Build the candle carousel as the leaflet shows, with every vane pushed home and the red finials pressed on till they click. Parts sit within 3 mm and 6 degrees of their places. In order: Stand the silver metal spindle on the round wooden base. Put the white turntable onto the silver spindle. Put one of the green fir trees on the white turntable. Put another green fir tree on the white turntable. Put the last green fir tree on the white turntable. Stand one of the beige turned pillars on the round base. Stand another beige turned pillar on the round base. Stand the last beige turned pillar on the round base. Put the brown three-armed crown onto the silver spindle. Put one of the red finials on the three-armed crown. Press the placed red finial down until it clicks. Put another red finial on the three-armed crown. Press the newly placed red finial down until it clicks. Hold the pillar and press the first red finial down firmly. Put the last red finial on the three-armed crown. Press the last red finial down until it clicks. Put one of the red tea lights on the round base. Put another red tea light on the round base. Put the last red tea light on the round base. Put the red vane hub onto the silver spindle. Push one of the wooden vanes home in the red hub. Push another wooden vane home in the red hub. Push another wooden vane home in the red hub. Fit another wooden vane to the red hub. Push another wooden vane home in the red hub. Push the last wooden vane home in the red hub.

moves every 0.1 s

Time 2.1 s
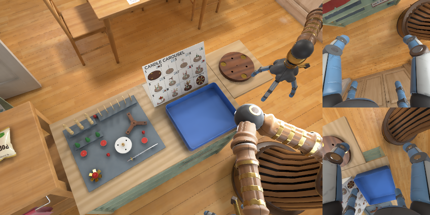C564 R652758406500600500441500420195t500390679i609500679m500609679r391500679e721703483 L569750233500600500559500580195t500610679i610500679m500390679r390500679e588700332

R501499500 L502499500
R502497500 L501496500
R502490500e500492500 L501489500e501492502
R502481500e500484500 L502481500e501484502
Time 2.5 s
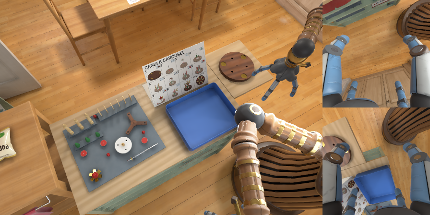C564 R652755406500600500441500420195t500390679i609500679m500609679r391500679e721701483 L569747233500600500559500580195t500610679i610500679m500390679r390500679e588698332

R502475500e499480500 L502476500e501480502
R502476500e499480500 L502476500e501480502
R501477500e499479500 L502476500e501479502
R501482500e500481500 L502481500e501481502
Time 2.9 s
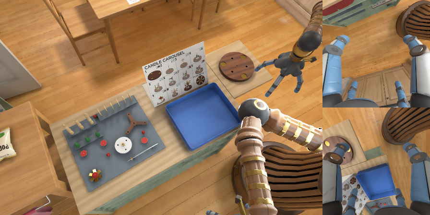C564 R652744406500600500441500420195t500390679i609500679m500609679r391500679e721692483 L569737233500600500559500580195t500610679i610500679m500390679r390500679e588688332

R501489500e500487500 L501489500e501487502
L501496500
hold
hold
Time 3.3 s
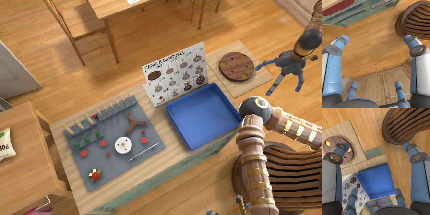C564 R652743406500600500441500420195t500390679i609500679m500609679r391500679e721688483 L569736233500600500559500580195t500610679i610500679m500390679r390500679e588685332

hold
hold
R496499505500501500500t500505500i495500500m500495500r505500500 L499506497498502503500t500494500i494500500m500506500r506500500e503497505
R488500511499502501500t500511500i489500500m500489500r511500500 L495514495496504506500t500489500i489500500m500511500r511500500e505501510
R479502518499503501500t500511500i489500500m500489500r511500500 L492520493494505508500t500489500i488500500m500512500r512500500e505513511
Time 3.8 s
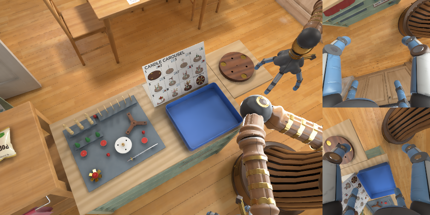C564 R650743408500600499439499421188t500396679i604500679m500604679r396500679e721688483 L567739231496600498562504579187t500603679i603500679m500397679r397500679e588684334

R472503524498504501500t500509500i489500500m500489500r511500500 L490524491492506510500t500491500i489500500m500511500r511500500e506521513
R467502528498506501500t500506500i489500500m500489500r511500500 L488528491490508511500t500494500i489500500m500511500r511500500
R464502530497508501500t500505500i489500500m500489500r511500500 L487528490489509512500t500495500i489500500m500511500r511500500
R463502531497509502500t500506500i489500500m500489500r511500500 L487526490489509513500t500494500i489500500m500511500r511500500
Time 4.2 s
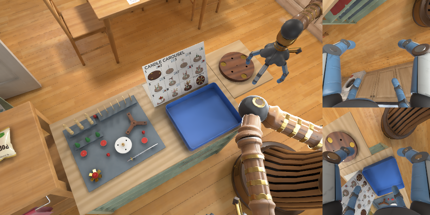C564 R635744420500600495433496426163t500407679i589500679m500589679r411500679e720692482 L561751227480597486568524569163t500593679i589500679m500411679r411500679e591694338

R463502531497509502500t500507500i489500500m500489500r511500500 L488524490490509514500t500493500i489500500m500511500r511500500
R463502531497510502500t500508500i489500500m500489500r511500500 L489521491489509514500t500492500i489500500m500511500r511500500
R462502531497511502500t500508500i489500500m500489500r511500500e489499495 L490519492489509514500t500492500i488500500m500512500r512500500
R462502532497511502500t500509500i489500500m500489500r511500500e487498494 L491516493489509514500t500491500i488500500m500512500r512500500
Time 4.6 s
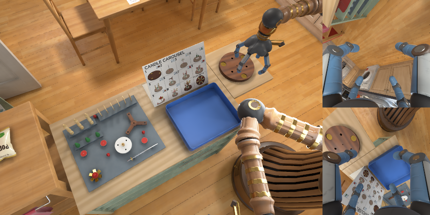C564 R618746434497599490423491437140t500416679i576500679m500576679r424500679e715694481 L554760223459588476569547554139t500584679i575500679m500425679r425500679e595707342

R463502532497510502500t500509500i489500500m500489500r511500500e485501493 L492514492489509514500t500491500i489500500m500511500r511500500
R463503530497508502500t500509500i488500500m500488500r512500500e481503491 L494512493490509513500t500491500i495500500m500505500r505500500e509525505
R464501529498507502500t500509500i488500500m500488500r512500500e478501489 L496508494490509513500t500491500i496500500m500504500r504500500e513533503
R469500525499506502500t500510500i488500500m500488500r512500500e479499488 L498504494490509514500t500490500i498500500r502500500e511525504
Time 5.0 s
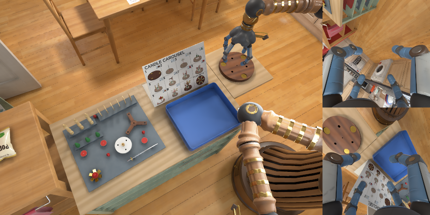C564 R602747448495599485415488448115t500428679i562500679m500562679r438500679e707694477 L550765220439574471564567537119t500572679i566500679m500434679r434500679e599720343

R475502520499504501500t500511500i487500500m500487500r513500500e480500489 L503504492491509514500t500495499i489500498m500511498r511500498e514541496
R482500514500503501500t500512500i487500500m500487500r513500500 L507497491492510515500t500499500i499500500m500501500r501500500e512544489
R489500509t500512500i487500500m500487500r513500500 L512493488493511514500t500498500i502500500m500498500r498500500
Rt500513500i487500500m500487500r513500500 L516485485495511514500
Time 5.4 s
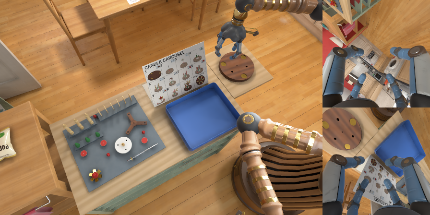C564 R593748455494598483413487452085t500443679i547500679m500547679r453500679e701693474 L551764216422556473553583519110t500567679i562500679m500438679r438500679e602736337

R500498500t500513499i487500499m500487499r513500499 L520479483497512514500
Rt500513499i487500499m500486499r514500499 L517475484498515511500e482515448
R501499500500500501500t500513500i489500500m500489500r511500500 L510475487498517507500e481510445
Rt500511500i495500500m500495500r505500500 L497480496497518502500
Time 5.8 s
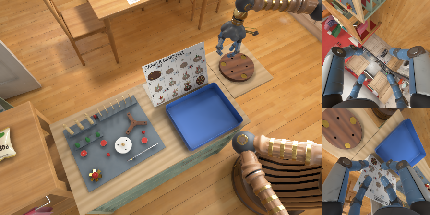C564 R593748455493598484413486452052t500459679i532500679m500531679r469500679e701693474 L557753210410542488542591506110t500565679i565500679m500435679r435500679e595743316

Rt500512500i496500500m500497500r503500500 L487487505497518499500
Rt500502499i495500498m500494498r506500498 L486492508497514498500e509523483
Rt500508496i483500493m500483493r517500493 L489496507498509497500e523541487
Rt500504500i499500500m500499500r501500500 L490498508498507497500e533551485
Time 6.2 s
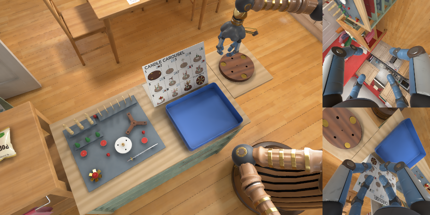C564 R593748455493598484413486452035t500469677i524500677m500523677r477500677e701693474 L551750213411546504545589493110t500565679i565500679m500435679r435500679e598753306

Rt500506498i495500497m500495497r505500497 L491499508498506498500e532546484
Rt500496502i508500503m500509503r491500503 L488500510498508498500e530539481
Rt500497501i505500502m500505502r495500502 L482500514498510496500e532538472
Rt500504499i496500499m500496499r504500499 L478501518497512495500e534537464
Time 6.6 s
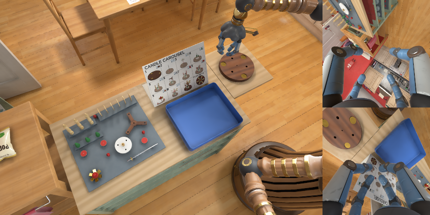C564 R593748455493598484413486452035t500470678i525500677m500525677r475500677e701693474 L545750218415552512550585484110t500565679i565500679m500435679r435500679e611771295

Rt500512495i485500493m500485493r515500493 L477503520497513494500e531530461
Rt500513494i482500491m500482491r518500491 L478504520497513494500e525522461
Rt500495503i507500503m500507503r493500503 L479504520497512494500e519515462
Rt500491505i515500507m500515507r485500507 L479505520496511494500e514509464
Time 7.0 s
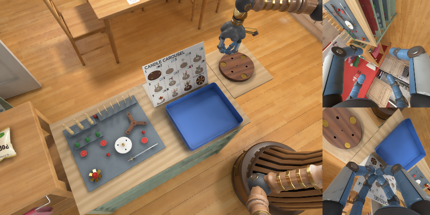C564 R593748455493598484413486452013t500480674i513500672m500513672r487500672e701694474 L535752227425562524555578470110t500565679i565500679m500435679r435500679e620780277

L479505519496511493500e509503467
L479507518496510493500e504499470
L479508518495509492500e501496472
L479510518494508491500e498493473
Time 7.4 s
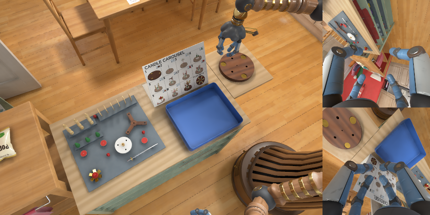C564 R593748455493598484413486452035t500472679i527500679m500527679r473500679e701694474 L525756236438572530558568456110t500565679i565500679m500435679r435500679e622780263

L478511518493506490500e495490475
L478514518491505488500e492488475
L480515517490504487500e491485473
L482516516490502487500e490482471
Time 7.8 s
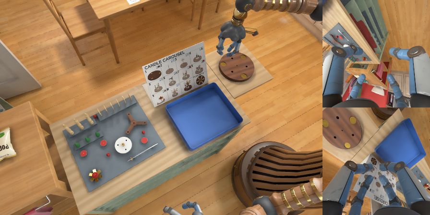C564 R593748455493598484413486452036t500472679i527500679m500527679r473500679e701694474 L516763244455586524565550443110t500565679i565500679m500435679r435500679e619775252

L485515514489500487500e490479469
L489514513489499487500e488474468
L492512512489498487500e487470467
L495511511490497488500e485466468
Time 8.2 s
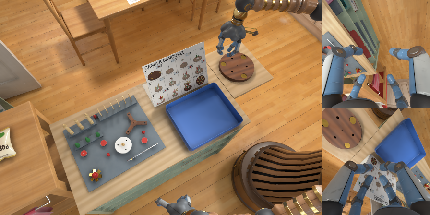C564 R593748455493598484413486452036t500472679i527500679m500527679r473500679e702694474 L511770249473596508573525437110t500565679i565500679m500435679r435500679e614764238

L498509510490496488500e484463471
L499507509491496489500e482462477
L501504507493497491500e484467484
L502501505495498494500e488474490
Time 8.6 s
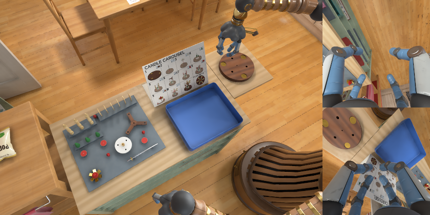C564 R593748455493598484413486452036t500472679i527500679m500527679r473500679e702694474 L510775253490599492579504439110t500565679i565500679m500435679r435500679e607749228

L502499502498499497500e492484496
hold
hold
hold
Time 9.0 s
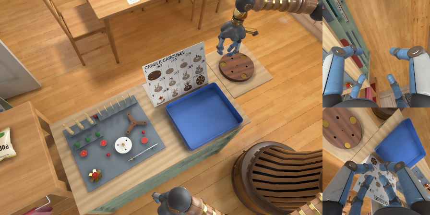C564 R593748455493598484413486452036t500472679i527500679m500527679r473500679e702693474 L510775253493599490580500440110t500565679i565500679m500435679r435500679e606746226

hold
hold
R502499500 L502498501
R503498500 L503497501
hold
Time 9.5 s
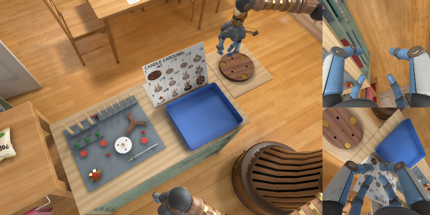C564 R593748455493598484413486452036t500472679i527500679m500527679r473500679e702693474 L511775253492599491580500440110t500565679i565500679m500435679r435500679e606746226

hold
hold
Lt500484500i515500500m500509501r509500501
Lt500492503m500506502r506500502
Lt500491503i515500500m500506502r506500502
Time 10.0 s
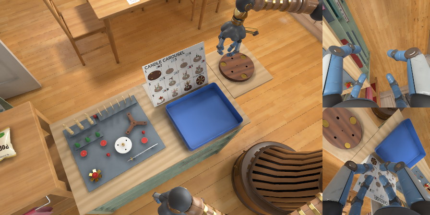C564 R593748455493598484413486452036t500472679i527500679m500527679r473500679e702693474 L511775253492599491580500440094t500554680i575500679m500441680r441500680e606746226

Lt500490502i515500499m500506502r514500497
Lt500486500i515500498m500506502r514500497
Lt500484499i515500498m500506502r514500497
Lt500484498i515500497m500506502r514500496
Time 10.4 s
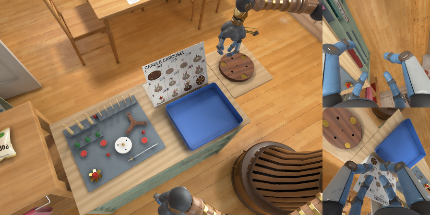C564 R593748455493598484413486452036t500472679i527500679m500527679r473500679e702693474 L511775253492599491580500440075t500541682i593500677m500446682r454500678e606746226

Lt500487497i515500496m500507501r514500495
Lt500492498i515500496m500508500r513500495
Li515500495m500509499r513500494
Li514500494m500510499r513500494
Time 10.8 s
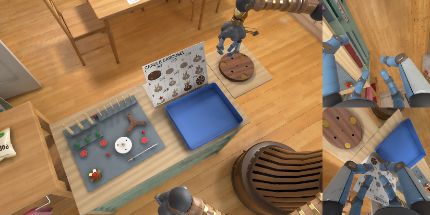C564 R593748455493598484413486452036t500472679i527500679m500527679r473500679e702693474 L511775253492599491580500440053t500528679i611500673m500455683r471500672e606746226

Li514500494m500510499r512500493
Li511500496m500510499r511500494 B500501499
Li507500497m500510498r510500494 B503505491
Li506500497m500510497r509500495 B509513476
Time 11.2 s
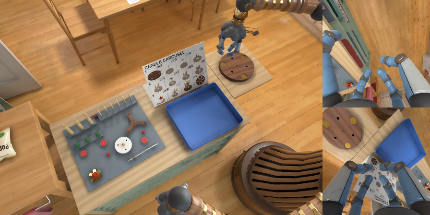C564 R594747456493598484413486453036t500472679i527500679m500527679r473500679e702693474 L510774255492599491579501439041t500527679i625500667m500467682r485500664e605746227

R501500501 Li506500497m500510497r509500495 B515522460
Li505500498r508500496 B520529448
Li505500498r508500496 B524534438
Li505500498m500502500r508500496 B526536433
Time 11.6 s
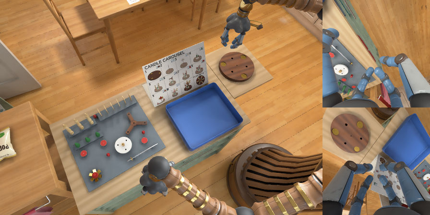C564 R602748472491598485407486467036t500472679i527500679m500527679r473500679e712693473 L489775286491599492569501428031t500527679i631500665m500477679r495500658e579746244

Li505500498r508500495 B526536433
Li504500498r508500495 B524533438
Li504500498r508500495 B520528446
Li504500498r508500495 B514522458
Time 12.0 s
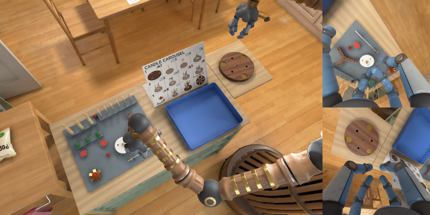C564 R617748491488598487402486485036t500472679i527500679m500527679r473500679e726693471 L470775329490599494554500416030t500527679i637500662m500478679r505500653e551746270

Lr508500494 B509514474
Li502500499r508500494
Lr507500493
Lr507500493
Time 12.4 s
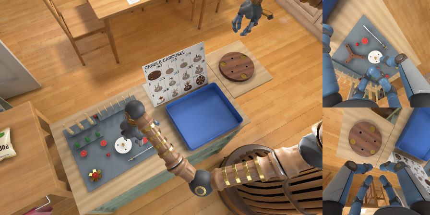C564 R621748494487598488402486489036t500472679i527500679m500527679r473500679e729693470 L467775339489599494551500414030t500527679i640500660m500478679r514500646e545746277

Lr507500493
Lr506500494
hold
hold
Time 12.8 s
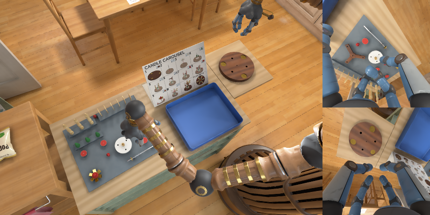C564 R621748494487598488402486489036t500472679i527500679m500527679r473500679e729693470 L467775340489599494550500414030t500527679i640500660m500478679r521500638e545746277

hold
hold
hold
L502506498e499498497
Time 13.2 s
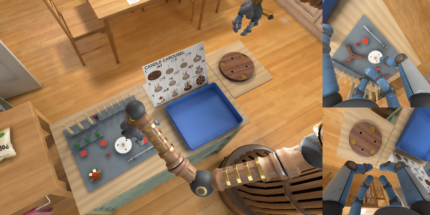C564 R621748494487598488402486489036t500472679i527500679m500527679r473500679e729693470 L467775339489599494550500414030t500527679i640500660m500478679r522500638e545746277

L503515497e500497490
L505524494e503498483
L508531491e505498479
L510538485e510504478
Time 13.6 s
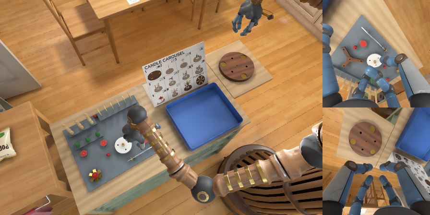C564 R621748494487598488402486489036t500472679i527500679m500527679r473500679e729693470 L469785337489599494551500414030t500527679i640500660m500478679r522500638e547745269

L509541482e514514484
L507542485e514519492
L504541490e512517499
L502538495500500500500e509514503
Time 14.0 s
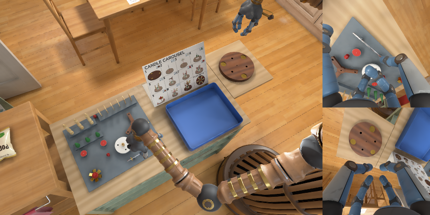C564 R621748494487598488402486489036t500472679i527500679m500527679r473500679e729693470 L471804331490599494550500414030t500527679i640500660m500478679r522500638e553752264

L502534498
L502526499
L502516499
L501507499
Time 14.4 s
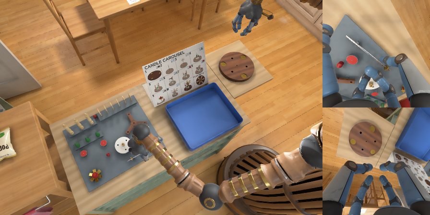C564 R621748494487598488402486489036t500472679i527500679m500527679r473500679e729693470 L471816330490599494550500414030t500527679i640500660m500478679r522500638e556757265

hold
hold
L502498500
L502500500
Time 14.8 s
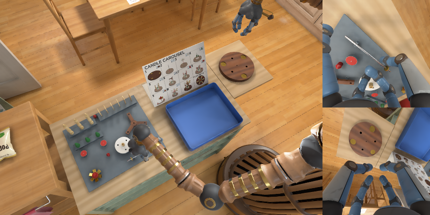C564 R621748494487598488402486489036t500472679i527500679m500527679r473500679e729693470 L471817330489599494551500414030t500527679i640500660m500478679r522500638e556757265

L502506499
L502513499
L502516500
L501514500
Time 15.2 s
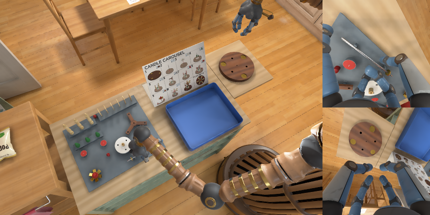C564 R621748494487598488402486489036t500472679i527500679m500527679r473500679e729693470 L471823330490599494551500414030t500527679i640500660m500478679r522500638e558759265

L501508499
hold
hold
hold
Lt500495501m500503500
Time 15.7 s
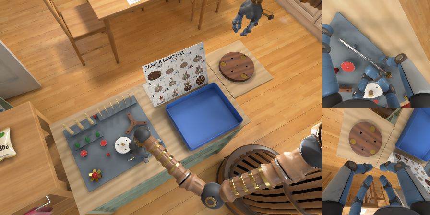C564 R621748494487598488402486489036t500472679i527500679m500527679r473500679e729693470 L471824330490599494551500414030t500527679i640500660m500478679r522500638e558760266

Lt500495500
Lt500495500m500503500
Lt500495500m500503500
Lt500495500m500503500
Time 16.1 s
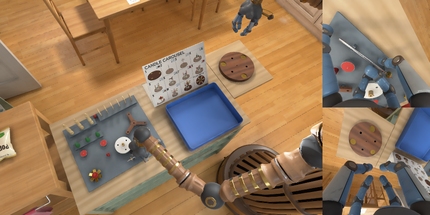C564 R621748494487598488402486489036t500472679i527500679m500527679r473500679e729693470 L471824330490599494551500414019t500520680i640500660m500481679r522500638e558760266

Lt500495500m500503500
Lt500495500m500503500
Lt500495500m500503500
Lt500495500m500503500
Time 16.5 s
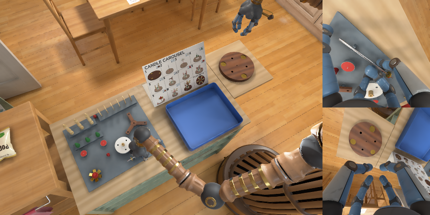C564 R621748494487598488402486489036t500472679i527500679m500527679r473500679e729693470 L471824330489599494551500414009t500514680i640500660m500485679r522500638e558760266

Lt500495499m500504499
Lm500505498
Lt500497499m500505498
Lt500496499m500505498
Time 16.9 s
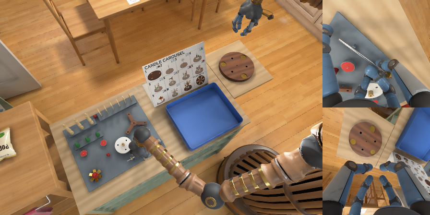C564 R621748494487598488402486489036t500472679i527500679m500527679r473500679e729693470 L471824330490599494551500414003t500511679i640500660m500488679r522500638e558760266

Lt500495498m500505498
Lm500506497
Lm500507496
L502497500t500495497
L502491500m500507496
L502483500
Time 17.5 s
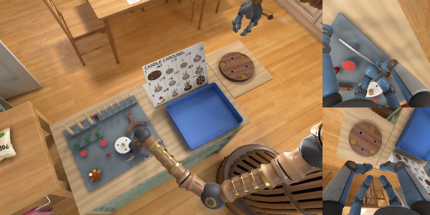C564 R621748494487598488402486489036t500472679i527500679m500527679r473500679e729694470 L471822330489599494550500414002t500510679i640500660m500489678r522500638e558760266

L504474502e492490499
L509469506e492489499
L520468515
L531471524
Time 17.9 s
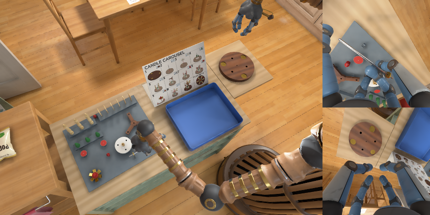C564 R621748494487598488402486489036t500472679i527500679m500527679r473500679e729693470 L477809335489599494550501414002t500510679i640500660m500489678r522500638e557757264

L538478530
L541483532e496499508
L543486533e488486500
L543487532e482476498
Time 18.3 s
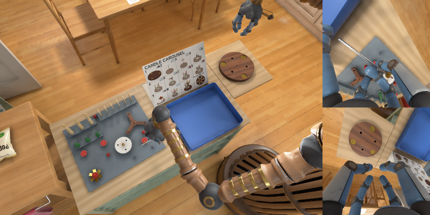C564 R621748494487598488402486489036t500472679i527500679m500527679r473500679e729693470 L495802349488599494551501414002t500510679i640500660m500489678r522500638e556756265

L544489532e479471500
L544491532e477468503
L545493531e476466507
L545494531e476464512
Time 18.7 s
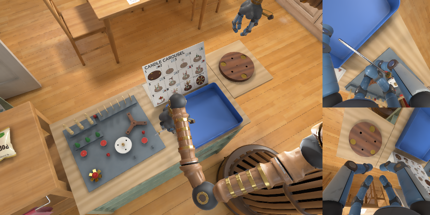C564 R621748494487598488402486489036t500472679i527500679m500527679r473500679e729694470 L514799362488599493551500414002t500510679i640500660m500489678r522500638e547743265

L541494527e480471516
L536494523e487485520
L526494518e490489517
L517494512e490484512
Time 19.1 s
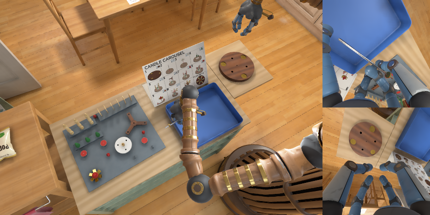C564 R621748494487598488402486489036t500472679i527500679m500527679r473500679e729693470 L527797371489599494551500414002t500510679i640500660m500489678r522500638e541734271

L509496505e493487507
hold
hold
L501499500
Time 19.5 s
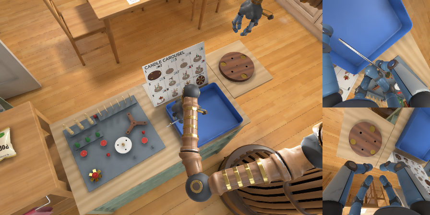C564 R621748494487598488402486489036t500472679i527500679m500527679r473500679e729693470 L528797372489599494551500414002t500510679i640500660m500489678r522500638e539731271

hold
hold
B500500496
B500500486
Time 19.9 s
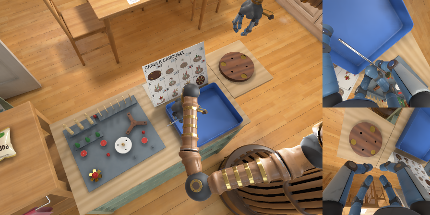C564 R623748495487598488401486490036t500472679i527500679m500527679r473500679e729693469 L529797373490599494550500413002t500510679i640500660m500489678r522500638e539731272

B501501472
B501501457
B501501445
B501501437
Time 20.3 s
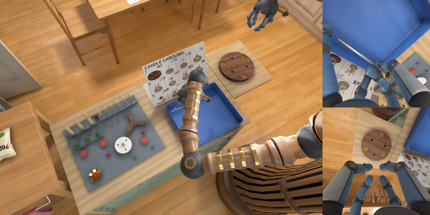C564 R649748505486598490401486504036t500472679i527500679m500527679r473500679e748693465 L539797398489599496537500407002t500510679i640500660m500489678r522500638e535731293

B501502432
B501502429
B501502431
B501501436
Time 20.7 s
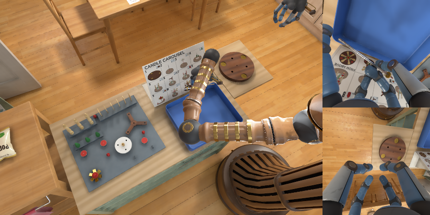C564 R690748511484598493404486525036t500472679i527500679m500527679r473500679e778693452 L560797430488599498517500401002t500510679i640500660m500489678r522500638e534731328

B501501445
B501501456
B501501470
B500500485
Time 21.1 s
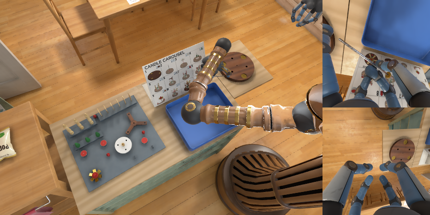C564 R713748512483598495408486536036t500472679i527500679m500527679r473500679e797693441 L575797446488599499505500400002t500510679i640500660m500489678r522500638e537731351

hold
hold
hold
hold
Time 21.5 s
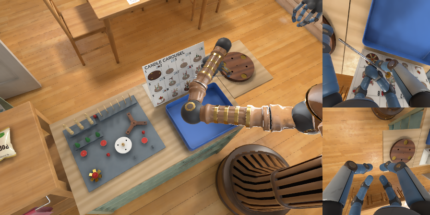C564 R713748511483598495408486536036t500472679i527500679m500527679r473500679e797693440 L575797446488599499505500400002t500510679i640500660m500489678r522500638e538731352

L504499501501503500500
L507498502501506501500
L510498503502509501500
L512497505502513501500
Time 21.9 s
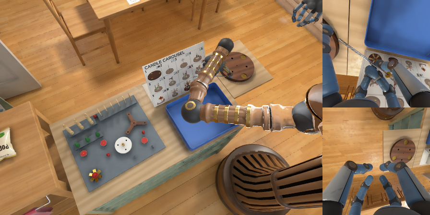C564 R713748511483598495408486536036t500472679i527500679m500527679r473500679e797693440 L578797447487599503494502400002t500510679i640500660m500489678r522500638e538731352

L514496507503516502500
L516495507503517503500
L517495506503517503500
L516494506503518503500e499491509
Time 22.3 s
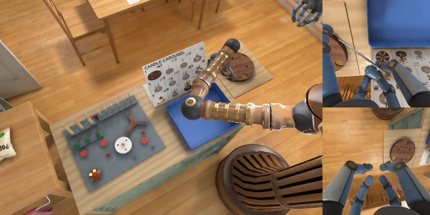C564 R713748511483598495408486536036t500472679i527500679m500527679r473500679e797693440 L584795451485598511469505405002t500510679i640500660m500489678r522500638e538728355

L515494505503518503500e498489508
L513494505503518503500
L513494504503518504500
L513493504503517504500
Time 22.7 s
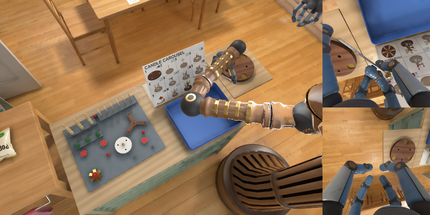C564 R713748511483598495408486536036t500472679i527500679m500527679r473500679e797693440 L589793454483597519443506418002t500510679i640500660m500489678r522500638e537724358

L512493503503517505500
L511494503502517505500
L511494503502517505500
L511494503503517506500e499486509
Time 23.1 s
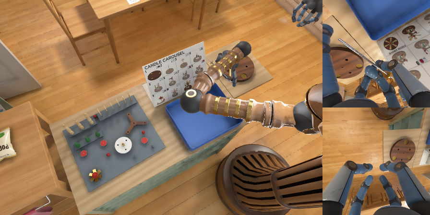C564 R713748511483598495408486536036t500472679i527500679m500527679r473500679e797693440 L594791456482595527424504435002t500510679i640500660m500489678r522500638e536719360

L511494502503517506500
L510494503502517506500
L510495503502517507500
L510495503502516508500
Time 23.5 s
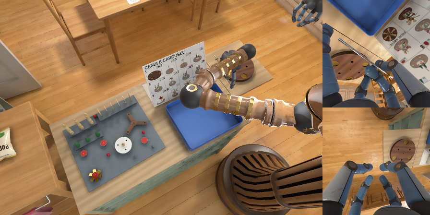C564 R713748511483598495408486536036t500472679i527500679m500527679r473500679e797693440 L598789458480591535410497457002t500510679i640500660m500489678r522500638e535713362

L510495503502516508500
L510495502502516507500
L509496502502516508500
L509496502502516509500
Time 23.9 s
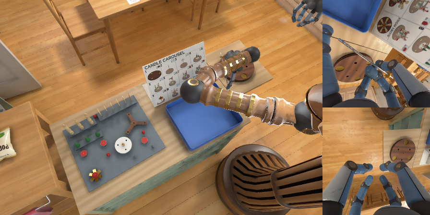C564 R713748511483598495408486536036t500472679i527500679m500527679r473500679e797693440 L602787459479588543403486480002t500510679i640500660m500489678r522500638e535708366

L509496503502516509500
L509496503501516509500
L509496502501515509500e504484514
L509496502502515510500e504484514
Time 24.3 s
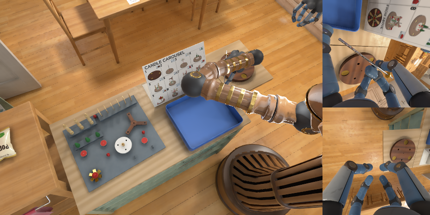C564 R713748511483598495408486536036t500472679i527500679m500527679r473500679e797693440 L605786461478584550404472503002t500510679i640500660m500489678r522500638e536701370

L508496502502515510500
L508497503501515510500
L509497503501514511500
L509497502501514511500
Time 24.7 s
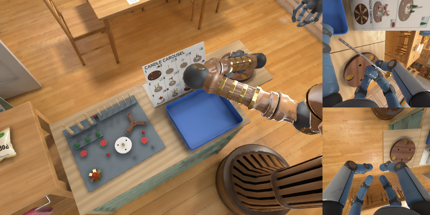C564 R713748511483598495408486536036t500472679i527500679m500527679r473500679e797693440 L608785463476579557413457523002t500510679i640500660m500489678r522500638e538695376

L508496503501514512500
L508497503501514512500
L508497503502514512500
L509498502501513512500
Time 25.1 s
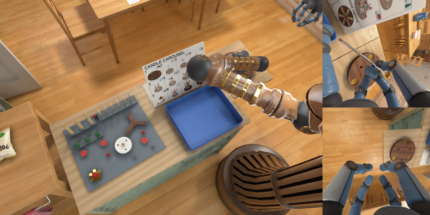C564 R713748511483598495408486536036t500472679i527500679m500527679r473500679e797693440 L611784465476573564429442540002t500510679i640500660m500489678r522500638e541689382

L508497502501513512500
L508497503501513513500
L508498503501512513500
L509498503501512513500
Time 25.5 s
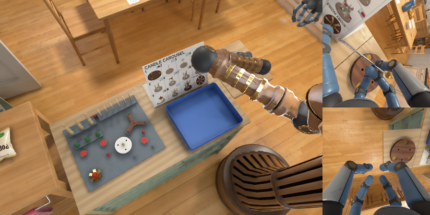C564 R713748511483598495408486536036t500472679i527500679m500527679r473500679e797693440 L615783467475567570451429550002t500510679i640500660m500489678r522500638e546684389

L509499503501512514500
L508499503501512514500
L508499504501511514500e517489522
L509499504501511514500
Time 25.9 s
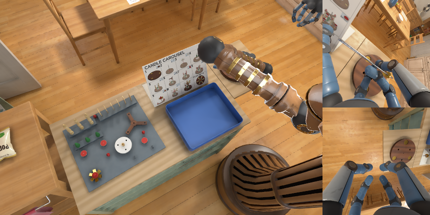C564 R713748511483598495408486536036t500472679i527500679m500527679r473500679e797693440 L618783469475560576476420556002t500510679i640500660m500489678r522500638e553679398

L509499504501511515500
L508500504501510515500
L508500504500510515500e513507514
L508500503500509514500e507512509
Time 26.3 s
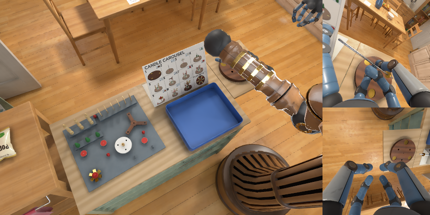C564 R713748512483598495408486536036t500472679i527500679m500527679r473500679e797693440 L621783472474554580504418557002t500510679i640500660m500489678r522500638e560678405

L505500501501505509500e504507507
Le504503505
hold
L500499499500500500500
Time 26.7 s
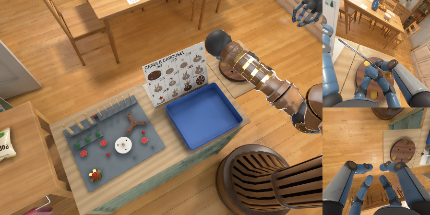C564 R713748511483598495408486536036t500472679i527500679m500527679r473500679e797693440 L622783472474552581510418556002t500510679i640500660m500489678r522500638e561680407

hold
L501499500500501501500e500503500
L504500502501504507500e499513501
L507501504501508513500e499522501
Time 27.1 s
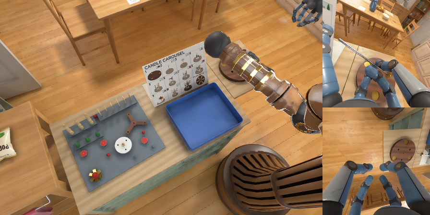C564 R713748511483598495408486536036t500472679i527500679m500527679r473500679e797693440 L623783473474550583519419555002t500510679i640500660m500489678r522500638e561682407

L509502504501509515500e502521504
Re496501501 L509502504501508516500e505520506
L509503505501508516500e507519507
L509503505501508516500e507517507
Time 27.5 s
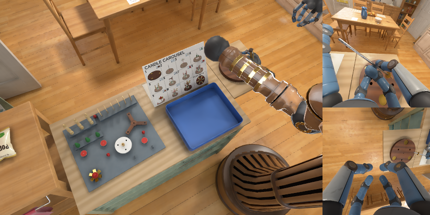C564 R713748511483598495408486536036t500472679i527500679m500527679r473500679e797693440 L627784476474542587544426550002t500510679i640500660m500489678r522500638e562691409

L509503505501508517500e505522504
L509504505501508517500e504524502
L509505506501507517500e506519505
L509506506501507517500e508523504
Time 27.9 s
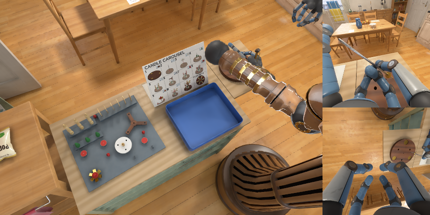C564 R713748511483598495408486536036t500472679i527500679m500527679r473500679e797694440 L630786479474534590568440543002t500510679i640500660m500489678r522500638e565699411

L509506506501506517500e504526500
L510506506501506517500e504529498
L510507507501506517500e505528498
L509509507501506517500e504529496
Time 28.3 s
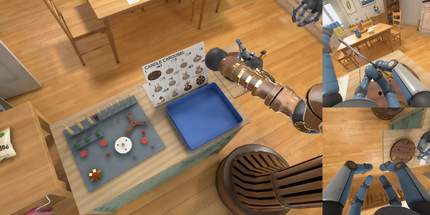C564 R713748511483598495408486536036t500472679i527500679m500527679r473500679e797694440 L635789482474526593585460535002t500510679i640500660m500489678r522500638e567711410

L510510506501505517500e505530496
L509512506502505517500e507530496
L508513506502505517500e510525499
L507514504501504517500e514515506
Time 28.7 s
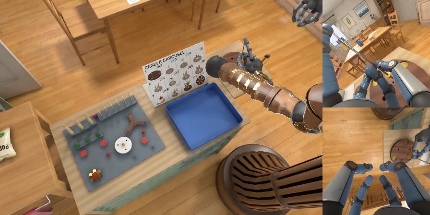C564 R713748511483598495408486536036t500472679i527500679m500527679r473500679e797694440 L638795486474518595594483528002t500510679i640500660m500489678r522500638e570723409

L505514502501503515500e516508510
L504512502501503513500e511511504
L502512500500502509500e504514497
L501509499500501504500e502514495
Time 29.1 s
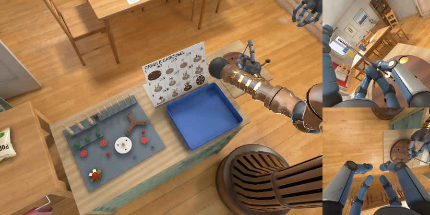C564 R714748512483598495408486536036t500472679i527500679m500527679r473500679e797694440 L639801486475513596597499525001t500510679i640500660m500489678r522500638e574728410

L500505498e500508496
Le500503499
L500499499500500500500
hold
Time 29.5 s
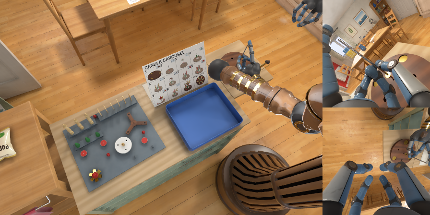C564 R713748511483598495408486536036t500472679i527500679m500527679r473500679e797694440 L639802486475512596597500525001t500510679i640500660m500489678r522500638e574730409

hold
L499500498
R500499498 L497502498
hold
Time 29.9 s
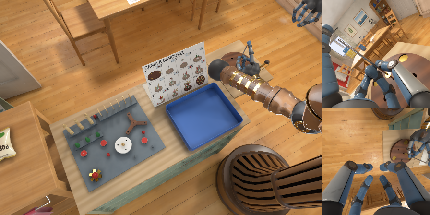C564 R713748511483598495408486536036t500472679i527500679m500527679r473500679e797694440 L639802486475512596597500525001t500510679i640500660m500489678r522500638e574730409

hold
hold
hold
hold
L500500499
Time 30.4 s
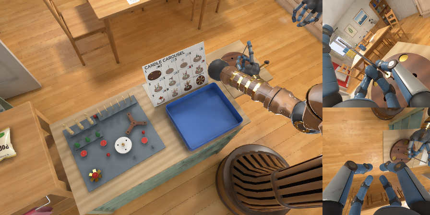C564 R713748511483598495408486536036t500472679i527500679m500527679r473500679e797694440 L639802486475512596597500525001t500510679i640500660m500489678r522500638e574730409

hold
hold
hold
L500501498
L500502498
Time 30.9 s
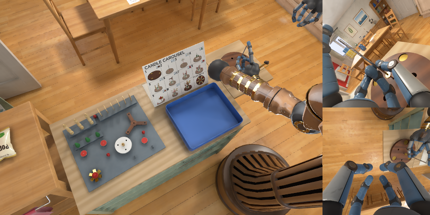C564 R713748511483598495408486536036t500472679i527500679m500527679r473500679e797694440 L638803486475512596597500525001t500510679i640500660m500489678r522500638e574731409

L500503498
L501503499500500501500
L501502499
hold
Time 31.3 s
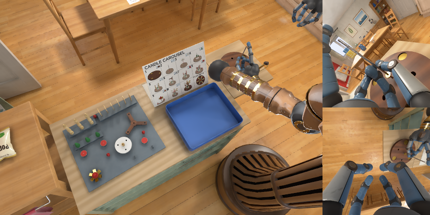C564 R713748511483598495408486536036t500472679i527500679m500527679r473500679e797694440 L639804486475512596597500525001t500510679i640500660m500489678r522500638e575732409

hold
L500499499
L500500499
L500503499
L501506499
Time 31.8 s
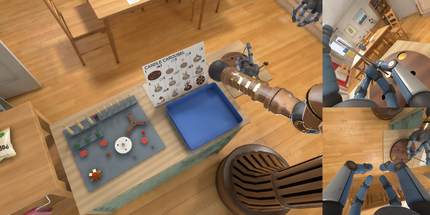C564 R713748511483598495408486536036t500472679i527500679m500527679r473500679e797694440 L638806486475512596597500525001t500510679i640500660m500489678r522500638e575732409

L501508499
L501507499
L500503499
L500500499
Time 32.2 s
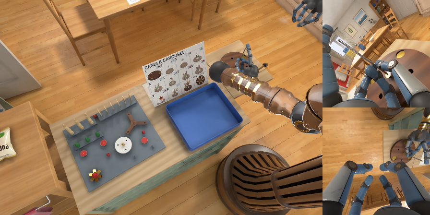C564 R713748511483598495408486536036t500472679i527500679m500527679r473500679e797694440 L639808486475512596597500525001t500510679i640500660m500489678r522500638e576734409

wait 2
Lt500504500m500497500
hold
Lt500504500m500494502
Lt500504500m500492504
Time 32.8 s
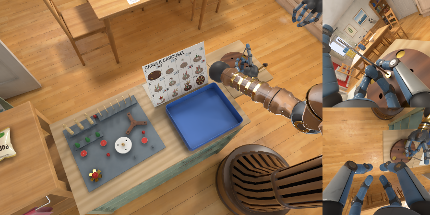C564 R713748511483598495408486536036t500472679i527500679m500527679r473500679e797694440 L639808486475512596597500525008t500514679i640500660m500486679r522500638e576734409

Lt500504500m500492504
Lt500504500m500492503
Lt500504500m500492503
Lt500504500m500492503
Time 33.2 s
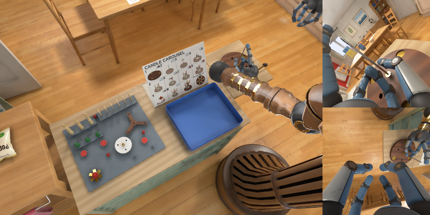C564 R713748511483598495408486536036t500472679i527500679m500527679r473500679e797694440 L639808486475512596597500525023t500519679i640500660m500476683r522500638e576734409

Lt500504500m500492503
Lt500504499m500492502
Lt500504499m500492502
Lt500504499m500492502
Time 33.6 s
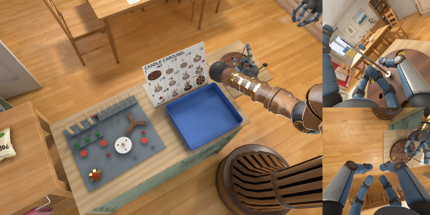C564 R713748511483598495408486536036t500472679i527500679m500527679r473500679e797694440 L639808486475512596597500525038t500524678i640500660m500466686r522500638e576734409

L501499498t500505499m500492502
L503498491t500506500m500492502
L505497483t500507501m500492502
L505496476499499498500t500506502m500491502
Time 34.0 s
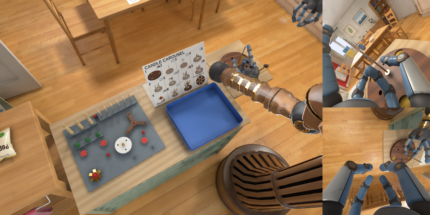C564 R713748511483598495408486536036t500472679i527500679m500527679r473500679e797694440 L640808482475512596597500525055t500531678i640500660m500457689r522500638e576734408

L505495472498498497500t500504501m500491501e490514483
L498490470497495494500m500493501e481519471
L488484470495493491500m500494500e476509471
L479481478494491489500m500494500e474497475
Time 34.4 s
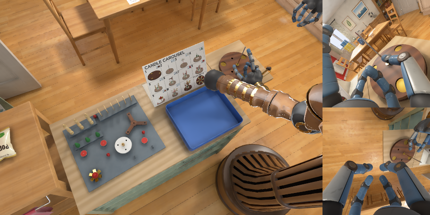C564 R713748511483598495408486536036t500472679i527500679m500527679r473500679e797694440 L638804470471521593595493531068t500535679i640500660m500447690r522500638e568739398

L473480489493489488500m500494500e474492477
L473481497492488487500m500493500e477493478
L475481501493488488500m500493500e481493481
L477481507493488488500m500493500e487489490
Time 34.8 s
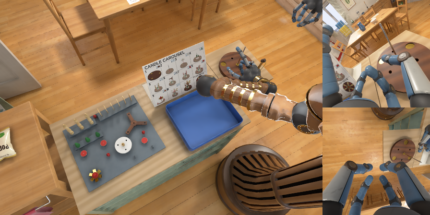C564 R713748511483598495408486536036t500472679i527500679m500527679r473500679e797694440 L626796467461538584586481548075t500535679i640500660m500440690r522500638e558736389

L478481512493487488500m500493500
L479480516494487489500m500494500
L479478519494486490500m500494500
L478477521494487491500m500495499
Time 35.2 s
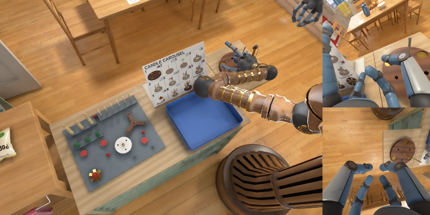C564 R713748511483598495408486536036t500472679i527500679m500527679r473500679e797694440 L616788474453553571570473566083t500535679i640500660m500432690r522500638e554733386

L477478520495489492500m500496499
L481482513497492495500m500495499e497488504
L487487506499495497500m500493499e497487504
L494492502m500493499
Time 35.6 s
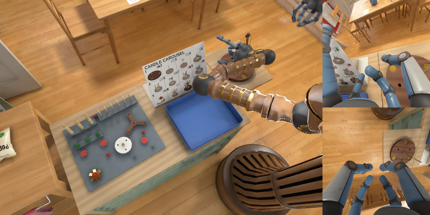C564 R713748511483598495408486536036t500472679i527500679m500527679r473500679e797694440 L608782480450561561558472576089t500535679i640500660m500426689r522500638e553729387

Lm500493499
Lm500493499
Lm500493499
Lm500494499
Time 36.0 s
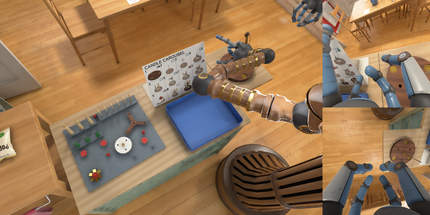C564 R713748511483598495408486536036t500472679i527500679m500527679r473500679e797694440 L607781481450561561558471576097t500535679i640500660m500418688r522500638e552728386

Lm500494499
Lm500495499 B499502504
Lm500495499 B497509517
L499499498m500495499 B494517534
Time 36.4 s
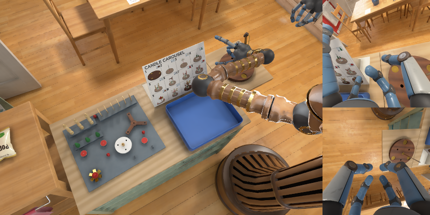C564 R709748511483598495407485534036t500472679i527500679m500527679r473500679e793694441 L603781478448561560556472578103t500535679i640500660m500412687r522500638e549728383

Lm500495499 B492525548
Lm500496499 B490531559
Lm500497499 B488533564
Lm500497499 B488532562
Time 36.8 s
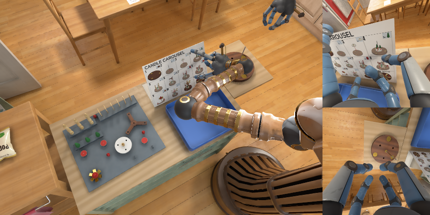C564 R661748504484598492403486518036t500472679i527500679m500527679r473500679e758694450 L563781454439561550542471586108t500535679i640500660m500407686r522500638e527728350

Lm500497499 B490527554
Lm500496498 B493520542
B496512526
Lm500496498
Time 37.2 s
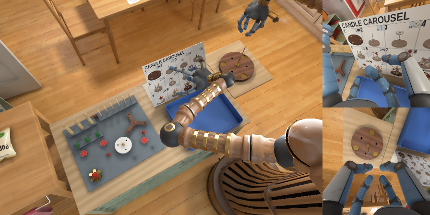C564 R628747492486599490401487505036t500472679i527500679m500527679r473500679e731694452 L537781430434561543531471590112t500535679i640500660m500403684r522500638e515728324

Lm500494498
Lm500493498
Lm500493498
Lm500494498
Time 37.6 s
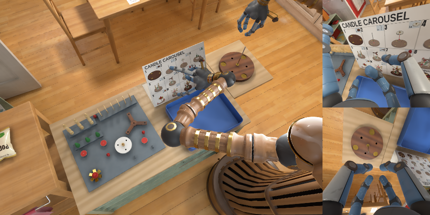C564 R629748494485598490401486505036t500472679i527500679m500527679r473500679e730694452 L538781431433561542531472591119t500535679i640500660m500396682r522500638e515728324

Lm500496498
Lm500496498
Lm500496498
Lm500495498
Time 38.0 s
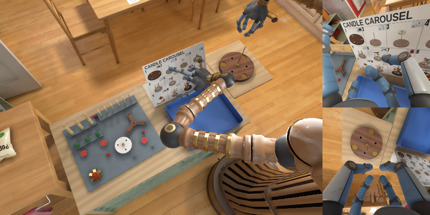C564 R628748493486598490401486505036t500472679i527500679m500527679r473500679e730694452 L537781430433561542531471591124t500535679i640500660m500391679r522500638e514728324

Lm500496498
L499499497
L493501493500499499500
L486503487500497498500
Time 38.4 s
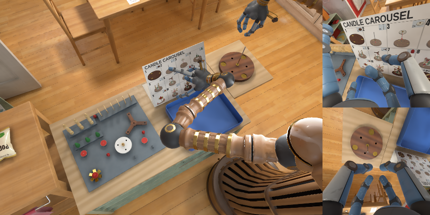C564 R628748493486598490401486505036t500472679i527500679m500527679r473500679e730694452 L536781429433562542530471591128t500535679i640500660m500387677r522500638e514728322

L478504481499495497500
L471505475499494496500
L465505470499493495500e495501464
L463505467498491494500e497503464
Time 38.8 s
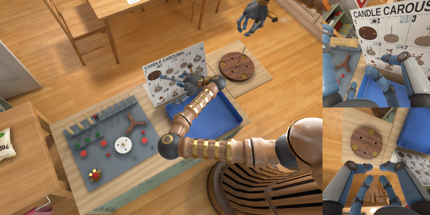C564 R628748493486598490401486505036t500472679i527500679m500527679r473500679e730694452 L523784419434566535521471594128t500535679i640500660m500387677r522500638e511728309

L462504467498489494500
L462504468498488493500
L461503468498487493500
L461503468497486493500
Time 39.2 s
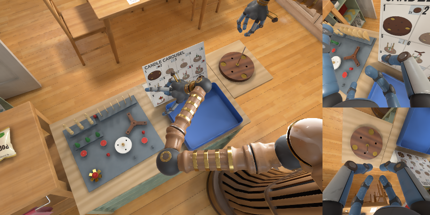C564 R628748493486598490401486505036t500472679i527500679m500527679r473500679e730694452 L505787405436574521501473596128t500535679i640500660m500387677r522500638e510728294

L462504468497484493500e496487487
L463504469496483494500e495484492
L464503471496484494500e498492495
L465503471496484494500
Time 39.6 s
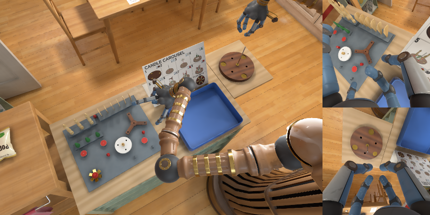C564 R628748493486598490401486505036t500472679i527500679m500527679r473500679e730694452 L488789391441581502475479595128t500535679i640500660m500387677r522500638e509723287

L465503471496483495500
L465504472496483496500
L464505470496483497500e496487503
L463506470496484497500e494482506
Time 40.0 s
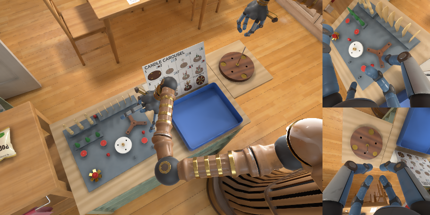C564 R628748493486598490401486505036t500472679i527500679m500527679r473500679e730694452 L472792378449584483450487586128t500535679i640500660m500387677r522500638e508721286

L461506469495485498500
L462508469495485498500
L462509469496486499500
L463512469496488499500
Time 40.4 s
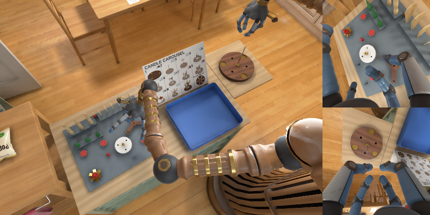C564 R628748493486598490401486505036t500472679i527500679m500527679r473500679e730694452 L455796364458584466432495573128t500535679i640500660m500387677r522500638e508719287

L463514470496490500500
L466517473497491500500
L473521477497493501500
L481521484498495501500
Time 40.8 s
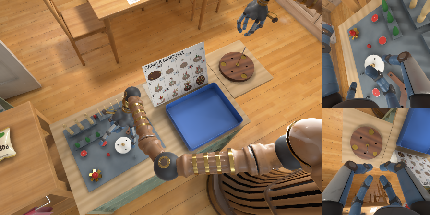C564 R628748493486598490401486505036t500472679i527500679m500527679r473500679e730694452 L440804352465583456422500562128t500535679i640500660m500387677r522500638e508721290

L491518492499497501500
L498512497
L501505500500500501500
hold
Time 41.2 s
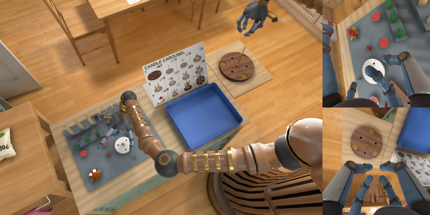C564 R628748493486598490401486505036t500472679i527500679m500527679r473500679e730694452 L437810350466582454420500559128t500535679i640500660m500387677r522500638e509724293

hold
hold
L503506499
L503514498
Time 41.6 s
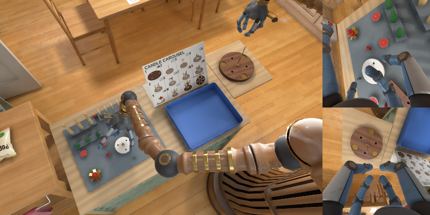C564 R628748493486598490401486505036t500472679i527500679m500527679r473500679e730694452 L437811350466582454420500560128t500535679i640500660m500387677r522500638e509725293

L503519498
L502520499
L502518500
L502514500
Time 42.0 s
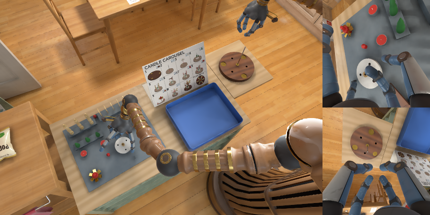C564 R628748493486598490401486505036t500472679i527500679m500527679r473500679e730694452 L437820350466582454420500560128t500535679i640500660m500387677r522500638e511729295

L502508499
hold
hold
hold
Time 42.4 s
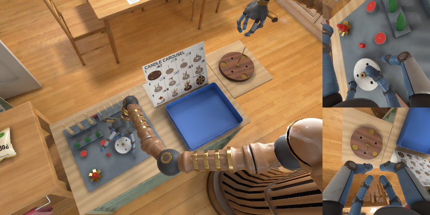C564 R628748493486598490401486505036t500472679i527500679m500527679r473500679e730694452 L438823350466582454420500560128t500535679i640500660m500387677r522500638e511731296

hold
L501498499
L501497499
hold
L501498499
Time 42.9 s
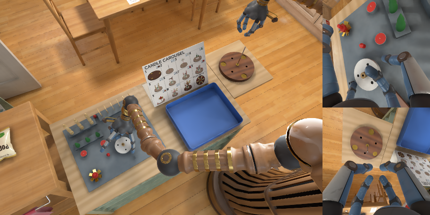C564 R628748493486598490401486505036t500472679i527500679m500527679r473500679e730694452 L437822350466582454420500560128t500535679i640500660m500387677r522500638e511730295

hold
hold
Lt500491502m500504501
hold
Lt500491501
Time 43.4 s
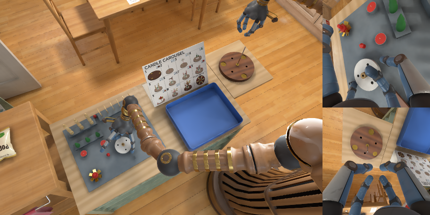C564 R628748493486598490401486505036t500472679i527500679m500527679r473500679e730694452 L437822349466582454420500560117t500527681i640500660m500390678r522500638e511730295

Lt500491500m500504500
Lt500491500
Lt500491500m500504500
Lt500490498m500505501
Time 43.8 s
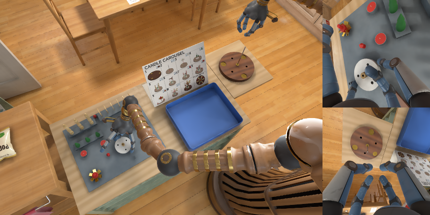C564 R628748493486598490401486505036t500472679i527500679m500527679r473500679e730694452 L437822349466582454420500560102t500516681i640500660m500395678r522500638e511730295

Lm500506501
Lt500495498
Lt500494498m500506501
Lt500492497m500507501
Lt500490495m500508501
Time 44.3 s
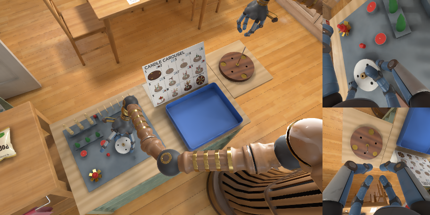C564 R628748493486598490401486505036t500472679i527500679m500527679r473500679e730694452 L437823349466582454420500560095t500511680i640500660m500396678r522500638e511730295

L502497499t500490494m500510502
L502491499t500490494m501514503e498494504
L501483499t500492494
L502474499502497502500
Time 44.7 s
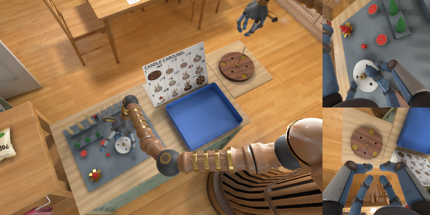C564 R628748493486598490401486505036t500472679i527500679m500527679r473500679e730694452 L437819349466582454420500560094t500508678i640500660m500394677r522500638e510728294

L504470498505493504500
L507468496507489506500
L511469494509487507500
L513473494509487507500
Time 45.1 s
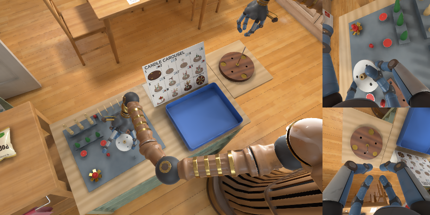C564 R628748493486598490401486505036t500472679i527500679m500527679r473500679e730694452 L440806348465584458413487547094t500508677i640500660m501394677r522500638e510725285

L514478493509486507500
L515482494510486507500
L515483494510486506500
L517484495509486506500
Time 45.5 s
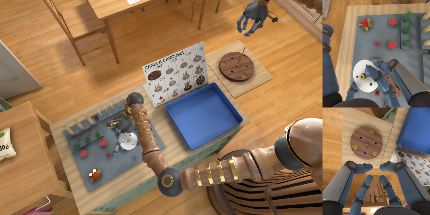C564 R628748493486598490401486505036t500472679i527500679m500527679r473500679e730694452 L446798346464586464407472525094t500508677i640500660m501394677r522500638e512727275

L519486495509486506500
L521485497509486505500e505507490
L522483499509486505500e502499491
L523482501508487505500e497486492
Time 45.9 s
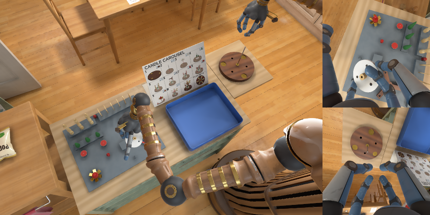C564 R628748493486598490401486505036t500472679i527500679m500527679r473500679e730694452 L454792345463588469408462500094t500508677i640500660m501394677r522500638e515729267

L523482502507489504500e494478493
L518484501506492502500e494479496
L512488500504495500500e495484499
L506492499501497500500
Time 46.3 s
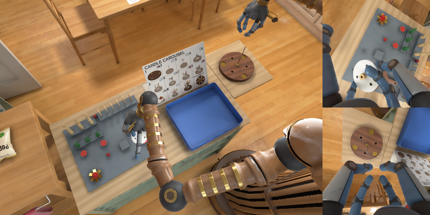C564 R628748493486598490401486505036t500472679i527500679m500527679r473500679e730694452 L462785346463589473411458484094t500508677i640500660m501394677r522500638e513721263

hold
L502499500500500499500
hold
B500500499
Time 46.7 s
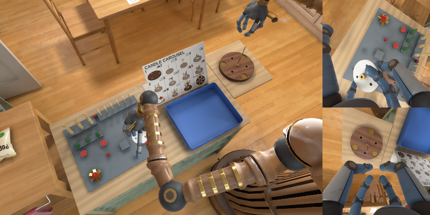C564 R628748493486598490401486505036t500472679i527500679m500527679r473500679e730694452 L462785345464589472411458483094t500508677i640500660m501394677r522500638e513721263

B501495491
B503487475
B506478458
B507471445
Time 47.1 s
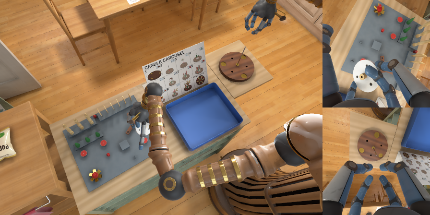C564 R645747498486599491402487512036t500472679i527500679m500527679r473500679e745694451 L469786363462589475409459489094t500508677i640500660m501394677r522500638e515721278

B507466438
B507466438
B507470443
B505476454
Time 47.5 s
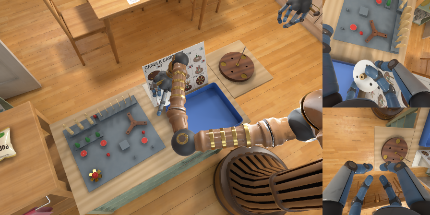C564 R697748510483598494406486530036t500472679i527500679m500527679r473500679e785694444 L499784409458589482409458507094t500508677i640500660m501394677r522500638e526721316

B503484469
B501494486
hold
hold
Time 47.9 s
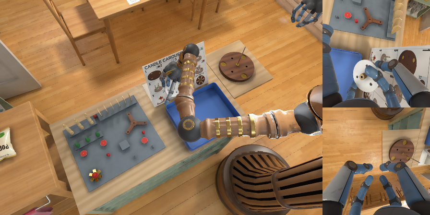C564 R711748511483598495407485535036t500472679i527500679m500527679r473500679e796694440 L508784421457589484410458512094t500508677i640500660m501394677r522500638e531721327

hold
hold
hold
hold
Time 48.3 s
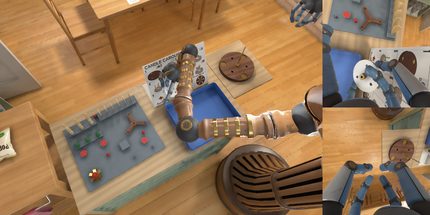C564 R711748511483598495407486535036t500472679i527500679m500527679r473500679e796694440 L508785421457589485410458512094t500508677i640500660m501394677r522500638e531721327

hold
hold
L508498502501499499500e498492508
R502499499 L518497507501497498500e496484515
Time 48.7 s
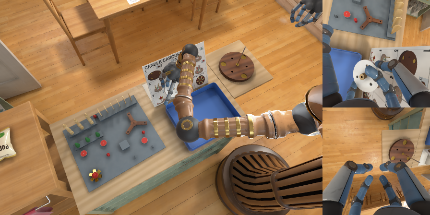C564 R710748511483598495407486535036t500472679i527500679m500527679r473500679e795694440 L509785421458589485409459511094t500508677i640500660m501394677r522500638e530719327

L529494513502495497500e494473522
L538493517503493496500e494466528
L544490520504491494500e496465532
L547489521504489492500e500478533
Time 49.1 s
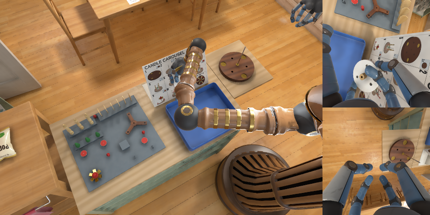C564 R711748511483598495407486535036t500472679i527500679m500527679r473500679e796694440 L524783429464592485407464500094t500508677i640500660m501394677r522500638e528706337

L548487521504487492500e502483533
L548487522504485491500e504493532
L547487521504484490500e505492531
L546488520503484490500e505489529
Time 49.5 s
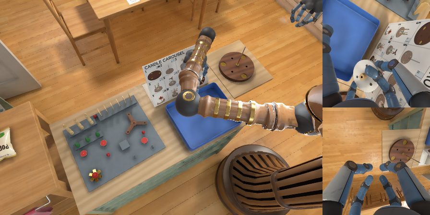C564 R711748511483598495407486535036t500472679i527500679m500527679r473500679e796694440 L545778438479596484406475477094t500508677i640500660m501394677r522500638e529700349

L543487519503484490500e506497527
L540487518502484490500e507509524
L538488517501483489500e507513521
L537490516501483489500e507513519
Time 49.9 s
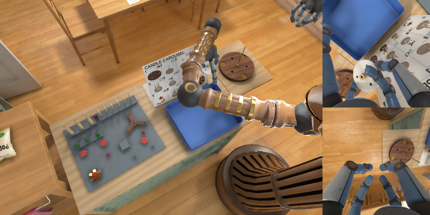C564 R711748511483598495407486535036t500472679i527500679m500527679r473500679e796694440 L564773446497599483412489454094t500508677i640500660m501394677r522500638e532701358

L536490516501484490500e508513520
L537489516500484491500e508512519
L537490516499484490500e509511521
L537491516498484490500e509510520
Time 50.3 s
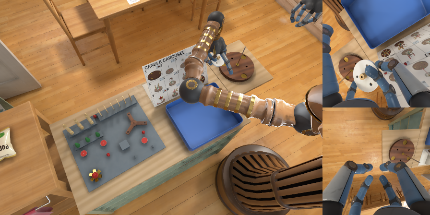C564 R711748511483598495407486535036t500472679i527500679m500527679r473500679e796694440 L580769453515598484425500434094t500508677i640500660m501394677r522500638e535705366

L539491517497484490500
L540492517497484490500
L543493519497484490500
L546494520496484491500e514511524
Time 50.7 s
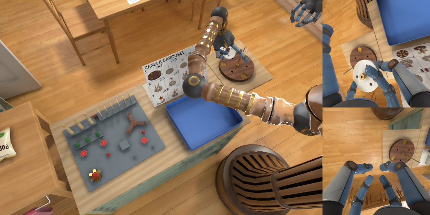C564 R711748511483598495407486535036t500472679i527500679m500527679r473500679e796694440 L598766461532593485444506417094t500508677i640500660m501394677r522500638e539711374

L548496521496485491500e516509527
L549498522496487491500e518512527
L549502522496488492500e520515528
L548506521496489493500e523522527
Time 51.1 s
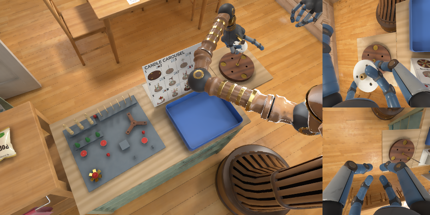C564 R711748511483598495407486535036t500472679i527500679m500527679r473500679e796694440 L620766471546588486464504407094t500508677i640500660m501394677r522500638e547715385

L541513518497491493500
L532520513498493494500
L518521507499495496500
L507517502
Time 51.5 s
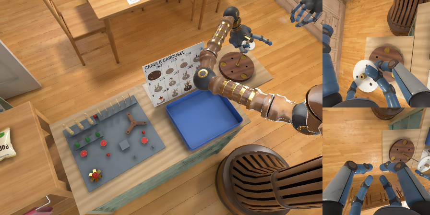C564 R711748511483598495407486535036t500472679i527500679m500527679r473500679e796694440 L634773477555583486474501403094t500508677i640500660m501394677r522500638e554725391

L501509499500499500500
hold
hold
L501499499501500500500
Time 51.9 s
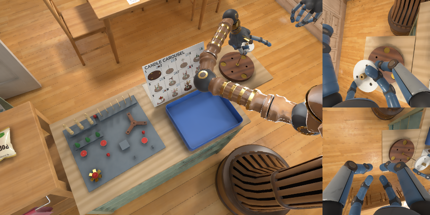C564 R711748511483598495407486535036t500472679i527500679m500527679r473500679e796694440 L634775477555583487475501403094t500508677i640500660m501394677r522500638e554726390

hold
L501502500
L501505501
L501505500
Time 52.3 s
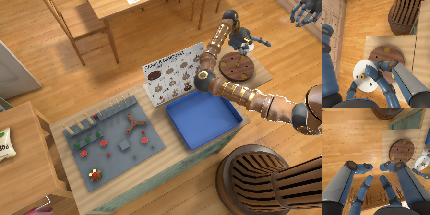C564 R711748511483598495407486535036t500472679i527500679m500527679r473500679e796694440 L634777478555583487475502403094t500508677i640500660m501394677r522500638e555727390

L501504499
hold
hold
hold
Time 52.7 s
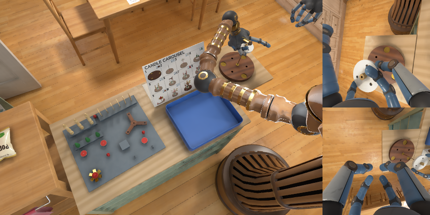C564 R711748511483598495407486535036t500472679i527500679m500527679r473500679e796694440 L634778478555583487475502403094t500508677i640500660m501394677r522500638e555728390

hold
hold
L502500500
hold
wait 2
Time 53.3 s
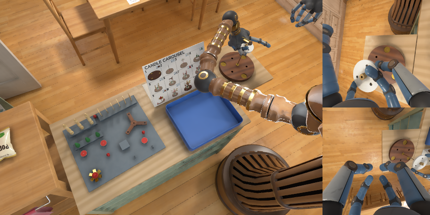C564 R711748511483598495407486535036t500472679i527500679m500527679r473500679e796694440 L634778478555583487475502403094t500508677i640500660m501394677r522500638e555728391

L501506498
L501515496
L502525494e504511498
L502533494e505514497
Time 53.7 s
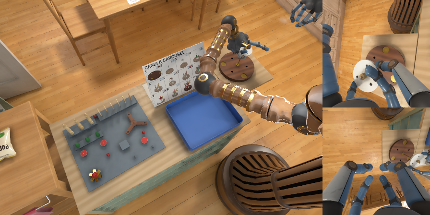C564 R711748511483598495407486535036t500472679i527500679m500527679r473500679e796694440 L635787477555583487475502403094t500508677i640500660m501394677r522500638e556731389

L502539495e508518498
L502542496e510520498
L501542497e511519500
L501541498e512518501
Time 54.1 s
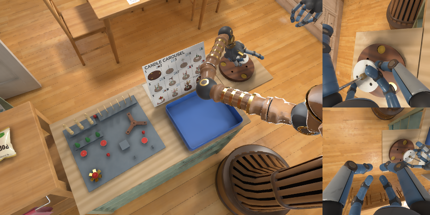C564 R711748511483598495407486535036t500472679i527500679m500527679r473500679e796694440 L635806476555582487475501403094t500508677i640500660m501394677r522500638e559739387

L501538499e512517502
L501535499e512515503
L500527499e510511503
L500517499e507506503
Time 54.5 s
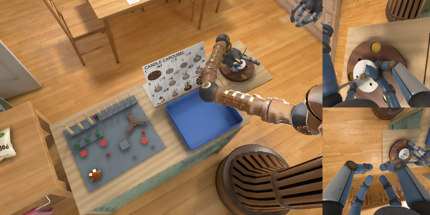C564 R711748511483598495407486535036t500472679i527500679m500527679r473500679e796694440 L635820476555582487475501403094t500508677i640500660m501394677r522500638e563746387

L500508499
hold
hold
hold
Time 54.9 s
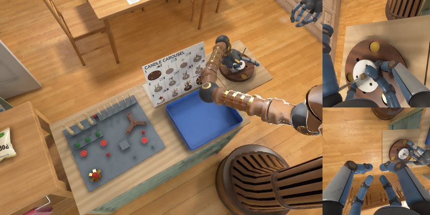C564 R711748511483598495407486535036t500472679i527500679m500527679r473500679e796694440 L635821476555583487475502403094t500508677i640500660m501394677r522500638e563746386

hold
Lt500508500m500491497
Lm500487495
Lt500508500m500485494
Lt500508499m500493498
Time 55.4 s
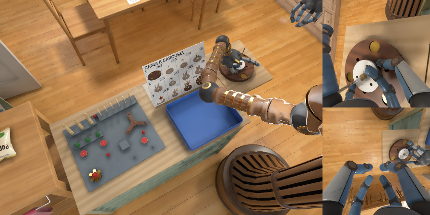C564 R711748511483598495407486535036t500472679i527500679m500527679r473500679e796694440 L635821476555583487475502403113t500516677i640500660m501383673r522500638e563746386

Lt500510500m499501502
Lt500511502m499504504
Lm499503503
L501499499t500505502
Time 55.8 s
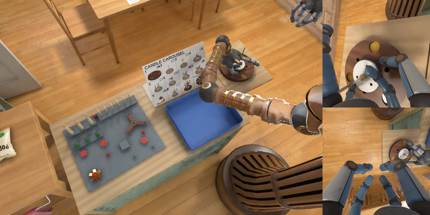C564 R711748511483598495407486535036t500472679i527500679m500527679r473500679e796694440 L635821476555583487475502403124t500527678i640500660m500384675r522500638e563746386

Lt500507503
Lt500508503
Lt500509503
hold
L501500498t500505502
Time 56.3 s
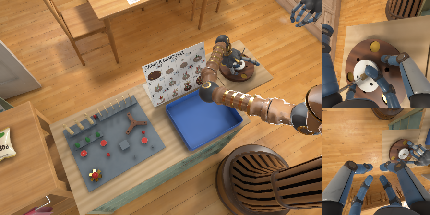C564 R711748511483598495407486535036t500472679i527500679m500527679r473500679e796694440 L635821476555583487475502403129t500533680i640500660m500384676r522500638e563746387

L501495498t500502501
L500488499t500498500
L497479500t500495499
L493474500t500496498
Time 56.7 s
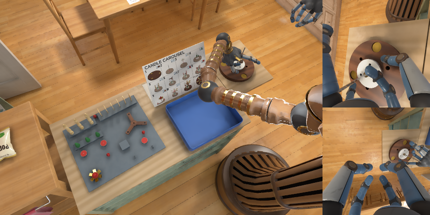C564 R711748511483598495407486535036t500472679i527500679m500527679r473500679e796694440 L634815476555583487475502403127t500531680i640500660m500384676r522500638e562745386

L486469502t500498499e493484504
L481467503e492481505
L482470503e493483505
L485475503
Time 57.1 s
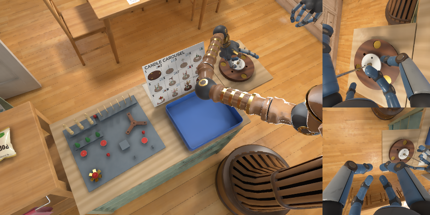C564 R711748511483598495407486535036t500472679i527500679m500527679r473500679e796694440 L626802478555583488475502403126t500530679i640500660m500384676r522500638e557738386

L489480502
L493487500
L497494499
hold
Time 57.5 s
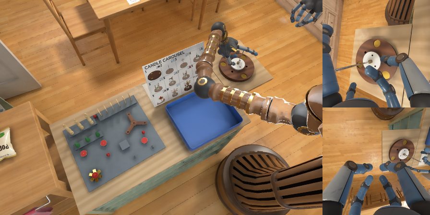C564 R711748511483598495407486535036t500472679i527500679m500527679r473500679e796694440 L623797478555583487475502403126t500530679i640500660m500384676r522500638e556735386

hold
hold
L497497494t500499500i464500518m500512503r449500541
L492495486i458500518m500518503
L487493477i463500514m500517503
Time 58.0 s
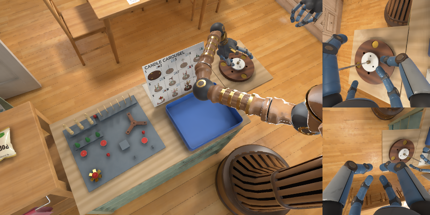C564 R711748511483598495407486535036t500472679i527500679m500527679r473500679e796694440 L620796475555583487475502403111t500529679i607500677m500398679r481500675e554735383

L482491470i479500504m500513500e485499476
L477490465i485500501m500512500e482497470
L474489461i487500500m500511500
L477489463i488500500m500512500
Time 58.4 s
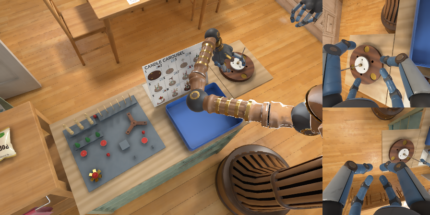C564 R711748511483598495407486535036t500472679i527500679m500527679r473500679e796694440 L610792460555583488475503403097t500529679i587500679m500413679r472500678e545735368

L481491469i488500500m500512500
L486494478i487500500m500512500
L491495485i488500500m500512500
L497497492i488500500m500512500
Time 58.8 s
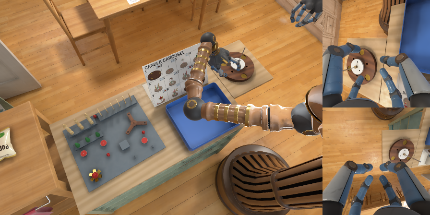C564 R711748511483598495407486535036t500472679i527500679m500527679r473500679e796694440 L604790451555583488475502403082t500529679i572500679m500428679r471500678e541736358

Li488500500m500512500
Li488500500m500512500
Li488500500m500512500
Li488500500m500512500
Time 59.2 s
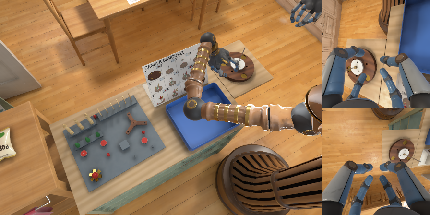C564 R711748511483598495407486535036t500472679i527500679m500527679r473500679e796694440 L604790451555583487475502403067t500529679i558500679m500442679r471500678e541736358

Li488500500m500512500
Li488500500m500512500 B499503500
Li488500500m500512500 B496511501
Li488500500m500512500 B492520503
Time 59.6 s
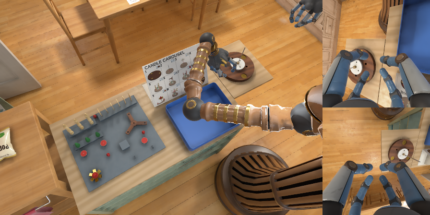C564 R709748510483598495407486535036t500472679i527500679m500527679r473500679e794694440 L602790450555583487475501403053t500529679i543500679m500456679r471500678e539736357

Li488500500m500512500 B488530506
Li488500500m500513500 B485538508
Lt500496498i496500498m500504498r505500498 B482546509
Lt500500499i501500500m500500499r500500501 B479551510
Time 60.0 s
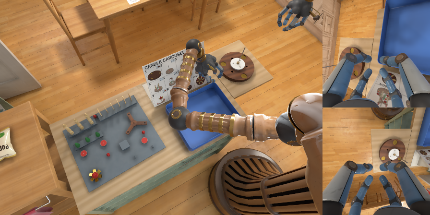C564 R686748501483598494406486532036t500472679i527500679m500527679r473500679e776694434 L580790438555583489478502403039t500527678i532500678m500468678r473500678e523735345

R500500499 Li499500500m500501500r499500501 B478555510
Lt500497499i491500498m500509498r505500498 B477557511
Lt500490496i483500493m500517494r514500493 B477558511
Lt500487494i480500491m500520491r518500490 B477556511
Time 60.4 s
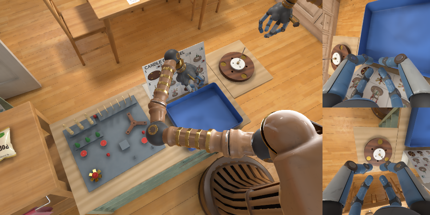C564 R655748489484598494405486529036t500472679i527500679m500527679r473500679e747694425 L552790423556583491481502402023t500521675i522500674m500478675r481500674e498736328

Lt500505503i504500503m500496503r493500503 B478554510
Lt500510505 B480549510
B483543509
B486536507
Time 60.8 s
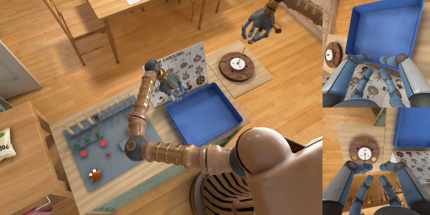C564 R630748477484599494405486527036t500472679i527500679m500527679r473500679e723694416 L528790408556582492484502401037t500528679i528500679m500472679r472500679e477736312

Lt500501500 B489529505
B492519504
B496509502
hold
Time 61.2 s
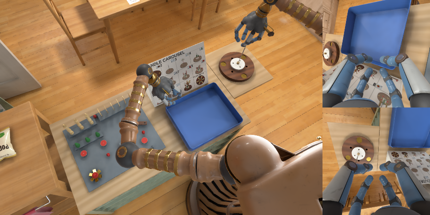C564 R621748473484599493404486526036t500472679i527500679m500527679r473500679e713694412 L521790403556582493485502401038t500529679i529500679m500471679r471500679e468736305

hold
hold
hold
hold
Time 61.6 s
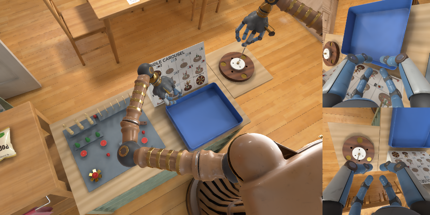C564 R622748474484598493404486526036t500472679i527500679m500527679r473500679e713694412 L521790404556583493484502401038t500529679i529500679m500471679r471500679e468736305

hold
hold
hold
L495500497
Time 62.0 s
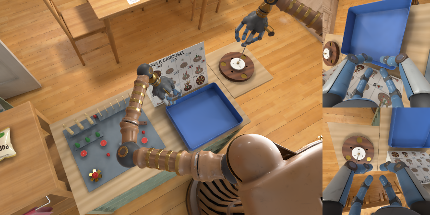C564 R622748474484598493404486526036t500472679i527500679m500527679r473500679e713694412 L521790404556583493484502401038t500529679i529500679m500471679r471500679e468736305

R501499499 L486501493
L475502489499500502500
L467503486498499504500e495491493
L459503483497499505500e493486492
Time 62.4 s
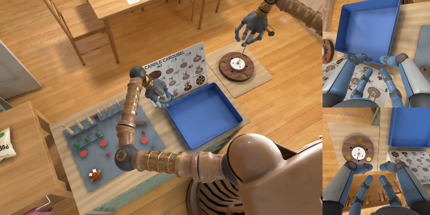C564 R622748474484598493404486526036t500472679i527500679m500527679r473500679e713694412 L508791399553584492485499401038t500529679i529500679m500471679r471500679e466734301

L455502481496499507500e492484493
L454501481495499509500e492482495
L454499481495499510500e492480497
L454499481494498511500e493479498
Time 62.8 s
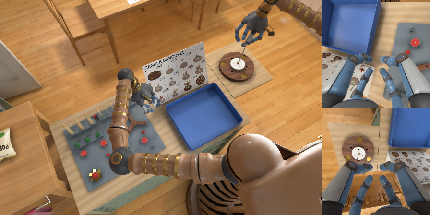C564 R622748474484598493404486526036t500472679i527500679m500527679r473500679e713694412 L487792391542590487488491401038t500529679i529500679m500471679r471500679e463726296

L454500481494498513500e493479499
L454500481494498515500e494480500
L455499481493498515500e495481501
L455500480493498516500e495479502
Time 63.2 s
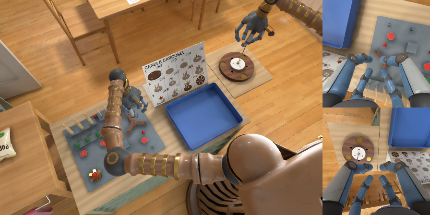C564 R622748474484598493404486526036t500472679i527500679m500527679r473500679e713694412 L465793383524595479494480402038t500529679i529500679m500471679r471500679e460718294

L454501481494497517500e495479502
L454501481495497517500
L454502480495497516500
L455503480495498516500
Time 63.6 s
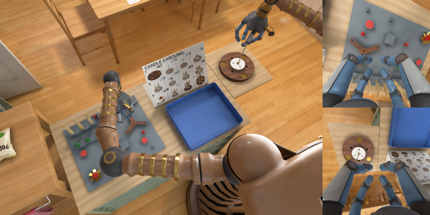C564 R622748474484598493404486526036t500472679i527500679m500527679r473500679e713694412 L444795375502596472504472404038t500529679i529500679m500471679r471500679e458711292

L455504481496498515500e498489502
L455506481497498514500e498491503
L455507481497498513500e499494503
L455509481498498512500
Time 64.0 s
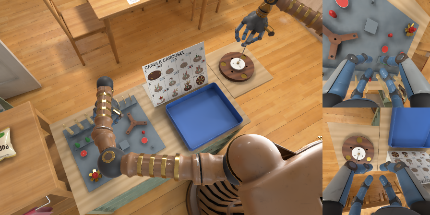C564 R622748474484598493404486526036t500472679i527500679m500527679r473500679e713694412 L422798366485593467513469406038t500529679i529500679m500471679r471500679e457707290

L457512482498499511500
L464517484499500509500
L472519488499500507500
L484518493500499505500
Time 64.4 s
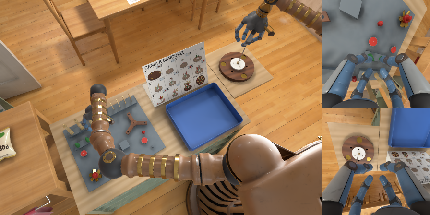C564 R622748474484598493404486526036t500472679i527500679m500527679r473500679e713694412 L406805360476590465518469407038t500529679i529500679m500471679r471500679e458709290

L496515497500500504500e502507507
L501508499
L502501500
hold
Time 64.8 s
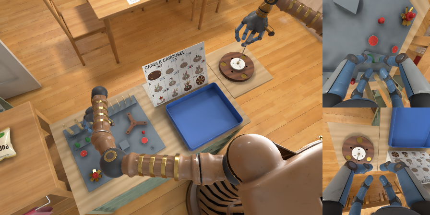C564 R622748474484598493404486526036t500472679i527500679m500527679r473500679e713694412 L406808360473590465519469407038t500529679i529500679m500471679r471500679e458711291

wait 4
L501498499
hold
hold
hold
L500506499
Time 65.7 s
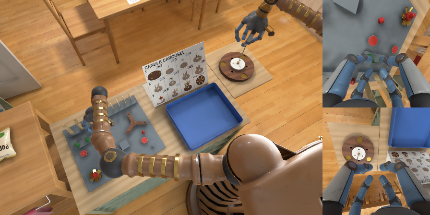C564 R622748474484598493404486526036t500472679i527500679m500527679r473500679e713694412 L406809360473590465519469407038t500529679i529500679m500471679r471500679e458711291

L500514498
L501519498
L501520499
L501519499
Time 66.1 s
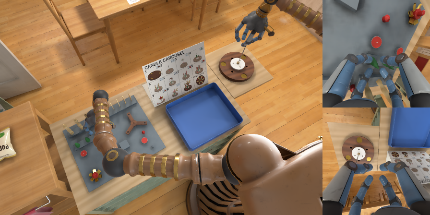C564 R622748474484598493404486526036t500472679i527500679m500527679r473500679e713694412 L405818360474590465519469407038t500529679i529500679m500471679r471500679e459716293

L501514499
L501507499
hold
hold
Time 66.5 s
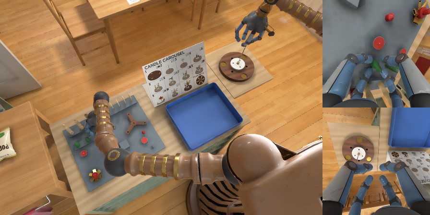C564 R622748474484598493404486526036t500472679i527500679m500527679r473500679e713694412 L405821360473590465519469407038t500529679i528500679m500471679r471500679e460719293

hold
Lt500499500i500499500m500501500r501500500
Lt500493500i494500500m500507500r507500500
Lt500488500i489500500m500512500r512500500
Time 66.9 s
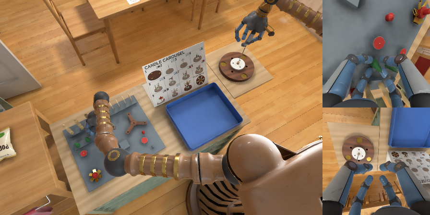C564 R622748474484598493404486526036t500472679i527500679m500527679r473500679e713694412 L405821360473590465519469407032t500525679i526500679m500473680r475500679e460719293

Lt500489500i489500500m500501499r511500500
Lt500501498i499500498m500505496r502500497
Lt500500496i496500495m501509493r502500495
Lt500498496i494500494m501512494r504500495
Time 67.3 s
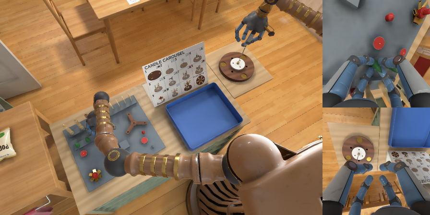C564 R622748474484598493404486526036t500472679i527500679m500527679r473500679e713694412 L405821360473590465519469407021t500520677i521500677m500480676r481500676e460719293

Lt500500499i498500498m500504498r501500499
Lt500499500i498500499m500502500r501500500
Li497499499m500503499r502500499
Lr502500499
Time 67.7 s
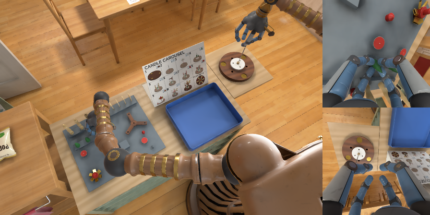C564 R622748474484598493404486526036t500472679i527500679m500527679r473500679e713694412 L405821360473590465519469407019t500520677i520500676m500481676r482500676e460719293

hold
L501493499
L501486499e498491503
L503475499e496484501
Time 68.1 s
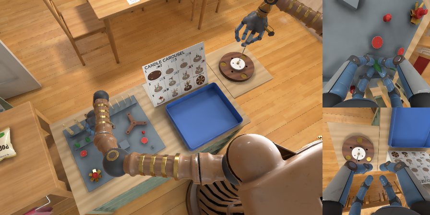C564 R622748474484598493404486526036t500472679i527500679m500527679r473500679e713694412 L405817360473590465519469407019t500520677i520500676m500481676r482500676e459716293

L505465498501499499500t500498499i496500498m500504498r503500499
L512463496501498499500
L522466493501498499500t500497499i495500498m501505498r504500498
L533474490502497498500t500496498i494500497m501506497r505499497
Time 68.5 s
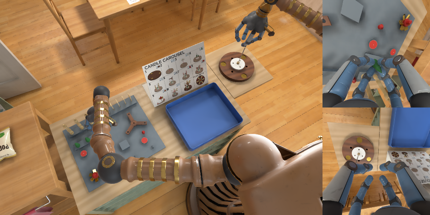C564 R622748474484598493404486526036t500472679i527500679m500527679r473500679e713694412 L412802358474591466521471406018t500519676i519500676m500482676r482500676e457709286

L542481487502496498500e499493479
L543484487501497498500m500506497e500494481
L539485488501498498500e500495486
L529487490r504500498e500496491
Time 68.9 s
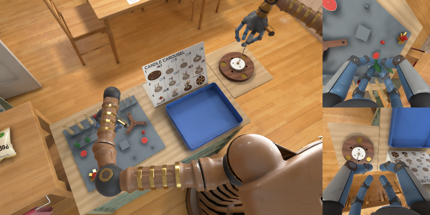C564 R622748474484598493404486526036t500472679i527500679m500527679r473500679e713694412 L429796353477592468523473406017t500519676i519500676m500482676r483500675e457705275

L519489493e500498496
L511493497
L505497499
hold
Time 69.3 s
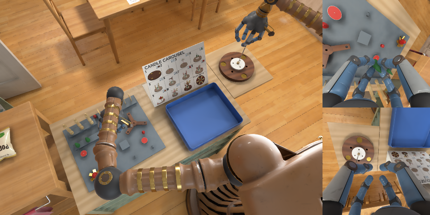C564 R622748474484598493404486526036t500472679i527500679m500527679r473500679e713694412 L432793352478592468523473407017t500519676i519500676m500482676r483500675e457704272

hold
L502498499500499500500
B501497500
L501499499 B504489498
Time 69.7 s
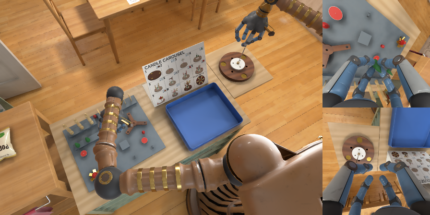C564 R622747474484598493404486526036t500472679i527500679m500527679r473500679e713694412 L433794352478592468524473407017t500519676i519500676m500482676r483500675e458704273

B508478496
B512467494
Lr504500499 B516458493
B519450492
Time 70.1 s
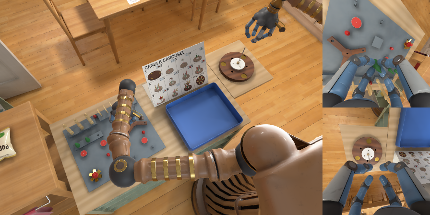C564 R641748483484598494405486528036t500472679i527500679m500527679r473500679e728694417 L449793364478592468522473406017t500519676i519500676m500482676r482500676e470704283

B520444491
B521441490
R500498497 B522439489
Lt500497499i494501497 B523438489
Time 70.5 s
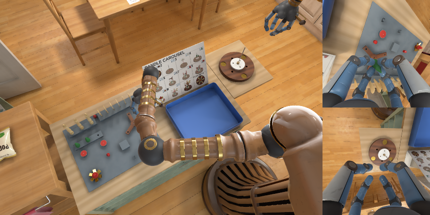C564 R672748496484598494406486531036t500472679i527500679m500527679r473500679e756694428 L476793383477592469519473406017t500519676i519500676m500482676r482500676e494704301

B522440489
Lr504499498 B521443490
Li494500497 B519448491
L500499498t500497498 B516455492
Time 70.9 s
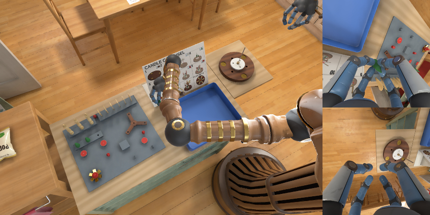C564 R701748507483598494407486533036t500472679i527500679m500527679r473500679e784694437 L502793401476592469517473405017t500519677i519501676m500482676r482500676e518704318

B513464493
B510474495
B506484497
hold
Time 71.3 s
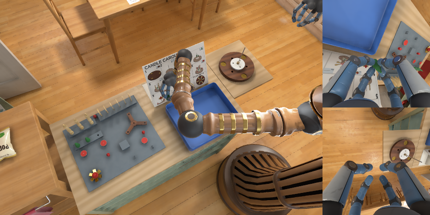C564 R714748512483598495407486535036t500472679i527500679m500527679r473500679e798694441 L514793408475592470516473405017t500519676i519500676m500482676r483500676e530704326

hold
L500500499 B500500500
L507498504
L517494511
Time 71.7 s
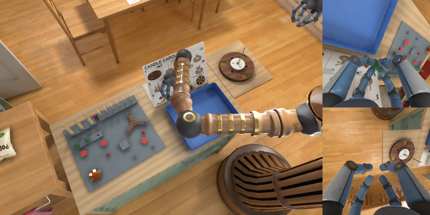C564 R712747511483598495407486534036t500472679i527500679m500527679r473500679e798694441 L515793408476592470516473405017t500519676i519500676m500482676r483500676e530705327

L527491519
L533491523500501500500
L538490527e501489536
L542488528500501500500e502480543
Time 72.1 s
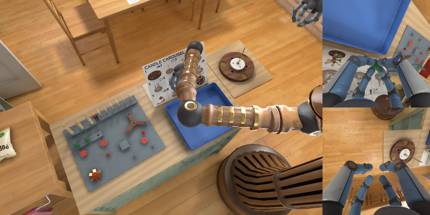C564 R713748511483598495407486535036t500472679i527500679m500527679r473500679e798694441 L530789420475592470514473405017t500519676i519500676m500482676r483500676e531703337

L545485527r505500498e504486541
L547483525500501499500e505483538
L548481523500502499500e507477541
L548480521e509481540
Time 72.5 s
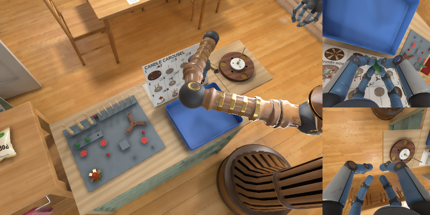C564 R713748511483598495407486535036t500472679i527500679m500527679r473500679e798694441 L550782430474592471512473405017t500519676i519500676m500482676r483500676e533694353

Re496500501 L548480520500501499500e511477539
L548480520500501498500e513478540
L549480520500502498500e513488536
L548479520e517483539
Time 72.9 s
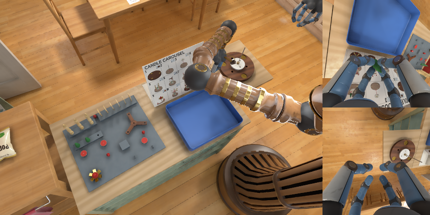C564 R713748511483598495407486535036t500472679i527500679m500527679r473500679e798694441 L571774439475592471510473404017t500519676i519500676m500482676r483500676e538685369

L548480519500502499500e521476542
L549481519500502499500e521483539
L549482520500502499500e521494537
L548484521m499506497e524499539
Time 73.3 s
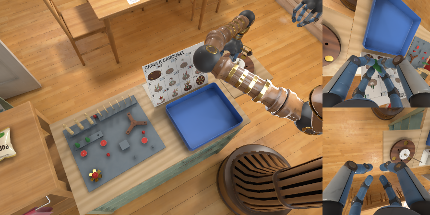C564 R713748511483598495407486535036t500472679i527500679m500527679r473500679e798694441 L592766448474593472507473404017t500519676i519500676m500482676r483500676e547678385

L548487524500501499500r505500497e526501539
L548489525500502499500e529503540
L548493526500502499500e533502541
L548495528e539489541
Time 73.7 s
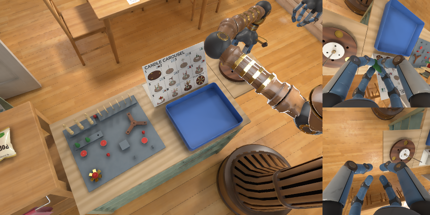C564 R713748511483598495407486535036t500472679i527500679m500527679r473500679e798693441 L613763460475593472504472404017t500519676i519500676m499482676r483500676e559677401

L547499529501501499500e542491540
L546501531501502499500e541503537
L544505532r505499498e543510536
L542509533i494501497
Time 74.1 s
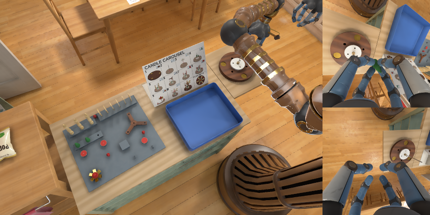C564 R713748511483598495407486535036t500472679i527500679m500527679r473500679e798693441 L633764474475593472503472404017t500519676i519500676m499482676r483500676e577676417

L539513534501501500500m500505497
L537517534r505499497
L533524533e547523525
L528531531e546525521
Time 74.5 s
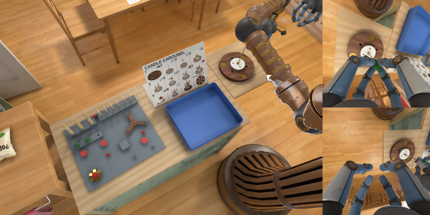C564 R713748511483598495407486535036t500472679i527500679m500527679r473500679e798693441 L649773489475593472502471404017t500519676i519501676m500482676r483500676e597684429

L518540525e539528515
L508548518e529534509
L495551509e515534503
L485550501e505529499
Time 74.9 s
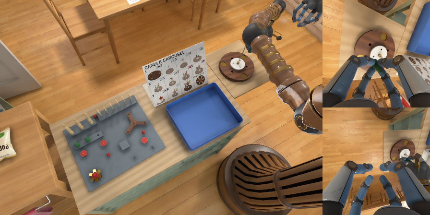C564 R714748511483598495407486535036t500472679i527500679m500527679r473500679e798694441 L652794496475593472502472404017t500519676i519501676m500482676r483500676e610696434

L479545495i494500497e495530495
L478537492e490528493
L484528493
L491517496
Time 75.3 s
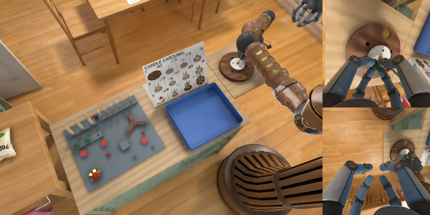C564 R713748511483598495407486535036t500472679i527500679m500527679r473500679e798694441 L644808494475593473502472404017t500519676i519501676m500482676r483500676e606707431

L497508497r504500498
hold
L500499499
hold
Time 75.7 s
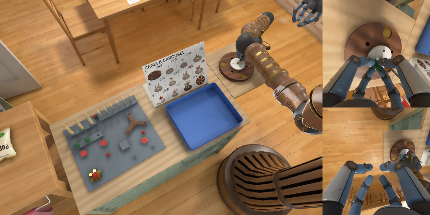C564 R714748511483598495407486535036t500472679i527500679m500527679r473500679e798694441 L644810494475593473502473404017t500519676i519501676m500482676r483500676e606708431

hold
L499500500
L498502501
L498503500
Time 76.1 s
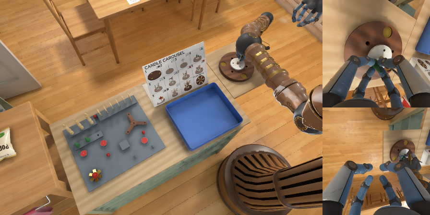C564 R713748511483598495407486535036t500472679i527500679m500527679r473500679e798694441 L643811494475593473502473404017t500519676i519501676m500482676r483500676e606709431

L499504499m500505498
L500505499
L500505499
L500503499
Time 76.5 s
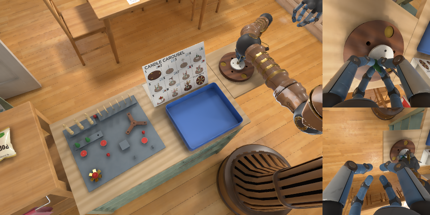C564 R713748511483598495407486535036t500472679i527500679m500527679r473500679e798694441 L643813495475593473502473404017t500519676i519501676m500482676r483500676e607710431

hold
hold
hold
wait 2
L499499498
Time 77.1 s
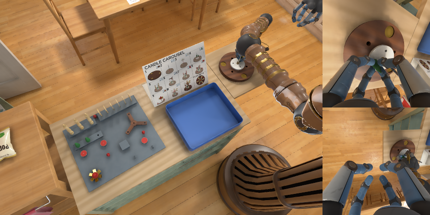C564 R713748511483598495407486535036t500472679i527500679m500527679r473500679e798694441 L643813495475593473502473404017t500519676i519501676m500482676r483500676e607710431

hold
L499499499
hold
hold
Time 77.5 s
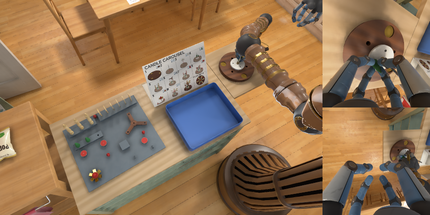C564 R713748511483598495407486535036t500472679i527500679m500527679r473500679e798694441 L643813495475593473502473404017t500519676i519501676m500482676r483500676e607710431

Lt500498499i495500498m500504498r503500499
Lt500499499i498500499m500501499r501500499
Lt500501500i501500500m500499500r499500500
Lt500501500i502500500r499500500
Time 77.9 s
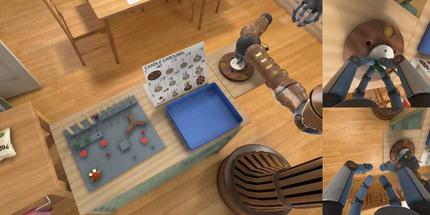C564 R713748511483598495407486535036t500472679i527500679m500527679r473500679e798694441 L643813495475593473502473404019t500520676i520501676m500481676r481500676e607710431

Lt500502500i502500500m500498500r498500500
Lt500503500i503500500m500497500r498500500
Lt500503500m500497500r497500500
Lt500504501i504500501m500494501r494500501
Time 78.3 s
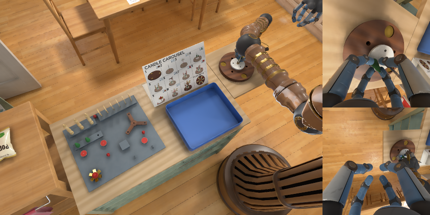C564 R713748511483598495407486535036t500472679i527500679m500527679r473500679e798694441 L643813495475593473502473404025t500523677i523501676m500478676r479500676e607710431

Lt500505502i505500502m500494502r494500502
Lm500495502r494500502
L500498498t500503501i503500501
L500492498m500498501
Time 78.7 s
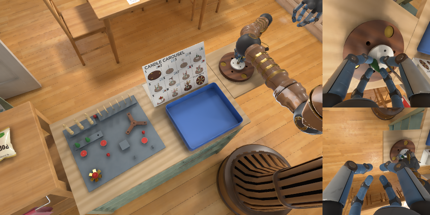C564 R713748511483598495407486535036t500472679i527500679m500527679r473500679e798694441 L643813494475593473502473404035t500528678i527501678m500473678r473500678e607710431

L500485499i502499501r498500501
L500479501r499500501
L502475503e505487503
L504469511e513484506
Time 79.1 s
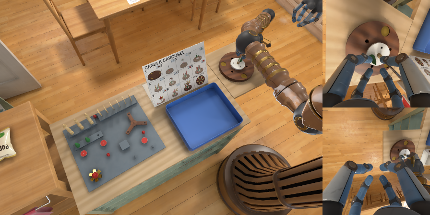C564 R713748511483598495407486535036t500472679i527500679m500527679r473500679e798694441 L644804496475593474502473404037t500528678i529500679m500472679r471500679e605706431

L505464518e521485508
L501460521501499500500e518486507
L493459520503499500500e511484506
L478466514504498500500e496483500
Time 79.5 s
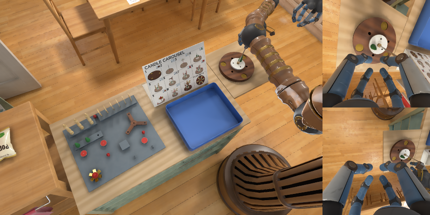C564 R714748512483598495407486535036t500472679i527500679m500527679r473500679e798694441 L642787505475594476503476403037t500528678i529500679m500472679r471500679e609697433

L465474507505496500500
L456485496506495499500
Re494503502 L453492488507495499500e455493480
L454498477508494499500e448492474
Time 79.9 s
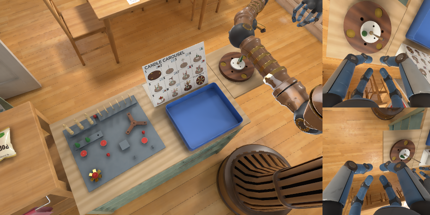C564 R713748511483598495407486535036t500472679i527500679m500527679r473500679e798694441 L624781504478596483510485402037t500528678i529500679m500472679r471500679e593691427

L460501468509493499500e445495468
L467503460508493499500e447498463
Re494500502 L473505456508493498500e452498461
L477509454507493498500e457500461
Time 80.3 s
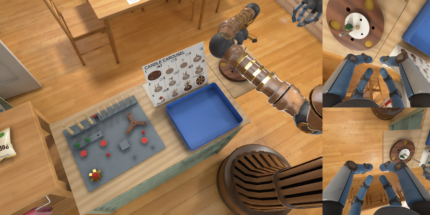C564 R713748511483598495407486535036t500472679i527500679m500527679r473500679e798694441 L609784487481598494520498402037t500528678i529500679m500472679r471500679e567687410

L478510454506494498500e462503461
L479511455506495498500e465505460
L478514455505496498500e470506461
L476515457503497498500e474506462
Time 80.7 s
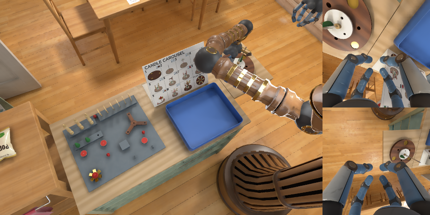C564 R713748511483598495407486535036t500472679i527500679m500527679r473500679e798693441 L599790468483599502527506404037t500528678i529500679m500472679r471500679e550688391

L474515460501497499500e477508464
L474512467e482506469
L477510473e487503476
L483507481
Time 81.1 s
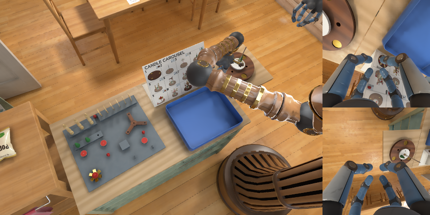C564 R713748511483598495407486535036t500472679i527500679m500527679r473500679e798694441 L588795455484599502529507405037t500528678i529500679m500472679r471500679e541689376

L489504488500500500500
L495502494
hold
hold
hold
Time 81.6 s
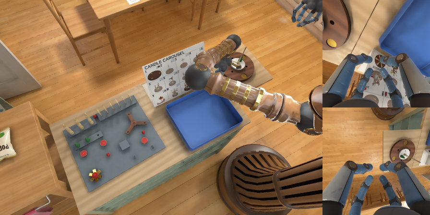C564 R713748511483598495407486535036t500472679i527500679m500527679r473500679e798694441 L585796453484599502529507405037t500528678i529500679m500472679r471500679e539690372

hold
hold
L502498499
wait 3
B499502500
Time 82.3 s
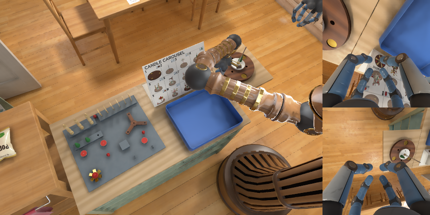C564 R713748511483598495407486535036t500472679i527500679m500527679r473500679e798694441 L586796453484599502529507405037t500528678i529500679m500472679r471500679e539690372

B498507501
B495515503
B492524505
B490531507
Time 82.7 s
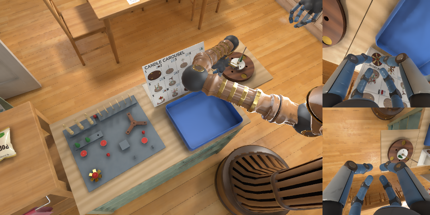C564 R707748509483598494407486534036t500472679i527500679m500527679r473500679e791694439 L580796450484599502530507405037t500528678i529500679m500472679r471500679e533690368

B488538508
B485544509
B483549510
B482553511
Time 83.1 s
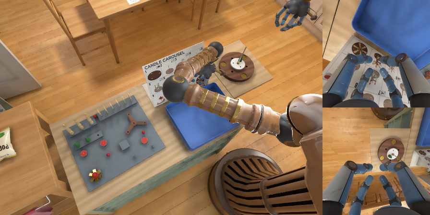C564 R682748501483598494406486531036t500472679i527500679m500527679r473500679e770694434 L557796438484599502532507406037t500528678i529500679m500472679r471500679e513690355

B481557512
B480559512
B480560512
B480561513
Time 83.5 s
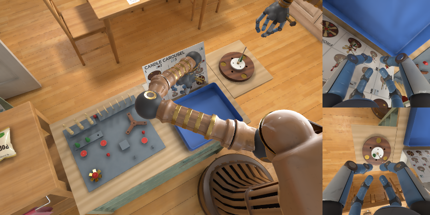C564 R650748490484598494405486528036t500472679i527500679m500527679r473500679e740694426 L527796422484599501536507407037t500528678i529500679m500472679r471500679e487690338

B480560513
B480557512
B481554511
B483550510
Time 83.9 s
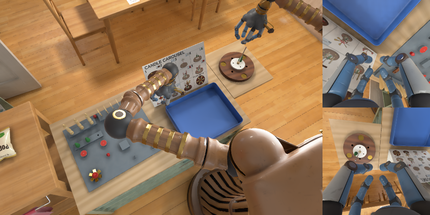C564 R619748477484598493404486524036t500472679i527500679m500527679r473500679e711694416 L499796405484599501539507408037t500528678i529500679m500472679r471500679e461690319

B485545509
B487539508
B490532507
B492525506
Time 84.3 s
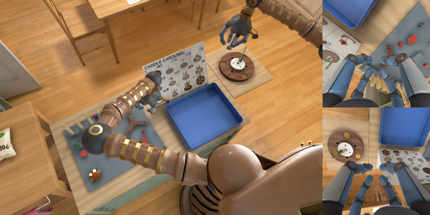C564 R598748468484599493403486522036t500472679i527500679m500527679r473500679e692694409 L479796393484599500542507409037t500528678i529500679m500472679r471500679e444690307

B494517504
B497509502
hold
hold
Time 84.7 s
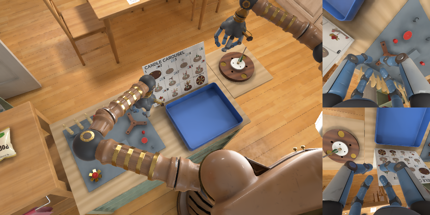C564 R592748465484598493403486521036t500472679i527500679m500527679r473500679e686694408 L474796389484599500542507410037t500528678i529500679m500472679r471500679e440690303

hold
hold
hold
hold
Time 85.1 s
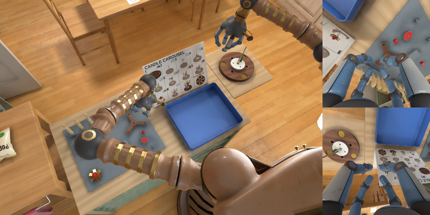C564 R592748465484598492403486521036t500472679i527500679m500527679r473500679e686694408 L474796389484599500542507410037t500528678i529500679m500472679r471500679e440690302

hold
hold
hold
L494500496500501500500
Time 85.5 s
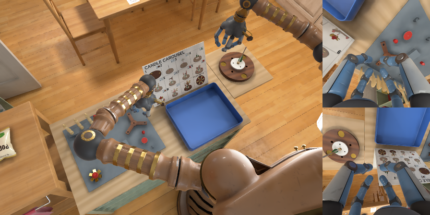C564 R592748465484598492403486521036t500472679i527500679m500527679r473500679e686694408 L474796389484599500542507410037t500528678i529500679m500472679r471500679e440690302

L485501491501502499500
L474501485502503497500
L465500481502504496500e493500466
L458499477502506495500e494499461
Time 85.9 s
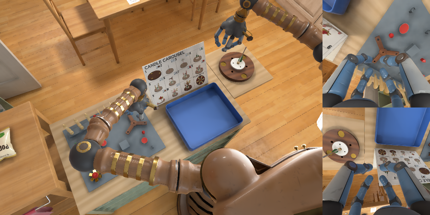C564 R592748465484598492403486521036t500472679i527500679m500527679r473500679e686694408 L463797384488599502538507408037t500528678i529500679m500472679r471500679e437690291

R501499499 L454497475503508493500e495501454
L452497475505509492500e497504451
L452497475506510492500
L452497475506512491500
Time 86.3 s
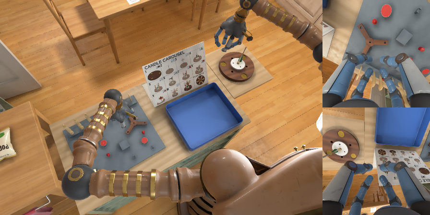C564 R592748465484598492403486521036t500472679i527500679m500527679r473500679e686694408 L443796374500600509526509404037t500528678i529500679m500472679r471500679e435691269

L451497475507513491500e503516466
L451498476508513491500
L451500476508512491500
L451504476508511492500e504528490
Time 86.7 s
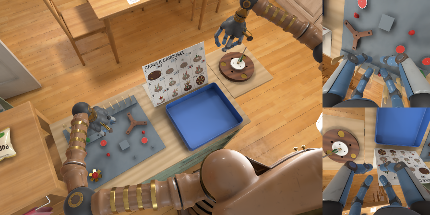C564 R592748465484598493403486521036t500472679i527500679m500527679r473500679e686694408 L421796364518597518510517402037t500528678i529500679m500472679r471500679e437700254

L452506477507511494500e503525500
L453509477507510495500e502523507
L455512478506508495500e502522514
L460515481505506497500e501521520
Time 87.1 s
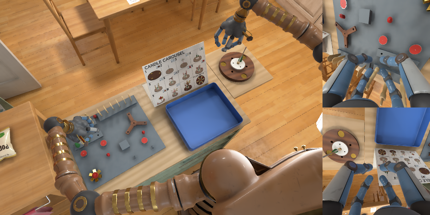C564 R592748465484598493403486521036t500472679i527500679m500527679r473500679e686694408 L400800355531592525498527404037t500528678i529500679m500472679r471500679e439710255

L469518485504504498500e500519524
L482518491502503499500e502515520
L494515496e501510515
L500508499500501501500
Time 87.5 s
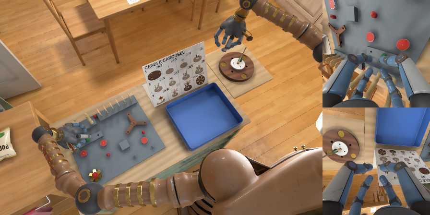C564 R592748465484598493403486521036t500472679i527500679m500527679r473500679e686694408 L390808351535589527494531405037t500528678i529500679m500472679r471500679e439717261

hold
hold
hold
L502506500
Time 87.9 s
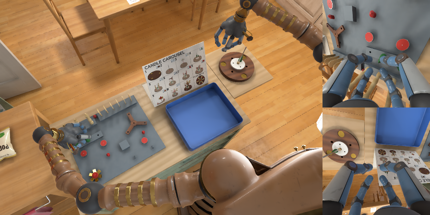C564 R592748465484598492403486521036t500472679i527500679m500527679r473500679e686694408 L390808351535590527493531405037t500528678i529500679m500472679r471500679e439717262

L502513500
L502519500
L502521499
L502519499
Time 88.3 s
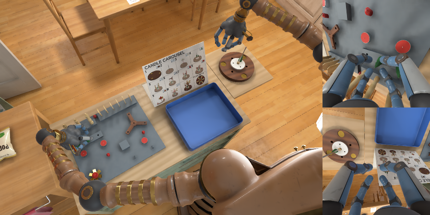C564 R592748465484598492403486521036t500472679i527500679m500527679r473500679e686694408 L391816351535590527493531405037t500528678i529500679m500472679r471500679e440722264

L501514499
hold
L501500499
Lt500501501
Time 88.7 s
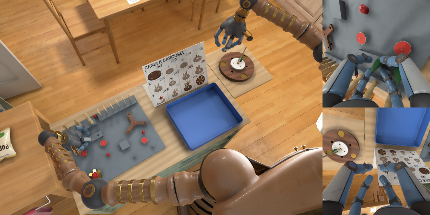C564 R592748465484598492403486521036t500472679i527500679m500527679r473500679e686694408 L391820351535590527493531405036t500528678i529500679m500472679r472500679e441724266

L502499499
hold
Lt500500501i499500500m500501500r501500500
Lt500494500i493500500m500506500r507500500
Lt500489500i488500500m500512500r512500500
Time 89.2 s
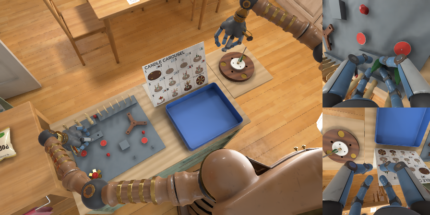C564 R592748465484598492403486521036t500472679i527500679m500527679r473500679e686694408 L391821351535590527493531405030t500524679i525500679m500475679r475500679e441724266

Lt500496499i496500499m500504499r504500499
Lt500497498i495500497m500505497r505500497
Lt500497497i496500496m500504497r505500496
Lt500495498i495500497m500505498r506500497
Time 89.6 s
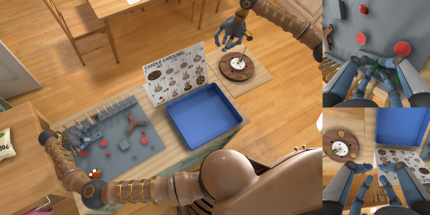C564 R592748465484598492403486521036t500472679i527500679m500527679r473500679e686694408 L391821351535590527493531405020t500521678i519500677m500481677r480500677e441724265

Lr504500499
Lr503501499
hold
Li497500499
Lm501503498
L501494500r502501499e499494504
L502487500
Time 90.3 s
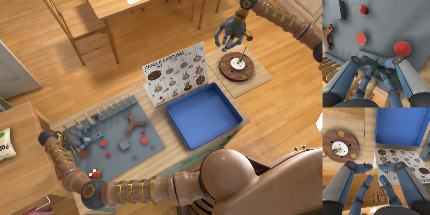C564 R592748465484598492403486521036t500472679i527500679m500527679r473500679e686694408 L391820351535590527493531405018t500520678i518500677m500482676r481500677e441723265

L507478502i496500498m500503498
L515474505m500504498r503500498
L526473510
L536476515t500496498i495500498r504500498e499488486
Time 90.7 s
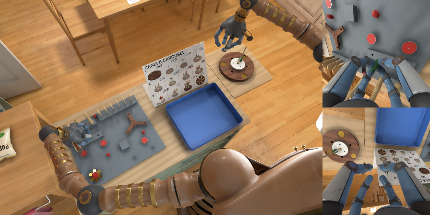C564 R592748465484598492403486521036t500472679i527500679m500527679r473500679e686694408 L397810354534590527493531405017t500520678i518500676m500483676r481501677e440718259

L543479519t500495497i494500497m501505497r505500498e499489489
L545482520i493500496m501507496r506500497e499492494
L546485520t500495497e499495498
L545486521i494501497e499495500
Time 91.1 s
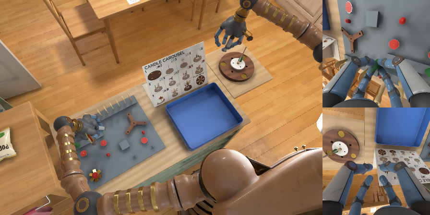C564 R592748465484598492403486521036t500472679i527500679m500527679r473500679e686694408 L416803362534590527493531405016t500519677i517500676m500483676r481501677e440713253

L546488521e498496505
L546490521e498497507
L546491521m500506497e498498509
L547492521e498499512
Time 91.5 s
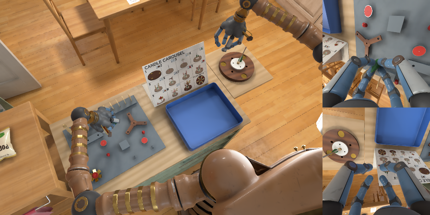C564 R592748465484598492403486521036t500472679i527500679m500527679r473500679e686694408 L435799371534590527493531405016t500519677i517500676m500483676r481501677e439711254

L547492521e498499513
L546492520t500496498r505500498e497497516
L542491517t500497498i497500498m501504498r502500499
L537491515i495500498m501505498r504500499
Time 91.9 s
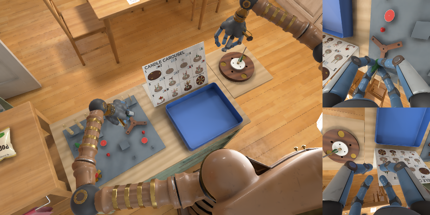C564 R592748465484598492403486521036t500472679i527500679m500527679r473500679e686694408 L455796380534590527493531405017t500519677i517500676m500483676r481501677e438709259

L528492511t500496498
L519493507t500497499i497500498m500503498r502500499
L510495503
L505498501
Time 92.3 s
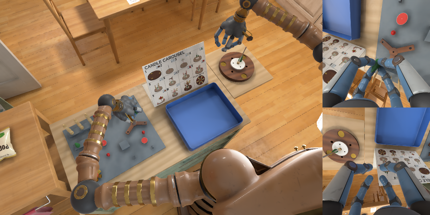C564 R592748465484598492403486521036t500472679i527500679m500527679r473500679e686694408 L464793384534590527493531405017t500519678i518500676m500483676r481501678e437708262

hold
L501499499
hold
hold
B500499500
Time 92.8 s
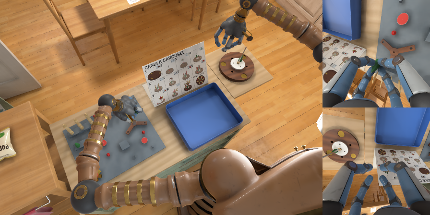C564 R592748465484598492403486521036t500472679i527500679m500527679r473500679e686694408 L464793384535590527493531405017t500519678i518500676m499483676r481501678e437709262

B502494499
B505485497
B508476495
B510467493
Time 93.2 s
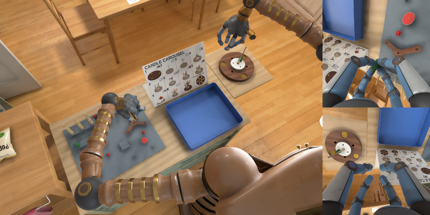C564 R598747468485599493403486522036t500472679i527500679m500527679r473500679e693694410 L469793388535590527493532405017t500519678i518500676m499483676r481501678e443709267

B513458491
B515451490
B517446489
B518441488
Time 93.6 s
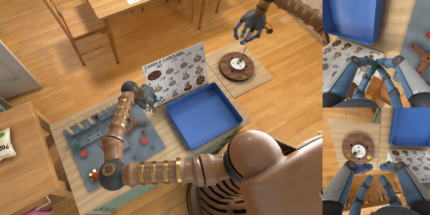C564 R624748479484598493404486525036t500472679i527500679m500527679r473500679e716694418 L493793403536590526490531406017t500519678i518500676m499483676r481501678e462708282

B519438487
B519436487
B520435486
B520435486
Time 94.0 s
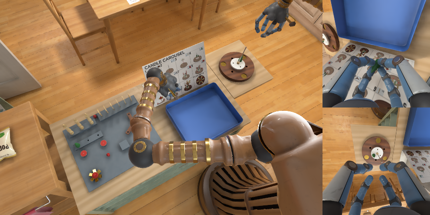C564 R658748492484598494405486529036t500472679i527500679m500527679r473500679e747694428 L524793422537590524486531406017t500519678i518500676m499483676r481501678e488709302

B519437487
B518440488
B517445489
Li496501499m501504499 B515452490
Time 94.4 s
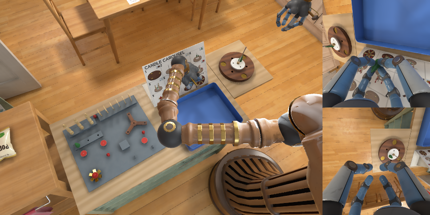C564 R691748504483598494406486532036t500472679i527500679m500527679r473500679e777694436 L554793438538590523482531407017t500519678i518500676m499483676r481501678e514709320

B512459491
B510466492
B508474494
B505484497
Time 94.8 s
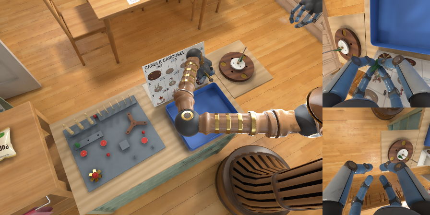C564 R711748510483598495407486534036t500472679i527500679m500527679r473500679e795694440 L573793447538590522480531407017t500520678i518500677m500483676r481501678e529709330

B502493499
hold
hold
hold
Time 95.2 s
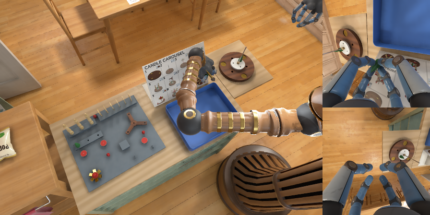C564 R712747510483598495407486535036t500472679i527500679m500527679r473500679e797694440 L574793448538590522480531407017t500520678i518500677m500483676r481501678e531709331

hold
hold
Li496501497m500504497
hold
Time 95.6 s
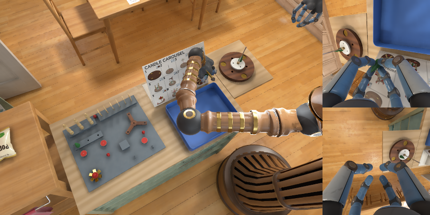C564 R713748510483598495407486535036t500472679i527500679m500527679r473500679e797694440 L574793448538590522480531407017t500520678i517500677m500483676r481501678e531709331

hold
hold
L508500504
L516502510
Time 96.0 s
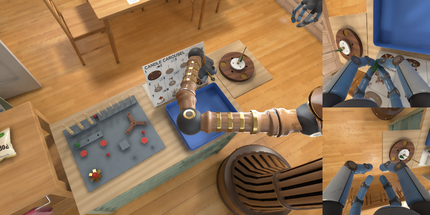C564 R712747510483598495407486535036t500472679i527500679m500527679r473500679e797694440 L575793449538590522480531407017t500520678i517501676m499483675r481501678e531709332

L526503516500502501500
L535502521500505501500e504501537
L542501526499508502500e507500548
L545500530499510502500e511500556
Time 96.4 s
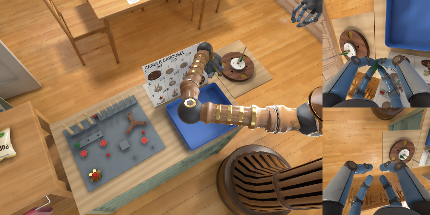C564 R712748510483598495407486535036t500472679i527500679m500527679r473500679e797694440 L589795458538591518473530409017t500520678i517501676m499483675r481501678e533709346

L546499532499513502500e515500559
L545498532499515502500e520501562
L545501533499515502500e524502561
L544505533499515502500e529505561
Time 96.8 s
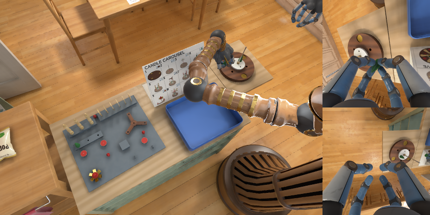C564 R712748510483598495407486535036t500472679i527500679m500527679r473500679e797694440 L608795472539592508453527416017t500520678i517501676m499483675r481501678e541709372

L542510533499515501500e533510557
L540515532499513501500e537514554
L535519527500510501500t500495497i494500497m500506497r504500498e535514545
L528521521500507500500i493500497m500507497r505500498e531514535
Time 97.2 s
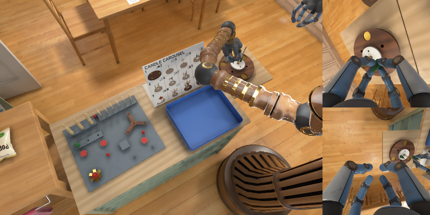C564 R712748511483598495407486535036t500472679i527500679m500527679r473500679e797694440 L626802485538592498437525426017t500519678i517500676m499483675r481501677e556714394

L516519512501504500500t500494497m500507496
L507515504
L501508499501500500500
L500502499t499497499i497500499m501504499r502500499
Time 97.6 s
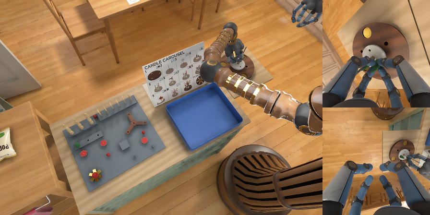C564 R712748510483598495407486535036t500472679i527500679m500527679r473500679e798694440 L630809489539592496434525429016t500519677i517500676m499483675r481501678e561718398

hold
Li496500498m501504498
hold
L500501499
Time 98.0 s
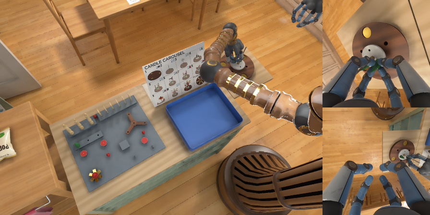C564 R712748510483598495407486535036t500472679i527500679m500527679r473500679e797694440 L630809489539592497434525429017t500520678i517500676m499483676r481501678e561718398

L500503500
L501504500
L501504499
L501505498
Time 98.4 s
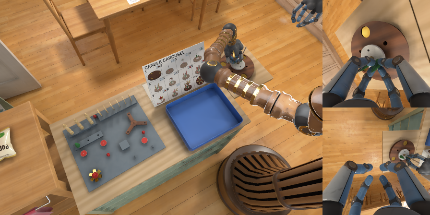C564 R712748510483598495407486535036t500472679i527500679m500527679r473500679e797694440 L630811489539592497434525429017t500520678i517500676m499483676r481501678e562719398

L501505498
L501503499
hold
hold
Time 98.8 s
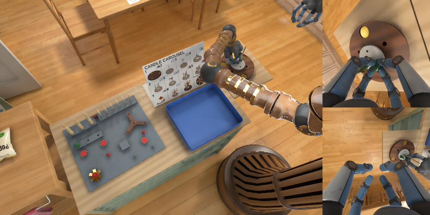C564 R712748510483598495407486535036t500472679i527500679m500527679r473500679e797694440 L630813489539592497434525429017t500520678i517500676m499483676r481501678e562721398

hold
Lt500498499i498500499m500502499r501500499
Lt500499500i499500500m500501500r501500500
Lt500501500i501500500m500499500r499500500
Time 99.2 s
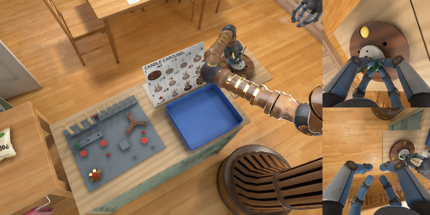C564 R712748510483598495407486535036t500472679i527500679m500527679r473500679e797694440 L630813489539592497434525429018t500520678i518500677m499483676r480501678e562721398

Lt500502500i502500500m500498500r498500500
Lt500503500i503500500m500497500r497500500
Lt500503500i503500500m500497500r497500500
Lt500506500i506500501m500494501r494500500
Li507500502m501493502r495499501
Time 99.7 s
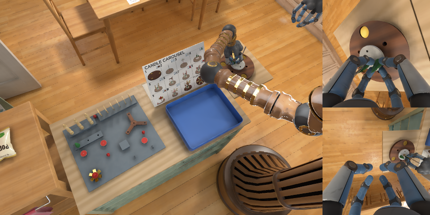C564 R712748510483598495407486535036t500472679i527500679m500527679r473500679e797694440 L630813489539592497434525429026t500524678i522500677m499479676r476501678e562721398

Li506500502m501494502r495499501
Lt500502501m501496502
L501495499i502500500m500497501
L501487499i502500500e501492504
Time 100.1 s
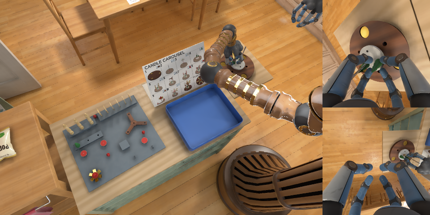C564 R712748510483598495407486535036t500472679i527500679m500527679r473500679e797694440 L630812489539592497434525429036t500529679i527500678m500473679r472500679e562720398

L499479497500500501500
L496473495500500503500
L489471488500500505500
L479472478500500507500e484474489
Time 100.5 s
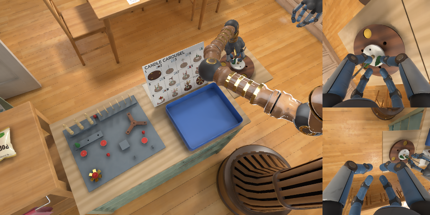C564 R712748510483598495407486535036t500472679i527500679m500527679r473500679e797694440 L628802487535594497433523429038t500529679i529500678m500471679r471500679e558712397

L469477470500501510500e481471484
L464484467500501513500e483470484
L461491467500500516500e486472485
L460497468500500517500e490473489
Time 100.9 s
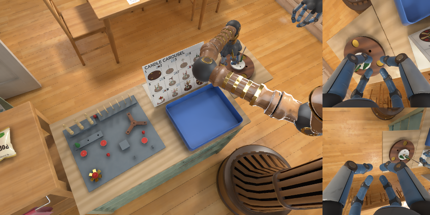C564 R712747510483598495407486535036t500472679i527500679m500527679r473500679e797694440 L611795474516599499430511429038t500529679i529500678m500471679r471500679e548699387

L460501469500501518500e492474490
L459502469500501519500e494477492
L459501469500500518500e495477491
L459501469500500516500
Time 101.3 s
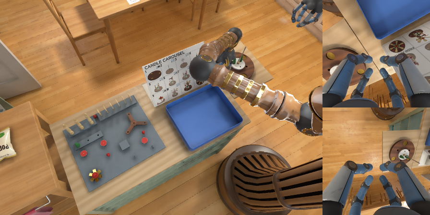C564 R712748510483598495407486535036t500472679i527500679m500527679r473500679e797694440 L592796461490599500429493430038t500529679i529500678m500471679r471500679e544687381

L460500469499500513500
L465498472499500510500
L473498478500500508500e496488490
L482497485500500505500e498490494
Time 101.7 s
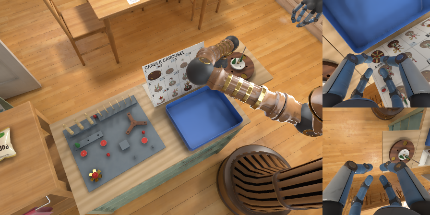C564 R712747510483598495407486535036t500472679i527500679m500527679r473500679e797694440 L575796449475597500431482430038t500529679i529500678m500471679r471500679e540681372

L490497492500500503500e500497499
L497498496e501501502
Le501503503
L501499499
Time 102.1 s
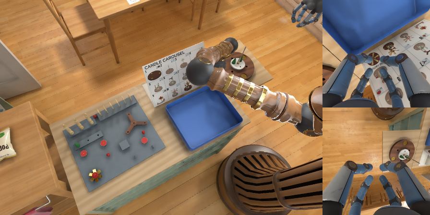C564 R712748510483598495407486535036t500472679i527500679m500527679r473500679e797694440 L573796447472596500432480430038t500529679i529500678m500471679r471500679e539679371

hold
B500502500
B498506501
B495513503
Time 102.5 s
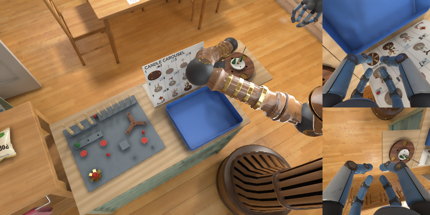C564 R711748510483598495407486535036t500472679i527500679m500527679r473500679e796694440 L572796447472596500432480430038t500529679i529500678m500471679r471500679e538680370

B493521504
B491529505
B488535507
B486541509
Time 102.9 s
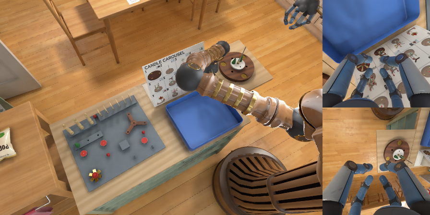C564 R697748505483598494407486533036t500472679i527500679m500527679r473500679e783694437 L558796440472596500433480429038t500529679i529500678m500471679r471500679e526679363

B485546509
B483551510
B482554511
B481557511
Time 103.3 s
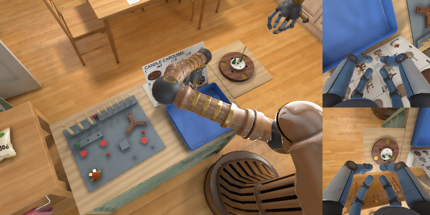C564 R669748496483598494406486530036t500472679i527500679m500527679r473500679e758694430 L533796426472596499435480426038t500529679i529500678m500471679r471500679e503680348

B480559512
B479561512
B479561512
B480561512
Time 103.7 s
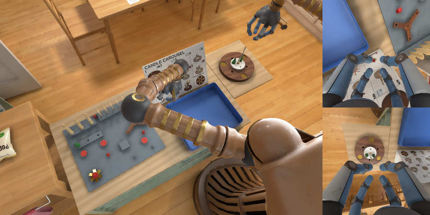C564 R637748483484598493405486527036t500472679i527500679m500527679r473500679e728694421 L503796409472596498438480424038t500529679i529500678m500471679r471500679e476680330

B480559513
B481557512
B482554511
B483550510
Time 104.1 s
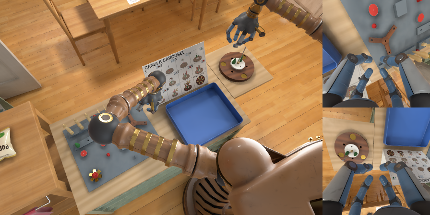C564 R606748471484598493404486523036t500472679i527500679m500527679r473500679e699694411 L475796391472596497441481422038t500529679i529500678m500471679r471500679e451680311

B485545509
B487540508
B489534507
B491527505
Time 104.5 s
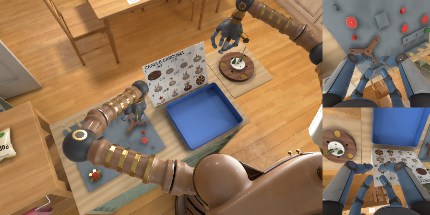C564 R585748461484598492403486521036t500472679i527500679m500527679r473500679e680694404 L456796378473596496442481421038t500529679i529500678m500471679r471500679e434680298

B493521504
B495514503
hold
hold
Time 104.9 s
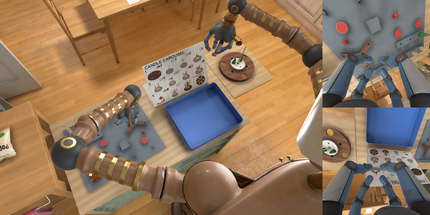C564 R577747457485599492403486520036t500472679i527500679m500527679r473500679e673694401 L449796373473596496443481420038t500529679i529500678m500471679r471500679e428680293

hold
hold
hold
hold
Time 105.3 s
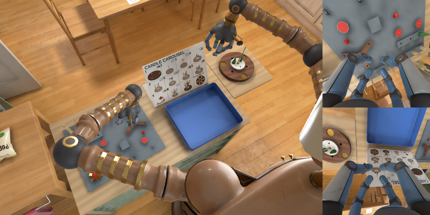C564 R578748457484598492403486520036t500472679i527500679m500527679r473500679e673694401 L450796374472596496443480420038t500529679i529500678m500471679r471500679e428680293

hold
hold
hold
L495500496
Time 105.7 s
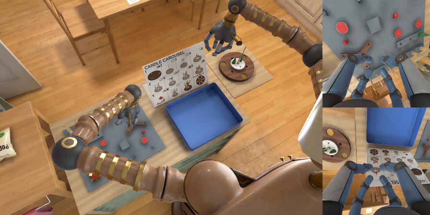C564 R578748457484598492403486520036t500472679i527500679m500527679r473500679e672694401 L449796374472596496443480420038t500529679i529500678m500471679r471500679e428680293

L486501492500500501500
L476501488
L467501485500500502500e497498485
L459500482500500503500e497495482
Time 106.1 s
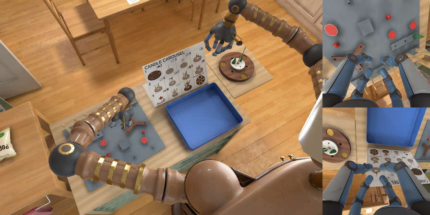C564 R578748457484598492403486520036t500472679i527500679m500527679r473500679e673694401 L439797369471596496444479420038t500529679i529500678m500471679r471500679e426679286

R501499499 L456499480500500504500e497495480
L454498480499500505500e497496480
L454498479499500505500e498497482
L454499479500500505500e499497485
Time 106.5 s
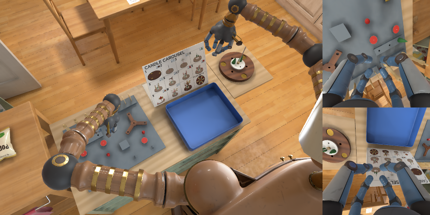C564 R578748457484598492403486520036t500472679i527500679m500527679r473500679e672694401 L418797361465594495445475420038t500529679i529500678m500471679r471500679e425676276

L454501479500500505500
L455502478500500505500
L456505477499500505500e499503487
L455507477500501504500e499505489
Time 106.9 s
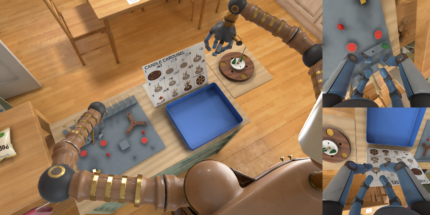C564 R577748457484598492403486520036t500472679i527500679m500527679r473500679e672694401 L397798352459591494446471421038t500529679i529500678m500471679r471500679e424676268

L457509478500500503500
L464512481500500502500
L472516485
L484516490
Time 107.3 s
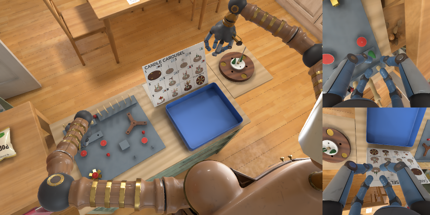C564 R578748457484598492403486520036t500472679i527500679m500527679r473500679e672694401 L380804344457590494447470421038t500529679i529500678m500471679r471500679e424681263

L495513496
L501507499
hold
hold
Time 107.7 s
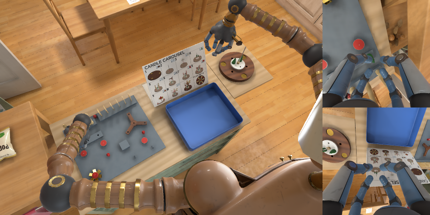C564 R578748457484598492403486520036t500472679i527500679m500527679r473500679e673694401 L378808343457590494447470421038t500529679i529500678m500471679r471500679e424684263

hold
L501506499e500504507
L500514499
L500519500
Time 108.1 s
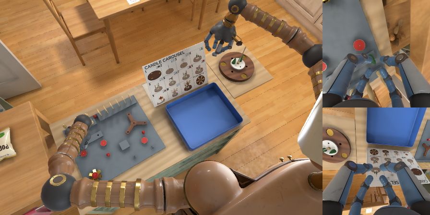C564 R578748457484598492403486520036t500472679i527500679m500527679r473500679e672695401 L378812343457590494447470421038t500529679i529500678m500471679r471500679e424686264

L501520500
L502519499e500525503
L501514498e501527496
L501508498e501521496
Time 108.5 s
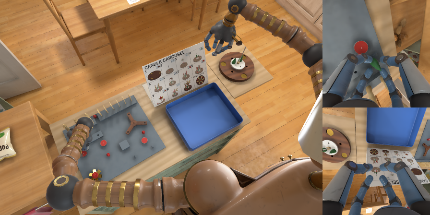C564 R577747457484598492403486520036t500472679i527500679m500527679r473500679e672694401 L378820343457590494447470421038t500529679i529500678m500471679r471500679e424695263

Le500511502
hold
Li501499501
hold
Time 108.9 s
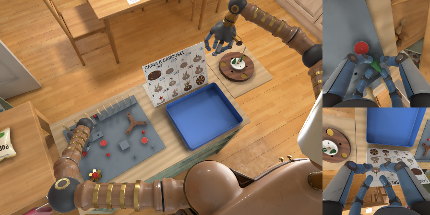C564 R578748457484598492403486520036t500472679i527500679m500527679r473500679e672695401 L378821343457590494447470421037t500529679i528500678m500472678r471500679e424697263

Lt500499500r501500500
Lt500493500i495500501m500505501r506500500
Lt500488500i490500501m500511501r512500500
Lt500491500i489500500m500512500r512500500
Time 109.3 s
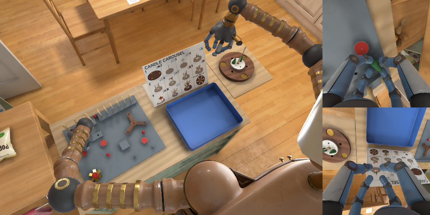C564 R578748457484598492403486520036t500472679i527500679m500527679r473500679e672695401 L378821343457590494447470421027t500522679i524500680m500476680r476500679e424697263

Lt500494499i494500499m500507499r506500499
Lt500497498i496499498m500504498
L501499500t500494496i491499495m501507495r506500496
Lt500493496i490499495m501508495r507500496
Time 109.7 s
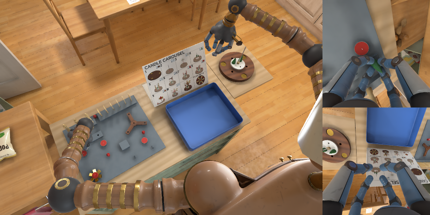C564 R578748457484598492403486520036t500472679i527500679m500527679r473500679e672695401 L378821343457590494447470421019t500519679i522501680m499480679r481500679e424697263

hold
Li491500495m501506497
Lr506501497
hold
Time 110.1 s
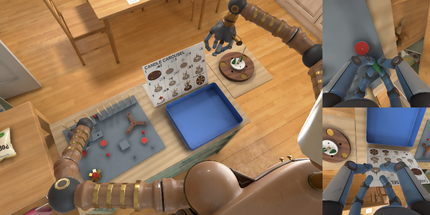C564 R578748457484598492403486520036t500472679i527500679m500527679r473500679e672695401 L378821343457590494447470421018t500519679i520501679m500482678r482500679e424697263

hold
L500492499
L502484500
L508475503500502500500
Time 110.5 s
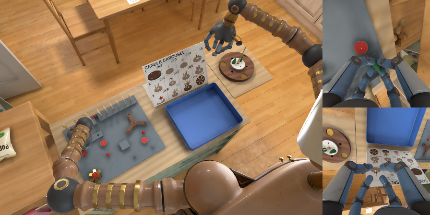C564 R577748457484598492403486520036t500472679i527500679m500527679r473500679e672695401 L378818343457590494447470421017t500518678i519501678m500481678r483500678e424695262

L517469506500505500500t500494497i491500496m500508496r507501496
L529472511499507499500t500493496m500509495r508501495e500479504
L539477517499508498500t500492496i489500495m500510495r509501495e500483510
L545483520499511497500e500488512
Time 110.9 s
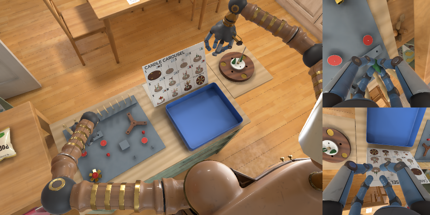C564 R578747457484598492403486520036t500472679i527500679m500527679r473500679e673694401 L390806349458591498439470427016t500517678i519501678m500482678r483500677e424685262

L546488520499513497500e500491512
L546488520499513497500e501491515
L547489520499513497500t500494497i492501496m500508496r507500497e501491517
L547488520500513498500i493501496m500507497r506500497
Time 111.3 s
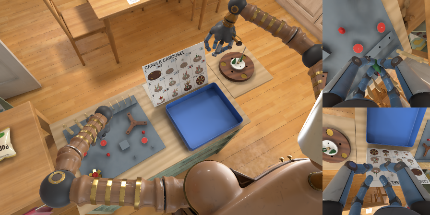C564 R578748457484598492403486520036t500472679i527500679m500527679r473500679e672695401 L410802357462592505425472441016t500517678i519500678m500482678r483500678e424681266

R502497499 L547487520500511498500r505500497
L547489519500509498500i492501496m500508496r507501497
L545488519500508499500t500493496i491501495m500509495r508501496e502496525
L541488517t500494497i493501497m500507497r506500497e503496528
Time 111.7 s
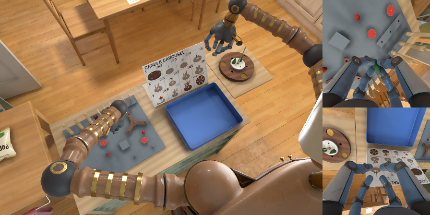C564 R578748457484598492403486520036t500472679i527500679m500527679r473500679e673694401 L430797366464593510416473453016t500517678i519500678m500482678r483500678e425678274

L535489515
L526492510
L517494506500501499500m499507496
L509496502
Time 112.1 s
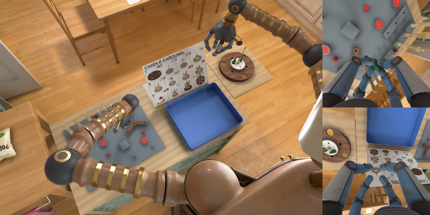C564 R578748457484598492403486520036t500472679i527500679m500527679r473500679e672694401 L442793371465593511415473454016t500517678i519500679m500481679r483500678e426678281

hold
hold
hold
B501498500
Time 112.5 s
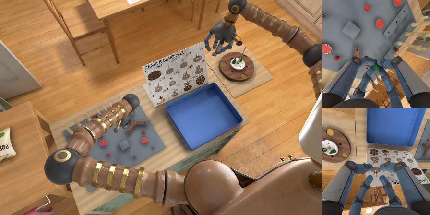C564 R578748457484598492403486520036t500472679i527500679m500527679r473500679e672694401 L442793372465593511415474454016t500517678i519500678m500481678r483500678e426677281

B503492499
B505484497
B508476495
B511467493
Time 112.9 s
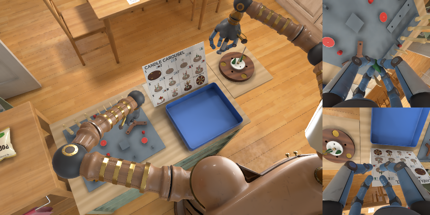C564 R587747462485599493403486521036t500472679i527500679m500527679r473500679e680694404 L450793378466593511414474455016t500517678i519500678m500481678r483500678e432677287

B514459491
B516453490
B518448490
B519443489
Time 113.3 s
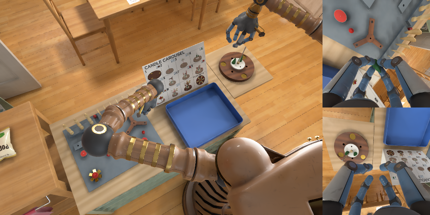C564 R613748474484598493404486524036t500472679i527500679m500527679r473500679e702694413 L474793394466593512413474458016t500517678i519500678m500481678r483500678e451677303

B520439487
B521437486
B522435486
B522434487
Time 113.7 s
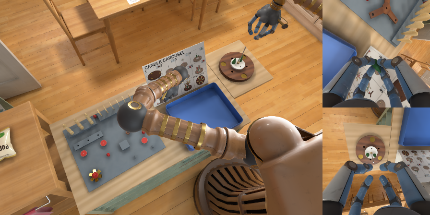C564 R647748488484598494405486528036t500472679i527500679m500527679r473500679e733694423 L505793414466593514412474462016t500517678i519500678m500481678r483500678e477677323

B522435487
B521437487
B520440487
B519444488
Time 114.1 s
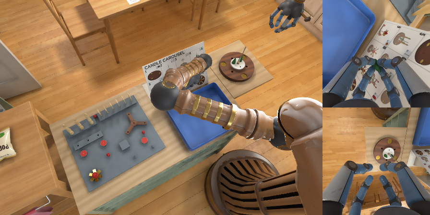C564 R680748501483598494406486532036t500472679i527500679m500527679r473500679e764694433 L536793433467593515410473465016t500517678i519500678m500481678r483500678e505677343

B517449489
B515454491
B513461492
B510469493
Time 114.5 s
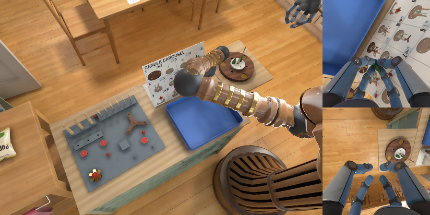C564 R705748509483598495407486534036t500472679i527500679m500527679r473500679e787694439 L558793445467593516409473467016t500517678i519500678m500481678r483500678e526677357

B508477495
B505486497
B502494499
hold
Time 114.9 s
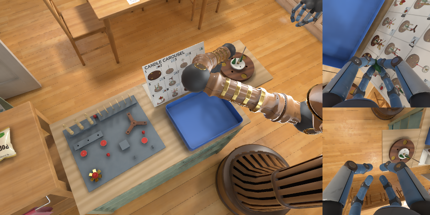C564 R711748512483598495407486535036t500472679i527500679m500527679r473500679e796694441 L564793448467593516409473468016t500517678i519500678m500481678r483500678e533677362

hold
hold
hold
hold
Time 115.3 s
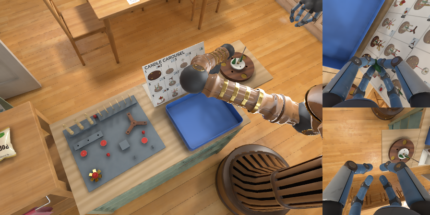C564 R710748511483598495407486535036t500472679i527500679m500527679r473500679e795694441 L563793448467593516409474468016t500517678i519500678m500481678r483500678e533677361

hold
L501499499
Lt500493496i493502496m499506497r505500497
hold
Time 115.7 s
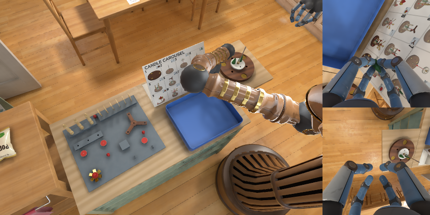C564 R710748511483598495407486535036t500472679i527500679m500527679r473500679e795694441 L563793448467593516409474468016t500517678i519501678m500481678r482500678e533678362

L502499499
L508499501500501500500
L516500504500502500500
L527501506500503500500
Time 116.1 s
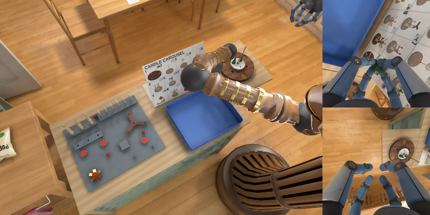C564 R710748511483598495407486535036t500472679i527500679m500527679r473500679e795694441 L568794449468593517408474470016t500517678i519500678m499481678r482500678e534678364

L537501506499505500500
L545500505499507500500e512506531
L551499503499509499500e513505531
L554499503499511499500e515505533
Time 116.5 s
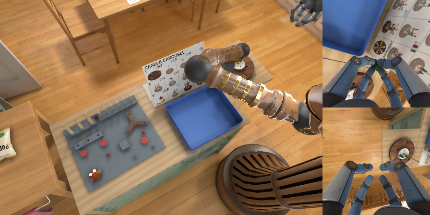C564 R710748511483598495407486535036t500472679i527500679m500527679r473500679e795694441 L588794451471594519405474481016t500517678i519500678m499481678r482500678e538680375

L554499504499512499500e517506534
L552499508499513499500e518506534
L552500511499514499500e522508536
L551502516499514499500e523509536
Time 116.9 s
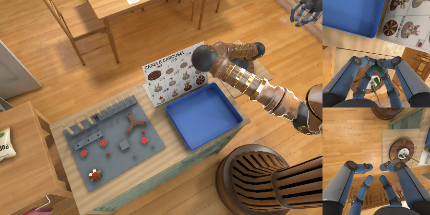C564 R710748511483598495407486535036t500472679i527500679m500527679r473500679e795694441 L611795456476594523403475501016t500517678i519500678m499481678r482500678e546682389

L549504519499514499500e524509535
L547504522500514499500i494502497m499507497e526509534
L546506524500513499500e529510534
L541509528500511499500t499492496i492502496m499509496r507500497
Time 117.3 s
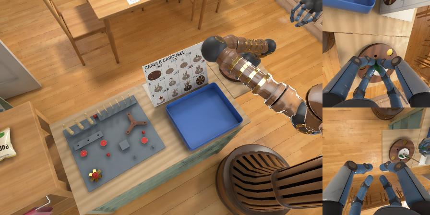C564 R710748511483598495407486535036t500472679i527500679m500527679r473500679e795694441 L631797466481595526405476521016t500517678i519500678m499481679r482500678e558686404

L536512532501509500500i491502495m499510495r508500496
L526517532501507500500t499491495m499511495r509500496
L516520527501506500500t499491495
L507519516501504499500t499491495
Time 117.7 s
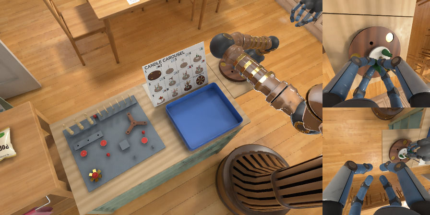C564 R711748512483598495407486535036t500472679i527500679m500527679r473500679e795694441 L642805479484595527408475531016t500517678i519501678m499482679r483500678e569693414

L502515506
L499509500
L499502499t499493496i493502496m499509495r507500496
Lt499494496i495502497m499507496r505500497
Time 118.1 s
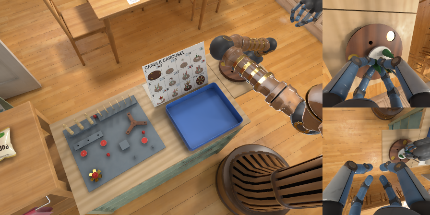C564 R711748511483598495407486535036t500472679i527500679m500527679r473500679e796694441 L642809480485595528408476531016t500517678i519501678m499482679r483500678e570697415

hold
hold
L501501500e504501503
L501503500e505500504
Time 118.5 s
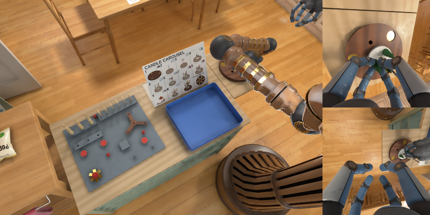C564 R711748511483598495407486535036t500472679i527500679m500527679r473500679e795694441 L642809480485595528408476531016t500517678i519501678m499482678r482500678e570696415

L501504500e504503503
L500505499
L500505499
L500506498
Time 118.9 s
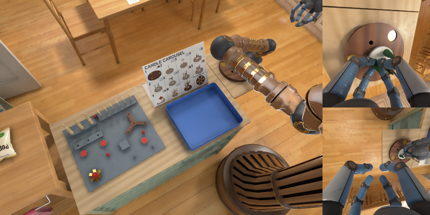C564 R711748511483598495407486535036t500472679i527500679m500527679r473500679e795694441 L642812480485595528408476531016t500517678i519501678m499482678r482500678e571698415

hold
L500501499
hold
L500499499
Lt499495497i496502498m499506497r504500498
Lt500498499i498501499m500502499r502500499
Lt500501500i501500500m500499500r499500500
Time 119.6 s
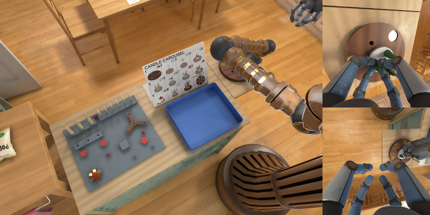C564 R711748511483598495407486535036t500472679i527500679m500527679r473500679e795694441 L642813480485595528408476531017t500518678i519501678m500481679r482500678e571698415

Lt500501500i501500500m500499500r499500500
Lt500502500i502500500m500498500r498500500
Lt500502500i502500500m500498500r498500500
Lt500505500i505500500m500494500r495500500
Lt500506500r494500500
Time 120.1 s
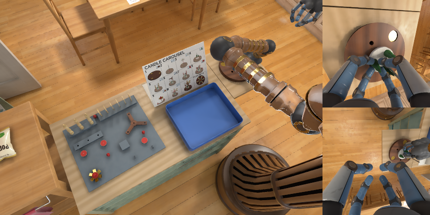C564 R711748511483598495407486535036t500472679i527500679m500527679r473500679e795694441 L642813480485595528408476531024t500521678i522501678m500478679r479500678e571698415

Li504499501r495500501
Lt500503501
L500498499r498500501
L500492499i501500500
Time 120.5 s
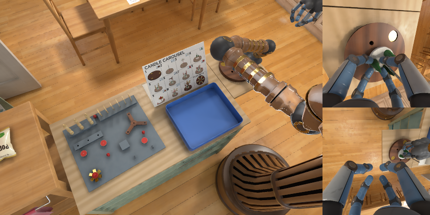C564 R711748511483598495407486535036t500472679i527500679m500527679r473500679e795694441 L642813480485595528408476531033t500527679i526500679m500474679r474500679e571698415

L501484499
L501476497
L500471494
L498471485500498499500e492482494
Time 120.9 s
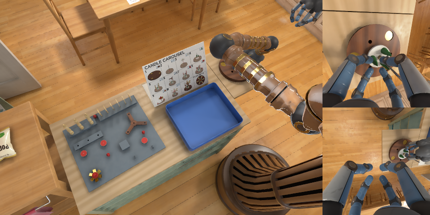C564 R711748511483598495407486535036t500472679i527500679m500527679r473500679e795694441 L642803479485595529408476531033t500527679i526500679m500474679r474500679e569693414

Re496500501 L495475473500495498500e487484489
L488484470500492497500
L479494474499490497500
L467500486499487496500
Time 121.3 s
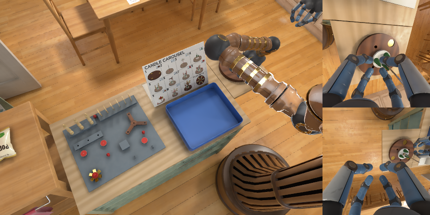C564 R711748511483598495407486535036t500472679i527500679m500527679r473500679e796694441 L637796468486595527404480521033t500527679i526500679m500474679r474500679e560688407

L458502498499486495500e474505473
L457501506499487495500e478503475
L460497509500489496500e484501480
L471495505500493498500e489498485
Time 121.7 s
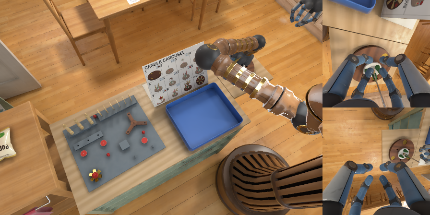C564 R710748511483598495407486535036t500472679i527500679m500527679r473500679e795694441 L619797470488596524401487502033t500527679i526500679m500474679r474500679e550689395

L481495500500496499500e493499491
L491497499
hold
hold
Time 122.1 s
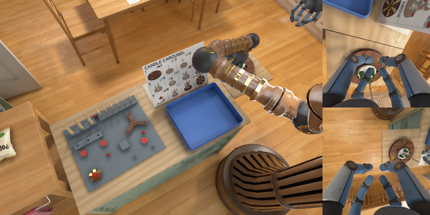C564 R710748511483598495407486535036t500472679i527500679m500527679r473500679e796693441 L613796470488597523401488499033t500527679i526500679m500474679r474500679e548688392

hold
L501498499
B498504500
B495512500
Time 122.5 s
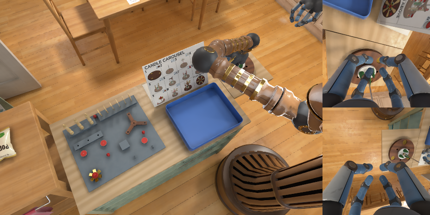C564 R710748511483598495407486535036t500472679i527500679m500527679r473500679e795693441 L612795470487597523401488498033t500527679i526500679m500474679r474500679e547688391

B490521499
B486529499
B483538500
B480545501
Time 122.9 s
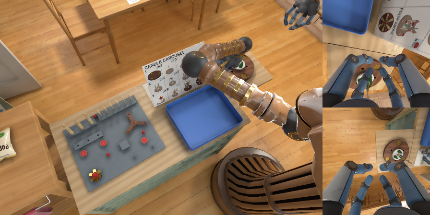C564 R697747503483598495407486535036t500472679i527500679m500527679r473500679e784693434 L599795462487596523401487499033t500527679i526500679m500474679r474500679e535688385

B476550500
B474555500
B473559499
B472560499
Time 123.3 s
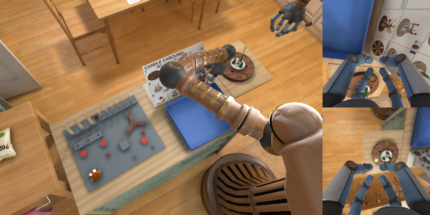C564 R673748490483598495407486535036t500472679i527500679m500527679r473500679e761693422 L575795449488597523401488499033t500527679i526500679m500474679r474500679e513688372

B472561500
B472561501
B473558500
B475555500
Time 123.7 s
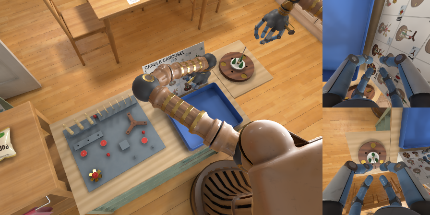C564 R647747476483598495407486535036t500472679i527500679m500527679r473500679e735693407 L550795435488597523401488499033t500527679i526500679m500474679r474500679e487688358

B477550500
B479544500
B483537500
B487530500
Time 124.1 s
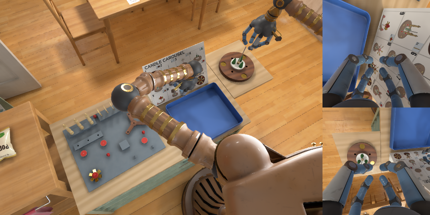C564 R629747466483598495407486535036t500472679i527500679m500527679r473500679e716693397 L532795426488597523401488499033t500527679i526500679m500474679r474500679e468688348

B490521500
B494512500
hold
hold
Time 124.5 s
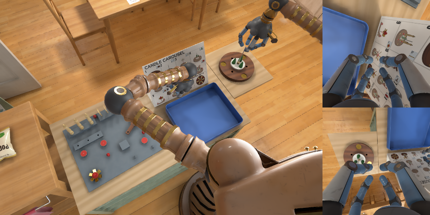C564 R625748464483598495407486535036t500472679i527500679m500527679r473500679e710693394 L528795423488597523401488499033t500527679i526500679m500474679r474500679e462688345

hold
hold
hold
hold
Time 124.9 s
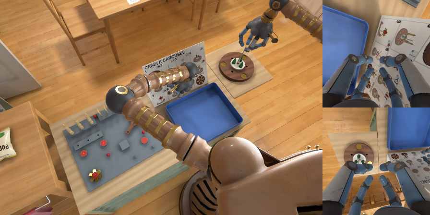C564 R625748464483598495407486535036t500472679i527500679m500527679r473500679e710693394 L528795424488597523401488499033t500527679i526500679m500474679r474500679e462688345

hold
hold
hold
L494498496500499500500t500504500i504500500m500495500r495500500
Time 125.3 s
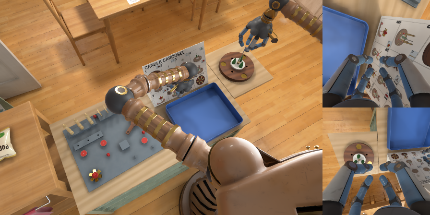C564 R625748464483598495407486535036t500472679i527500679m500527679r473500679e710693394 L528795423488597523401488499034t500527679i527500679m500474679r473500679e462688345

L484497493500497499500t500510500i510500500m500490500r490500500
L472496489500494498500t500513500i513500500m500487500r487500500
L463495485500492497500e483497472
L455492483500490497500e482493466
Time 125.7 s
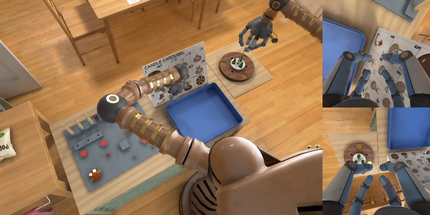C564 R625747464483598495407486535036t500472679i527500679m500527679r473500679e711693394 L514793419489597522401491489059t500540679i539500679m500461679r461500679e456687335

L451491482500488497500e482494463
L451490481499487496500e483495461
L451487481499485496500e486493463
L451488481499484496500e488497464
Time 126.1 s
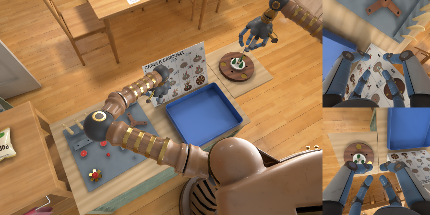C564 R625748464483598495407486535036t500472679i527500679m500527679r473500679e710693394 L492789411490598519405497468061t500541679i540500679m500460679r460500679e448683317

L452488483499483496500e490497466
L453489484499482496500e493497472
L456490484499482496500e495499477
L458490485499482496500e496498479
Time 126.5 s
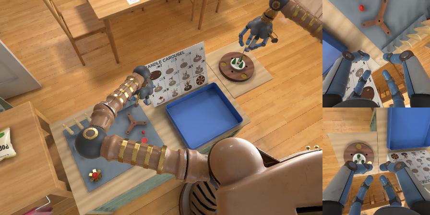C564 R625747464483598495407486535036t500472679i527500679m500527679r473500679e710693394 L471785404493599515417502444061t500541679i540500679m500460679r460500679e444681302

L459491485498482496500e497499482
L460490485498482497500e498499485
L461489486498482497500e498500486
L460490486498482497500e499500490
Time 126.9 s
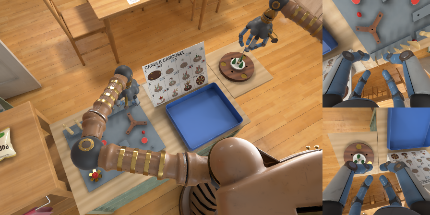C564 R625747464483598495407486535036t500472679i527500679m500527679r473500679e710693394 L453781399495599510436505423061t500541679i540500679m500460679r460500679e442680292

L459491485498481497500e499500490
L458492484498482497500e499501491
L456491484498482498500e500498495
L453493483498482498500e500501497
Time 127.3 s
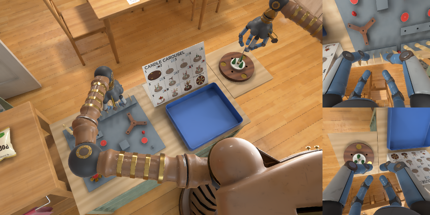C564 R625748464483598495407486535036t500472679i527500679m500527679r473500679e710693394 L434778392497600506460504408061t500541679i540500679m500460679r460500679e442679287

L451493483498482498500e500503497
L450493482498483499500e500502499
L450497481498485499500e500504503
L450500481498487499500
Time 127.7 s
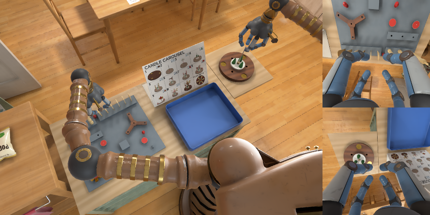C564 R625748464483598495407486535036t500472679i527500679m500527679r473500679e710693394 L411777384500600503484503401061t500541679i540500679m500460679r460500679e442680285

L451505482498488500500
L458512485499489500500
L468517488499491501500e500516514
L482518492499495501500e501511512
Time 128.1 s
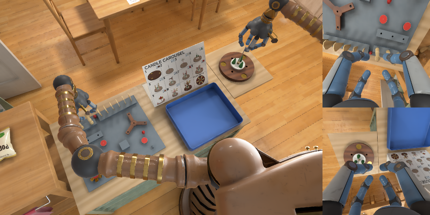C564 R625748464483598495407486535036t500472679i527500679m500527679r473500679e711694394 L394783379501600501499501400061t500541679i540500679m500460679r460500679e442687288

L494514497499497501500
L500508499
hold
hold
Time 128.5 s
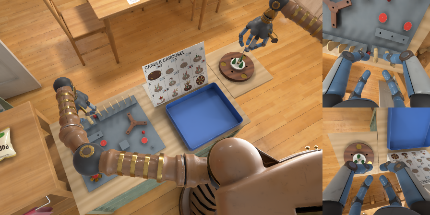C564 R626748464483598495407486535036t500472679i527500679m500527679r473500679e711693394 L393786379501600500501500400061t500541679i540500679m500460679r460500679e442689289

hold
L503504499t500497500i498500500m500503500r503500500
L504509499t500491500i492500500m500508500r508500500
L504514499t500488500i488500500m500512500r512500500
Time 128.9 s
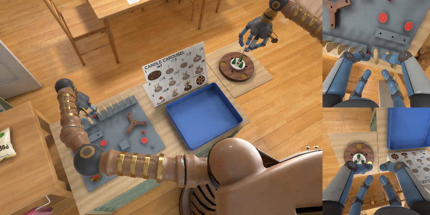C564 R625748464483598495407486535036t500472679i527500679m500527679r473500679e710693394 L393789379500600500501500400050t500535679i536500679m500465679r464500679e442690289

L503516500t500487500i488500500m500512500r512500500
L502515500t500487500i488500500m500512500r513500500
L501510499t500487500i488500500m500513500r513500500
L502504499t500492500i487500500m500512500r513500500
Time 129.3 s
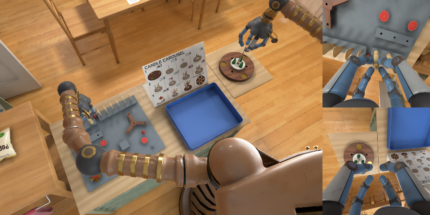C564 R625748464483598495407486535036t500472679i527500679m500527679r473500679e710693394 L394795379501600500501500400019t500518679i521500680m500479680r479500680e442695290

Lt500494499i494500499m500507499r507500499
L502499499t500498499i498500499m501503499
Lt500493496i492500495m501509495r507500495
L501499499t500490494i485500492m501515491r514500492
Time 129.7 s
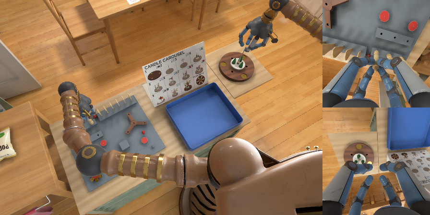C564 R625748464483598495407486535036t500472679i527500679m500527679r473500679e711693394 L394795379500600500501500400015t500516679i519500679m500482680r483500679e442695290

Lt500488494i483500491m500517490r515500491
Lt500491495i487500493m500514492r512500494
hold
hold
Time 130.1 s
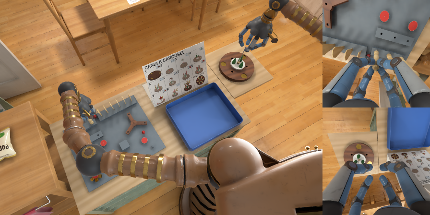C564 R625748464483598495407486535036t500472679i527500679m500527679r473500679e711693394 L394795379500600500501500400014t500516679i518500679m500482679r484500679e442695290

hold
L501491499
L501483499e500490504
L503476499e500484502
L506471499
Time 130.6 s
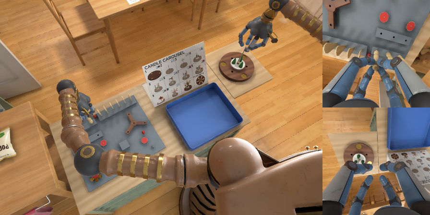C564 R625748464483598495407486535036t500472679i527500679m500527679r473500679e711694394 L394790379500600500501500400014t500516679i518500679m500482679r484500679e442690289

L516467499
L527464500t500490495i486499493m500515492r512500493
L537468503e501478492
L543473506t500489494i485500491m500517490r514500492e502479495
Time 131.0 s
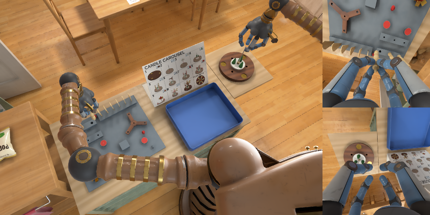C564 R625747464483598495407486535036t500472679i527500679m500527679r473500679e711693394 L404776379500600500501500400014t500516679i518500679m500482679r484500679e442681283

L546478511t500488493i483500490m501519489r516500491e502483501
L546483514t500487493i482500490e502487507
L547487517e501492513
L548490518t500488493e501495516
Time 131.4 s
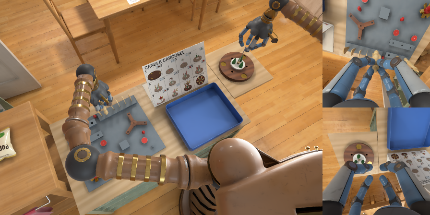C564 R626748464483598495407486535036t500472679i527500679m500527679r473500679e710693394 L424768385499600500501500400014t500516679i518500679m500482679r484500679e442673284

L548492517e502493517
L548494516e502496518
L549497515e502498519
L550501513e502499520
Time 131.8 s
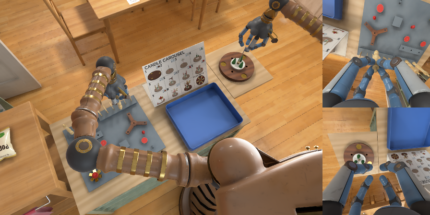C564 R625748464483598495407486535036t500472679i527500679m500527679r473500679e710693394 L445766392500600500501500400014t500516679i518500679m500482679r484500679e443670290

L550504510e502501520
L549505509e502502521
L543503508e502502519
L537499507e503501520
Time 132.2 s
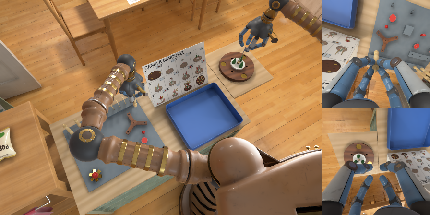C564 R625748464483598495407486535036t500472679i527500679m500527679r473500679e710693394 L466769397500600500501500400014t500516679i518500679m500482679r484500679e444669298

L527497505
L518496503
L509497500
hold
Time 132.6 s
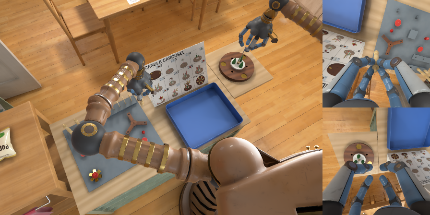C564 R625748464483598495407486535036t500472679i527500679m500527679r473500679e710693394 L474768398500600500501500400014t500516679i518500679m500482679r484500679e445669301

hold
hold
hold
B502495500
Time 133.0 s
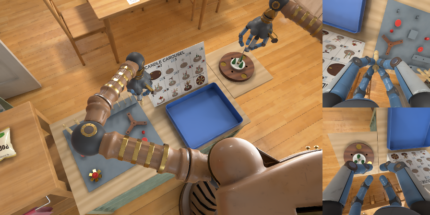C564 R625748464483598495407486535036t500472679i527500679m500527679r473500679e710693394 L474768398501600500501500400014t500516679i518500679m500482679r484500679e445669301

B506487500
B510478500
B514470500
B518462500
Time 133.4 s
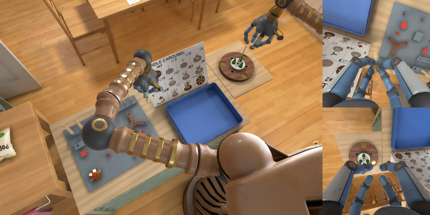C564 R636748470483598495407486535036t500472679i527500679m500527679r473500679e719694398 L484768404501600500501500400014t500516679i518500679m500482679r484500679e454669306

B521454500
B523448500
B525444500
B527442500
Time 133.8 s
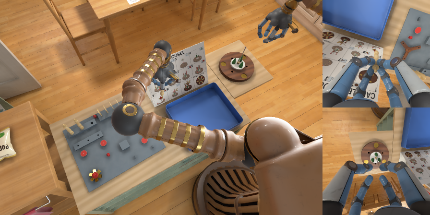C564 R658748482483598495407486535036t500472679i527500679m500527679r473500679e740693410 L507768416501600500501500400014t500516679i518500679m500482679r484500679e475669317

B528439499
B528438499
B528439500
B527441500
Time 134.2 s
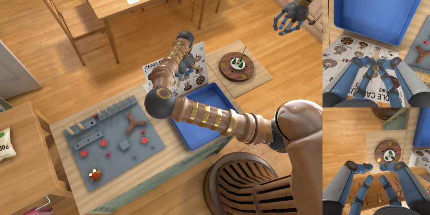C564 R685748496483598495407486535036t500472679i527500679m500527679r473500679e766693424 L533768430500600500501500400014t500516679i518500679m500482679r484500679e501669332

B525444499
B523449500
B521455500
B517462500
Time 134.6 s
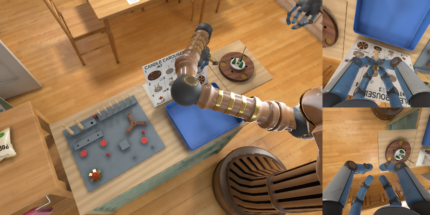C564 R706748507483598495407486535036t500472679i527500679m500527679r473500679e788693436 L554768442500600500500500400014t500516679i518500679m500482679r484500679e523669343

B514470499
Lm500520488r515501491 B510478500
B506487500
hold
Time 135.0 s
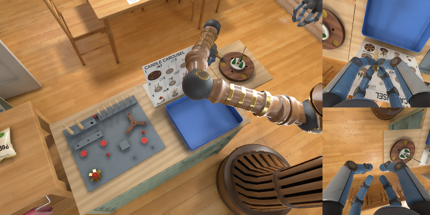C564 R714748512483598495408486535036t500472679i527500679m500527679r473500679e798693441 L562768446500600500500500400014t500516679i518500679m499482679r484500679e532669349

Li483499490m501519489r514501492
Lt500491495i487499493m501514492r510501495
hold
hold
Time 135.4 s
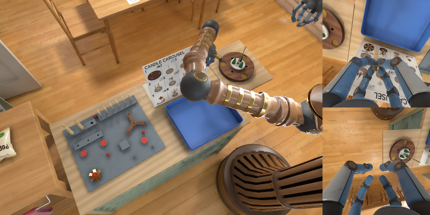C564 R713747511483598495407486535036t500472679i527500679m500527679r473500679e798693441 L561768446501600500501500400014t500516679i518500679m499482679r484501679e532669349

Lm501515492
hold
hold
hold
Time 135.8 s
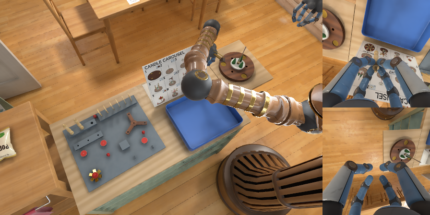C564 R713748512483598495408486535036t500472679i527500679m500527679r473500679e798693441 L562768446500600500500500400014t500516679i518500679m499482679r484501679e532669349

hold
L508500502500501500500
L517501505500502500500
L527502509500504500500
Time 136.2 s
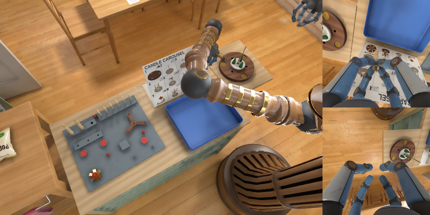C564 R713748512483598495407486535036t500472679i527500679m500527679r473500679e798693441 L566769448501600500498500400014t500516679i518500679m499482679r484501679e533670351

L535501513500505500500e506502527
L543498515500506500500e509501534
L548495515500508500500e511500536
L550495514501509500500e512502536
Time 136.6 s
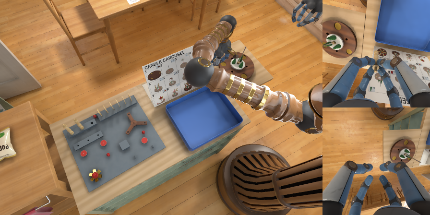C564 R713748512483598495407486535036t500472679i527500679m500527679r473500679e798693441 L585768454501600500488500401014t500516679i518500679m499482679r484501679e536670363

L551495513501510500500e514502537
L551496512500512500500e516504539
L551497511500513500500e517504538
L551497511500513499500e519504538
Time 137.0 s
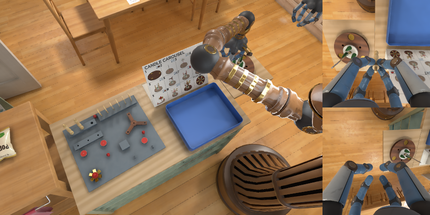C564 R713748512483598495407486535036t500472679i527500679m500527679r473500679e798693441 L607767460500600500470500405014t500516679i518500679m499482679r484501679e543670378

L551498512501513499500e521505538
L551499513501514499500e523507539
L551500514500514499500e526508540
L549501517500513500500e529510541
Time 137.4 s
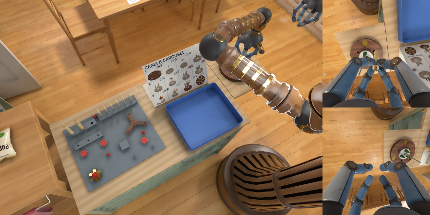C564 R713748512483598495407486535036t500472679i527500679m500527679r473500679e798693441 L629767466501600499451500413014t500516679i518500679m499482679r484501679e553671394

L548504520501512500500i487500493r510500495e531512540
L545508524501511499500e534513539
L540514527501510499500m501516491r511500494e535516537
L534521528501509500500t501489494i486500492m501517491r512500494
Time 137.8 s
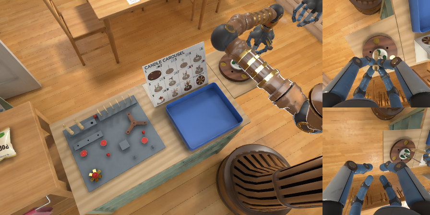C564 R713748512483598495407486535036t500472679i527500679m500527679r473500679e798693441 L648772477501600499437500422014t500516679i518500679m499482679r483500679e567676410

L528527526501508500500t501488494i484500491m501518490r513500493
L519533518501507500500t501487493i482500490m501520489r515500492
L510533510502505499500e514524512
L503526503502503499500m501520488e507518506
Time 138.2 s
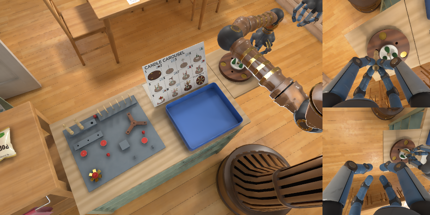C564 R713747512483598495407486535036t500472679i527500679m500527679r473500679e798693441 L655786485501600499430500428014t500516679i518500679m499482679r484500679e577686419

L500517500e504512503
L499508498
hold
L500499499
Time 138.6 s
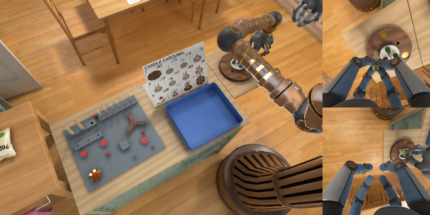C564 R713748512483598495407486535036t500472679i527500679m500527679r473500679e798693441 L655789485502600500430501429014t500516679i518500679m500482679r484500679e577688419

hold
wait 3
L499500498
hold
L500499499
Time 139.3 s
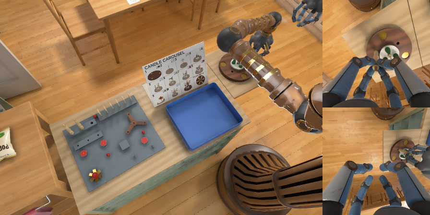C564 R713748512483598495407486535036t500472679i527500679m500527679r473500679e798693441 L655790484502600500430501429014t500516679i518500679m500482679r484500679e577689419

hold
hold
L500502499
L500506500
L500508500
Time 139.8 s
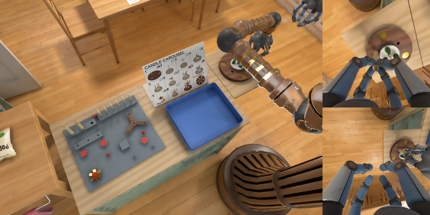C564 R713748512483598495407486535036t500472679i527500679m500527679r473500679e798693441 L655791485502600500430501429014t500516679i518500679m500482679r484500679e577690419

L500508499
L500509499
L500510499
L501506499
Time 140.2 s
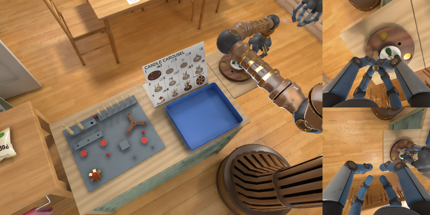C564 R713748512483598495407486535036t500472679i527500679m500527679r473500679e798693441 L655796485502600500430501429014t500516679i518500679m500482679r484500679e578693420

hold
L500500499
hold
Lt500490495i487500493m501515492r511501495
Lt500497498i495500497m500505497r504500498
Lt500501500i501500500m500499500r499500500
Lt500501500i501500500m500499500r499500500
Lt500502500i502500500m500499500r498500500
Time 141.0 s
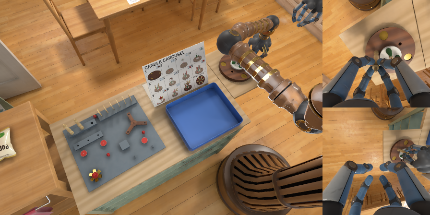C564 R713748512483598495407486535036t500472679i527500679m500527679r473500679e798693441 L655796485502600500430501429018t500518679i520500679m499480680r482500679e578693420

Lt500502500i502500500m500498500r498500500
Lt500506499i505500499m500495499r494500499
Lt500508500i507500500m500492500r492500500
Li505500500m500494500
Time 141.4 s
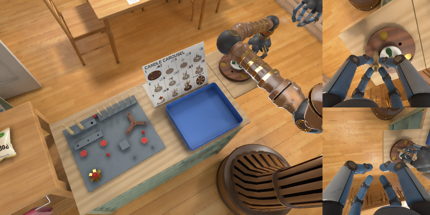C564 R713748512483598495407486535036t500472679i527500679m500527679r473500679e798693441 L655796485502600500430501429031t500525679i525500679m499475679r476500679e578693420

hold
hold
hold
L500498499
L500491499
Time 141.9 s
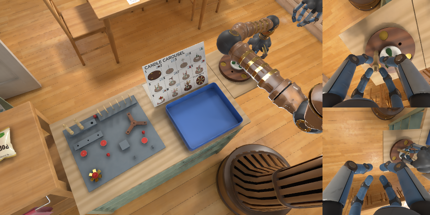C564 R713748512483598495407486535036t500472679i527500679m500527679r473500679e798693441 L655796485502600500430501429034t500527679i526500679m499473679r473500679e578693420

L500483498e501491501
L500477498e502486502
L500472498
L498465497500499500500
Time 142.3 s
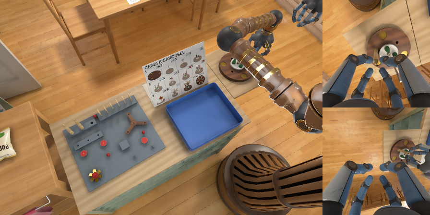C564 R713748512483598495407486535036t500472679i527500679m500527679r473500679e798693441 L654785485502600501430502429034t500527679i526500679m499473679r473500679e577687419

L493461494499496500500
L484466488499494500500e487481489
L475477481500493500500e481482483
L465493477500490500500
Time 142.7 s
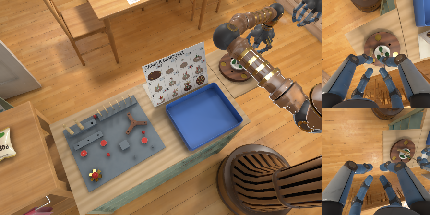C564 R713748512483598495407486535036t500472679i527500679m500527679r473500679e798693441 L646773479501600501437502422034t500527679i526500679m500473679r473500679e569678413

L457508476499488500500
L455520481499488500500e474509475
L457528486499489500500
L463528491499491500500
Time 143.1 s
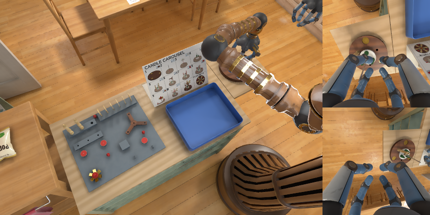C564 R713748512483598495407486535036t500472679i527500679m500527679r473500679e798693441 L627782472502600500452501412034t500527679i526500679m499473679r473500679e557680401

L469525494500493501500
L477517495500495501500e493510492
L484508495e496503495
L493501497
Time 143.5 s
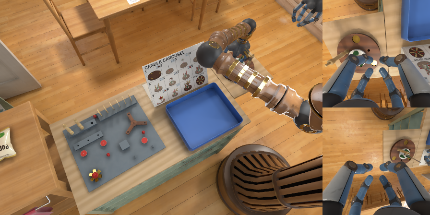C564 R713748512483598495407486535036t500472679i527500679m500527679r473500679e798693441 L617789470501600500457501410034t500527679i526500679m499473679r473500679e552684395

L498499498
hold
hold
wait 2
L502499499
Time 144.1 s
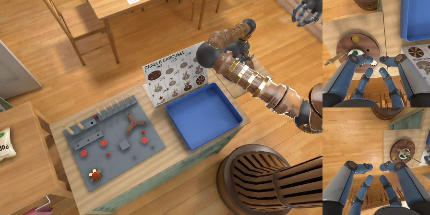C564 R713748512483598495407486535036t500472679i527500679m500527679r473500679e798693441 L617789470501600500457501410034t500527679i526500679m499473679r473500679e552684395

hold
hold
hold
B499502500
B497507500
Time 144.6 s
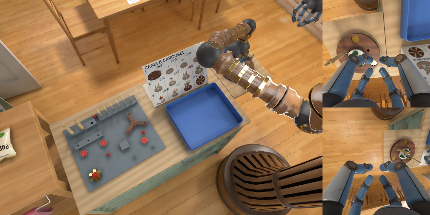C564 R713748512483598495407486535036t500472679i527500679m500527679r473500679e798693441 L617789470501600500457500410034t500527679i526500679m499473679r473500679e551684395

B494515500
B490523500
B486531500
R497498497 B483538500
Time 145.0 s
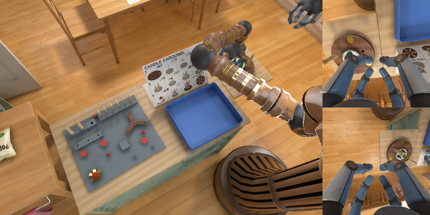C564 R705748507483598495408486535036t500472679i527500679m500527679r473500679e789693436 L609789466501600500457500410034t500527679i526500679m499473679r473500679e542684390

B481544500
B479550500
B477554500
B475558500
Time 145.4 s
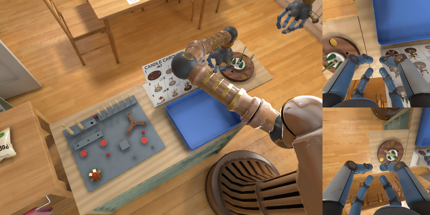C564 R684748496483598495408486535036t500472679i527500679m500527679r473500679e768693425 L587789455501600500457500410034t500527679i526500679m499473679r473500679e522684380

B474560501
B473562501
B472563500
L501499499 B473562500
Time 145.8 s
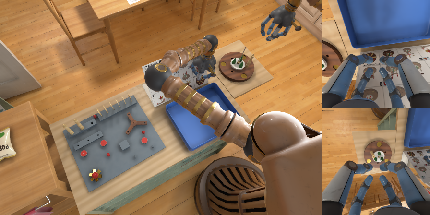C564 R657748482483598495407486535036t500472679i527500679m500527679r473500679e742693412 L561789441501600500457501410034t500527679i526500679m499473679r473500679e496684366

B474560501
B475558501
B476555500
B478550500
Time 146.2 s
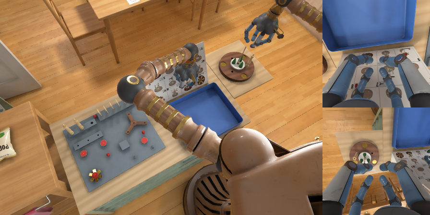C564 R632748470483598495407486535036t500472679i527500679m500527679r473500679e717693399 L536789428501600500457501410034t500527679i526500679m499473679r473500679e471684353

B481544500
B484538500
B486531500
B489524500
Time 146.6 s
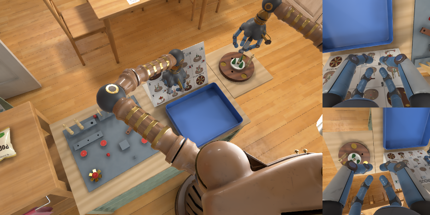C564 R615748461483598495407486535036t500472679i527500679m500527679r473500679e701693391 L519789420501600500457501410034t500527679i526500679m499473679r473500679e454684345

B493516500
B497508500
hold
hold
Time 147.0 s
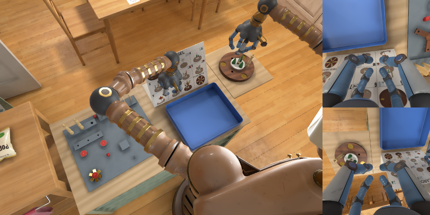C564 R611748459483598495407486535036t500472679i527500679m500527679r473500679e696693388 L515789417501600500457501410034t500527679i526500679m499473679r473500679e450684342

hold
hold
hold
hold
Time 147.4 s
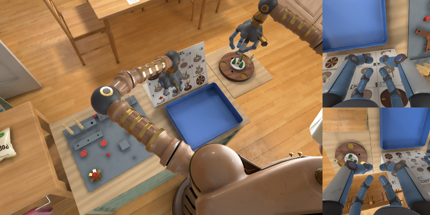C564 R611748459483598495407486535036t500472679i527500679m500527679r473500679e696693389 L515789418501600500457501410034t500527679i526500679m499473679r473500679e450684342

hold
hold
L500499499m501501500
L494499496500499500500t500506500i506500500m501495500r494500500
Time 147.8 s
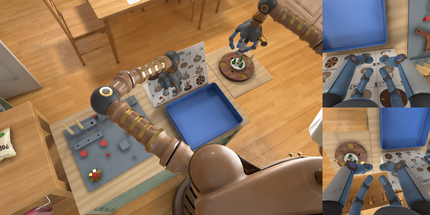C564 R611748459483598495407486535036t500472679i527500679m500527679r473500679e696693389 L515789418501600500457501410034t500527679i526500679m500473679r473500679e450684342

L486498493500497500500t500511500i512500500m500489500r489500500
L475497489500495500500t500512500i513500500m500487500r487500500
L466497486500494500500t500508500e487497480
L459496483500492500500e484494473
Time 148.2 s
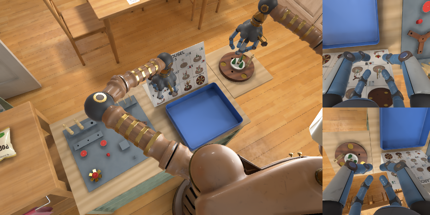C564 R611748459483598495407486535036t500472679i527500679m500527679r473500679e696693388 L504788414501600500463500407058t500539679i539500679m500461679r461500679e445683334

L455495482500490500500e484496471
L453494481500489500500e484496468
L452493481500488500500e486495469
L453493480499487501500e488498471
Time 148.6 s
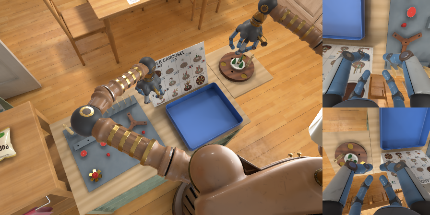C564 R611748459483598495407486535036t500472679i527500679m500527679r473500679e696694389 L484786406502600500479501402061t500540679i540500679m500459679r460500679e436680318

L453492481500486501500e490495472
L453492481500484501500e491495472
L453492482500483500500e493496475
L454492482499483500500
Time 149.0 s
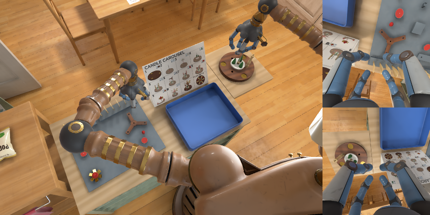C564 R611748459483598495407486535036t500472679i527500679m500527679r473500679e696693388 L462783399501600501503500400061t500540679i540500679m500459679r459500679e432677304

L454492482499483501500
L455491483500482501500e496497480
L455492483500482501500e497496482
L455492483500482501500e498497485
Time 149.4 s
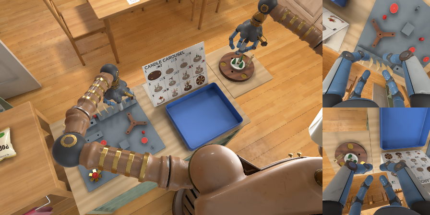C564 R611747459483598495407486535036t500472679i527500679m500527679r473500679e696693388 L442780392501600500529500404061t500540679i540500679m500459679r459500679e429675293

L455492483500482500500e498500485
L454492483500483500500e498502487
L453494482500484501500e499500489
L452495481500485501500e499502491
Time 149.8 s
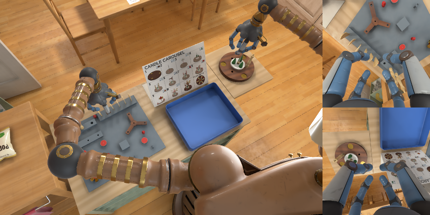C564 R611748459483598495407486535036t500472679i527500679m500527679r473500679e696693388 L421778385501600500553500415061t500540679i540500679m500459679r459500679e428675285

L452495482500485501500e499504493
L452497482500486501500e499506496
L453499482500488501500e499508499
L453501482500490501500e499510501
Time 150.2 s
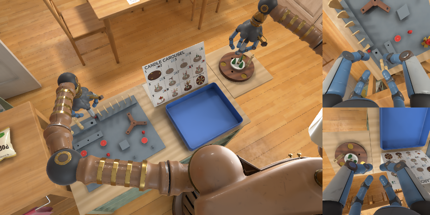C564 R611748459483598495407486535036t500472679i527500679m500527679r473500679e696694388 L399777378501600500570499428061t500540679i540500679m500459679r459500679e428677281

L454505482500490501500e499511505
L461512484500491501500
L471516488500494501500
L484516493500496502500
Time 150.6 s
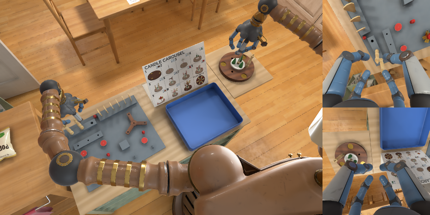C564 R611748459483598495407486535036t500472679i527500679m500527679r473500679e696693388 L381782371501600500578499438061t500540679i540500679m500459679r459500679e427683281

L495513497500498502500
L501507499500499501500
hold
hold
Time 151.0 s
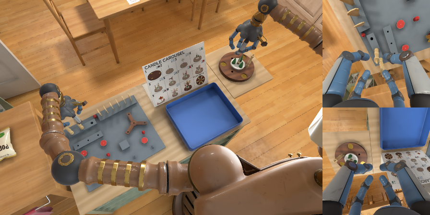C564 R611748459483598495407486535036t500472679i527500679m500527679r473500679e696693388 L379786371500600500580500440061t500540679i540500679m500459679r459500679e427685282

hold
L501504499t500496500i497500500m500504500r504500500
L501511498t500491500i492500500m500509500r509500500
L502516498t500487500i488500500m500513500r513500500
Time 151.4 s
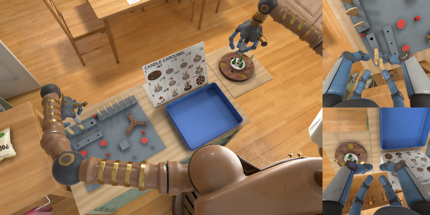C564 R611748459483598495407486535036t500472679i527500679m500527679r473500679e696693388 L379788371500600500580500440054t500536679i537500679m500463679r463500679e427687282

L501517499t500487500i488500500m500513500r513500500e501509508
L501515499t500487500i488500500m500513500r514500500
L502510499t500487499i487500499m500514499r514500499
L502505498t500494499i487500499m500509499r507500499
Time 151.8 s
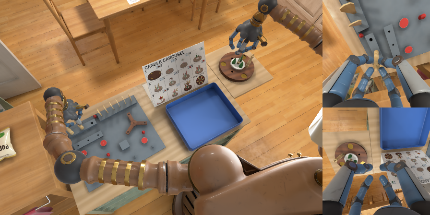C564 R611748459483598495407486535036t500472679i527500679m500527679r473500679e696693388 L379795371500600500580500440021t500519679i523500679m500478680r479500680e427690283

Lt500495500i494500500m500507499r507500499
Lt500499500i499500500m500502499r502500499
Lt500494497i494500496m500509495r509500495
Lt500490494i487500492m500516491r515500491
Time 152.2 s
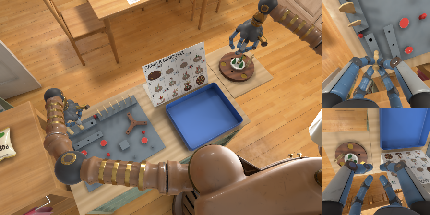C564 R611748459483598495407486535036t500472679i527500679m500527679r473500679e696693388 L380796370500600500580500440016t500517679i518500679m500481680r482500679e427690283

Lt500487492i482500489m500520488r519500489
Lt500492495i488500493m500514492r512500493
hold
Li489499494m500513493
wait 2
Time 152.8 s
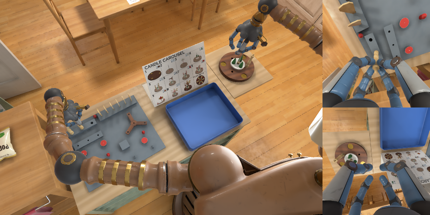C564 R611748459483598495407486535036t500472679i527500679m500527679r473500679e696693388 L379796370500600500580500440015t500516678i518501678m500482679r483501678e427690283

L500498499
hold
hold
hold
L502490499
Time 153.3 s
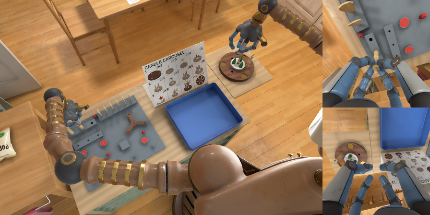C564 R611748459483598495407486535036t500472679i527500679m500527679r473500679e696693388 L379796370500600500580500440015t500516678i518501678m500482679r483501678e427690283

L502482499
L506474500
L513470501
L527471505e501478498
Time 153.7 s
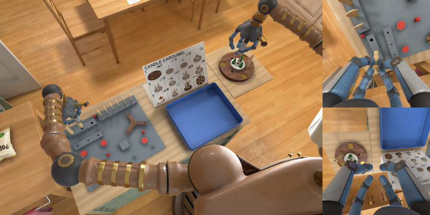C564 R611748459483598495407486535036t500472679i527500679m500527679r473500679e696693388 L382786371500600500580500440015t500516678i518501678m500482679r483501678e427685280

L540475508t500491495i488499493m499514492e501477500
L549480510e501482501
L552484511t500490494i486499492m499516491r514500492e502485501
L553488511t500488493i485500491m499517490r516500491e502487505
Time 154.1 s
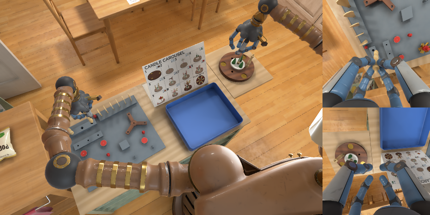C564 R611748459483598495407486535036t500472679i527500679m500527679r473500679e696694388 L401777375499600500580501440014t500516678i517500678m500482679r483501678e428675278

L554490511i484500491m500518490r517500491e502489507
L554493512e501494511
L555496512e501497515
L555498512e502495519
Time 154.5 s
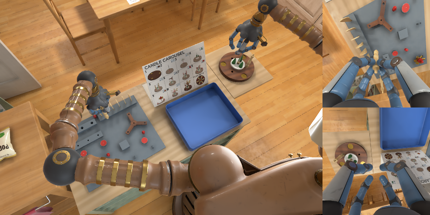C564 R611747459483598495407486535036t500472679i527500679m500527679r473500679e696693389 L424775380499600500580501440014t500516678i517501678m500482679r483501679e429670281

L553499511e502496519
L549497509e502498519
L542495508e502498518
L531495506
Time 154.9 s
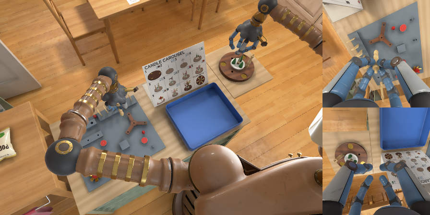C564 R611748459483598495407486535036t500472679i527500679m500527679r473500679e696693389 L445774384499600500580500440014t500516678i517501678m500482679r483501679e430667287

L520496503
L510497500
hold
L501499499
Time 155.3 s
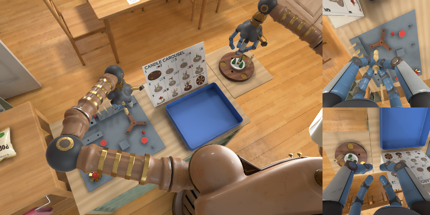C564 R611748459483598495407486535036t500472679i527500679m500527679r473500679e696693389 L451773385500600500580500440014t500516678i517501678m500482679r483501679e430666289

hold
hold
hold
B501498500
B503493500
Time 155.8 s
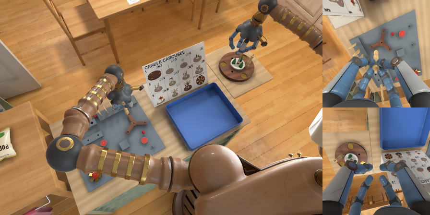C564 R611748459483598495407486535036t500472679i527500679m500527679r473500679e697693389 L451773385500600500580500440014t500516678i517501678m500482679r483501679e430666289

B506485500
B510476500
B513468500
B516460500
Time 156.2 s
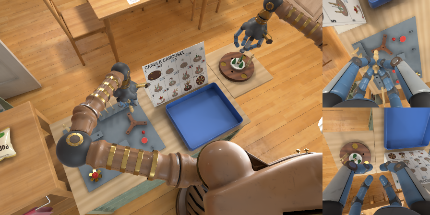C564 R621747464484599495407486535036t500472679i527500679m500527679r473500679e706694393 L460773390500600500580500440014t500516678i517501678m500482679r483501679e440666294

B519454500
B521449500
B522445500
B524441500
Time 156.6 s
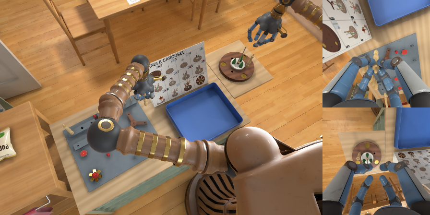C564 R642748474483598495407486535036t500472679i527500679m500527679r473500679e727694404 L481773401500600500580500440014t500516678i517501678m500482679r483501679e461666304

B525438500
B526436499
B526435499
B526436499
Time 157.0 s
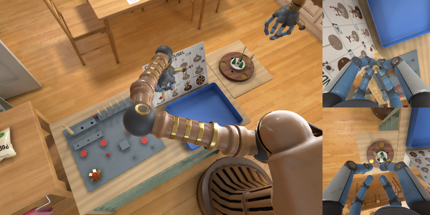C564 R670748487483598495407486535036t500472679i527500679m500527679r473500679e754693417 L509773414500600500580500440014t500516678i517501678m500482679r483501679e488666318

B525438500
B524441500
B522444500
B521449500
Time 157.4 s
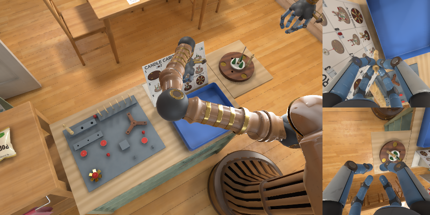C564 R695748500483598495407486535036t500472679i527500679m500527679r473500679e780693429 L534773426500600500580500440014t500516678i517501678m500482679r483501679e513666330

B519455500
B516462499
B512468499
B509476500
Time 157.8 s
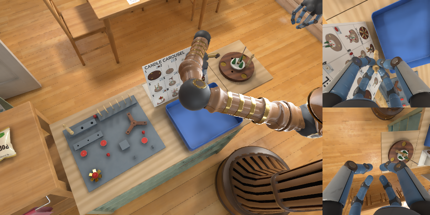C564 R713748508483598495408486535036t500472679i527500679m500527679r473500679e797693437 L552773435500600500579500439014t500516678i517501678m500482679r483501679e530666338

B506484500
B503493500
hold
hold
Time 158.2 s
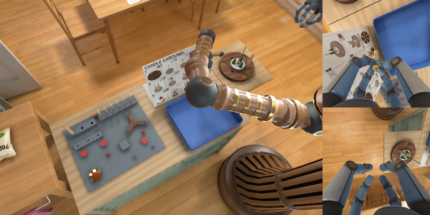C564 R717748510483598495408486535036t500472679i527500679m500527679r473500679e801693439 L555773437500600500580500439014t500516678i517501678m500482679r483501679e534666340

hold
hold
hold
hold
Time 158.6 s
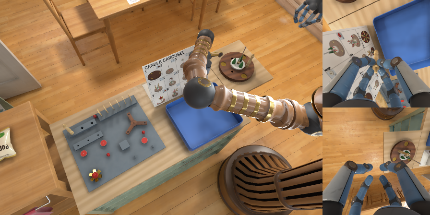C564 R716748510483598495407486535036t500472679i527500679m500527679r473500679e801693439 L555773437500600500580500439014t500516678i517501678m500482679r483501679e534666340

Li484499491m498518490
hold
hold
L507500504500501500500
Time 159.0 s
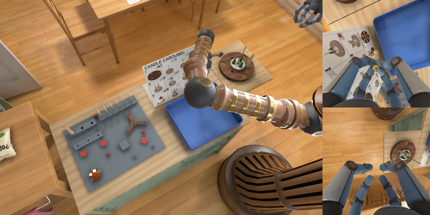C564 R716748510483598495408486535036t500472679i527500679m500527679r473500679e801693439 L555773437500600500580500439014t500516678i517500678m500482679r483501679e534666340

L515501511500503500500t500492496i490499495m499513494r512500494
L525501519500506500500
L532501526500508501500m499513493e506505536
L539499531501510501500e509503542
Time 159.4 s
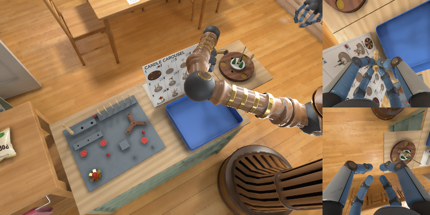C564 R716748510483598495407486535036t500472679i527500679m500527679r473500679e801693439 L564774445500600500574500433015t500516678i517500678m500482679r483501679e536668350

L542498533501513501500e511505544
L543497534501515500500e514507547
L543497535501517500500e516508547
L541497535501518500500e518509546
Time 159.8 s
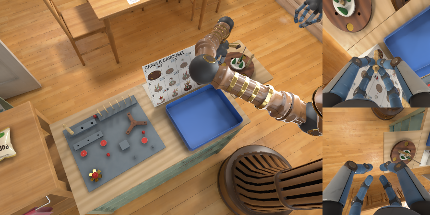C564 R716748510483598495407486535036t500472679i527500679m500527679r473500679e801693439 L583774460499600500558501418015t500516678i517500678m500482679r483501679e542670369

L539498534501518501500t500490495i488500494m500514493r513500493e520510545
L538499533501518501500t500491495i489500494m500513493r512500493e522510544
L537499533501519501500t500490494i488500493m499515492r514500492e523510542
L537500533501519500500t500489494i486500492m499517491r516500491e525511541
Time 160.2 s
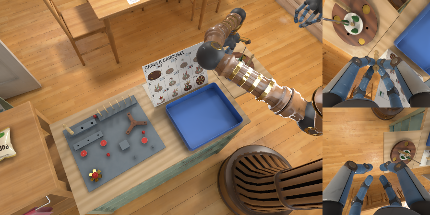C564 R716748510483598495407486535036t500472679i527500679m500527679r473500679e801693439 L599774475499600501533501405014t500516678i517500678m500482679r483501679e551673387

L539502533501518500500t500488493i484500491m499518489r517500490e528511541
L541504534501518501500e531513541
L542505534501517501500e534515541
L543509533501514501500e536517539
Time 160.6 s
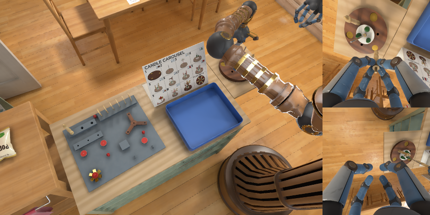C564 R716748510483598495407486535036t500472679i527500679m500527679r473500679e801693439 L617776490499600501506501400014t500516678i517501678m500482679r483501678e564678403

L541515531501512501500e537519536
L532522525501511501500e534522531
L523527517501508500500e526523522
L511524508501505500500e516519513
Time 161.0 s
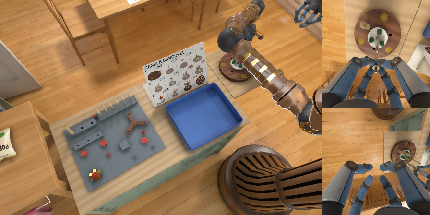C564 R716748510483598495408486535036t500472679i527500679m500527679r473500679e801693439 L631785502498600501489501401014t500516678i517501678m500482679r483501678e577686416

R500499498 L503517502
L500508499502501500500
Lt500491496i490499495m500513494r512500494
hold
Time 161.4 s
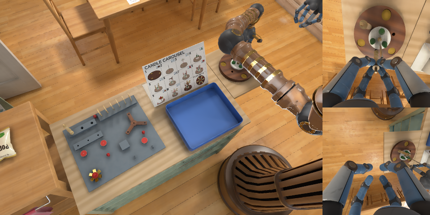C564 R716748510483598495407486535036t500472679i527500679m500527679r473500679e801693439 L632790502498600503487502401014t500516678i517500678m500482679r483501679e578689417

hold
Lt500491495i489500494m499514493
hold
hold
L500500499
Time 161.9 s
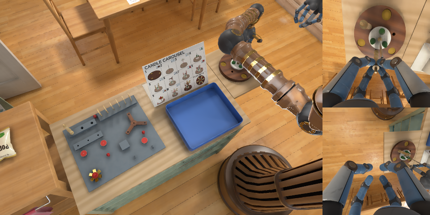C564 R716748510483598495408486535036t500472679i527500679m500527679r473500679e801693439 L632790503498600503487502401015t500516679i518500678m500482680r483500679e578689416

hold
hold
hold
L501501499
L502504500
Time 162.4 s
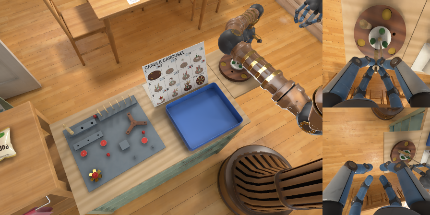C564 R716748510483598495408486535036t500472679i527500679m500527679r473500679e801693439 L632791503498600503487502401015t500516679i518500678m500482680r483500679e578689417

L502506500
L501508499
L500509498
L500509498
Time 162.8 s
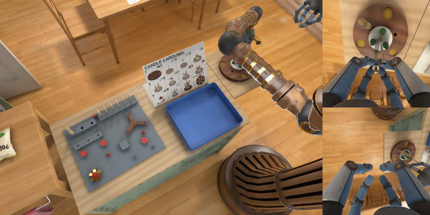C564 R716748510483598495408486535036t500472679i527500679m500527679r473500679e801693439 L632795503498600503487502401015t500516679i518500678m500482680r483500679e579692417

L500505499
L500501499
Lm500515492r513500493
Lm500514492r512499493
Lt500493496i492500496m500511494r509500495
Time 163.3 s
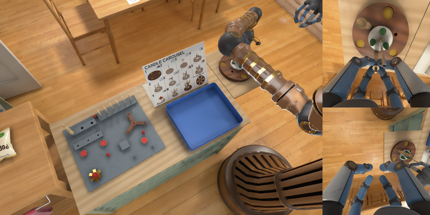C564 R716748510483598495408486535036t500472679i527500679m500527679r473500679e801693439 L632796503498600503487503401014t500516679i518500678m500482679r483500679e579693417

Lt500498499i497500499m500504499r503500499
Lt500501500i501500500m500499500r499500500
Lt500501500i501500500m500499500r499500500
Lt500502500i502500500m500498500r498500500
Lt500502500i502500500m500498500r498500500
Lt500506500i506500500m500494500r494500500
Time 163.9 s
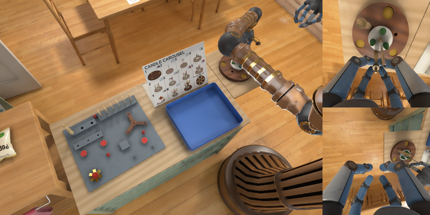C564 R716748510483598495408486535036t500472679i527500679m500527679r473500679e801693439 L632796503498600503487502401020t500519679i520500679m500479680r480500679e579693417

Lt500508500i507500500m500493499r493500500
Lm500495499
hold
hold
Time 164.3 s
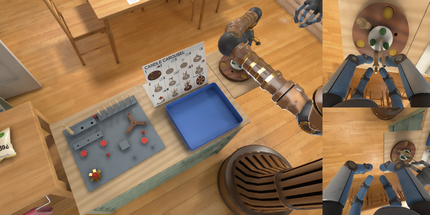C564 R716748510483598495408486535036t500472679i527500679m500527679r473500679e801693439 L632796503498600503487502401034t500527679i527500679m500473679r474500679e579693417

hold
L501498499
L501491499
Re495500502 L500483499e504492503
L500476499e503488503
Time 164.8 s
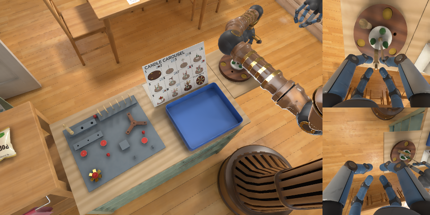C564 R716748510483598495408486535036t500472679i527500679m500527679r473500679e801693439 L632792503498600503487503401034t500527679i527500679m500473679r474500679e579690417

Re495500502 L499473498e501487501
L493469493e494485495
L484468487e488484491
Re495503502 L471476478e477486481
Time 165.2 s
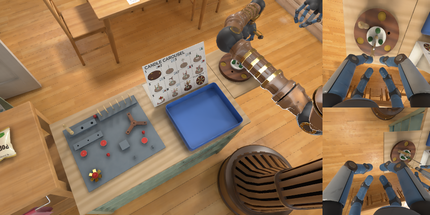C564 R716747510483598495408486535036t500472679i527500679m500527679r473500679e801693439 L627779499498600503487503401034t500527679i527500679m500473679r474500679e574682413

L462487470e471492474
L460500464e469499470
L463507462e470501468
L466512459e473503469
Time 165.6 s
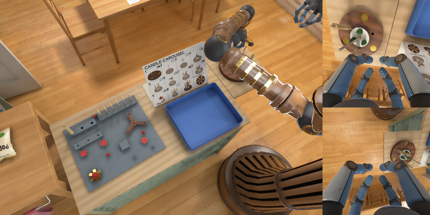C564 R716748510483598495407486535036t500472679i527500679m500527679r473500679e801693439 L610780484498600503487503401034t500527679i527500679m500473679r474500679e559679399

L468512458e475502468
L472509461
L476506467
L481503476
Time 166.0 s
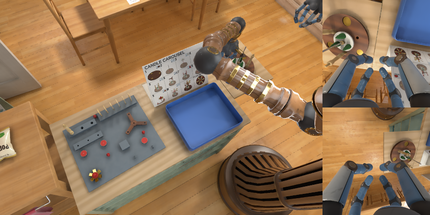C564 R716748510483598495408486535036t500472679i527500679m500527679r473500679e801693439 L598784469498600503487503401034t500527679i527500679m500473679r474500679e548678383

L488501484
L495499492
hold
hold
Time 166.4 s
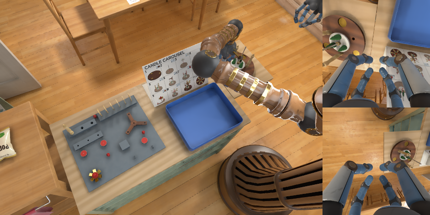C564 R716748510483598495408486535036t500472679i527500679m500527679r473500679e801693439 L595784466498600503487503401034t500527679i527500679m500473679r474500679e545678379

hold
hold
B499503500
B496510500
B493517500
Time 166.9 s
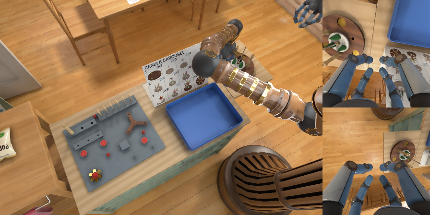C564 R715748509483598495408486535036t500472679i527500679m500527679r473500679e799693438 L594784466498600503487502401034t500527679i527500679m500473679r474500679e544678378

B490524500
B487530500
B485537500
B483542501
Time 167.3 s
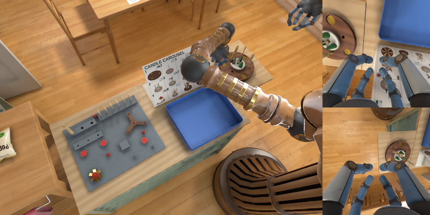C564 R702748503483598495408486535036t500472679i527500679m500527679r473500679e787693432 L581784459498600503487502401034t500527679i527500679m500473679r474500679e531678372

B481547501
B479551501
B477555500
B476557501
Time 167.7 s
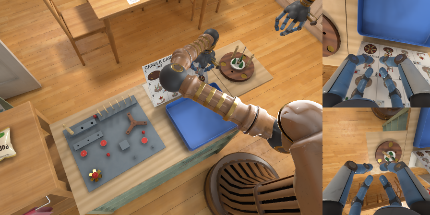C564 R680748492483598495407486535036t500472679i527500679m500527679r473500679e765693422 L560784449498600503487502401034t500527679i527500679m500473679r474500679e510678361

L500499498 B475560501
B475562501
B475563501
B475562501
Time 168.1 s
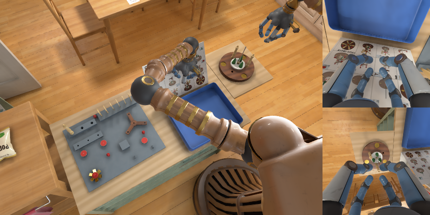C564 R653748479483598495407486535036t500472679i527500679m500527679r473500679e739693409 L533784435498600503488503401034t500527679i527500679m500473679r474500679e484678348

B474561501
B475559501
B476557501
B478554501
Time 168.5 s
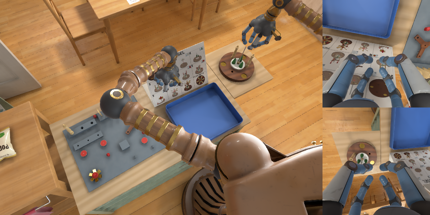C564 R627747466483598495407486535036t500472679i527500679m500527679r473500679e713693397 L507784422498600503488503401034t500527679i527500679m500473679r474500679e458678335

B480550500
B482545500
B483540501
B486534501
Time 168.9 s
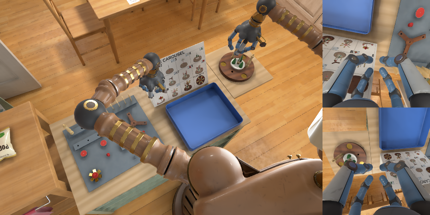C564 R607748457483598495407486534036t500472679i527500679m500527679r473500679e693693387 L487784412498600503488503401034t500527679i527500679m500473679r474500679e439678325

B489528500
B491522500
B493515500
B497507500
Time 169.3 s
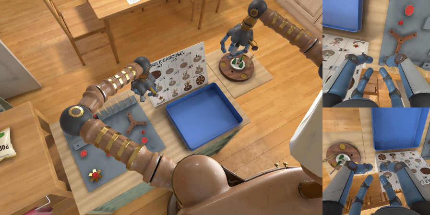C564 R598748452483598495407486534036t500472679i527500679m500527679r473500679e684693382 L477784407498600503488503401034t500527679i527500679m500473679r474500679e429678320

hold
hold
hold
hold
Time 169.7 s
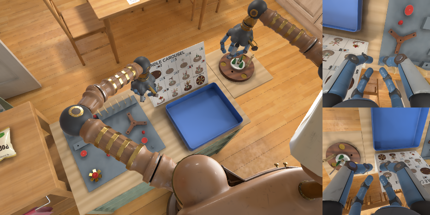C564 R598748452483598495407486535036t500472679i527500679m500527679r473500679e683693382 L478784407498600503488502401034t500527679i527500679m500473679r474500679e429678320

hold
hold
hold
hold
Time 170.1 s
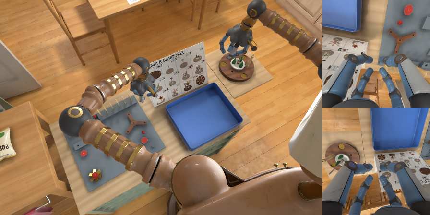C564 R597747452483598495407486534036t500472679i527500679m500527679r473500679e683693382 L477784407498600503488503401034t500527679i527500679m500473679r474500679e428678319

hold
L495499496500499500500t500505500i505500500m500495500r494500500
L486499492500498500500t500511500i511500500m500489500r489500500
L476498488500496500500t500513500i513500500m500487500r487500500
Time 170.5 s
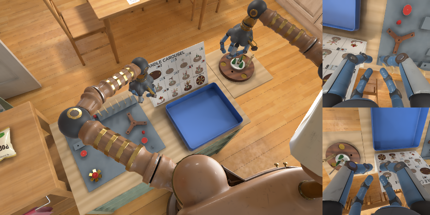C564 R598748452483598495407486534036t500472679i527500679m500527679r473500679e683693382 L474784406498600503489502401043t500532679i531500679m500469679r469500679e427678317

L468497485500494500500e491498480
L460496482500492500500t500504500e490497476
L457495480500491500500e489497471
L455494479500490499500e490498471
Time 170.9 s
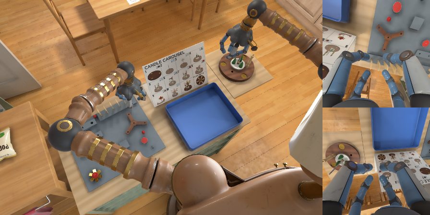C564 R598748452483598495407486534036t500472679i527500679m500527679r473500679e683693382 L457783399498600503501503400061t500540679i540500679m500460679r460500679e422677305

L455493479500488499500e492498474
L455493479500487500500e493498474
L454493479500486500500e494500476
L454493480499485500500e495501478
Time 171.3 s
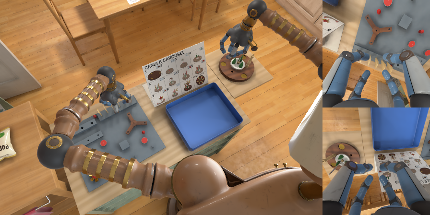C564 R598748452483598495407486534036t500472679i527500679m500527679r473500679e683693382 L437780390499600502520503402062t500541679i541500679m500459679r460500679e418675291

L454494480499484500500e497498483
L455495479499484500500
L454494480500484500500
L454495480500484500500e498503486
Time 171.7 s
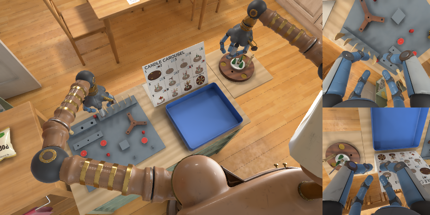C564 R598748452483598495407486534036t500472679i527500679m500527679r473500679e683693382 L416778382500600501543501410062t500541679i541500679m500459679r460500679e416675281

L454496479500485500500e499500488
L454496480500487500500
L454497480500488501500
L454499480499489501500e499507497
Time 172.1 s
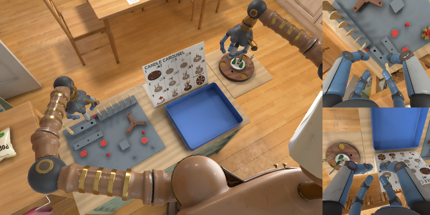C564 R598748452483598495407486534036t500472679i527500679m500527679r473500679e683694382 L395777374500600501561501421062t500541679i541500679m500459679r460500679e416676274

L454500480499491500500e499508501
L455502481500492500500e499510502
L456505481500493501500e499512504
L463510484e499515507
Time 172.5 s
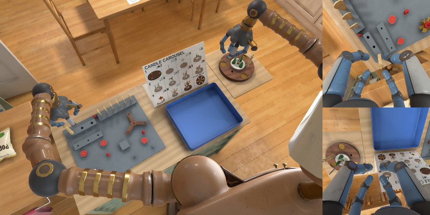C564 R598748452483598495407486534036t500472679i527500679m500527679r473500679e683694382 L374779366501600500571499429062t500541679i541500679m500459679r460500679e415680273

L472513487e499515509
L485515492
L495513497
L500507499
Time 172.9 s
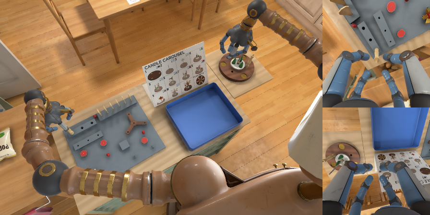C564 R598748452483598495407486534036t500472679i527500679m500527679r473500679e683694382 L366785363501600500571500430062t500541679i541500679m500459679r460500679e415685274

hold
hold
hold
hold
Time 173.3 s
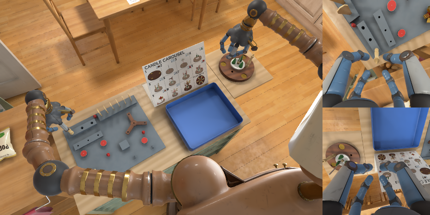C564 R598748452483598495407486534036t500472679i527500679m500527679r473500679e683694382 L366786363500600500571500430062t500541679i541500679m500459679r460500679e415685274

L501504499t500494500i495500500m500505500r506500500
L501510498t500488500i489500500m500511500r512500500
L501515498t500488500i488500500m500512500r513500500
L501516498t500487500i488500500m500512500r514500500
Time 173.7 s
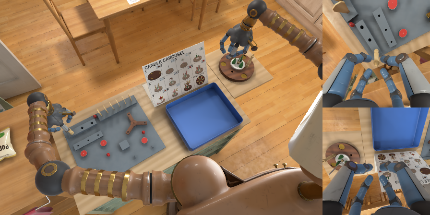C564 R598748452483598495407486534036t500472679i527500679m500527679r473500679e683694382 L365791362500600500571500430039t500529679i530500679m500470679r471500680e415688275

L502514499t500487500i487500500m500513500r514500499
L502510499t500487500i487500500m500513500r514500499
L501504499t500494499i488500499m500512499r507500499
Lt500496499i493500499m500507499r505500499
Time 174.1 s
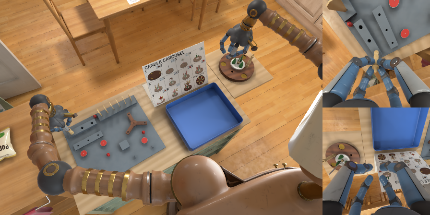C564 R598748452483598495407486534036t500472679i527500679m500527679r473500679e683694382 L366795362500600500571500430017t500517680i519501680m500481680r483501680e415692275

Lt500496498i495500497m500505497r505500497
Lt500491495i489499493m500511493r512499493
Lt500487493i483499489m500518489r518499489
Lt500487493i482500489m500519489r518499490
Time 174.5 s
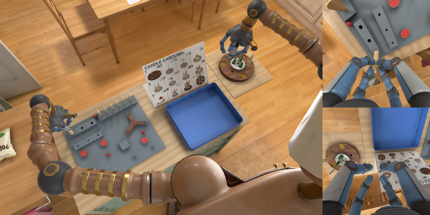C564 R598748452483598495407486534036t500472679i527500679m500527679r473500679e683694382 L365796362500600500571500430014t500515679i518500679m500481679r484500678e415692275

hold
hold
hold
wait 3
L502490498e500494504
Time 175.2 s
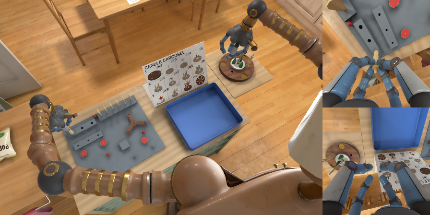C564 R598748452483598495407486534036t500472679i527500679m500527679r473500679e683694382 L366795362500600500571500430014t500515679i518500679m500481679r484500679e415692275

L502481498e499488503
L506473500
L513470502
L526471505
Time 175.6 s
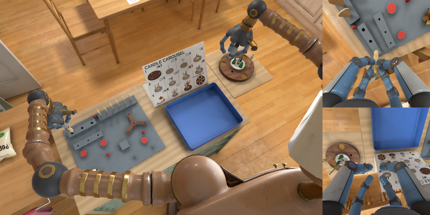C564 R598748452483598495407486534036t500472679i527500679m500527679r473500679e683694382 L369784363499600500571501430014t500515679i518500679m500481679r484500679e415684273

L540475508e501480497
L549480510e502479498
L553484511e502483501
L554488511e502487504
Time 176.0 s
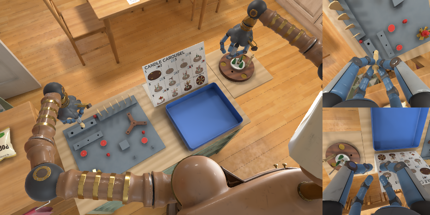C564 R598748452483598495407486534036t500472679i527500679m500527679r473500679e683694382 L390776367499600500571501430014t500515679i518500679m500481679r484500679e416675270

L553490512e501491509
L554494512e501494511
L555496512e501495514
L555498511e502494517
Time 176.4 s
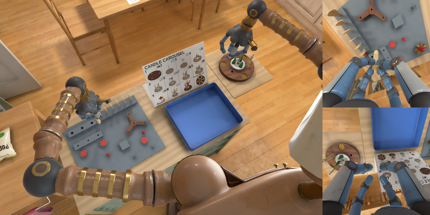C564 R598748452483598495407486534036t500472679i527500679m500527679r473500679e683693382 L414774373499600500571501430014t500515679i518500679m500481679r484500679e416670272

L553498511m501519488r517500490e502495518
L549497509e502497518
L542495508e502498518
L531495505e501500513
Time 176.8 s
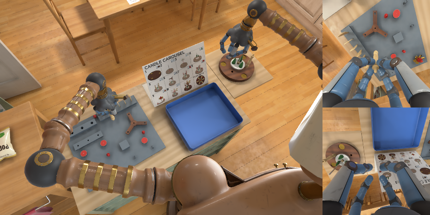C564 R598748452483598495407486534036t500472679i527500679m500527679r473500679e683694382 L433773377499600500571501430014t500515679i518500679m500482679r484500678e418667278

L520496503e501500511
L510497501
hold
hold
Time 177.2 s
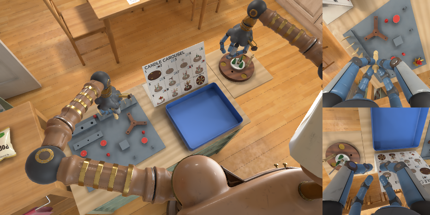C564 R598748452483598495407486534036t500472679i527500679m500527679r473500679e683693382 L437773377500600500571500430014t500515679i518500679m500482679r484500678e418666280

hold
B501498500
B503493500
B506486500
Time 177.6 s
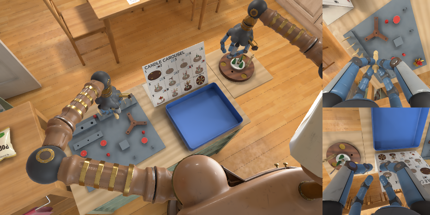C564 R599747453484599495407486534036t500472679i527500679m500527679r473500679e684693383 L438773378500600500571500430014t500515679i518500679m500482679r484500678e419666281

B509478500
R504500500 L504498500 B513471500
B516464500
B518457500
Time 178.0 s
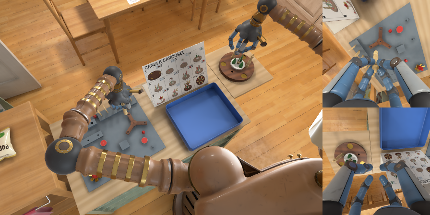C564 R613748460483598495407486534036t500472679i527500679m500527679r473500679e696694389 L452773385500600500571500429014t500515679i518500679m500482679r484500678e431666287

B520452500
B523448500
B525444499
B526440499
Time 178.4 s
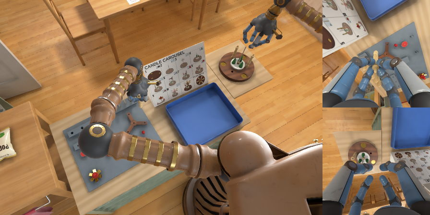C564 R636747472483598495407486535036t500472679i527500679m500527679r473500679e718693400 L475773397500600500571500429014t500515679i518500679m500482679r484500678e452666299

B526437500
B527436500
B528436499
B528436499
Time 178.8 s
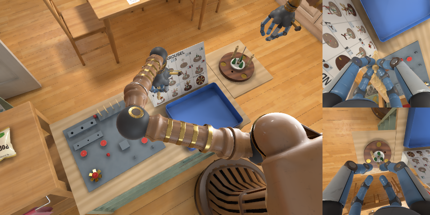C564 R663747486483598495407486535036t500472679i527500679m500527679r473500679e745693414 L502773412500600500571500429014t500515679i518500679m500482679r484500678e479666313

Li483499490m500519490 B527437500
B526439500
B525442500
B523446500
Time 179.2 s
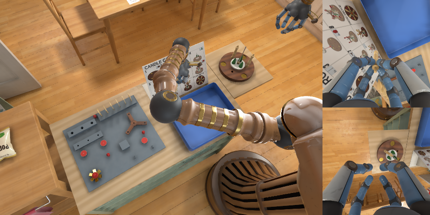C564 R688748499483598495407486535036t500472679i527500679m500527679r473500679e771693428 L527773425500600500571500429014t500515679i518500679m500481679r484500678e505666326

B521451499
B519456499
B516462500
B513469500
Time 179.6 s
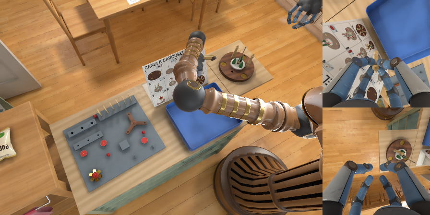C564 R707748508483598495407486535036t500472679i527500679m500527679r473500679e790693437 L546773434500600500571500429014t500515679i518500679m500481679r484500678e524666336

B510476500
B507483500
B504491500
hold
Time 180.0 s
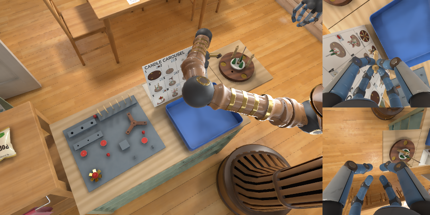C564 R713748511483598495407486535036t500472679i527500679m500527679r473500679e798693441 L552773437500600500571500429014t500515679i518500679m500481679r484500678e532666340

hold
hold
hold
hold
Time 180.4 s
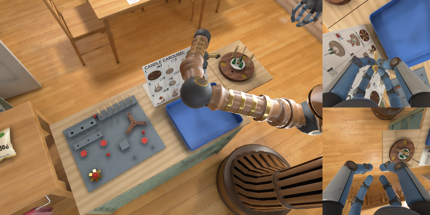C564 R712747511483598495407486535036t500472679i527500679m500527679r473500679e797693441 L551773437500600500571500429014t500515679i518500679m500481679r484500678e532666340

hold
hold
hold
hold
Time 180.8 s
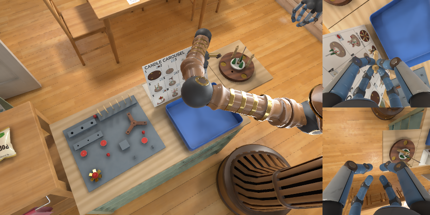C564 R712748511483598495407486535036t500472679i527500679m500527679r473500679e798693441 L551773437500600500571500429014t500515679i518500679m500481679r484500678e532666341

L508500502500501500500
L517501506500503500500
L527502512500506500500
L535502517500508500500e504504529
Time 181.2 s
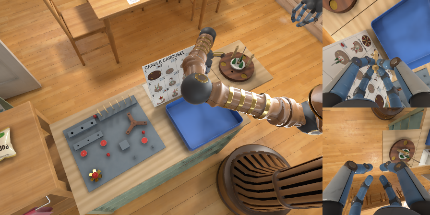C564 R712748511483598495407486535036t500472679i527500679m500527679r473500679e797693441 L559774441500600500566500425014t500515679i518500679m500481679r484500678e532667345

L542500521500511500500e507502537
L546498522501514501500e508502537
L547498522501516500500e510504539
L546498522500517500500
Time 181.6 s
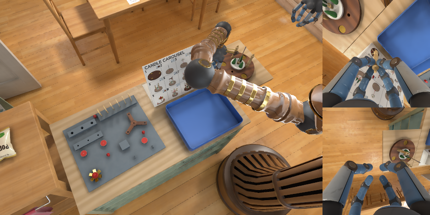C564 R712748511483598495407486535036t500472679i527500679m500527679r473500679e797693441 L579774451500600500548500412014t500515679i518500679m500481679r484500678e536667360

L544499521500518500500
L542500519501518500500
L541502518501518499500e514507535
L542504518501518499500
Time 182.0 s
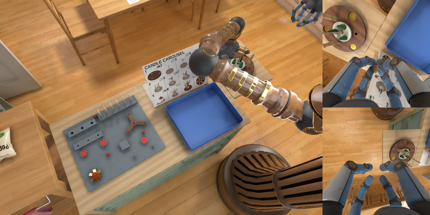C564 R712748511483598495407486535036t500472679i527500679m500527679r473500679e797693441 L597775460500600501522501403014t500515679i518500679m500481679r484500678e541670375

L545506519501517500500
L547508520501517500500e522512541
L547511520501516500500
R502499499 L545514519501514500500
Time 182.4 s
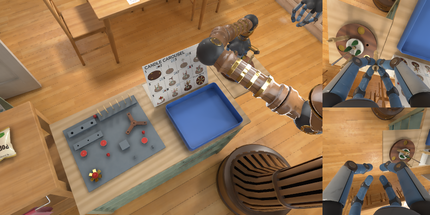C564 R712748511483598495407486535036t500472679i527500679m500527679r473500679e797693441 L617780469501600501498501400014t500515679i518500679m500481679r484500678e550674391

L539519515501511500500
L529521511501508500500e521517528
L516519505501505500500
L506515501501502500500
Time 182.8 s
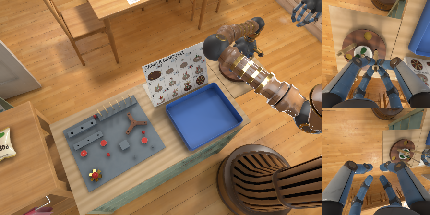C564 R713748512483598495407486535036t500472679i527500679m500527679r473500679e798693441 L628789473500600501487501401014t500515679i518500679m500481679r484500678e558681402

L501508498
hold
L500499499
L501499499i483500490m501520488r517499490
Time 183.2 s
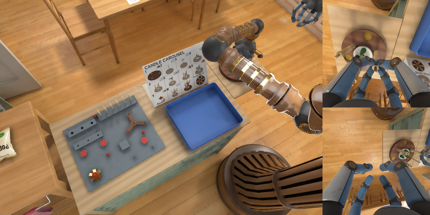C564 R712747511483598495407486535036t500472679i527500679m500527679r473500679e798693441 L628790473500600502487502401014t500515679i518500679m500481679r484500678e558683402

hold
hold
L501502500
L500505500
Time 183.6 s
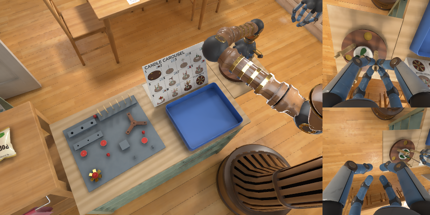C564 R713748511483598495407486535036t500472679i527500679m500527679r473500679e798693441 L628791473500600502487502401014t500515679i518500679m500482679r484500678e558683402

L500507500
L501508499
L501509499
L501509499
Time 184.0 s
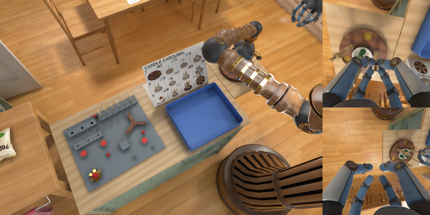C564 R713748511483598495407486535036t500472679i527500679m500527679r473500679e798693441 L628795473500600502487502401014t500515679i518500679m500482679r484500678e559686403

L501506499
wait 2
Lt500491495i487500493m500515492r513500493
Lt500497499i495500498m500505498r504500498
Lt500501500i501500500m500499500r499500500
Lt500501500i501500500m500499500r499500500
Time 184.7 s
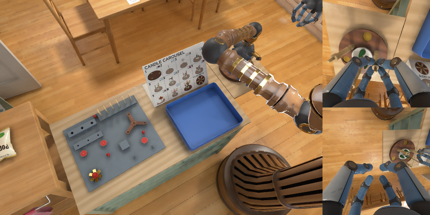C564 R713748511483598495407486535036t500472679i527500679m500527679r473500679e798693441 L628796473500600502487502401017t500516679i519500679m500480680r483500679e559687403

Lt500502499i502500499m500499499r498500499
Lt500502499i502500499m500498499
Lt500507500i506500500m500495500r494500500
Lt500512501i510500501m500489500r489500501
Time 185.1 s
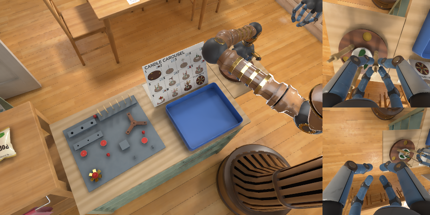C564 R712748511483598495407486535036t500472679i527500679m500527679r473500679e798693441 L628796473500600502487502401026t500522679i523500679m500476679r479500678e559687403

Lt500515500i515500500m500485500r484500501
Lt500513500r486500501
Lm500493500r491500500
hold
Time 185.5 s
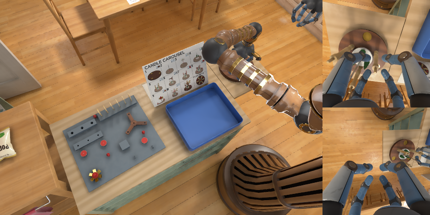C564 R713748511483598495407486535036t500472679i527500679m500527679r473500679e798693441 L628796473500600502487502401053t500536679i536500678m500463679r464500679e559687403

hold
hold
L500498499
L500492499e503494503
L501484499
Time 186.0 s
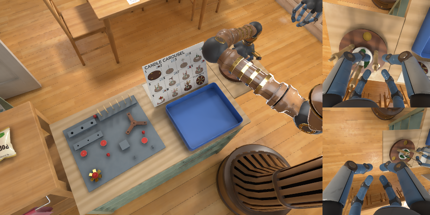C564 R712748511483598495407486535036t500472679i527500679m500527679r473500679e798693441 L628794473500600502487502401054t500537679i537500678m500463679r464500679e559686403

L501477499
L500474498
L497471496499498500500
L492471493499495500500e496482493
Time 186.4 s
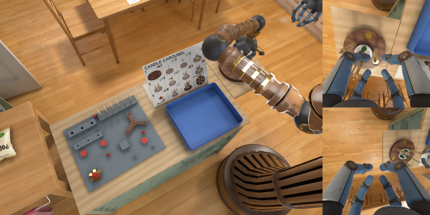C564 R713748511483598495407486535036t500472679i527500679m500527679r473500679e798693441 L627783473500600501489502401054t500537679i537500678m500463679r464500679e557680401

L482480487500492500500
L473492482500489500500
L468507479500486500500
L466518480499485500500e483509478
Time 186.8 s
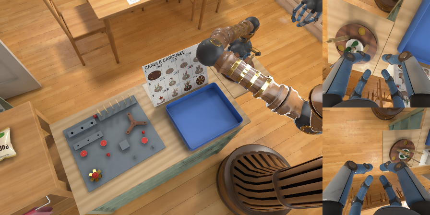C564 R713747511483598495407486535036t500472679i527500679m500527679r473500679e798694441 L614782465500600502507502400054t500537679i537500678m500463679r464500679e550676391

L467521483499487500500e486510481
L471517486500490500500e489509484
L479511488500493500500
L485504491500496500500
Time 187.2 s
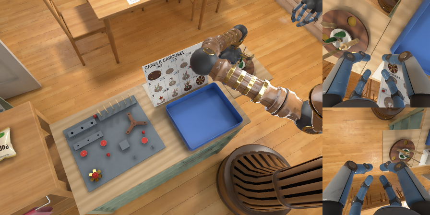C564 R712748511483598495407486535036t500472679i527500679m500527679r473500679e797693441 L602789460501600501521501402054t500537679i537500678m500463679r464500679e544679382

L493500495
hold
hold
hold
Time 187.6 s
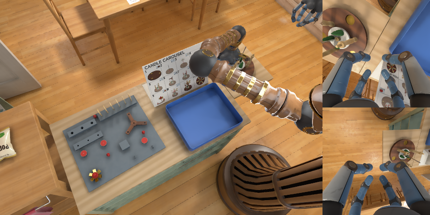C564 R712748511483598495407486535036t500472679i527500679m500527679r473500679e798693441 L601789460500600501521501402054t500537679i537500678m500463679r464500679e543679380

L501499499
hold
B499503505
B496513519
B493526536
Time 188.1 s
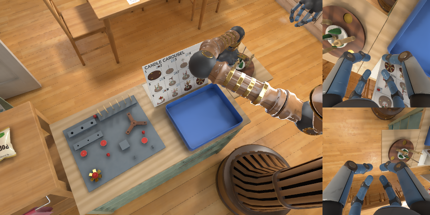C564 R707748511483598494407485533036t500472679i527500679m500527679r473500679e792693443 L597788456500600501524501403054t500537679i537500678m500463679r464500679e539679376

B490535549
B488538554
B489534550
B493525536
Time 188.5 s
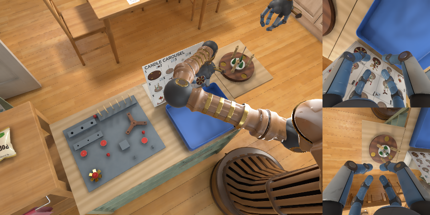C564 R658747502485599492402487518036t500472679i527500679m500527679r473500679e756693449 L558789431501600501538501408054t500537679i537500678m500463679r464500679e516679344

B497511517
hold
hold
hold
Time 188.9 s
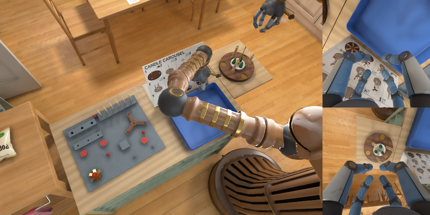C564 R654748501484598491402486515036t500472679i527500679m500527679r473500679e751693449 L555788428500600501541501409054t500537679i537500678m500463679r464500679e513679339

hold
hold
hold
hold
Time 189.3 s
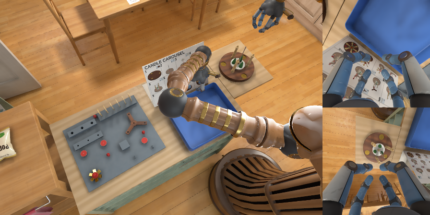C564 R651747500485598492402486515036t500472679i527500679m500527679r473500679e749693449 L553789426500600501541501409054t500537679i537500678m500463679r464500679e513679337

hold
hold
R502499499 L495501495500498500500t500502500i502500500m500498500r497500500
L485503489500496500500t500508500i508500500m500492500r492500500
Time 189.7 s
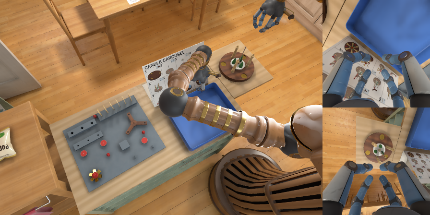C564 R653748501485598491402486515036t500472679i527500679m500527679r473500679e750693449 L553789427500600501542501409055t500537679i537500678m500463679r463500679e513679337

L474505483500494500500t500508500m500492500r492500500
R500499498 L466507478500491500500r494500500e494504476
L459508474500488500500e494504472
L456507473500486500500e495502471
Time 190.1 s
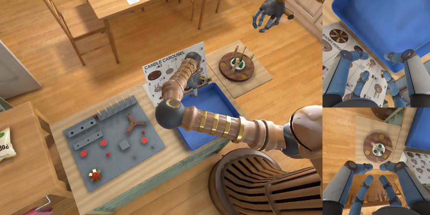C564 R652747500485598492402486515036t500472679i527500679m500527679r473500679e750693449 L538792418500600501554501416070t500545679i545500679m500455679r455500679e510680325

L456506473500484500500e496502471
L457505473500482500500e497503472
L458504474500481500500
L460503475500481501500
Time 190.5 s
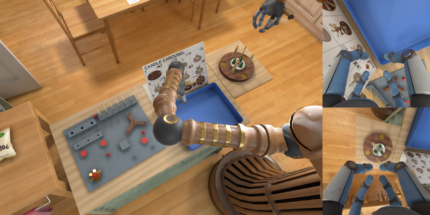C564 R652748500485598491402486515036t500472679i527500679m500527679r473500679e750693449 L518795407501600501574500433071t500545679i545500679m500455679r455500679e508681311

L463502476500482501500
L466502477500482500500e500502484
L466503478500481500500
L467503479499481501500
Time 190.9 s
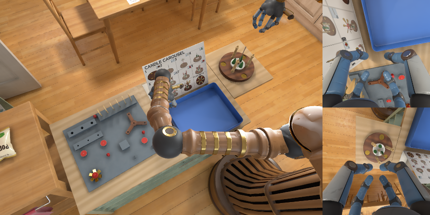C564 R652748500485598492402486515036t500472679i527500679m500527679r473500679e750694449 L502797397501600501590500456071t500545679i545500679m500455679r455500679e508682301

L466503478499482501500e500506491
L465504478500482500500e500506492
L464505477500481500500e500508492
L462507476500481501500e501510492
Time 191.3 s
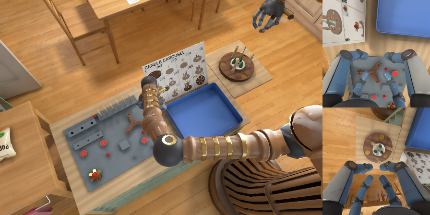C564 R652748500485598491402486515036t500472679i527500679m500527679r473500679e750693449 L486799388501600500599499483071t500545679i545500679m500455679r455500679e508684295

Re494504501 L460510475500482501500e501511494
L458513473500483501500e500515495
L457513473500484501500e500517498
L459519473500485501500e500522501
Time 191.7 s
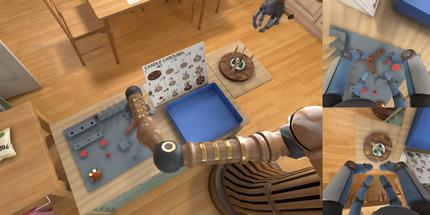C564 R652747500485598492402486515036t500472679i527500679m500527679r473500679e750693449 L467805377501600500600499510071t500545679i545500679m500455679r455500679e508690291

L465523478500488501500e500524506
L474524483500491501500e500522509
L486522490500494501500e500518510
L495517496500497501500
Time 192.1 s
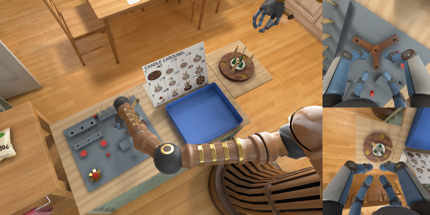C564 R652748500485598492402486515036t500472679i527500679m500527679r473500679e750693449 L454816369501600500597499525071t500545679i545500679m500455679r455500679e509698292

L500508500500499502500
L502501500
hold
L502498499500500500500
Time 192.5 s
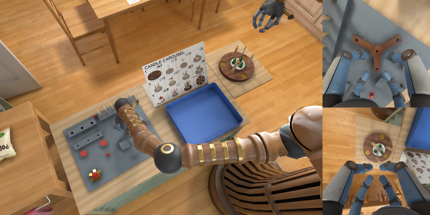C564 R652748500485598491402486515036t500472679i527500679m500527679r473500679e750693449 L454818369500600500597500526071t500545679i545500679m500455679r455500679e509700293

L502500499t500497500i498500500m500503500r502500500
L501506498t500492500i492500500m500508500r508500500
L501511495t500488500i489500500m500512500r512500500
L501513495t500488500i489500500m500512500r512500500
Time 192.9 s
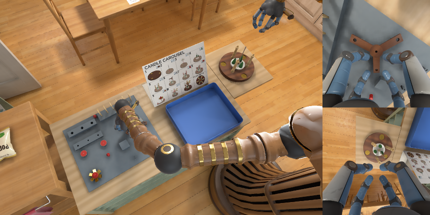C564 R652748500485598491402486515036t500472679i527500679m500527679r473500679e750693449 L454821369500600500597500526057t500538679i539500679m500461679r461500679e509702293

L500512497t500488500i488500500m500512500r512500500
L501507499t500498499i498500499m500503499r503500499
Lt500495498i492500497m500508497r508500497
Lt500497500i496500500m500504500r504500500
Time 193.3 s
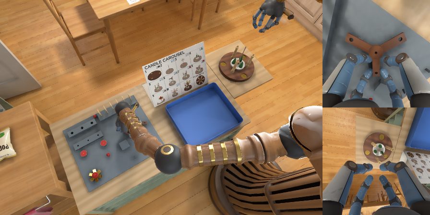C564 R652748500485598492402486515036t500472679i527500679m500527679r473500679e750693449 L454825368500600500597500526038t500529678i530500678m500471678r471500678e509705293

Lt500497501i498500501m500503501r503500501
Lt500501500i500500499m499501500r500499500
R501499499 Lt500497497i494500496m499507496r506499496
Lt500493495i488501494m499512493r512499493
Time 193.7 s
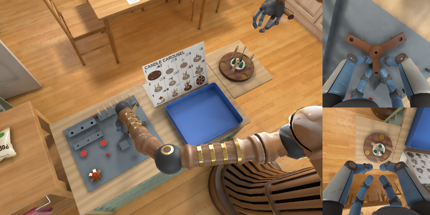C564 R652748500485598491402486515036t500472679i527500679m500527679r473500679e750693449 L454825368500600500597500526033t500527678i527499677m501474678r474501677e509704293

L501499500t500492496i489501495
L501497500i491502496r509498495
L502491499m497508496
L502482499i493505496r507495497
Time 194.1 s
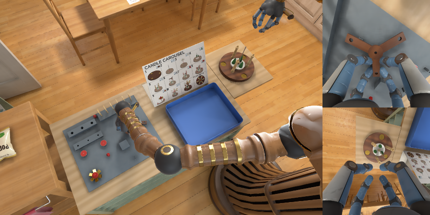C564 R652748500485598491402486515036t500472679i527500679m500527679r473500679e750693449 L454822368500600500597500526029t500525677i525498676m503477676r476503676e509704293

L506474501m495507496e498483499
L512468504i492506496e498478498
L524467509e499476496
L536469514e499476498
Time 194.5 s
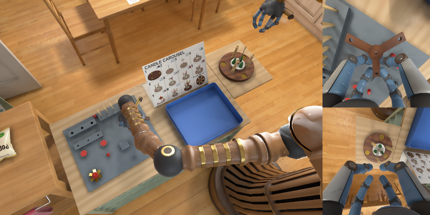C564 R652747500485598491402486515036t500472679i527500679m500527679r473500679e750693449 L461810371499600500597500526029t500525677i525498676m502477676r476502676e509694289

L544474518i493507497m495507497r507494497e499479501
Re494501501 L547478519e499483504
L548481519e499484508
L548483519m494507497r507494497
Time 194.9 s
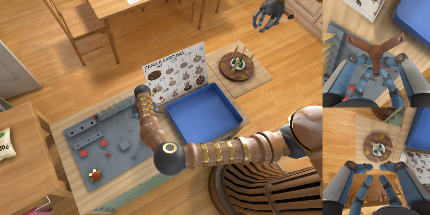C564 R652748500485598491402486515036t500472679i527500679m500527679r473500679e750694449 L481801379499600500597501526029t500525677i525499676m502476676r476502676e509683289

L549485519
L550486519i492508497m493507497r507493497e499490513
L550487519e499489516
L551488518e499491518
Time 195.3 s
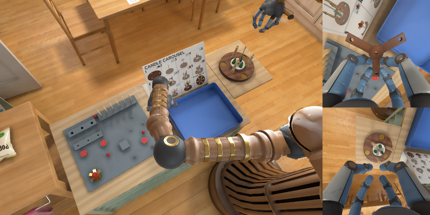C564 R652748500485598491402486515036t500472679i527500679m500527679r473500679e749694449 L503795387499600500597501526030t500525677i525499677m502476676r476502676e509678293

L551488517i492509496e498494519
L549486516e499494521
L544486514e499495519
L538487512m492507496r507492496e500495519
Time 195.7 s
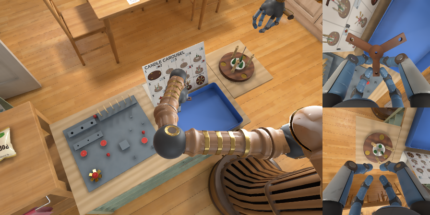C564 R652747500485598491402486515036t500472679i527500679m500527679r473500679e749694449 L523790394499600500597501526030t500525677i525499677m502476676r476502676e509674300

L528488510e500494517
L519492505e500500512
L509495502
Lm491507497
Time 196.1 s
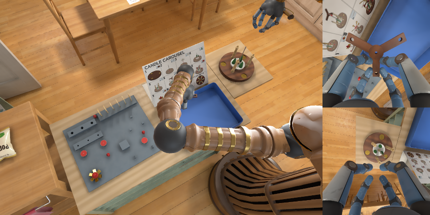C564 R652748500485598491402486515036t500472679i527500679m500527679r473500679e749694449 L529787396500600500597500526030t500525677i525499677m502476676r476501676e509671304

hold
hold
hold
hold
hold
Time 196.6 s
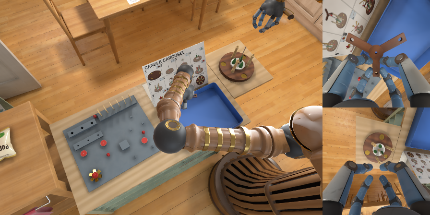C564 R652747500485598491402486515036t500472679i527500679m500527679r473500679e749694449 L529787396500600500597500526030t500525677i525499677m502476676r476501676e509672304

L501499499
Lt501493496m490507496r507491496
hold
hold
B501497496
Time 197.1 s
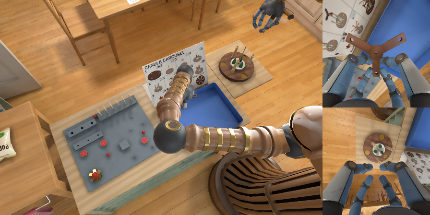C564 R652747500485598492402486515036t500472679i527500679m500527679r473500679e749694449 L529787396500600500597500526030t500525677i525499677m501476676r476501676e509672303

B502488482
B504476463
B506466450
B507463446
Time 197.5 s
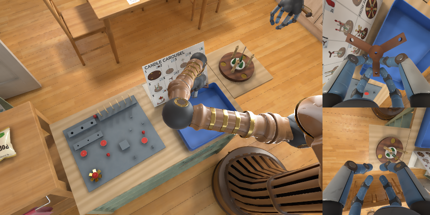C564 R686748508484599493405487527036t500472679i527500679m500527679r473500679e772694446 L552787419500600500599499514030t500525677i525499677m501476676r476501676e518672325

B507466451
B505476464
B502489483
hold
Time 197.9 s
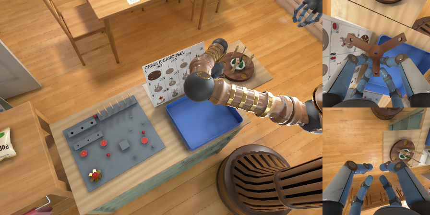C564 R714748511482598495408485535036t500472679i527500679m500527679r473500679e797694440 L572787434499600500600501506030t500525677i525499677m501476676r476501676e532671347

hold
hold
hold
hold
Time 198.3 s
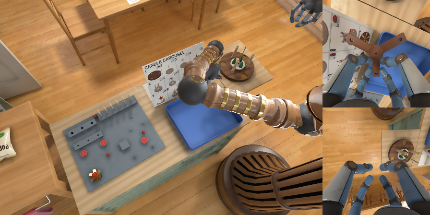C564 R711748510483598495407486535036t500472679i527500679m500527679r473500679e796694440 L570787433500600500600500506030t500525677i525499677m501476676r476501676e531672347

hold
hold
hold
hold
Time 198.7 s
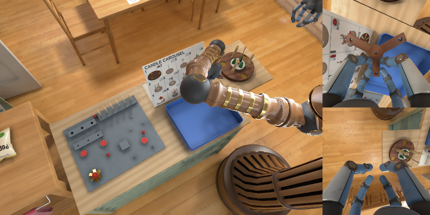C564 R711747510483598495407486535036t500472679i527500679m500527679r473500679e797694440 L570787433500600500600500506030t500525677i525499677m501476676r476501676e531672347

L506498504500503500500
L513495511500506500500
L520492519500509500500
L523490523500512500500
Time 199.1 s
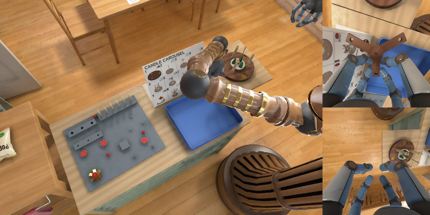C564 R711748510483598495407486535036t500472679i527500679m500527679r473500679e796694440 L576785439500600500600500495030t500525677i525499677m501476676r476501676e532672352

L525487525500515500500e510498534
L526485525500517500500
L524484524501518500500
L522484521500518500500
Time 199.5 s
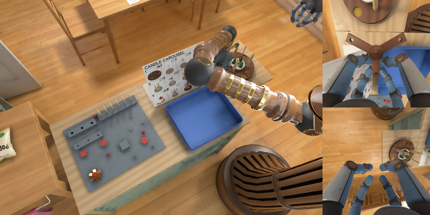C564 R711748510483598495407486535036t500472679i527500679m500527679r473500679e796694440 L586779450500600500595500469030t500525677i525499677m501476676r476501676e536671365

L519484519500518500500
L518485519500517500500e510499524
L517486517500517499500e510498522
L517486517501518499500
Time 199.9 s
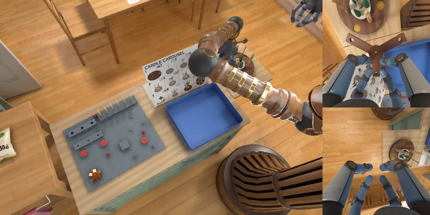C564 R711748510483598495407486535036t500472679i527500679m500527679r473500679e796693440 L594773459501600499584499445030t500525677i525499677m501476676r476501676e540669373

L516487515501518500500
L515487514500517500500
L515487514500517500500
L514487514500518500500e511499519
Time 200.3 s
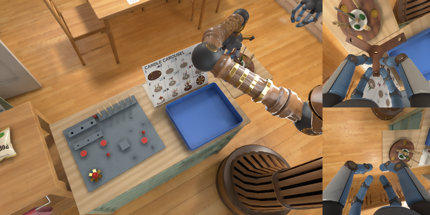C564 R711747510483598495407486535036t500472679i527500679m500527679r473500679e796693440 L600768465501600499566499425030t500525677i525499677m501476676r476501676e544669380

L515487514500518500500e512499520
L515488515501517500500e512501520
L515489515501517500500e512503520
L515489514500518500500e511504518
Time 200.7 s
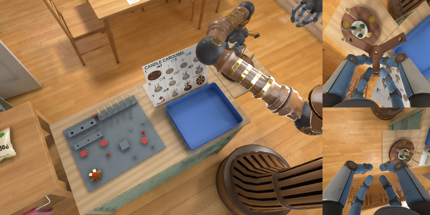C564 R711747510483598495407486535036t500472679i527500679m500527679r473500679e796693440 L606763472501600499543499410030t500525677i525499677m501476676r476501676e548668387

L516490515500518499500e513504520
L517491516500517499500
L517492516501517500500
L519493517501518500500
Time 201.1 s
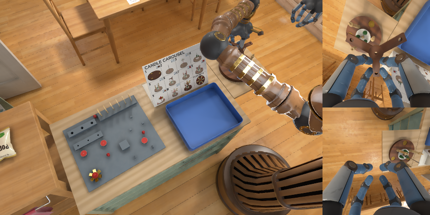C564 R711748510483598495407486535036t500472679i527500679m500527679r473500679e797693440 L613760480502600499517499401030t500525677i525499677m501476676r476501676e553669394

L520495519500518500500
L521497520500517500500e521507526
L523501521501517500500t501494497i492509495m491508496r507491497e523508527
L525505521501518500500e524512527
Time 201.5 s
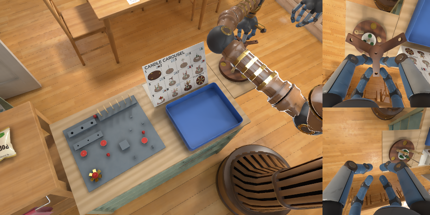C564 R711748510483598495407486535036t500472679i527500679m500527679r473500679e797693440 L623760489502600498490499401030t500525677i525499676m501476676r475501676e561672403

L527511522501518500500e526517528
L526517523501517500500e528519528
L521523518501515500500e524521523
L515526512501513499500e518522517
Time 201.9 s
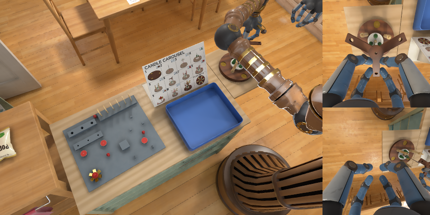C564 R712748511483598495407486535036t500472679i527500679m500527679r473500679e797693440 L633769498502600498465499406030t500525677i525499676m501476676r475501676e571679414

L507522505501509499500e511516510
L502516500501504500500
L500507498501501500500
hold
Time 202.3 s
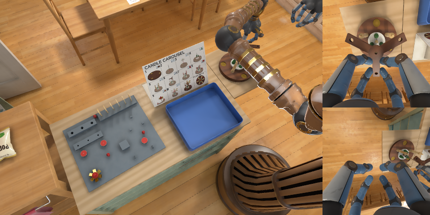C564 R711747510483598495407486535036t500472679i527500679m500527679r473500679e797693440 L634775499502600498459499409030t500525677i525499676m501476676r475501676e574683416

L500500499501500500500
hold
hold
L501500500
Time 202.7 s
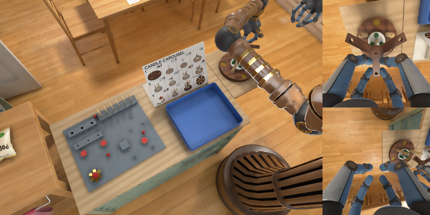C564 R711748510483598495407486535036t500472679i527500679m500527679r473500679e797693440 L634775499502600499459500409030t500525677i525499676m501476676r475501676e573683415

L502501501
L502501502
L502501502
hold
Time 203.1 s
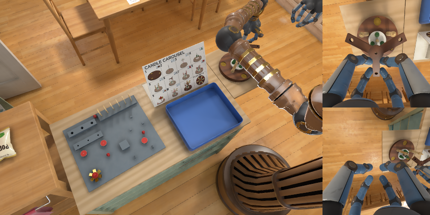C564 R711748510483598495407486535036t500472679i527500679m500527679r473500679e797693440 L635776500502600499460500409030t500525677i525499676m501476676r475501676e574684416

hold
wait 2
L501499499
L502499499
L502499499
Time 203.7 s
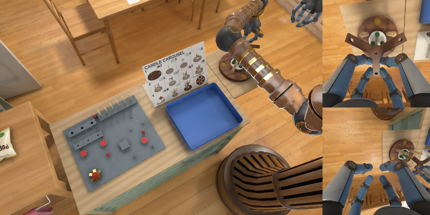C564 R711747510483598495407486535036t500472679i527500679m500527679r473500679e797693440 L635776500502600499460500409030t500525677i525499676m501476676r475501676e575684416

L502499499
L501499499
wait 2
L500500498t501494497i493509497r508491496
L499502497t501494497
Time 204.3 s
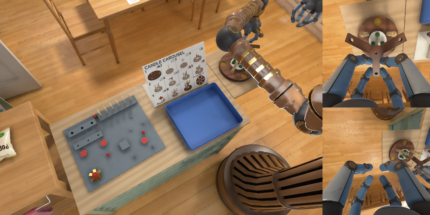C564 R711747510483598495407486535036t500472679i527500679m500527679r473500679e797693440 L635776500502600499459500409030t500525677i525499676m501476676r475501676e575684416

L499504498t501493497
L500503499t501493497
L501501499t501493496
Lt501493496i492509496
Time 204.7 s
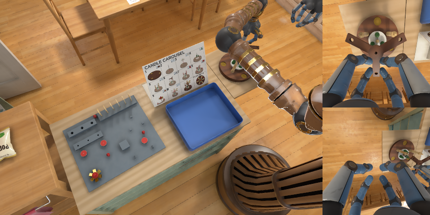C564 R711748510483598495407486535036t500472679i527500679m500527679r473500679e797693440 L635778500502600499460500409030t500525677i525499676m501476676r475501676e574685416

Lt501493496
L500499498t501494497
L500500498t501494497
L500505498t501493497
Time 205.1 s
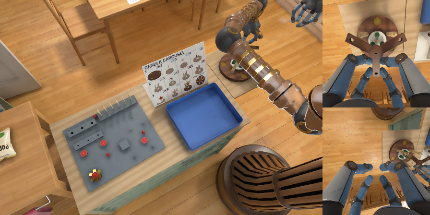C564 R711747510483598495407486535036t500472679i527500679m500527679r473500679e797693440 L635778500502600499459500409030t500525677i525499676m501476676r475501676e574685416

L500510497500500501500t501493497
L500514495t501493497
L500516493t501493496e504508504
L500515493t501493496e503507503
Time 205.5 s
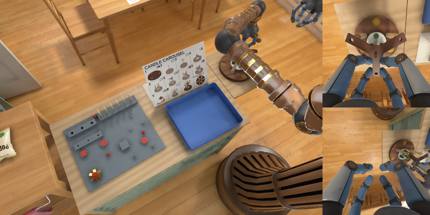C564 R711748510483598495407486535036t500472679i527500679m500527679r473500679e797694440 L634785498501600499459499409030t500525677i525499676m501476676r475501676e574688416

Re494503502 L500510495t501493496e503509502
L500505497t501494497
Lt501494497
Lt501493497
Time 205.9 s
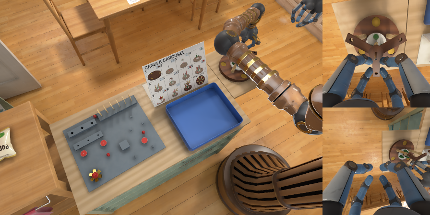C564 R711748510483598495407486535036t500472679i527500679m500527679r473500679e796694440 L634788498501600499460499409030t500525677i525499676m501476676r475501676e574690416

Lt501493497
Lt501493497
L500501499t501493496
L500505499t501493496
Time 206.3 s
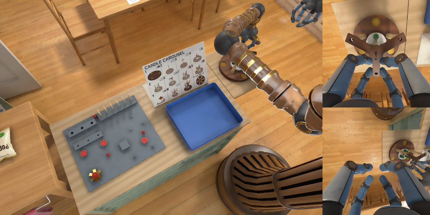C564 R711747510483598495407486535036t500472679i527500679m500527679r473500679e796694440 L634788498501600499460499409030t500525677i525499676m501476676r475501676e574690416

L501508499t501493496
L501509499t501494497
L501509499t501494497
L501508499t501493497
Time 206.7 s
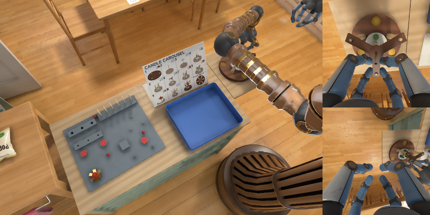C564 R711748510483598495407486535036t500472679i527500679m500527679r473500679e796694440 L634793498501600499460499409030t500525677i525499676m501476676r475501676e574693416

L501504499t501493497
Lt501493497
Lt501493496
Lt501494496
Lt501495497i494504497m496506497r506496497
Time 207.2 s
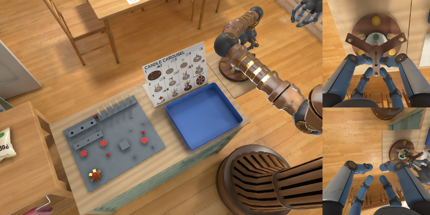C564 R711747510483598495407486535036t500472679i527500679m500527679r473500679e797694440 L634793498501600499460499409030t500525676i525499676m501476676r476501676e575694416

Lt500498499i498502499m498502499r502498499
Lt500500501i501500500m500499500r499500500
Lt500501500i501501500m499499500r498499500
Lt500502500i502501500m499498500r498499500
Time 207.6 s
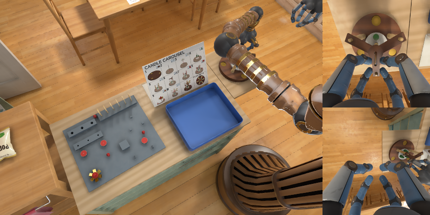C564 R711748510483598495407486535036t500472679i527500679m500527679r473500679e796694440 L634793498501600499459499409033t500526677i527498677m502474677r474502676e575694416

Lt500503500i502501500m499497500r497499500
Lt500506500i506501500m499494500r494499500
Lt500507501i508502501m498493501r493499501
Li506501502m499494502r494499502
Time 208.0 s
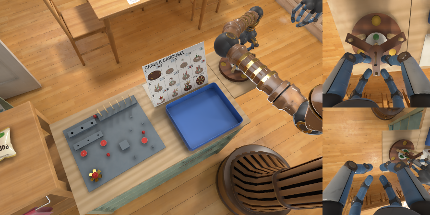C564 R711748510483598495407486535036t500472679i527500679m500527679r473500679e796694440 L634793498501600499460499409046t500533678i533499677m501468677r468501677e575694416

Lt500503501m499496502r496499502
L500498498
L500492498t500501501m499498501
L500484499i501500500
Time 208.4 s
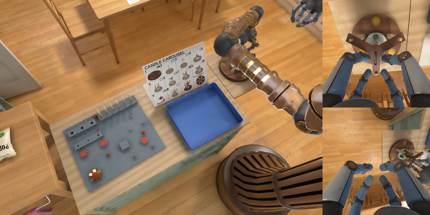C564 R711748510483598495407486535036t500472679i527500679m500527679r473500679e797694440 L634791498501600499460500409051t500536679i535500678m500465679r465500678e574693416

Re495500502 L498476500m500499500e503487502
L494471500
L482473503500499500500
L469480505499497500500r499500500
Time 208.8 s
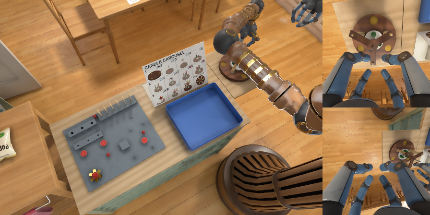C564 R712747510483598495407486535036t500472679i527500679m500527679r473500679e797694440 L629780499501600499461500408052t500536679i536500678m500465679r465500678e572686414

L460492503499496500500e490499491
L458501497500495500500e486501488
L466507482500494500500e480503482
L477510467500493501500e477503478
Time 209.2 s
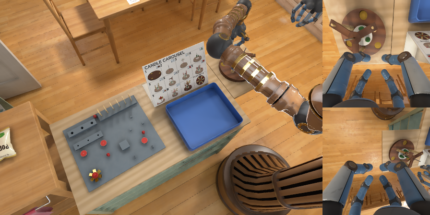C564 R711748511483598495407486535036t500472679i527500679m500527679r473500679e797693440 L613782495502600498468499405052t500536679i536500678m500464679r464500678e564685408

L485513455500493501500e475502474
L489510452500493501500e475501472
L490506456500494500500e478498473
L490503463500496500500
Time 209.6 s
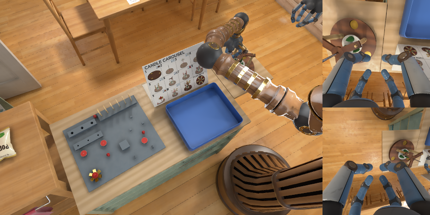C564 R711748510483598495407486535036t500472679i527500679m500527679r473500679e797694440 L607786476501600500478500403052t500536679i536500678m500464679r464500678e552684394

L490501473499498500500
L492499484499499500500
L495499493499499500500
hold
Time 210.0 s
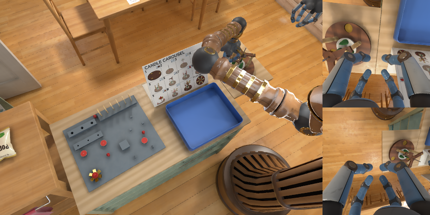C564 R711747510483598495407486535036t500472679i527500679m500527679r473500679e796694440 L603786470501600499479499402052t500536679i536500678m500464679r464500678e547684388

hold
hold
hold
B501500509
B501500525
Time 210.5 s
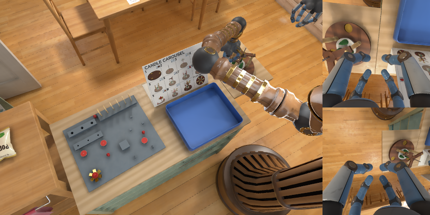C564 R710747511483598495407486534036t500472679i527500679m500527679r473500679e795694441 L602786469501600499480499402052t500536679i536500678m500464679r464500678e546684387

B501500542
B502501554
B502501561
B502501563
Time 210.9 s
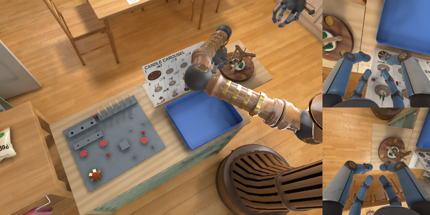C564 R678748510484598492403486519036t500472679i527500679m500527679r473500679e774694455 L578786453501600499496499400052t500536679i536500678m500464679r464500678e536684363

B502501559
B502501549
B501500534
B500500517
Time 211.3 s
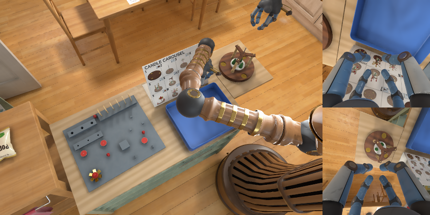C564 R648747505486599490401487505036t500472679i527500679m500527679r473500679e751694465 L558786434501600499510499401052t500536679i536500678m500464679r464500678e530684338

hold
hold
L501499499
hold
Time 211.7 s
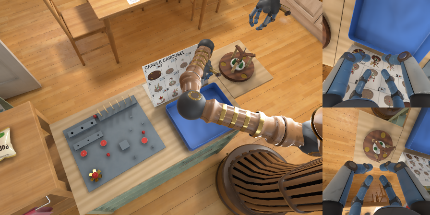C564 R647748505486598490401486504036t500472679i527500679m500527679r473500679e750694465 L558786433501600499511499401052t500536679i536500678m500464679r464500678e530684337

hold
hold
hold
hold
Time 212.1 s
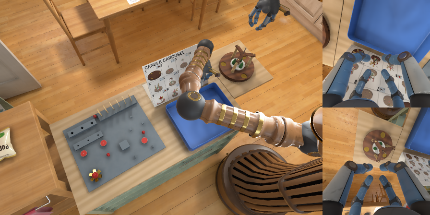C564 R647747505486598490401486504036t500472679i527500679m500527679r473500679e750694465 L557786433501600499511499401052t500536679i536500678m500464679r464500678e529684337

L496501495500499500500t500499500m500501500
L489503489500498500500t500496498i495500498m500505498r504500498
L481506482500496500500t500499500i499500500m500501500r501500500
L475508476500495500500t500498499i498500499m500503499r502500499e495505478
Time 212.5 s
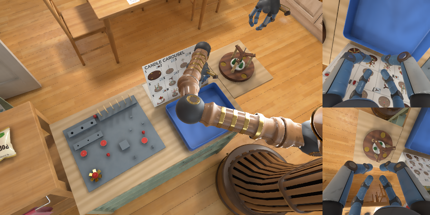C564 R647748505486598490401486504036t500472679i527500679m500527679r473500679e750694465 L552788429501600499514499401046t500533678i534500678m500467678r466500677e528685332

L468509470500493500500t500496499i494500498m500506498r506500498e495504474
L464509467500492501500t500492497i490500496m500511496r510500496e496503472
L463509466500491501500t500494498m500508497r508500497e496504470
L463507467500490500500t500505502i506500503m500493503r494500503e497506469
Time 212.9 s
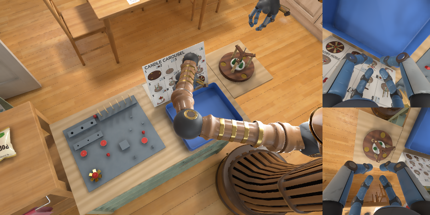C564 R647748505486598490401486504036t500472679i527500679m500527679r473500679e750695465 L536792415501600499526499403032t500527676i526500675m500475675r474500675e526686317

L462506467500488500500m500490504e499504472
L463509465500487501500e499506473
L463506466500486501500e500506475
L462506467500486501500e501503476
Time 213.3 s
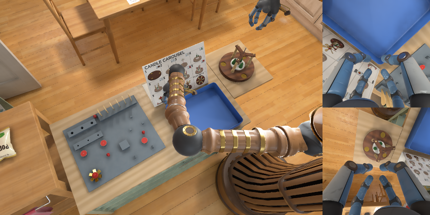C564 R647747505486598490401486504036t500472679i527500679m500527679r473500679e750694465 L519795401501600500544499410048t500534679i534500679m500466679r466500679e525687303

L462510466500486501500e501508480
L462508467500486501500e502507481
L463509467500486500500e502508483
L463511467500487500500e502510486
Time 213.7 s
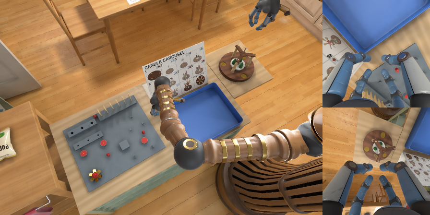C564 R647748505486598490401486504036t500472679i527500679m500527679r473500679e750695465 L502800387501600500562499422049t500534679i534500679m500466679r466500679e526690293

L463511467500488501500e502512487
L464513468500489501500e502512490
L464515468500491501500
L466517470500492501500
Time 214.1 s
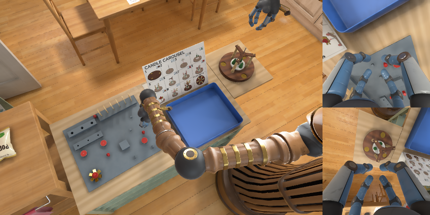C564 R647747505486598490401486504036t500472679i527500679m500527679r473500679e750694465 L484806373501600500574499433049t500534679i534500679m500466679r466500679e527694286

L472521474500493501500
L479521480500495502500e501516502
L488519488500497502500e500513506
L496514496500498501500e499511509
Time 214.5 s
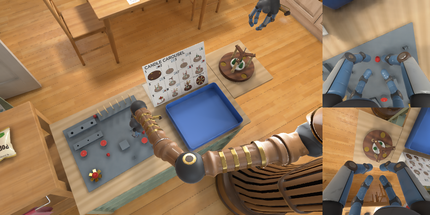C564 R647747505486598490401486504036t500472679i527500679m500527679r473500679e750694465 L474816364500600500580500439049t500534679i534500679m500466679r466500679e528701285

L501507500
hold
hold
hold
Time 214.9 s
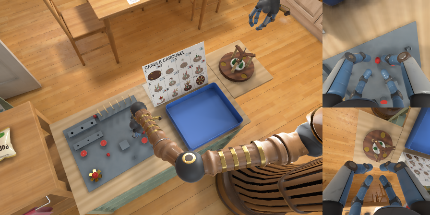C564 R647747505486598490401486504036t500472679i527500679m500527679r473500679e750695465 L474818364500600500580500440049t500534679i534500679m500466679r466500679e528702286

hold
hold
L500499499
hold
L501498499
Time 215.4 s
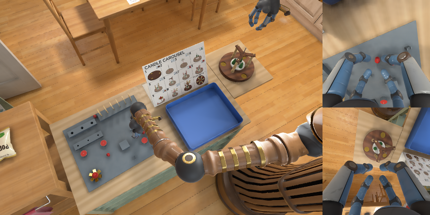C564 R647747505486598490401486504036t500472679i527500679m500527679r473500679e750695465 L474818364500600500580500440049t500534679i534500679m500466679r466500679e528703286

hold
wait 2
L502506498t500494500i495500500m500506500r505500500
L503513497t500489500i489500500m500511500r511500500
L503516497t500488500i488500500m500512500r512500500
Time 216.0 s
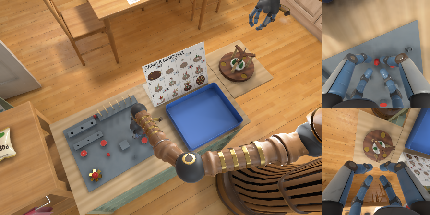C564 R647747505486598490401486504036t500472679i527500679m500527679r473500679e750695465 L474822363500600500580500440034t500526679i528500679m500473679r472500679e528705286

L502514498t500488500i487500500m500513500r512500500
L502507499t500499499i496500499m500503499r504500499
Lt500495498i493500497m500507497r507500497
Lt500492497i489500495m500511495r511500495
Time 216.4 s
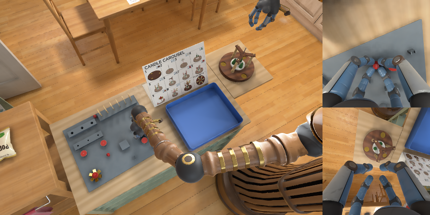C564 R647747505486598490401486504036t500472679i527500679m500527679r473500679e750695465 L474825363500600500580500440017t500519678i519500677m500482678r481500677e529707286

L501499500t500490497i488500495m500512495r512500495
Lt500493497m500510495
hold
hold
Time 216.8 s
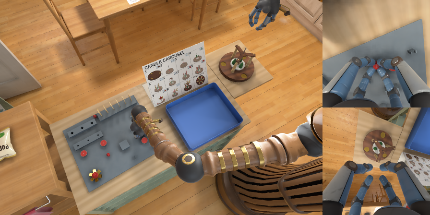C564 R647747505486598490401486504036t500472679i527500679m500527679r473500679e750695465 L474825363500600500580500440014t500517678i517500678m500483678r483500677e529707286

L501491499
L503482500
L509475505e498484500
L518471512e497480503
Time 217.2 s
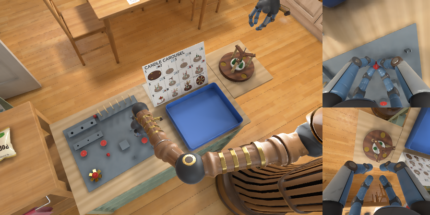C564 R647747505486598490401486504036t500472679i527500679m500527679r473500679e750695465 L477818365500600501580501440014t500517678i517500678m500483678r483500677e528703285

L527471519e497481505
L534473525e497483508
L539477528e497485511
L540479528e497487513
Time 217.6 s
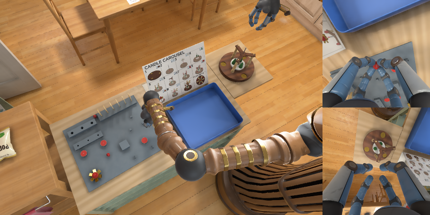C564 R647747505486598490401486504036t500472679i527500679m500527679r473500679e750694465 L492807376499600500580501440014t500517678i517500678m500483678r483500677e527694286

L540480528e497489515
L541482528e496491518
L542484528e496494521
L543485529e497495522
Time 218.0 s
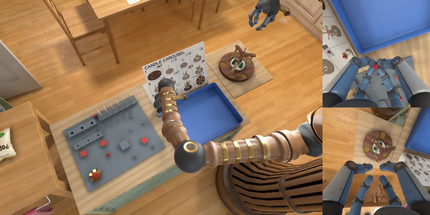C564 R647747505486598490401486504036t500472679i527500679m500527679r473500679e750695465 L509800388499600500580501440014t500517678i517500678m500483678r483500677e526689291

L542483529e497492526
L543485528e497495527
Re495501500 L542484528e498496527
L541484527e499494529
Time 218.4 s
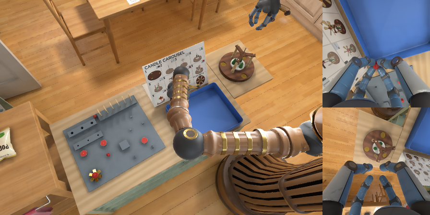C564 R647748505486598490401486504036t500472679i527500679m500527679r473500679e750694465 L527794400499600500580501440014t500517678i517500678m500483678r483500677e525684301

L537486524
L531484522
L523488515
L515492509
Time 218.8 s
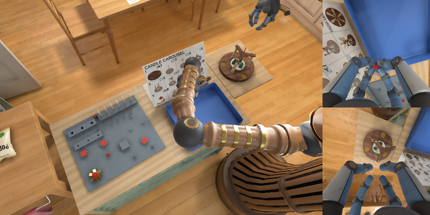C564 R647747505486598490401486504036t500472679i527500679m500527679r473500679e750695465 L539788409500600500580500440014t500517678i517500678m500483678r483500677e525682310

L508496504
hold
hold
hold
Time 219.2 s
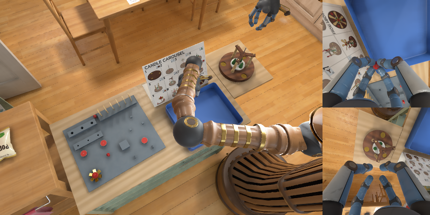C564 R647747505486598490401486504036t500472679i527500679m500527679r473500679e750695465 L540788409500600500580500440014t500517678i517500678m500483678r483500677e526682311

hold
B500500491
Lt500493496r508500496 B499500475
B499500458
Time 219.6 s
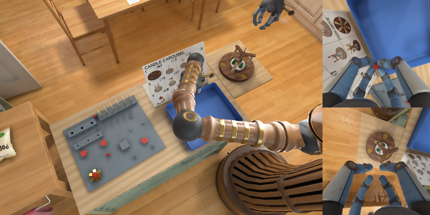C564 R656747507486599491401487509036t500472679i527500679m500527679r473500679e755695463 L545788417500600501577500436014t500517678i517500678m500483678r483500677e526682317

B499500446
B499499438
B498499437
B498499441
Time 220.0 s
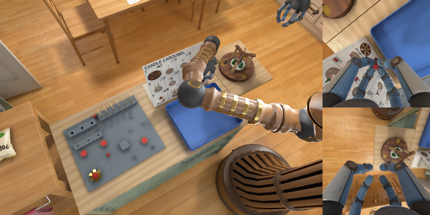C564 R695748512484598493405486527036t500472679i527500679m500527679r473500679e782695450 L569788444500600500564500423014t500517678i517500678m500483678r483500677e530682348

B499500450
B499500464
B499500482
hold
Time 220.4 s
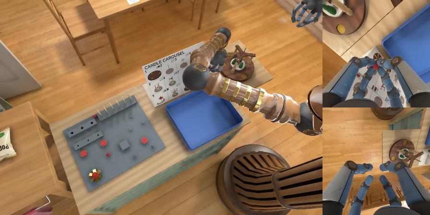C564 R712748511483598495407486535036t500472679i527500679m500527679r473500679e797695440 L581788454500600500557500418014t500517678i517500678m500483678r483500677e535682366

hold
hold
hold
hold
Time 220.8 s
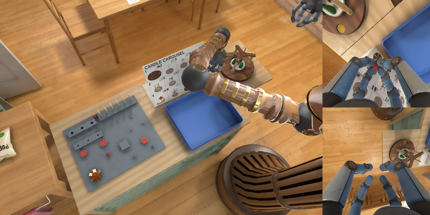C564 R712747511483598495407486535036t500472679i527500679m500527679r473500679e797695440 L580788454500600500557500418014t500517678i517500678m500483678r483500677e535682366

L507498504500501500500
L512497509500502500500
L518496516500504500500
L524494523500506501500
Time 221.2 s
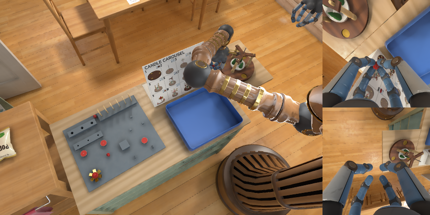C564 R712747511483598495407486535036t500472679i527500679m500527679r473500679e797695440 L586787460500600500553500415014t500517678i517500678m500483678r483500677e537683371

L530490528500509501500e518499538
L535486531500512500500e521498540
L536485533500513500500e524498541
R501499498 L535486532500515500500
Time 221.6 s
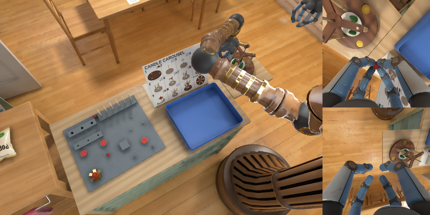C564 R712748511483598495407486535036t500472679i527500679m500527679r473500679e797695440 L601782474500600499537499407014t500517678i517500678m500483678r483500677e546682386

L535487532500516500500
L536490533500516500500
L537494533499516500500e534506541
L537496533500515501500e536505539
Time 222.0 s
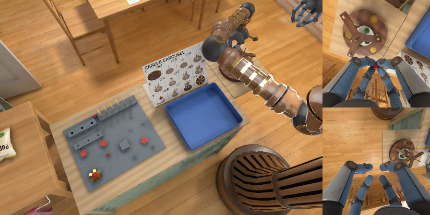C564 R712747511483598495407486535036t500472679i527500679m500527679r473500679e797695440 L616778488500600498513498401014t500517678i517500678m500483678r483500677e558683402

L537498533501513501500e538508538
L536501531500511500500e537510533
L530507525500509500500e535513530
L522515518501506500500e528515522
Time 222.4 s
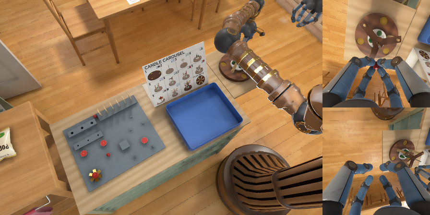C564 R712747511483598495407486535036t500472679i527500679m500527679r473500679e797694440 L631781501499600497497497400014t500517678i517500678m500483678r483500677e573687416

L512516510501504500500
L504513502
L500506499
Lt500492496m499509496r508501496
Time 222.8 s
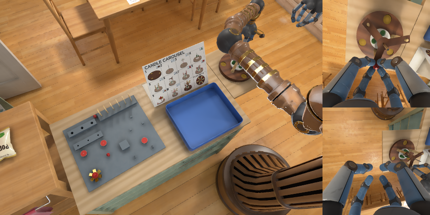C564 R712747511483598495407486535036t500472679i527500679m500527679r473500679e797695440 L633786503499600497495497400014t500517678i517500678m500483678r483500677e577690419

L500499499501500500500
hold
hold
hold
L500501499
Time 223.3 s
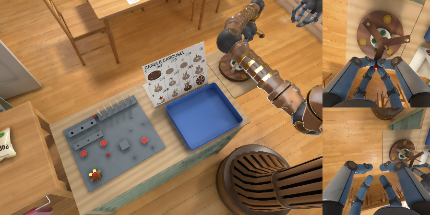C564 R712748511483598495407486535036t500472679i527500679m500527679r473500679e797695440 L633786503499600498495498400014t500516678i517499678m500483678r483500677e577690419

L499503500
L499504500
L500504499
L500505499
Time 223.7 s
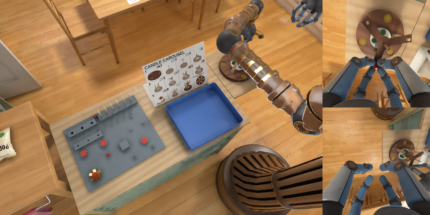C564 R712748511483598495407486535036t500472679i527500679m500527679r473500679e797695440 L632787503499600498494498400014t500516678i517499678m500483678r483500677e577692419

L500504499
L501502499
hold
hold
hold
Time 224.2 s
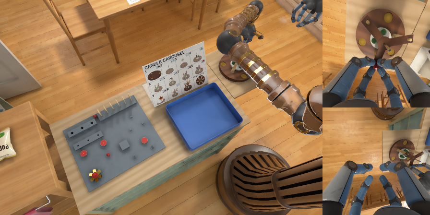C564 R712748511483598495407486535036t500472679i527500679m500527679r473500679e797695440 L632789503499600498495498400014t500517678i517499678m500483678r483500677e577692419

Lt500496498i496500498m500505498r504500498
Lt500501500i499500500m500501500r501500500
Li501500500m500499500r499500500
Lt500502500i502500500m500498500r498500500
L500500498t500502500i502500500m500498500r498500500
Lt500502500i503500500m500497500r497500500
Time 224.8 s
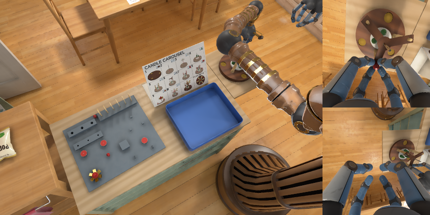C564 R712748511483598495407486535036t500472679i527500679m500527679r473500679e797695440 L632789503499600498495498400018t500519678i519499678m500481678r481500678e577692419

Lt500503500i502500500r498500500
Li502500500m500497500
L500497499i502501501r498500501
L500492499
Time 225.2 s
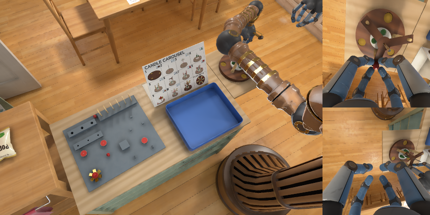C564 R712747511483598495407486535036t500472679i527500679m500527679r473500679e797695440 L632789503499600498495498400024t500522678i521499678m500478678r479500678e577692419

L501489499
L501489499t500501500
L501491499i501500500
hold
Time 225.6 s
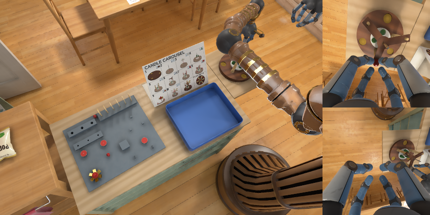C564 R712747511483598495407486535036t500472679i527500679m500527679r473500679e797695440 L632785503499600498495498400025t500523678i522500679m500478678r478500679e577691419

hold
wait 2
Lt500498500i498500500m500502500r502500500
Lt500493500i495500500m500504500r504500500
L500498499t500491500r505500500
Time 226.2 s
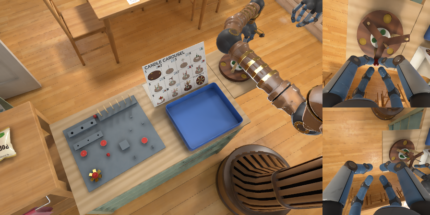C564 R712748511483598495407486535036t500472679i527500679m500527679r473500679e797695440 L632785503499600498495498400022t500520678i521500679m500479679r479500679e577690419

Lt500496500i495500500m500505500r505500500
Lt500497500i495500500m500505500r505500500
Li495500500m500505500r505500500
Lt500498499i496500498m500503498r503500498
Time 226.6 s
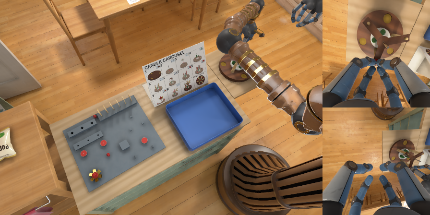C564 R712748511483598495407486535036t500472679i527500679m500527679r473500679e797695440 L632784503499600498495498400010t500514679i515500679m500485679r485500679e577690419

Lt500492496i489500494m500511494r511500494
Lt500499500i497500499m500502499r503500499
L500501498t500499500i497500499m500502500r503500499
L500502498t500496498i492500496m500508496r509500496
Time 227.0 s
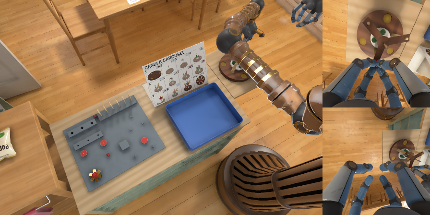C564 R712747511483598495407486535036t500472679i527500679m500527679r473500679e797695440 L632785503499600498495498400006t500512678i512500678m500487678r488500678e577691419

L500504499t500493495i488500493m500512493r512500493e505503503
L500505499t500497499i495500498m500505498r505500498e505503503
L501508499m500503499
L500510499t500499500
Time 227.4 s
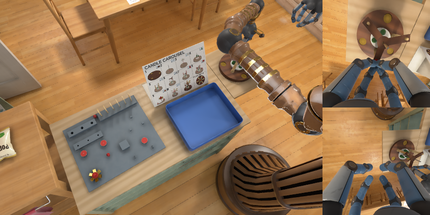C564 R712747510483598495407486535036t500472679i527500679m500527679r473500679e797695440 L632785503499600498495498400002t500511677i511501677m500490677r489500677e577690419

L500512499m500504498r505500497
L500513499
hold
L499512498i496499498m500503499r505499498
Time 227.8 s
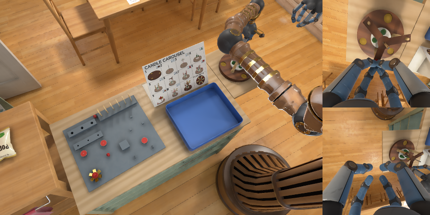C564 R712747510483598495407486535036t500472679i527500679m500527679r473500679e796695440 L632785504499600498495498400002t500511677i511501677m499490677r489501677e578691419

L499507498
L499501498t500498499
L500499498
L500498498t500499499r504500498
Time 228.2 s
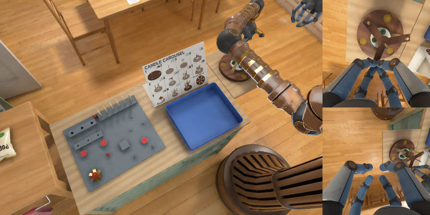C564 R712748511483598495407486535036t500472679i527500679m500527679r473500679e796695440 L632785504499600498495498400002t500511677i511500677m500489677r489500677e577690419

L500497498i497500498m500502498r503500498
L501498498m500502499
hold
Lt500498500i497500499m500502499r503500499
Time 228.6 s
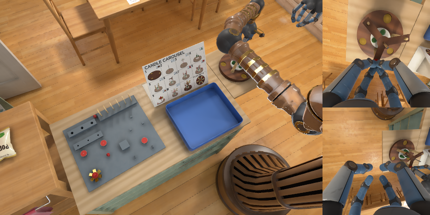C564 R712747511483598495407486535036t500472679i527500679m500527679r473500679e797695440 L632784503499600498495498400000t500510677i509500677m500491676r491500677e577690419

hold
Lt500498499m500503498
L500500499i496500499r504500498
L500502499t500499499i498500499m500502499r502499499
L500504499t500500501i499500499m501500500
L500507499t500501501i501500500m500499501r501500500
L500510499r500500501
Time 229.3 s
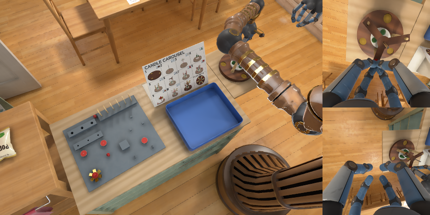C564 R712747510483598495407486535036t500472679i527500679m500527679r473500679e797695440 L632785504499600498495498400000t500510678i510501677m500491676r491500677e577691419

L500512499i501500501m500498501r499500501e506507504
L500514499i500499501e506508504
L499515499t500501501m500499501e505508503
Li499500500e504510502
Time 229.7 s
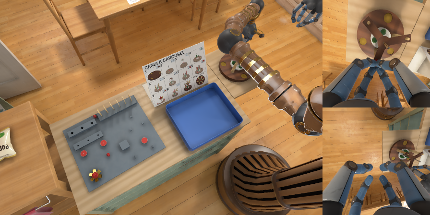C564 R712747510483598495407486535036t500472679i527500679m500527679r473500679e796695440 L632785504499600498495498400004t500511678i512500678m500488677r489500678e578691419

Li498500500
L500510498
L500503498i499500500
L500499498r501500500
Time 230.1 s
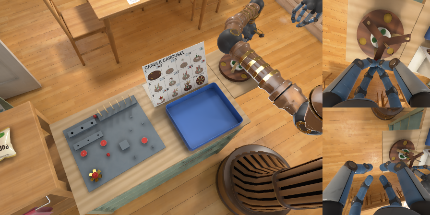C564 R712748511483598495407486535036t500472679i527500679m500527679r473500679e796694440 L632785504499600498495498400006t500513679i512500678m500487678r488500678e578691419

L500498498r501500500
L501497498i499500500m501500500
Lr501500500
hold
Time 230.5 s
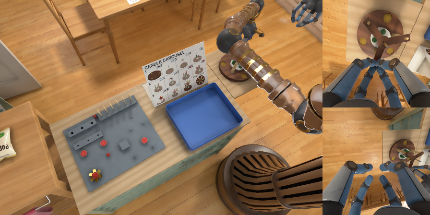C564 R712747511483598495407486535036t500472679i527500679m500527679r473500679e797694440 L632784504499600498495498400007t500513679i513500679m500487679r488500679e577690419

Lt500500499i499500499r500500499
hold
Li501500500r499500500
hold
L500500499
hold
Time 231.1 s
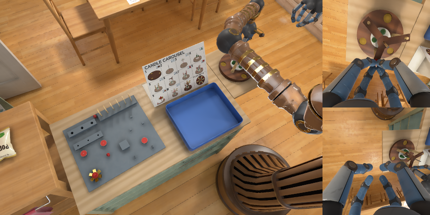C564 R712747511483598495407486535036t500472679i527500679m500527679r473500679e797694440 L632785504499600498495498400007t500514678i514500679m500487679r487500679e577690419

hold
hold
L501500498
L501501498
L501504498
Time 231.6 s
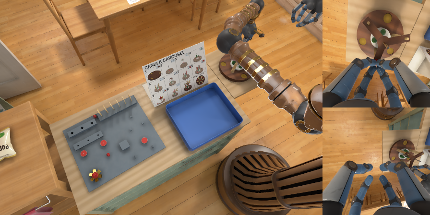C564 R712747511483598495407486535036t500472679i527500679m500527679r473500679e797694440 L632785504499600498495498400007t500513678i514500679m500487679r487500679e577691419

L501506499t500500501i499500500
L501508499
L500511499
L500513499t500499500m499500501
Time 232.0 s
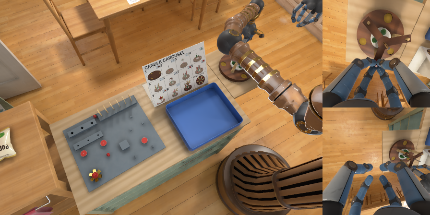C564 R712747510483598495407486535036t500472679i527500679m500527679r473500679e797694440 L632786504499600498495498400007t500514679i514500679m500487678r486500679e577692419

L500514498
hold
L500512498
L500506498r501500500
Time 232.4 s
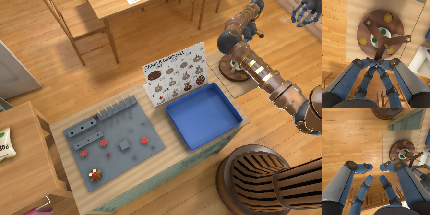C564 R712748510483598495407486535036t500472679i527500679m500527679r473500679e796694440 L632786504499600498495498400008t500514679i514500679m500486679r486500679e578692419

L500499498
L500496498t500498499i499500499m500501499
L500496498i498500499
L500496498
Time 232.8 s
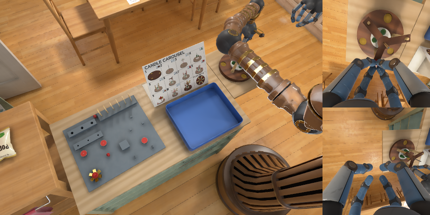C564 R712748511483598495407486535036t500472679i527500679m500527679r473500679e797694440 L632785504499600498495498400008t500513679i514500679m500486679r486500679e577691419

Lr502500499
hold
Lt500500499i500501500r501500500
Lt500501500i501500500
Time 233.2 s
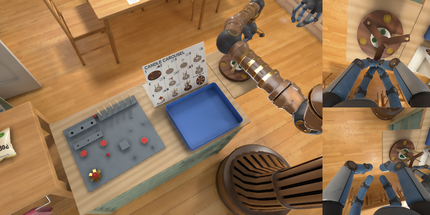C564 R712747511483598495407486535036t500472679i527500679m500527679r473500679e797694440 L632784504499600498495498400007t500513679i513500679m500487679r487500679e577691419

L500500498
L500502498
L500504498r500500499e505503503
L501507499t500499500i499500500e507505505
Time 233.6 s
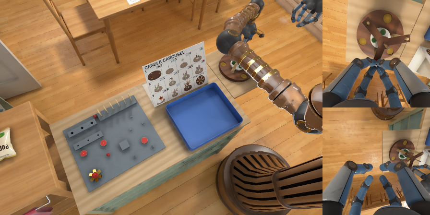C564 R712747511483598495407486535036t500472679i527500679m500527679r473500679e797694440 L632785503499600498495498400008t500514679i514500679m500487679r487500679e577691419

L501509499e507508505
L500511499e506509504
L500513499r501500500
L500515498
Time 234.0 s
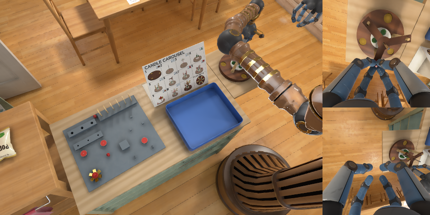C564 R712747510483598495407486535036t500472679i527500679m500527679r473500679e797694440 L632786504499600498495498400008t500514679i514500679m499486678r486500678e578691419

Lm501500501
L500513499
L500506499m501501501
L500498498
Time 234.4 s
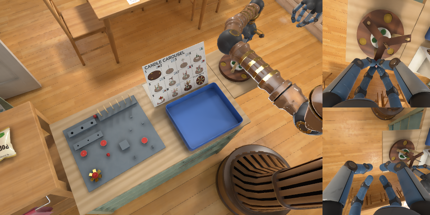C564 R712748511483598495407486535036t500472679i527500679m500527679r473500679e796694440 L632786504499600498495498400009t500514679i514500679m500486680r486500679e578692419

L500496498t500498499r502500500
L500495498m501501499r502500500
L500495497i498501499
Lt500498499i498501499
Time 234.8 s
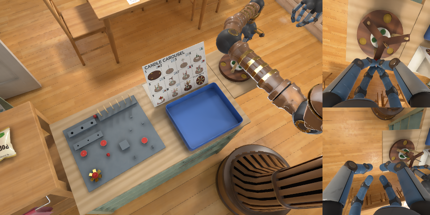C564 R712747511483598495407486535036t500472679i527500679m500527679r473500679e797694440 L632784503499600498495498400007t500513679i514500679m500487679r487500679e577691419

Lt500499500i499500500
Lt500501500r500500499
Lt500503500i502500500m500498500r497500500
Lt500508500i508500500m500492500r492500500
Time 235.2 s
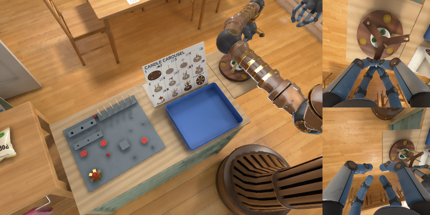C564 R712748511483598495407486535036t500472679i527500679m500527679r473500679e797694440 L632784504499600498495498400009t500515679i514500679m500486679r486500679e577691419

Lt500513500i513500500m500487500r487500500
Lt500511500i512500500m500488500r488500500
Lt500507500i508500500
hold
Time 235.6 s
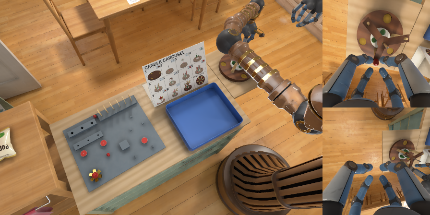C564 R712747511483598495407486535036t500472679i527500679m500527679r473500679e797694440 L632784503499600498495498400034t500527679i527500679m500474679r473500679e577691419

hold
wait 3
Lt500495500i494500500m500505500r506500500
L501499499t500489500i489500500m500511500r511500500
Lt500488500i488500500m500512500r512500500
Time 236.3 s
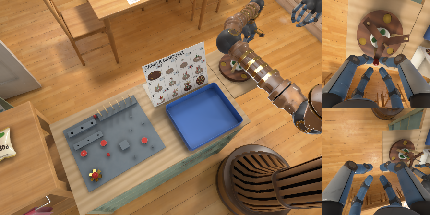C564 R712747511483598495407486535036t500472679i527500679m500527679r473500679e797694440 L632784503499600498495498400026t500523679i523500679m500477679r477500679e577691419

Lt500497499i495500498m500505498r505500498
Lt500490494i484500491m500516491r516500491
Lt500498500i498500500m500502500r502500500
Lt500492497i489500495m500511495r511500495
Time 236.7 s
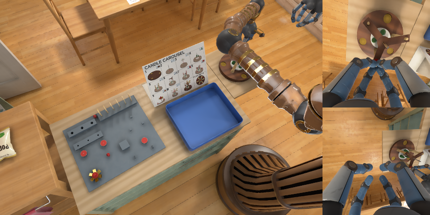C564 R712747511483598495407486535036t500472679i527500679m500527679r473500679e797694440 L632784504499600498495498400006t500513676i512500676m500488676r488500676e577691419

Lt500491496i487500493m500513493r513500493
Lt500501501i502500502m500498502r498500502
Lt500501501i501499501m500499501r499500501
Li500499500m499500500
Lt500501500i501500500m500499500r499500500
Lt500494497i491500496m500509496r508500496
Lt500488493i483500490m500518490r517500490
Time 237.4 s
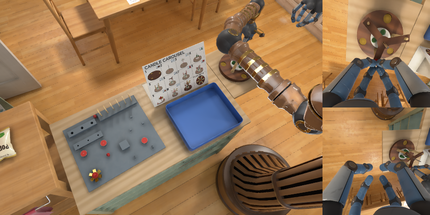C564 R712748511483598495407486535036t500472679i527500679m500527679r473500679e797694440 L632784504499600498495498400006t500514678i512500677m500488677r488500677e577691419

L500500499t500486492i480500487m500520487r520500487
L500502499t500505502i504499502m500497502r495499502
L500504499t500502502i500499501m500499501r499499501
L500506499t500499500i497499499m500502499r502500499
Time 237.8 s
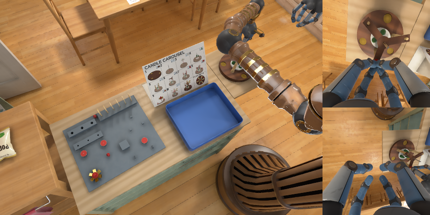C564 R712747510483598495407486535036t500472679i527500679m500527679r473500679e797694440 L632785504499600498495498400002t500512677i510501677m500490677r490500676e577691419

L500508499
L500510498r504500498
L500512498t500498499
L500513499
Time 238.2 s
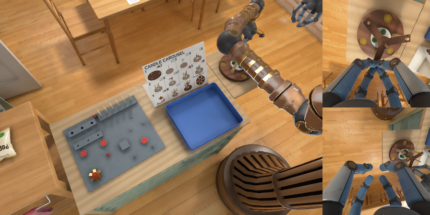C564 R712747510483598495407486535036t500472679i527500679m500527679r473500679e797694440 L632785504499600498495498400001t500512677i510501677m500491676r489500676e577692419

hold
L500513498
hold
hold
L499507497e503503502
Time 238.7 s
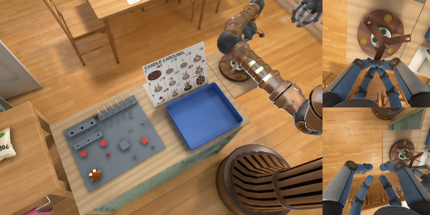C564 R712747510483598495407486535036t500472679i527500679m500527679r473500679e796694440 L632785504499600498495498400001t500512677i510501677m500491676r489501676e578692419

L499502497e502499501
L500499498
L501497498
hold
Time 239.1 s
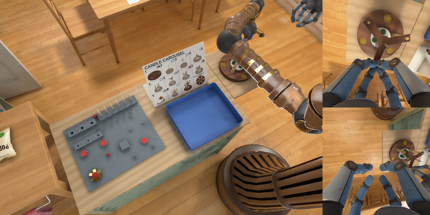C564 R712748511483598495407486535036t500472679i527500679m500527679r473500679e797694440 L632785504499600498495498400001t500512677i510500677m500491676r490500676e577690419

L500497498
hold
hold
Lt500506502i507499502m500493503r493499503
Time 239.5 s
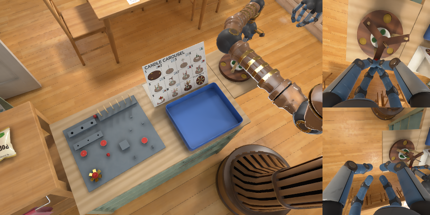C564 R712747511483598495407486535036t500472679i527500679m500527679r473500679e797694440 L632784504499600498495498400003t500512677i511501677m500490677r489501677e577690419

Lt500511501i512499501m500487502r488499502
Lt500513501i514499501m500486502r486499502
hold
hold
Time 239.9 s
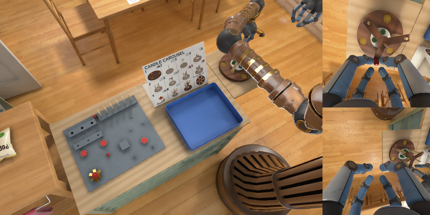C564 R712747511483598495407486535036t500472679i527500679m500527679r473500679e797694440 L632784504499600498495498400030t500525679i524500679m500476679r476500679e577690419

Lt500501500r498500500
hold
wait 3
L501504498
L501509498
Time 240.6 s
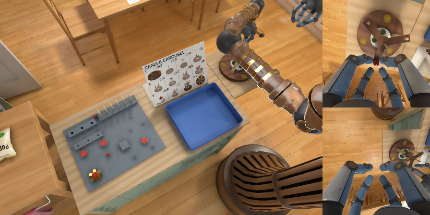C564 R712747511483598495407486535036t500472679i527500679m500527679r473500679e797694440 L632786503499600498495498400032t500526679i526500679m500475679r475500679e577691419

L500510499
L500508499
L501504499
hold
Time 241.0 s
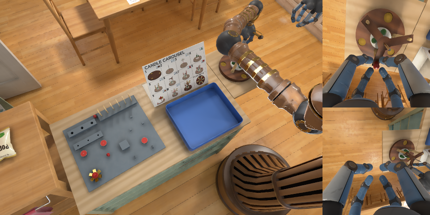C564 R712748511483598495407486535036t500472679i527500679m500527679r473500679e797694440 L632789504499600498495498400032t500526679i526500679m500475679r475500679e577693419

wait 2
Lt500495500i494500500m500506500r506500500
Lt500489500i490500500r510500500
Lt500495500i495500500m500506500r505500500
Lt500495500i494500500m500506500r506500500
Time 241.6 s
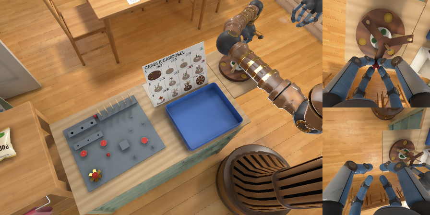C564 R712748511483598495407486535036t500472679i527500679m500527679r473500679e797694440 L632789504499600498495498400018t500518679i519500679m500480679r481500679e577693419

Lt500498499i495500498m500505498r505500498
Lt500494497i491500495m500509495r509500495
Lt500492496i488500493m500512493r512500493
Lt500493496
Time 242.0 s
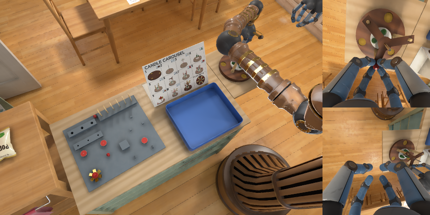C564 R712748511483598495407486535036t500472679i527500679m500527679r473500679e797694440 L632789504499600498495498400014t500516678i517500678m500483679r484500678e577693419

hold
hold
L500497498
L500495498
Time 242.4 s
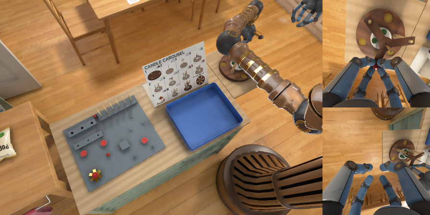C564 R712748511483598495407486535036t500472679i527500679m500527679r473500679e797694440 L632788504499600498495498400014t500516678i517500678m500483679r484500678e577693419

L500496499
hold
hold
hold
L501499499500499500500
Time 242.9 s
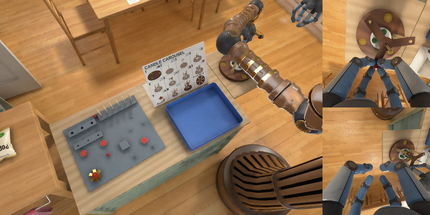C564 R712748511483598495407486535036t500472679i527500679m500527679r473500679e797694440 L632788504499600498495498400014t500516678i517500678m500483679r484500678e577693419

L501499498500497500500
L500499498500496500500
L500499499500497500500
L500500499
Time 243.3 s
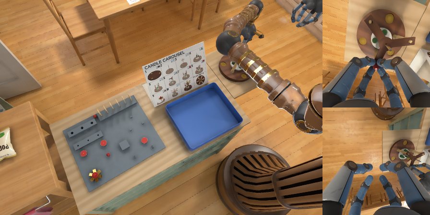C564 R712748511483598495407486535036t500472679i527500679m500527679r473500679e797694440 L632788504500600498499498400014t500516678i517500678m500483679r484500678e577693419

hold
L500501499
L501501499e506501504
L501501498
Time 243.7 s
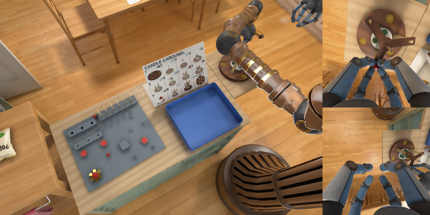C564 R712748511483598495407486535036t500472679i527500679m500527679r473500679e797694440 L632789504500600498499498400014t500516678i517500678m500483679r484500678e577693419

L501500498
hold
L500499499
hold
hold
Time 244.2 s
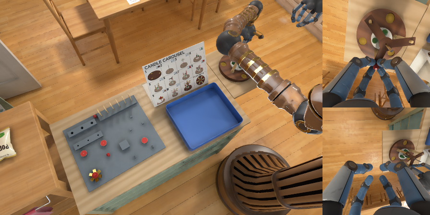C564 R712747511483598495407486535036t500472679i527500679m500527679r473500679e797694440 L632789504500600498499498400013t500516678i517500678m500483679r484500678e577693419

L501499499500498500500
Li489499494m498511494
hold
L500500498
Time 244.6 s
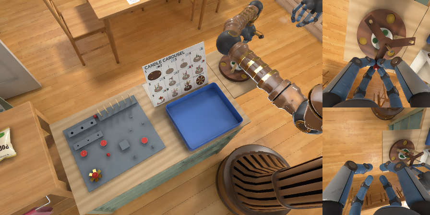C564 R712748511483598495407486535036t500472679i527500679m500527679r473500679e797694440 L632789504500600498501498400013t500516678i516500678m500483678r484500678e577693419

L500500498500499500500
hold
hold
hold
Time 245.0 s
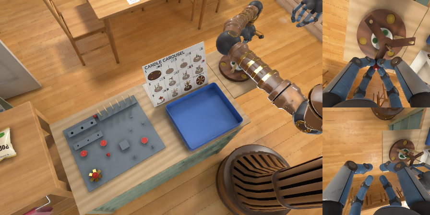C564 R712747511483598495407486535036t500472679i527500679m500527679r473500679e797694440 L632789503500600498502498400013t500516678i516500678m500483678r484500678e577693419

Lt500495497i492499496m499507496r508500496
Lt500498499i497500499m500503499r503500499
Lt500501500i501500500m500499500r499500500
Lt500501500i501500500m500499500r499500500
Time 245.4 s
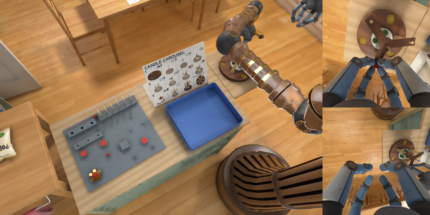C564 R712747511483598495407486535036t500472679i527500679m500527679r473500679e797694440 L632789503500600498502498400015t500517678i518500679m500482679r483500679e577693419

Lt500502500i502500500m500498500r498500500
Lt500502500i502500500m500498500r498500500
Lt500506500i506500500m500494500r494500500
Lt500511500i508500500m500492500r491500500
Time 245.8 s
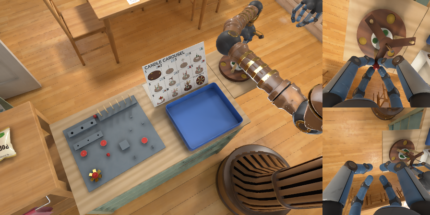C564 R712748511483598495407486535036t500472679i527500679m500527679r473500679e797694440 L632789504500600498502498400023t500521678i521500678m500479678r479500679e577693419

Lt500512500i507500500m500493500
Lt500507501
L501498499t500501501
L501492499t500498500i501500500
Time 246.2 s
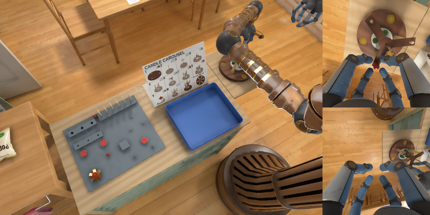C564 R712748511483598495407486535036t500472679i527500679m500527679r473500679e797694440 L632789503500600498502498400037t500530679i527500678m500473678r473500679e577693419

L500487499t500498500m500499500
L500484499
L500485499
L500491499
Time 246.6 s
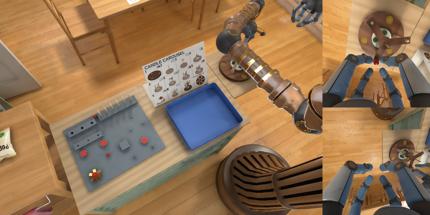C564 R712747511483598495407486535036t500472679i527500679m500527679r473500679e797694440 L632783504500600498502498400036t500528679i527500678m500472678r473500679e576690418

hold
hold
L500504499
L500509499e507504505
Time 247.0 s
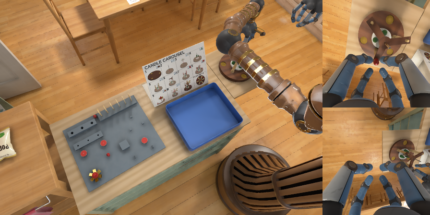C564 R712748511483598495407486535036t500472679i527500679m500527679r473500679e797694440 L632784504500600498502498400036t500528679i527500678m500472678r473500679e577691418

L500511499e507507505
L500508499e505508503
L501505499
L500500499
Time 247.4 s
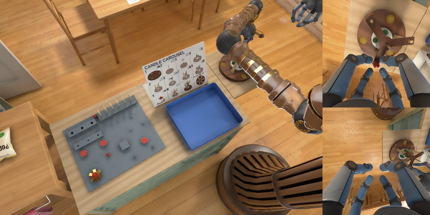C564 R712747511483598495407486535036t500472679i527500679m500527679r473500679e797694440 L632788504500600498502498400036t500528679i527500678m500472678r473500679e577692419

hold
hold
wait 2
Lt500495500i495500500m500505500r505500500
Lt500489500i490500500m500510500r511500500
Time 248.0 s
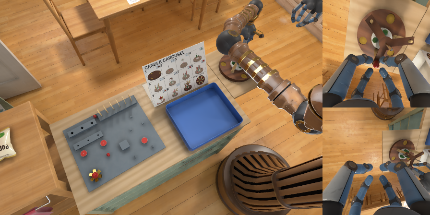C564 R712748511483598495407486535036t500472679i527500679m500527679r473500679e797694440 L632788504500600498502498400031t500525679i525500679m500474679r475500679e577692419

Lt500488500i489500500m500511500r511500500
Lt500498499i496500498m500504498r504500498
Lt500495497i491500496m500509496r509500495
Lt500492496i488500494m500512494r512500494
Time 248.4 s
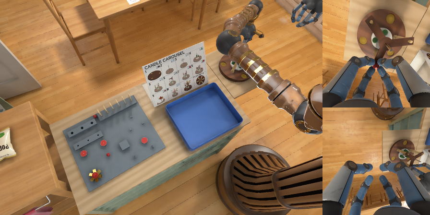C564 R712748511483598495407486535036t500472679i527500679m500527679r473500679e797694440 L632788504500600498502498400016t500518678i518500678m500482677r483500678e577692419

Lt500492497r512500495
hold
Li489500494r511500494
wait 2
L501497499
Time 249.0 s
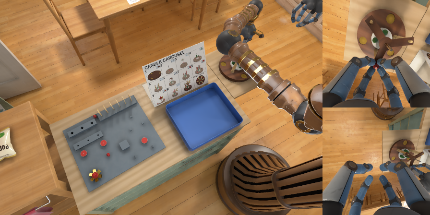C564 R712748511483598495407486535036t500472679i527500679m500527679r473500679e797694440 L632788504500600498502498400014t500517678i517500678m500483678r483500678e577692419

L501495499
hold
hold
hold
L500500498
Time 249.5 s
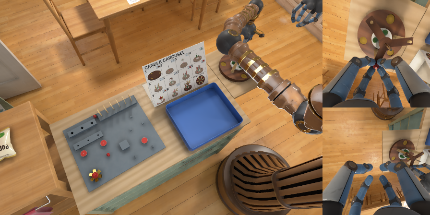C564 R712748511483598495407486535036t500472679i527500679m500527679r473500679e797694440 L632787504500600498502498400014t500517678i517500678m500483678r483500678e577692419

L500501498
L501501498
L501501498
L501501498
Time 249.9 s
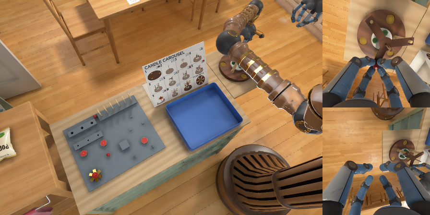C564 R712748511483598495407486535036t500472679i527500679m500527679r473500679e797694440 L632788503500600498502498400014t500517678i517500678m500483678r483500678e577692419

L500501499
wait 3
Lt500497498i494499497m500505497r506500497
Lt500501500i499500500m500501500r501500500
Li501500500m500499500r499500500
Lt500501500i502500500m500498500r498500500
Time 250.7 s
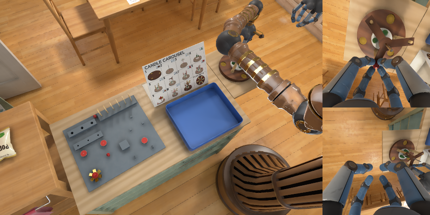C564 R712748511483598495407486535036t500472679i527500679m500527679r473500679e797694440 L632788503500600498502498400018t500519678i519500679m500481678r482500679e577693419

Lt500502500i502500500m500498500
Lt500503500i503500500m500497500r497500500
Lt500508500i508500500m500492500r492500500
L501499498r492500500
hold
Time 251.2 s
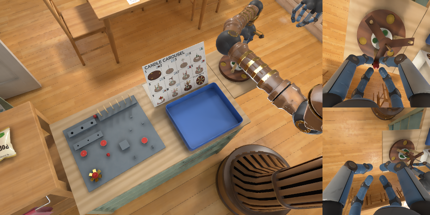C564 R712748511483598495407486535036t500472679i527500679m500527679r473500679e797694440 L632788503500600498502498400033t500526678i526500678m500474678r474500678e577693419

Lm500497501
L500494499
L500487499
L500479498t500501500
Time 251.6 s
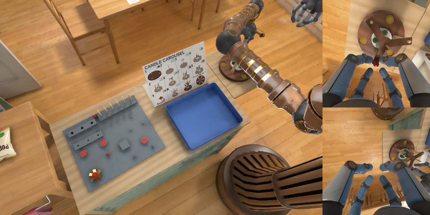C564 R712748511483598495407486535036t500472679i527500679m500527679r473500679e797694440 L632785503500600498502498400035t500527678i527500679m500472679r473500678e577692418

L499473496e500486501
L493472487e492483494
L485477475500497500500e480486484
L478490464500495500500e473493478
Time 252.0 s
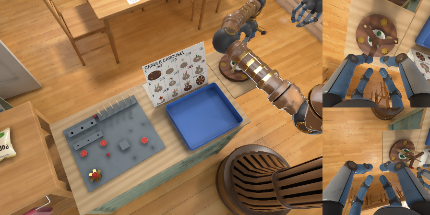C564 R712748511483598495407486535036t500472679i527500679m500527679r473500679e797694440 L627775496499600499505499400036t500528678i527500679m500472679r473500678e570684414

L472504460499493500500e469500472
L472513461499493500500e472504473
L475515464499494500500
L481510471500496500500
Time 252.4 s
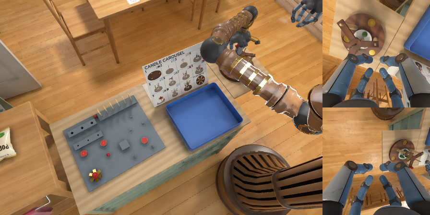C564 R712748511483598495407486535036t500472679i527500679m500527679r473500679e797694440 L615780480499600499514499401036t500528678i527500679m500472679r473500678e556684401

L487505479
L493501487499499500500
L498499494
hold
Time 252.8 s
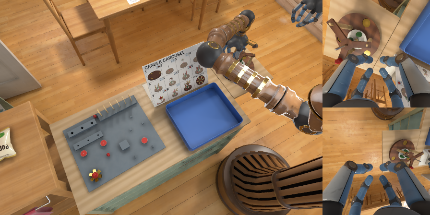C564 R712747511483598495407486535036t500472679i527500679m500527679r473500679e797694440 L612781476500600498515498401036t500528678i527500679m500472679r473500678e552684395

hold
hold
hold
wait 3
B499502499
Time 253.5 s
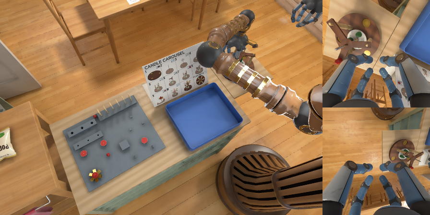C564 R712747511483598495407486535036t500472679i527500679m500527679r473500679e797694440 L612781476500600498515498401036t500528678i527500679m500472679r473500678e552684396

B497507499
B493514499
B489522499
B486529499
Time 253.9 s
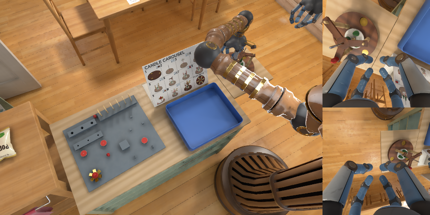C564 R708748508483598495408486535036t500472679i527500679m500527679r473500679e792694437 L608781474499600498515498401036t500528678i527500679m500472679r473500678e547684393

B483536499
B479542498
B477548498
B475552498
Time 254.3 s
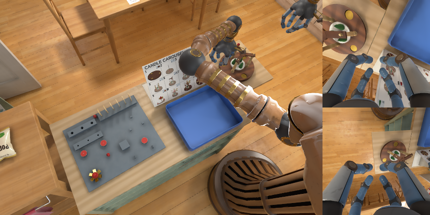C564 R691748498483598495408486536036t500472679i527500679m500527679r473500679e775694426 L591781464499600498515498401036t500528678i527500679m500472679r473500678e530684384

B473556498
L500499499 B471559497
B470561497
B470563497
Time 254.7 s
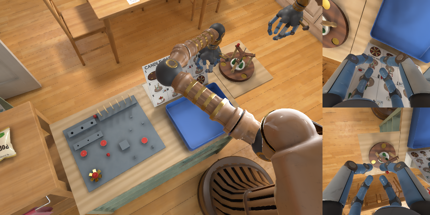C564 R668748483483598495408486537036t500472679i527500679m500527679r473500679e751694412 L568780450500600498514498401036t500528678i527500679m500472679r473500678e506684371

B470563497
B470563497
B470561498
B471559498
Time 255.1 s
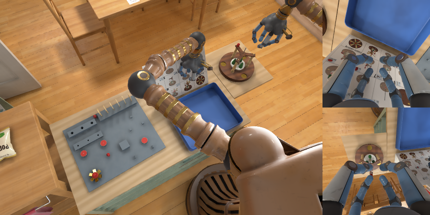C564 R642748469483598495408486537036t500472679i527500679m500527679r473500679e726694396 L542781437500600498513498401036t500528678i527500679m500472679r473500678e480684358

B473556498
B475552498
B477546498
B480541498
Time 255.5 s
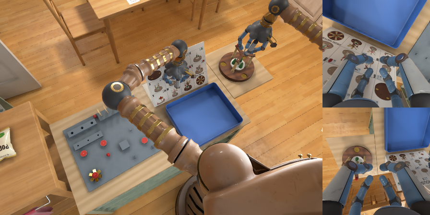C564 R621747456483598495408486538036t500472679i527500679m500527679r473500679e704694383 L521781425500600498512498401036t500528678i527500679m500472679r473500678e458684347

B483535498
B486528498
B490521499
B494514500
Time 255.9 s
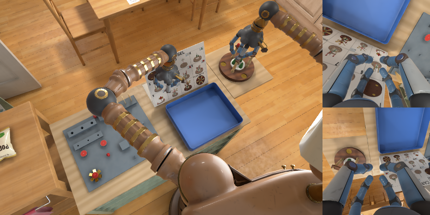C564 R610747449483598496409486538036t500472679i527500679m500527679r473500679e692694376 L509780418500600498512498401036t500528678i527500679m500472679r473500678e446684341

B497506500
hold
hold
hold
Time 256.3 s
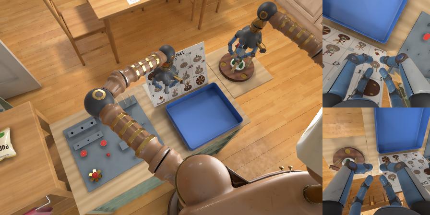C564 R609748449483598495409486538036t500472679i527500679m500527679r473500679e691694375 L508781418500600498512498401036t500528678i527500679m500472679r473500678e445684340

hold
hold
hold
hold
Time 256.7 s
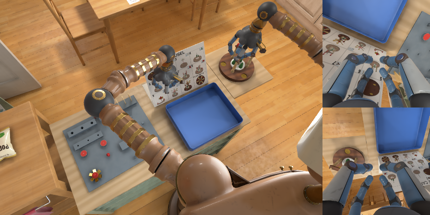C564 R608747449483598496409486538036t500472679i527500679m500527679r473500679e691694375 L508780418500600498512498401036t500528678i527500679m500472679r473500678e444684340

hold
L494500497500499500500t500502500i503500500m500498500r497500500
L484501493t500508500i508500500m500492500r491500500
L472500488501498499500t500513500i514500500m500487500r486500500
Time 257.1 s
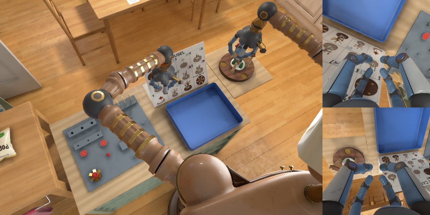C564 R609748449483598495409486538036t500472679i527500679m500527679r473500679e691694375 L505781417500600498513498401041t500531678i530500678m500470679r470500678e443685337

L462498484502496499500t500516500i517500500m500483500r483500500e481501474
L456495478502495499500t500517500i518500500m500482500r482500500e477496465
L453492475501495498500t500517500i518500500m500481500r482500500e478495463
L453491474501494498500t500517500i518500500m500481500r482500500e478498459
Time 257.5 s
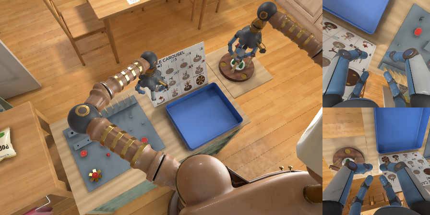C564 R608748449483598495409486538036t500472679i527500679m500527679r473500679e691694375 L486779409502600500519500402083t500552678i551500678m500449679r449500678e432683321

L452492477501493498500t500513500i514500500m500486500r486500500e481498460
L450496480502492498500e484501462
L448499484502491497500e487505465
L447502488502491497500e490510471
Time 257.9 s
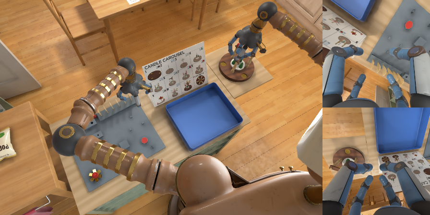C564 R608747449483598496409486538036t500472679i527500679m500527679r473500679e691694375 L463778401506600504531502405109t500565678i564500678m500436679r436500678e423682302

L447506491501491497500e493513477
L448508492501490497500e495512482
L448510492502490497500e495513482
L447509492502491498500e497513485
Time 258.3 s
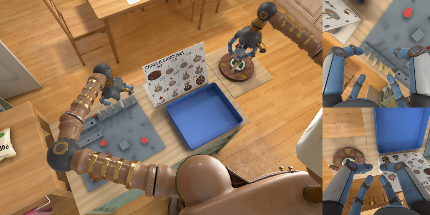C564 R608747449483598496409486538036t500472679i527500679m500527679r473500679e691694375 L440781398511599507544502410109t500565678i564500678m500436679r436500678e420687291

L448511490502492498500e497516488
L449512489502492498500e499516491
L449513489501492498500e500517493
L449513490501494498500e501515500
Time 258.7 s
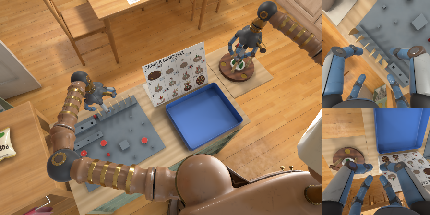C564 R608747449483598496409486538036t500472679i527500679m500527679r473500679e691693375 L416787394514598510555501416110t500565678i564500678m500436679r436500678e419694285

L452519489501495498500e502521502
L459520491501495499500e503520505
L470523492501496500500e503518509
L483521496501497501500e503514509
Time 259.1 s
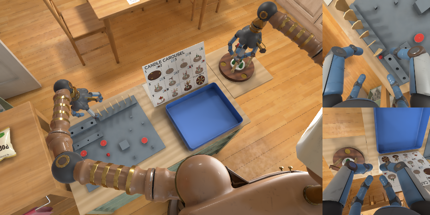C564 R608747449483598496409486538036t500472679i527500679m500527679r473500679e691694375 L398796391517598512560499420110t500565678i564500678m500436679r436500678e420702286

L494516499
L500508499
hold
hold
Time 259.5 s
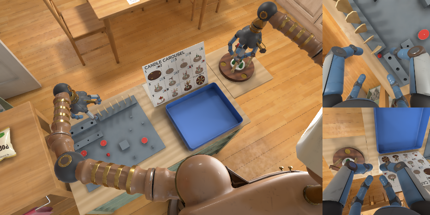C564 R608748449483598495409486538036t500472679i527500679m500527679r473500679e691694375 L396801391516598513562500421110t500565678i564500678m500436679r435500678e420705286

L502498499500500500500
hold
Lt500486501i515500501m500510501r509500501
Lt500490503i515500500m500506502r506500502
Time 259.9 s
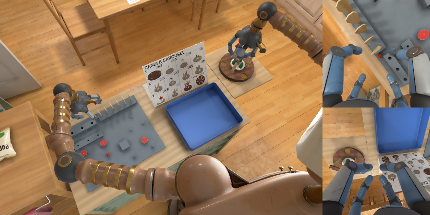C564 R608748449483598495409486538036t500472679i527500679m500527679r473500679e691694375 L396801391516598513562500421098t500558679i572500679m500440679r439500679e420705286

Lt500489503i515500500m500506502r506500502
Lt500487501i515500499m500506502r514500497
Lt500484499i515500498m500506502r514500497
Lt500483498i515500498m500507502r514500497
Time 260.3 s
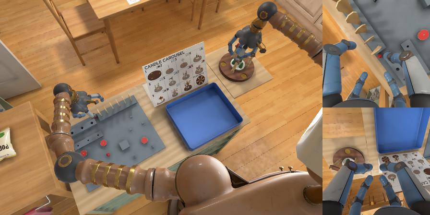C564 R608747449483598495409486538036t500472679i527500679m500527679r473500679e691694375 L396801391516598513562500421075t500541681i590500678m500446682r453500677e420705286

Lt500489498i515500497m500508501r514500496
Li515500496m500510499r514500495
Li515500496m500511499r513500495
Li515500495m500511498r513500494
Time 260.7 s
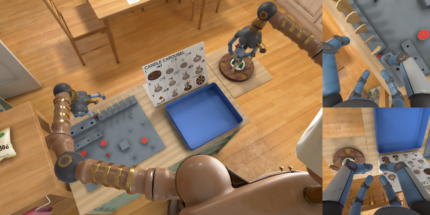C564 R608747449483598495409486538036t500472679i527500679m500527679r473500679e691694375 L396801391516598513562500421055t500533679i608500674m500458682r469500672e420705286

Li514500495m500511499r513500494
Li514500494m500511498r512500493
Li511500495m500510498r511500494
Lm500506498r505500497
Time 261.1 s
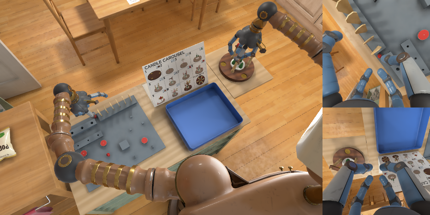C564 R608747449483598495409486538036t500472679i527500679m500527679r473500679e691694375 L396801391516598513562500421043t500533679i624500668m500470680r483500664e420705286

Li504500498m500504499r504500498
Li503500499r504500498
Lr504500498
Li502500499r504500498
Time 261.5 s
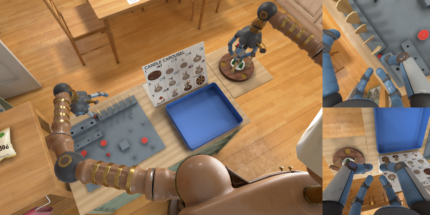C564 R608747449483598495409486538036t500472679i527500679m500527679r473500679e691694375 L396801391516598513562500421040t500533679i628500666m500473679r488500662e420705286

Li502500499r504500498
Li502500499r504500498
Lr504500498
Li502500499r504500498
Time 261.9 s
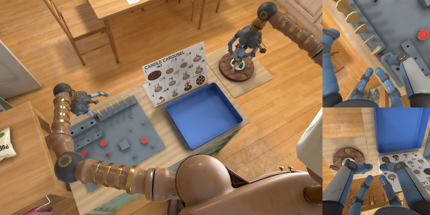C564 R608747449483598495409486538036t500472679i527500679m500527679r473500679e691694375 L396801391516598513562500421040t500533679i629500666m500473679r492500660e420705286

Li502500499r504500498
Lr504500498
Li502500499r504500498
Li502500499r504500498
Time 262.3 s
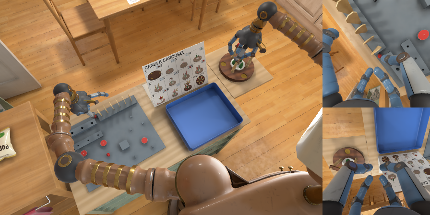C564 R608747449483598495409486538036t500472679i527500679m500527679r473500679e691694375 L396801391516598513562500421040t500533679i630500665m500473679r497500658e420705286

Li502500499r504500498
L501500499i502500499r504500498
L501506499i502500499r504500497
L501514499i502500499r504500497
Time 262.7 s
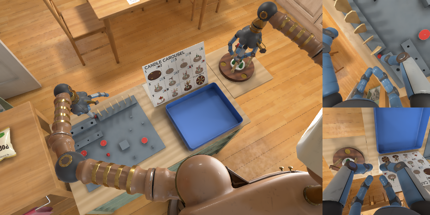C564 R608747449483598495409486538036t500472679i527500679m500527679r473500679e691694375 L396803391516598513562500421040t500533679i632500664m500473679r502500655e421705286

L502519498i502500499r504500497
L502522498i502500499r504500498
L501523498i502500499r504500498
L501523498i502500499r504500497e505513510
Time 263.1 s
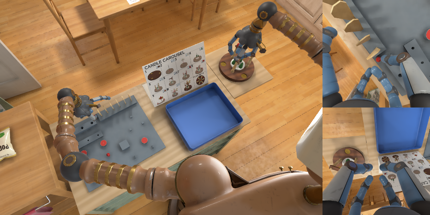C564 R608747449483598495409486538036t500472679i527500679m500527679r473500679e691694375 L396814390517598513561500421040t500533679i634500664m500473679r506500652e422712288

L501523498i502500499r504500497e505512511
L501522499i502500499r504500497
L501520499i502500499r504500497
L501515499i502500499r504500497
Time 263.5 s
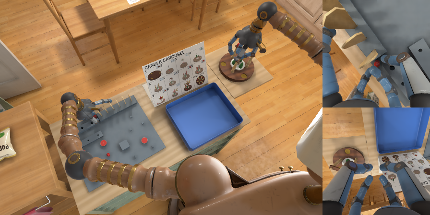C564 R608748449483598495409486538036t500472679i527500679m500527679r473500679e691694375 L396824390517598513561500421040t500533679i636500663m500473679r511500649e424717291

L501507499i502500499r504500497
Li502500499r504500497
Li502500499r504500496
Li502500499r504500496
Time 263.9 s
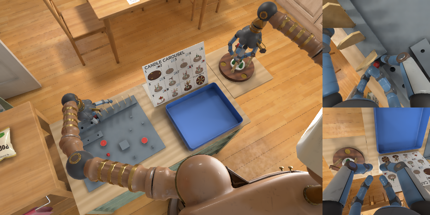C564 R608747449483598495409486538036t500472679i527500679m500527679r473500679e691694375 L396825390516598513562500421040t500532679i639500661m500473679r516500645e425719291

Lr503500496
Lt500496500m500503500r503500496
Lt500496501r503500497
Lt500496501m500503500r503500497
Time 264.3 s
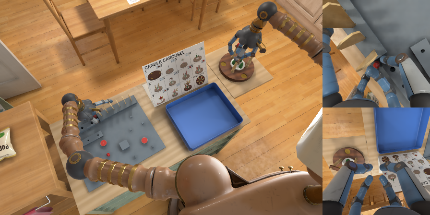C564 R608748449483598495409486538036t500472679i527500679m500527679r473500679e691694375 L396825390516598513562500421034t500529680i640500661m500475679r519500640e425719291

Lt500496500m500503500r503500497
L501499499t500496500m500503500
Lt500496500m500503500r502500498
Lt500496500m500503500r501500499
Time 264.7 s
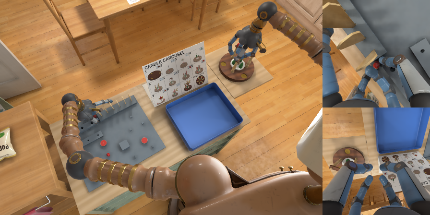C564 R608747449483598495409486538036t500472679i527500679m500527679r473500679e691694375 L396825390516598513562500421026t500524680i640500661m500478679r522500638e425719291

Lt500495500m500503500
Lt500495500m500503500
Lt500495499m500503500
Lt500495499m500503500
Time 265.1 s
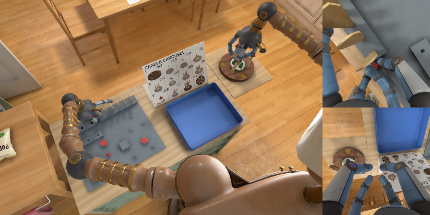C564 R608748449483598495409486538036t500472679i527500679m500527679r473500679e691694375 L396825390516598513562500421017t500518679i640500661m500482680r522500637e425719291

Lt500495499m500503500
Lt500495499
Lt500495499m501503500
Lt500494499
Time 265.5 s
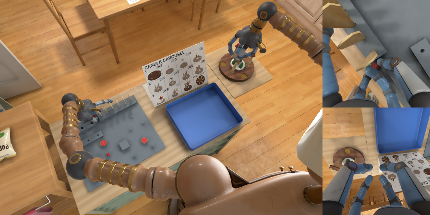C564 R608747449483598495409486538036t500472679i527500679m500527679r473500679e691694375 L396825390516598513562500421015t500516680i640500661m500482681r522500637e424719291

Lt500494498
Lt500493496m501503500
Lt500495497
Lt500498497m501504499
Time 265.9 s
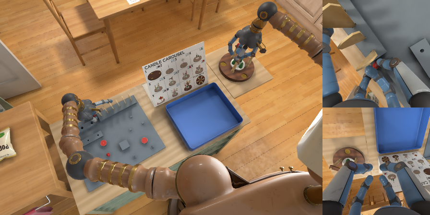C564 R608747449483598495409486538036t500472679i527500679m500527679r473500679e691694375 L396825390516598513562500421014t500516680i640500661m500482682r522500637e424718291

hold
hold
Lt500496497
Lt500494497
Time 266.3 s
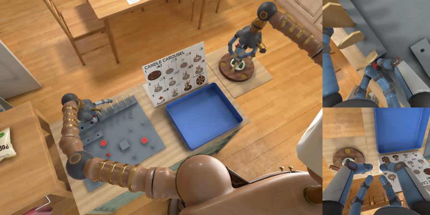C564 R608748449483598495409486538036t500472679i527500679m500527679r473500679e691694375 L396825390516598513562501421014t500517679i640500661m500483681r522500637e424718291

Lt500494498
Lt500495499
Lt500495499
Lm501504499
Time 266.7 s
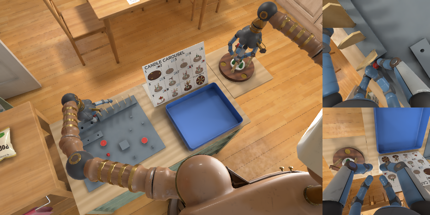C564 R608747449483598495409486538036t500472679i527500679m500527679r473500679e691694375 L396825390516598513562500421014t500516680i640500661m500482681r522500637e424718291

Lt500494498
Lt500493497
L502499499t500492496
L502494499t500492495
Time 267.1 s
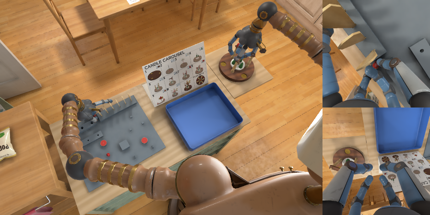C564 R608748449483598495409486538036t500472679i527500679m500527679r473500679e691694375 L396824390516598513562500421014t500515680i640500661m500481683r522500637e424718291

L501487499t500494496
L501479499t500495496m500506498
L502473498t500498498m500506498e496485499
L504466495500499500500t500499499m500506498e494480494
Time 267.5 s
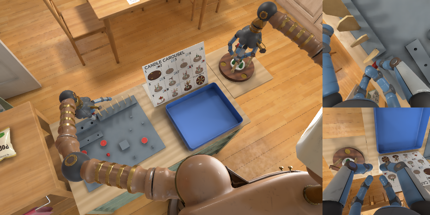C564 R608747449483598495409486538036t500472679i527500679m500527679r473500679e691694375 L397815390516598513562501421015t500513677i640500661m501479684r522500637e423714288

L506463491500497500500e493478488
L512467482500496500500
L520475474500495500500
L527485471500493499500
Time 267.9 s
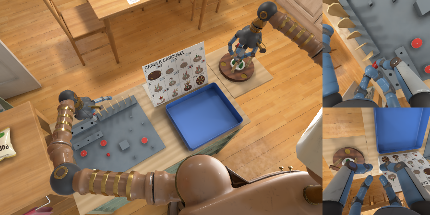C564 R608747449483598495409486538036t500472679i527500679m500527679r473500679e691694375 L403803381514598514567501426015t500514678i640500661m501480684r522500637e419704276

L532494473500492499500e498493470
L535505480501492499500e500499477
L534515486501493499500e501506486
L527526491500494499500
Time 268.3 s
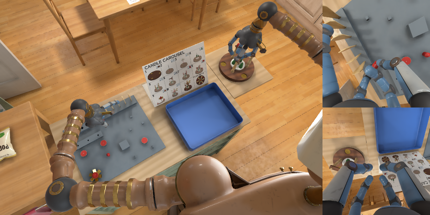C564 R608748449483598495409486538036t500472679i527500679m500527679r473500679e690694375 L416807374512598517576502434015t500514678i640500661m501480684r522500637e419703264

L518533494500495500500
L510534496500496500500
L505532497500497500500e504521506
L502524499501498500500e503515507
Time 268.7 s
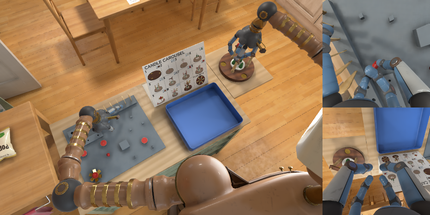C564 R608747449483598495409486538036t500472679i527500679m500527679r473500679e690694376 L420822372512598517579501439015t500514678i640500661m501480684r522500637e420711263

L502515499
L502506499
hold
Lt500500501
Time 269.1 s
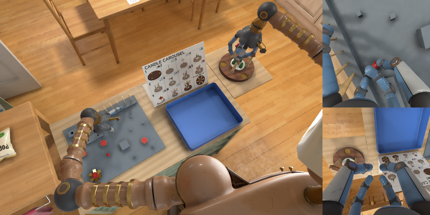C564 R608747449483598495409486538036t500472679i527500679m500527679r473500679e690694375 L420824373511598518579502439015t500515678i640500661m501480683r522500637e420714264

L501501499t500498500
Lt500496500m500504499
Lt500500499m500497501
Lt500503500m500497501
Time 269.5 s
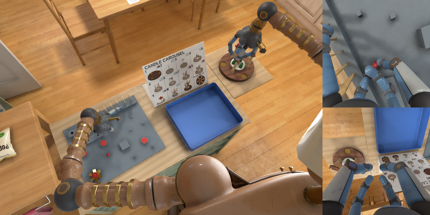C564 R608748449483598495409486538036t500472679i527500679m500527679r473500679e690694376 L420824373511598518579502439016t500516680i640500661m501481683r522500637e420714264

Lm499497500
Lt500503500
Lt500504500
Lm499497500
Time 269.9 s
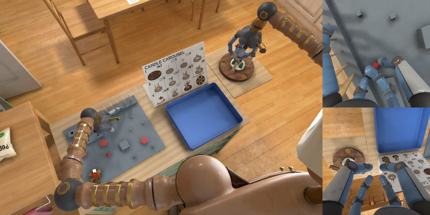C564 R608748449483598495409486538036t500472679i527500679m500527679r473500679e690694375 L420825373511598518579502439021t500521680i640500661m501480682r522500637e421714264

Lt500504500
Lt500504500m498497501
Lm498495502
Lt500504500m498494503
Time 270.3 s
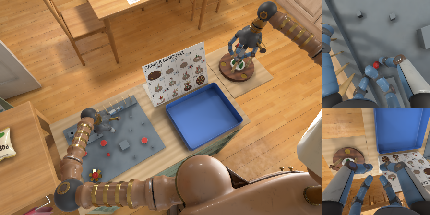C564 R608747449483598495409486538036t500472679i527500679m500527679r473500679e690694375 L420825373511598518579502439026t500525680i640500661m501479682r522500637e421714264

Lt500504500
Lt500504499m499494502
Lt500504499m499493503
Lt500505500
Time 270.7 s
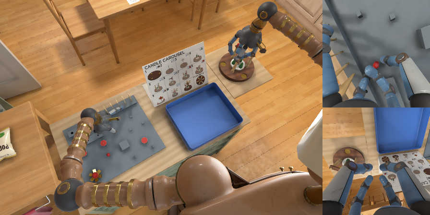C564 R608747449483598495409486538036t500472679i527500679m500527679r473500679e690694375 L420824373511598518579502439032t500530679i640500661m501479682r522500637e421714264

hold
Lm500493503
hold
Lm500494502
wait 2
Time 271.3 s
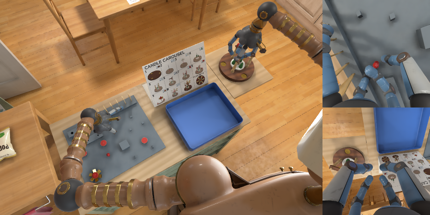C564 R608747449483598495409486538036t500472679i527500679m500527679r473500679e690694376 L420825372511598518579502439035t500533679i640500661m501479682r522500637e421714264

hold
L501500499m499494503
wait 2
Lm498494502
Lm498495502
Lm499496501
hold
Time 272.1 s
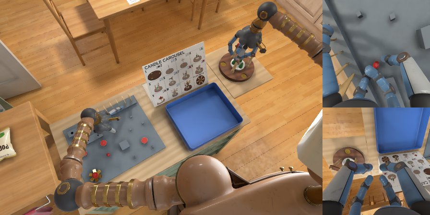C564 R608747449483598495409486538036t500472679i527500679m500527679r473500679e690694376 L420824373511598518579502439035t500533679i640500661m501479683r522500637e421714264

L500498499t500501499i465500518m499487496r459500535
L501494499i459500518r444500541
L501488499t500501500i463500514
L501484498i479500504
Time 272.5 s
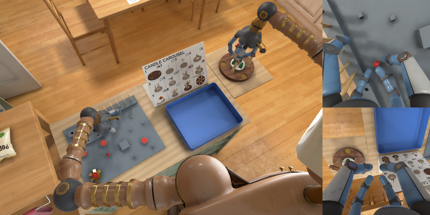C564 R608747449483598495409486538036t500472679i527500679m500527679r473500679e690694375 L420822372511598518579502439047t500534678i603500678m500468679r480500673e420712263

L501485499i485500501
L501486500i488500500
L501487499i488500500r498500501
L502485498499499500500i488500500e498490503
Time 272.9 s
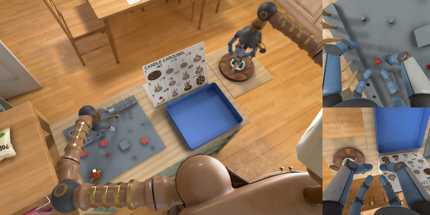C564 R608747449483598495409486538036t500472679i527500679m500527679r473500679e690694375 L420817372511598518579502439049t500535679i586500679m500466679r466500678e420710262

L506480497498498501500i488500500e497484505
L510475495496498502500i488500500e496478506
L514477493495497503500i488500500
L518489493494496503500i488500500
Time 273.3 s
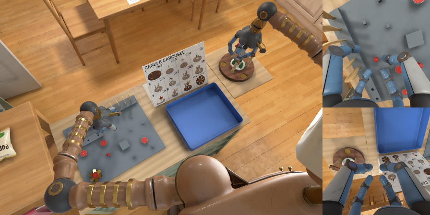C564 R608748449483598495409486538036t500472679i527500679m500527679r473500679e690695375 L424808370508599513582501442049t500535679i571500679m500466679r466500679e418701263

L516502496494495503500i488500500
L507514500494495503500i488500500
L497519505494496503500i488500500
L486518508494496503500i488500500
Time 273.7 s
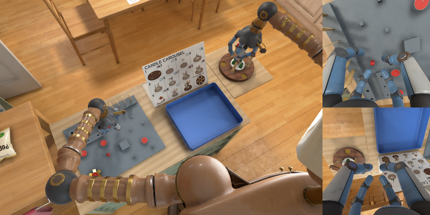C564 R608747449483598495409486538036t500472679i527500679m500527679r473500679e690694376 L426812370502600505585500448049t500535679i557500679m500466679r466500679e418701270

L482515508495497502500i488500500
L488512505497498502500i488500500e502505520
L495507502i488500500
L499501500
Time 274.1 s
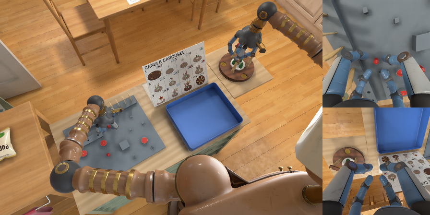C564 R608748449483598495409486538036t500472679i527500679m500527679r473500679e691694375 L420818373500600500587500451049t500535679i542500679m500466679r466500679e419703278

L501499499t500496498i498500498m500505498r505500498
L501499499t500499500i495500500m500500501r500499500
Lt500501500r499500500
Lt500502501m500498501
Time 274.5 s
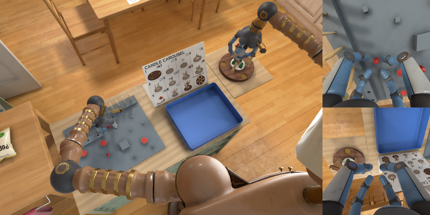C564 R608747449483598495409486538036t500472679i527500679m500527679r473500679e691694375 L420818373500600500587500451047t500533678i536500679m500467679r467500678e419704278

L501500499t500499500i499500500m500502500r501500500
L501505499t500492500i494500500m500508500r508500500
L500511499t500488500i489500500m500513500r511500500
L500514499t500488500i488500500m500513500r512500500
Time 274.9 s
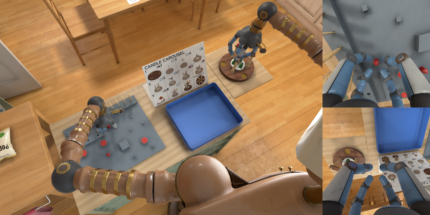C564 R608747449483598495409486538036t500472679i527500679m500527679r473500679e691694375 L420821373500600500587500451035t500527679i530500679m500473680r472500679e419706278

L500513499t500488500i487500499m500512499r512500500
L501508499t500495500m500507499r505500500
Lt500496500i494500500m500504500r506500500
Lt500498499i499500499m500502499r502500499
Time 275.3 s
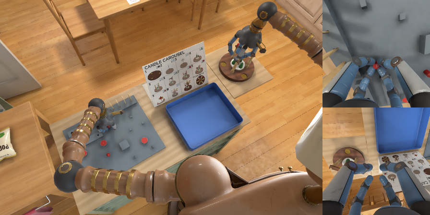C564 R608747449483598495409486538036t500472679i527500679m500527679r473500679e690694375 L420825373500600500587500451016t500518679i519500679m500482680r482500679e420708279

L501499499t500495497i496500497m500506496r506500496
Lt500492495i491500494m500511493r510500494
Lt500491495i490500494m500513493r511500494
Lt500492496i491500495m500512494r510500495
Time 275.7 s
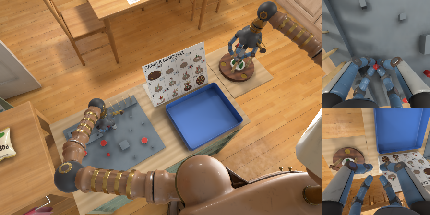C564 R608748449483598495409486538036t500472679i527500679m500527679r473500679e690694375 L420825373500600500587500451013t500516678i517500677m500484678r484500678e420709279

hold
L501497499
L501492499
L501486499
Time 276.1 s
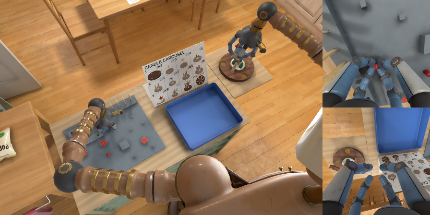C564 R608748449483598495409486538036t500472679i527500679m500527679r473500679e691694375 L420824373500600500587500451013t500516678i517500677m500484678r484500678e420708278

L504477500e498485502
L509469501
L519467504
L531470507
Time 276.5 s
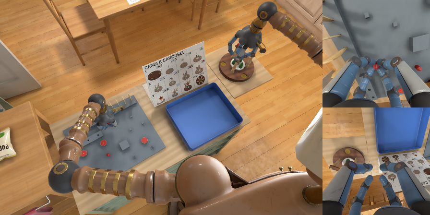C564 R608747449483598495409486538036t500472679i527500679m500527679r473500679e691694375 L424813374499600500587501451013t500516678i517500677m500484678r484500678e419700277

L540477510e501490517
L545484512e502493521
L547488513e503496525
L547490513e504499527
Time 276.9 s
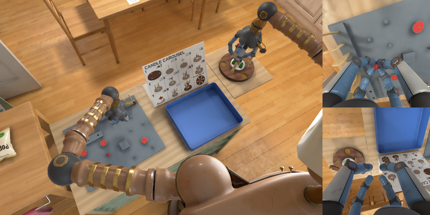C564 R608748449483598495409486538036t500472679i527500679m500527679r473500679e690694375 L443805379499600500587501451013t500516678i517500677m500484678r484500678e419696284

L546489514e505501528
L545489514e506502529
L540489512e506500527
L533489510e506500524
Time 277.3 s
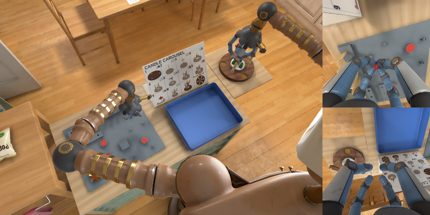C564 R608748449483598495409486538036t500472679i527500679m500527679r473500679e690694376 L462801385499600500587501451013t500516678i517500677m500484678r484500678e421695295

L524490507e505498519
L517493504
L508496501
L503498500
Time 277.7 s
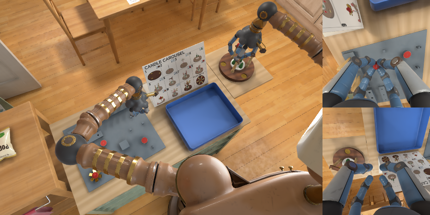C564 R608748449483598495409486538036t500472679i527500679m500527679r473500679e690694375 L469798387499600500587501451013t500516678i517500677m500484678r484500678e423694300

Lt500492496i492500497r509501496
hold
hold
B502497500
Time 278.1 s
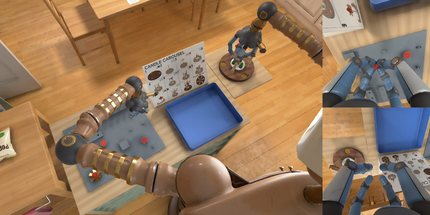C564 R608747449483598495409486538036t500472679i527500679m500527679r473500679e691694375 L469798388500600500587500451013t500516679i517500678m500484678r484500678e423694300

B505490501
B508483502
L504498500 B512475502
B516468501
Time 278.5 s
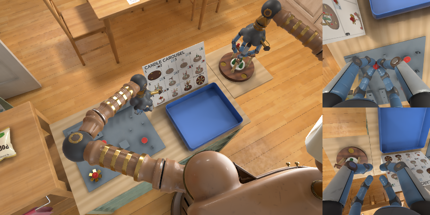C564 R616747453483599496409486538036t500472679i527500679m500527679r473500679e697694379 L477798391500600500587500451013t500516679i517500678m500484678r484500678e429694303

B519462502
B522457503
B525451503
B527447503
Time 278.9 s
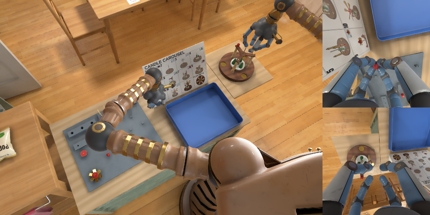C564 R634747464483598495408486537036t500472679i527500679m500527679r473500679e714694390 L495798401500600500588500452013t500516679i517500678m500484678r484500678e447694312

B528443504
B530440504
B531438503
B531437503
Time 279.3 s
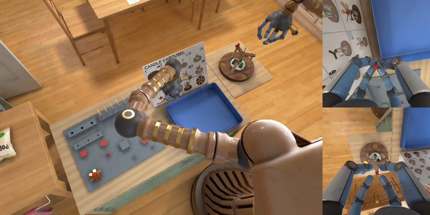C564 R658748479483598495408486536036t500472679i527500679m500527679r473500679e738694406 L520798415500600500588500453013t500516679i517500678m500484678r484500678e472694324

B531437504
B531438504
B530440504
B529443504
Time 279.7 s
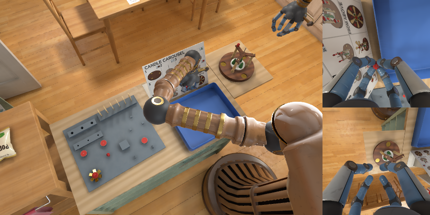C564 R681748494483598495407486535036t500472679i527500679m500527679r473500679e763694422 L544798428500600500589500454013t500516679i517500678m500484678r484500678e498694337

B528446503
B525450502
B522455503
Lt501491495i492501495r508500495 B520460503
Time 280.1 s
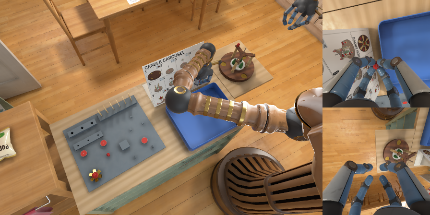C564 R700748507483598495407486534036t500472679i527500679m500527679r473500679e783694435 L563798439499600500589500455013t500516679i517500678m500484678r484500678e518694348

B517466502
B513473501
B509481501
B506488501
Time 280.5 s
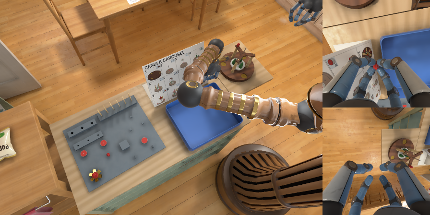C564 R710748513483598494407486534036t500472679i527500679m500527679r473500679e794694443 L573798445499600500589500455013t500516678i517501677m500484678r484500678e530694354

hold
hold
hold
hold
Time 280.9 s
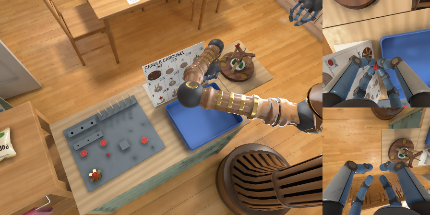C564 R709747513483598495407486534036t500472679i527500679m500527679r473500679e795694444 L573798445500600500589500455013t500516678i517501677m500484678r484500678e531694354

hold
hold
hold
hold
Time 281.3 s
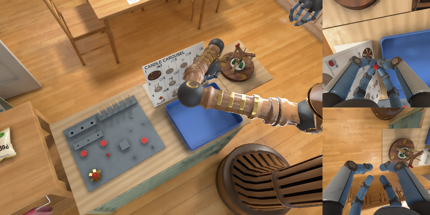C564 R710748513483598495407486534036t500472679i527500679m500527679r473500679e795694444 L573798445500600500589500455013t500516678i517501677m500484678r484500678e531694355

hold
L507498502500501500500
L515496506500502500500
L525494510500504500500
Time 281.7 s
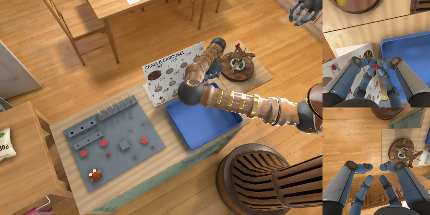C564 R709747513483598495407486534036t500472679i527500679m500527679r473500679e795694444 L577797447500600500589500453013t500516678i517501677m500484678r484500678e532695357

L533492512500506500500e508500527
L541489513500509501500t501491495i492500496r508501496e511497534
L545486514500510501500e513496537
L547484515500512500500e514494537
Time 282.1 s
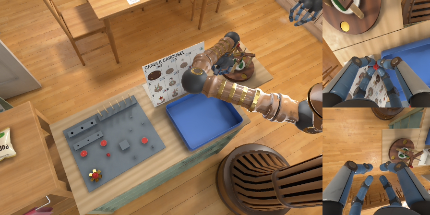C564 R709748513483598495407486534036t500472679i527500679m500527679r473500679e795694444 L595792453499600500581501442013t500516678i517500677m500484678r484500678e536693369

L546482515500514500500e516495537
L545480515500515500500e517494536
L546481515500516499500e519494536
L545481516500517500500e522493538
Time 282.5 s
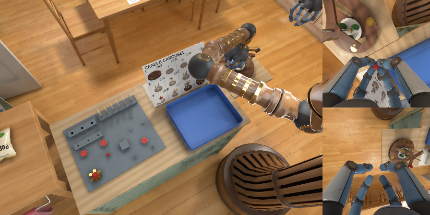C564 R709747513483598495407486534036t500472679i527500679m500527679r473500679e795694444 L615784460499600500565500424013t500516678i517500677m500484678r484500678e543690385

L545481517501517500500e524494538
L545482518500516500500e526497537
Re496500501 L544483520500514500500e529495538
L544488523500513500500e531498537
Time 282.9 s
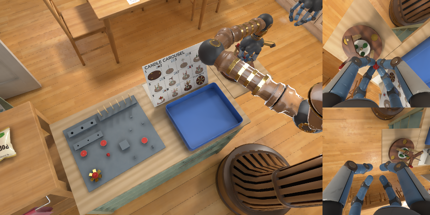C564 R709748513483598495407486534036t500472679i527500679m500527679r473500679e795694444 L634777468499600500546501411013t500516678i517500677m500484678r484500678e555686400

L543492525501512500500e536501538
L540498528501510500500e537505536
L537504529500508500500e536510533
Re496499501 L529513524501505500500e532513526
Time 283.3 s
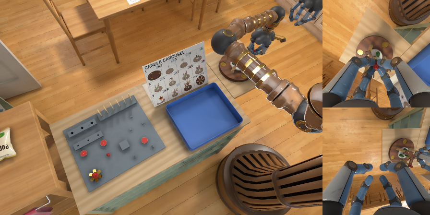C564 R709747513483598495407486534036t500472679i527500679m500527679r473500679e795694444 L651778481499600500533500406013t500516678i517500677m500484678r484500678e570687415

L521521515501503500500e525517519
L510520507e513515509
L502516502
L499508499t501491495r507501497
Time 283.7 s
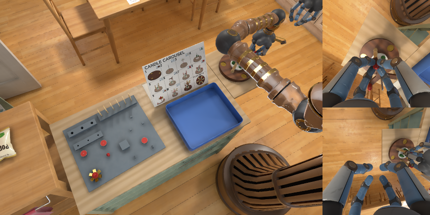C564 R709748513483598495407486534036t500472679i527500679m500527679r473500679e795694444 L655786484498600500531501405013t500516678i517500677m500484678r484500678e576692420

hold
hold
hold
L500500501
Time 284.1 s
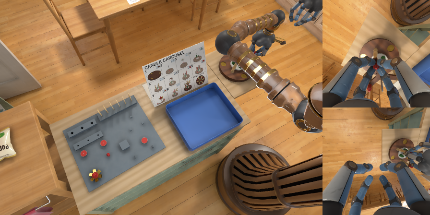C564 R710748513483598495407486534036t500472679i527500679m500527679r473500679e795694444 L655786484499600501531501405013t500516678i517500677m500484678r484500678e576693419

L499501502
L499503501
L500504500
L500504499
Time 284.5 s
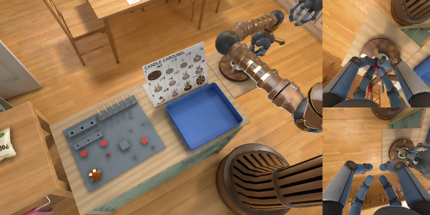C564 R709748513483598495407486534036t500472679i527500679m500527679r473500679e795694444 L655788485499600501531501405013t500516678i517500677m500484678r484500678e577694420

L500504499
L500503499
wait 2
Lt500495497i496500498m500506497r504500498
Lt500499500i499500500m500501500r501500500
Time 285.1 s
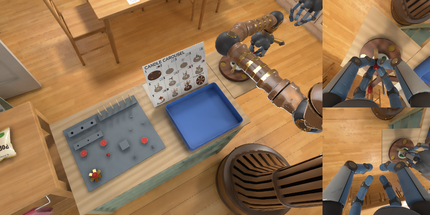C564 R710748513483598495407486534036t500472679i527500679m500527679r473500679e795694444 L655789485499600501531501405013t500516678i517500678m500483679r484500678e577695420

Lt500501500i501500500m500499500r499500500
Lt500502500i502500500m500498500r498500500
Lt500502499i502500499m500498499r498500499
Lt500503500i503500500m500497500r497500500
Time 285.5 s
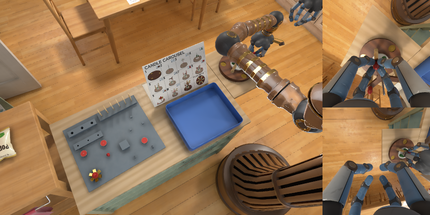C564 R709748513483598495407486534036t500472679i527500679m500527679r473500679e795694444 L655789485499600501531501405018t500519678i519500677m500481678r482500678e577695420

Li503500500m500497500r497500500
Lt500503500m500497500r497500500
L501496498t500502500i501500501m500498500r498500500
L500492498
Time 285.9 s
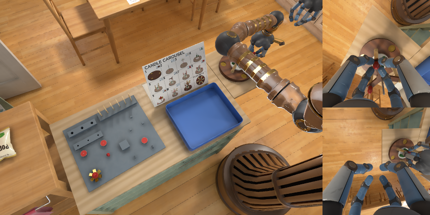C564 R709748513483598495407486534036t500472679i527500679m500527679r473500679e795694444 L655788485499600501531501405024t500522678i522500678m500478678r478500678e577695420

L500489499r499500501
L500488500
L501491499i501500500
hold
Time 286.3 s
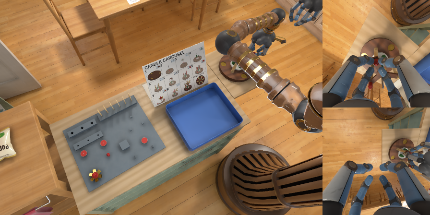C564 R709747513483598495407486534036t500472679i527500679m500527679r473500679e795694444 L655784485499600501531501405025t500522679i522500678m500478679r477500679e576693419

L500499499
hold
hold
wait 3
L500500499
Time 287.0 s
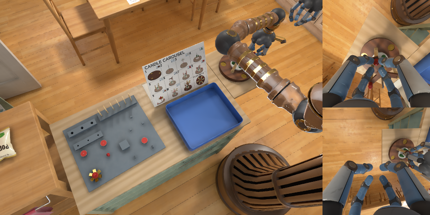C564 R709748513483598495407486534036t500472679i527500679m500527679r473500679e795694444 L655784485499600501531501405025t500522679i523500679m500478679r477500679e576693419

Le504499503
hold
hold
Lt500498500i498500500m500502500r503500499
L500498499t500496500i492500500m500504500r505500499
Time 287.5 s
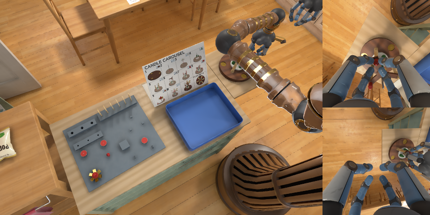C564 R709747513483598495407486534036t500472679i527500679m500527679r473500679e795694444 L655785485499600501531501405024t500522679i523500679m500478679r478500679e576692420

Lt500496500i491500500m500504500r505500500
Lt500496500i495500500m500505500r504500500
Lt500496500i496500500m500505500r504500500
Lt500496500m500505500r504500500
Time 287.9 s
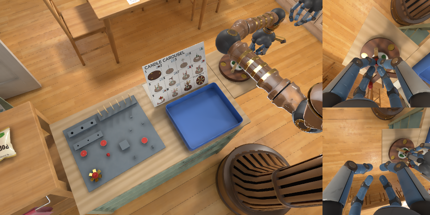C564 R709748513483598495407486534036t500472679i527500679m500527679r473500679e795694444 L655784485499600501531501405014t500516679i515500679m500483679r483500679e576692420

Lt500498499i494500498m500505498r505500498
Lt500492495i485500492m500513492r514500492
Lt500499500i497500499m500503499r502500499
L500500499t500499500i498500499m500502499r502500500
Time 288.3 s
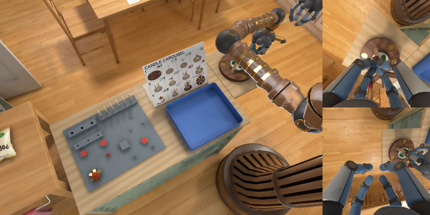C564 R709748513483598495407486534036t500472679i527500679m500527679r473500679e795694444 L655784485499600501531501405003t500511676i509501677m500489677r489501676e576692420

L500502499t500499500i496499498m500505498r504499499
L500505499
L500506499
L500508498
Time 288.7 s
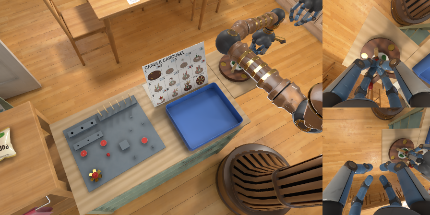C564 R710747513483598495407486534036t500472679i527500679m500527679r473500679e795694444 L655785485499600501531501405002t500511677i510501677m500490677r489501677e576693420

L500510498m500503499
L499511499
R500500500 L499512499m500504498r504499498
hold
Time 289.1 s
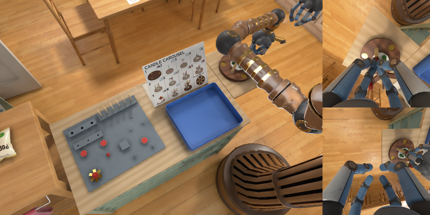C564 R710747513483598495407486534036t500472679i527500679m500527679r473500679e795695444 L655785485499600501531501405001t500511677i510501677m500490677r489501677e577693420

L499511498
L499506498
L499500498
L499498498
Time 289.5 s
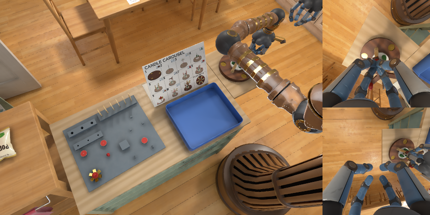C564 R710748513483598495407486534036t500472679i527500679m500527679r473500679e795695444 L655785485499600501531501405001t500511677i510501677m500490677r489501677e576693420

L500497498
Lt500498499
Lm500502499
L500499498m500503499
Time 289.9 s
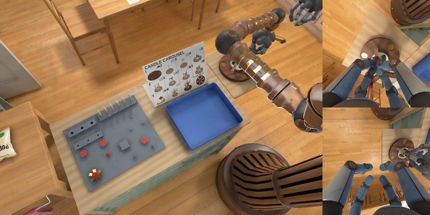C564 R710747513483598495407486534036t500472679i527500679m500527679r473500679e795694444 L655784485499600501531501405000t500511677i509501677m500491677r490501677e576693420

L500499499
L500498499
L500493499t500503501i500499499m500499499r499499499
Re496501501 L501486499t500511502i510499501m500490501r490499501e503492502
L503477499500502500500t500515501i516499501m500484501r484499501e504486504
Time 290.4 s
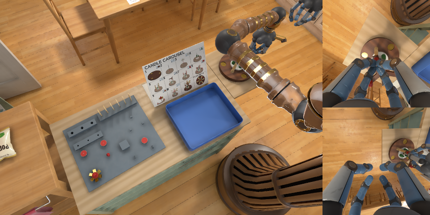C564 R709748513483598495407486534036t500472679i527500679m500527679r473500679e795694444 L655781485499600501531501405008t500515678i513501678m500487677r487501677e576691419

L506471501500505500500t500513501i515499501m500485502
L512474503500507500500
L517480505500509500500r496500501
L522487505499511500500m500499500
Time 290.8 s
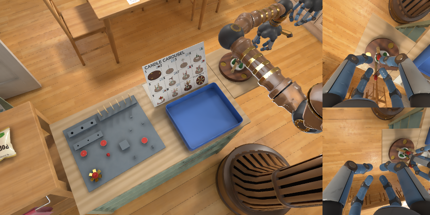C564 R710747513483598495407486534036t500472679i527500679m500527679r473500679e795695444 L660771487499600501521501402035t500528679i527500679m500473679r473500678e579685421

L525491505500511500500e524498515
L528495505500510500500e524499514
L528495505500509500500e525500514
L522495503500507500500
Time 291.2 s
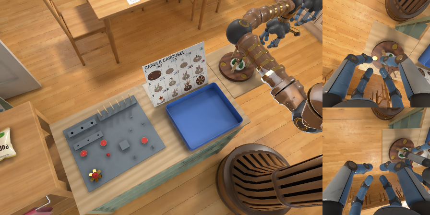C564 R710747513483598495407486534036t500472679i527500679m500527679r473500679e795694444 L671768489499600500506500400036t500528679i528500679m500473679r473500679e588684427

L514495501
L506496500501501500500
hold
hold
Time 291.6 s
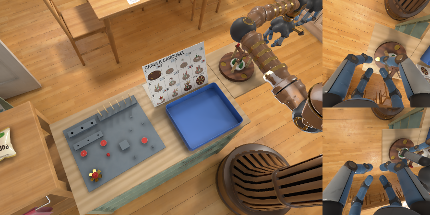C564 R710748513483598495407486534036t500472679i527500679m500527679r473500679e795694444 L675767490499600501503501400036t500528679i528500679m500473679r473500679e592683428

hold
hold
B503495506
B507487517
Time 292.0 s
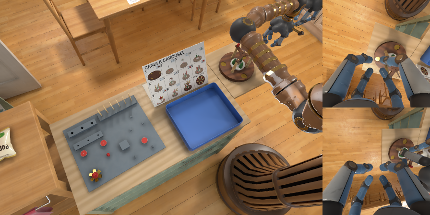C564 R708747514483598495407486533036t500472679i527500679m500527679r473500679e795695445 L674767490499600501504501400036t500528679i528500679m500473679r473500679e591684428

B513479530
B518471540
B523463550
B528457559
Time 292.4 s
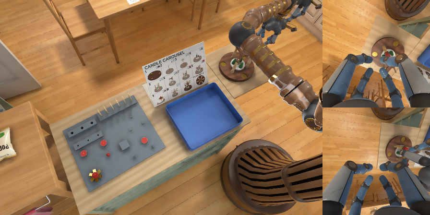C564 R694748523484598492403486520036t500472679i527500679m500527679r473500679e790695463 L663767495499600501517501402036t500528679i528500679m500473679r473500679e590684423

B531453567
B534449572
B535447575
B536446577
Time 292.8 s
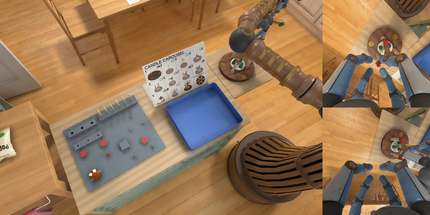C564 R669748534486598489401486498036t500472679i527500679m500527679r473500679e775695496 L644767500499600500539501408036t500528679i528500679m500473679r473500679e589684414

B536447576
B535449573
B532452569
B528456563
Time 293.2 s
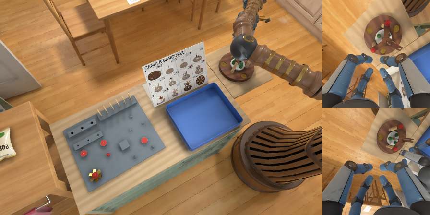C564 R641748539489598486404486477036t500472679i527500679m500527679r473500679e753694525 L625767501499600500558501418036t500528679i528500679m500473679r473500679e589684404

B524462554
B520469544
B515476533
B509485521
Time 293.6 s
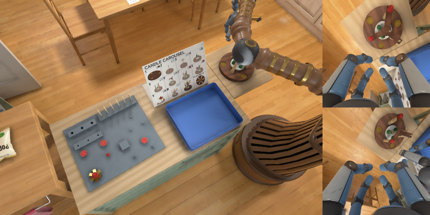C564 R625748539491598485407486465036t500472679i527500679m500527679r473500679e736694541 L614767499499600500567501426036t500528679i528500679m500473679r473500679e591683398

B504493509
hold
hold
hold
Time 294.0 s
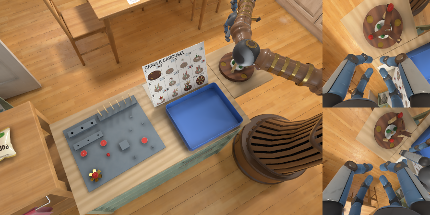C564 R625747538491598485408486464036t500472679i527500679m500527679r473500679e734694543 L613767498498600500568501427036t500528679i528500679m500473679r473500679e591683397

hold
hold
hold
hold
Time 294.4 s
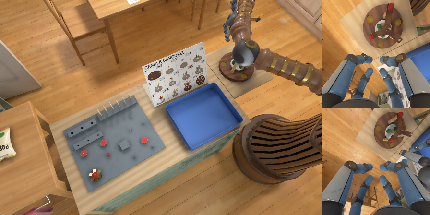C564 R624748539491598485408486464036t500472679i527500679m500527679r473500679e734695543 L613767499499600500568501426036t500528679i528500679m500473679r473500679e591684397

hold
hold
R503505498499502500500t500498500i503500500m500503500r497500500 L507501496500503500500
R506512498497505501500t500492500i509500500m500509500r491500500 L513503491500506500500
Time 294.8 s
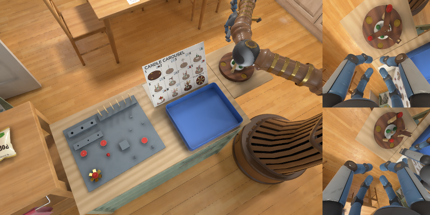C564 R625749539491598484407486466038t500471678i529500679m500529679r471500679e735695543 L615767498499600500565501424036t500528679i528500679m500473679r473500679e591684397

R511518502495508501500t500491500i510500500m500510500r490500500 L518503484500509500500
R515521507493510502500 L521500479500512500500e496501490
R519523512491512502500 L523498477500515500500e496497489
R520523516490514501500 L523496478499517500500
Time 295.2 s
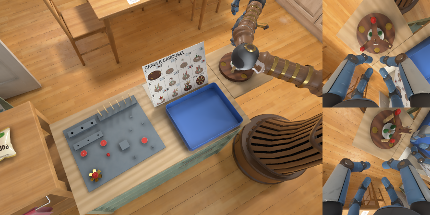C564 R631759542485596475403480484055t500463678i537500679m500538679r463500679e744705545 L624768489498600501549502413036t500528679i528500679m500473679r473500679e589683392

R518520517489514501500 L520495483499516499500
R516518516489514501500e517520501 L517493491499514499500
R515517514489514500500 L515491497499513499500
R515516511488514499500 L514489502500513499500
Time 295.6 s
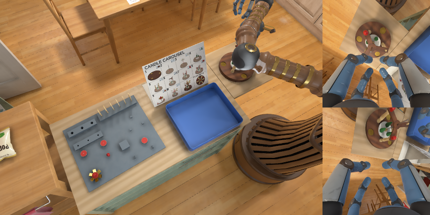C564 R638767549477590463403479509056t500463678i538500679m500538679r462500679e753714546 L631764486499600500529501404036t500528679i528500679m500473679r473500679e589682391

R514516509488513499500 L512489505500513500500
R514517506488513499500 L510490508499513500500e505495513
R512517503488513499500 L507493510499512500500
R511517500488512498500 L504496512500512500500
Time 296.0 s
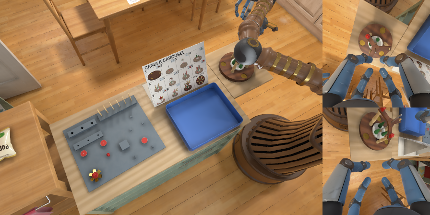C564 R644774551470583452406485532056t500463678i538500679m500538679r462500679e760724545 L635761490499600500510500401036t500528679i528500679m500473679r473500679e591680396

R510517497488512497500 L501499514500513500500
R509517494488512497500e507518494 L498503516500513500500
R507516491487511497500e506516494 L496507516500514500500
R506515488486511497500e504518493 L495512515501515500500
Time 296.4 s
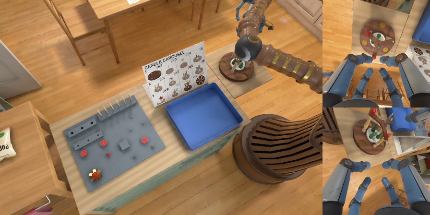C564 R647782548465574442413497549056t500463678i538500679m500538679r462500679e765732542 L634763498499600499489499401036t500528679i528500679m500473679r473500679e593682402

R506514487487511496500e503520492 L496519513501516500500
R505514486487510496500 L496526511500516500500
R503514485486510496500 L497530507500515500500e505517511
R503515485486510495500 L498530503501513500500
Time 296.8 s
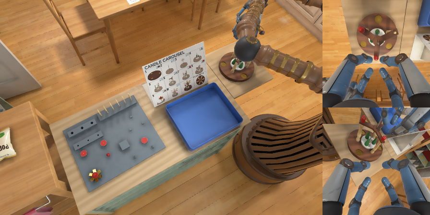C564 R648788543459563434423514562056t500463678i538500679m500538679r462500679e769742538 L632775503500600499466499406036t500528679i528500679m500473679r473500679e595688406

R503515484486509494500 L499523501501509500500
R502515482485508494500 L500516499501505500500
R500515480485508495500 L500508498
R498515479486508495500e497515489 L500502498
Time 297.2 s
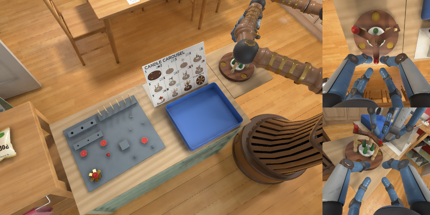C564 R648795535454551427433534566056t500463678i538500679m500538679r462500679e770751533 L632781503500600500459500409036t500528679i528500679m500473679r473500679e595693407

R496514477485507494500e493514489
R493514476485507493500e490516487
R490516472485506493500e489518485 L500499498500501500500
R488515470485506494500e488516485 L500499498
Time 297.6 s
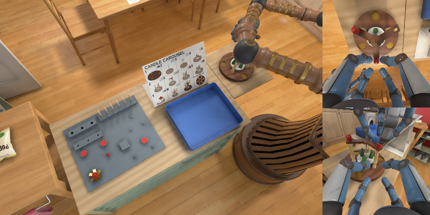C564 R644801524451538421444556561056t500463678i538500679m500538679r462500679e768758527 L632781503500600500459500409036t500528679i528500679m500473679r473500679e595693407

R488513471487505494500
R488510474489504495500
R490507478493502497500
R493505485497501499500
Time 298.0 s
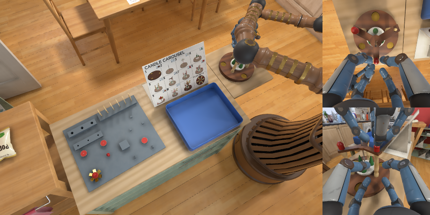C564 R639805514450529419450567555056t500463678i538500679m500538679r462500679e765764521 L632781503500600500459500409036t500528679i528500679m500473679r473500679e596693407

R496501492
hold
R500499499
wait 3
R500499498
R499499497 L499499498
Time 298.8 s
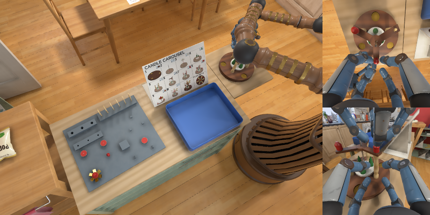C564 R638806513449529419450567555056t500463678i538500679m500538679r462500679e764765521 L632781503500600500459500409036t500528679i528500679m500473679r473500679e596693407

hold
hold
hold
R498500493 L501506500
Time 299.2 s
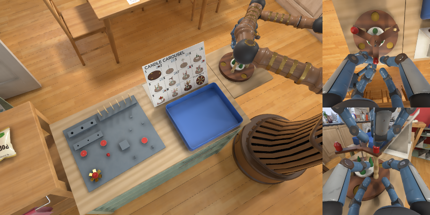C564 R638806513449529419450567555056t500463678i538500679m500538679r462500679e764765520 L632782503500600500459500409036t500528679i528500679m500473679r473500679e595693406

R494503488 L501513501
R492505485 L501515500
R492504484 L500512499
R493503485e493501499 L500507499
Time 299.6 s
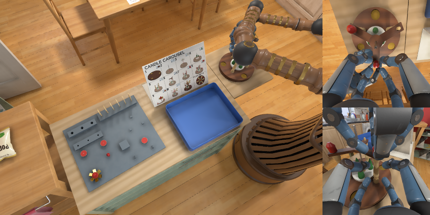C564 R634808507450529419450567555056t500463678i538500679m500538679r462500679e762767518 L632788503500600500459500409036t500528679i528500679m500473679r473500679e596697407

R494503487
R497501492
hold
hold
hold
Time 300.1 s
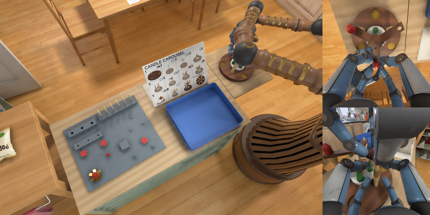C564 R633809504449529419450567555056t500463678i538500679m500538679r462500679e762767518 L632788504500600500459500409036t500528679i528500679m500473679r473500679e596697407

Rt500502500i498500500m500497500r503500500 Lt500497500i497500500m500503500r503500500
Rt500508500i492500500m500492500r508500500 Lt500492500i492500500m500509500r508500500
R500500499t500511500i488500500m500488500r512500500 Lt500488500i488500500m500512500r512500500
Rt500511500i488500500m500488500r512500500 Lt500498499i496500498m500505498r504500498
Rt500503500i497500499m500497499r502500499 Lt500494497i489500495m500511495r510500495
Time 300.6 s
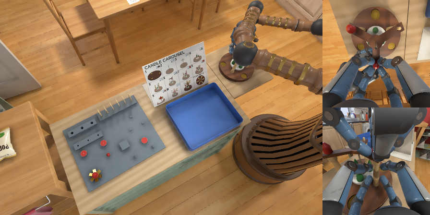C564 R633809504449529419450567555035t500473679i528500679m500528679r473500679e762767518 L632788503500600500459500409018t500519679i519500679m500482679r482500679e596697407

Rt500504498i494500497m500493497r506500497 Lt500499500i499500500m500501500r501500500
Rt500506496i489500494m500489494r511500494 Lt500495499i493500498m500507498r506500498
Rt500511495i484500492m500483492r517500492 Lt500491496i487500494m501513493r513500494
Rm499486493r515501493 Lt500488493i482500490m501518489r517500490
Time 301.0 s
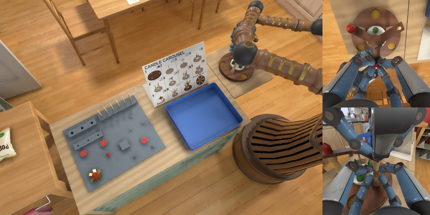C564 R633809504449529419450567555024t500478677i521501676m502521676r478498676e762767518 L632788504500600500459500409014t500518678i517500678m499484678r483500678e596697407

Rr512503494
Ri489498495m496490495r510504495
Rt500507496i489497494r510505495
hold
Ri489496494
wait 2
Ri489495494m495491495r510506495 L500497498
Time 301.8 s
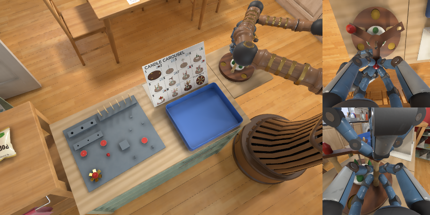C564 R633809504449529419451567555023t500478677i521501676m503520676r479497676e762767518 L632788503500600500459500409013t500517678i517500678m500484678r484500677e596697407

L500496498
R501499499 L500494499
L500494499e501494503
Rt500508495i489495494m494492496r509507495 L500495499e501497502
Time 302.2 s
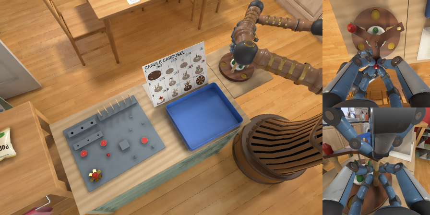C564 R633808504449529419450567555022t500478677i521500676m503520675r480497676e762767518 L632787503500600500459500409013t500517678i517500678m500484678r484500677e596696407

Le501499502
L500496499
Ri488495494m493492496r508508496
hold
R501503499 L500498499
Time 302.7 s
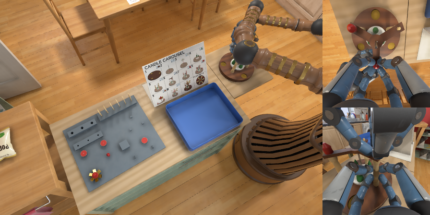C564 R633808504449529419450567555022t500478676i521500676m503520675r480497676e762767518 L632787503500600500459500409013t500517678i517500678m500484678r484500677e596695408

R501505499i488494493r508509496 L500499499500498500500
L500499498500492500500i483501490r515499491
Rt501509496m492493497 L500497498500485500500
L500497498501482500500
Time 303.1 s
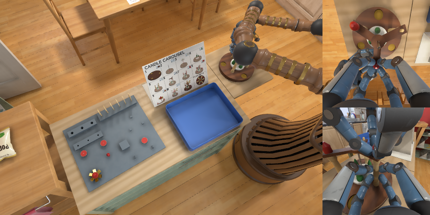C564 R633809505449529419450567555022t500478676i521500676m503520675r480497675e761767518 L632788503500600500470500405013t500517678i517500678m500484678r484499677e596697407

L501497499501482500500
L501496499500482500500e501498502
Rt501509495i487493492m491493496r508510496 L500496499500484500500i483499490m498517491r515501492e501498502
L500496499500497500500
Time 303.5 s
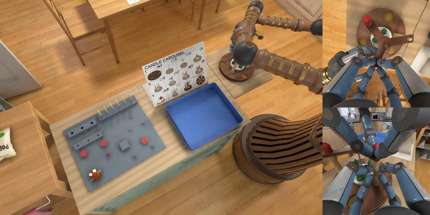C564 R633809505450529419450567555022t500478677i522500676m503520676r480497675e761767518 L632788504500600500496500400013t500517678i517501678m502484678r484498677e596697407

L500497498500511500500t500490495i483497490r515503492
L500497498500518500500
L500497498500519500500
L501497499500518501500e501497502
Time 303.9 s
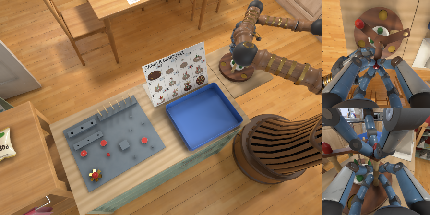C564 R633809505449529419450567555022t500478677i521500676m503520676r480497675e761767518 L632788503500600500474500403014t500517678i517499678m499484679r484500678e596697407

Rt501509495i487492493r507511497 L501497499500518501500
Rt501509495m490493497 L500496499500518500500m501517489r516500490
Rt501509495 L500496498500518500500
Rt501509495 L500497498500518500500e501499502
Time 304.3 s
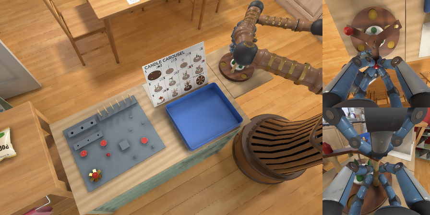C564 R633809505449529419451567555022t500478677i521500676m502520676r480497676e761767518 L632788504499600500449500414013t500517678i516498678m498484678r484502678e596697407

Rt501509495r508512496 L500497499500518500500t500490494i484502490m503517490r516498490
Rt501509495 L500496499500518500500
Rt502510495m490494497 L500496499500516500500i484504490r516496490
Rt502510495 L500497499500503500500e501498502
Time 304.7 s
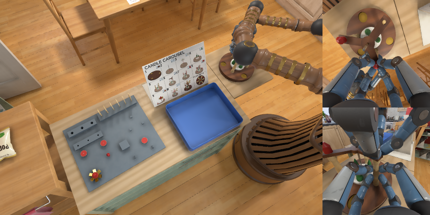C564 R633809505449529419451567555022t500478677i521500676m502520676r479497676e761767518 L632788504500600500428500430013t500517678i516497678m497484678r484502678e596696407

Rt502510494 L500497498500489500500e501498502
Rt502510494 L500496498500483500500
Rt502510494 L500496498500482500500
Rt502510495 L500497499500482500500i483503490m503517490r515496491
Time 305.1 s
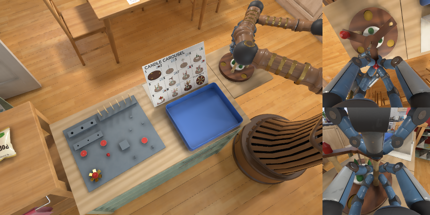C564 R633809505449529419451567555022t500478677i521499676m502520676r480497676e761767518 L632788503500600500445500417013t500517678i517499678m500484678r484500677e596696408

Rt502510495 L500497499500483500500
Rt502510494i487492492 L501497498500489500500e501499502
Rt502510494 Lm500517490r514499492
Rt502510494
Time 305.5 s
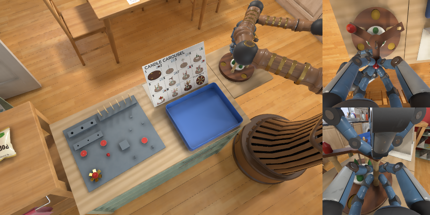C564 R633809505450529419450567555022t500478677i521499676m502520676r480497676e761767518 L632788503500600500459500409013t500517678i518500678m501484678r485498677e596696408

Rt502510495
Rt502512493i483492490m489491495r511512494 L500496499t500488493i478500487m499520488r517500490
Rt502519488i474493483m490480488r521512487 Lt500484490i473500482m499526483r523500485
Rt502521487i472493481m490479487r523512486 Lt500483490i472500481m499526482
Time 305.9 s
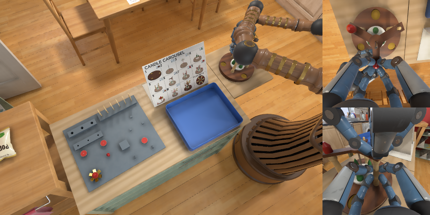C564 R633809505450529419450567555022t500478676i521499676m502520676r480497676e761767518 L632788504500600500459500409013t500517678i518500678m501484678r485499677e596696408

R500502498t502520487r523512486
Rt502520487m489479487 L500495498m499527482r523500485
R500503499t502520487i472492481 L500494498
Rt502520487m488479487 Li472500481
R501504499t502520487 L501493499r523501485
Rt502520487r522513486
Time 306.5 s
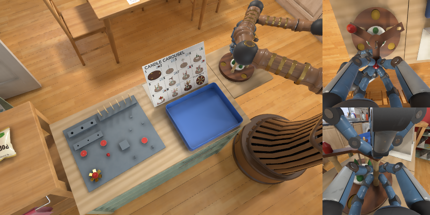C564 R633809505450529419450567555021t500478676i521499676m503519675r481497675e761767518 L632788504500600500459500409013t500517678i517500678m501484678r485499677e596696408

Rt502520487
Rt502520487 L500493498
Rt502520487m487480487r522514486
Rt502520487i471492480m487480488 Li474500483m499526483
Rt502518489i474491483m486483490r519514489 Lt500484491i476500485m499524485r522501486
Rt502515491i478491486m486487493r515515492 L500495499t500486492i479500487m499521487r519501488
R500503499t502513492i481491488m487490494r512514493 L500497499t500488493i481500489m499519489r517501490
Rt502511494i483491490m488492496r510513495 L500499498t500489494i482500490m499518490r516501491
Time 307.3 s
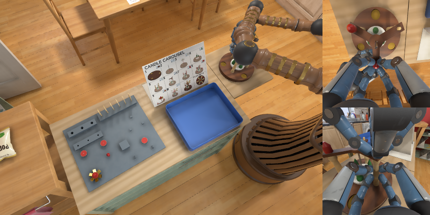C564 R633809505450529419450567555021t500478676i521499676m503519676r480497676e761767518 L632788504500600500459500409013t500516678i518500678m501484678r485499677e596696408

R500502498t502510494i485492491m489493496r509512495 L500500498t500490494i483500490m499517490r514501491
Rt502509495i487493492m489494497r508512496 L500501498i484500491m499516490r514501492
Rt502509495m490495497r507511496 Lt500491494m499515491r513501492
R501500498t502508496i488493493 L501500498t500491495i485500492r513501493
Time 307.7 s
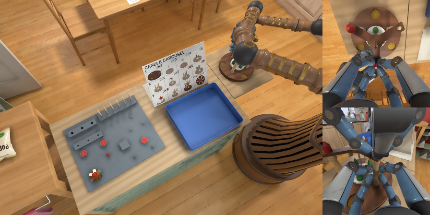C564 R633810505450529419451567555022t500478676i521499676m502520676r480497676e761767518 L632788504500600500459500409013t500517678i518500678m501484678r485499677e596697408

Rt502508496r506511497
Rt502507496i489493493r506510497
Rt502507496i489493494m491495498 Lm500514492r512500493
Rt501506497i492496495m496496498r504507498 Lt500493496i489500494m500510494r509500495
Rt500502499i497498498m498499499r502503499 Lt500498499i496500498m500504498r503500498
Rt500499500i501500500m500501500r499500500 Lt500501500i501500500m500499500r499500500
Rt500499500m499501500r498500500 Lt500501500i501500500m500499500r499500500
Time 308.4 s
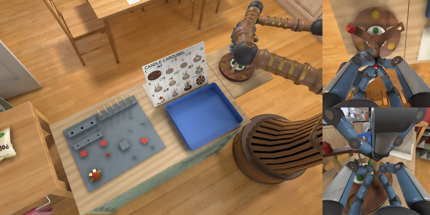C564 R633810505450529419451567555024t500477677i523500676m504520676r479497676e761767518 L632788503500600500459500409015t500518678i519500679m501483678r484499678e596697408

Rt500498500i501499500m499502500r497501500 Lt500502500i502500500m500498500r498500500
Rt500498500i502499500m499503501 Lt500502500i502500500m500498500r498500500
Rt500494500i506499500m498508501r493502501 Lt500506500i505500500m500493500r494500500
Rt500487501i514500501m497516502r485502502 Lt500507500i507500500m500491500r491500501
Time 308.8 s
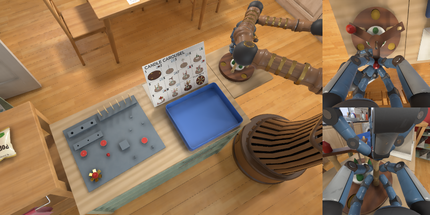C564 R633810504449529419450567555031t500473677i526499677m503524676r476498676e761767518 L632788503500600500459500409022t500521678i522500679m501480678r481499677e596697408

Rt500490502i512500502m498513502r487502503 Lt500506500r492501501
R500499499t500494501
Rt500498501
Lm499499500
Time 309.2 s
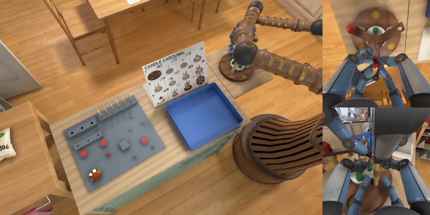C564 R633810504449529419450567555054t500463679i537500678m501537678r463500679e761767518 L632788503500600500459500409035t500527678i527500679m501473678r473500679e596697408

L500498499r499500500
L500491499
R501498500m499501501 L500483498
R505496505 L499476496501498500500e498488498
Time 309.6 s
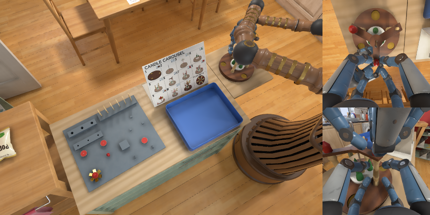C564 R633810505449529419450567555055t500462679i537500678m500537679r463500679e761767518 L632784503500600500459500409036t500527678i527500679m500472678r472500679e596695407

R509495511 L496473492500496500500e496484494
R511493517 L489473481500494500500e491486483
R513492519 L480478468500491500500e485489470
R513490519503499501500 L474484459500488500500e483491459
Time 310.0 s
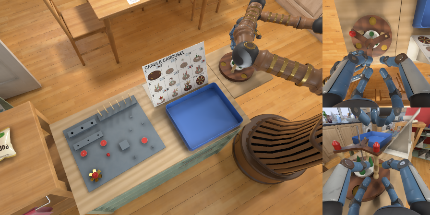C564 R638807513449529419450567555056t500462679i537500678m500538679r463500679e764765520 L626773494499600501470500405036t500527678i527500679m500472678r472500679e591688398

R512491518506498502500 L471491455500486500500e484495456
R511487520510497504500 L471496454500485499500e486498455
R511483521514495506500 L472499454499484499500e488500454
R508480519516494507500 L474501455499482500500e491500456
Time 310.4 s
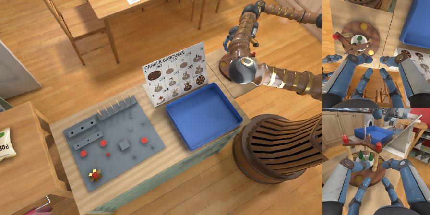C564 R643801522451539422443553563056t500462679i537500678m500538679r463500679e767759525 L613772474499600501494501400036t500527678i527500679m500472678r472500679e584686377

R504479516516493507500 L477503457499482500500e494500460
R501478512515493506500e497482516 L479505460499482500500e496502461
R499477509515492506500e495477513 L481505462500482500500e497503463
R498478507515492506500e493477512 L482506462500482500500e499502464
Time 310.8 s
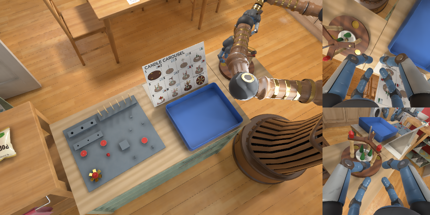C564 R643792528455553428431531566056t500462679i537500678m500538679r463500679e769752531 L603774457499600501521501402036t500527678i527500679m500472678r472500679e582686358

R497482505515491506500e493481512 L484509461499482500500e500505465
R496481505515491506500 L484508463499482500500e501506465
R497482504515491505500 L485508463500482500500e503505467
R497482503515490505500 L484509462500482500500e504504465
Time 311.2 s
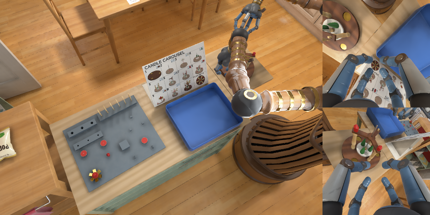C564 R642785531460565436421511560056t500462679i537500678m500538679r463500679e768744536 L596778441499600500548501412036t500527678i527500679m500472678r472500679e582687341

R496483503515489505500 L484509461500482500500e505504464
R496483503514489504500 L482509459500482500500e508506463
R496483502514489504500 L481510456500482500500e510506461
R495483502514489504500 L481510454500483500500e512504460
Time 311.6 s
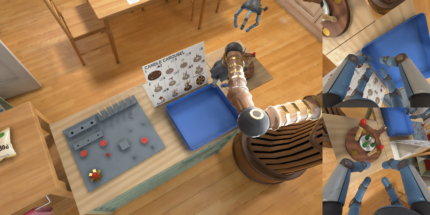C564 R640779532466576445411493546056t500462679i537500678m500538679r463500679e764735541 L587783423499600501570501428036t500527678i527500679m500472678r472500679e586689323

R495483501513488503500 L480510453500484500500e514504460
R495483501513488503500 L480509452499485500500e515503462
R494483501513488503500 L480508453499487500500e516503464
R494483502513487502500 L481506458500489500500e516503468
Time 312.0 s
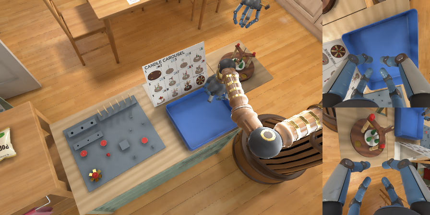C564 R637772533472585455405482526056t500462679i537500678m500538679r463500679e760726544 L577787402500600500583501445036t500527678i527500679m500472678r472500679e593690304

R493483501513486501500 L483503464500491500500e513502477
R493482502513486501500 L488502474499494500500e508500486
R492482501512486501500 L493501484499496500500e504501493
R491480502512486500500 L497499493500498501500e501500499
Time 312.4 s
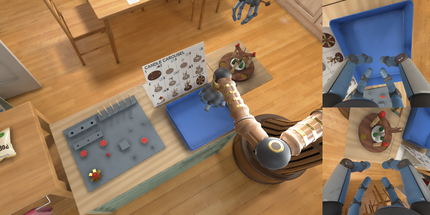C564 R633764535479592467402479501056t500462679i537500678m500538679r463500679e752715545 L572788392500600500588500452036t500527678i527500679m500472678r472500679e598690295

R490480501511486499500
R489476501511486499500
R489475502511486499500 L502499499
R490475503510487499500
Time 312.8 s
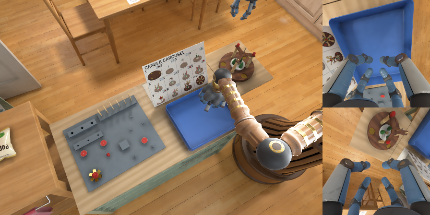C564 R628754536487597479404482477056t500462679i537500678m500538679r463500679e742704545 L572788392499600500588501452036t500527678i527500679m500472678r472500679e598690294

R493477504508489499500
R496482505506492499500
R498488504504494499500
R500494502
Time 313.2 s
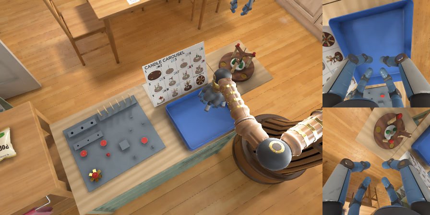C564 R626748538491598485407486465056t500462679i537500678m500538679r463500679e736696543 L572788392499600500588501452036t500527678i527500679m500472678r472500679e598690294

R501498500
hold
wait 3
R503499501 L502499501
L503499502
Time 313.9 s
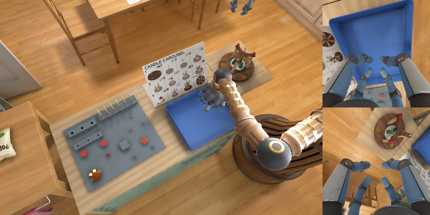C564 R626748538491598485407486465056t500462679i537500678m500538679r463500679e736696543 L572788392499600500588501452036t500527678i527500679m500472678r472500679e598690294

R503500501
hold
hold
hold
B499502499
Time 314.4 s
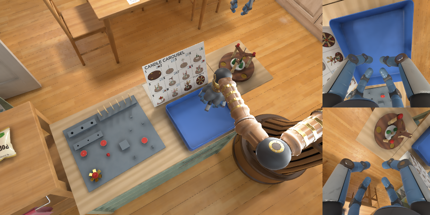C564 R626748538491598485407486465056t500462679i537500678m500538679r463500679e736696543 L572788392499600500588501452036t500527678i527500679m500472678r472500679e598690294

B497508496
B495517491
B492527487
R500498496501500500500 B489535483
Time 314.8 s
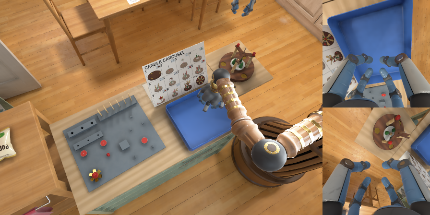C564 R627748535490598485406486468056t500462679i537500678m500538679r463500679e737696537 L569788390499600500586501450036t500527678i527500679m500472678r472500679e593690292

R499498496 B487542479
B485548476
B484553474
B483556472
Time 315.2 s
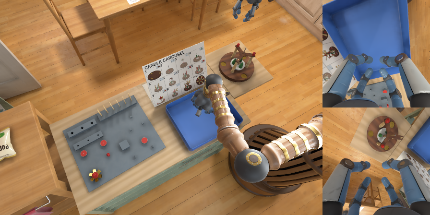C564 R628748523489599487404486475056t500462679i537500678m500538679r463500679e737696519 L559788383499600500582501443036t500527678i527500679m500472678r472500679e577690284

B483558470
B482559470
B483558471
B484555473
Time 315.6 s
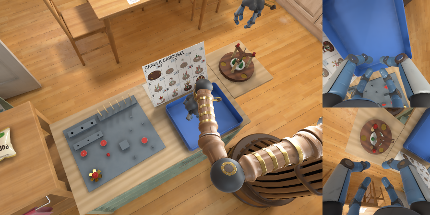C564 R628748510488599488402486484056t500462679i537500678m500538679r463500679e737696496 L547788377500600501577501436036t500527678i527500679m500472678r472500679e556690277

B485550475
B486545477
B488539480
B490532484
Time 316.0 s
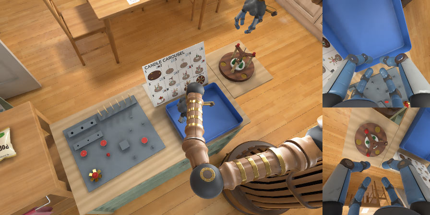C564 R628748500488599489401486490056t500462679i537500678m500538679r463500679e735696478 L538788373500600501573501431036t500527678i527500679m500472678r472500679e539690272

B492523488
B495514493
B498506497
B500507497
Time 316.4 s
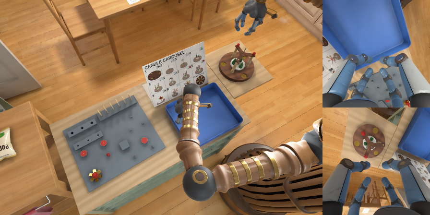C564 R627748497487599489401486492056t500462679i537500678m500538679r463500679e735696472 L535788372500600501571501430036t500527678i527500679m500472678r472500679e533690271

B500515494
B499527491
B498537488
B498545485
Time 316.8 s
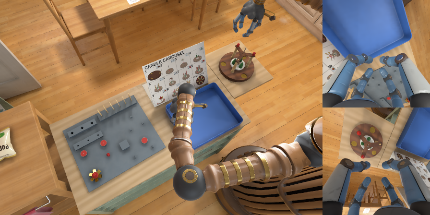C564 R623748493487598489401486495056t500462679i537500678m500538679r463500679e730696465 L527788371499600500569501428036t500527678i527500679m500472678r472500679e523690270

B498550483
B498553482
B498554481
B498553481
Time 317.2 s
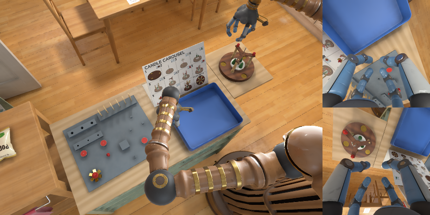C564 R612748485486599490401486501056t500462679i537500678m500538679r463500679e718696452 L510788368500600501565501424036t500527678i527500679m500472678r472500679e502690267

B498549482
B498543485
B498535488
B499526491
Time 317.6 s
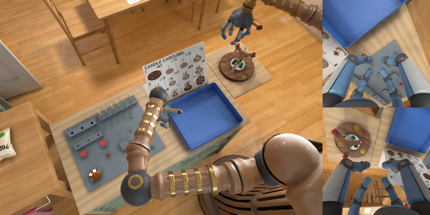C564 R605748479486599491401487505056t500462679i537500678m500538679r463500679e709696441 L497789367500600501561501421036t500527678i527500679m500472678r472500679e483690267

B499516494
hold
hold
L502498499
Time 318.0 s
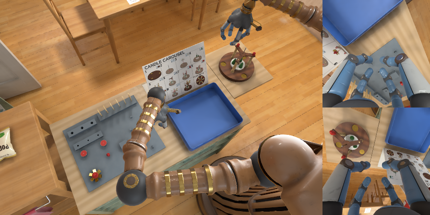C564 R605748479486599490401486506056t500462679i537500678m500538679r463500679e707696438 L496788367500600501561501421036t500527678i527500679m500472678r472500679e480690267

hold
hold
hold
hold
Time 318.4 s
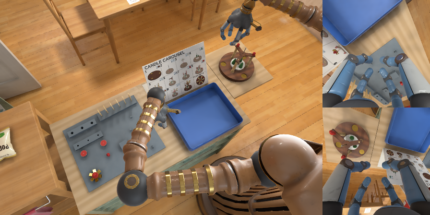C564 R604748478486599491401486505056t500462679i537500678m500538679r463500679e706696439 L496788367500600501561501421036t500527678i527500679m500472678r472500679e480690267

hold
hold
L496501496500499500500t500505500i505500500m500496500r496500500
L488504492t500507500i507500500m500493500r493500500
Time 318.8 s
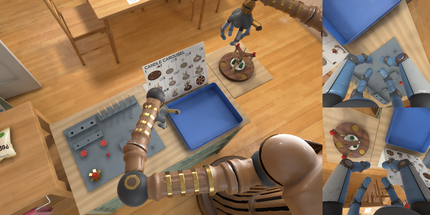C564 R604748479486599490401486506056t500462679i537500678m500538679r463500679e707696439 L494789366500600501562501421040t500530678i530500679m500470678r471500678e480690266

L479507487500498500500
L471509484500496500500
R501499499 L464509480500494500500e503504485
L460509478500493501500e503501486
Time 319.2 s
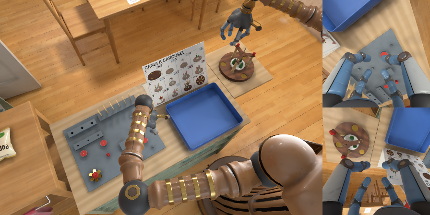C564 R604748479486599491401486506056t500462679i537500678m500538679r463500679e706696439 L480793359500600500567500426049t500534678i534500679m500465678r466500679e481693259

L457508477500492501500e504505484
L457508477500491501500e504508486
L458509476500490501500e503506490
L459510476500490501500e503506491
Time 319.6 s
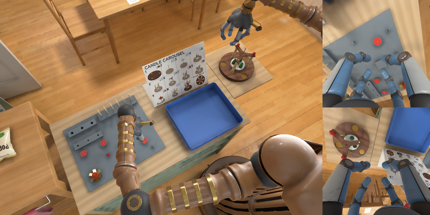C564 R604748479486599491401486506056t500462679i537500678m500538679r463500679e707696439 L461798349500600500577500436049t500534678i534500679m500465678r465500679e483695252

L458510476500490501500e502508495
L458511477500491501500e501511499
L459513476500492501500e501512500
L460514476500493501500e501512501
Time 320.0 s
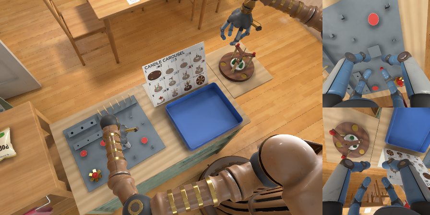C564 R604748479486599491401486506056t500462679i537500678m500538679r463500679e707696439 L441803339500600500584500446049t500534678i534500679m500465678r465500679e484698249

L461517477500495501500e500513505
L462518478500496501500e500515507
L468519482e500516509
L477521486e499516511
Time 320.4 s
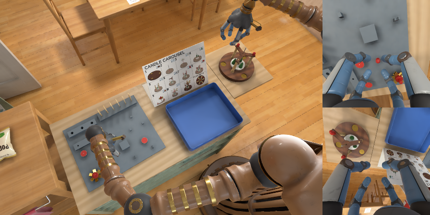C564 R604748479486599491401486506056t500462679i537500678m500538679r463500679e707696439 L426812331501600500587500450049t500534678i534500679m500465678r465500679e484705251

L488518492e499513510
L496513497e499509509
L500506500e500506506
hold
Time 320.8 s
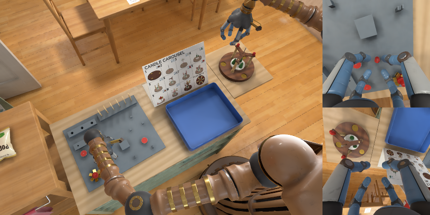C564 R604748479486599491401486506056t500462679i537500678m500538679r463500679e707696439 L423818329500600500587500450049t500534678i534500679m500465678r465500679e484708253

hold
hold
L502506499t500495500i495500500m500505500r505500500
L502514498t500490500i489500500m500510500r511500500
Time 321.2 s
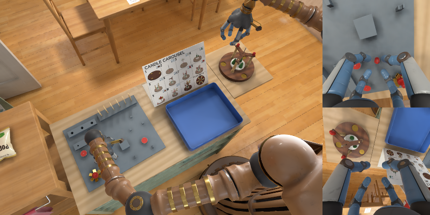C564 R604748479486599490401486506056t500462679i537500678m500538679r463500679e707696439 L423820329500600500587500450044t500531678i532500679m500467679r468500679e485709253

L502517498t500489500i488500500m500511500r511500500
L502514498t500489500i487500500m500512500r512500500
L502508499t500490500i492500500m500512500r511500500
Lt500497499i495500498m500505498r505500498
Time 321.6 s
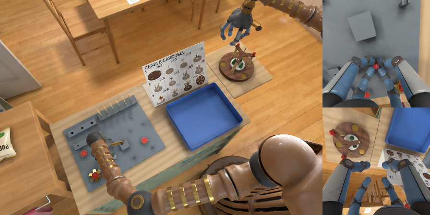C564 R604748479486599490401486506056t500462679i537500678m500538679r463500679e707696439 L423825329500600500587500450017t500518679i519500679m500481679r481500679e485713254

Lt500494497i490500495m500509495r510500495
Lt500492496i487500494m500511494r512500494
hold
hold
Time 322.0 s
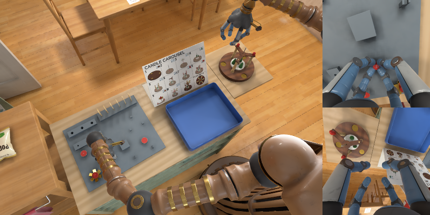C564 R604748479486599490401486506056t500462679i537500678m500538679r463500679e707696439 L423825329500600500587501450013t500516678i516500678m499483678r484500678e485714254

Lt500494497i489500494m501510495r511500494
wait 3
L501491500
L503483500e497489501
L509475504
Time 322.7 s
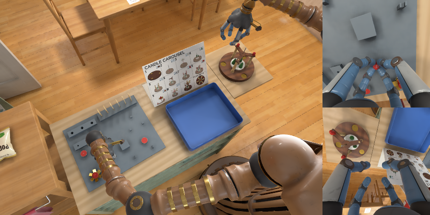C564 R604748479486599490401486506056t500462679i537500678m500538679r463500679e707696439 L424821329499600500587501450013t500516678i516500678m500483678r484500678e485711253

L517471509
L527471517
L536476523e497486502
L541482526e497489505
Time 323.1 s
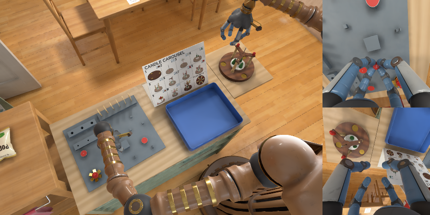C564 R604748479486599490401486506056t500462679i537500678m500538679r463500679e707696439 L436810337499600500587501450013t500516678i516500678m500483678r484500678e484704250

L543485527e497491507
L544486527e496494511
L544487527e496495512
L544488527r511499494e495495516
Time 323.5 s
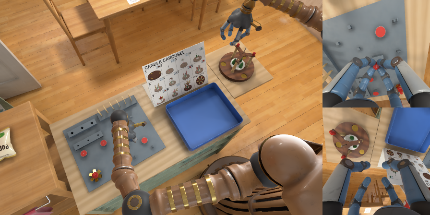C564 R604748479486599490401486506056t500462679i537500678m500538679r463500679e706696439 L455804349499600500587501450013t500516678i516500678m500483678r484500678e483700252

L544489526e495497518
L544490526e495499520
L543491526e495501522
L539491524e496502520
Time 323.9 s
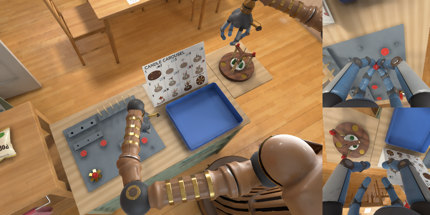C564 R604748479486599490401486506056t500462679i537500678m500538679r463500679e706696439 L474801360499600500587501450013t500516678i516500678m500483678r484500678e481698259

L533491520e496500521
L524493514
L516495509
L508496504
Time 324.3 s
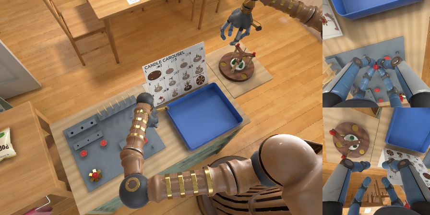C564 R604748479486599490401486506056t500462679i537500678m500538679r463500679e706696439 L483798366499600500587501450013t500516678i516500678m500483678r484500678e480697265

hold
hold
hold
B501497497
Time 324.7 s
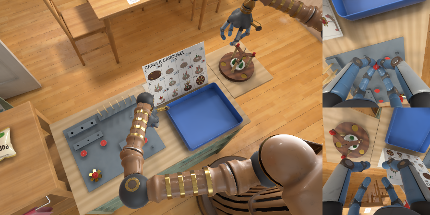C564 R604748479486599491401486506056t500462679i537500678m500538679r463500679e706696439 L483798366500600500587501450013t500516678i516500678m500483678r484500678e480697265

B503487489
B507474478
B510461467
B511451458
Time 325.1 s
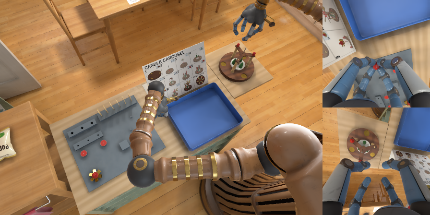C564 R630748490486599492402487513056t500462679i537500678m500538679r463500679e725696441 L500798387500600501583500444013t500516678i516500678m500483678r484500678e488697283

B512444452
B513441449
B513442450
B512446453
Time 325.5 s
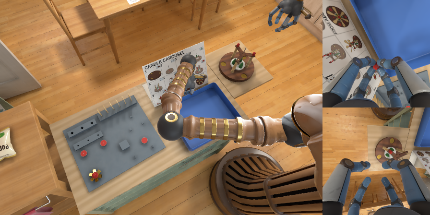C564 R684748505484598494405486528056t500462679i537500678m500538679r463500679e769696443 L540798423499600500573501432013t500516678i516500678m500483678r484500678e511697321

B511454459
B508465468
B505478479
B503491491
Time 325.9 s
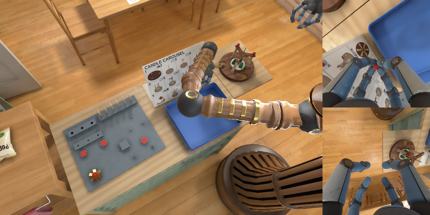C564 R714748510483598495408486536056t500462679i537500678m500538679r463500679e797696440 L564797440499600500567501426013t500516678i516500678m500483678r484500678e529697344

hold
hold
hold
hold
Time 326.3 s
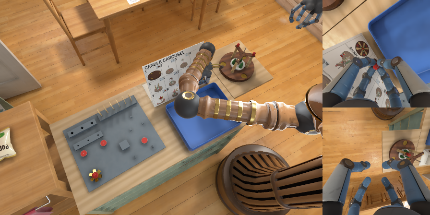C564 R711748510484599495408487536056t500462679i537500678m500538679r463500679e797696440 L562798440500600500567500426013t500516678i516500678m500483678r484500678e529697345

hold
hold
hold
hold
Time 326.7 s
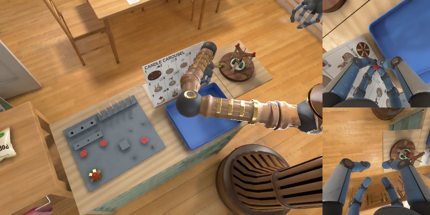C564 R713748510483599495408486536056t500462679i537500678m500538679r463500679e798696440 L563798440500600500567501426013t500516678i516500678m500483678r484500678e529697345

hold
L507497502500501500500
L515495507500503500500
L524491511500506500500i489501494m501509496r511498494
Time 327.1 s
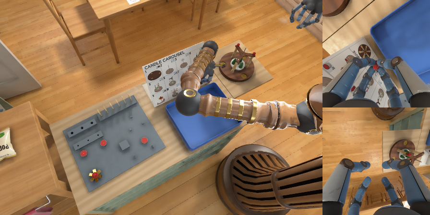C564 R712748510484599495408486536056t500462679i537500678m500538679r463500679e797696440 L566797442500600500565500424013t500516678i516500678m500483678r484500678e529697347

L531488515500509500500
L537483518500512500500e507492533
L539480519500514500500e509488537
L537479519500516500500
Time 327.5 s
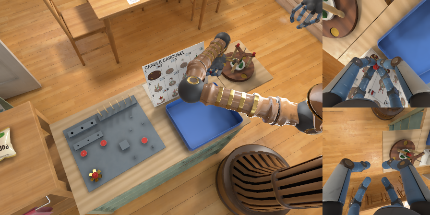C564 R713748510484599495408486536056t500462679i537500678m500538679r463500679e798696440 L582790450500600500549500413013t500516678i516500678m500483678r484500678e532694359

L535479519500517500500
L533480517500517500500
L531481517500517500500
L531483517500517500500e514493532
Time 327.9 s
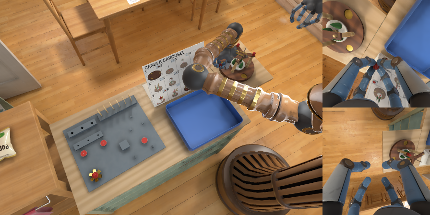C564 R712748510484599495408486536056t500462679i537500678m500538679r463500679e798696440 L596782458500600500525500403013t500516678i516500678m500483678r484500678e537691372

L533485517500517499500i488500494m500509495r511499494e515492532
L536488518500517499500
L539492519500516500500
L543496520500515500500
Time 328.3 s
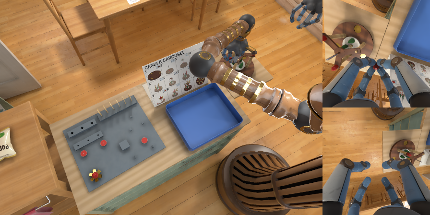C564 R712748510484599495408486536056t500462679i537500678m500538679r463500679e798696440 L612777466500600500500500400013t500516678i516500678m500483678r484500678e544688386

L544502520500514500500e526504539
Re496503501 L537509517501512500500e524507533
L528514512501509500500e520511525
L516516505501505499500
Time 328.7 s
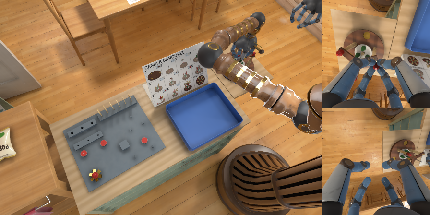C564 R713748510484599495408486536056t500462679i537500678m500538679r463500679e798696440 L627782473500600500483500401013t500516678i516500678m500483678r484500678e554691399

L505515500501502499500
L500507499
L500501499500500500500
hold
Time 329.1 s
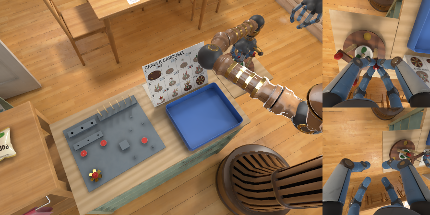C564 R712748510484599495408486536056t500462679i537500678m500538679r463500679e798696440 L627786473501600500482500402013t500516678i516500678m500483678r484500678e555694400

hold
hold
hold
L502501500
L503503501
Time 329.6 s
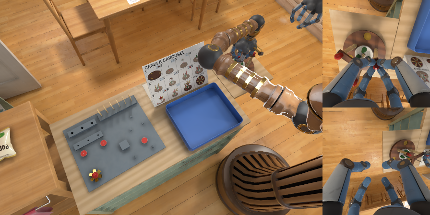C564 R713748510484599495408486536056t500462679i537500678m500538679r463500679e798696440 L627786474501600500482500402013t500516678i516500678m500483678r484500678e555694400

L502504500
L501504499i488500493m499509495
L501504499
L501504499
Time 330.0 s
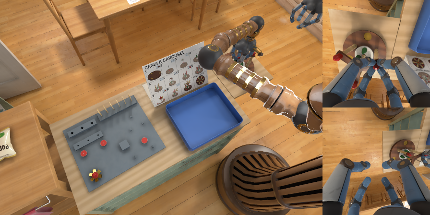C564 R713748510484599495408486536056t500462679i537500678m500538679r463500679e798696440 L628788474501600500482500402013t500516678i516499678m499483678r484500678e556695401

L501503499
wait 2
Lt500496498i491500496m500507497r508499496
Lt500499500i497500499m500502499r503500499
Lt500501500i501500500m500499500r499500500
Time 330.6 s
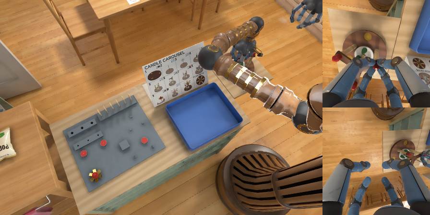C564 R713748510484599495408486536056t500462679i537500678m500538679r463500679e798696440 L628789474501600500482500402016t500517678i517499679m499482678r482500679e556696401

Lt500501500m500499500r499500500
Lt500502499i502500499m500498499r498500499
Lt500502500i502500500m500498500r498500500
Lt500503500i503500500m500497500r497500500
Li503500500
L500498498t500502500i503500500
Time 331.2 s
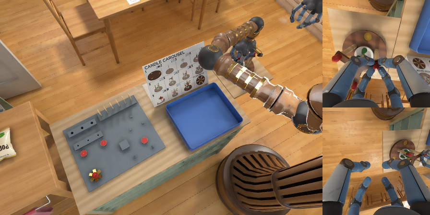C564 R713748510484599495408486536056t500462679i537500678m500538679r463500679e798696440 L628789474501600500482500402022t500521678i520499678m499479678r479500678e556696401

L500494499
L501489499r499500500
L501488499t500501501m501499501
L501489499i501501501e503493504
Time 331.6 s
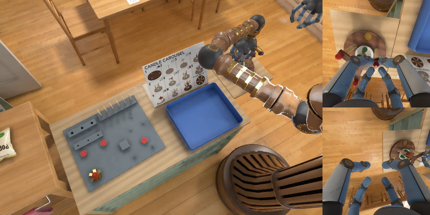C564 R713748510484599495408486536056t500462679i537500678m500538679r463500679e798696440 L628785474501600500482500402024t500522679i522499678m500478679r478500678e555695401

L501493499r499500501
Lt500501500
hold
hold
L500499500t500495500i494500500m500506500r506500500
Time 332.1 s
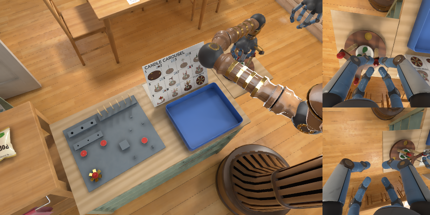C564 R713748510484599495408486536056t500462679i537500678m500538679r463500679e798696440 L628784474501600500482500402026t500523679i523500679m500478679r477500679e555693401

L500500500
L500501500t500495500i494500500m500506500r506500500
L501502499t500495500i494500499m500506499r506500499
L501504499t500498499i495500498m500504498r505500498
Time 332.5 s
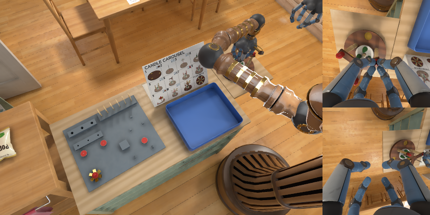C564 R713748510484599495408486536056t500462679i537500678m500538679r463500679e798696440 L628785474501600500482500402011t500516679i515500679m500485679r485500679e555693401

L501505499t500491495i486500492m500514492r514500492
L500505499t500498499i497500499m500503499r503500499
L500506499t500496499i494500497m500506498r506500497
L500507499m500505498
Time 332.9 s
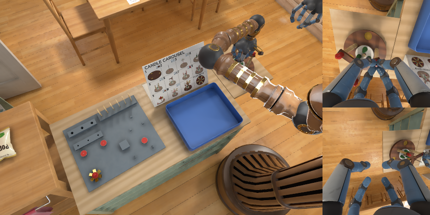C564 R713748510484599495408486536056t500462679i537500678m500538679r463500679e797696440 L628786474501600500482500402007t500514678i514500678m500487678r487500678e556694401

L500509499t500496498i493500497
hold
L500507499m500506497r507500497
L500502498
L500496498
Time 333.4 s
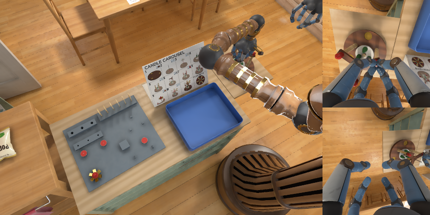C564 R713748510484599495408486536056t500462679i537500678m500538679r463500679e797696440 L628786474501600500482500402007t500514678i513500678m500487678r487500678e556694401

L501494499
L501494499
L501496498r505499497
Lt500498499m500501499
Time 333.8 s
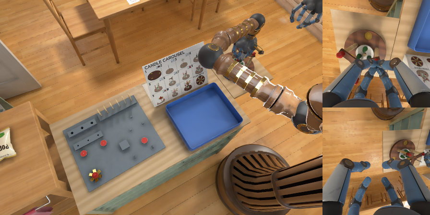C564 R713748510484599495408486536056t500462679i537500678m500538679r463500679e798696440 L628784474501600500482500402000t500511677i510501677m500491676r490501677e555694401

Lm500502499r503499498
Lt500498499i496499497m500504498r504499497
Lt500502502i503499502m500497502r497499502
Lt500501501i498499500m500501500r501499500
L501495498t500502500i500499499m500499499r500499499
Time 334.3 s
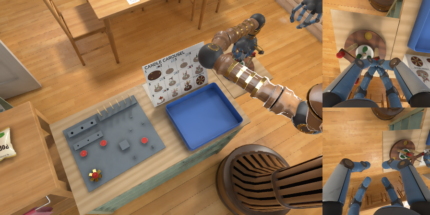C564 R713748510484599495408486536056t500462679i537500678m500538679r463500679e797696440 L628784474501600500482500402005t500513678i512501679m500488678r487500678e555694401

L500489498t500509501i507499500m500491501r493500500
L497482498500499500500t500513500i518499500m500482501r483500501e500490500
L493477496500497500500t500518501i520500501m500480501r480500501e497485497
L485479493500494500500i515500501m500486501
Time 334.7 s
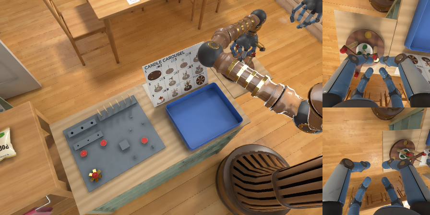C564 R713748510484599495408486536056t500462679i537500678m500538679r463500679e798695440 L625777473501600500486500401039t500529679i529500678m500471678r471500678e554689399

L475489490500491500500
L468496491500489500500t500502500
L468505492500490500500e488502484
L474507493500493501500
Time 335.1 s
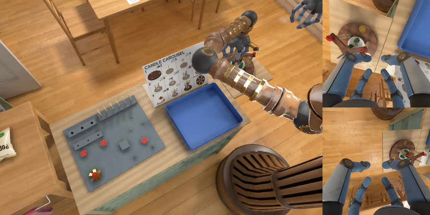C564 R712748510484599495408486536056t500462679i537500678m500538679r463500679e798696440 L612776470501600500500500400047t500533679i533500679m500467679r467500679e547688391

L482503495500495501500
L490499496
hold
L500499499
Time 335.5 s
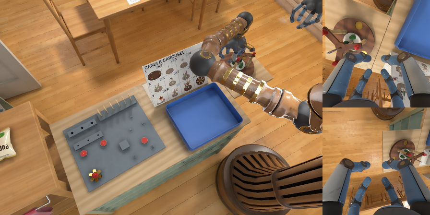C564 R713748510484599495408486536056t500462679i537500678m500538679r463500679e798696440 L608777469500600500503500400047t500533679i533500679m500467679r466500679e545688387

hold
L501499499
hold
hold
L502499499
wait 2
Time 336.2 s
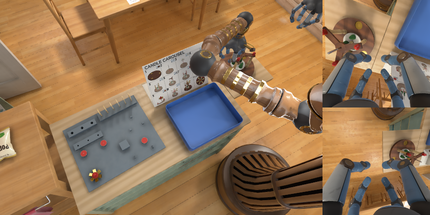C564 R712748510484599495408486536056t500462679i537500678m500538679r463500679e797696440 L608777469500600500503500400047t500533679i533500679m500467679r466500679e545688387

hold
B500500503
B500500515
B500500531
R499499498 B500500546
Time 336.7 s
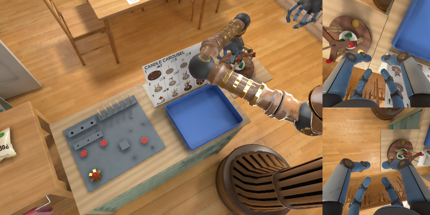C564 R704748510483598494406486531056t500462679i537500678m500538679r463500679e791696444 L601777465500600500508500400047t500533679i534500679m500467679r466500679e542688380

B500501557
L499499498 B500501565
B500501568
B500501567
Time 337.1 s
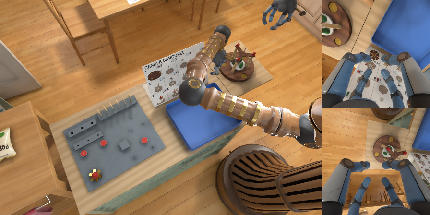C564 R665748507485599491402486513056t500462679i537500678m500538679r463500679e764696459 L573777443500600500527500404047t500533679i533500679m500467679r466500679e531688348

B499501561
B499501551
B500501537
B500500521
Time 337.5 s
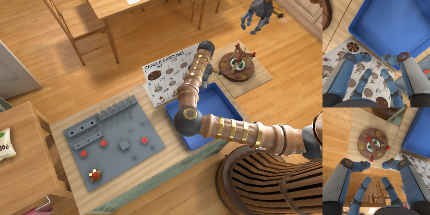C564 R635748498487599490401487498056t500462679i537500678m500538679r463500679e740696467 L553777421500600501541500409047t500533679i533500679m500467679r466500679e527688321

hold
hold
hold
hold
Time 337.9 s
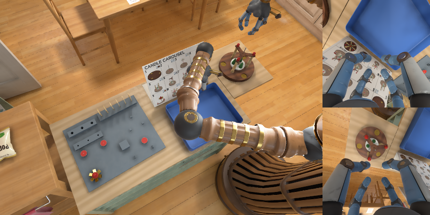C564 R633748498487599489401486497056t500462679i537500678m500538679r463500679e738696467 L553777420500600500542500409047t500533679i533500679m500467679r466500679e527688319

hold
R501499499 L496502494500499500500t500505500i505500500m500494500r495500500
L491504489500498500500t500511500i510500500m500489500r490500500
L483508483500496500500
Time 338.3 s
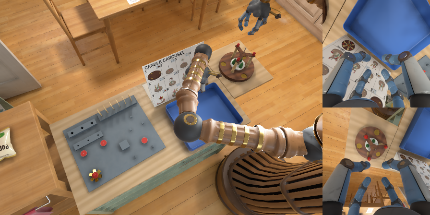C564 R633748498487599489401486496056t500462679i537500678m500538679r463500679e738696467 L550778417500600500544500410057t500539679i538500679m500462679r462500678e526689317

L477511477500495500500e498507480
L471513471500493500500t500501500e498505474
L467513467500491500500i501500500e499507470
L465513465500490500500e499508468
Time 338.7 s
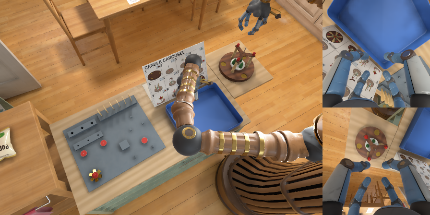C564 R633748498487599489401486497056t500462679i537500678m500538679r463500679e738696467 L537784406501600500553500415068t500544679i543500679m500456679r457500679e525691304

L465513465500489501500e501508470
L466513466500487501500e502510471
L465512467500486501500e503507473
L466515466500485500500e503508476
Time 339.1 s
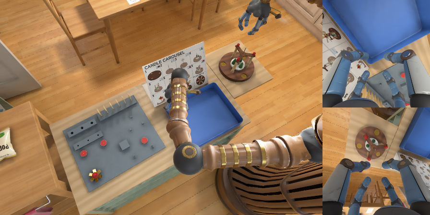C564 R633748498487599489401486497056t500462679i537500678m500538679r463500679e738696467 L521790391500600500568500427068t500544679i544500679m500456679r457500679e526694289

L465512466500485501500e503505478
L466513465500485501500e504509479
L465512466500485500500e505510480
L466513466500485500500e504509485
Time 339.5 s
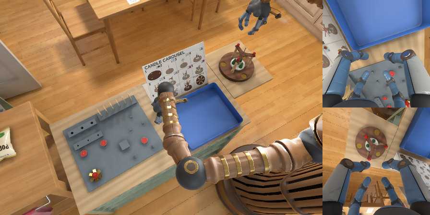C564 R633748498487599489401486497056t500462679i537500678m500538679r463500679e738696467 L505796377501600501583500444068t500544679i544500679m500456679r457500679e528697278

L466514466500486501500e504509486
L466514467500487501500e504509488
L467516467500489501500
L467519467500490501500
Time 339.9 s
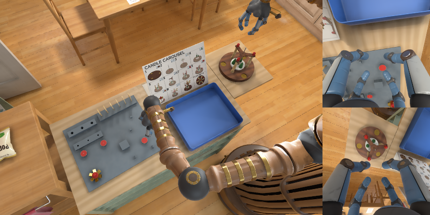C564 R633748498487599489401486497056t500462679i537500678m500538679r463500679e738696467 L489803362500600501592500462068t500544679i544500679m500456679r457500679e530701270

L469521469500491501500
L474522474500493501500e501514502
L481522481500495501500
L490519490500496501500
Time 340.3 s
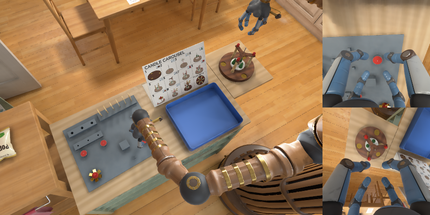C564 R633748498487599489401486497056t500462679i537500678m500538679r463500679e738696467 L477814351501600501596500472068t500544679i544500679m500456679r457500679e532707268

L497514496
L501507499
hold
hold
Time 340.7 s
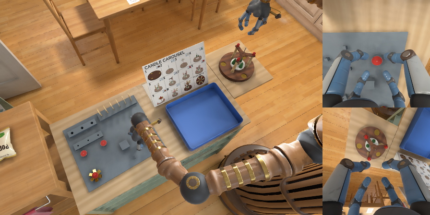C564 R633748498487599489401486497056t500462679i537500678m500538679r463500679e738696467 L476818350500600501597500474068t500544679i544500679m500456679r457500679e532710269

L501498500
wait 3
L501498499
hold
hold
L501499500
hold
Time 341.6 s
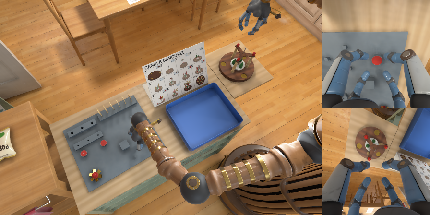C564 R633748498487599489401486497056t500462679i537500678m500538679r463500679e738696467 L476818350500600501597500474068t500544679i544500679m500456679r457500679e532710269

L502502499t500494500i494500500m500506500r505500500
L503509499t500489500i488500500m500511500r511500500
L503514499t500488500i487500500m500512500r511500500
L502515499t500488500i487500500m500513500r512500500
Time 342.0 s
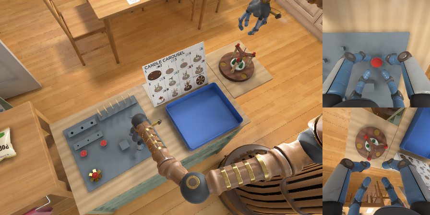C564 R633748498487599489401486497056t500462679i537500678m500538679r463500679e738696467 L476822350500600501597500474049t500534679i534500679m500465679r465500679e532713269

L502510499i494500500m500511500r511500500e498505509
L501504500t500495500i494500500m500506500r505500500e499501506
L501499500t500499500i496500500r505500500
Lt500496498i494500497m500505497r504500498
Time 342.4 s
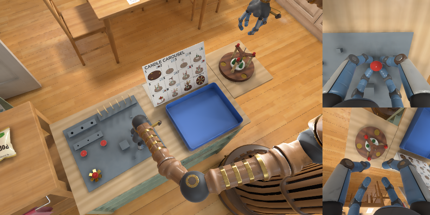C564 R633748498487599489401486497056t500462679i537500678m500538679r463500679e738696467 L476825350500600501597500474035t500527679i527500680m500473680r473500679e532714270

Lt500493497i491500495m500510495r508500496
L501499499i491500495r508500495
Lt500495498i493500497m500508497r506500497
hold
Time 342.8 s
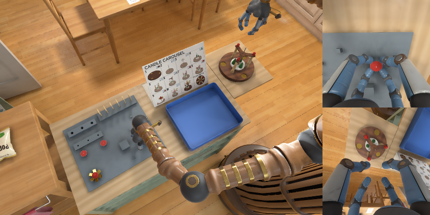C564 R633748498487599489401486497056t500462679i537500678m500538679r463500679e738696467 L476825350500600501597500474033t500526679i526500679m500474679r473500679e533714270

hold
L502491499m500508496
L503482500
L508473505
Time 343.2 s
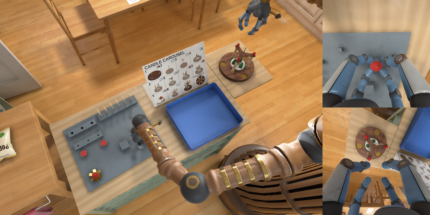C564 R633748498487599489401486497056t500462679i537500678m500538679r463500679e738696467 L476821350500600501597500474033t500526679i526500679m500474679r473500679e532712269

L517469511
L529471518e496484502
L537477524t500494497i492500496m500509496r508499496e495485507
L542482528t500493497i491500496m500510496r509499496e495492511
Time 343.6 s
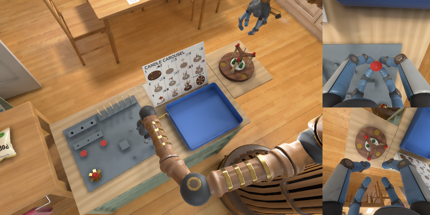C564 R633748498487599489401486497056t500462679i537500678m500538679r463500679e738696467 L487810357499600501597501474033t500526679i526500679m500474679r473500679e532705268

L543486529t500493496i490501495m501510495e495495513
L544488529e495497515
L543488529e495498517
L544487528r509500496e494497521
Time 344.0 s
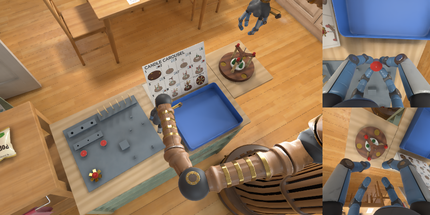C564 R633748498487599489401486497056t500462679i537500678m500538679r463500679e738696467 L506804370499600501597501474033t500526678i526500679m500474679r473500678e530702272

L544486526
L540486522
L534487519
L524490514e496497518
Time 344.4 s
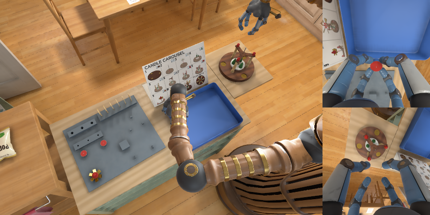C564 R633748498487599489401486497056t500462679i537500678m500538679r463500679e738696467 L523799380499600501597501474033t500526678i526500679m500474679r473500678e528701278

L516493509t500495498i494500497m500507497r506500497e497497514
L508496504
L503498501500500500500
hold
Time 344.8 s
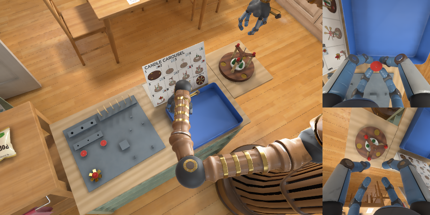C564 R633748498487599489401486497056t500462679i537500678m500538679r463500679e738696467 L527797382500600500597501474033t500526679i526500679m500474679r473500678e528700281

hold
hold
B500500492
B500500477
B499500460
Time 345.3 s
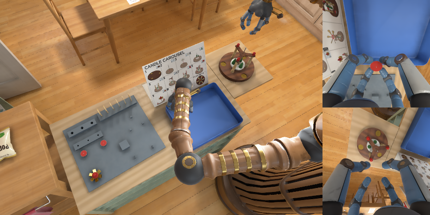C564 R638748500487599490401487500056t500462679i537500678m500538679r463500679e743696466 L529798388500600501596500471033t500526679i526500679m500474679r473500678e527700286

B499499448
B499499439
B499500433
B499500433
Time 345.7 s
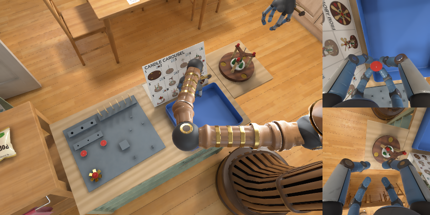C564 R674748508485599492402486517056t500462679i537500678m500538679r463500679e771696455 L546797417500600500589500454033t500526679i526500679m500474679r473500678e526700317

B499500437
B499500446
B500500458
B500499473
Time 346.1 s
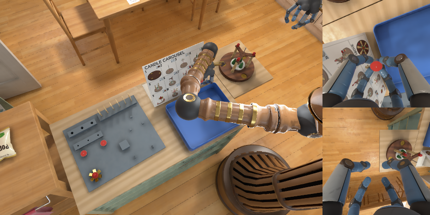C564 R707748509483598495407486533056t500462679i537500678m500538679r463500679e794696442 L566797440500600500580500441033t500526679i526500679m500474679r473500678e529700345

hold
hold
hold
hold
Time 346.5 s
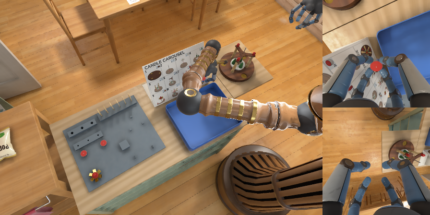C564 R711748509484599495407486535056t500462679i537500678m500538679r463500679e796696440 L568797443500600500579501439033t500526679i526500679m500474679r473500678e530700349

hold
hold
L507496504
L513494509
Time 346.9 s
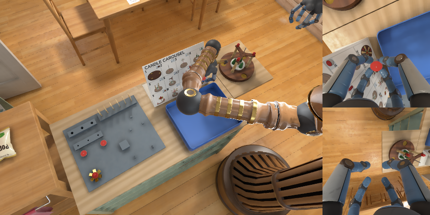C564 R711748509484599495407486535056t500462679i537500678m500538679r463500679e796696440 L569797444500600501579501439033t500526679i526500679m500474679r473500678e530700350

L522490516500501500500
L528487523500502500500
L534482528500504501500e512492542
L537478529500504501500e515491545
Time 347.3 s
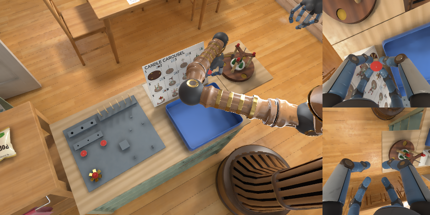C564 R711748509484599495407486535056t500462679i537500678m500538679r463500679e796696440 L581792453500600500577501436033t500526679i526500679m500474679r473500678e534698362

L538474529500504501500e517489545
R501499498 L537473528500505500500t500494497m500506497r506501497e518490542
L535470527499505500500e519488540
L534469527499505500500e522487541
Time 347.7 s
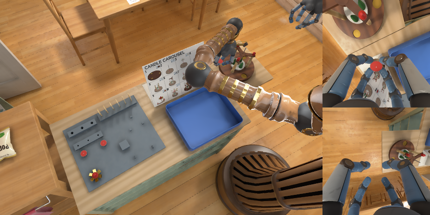C564 R711748509484599495407486535056t500462679i537500678m500538679r463500679e796696440 L596780466499600499573500431033t500526678i526500679m500473679r473501678e541692379

L535472529500506500500e524490540
L537475531500506500500e527490541
L537481532500507501500e531493543
L538485534500507501500e535497543
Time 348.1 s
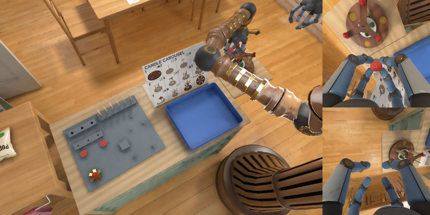C564 R711748509484599495407486535056t500462679i537500678m500538679r463500679e796696440 L612770479498600498566500425033t500526678i526500679m500473679r473501678e552688396

L539489536500507500500e537498541
L539496534499507500500
L540505531500508501500t500493497i492501497m500508497r507500497
L540515528500508501500i491502496m500509496r508500496
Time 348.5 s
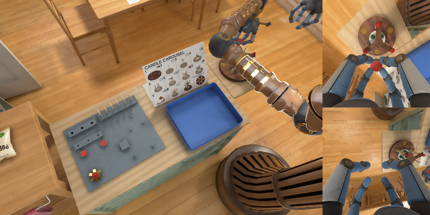C564 R711748509484599495407486535056t500462679i537500678m500538679r463500679e796696440 L629768495497600497557499418033t500526678i526500679m500473679r473500678e569688412

L539525524500507500500t500492496m500510496r509500496e541516529
L537531520501506500500e540518526
L534535516501506501500i491501496e538523521
L532539512501506500500e537525519
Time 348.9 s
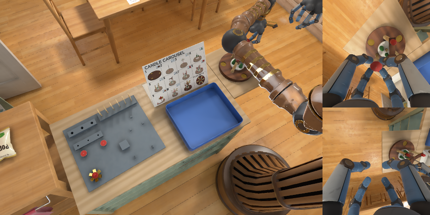C564 R711748509484599495407486535056t500462679i537500678m500538679r463500679e797696440 L646781504497600496549498413033t500526678i526500679m500474679r473500678e586695423

L529542510501505500500e536524516
L526545508501505500500
L520548505501504500500
L511549502501504500500
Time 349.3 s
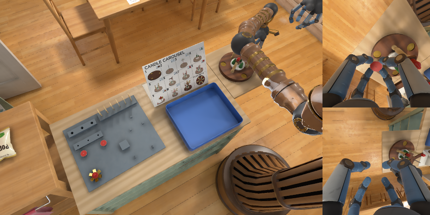C564 R711748509484599495407486535056t500462679i537500678m500538679r463500679e797696440 L657801508496600495542497409033t500526678i526500679m500474679r473500678e600706428

L498544497501504500500e513523500
L488535492
L486524492501501500500
L490515494
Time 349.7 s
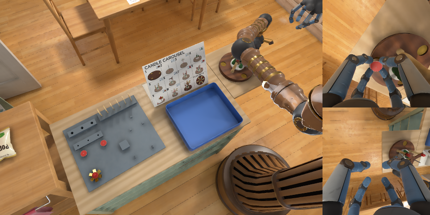C564 R711748509484599495407486535056t500462679i537500678m500538679r463500679e797696440 L655817507496600495539497408033t500526678i526500679m500474679r473500678e601714427

L495507497
hold
L500499499
hold
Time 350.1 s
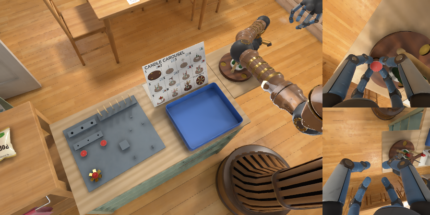C564 R711748509484599495407486535056t500462679i537500678m500538679r463500679e797696440 L654819506496600496538497408033t500526678i526500679m500474679r473500678e601716426

hold
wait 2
L499499498
hold
hold
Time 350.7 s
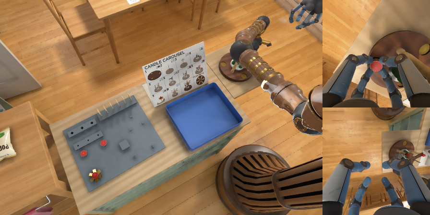C564 R711748509484599495407486535056t500462679i537500678m500538679r463500679e797696440 L653819506496600496538498408033t500526678i526500679m500474679r473500678e600716426

hold
L501502499
L501505499
L501505499
L500503499
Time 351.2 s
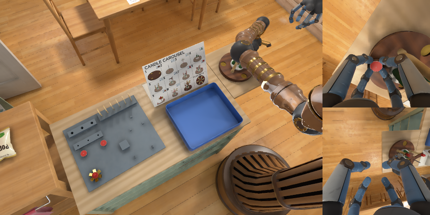C564 R711748509484599495407486535056t500462679i537500678m500538679r463500679e797696440 L654821506496600496538497408033t500526678i526500679m500474679r473500678e601717426

L500502498
hold
hold
Lt500494498i493501498m500508497r506501498
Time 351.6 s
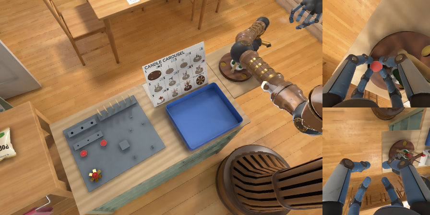C564 R711748509484599495407486535056t500462679i537500678m500538679r463500679e797696440 L654821506496600496538498408033t500526678i526500678m500474679r473500678e601717426

Lt500498499i498500499m500503499r502500499
Lt500501500i501500500m500499500r499500500
Li502500500m500498500
Lt500501499i502500500m500497500r499500499
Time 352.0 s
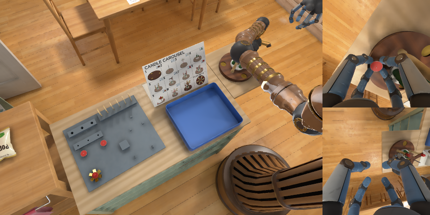C564 R711748509484599495407486535056t500462679i537500678m500538679r463500679e796696440 L654821506496600496538498408035t500528679i526500678m499473678r471501679e601717426

Lt500502499i503500500m500497500r498500499
Lt500504500i506500501m500495501r496500500
Li507500501m500494501
Lm500493501r498500500
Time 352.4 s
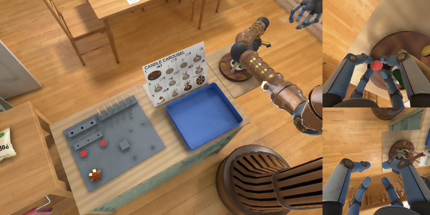C564 R711748509484599495407486535056t500462679i537500678m500538679r463500679e796696440 L654821506496600496538498408041t500531678i529500677m499471678r468501678e601717426

Li506500502r500499500
L500499499i505500502m501495502r501500500
L501493500i505500502
L504486501
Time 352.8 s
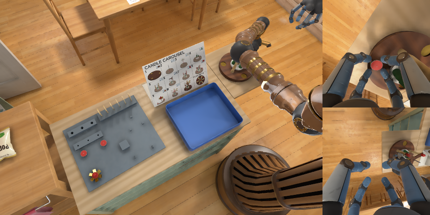C564 R711748509484599495407486535056t500462679i537500678m500538679r463500679e796696440 L654820506496600496538498408047t500532678i534500679m500465679r468500678e601717426

L511479501i501500500m500501500r499500500
L517473500t500501500i499500500e512487508
L516463498500499500500e507481507
L510454495500498500500e499477505
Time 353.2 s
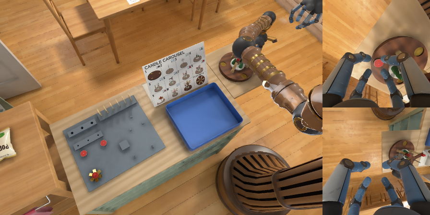C564 R711748509484599495407486535056t500462679i537500678m500538679r463500679e797696440 L660808507496600496539498408047t500532678i534500679m500466679r468500678e602710428

L497451493500497500500e489476500
L485452491500497500500e482478496
L475453490500497500500e477478493
L470457489499497499500e475480490
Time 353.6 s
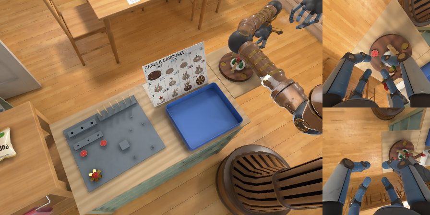C564 R711748509484599495407486535056t500462679i537500678m500538679r463500679e797696440 L655788504495600497543499410047t500533678i534500679m500466679r467500678e592699426

L467460487499496499500e473481487
L465463484500496500500e471481485
L463470478500496500500e469485482
L462476472499495500500e467488478
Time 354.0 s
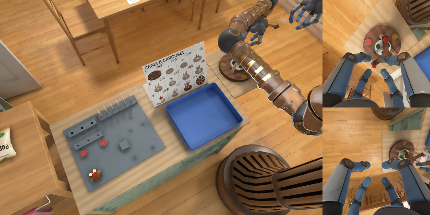C564 R711748509484599495407486535056t500462679i537500678m500538679r463500679e797697440 L640772497496600497548500412047t500533678i534500679m500466679r467500678e576690418

L463486467499495500500
L465499462499496500500
L466509461499496500500
L468516461500495500500e470507469
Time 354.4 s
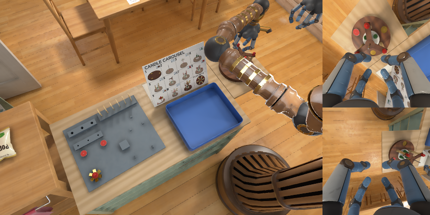C564 R711748509484599495407486535056t500462679i537500678m500538679r463500679e796696440 L624771482497600497553500415047t500533678i534500679m500466679r467500678e560688404

L471523463500495500500e473510469
L472527465499496500500e477514471
L474533470499497500500e482518475
L475536474500497500500e485522476
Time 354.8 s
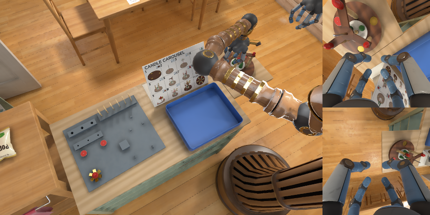C564 R711748509484599495407486535056t500462679i537500678m500538679r463500679e796696440 L611783468497600497559500419047t500533678i534500679m500466679r467500678e548693390

L473533474500497500500e485519474
L471529472500498500500e485515472
L472522472500498500500e486512472
L475514475500498500500e488506475
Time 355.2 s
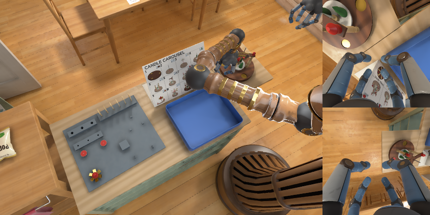C564 R711748509484599495407486535056t500462679i537500678m500538679r463500679e796696440 L598796457497600498562500421047t500533678i534500679m500466679r467500678e540700376

L482508481
L488504487
L495501493
hold
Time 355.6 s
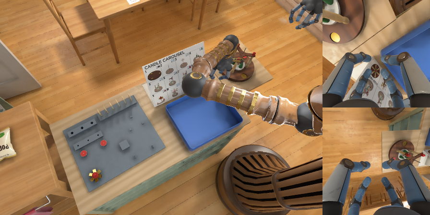C564 R711748509484599495407486535056t500462679i537500678m500538679r463500679e796696440 L592799451498600498562500422047t500533678i534500679m500466679r467500678e537701369

hold
hold
hold
hold
L502499500
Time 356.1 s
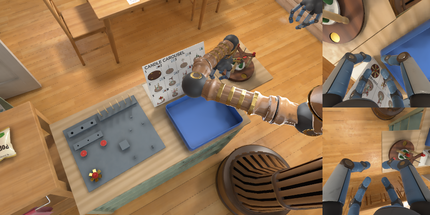C564 R711748509484599495407486535056t500462679i537500678m500538679r463500679e796696440 L592799451497600497562500422047t500533678i534500679m500466679r467500678e537701369

hold
hold
hold
B499502501
B497510504
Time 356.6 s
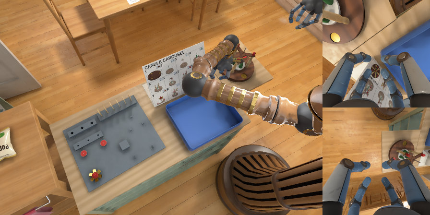C564 R710748509484599495407486535056t500462679i537500678m500538679r463500679e796696440 L592799451497600497562500422047t500533678i534500679m500466679r467500678e537701369

B494521508
B490531512
B487540517
B485547520
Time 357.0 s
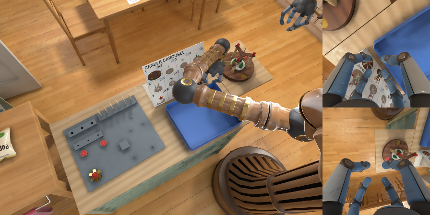C564 R692748504483598494406486531056t500462679i537500678m500538679r463500679e779696438 L576799442497600497565500424047t500533678i534500679m500466679r467500678e523701358

B483552522
B482555523
B482556524
B482555524
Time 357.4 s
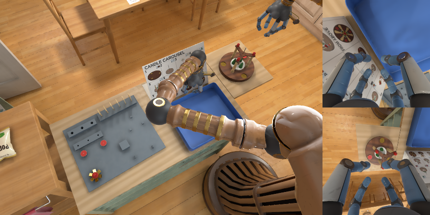C564 R654748493484599493404486525056t500462679i537500678m500538679r463500679e747696434 L543799423498600497570500429047t500533678i534500679m500466679r467500678e497701336

B483552523
B485546520
B487539517
B490531514
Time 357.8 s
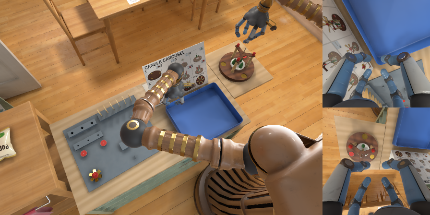C564 R623748481485599493403487519056t500462679i537500678m500538679r463500679e720696428 L516799404498600497575499433047t500533678i534500679m500466679r467500678e476701315

B493521509
B497510504
hold
hold
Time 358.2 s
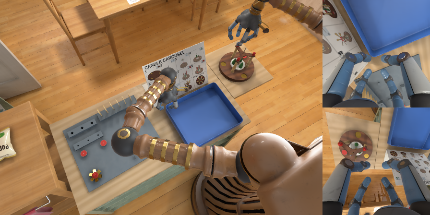C564 R615748478485599492402487517056t500462679i537500678m500538679r463500679e712696426 L509799399498600497576500435047t500533678i534500679m500466679r467500678e470701309

hold
hold
hold
hold
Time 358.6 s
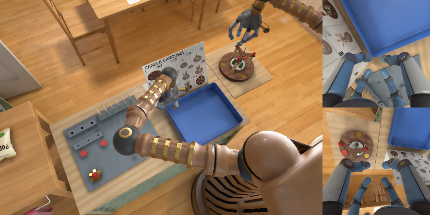C564 R615748478485599492402486517056t500462679i537500678m500538679r463500679e712696426 L510799399498600497576500435047t500533678i534500679m500466679r467500678e470701309

hold
hold
L496500496t500502501i501500500m500499500r498500501
L487501491500499500500t500508501i507500500m500494500r492500501
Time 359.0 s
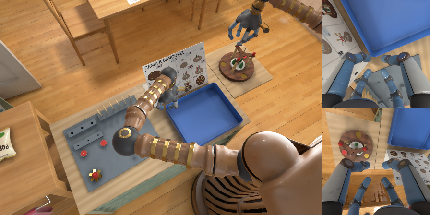C564 R615748478485599492402486517056t500462679i537500678m500538679r463500679e712696426 L509799399498600497576500435048t500533679i534500679m500466679r467500678e470701308

L477502486500497500500t500511500i510500500m500490499r489500500
L470503481501496500500e496499477
L464504477501496500500m500495500e496497473
L459503475500495500500
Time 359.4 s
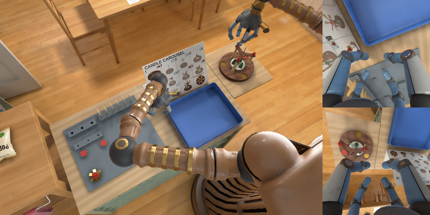C564 R615748478485599492402486517056t500462679i537500678m500538679r463500679e712696426 L496801391498600498579500439067t500544679i543500679m500457679r457500678e468700297

L457502475500494500500
L457502475501493500500e499501471
L457501474501492501500e500500473
L457501474500491501500e500498476
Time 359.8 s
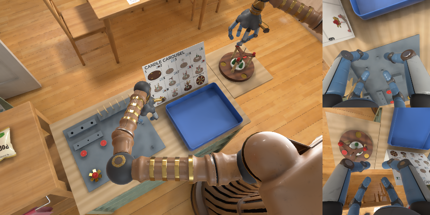C564 R615748478485599492402486517056t500462679i537500678m500538679r463500679e712696426 L476802381499600498585500447068t500544679i544500679m500456679r456500679e467700282

L457501474501491500500e501500478
R501499499 L457501475501491500500e502502478
L456501474501491500500e502502483
L457503474500492501500e502503486
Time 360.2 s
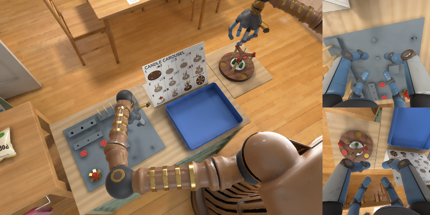C564 R615748478485599492402486517056t500462679i537500678m500538679r463500679e712696426 L456803370500600499591500459068t500544679i544500679m500456679r456500679e468700271

L457503474500492501500e502503488
L458504474501493500500e502505490
L458506474501494500500e502506492
L458507474500495501500
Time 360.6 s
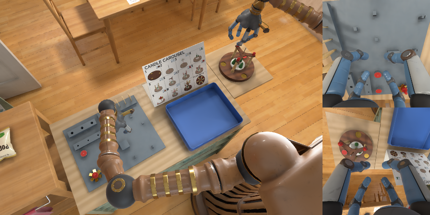C564 R615748478485599492402486517056t500462679i537500678m500538679r463500679e712696426 L437806359501600500595500469068t500544679i544500679m500456679r456500679e469701265

L458509474500496501500
L460511475500497501500
L466514479500498501500e501509505
L475517485
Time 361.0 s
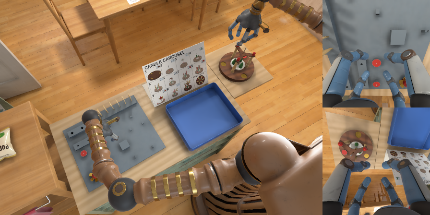C564 R615748478485599492402486517056t500462679i537500678m500538679r463500679e712696426 L419811349501600500597499474068t500544679i544500679m500456679r456500679e470706264

L486516491
L495513496
L500506499
hold
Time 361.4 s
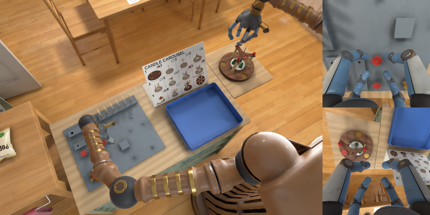C564 R615748478485599492402486517056t500462679i537500678m500538679r463500679e712696426 L415817347500600500597500474068t500544679i544500679m500456679r456500679e470710266

hold
hold
L501499499
hold
L501499498
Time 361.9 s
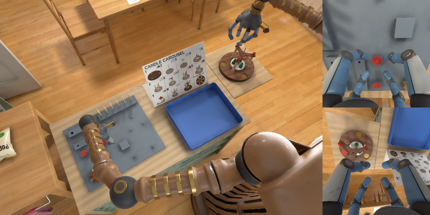C564 R615748478485599492402486517056t500462679i537500678m500538679r463500679e712696426 L415817347500600500597500474068t500544679i544500679m500456679r456500679e470710265

hold
hold
hold
L502506499t500495500i494500500m500506500r505500500
L502513498t500489500i488500500m500512500r510500500
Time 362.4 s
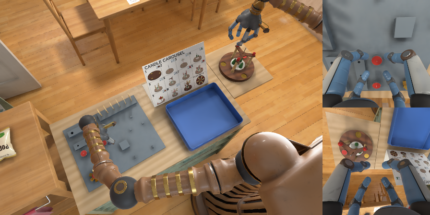C564 R615748478485599492402486517056t500462679i537500678m500538679r463500679e712696426 L415819346500600500597500474066t500543679i543500679m500457679r457500679e470710265

L502516498t500489500i488500500m500513500r511500500
L501514499t500488500i487500499m500513499r512500500
L501508500t500489500i494500499m500506499r512500500
Lt500495500i494500500m500506500r505500500
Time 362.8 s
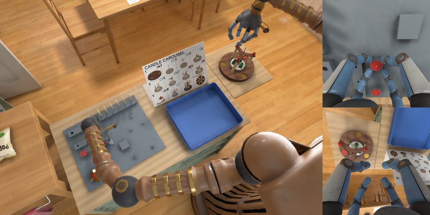C564 R615748478485599492402486517056t500462679i537500678m500538679r463500679e712696426 L415825346500600500597500474036t500528679i528500679m500472679r471500679e471714267

Li495500500m500505500r505500500
Lt500498498i496500498m500505498r503500498
Lt500494497i493500496m500508495r508500496
Li494500496m500507496r507499496
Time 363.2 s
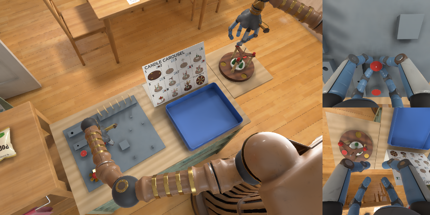C564 R615748478485599492402486517056t500462679i537500678m500538679r463500679e712696426 L415825346500600500597500474034t500527679i527500679m500473679r473501679e471714267

Lt500495498m500506497
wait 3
L502498499
hold
hold
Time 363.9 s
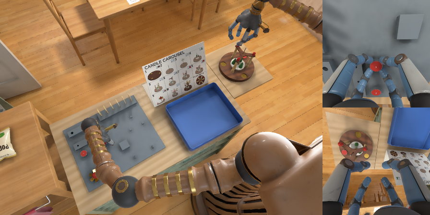C564 R615748478485599492402486517056t500462679i537500678m500538679r463500679e712696426 L415825346500600500597500474033t500526678i527500678m500473678r474500678e471714266

L501498500
hold
Li494499497m499507497r505501497
L501494499
L501487499e498492502
L506480502e497488501
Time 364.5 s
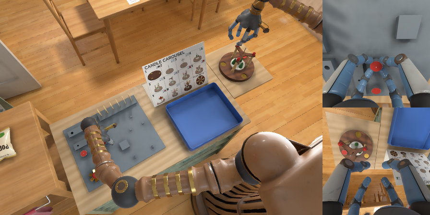C564 R615748478485599492402486517056t500462679i537500678m500538679r463500679e712696426 L415822346500600500597500474033t500526678i526500678m500473678r473501678e471712266

L514474506e497484498
L525473513
L535476519r507499498
L542481523t500495498i494500497m500508496r508499497
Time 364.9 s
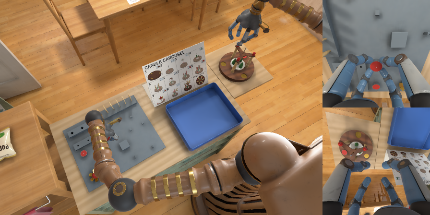C564 R615748478485599492402486517056t500462679i537500678m500538679r463500679e712696426 L425812352499600500597501474033t500526678i526500678m500473678r473501678e470706263

L543485524t500494498i492500497m500509496e497491509
L544488524t500494497m500510495r509500496e497492511
L545488524e497495513
L545488523i494500497m500508496r507500496e497497515
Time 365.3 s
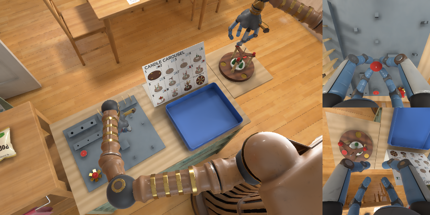C564 R615748478485599492402486517056t500462679i537500678m500538679r463500679e712696426 L444806362499600500597501474033t500526678i526500678m500473678r473501678e469702266

L545488522i493500496m500509496r508500496e497496516
L546488522i492500496
L546488522
L542488520m500510496e498500521
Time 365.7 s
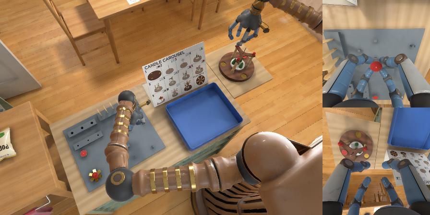C564 R615748478485599492402486517056t500462679i537500678m500538679r463500679e712696426 L463802372499600500597501474033t500526678i526500678m500473678r474500678e468700272

L536488518e498498521
L528490514e498497518
L520492510t500496498i495500498m500507497r505499498
L512494506
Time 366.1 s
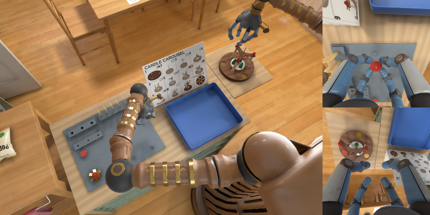C564 R615748478485599492402486517056t500462679i537500678m500538679r463500679e712696426 L476798378499600500597501474033t500526678i526500678m500473678r473500678e467699278

hold
Lr505500498
hold
hold
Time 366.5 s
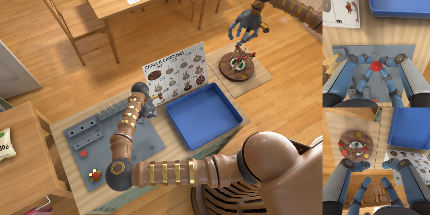C564 R615748478485599492402486517056t500462679i537500678m500538679r463500679e712696426 L477797379500600500597500474033t500526678i527500678m500473678r473500678e467699278

B501497499
B503489496
B507477491
B510466486
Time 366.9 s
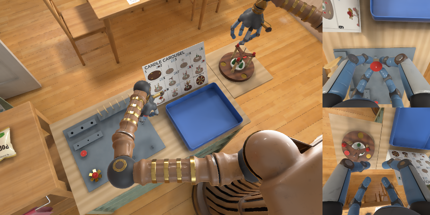C564 R621747480485599493403487518056t500462679i537500678m500538679r463500679e718696427 L481798383500600500596500473033t500526678i527500678m500473678r473500678e472699283

B513456481
B515447477
L502498499 B517441475
B517439475
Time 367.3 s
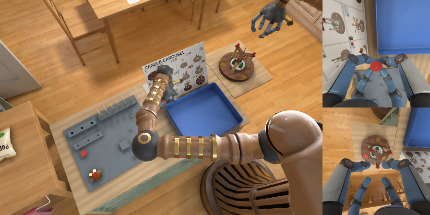C564 R656748494484599493404486525056t500462679i537500678m500538679r463500679e748696434 L510797406500600500594500466033t500526678i527500678m500473678r473500678e492699307

B517440475
B516442475
B515446477
B513453480
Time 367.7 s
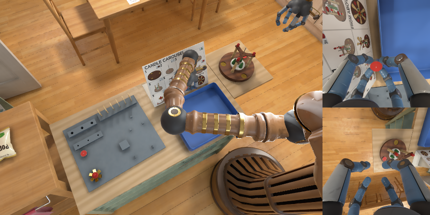C564 R694748505484599495406486532056t500462679i537500678m500538679r463500679e782696439 L542797429500600500591500460033t500526678i527500678m500473678r473500678e517699330

B511463484
B508473488
B505485493
hold
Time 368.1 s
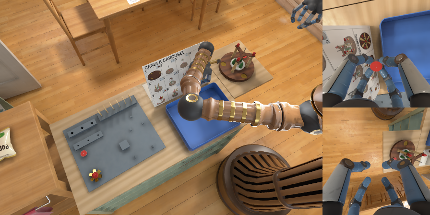C564 R714748510483598495408486535056t500462679i537500678m500538679r463500679e799696440 L560797439499600500590501456033t500526678i527500678m500473678r473500678e530699342

hold
hold
hold
hold
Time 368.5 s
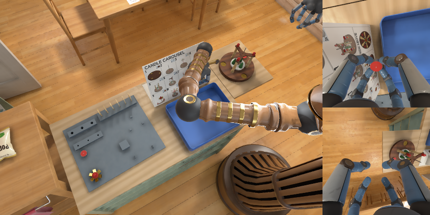C564 R712748509484599495407487535056t500462679i537500678m500538679r463500679e798696440 L558798439500600500590500456033t500526678i527500678m500473678r473500678e530699342

hold
hold
hold
hold
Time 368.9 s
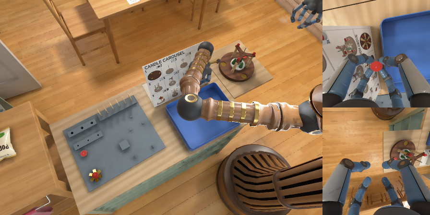C564 R714748510484599495408486535056t500462679i537500678m500538679r463500679e799696440 L559797439500600500590500456033t500526678i527500678m500473678r473500678e530699342

R501499499 L508500500500502500500
L518501502500503500500
L530501500500506500500
L539500496501508501500e502502512
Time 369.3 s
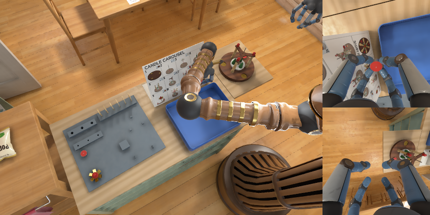C564 R713748510484599495407486535056t500462679i537500678m500538679r463500679e798696440 L565798439500600500587500451033t500526678i527500678m500473678r473500678e531700344

L546498489501511501500e502499512
L549496484501513500500e502499511
L550498484500515500500e503502515
L550501487500517500500t499495498i494500498m500508496r506500498e505503522
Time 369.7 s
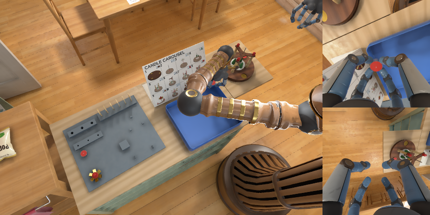C564 R713748510484599495407486535056t500462679i537500678m500538679r463500679e798696440 L586798434499600501577502436033t500526678i527500678m500473678r473500678e531699349

L549504493500518500500i495500498m500507496r505500498
R501500499 L546506497501518500500
L543508501501518500500m500507497
L542509503500518500500e513508537
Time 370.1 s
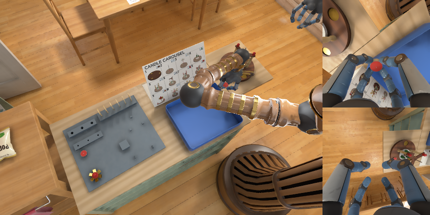C564 R713748510484599495407486535056t500462679i537500678m500538679r463500679e798696440 L606800432499600503556503417033t500526678i527500678m500473678r473501678e535702360

L541509506500518501500e515507540
L540509510501517501500e518508541
L540510516501517500500e521507543
L539510521501518500500
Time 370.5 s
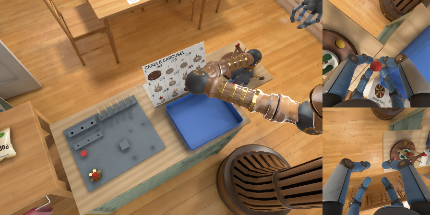C564 R713748510484599495407486535056t500462679i537500678m500538679r463500679e798696440 L623805437498600504532504405033t500526678i527500678m500473678r473501678e542705377

L538509528501518501500
L536509534501517501500i493500497m500509496r507500497
L533510539501515501500t499494497m499510495r508500496e533507543
L529510540501513501500t499493497i492500496e533505539
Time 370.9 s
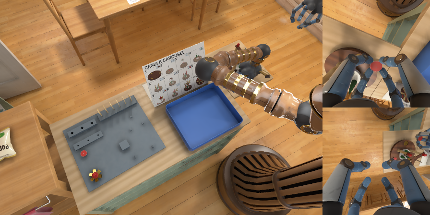C564 R713748510484599495407486535056t500462679i537500678m500538679r463500679e798696440 L639810452498600505507505400033t500526678i527500678m500473678r474501678e556708396

L524513534501510500500t499493497e530508531
L518515526501508500500t499493497r508500497
L510516514501505500500t499493497m500510496
L503513504501502500500
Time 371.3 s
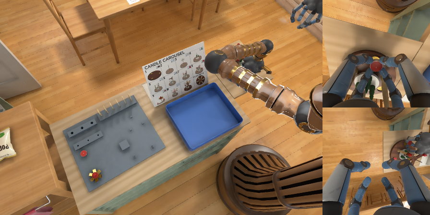C564 R714748510484599495407486535056t500462679i537500678m500538679r463500679e799696440 L647817464497600504494504400033t500526678i526500678m500474678r473501678e566711407

L500507500
L500502499t499495497i494500497m500508496r507500497
L500500499501500500500t499496498i496500498m500507497r505500497
Lt499496498
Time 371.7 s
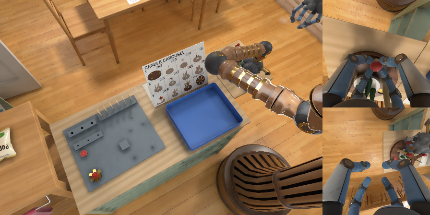C564 R713748510484599495407486535056t500462679i537500678m500538679r463500679e799696440 L647819464498600505493505400033t500526678i527500678m500474678r473501678e567713406

Lt499495498r505500498
L501501501t499495498
L501504502
L501504502
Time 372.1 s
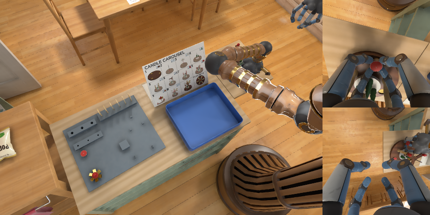C564 R713748510484599495407486535056t500462679i537500678m500538679r463500679e798696440 L648820464498600506493505400033t500526678i527500678m500474678r473501678e567714407

L500503500
L500501499
hold
Lt499495498i493500497m500508496r507500497
Lt499494498i492500497m500510496r508500497
L500501499t499495498i494500497m500508496r506500497
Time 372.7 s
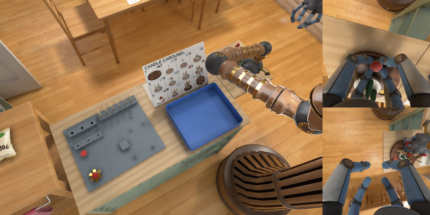C564 R713748510484599495407486535056t500462679i537500678m500538679r463500679e798696440 L648821465498600505493505400033t500526678i526500678m500473678r473501678e567714407

Lt500498499i498500499m500503499r502500499
Lt500501500i501500500m500499500r499500500
Lt500502500i502500500m500499500r498500500
Lt500503500i502500500m500498500r498500500
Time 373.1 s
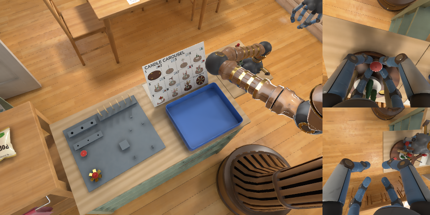C564 R713748510484599495407486535056t500462679i537500678m500538679r463500679e798696440 L648821465498600505493505400036t500526678i528500678m500471679r472500679e568714407

Lt500504501i503500500m500498500r497500500
Lt500505501i503500500m500497500r496500500
Lt500506501i504500500
Lt500506501i502500500
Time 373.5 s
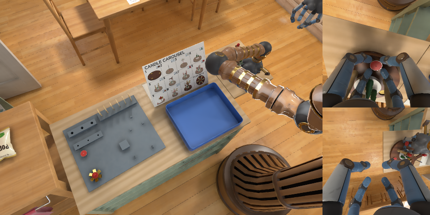C564 R713748510484599495407486535056t500462679i537500678m500538679r463500679e798696440 L648821465498600505493505400042t500529677i531500678m500468679r468500678e568714407

Lt500506501
L500499498t500504501m500500499
L500493497t500499500
L499487494500499500500e497492500
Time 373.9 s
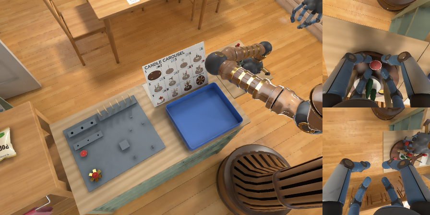C564 R713748510484599495407486535056t500462679i537500678m500538679r463500679e798696440 L648819464498600506494505400045t500533678i532500678m500468678r468500679e567714406

L495483486500498500500t500499500i501500501m500499501e491489495
L491480478500497500500e485490488
L485478470500494499500i501500501m500499501e479489481
L479478465499493499500r499500500
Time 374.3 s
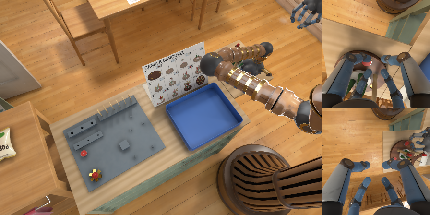C564 R713748510484599495407486535056t500462679i537500678m500538679r463500679e799696440 L642811454498600506501506400046t500533678i533500679m500467679r468500679e560708401

L472479465499491500500
L467481469499490500500
L460487478499489499500e475491464
L454492489499488499500e477491464
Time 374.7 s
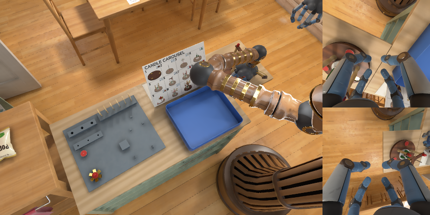C564 R713748510484599495407486535056t500462679i537500678m500538679r463500679e798696440 L626804443498600505516506401046t500533678i533500679m500467679r467500679e546704385

L451496499499488499500e482492469
L451498505499488500500e486494474
L452496507499489500500e488495476
L453493507499492500500e490493479
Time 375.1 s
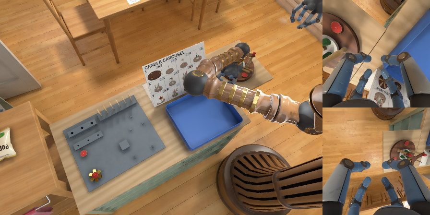C564 R713748510484599495407486535056t500462679i537500678m500538679r463500679e798696440 L605802446499600504532504405046t500533678i533500679m500467679r467500679e539700371

L459491503500494500500e492491482
L466490499500495500500
L476492496500496500500
L485494496
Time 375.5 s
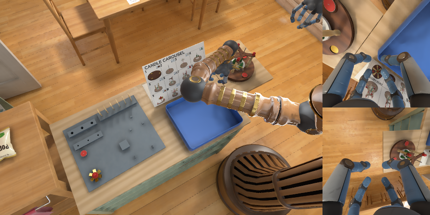C564 R713748510484599495407486535056t500462679i537500678m500538679r463500679e798696440 L591799446499600503539503408046t500533678i533500679m500467679r467500679e535697362

L494496497500499501500
hold
hold
L501499499
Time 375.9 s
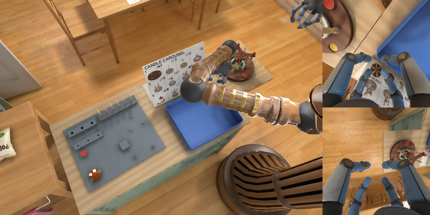C564 R713748510484599495407486535056t500462679i537500678m500538679r463500679e798696440 L590799445499600503539503408046t500533678i533500679m500467679r467500679e534696361

hold
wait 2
L502500500
hold
hold
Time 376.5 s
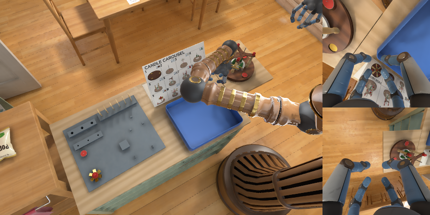C564 R713748510484599495407486535056t500462679i537500678m500538679r463500679e798696440 L590799446499600503539503408046t500533678i533500679m500467679r467500679e534696361

hold
B499502500
B498507502
B495516505
B492525508
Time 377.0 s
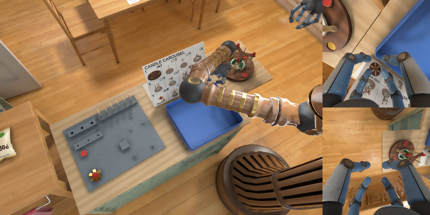C564 R710748509483598495407486535056t500462679i537500678m500538679r463500679e794696440 L587798444498600503540504408046t500533678i533500679m500467679r467500679e531696359

B489532511
B487539513
B485545515
B484550517
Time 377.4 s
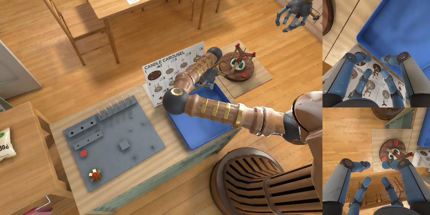C564 R685748502484598494406486531056t500462679i537500678m500538679r463500679e773696436 L565799432498600503543504410046t500533678i533500679m500467679r467500679e513696345

B482554518
L500499499 B481558519
B480559520
B480560521
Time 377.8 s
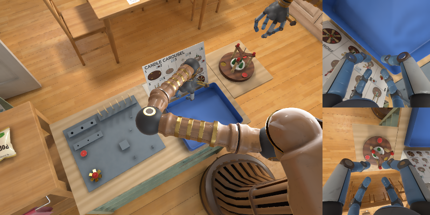C564 R650748490484599493404486526056t500462679i537500678m500538679r463500679e742696430 L534799414498600503548503413046t500533678i533500679m500467679r467500679e487696324

B480559520
B481557519
B482554518
B483550517
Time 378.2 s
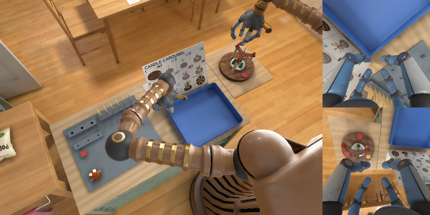C564 R615748476485599493403487520056t500462679i537500678m500538679r463500679e711696422 L504799393498600503553503416046t500533678i533500679m500467679r467500679e463696301

B485545515
B487539513
B490532511
B492524509
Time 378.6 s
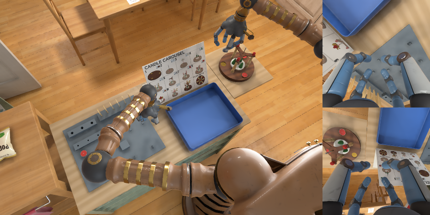C564 R591748465485599492402487516056t500462679i537500678m500538679r463500679e689696415 L483799378498600503557504418046t500533678i533500679m500467679r467500679e446696284

B495516506
B498508503
hold
hold
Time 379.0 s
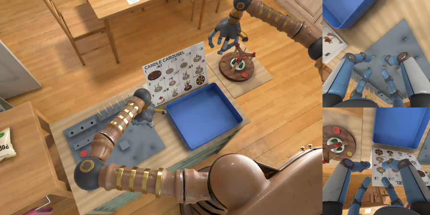C564 R585748463485599492402487515056t500462679i537500678m500538679r463500679e684696413 L478799374498600503558503418046t500533678i533500679m500467679r467500679e442696280

hold
hold
hold
hold
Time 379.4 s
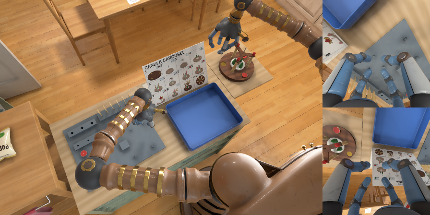C564 R585748463485599492402486515056t500462679i537500678m500538679r463500679e683696413 L479799374498600503558503418046t500533678i533500679m500467679r467500679e442696279

hold
hold
L495500496500499500500t500502501i502500500m500498500r499500500
L486501492500498500500t500508501i507500500m500493500r493500500
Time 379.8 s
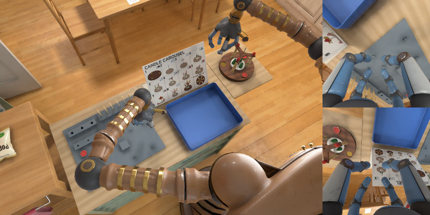C564 R585748463485599492402486515056t500462679i537500678m500538679r463500679e683696413 L478799373498600503558503419047t500533678i533500679m500467679r467500679e442696278

L476503487500496500500t500511500i511500500m500489500r490500500
L468504483500494500500i509500500e499500480
L460503479500492500500t500504500e499498475
L456502477500491500500e500498475
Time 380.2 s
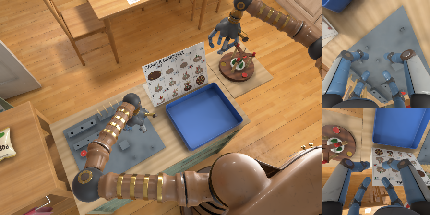C564 R585748463485599492402486515056t500462679i537500678m500538679r463500679e683696413 L463801367498600502565503424067t500544679i543500679m500457679r457500679e442696268

L454502476500489500500r499500500e501500475
L454501477500488500500e502503477
L455502476500487499500e502504481
L454502476499485500500e502503483
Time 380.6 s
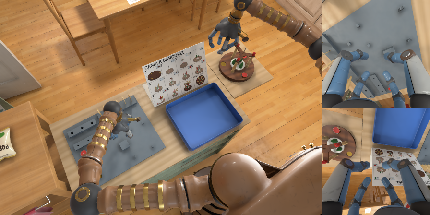C564 R585748463485599492402486515056t500462679i537500678m500538679r463500679e684696413 L443802357499600502578502437068t500544679i544500679m500456679r457500679e442696257

L454502476499485500500e502503486
L455502477500486500500e502504489
L454504476500486500500e502506491
L455505477499487500500e501505497
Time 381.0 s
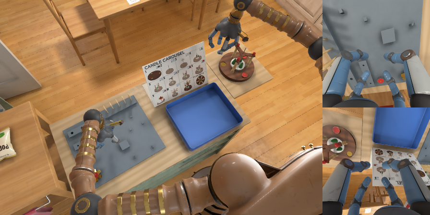C564 R585748463485599492402486515056t500462679i537500678m500538679r463500679e683696413 L422804347500600501590500456068t500544679i544500679m500456679r456500679e443698250

L454506477499489501500e501507499
L455507477500490501500e501510500
L455509477500491501500e501511502
L457511478500493501500e499511509
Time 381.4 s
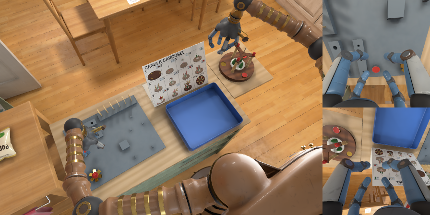C564 R585748463485599492402486515056t500462679i537500678m500538679r463500679e684696413 L401808337501600500595500470068t500544679i544500679m500456679r456500679e444701248

L464515482500496501500
R501499499 L472517486
L484517491
L495514496
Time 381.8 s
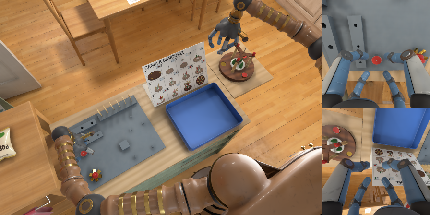C564 R585748463485599492402486515056t500462679i537500678m500538679r463500679e683696413 L388815331501600500597499474068t500544679i544500679m500456679r456500679e444707251

L500507499
hold
R502499499
hold
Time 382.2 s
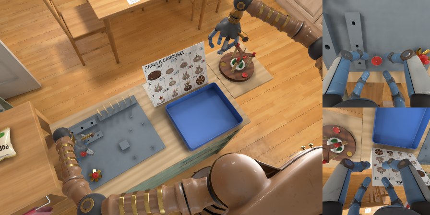C564 R585748463485599492402486515056t500462679i537500678m500538679r463500679e684696413 L387817331500600500596500474068t500544679i544500679m500456679r456500679e445708251

L501500500t500497500i497500500m500503500r502500500
L501506499t500491500i491500500m500508500r508500500
L502512498t500488500i488500500m500512500r511500500
L502515498t500488500i488500500m500512500r512500500e500508509
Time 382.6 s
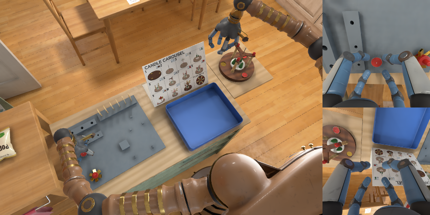C564 R585748463485599492402486515056t500462679i537500678m500538679r463500679e683696413 L388821331500600500596500474054t500536679i537500679m500463679r463500679e445711252

L501513499t500488500i487500500m500513500r512500500
L501507500t500494500i494500500m500506500r510500500
Lt500495500i494500500m500506500r505500500
Lt500497499i497500499m500504499r502500499
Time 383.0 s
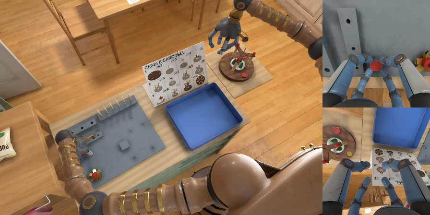C564 R585748463485599492402486515056t500462679i537500678m500538679r463500679e683696413 L387825331500600500596500474035t500526680i528500680m500472680r473500680e445712253

Lt500494497i492500496m500508496r506500496
Lm500509495
Lm500508496
Lr506500497
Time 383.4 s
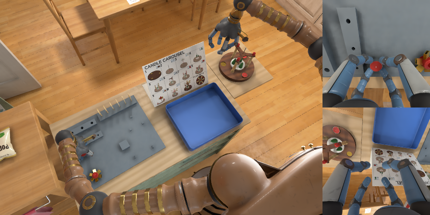C564 R585748463485599492402486515056t500462679i537500678m500538679r463500679e683696413 L387825331500600500596500474033t500525679i526500679m500473679r473500678e445712253

L502498499t500494497i492500496m501509496r507500497
L502497499
L501491499
L503483500
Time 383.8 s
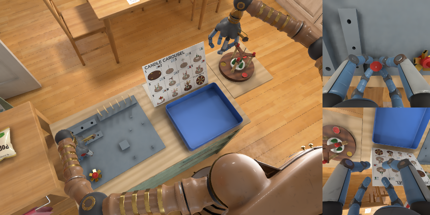C564 R585748463485599492402486515056t500462679i537500678m500538679r463500679e684696413 L387822331500600500596500474033t500525679i526500679m500473679r473500678e445711252

L512476503
L522472506i491500496m501510496r508499497
L534474510t500493497m501511495e498483494
L543478513i490500496r509500496e498483496
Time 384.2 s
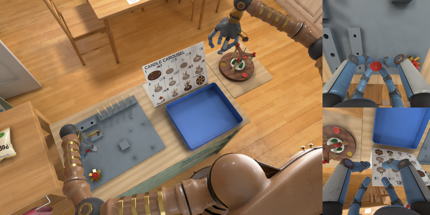C564 R585748463485599492402486515056t500462679i537500678m500538679r463500679e684696413 L399812334499600500596501474033t500525679i526500679m500473679r473500678e445704247

L547481516e498488500
L547483517e498490503
L547484520e497492509
L546485523e497495512
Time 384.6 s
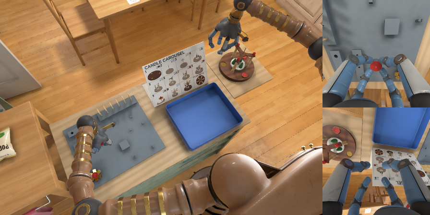C564 R585748463485599492402486515056t500462679i537500678m500538679r463500679e683696413 L419805342499600500596501474033t500525679i526500679m500473679r474500678e444698246

L546486524e496495517
L545487523
L541487520
L534487516
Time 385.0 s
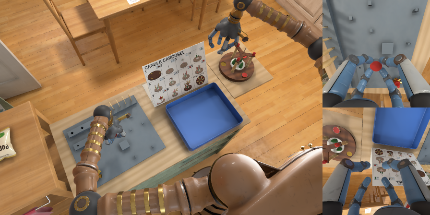C564 R585748463485599492402486515056t500462679i537500678m500538679r463500679e683696413 L437800352499600500597501474033t500525679i526500679m500473679r474500678e443696251

L525490511
L517493507e498496513
L509496503e499499509
Le500503505
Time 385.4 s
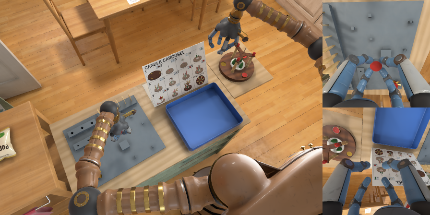C564 R585748463485599492402486515056t500462679i537500678m500538679r463500679e683696413 L443797355499600500596501474033t500525679i526500679m500473679r474500678e442694254

hold
hold
hold
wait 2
L501498499
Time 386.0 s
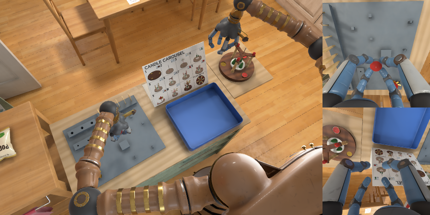C564 R585748463485599492402486515056t500462679i537500678m500538679r463500679e683696413 L443797354500600500596500474033t500525679i526500679m500473679r474500678e442695254

hold
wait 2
B501498500
B503491497
B506481494
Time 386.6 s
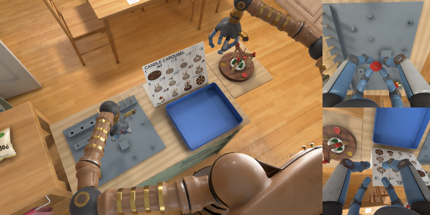C564 R586748463485599492402487515056t500462679i537500678m500538679r463500679e685696414 L444797356500600500596500473033t500525679i526500679m500473679r474500678e444695256

B509471490
B512462487
B514454484
B516448482
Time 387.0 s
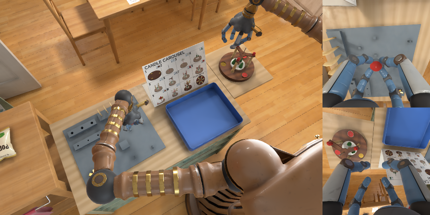C564 R609748474485599493403487519056t500462679i537500678m500538679r463500679e705696420 L462797372500600500595500470033t500525679i526500679m500473679r474500678e457694272

B517443481
B519439480
B519436478
B519436477
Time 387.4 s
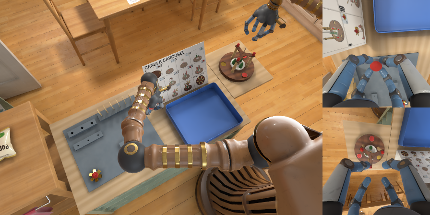C564 R644748489484599494404486525056t500462679i537500678m500538679r463500679e737696429 L492797396500600500593500464033t500525679i526500679m500473679r474500678e481694296

B519436478
B519438479
B518442480
B516449482
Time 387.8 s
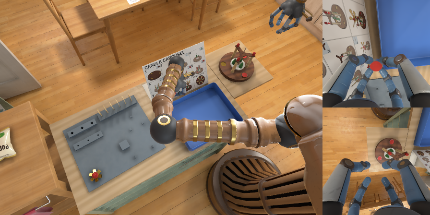C564 R683748502484598494406486531056t500462679i537500678m500538679r463500679e771696436 L525797419500600500591500458033t500525679i526500679m500473679r474500678e507695320

B514455484
B511463487
B509471490
B506481493
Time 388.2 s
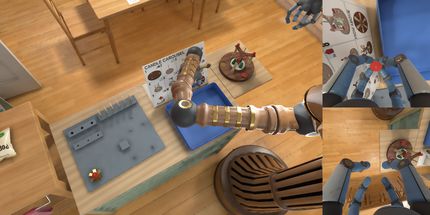C564 R708748509483598495407486535056t500462679i537500678m500538679r463500679e793696440 L546797432499600500589501454033t500525679i526500679m500473679r474500678e524694334

B503491497
hold
hold
hold
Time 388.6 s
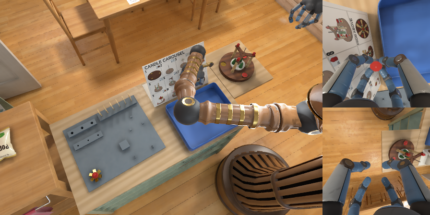C564 R710748509484599495407486535056t500462679i537500678m500538679r463500679e796696440 L548797434500600500589500454033t500525679i526500679m500473679r474500678e526694336

hold
hold
hold
hold
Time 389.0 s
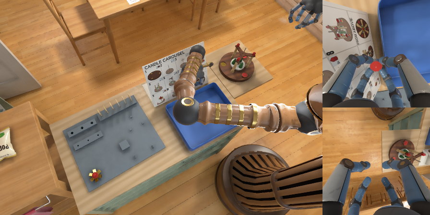C564 R711748510484599495407486535056t500462679i537500678m500538679r463500679e796696440 L548797434500600500589500454033t500525679i526500679m500473679r474500678e526695336

hold
L505500503500503500500
L512499508500506500500
L520495513500509500500
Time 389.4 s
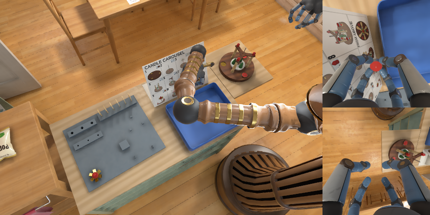C564 R710748509484599495407486535056t500462679i537500678m500538679r463500679e796696440 L550797436500600500587500450033t500525679i526500679m500473679r474500678e527695338

L525490515500513500500
L527483514500516500500e503492524
L525477512500517500500t500492496i490501495m500512494r508500496e503488522
L524476510500518499500e503489519
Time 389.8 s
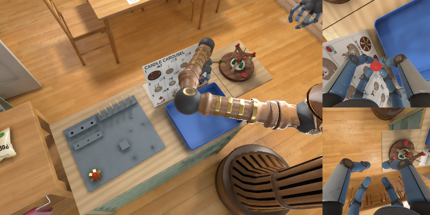C564 R710748510484599495407486535056t500462679i537500678m500538679r463500679e796696440 L561791442500600500573500432033t500525679i526500679m500473679r474500678e528691347

L522478508500518499500e503490517
L522482509500518499500e503492517
R502500499 L522487510500518499500e504495519
L522491511500518499500e505497522
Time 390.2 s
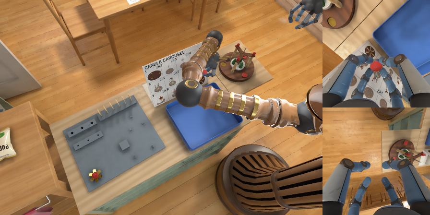C564 R710748509484599495407486535056t500462679i537500678m500538679r463500679e796696440 L570784446501600500551499414032t500525679i526500679m500473679r473500678e529687353

L522494510500518499500
L522498509501518499500
L520501509501518500500
L519503510500518500500
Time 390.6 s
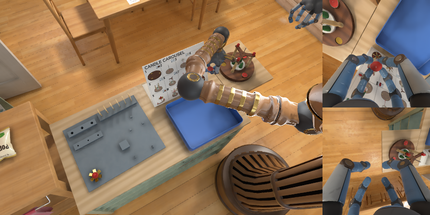C564 R710748510484599495407486535056t500462679i537500678m500538679r463500679e796696440 L579783451502600500526500403032t500525679i526500679m500473679r473500678e531688360

L518504511500518499500e507505521
R501499499 L517506511501518499500e506504522
L516507511501518500500
L515507511501518500500
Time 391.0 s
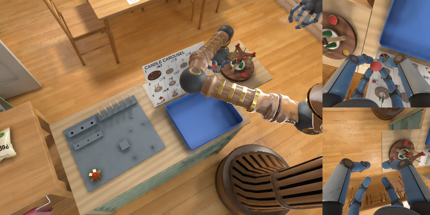C564 R710748510484599495407486535056t500462679i537500678m500538679r463500679e796695440 L586786456503600500498500400032t500525679i526500679m500473679r473500678e534689368

L514507511501518499500
L513508512501517499500
L513508512501517500500
L513509512501518500500m501511495r508500497e511506522
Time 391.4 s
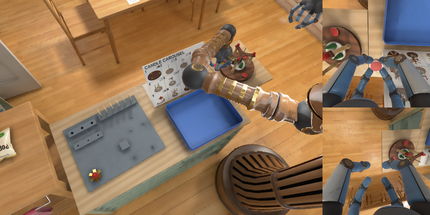C564 R710748510484599495407486535056t500462679i537500678m500538679r463500679e796695440 L592790462504600499471501404032t500525679i526500679m500473679r473500678e537693375

L513509513501518500500
L513509514501518500500
L513510514501518499500
L513511514501518499500
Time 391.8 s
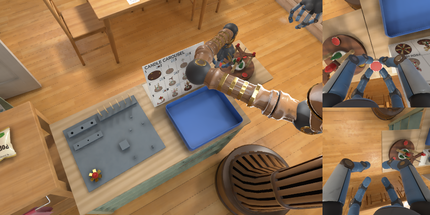C564 R710748510484599495407486535056t500462679i537500678m500538679r463500679e796695440 L598794468504600499446502416033t500525679i526500679m500473679r473500678e541696382

L513512515502518500500
L514513517502518500500e516508524
L514513518501518500500
L515515519501518500500
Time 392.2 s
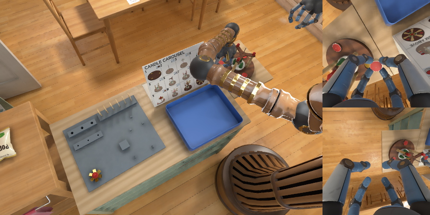C564 R710748510484599495407486535056t500462679i537500678m500538679r463500679e796695440 L603801476505600499425503434033t500525679i526500679m500473679r473500678e547699391

L516517520502517499500
L516519521502517499500
L516521522502517500500
L516522519502515500500e524514524
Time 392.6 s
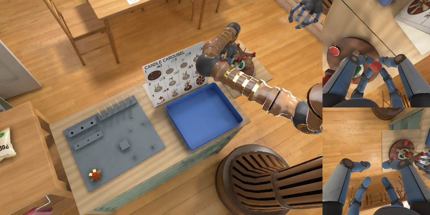C564 R710748510484599495407486535056t500462679i537500678m500538679r463500679e796695440 L610810485506600499410505457033t500525679i526500679m500473679r473500678e556706400

L513520515502513500500
L508516509501509500500
L503513503501504500500
L501506500
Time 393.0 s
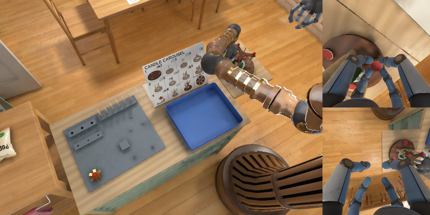C564 R711748510484599495407486535056t500462679i537500678m500538679r463500679e796695440 L614818490506600499405506470033t500525679i526500679m500473679r473500678e562711404

hold
L501499499
hold
hold
hold
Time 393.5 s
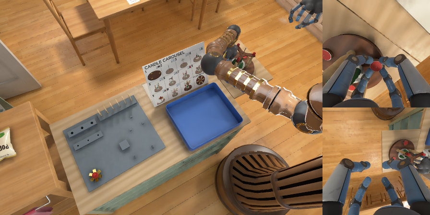C564 R710748510484599495407486535056t500462679i537500678m500538679r463500679e796695440 L614818490506600499405506470033t500525679i526500679m500473679r473500678e561711404

hold
L501499499500501501500
hold
L501499499500500500500
hold
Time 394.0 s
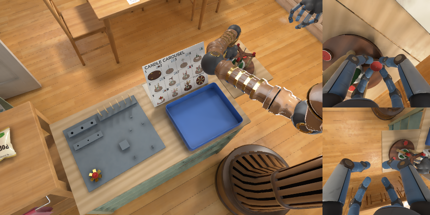C564 R710748510484599495407486535056t500462679i537500678m500538679r463500679e796696440 L614818490506600499405505471033t500525679i526500679m500473679r473500678e562711405

hold
L502502499
L503505500
L502506500
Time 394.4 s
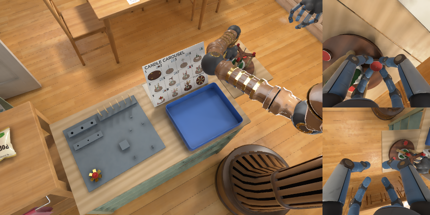C564 R710748510484599495407486535056t500462679i537500678m500538679r463500679e796696440 L614820490506600499405505470033t500525679i526500679m500473679r473500678e562712405

L501504499
L500502499
hold
hold
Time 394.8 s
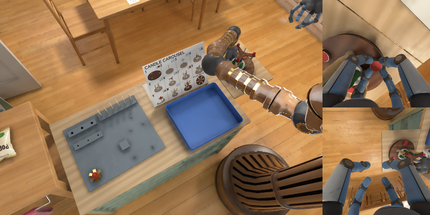C564 R711748509484599495407486535056t500462679i537500678m500538679r463500679e796695440 L614821490506600499405505470032t500525678i526500679m500473679r473500678e563713405

hold
Lt500496498i495501498m501506498r504500498
Lt500501500i499500500m500501500r501500500
Li501500500m500499500r499500500
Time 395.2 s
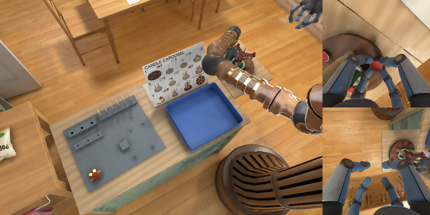C564 R711748510484599495407486535056t500462679i537500678m500538679r463500679e796696440 L614821490505600499405505470034t500525678i527500679m500472680r473500679e563713405

Lt500502500i502500500m500499499r498500500
Lt500503500i502500500m500498499r497500500
Lt500504500i503500499m500498499r497500500
Lt500505501m500497500r496500501
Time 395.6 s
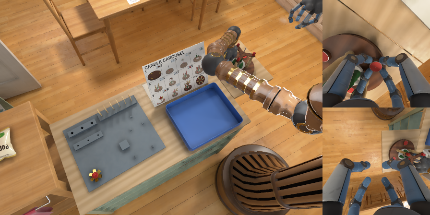C564 R711748510484599495407486535056t500462679i537500678m500538679r463500679e796696440 L614821490506600499405505470038t500527677i529500678m500469679r472500678e563713405

Li502500500m500499500r495500501
L499496499t500505502
L497489499r495500501
L494480495500499500500r499500500e495489499
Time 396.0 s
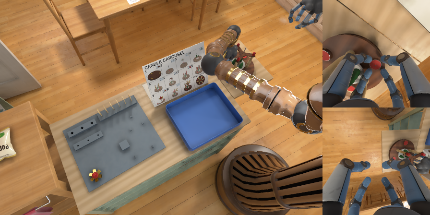C564 R710748510484599495407486535056t500462679i537500678m500538679r463500679e796696440 L613818490506600499405505470044t500532679i531500679m500468679r467500679e562712405

L489473488500497500500t500499500r501500500e488484493
L485470477500494500500t500499500r502500500e480484483
L480470466499492500500e475482476
L478472460499490500500
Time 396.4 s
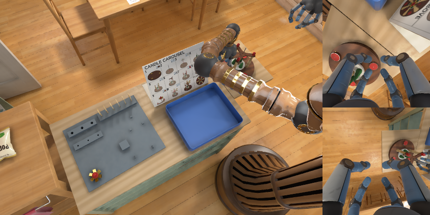C564 R710748510484599495407486535056t500462679i537500678m500538679r463500679e796696440 L606806479505600500408505461043t500531679i531500679m500468679r468500679e552703396

L477474457499488501500
L475476456499487501500e474484463
L472479457498486500500t500501500e477484463
L467483460498485500500e479487461
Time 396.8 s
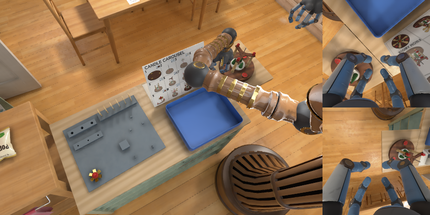C564 R710748510484599495407486535056t500462679i537500678m500538679r463500679e796696440 L593796461504600501418504443043t500531679i531500679m500468679r469500679e539695378

L462489464498485501500e482490462
L457495468498486501500e485496463
L454501473499488501500e488498466
L456503475499490501500e490498468
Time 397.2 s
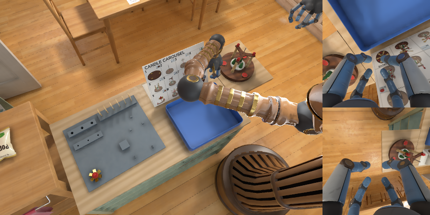C564 R710748510484599495407486535056t500462679i537500678m500538679r463500679e796696440 L574795449503600500431502428044t500532679i531500679m500468679r469500679e531692360

L462500475499492501500e492497471
L472496478500494500500e494496475
L482495483500497500500e496496482
L491495489e499498494
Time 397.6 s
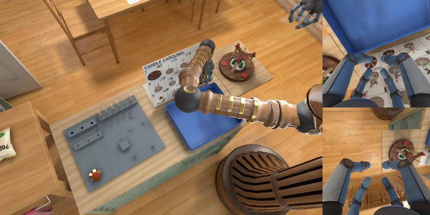C564 R710748509484599495407486535056t500462679i537500678m500538679r463500679e796696440 L562794440503600500436502423044t500532679i531500679m500468679r469500679e528689347

L497497495499499501500e500502500
Le501503505
hold
hold
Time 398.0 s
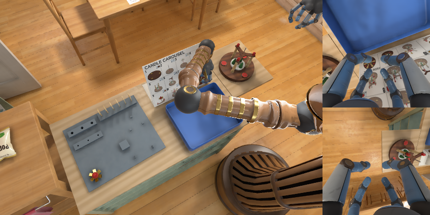C564 R710748510484599495407486535056t500462679i537500678m500538679r463500679e796696440 L562794440502600500437501422044t500532679i531500679m500468679r469500679e528690346

B500502502
B498510510
B495520521
B492530532
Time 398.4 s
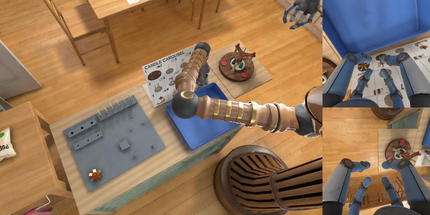C564 R697748509483598494406486531056t500462679i537500678m500538679r463500679e787696442 L552793432501600499441500420044t500532679i531500679m500468679r469500679e522689339

B490539541
B488547549
B487551554
B486553557
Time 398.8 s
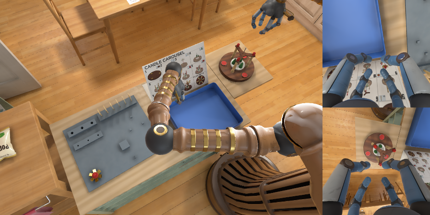C564 R645748498485599492402486516056t500462679i537500678m500538679r463500679e749696446 L513794400502600500454501411044t500532679i531500679m500468679r469500679e501689307

B485553558
L503498500 B486552556
B487548552
B489541545
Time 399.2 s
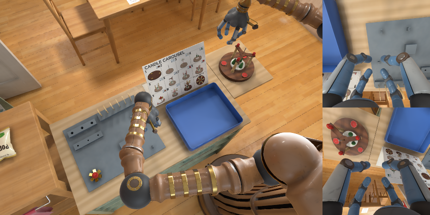C564 R594748478487599490401487500056t500462679i537500678m500538679r463500679e704696444 L480794360502600501469501405044t500532679i531500679m500468679r469500679e483690265

B491533537
B494525527
B497515516
hold
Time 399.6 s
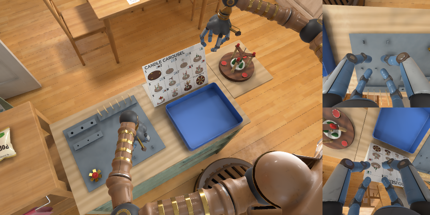C564 R574748467488599489401487493056t500462679i537500678m500538679r463500679e681696440 L468794342502600501475502403044t500532679i531500679m500468679r469500679e476690243

hold
hold
hold
hold
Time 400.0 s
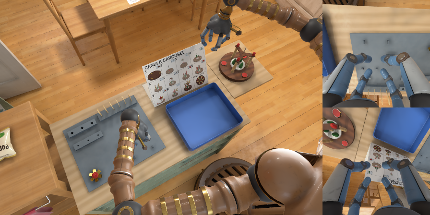C564 R575748468487599489401486494056t500462679i537500678m500538679r463500679e681696440 L469794343502600500475501403044t500532679i531500679m500468679r469500679e477690243

hold
hold
hold
hold
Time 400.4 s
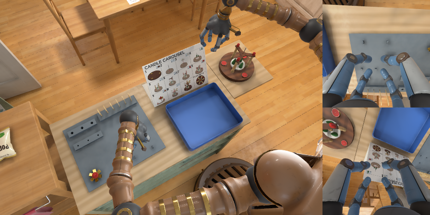C564 R574748468487599489401486493056t500462679i537500678m500538679r463500679e681696440 L468794342502600501475501403044t500532679i531500679m500468679r469500679e476690243

R502499500 L496500495500499500500t500501500i502500500m500499500r499500500
L488502489500497500500
L479504482500494500500
R501499498 L473505477500492500500r499500500e503502490
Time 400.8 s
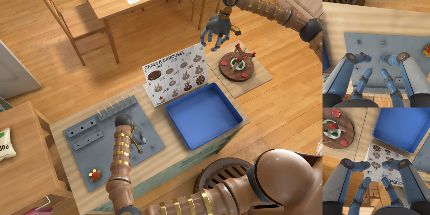C564 R574748468487599489401486493056t500462679i537500678m500538679r463500679e681696440 L461796337502600500481501402045t500533679i532500679m500468679r468500679e477691240

L466504472500489501500
L462502469500487501500
L462502470499485501500e504503489
L462502471499483501500e502503495
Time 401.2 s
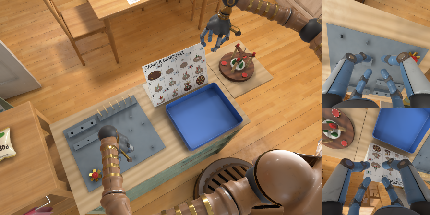C564 R574748467487599489401486493056t500462679i537500678m500538679r463500679e681696440 L444797325502600500502500400046t500533679i533500679m500468679r467500679e480692233

L463502472499482501500e502505496
L464504472500482501500e502507496
L463506472500482502500e500508500
L462508472499483502500e500509502
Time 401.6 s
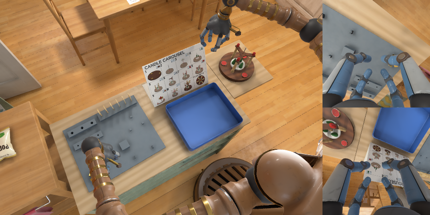C564 R574748467487599489401486493056t500462679i537500678m500538679r463500679e681696440 L427800312501600500529500404046t500533679i533500679m500468679r467500679e481694230

L462510472499485501500e500512504
L462512472500486501500e498514508
L468516476500489502500e498515509
L476519482500492502500e496516513
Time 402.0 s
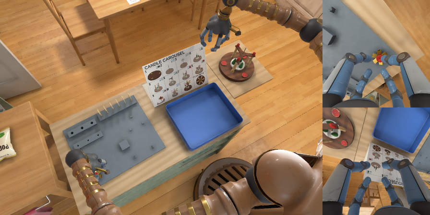C564 R574748467487599489401486493056t500462679i537500678m500538679r463500679e681696440 L411807301501600500547500412046t500533679i533500679m500468679r467500679e481699231

L487518490499495501500
L496514496
L501507499500499502500
L502501500
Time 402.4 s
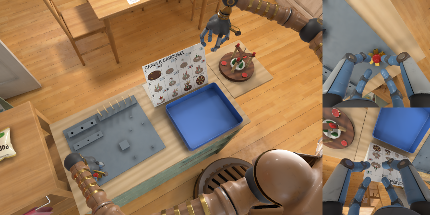C564 R574748468487599489401486493056t500462679i537500678m500538679r463500679e681696440 L408812300500600500551500414046t500533679i533500679m500468679r467500679e481704233

hold
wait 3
L501499499
hold
hold
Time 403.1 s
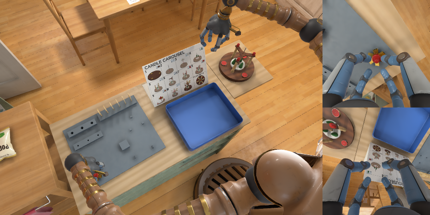C564 R574748468487599489401486493056t500462679i537500678m500538679r463500679e681696440 L408812300500600500550500414046t500533679i533500679m500468679r467500679e481704233

hold
L502505499t500494500i495500500m500505500r505500500
L502511499t500489500i489500500m500511500r511500500
L502513499t500488500i488500500m500512500r512500500
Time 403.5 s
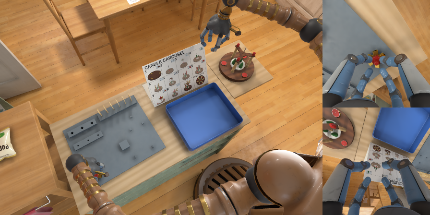C564 R574748468487599489401486493056t500462679i537500678m500538679r463500679e681696440 L409816299500600500550500414031t500525679i526500679m500474679r473500679e481705233

L501511499t500487500i487500500m500513500r513500500
L501506499500500500500t500498499i497500499m500503499r503500499
L502501500t500494497i491500496m500509496r509500496
Lt500497500i495500500m500505500r505500500
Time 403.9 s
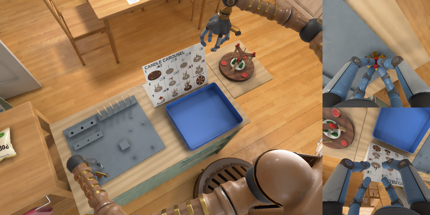C564 R574748468487599489401486493056t500462679i537500678m500538679r463500679e681696440 L408819299500600500550500414014t500516678i517500678m500483677r483500677e481708234

Lt500497499i496500498m500504498r504500498
Lt500494497i491500495m500509495r508500496
Lt500490493i485500490m500515490r514500490
Lm500514492r513500492
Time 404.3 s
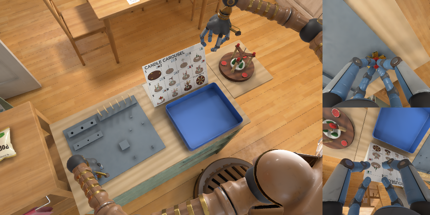C564 R574748468487599489401486493056t500462679i537500678m500538679r463500679e681696440 L408819299500600500550500414011t500515677i515500677m500485677r485500677e481708234

Lt500491495
Lm500514492
Lt500491495r513500493
hold
L501498499
hold
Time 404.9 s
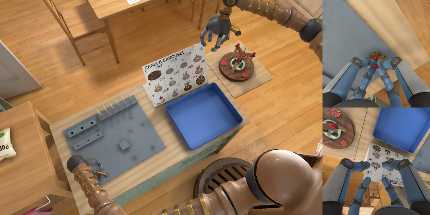C564 R574748468487599489401486493056t500462679i537500678m500538679r463500679e681696440 L408819299500600500550500414010t500515677i515500677m500485677r485500677e481708234

hold
hold
L502490500
L503481500
L505473502e498483498
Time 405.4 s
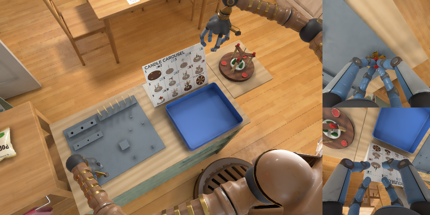C564 R574748468487599489401486493056t500462679i537500678m500538679r463500679e681696440 L409815299500600500550500414010t500515677i515500677m500485677r485500677e481706233

L510468506e498479497
L522468515e499480496
L534472523e498483499
L540478529e498486502
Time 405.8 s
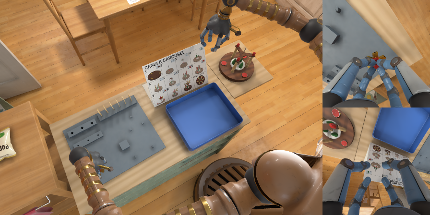C564 R574748467487599489401486493056t500462679i537500678m500538679r463500679e681696440 L417802306499600500550500414010t500515677i515500677m500485677r485500677e481696229

L543483531e497490505
L544487531e497493506
L544488531e496494509
L543486531e495492512
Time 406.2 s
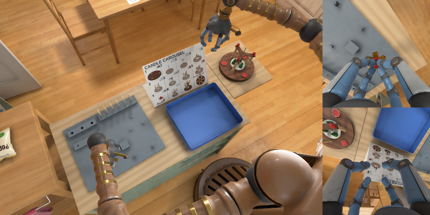C564 R574748468487599489401486493056t500462679i537500678m500538679r463500679e681696440 L436796319499600500550500414010t500515677i515500677m500485677r485500677e481691230

L544487532e494495515
L544486532e493496519
L541485531e493496520
L537485528e493495520
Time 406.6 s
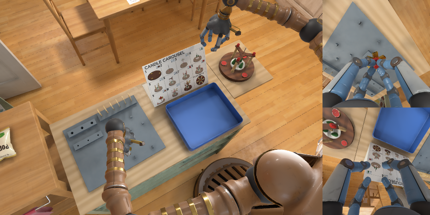C564 R574748468487599489401486493056t500462679i537500678m500538679r463500679e681696440 L454790333499600500550500414010t500515677i515500677m500485677r485500677e479687236

L533487524e494496520
L524489518
L516492511
L508495505
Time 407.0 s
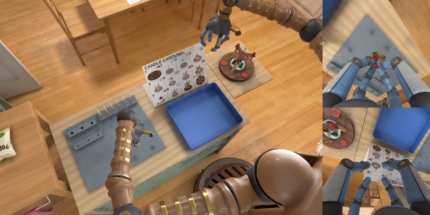C564 R574748468487599489401486493056t500462679i537500678m500538679r463500679e681696440 L465786341499600500550500414010t500515677i515500677m500485677r485500677e477685241

hold
hold
hold
hold
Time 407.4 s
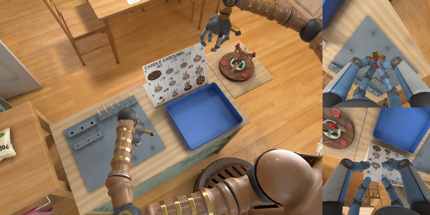C564 R574748468487599489401486493056t500462679i537500678m500538679r463500679e681696440 L466786341500600500550500414010t500515677i515500677m500485677r485500677e477685241

hold
L502499500
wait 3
B501497497
B502488488
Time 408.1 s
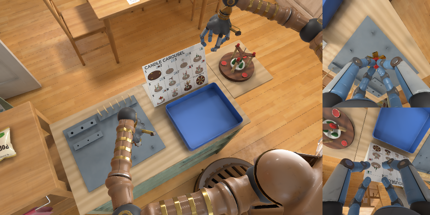C564 R575748468487599489401487494056t500462679i537500678m500538679r463500679e682696440 L466786342500600500550500413010t500515677i515500677m500485677r485500677e477685242

B504476476
B506463463
B507452452
B507444444
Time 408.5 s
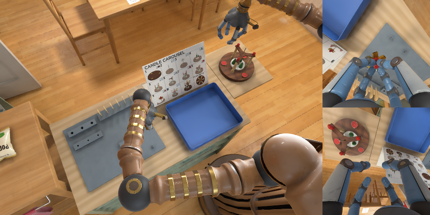C564 R607748484487599491401487504056t500462679i537500678m500538679r463500679e711696445 L485786370500600500541500409010t500515677i515500677m500485677r485500677e486685270

B508440439
L500499496 B508438436
B508439437
B507443441
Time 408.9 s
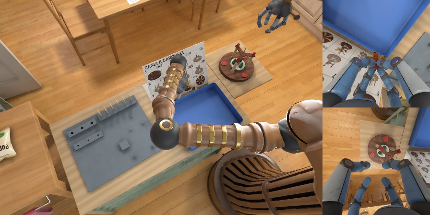C564 R669748503484599493404486523056t500462679i537500678m500538679r463500679e762696445 L528786414500600500523500403010t500515677i515500677m500485677r485500677e509685315

B506449447
B506458455
B505469467
B503481480
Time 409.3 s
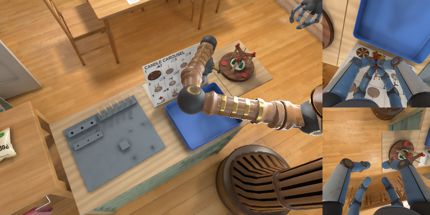C564 R715748509483598495408486536056t500462679i537500678m500538679r463500679e799696439 L563786440499600500509500400010t500515677i515500677m500485677r485500677e530685344

hold
hold
Lt500490494m501514491
hold
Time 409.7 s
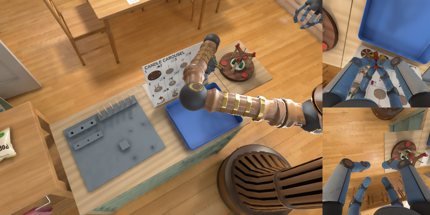C564 R717748509484599496408486537056t500462679i537500678m500538679r463500679e802696438 L564786442500600500508500400010t500515677i515500677m500485677r485500677e532685347

hold
hold
hold
hold
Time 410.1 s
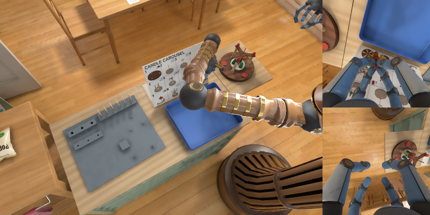C564 R719748509483599495408486537056t500462679i537500678m500538679r463500679e802696438 L566786442500600500508500400010t500515677i515500677m500485677r485500677e532685347

hold
hold
L508496503
L516493508
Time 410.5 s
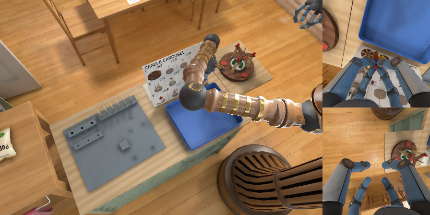C564 R717748509484599496408486537056t500462679i537500678m500538679r463500679e802696438 L566786443500600500508500400010t500515677i515500677m500485677r485500677e532685348

L525490514
L531486519
L537482523500501500500e510493537
L540479525e513491542
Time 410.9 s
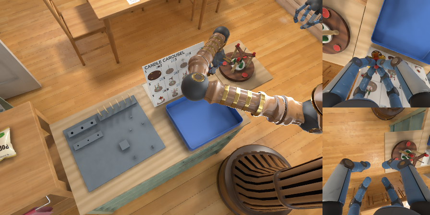C564 R718748509484599495408486537056t500462679i537500678m500538679r463500679e802696438 L579781451500600500508500400010t500515677i515500677m500485677r485500677e535684359

L541477526500501500500e515493543
L542477526e516493541
L542479525500501500500e519493542
L542478525499501500500e521493542
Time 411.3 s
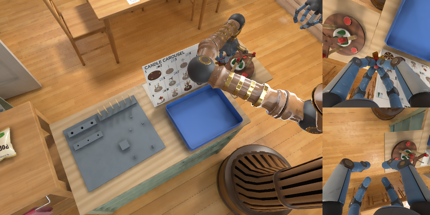C564 R718748509484599495408486537056t500462679i537500678m500538679r463500679e802696438 L597771462500600499506499400010t500515677i515500677m500485677r485500677e542679376

L542477525e523494542
L542478526500501499500e525494541
L542480525e527495540
L544482525e528497538
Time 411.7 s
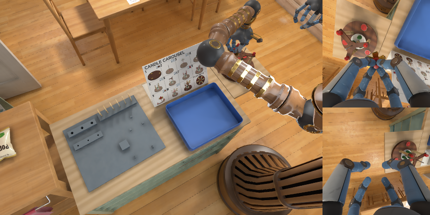C564 R718748509484599495408486537056t500462679i537500678m500538679r463500679e802696438 L615762474500600498505498400010t500515677i515500677m500485677r485500677e552676392

L545486525500501500500e531499539
L544494525e533504539
L539504522e530508533
L531513516e525512526
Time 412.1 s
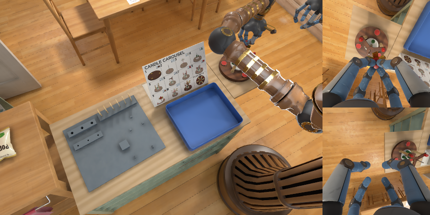C564 R718748509484599496408486537056t500462679i537500678m500538679r463500679e802695438 L634760484500600497504497400010t500515677i515500677m500485677r485500677e565676407

L517516508e515512515
L506515502t501490494m500514492r512501493
L501508499
hold
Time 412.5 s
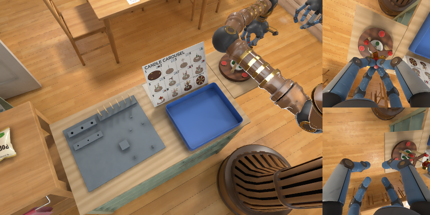C564 R718748509484599496408486537056t500462679i537500678m500538679r463500679e802696438 L638766487500600498504498400010t500515677i515500677m500485677r485500677e569679411

hold
hold
hold
hold
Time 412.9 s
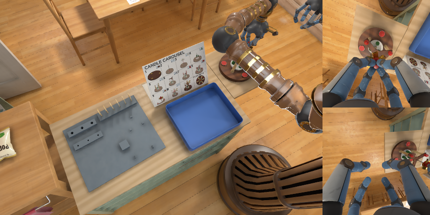C564 R718748509484599495408486537056t500462679i537500678m500538679r463500679e802696438 L638766487500600498504498400010t500515677i515500677m500485677r485500677e569679411

hold
L501499499
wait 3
L500503499
L500506499
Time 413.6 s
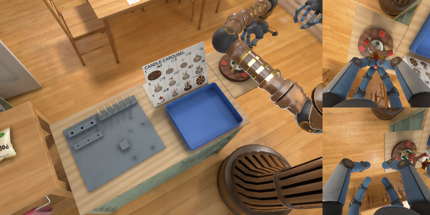C564 R718748509484599495408486537056t500462679i537500678m500538679r463500679e802696438 L638767487500600498504498400010t500515677i515500677m500485677r485500677e569680411

L500506499
L501504499
L501502499
hold
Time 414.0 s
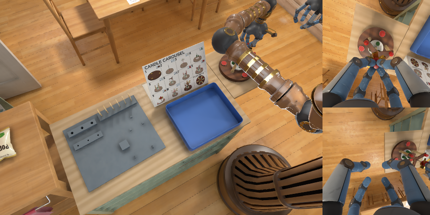C564 R718748509484599495408486537056t500462679i537500678m500538679r463500679e802696438 L638769487500600498504498400010t500515677i515500677m500485677r485500677e569681411

hold
L501503499
L501507499
L501508499
L500507499
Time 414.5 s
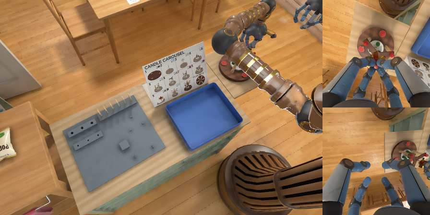C564 R718748509484599495408486537056t500462679i537500678m500538679r463500679e802696438 L638772487500600498504498400010t500515677i515500677m500485677r485500677e569683412

L500504499
hold
hold
Lt501492496i489499494m500510495r509501495
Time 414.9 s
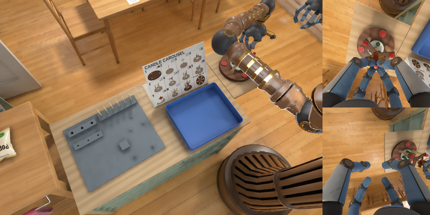C564 R718748509484599496408486537056t500462679i537500678m500538679r463500679e802696438 L638773487500600498504498400010t500515677i515500677m500485677r485500677e569684412

Lt500497498i496500498m500504498r503500498
Lt500501500i501500500m500499500r499500500
Lt500501500i501500500r499500500
Lt500502500i502500500m500498500r498500500
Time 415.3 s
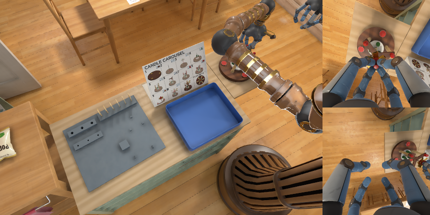C564 R718748509484599495408486537056t500462679i537500678m500538679r463500679e802696438 L638773487500600498504498400014t500517678i517499678m500483677r483500677e569684412

Lt500502500i502500500m500498500r498500500
Lt500507500i506500500m500494500r494500500
Lt500509501i509500501m500491501r491500501
hold
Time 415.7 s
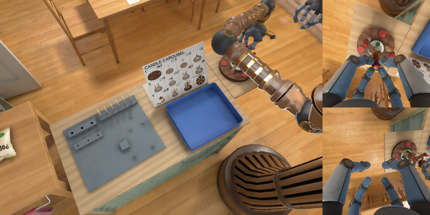C564 R718748509484599495408486537056t500462679i537500678m500538679r463500679e802696438 L638773487500600498504498400029t500525678i524499678m500476678r477500678e569684412

Lt500504501m500495501r494500501
Li503501501m500497501r497500501
hold
L501498498t500501500
L501492498
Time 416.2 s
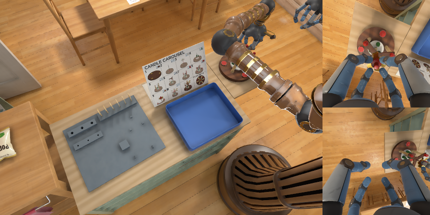C564 R718748509484599495408486537056t500462679i537500678m500538679r463500679e802696438 L638773487500600498504498400035t500527679i527500679m500473679r473500679e569684412

L500484499e503490502
L499476500500499500500
L498473500500497500500
L492477502500494500500
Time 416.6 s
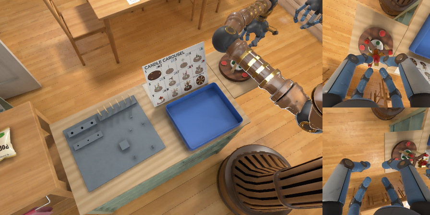C564 R718748509484599495408486537056t500462679i537500678m500538679r463500679e802696438 L638764488500600498506498400036t500528679i528500679m500473679r473500679e569678411

L485484504500492500500
L479494505500490500500
L476500505500490500500e495500495
L478501504500492500500
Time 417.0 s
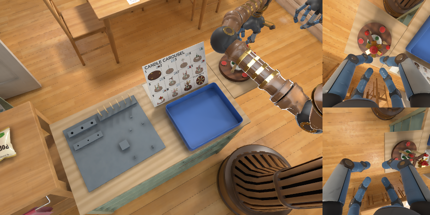C564 R718748509484599495408486537056t500462679i537500678m500538679r463500679e802696438 L629761490501600498520498402036t500528679i528500679m500473679r473500679e566677408

L484499503501495500500
L493499501
hold
hold
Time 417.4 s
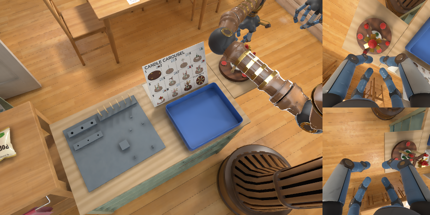C564 R718748509484599496408486537056t500462679i537500678m500538679r463500679e802696438 L625761492501600499524499403036t500528679i528500679m500473679r473500679e564677407

hold
hold
B499501500
B498507502
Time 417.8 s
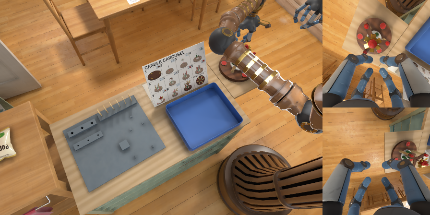C564 R718748509483599495408486537056t500462679i537500678m500538679r463500679e802696438 L625761491501600499524499403036t500528679i528500679m500473679r473500679e564677406

B495515504
B492524506
B490531509
R496498497 B487538511
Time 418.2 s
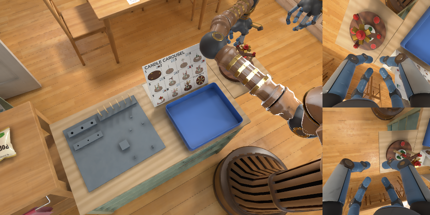C564 R702748505483598495407486535056t500462679i537500678m500538679r463500679e790696436 L610761485501600499527499404036t500528679i528500679m500473679r473500679e553677400

B485545513
B483550514
B482554515
B480558517
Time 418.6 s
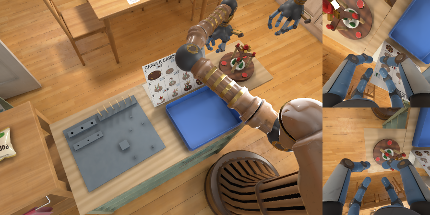C564 R672748496484598494406486531056t500462679i537500678m500538679r463500679e764696431 L580761472501600499531499405036t500528679i528500679m500473679r473500679e529677385

B479561518
B478562518
B478563518
B479562518
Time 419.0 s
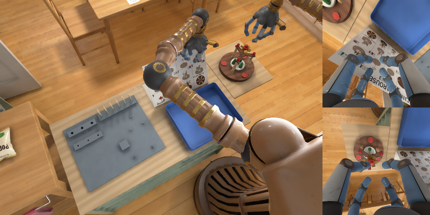C564 R634748482484599493404486525056t500462679i537500678m500538679r463500679e731696423 L544761453501600499536499407036t500528679i528500679m500473679r473500679e498677364

B480561518
B480558517
B481554516
B483550515
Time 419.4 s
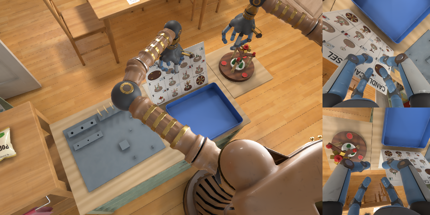C564 R601748468485599493403487520056t500462679i537500678m500538679r463500679e700696414 L512761435501600499541499409036t500528679i528500679m500473679r473500679e471677343

B485545513
B487539511
B489531509
B492524507
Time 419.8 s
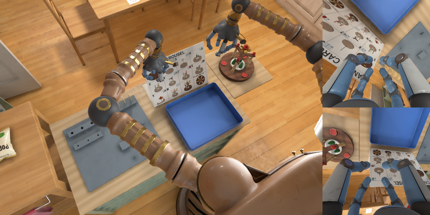C564 R581748458485599492402487517056t500462679i537500678m500538679r463500679e680696407 L493761422501600499544499410036t500528679i528500679m500473679r473500679e453677328

B495516505
B497508502
hold
hold
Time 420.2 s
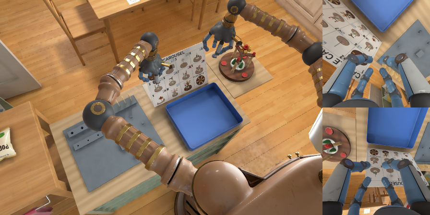C564 R577748457485599492402486517056t500462679i537500678m500538679r463500679e675696405 L490761420501600499544499410036t500528679i528500679m500473679r473500679e449677324

hold
hold
hold
hold
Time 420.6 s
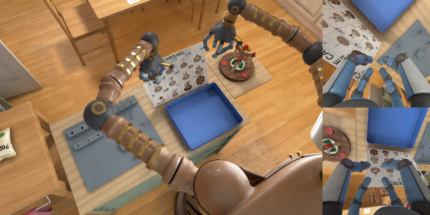C564 R577748457485599492402486517056t500462679i537500678m500538679r463500679e675696405 L490761420501600499544499410036t500528679i528500679m500473679r473500679e449677324

hold
hold
R503500500t500501500m500499500 L501500499t500501500m500499500r499500500
R507501502t500505500i495500500m500494500r505500500 L496503498500498500500t500506500i506500500m500494500r493500500
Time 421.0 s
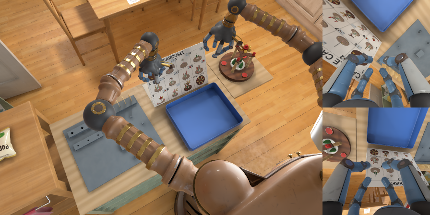C564 R578748457485599492402486517055t500463679i537500678m500537679r463500679e675696405 L490761420501600499544499410037t500528679i528500679m500472679r472500679e449677324

R514503505500501499500t500505500i491500500 L490508498500496500500t500509500i509500500m500491500r491500500
R523505510500502499500t500505500i496500500m500494500r505500500 L481512497500493500500
R530507515501503499500t500505500i495500500m500494500r505500500 L474515495500489500500
R538507518501503498500t500502500i499500500m500498499r502500500e514500497 L470515494501486500500e495510491
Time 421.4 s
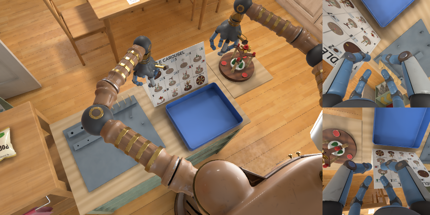C564 R588751462486599493403488520040t500470679i530500679m500530679r469500679e679698404 L480767419502600499556498417053t500537679i536500679m500464679r464500679e446681321

R543507520501504497500t500506497i490500496m500490495r509500496e515497497 L468513494501485500500e495507491
R545507521502506496500t500502500i498500500m500498500r502500500e514498497 L469511495501484500500e496509493
R545508521502506495500t500504499i495500498m500494498r506500498e511500497 L473511495501483500500e497510494
R544510521502506495500t500508497i489500495m500489495r512500495e509500498 L475512497501483500500e498509498
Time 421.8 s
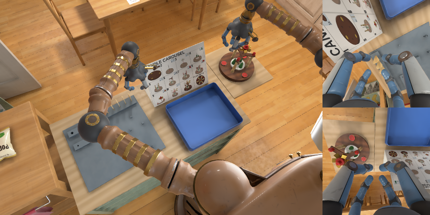C564 R608755472492600496404493527030t500474678i525500677m500524677r475500677e688697402 L467773417502600501575499434054t500537679i536500679m500463679r464500679e443683316

R544511522502507496500t500499500i502500501m500502501r499500501e509499498 L476514498500483499500
R543512522502506496500t500496502m500506503 L477516499500483499500
R544512521502506496500 L479519499501484500500
R542515519502505496500 L482525499501484500500
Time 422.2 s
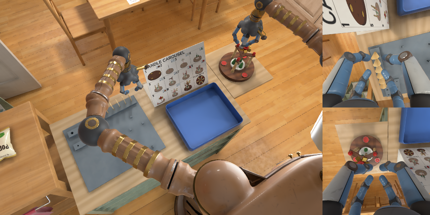C564 R627760482497600498407498536035t500472679i527500678m500527678r473500678e694697400 L457781417503600501589498455054t500537679i536500679m500463679r464500679e442688314

R539517519502504497500 L485530500500484500500
R528520514501502498500e498506500 L491533500500486500500e506520509
R518522509501501499500e496507501 L495532500501489500500e505518507
R509519503501501499500 L498524499501493500500
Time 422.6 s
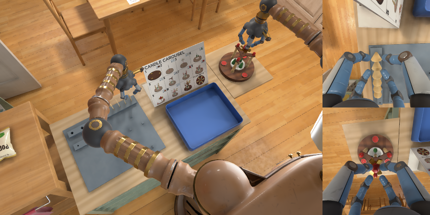C564 R638770487499600499408500539036t500472679i528500678m500527679r473500678e696700399 L453795418504600502596497473054t500537679i536500679m500463679r464500679e443696315

R503514499 L499515498
R500507498 L501506498500499501500
L501501498
hold
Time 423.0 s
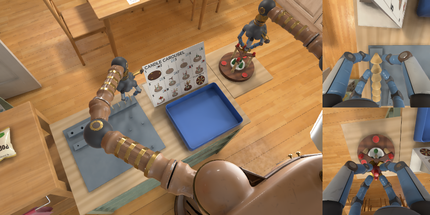C564 R638773487500600500408500539036t500472679i528500678m500527679r473500678e696702399 L453798418503600502597497475054t500537679i536500679m500463679r464500679e443699315

hold
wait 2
R500498499 L500499499
hold
L500498498
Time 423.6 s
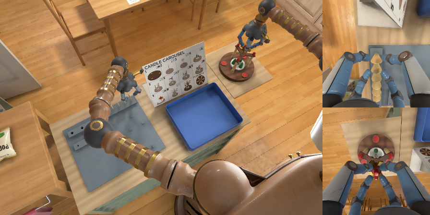C564 R638773487500600500408500539036t500472679i528500678m500527679r473500678e696702399 L452798418503600502597497475054t500537679i536500679m500463679r464500679e443699315

R500499498
L500499499
hold
Rt500506500i496500501m500495501r505500501 L500502499501500499500t500495500i494500500m500506500r505500500
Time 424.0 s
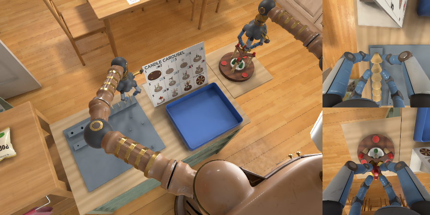C564 R638773487500600500408500539035t500472679i528500678m500527679r473500679e696702399 L452798418503600502597497475053t500537679i536500679m500464679r464500679e443699315

Rt500511500i490500500m500489500r510500500 L500506498502500498500t500489500i489500500m500511500r511500500
Rt500512500i488500500m500488500r512500500 L499512497t500488500i488500500m500512500r512500500
Rt500502499i496500499m500497499r503500499 L499516498501499498500t500488500i487500500m500513500r512500500
Rt500506497i491500496m500490495r510500495 L500516498t500488500i487500500m500513500r513500500
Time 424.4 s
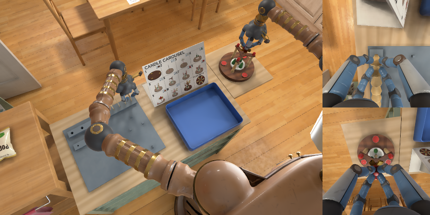C564 R638773487500600500408500539016t500482678i518500678m500518679r482500679e696702399 L452804417507600504597494475025t500522679i523500680m500477680r477500679e443703314

Rt500513493i482500490m500481489r519500489 L500512499t500491500
Rt500518490i475500485m500474485r526500485 L501508499t500494497i490500495m500509495r509500495e504503505
Rt500517490 Lt500488493i481500489m500518489r518500489e504501506
Ri477501485m500476485 Lm500517490r517500490
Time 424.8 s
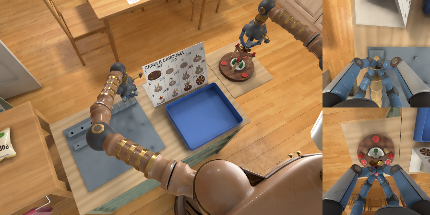C564 R638773487500600500408500540009t500485678i515499677m500514678r486500677e696702399 L452807417507600504597495475005t500513677i512501676m499488676r488500676e444705314

Rt500517490i476501485m500476484r524500485 Lt500489494i485498491m501515492
Rm499475484r524500484 Lr514501492
Rt500518489i475501484m499475483r525500483 Lm501515491r514501491
Ri475501483m499474483
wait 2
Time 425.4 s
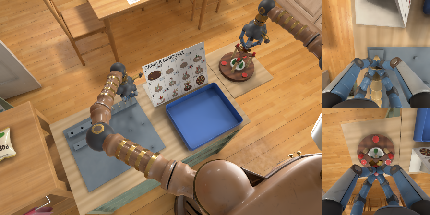C564 R638773487500600500408500539009t500485678i515499677m500514678r486500677e696702399 L452807417507600504597495475004t500513677i511501676m499489676r488500676e444705314

L500491498
L499482498501501500500
L499475498501503500500
L502473497502505500500e497487499
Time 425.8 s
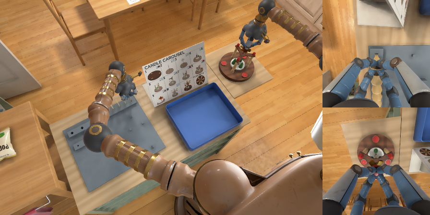C564 R638773487500600500408500539009t500485678i515499677m500514678r486500677e696702399 L451801417507600505596495473004t500513677i511501676m499489676r488500676e442702312

L508469496503509500500e495483494
L514466496505514501500i486497492r514502491
L523467496506517501500t500489494i485497491m501516490r516502491
L528470496506517501500t500487492i482497489m501519488r518502488
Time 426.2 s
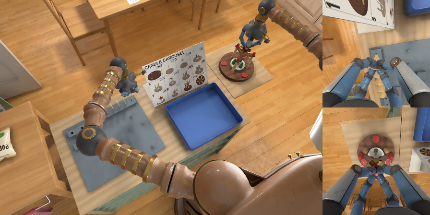C564 R638772487500600500408500540009t500485678i515499677m500514678r486500677e696702399 L457787416507599511589499455004t500513677i511501677m499489676r488500676e439694306

L531475496506517502500t500485491i479497487m501521486r521502486e498489497
L532479496506518502500t500484490i478497486m501522485r522503485e499491498
L533482496506518502500e499492498
L532484496506517502500t500485490
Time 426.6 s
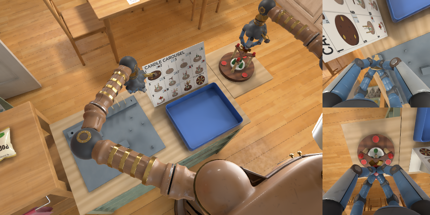C564 R638772487500600500408500540009t500485678i515499677m500514678r486500677e695702399 L471778415507598518574507433003t500512677i511501677m499489676r489500676e437688303

L531487497506517502500
L529487498506517503500
L529490498506517504500
L529491498506517504500e502497506
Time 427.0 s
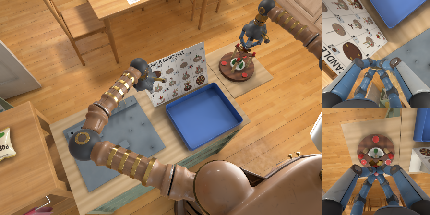C564 R638773487500600500408500539009t500485678i515499677m500514677r486500677e695702399 L484773414507596525554518418003t500512677i511501677m499489676r489500676e436687301

L529492498506517504500e502497506
L528494499507517504500i479496486m502522484e502497505
L526495499507517505500e503500507
L525494499506517505500e502500506
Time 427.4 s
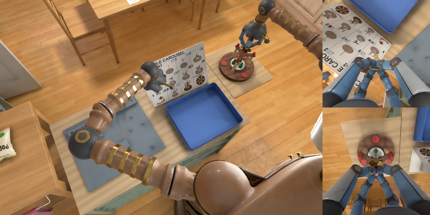C564 R638773487500600500408500539009t500485678i515499677m500514677r486500677e695703399 L496770414508594533529529409003t500512677i511501677m499489676r489500676e437685302

L525495500506517505500e503498508
L524497500507516506500e503499508
L524498499507516507500
L523496500507516507500
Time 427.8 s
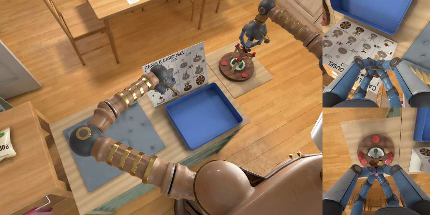C564 R638773487500600500408500539009t500485678i515499677m500514677r486500677e695702399 L506769414508591540503540408003t500512677i511501677m499489676r489500676e438684304

L523497500506516507500m502522485r522504485
R500499499 L522498499506516507500
L522498499507516507500e506497512
L522498500507515508500
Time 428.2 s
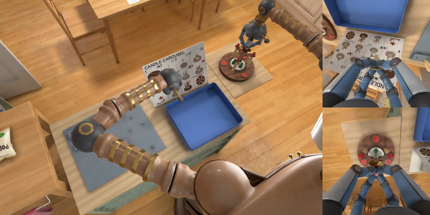C564 R638773487500600500408500540009t500485678i515499677m500514677r486500677e695702399 L516768415509588547476547415003t500512677i511501677m499489676r489500676e439682308

L522499500507515508500
L521500500507515508500
L521499500507515509500
L520499500507515510500t499485490i480495486
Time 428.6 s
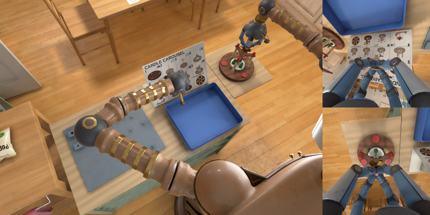C564 R638773487500600500408500539009t500485678i515499677m500514677r486500677e695702399 L525768416509584554451551429003t500512677i511501677m499489676r489500676e441682313

L520500499506515510500e509495516
L520499500506514510500e511494518
L520499500507514510500e509496516
L520500500507514510500t499485490r523505484
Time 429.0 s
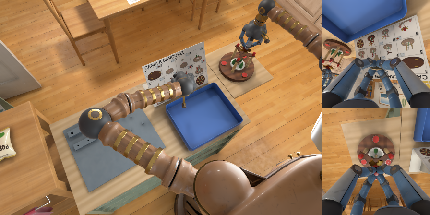C564 R638773487500600500408500539009t500485678i515499677m500514677r486500677e695702399 L534768416509580560430548447003t500512677i511501676m499489676r489500676e445679319

L520500500507514510500
Rt501519488i476502484m499474482r525499483 L520501500506513511500
L519500500507513512500
L520500500507513512500
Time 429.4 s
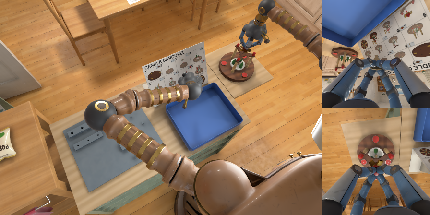C564 R638773487500600500408500539009t500485678i515500677m500514677r486500677e695702399 L543768417509575566414539468003t500512677i511501676m499489676r489500676e449678326

L520501500507513512500e516495521
L519500501507513512500
L519500501506512512500
L520501500506512512500
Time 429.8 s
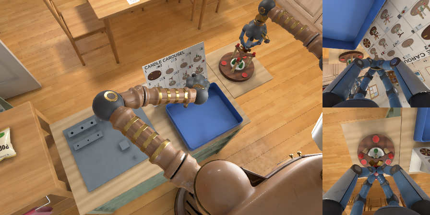C564 R638773487500600500408500539009t500485678i515500677m500514677r486500677e695702399 L551768418509570571404524489003t500512677i511501676m499489676r489500676e456676334

L520501500507512513500
L519500501507511513500t499485490i480494487m503522485
L519500501507511513500
L518501501506510512500e523494521
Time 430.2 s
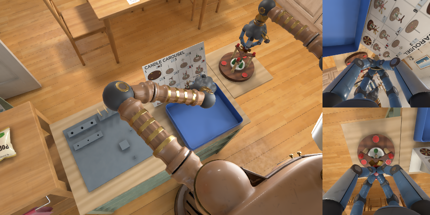C564 R638773487500600500408500539009t500485678i515500677m500514677r486500677e695702399 L560769419510564577400505509003t500512677i511501677m499489676r489500676e464674343

L512500500504506508500e515495514
Lt499487491i484494489m503519487r520506486
Lt499489493i486494492m503517490r517506489
Lt499490494i489494493m503515491r515506490
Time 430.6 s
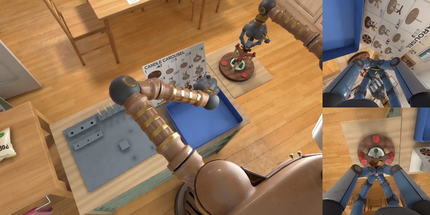C564 R638773487500600500408500539009t500485678i515500677m500514677r486500677e695702399 L563769419509562578401497514004t500512677i511501677m499489676r489500676e468673346

Lt499490494
Lt499490494
L500500498
L499500498
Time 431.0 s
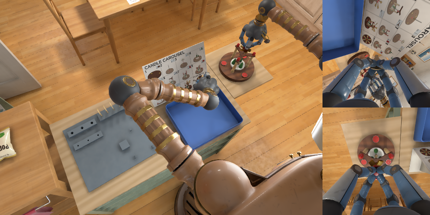C564 R638773487500600500408500539009t500485678i515500677m500514677r486500677e695702399 L563769419509562578401497514004t500513677i512501677m499489676r489500676e468673346

hold
hold
hold
L509500500503505506500
L517501501505509512500
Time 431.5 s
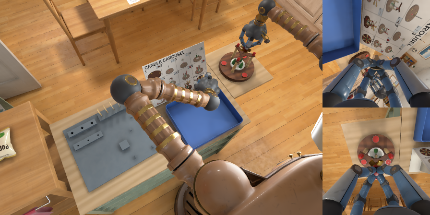C564 R638773487500600500408500540009t500485678i515500677m500514677r486500677e695702399 L566769419510560579402491519004t500513677i512501677m499489676r489500676e470673347

L521501502506510514500t499488493i487493492m504516489r516507489
L522501502507510515500t499487491i484493490m504519487r519506487e530494522
L522501502507510515500t499485490i481493488m504521485r522506485e533494522
L522501502507509515500t499484489i480493487m503522484r523506484e533495521
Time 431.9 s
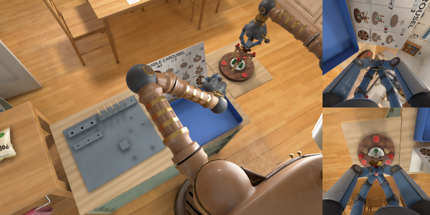C564 R638773487500600500408500540009t500485678i515500677m500514677r486500677e695702399 L575770421510554584411467531003t500512676i511501677m500489676r489500676e483670356

L521501502507509515500t499484490
L521500502507509515500t499484490
L522500503506508515500e533501516
L523501503506508516500e524512513
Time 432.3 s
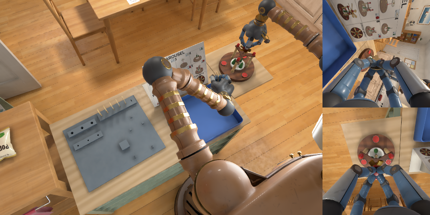C564 R638773487500600500408500539009t500485678i515500677m500514677r486500677e695702399 L585770423509547588426445538003t500512676i511501677m499489676r489500676e498669364

L524502503506508516500e527512513
L524502504507507515500e531508513
L526500505507507516500e527515511
L526502505507507516500e524517510
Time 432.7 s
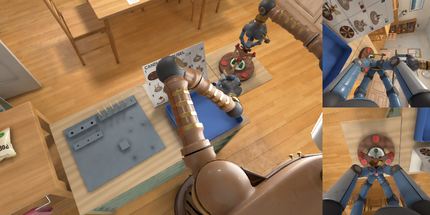C564 R638773487500600500408500539009t500485678i515500677m500514677r486500677e695702399 L597771425509540591446425539003t500512676i511501677m499489676r489500676e510675369

L526501506507507516500e523519509
L527502507507506516500e526515509
L528502508506506516500e530514507
L529502509506506516500e529515506
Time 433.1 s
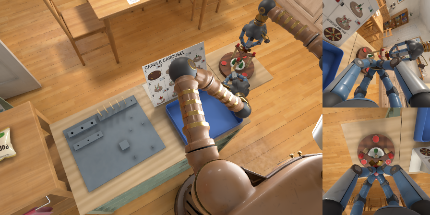C564 R638773487500600500408500539009t500485678i515500677m500514677r486500677e695702399 L609772429509533594471411534003t500512676i511501677m499489676r489500676e522681373

L530502511507505516500e526520505
L530501514507505517500e527520505
Re493501502 L530504515506505517500e531516503
L531502519507505516500e531515502
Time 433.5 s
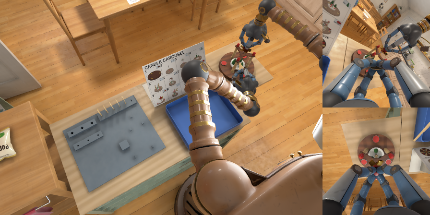C564 R638773487500600500408500539009t500485678i515500677m500514677r486500677e695702399 L623773437508526596497403526003t500512676i511501677m499489676r489500676e535688374

L530505522507504517500e530518501
L527504525506504517500t499484490i481493488m504522485r523507484e525521499
L522504527505504515500t499484490e518521499
L514504526505503512500t499484490e512521498
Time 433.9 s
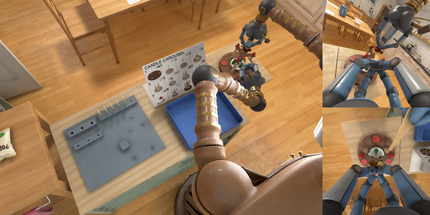C564 R638773487500600500408500540009t500485678i515500677m500514677r486500677e695702399 L634775448508519598522404517003t500512677i511501677m500489676r489500676e546696374

L506505520503502509500t499484489e503521498
L502500515502502505500t499484489e501512499
Rt501519487i476501485 L499501507t499484489
Rt501519487 Lt499486491i484492490m504519487r520508487
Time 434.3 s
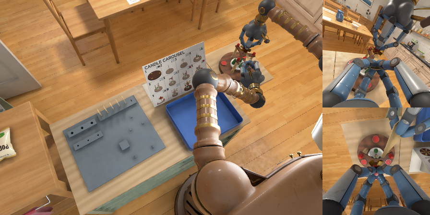C564 R638773487500600500408500539009t500485678i515500677m500514677r486500677e695703399 L635776454508517598529405514003t500512676i511501677m500489676r489500676e548701374

Rt501519488m498474483 L499498499t499490494i489492494m505515491r515508491
Lt499490494
Lt499489493r515508490
L499499500t499489493
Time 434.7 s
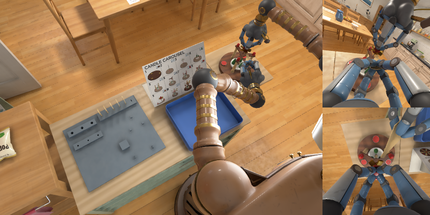C564 R638773487500600500408500540009t500485678i515500677m500514677r486500677e695703399 L636776454508517598529405514004t500512677i512501677m500489676r489500676e547701374

L498499501
Rt501519488 L498499502
L499499502
Rt501519488 L499499501
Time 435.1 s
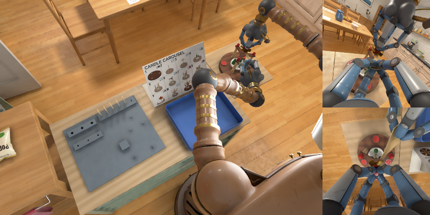C564 R638773487500600500408500539009t500485678i515500677m500514677r486500677e695703399 L635776456508517598528405514004t500512677i512501677m500489676r489500676e547701374

Rt501519488 L500499501
Rt501519488 L500499501
Rt501519488 L500499501
Rt501519488 L499499502
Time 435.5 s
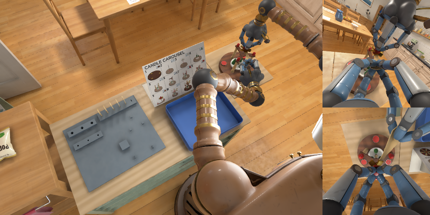C564 R638773487500600500408500539009t500485678i515500677m500514677r486500677e695703399 L635776457508517598528405514004t500512677i512501677m500489676r489500676e547701374

Rt501519488 L499500502
Rt501519488
Rt501519488 Lt499488493i487492492m505517489r516509489
Rt501519488 Lt499486491i484492490m505519487r519508487
Rt501519488 Lt499484490i482492488m505522485r522508485
Rt501519488 L499498499t499484489i481492487m504523484r523508484
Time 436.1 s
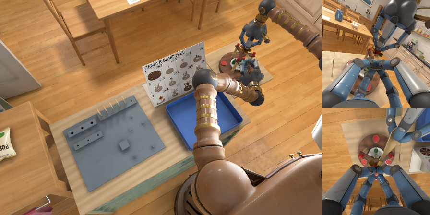C564 R638773488500600500408500539009t500485678i515500677m500514677r486500677e695703399 L635777457508517598528405514004t500512677i511501677m500489676r489500676e547702374

Rt501519488 L498498497t499484489
Rt501519488 L498498496t499484489
Rt501519488r525499484 Lt499489493i489492493m505516490r516509490
Rt501519488 L499499498t499490493m505515490r515509490
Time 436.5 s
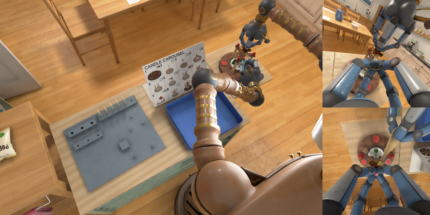C564 R638773487500600500408500539009t500485678i515500677m500514677r486500677e695703399 L635776456508517598528405514004t500512677i511501677m500489676r489500676e547701374

Rt501519487m499474482 L499499500t499489493
Rt501519487 Lt499489493
Rt501519487 L500499500t499489493
Rt501519488 L500500500t499489493
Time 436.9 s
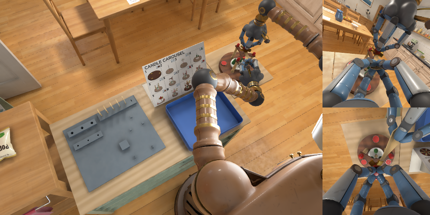C564 R638773487500600500408500539009t500485677i515500677m500514677r486500677e695703399 L635776457508517598528405514004t500513677i512501677m500489676r489501676e547701374

Rt501519488 L499499500t499489493
Rt501519488 Lt499489493
Rt501519488 Lt499489493
Rt501519488 Lt499489494i489492494
Rt501519488 Lt499489494
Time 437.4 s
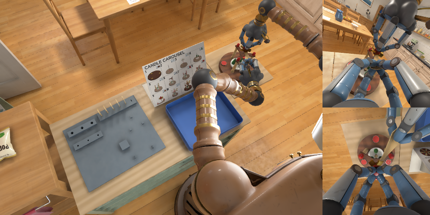C564 R638773487500600500408500539009t500485678i515500677m500514677r486500677e695703399 L635777457508517598528405514004t500513677i512501677m500489676r489501676e547701374

Rt501519487 Lt499489493
Rt502519487 Lt499489493
Rt502519488 Lt499489493
Rt502519488r525499483 Lt499489493
Rt502519488 Lt499489493
Rt502519488 Lt499489493
Rt502519488 Lt499489493
Rt502519488 L499499500t499489493
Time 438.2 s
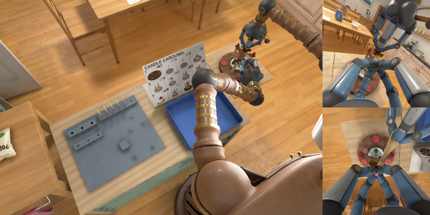C564 R638773487500600500408500539009t500485678i515500677m500514677r486500677e695703399 L635777457508517598528405514004t500513677i512501677m500489676r489501676e547701374

Rt502519488 L499499502t499489493r515509490
Rt502519488 L500499504t499489493
Rt502519488 L500500505t499489493
Rt502519488 L500500505t499489493
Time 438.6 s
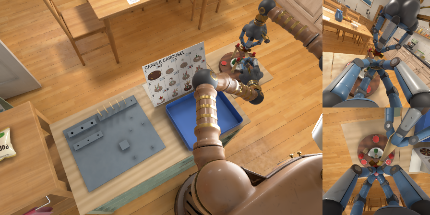C564 R638773487500600500408500539009t500485678i515500677m500514677r486500677e695703399 L635777460508517598528405514004t500513677i512501677m500489676r489501676e547702374

Rt502519488 L499500504t499489493
Rt502519488 L499499502t499489493m506515491
Rt502519488 L499499500t499489493
Rt502519488 Lt499489493
Rt502519487 Lt499489493
Rt502519487 Lt499489493
Rt502522486i472501481m499470479r529499480 Lt499494497i494496497m503508496r508504496
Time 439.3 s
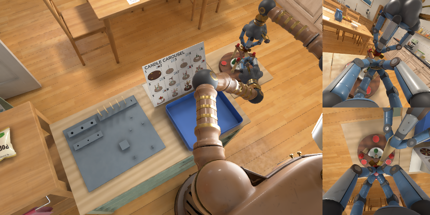C564 R638773488500600500408500540009t500485677i515500677m500514677r486500677e695703399 L635777461508517598528405514004t500513677i512501677m500489676r489501676e548702374

Rt502523485i471501480m499468477r530499478 Lt500500501i499500500m500501500r501500500
Rt502523485r531499478 Lt500501500i501500500m500499500r499500500
Rt502523485 Lt500501499i502500499m500499499r499500499
Rt502523485r530499478 Lt500502499i502499499m501498499r498501499
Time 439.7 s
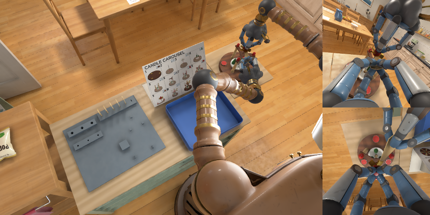C564 R638773488500600500408500539009t500486677i515500677m500514677r486500677e695703399 L635777461508517598528405514008t500515677i513502677m499487677r487500677e548702374

Rt502523485r530499479 Lt500503500i503499500m501498500r498501500
Rt502522485m499469477 Lt500511501i512499501m501489501r489501501
Rt502522485m499469478 Lt500517501i517499502m501481502r482500502
Rt502522485i472501481 Lt500518501i519499502m500479502r480500502
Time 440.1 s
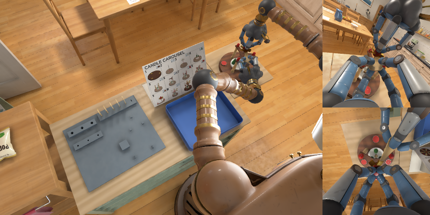C564 R638773487500600500408500539009t500486678i515500677m500514677r486500677e695703399 L635777461508517598528405514028t500526678i523501678m500478677r477501677e548702374

Rt502522485 Lt500511501
Rt502522485 Lm500493501
Rt502522485r529499479 Li503500500
Rt502522485 L499498495
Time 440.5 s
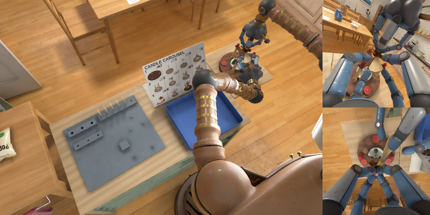C564 R638773487500600500408500539009t500486677i515500677m500514677r486500677e695703399 L635777461508517598528405514053t500536679i536500679m500464679r464500679e548702374

Rt502522485 L499497487
Rt502522485 L498496479
Rt502522485 L496495474e495497500
R499499498500502500500t502522485 L488495471498499498500e487496500
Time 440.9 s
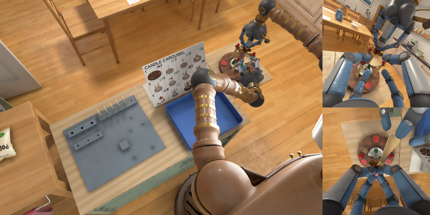C564 R638773487500600500408500539009t500486677i515500677m500514677r486500677e695702399 L634776454509517598528405514053t500537679i536500679m500464679r463500679e546701374

R500499498500507500500t502522485 L476497469496499495500e474495500
R499499498500512500500t502522485 L464500469494498493500e462495499
R499499498500516500500t502522485 L456501471493498492500e454494497
R499499499500517500500t502522485 L452500473492498492500e449493494
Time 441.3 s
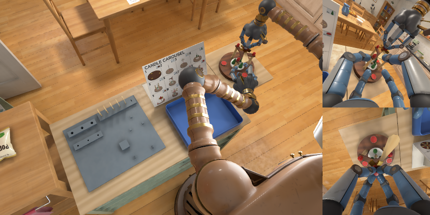C564 R638773487500600500416500554009t500486677i515500677m500514677r486500677e695703399 L621776441509525596519405523053t500537679i536500679m500464679r463500679e530698373

R500499498500518500500t502522485 L449501475492497491500e447492491
R500499498500518500500t502522485 L448502478491496490500e444494487
R500499498500518500500t502522485 L447502481490496490500e442492483
R499499498500518500500t502522485 L446501483489495490500
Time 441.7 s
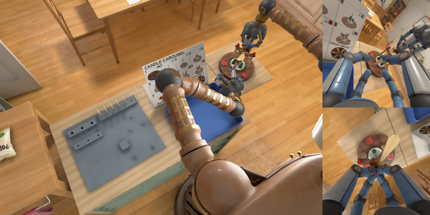C564 R638773487499600499434500575009t500486677i515500677m500514677r486500677e695704399 L598777431509537593505407536053t500537679i536500679m500464679r463500679e505694368

R499499498500518500500t502522485 L445501485488495489500
R499499498500518499500t502522485e494500501 L445502487488494488500
R500499498500518499500t502522485 L446501488487493488500
R500499499500518500500t502522485i472501480 L449501489487493488500
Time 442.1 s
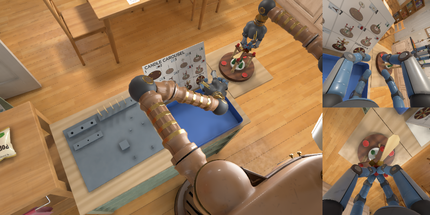C564 R638773487500600499457501590009t500486677i515500677m500514677r486500677e695704399 L575778426508552585485416553053t500537679i536500679m500464679r463500679e480689356

R500499499500518500500t502522485e493502502 L451501491487492489500e457482467
R500499498501517500500t502522485 L452500492487491490500e463480468
R500499498501516500500t502522485m499469477 L453500492487491490500e467479468
R500498498500514500500t502522485r530500479 L454500493487491490500e473478470
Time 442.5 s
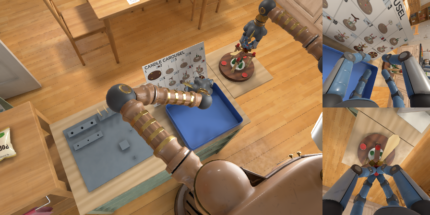C564 R639773487500600500482500598009t500486677i515500677m500514677r486500677e695705399 L554779422507566575465432564053t500537679i536500679m500464679r463500679e463681342

R499499499500511500500t502522485 L455501494487490490500e477476472
R499499499500507500500t502522485 L455501494487490491500
R500498498500503500500t502522485 L456501494487490491500
Rt502522485i471501480 L456500494487489492500
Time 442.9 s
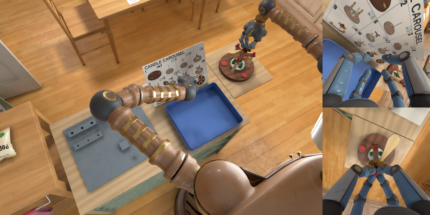C564 R638773487500600500494500600009t500486677i515500677m500514677r486500677e695705399 L534781420507578562447451569053t500537679i536500679m500464679r463500679e453671329

Rt502522485 L455500494487488493500
R500499499t502522485 L454501494487488493500
Rt502522485 L453501495487488494500e495485486
Rt502522485r530499479 L451501495487488495500e493494486
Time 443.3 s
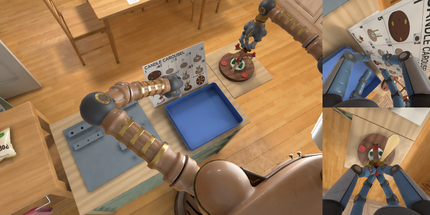C564 R638773487500600500494500600009t500486677i515500677m500514677r486500677e695705399 L514782418506588547430470565053t500537679i536500679m500464679r463501679e450661321

Rt502522485 L449503494486487495500e488508484
Rt502522485 L448503494487487495500e489513487
Rt502522485 L447504494487487496500
Rt502522485 L446503495488488497500
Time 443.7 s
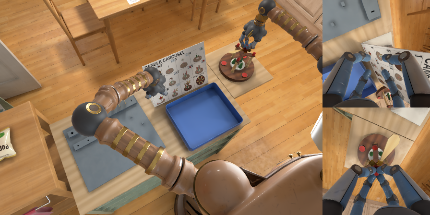C564 R638773487500600500494500600009t500486677i515500677m500514677r486500677e695705399 L491783415505595530417488554053t500537679i536500679m500464679r463501679e445663314

Rt502522485 L447503495489489498500e495513496
Rt502522485 L446504496490489498500e497513500
Rt502522485 L446504497491489499500e498515502
Rt502522485 L446507497491490500500e500517506
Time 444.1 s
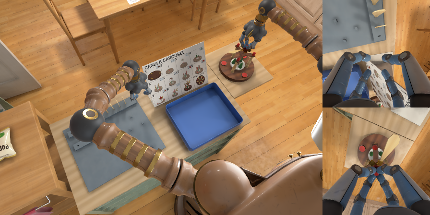C564 R638773487500600500494500600009t500486677i515500677m500514677r486500677e695705399 L467785414505599516409498540053t500537679i536500679m500464679r463500679e443668311

Rt502522485 L448510496492491500500e501521510
Rt502522485 L453514497493492501500e502524512
Rt502522485 L461521497494493501500e504526515
Rt502522485 L474522498496495501500e506522517
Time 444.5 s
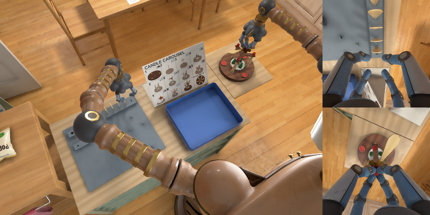C564 R638773487500600500494500600009t500486677i515500677m500514677r486500677e695705399 L446792413505600505404503529053t500537679i536500679m500464679r463500679e443677314

Rt502522485 L488519499497497501500e506519514
Rt502522485 L497512499499498502500
Rt502522485 L501504499500499502500
Rt502522485
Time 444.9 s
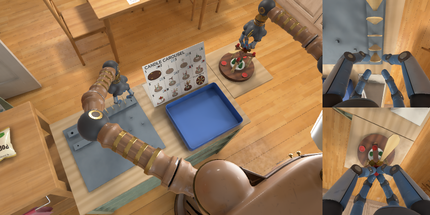C564 R638773487500600500494500600009t500486677i515500677m500514677r486500677e695705399 L443798413504600502403503525053t500537679i536500679m500464679r463500679e444681316

Rt502522485
Rt502522485 L500499499
Rt502522485
Rt502522485
Rt502522485 L502499499
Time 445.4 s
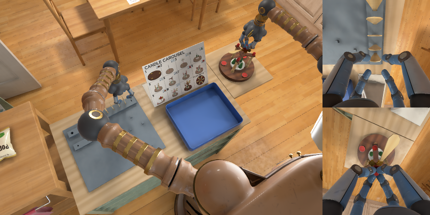C564 R638773487500600500494500600009t500486677i515500677m500514677r486500677e695705399 L443798413503600502403503526053t500537679i536500679m500464679r463500679e444681317

Rt502522485
Rt502522485
Rt502522485 L501499499
Rt502522485
Rt502522485 L501500499t500497500i497500500m500503500r502500500
Rt502522485 L501504498500500499500t500492500i492500500m500508500r508500500
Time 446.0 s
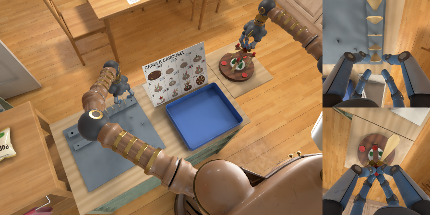C564 R638773487500600500494500600009t500486677i515500677m500514677r486500677e695705399 L443799413503600502403503526050t500535679i535500679m500465679r464500679e444681317

Rt502522485 L501509497501499498500t500488500i488500500m500512500r511500500
Rt502522485 L501514497502499497500t500488500i488500500m500512500r512500500
Rt502522485 L500515497t500488500i487500500m500513500r512500500
Rt502522485 L501513498t500488500i487500500m500513500r512500500e503512506
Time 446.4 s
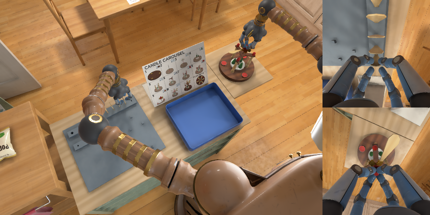C564 R638773487500600500494500600009t500486677i515500677m500514677r486500677e695705399 L443805412507600504403506525021t500519679i521500680m500479680r478500679e443686315

Rt502522485 L501510499t500494500i494500500m500506500r511500500e504510508
Rt502522485 L501504499t500495499i494500499m500506499r506500499e503507506
Rt502522485 L501500499i495500498m500505498r503500498e503504506
Rt502522485 Lt500494497i490500495m500510495r507500495
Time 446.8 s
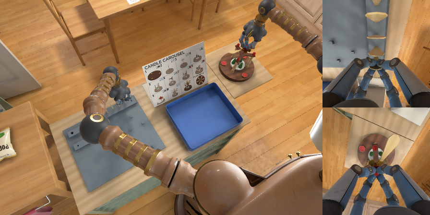C564 R638773487500600500494500600009t500486677i515500677m500514677r486500677e695705399 L443807412507600504403505525008t500514679i514501679m500486679r485500679e443688316

Rt502523485 Lt500491495i487500492m500514492r512500492
Rt502522485 Lt500491495i488499493
Rt502522485 L501499499m502511494r510501495
Rt502522485 Lt500491495i488498493m502512493r511502494
Rt502522485
Rt502522485
Rt502522485
Rt502522485
Rt502522485 Lr510503494
Rt502522485
Rt502522485
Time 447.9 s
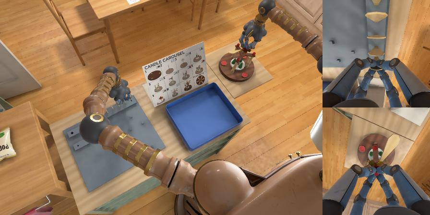C564 R638773487500600500494500600009t500486677i515500677m500514677r486500677e695705399 L443807412506600504403505525004t500512678i512501678m499488678r487500677e443687316

Rt502522485
Rt502523485 Li489498494r509503495
Rt502523485 L501494499
Rt502522485 L501486499
Rt502522485i472501481 L501478498
Rt502522485 L502473497501502499500r509504495
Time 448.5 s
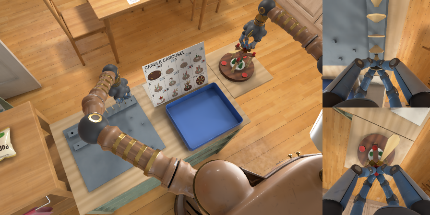C564 R638773487500600500494500600009t500486677i515500677m500514677r486500677e695705399 L443802412506600504403505525004t500512678i512501678m499488678r487500677e442684315

Rt502522485 L510470496503504499500e497483492
Rt502522485 L525468495505505500500e497475489
Rt502522485 L540471493507507500500e497475488
Rt502522485 L548477492507508500500t499491495m503511494r508505496e498480489
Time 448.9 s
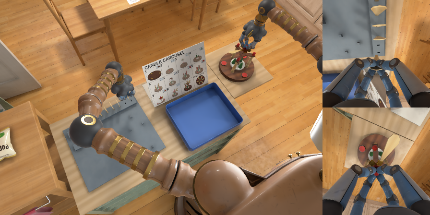C564 R638773487500600500494500600009t500486677i515500677m500514677r486500677e695705399 L453790410507599511406503533004t500512678i512501678m499488678r487500677e440673308

Rt502522485 L553483493508509500500e500482493
Rt502522485 L555487493508510500500e501486496
Rt502522485 L555489494509511500500e502489499
Rt502522485 L555490497510511501500e503491503
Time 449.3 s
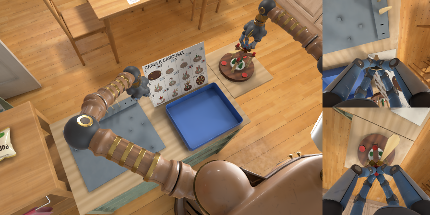C564 R638773487500600500494500600009t500486677i515500677m500514677r486500677e695705399 L476783408508597522411497546004t500512678i512501678m499489678r487500677e441664305

Rt502522485 L555491500511511501500t499492495i490497494m503510494r507505496e505493508
Rt502522485 L555492502512512502500t499492495e507496513
Rt502522485 L554494504512513503500t499492495e506501514
Rt502522485 L552495506513513503500t499491495e505510516
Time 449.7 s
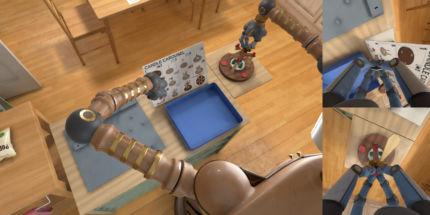C564 R638773487500600500494500600009t500486677i515500677m500514677r486500677e695705399 L500780409510592537422484560004t500512678i512501678m499489678r487500677e443660308

Rt503522485 L550495507513513504500t499490495i489497494m503511494r508505496
Rt503522485 L548496507513513505500t499490494m503512493
Rt503522485 L546497508514512506500t499491494
Rt503522485 L545496509514512506500t499491495m504511494
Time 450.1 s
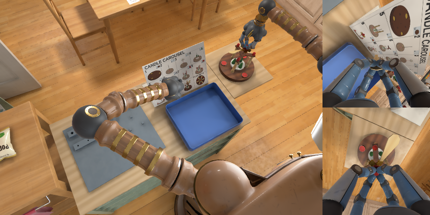C564 R638773487500600500494500600009t500486677i515500677m500514677r486500677e695705399 L521778413512585552436466569004t500512678i512501678m499489678r487500677e444669315

Rt503522485 L544496509514511507500t499491495i490497494m504510494r507505496
Rt503522485 L543498510514511507500
Rt503522485 L543498511514511508500
Rt503522485 L542498511514510509500
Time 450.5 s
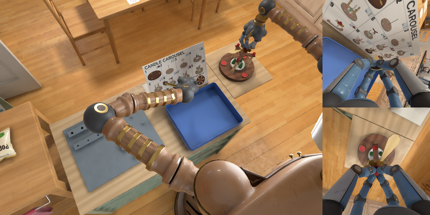C564 R638773487500600500494500600009t500486677i515500677m500514677r486500677e695705399 L541777418513574566453446570004t500512678i512501678m499489678r487500677e449682325

Rt503522485 L542498511514509509500t499491495
Rt503522485 L543499511514509509500t499491495
Rt503523485 L544499511514509510500t499491495
Rt503523485 L545498512514508510500t499491495
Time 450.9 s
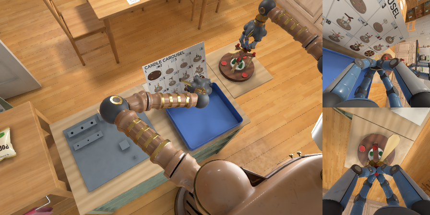C564 R638773487500600500494500600009t500486677i515500677m500514677r486500677e695705399 L560776424514561578472427562004t500512678i512501678m499489678r487500677e459692338

Rt503522485 L547498513514507511500t499491494e540518538
Rt503522485 L548499513514507511500t499491495i491497495e545516538
Rt503522485 L550499513514506511500t499491495
Rt503522485 L551499513513506511500t498491495i490497494m504511494
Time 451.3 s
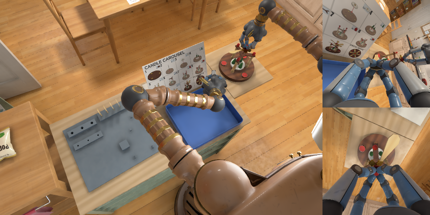C564 R638773487500600500494500600009t500486677i515500677m500514677r486500677e695705399 L581775431514546588491412547004t500512678i512501678m499489678r487500677e478699354

Rt503522485 L553498513512505511500t498490494
Rt503522485 L553498514512504510500t498491494
Rt503523485 L552499514511503510500t498491494e557510525
Rt503523485 L551500514510503509500t498491495m504510494e560507522
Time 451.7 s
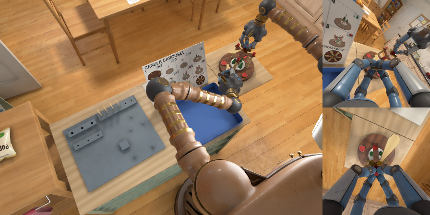C564 R639773487500600500494500600009t500486677i515500677m500514677r486500677e695705399 L605774437514532594508405532004t500512678i512501678m499489678r487500677e502704366

Rt503522485 L551500515510503509500t498490494i489497494m504512493r508505496e557509517
Rt503522485 L550501518509502509500t498489494i488497493m504513492r509506495e557510513
Rt503522485 L545502521508501507500t498489494e553509509
Rt503522485 L537503524507501506500t498489494e544508505
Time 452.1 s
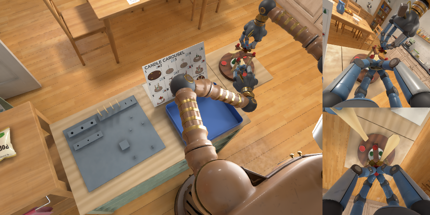C564 R639773487500600500494500600009t500486677i515500677m500514677r486500677e695705399 L627775446514521597521404518004t500512678i512501678m499489678r487500677e527708372

Rt503522485 L524503523505501505500t498489493m504512492r508506495e533504503
Rt503523485 L511502520503501503500t498490494i489497494m505511493r508505496e519503501
Rt503523484 L502501513t498490494
Rt503522484 L498500505t498490494
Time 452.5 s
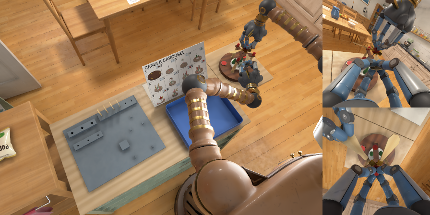C564 R639773487500600500494500600009t500486677i515500677m500514677r486500677e695705399 L635776454514516598526404512004t500512678i512501678m499489678r487500677e537710372

Rt503522485 Lt498490494
Rt503522485m499468477 Lt498490494
Rt503523484i471501479m499468476 Lt498490494
Rt503523484r530500478 Lt498490495
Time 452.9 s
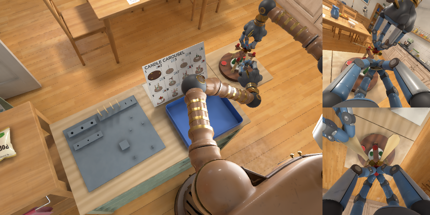C564 R638773487500600500494500600009t500486677i515500677m500514677r486500677e695705399 L634776454514516598526404512004t500512678i512501678m499489678r487500677e537709372

Rt503523484 Lt498490495
Rt503523484m499467476 L497499500t498490494r507505496
Rt503523484r531499478 Lt498491494i490496494m505510494
Rt503523484 Lt499492495i491496495m505509495r506505497
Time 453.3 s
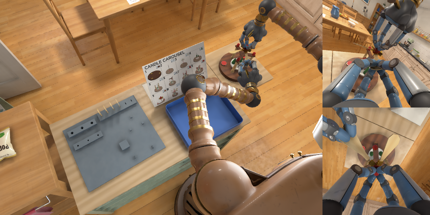C564 R638773487500600500494500600009t500486677i515500677m500514677r486500677e695705399 L634776455514516598526404513004t500512678i512501678m499488678r487500677e536709372

Rt503523484 L499499498t499492495
Rt503523484 Lt499491495i490497494m505510494r507505496
Rt503523484 Lt499491495
Rt503523484 L499499500t498491495
Rt503523485 L499500501t498491495
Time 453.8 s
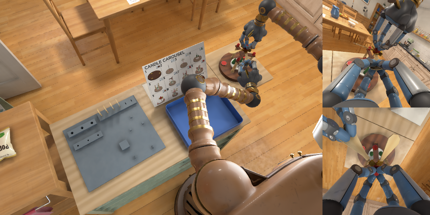C564 R639773487500600500494500600009t500486677i515500677m500514677r486500677e695705399 L634776455514517598526404513004t500512678i512501678m499488678r487500677e536709372

Rt503523485 L500500501t498491494
Rt503523485 L500499501t498491494
Rt503523484r530500478 L500499501t498491495
Rt503523485i471501480r530500479 L500499501t498490494i488496493m505512493r508506495
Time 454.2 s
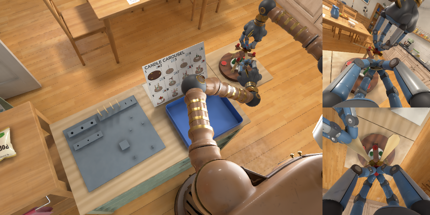C564 R638773487500600500494500600009t500486677i515500677m500514677r486500677e695705399 L634776456514517598526404513004t500512678i512501678m499488678r487500677e537710372

Rt503523485m499468477 L499499501t498489493i487496492m505513492r509506494
Rt503523485 L499499501t498489494r509506495
Rt503523485 L499499501t498489493
Rt503522485 L500499501t498488493i486496492m505514492r510506495
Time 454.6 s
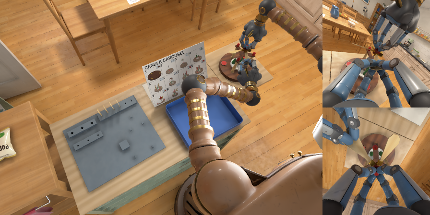C564 R638773487500600500494500600009t500486678i515500677m500514677r486500677e695705399 L634777457514516598526404513004t500512678i511501677m499489677r487500677e537710372

Rt503522485i472501481r529499480 Lt498488493
Rt503522485m498469477 Lt498489493
Rt503522485 Lt498489493i487496492m505513492r509506495
Rt503522485 Lt498489493
Rt503522485 Lt498489494i488496493
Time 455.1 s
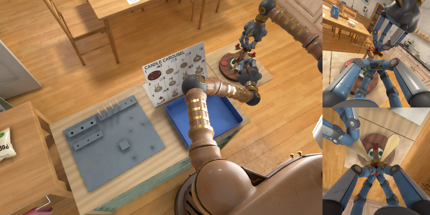C564 R639773487500600500494500600009t500486677i515500677m500514677r486500677e695705399 L634777457514517598526404513004t500512678i511501677m499489678r487500677e537710372

Rt503522485 L499499497t498489494
Rt503522485 L499499495t498489494
Rt503522485 Lt498489493
Rt503522485 Lt498490494m505512493r508506495
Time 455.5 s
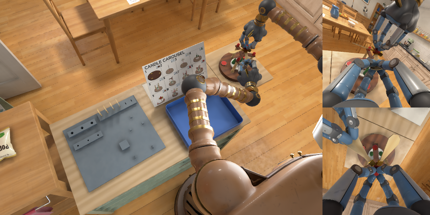C564 R638773487500600500494500600009t500486677i515500677m500514677r486500677e695705399 L634777456514517598526404513004t500512678i512501678m499489678r487500677e537710372

Rt503522485 L500499500t498490494i489496494m505511493r508505496
Rt503522485 L500499501t498490495r507505496
Rt503522485 L500499501t498490495
Rt503522485 Lt498491495
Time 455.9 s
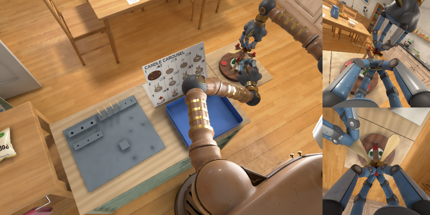C564 R639773487500600500494500600009t500486677i515500677m500514677r486500677e695705399 L634777457514517598526404513004t500512678i512501678m499488678r487500677e537710372

Rt503522485 L499499500t498491494i490497494m506510494
Rt503522485 Lt498492495i491497495r506505497
Rt503522485 Lt499492495m506509495
Rt503522485 Lt499492495i490496494m505510494
Rt503522485 L500499499t498491495r507505496
Rt503522485 L499499497t498491495m506511494
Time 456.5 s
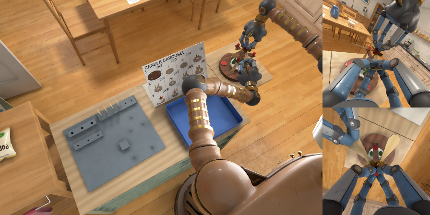C564 R639773487500600500494500600009t500486677i515500677m500514677r486500677e695705399 L634777457514517598526404513004t500512678i512501678m499488678r487500677e537710372

Rt503522485 L499498495t498491495i489496494r508505496
Rt503522485 Lt498491495
Rt503522485 L499499499t498491495r507505496
Rt503522485 Lt498491495
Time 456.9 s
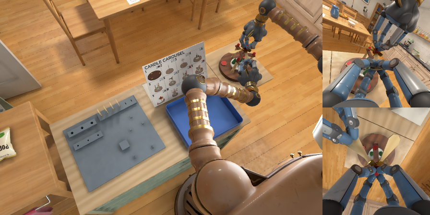C564 R638773487500600500494500600009t500486677i515500677m500514677r486500677e695705399 L634777457514517598526404513004t500512678i512501678m499488678r487500677e537710372

Rt503522485 L499499500t498491495i490496494m506510494
Rt503522485 L500499501t498492495r506505496
Rt503522485 Lt498492495
Rt503522485 Lt498492495r506505497
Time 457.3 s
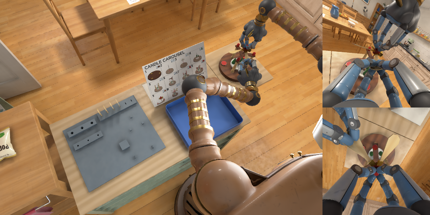C564 R639773487500600500494500600009t500486677i515500677m500514677r486500677e695705399 L634777457514517598526404513004t500512678i512501678m499488678r487500677e537710372

Rt503522485 L499499499t498491495i489496494m506511494r507505496
Rt503522485 Lt498490494i488496493m506512493r508505496
Rt503522485 Lt498490494
Rt503522485 Lt498490494
Rt503522485 L499498496t498490494
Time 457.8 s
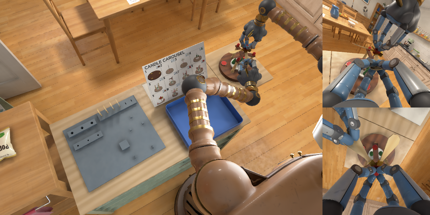C564 R639773487500600500494500600009t500486677i515500677m500514677r486500677e695705399 L634777457514517598526404513004t500512678i512501678m499488678r487500677e537710372

Rt503522485 L499497492t498490494
Rt503522485m499469477 L498497491t498490494
Rt503522485 L497497492t498490494
Rt503522485 L498499496t498490494
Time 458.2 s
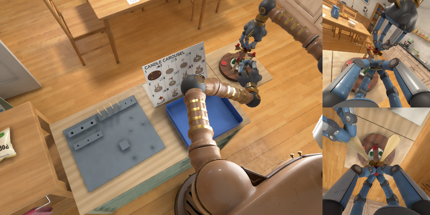C564 R638773487500600500494500600009t500486677i515500677m500514677r486500677e695705399 L634776454514517598526404513004t500512678i512501678m499488678r487500677e536710372

Rt503522485 L500500501t498490494
Rt503522485 L500500502t498490494
Rt503522485 Lt498490494
Rt503522485 Lt498490494
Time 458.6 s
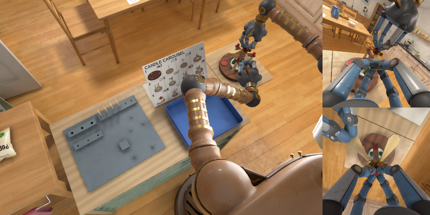C564 R639773487500600500494500600009t500486677i515500677m500514677r486500677e695705399 L634777455514517598526404513004t500512678i512501678m499488678r487500677e536710372

Rt503522485 Lt498490494
Rt503522485 Lt498490494
Rt503522485r529500480 Lt498490494
Rt503522485 L500498499t498490494
Rt503522485 L500499500t498490494
Rt503522485 L500499501t498490494
Rt503522485 L500499502t498490494
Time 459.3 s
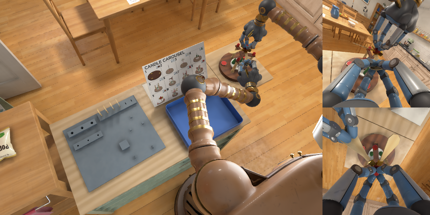C564 R638773487500600500494500600009t500486677i515500677m500514677r486500677e695705399 L634777456514517598526404513004t500512678i512501678m499488678r487500677e536710372

Rt503522485 L500499502t498490494
Rt503522485 L499499501t498490494
Rt503522485 L499499501t498490494
Rt503522485 L499499502t498490494
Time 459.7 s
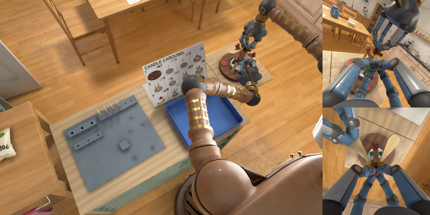C564 R638773487500600500494500600009t500486677i515500677m500514677r486500677e695705399 L634777457514516598526404513004t500512678i512501678m499488678r487500677e537710372

Rt503522485 L500500501t498490494
Rt503522485 Lt498490494
Rt503522485 Lt498490494
Rt503522485 Lt498490494
Rt503522485 Lt498490494
Rt503522485 Lt498490494
Rt503522485 Lt498490494
Rt503522485 Lt498490494
Rt503522485 L500498498t498490494
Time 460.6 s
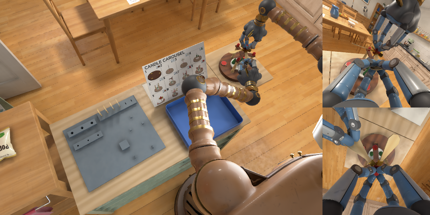C564 R638773487500600500494500600009t500486677i515500677m500514677r486500677e695705399 L634777458514517598526404513004t500512678i512501678m499488678r487500677e537710372

Rt503522485 Lt498490494
Rt503522485 Lt498490494
Rt503522485 Lt498490494
Rt503522485 L499499499t498490494
Rt503522485 L499499501t498490494
Rt503522485 L500500503t498490494
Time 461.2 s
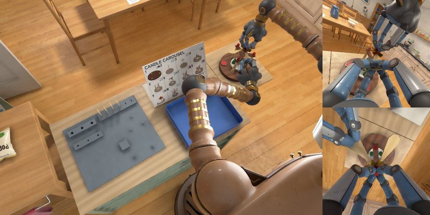C564 R638773487500600500494500600009t500486677i515500677m500514677r486500677e695705399 L634777458514517598526404513004t500512678i512501678m499488678r487500677e537710372

Rt503522485 L500500505t498490494
Rt503522485 L500500505t498490494
Rt503522485 L500499505t498490494
Rt503522485r529499480 L500499504t498490494
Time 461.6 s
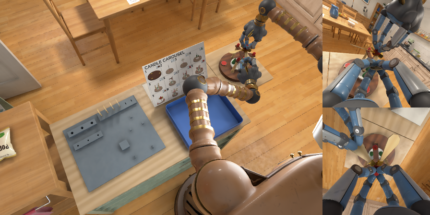C564 R639773487500600500494500600009t500486677i515500677m500514677r486500677e695705399 L635777461514516598526404513004t500512678i512501678m499488678r487500677e538711372

Rt503522485 L500499502t498490494
Rt503522485 Lt498490494
Rt503522485 Lt498490494
Rt503522485 Lt498490494
Rt502518489i477501485m499474483r524499485 Lt499492496i491497495m504510495r506504497
Rt501507496i491500495m500489494r509500495 Lt499497498i496499498m502504498r502502499
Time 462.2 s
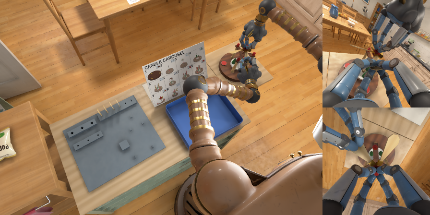C564 R639773487500600500494500600009t500486678i515500677m500514677r486500677e695705399 L635777461514517598526404513004t500512678i512501678m499488678r487500677e538711372

Rt500499500i501500500m500501500r499500500 Lt500501500i501500500m500499500r499500500
Rt500499500i501500500 Lt500501500i501500500m500499500r499500500
Rt500499500i501500500m500501500r499500500 Lt500502500i502499500m501498500r498500500
Rt500498499i502500499m500501499r498500499 L499499499i502499500m501498500r498501500
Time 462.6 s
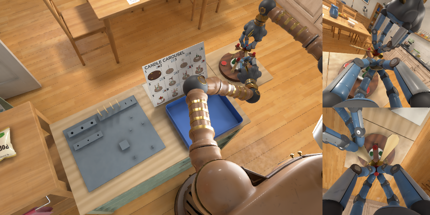C564 R638773487500600500494500600014t500483678i517500678m500517678r484500678e695705399 L635777462514517598526404513008t500514678i513501678m499486678r485499678e538711372

Rt500495499i505500499m500505499r495500499 Lt500505500i506499500m501494500r495501500
Rt500490500i511500500m500511500r488500500 Lt500510500i512499500m501488500r490501500
Rt500491501i509500501r490500501 Li509500501m501490501r491500501
Ri506500502m500507502r493500502 Li506500501r495500501
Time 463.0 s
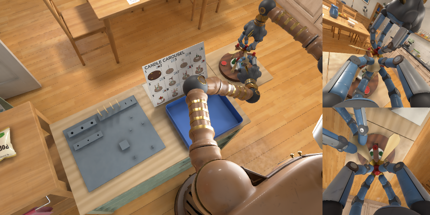C564 R638773487500600500494500600031t500474678i526500677m500525678r475500677e695705399 L635777462514517598526404513026t500523678i523500678m500477678r477500678e538711372

Rt500498501 Lm500498501
L498498492e502498501
L497497484
L497495477t500500501
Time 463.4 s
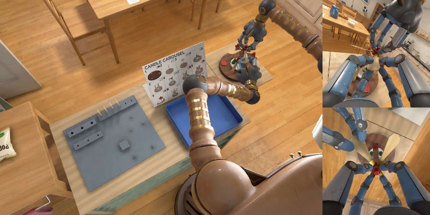C564 R639773487500600500494500600036t500472679i528500679m500528679r472500679e695705399 L634777459514517598526404512030t500525678i524500679m500475679r476500678e538710372

L496495474
L489495471498499498500
L479495469496499496500
R499499498500494500500 L466497471494499494500
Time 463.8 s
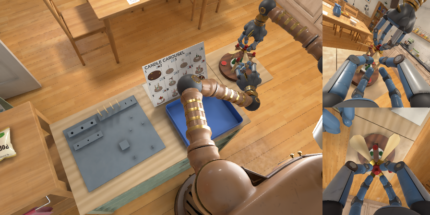C564 R639773487500600500494500600036t500472679i528500679m500528679r472500679e695705399 L630775446514519597523404516030t500525679i524500679m500475679r476500678e530709372

R499499498500486500500 L455499475493498493500e454493493
R499499498500481500500 L449499480493498493500
R499498499500477500500 L447500483492497492500
R500499499500473500500e495495502 L447501485491497491500
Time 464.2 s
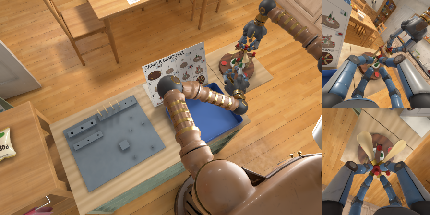C564 R638773487500600499467500594036t500472679i528500679m500528679r472500679e695705399 L609776437514529595512405528030t500525679i524500679m500475679r476500678e507706368

R500498498501468500500 L446500487490497491500
R500498498501463500500 L446501487489496491500
R499499498500459500500 L446500487489495490500e448488472
R499499498500456500500 L446501488488494490500e450485470
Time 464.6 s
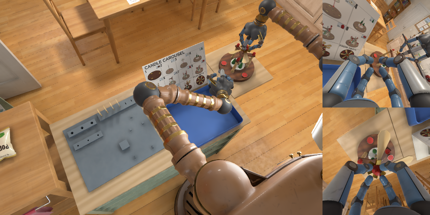C564 R638773487500600500422500563036t500472679i528500679m500528679r472500679e696703399 L586777432513542590497410543030t500525679i524500679m500475679r476500678e483702357

R500498499500454500500 L446501489487494490500e452484467
R500498499500454500500 L447500489487493489500e456482466
R499498498500456500500 L449499490487493489500
R500499498501460500500 L451500491487492490500
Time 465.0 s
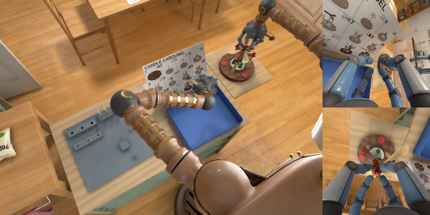C564 R638773487500600499400500499036t500472679i528500679m500528679r472500679e695701399 L562778428513557582478421558030t500525679i524500679m500475679r476500678e463694342

R500499498501465500500e496497502 L453500490487492490500
R500499499500470500500 L454499491487491490500
R500499499500474500500 L454499492486491491500
R499499498500479500500 L455500492486490492500
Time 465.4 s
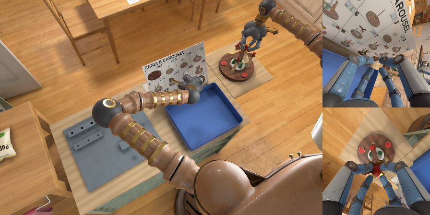C564 R638773487500600500412500453036t500472679i528500679m500528679r472500679e696701399 L542778424512570570459439568030t500525679i524500679m500475679r476500678e451684329

R500499498500483500500 L456500492487490492500
R500499499500490500500 L456500492487490492500
L455500492486489493500
R500499499501500500500 L455500491486488494500
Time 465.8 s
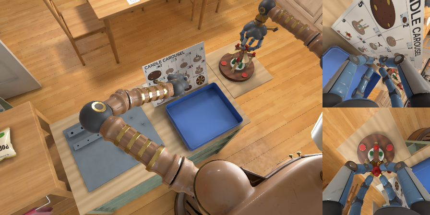C564 R638773487500600499421499439036t500472679i528500679m500528679r472500679e695701399 L523779421510582557442458570030t500525679i524500679m500475679r476500678e447671320

L454500492487488494500
R500499498500500500500 L453500492487488495500
L452501492487488495500e497491490
L450502491487488496500e492504487
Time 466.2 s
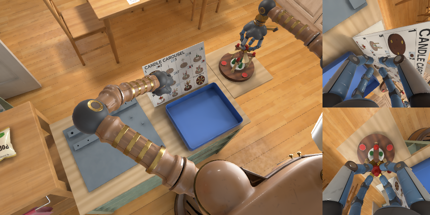C564 R638773487500600500421500439036t500472679i528500679m500528679r472500679e696701399 L502780418508590542427477564030t500525679i524500679m500475679r476500678e446660314

L448503490487487496500
L448504490488487497500
R501499499 L448504490488488497500e495511495
L448504491489489498500e496511497
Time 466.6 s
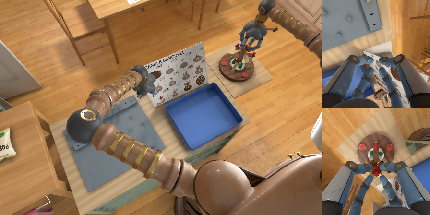C564 R638773487500600500421500439036t500472679i528500679m500528679r472500679e696701399 L478782413507596526415492552030t500525679i524500679m500475679r476500678e442663308

L448505491490490499500e497513500
L448508491491490500500e498515503
L448509491491490500500e499516505
L449511492492491501500e500518507
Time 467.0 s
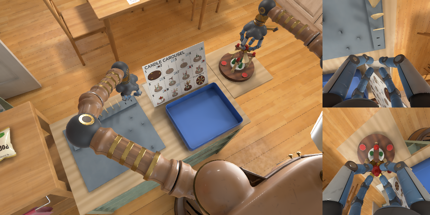C564 R638773487500600500421500439036t500472679i528500679m500528679r472500679e696701399 L455785410506599513408500538030t500525679i524500679m500475679r476500678e441668307

L451514492493492501500e500523509
L458519492494493501500e502523513
L467522494495494501500
L481520497496495502500
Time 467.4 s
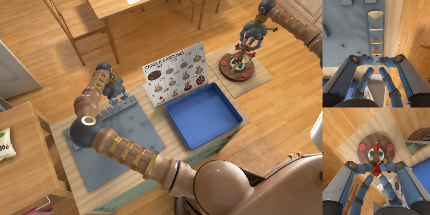C564 R638773487500600500421500439036t500472679i528500679m500528679r472500679e696701399 L436794407505600504404504528030t500525679i524500679m500475679r476500678e440677309

L493516498
L500509499499499501500
hold
L501498499500500501500
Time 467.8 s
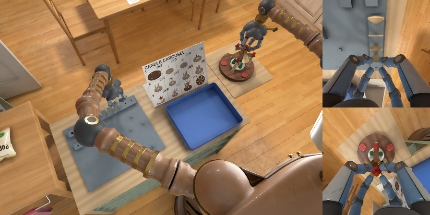C564 R638773487500600500421500439036t500472679i528500679m500528679r472500679e696701399 L434799407504600502403504525030t500525679i524500679m500475679r476500678e441681311

hold
hold
hold
L502499500
L503499500
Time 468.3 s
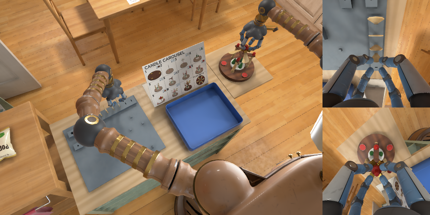C564 R638773487500600500421500439036t500472679i528500679m500528679r472500679e696701399 L434799407504600502403503525030t500525679i524500679m500475679r476500678e441681312

hold
hold
hold
Rt500505500i495500500m500494500r505500500 L500503498501500499500
Rt500511500i489500500m500489500r511500500 L500509498502500498500
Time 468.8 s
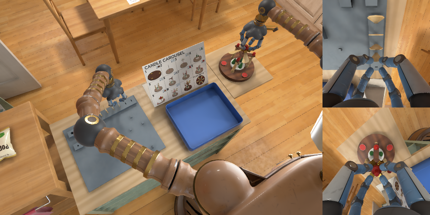C564 R638773487500600500421500439034t500473679i527500679m500527679r473500679e696701399 L434799407504600502403503525030t500525679i524500679m500475679r476500678e441681311

Rt500512500i488500500m500487500r512500500 L500514498502500498500
Rt500502499i496500498m500496498r504500498 L500515498501500498500e502515504
Rt500508496i487500493m500486493r513500493 L500513498e503512507
Rt500504500i496500500m500496500r504500500 L501509499
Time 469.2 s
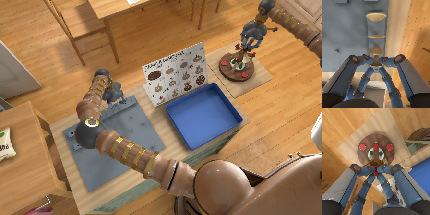C564 R638773487500600500421500439013t500483678i516500677m500516677r484500677e696701399 L434806407507600504403506525030t500525679i524500679m500475679r476500678e441686311

Rt500507497i491500496m500490496r509500496 L501504499
Rt500513492i481500489m500480488r519500489 L501500499
Rt500518488i474500482m500473481r526500482
Rt500517489i476501483m500475482r524500483
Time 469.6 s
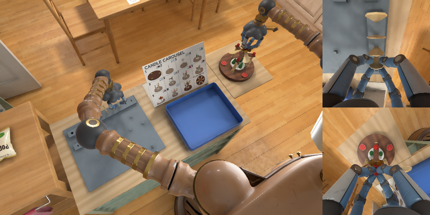C564 R638773487500600500421500439010t500485678i515499678m500514678r485500677e696701399 L434807407507600504403506525030t500525679i524500679m500475679r476500678e441687311

Rt500518489i475501483m500474482r525500483
hold
R501499498500502500500 Lt500494500i495500501m500506500r505500501
R501499498500507500500 Lt500488500i489500501m500512500r510500501
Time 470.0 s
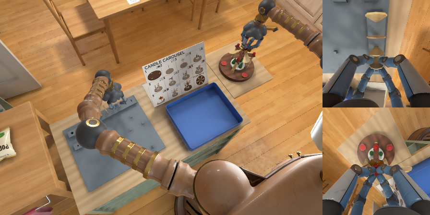C564 R638773487500600500420500440009t500485678i514499677m500514678r486500677e696701399 L434807407507600504403506525028t500523679i524500679m500476679r476500679e441687311

R501499499500511500500 Lt500495499i496500499m500504499r504500499
R501499499500514500500e494498502 Lt500493497i489500495m500511495r511500495
R501499499500516500500 Lt500497499i496500499m500503499r504500499
R501499499500517500500 Lt500497499i495500498m500505498r504500498
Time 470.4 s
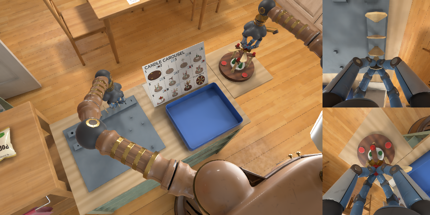C564 R638773487500600500409500457009t500485678i514499677m500514678r486500677e696700399 L434807407507600504403506526009t500514678i514500677m500486677r485500677e441687311

R501499499500517500500 Lt500491495i487499492m501513492r513500492
R501499499500517500500 Lt500484489i477499484m501523484r523500484
R501499498500517500500 Lt500484489i477499484m501523484r523501484
R501499498500517500500 Li479498486r521502486
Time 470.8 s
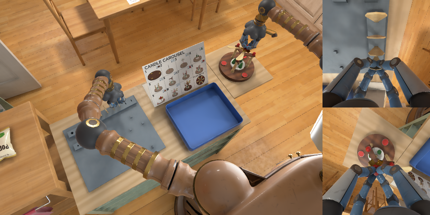C564 R638773487500600500402500483009t500485678i514499677m500514678r486500677e696701399 L434807407507600504403506525003t500511676i511501675m499489675r488499675e441687311

R501499498500517500500e494499502 Lt500486491
R501500499500517500500
R501499499500517500500 Lr521503486
R501499498500517500500
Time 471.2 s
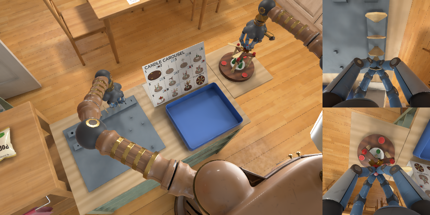C564 R638773487500600500400500509009t500485678i514499677m500514678r486500677e696701399 L434807407507600504403506525003t500511676i511501675m499489675r488499675e441687311

R501499498500516500500
R501499499500515500500
R501499499500513500500
R501499499501510500500
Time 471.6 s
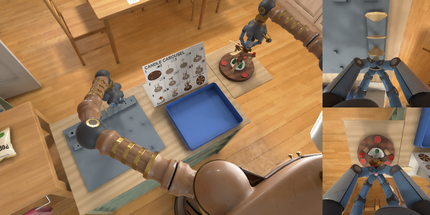C564 R638773487500600499405500531009t500485678i514499677m500514678r486500677e696702399 L434807407507600504403506525003t500511676i511501675m499489675r488499675e441687311

R501499499501507500500
hold
Li479497486m502521486r521504486
hold
hold
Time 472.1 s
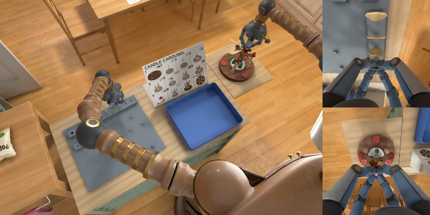C564 R638773487500600500407500537009t500485678i514499677m500514678r486500677e696703399 L434807407507600504403506525003t500511676i511501675m499489675r488499675e441687311

L501491499
L500483498
L501476498501500500500e500487499
L505472497502501500500
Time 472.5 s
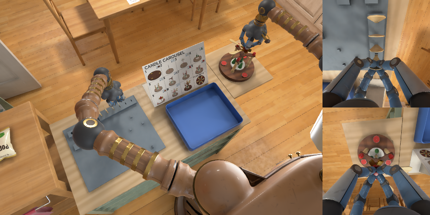C564 R638773487500600500407500537009t500485678i514499677m500514678r486500677e696703399 L434800406507600505404505526003t500511676i511501675m499489675r488499675e440683309

L518469497503504500500i479496486r521505486
L532471497505506500500e498478490
Ri474502483m499474482r525499484 L543476497506507500500e499478490
L549480498507508500500e500482493
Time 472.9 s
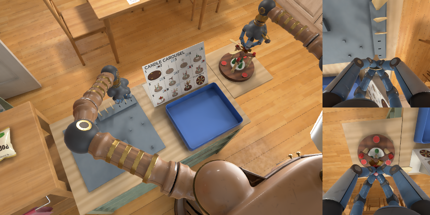C564 R638773487500600500407500537009t500485678i514500677m500514678r486500677e696703399 L449788405507599512406502535003t500511676i511501675m499489675r488499675e439672304

L552484498507508500500e501485496
L553487499508508500500e503486501
L553490500508509500500i480495486r521506486e503489502
L553491502509510501500e504491505
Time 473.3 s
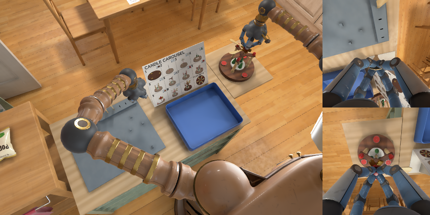C564 R638773487500600500407500537009t500485678i514500677m500514678r486500677e696703399 L472783406508597523412496547003t500511676i511501675m499489675r488499675e439663302

L553492504510510501500e506492510
L553493505510511502500e506494512
L553494506511511503500e507498516
L553495507512512503500e506502516
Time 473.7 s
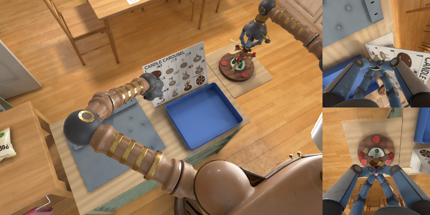C564 R638773487500600500407500537009t500485678i514500677m500514678r486500677e696703399 L495780409509592537421484559003t500511676i511501675m499489675r488499675e442659306

L553496507512512504500e504512517
L551497507513512505500e502521516
L549497508513512505500t499485490i480494486m503521486r520507486e502528517
L548497509513511506500e502533518
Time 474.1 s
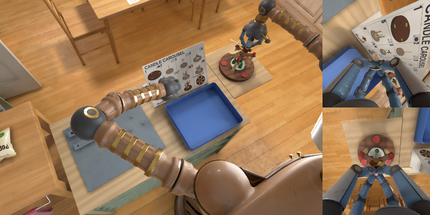C564 R638773487500600500407500537009t500485678i514500677m500514678r486500677e696703399 L517779413510585552435467568003t500511676i511501675m499489675r488499675e444666312

Re494497502 L547498509514511507500e505535521
L546498509514511507500e508536523
L546498509513510507500
L545499509513510508500
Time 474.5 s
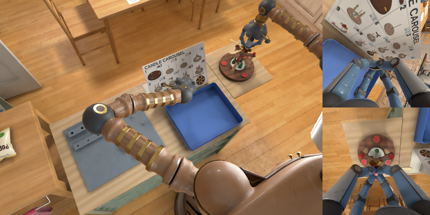C564 R638773487500600500407500537009t500485678i514500677m500514678r486500677e696702399 L537778418511575566450447569003t500511676i511501675m499489675r488499675e447680322

L545499509514510509500
L545499509514509509500
L547499510513508510500t499485490r520508486
L547499510513508510500
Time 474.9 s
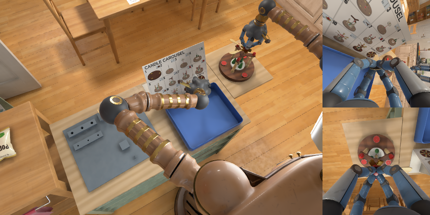C564 R638773487500600500407500537009t500485678i514500677m500514678r486500677e696702399 L558777423511562578469428562003t500511676i511501675m499489675r488500675e457691336

L548499511513508510500
L550499511513507511500
L551499512513506511500e549517539
L551499512513506510500e551513536
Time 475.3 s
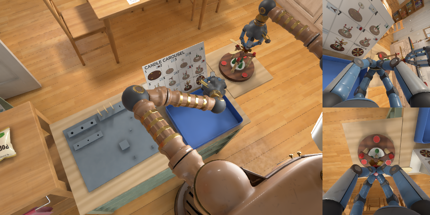C564 R639773487500600500407500537009t500485678i514500677m500514678r486500677e696702399 L580776429511548587487414549003t500511676i511501675m499489675r488500675e475699352

L551498512512505510500
R499499498 L551498512511504510500
L550498513510504509500
L550498514510503509500
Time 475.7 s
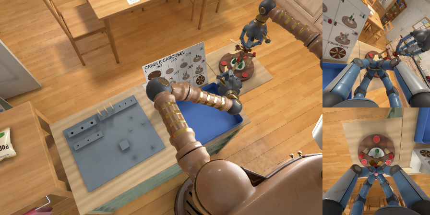C564 R639773487500600500407500537009t500485678i514500677m500514678r486500677e696702399 L602775435511535593503406535003t500511676i511501675m499489675r488500675e499704365

L549498514509503509500t499485490i480493486m504521486r520509486
L549498515508502508500e556504516
L548498519508502507500
L546499521507502507500
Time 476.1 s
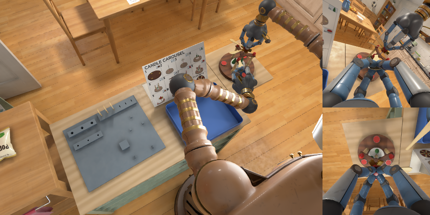C564 R639773487500600500407500537009t500485678i514500677m500514678r486500677e696702399 L625775443511524597516404522003t500511676i511501675m499489675r488500675e523706371

L538500523506501506500
L529501524505501505500
L516501521503501503500
L505501516502501501500
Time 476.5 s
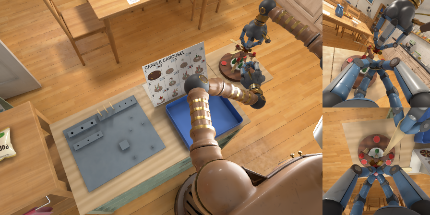C564 R639773487500600500407500537009t500485678i514500677m500514678r486500677e696702399 L636775452510518598522404516003t500511676i511501675m499489675r488500675e539709372

L499500508
hold
hold
Lt499485490i480492486m505521486r520510486
hold
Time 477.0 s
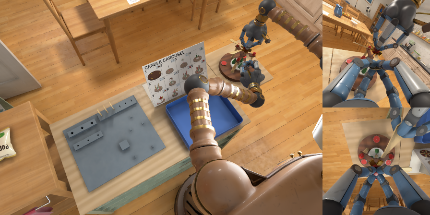C564 R639773487500600500407500537009t500485678i514500677m500514678r486500677e696702399 L636776454511518598522404515003t500511676i511501675m499489675r488500675e540709372

hold
L498499499
L497499499
hold
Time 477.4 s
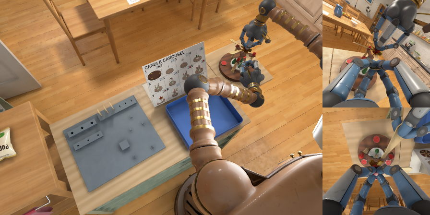C564 R639773487500600500407500537009t500485678i514500677m500514678r486500677e696702399 L635776454511518598522404515003t500511676i511501675m499489675r488500675e539709372

hold
Rt500517490i475501483r525499483
hold
L499500499
L498500500
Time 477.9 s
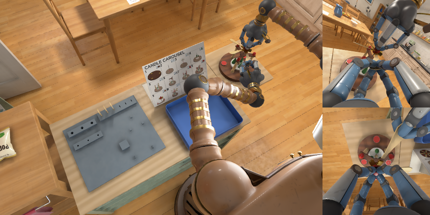C564 R639773487500600500407500537009t500485678i514499677m500514678r486500677e696702399 L635776454511518598522404515003t500511676i511501675m499489675r488500675e539709372

L498500501
L499499502t499485490r520511486
L499499502t499485490
L499499501t499485490
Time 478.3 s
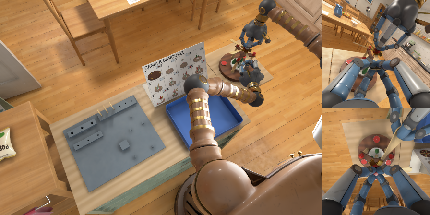C564 R639773487500600500407500537009t500485678i514500677m500514678r486500677e696702399 L635776455511518598522404515003t500511676i511501675m499489675r488500675e539710372

L499499501t499485490i480491486
L500499501t499485490
L500500502t499485490m506521486
L500500501t499485490
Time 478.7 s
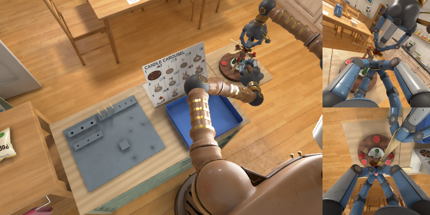C564 R639773487500600500407500537009t500485678i514499677m500514678r486500677e696702399 L635776457511518598522404515003t500511676i511501675m499489675r488500675e540710372

L500499500t499485490r520512486
Lt499485490
L499499500t499485490
Lt499484490
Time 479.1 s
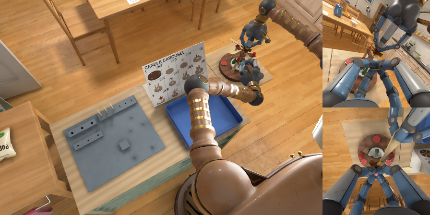C564 R639773487500600500407500537009t500485678i514499677m500514678r486500677e696702399 L635776457511518598522404515003t500511676i511501675m499489675r488500675e540710372

Lt499484490
L499498498t499484490
L499498496t499484489
L499498496t499484489e504497501
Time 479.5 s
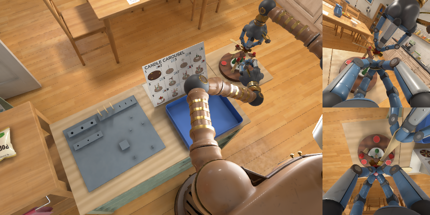C564 R639773487500600500407500537009t500485678i514499677m500514678r486500677e696702399 L635776456511518598522404515003t500512676i511501675m499489675r488500675e540710372

Lt499484489e504497501
L499499500t499484490
L499499501t499484490
L500499501t498484489
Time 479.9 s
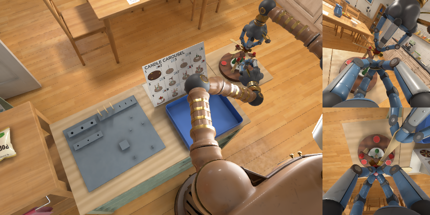C564 R639773487500600500407500537009t500485678i514499677m500514678r486500677e696702399 L635776457511518598522404515003t500512676i511501675m499489675r488500675e540709373

L500499500t498484489
Lt498484489
Lt498484489
Lt498484489
Lt498484489
Lt498484489r520513486
Lt498484489
L500498496t498484489m507521486
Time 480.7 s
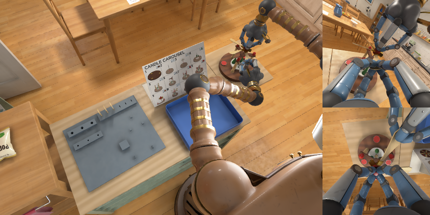C564 R639773487500600500407500537009t500485678i514499677m500514678r486500677e696702399 L635776457511518598522404515003t500512676i511501675m499489675r488500675e540709373

L500498495t498484489
Lt498484489
L499499500t498484489
L499499501t498484489
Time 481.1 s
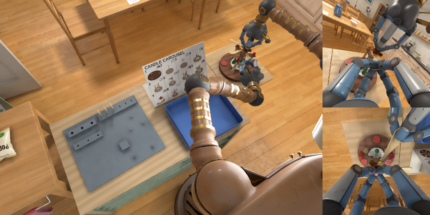C564 R639773487500600500407500537009t500485678i514499677m500514678r486500677e696702399 L635776456511518598522404515003t500512676i511501675m499489675r488500675e540709373

L499499501t498484489
L500499501t498484489
Lt498484489
Lt498484489i480490486
Lt498484489
Lt498484489
Lt498484489
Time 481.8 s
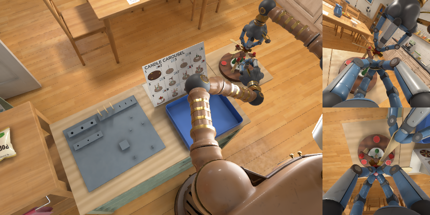C564 R639773487500600500407500537009t500485678i514499677m500514678r486500677e696702399 L636776457511518598522404515003t500512676i511501675m499489675r488500675e541709373

L499499500t498484489
L500500502t498484489
L500500504t498484489
L500500505t498484489
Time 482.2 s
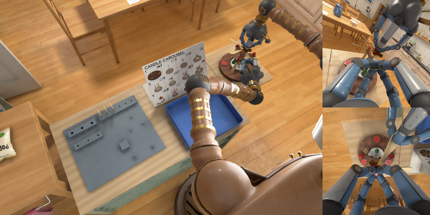C564 R639773487500600500407500537009t500485678i514499677m500514678r486500677e696702399 L636777459511518598522404515003t500512676i511501675m499489675r488500675e541709373

L500500505t498484489
L500500504t498484489
L500499503t498484489
Lt498484489
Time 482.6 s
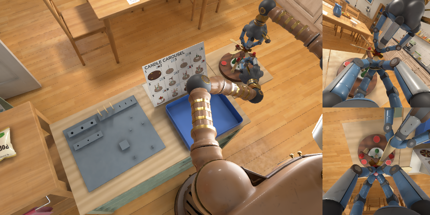C564 R639773487500600500407500537009t500485678i514499677m500514678r486500677e696702399 L636777461511518598522404515003t500512676i511501675m499489675r488500675e542710372

Lt498484489r520514486
Lt498484489
L499499499t498484489
Rt500519488i473502481m500472480r528500481 Lt499492495i490496494m504511494r510504494
Rt500519487i472502480r528500480 Lt500499500i499500500m500501500r501500500
Rm499471479 Lt500501500i501500500m500499500r499500500
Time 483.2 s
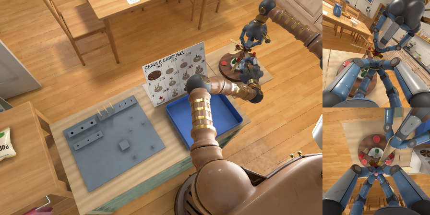C564 R639773487500600500407500537009t500485678i514500677m500514678r486500677e696702399 L636777461511518598522404515005t500513677i512501676m499488676r487499676e542709372

Rt500519487 Lt500501500i501499500m500499500r499501500
Rt500520487i470501479m499470478r529499479 Lt500502499i502499499m501498499r498501499
Rt500521487i469501478m499469477r530499478 Lt500502499i502499499m501498499r498501499
Rt500521486i469501477m499468476r531499477 Lt500511501i511499501m501489501r489501501
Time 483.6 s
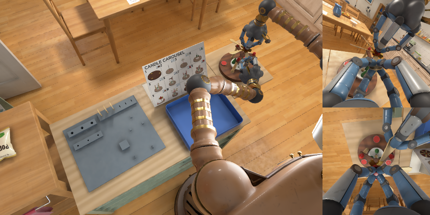C564 R639773487500600500407500537009t500485678i514500677m500514677r486500677e696702399 L636777461511518598522404515011t500516676i514501675m499485675r485500675e542709372

Lt500520501i521499502m501479502r479501502
Lt500519502i521499503m501479503r480500503
Lm500486502r487500502
hold
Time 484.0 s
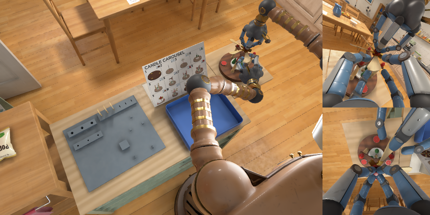C564 R639773487500600500407500537009t500485678i514500677m500514677r486500677e696702399 L636777461511518598522404515052t500536678i536500678m500464678r464500678e542710372

hold
L499498494
L498497487
L497496480
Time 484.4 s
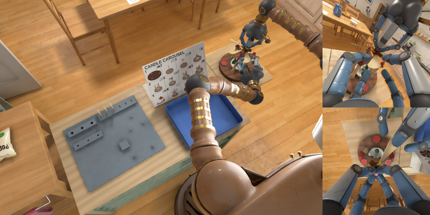C564 R639773487500600500407500537009t500485678i514500677m500514677r486500677e696702399 L636776458511518598522404515054t500537679i537500679m500463679r464500678e541709372

L495495475
L488495472498499498500
L476496470496499496500
R499499498500503500500 L463497471495499495500e462493497
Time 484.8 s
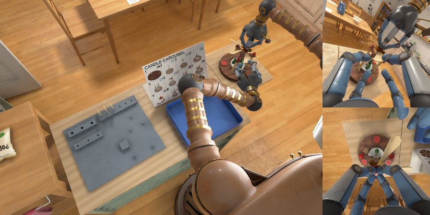C564 R639773487500600500407500538009t500485678i514499677m500514677r486500677e696702399 L628775445511522597518404520054t500537679i537500679m500463679r464500678e532708372

R499499498500507500500 L453499475494498494500
R499499499500511500500 L449500479493497493500
R499499499500515500500 L447502482492497492500
R499499499500517500500 L447502484491497492500
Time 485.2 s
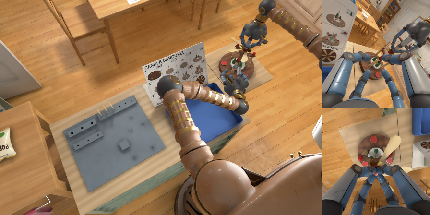C564 R638773487500600500416500554009t500485678i514499677m500514677r486500677e695703399 L606776437511531594507405531054t500537679i537500679m500463679r464500678e510706368

R500499498500517500500 L446502485491497492500e445491480
R500499498500518500500 L446501486491496491500e446490477
R500499498500518500500 L445501487490496490500e447489473
R499499498500517500500 L445501487489495490500
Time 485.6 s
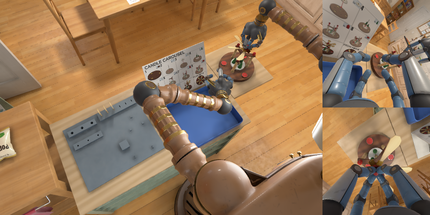C564 R639773487500600500434500575009t500485678i514499677m500514677r486500677e695704399 L583777431511543589493411544054t500537679i537500679m500463679r464500678e486701359

R499499499500517500500e494501501 L445500488488494490500
R499499499500518500500 L445501488488494490500
R500499498500518500500 L445501488487493489500
R499499498500518500500 L447500488487492489500
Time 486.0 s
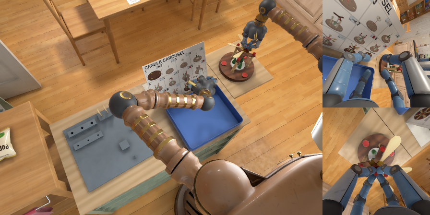C564 R638773487500600499457500590009t500485678i514499677m500514677r486500677e695704399 L559778427510558581474423558054t500537679i537500679m500463679r464500678e464695343

R500499499500517500500e494498502 L449499488487492490500
R500499499500517500500 L449499490487492490500
R500499499501516500500 L450500490486491491500
R499499498500514500500 L451500490486490491500
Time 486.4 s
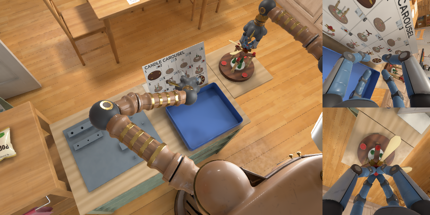C564 R638773487500600500480500598009t500485678i514499677m500514677r486500677e695704399 L537779422509572569456441567054t500537679i537500679m500463679r464500678e451685328

R500499498500511500500 L452499491487490492500e488464478
R500499499500507500500 L451499491487489492500
L451500490486489493500
L451501490486489493500
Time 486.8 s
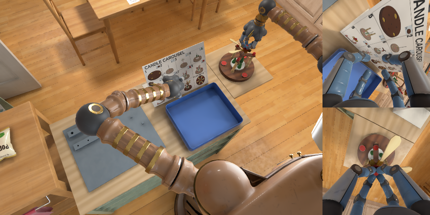C564 R638773487500600500489500599009t500485678i514499677m500514677r486500677e695704399 L516780418508583555438461568054t500537679i537500679m500463679r464500678e446670317

L450500491487488494500
L449500491487488494500e497484486
L448500490487488495500e495494486
R500499498 L447501489487488495500e496497489
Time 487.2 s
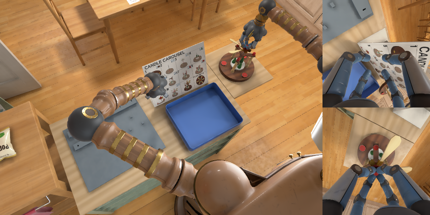C564 R638773487500600500489500599009t500485678i514499677m500514677r486500677e695705399 L493780414507591540424479561054t500537679i537500679m500463679r464500678e444661310

L447502489487488496500e496501492
L448503489488489497500e495507493
L448503489489489498500e495511495
L447504489490489498500e495513496
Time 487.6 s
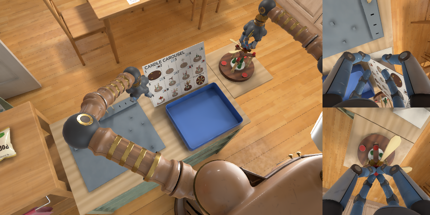C564 R638773487500600500489500599009t500485678i514499677m500514677r486500677e695705399 L469782410506597525413493549054t500537679i537500679m500463679r464500678e441661304

L448505490491490499500e496516500
L447506490491491500500e497517502
L448508489491491500500e498518504
L449510489492491500500e499518506
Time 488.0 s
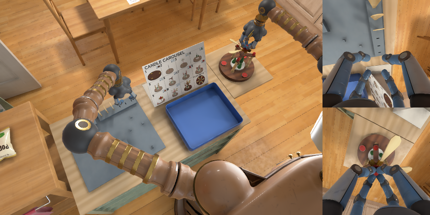C564 R638773487500600500489500599009t500485678i514499677m500514677r486500677e695705399 L446786405505599512407500537054t500537679i537500679m500463679r464500678e439667302

L450513490493492501500e500520509
L455517491494493501500e501523512
L463520493495494501500e502526513
L474521494496495501500e504522516
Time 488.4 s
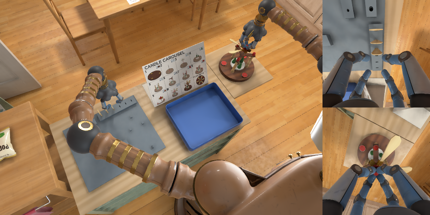C564 R638773487500600500489500599009t500485678i514499677m500514677r486500677e695705399 L427794402505600504404504527054t500537679i537500679m500463679r464500678e438676305

L488519497497497501500e505517514
L497511499e503514510
L501504499e503506507
Le502504505
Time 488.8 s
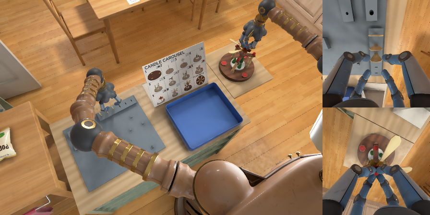C564 R638773487500600500489500599009t500485678i514499677m500514677r486500677e695705399 L425799402504600502403504526054t500537679i537500679m500463679r464500678e439681307

hold
hold
hold
hold
hold
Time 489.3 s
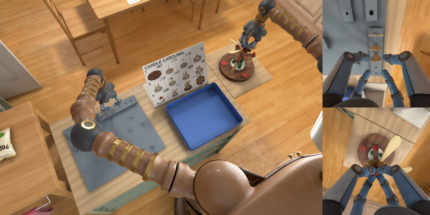C564 R638773487500600500489500599009t500485678i514499677m500514677r486500677e695705399 L425799402504600502403503526054t500537679i537500679m500463679r464500678e439681307

L503498499
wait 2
L501499499
hold
L501500499t500498500i498500500m500502500r502500500
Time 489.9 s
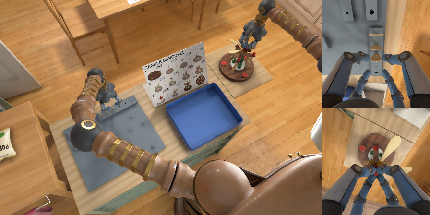C564 R638773487500600500489500599009t500485678i514499677m500514677r486500677e695705399 L426799402504600502403503526054t500537679i537500679m500463679r464500678e439680307

L500504499501499499500t500492500i492500500m500508500r507500500
L500508498t500489500i489500500m500511500r511500500
L500513498501499498500t500489500i488500500m500512500r511500500
L500515499t500488500i488500500m500512500r512500500
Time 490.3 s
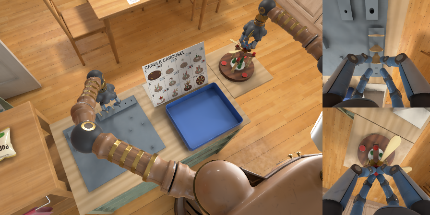C564 R638773487500600500489500599009t500485678i514499677m500514677r486500677e695705399 L425802401506600503403505525034t500526679i527500679m500473679r473500679e439684307

L500513499t500489500i488500500m500512500r512500500e502513507
L501509499501500500500t500492500e502507507
L502504499t500495498i491500496m500509496r509500496e502505507
Lt500498500i497500500m500503500r502500500e502505506
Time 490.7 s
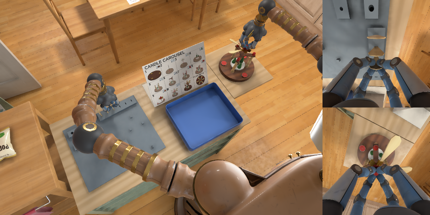C564 R638773487500600500489500599009t500485678i514499677m500514677r486500677e695705399 L425807401507600504403506524011t500515678i515500678m500485678r484500678e439687307

Lt500498499i496500498m500504498r504500498
L501499499t500491495i487500493m501513493r513500493
Lt500484490i477500485m501523485r523500485
Lt500484490i477499485m501523485r523501485
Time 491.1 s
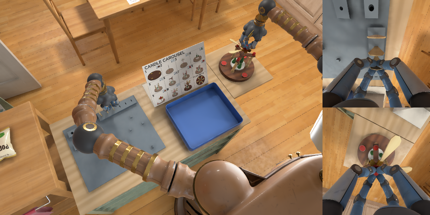C564 R638773487500600500489500599009t500485678i514499677m500514677r486500677e695705399 L425807401507600504403505524004t500512677i511501677m499488677r488499677e439687307

Li479498486
Lr521502486
L501497499m501521486
L500491499
L500483498
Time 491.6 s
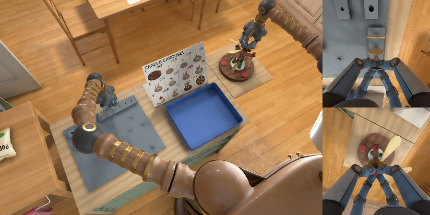C564 R638773487500600500489500599009t500485678i514499677m500514677r486500677e695705399 L425805401507600504403505524003t500512677i511501676m499489677r488499676e439686307

L501475498501501500500
L505470499502502500500
L519468500503504500500i480497487m502521486r520503487e499480495
L533469501505506500500e499476493
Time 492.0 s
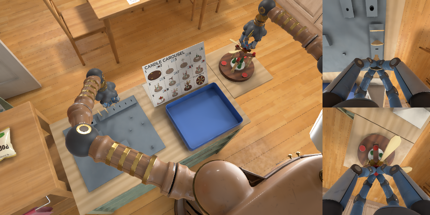C564 R638773487500600500489500599009t500485678i514499677m500514677r486500677e695705399 L430793401506600508404504529003t500512677i511501676m499489677r488499676e437678302

L544472502506507500500e500477493
L550477502507508499500e501480494
L553481504507509499500e502484497
L554484505507509500500e502489500
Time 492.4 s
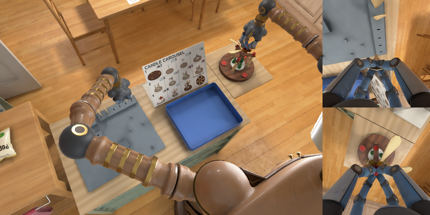C564 R638773487500600500489500599009t500485678i514499677m500514677r486500677e695705399 L452783403508598517409500541003t500512677i511501676m499489677r488499676e437666298

L554488506508509500500e503490503
L554490508509510500500r520504487e504491506
L554492509510511501500e505493509
L554493509511511502500e506495513
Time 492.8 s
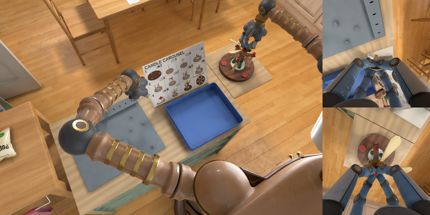C564 R638773487500600500489500599009t500485678i514499677m500514677r486500677e695705399 L475779407509595529416492554003t500512677i511501676m499489677r488500676e439660300

L555494509511512502500e506496514
L554495510512513503500e507498517
Rt501520487i468502477r531500478 L553496511513513504500i480496487r520505487
L552497510513512504500
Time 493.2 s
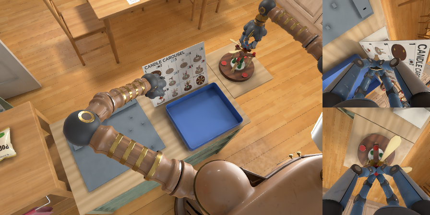C564 R638773487500600500489500599009t500485678i514500677m500514677r486500677e695705399 L499777412511589544429476566003t500512677i511501676m499489677r488500676e442658306

L551498510513512505500
L549498510513512506500
L548498510513512506500
L547499511514512506500
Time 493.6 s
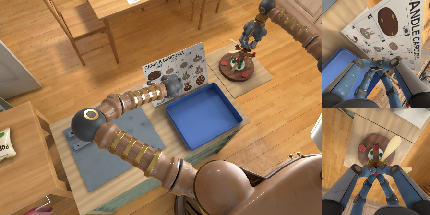C564 R638773487500600500489500599009t500485678i514500677m500514677r486500677e695705399 L520777418513581558444458571003t500512677i511501676m499489677r488500676e443670312

L547499511514511507500
L547500510514511508500
L548499510514510509500i480495487m503520486r520506487
L548499510514509509500
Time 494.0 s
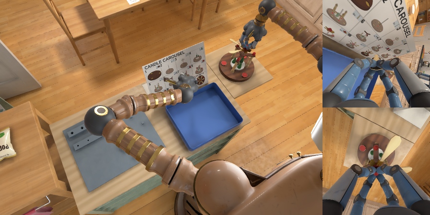C564 R638773487500600500489500599009t500485678i514500677m500514677r486500677e695705399 L541776423514569571462438568003t500512677i511501676m499489676r488500676e447685323

L548499511514509509500
L549500511514509510500
L551500511514508510500
L552500511514508511500
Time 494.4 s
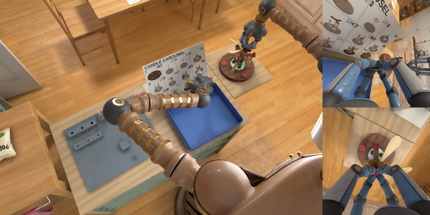C564 R638773487500600500489500599009t500485678i514500677m500514677r486500677e695705399 L563776428515556582481421558003t500512677i511501676m499489676r488500676e459697337

L552499511513507511500
L553499511512506510500i480494487r520507487
L553499511512505510500
L553499511512505510500
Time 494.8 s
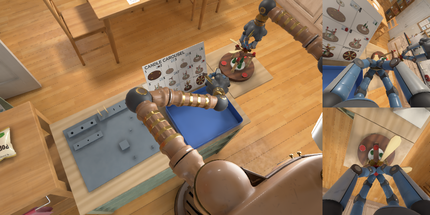C564 R638773487500600500489500599009t500485678i514500677m500514677r486500677e695705399 L587775434515542589499410543003t500512677i511501676m499489676r488500676e478705353

L553498511511504509500e553510531
L552497510510503508500e554507528
L552497510509503508500
L552498512509503508500
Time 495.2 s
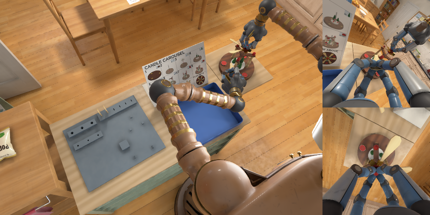C564 R639773487500600500489500599009t500485678i514500677m500514677r486500677e695705399 L610774439515531594513405529003t500512677i511501676m499489676r488500676e502708365

L551498515508502508500
L549499518507502507500
L541500522507502506500m504520487r520508487
L531501524506501505500e540502506
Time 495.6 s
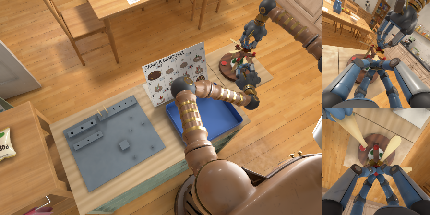C564 R639773487500600500489500599009t500485678i514500677m500514677r486500677e695704399 L631774448515522596524405518003t500512677i511501676m499489676r488500676e525712371

L517502521504501503500
L506502516502501502500
L500501508
hold
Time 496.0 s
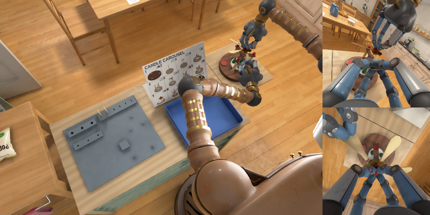C564 R638773487500600500489500599009t500485678i514500677m500514677r486500677e695704399 L634775454515519597527405515003t500512677i511501676m499489676r488500676e533712372

L498499499
hold
hold
Lt499485490i480493487r520509487
L498499499
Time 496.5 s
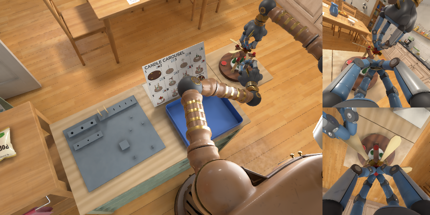C564 R639773487500600500489500599009t500485678i514500677m500514677r486500677e695704399 L634775454515520597527405515003t500512677i511501676m499489676r488500676e532712372

L497499499
hold
hold
hold
L499499500
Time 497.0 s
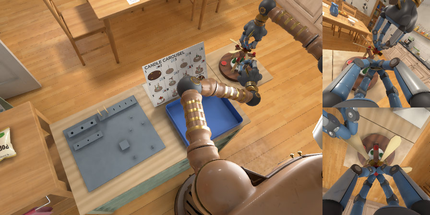C564 R638773487500600500489500599009t500485678i514500677m500514677r486500677e695704399 L634775454515520597526405515003t500512677i511500676m499489676r488500676e532712371

L499500501
L499500501
L500500501
L500499501t499484490m505520487r520510487
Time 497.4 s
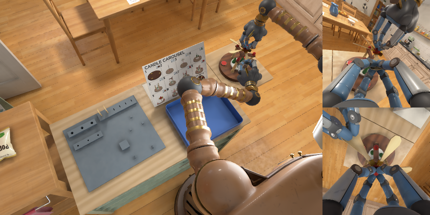C564 R638773487500600500489500599009t500485678i514500677m500514677r486500677e695704399 L634775455515520597527405515003t500512677i511500676m499489676r488500676e532712371

L499499501
L499499502
L499500502
L500500502
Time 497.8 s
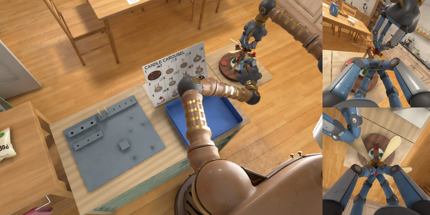C564 R638773487500600500489500599009t500485678i514500677m500514677r486500677e695704399 L634776457515520597526405515003t500512677i511500676m499489677r488500677e533712371

Lt499485490i481492487
L500499500
hold
hold
hold
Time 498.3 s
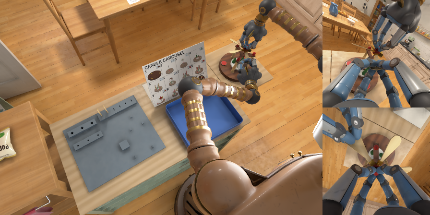C564 R638773487500600500489500599009t500485678i514500677m500514677r486500677e695704399 L634776458515520597526405515003t500512677i511500676m499489677r488500677e533712371

L499499501
L500500503
L500500504
L500500505t499484490r520511486
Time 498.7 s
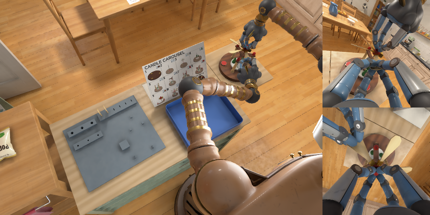C564 R638773487500600500489500599009t500485678i514500677m500514677r486500677e695704399 L634776460515520597527405515003t500512677i511500676m499489677r488500677e534712371

L500500505
L500500503
L500500501
hold
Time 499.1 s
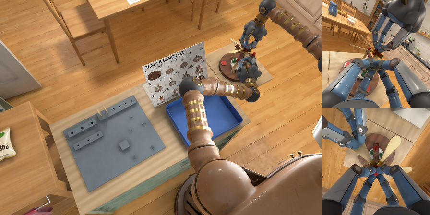C564 R639773487500600500489500599009t500485678i514500677m500514677r486500677e695704399 L634777461515520597526405515003t500512677i511500676m499489677r488500676e534713371

hold
Rt500515491i475501483m500475482r524500484 Lt499488493i485496491m504515491r515504491
Rt500505497i491501495m500491495r509500495 Lt500496498i495498497m502505497r505503497
Rt500499500i501500500m500501500r499500500 Lt500501500i501500500m500499500r499500500
Rt500499500i501500500m500501500r499500500 Lt500501500i501500500m500499500
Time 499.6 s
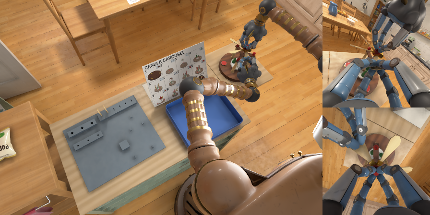C564 R639773487500600500489500599011t500484678i515500678m500515678r485500677e695704399 L634777461515520597526405515006t500513677i512501677m499487677r487499677e534713371

Rt500498500i501500500m500501500r499500500 Lt500502500i502499500m500499500r499501500
Rt500498499i502500499m500501499r498500499 Lt500502499i502499499m501498499r498501499
Rt500494500i506500500m500506500r494500500 Lt500506500i506499500m501494500r494501500
Rt500491500i511500500m500512500r489500500 Lt500510501i511499501m501489501r489501501
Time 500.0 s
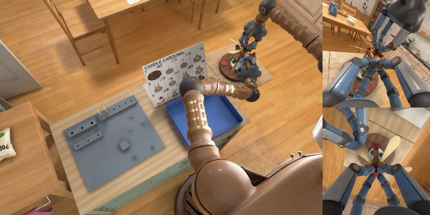C564 R638773487500600499489500599017t500480678i518500677m500517677r482500677e695704399 L634777461515520597526405515012t500516677i515500676m499485677r484500676e534713371

Rt500492501i509500501m500511501r491500501 Li510499502
Ri506500501m500507501r494500501 Li506500502r495500502
Rm500502501r498500501 L499498497m500498501
L498497491
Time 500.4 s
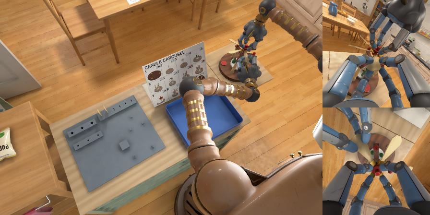C564 R638773487500600500489500599035t500473679i527500678m500528678r473500678e695704399 L634777461515520597526405515030t500525678i524500679m500475678r475500679e534713371

L497496484
L496495478
L494494474t500500501
L487494471498499498500e484496499
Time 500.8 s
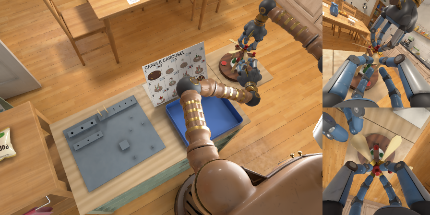C564 R638773487499600500489500599035t500473679i527500678m500528679r473500678e695704399 L633775452516520597527405515030t500525679i525500679m500475679r476500679e530712371

R499498498500499500500 L477494470496499496500
R499498498500493500500 L464496473494498494500
R499499498501486500500 L454498476493498493500
R499499499501481500500 L449499480493498493500
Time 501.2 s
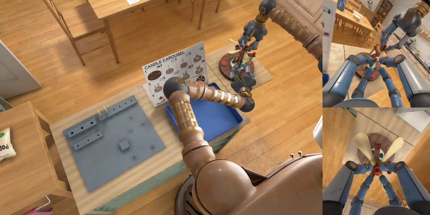C564 R638773487499600500478500598035t500473679i527500678m500528679r473500678e695705399 L619774441515527595519405524030t500525679i524500679m500475679r476500679e514710369

R499499499500478499500 L447500483493498493500e448493483
R500499498500473499500 L447501485492497493500e447491480
R500499498500468500500 L446501486491496492500e449492477
R500498498500464501500 L446501486491496492500e448491473
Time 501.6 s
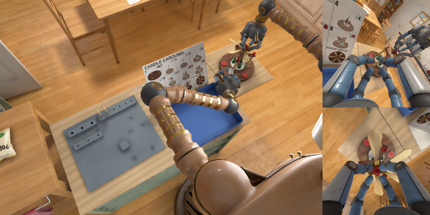C564 R638773487500600500441500581035t500473679i527500678m500528679r473500678e695704399 L596775434515537592507407536030t500525679i524500679m500475679r476500679e490707360

R499498498500460500500 L446501486491496491500e450490470
R499499498500457500500 L446501487489495491500e451488467
R499499499500456500500 L446501488488495491500e454486465
R500498499501456500500 L446501488488494490500e457482464
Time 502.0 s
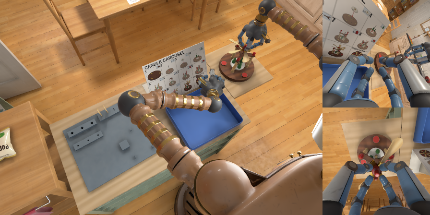C564 R638773487500600499404500529035t500473679i527500678m500528679r473500678e695702399 L572776429515549586492414550030t500525679i524500679m500475679r476500679e469702346

R500499498501458500500 L446501487488493490500
R500499498500462500500e494498502 L447500487488492490500
R500499498500466500500 L447500488487492490500
R499498499500471500500 L449501489486491490500
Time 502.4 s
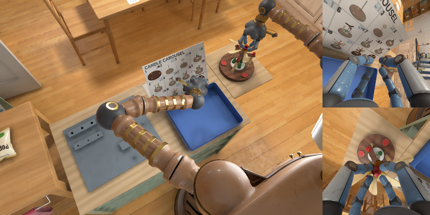C564 R638773487500600500404500471035t500473679i527500678m500528679r473500678e696701399 L549777424514562577473427563030t500525679i524500679m500475679r476500679e452693330

R500499499500476500500 L450501489486491491500
R500499499500480500500e495498501 L451500489487491492500
R500499498500484500500 L452500489487490492500
R500498498501491500500 L452500489487489492500
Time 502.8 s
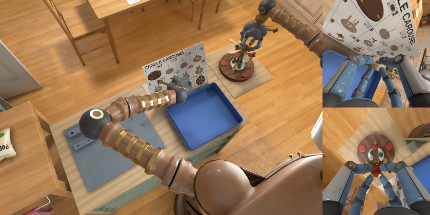C564 R638773487500600499418500442035t500473679i527500678m500528679r473500678e696700399 L527778419512574566455445570030t500525679i524500679m500475679r476500679e444680317

R500499499 L452500490486489493500
R501499499500500500500 L452501490486489493500
L451501490487488494500
L450501490487488495500e502476492
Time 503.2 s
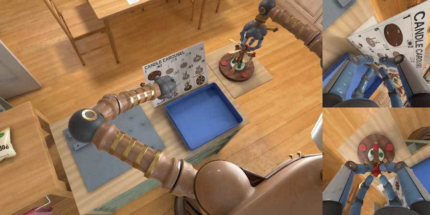C564 R638773487500600500420500440035t500473679i527500678m500528679r473500678e696700399 L506779415511585552437465570030t500525679i524500679m500475679r476500679e443663310

L449501489487488495500e498489489
L449502488487488495500
L448503487487488496500
L448503488488488497500
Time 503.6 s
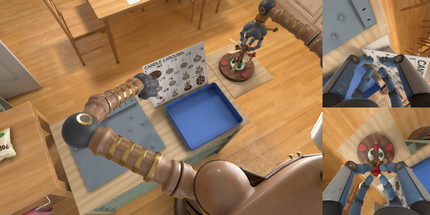C564 R638772487500600500420500440035t500473679i527500678m500528679r473500678e696700399 L483781410509593537423483562030t500525679i524500679m500475679r476500679e441659303

L448504488489488498500e495510494
L449504488489489498500e496510496
L449504488490489499500e497511499
L448505488491490499500e497513500
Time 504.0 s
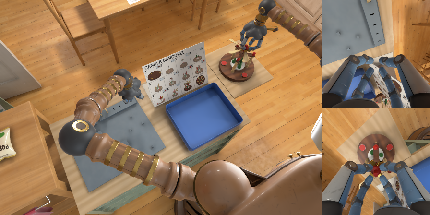C564 R638773487500600500420500440035t500473679i527500678m500528679r473500678e696700399 L460783405507597523413495549030t500525679i524500679m500475679r476500679e439662299

L448505488492490500500e497515502
L449506488492491500500e498516504
L449508488492491500500e499519508
L449511489493492501500e500520510
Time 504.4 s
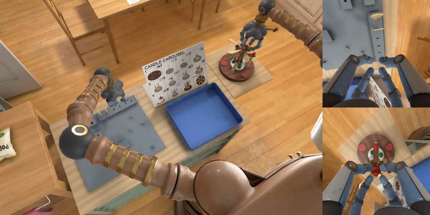C564 R638773487500600500420500440035t500473679i527500678m500528679r473500678e696700399 L436786400506599512407501537030t500525679i524500679m500475679r476500679e437669298

L452514489494493502500e501520512
L460518491495493502500e502522515
L469521493495494501500
R501500499 L482519495497496501500
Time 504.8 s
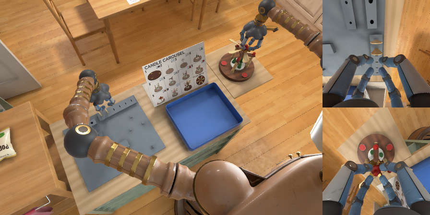C564 R638772487500600500420500440035t500473679i527500678m500528679r473500678e696700399 L418794397505600504404504527030t500525679i524500679m500475679r476500679e437678302

R501500499 L494516497498498502500
L500508499
hold
hold
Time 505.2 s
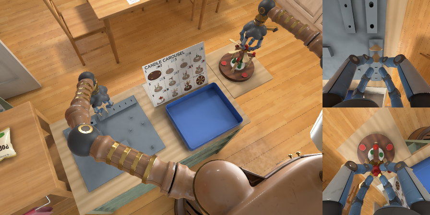C564 R638773487500600500420500440035t500473679i527500678m500528679r473500678e696700399 L416799396504600502403503525030t500525679i524500679m500475679r476500679e437681303

hold
hold
hold
L502499500
L503499500
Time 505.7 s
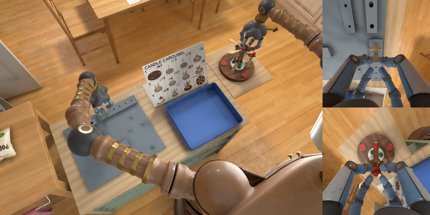C564 R638773487500600500420500440035t500473679i527500678m500528679r473500678e696700399 L416799396503600502403503525030t500525679i524500679m500475679r476500679e437681303

L503498499
hold
hold
L501499499
Rt500504500i497500500m500495500r504500500 L501501499501500499500
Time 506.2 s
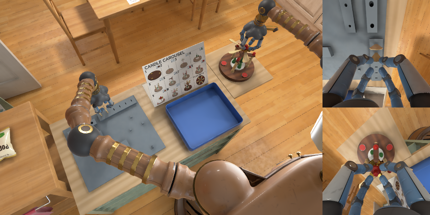C564 R638773487500600500420500440035t500473679i527500678m500528679r473500678e696700399 L416799396503600502403503525030t500525679i524500679m500475679r476500679e437681303

Rt500510500i491500500m500490500r509500500 L501506499501500498500
Rt500511500i489500500m500488500r511500500 L500511498501499498500e502512505
Rt500510500i489500500m500492500r511500500 L500515498501499498500
Rt500505500i495500500m500494499r505500500 L500514499
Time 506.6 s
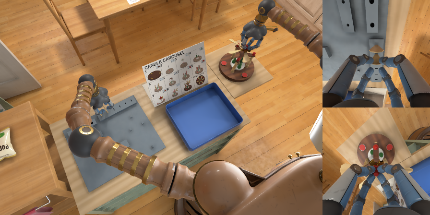C564 R638773487500600500420500440014t500484679i518500679m500517679r482500679e696701399 L416803396506600503403505525030t500525679i524500679m500475679r476500679e437685303

Rt500501500m500498499 L501511499
Rt500506496i492500495m499488494r510499494 L502507499
Rt500512492i483501489m499480488r519500488
Rt500513492i482501489m500479488r519500488 L501499499
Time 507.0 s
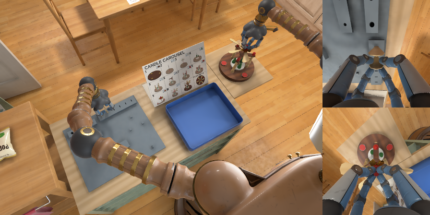C564 R638773487500600500420500440010t500485678i515500678m500515679r485500678e696701399 L416807396507600503403506525030t500525679i524500679m500475679r476500679e437688304

Rt500510494i487500492m500484490r514500491
Rt500510494i486500492m500483490r516500491
R501499499500502500500t500511493i485500491m500482489r516500490 Lt500494500i495500500m500504500r505500500
R501499499500506500500r517500490e493498502 Lt500489500i490500500m500510500r511500500
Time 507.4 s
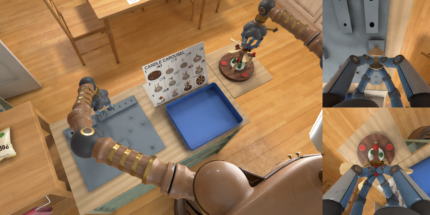C564 R638773487500600500418500442010t500486678i515499678m500515678r485500678e696701399 L416807396507600504403506525025t500521679i522500679m500477679r478500679e437688304

R501499499500511500500t500512493m500481489 Lt500495499i495500499m500505499r504500499
R501499499500514500500i484501490m500481488r518501489 Lt500492495i488500494m500512494r512500494
R501500498500516500500t500514492i482501489m500479487r520501488 Lt500496500i496500500m500503500r504500500
R501499498500517500500t500516491i479500487m500476485r523501486 Lt500498502
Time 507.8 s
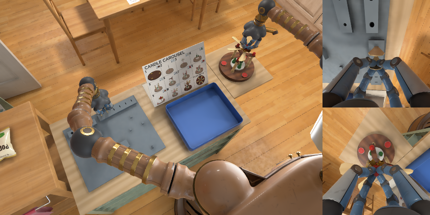C564 R638773487500600500408500462010t500486678i514500677m500515678r485500678e696701399 L416807396507600504403506525009t500514678i514500678m499485677r486500678e437688304

R501499499500517500500t500517489i477500484m500474482r525500483 Lt500500499i498499499m501502499r503500498
R501499499500517500500t500518489i476500484m500472482r526500483e494500501 Lt500492493i487500491m501513491r515501489
R501499498500517500500m499473482 Lt500488490i482500487m501518487r520501485
R502499498500517500500 Lt500487491i482499487m500518488r520501486
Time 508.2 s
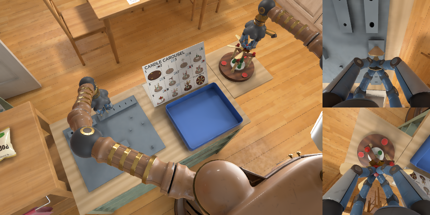C564 R638773487500600500401500487009t500486678i514499677m500515678r485500678e696701399 L416807396507600504403506525005t500512676i511501675m500488675r489499675e437687304

R501500499500517500500 Lt500487491i482498487m500518488r520502486
R501499499500517500500 Lr520502486
R501499499500517500500e495499501
R502499499501517500500
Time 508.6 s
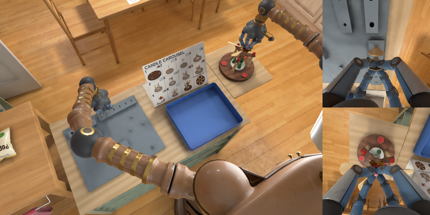C564 R638773487500600500401500514009t500486678i514499677m500515678r485500678e696702399 L416807396507600504403505525004t500512675i511501675m499488675r489499675e437688304

R502499498500517500500 Lt500487491r521503485
R501499498500516501500i477500485m500473482 Li483498488
R501499499500513500500
R501499499500510500500
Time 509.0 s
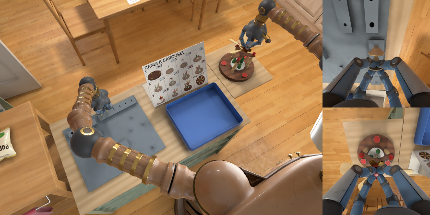C564 R638773487500600500406500535009t500486678i514499677m500515678r485500678e696702399 L416807396507600504403505525004t500512675i511501675m499488675r489499675e437688304

R501499499500507500500
Rt500513492i484500490m500480487r519501488
Rt500512493i485500491m500481488r518501489
Lt500486491i483498489m500517489r521504485
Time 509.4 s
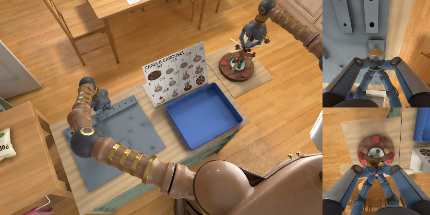C564 R638773487500600500408500539010t500486678i515499677m501515678r485500678e696703399 L416807396507600504403506525004t500512675i511501675m499488675r489499675e437688304

Rm499480488
L501495499
L501488499
L501480498501500500500i484497490r522505484
L502474498501501500500e500486499
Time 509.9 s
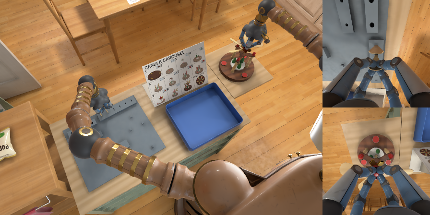C564 R638773487500600500408500539010t500486678i515499677m500515678r485500678e696703399 L416803396507600504403505525004t500512675i511501675m499488675r489499675e437685302

L508470499502503500500e500481497
L522468501504505499500e499478493
L536471503505506499500m500516490
L546476505506507500500
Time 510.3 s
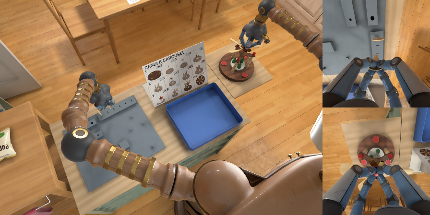C564 R638773487500600500408500539010t500486678i515499677m500515678r485500678e696702399 L425790397507599509405504531004t500512675i511501675m499488675r489499675e436674297

L551484506506508500500e501486496
L553489507507508499500e502488500
L554491508507508499500t500485490r522506483e502491501
L553492508508509500500e502494503
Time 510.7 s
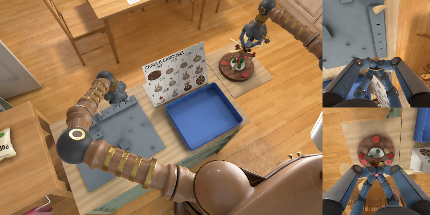C564 R638773487500600500408500539010t500486678i515499677m500515678r485500678e696702399 L447785400509598518409500542004t500512675i511501675m499488675r489499675e436666294

L553493508508510501500e503493506
L553494508509510501500i485497490r523506483e504494509
L553495509510511501500e505494511
L553495509510512502500e506495514
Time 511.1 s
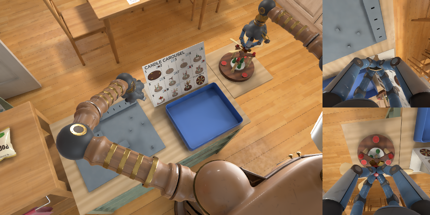C564 R638773487500600500408500539010t500486678i515499677m500515678r485500678e696702399 L470783404510595529417491556004t500512675i511501675m499488675r489499675e438661297

L553494510511512502500e506496515
L553495511512512503500i485496491m500515491r523507483
L552496510512512504500
L552496510512512504500
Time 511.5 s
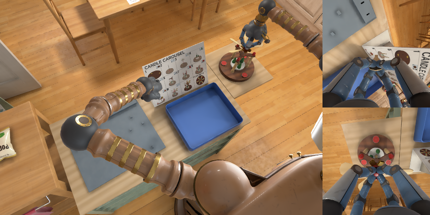C564 R638773487500600500408500539010t500486678i515499677m500515678r485500678e696702399 L493781409512590543430477567004t500512675i511501675m499488675r489499675e441660303

L551496510513512505500
L549496510513512506500
L549496511513512506500
L548497511513511507500
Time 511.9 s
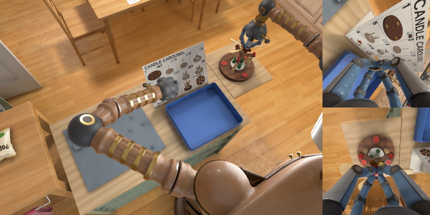C564 R638773487500600500408500539010t500486678i515499677m500515678r485500678e696702399 L515779415514581556445459573004t500512675i511501675m499488675r489499675e441672309

L548497511514511507500t500484489i486496491r524508482
L547497511514511507500
L548498510513510508500
L548498511513509509500
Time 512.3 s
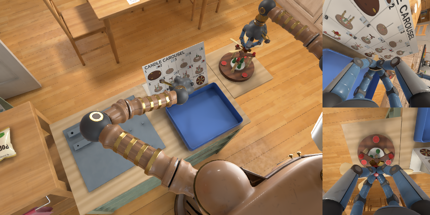C564 R638773487500600500408500539010t500486678i515499677m500515678r485500678e696702399 L536777420516571569463439570004t500512675i511501675m499488675r489500675e445687319

L549497511514509509500i486496492m500514492
L550497511514509510500
L551498511513508510500
Rt500513492i486500492 L551498512513507510500
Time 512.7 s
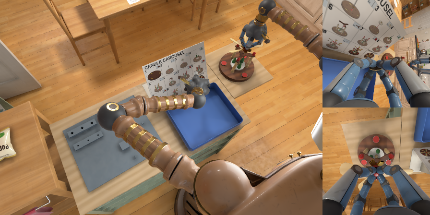C564 R638773487500600500408500539010t500486678i515499677m500515678r485500678e696702399 L558776426516558580482422560004t500512675i511501675m499488675r489500675e456698334

L552497513513507510500
L552497513512506510500r524509481
L551497512511505509500
L551497512511505509500
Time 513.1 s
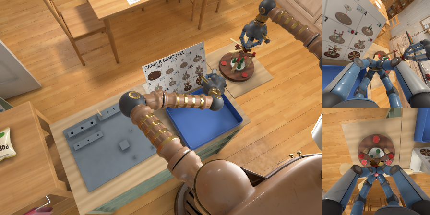C564 R639773487500600500408500539010t500486678i515499677m500515678r485500678e696702399 L581775432517546587499411547004t500512675i511501675m499488675r489500675e474705350

L551498513510504509500
L550498513509503508500
L550497513509503507500e552506526
L550497514509503507500
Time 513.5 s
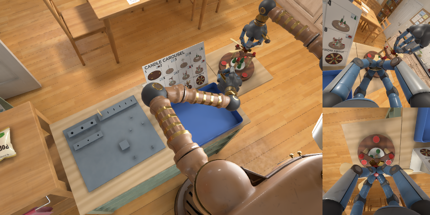C564 R639773487500600500408500539010t500486678i515499677m500515678r485500678e696702399 L604773439517535592513407533004t500512675i511501675m499488675r489500675e497709363

L550498516508503507500t500483488i487495492m500513492r525509480
L549499518507502507500
L544499520507502506500
L536500521506501505500
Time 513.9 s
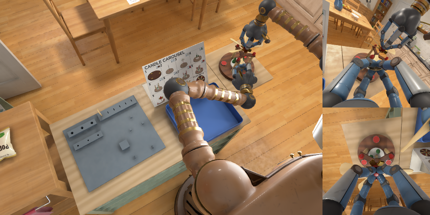C564 R639773487500600500408500539010t500486678i515499677m500515678r485500678e696702399 L626773447517526595524405522004t500512675i511501675m499488675r489500675e520712370

L525501521504501504500
L513502518502501503500
L504501512501501501500
L499500505e504499501
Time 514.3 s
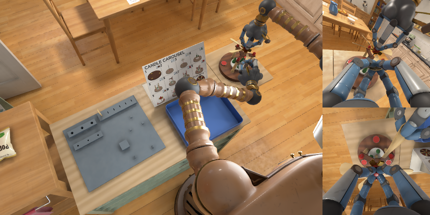C564 R639773487500600500408500539010t500486678i515499677m500515678r485500678e696702399 L634774455516522596528406517004t500512675i511501675m499488675r489500675e530713371

Le502498501
Lm500512493r525510480
hold
hold
hold
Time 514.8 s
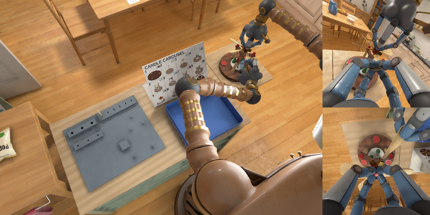C564 R639773487500600500408500539010t500486678i515499677m500515678r485500678e696702399 L634774455517523596528406517004t500512675i511501675m499488675r489500675e530712371

L497498499i488495493
hold
hold
L499499498
hold
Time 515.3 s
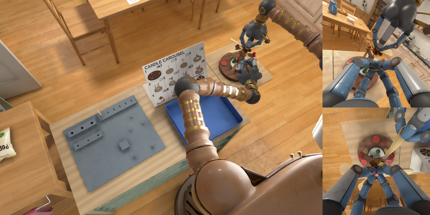C564 R639773487500600500408500539010t500486678i515499677m500515678r485500678e696702399 L633774455517523596528406517004t500512675i511501675m499488675r489500675e529712371

hold
L498500500
L497501501
L498501501
L499500501
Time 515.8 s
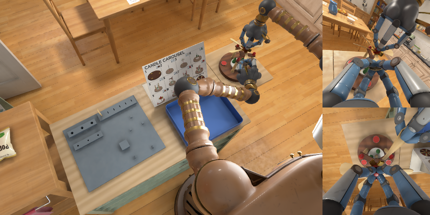C564 R639773487500600500408500539010t500486678i515499677m500515678r485500678e696702399 L633775456517523596528406517004t500512675i511501675m499488675r489500675e529712371

L500499501
L500499501t500482487i489495493m500511494
L500499501
L500500501
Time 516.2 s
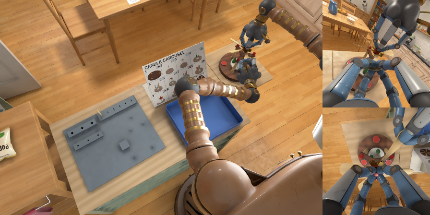C564 R639773487500600500408500539010t500486678i515499677m500515678r485500678e696702399 L633775457517523596528406517004t500511675i511500675m499488675r489500675e529712371

L500500502
hold
L499499500
hold
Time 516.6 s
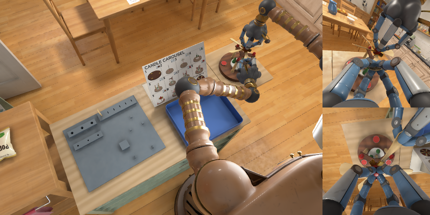C564 R639773487500600500408500539010t500486678i515500677m500515678r485500678e696702399 L633775458517523596528406517004t500511675i511500675m499488675r489499675e530712371

hold
L499498497
L498497495
L498498497
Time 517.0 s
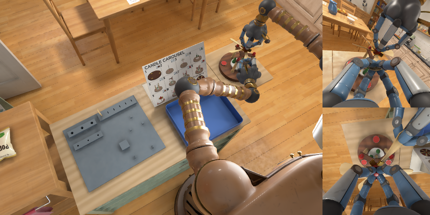C564 R639773487500600500408500539010t500486678i515499677m500515678r485500678e696702399 L633775457517523596528406517004t500511675i511500675m499488675r489499675e529712371

L499499499
L500499500
L500499500
L500499500
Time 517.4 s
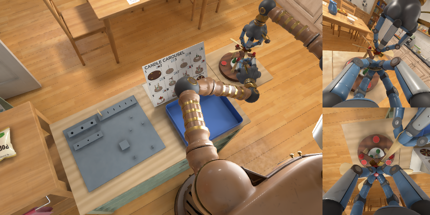C564 R639773487500600500408500539010t500486678i515500677m500515678r485500678e696702399 L633775458517523596528406517004t500511675i511500675m499488675r489499675e529712371

L500499500
hold
L499499500
hold
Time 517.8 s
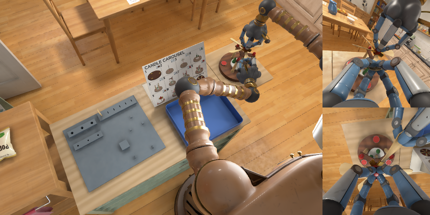C564 R639773487500600500408500539010t500486678i515500678m500515678r485500678e696702399 L633775458517523596528406517004t500511675i511500675m499488675r489499675e530712371

hold
Rt500516490i482500490m500476485r522501486 L499499497
Rt500518488i480500487m500473482r525501483 L499499495t500482487i489495494m501511494
Rt500517489i482500489m499475484r523501485
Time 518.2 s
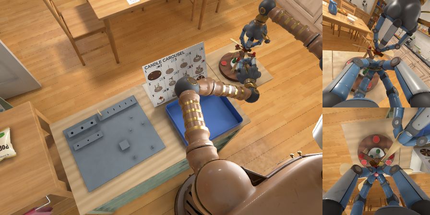C564 R639773487500600500408500539009t500486678i515500678m501515678r485500678e696702399 L633775457517523596528406517004t500511675i511500675m499488675r489499675e529712371

Rt500513492i487500493m499480488r518501489 L500499498
L500499500
Ri486500492m499479487 L500499500
L500499500
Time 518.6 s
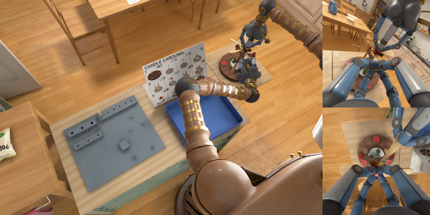C564 R639773487500600500408500539010t500486678i515500678m501515678r485501678e696702399 L633775458517523596528406517004t500511675i511500675m499488676r489499675e530712371

L500499500
L499499500
hold
hold
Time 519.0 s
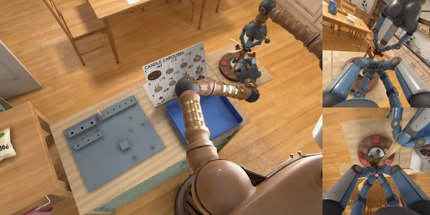C564 R639773487500600500408500539010t500486678i515500678m501515678r485501678e696702399 L633775458517523596528406517004t500511675i511500675m499488676r489499675e530713371

hold
L500499501
L500500504
L500500505
L501500504
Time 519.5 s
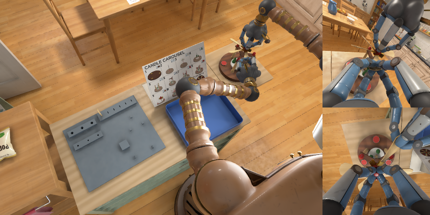C564 R639773487500600500408500539010t500486678i515500678m501515678r485501678e696702399 L633776460517523596528406517004t500511675i511500675m499488676r489499675e531713371

L501500504
L500500504t500481486m502510494
hold
hold
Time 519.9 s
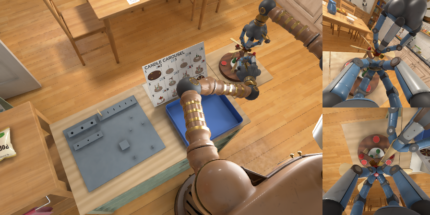C564 R639773487500600500408500539010t500486678i515500678m501515678r485500678e696702399 L634776462517523596528406517004t500511675i511500675m499488675r489499675e531713371

hold
Lt500486490i491497495m501508496r520503486
L499499497t500495497i497499499m500503499r507503496
L498497489t500501500i501500500m500499500r500501500
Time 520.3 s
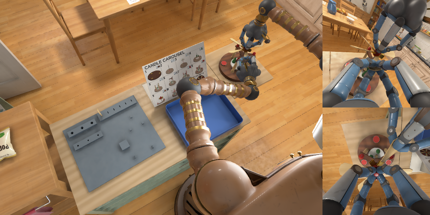C564 R639773487500600500408500539010t500486678i515500678m501515678r485501678e696702399 L634776462517523596528406517005t500511675i512500676m499487676r489498675e531713371

L496496481t500501500i501500500r499501500
L493494475t500501499i502499499m500499499r499501499
L489494472499499499500t500502499i502499499m500498499r498501499e488497499
R499498498500502500500 L480495471497499497500t500506500i508499500m501493500r493501500e478496497
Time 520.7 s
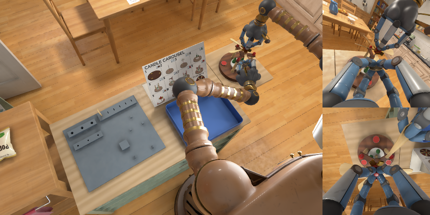C564 R639773487500600500408500539010t500486678i515500678m501515678r485501678e696702399 L631774452517523596527406518010t500514675i514500675m499485676r486499675e526712371

R499498498500504500500 L469496471496499496500t500517502i518500502m501484502r483501502e467497494
R499499498500507500500 L458497474495498494500t500521503i521500503m501480503r478501503
R499499499500511500500 L452499477494498493500t500515503i516500503r484500503
R499498499501514500500 L448500480493497493500
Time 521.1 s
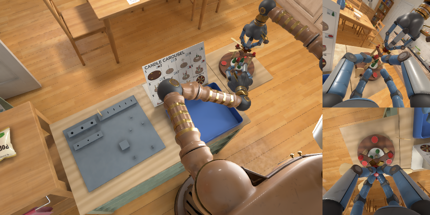C564 R639773487500600499413500549010t500486678i515500678m501515678r485501678e695703399 L614774441517530594519405526049t500535678i533500678m500466678r466500677e507711367

R499498498501516500500t500515491i484500491m499477486r519500488e496499502 L447500482492497493500m500497501r497500501
R500499498500517500500t501516490i481500489m499475484r522500486 L447501484492497493500
R500498499500517500500t501518488i479500486m499472481r525500483 L447501484492496493500e449490474
R499499499500517500500t501519488i478500486m499471480r526501483 L446501485491496492500e451488471
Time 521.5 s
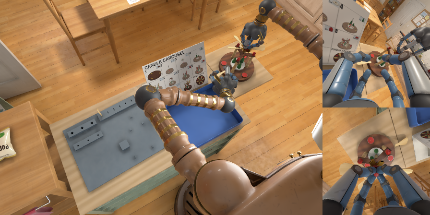C564 R639773487500600500428500569009t500486678i515500678m501515678r485500678e696703399 L591775434516539591508408538054t500537679i536500678m500463679r464500678e484708357

R499499498500517500500 L446501486490496492500
R499499498500517500500i478500486 L446501486489495491500
R500498498500517500500 L446501485489494491500
R500499498500517500500 L446501486489493491500
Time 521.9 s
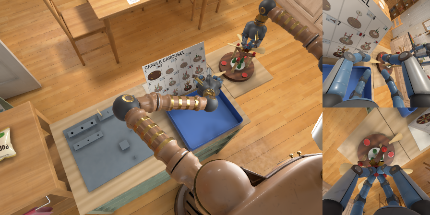C564 R638773487500600500449500586009t500486678i514500677m501515678r485501678e695704399 L568776428515551585493415552054t500537679i536500678m500463679r464500678e464702342

R499499498500517500500 L446501486488493490500
R499499499500516500500 L446501487487492490500
R500498499500515500500e493498503 L447501486487492490500
R500498499500514500500 L447501487487491491500
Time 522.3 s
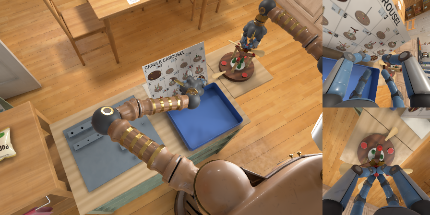C564 R638773487499600499471500596009t500486678i514500677m501515678r485501678e695704399 L544777423514564576474428565054t500536679i536500678m500463679r464500678e448693324

R500498499500512500500 L448500487487490491500
R500499498500508500500 L449500488486490491500
R500499498501504499500 L449501488486490492500
R500499499501502500500t501517490i481500489m499474483r523500486 L449501488487489493500
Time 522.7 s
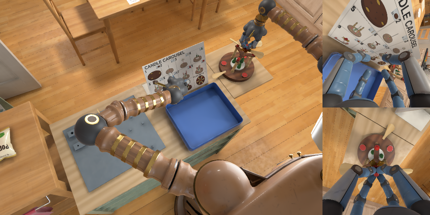C564 R638773487500600500484500599009t500486678i514500677m501515678r485501678e695704399 L522778417513576564455447572053t500536679i536500678m500463679r464500678e441679311

Rt501513492i486500492m499479487r518500489 L450501488487489493500
R501499498500500500500t501513492 L449501488486488493500
Rt501513492i486500492 L448501488486488494500e505467494
Rt501513492r518501489 L449501488487488495500e501481491
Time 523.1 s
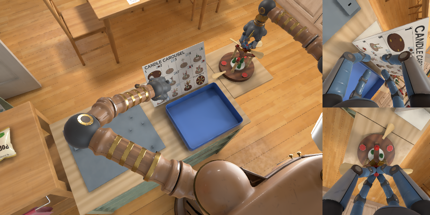C564 R638773487500600500485500599010t500486678i515500678m501515678r485500678e695705399 L499779412511586550438467571053t500536679i536500678m500463679r464500678e441662304

L449502487487487495500e500488492
L448502487488487496500e499493492
R500499499 L448503487488488497500e498500494
L448503487488488497500e496507494
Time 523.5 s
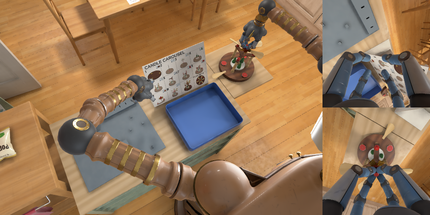C564 R638773487500600500485500599010t500486678i515500678m501515678r485500678e695705399 L475781407508593536423483562053t500536679i536500678m500463679r464500678e440658299

L449503487489489497500e495511494
L448504487490489498500e495513495
L448504487491489499500e496514499
L449505487491490500500e497515501
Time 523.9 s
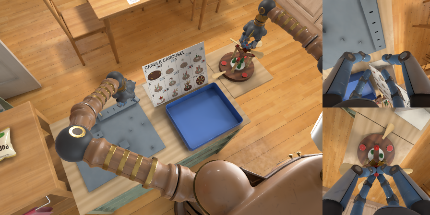C564 R638773487500600500485500599010t500486678i515499678m501515678r485500678e695705399 L452783402507597523413495549053t500536679i536500678m500463679r464500678e437663295

L449505487492491500500e498515504
L449506487493491500500e499514506
L448507487493492501500e499517508
L449509486493492501500e499521510
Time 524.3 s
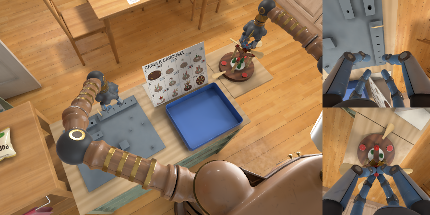C564 R638773487500600500485500599010t500486678i515499678m501515678r485500678e695705399 L429786396506599512407501538053t500536679i536500678m500463679r464500678e436668294

L451513487493492501500e501522513
L457517489494493502500e502524516
L466520491495494502500e503524518
L479520494497496502500e503522516
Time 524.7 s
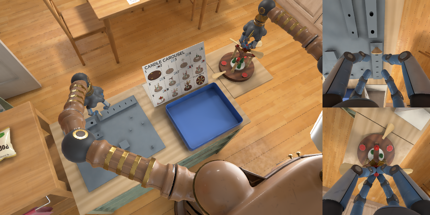C564 R638773487500600500485500599010t500486678i515499678m501515678r485500678e695705399 L410794392505600504404504527053t500536679i536500678m500463679r464500678e436678298

L491517497498498502500e503518513
L499509499e503510511
hold
hold
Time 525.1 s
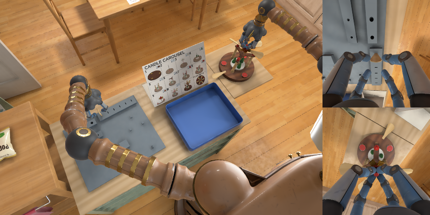C564 R638773487500600500485500599010t500486678i515499678m501515678r485500678e695705399 L407799391504600502403503526053t500536679i536500678m500463679r464500678e436681301

hold
L501499499
hold
L502499499
L503499499
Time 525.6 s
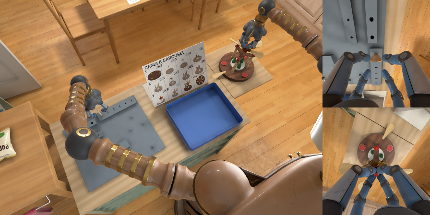C564 R638773487500600500485500599010t500486678i515499678m501515678r485500678e695705399 L407799391503600502403503526053t500536679i536500678m500463679r464500678e436681300

L503499499
hold
hold
L501503499501499499500t500499500i499500500m500502500r501500500
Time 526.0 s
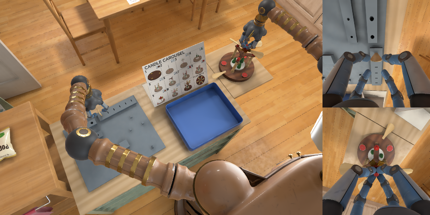C564 R638773487500600500485500599010t500486678i515499678m501515678r485500678e695705399 L407799391503600502403503526053t500536679i536500678m500463679r464500678e436681300

L500508498502499498500t500493500i494500500m500507500r506500500
Rt501513492i487500493r517500490 L500513497502499497500t500489500i489500500m500512500r511500500
L501515498t500488500i489500500m500512500r511500500
L501513499t500488500i488500500m500513499r512500500
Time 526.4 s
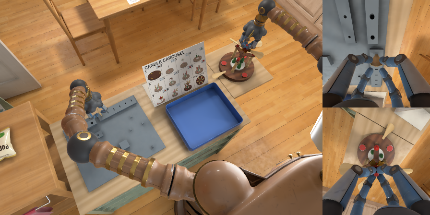C564 R638773487500600500485500599010t500486678i515499678m501515678r485500678e695705399 L407805390507600504403506524030t500524679i526500679m500475679r474500679e436687299

L501509500t500488500i488500500m500513499r512500500
Lt500492500i488500500m500508500r512500500
L502500499t500495497i492500496m500508496r508500496
Lt500498500i498500500m500502500r502500500
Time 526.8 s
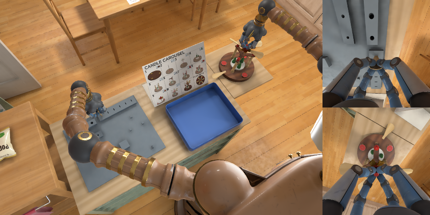C564 R638773487500600500485500599010t500486678i515499678m501515678r485500678e695705399 L407807391506600504403505524009t500514678i514500678m500486677r486500678e436689300

Lt500498500i497500499m500503499r503500499
Lt500492496i488499494m501511494r512501494
Lt500485491i477500486m501522486r523501486
Lt500485490i478500485m501522485r523501485
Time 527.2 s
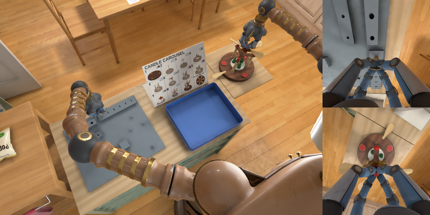C564 R638773487500600500485500599010t500486678i515499678m501515678r485500678e695705399 L407807391506600504403505524004t500512677i511501677m500488677r488499677e436689300

Lt500487492i481499488m501519488r520502487
L502498499r519502488
Li482498489m501518489
L501494499r518502488e502499507
L500487499i483498489e501495505
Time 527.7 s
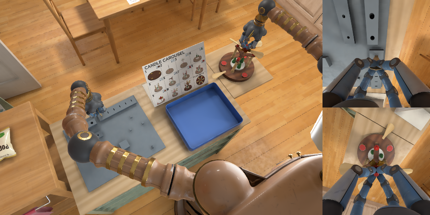C564 R638773487500600500485500599010t500486678i515499678m501515678r485500678e695705399 L407806391507600504403505524004t500512677i511501677m500488677r488499677e436688300

L501479499e501490501
L502474498501501500500e500486497
L511471499502503499500t500488493m501517489r518503489e499484494
L524471502504504499500e499479492
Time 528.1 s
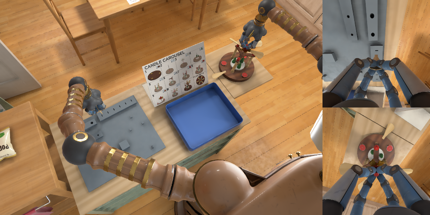C564 R638773487500600500485500599010t500486678i515499678m501515678r485500678e695705399 L410795391507600506404505527004t500512677i511501677m500488677r488499677e435680296

L537475504505505500500
L546479506505507500500i484497490m501517490r517503489
L551484507506507500500e501484496
L552487508506508500500t500489493m501516490e502485499
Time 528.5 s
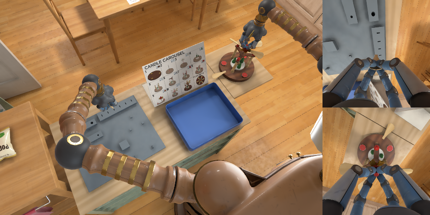C564 R638773487500600500485500599010t500486678i515499678m501515678r485500678e695705399 L430787394507599514407501537004t500512677i511501677m499488677r488499677e435670291

L552489508507508500500r517504490e502488500
L553491508507508500500r516504490e502492502
L552493508508509500500i485497491m501515491e503492504
L552493509508509500500e504492508
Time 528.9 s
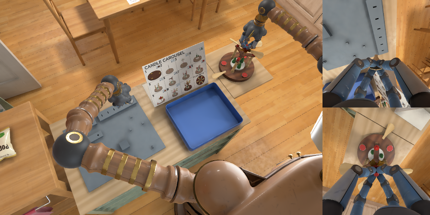C564 R638773487500600500485500599010t500486678i515499678m501515678r485500678e695705399 L453784398508597524413496549004t500512677i511501677m499488677r488499677e436663291

L552493509509509501500e504493509
L553494509509510502500
L553496510510511502500e499510506
L552496511511511503500e498516507
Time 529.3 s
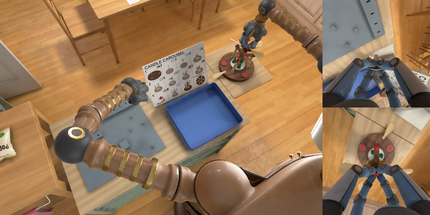C564 R638773487500600500485500599010t500486678i515499678m501515678r485500678e695705399 L476782403510593536421485560004t500512677i511501677m499488677r488499677e437660293

L551496511511511503500e501512513
L552496511511512504500
L552497511512512505500
L552498511513512505500
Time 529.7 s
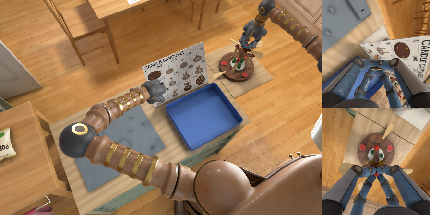C564 R638773487500600500485500599010t500486678i515499678m501515678r485500678e695705399 L498780408511586549435469569004t500512677i511501677m499488677r488499677e438666298

L551498511513511506500
L550498512513511507500
L549498512513511507500i485496491r516505490
L549499512513511507500
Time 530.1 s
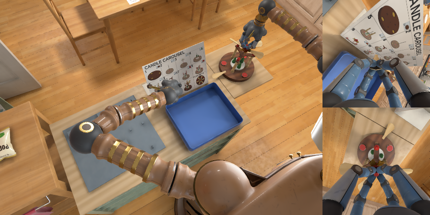C564 R638773487500600500485500599010t500486678i515499678m501515678r485500678e695705399 L520779414513577563451450571004t500512677i511501677m499488677r488499677e438681306

Rt501513492r517501490 L549499512513510508500
Rt501513492 L550499512513509509500
Rt501513492 L550499512513509509500
Rt501513492 L550499512513509509500
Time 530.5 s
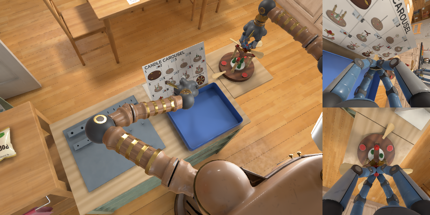C564 R638773487500600500485500599010t500486678i515499678m501515678r485500678e695705399 L542779420513566574469432566004t500512677i511501677m499488677r488499677e445696319

Rt501513492 L551499512513508510500
Rt501513492 L551499512513507510500
Rt501513492 L551499513512507509500
Rt501513492 L551498513512507509500
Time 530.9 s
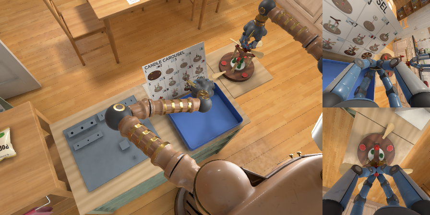C564 R638773487500600500485500599010t500486678i515499678m501515678r485500678e695705399 L564778427514553584487417555004t500512677i511501677m499488677r488499677e459706335

Rt501513492 L551498512512506510500
Rt501513492 L550497512511505509500
Rt501513492 L551497512510504509500t499488493i485495491m502515491r516506490
Rt501513492 L550497512509504509500
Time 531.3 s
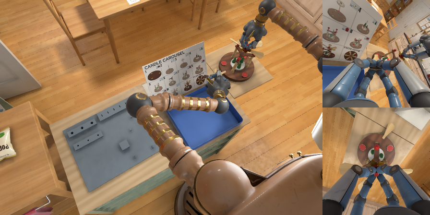C564 R638773487500600500485500599010t500486678i515499678m501515678r485500678e695705399 L587777432514541590503409541004t500512677i511501677m499488677r488500677e478713351

Rt501513492r516501490 L551496511509503508500
Rt501513492 L550495512509503507500
Rt501513492 L550495512508503507500
Rt501513492 L549495513507502507500
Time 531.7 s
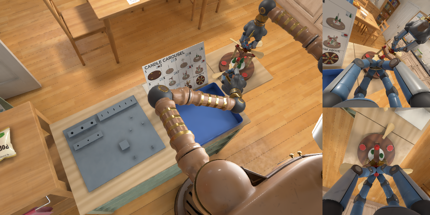C564 R638773487500600500485500599010t500486678i515499678m501515678r485500678e695705399 L610775438514531594515406529004t500512677i511501677m499488677r488500677e500716363

Rt501514492i486501492 L549495515507502507500t499489493i486495492m502514492r515507491e554501519
Rt501514492r517501490 L548496518507502506500e553499516
Rt501514492 L542497521506502505500
Rt501513492 L533500524505501505500
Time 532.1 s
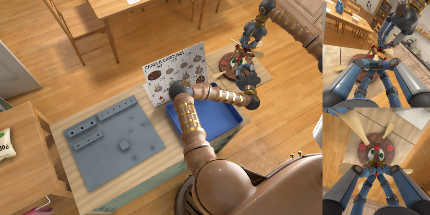C564 R639773487500600500485500599010t500486678i515500678m500515678r485500678e695705399 L630773447513523596524405520004t500512677i511501677m499488677r488500677e523716369

Rt501513492r516501490 L521501523504501504500t499489493
Rt501513492i487500492 L510501518502501502500t499489493i487495492
Rt501513492 L502501511t499489493m502513492
Rt501513492 L498500504t499489493
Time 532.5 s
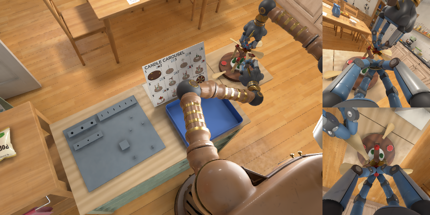C564 R638773487500600500485500599010t500486678i515500678m500515678r485500678e695705399 L635775454513521597527405517004t500512677i511501677m499488677r488500677e532717370

Rt501514492 L498499500
Rt501514491i486500492r517501490 Lt499489493
Rt501514491 Lt499489493i486495492m502514492
Rt501514491 Lt499488493
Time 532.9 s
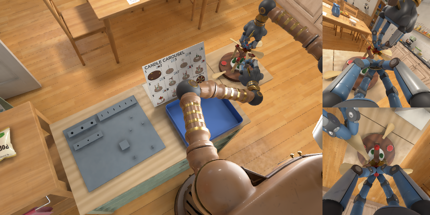C564 R638773487500600500485500599010t500486678i515500678m500515678r485501678e695705399 L634774455513521597527405517004t500512677i511501677m499488677r488500677e531717370

Rt501514491 Lt499488493
Rt501514492m499478486 L497498498t499488493
Rt501514492r518500490 Lt499488493m503514492
Rt501514492i485501492 Lt499489493i487495492m503513492
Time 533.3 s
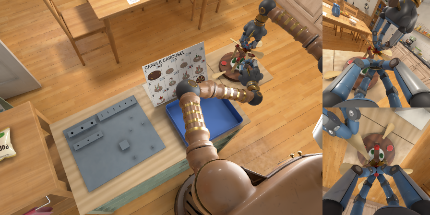C564 R638773487500600500485500599010t500486678i515499678m500515678r485500678e695705399 L634774454513521597527405517004t500512677i511501677m499488677r488500677e531716370

Rt502514491 Lt499489493r514507491
Rt502514491i486501492 Lt499489493
Rt502514491r517501489 L499499499t499489493
Rt502514492r517501490 L499500500t499489493
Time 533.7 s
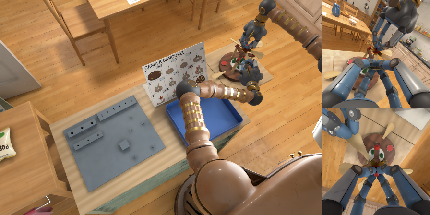C564 R638773487500600500485500599010t500486678i515500678m500515678r485500678e695705399 L634774455513521597527405517004t500512677i511501677m499488677r488500677e531716370

Rt502514492 L498501501t498489493
Rt502514492i486500492 L498500501t498489493r514508491
Rt502514491 L499499501t498489493
Rt502514491 L500499502t498488493r515508491
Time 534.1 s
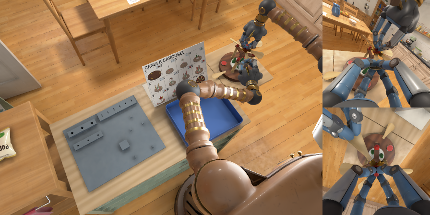C564 R638773487500600500485500599010t500486678i515500678m500515678r485500678e695705399 L634775456513521597527405517004t500512677i511501677m499488677r488500677e531717370

Rt502514492i487500493m499479487 L500500502t498488493
Rt502513492 L499500501t498488493
Rt502514492i486500492 L499499501t498488493
Rt502514492 L499499501t498488493
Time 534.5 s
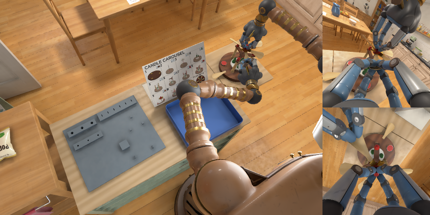C564 R638773487500600500485500599010t500486678i515499678m500515678r485500678e695705399 L634775457513521597527405517004t500512677i511501677m499488677r488500677e531717370

Rt502514492r516501490 L500499501t498488492r514508491
Rt502513492i487501493 L500499500t498489492
Rt502513492 Lt498489493m503512493
Rt502513492r516501491 Lt498488493i487494492m503513492
Rt502513492i487500493 Lt498486491i485494490m503515490r517508489
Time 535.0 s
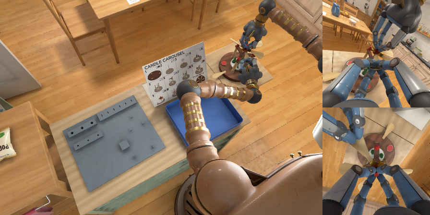C564 R638773487500600500485500599010t500486678i515500678m500515678r485500678e695705399 L634775458513521597527405517004t500512677i511501677m499488677r488500677e531717370

Rt502513492 L499499499t498486491i484494490m503516490
Rt502513492 L500499501t498486491
Rt502513492 L500500503t498486491
Rt502513492 L500500505t498486491
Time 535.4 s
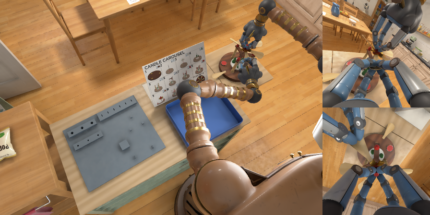C564 R638773487500600500485500599010t500486678i515500678m500515678r485500678e695705399 L634776459513521597527405517004t500512677i511501677m499489677r488500677e532717370

Rt502513492 L500500505t498486491
Rt502513492 L500500504t498486491
Rt502513492 L500500503t498486491
Rt502513492 L499499502t498486491
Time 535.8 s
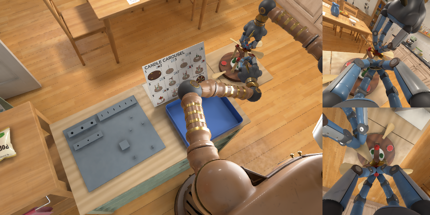C564 R638773487500600500485500599010t500486678i515500678m500515678r485500678e695705399 L635776461513521597527405517004t500512677i511501677m499489677r488500677e533717370

Rt502513492 Lt498486491
Rt502513492 Lt498486491
Rt502513492 Lt498486491
Rt502513492 Lt498486491
Rt502513492 Lt498489494i488496493m503512493r513504492
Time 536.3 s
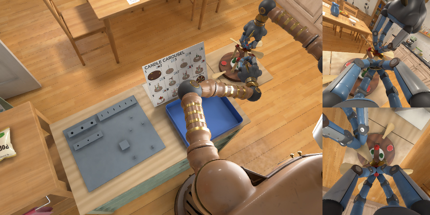C564 R638773488500600500485500599010t500486678i515500678m500515678r485501678e695705399 L634776461513521597527405517004t500512677i511501677m499489677r488500677e533717370

Rt502513492 Lt499496498i496499498m501504498r505502498
Rt502513492 Lt500501500i501500500m500499500r499500500
Rt502515491i485500491m499477485r519500489 Lt500501500i501500500m500499500
Rt502517489i482500489m499475483r521500487 Lt500502499i502499499m500499499r498501499
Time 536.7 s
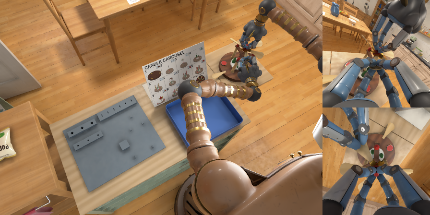C564 R638773488500600500485500599010t500486678i515500678m500515678r485500678e695705399 L634776461513521597527405517008t500514678i513501678m499486678r486499678e533717370

Rt502515491i484500491m499477485r519500489 Lt500502499i502499499m500498499r498501499
Rt502513492i487500493m499480488r516501491 Lt500506500i507499500m501494500r494501500
Rt502513492 Lt500511501i512499501m501489501r489501501
Rt502513492 Lt500508502i510499502m501490502r491500502
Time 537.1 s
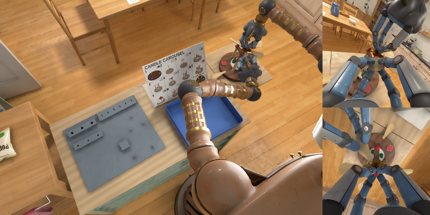C564 R638773487500600500485500599010t500486678i515500678m500515678r485500678e695705399 L634776462513521597527405517024t500523678i521500677m500479677r479500677e533717370

Rt502513492m499479487 Lm500494502
Rt502513492 Li502500501m500498501
Rt502513492
Rt502513492
Rt502513492
Rt502513492 L499499497
Rt502513492 L499497491
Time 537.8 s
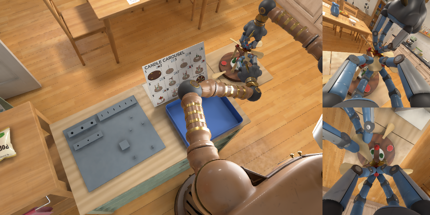C564 R638773487500600500485500599010t500486678i515500678m500515678r485500678e695705399 L634776461513521597527405517030t500525679i525500678m500475679r476500679e533717370

Rt502513492 L497496484
Rt502513492 L496494477501500501500
Rt502513492 L496494472e494497500
Rt502513492 L495493465502501504500e493493501
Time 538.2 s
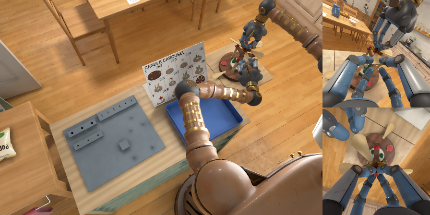C564 R638773487500600500485500599010t500486678i515500678m500515678r485500678e695705399 L633774452514521597528405516030t500525679i525500678m500475679r475500679e530716370

Rt502513492 L494494458503503507500
Rt502513492 L494499451505504510500
Rt502513492 L493504448506504512500
Rt502513492 L492508447507504513500
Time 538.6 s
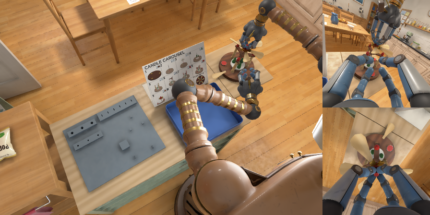C564 R638773487500600500485500599010t500486678i515500678m500515678r485500678e695705399 L630774432517517597542409508030t500525679i525500678m500475679r475500679e526714370

Rt502513492 L491510448507505513500
Rt502513492 L491510452506504511500
Rt502513492 L492509459504502508500e502512497
Rt502513492 L495506470503501505500e495522493
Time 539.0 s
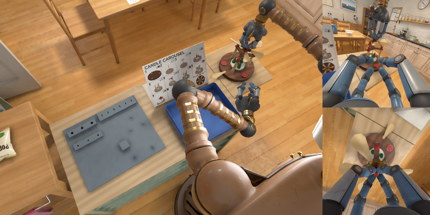C564 R638773487500600500485500599010t500486678i515500678m500515678r485500678e695705399 L627778412521512597556417498030t500525679i525500678m500475679r475500679e527717370

Rt502513492 L497504480502500503500e490524491
Rt502513492 L498501489e493515494
Rt502513492i487501493 L499500495e497505498
Rt502513492 Le499503499
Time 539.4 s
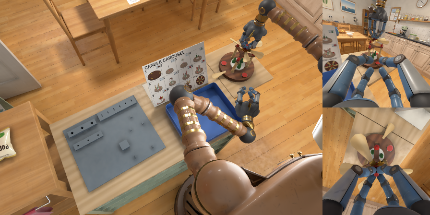C564 R638773487500600500485500599010t500486678i515500678m500515678r485500678e695705399 L626779407521511597558419497030t500525679i525500678m500475679r475500679e524723367

Rt502513492
Rt501510494i490500495m499484491r512500493
Rt500503498i497500498m500494497r504500498
Rt500499500i501500500m500501500r499500500
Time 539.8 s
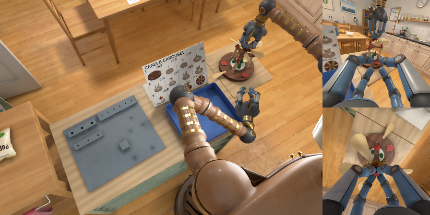C564 R638773487500600500485500599011t500485678i516499678m500516679r484500678e695705399 L626779407521511597558419497030t500525679i525500678m500475679r475500679e524724367

Rt500499500i501500500m500501500r499500500
Rt500499500i502500500m500502500r498500500
Rt500498499m500502499r498500499
Rt500494500i506500500m500506500r495500500
Rt500488500i511500500m500511500r489500500
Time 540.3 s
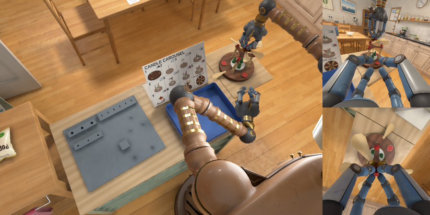C564 R638773487500600500485500599018t500481678i518499678m500519678r481500678e695705399 L626779407521511597558419497030t500525679i525500678m500475679r475500679e524724367

Rt500484501i516500501m500515501r485500501
Rr487500501
hold
hold
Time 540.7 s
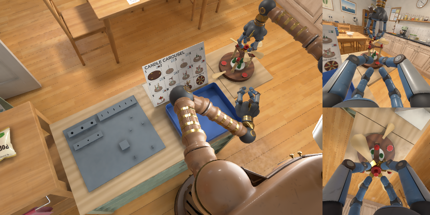C564 R638773487500600500485500599048t500466679i533499679m500533679r466500679e695705399 L626779407521511597558419497030t500525679i525500678m500475679r475500679e524724367

hold
hold
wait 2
R499497498
R499491498
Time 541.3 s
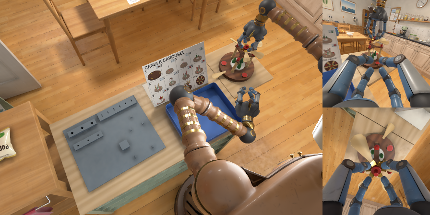C564 R638772487500600500485500599049t500465679i534499679m500534679r465500679e695705399 L626779407521511597558419497030t500525679i525500678m500475679r475500679e524724367

R499484498
R497478496
R494475493e495488504
R484472487501502498500e494485504
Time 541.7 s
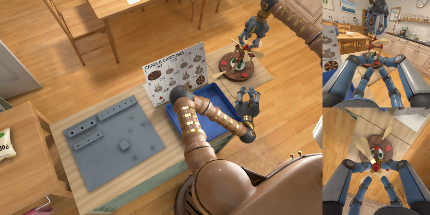C564 R637763486500600500485500599049t500465679i534499679m500534679r465500679e696701399 L626779407521511597558419497030t500525679i525500678m500475679r475500679e524723367

R473473480502505496500i500501500e492485504
R464484473504507494500
R460495470505509493500
R463512470506511492500
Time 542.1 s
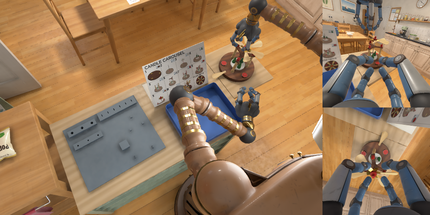C564 R621758475510599507497493600049t500465679i534500679m500534679r465500679e693697400 L626779407521511597558419497030t500525679i525500678m500475679r475500679e524724367

R471525473507512491500
R479534479507512491500e479514504
R484536484508512492500e480514503
R488538488509512492500e478516503
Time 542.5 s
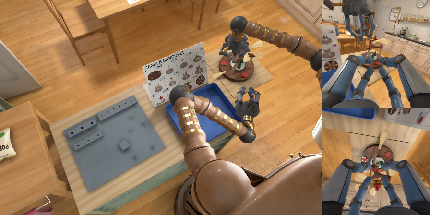C564 R613773467525596515514481597049t500465679i534500679m500534679r465500679e686703402 L626779407521511597558419497030t500525679i525500678m500475679r475500679e524724367

R490540491510512492500e476519502
R492542495511511492500e474522501
R494545499511511492500e471524500
R495548503511510493500e469526499
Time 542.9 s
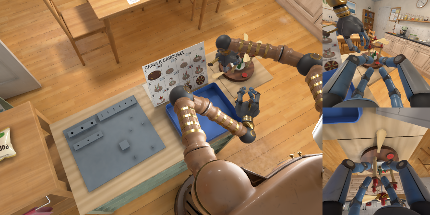C564 R611793467540588523527464589049t500465679i534500679m500534679r465500679e675711402 L626779407521511597558419497030t500525679i525500678m500475679r475500679e524724367

R496549507510509494500e470527496
R498544508508507496500e472523496
R500536507506504497500
R500525505504502499500
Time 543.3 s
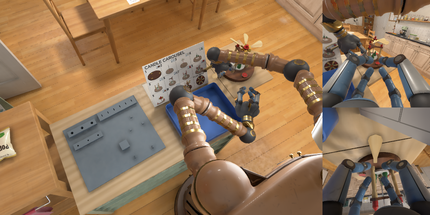C564 R611811471549583528533453582049t500465679i534500679m500534679r465500679e664721401 L626779407521511597558419497030t500525679i525500678m500475679r475500679e524724367

R500517501
R500507500501499500500
hold
hold
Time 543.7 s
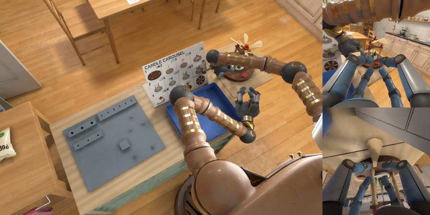C564 R611814471548583529533452582049t500465679i534500679m500534679r465500679e662724400 L626779407521511597558419497030t500525679i525500678m500475679r475500679e524724367

hold
hold
hold
R499499498
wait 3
R499503499
R499508499
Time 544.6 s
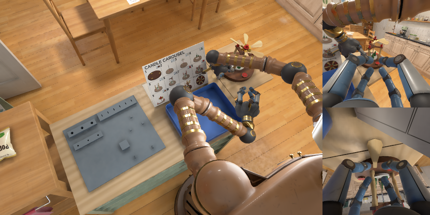C564 R611815471548583529533452582049t500465679i534500679m500534679r465500679e662724400 L626779407521511597558419497030t500525679i525500678m500475679r475500679e524724367

R499513498
R499514499
R499512499501500500500
R500508499e493503499
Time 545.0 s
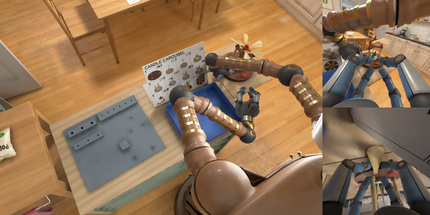C564 R610822471549582529533452581049t500465679i534500679m500534679r465500679e660728399 L626779407521511597558419497030t500525679i525500678m500475679r475500679e524724367

R500504498
hold
hold
hold
Rt500505500i494500500m500494500r506500500
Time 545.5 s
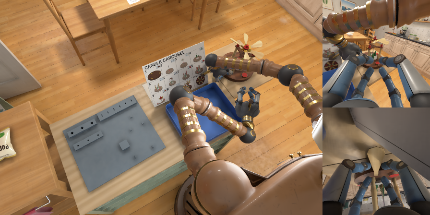C564 R611822471548582529533452581049t500466679i534500679m500534679r465500679e660728399 L626779407521511597558419497030t500525679i525500678m500475679r475500679e524724367

hold
Rt500505500i494500500m500494500r506500500
Rt500505500i495500499m500495499r506500499
Rt500501500i497500499r503500499
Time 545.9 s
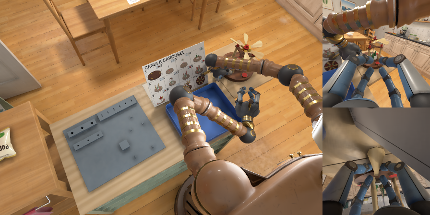C564 R610822471548583529533452581035t500472679i528501679m500527679r473500679e660728399 L626779407521511597558419497030t500525679i525500678m500475679r475500679e524724367

Rt500504498i493499497m500493497r506500497
Rr505500497
Ri496499499m500496499r503500499
Rt500502499
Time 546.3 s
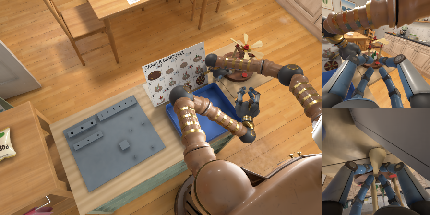C564 R610822471548583529533452581029t500473678i525502678m500521677r477500677e660728399 L626779407521511597558419497030t500525679i525500678m500475679r475500679e524724367

Ri497498499
hold
hold
R499495499
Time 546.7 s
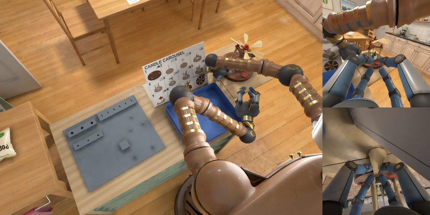C564 R610822471548583529533452581028t500473678i525502678m500521677r477500677e660728399 L626779407521511597558419497030t500525679i525500678m500475679r475500679e524724367

R499491499
R500488499
R500488499t500503499i496498498m500499499r502500499
R500489499
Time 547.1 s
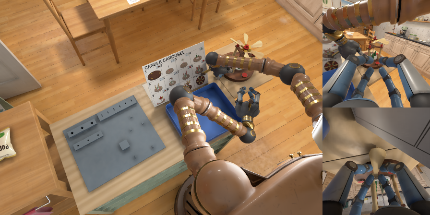C564 R610818471548583529533452581028t500473678i525502678m500520677r478500677e661726400 L626779407521511597558419497030t500525679i525500678m500475679r475500679e524724367

R500490498i495498498
hold
Rt500503499m500499500
hold
hold
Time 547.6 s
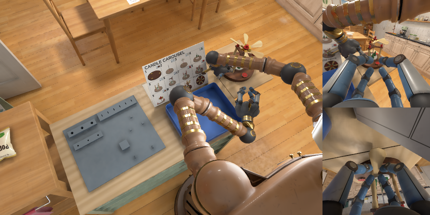C564 R610816471548583529533452581026t500473678i524502678m500519676r478500676e662725400 L626779407521511597558419497030t500525679i525500678m500475679r475500679e524724367

R499491499499500500500t500504498i494498497m500499499r502500499
R500481499498498500500e501489504
R500471498495494500500m500499499r503500499e507483505
R500464496492490500500i494497498m500499500e511481505
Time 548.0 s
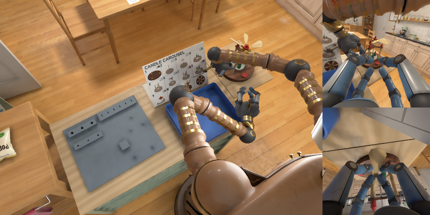C564 R610807471546584528528456586025t500474678i523503677m500518675r480500676e665721401 L626779407521511597558419497030t500525679i525500678m500475679r475500679e524724367

R500462494490488500500t500505498i493497497m500498499r504500498e513478505
R501464492490486500500e513478505
R501469488490486500500r502500499e514481503
R501474485490486501500
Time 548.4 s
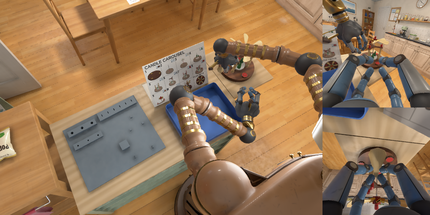C564 R611793467540588525509470595023t500475678i522504677m501517675r481499675e673711403 L626779407521511597558419497030t500525679i525500678m500475679r475500679e524724367

R501481483490487501500
R502486481490487501500
R503489480490486501500
R505489478490485501500
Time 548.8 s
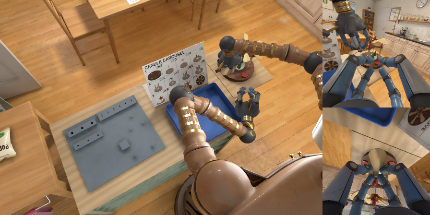C564 R612787459533592520488483598023t500475678i522504677m501517675r481499675e681708402 L626779407521511597558419497030t500525679i525500678m500475679r475500679e524724367

R508490478491485501500i495495498m499499500r501502500e519493497
R510491478491485502500
R513493478491484502500
R517494478491484503500
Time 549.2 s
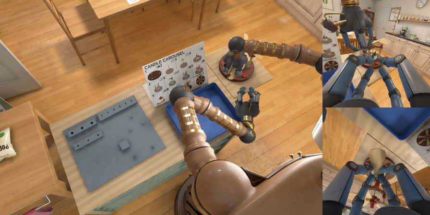C564 R617784449526595515464495593023t500475678i522504677m501518676r481500676e692705400 L626779407521511597558419497030t500525679i525500678m500475679r475500679e524724367

R522495478492484503500
R525495477492484503500e534497487
R526494477493486502500e532494487
R524491478494488502500
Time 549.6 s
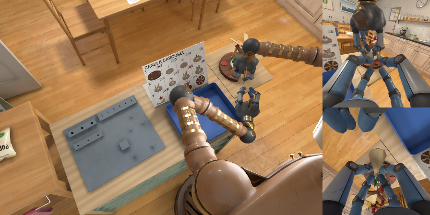C564 R627782439519598511444502583023t500475678i522503677m501518676r481500676e708703393 L626779407521511597558419497030t500525679i525500678m500475679r475500679e524724367

R517490482495491502500m498497499r502502499
R510491487497494501500
R503495493
R500498497
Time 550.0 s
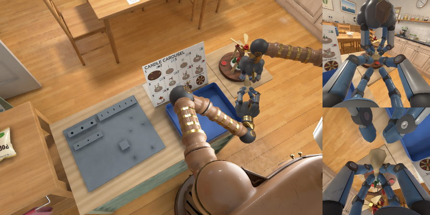C564 R631779435517598509438503578023t500475678i522503677m501517676r481500676e715702389 L626779407521511597558419497030t500525679i525500678m500475679r475500679e524724367

R499499498499500500500
hold
hold
L501498501499500501500
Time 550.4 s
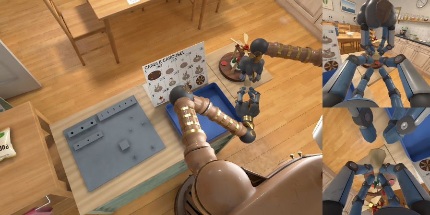C564 R631779435517598508438504578023t500475678i522504677m501517676r481500676e715702389 L626779407521511597558419497030t500525679i525500678m500475679r475500679e524724367

L501497505498499503500
L502496507498499504500
L502496508497499503500
L502498508498499502500
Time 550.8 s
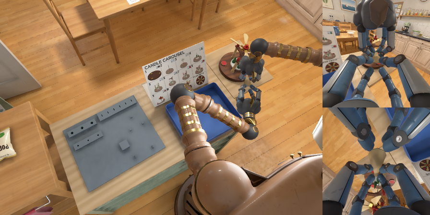C564 R631779435517598508438504578023t500475678i522504677m501517676r481500676e715702389 L627778411518515597562421501030t500525679i525500678m500475679r475500679e525721368

L502500509499499501500
Ri496494499m498498499r502503499 L501500509
L500500508
L500501508
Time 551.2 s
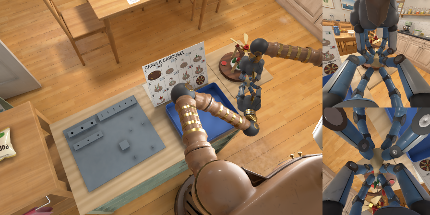C564 R631779435517598508438504578023t500475678i523503678m501517676r481500676e715702389 L628779415518516597562422502030t500525679i525500678m500475679r475500679e525721368

L501501507
Rt500503499m497499499r501503500 L500500504
hold
Ri496494498
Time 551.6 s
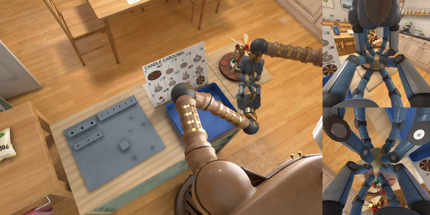C564 R631779435517598508438504578024t500474678i523503678m500518676r480501677e715702389 L628779417518516597562422501030t500525679i525500678m500475679r475500679e526720368

Rt500503499i497495498m498500500r501502499
Ri498495499r500502500 Lt500497500i498500500m500502500r503500500
Rt500502499m498501500 Lt500491500i492500500m500508500r508500500
Lt500489500i489500500m500512500r511500500
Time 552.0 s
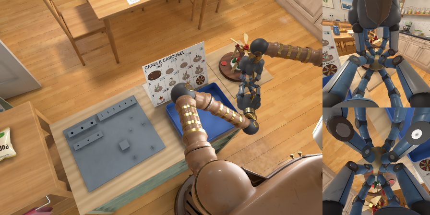C564 R631779435517598508438504578025t500474679i524501678m499518676r480502677e715702389 L628779417518516597562422501020t500519679i521500679m500479679r480500679e525720368

Ri497499499m501502501r499498500 Lt500497498i496500498m500504498r504500498
Lt500491495i487500493m500513493r514500493
Rt500503499i496499498m501500501r500498500 Lt500498500i496500500m500503500r503500500
Rt500504499i495498498m501499500r501499500 Lt500495499i494500498m500507498r507500498
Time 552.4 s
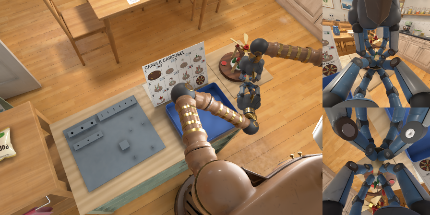C564 R631779435517598508438504578026t500474678i523503678m500519677r479500677e715702389 L628779417518516597562422501008t500514678i513501677m499486678r486499678e525720368

Rm500498499 Lt500489493i486499491m501516490r516501490
Ri496497498 Lt500483488i477499483m501524482r525501482
Rt500502499i498497499m500501500r499500500 Lt500486491i480499487m501521486r522501485
Rt500501499m500502501 Lt500486491i480498487m501521486r522501485
Ri499497500m500503502r498500501 Lt500485490i480498486m501522485r522501484
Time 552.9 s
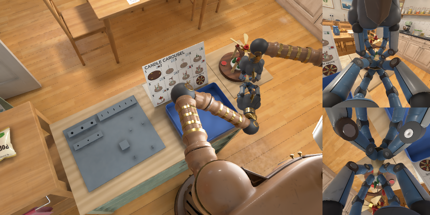C564 R631779435517598508438504578026t500474679i523502678m500520677r479500677e715702389 L628779417518516597562422501003t500512676i511501675m499489676r489499676e525720368

Rt500501499i500498500r498500501 Li479498486r523502484
Rt500501500i500498500m500502501r498500501
Rt500498500i502498500m500505501r495500501
Rt500494500i508498500m500510501r491500501
Rt500491500i511498501m500513501r488500501
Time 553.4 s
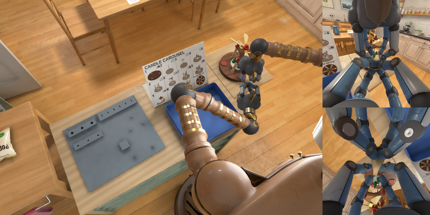C564 R631779435517598508438504578038t500470679i528501678m500527679r472500678e715702389 L628779417518516597562422501003t500512676i511501675m499489676r489499676e525720368

Ri511498501r490500501
hold
Ri502500500m500503500
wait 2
Li480497486r523503484
hold
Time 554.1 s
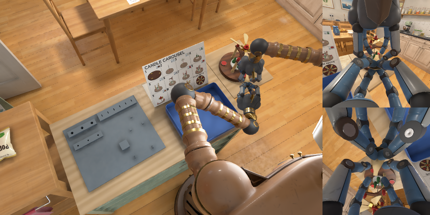C564 R631779435517598508438504578052t500464679i536500679m500536679r464500679e715702389 L628779417518516597562422501003t500512676i511501675m499489676r489499676e525720368

hold
R499498500
R499493502
R500486505
R500480509500501500500
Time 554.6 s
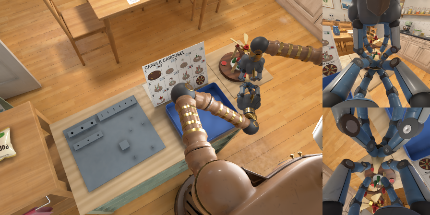C564 R631777436517598508438504578052t500464679i536500679m500536679r464500679e715701390 L628779417518516597562422501003t500512676i511501675m499489676r489499676e525720368

R499475513500502500500e494487505
R500471519500504501500e494484505
R501468526500508503500e493487505
R504473534500511504500e492492505 Li480496487r523504484
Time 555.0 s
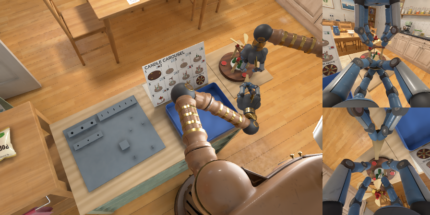C564 R632765445515599507443503582052t500464679i536500679m500536679r464500679e713695391 L628779417518516597562422501003t500512676i511501675m499489676r489499676e525720368

R506480540500513505500e491495505
R506487543500515505500e488499506
R505492543500516505500e485501507
R505497544500516505500e482503508
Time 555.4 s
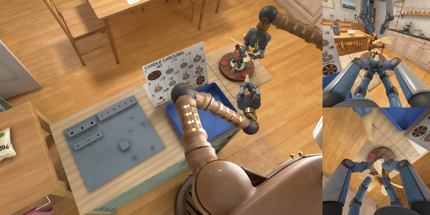C564 R634759464508600503463501593052t500464679i536500679m500536679r464500679e708693394 L628779417518516597562422502003t500512676i511501675m499489676r489499676e525720368

R506500545500516505500e477504510
R506507544500514505500e473508511
R507515540500512504500e473507510
R506524527501509502500e478512508 L500500498
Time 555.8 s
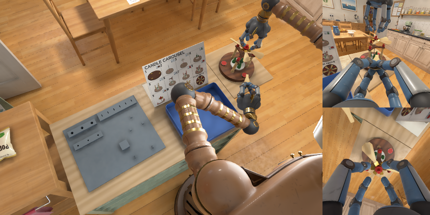C564 R638762483501600499483502599052t500464679i536500679m500536679r464500679e698695399 L628779417518516597562422502003t500512676i511501675m499489676r489499676e526720368

R503526515502506501500
R501523505
R500517499
R499507498 Li480495487r523505484
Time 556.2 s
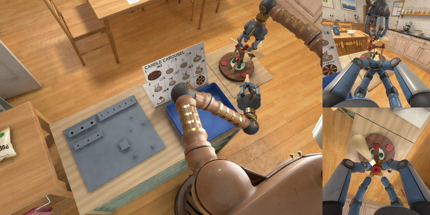C564 R639772488500600499489500599052t500464679i536500679m500536679r464500679e695701399 L628779417518516597562422501003t500512676i511501675m499489676r489499676e526720368

hold
R499499498500500500500
hold
Rt500503500i497500500m500497500r503500500
Rt500508500i491500500m500491500r509500500
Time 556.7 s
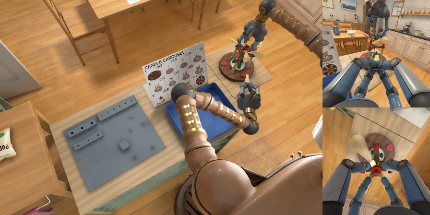C564 R639773487500600500489500599051t500465679i535500679m500535679r464500679e695701399 L628779417518516597562422502003t500512676i511501675m499489676r489500676e526720368

Rt500512500i487500500m500488500r512500500
Rt500512500i487500500m500487500r513500500
Rt500512500i486500500m500487500r513500500
Rt500505500i496500499m500495499r505500499
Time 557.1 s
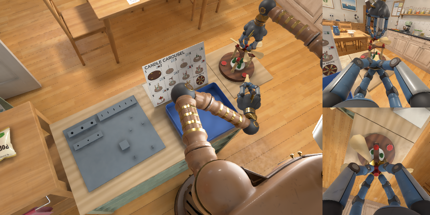C564 R639773487500600500489500599022t500480679i521500680m500521680r478500680e695701399 L628779417518516597562422501003t500512676i511501675m499489676r489500676e526720368

R499499499t500507497i489500495m500490495r510500495
Rt500503499i496500499m500497499r504500499
Rt500503498i496500498m500496498r504500498
Rt500509495i486500492m500486492r514500492
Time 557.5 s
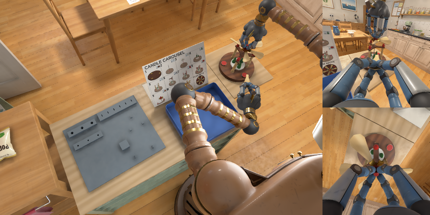C564 R639773488500600500489500599013t500484678i516500678m500517678r483500678e695701399 L628779417518516597562422501003t500512676i511501675m499489676r489500676e526720368

Rt500516490i476500484m500476484r524500484
Rt500517490i475500483m500475484r526500483 Lt499485490i480494487m502522485r523506483
hold
hold
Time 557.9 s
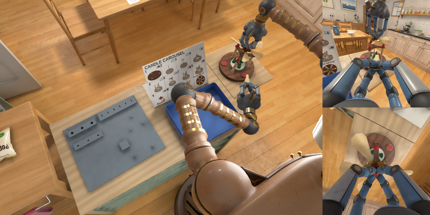C564 R639773488500600500489500599009t500485677i514500677m499514677r485499677e695701399 L628779417518516597562422501003t500512676i511501676m499489676r489500676e526720368

R499498498500495500500t500516490
R499498498500490500500r525501484
R499498498500487500500
R500499498500485500500
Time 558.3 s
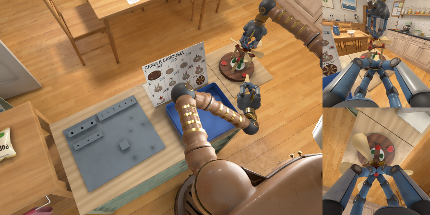C564 R638773488500600499476500597009t500485677i514500677m499514677r485500677e695701399 L628779417518516597562422501003t500512676i511501676m499489676r489500676e526720368

R500499498501483500500e495498503
R499498498501483500500
R499498498500483500500
R499499498500483500500
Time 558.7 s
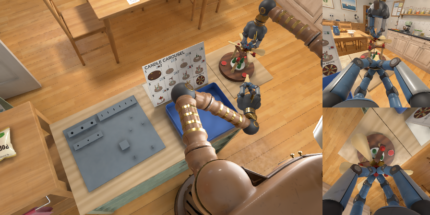C564 R639773487500600500452500588009t500485677i514500677m499514677r485500677e696700399 L628779417518516597562422501003t500512676i511501676m499489676r489500676e526720368

R499498499500482500500
R500498499500482500500
R499498498500483500500e495497502
R499499498501483500500
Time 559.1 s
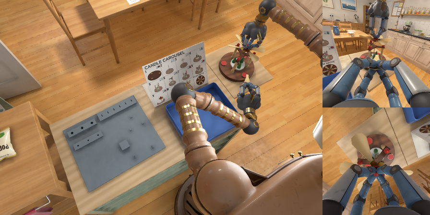C564 R638773487499600499430500572009t500485677i514500677m499514677r485500677e695700399 L628779417518516597562422501003t500512676i511501676m499489676r489500676e526720368

R499498498501483500500
R500498498500483500500
R500498498500484499500
R499498498500485499500
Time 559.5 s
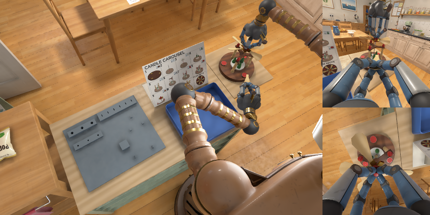C564 R639773487500600500414500551009t500485677i514500677m499514677r485500677e696700399 L628779417518516597562422501003t500512676i511501676m499489676r489500676e526720369

R499498498500488500500 Lt499485490i480493487r523507483
R499499498500492500500
R499499498500496500500
hold
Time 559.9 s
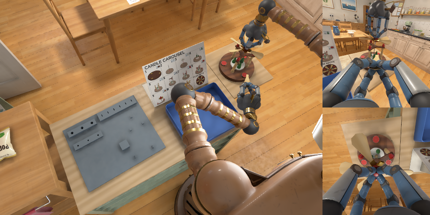C564 R638773487500600500408500539009t500485677i514500677m499514677r485500677e695700399 L628779417518516597562422501003t500512676i511501676m499489676r489500676e526720368

hold
L500497505500500499500
Ri476499484m501477485r525501483 L500494512499499497500
L501489521498498495500
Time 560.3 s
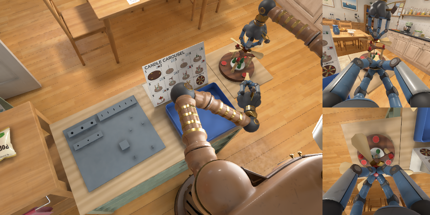C564 R638773487500600500408500539009t500485677i514500677m500514677r485500677e695700399 L629778421517517597560420503003t500512676i511501676m499489676r489500676e525720369

L502485527497498492500
L503483532496497488500
L502485535496496486500
L502491538496496486500
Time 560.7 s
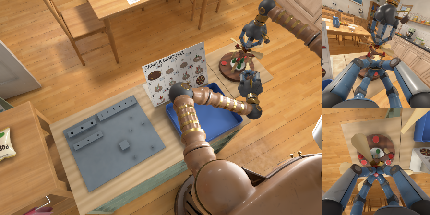C564 R638773487500600500408500540009t500485677i514500677m500514677r485500677e695700399 L630772436515520597545411511003t500512676i511501676m499489676r489500676e523719368

L501498540496496486500e503505499
L502503538497497489500
L503504532498498493500
L503503522
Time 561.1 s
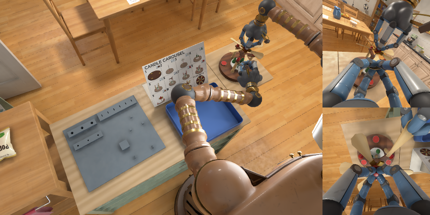C564 R638773487500600500408500540009t500485677i514500677m500514677r485500677e696700399 L632773453513522597531407517003t500512676i511501676m499489676r489500676e526722368

L503502513
L501501505
hold
hold
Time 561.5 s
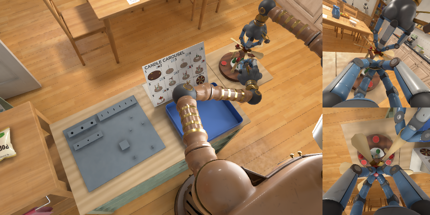C564 R638773487500600500408500540009t500485677i514500677m500514677r485500677e696700399 L632774455513522597532407517003t500512676i511501676m499489676r489500676e527722368

hold
L499500500t499485490i481492487m503522485
L499501501t499485490
L500501501t499485490
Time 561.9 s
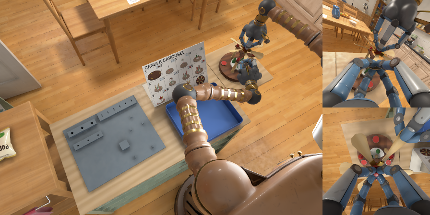C564 R638773487500600500408500540009t500485677i514500677m500514677r485500677e696700399 L632775456513522597532407517003t500512676i511500676m499489676r489500676e527722368

L500500501t499485490
L500499501t499485490
L500499501t499485490
L500499501t499485490
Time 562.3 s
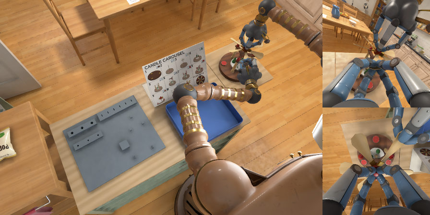C564 R638773487500600500408500540009t500485677i514500677m500514677r485500677e696700399 L633775457513522597532407517003t500512676i511500676m499489676r489500676e528722368

L500499501t499485490
Lt499485490
Lt499485490
Lt499485490r523508483
Lt499485490
L499499499t499485490
L500500501t499485490
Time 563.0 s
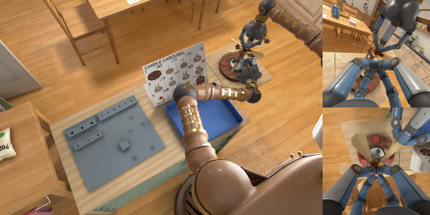C564 R638773487500600500408500540009t500485677i514500677m500514677r485500677e696700399 L633775458513522597532407517003t500512676i511500676m499489676r489500676e528722368

L500500504t499485490
L501500505t498485490
L501500504t498485490
Ri475498483m502477485r525502483 L500500504t498485490m504522485
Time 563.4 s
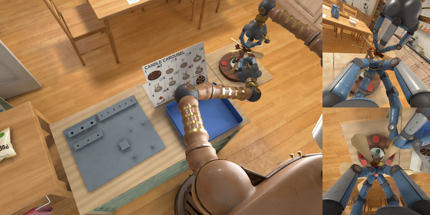C564 R638773487500600500408500540009t500485677i514500677m500514677r485500677e696700399 L633776460513522597532407517003t500512676i511500676m499489676r489500676e530722368

L500500503t498485490
L500499501t498485490
L499499500t498485490
Lt498485490
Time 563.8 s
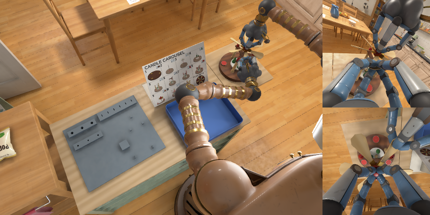C564 R638773487500600500408500540009t500485677i514500677m500514677r485500677e696700399 L634776461513522597532407517003t500512676i511500676m499489676r489500676e530722368

Lt498485490
Lt499488493i485496491m503517489r518504488
Lt500496498i495498498m501506497r506502497
Lt500501500i501500500m500499500r499500500
Lt500501500m500499500r499500500
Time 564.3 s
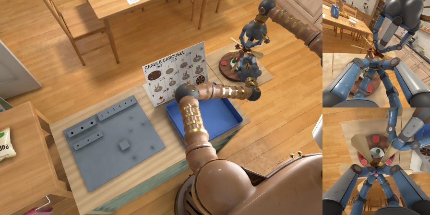C564 R638773487500600500408500540009t500485677i514500677m500514677r485500677e696700399 L634776461513522597532407517006t500513677i512501676m499488677r487499677e530722368

Lt500502499i502499499m501499499r499501499
Lt500502499i502499499m501498499r499501499
Lt500506500i507499501m501494500r494501500
Lt500515501i516499502m501484501r485501501
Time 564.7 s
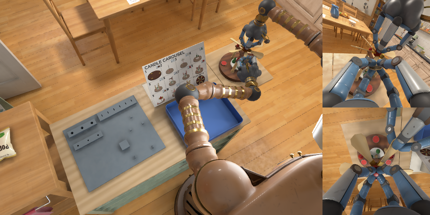C564 R638773487500600500408500540009t500485677i514500677m500514677r485500677e696700399 L634776462513522597532407517012t500516676i515501675m499485676r485500676e530722368

Lt500514502i515499503m501485503r485500502
Li510500502m500490502r490500502
Lt500502502m500496502
Lt500500501i501500501
hold
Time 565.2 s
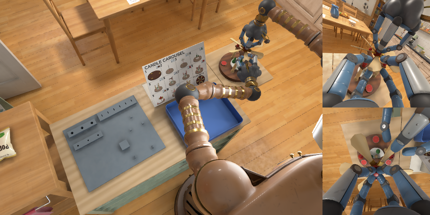C564 R638773487500600500408500540009t500485677i514500677m500514677r485500677e696700399 L634776462513522597532407517040t500530679i530500679m500470679r471500678e530722368

hold
L499498497
L498497492
L497497486
L496496480
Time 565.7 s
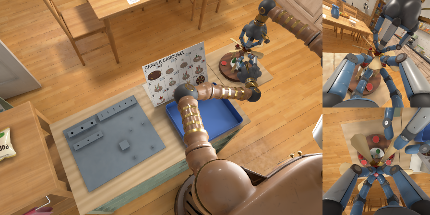C564 R638773487500600500408500540009t500485677i514500677m500514677r485500677e696700399 L633775459513522597532407517040t500530679i530500679m500470679r471500678e529722368

L496493477
Ri475499483m500477485r525501482 L497486476
L498479477
R500498498500504500500 L500477477
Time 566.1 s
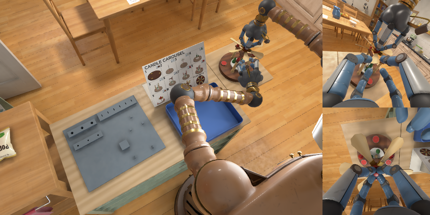C564 R638773487500600500408500540009t500485677i514500677m500514677r485500677e696700399 L632770449514522597532407517040t500530679i530500679m500470679r471500678e524721368

R500498498500510500500e495497502 L499481476
R499499499501514500500 L497491474e495496500
R499498499501516500500 L495499473
R499498498500517500500 L495501477
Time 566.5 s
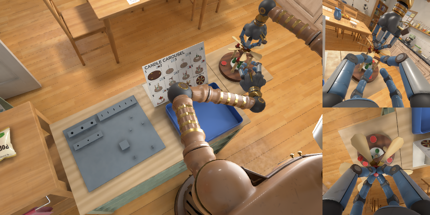C564 R638773487500600500417500556009t500485677i514500677m500514677r485500677e696699399 L630766438514522597532407517040t500530679i530500679m500470679r471500678e521719368

R499499498500516500500 L496500484
R499499498500513500500 L498498492
R500498498500509500500
R500498498500505500500
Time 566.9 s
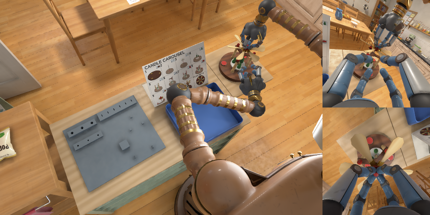C564 R638773487500600500430500572009t500485677i514500677m500514677r485500677e696700399 L630766434513522597532407517040t500530679i530500679m500470679r471500678e521720368

hold
hold
hold
R499500498
R499502499
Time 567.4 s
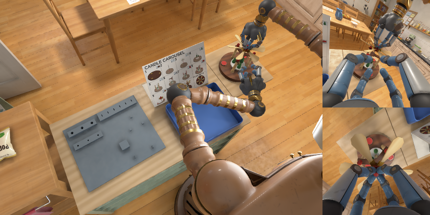C564 R638773487500600500431500573009t500485677i514500677m500514677r485500677e696700399 L630766434513522597532407517040t500530679i530500679m500470679r471500678e521720368

R499502499
hold
R500501498500499500500
R500501498500497500500
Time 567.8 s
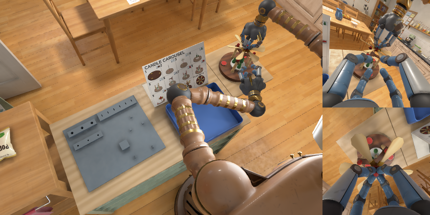C564 R638773487499600500431500572009t500485677i514500677m500514677r485500677e696700399 L630766434513522597532407517040t500530679i530500679m500470679r471500678e521720368

R499501498500496500500
R499501498500496500500
R499501498500496500500
R500501498500496499500
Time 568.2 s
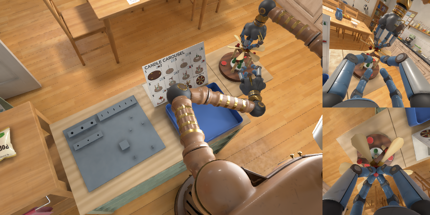C564 R638773487499600500426500568009t500485677i514500677m500514677r485500677e696700399 L630766434513522597532407517040t500530679i530500679m500470679r471500678e521720368

R500501498500497499500
R499501498500497500500
R499501498500496500500
R500501498500496500500
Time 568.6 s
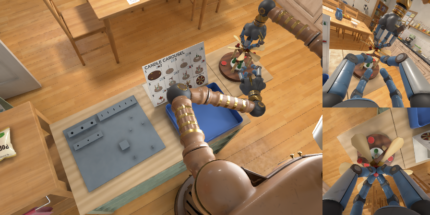C564 R638773487500600500423500564009t500485677i514500677m500514677r485500677e696700399 L630766434513522597532407517040t500530679i530500679m500470679r471500678e521720368

R500501498500496500500
R499501498500496500500r525501484
R499501498500496500500
R499501498500496500500
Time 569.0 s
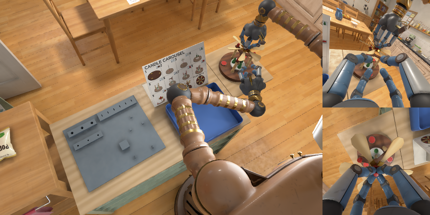C564 R638773487500600500419500559009t500485677i514500677m500514677r485500677e696700399 L630766434513522597532407517040t500530679i530500679m500470679r471500678e521720368

R500501499500496500500
R500502499500497500500
R499502498500497500500
R499501498500496500500
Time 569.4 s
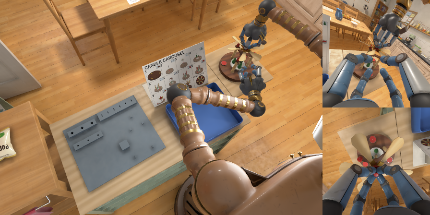C564 R638773487499600500417499555009t500485677i514500677m500514677r485500677e696700399 L630766434513522597532407517040t500530679i530500679m500470679r471500678e521720368

R500501498500496500500
R500502498500496500500
R500501498500496499500
R499501498500496499500
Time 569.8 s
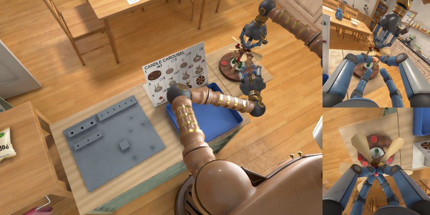C564 R638773487500600500413500550009t500485677i514500677m500514677r485500677e696700399 L630766434513522597532407517040t500530679i530500679m500470679r471500678e521720368

R499502498500497500500
R499502498500497500500
R500501498500496500500e494499503
R500501498500496500500e494499503
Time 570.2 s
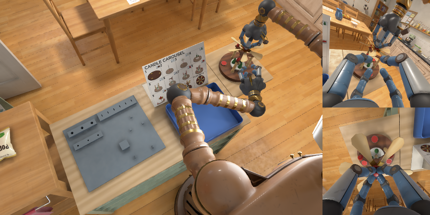C564 R638773487500600500411500545009t500485677i514500677m500514677r485500677e696700399 L630766434513522597532407517040t500530679i530500679m500470679r471500678e521720368

R500502498500496500500e495500502
R499501498500496500500e494502502
R499501499500496500500
R499502499500496500500
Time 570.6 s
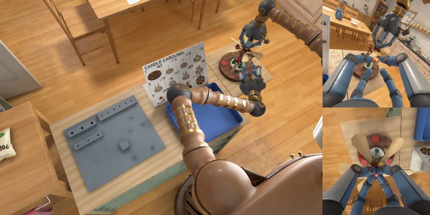C564 R638773487500600500408500540009t500485677i514500677m500514677r485500677e696699399 L630766434513522597532407517040t500530679i530500679m500470679r471500678e521720368

R500501498500496500500
R500501498500497500500
R500502498500497500500
R499501498500496500500
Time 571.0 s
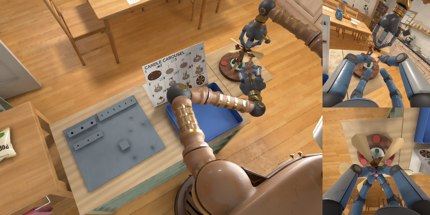C564 R638773487500600500407500536009t500485677i514500677m500514677r485500677e696699399 L630766434513522597532407517040t500530679i530500679m500470679r471500678e521720368

hold
hold
R499499498
R499497498
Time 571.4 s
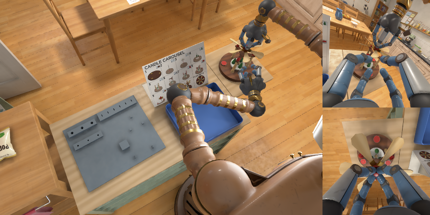C564 R638773487500600500406500534009t500485677i514500677m500514677r485500677e696699399 L630766434513522597532407517040t500530679i530500679m500470679r471500678e521720368

hold
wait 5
R500498498
hold
hold
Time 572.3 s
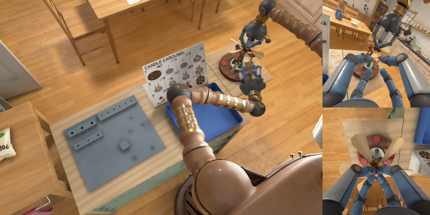C564 R638773487500600500406500534009t500485677i514500677m500514677r485500677e696699399 L630766434513522597532407517040t500530679i530500679m500470679r471500678e521720368

hold
R499498499500504500500
R499498499500508500500
R499499498500510500500
R499499498500511500500
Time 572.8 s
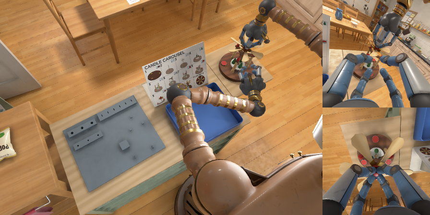C564 R638773487499600500410500543009t500485677i514500677m500514677r485500677e696700399 L630766434513522597532407517040t500530679i530500679m500470679r471500678e521720368

R499499499500509500500
R499499499500507500500
R499501498
R500502498e494499503
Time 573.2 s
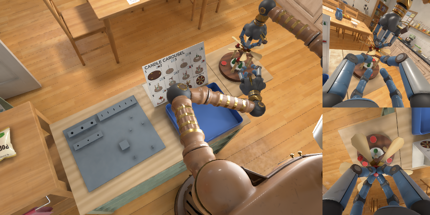C564 R638773487499600500415500553009t500485677i514500677m500514677r485500677e696700399 L630766434513522597532407517040t500530679i530500679m500470679r471500678e521720368

R500501498t500515491m502477486r526501483
hold
R499501499500499500500
R499501499500497499500
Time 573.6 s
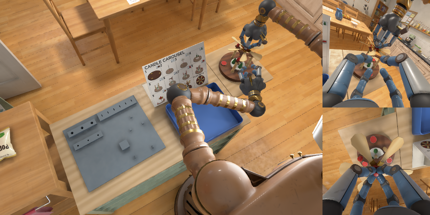C564 R638773487499600500415500552009t500485677i514500677m500514677r485500677e696699399 L630766434513522597532407517040t500530679i530500679m500470679r471500678e521720368

R499501498500496499500
R500501498500497500500
R500501498500497500500
R500501498500496500500
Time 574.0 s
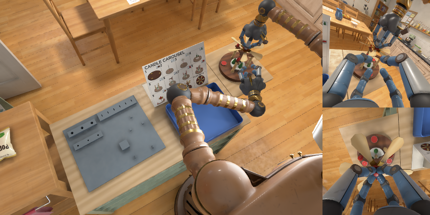C564 R638773487500600500412500548009t500485677i514500677m500514677r485500677e696699399 L630766434513522597532407517040t500530679i530500679m500470679r471500678e521720368

R499501499500496500500
R499501499500496500500
R499501498500497500500
R500501498500497500500
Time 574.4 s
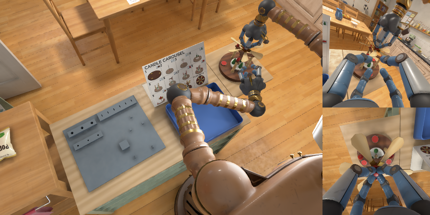C564 R638773487500600500410500543009t500485677i514500677m500514677r485500677e695699399 L630766434513522597532407517040t500530679i530500679m500470679r471500678e521720368

R500501498500496500500
R499501498500496500500
R499501498500496500500
R499501498500497500500
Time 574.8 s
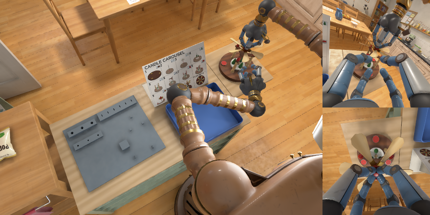C564 R638773487500600500408500538009t500485677i514500677m500514677r485500677e696700399 L630766434513522597532407517040t500530679i530500679m500470679r471500678e521720368

R500501498500497500500
R500501498500496500500
hold
hold
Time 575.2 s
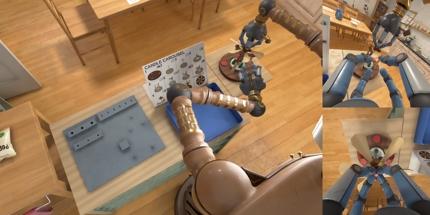C564 R638773487499600500406500534009t500485677i514500677m500514677r485500677e696700399 L630766434513522597532407517040t500530679i530500679m500470679r471500678e521720368

R499499499
R499497499
hold
R500497498
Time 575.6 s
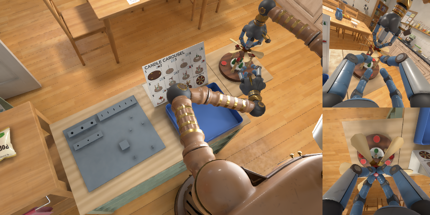C564 R638773487499600500406500534009t500485677i514500677m500514677r485500677e696699399 L630766434513522597532407517040t500530679i530500679m500470679r471500678e521720368

hold
hold
R499498498t500512493i480499487m500483489r520501487
Rt500504498i493500496m500494497r507500496
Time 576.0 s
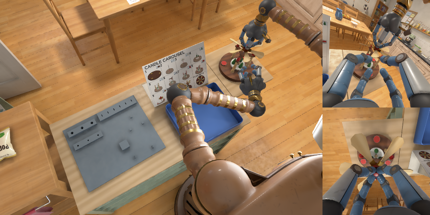C564 R638773487499600500406500534010t500485677i514500677m500514677r485500677e696699399 L630766434513522597532407517040t500530679i530500679m500470679r471500678e521720368

Rt500499500i501500500m500501500r499500500
Rt500499500i501500500m500501500r499500500
Rt500498500i501500500m500501500r499500500
Rt500498499i502500499m500502499r498500499
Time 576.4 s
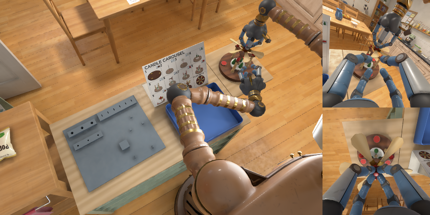C564 R638773487499600500406500534015t500482678i517500678m500517678r483500678e696699399 L630766434513522597532407517040t500530679i530500679m500470679r471500678e521720368

Rt500494500i506500500m500506500r494500500
Rt500489501i512500501m500512501r489500501
hold
Rr493500501
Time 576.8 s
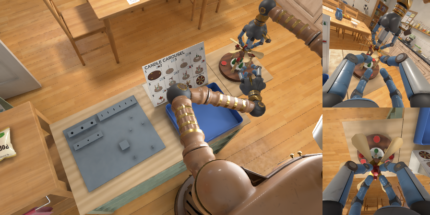C564 R638773487499600500406500534036t500472679i527500678m500527678r473500678e696699399 L630766434513522597532407517040t500530679i530500679m500470679r471500678e521720368

Rt500498500i503500501m500503501
Rt500499500
Ri501500500
Rm500501500
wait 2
R499498498
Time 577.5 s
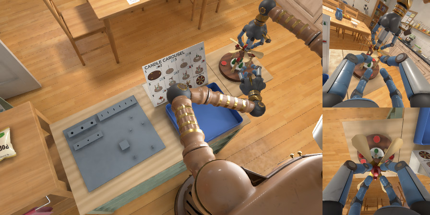C564 R638773487499600500406500534039t500471679i529500679m500530679r471500678e696699399 L630766434513522597532407517040t500530679i530500679m500470679r471500678e521720368

R499492499
R500484500
R500477503
R500472508e485485506
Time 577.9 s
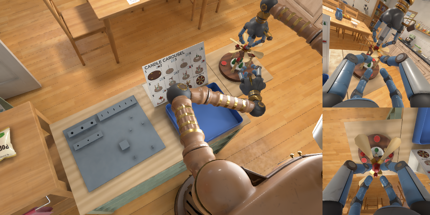C564 R639767488499600500406500534039t500471679i529500679m500530679r471500678e695697400 L630766434513522597532407517040t500530679i530500679m500470679r471500678e521720368

R501467515e478478508
R502463522
R502464523
R501468519
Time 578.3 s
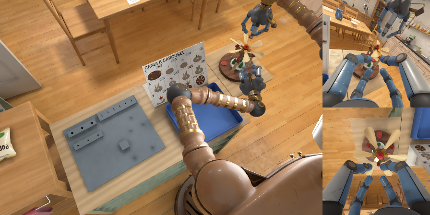C564 R640752497499600499406499534039t500471679i529500679m500530679r471500678e686687403 L630766434513522597532407517040t500530679i530500679m500470679r471500678e521720368

R501476513501500499500
R501484508
R501491503
hold
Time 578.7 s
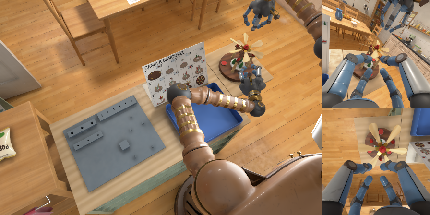C564 R641745502500600499406500534039t500471679i529500679m500530679r471500678e679683404 L630766434513522597532407517040t500530679i530500679m500470679r471500678e521720368

hold
hold
hold
hold
R498499497
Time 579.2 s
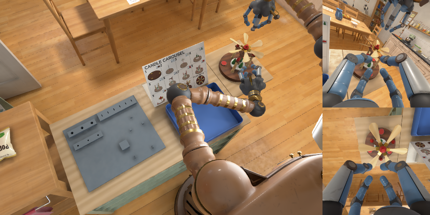C564 R641745502500600500406500534039t500471679i529500679m500530679r471500678e679683404 L630766434513522597532407517040t500530679i530500679m500470679r471500678e521720368

hold
hold
hold
hold
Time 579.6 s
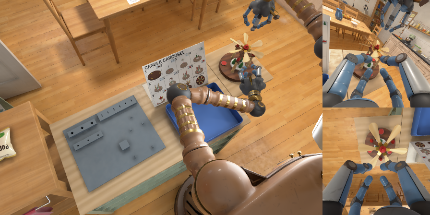C564 R640745502500600500406500534039t500471679i529500679m500530679r471500678e679683404 L630766434513522597532407517040t500530679i530500679m500470679r471500678e521720368

hold
hold
hold
hold
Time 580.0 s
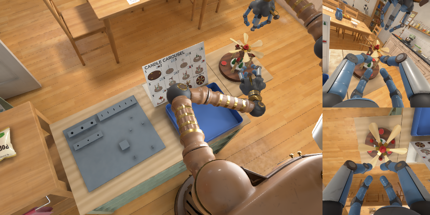C564 R640745502500600500406500534039t500471679i529500679m500530679r471500678e679683404 L630766434513522597532407517040t500530679i530500679m500470679r471500678e521720368

done
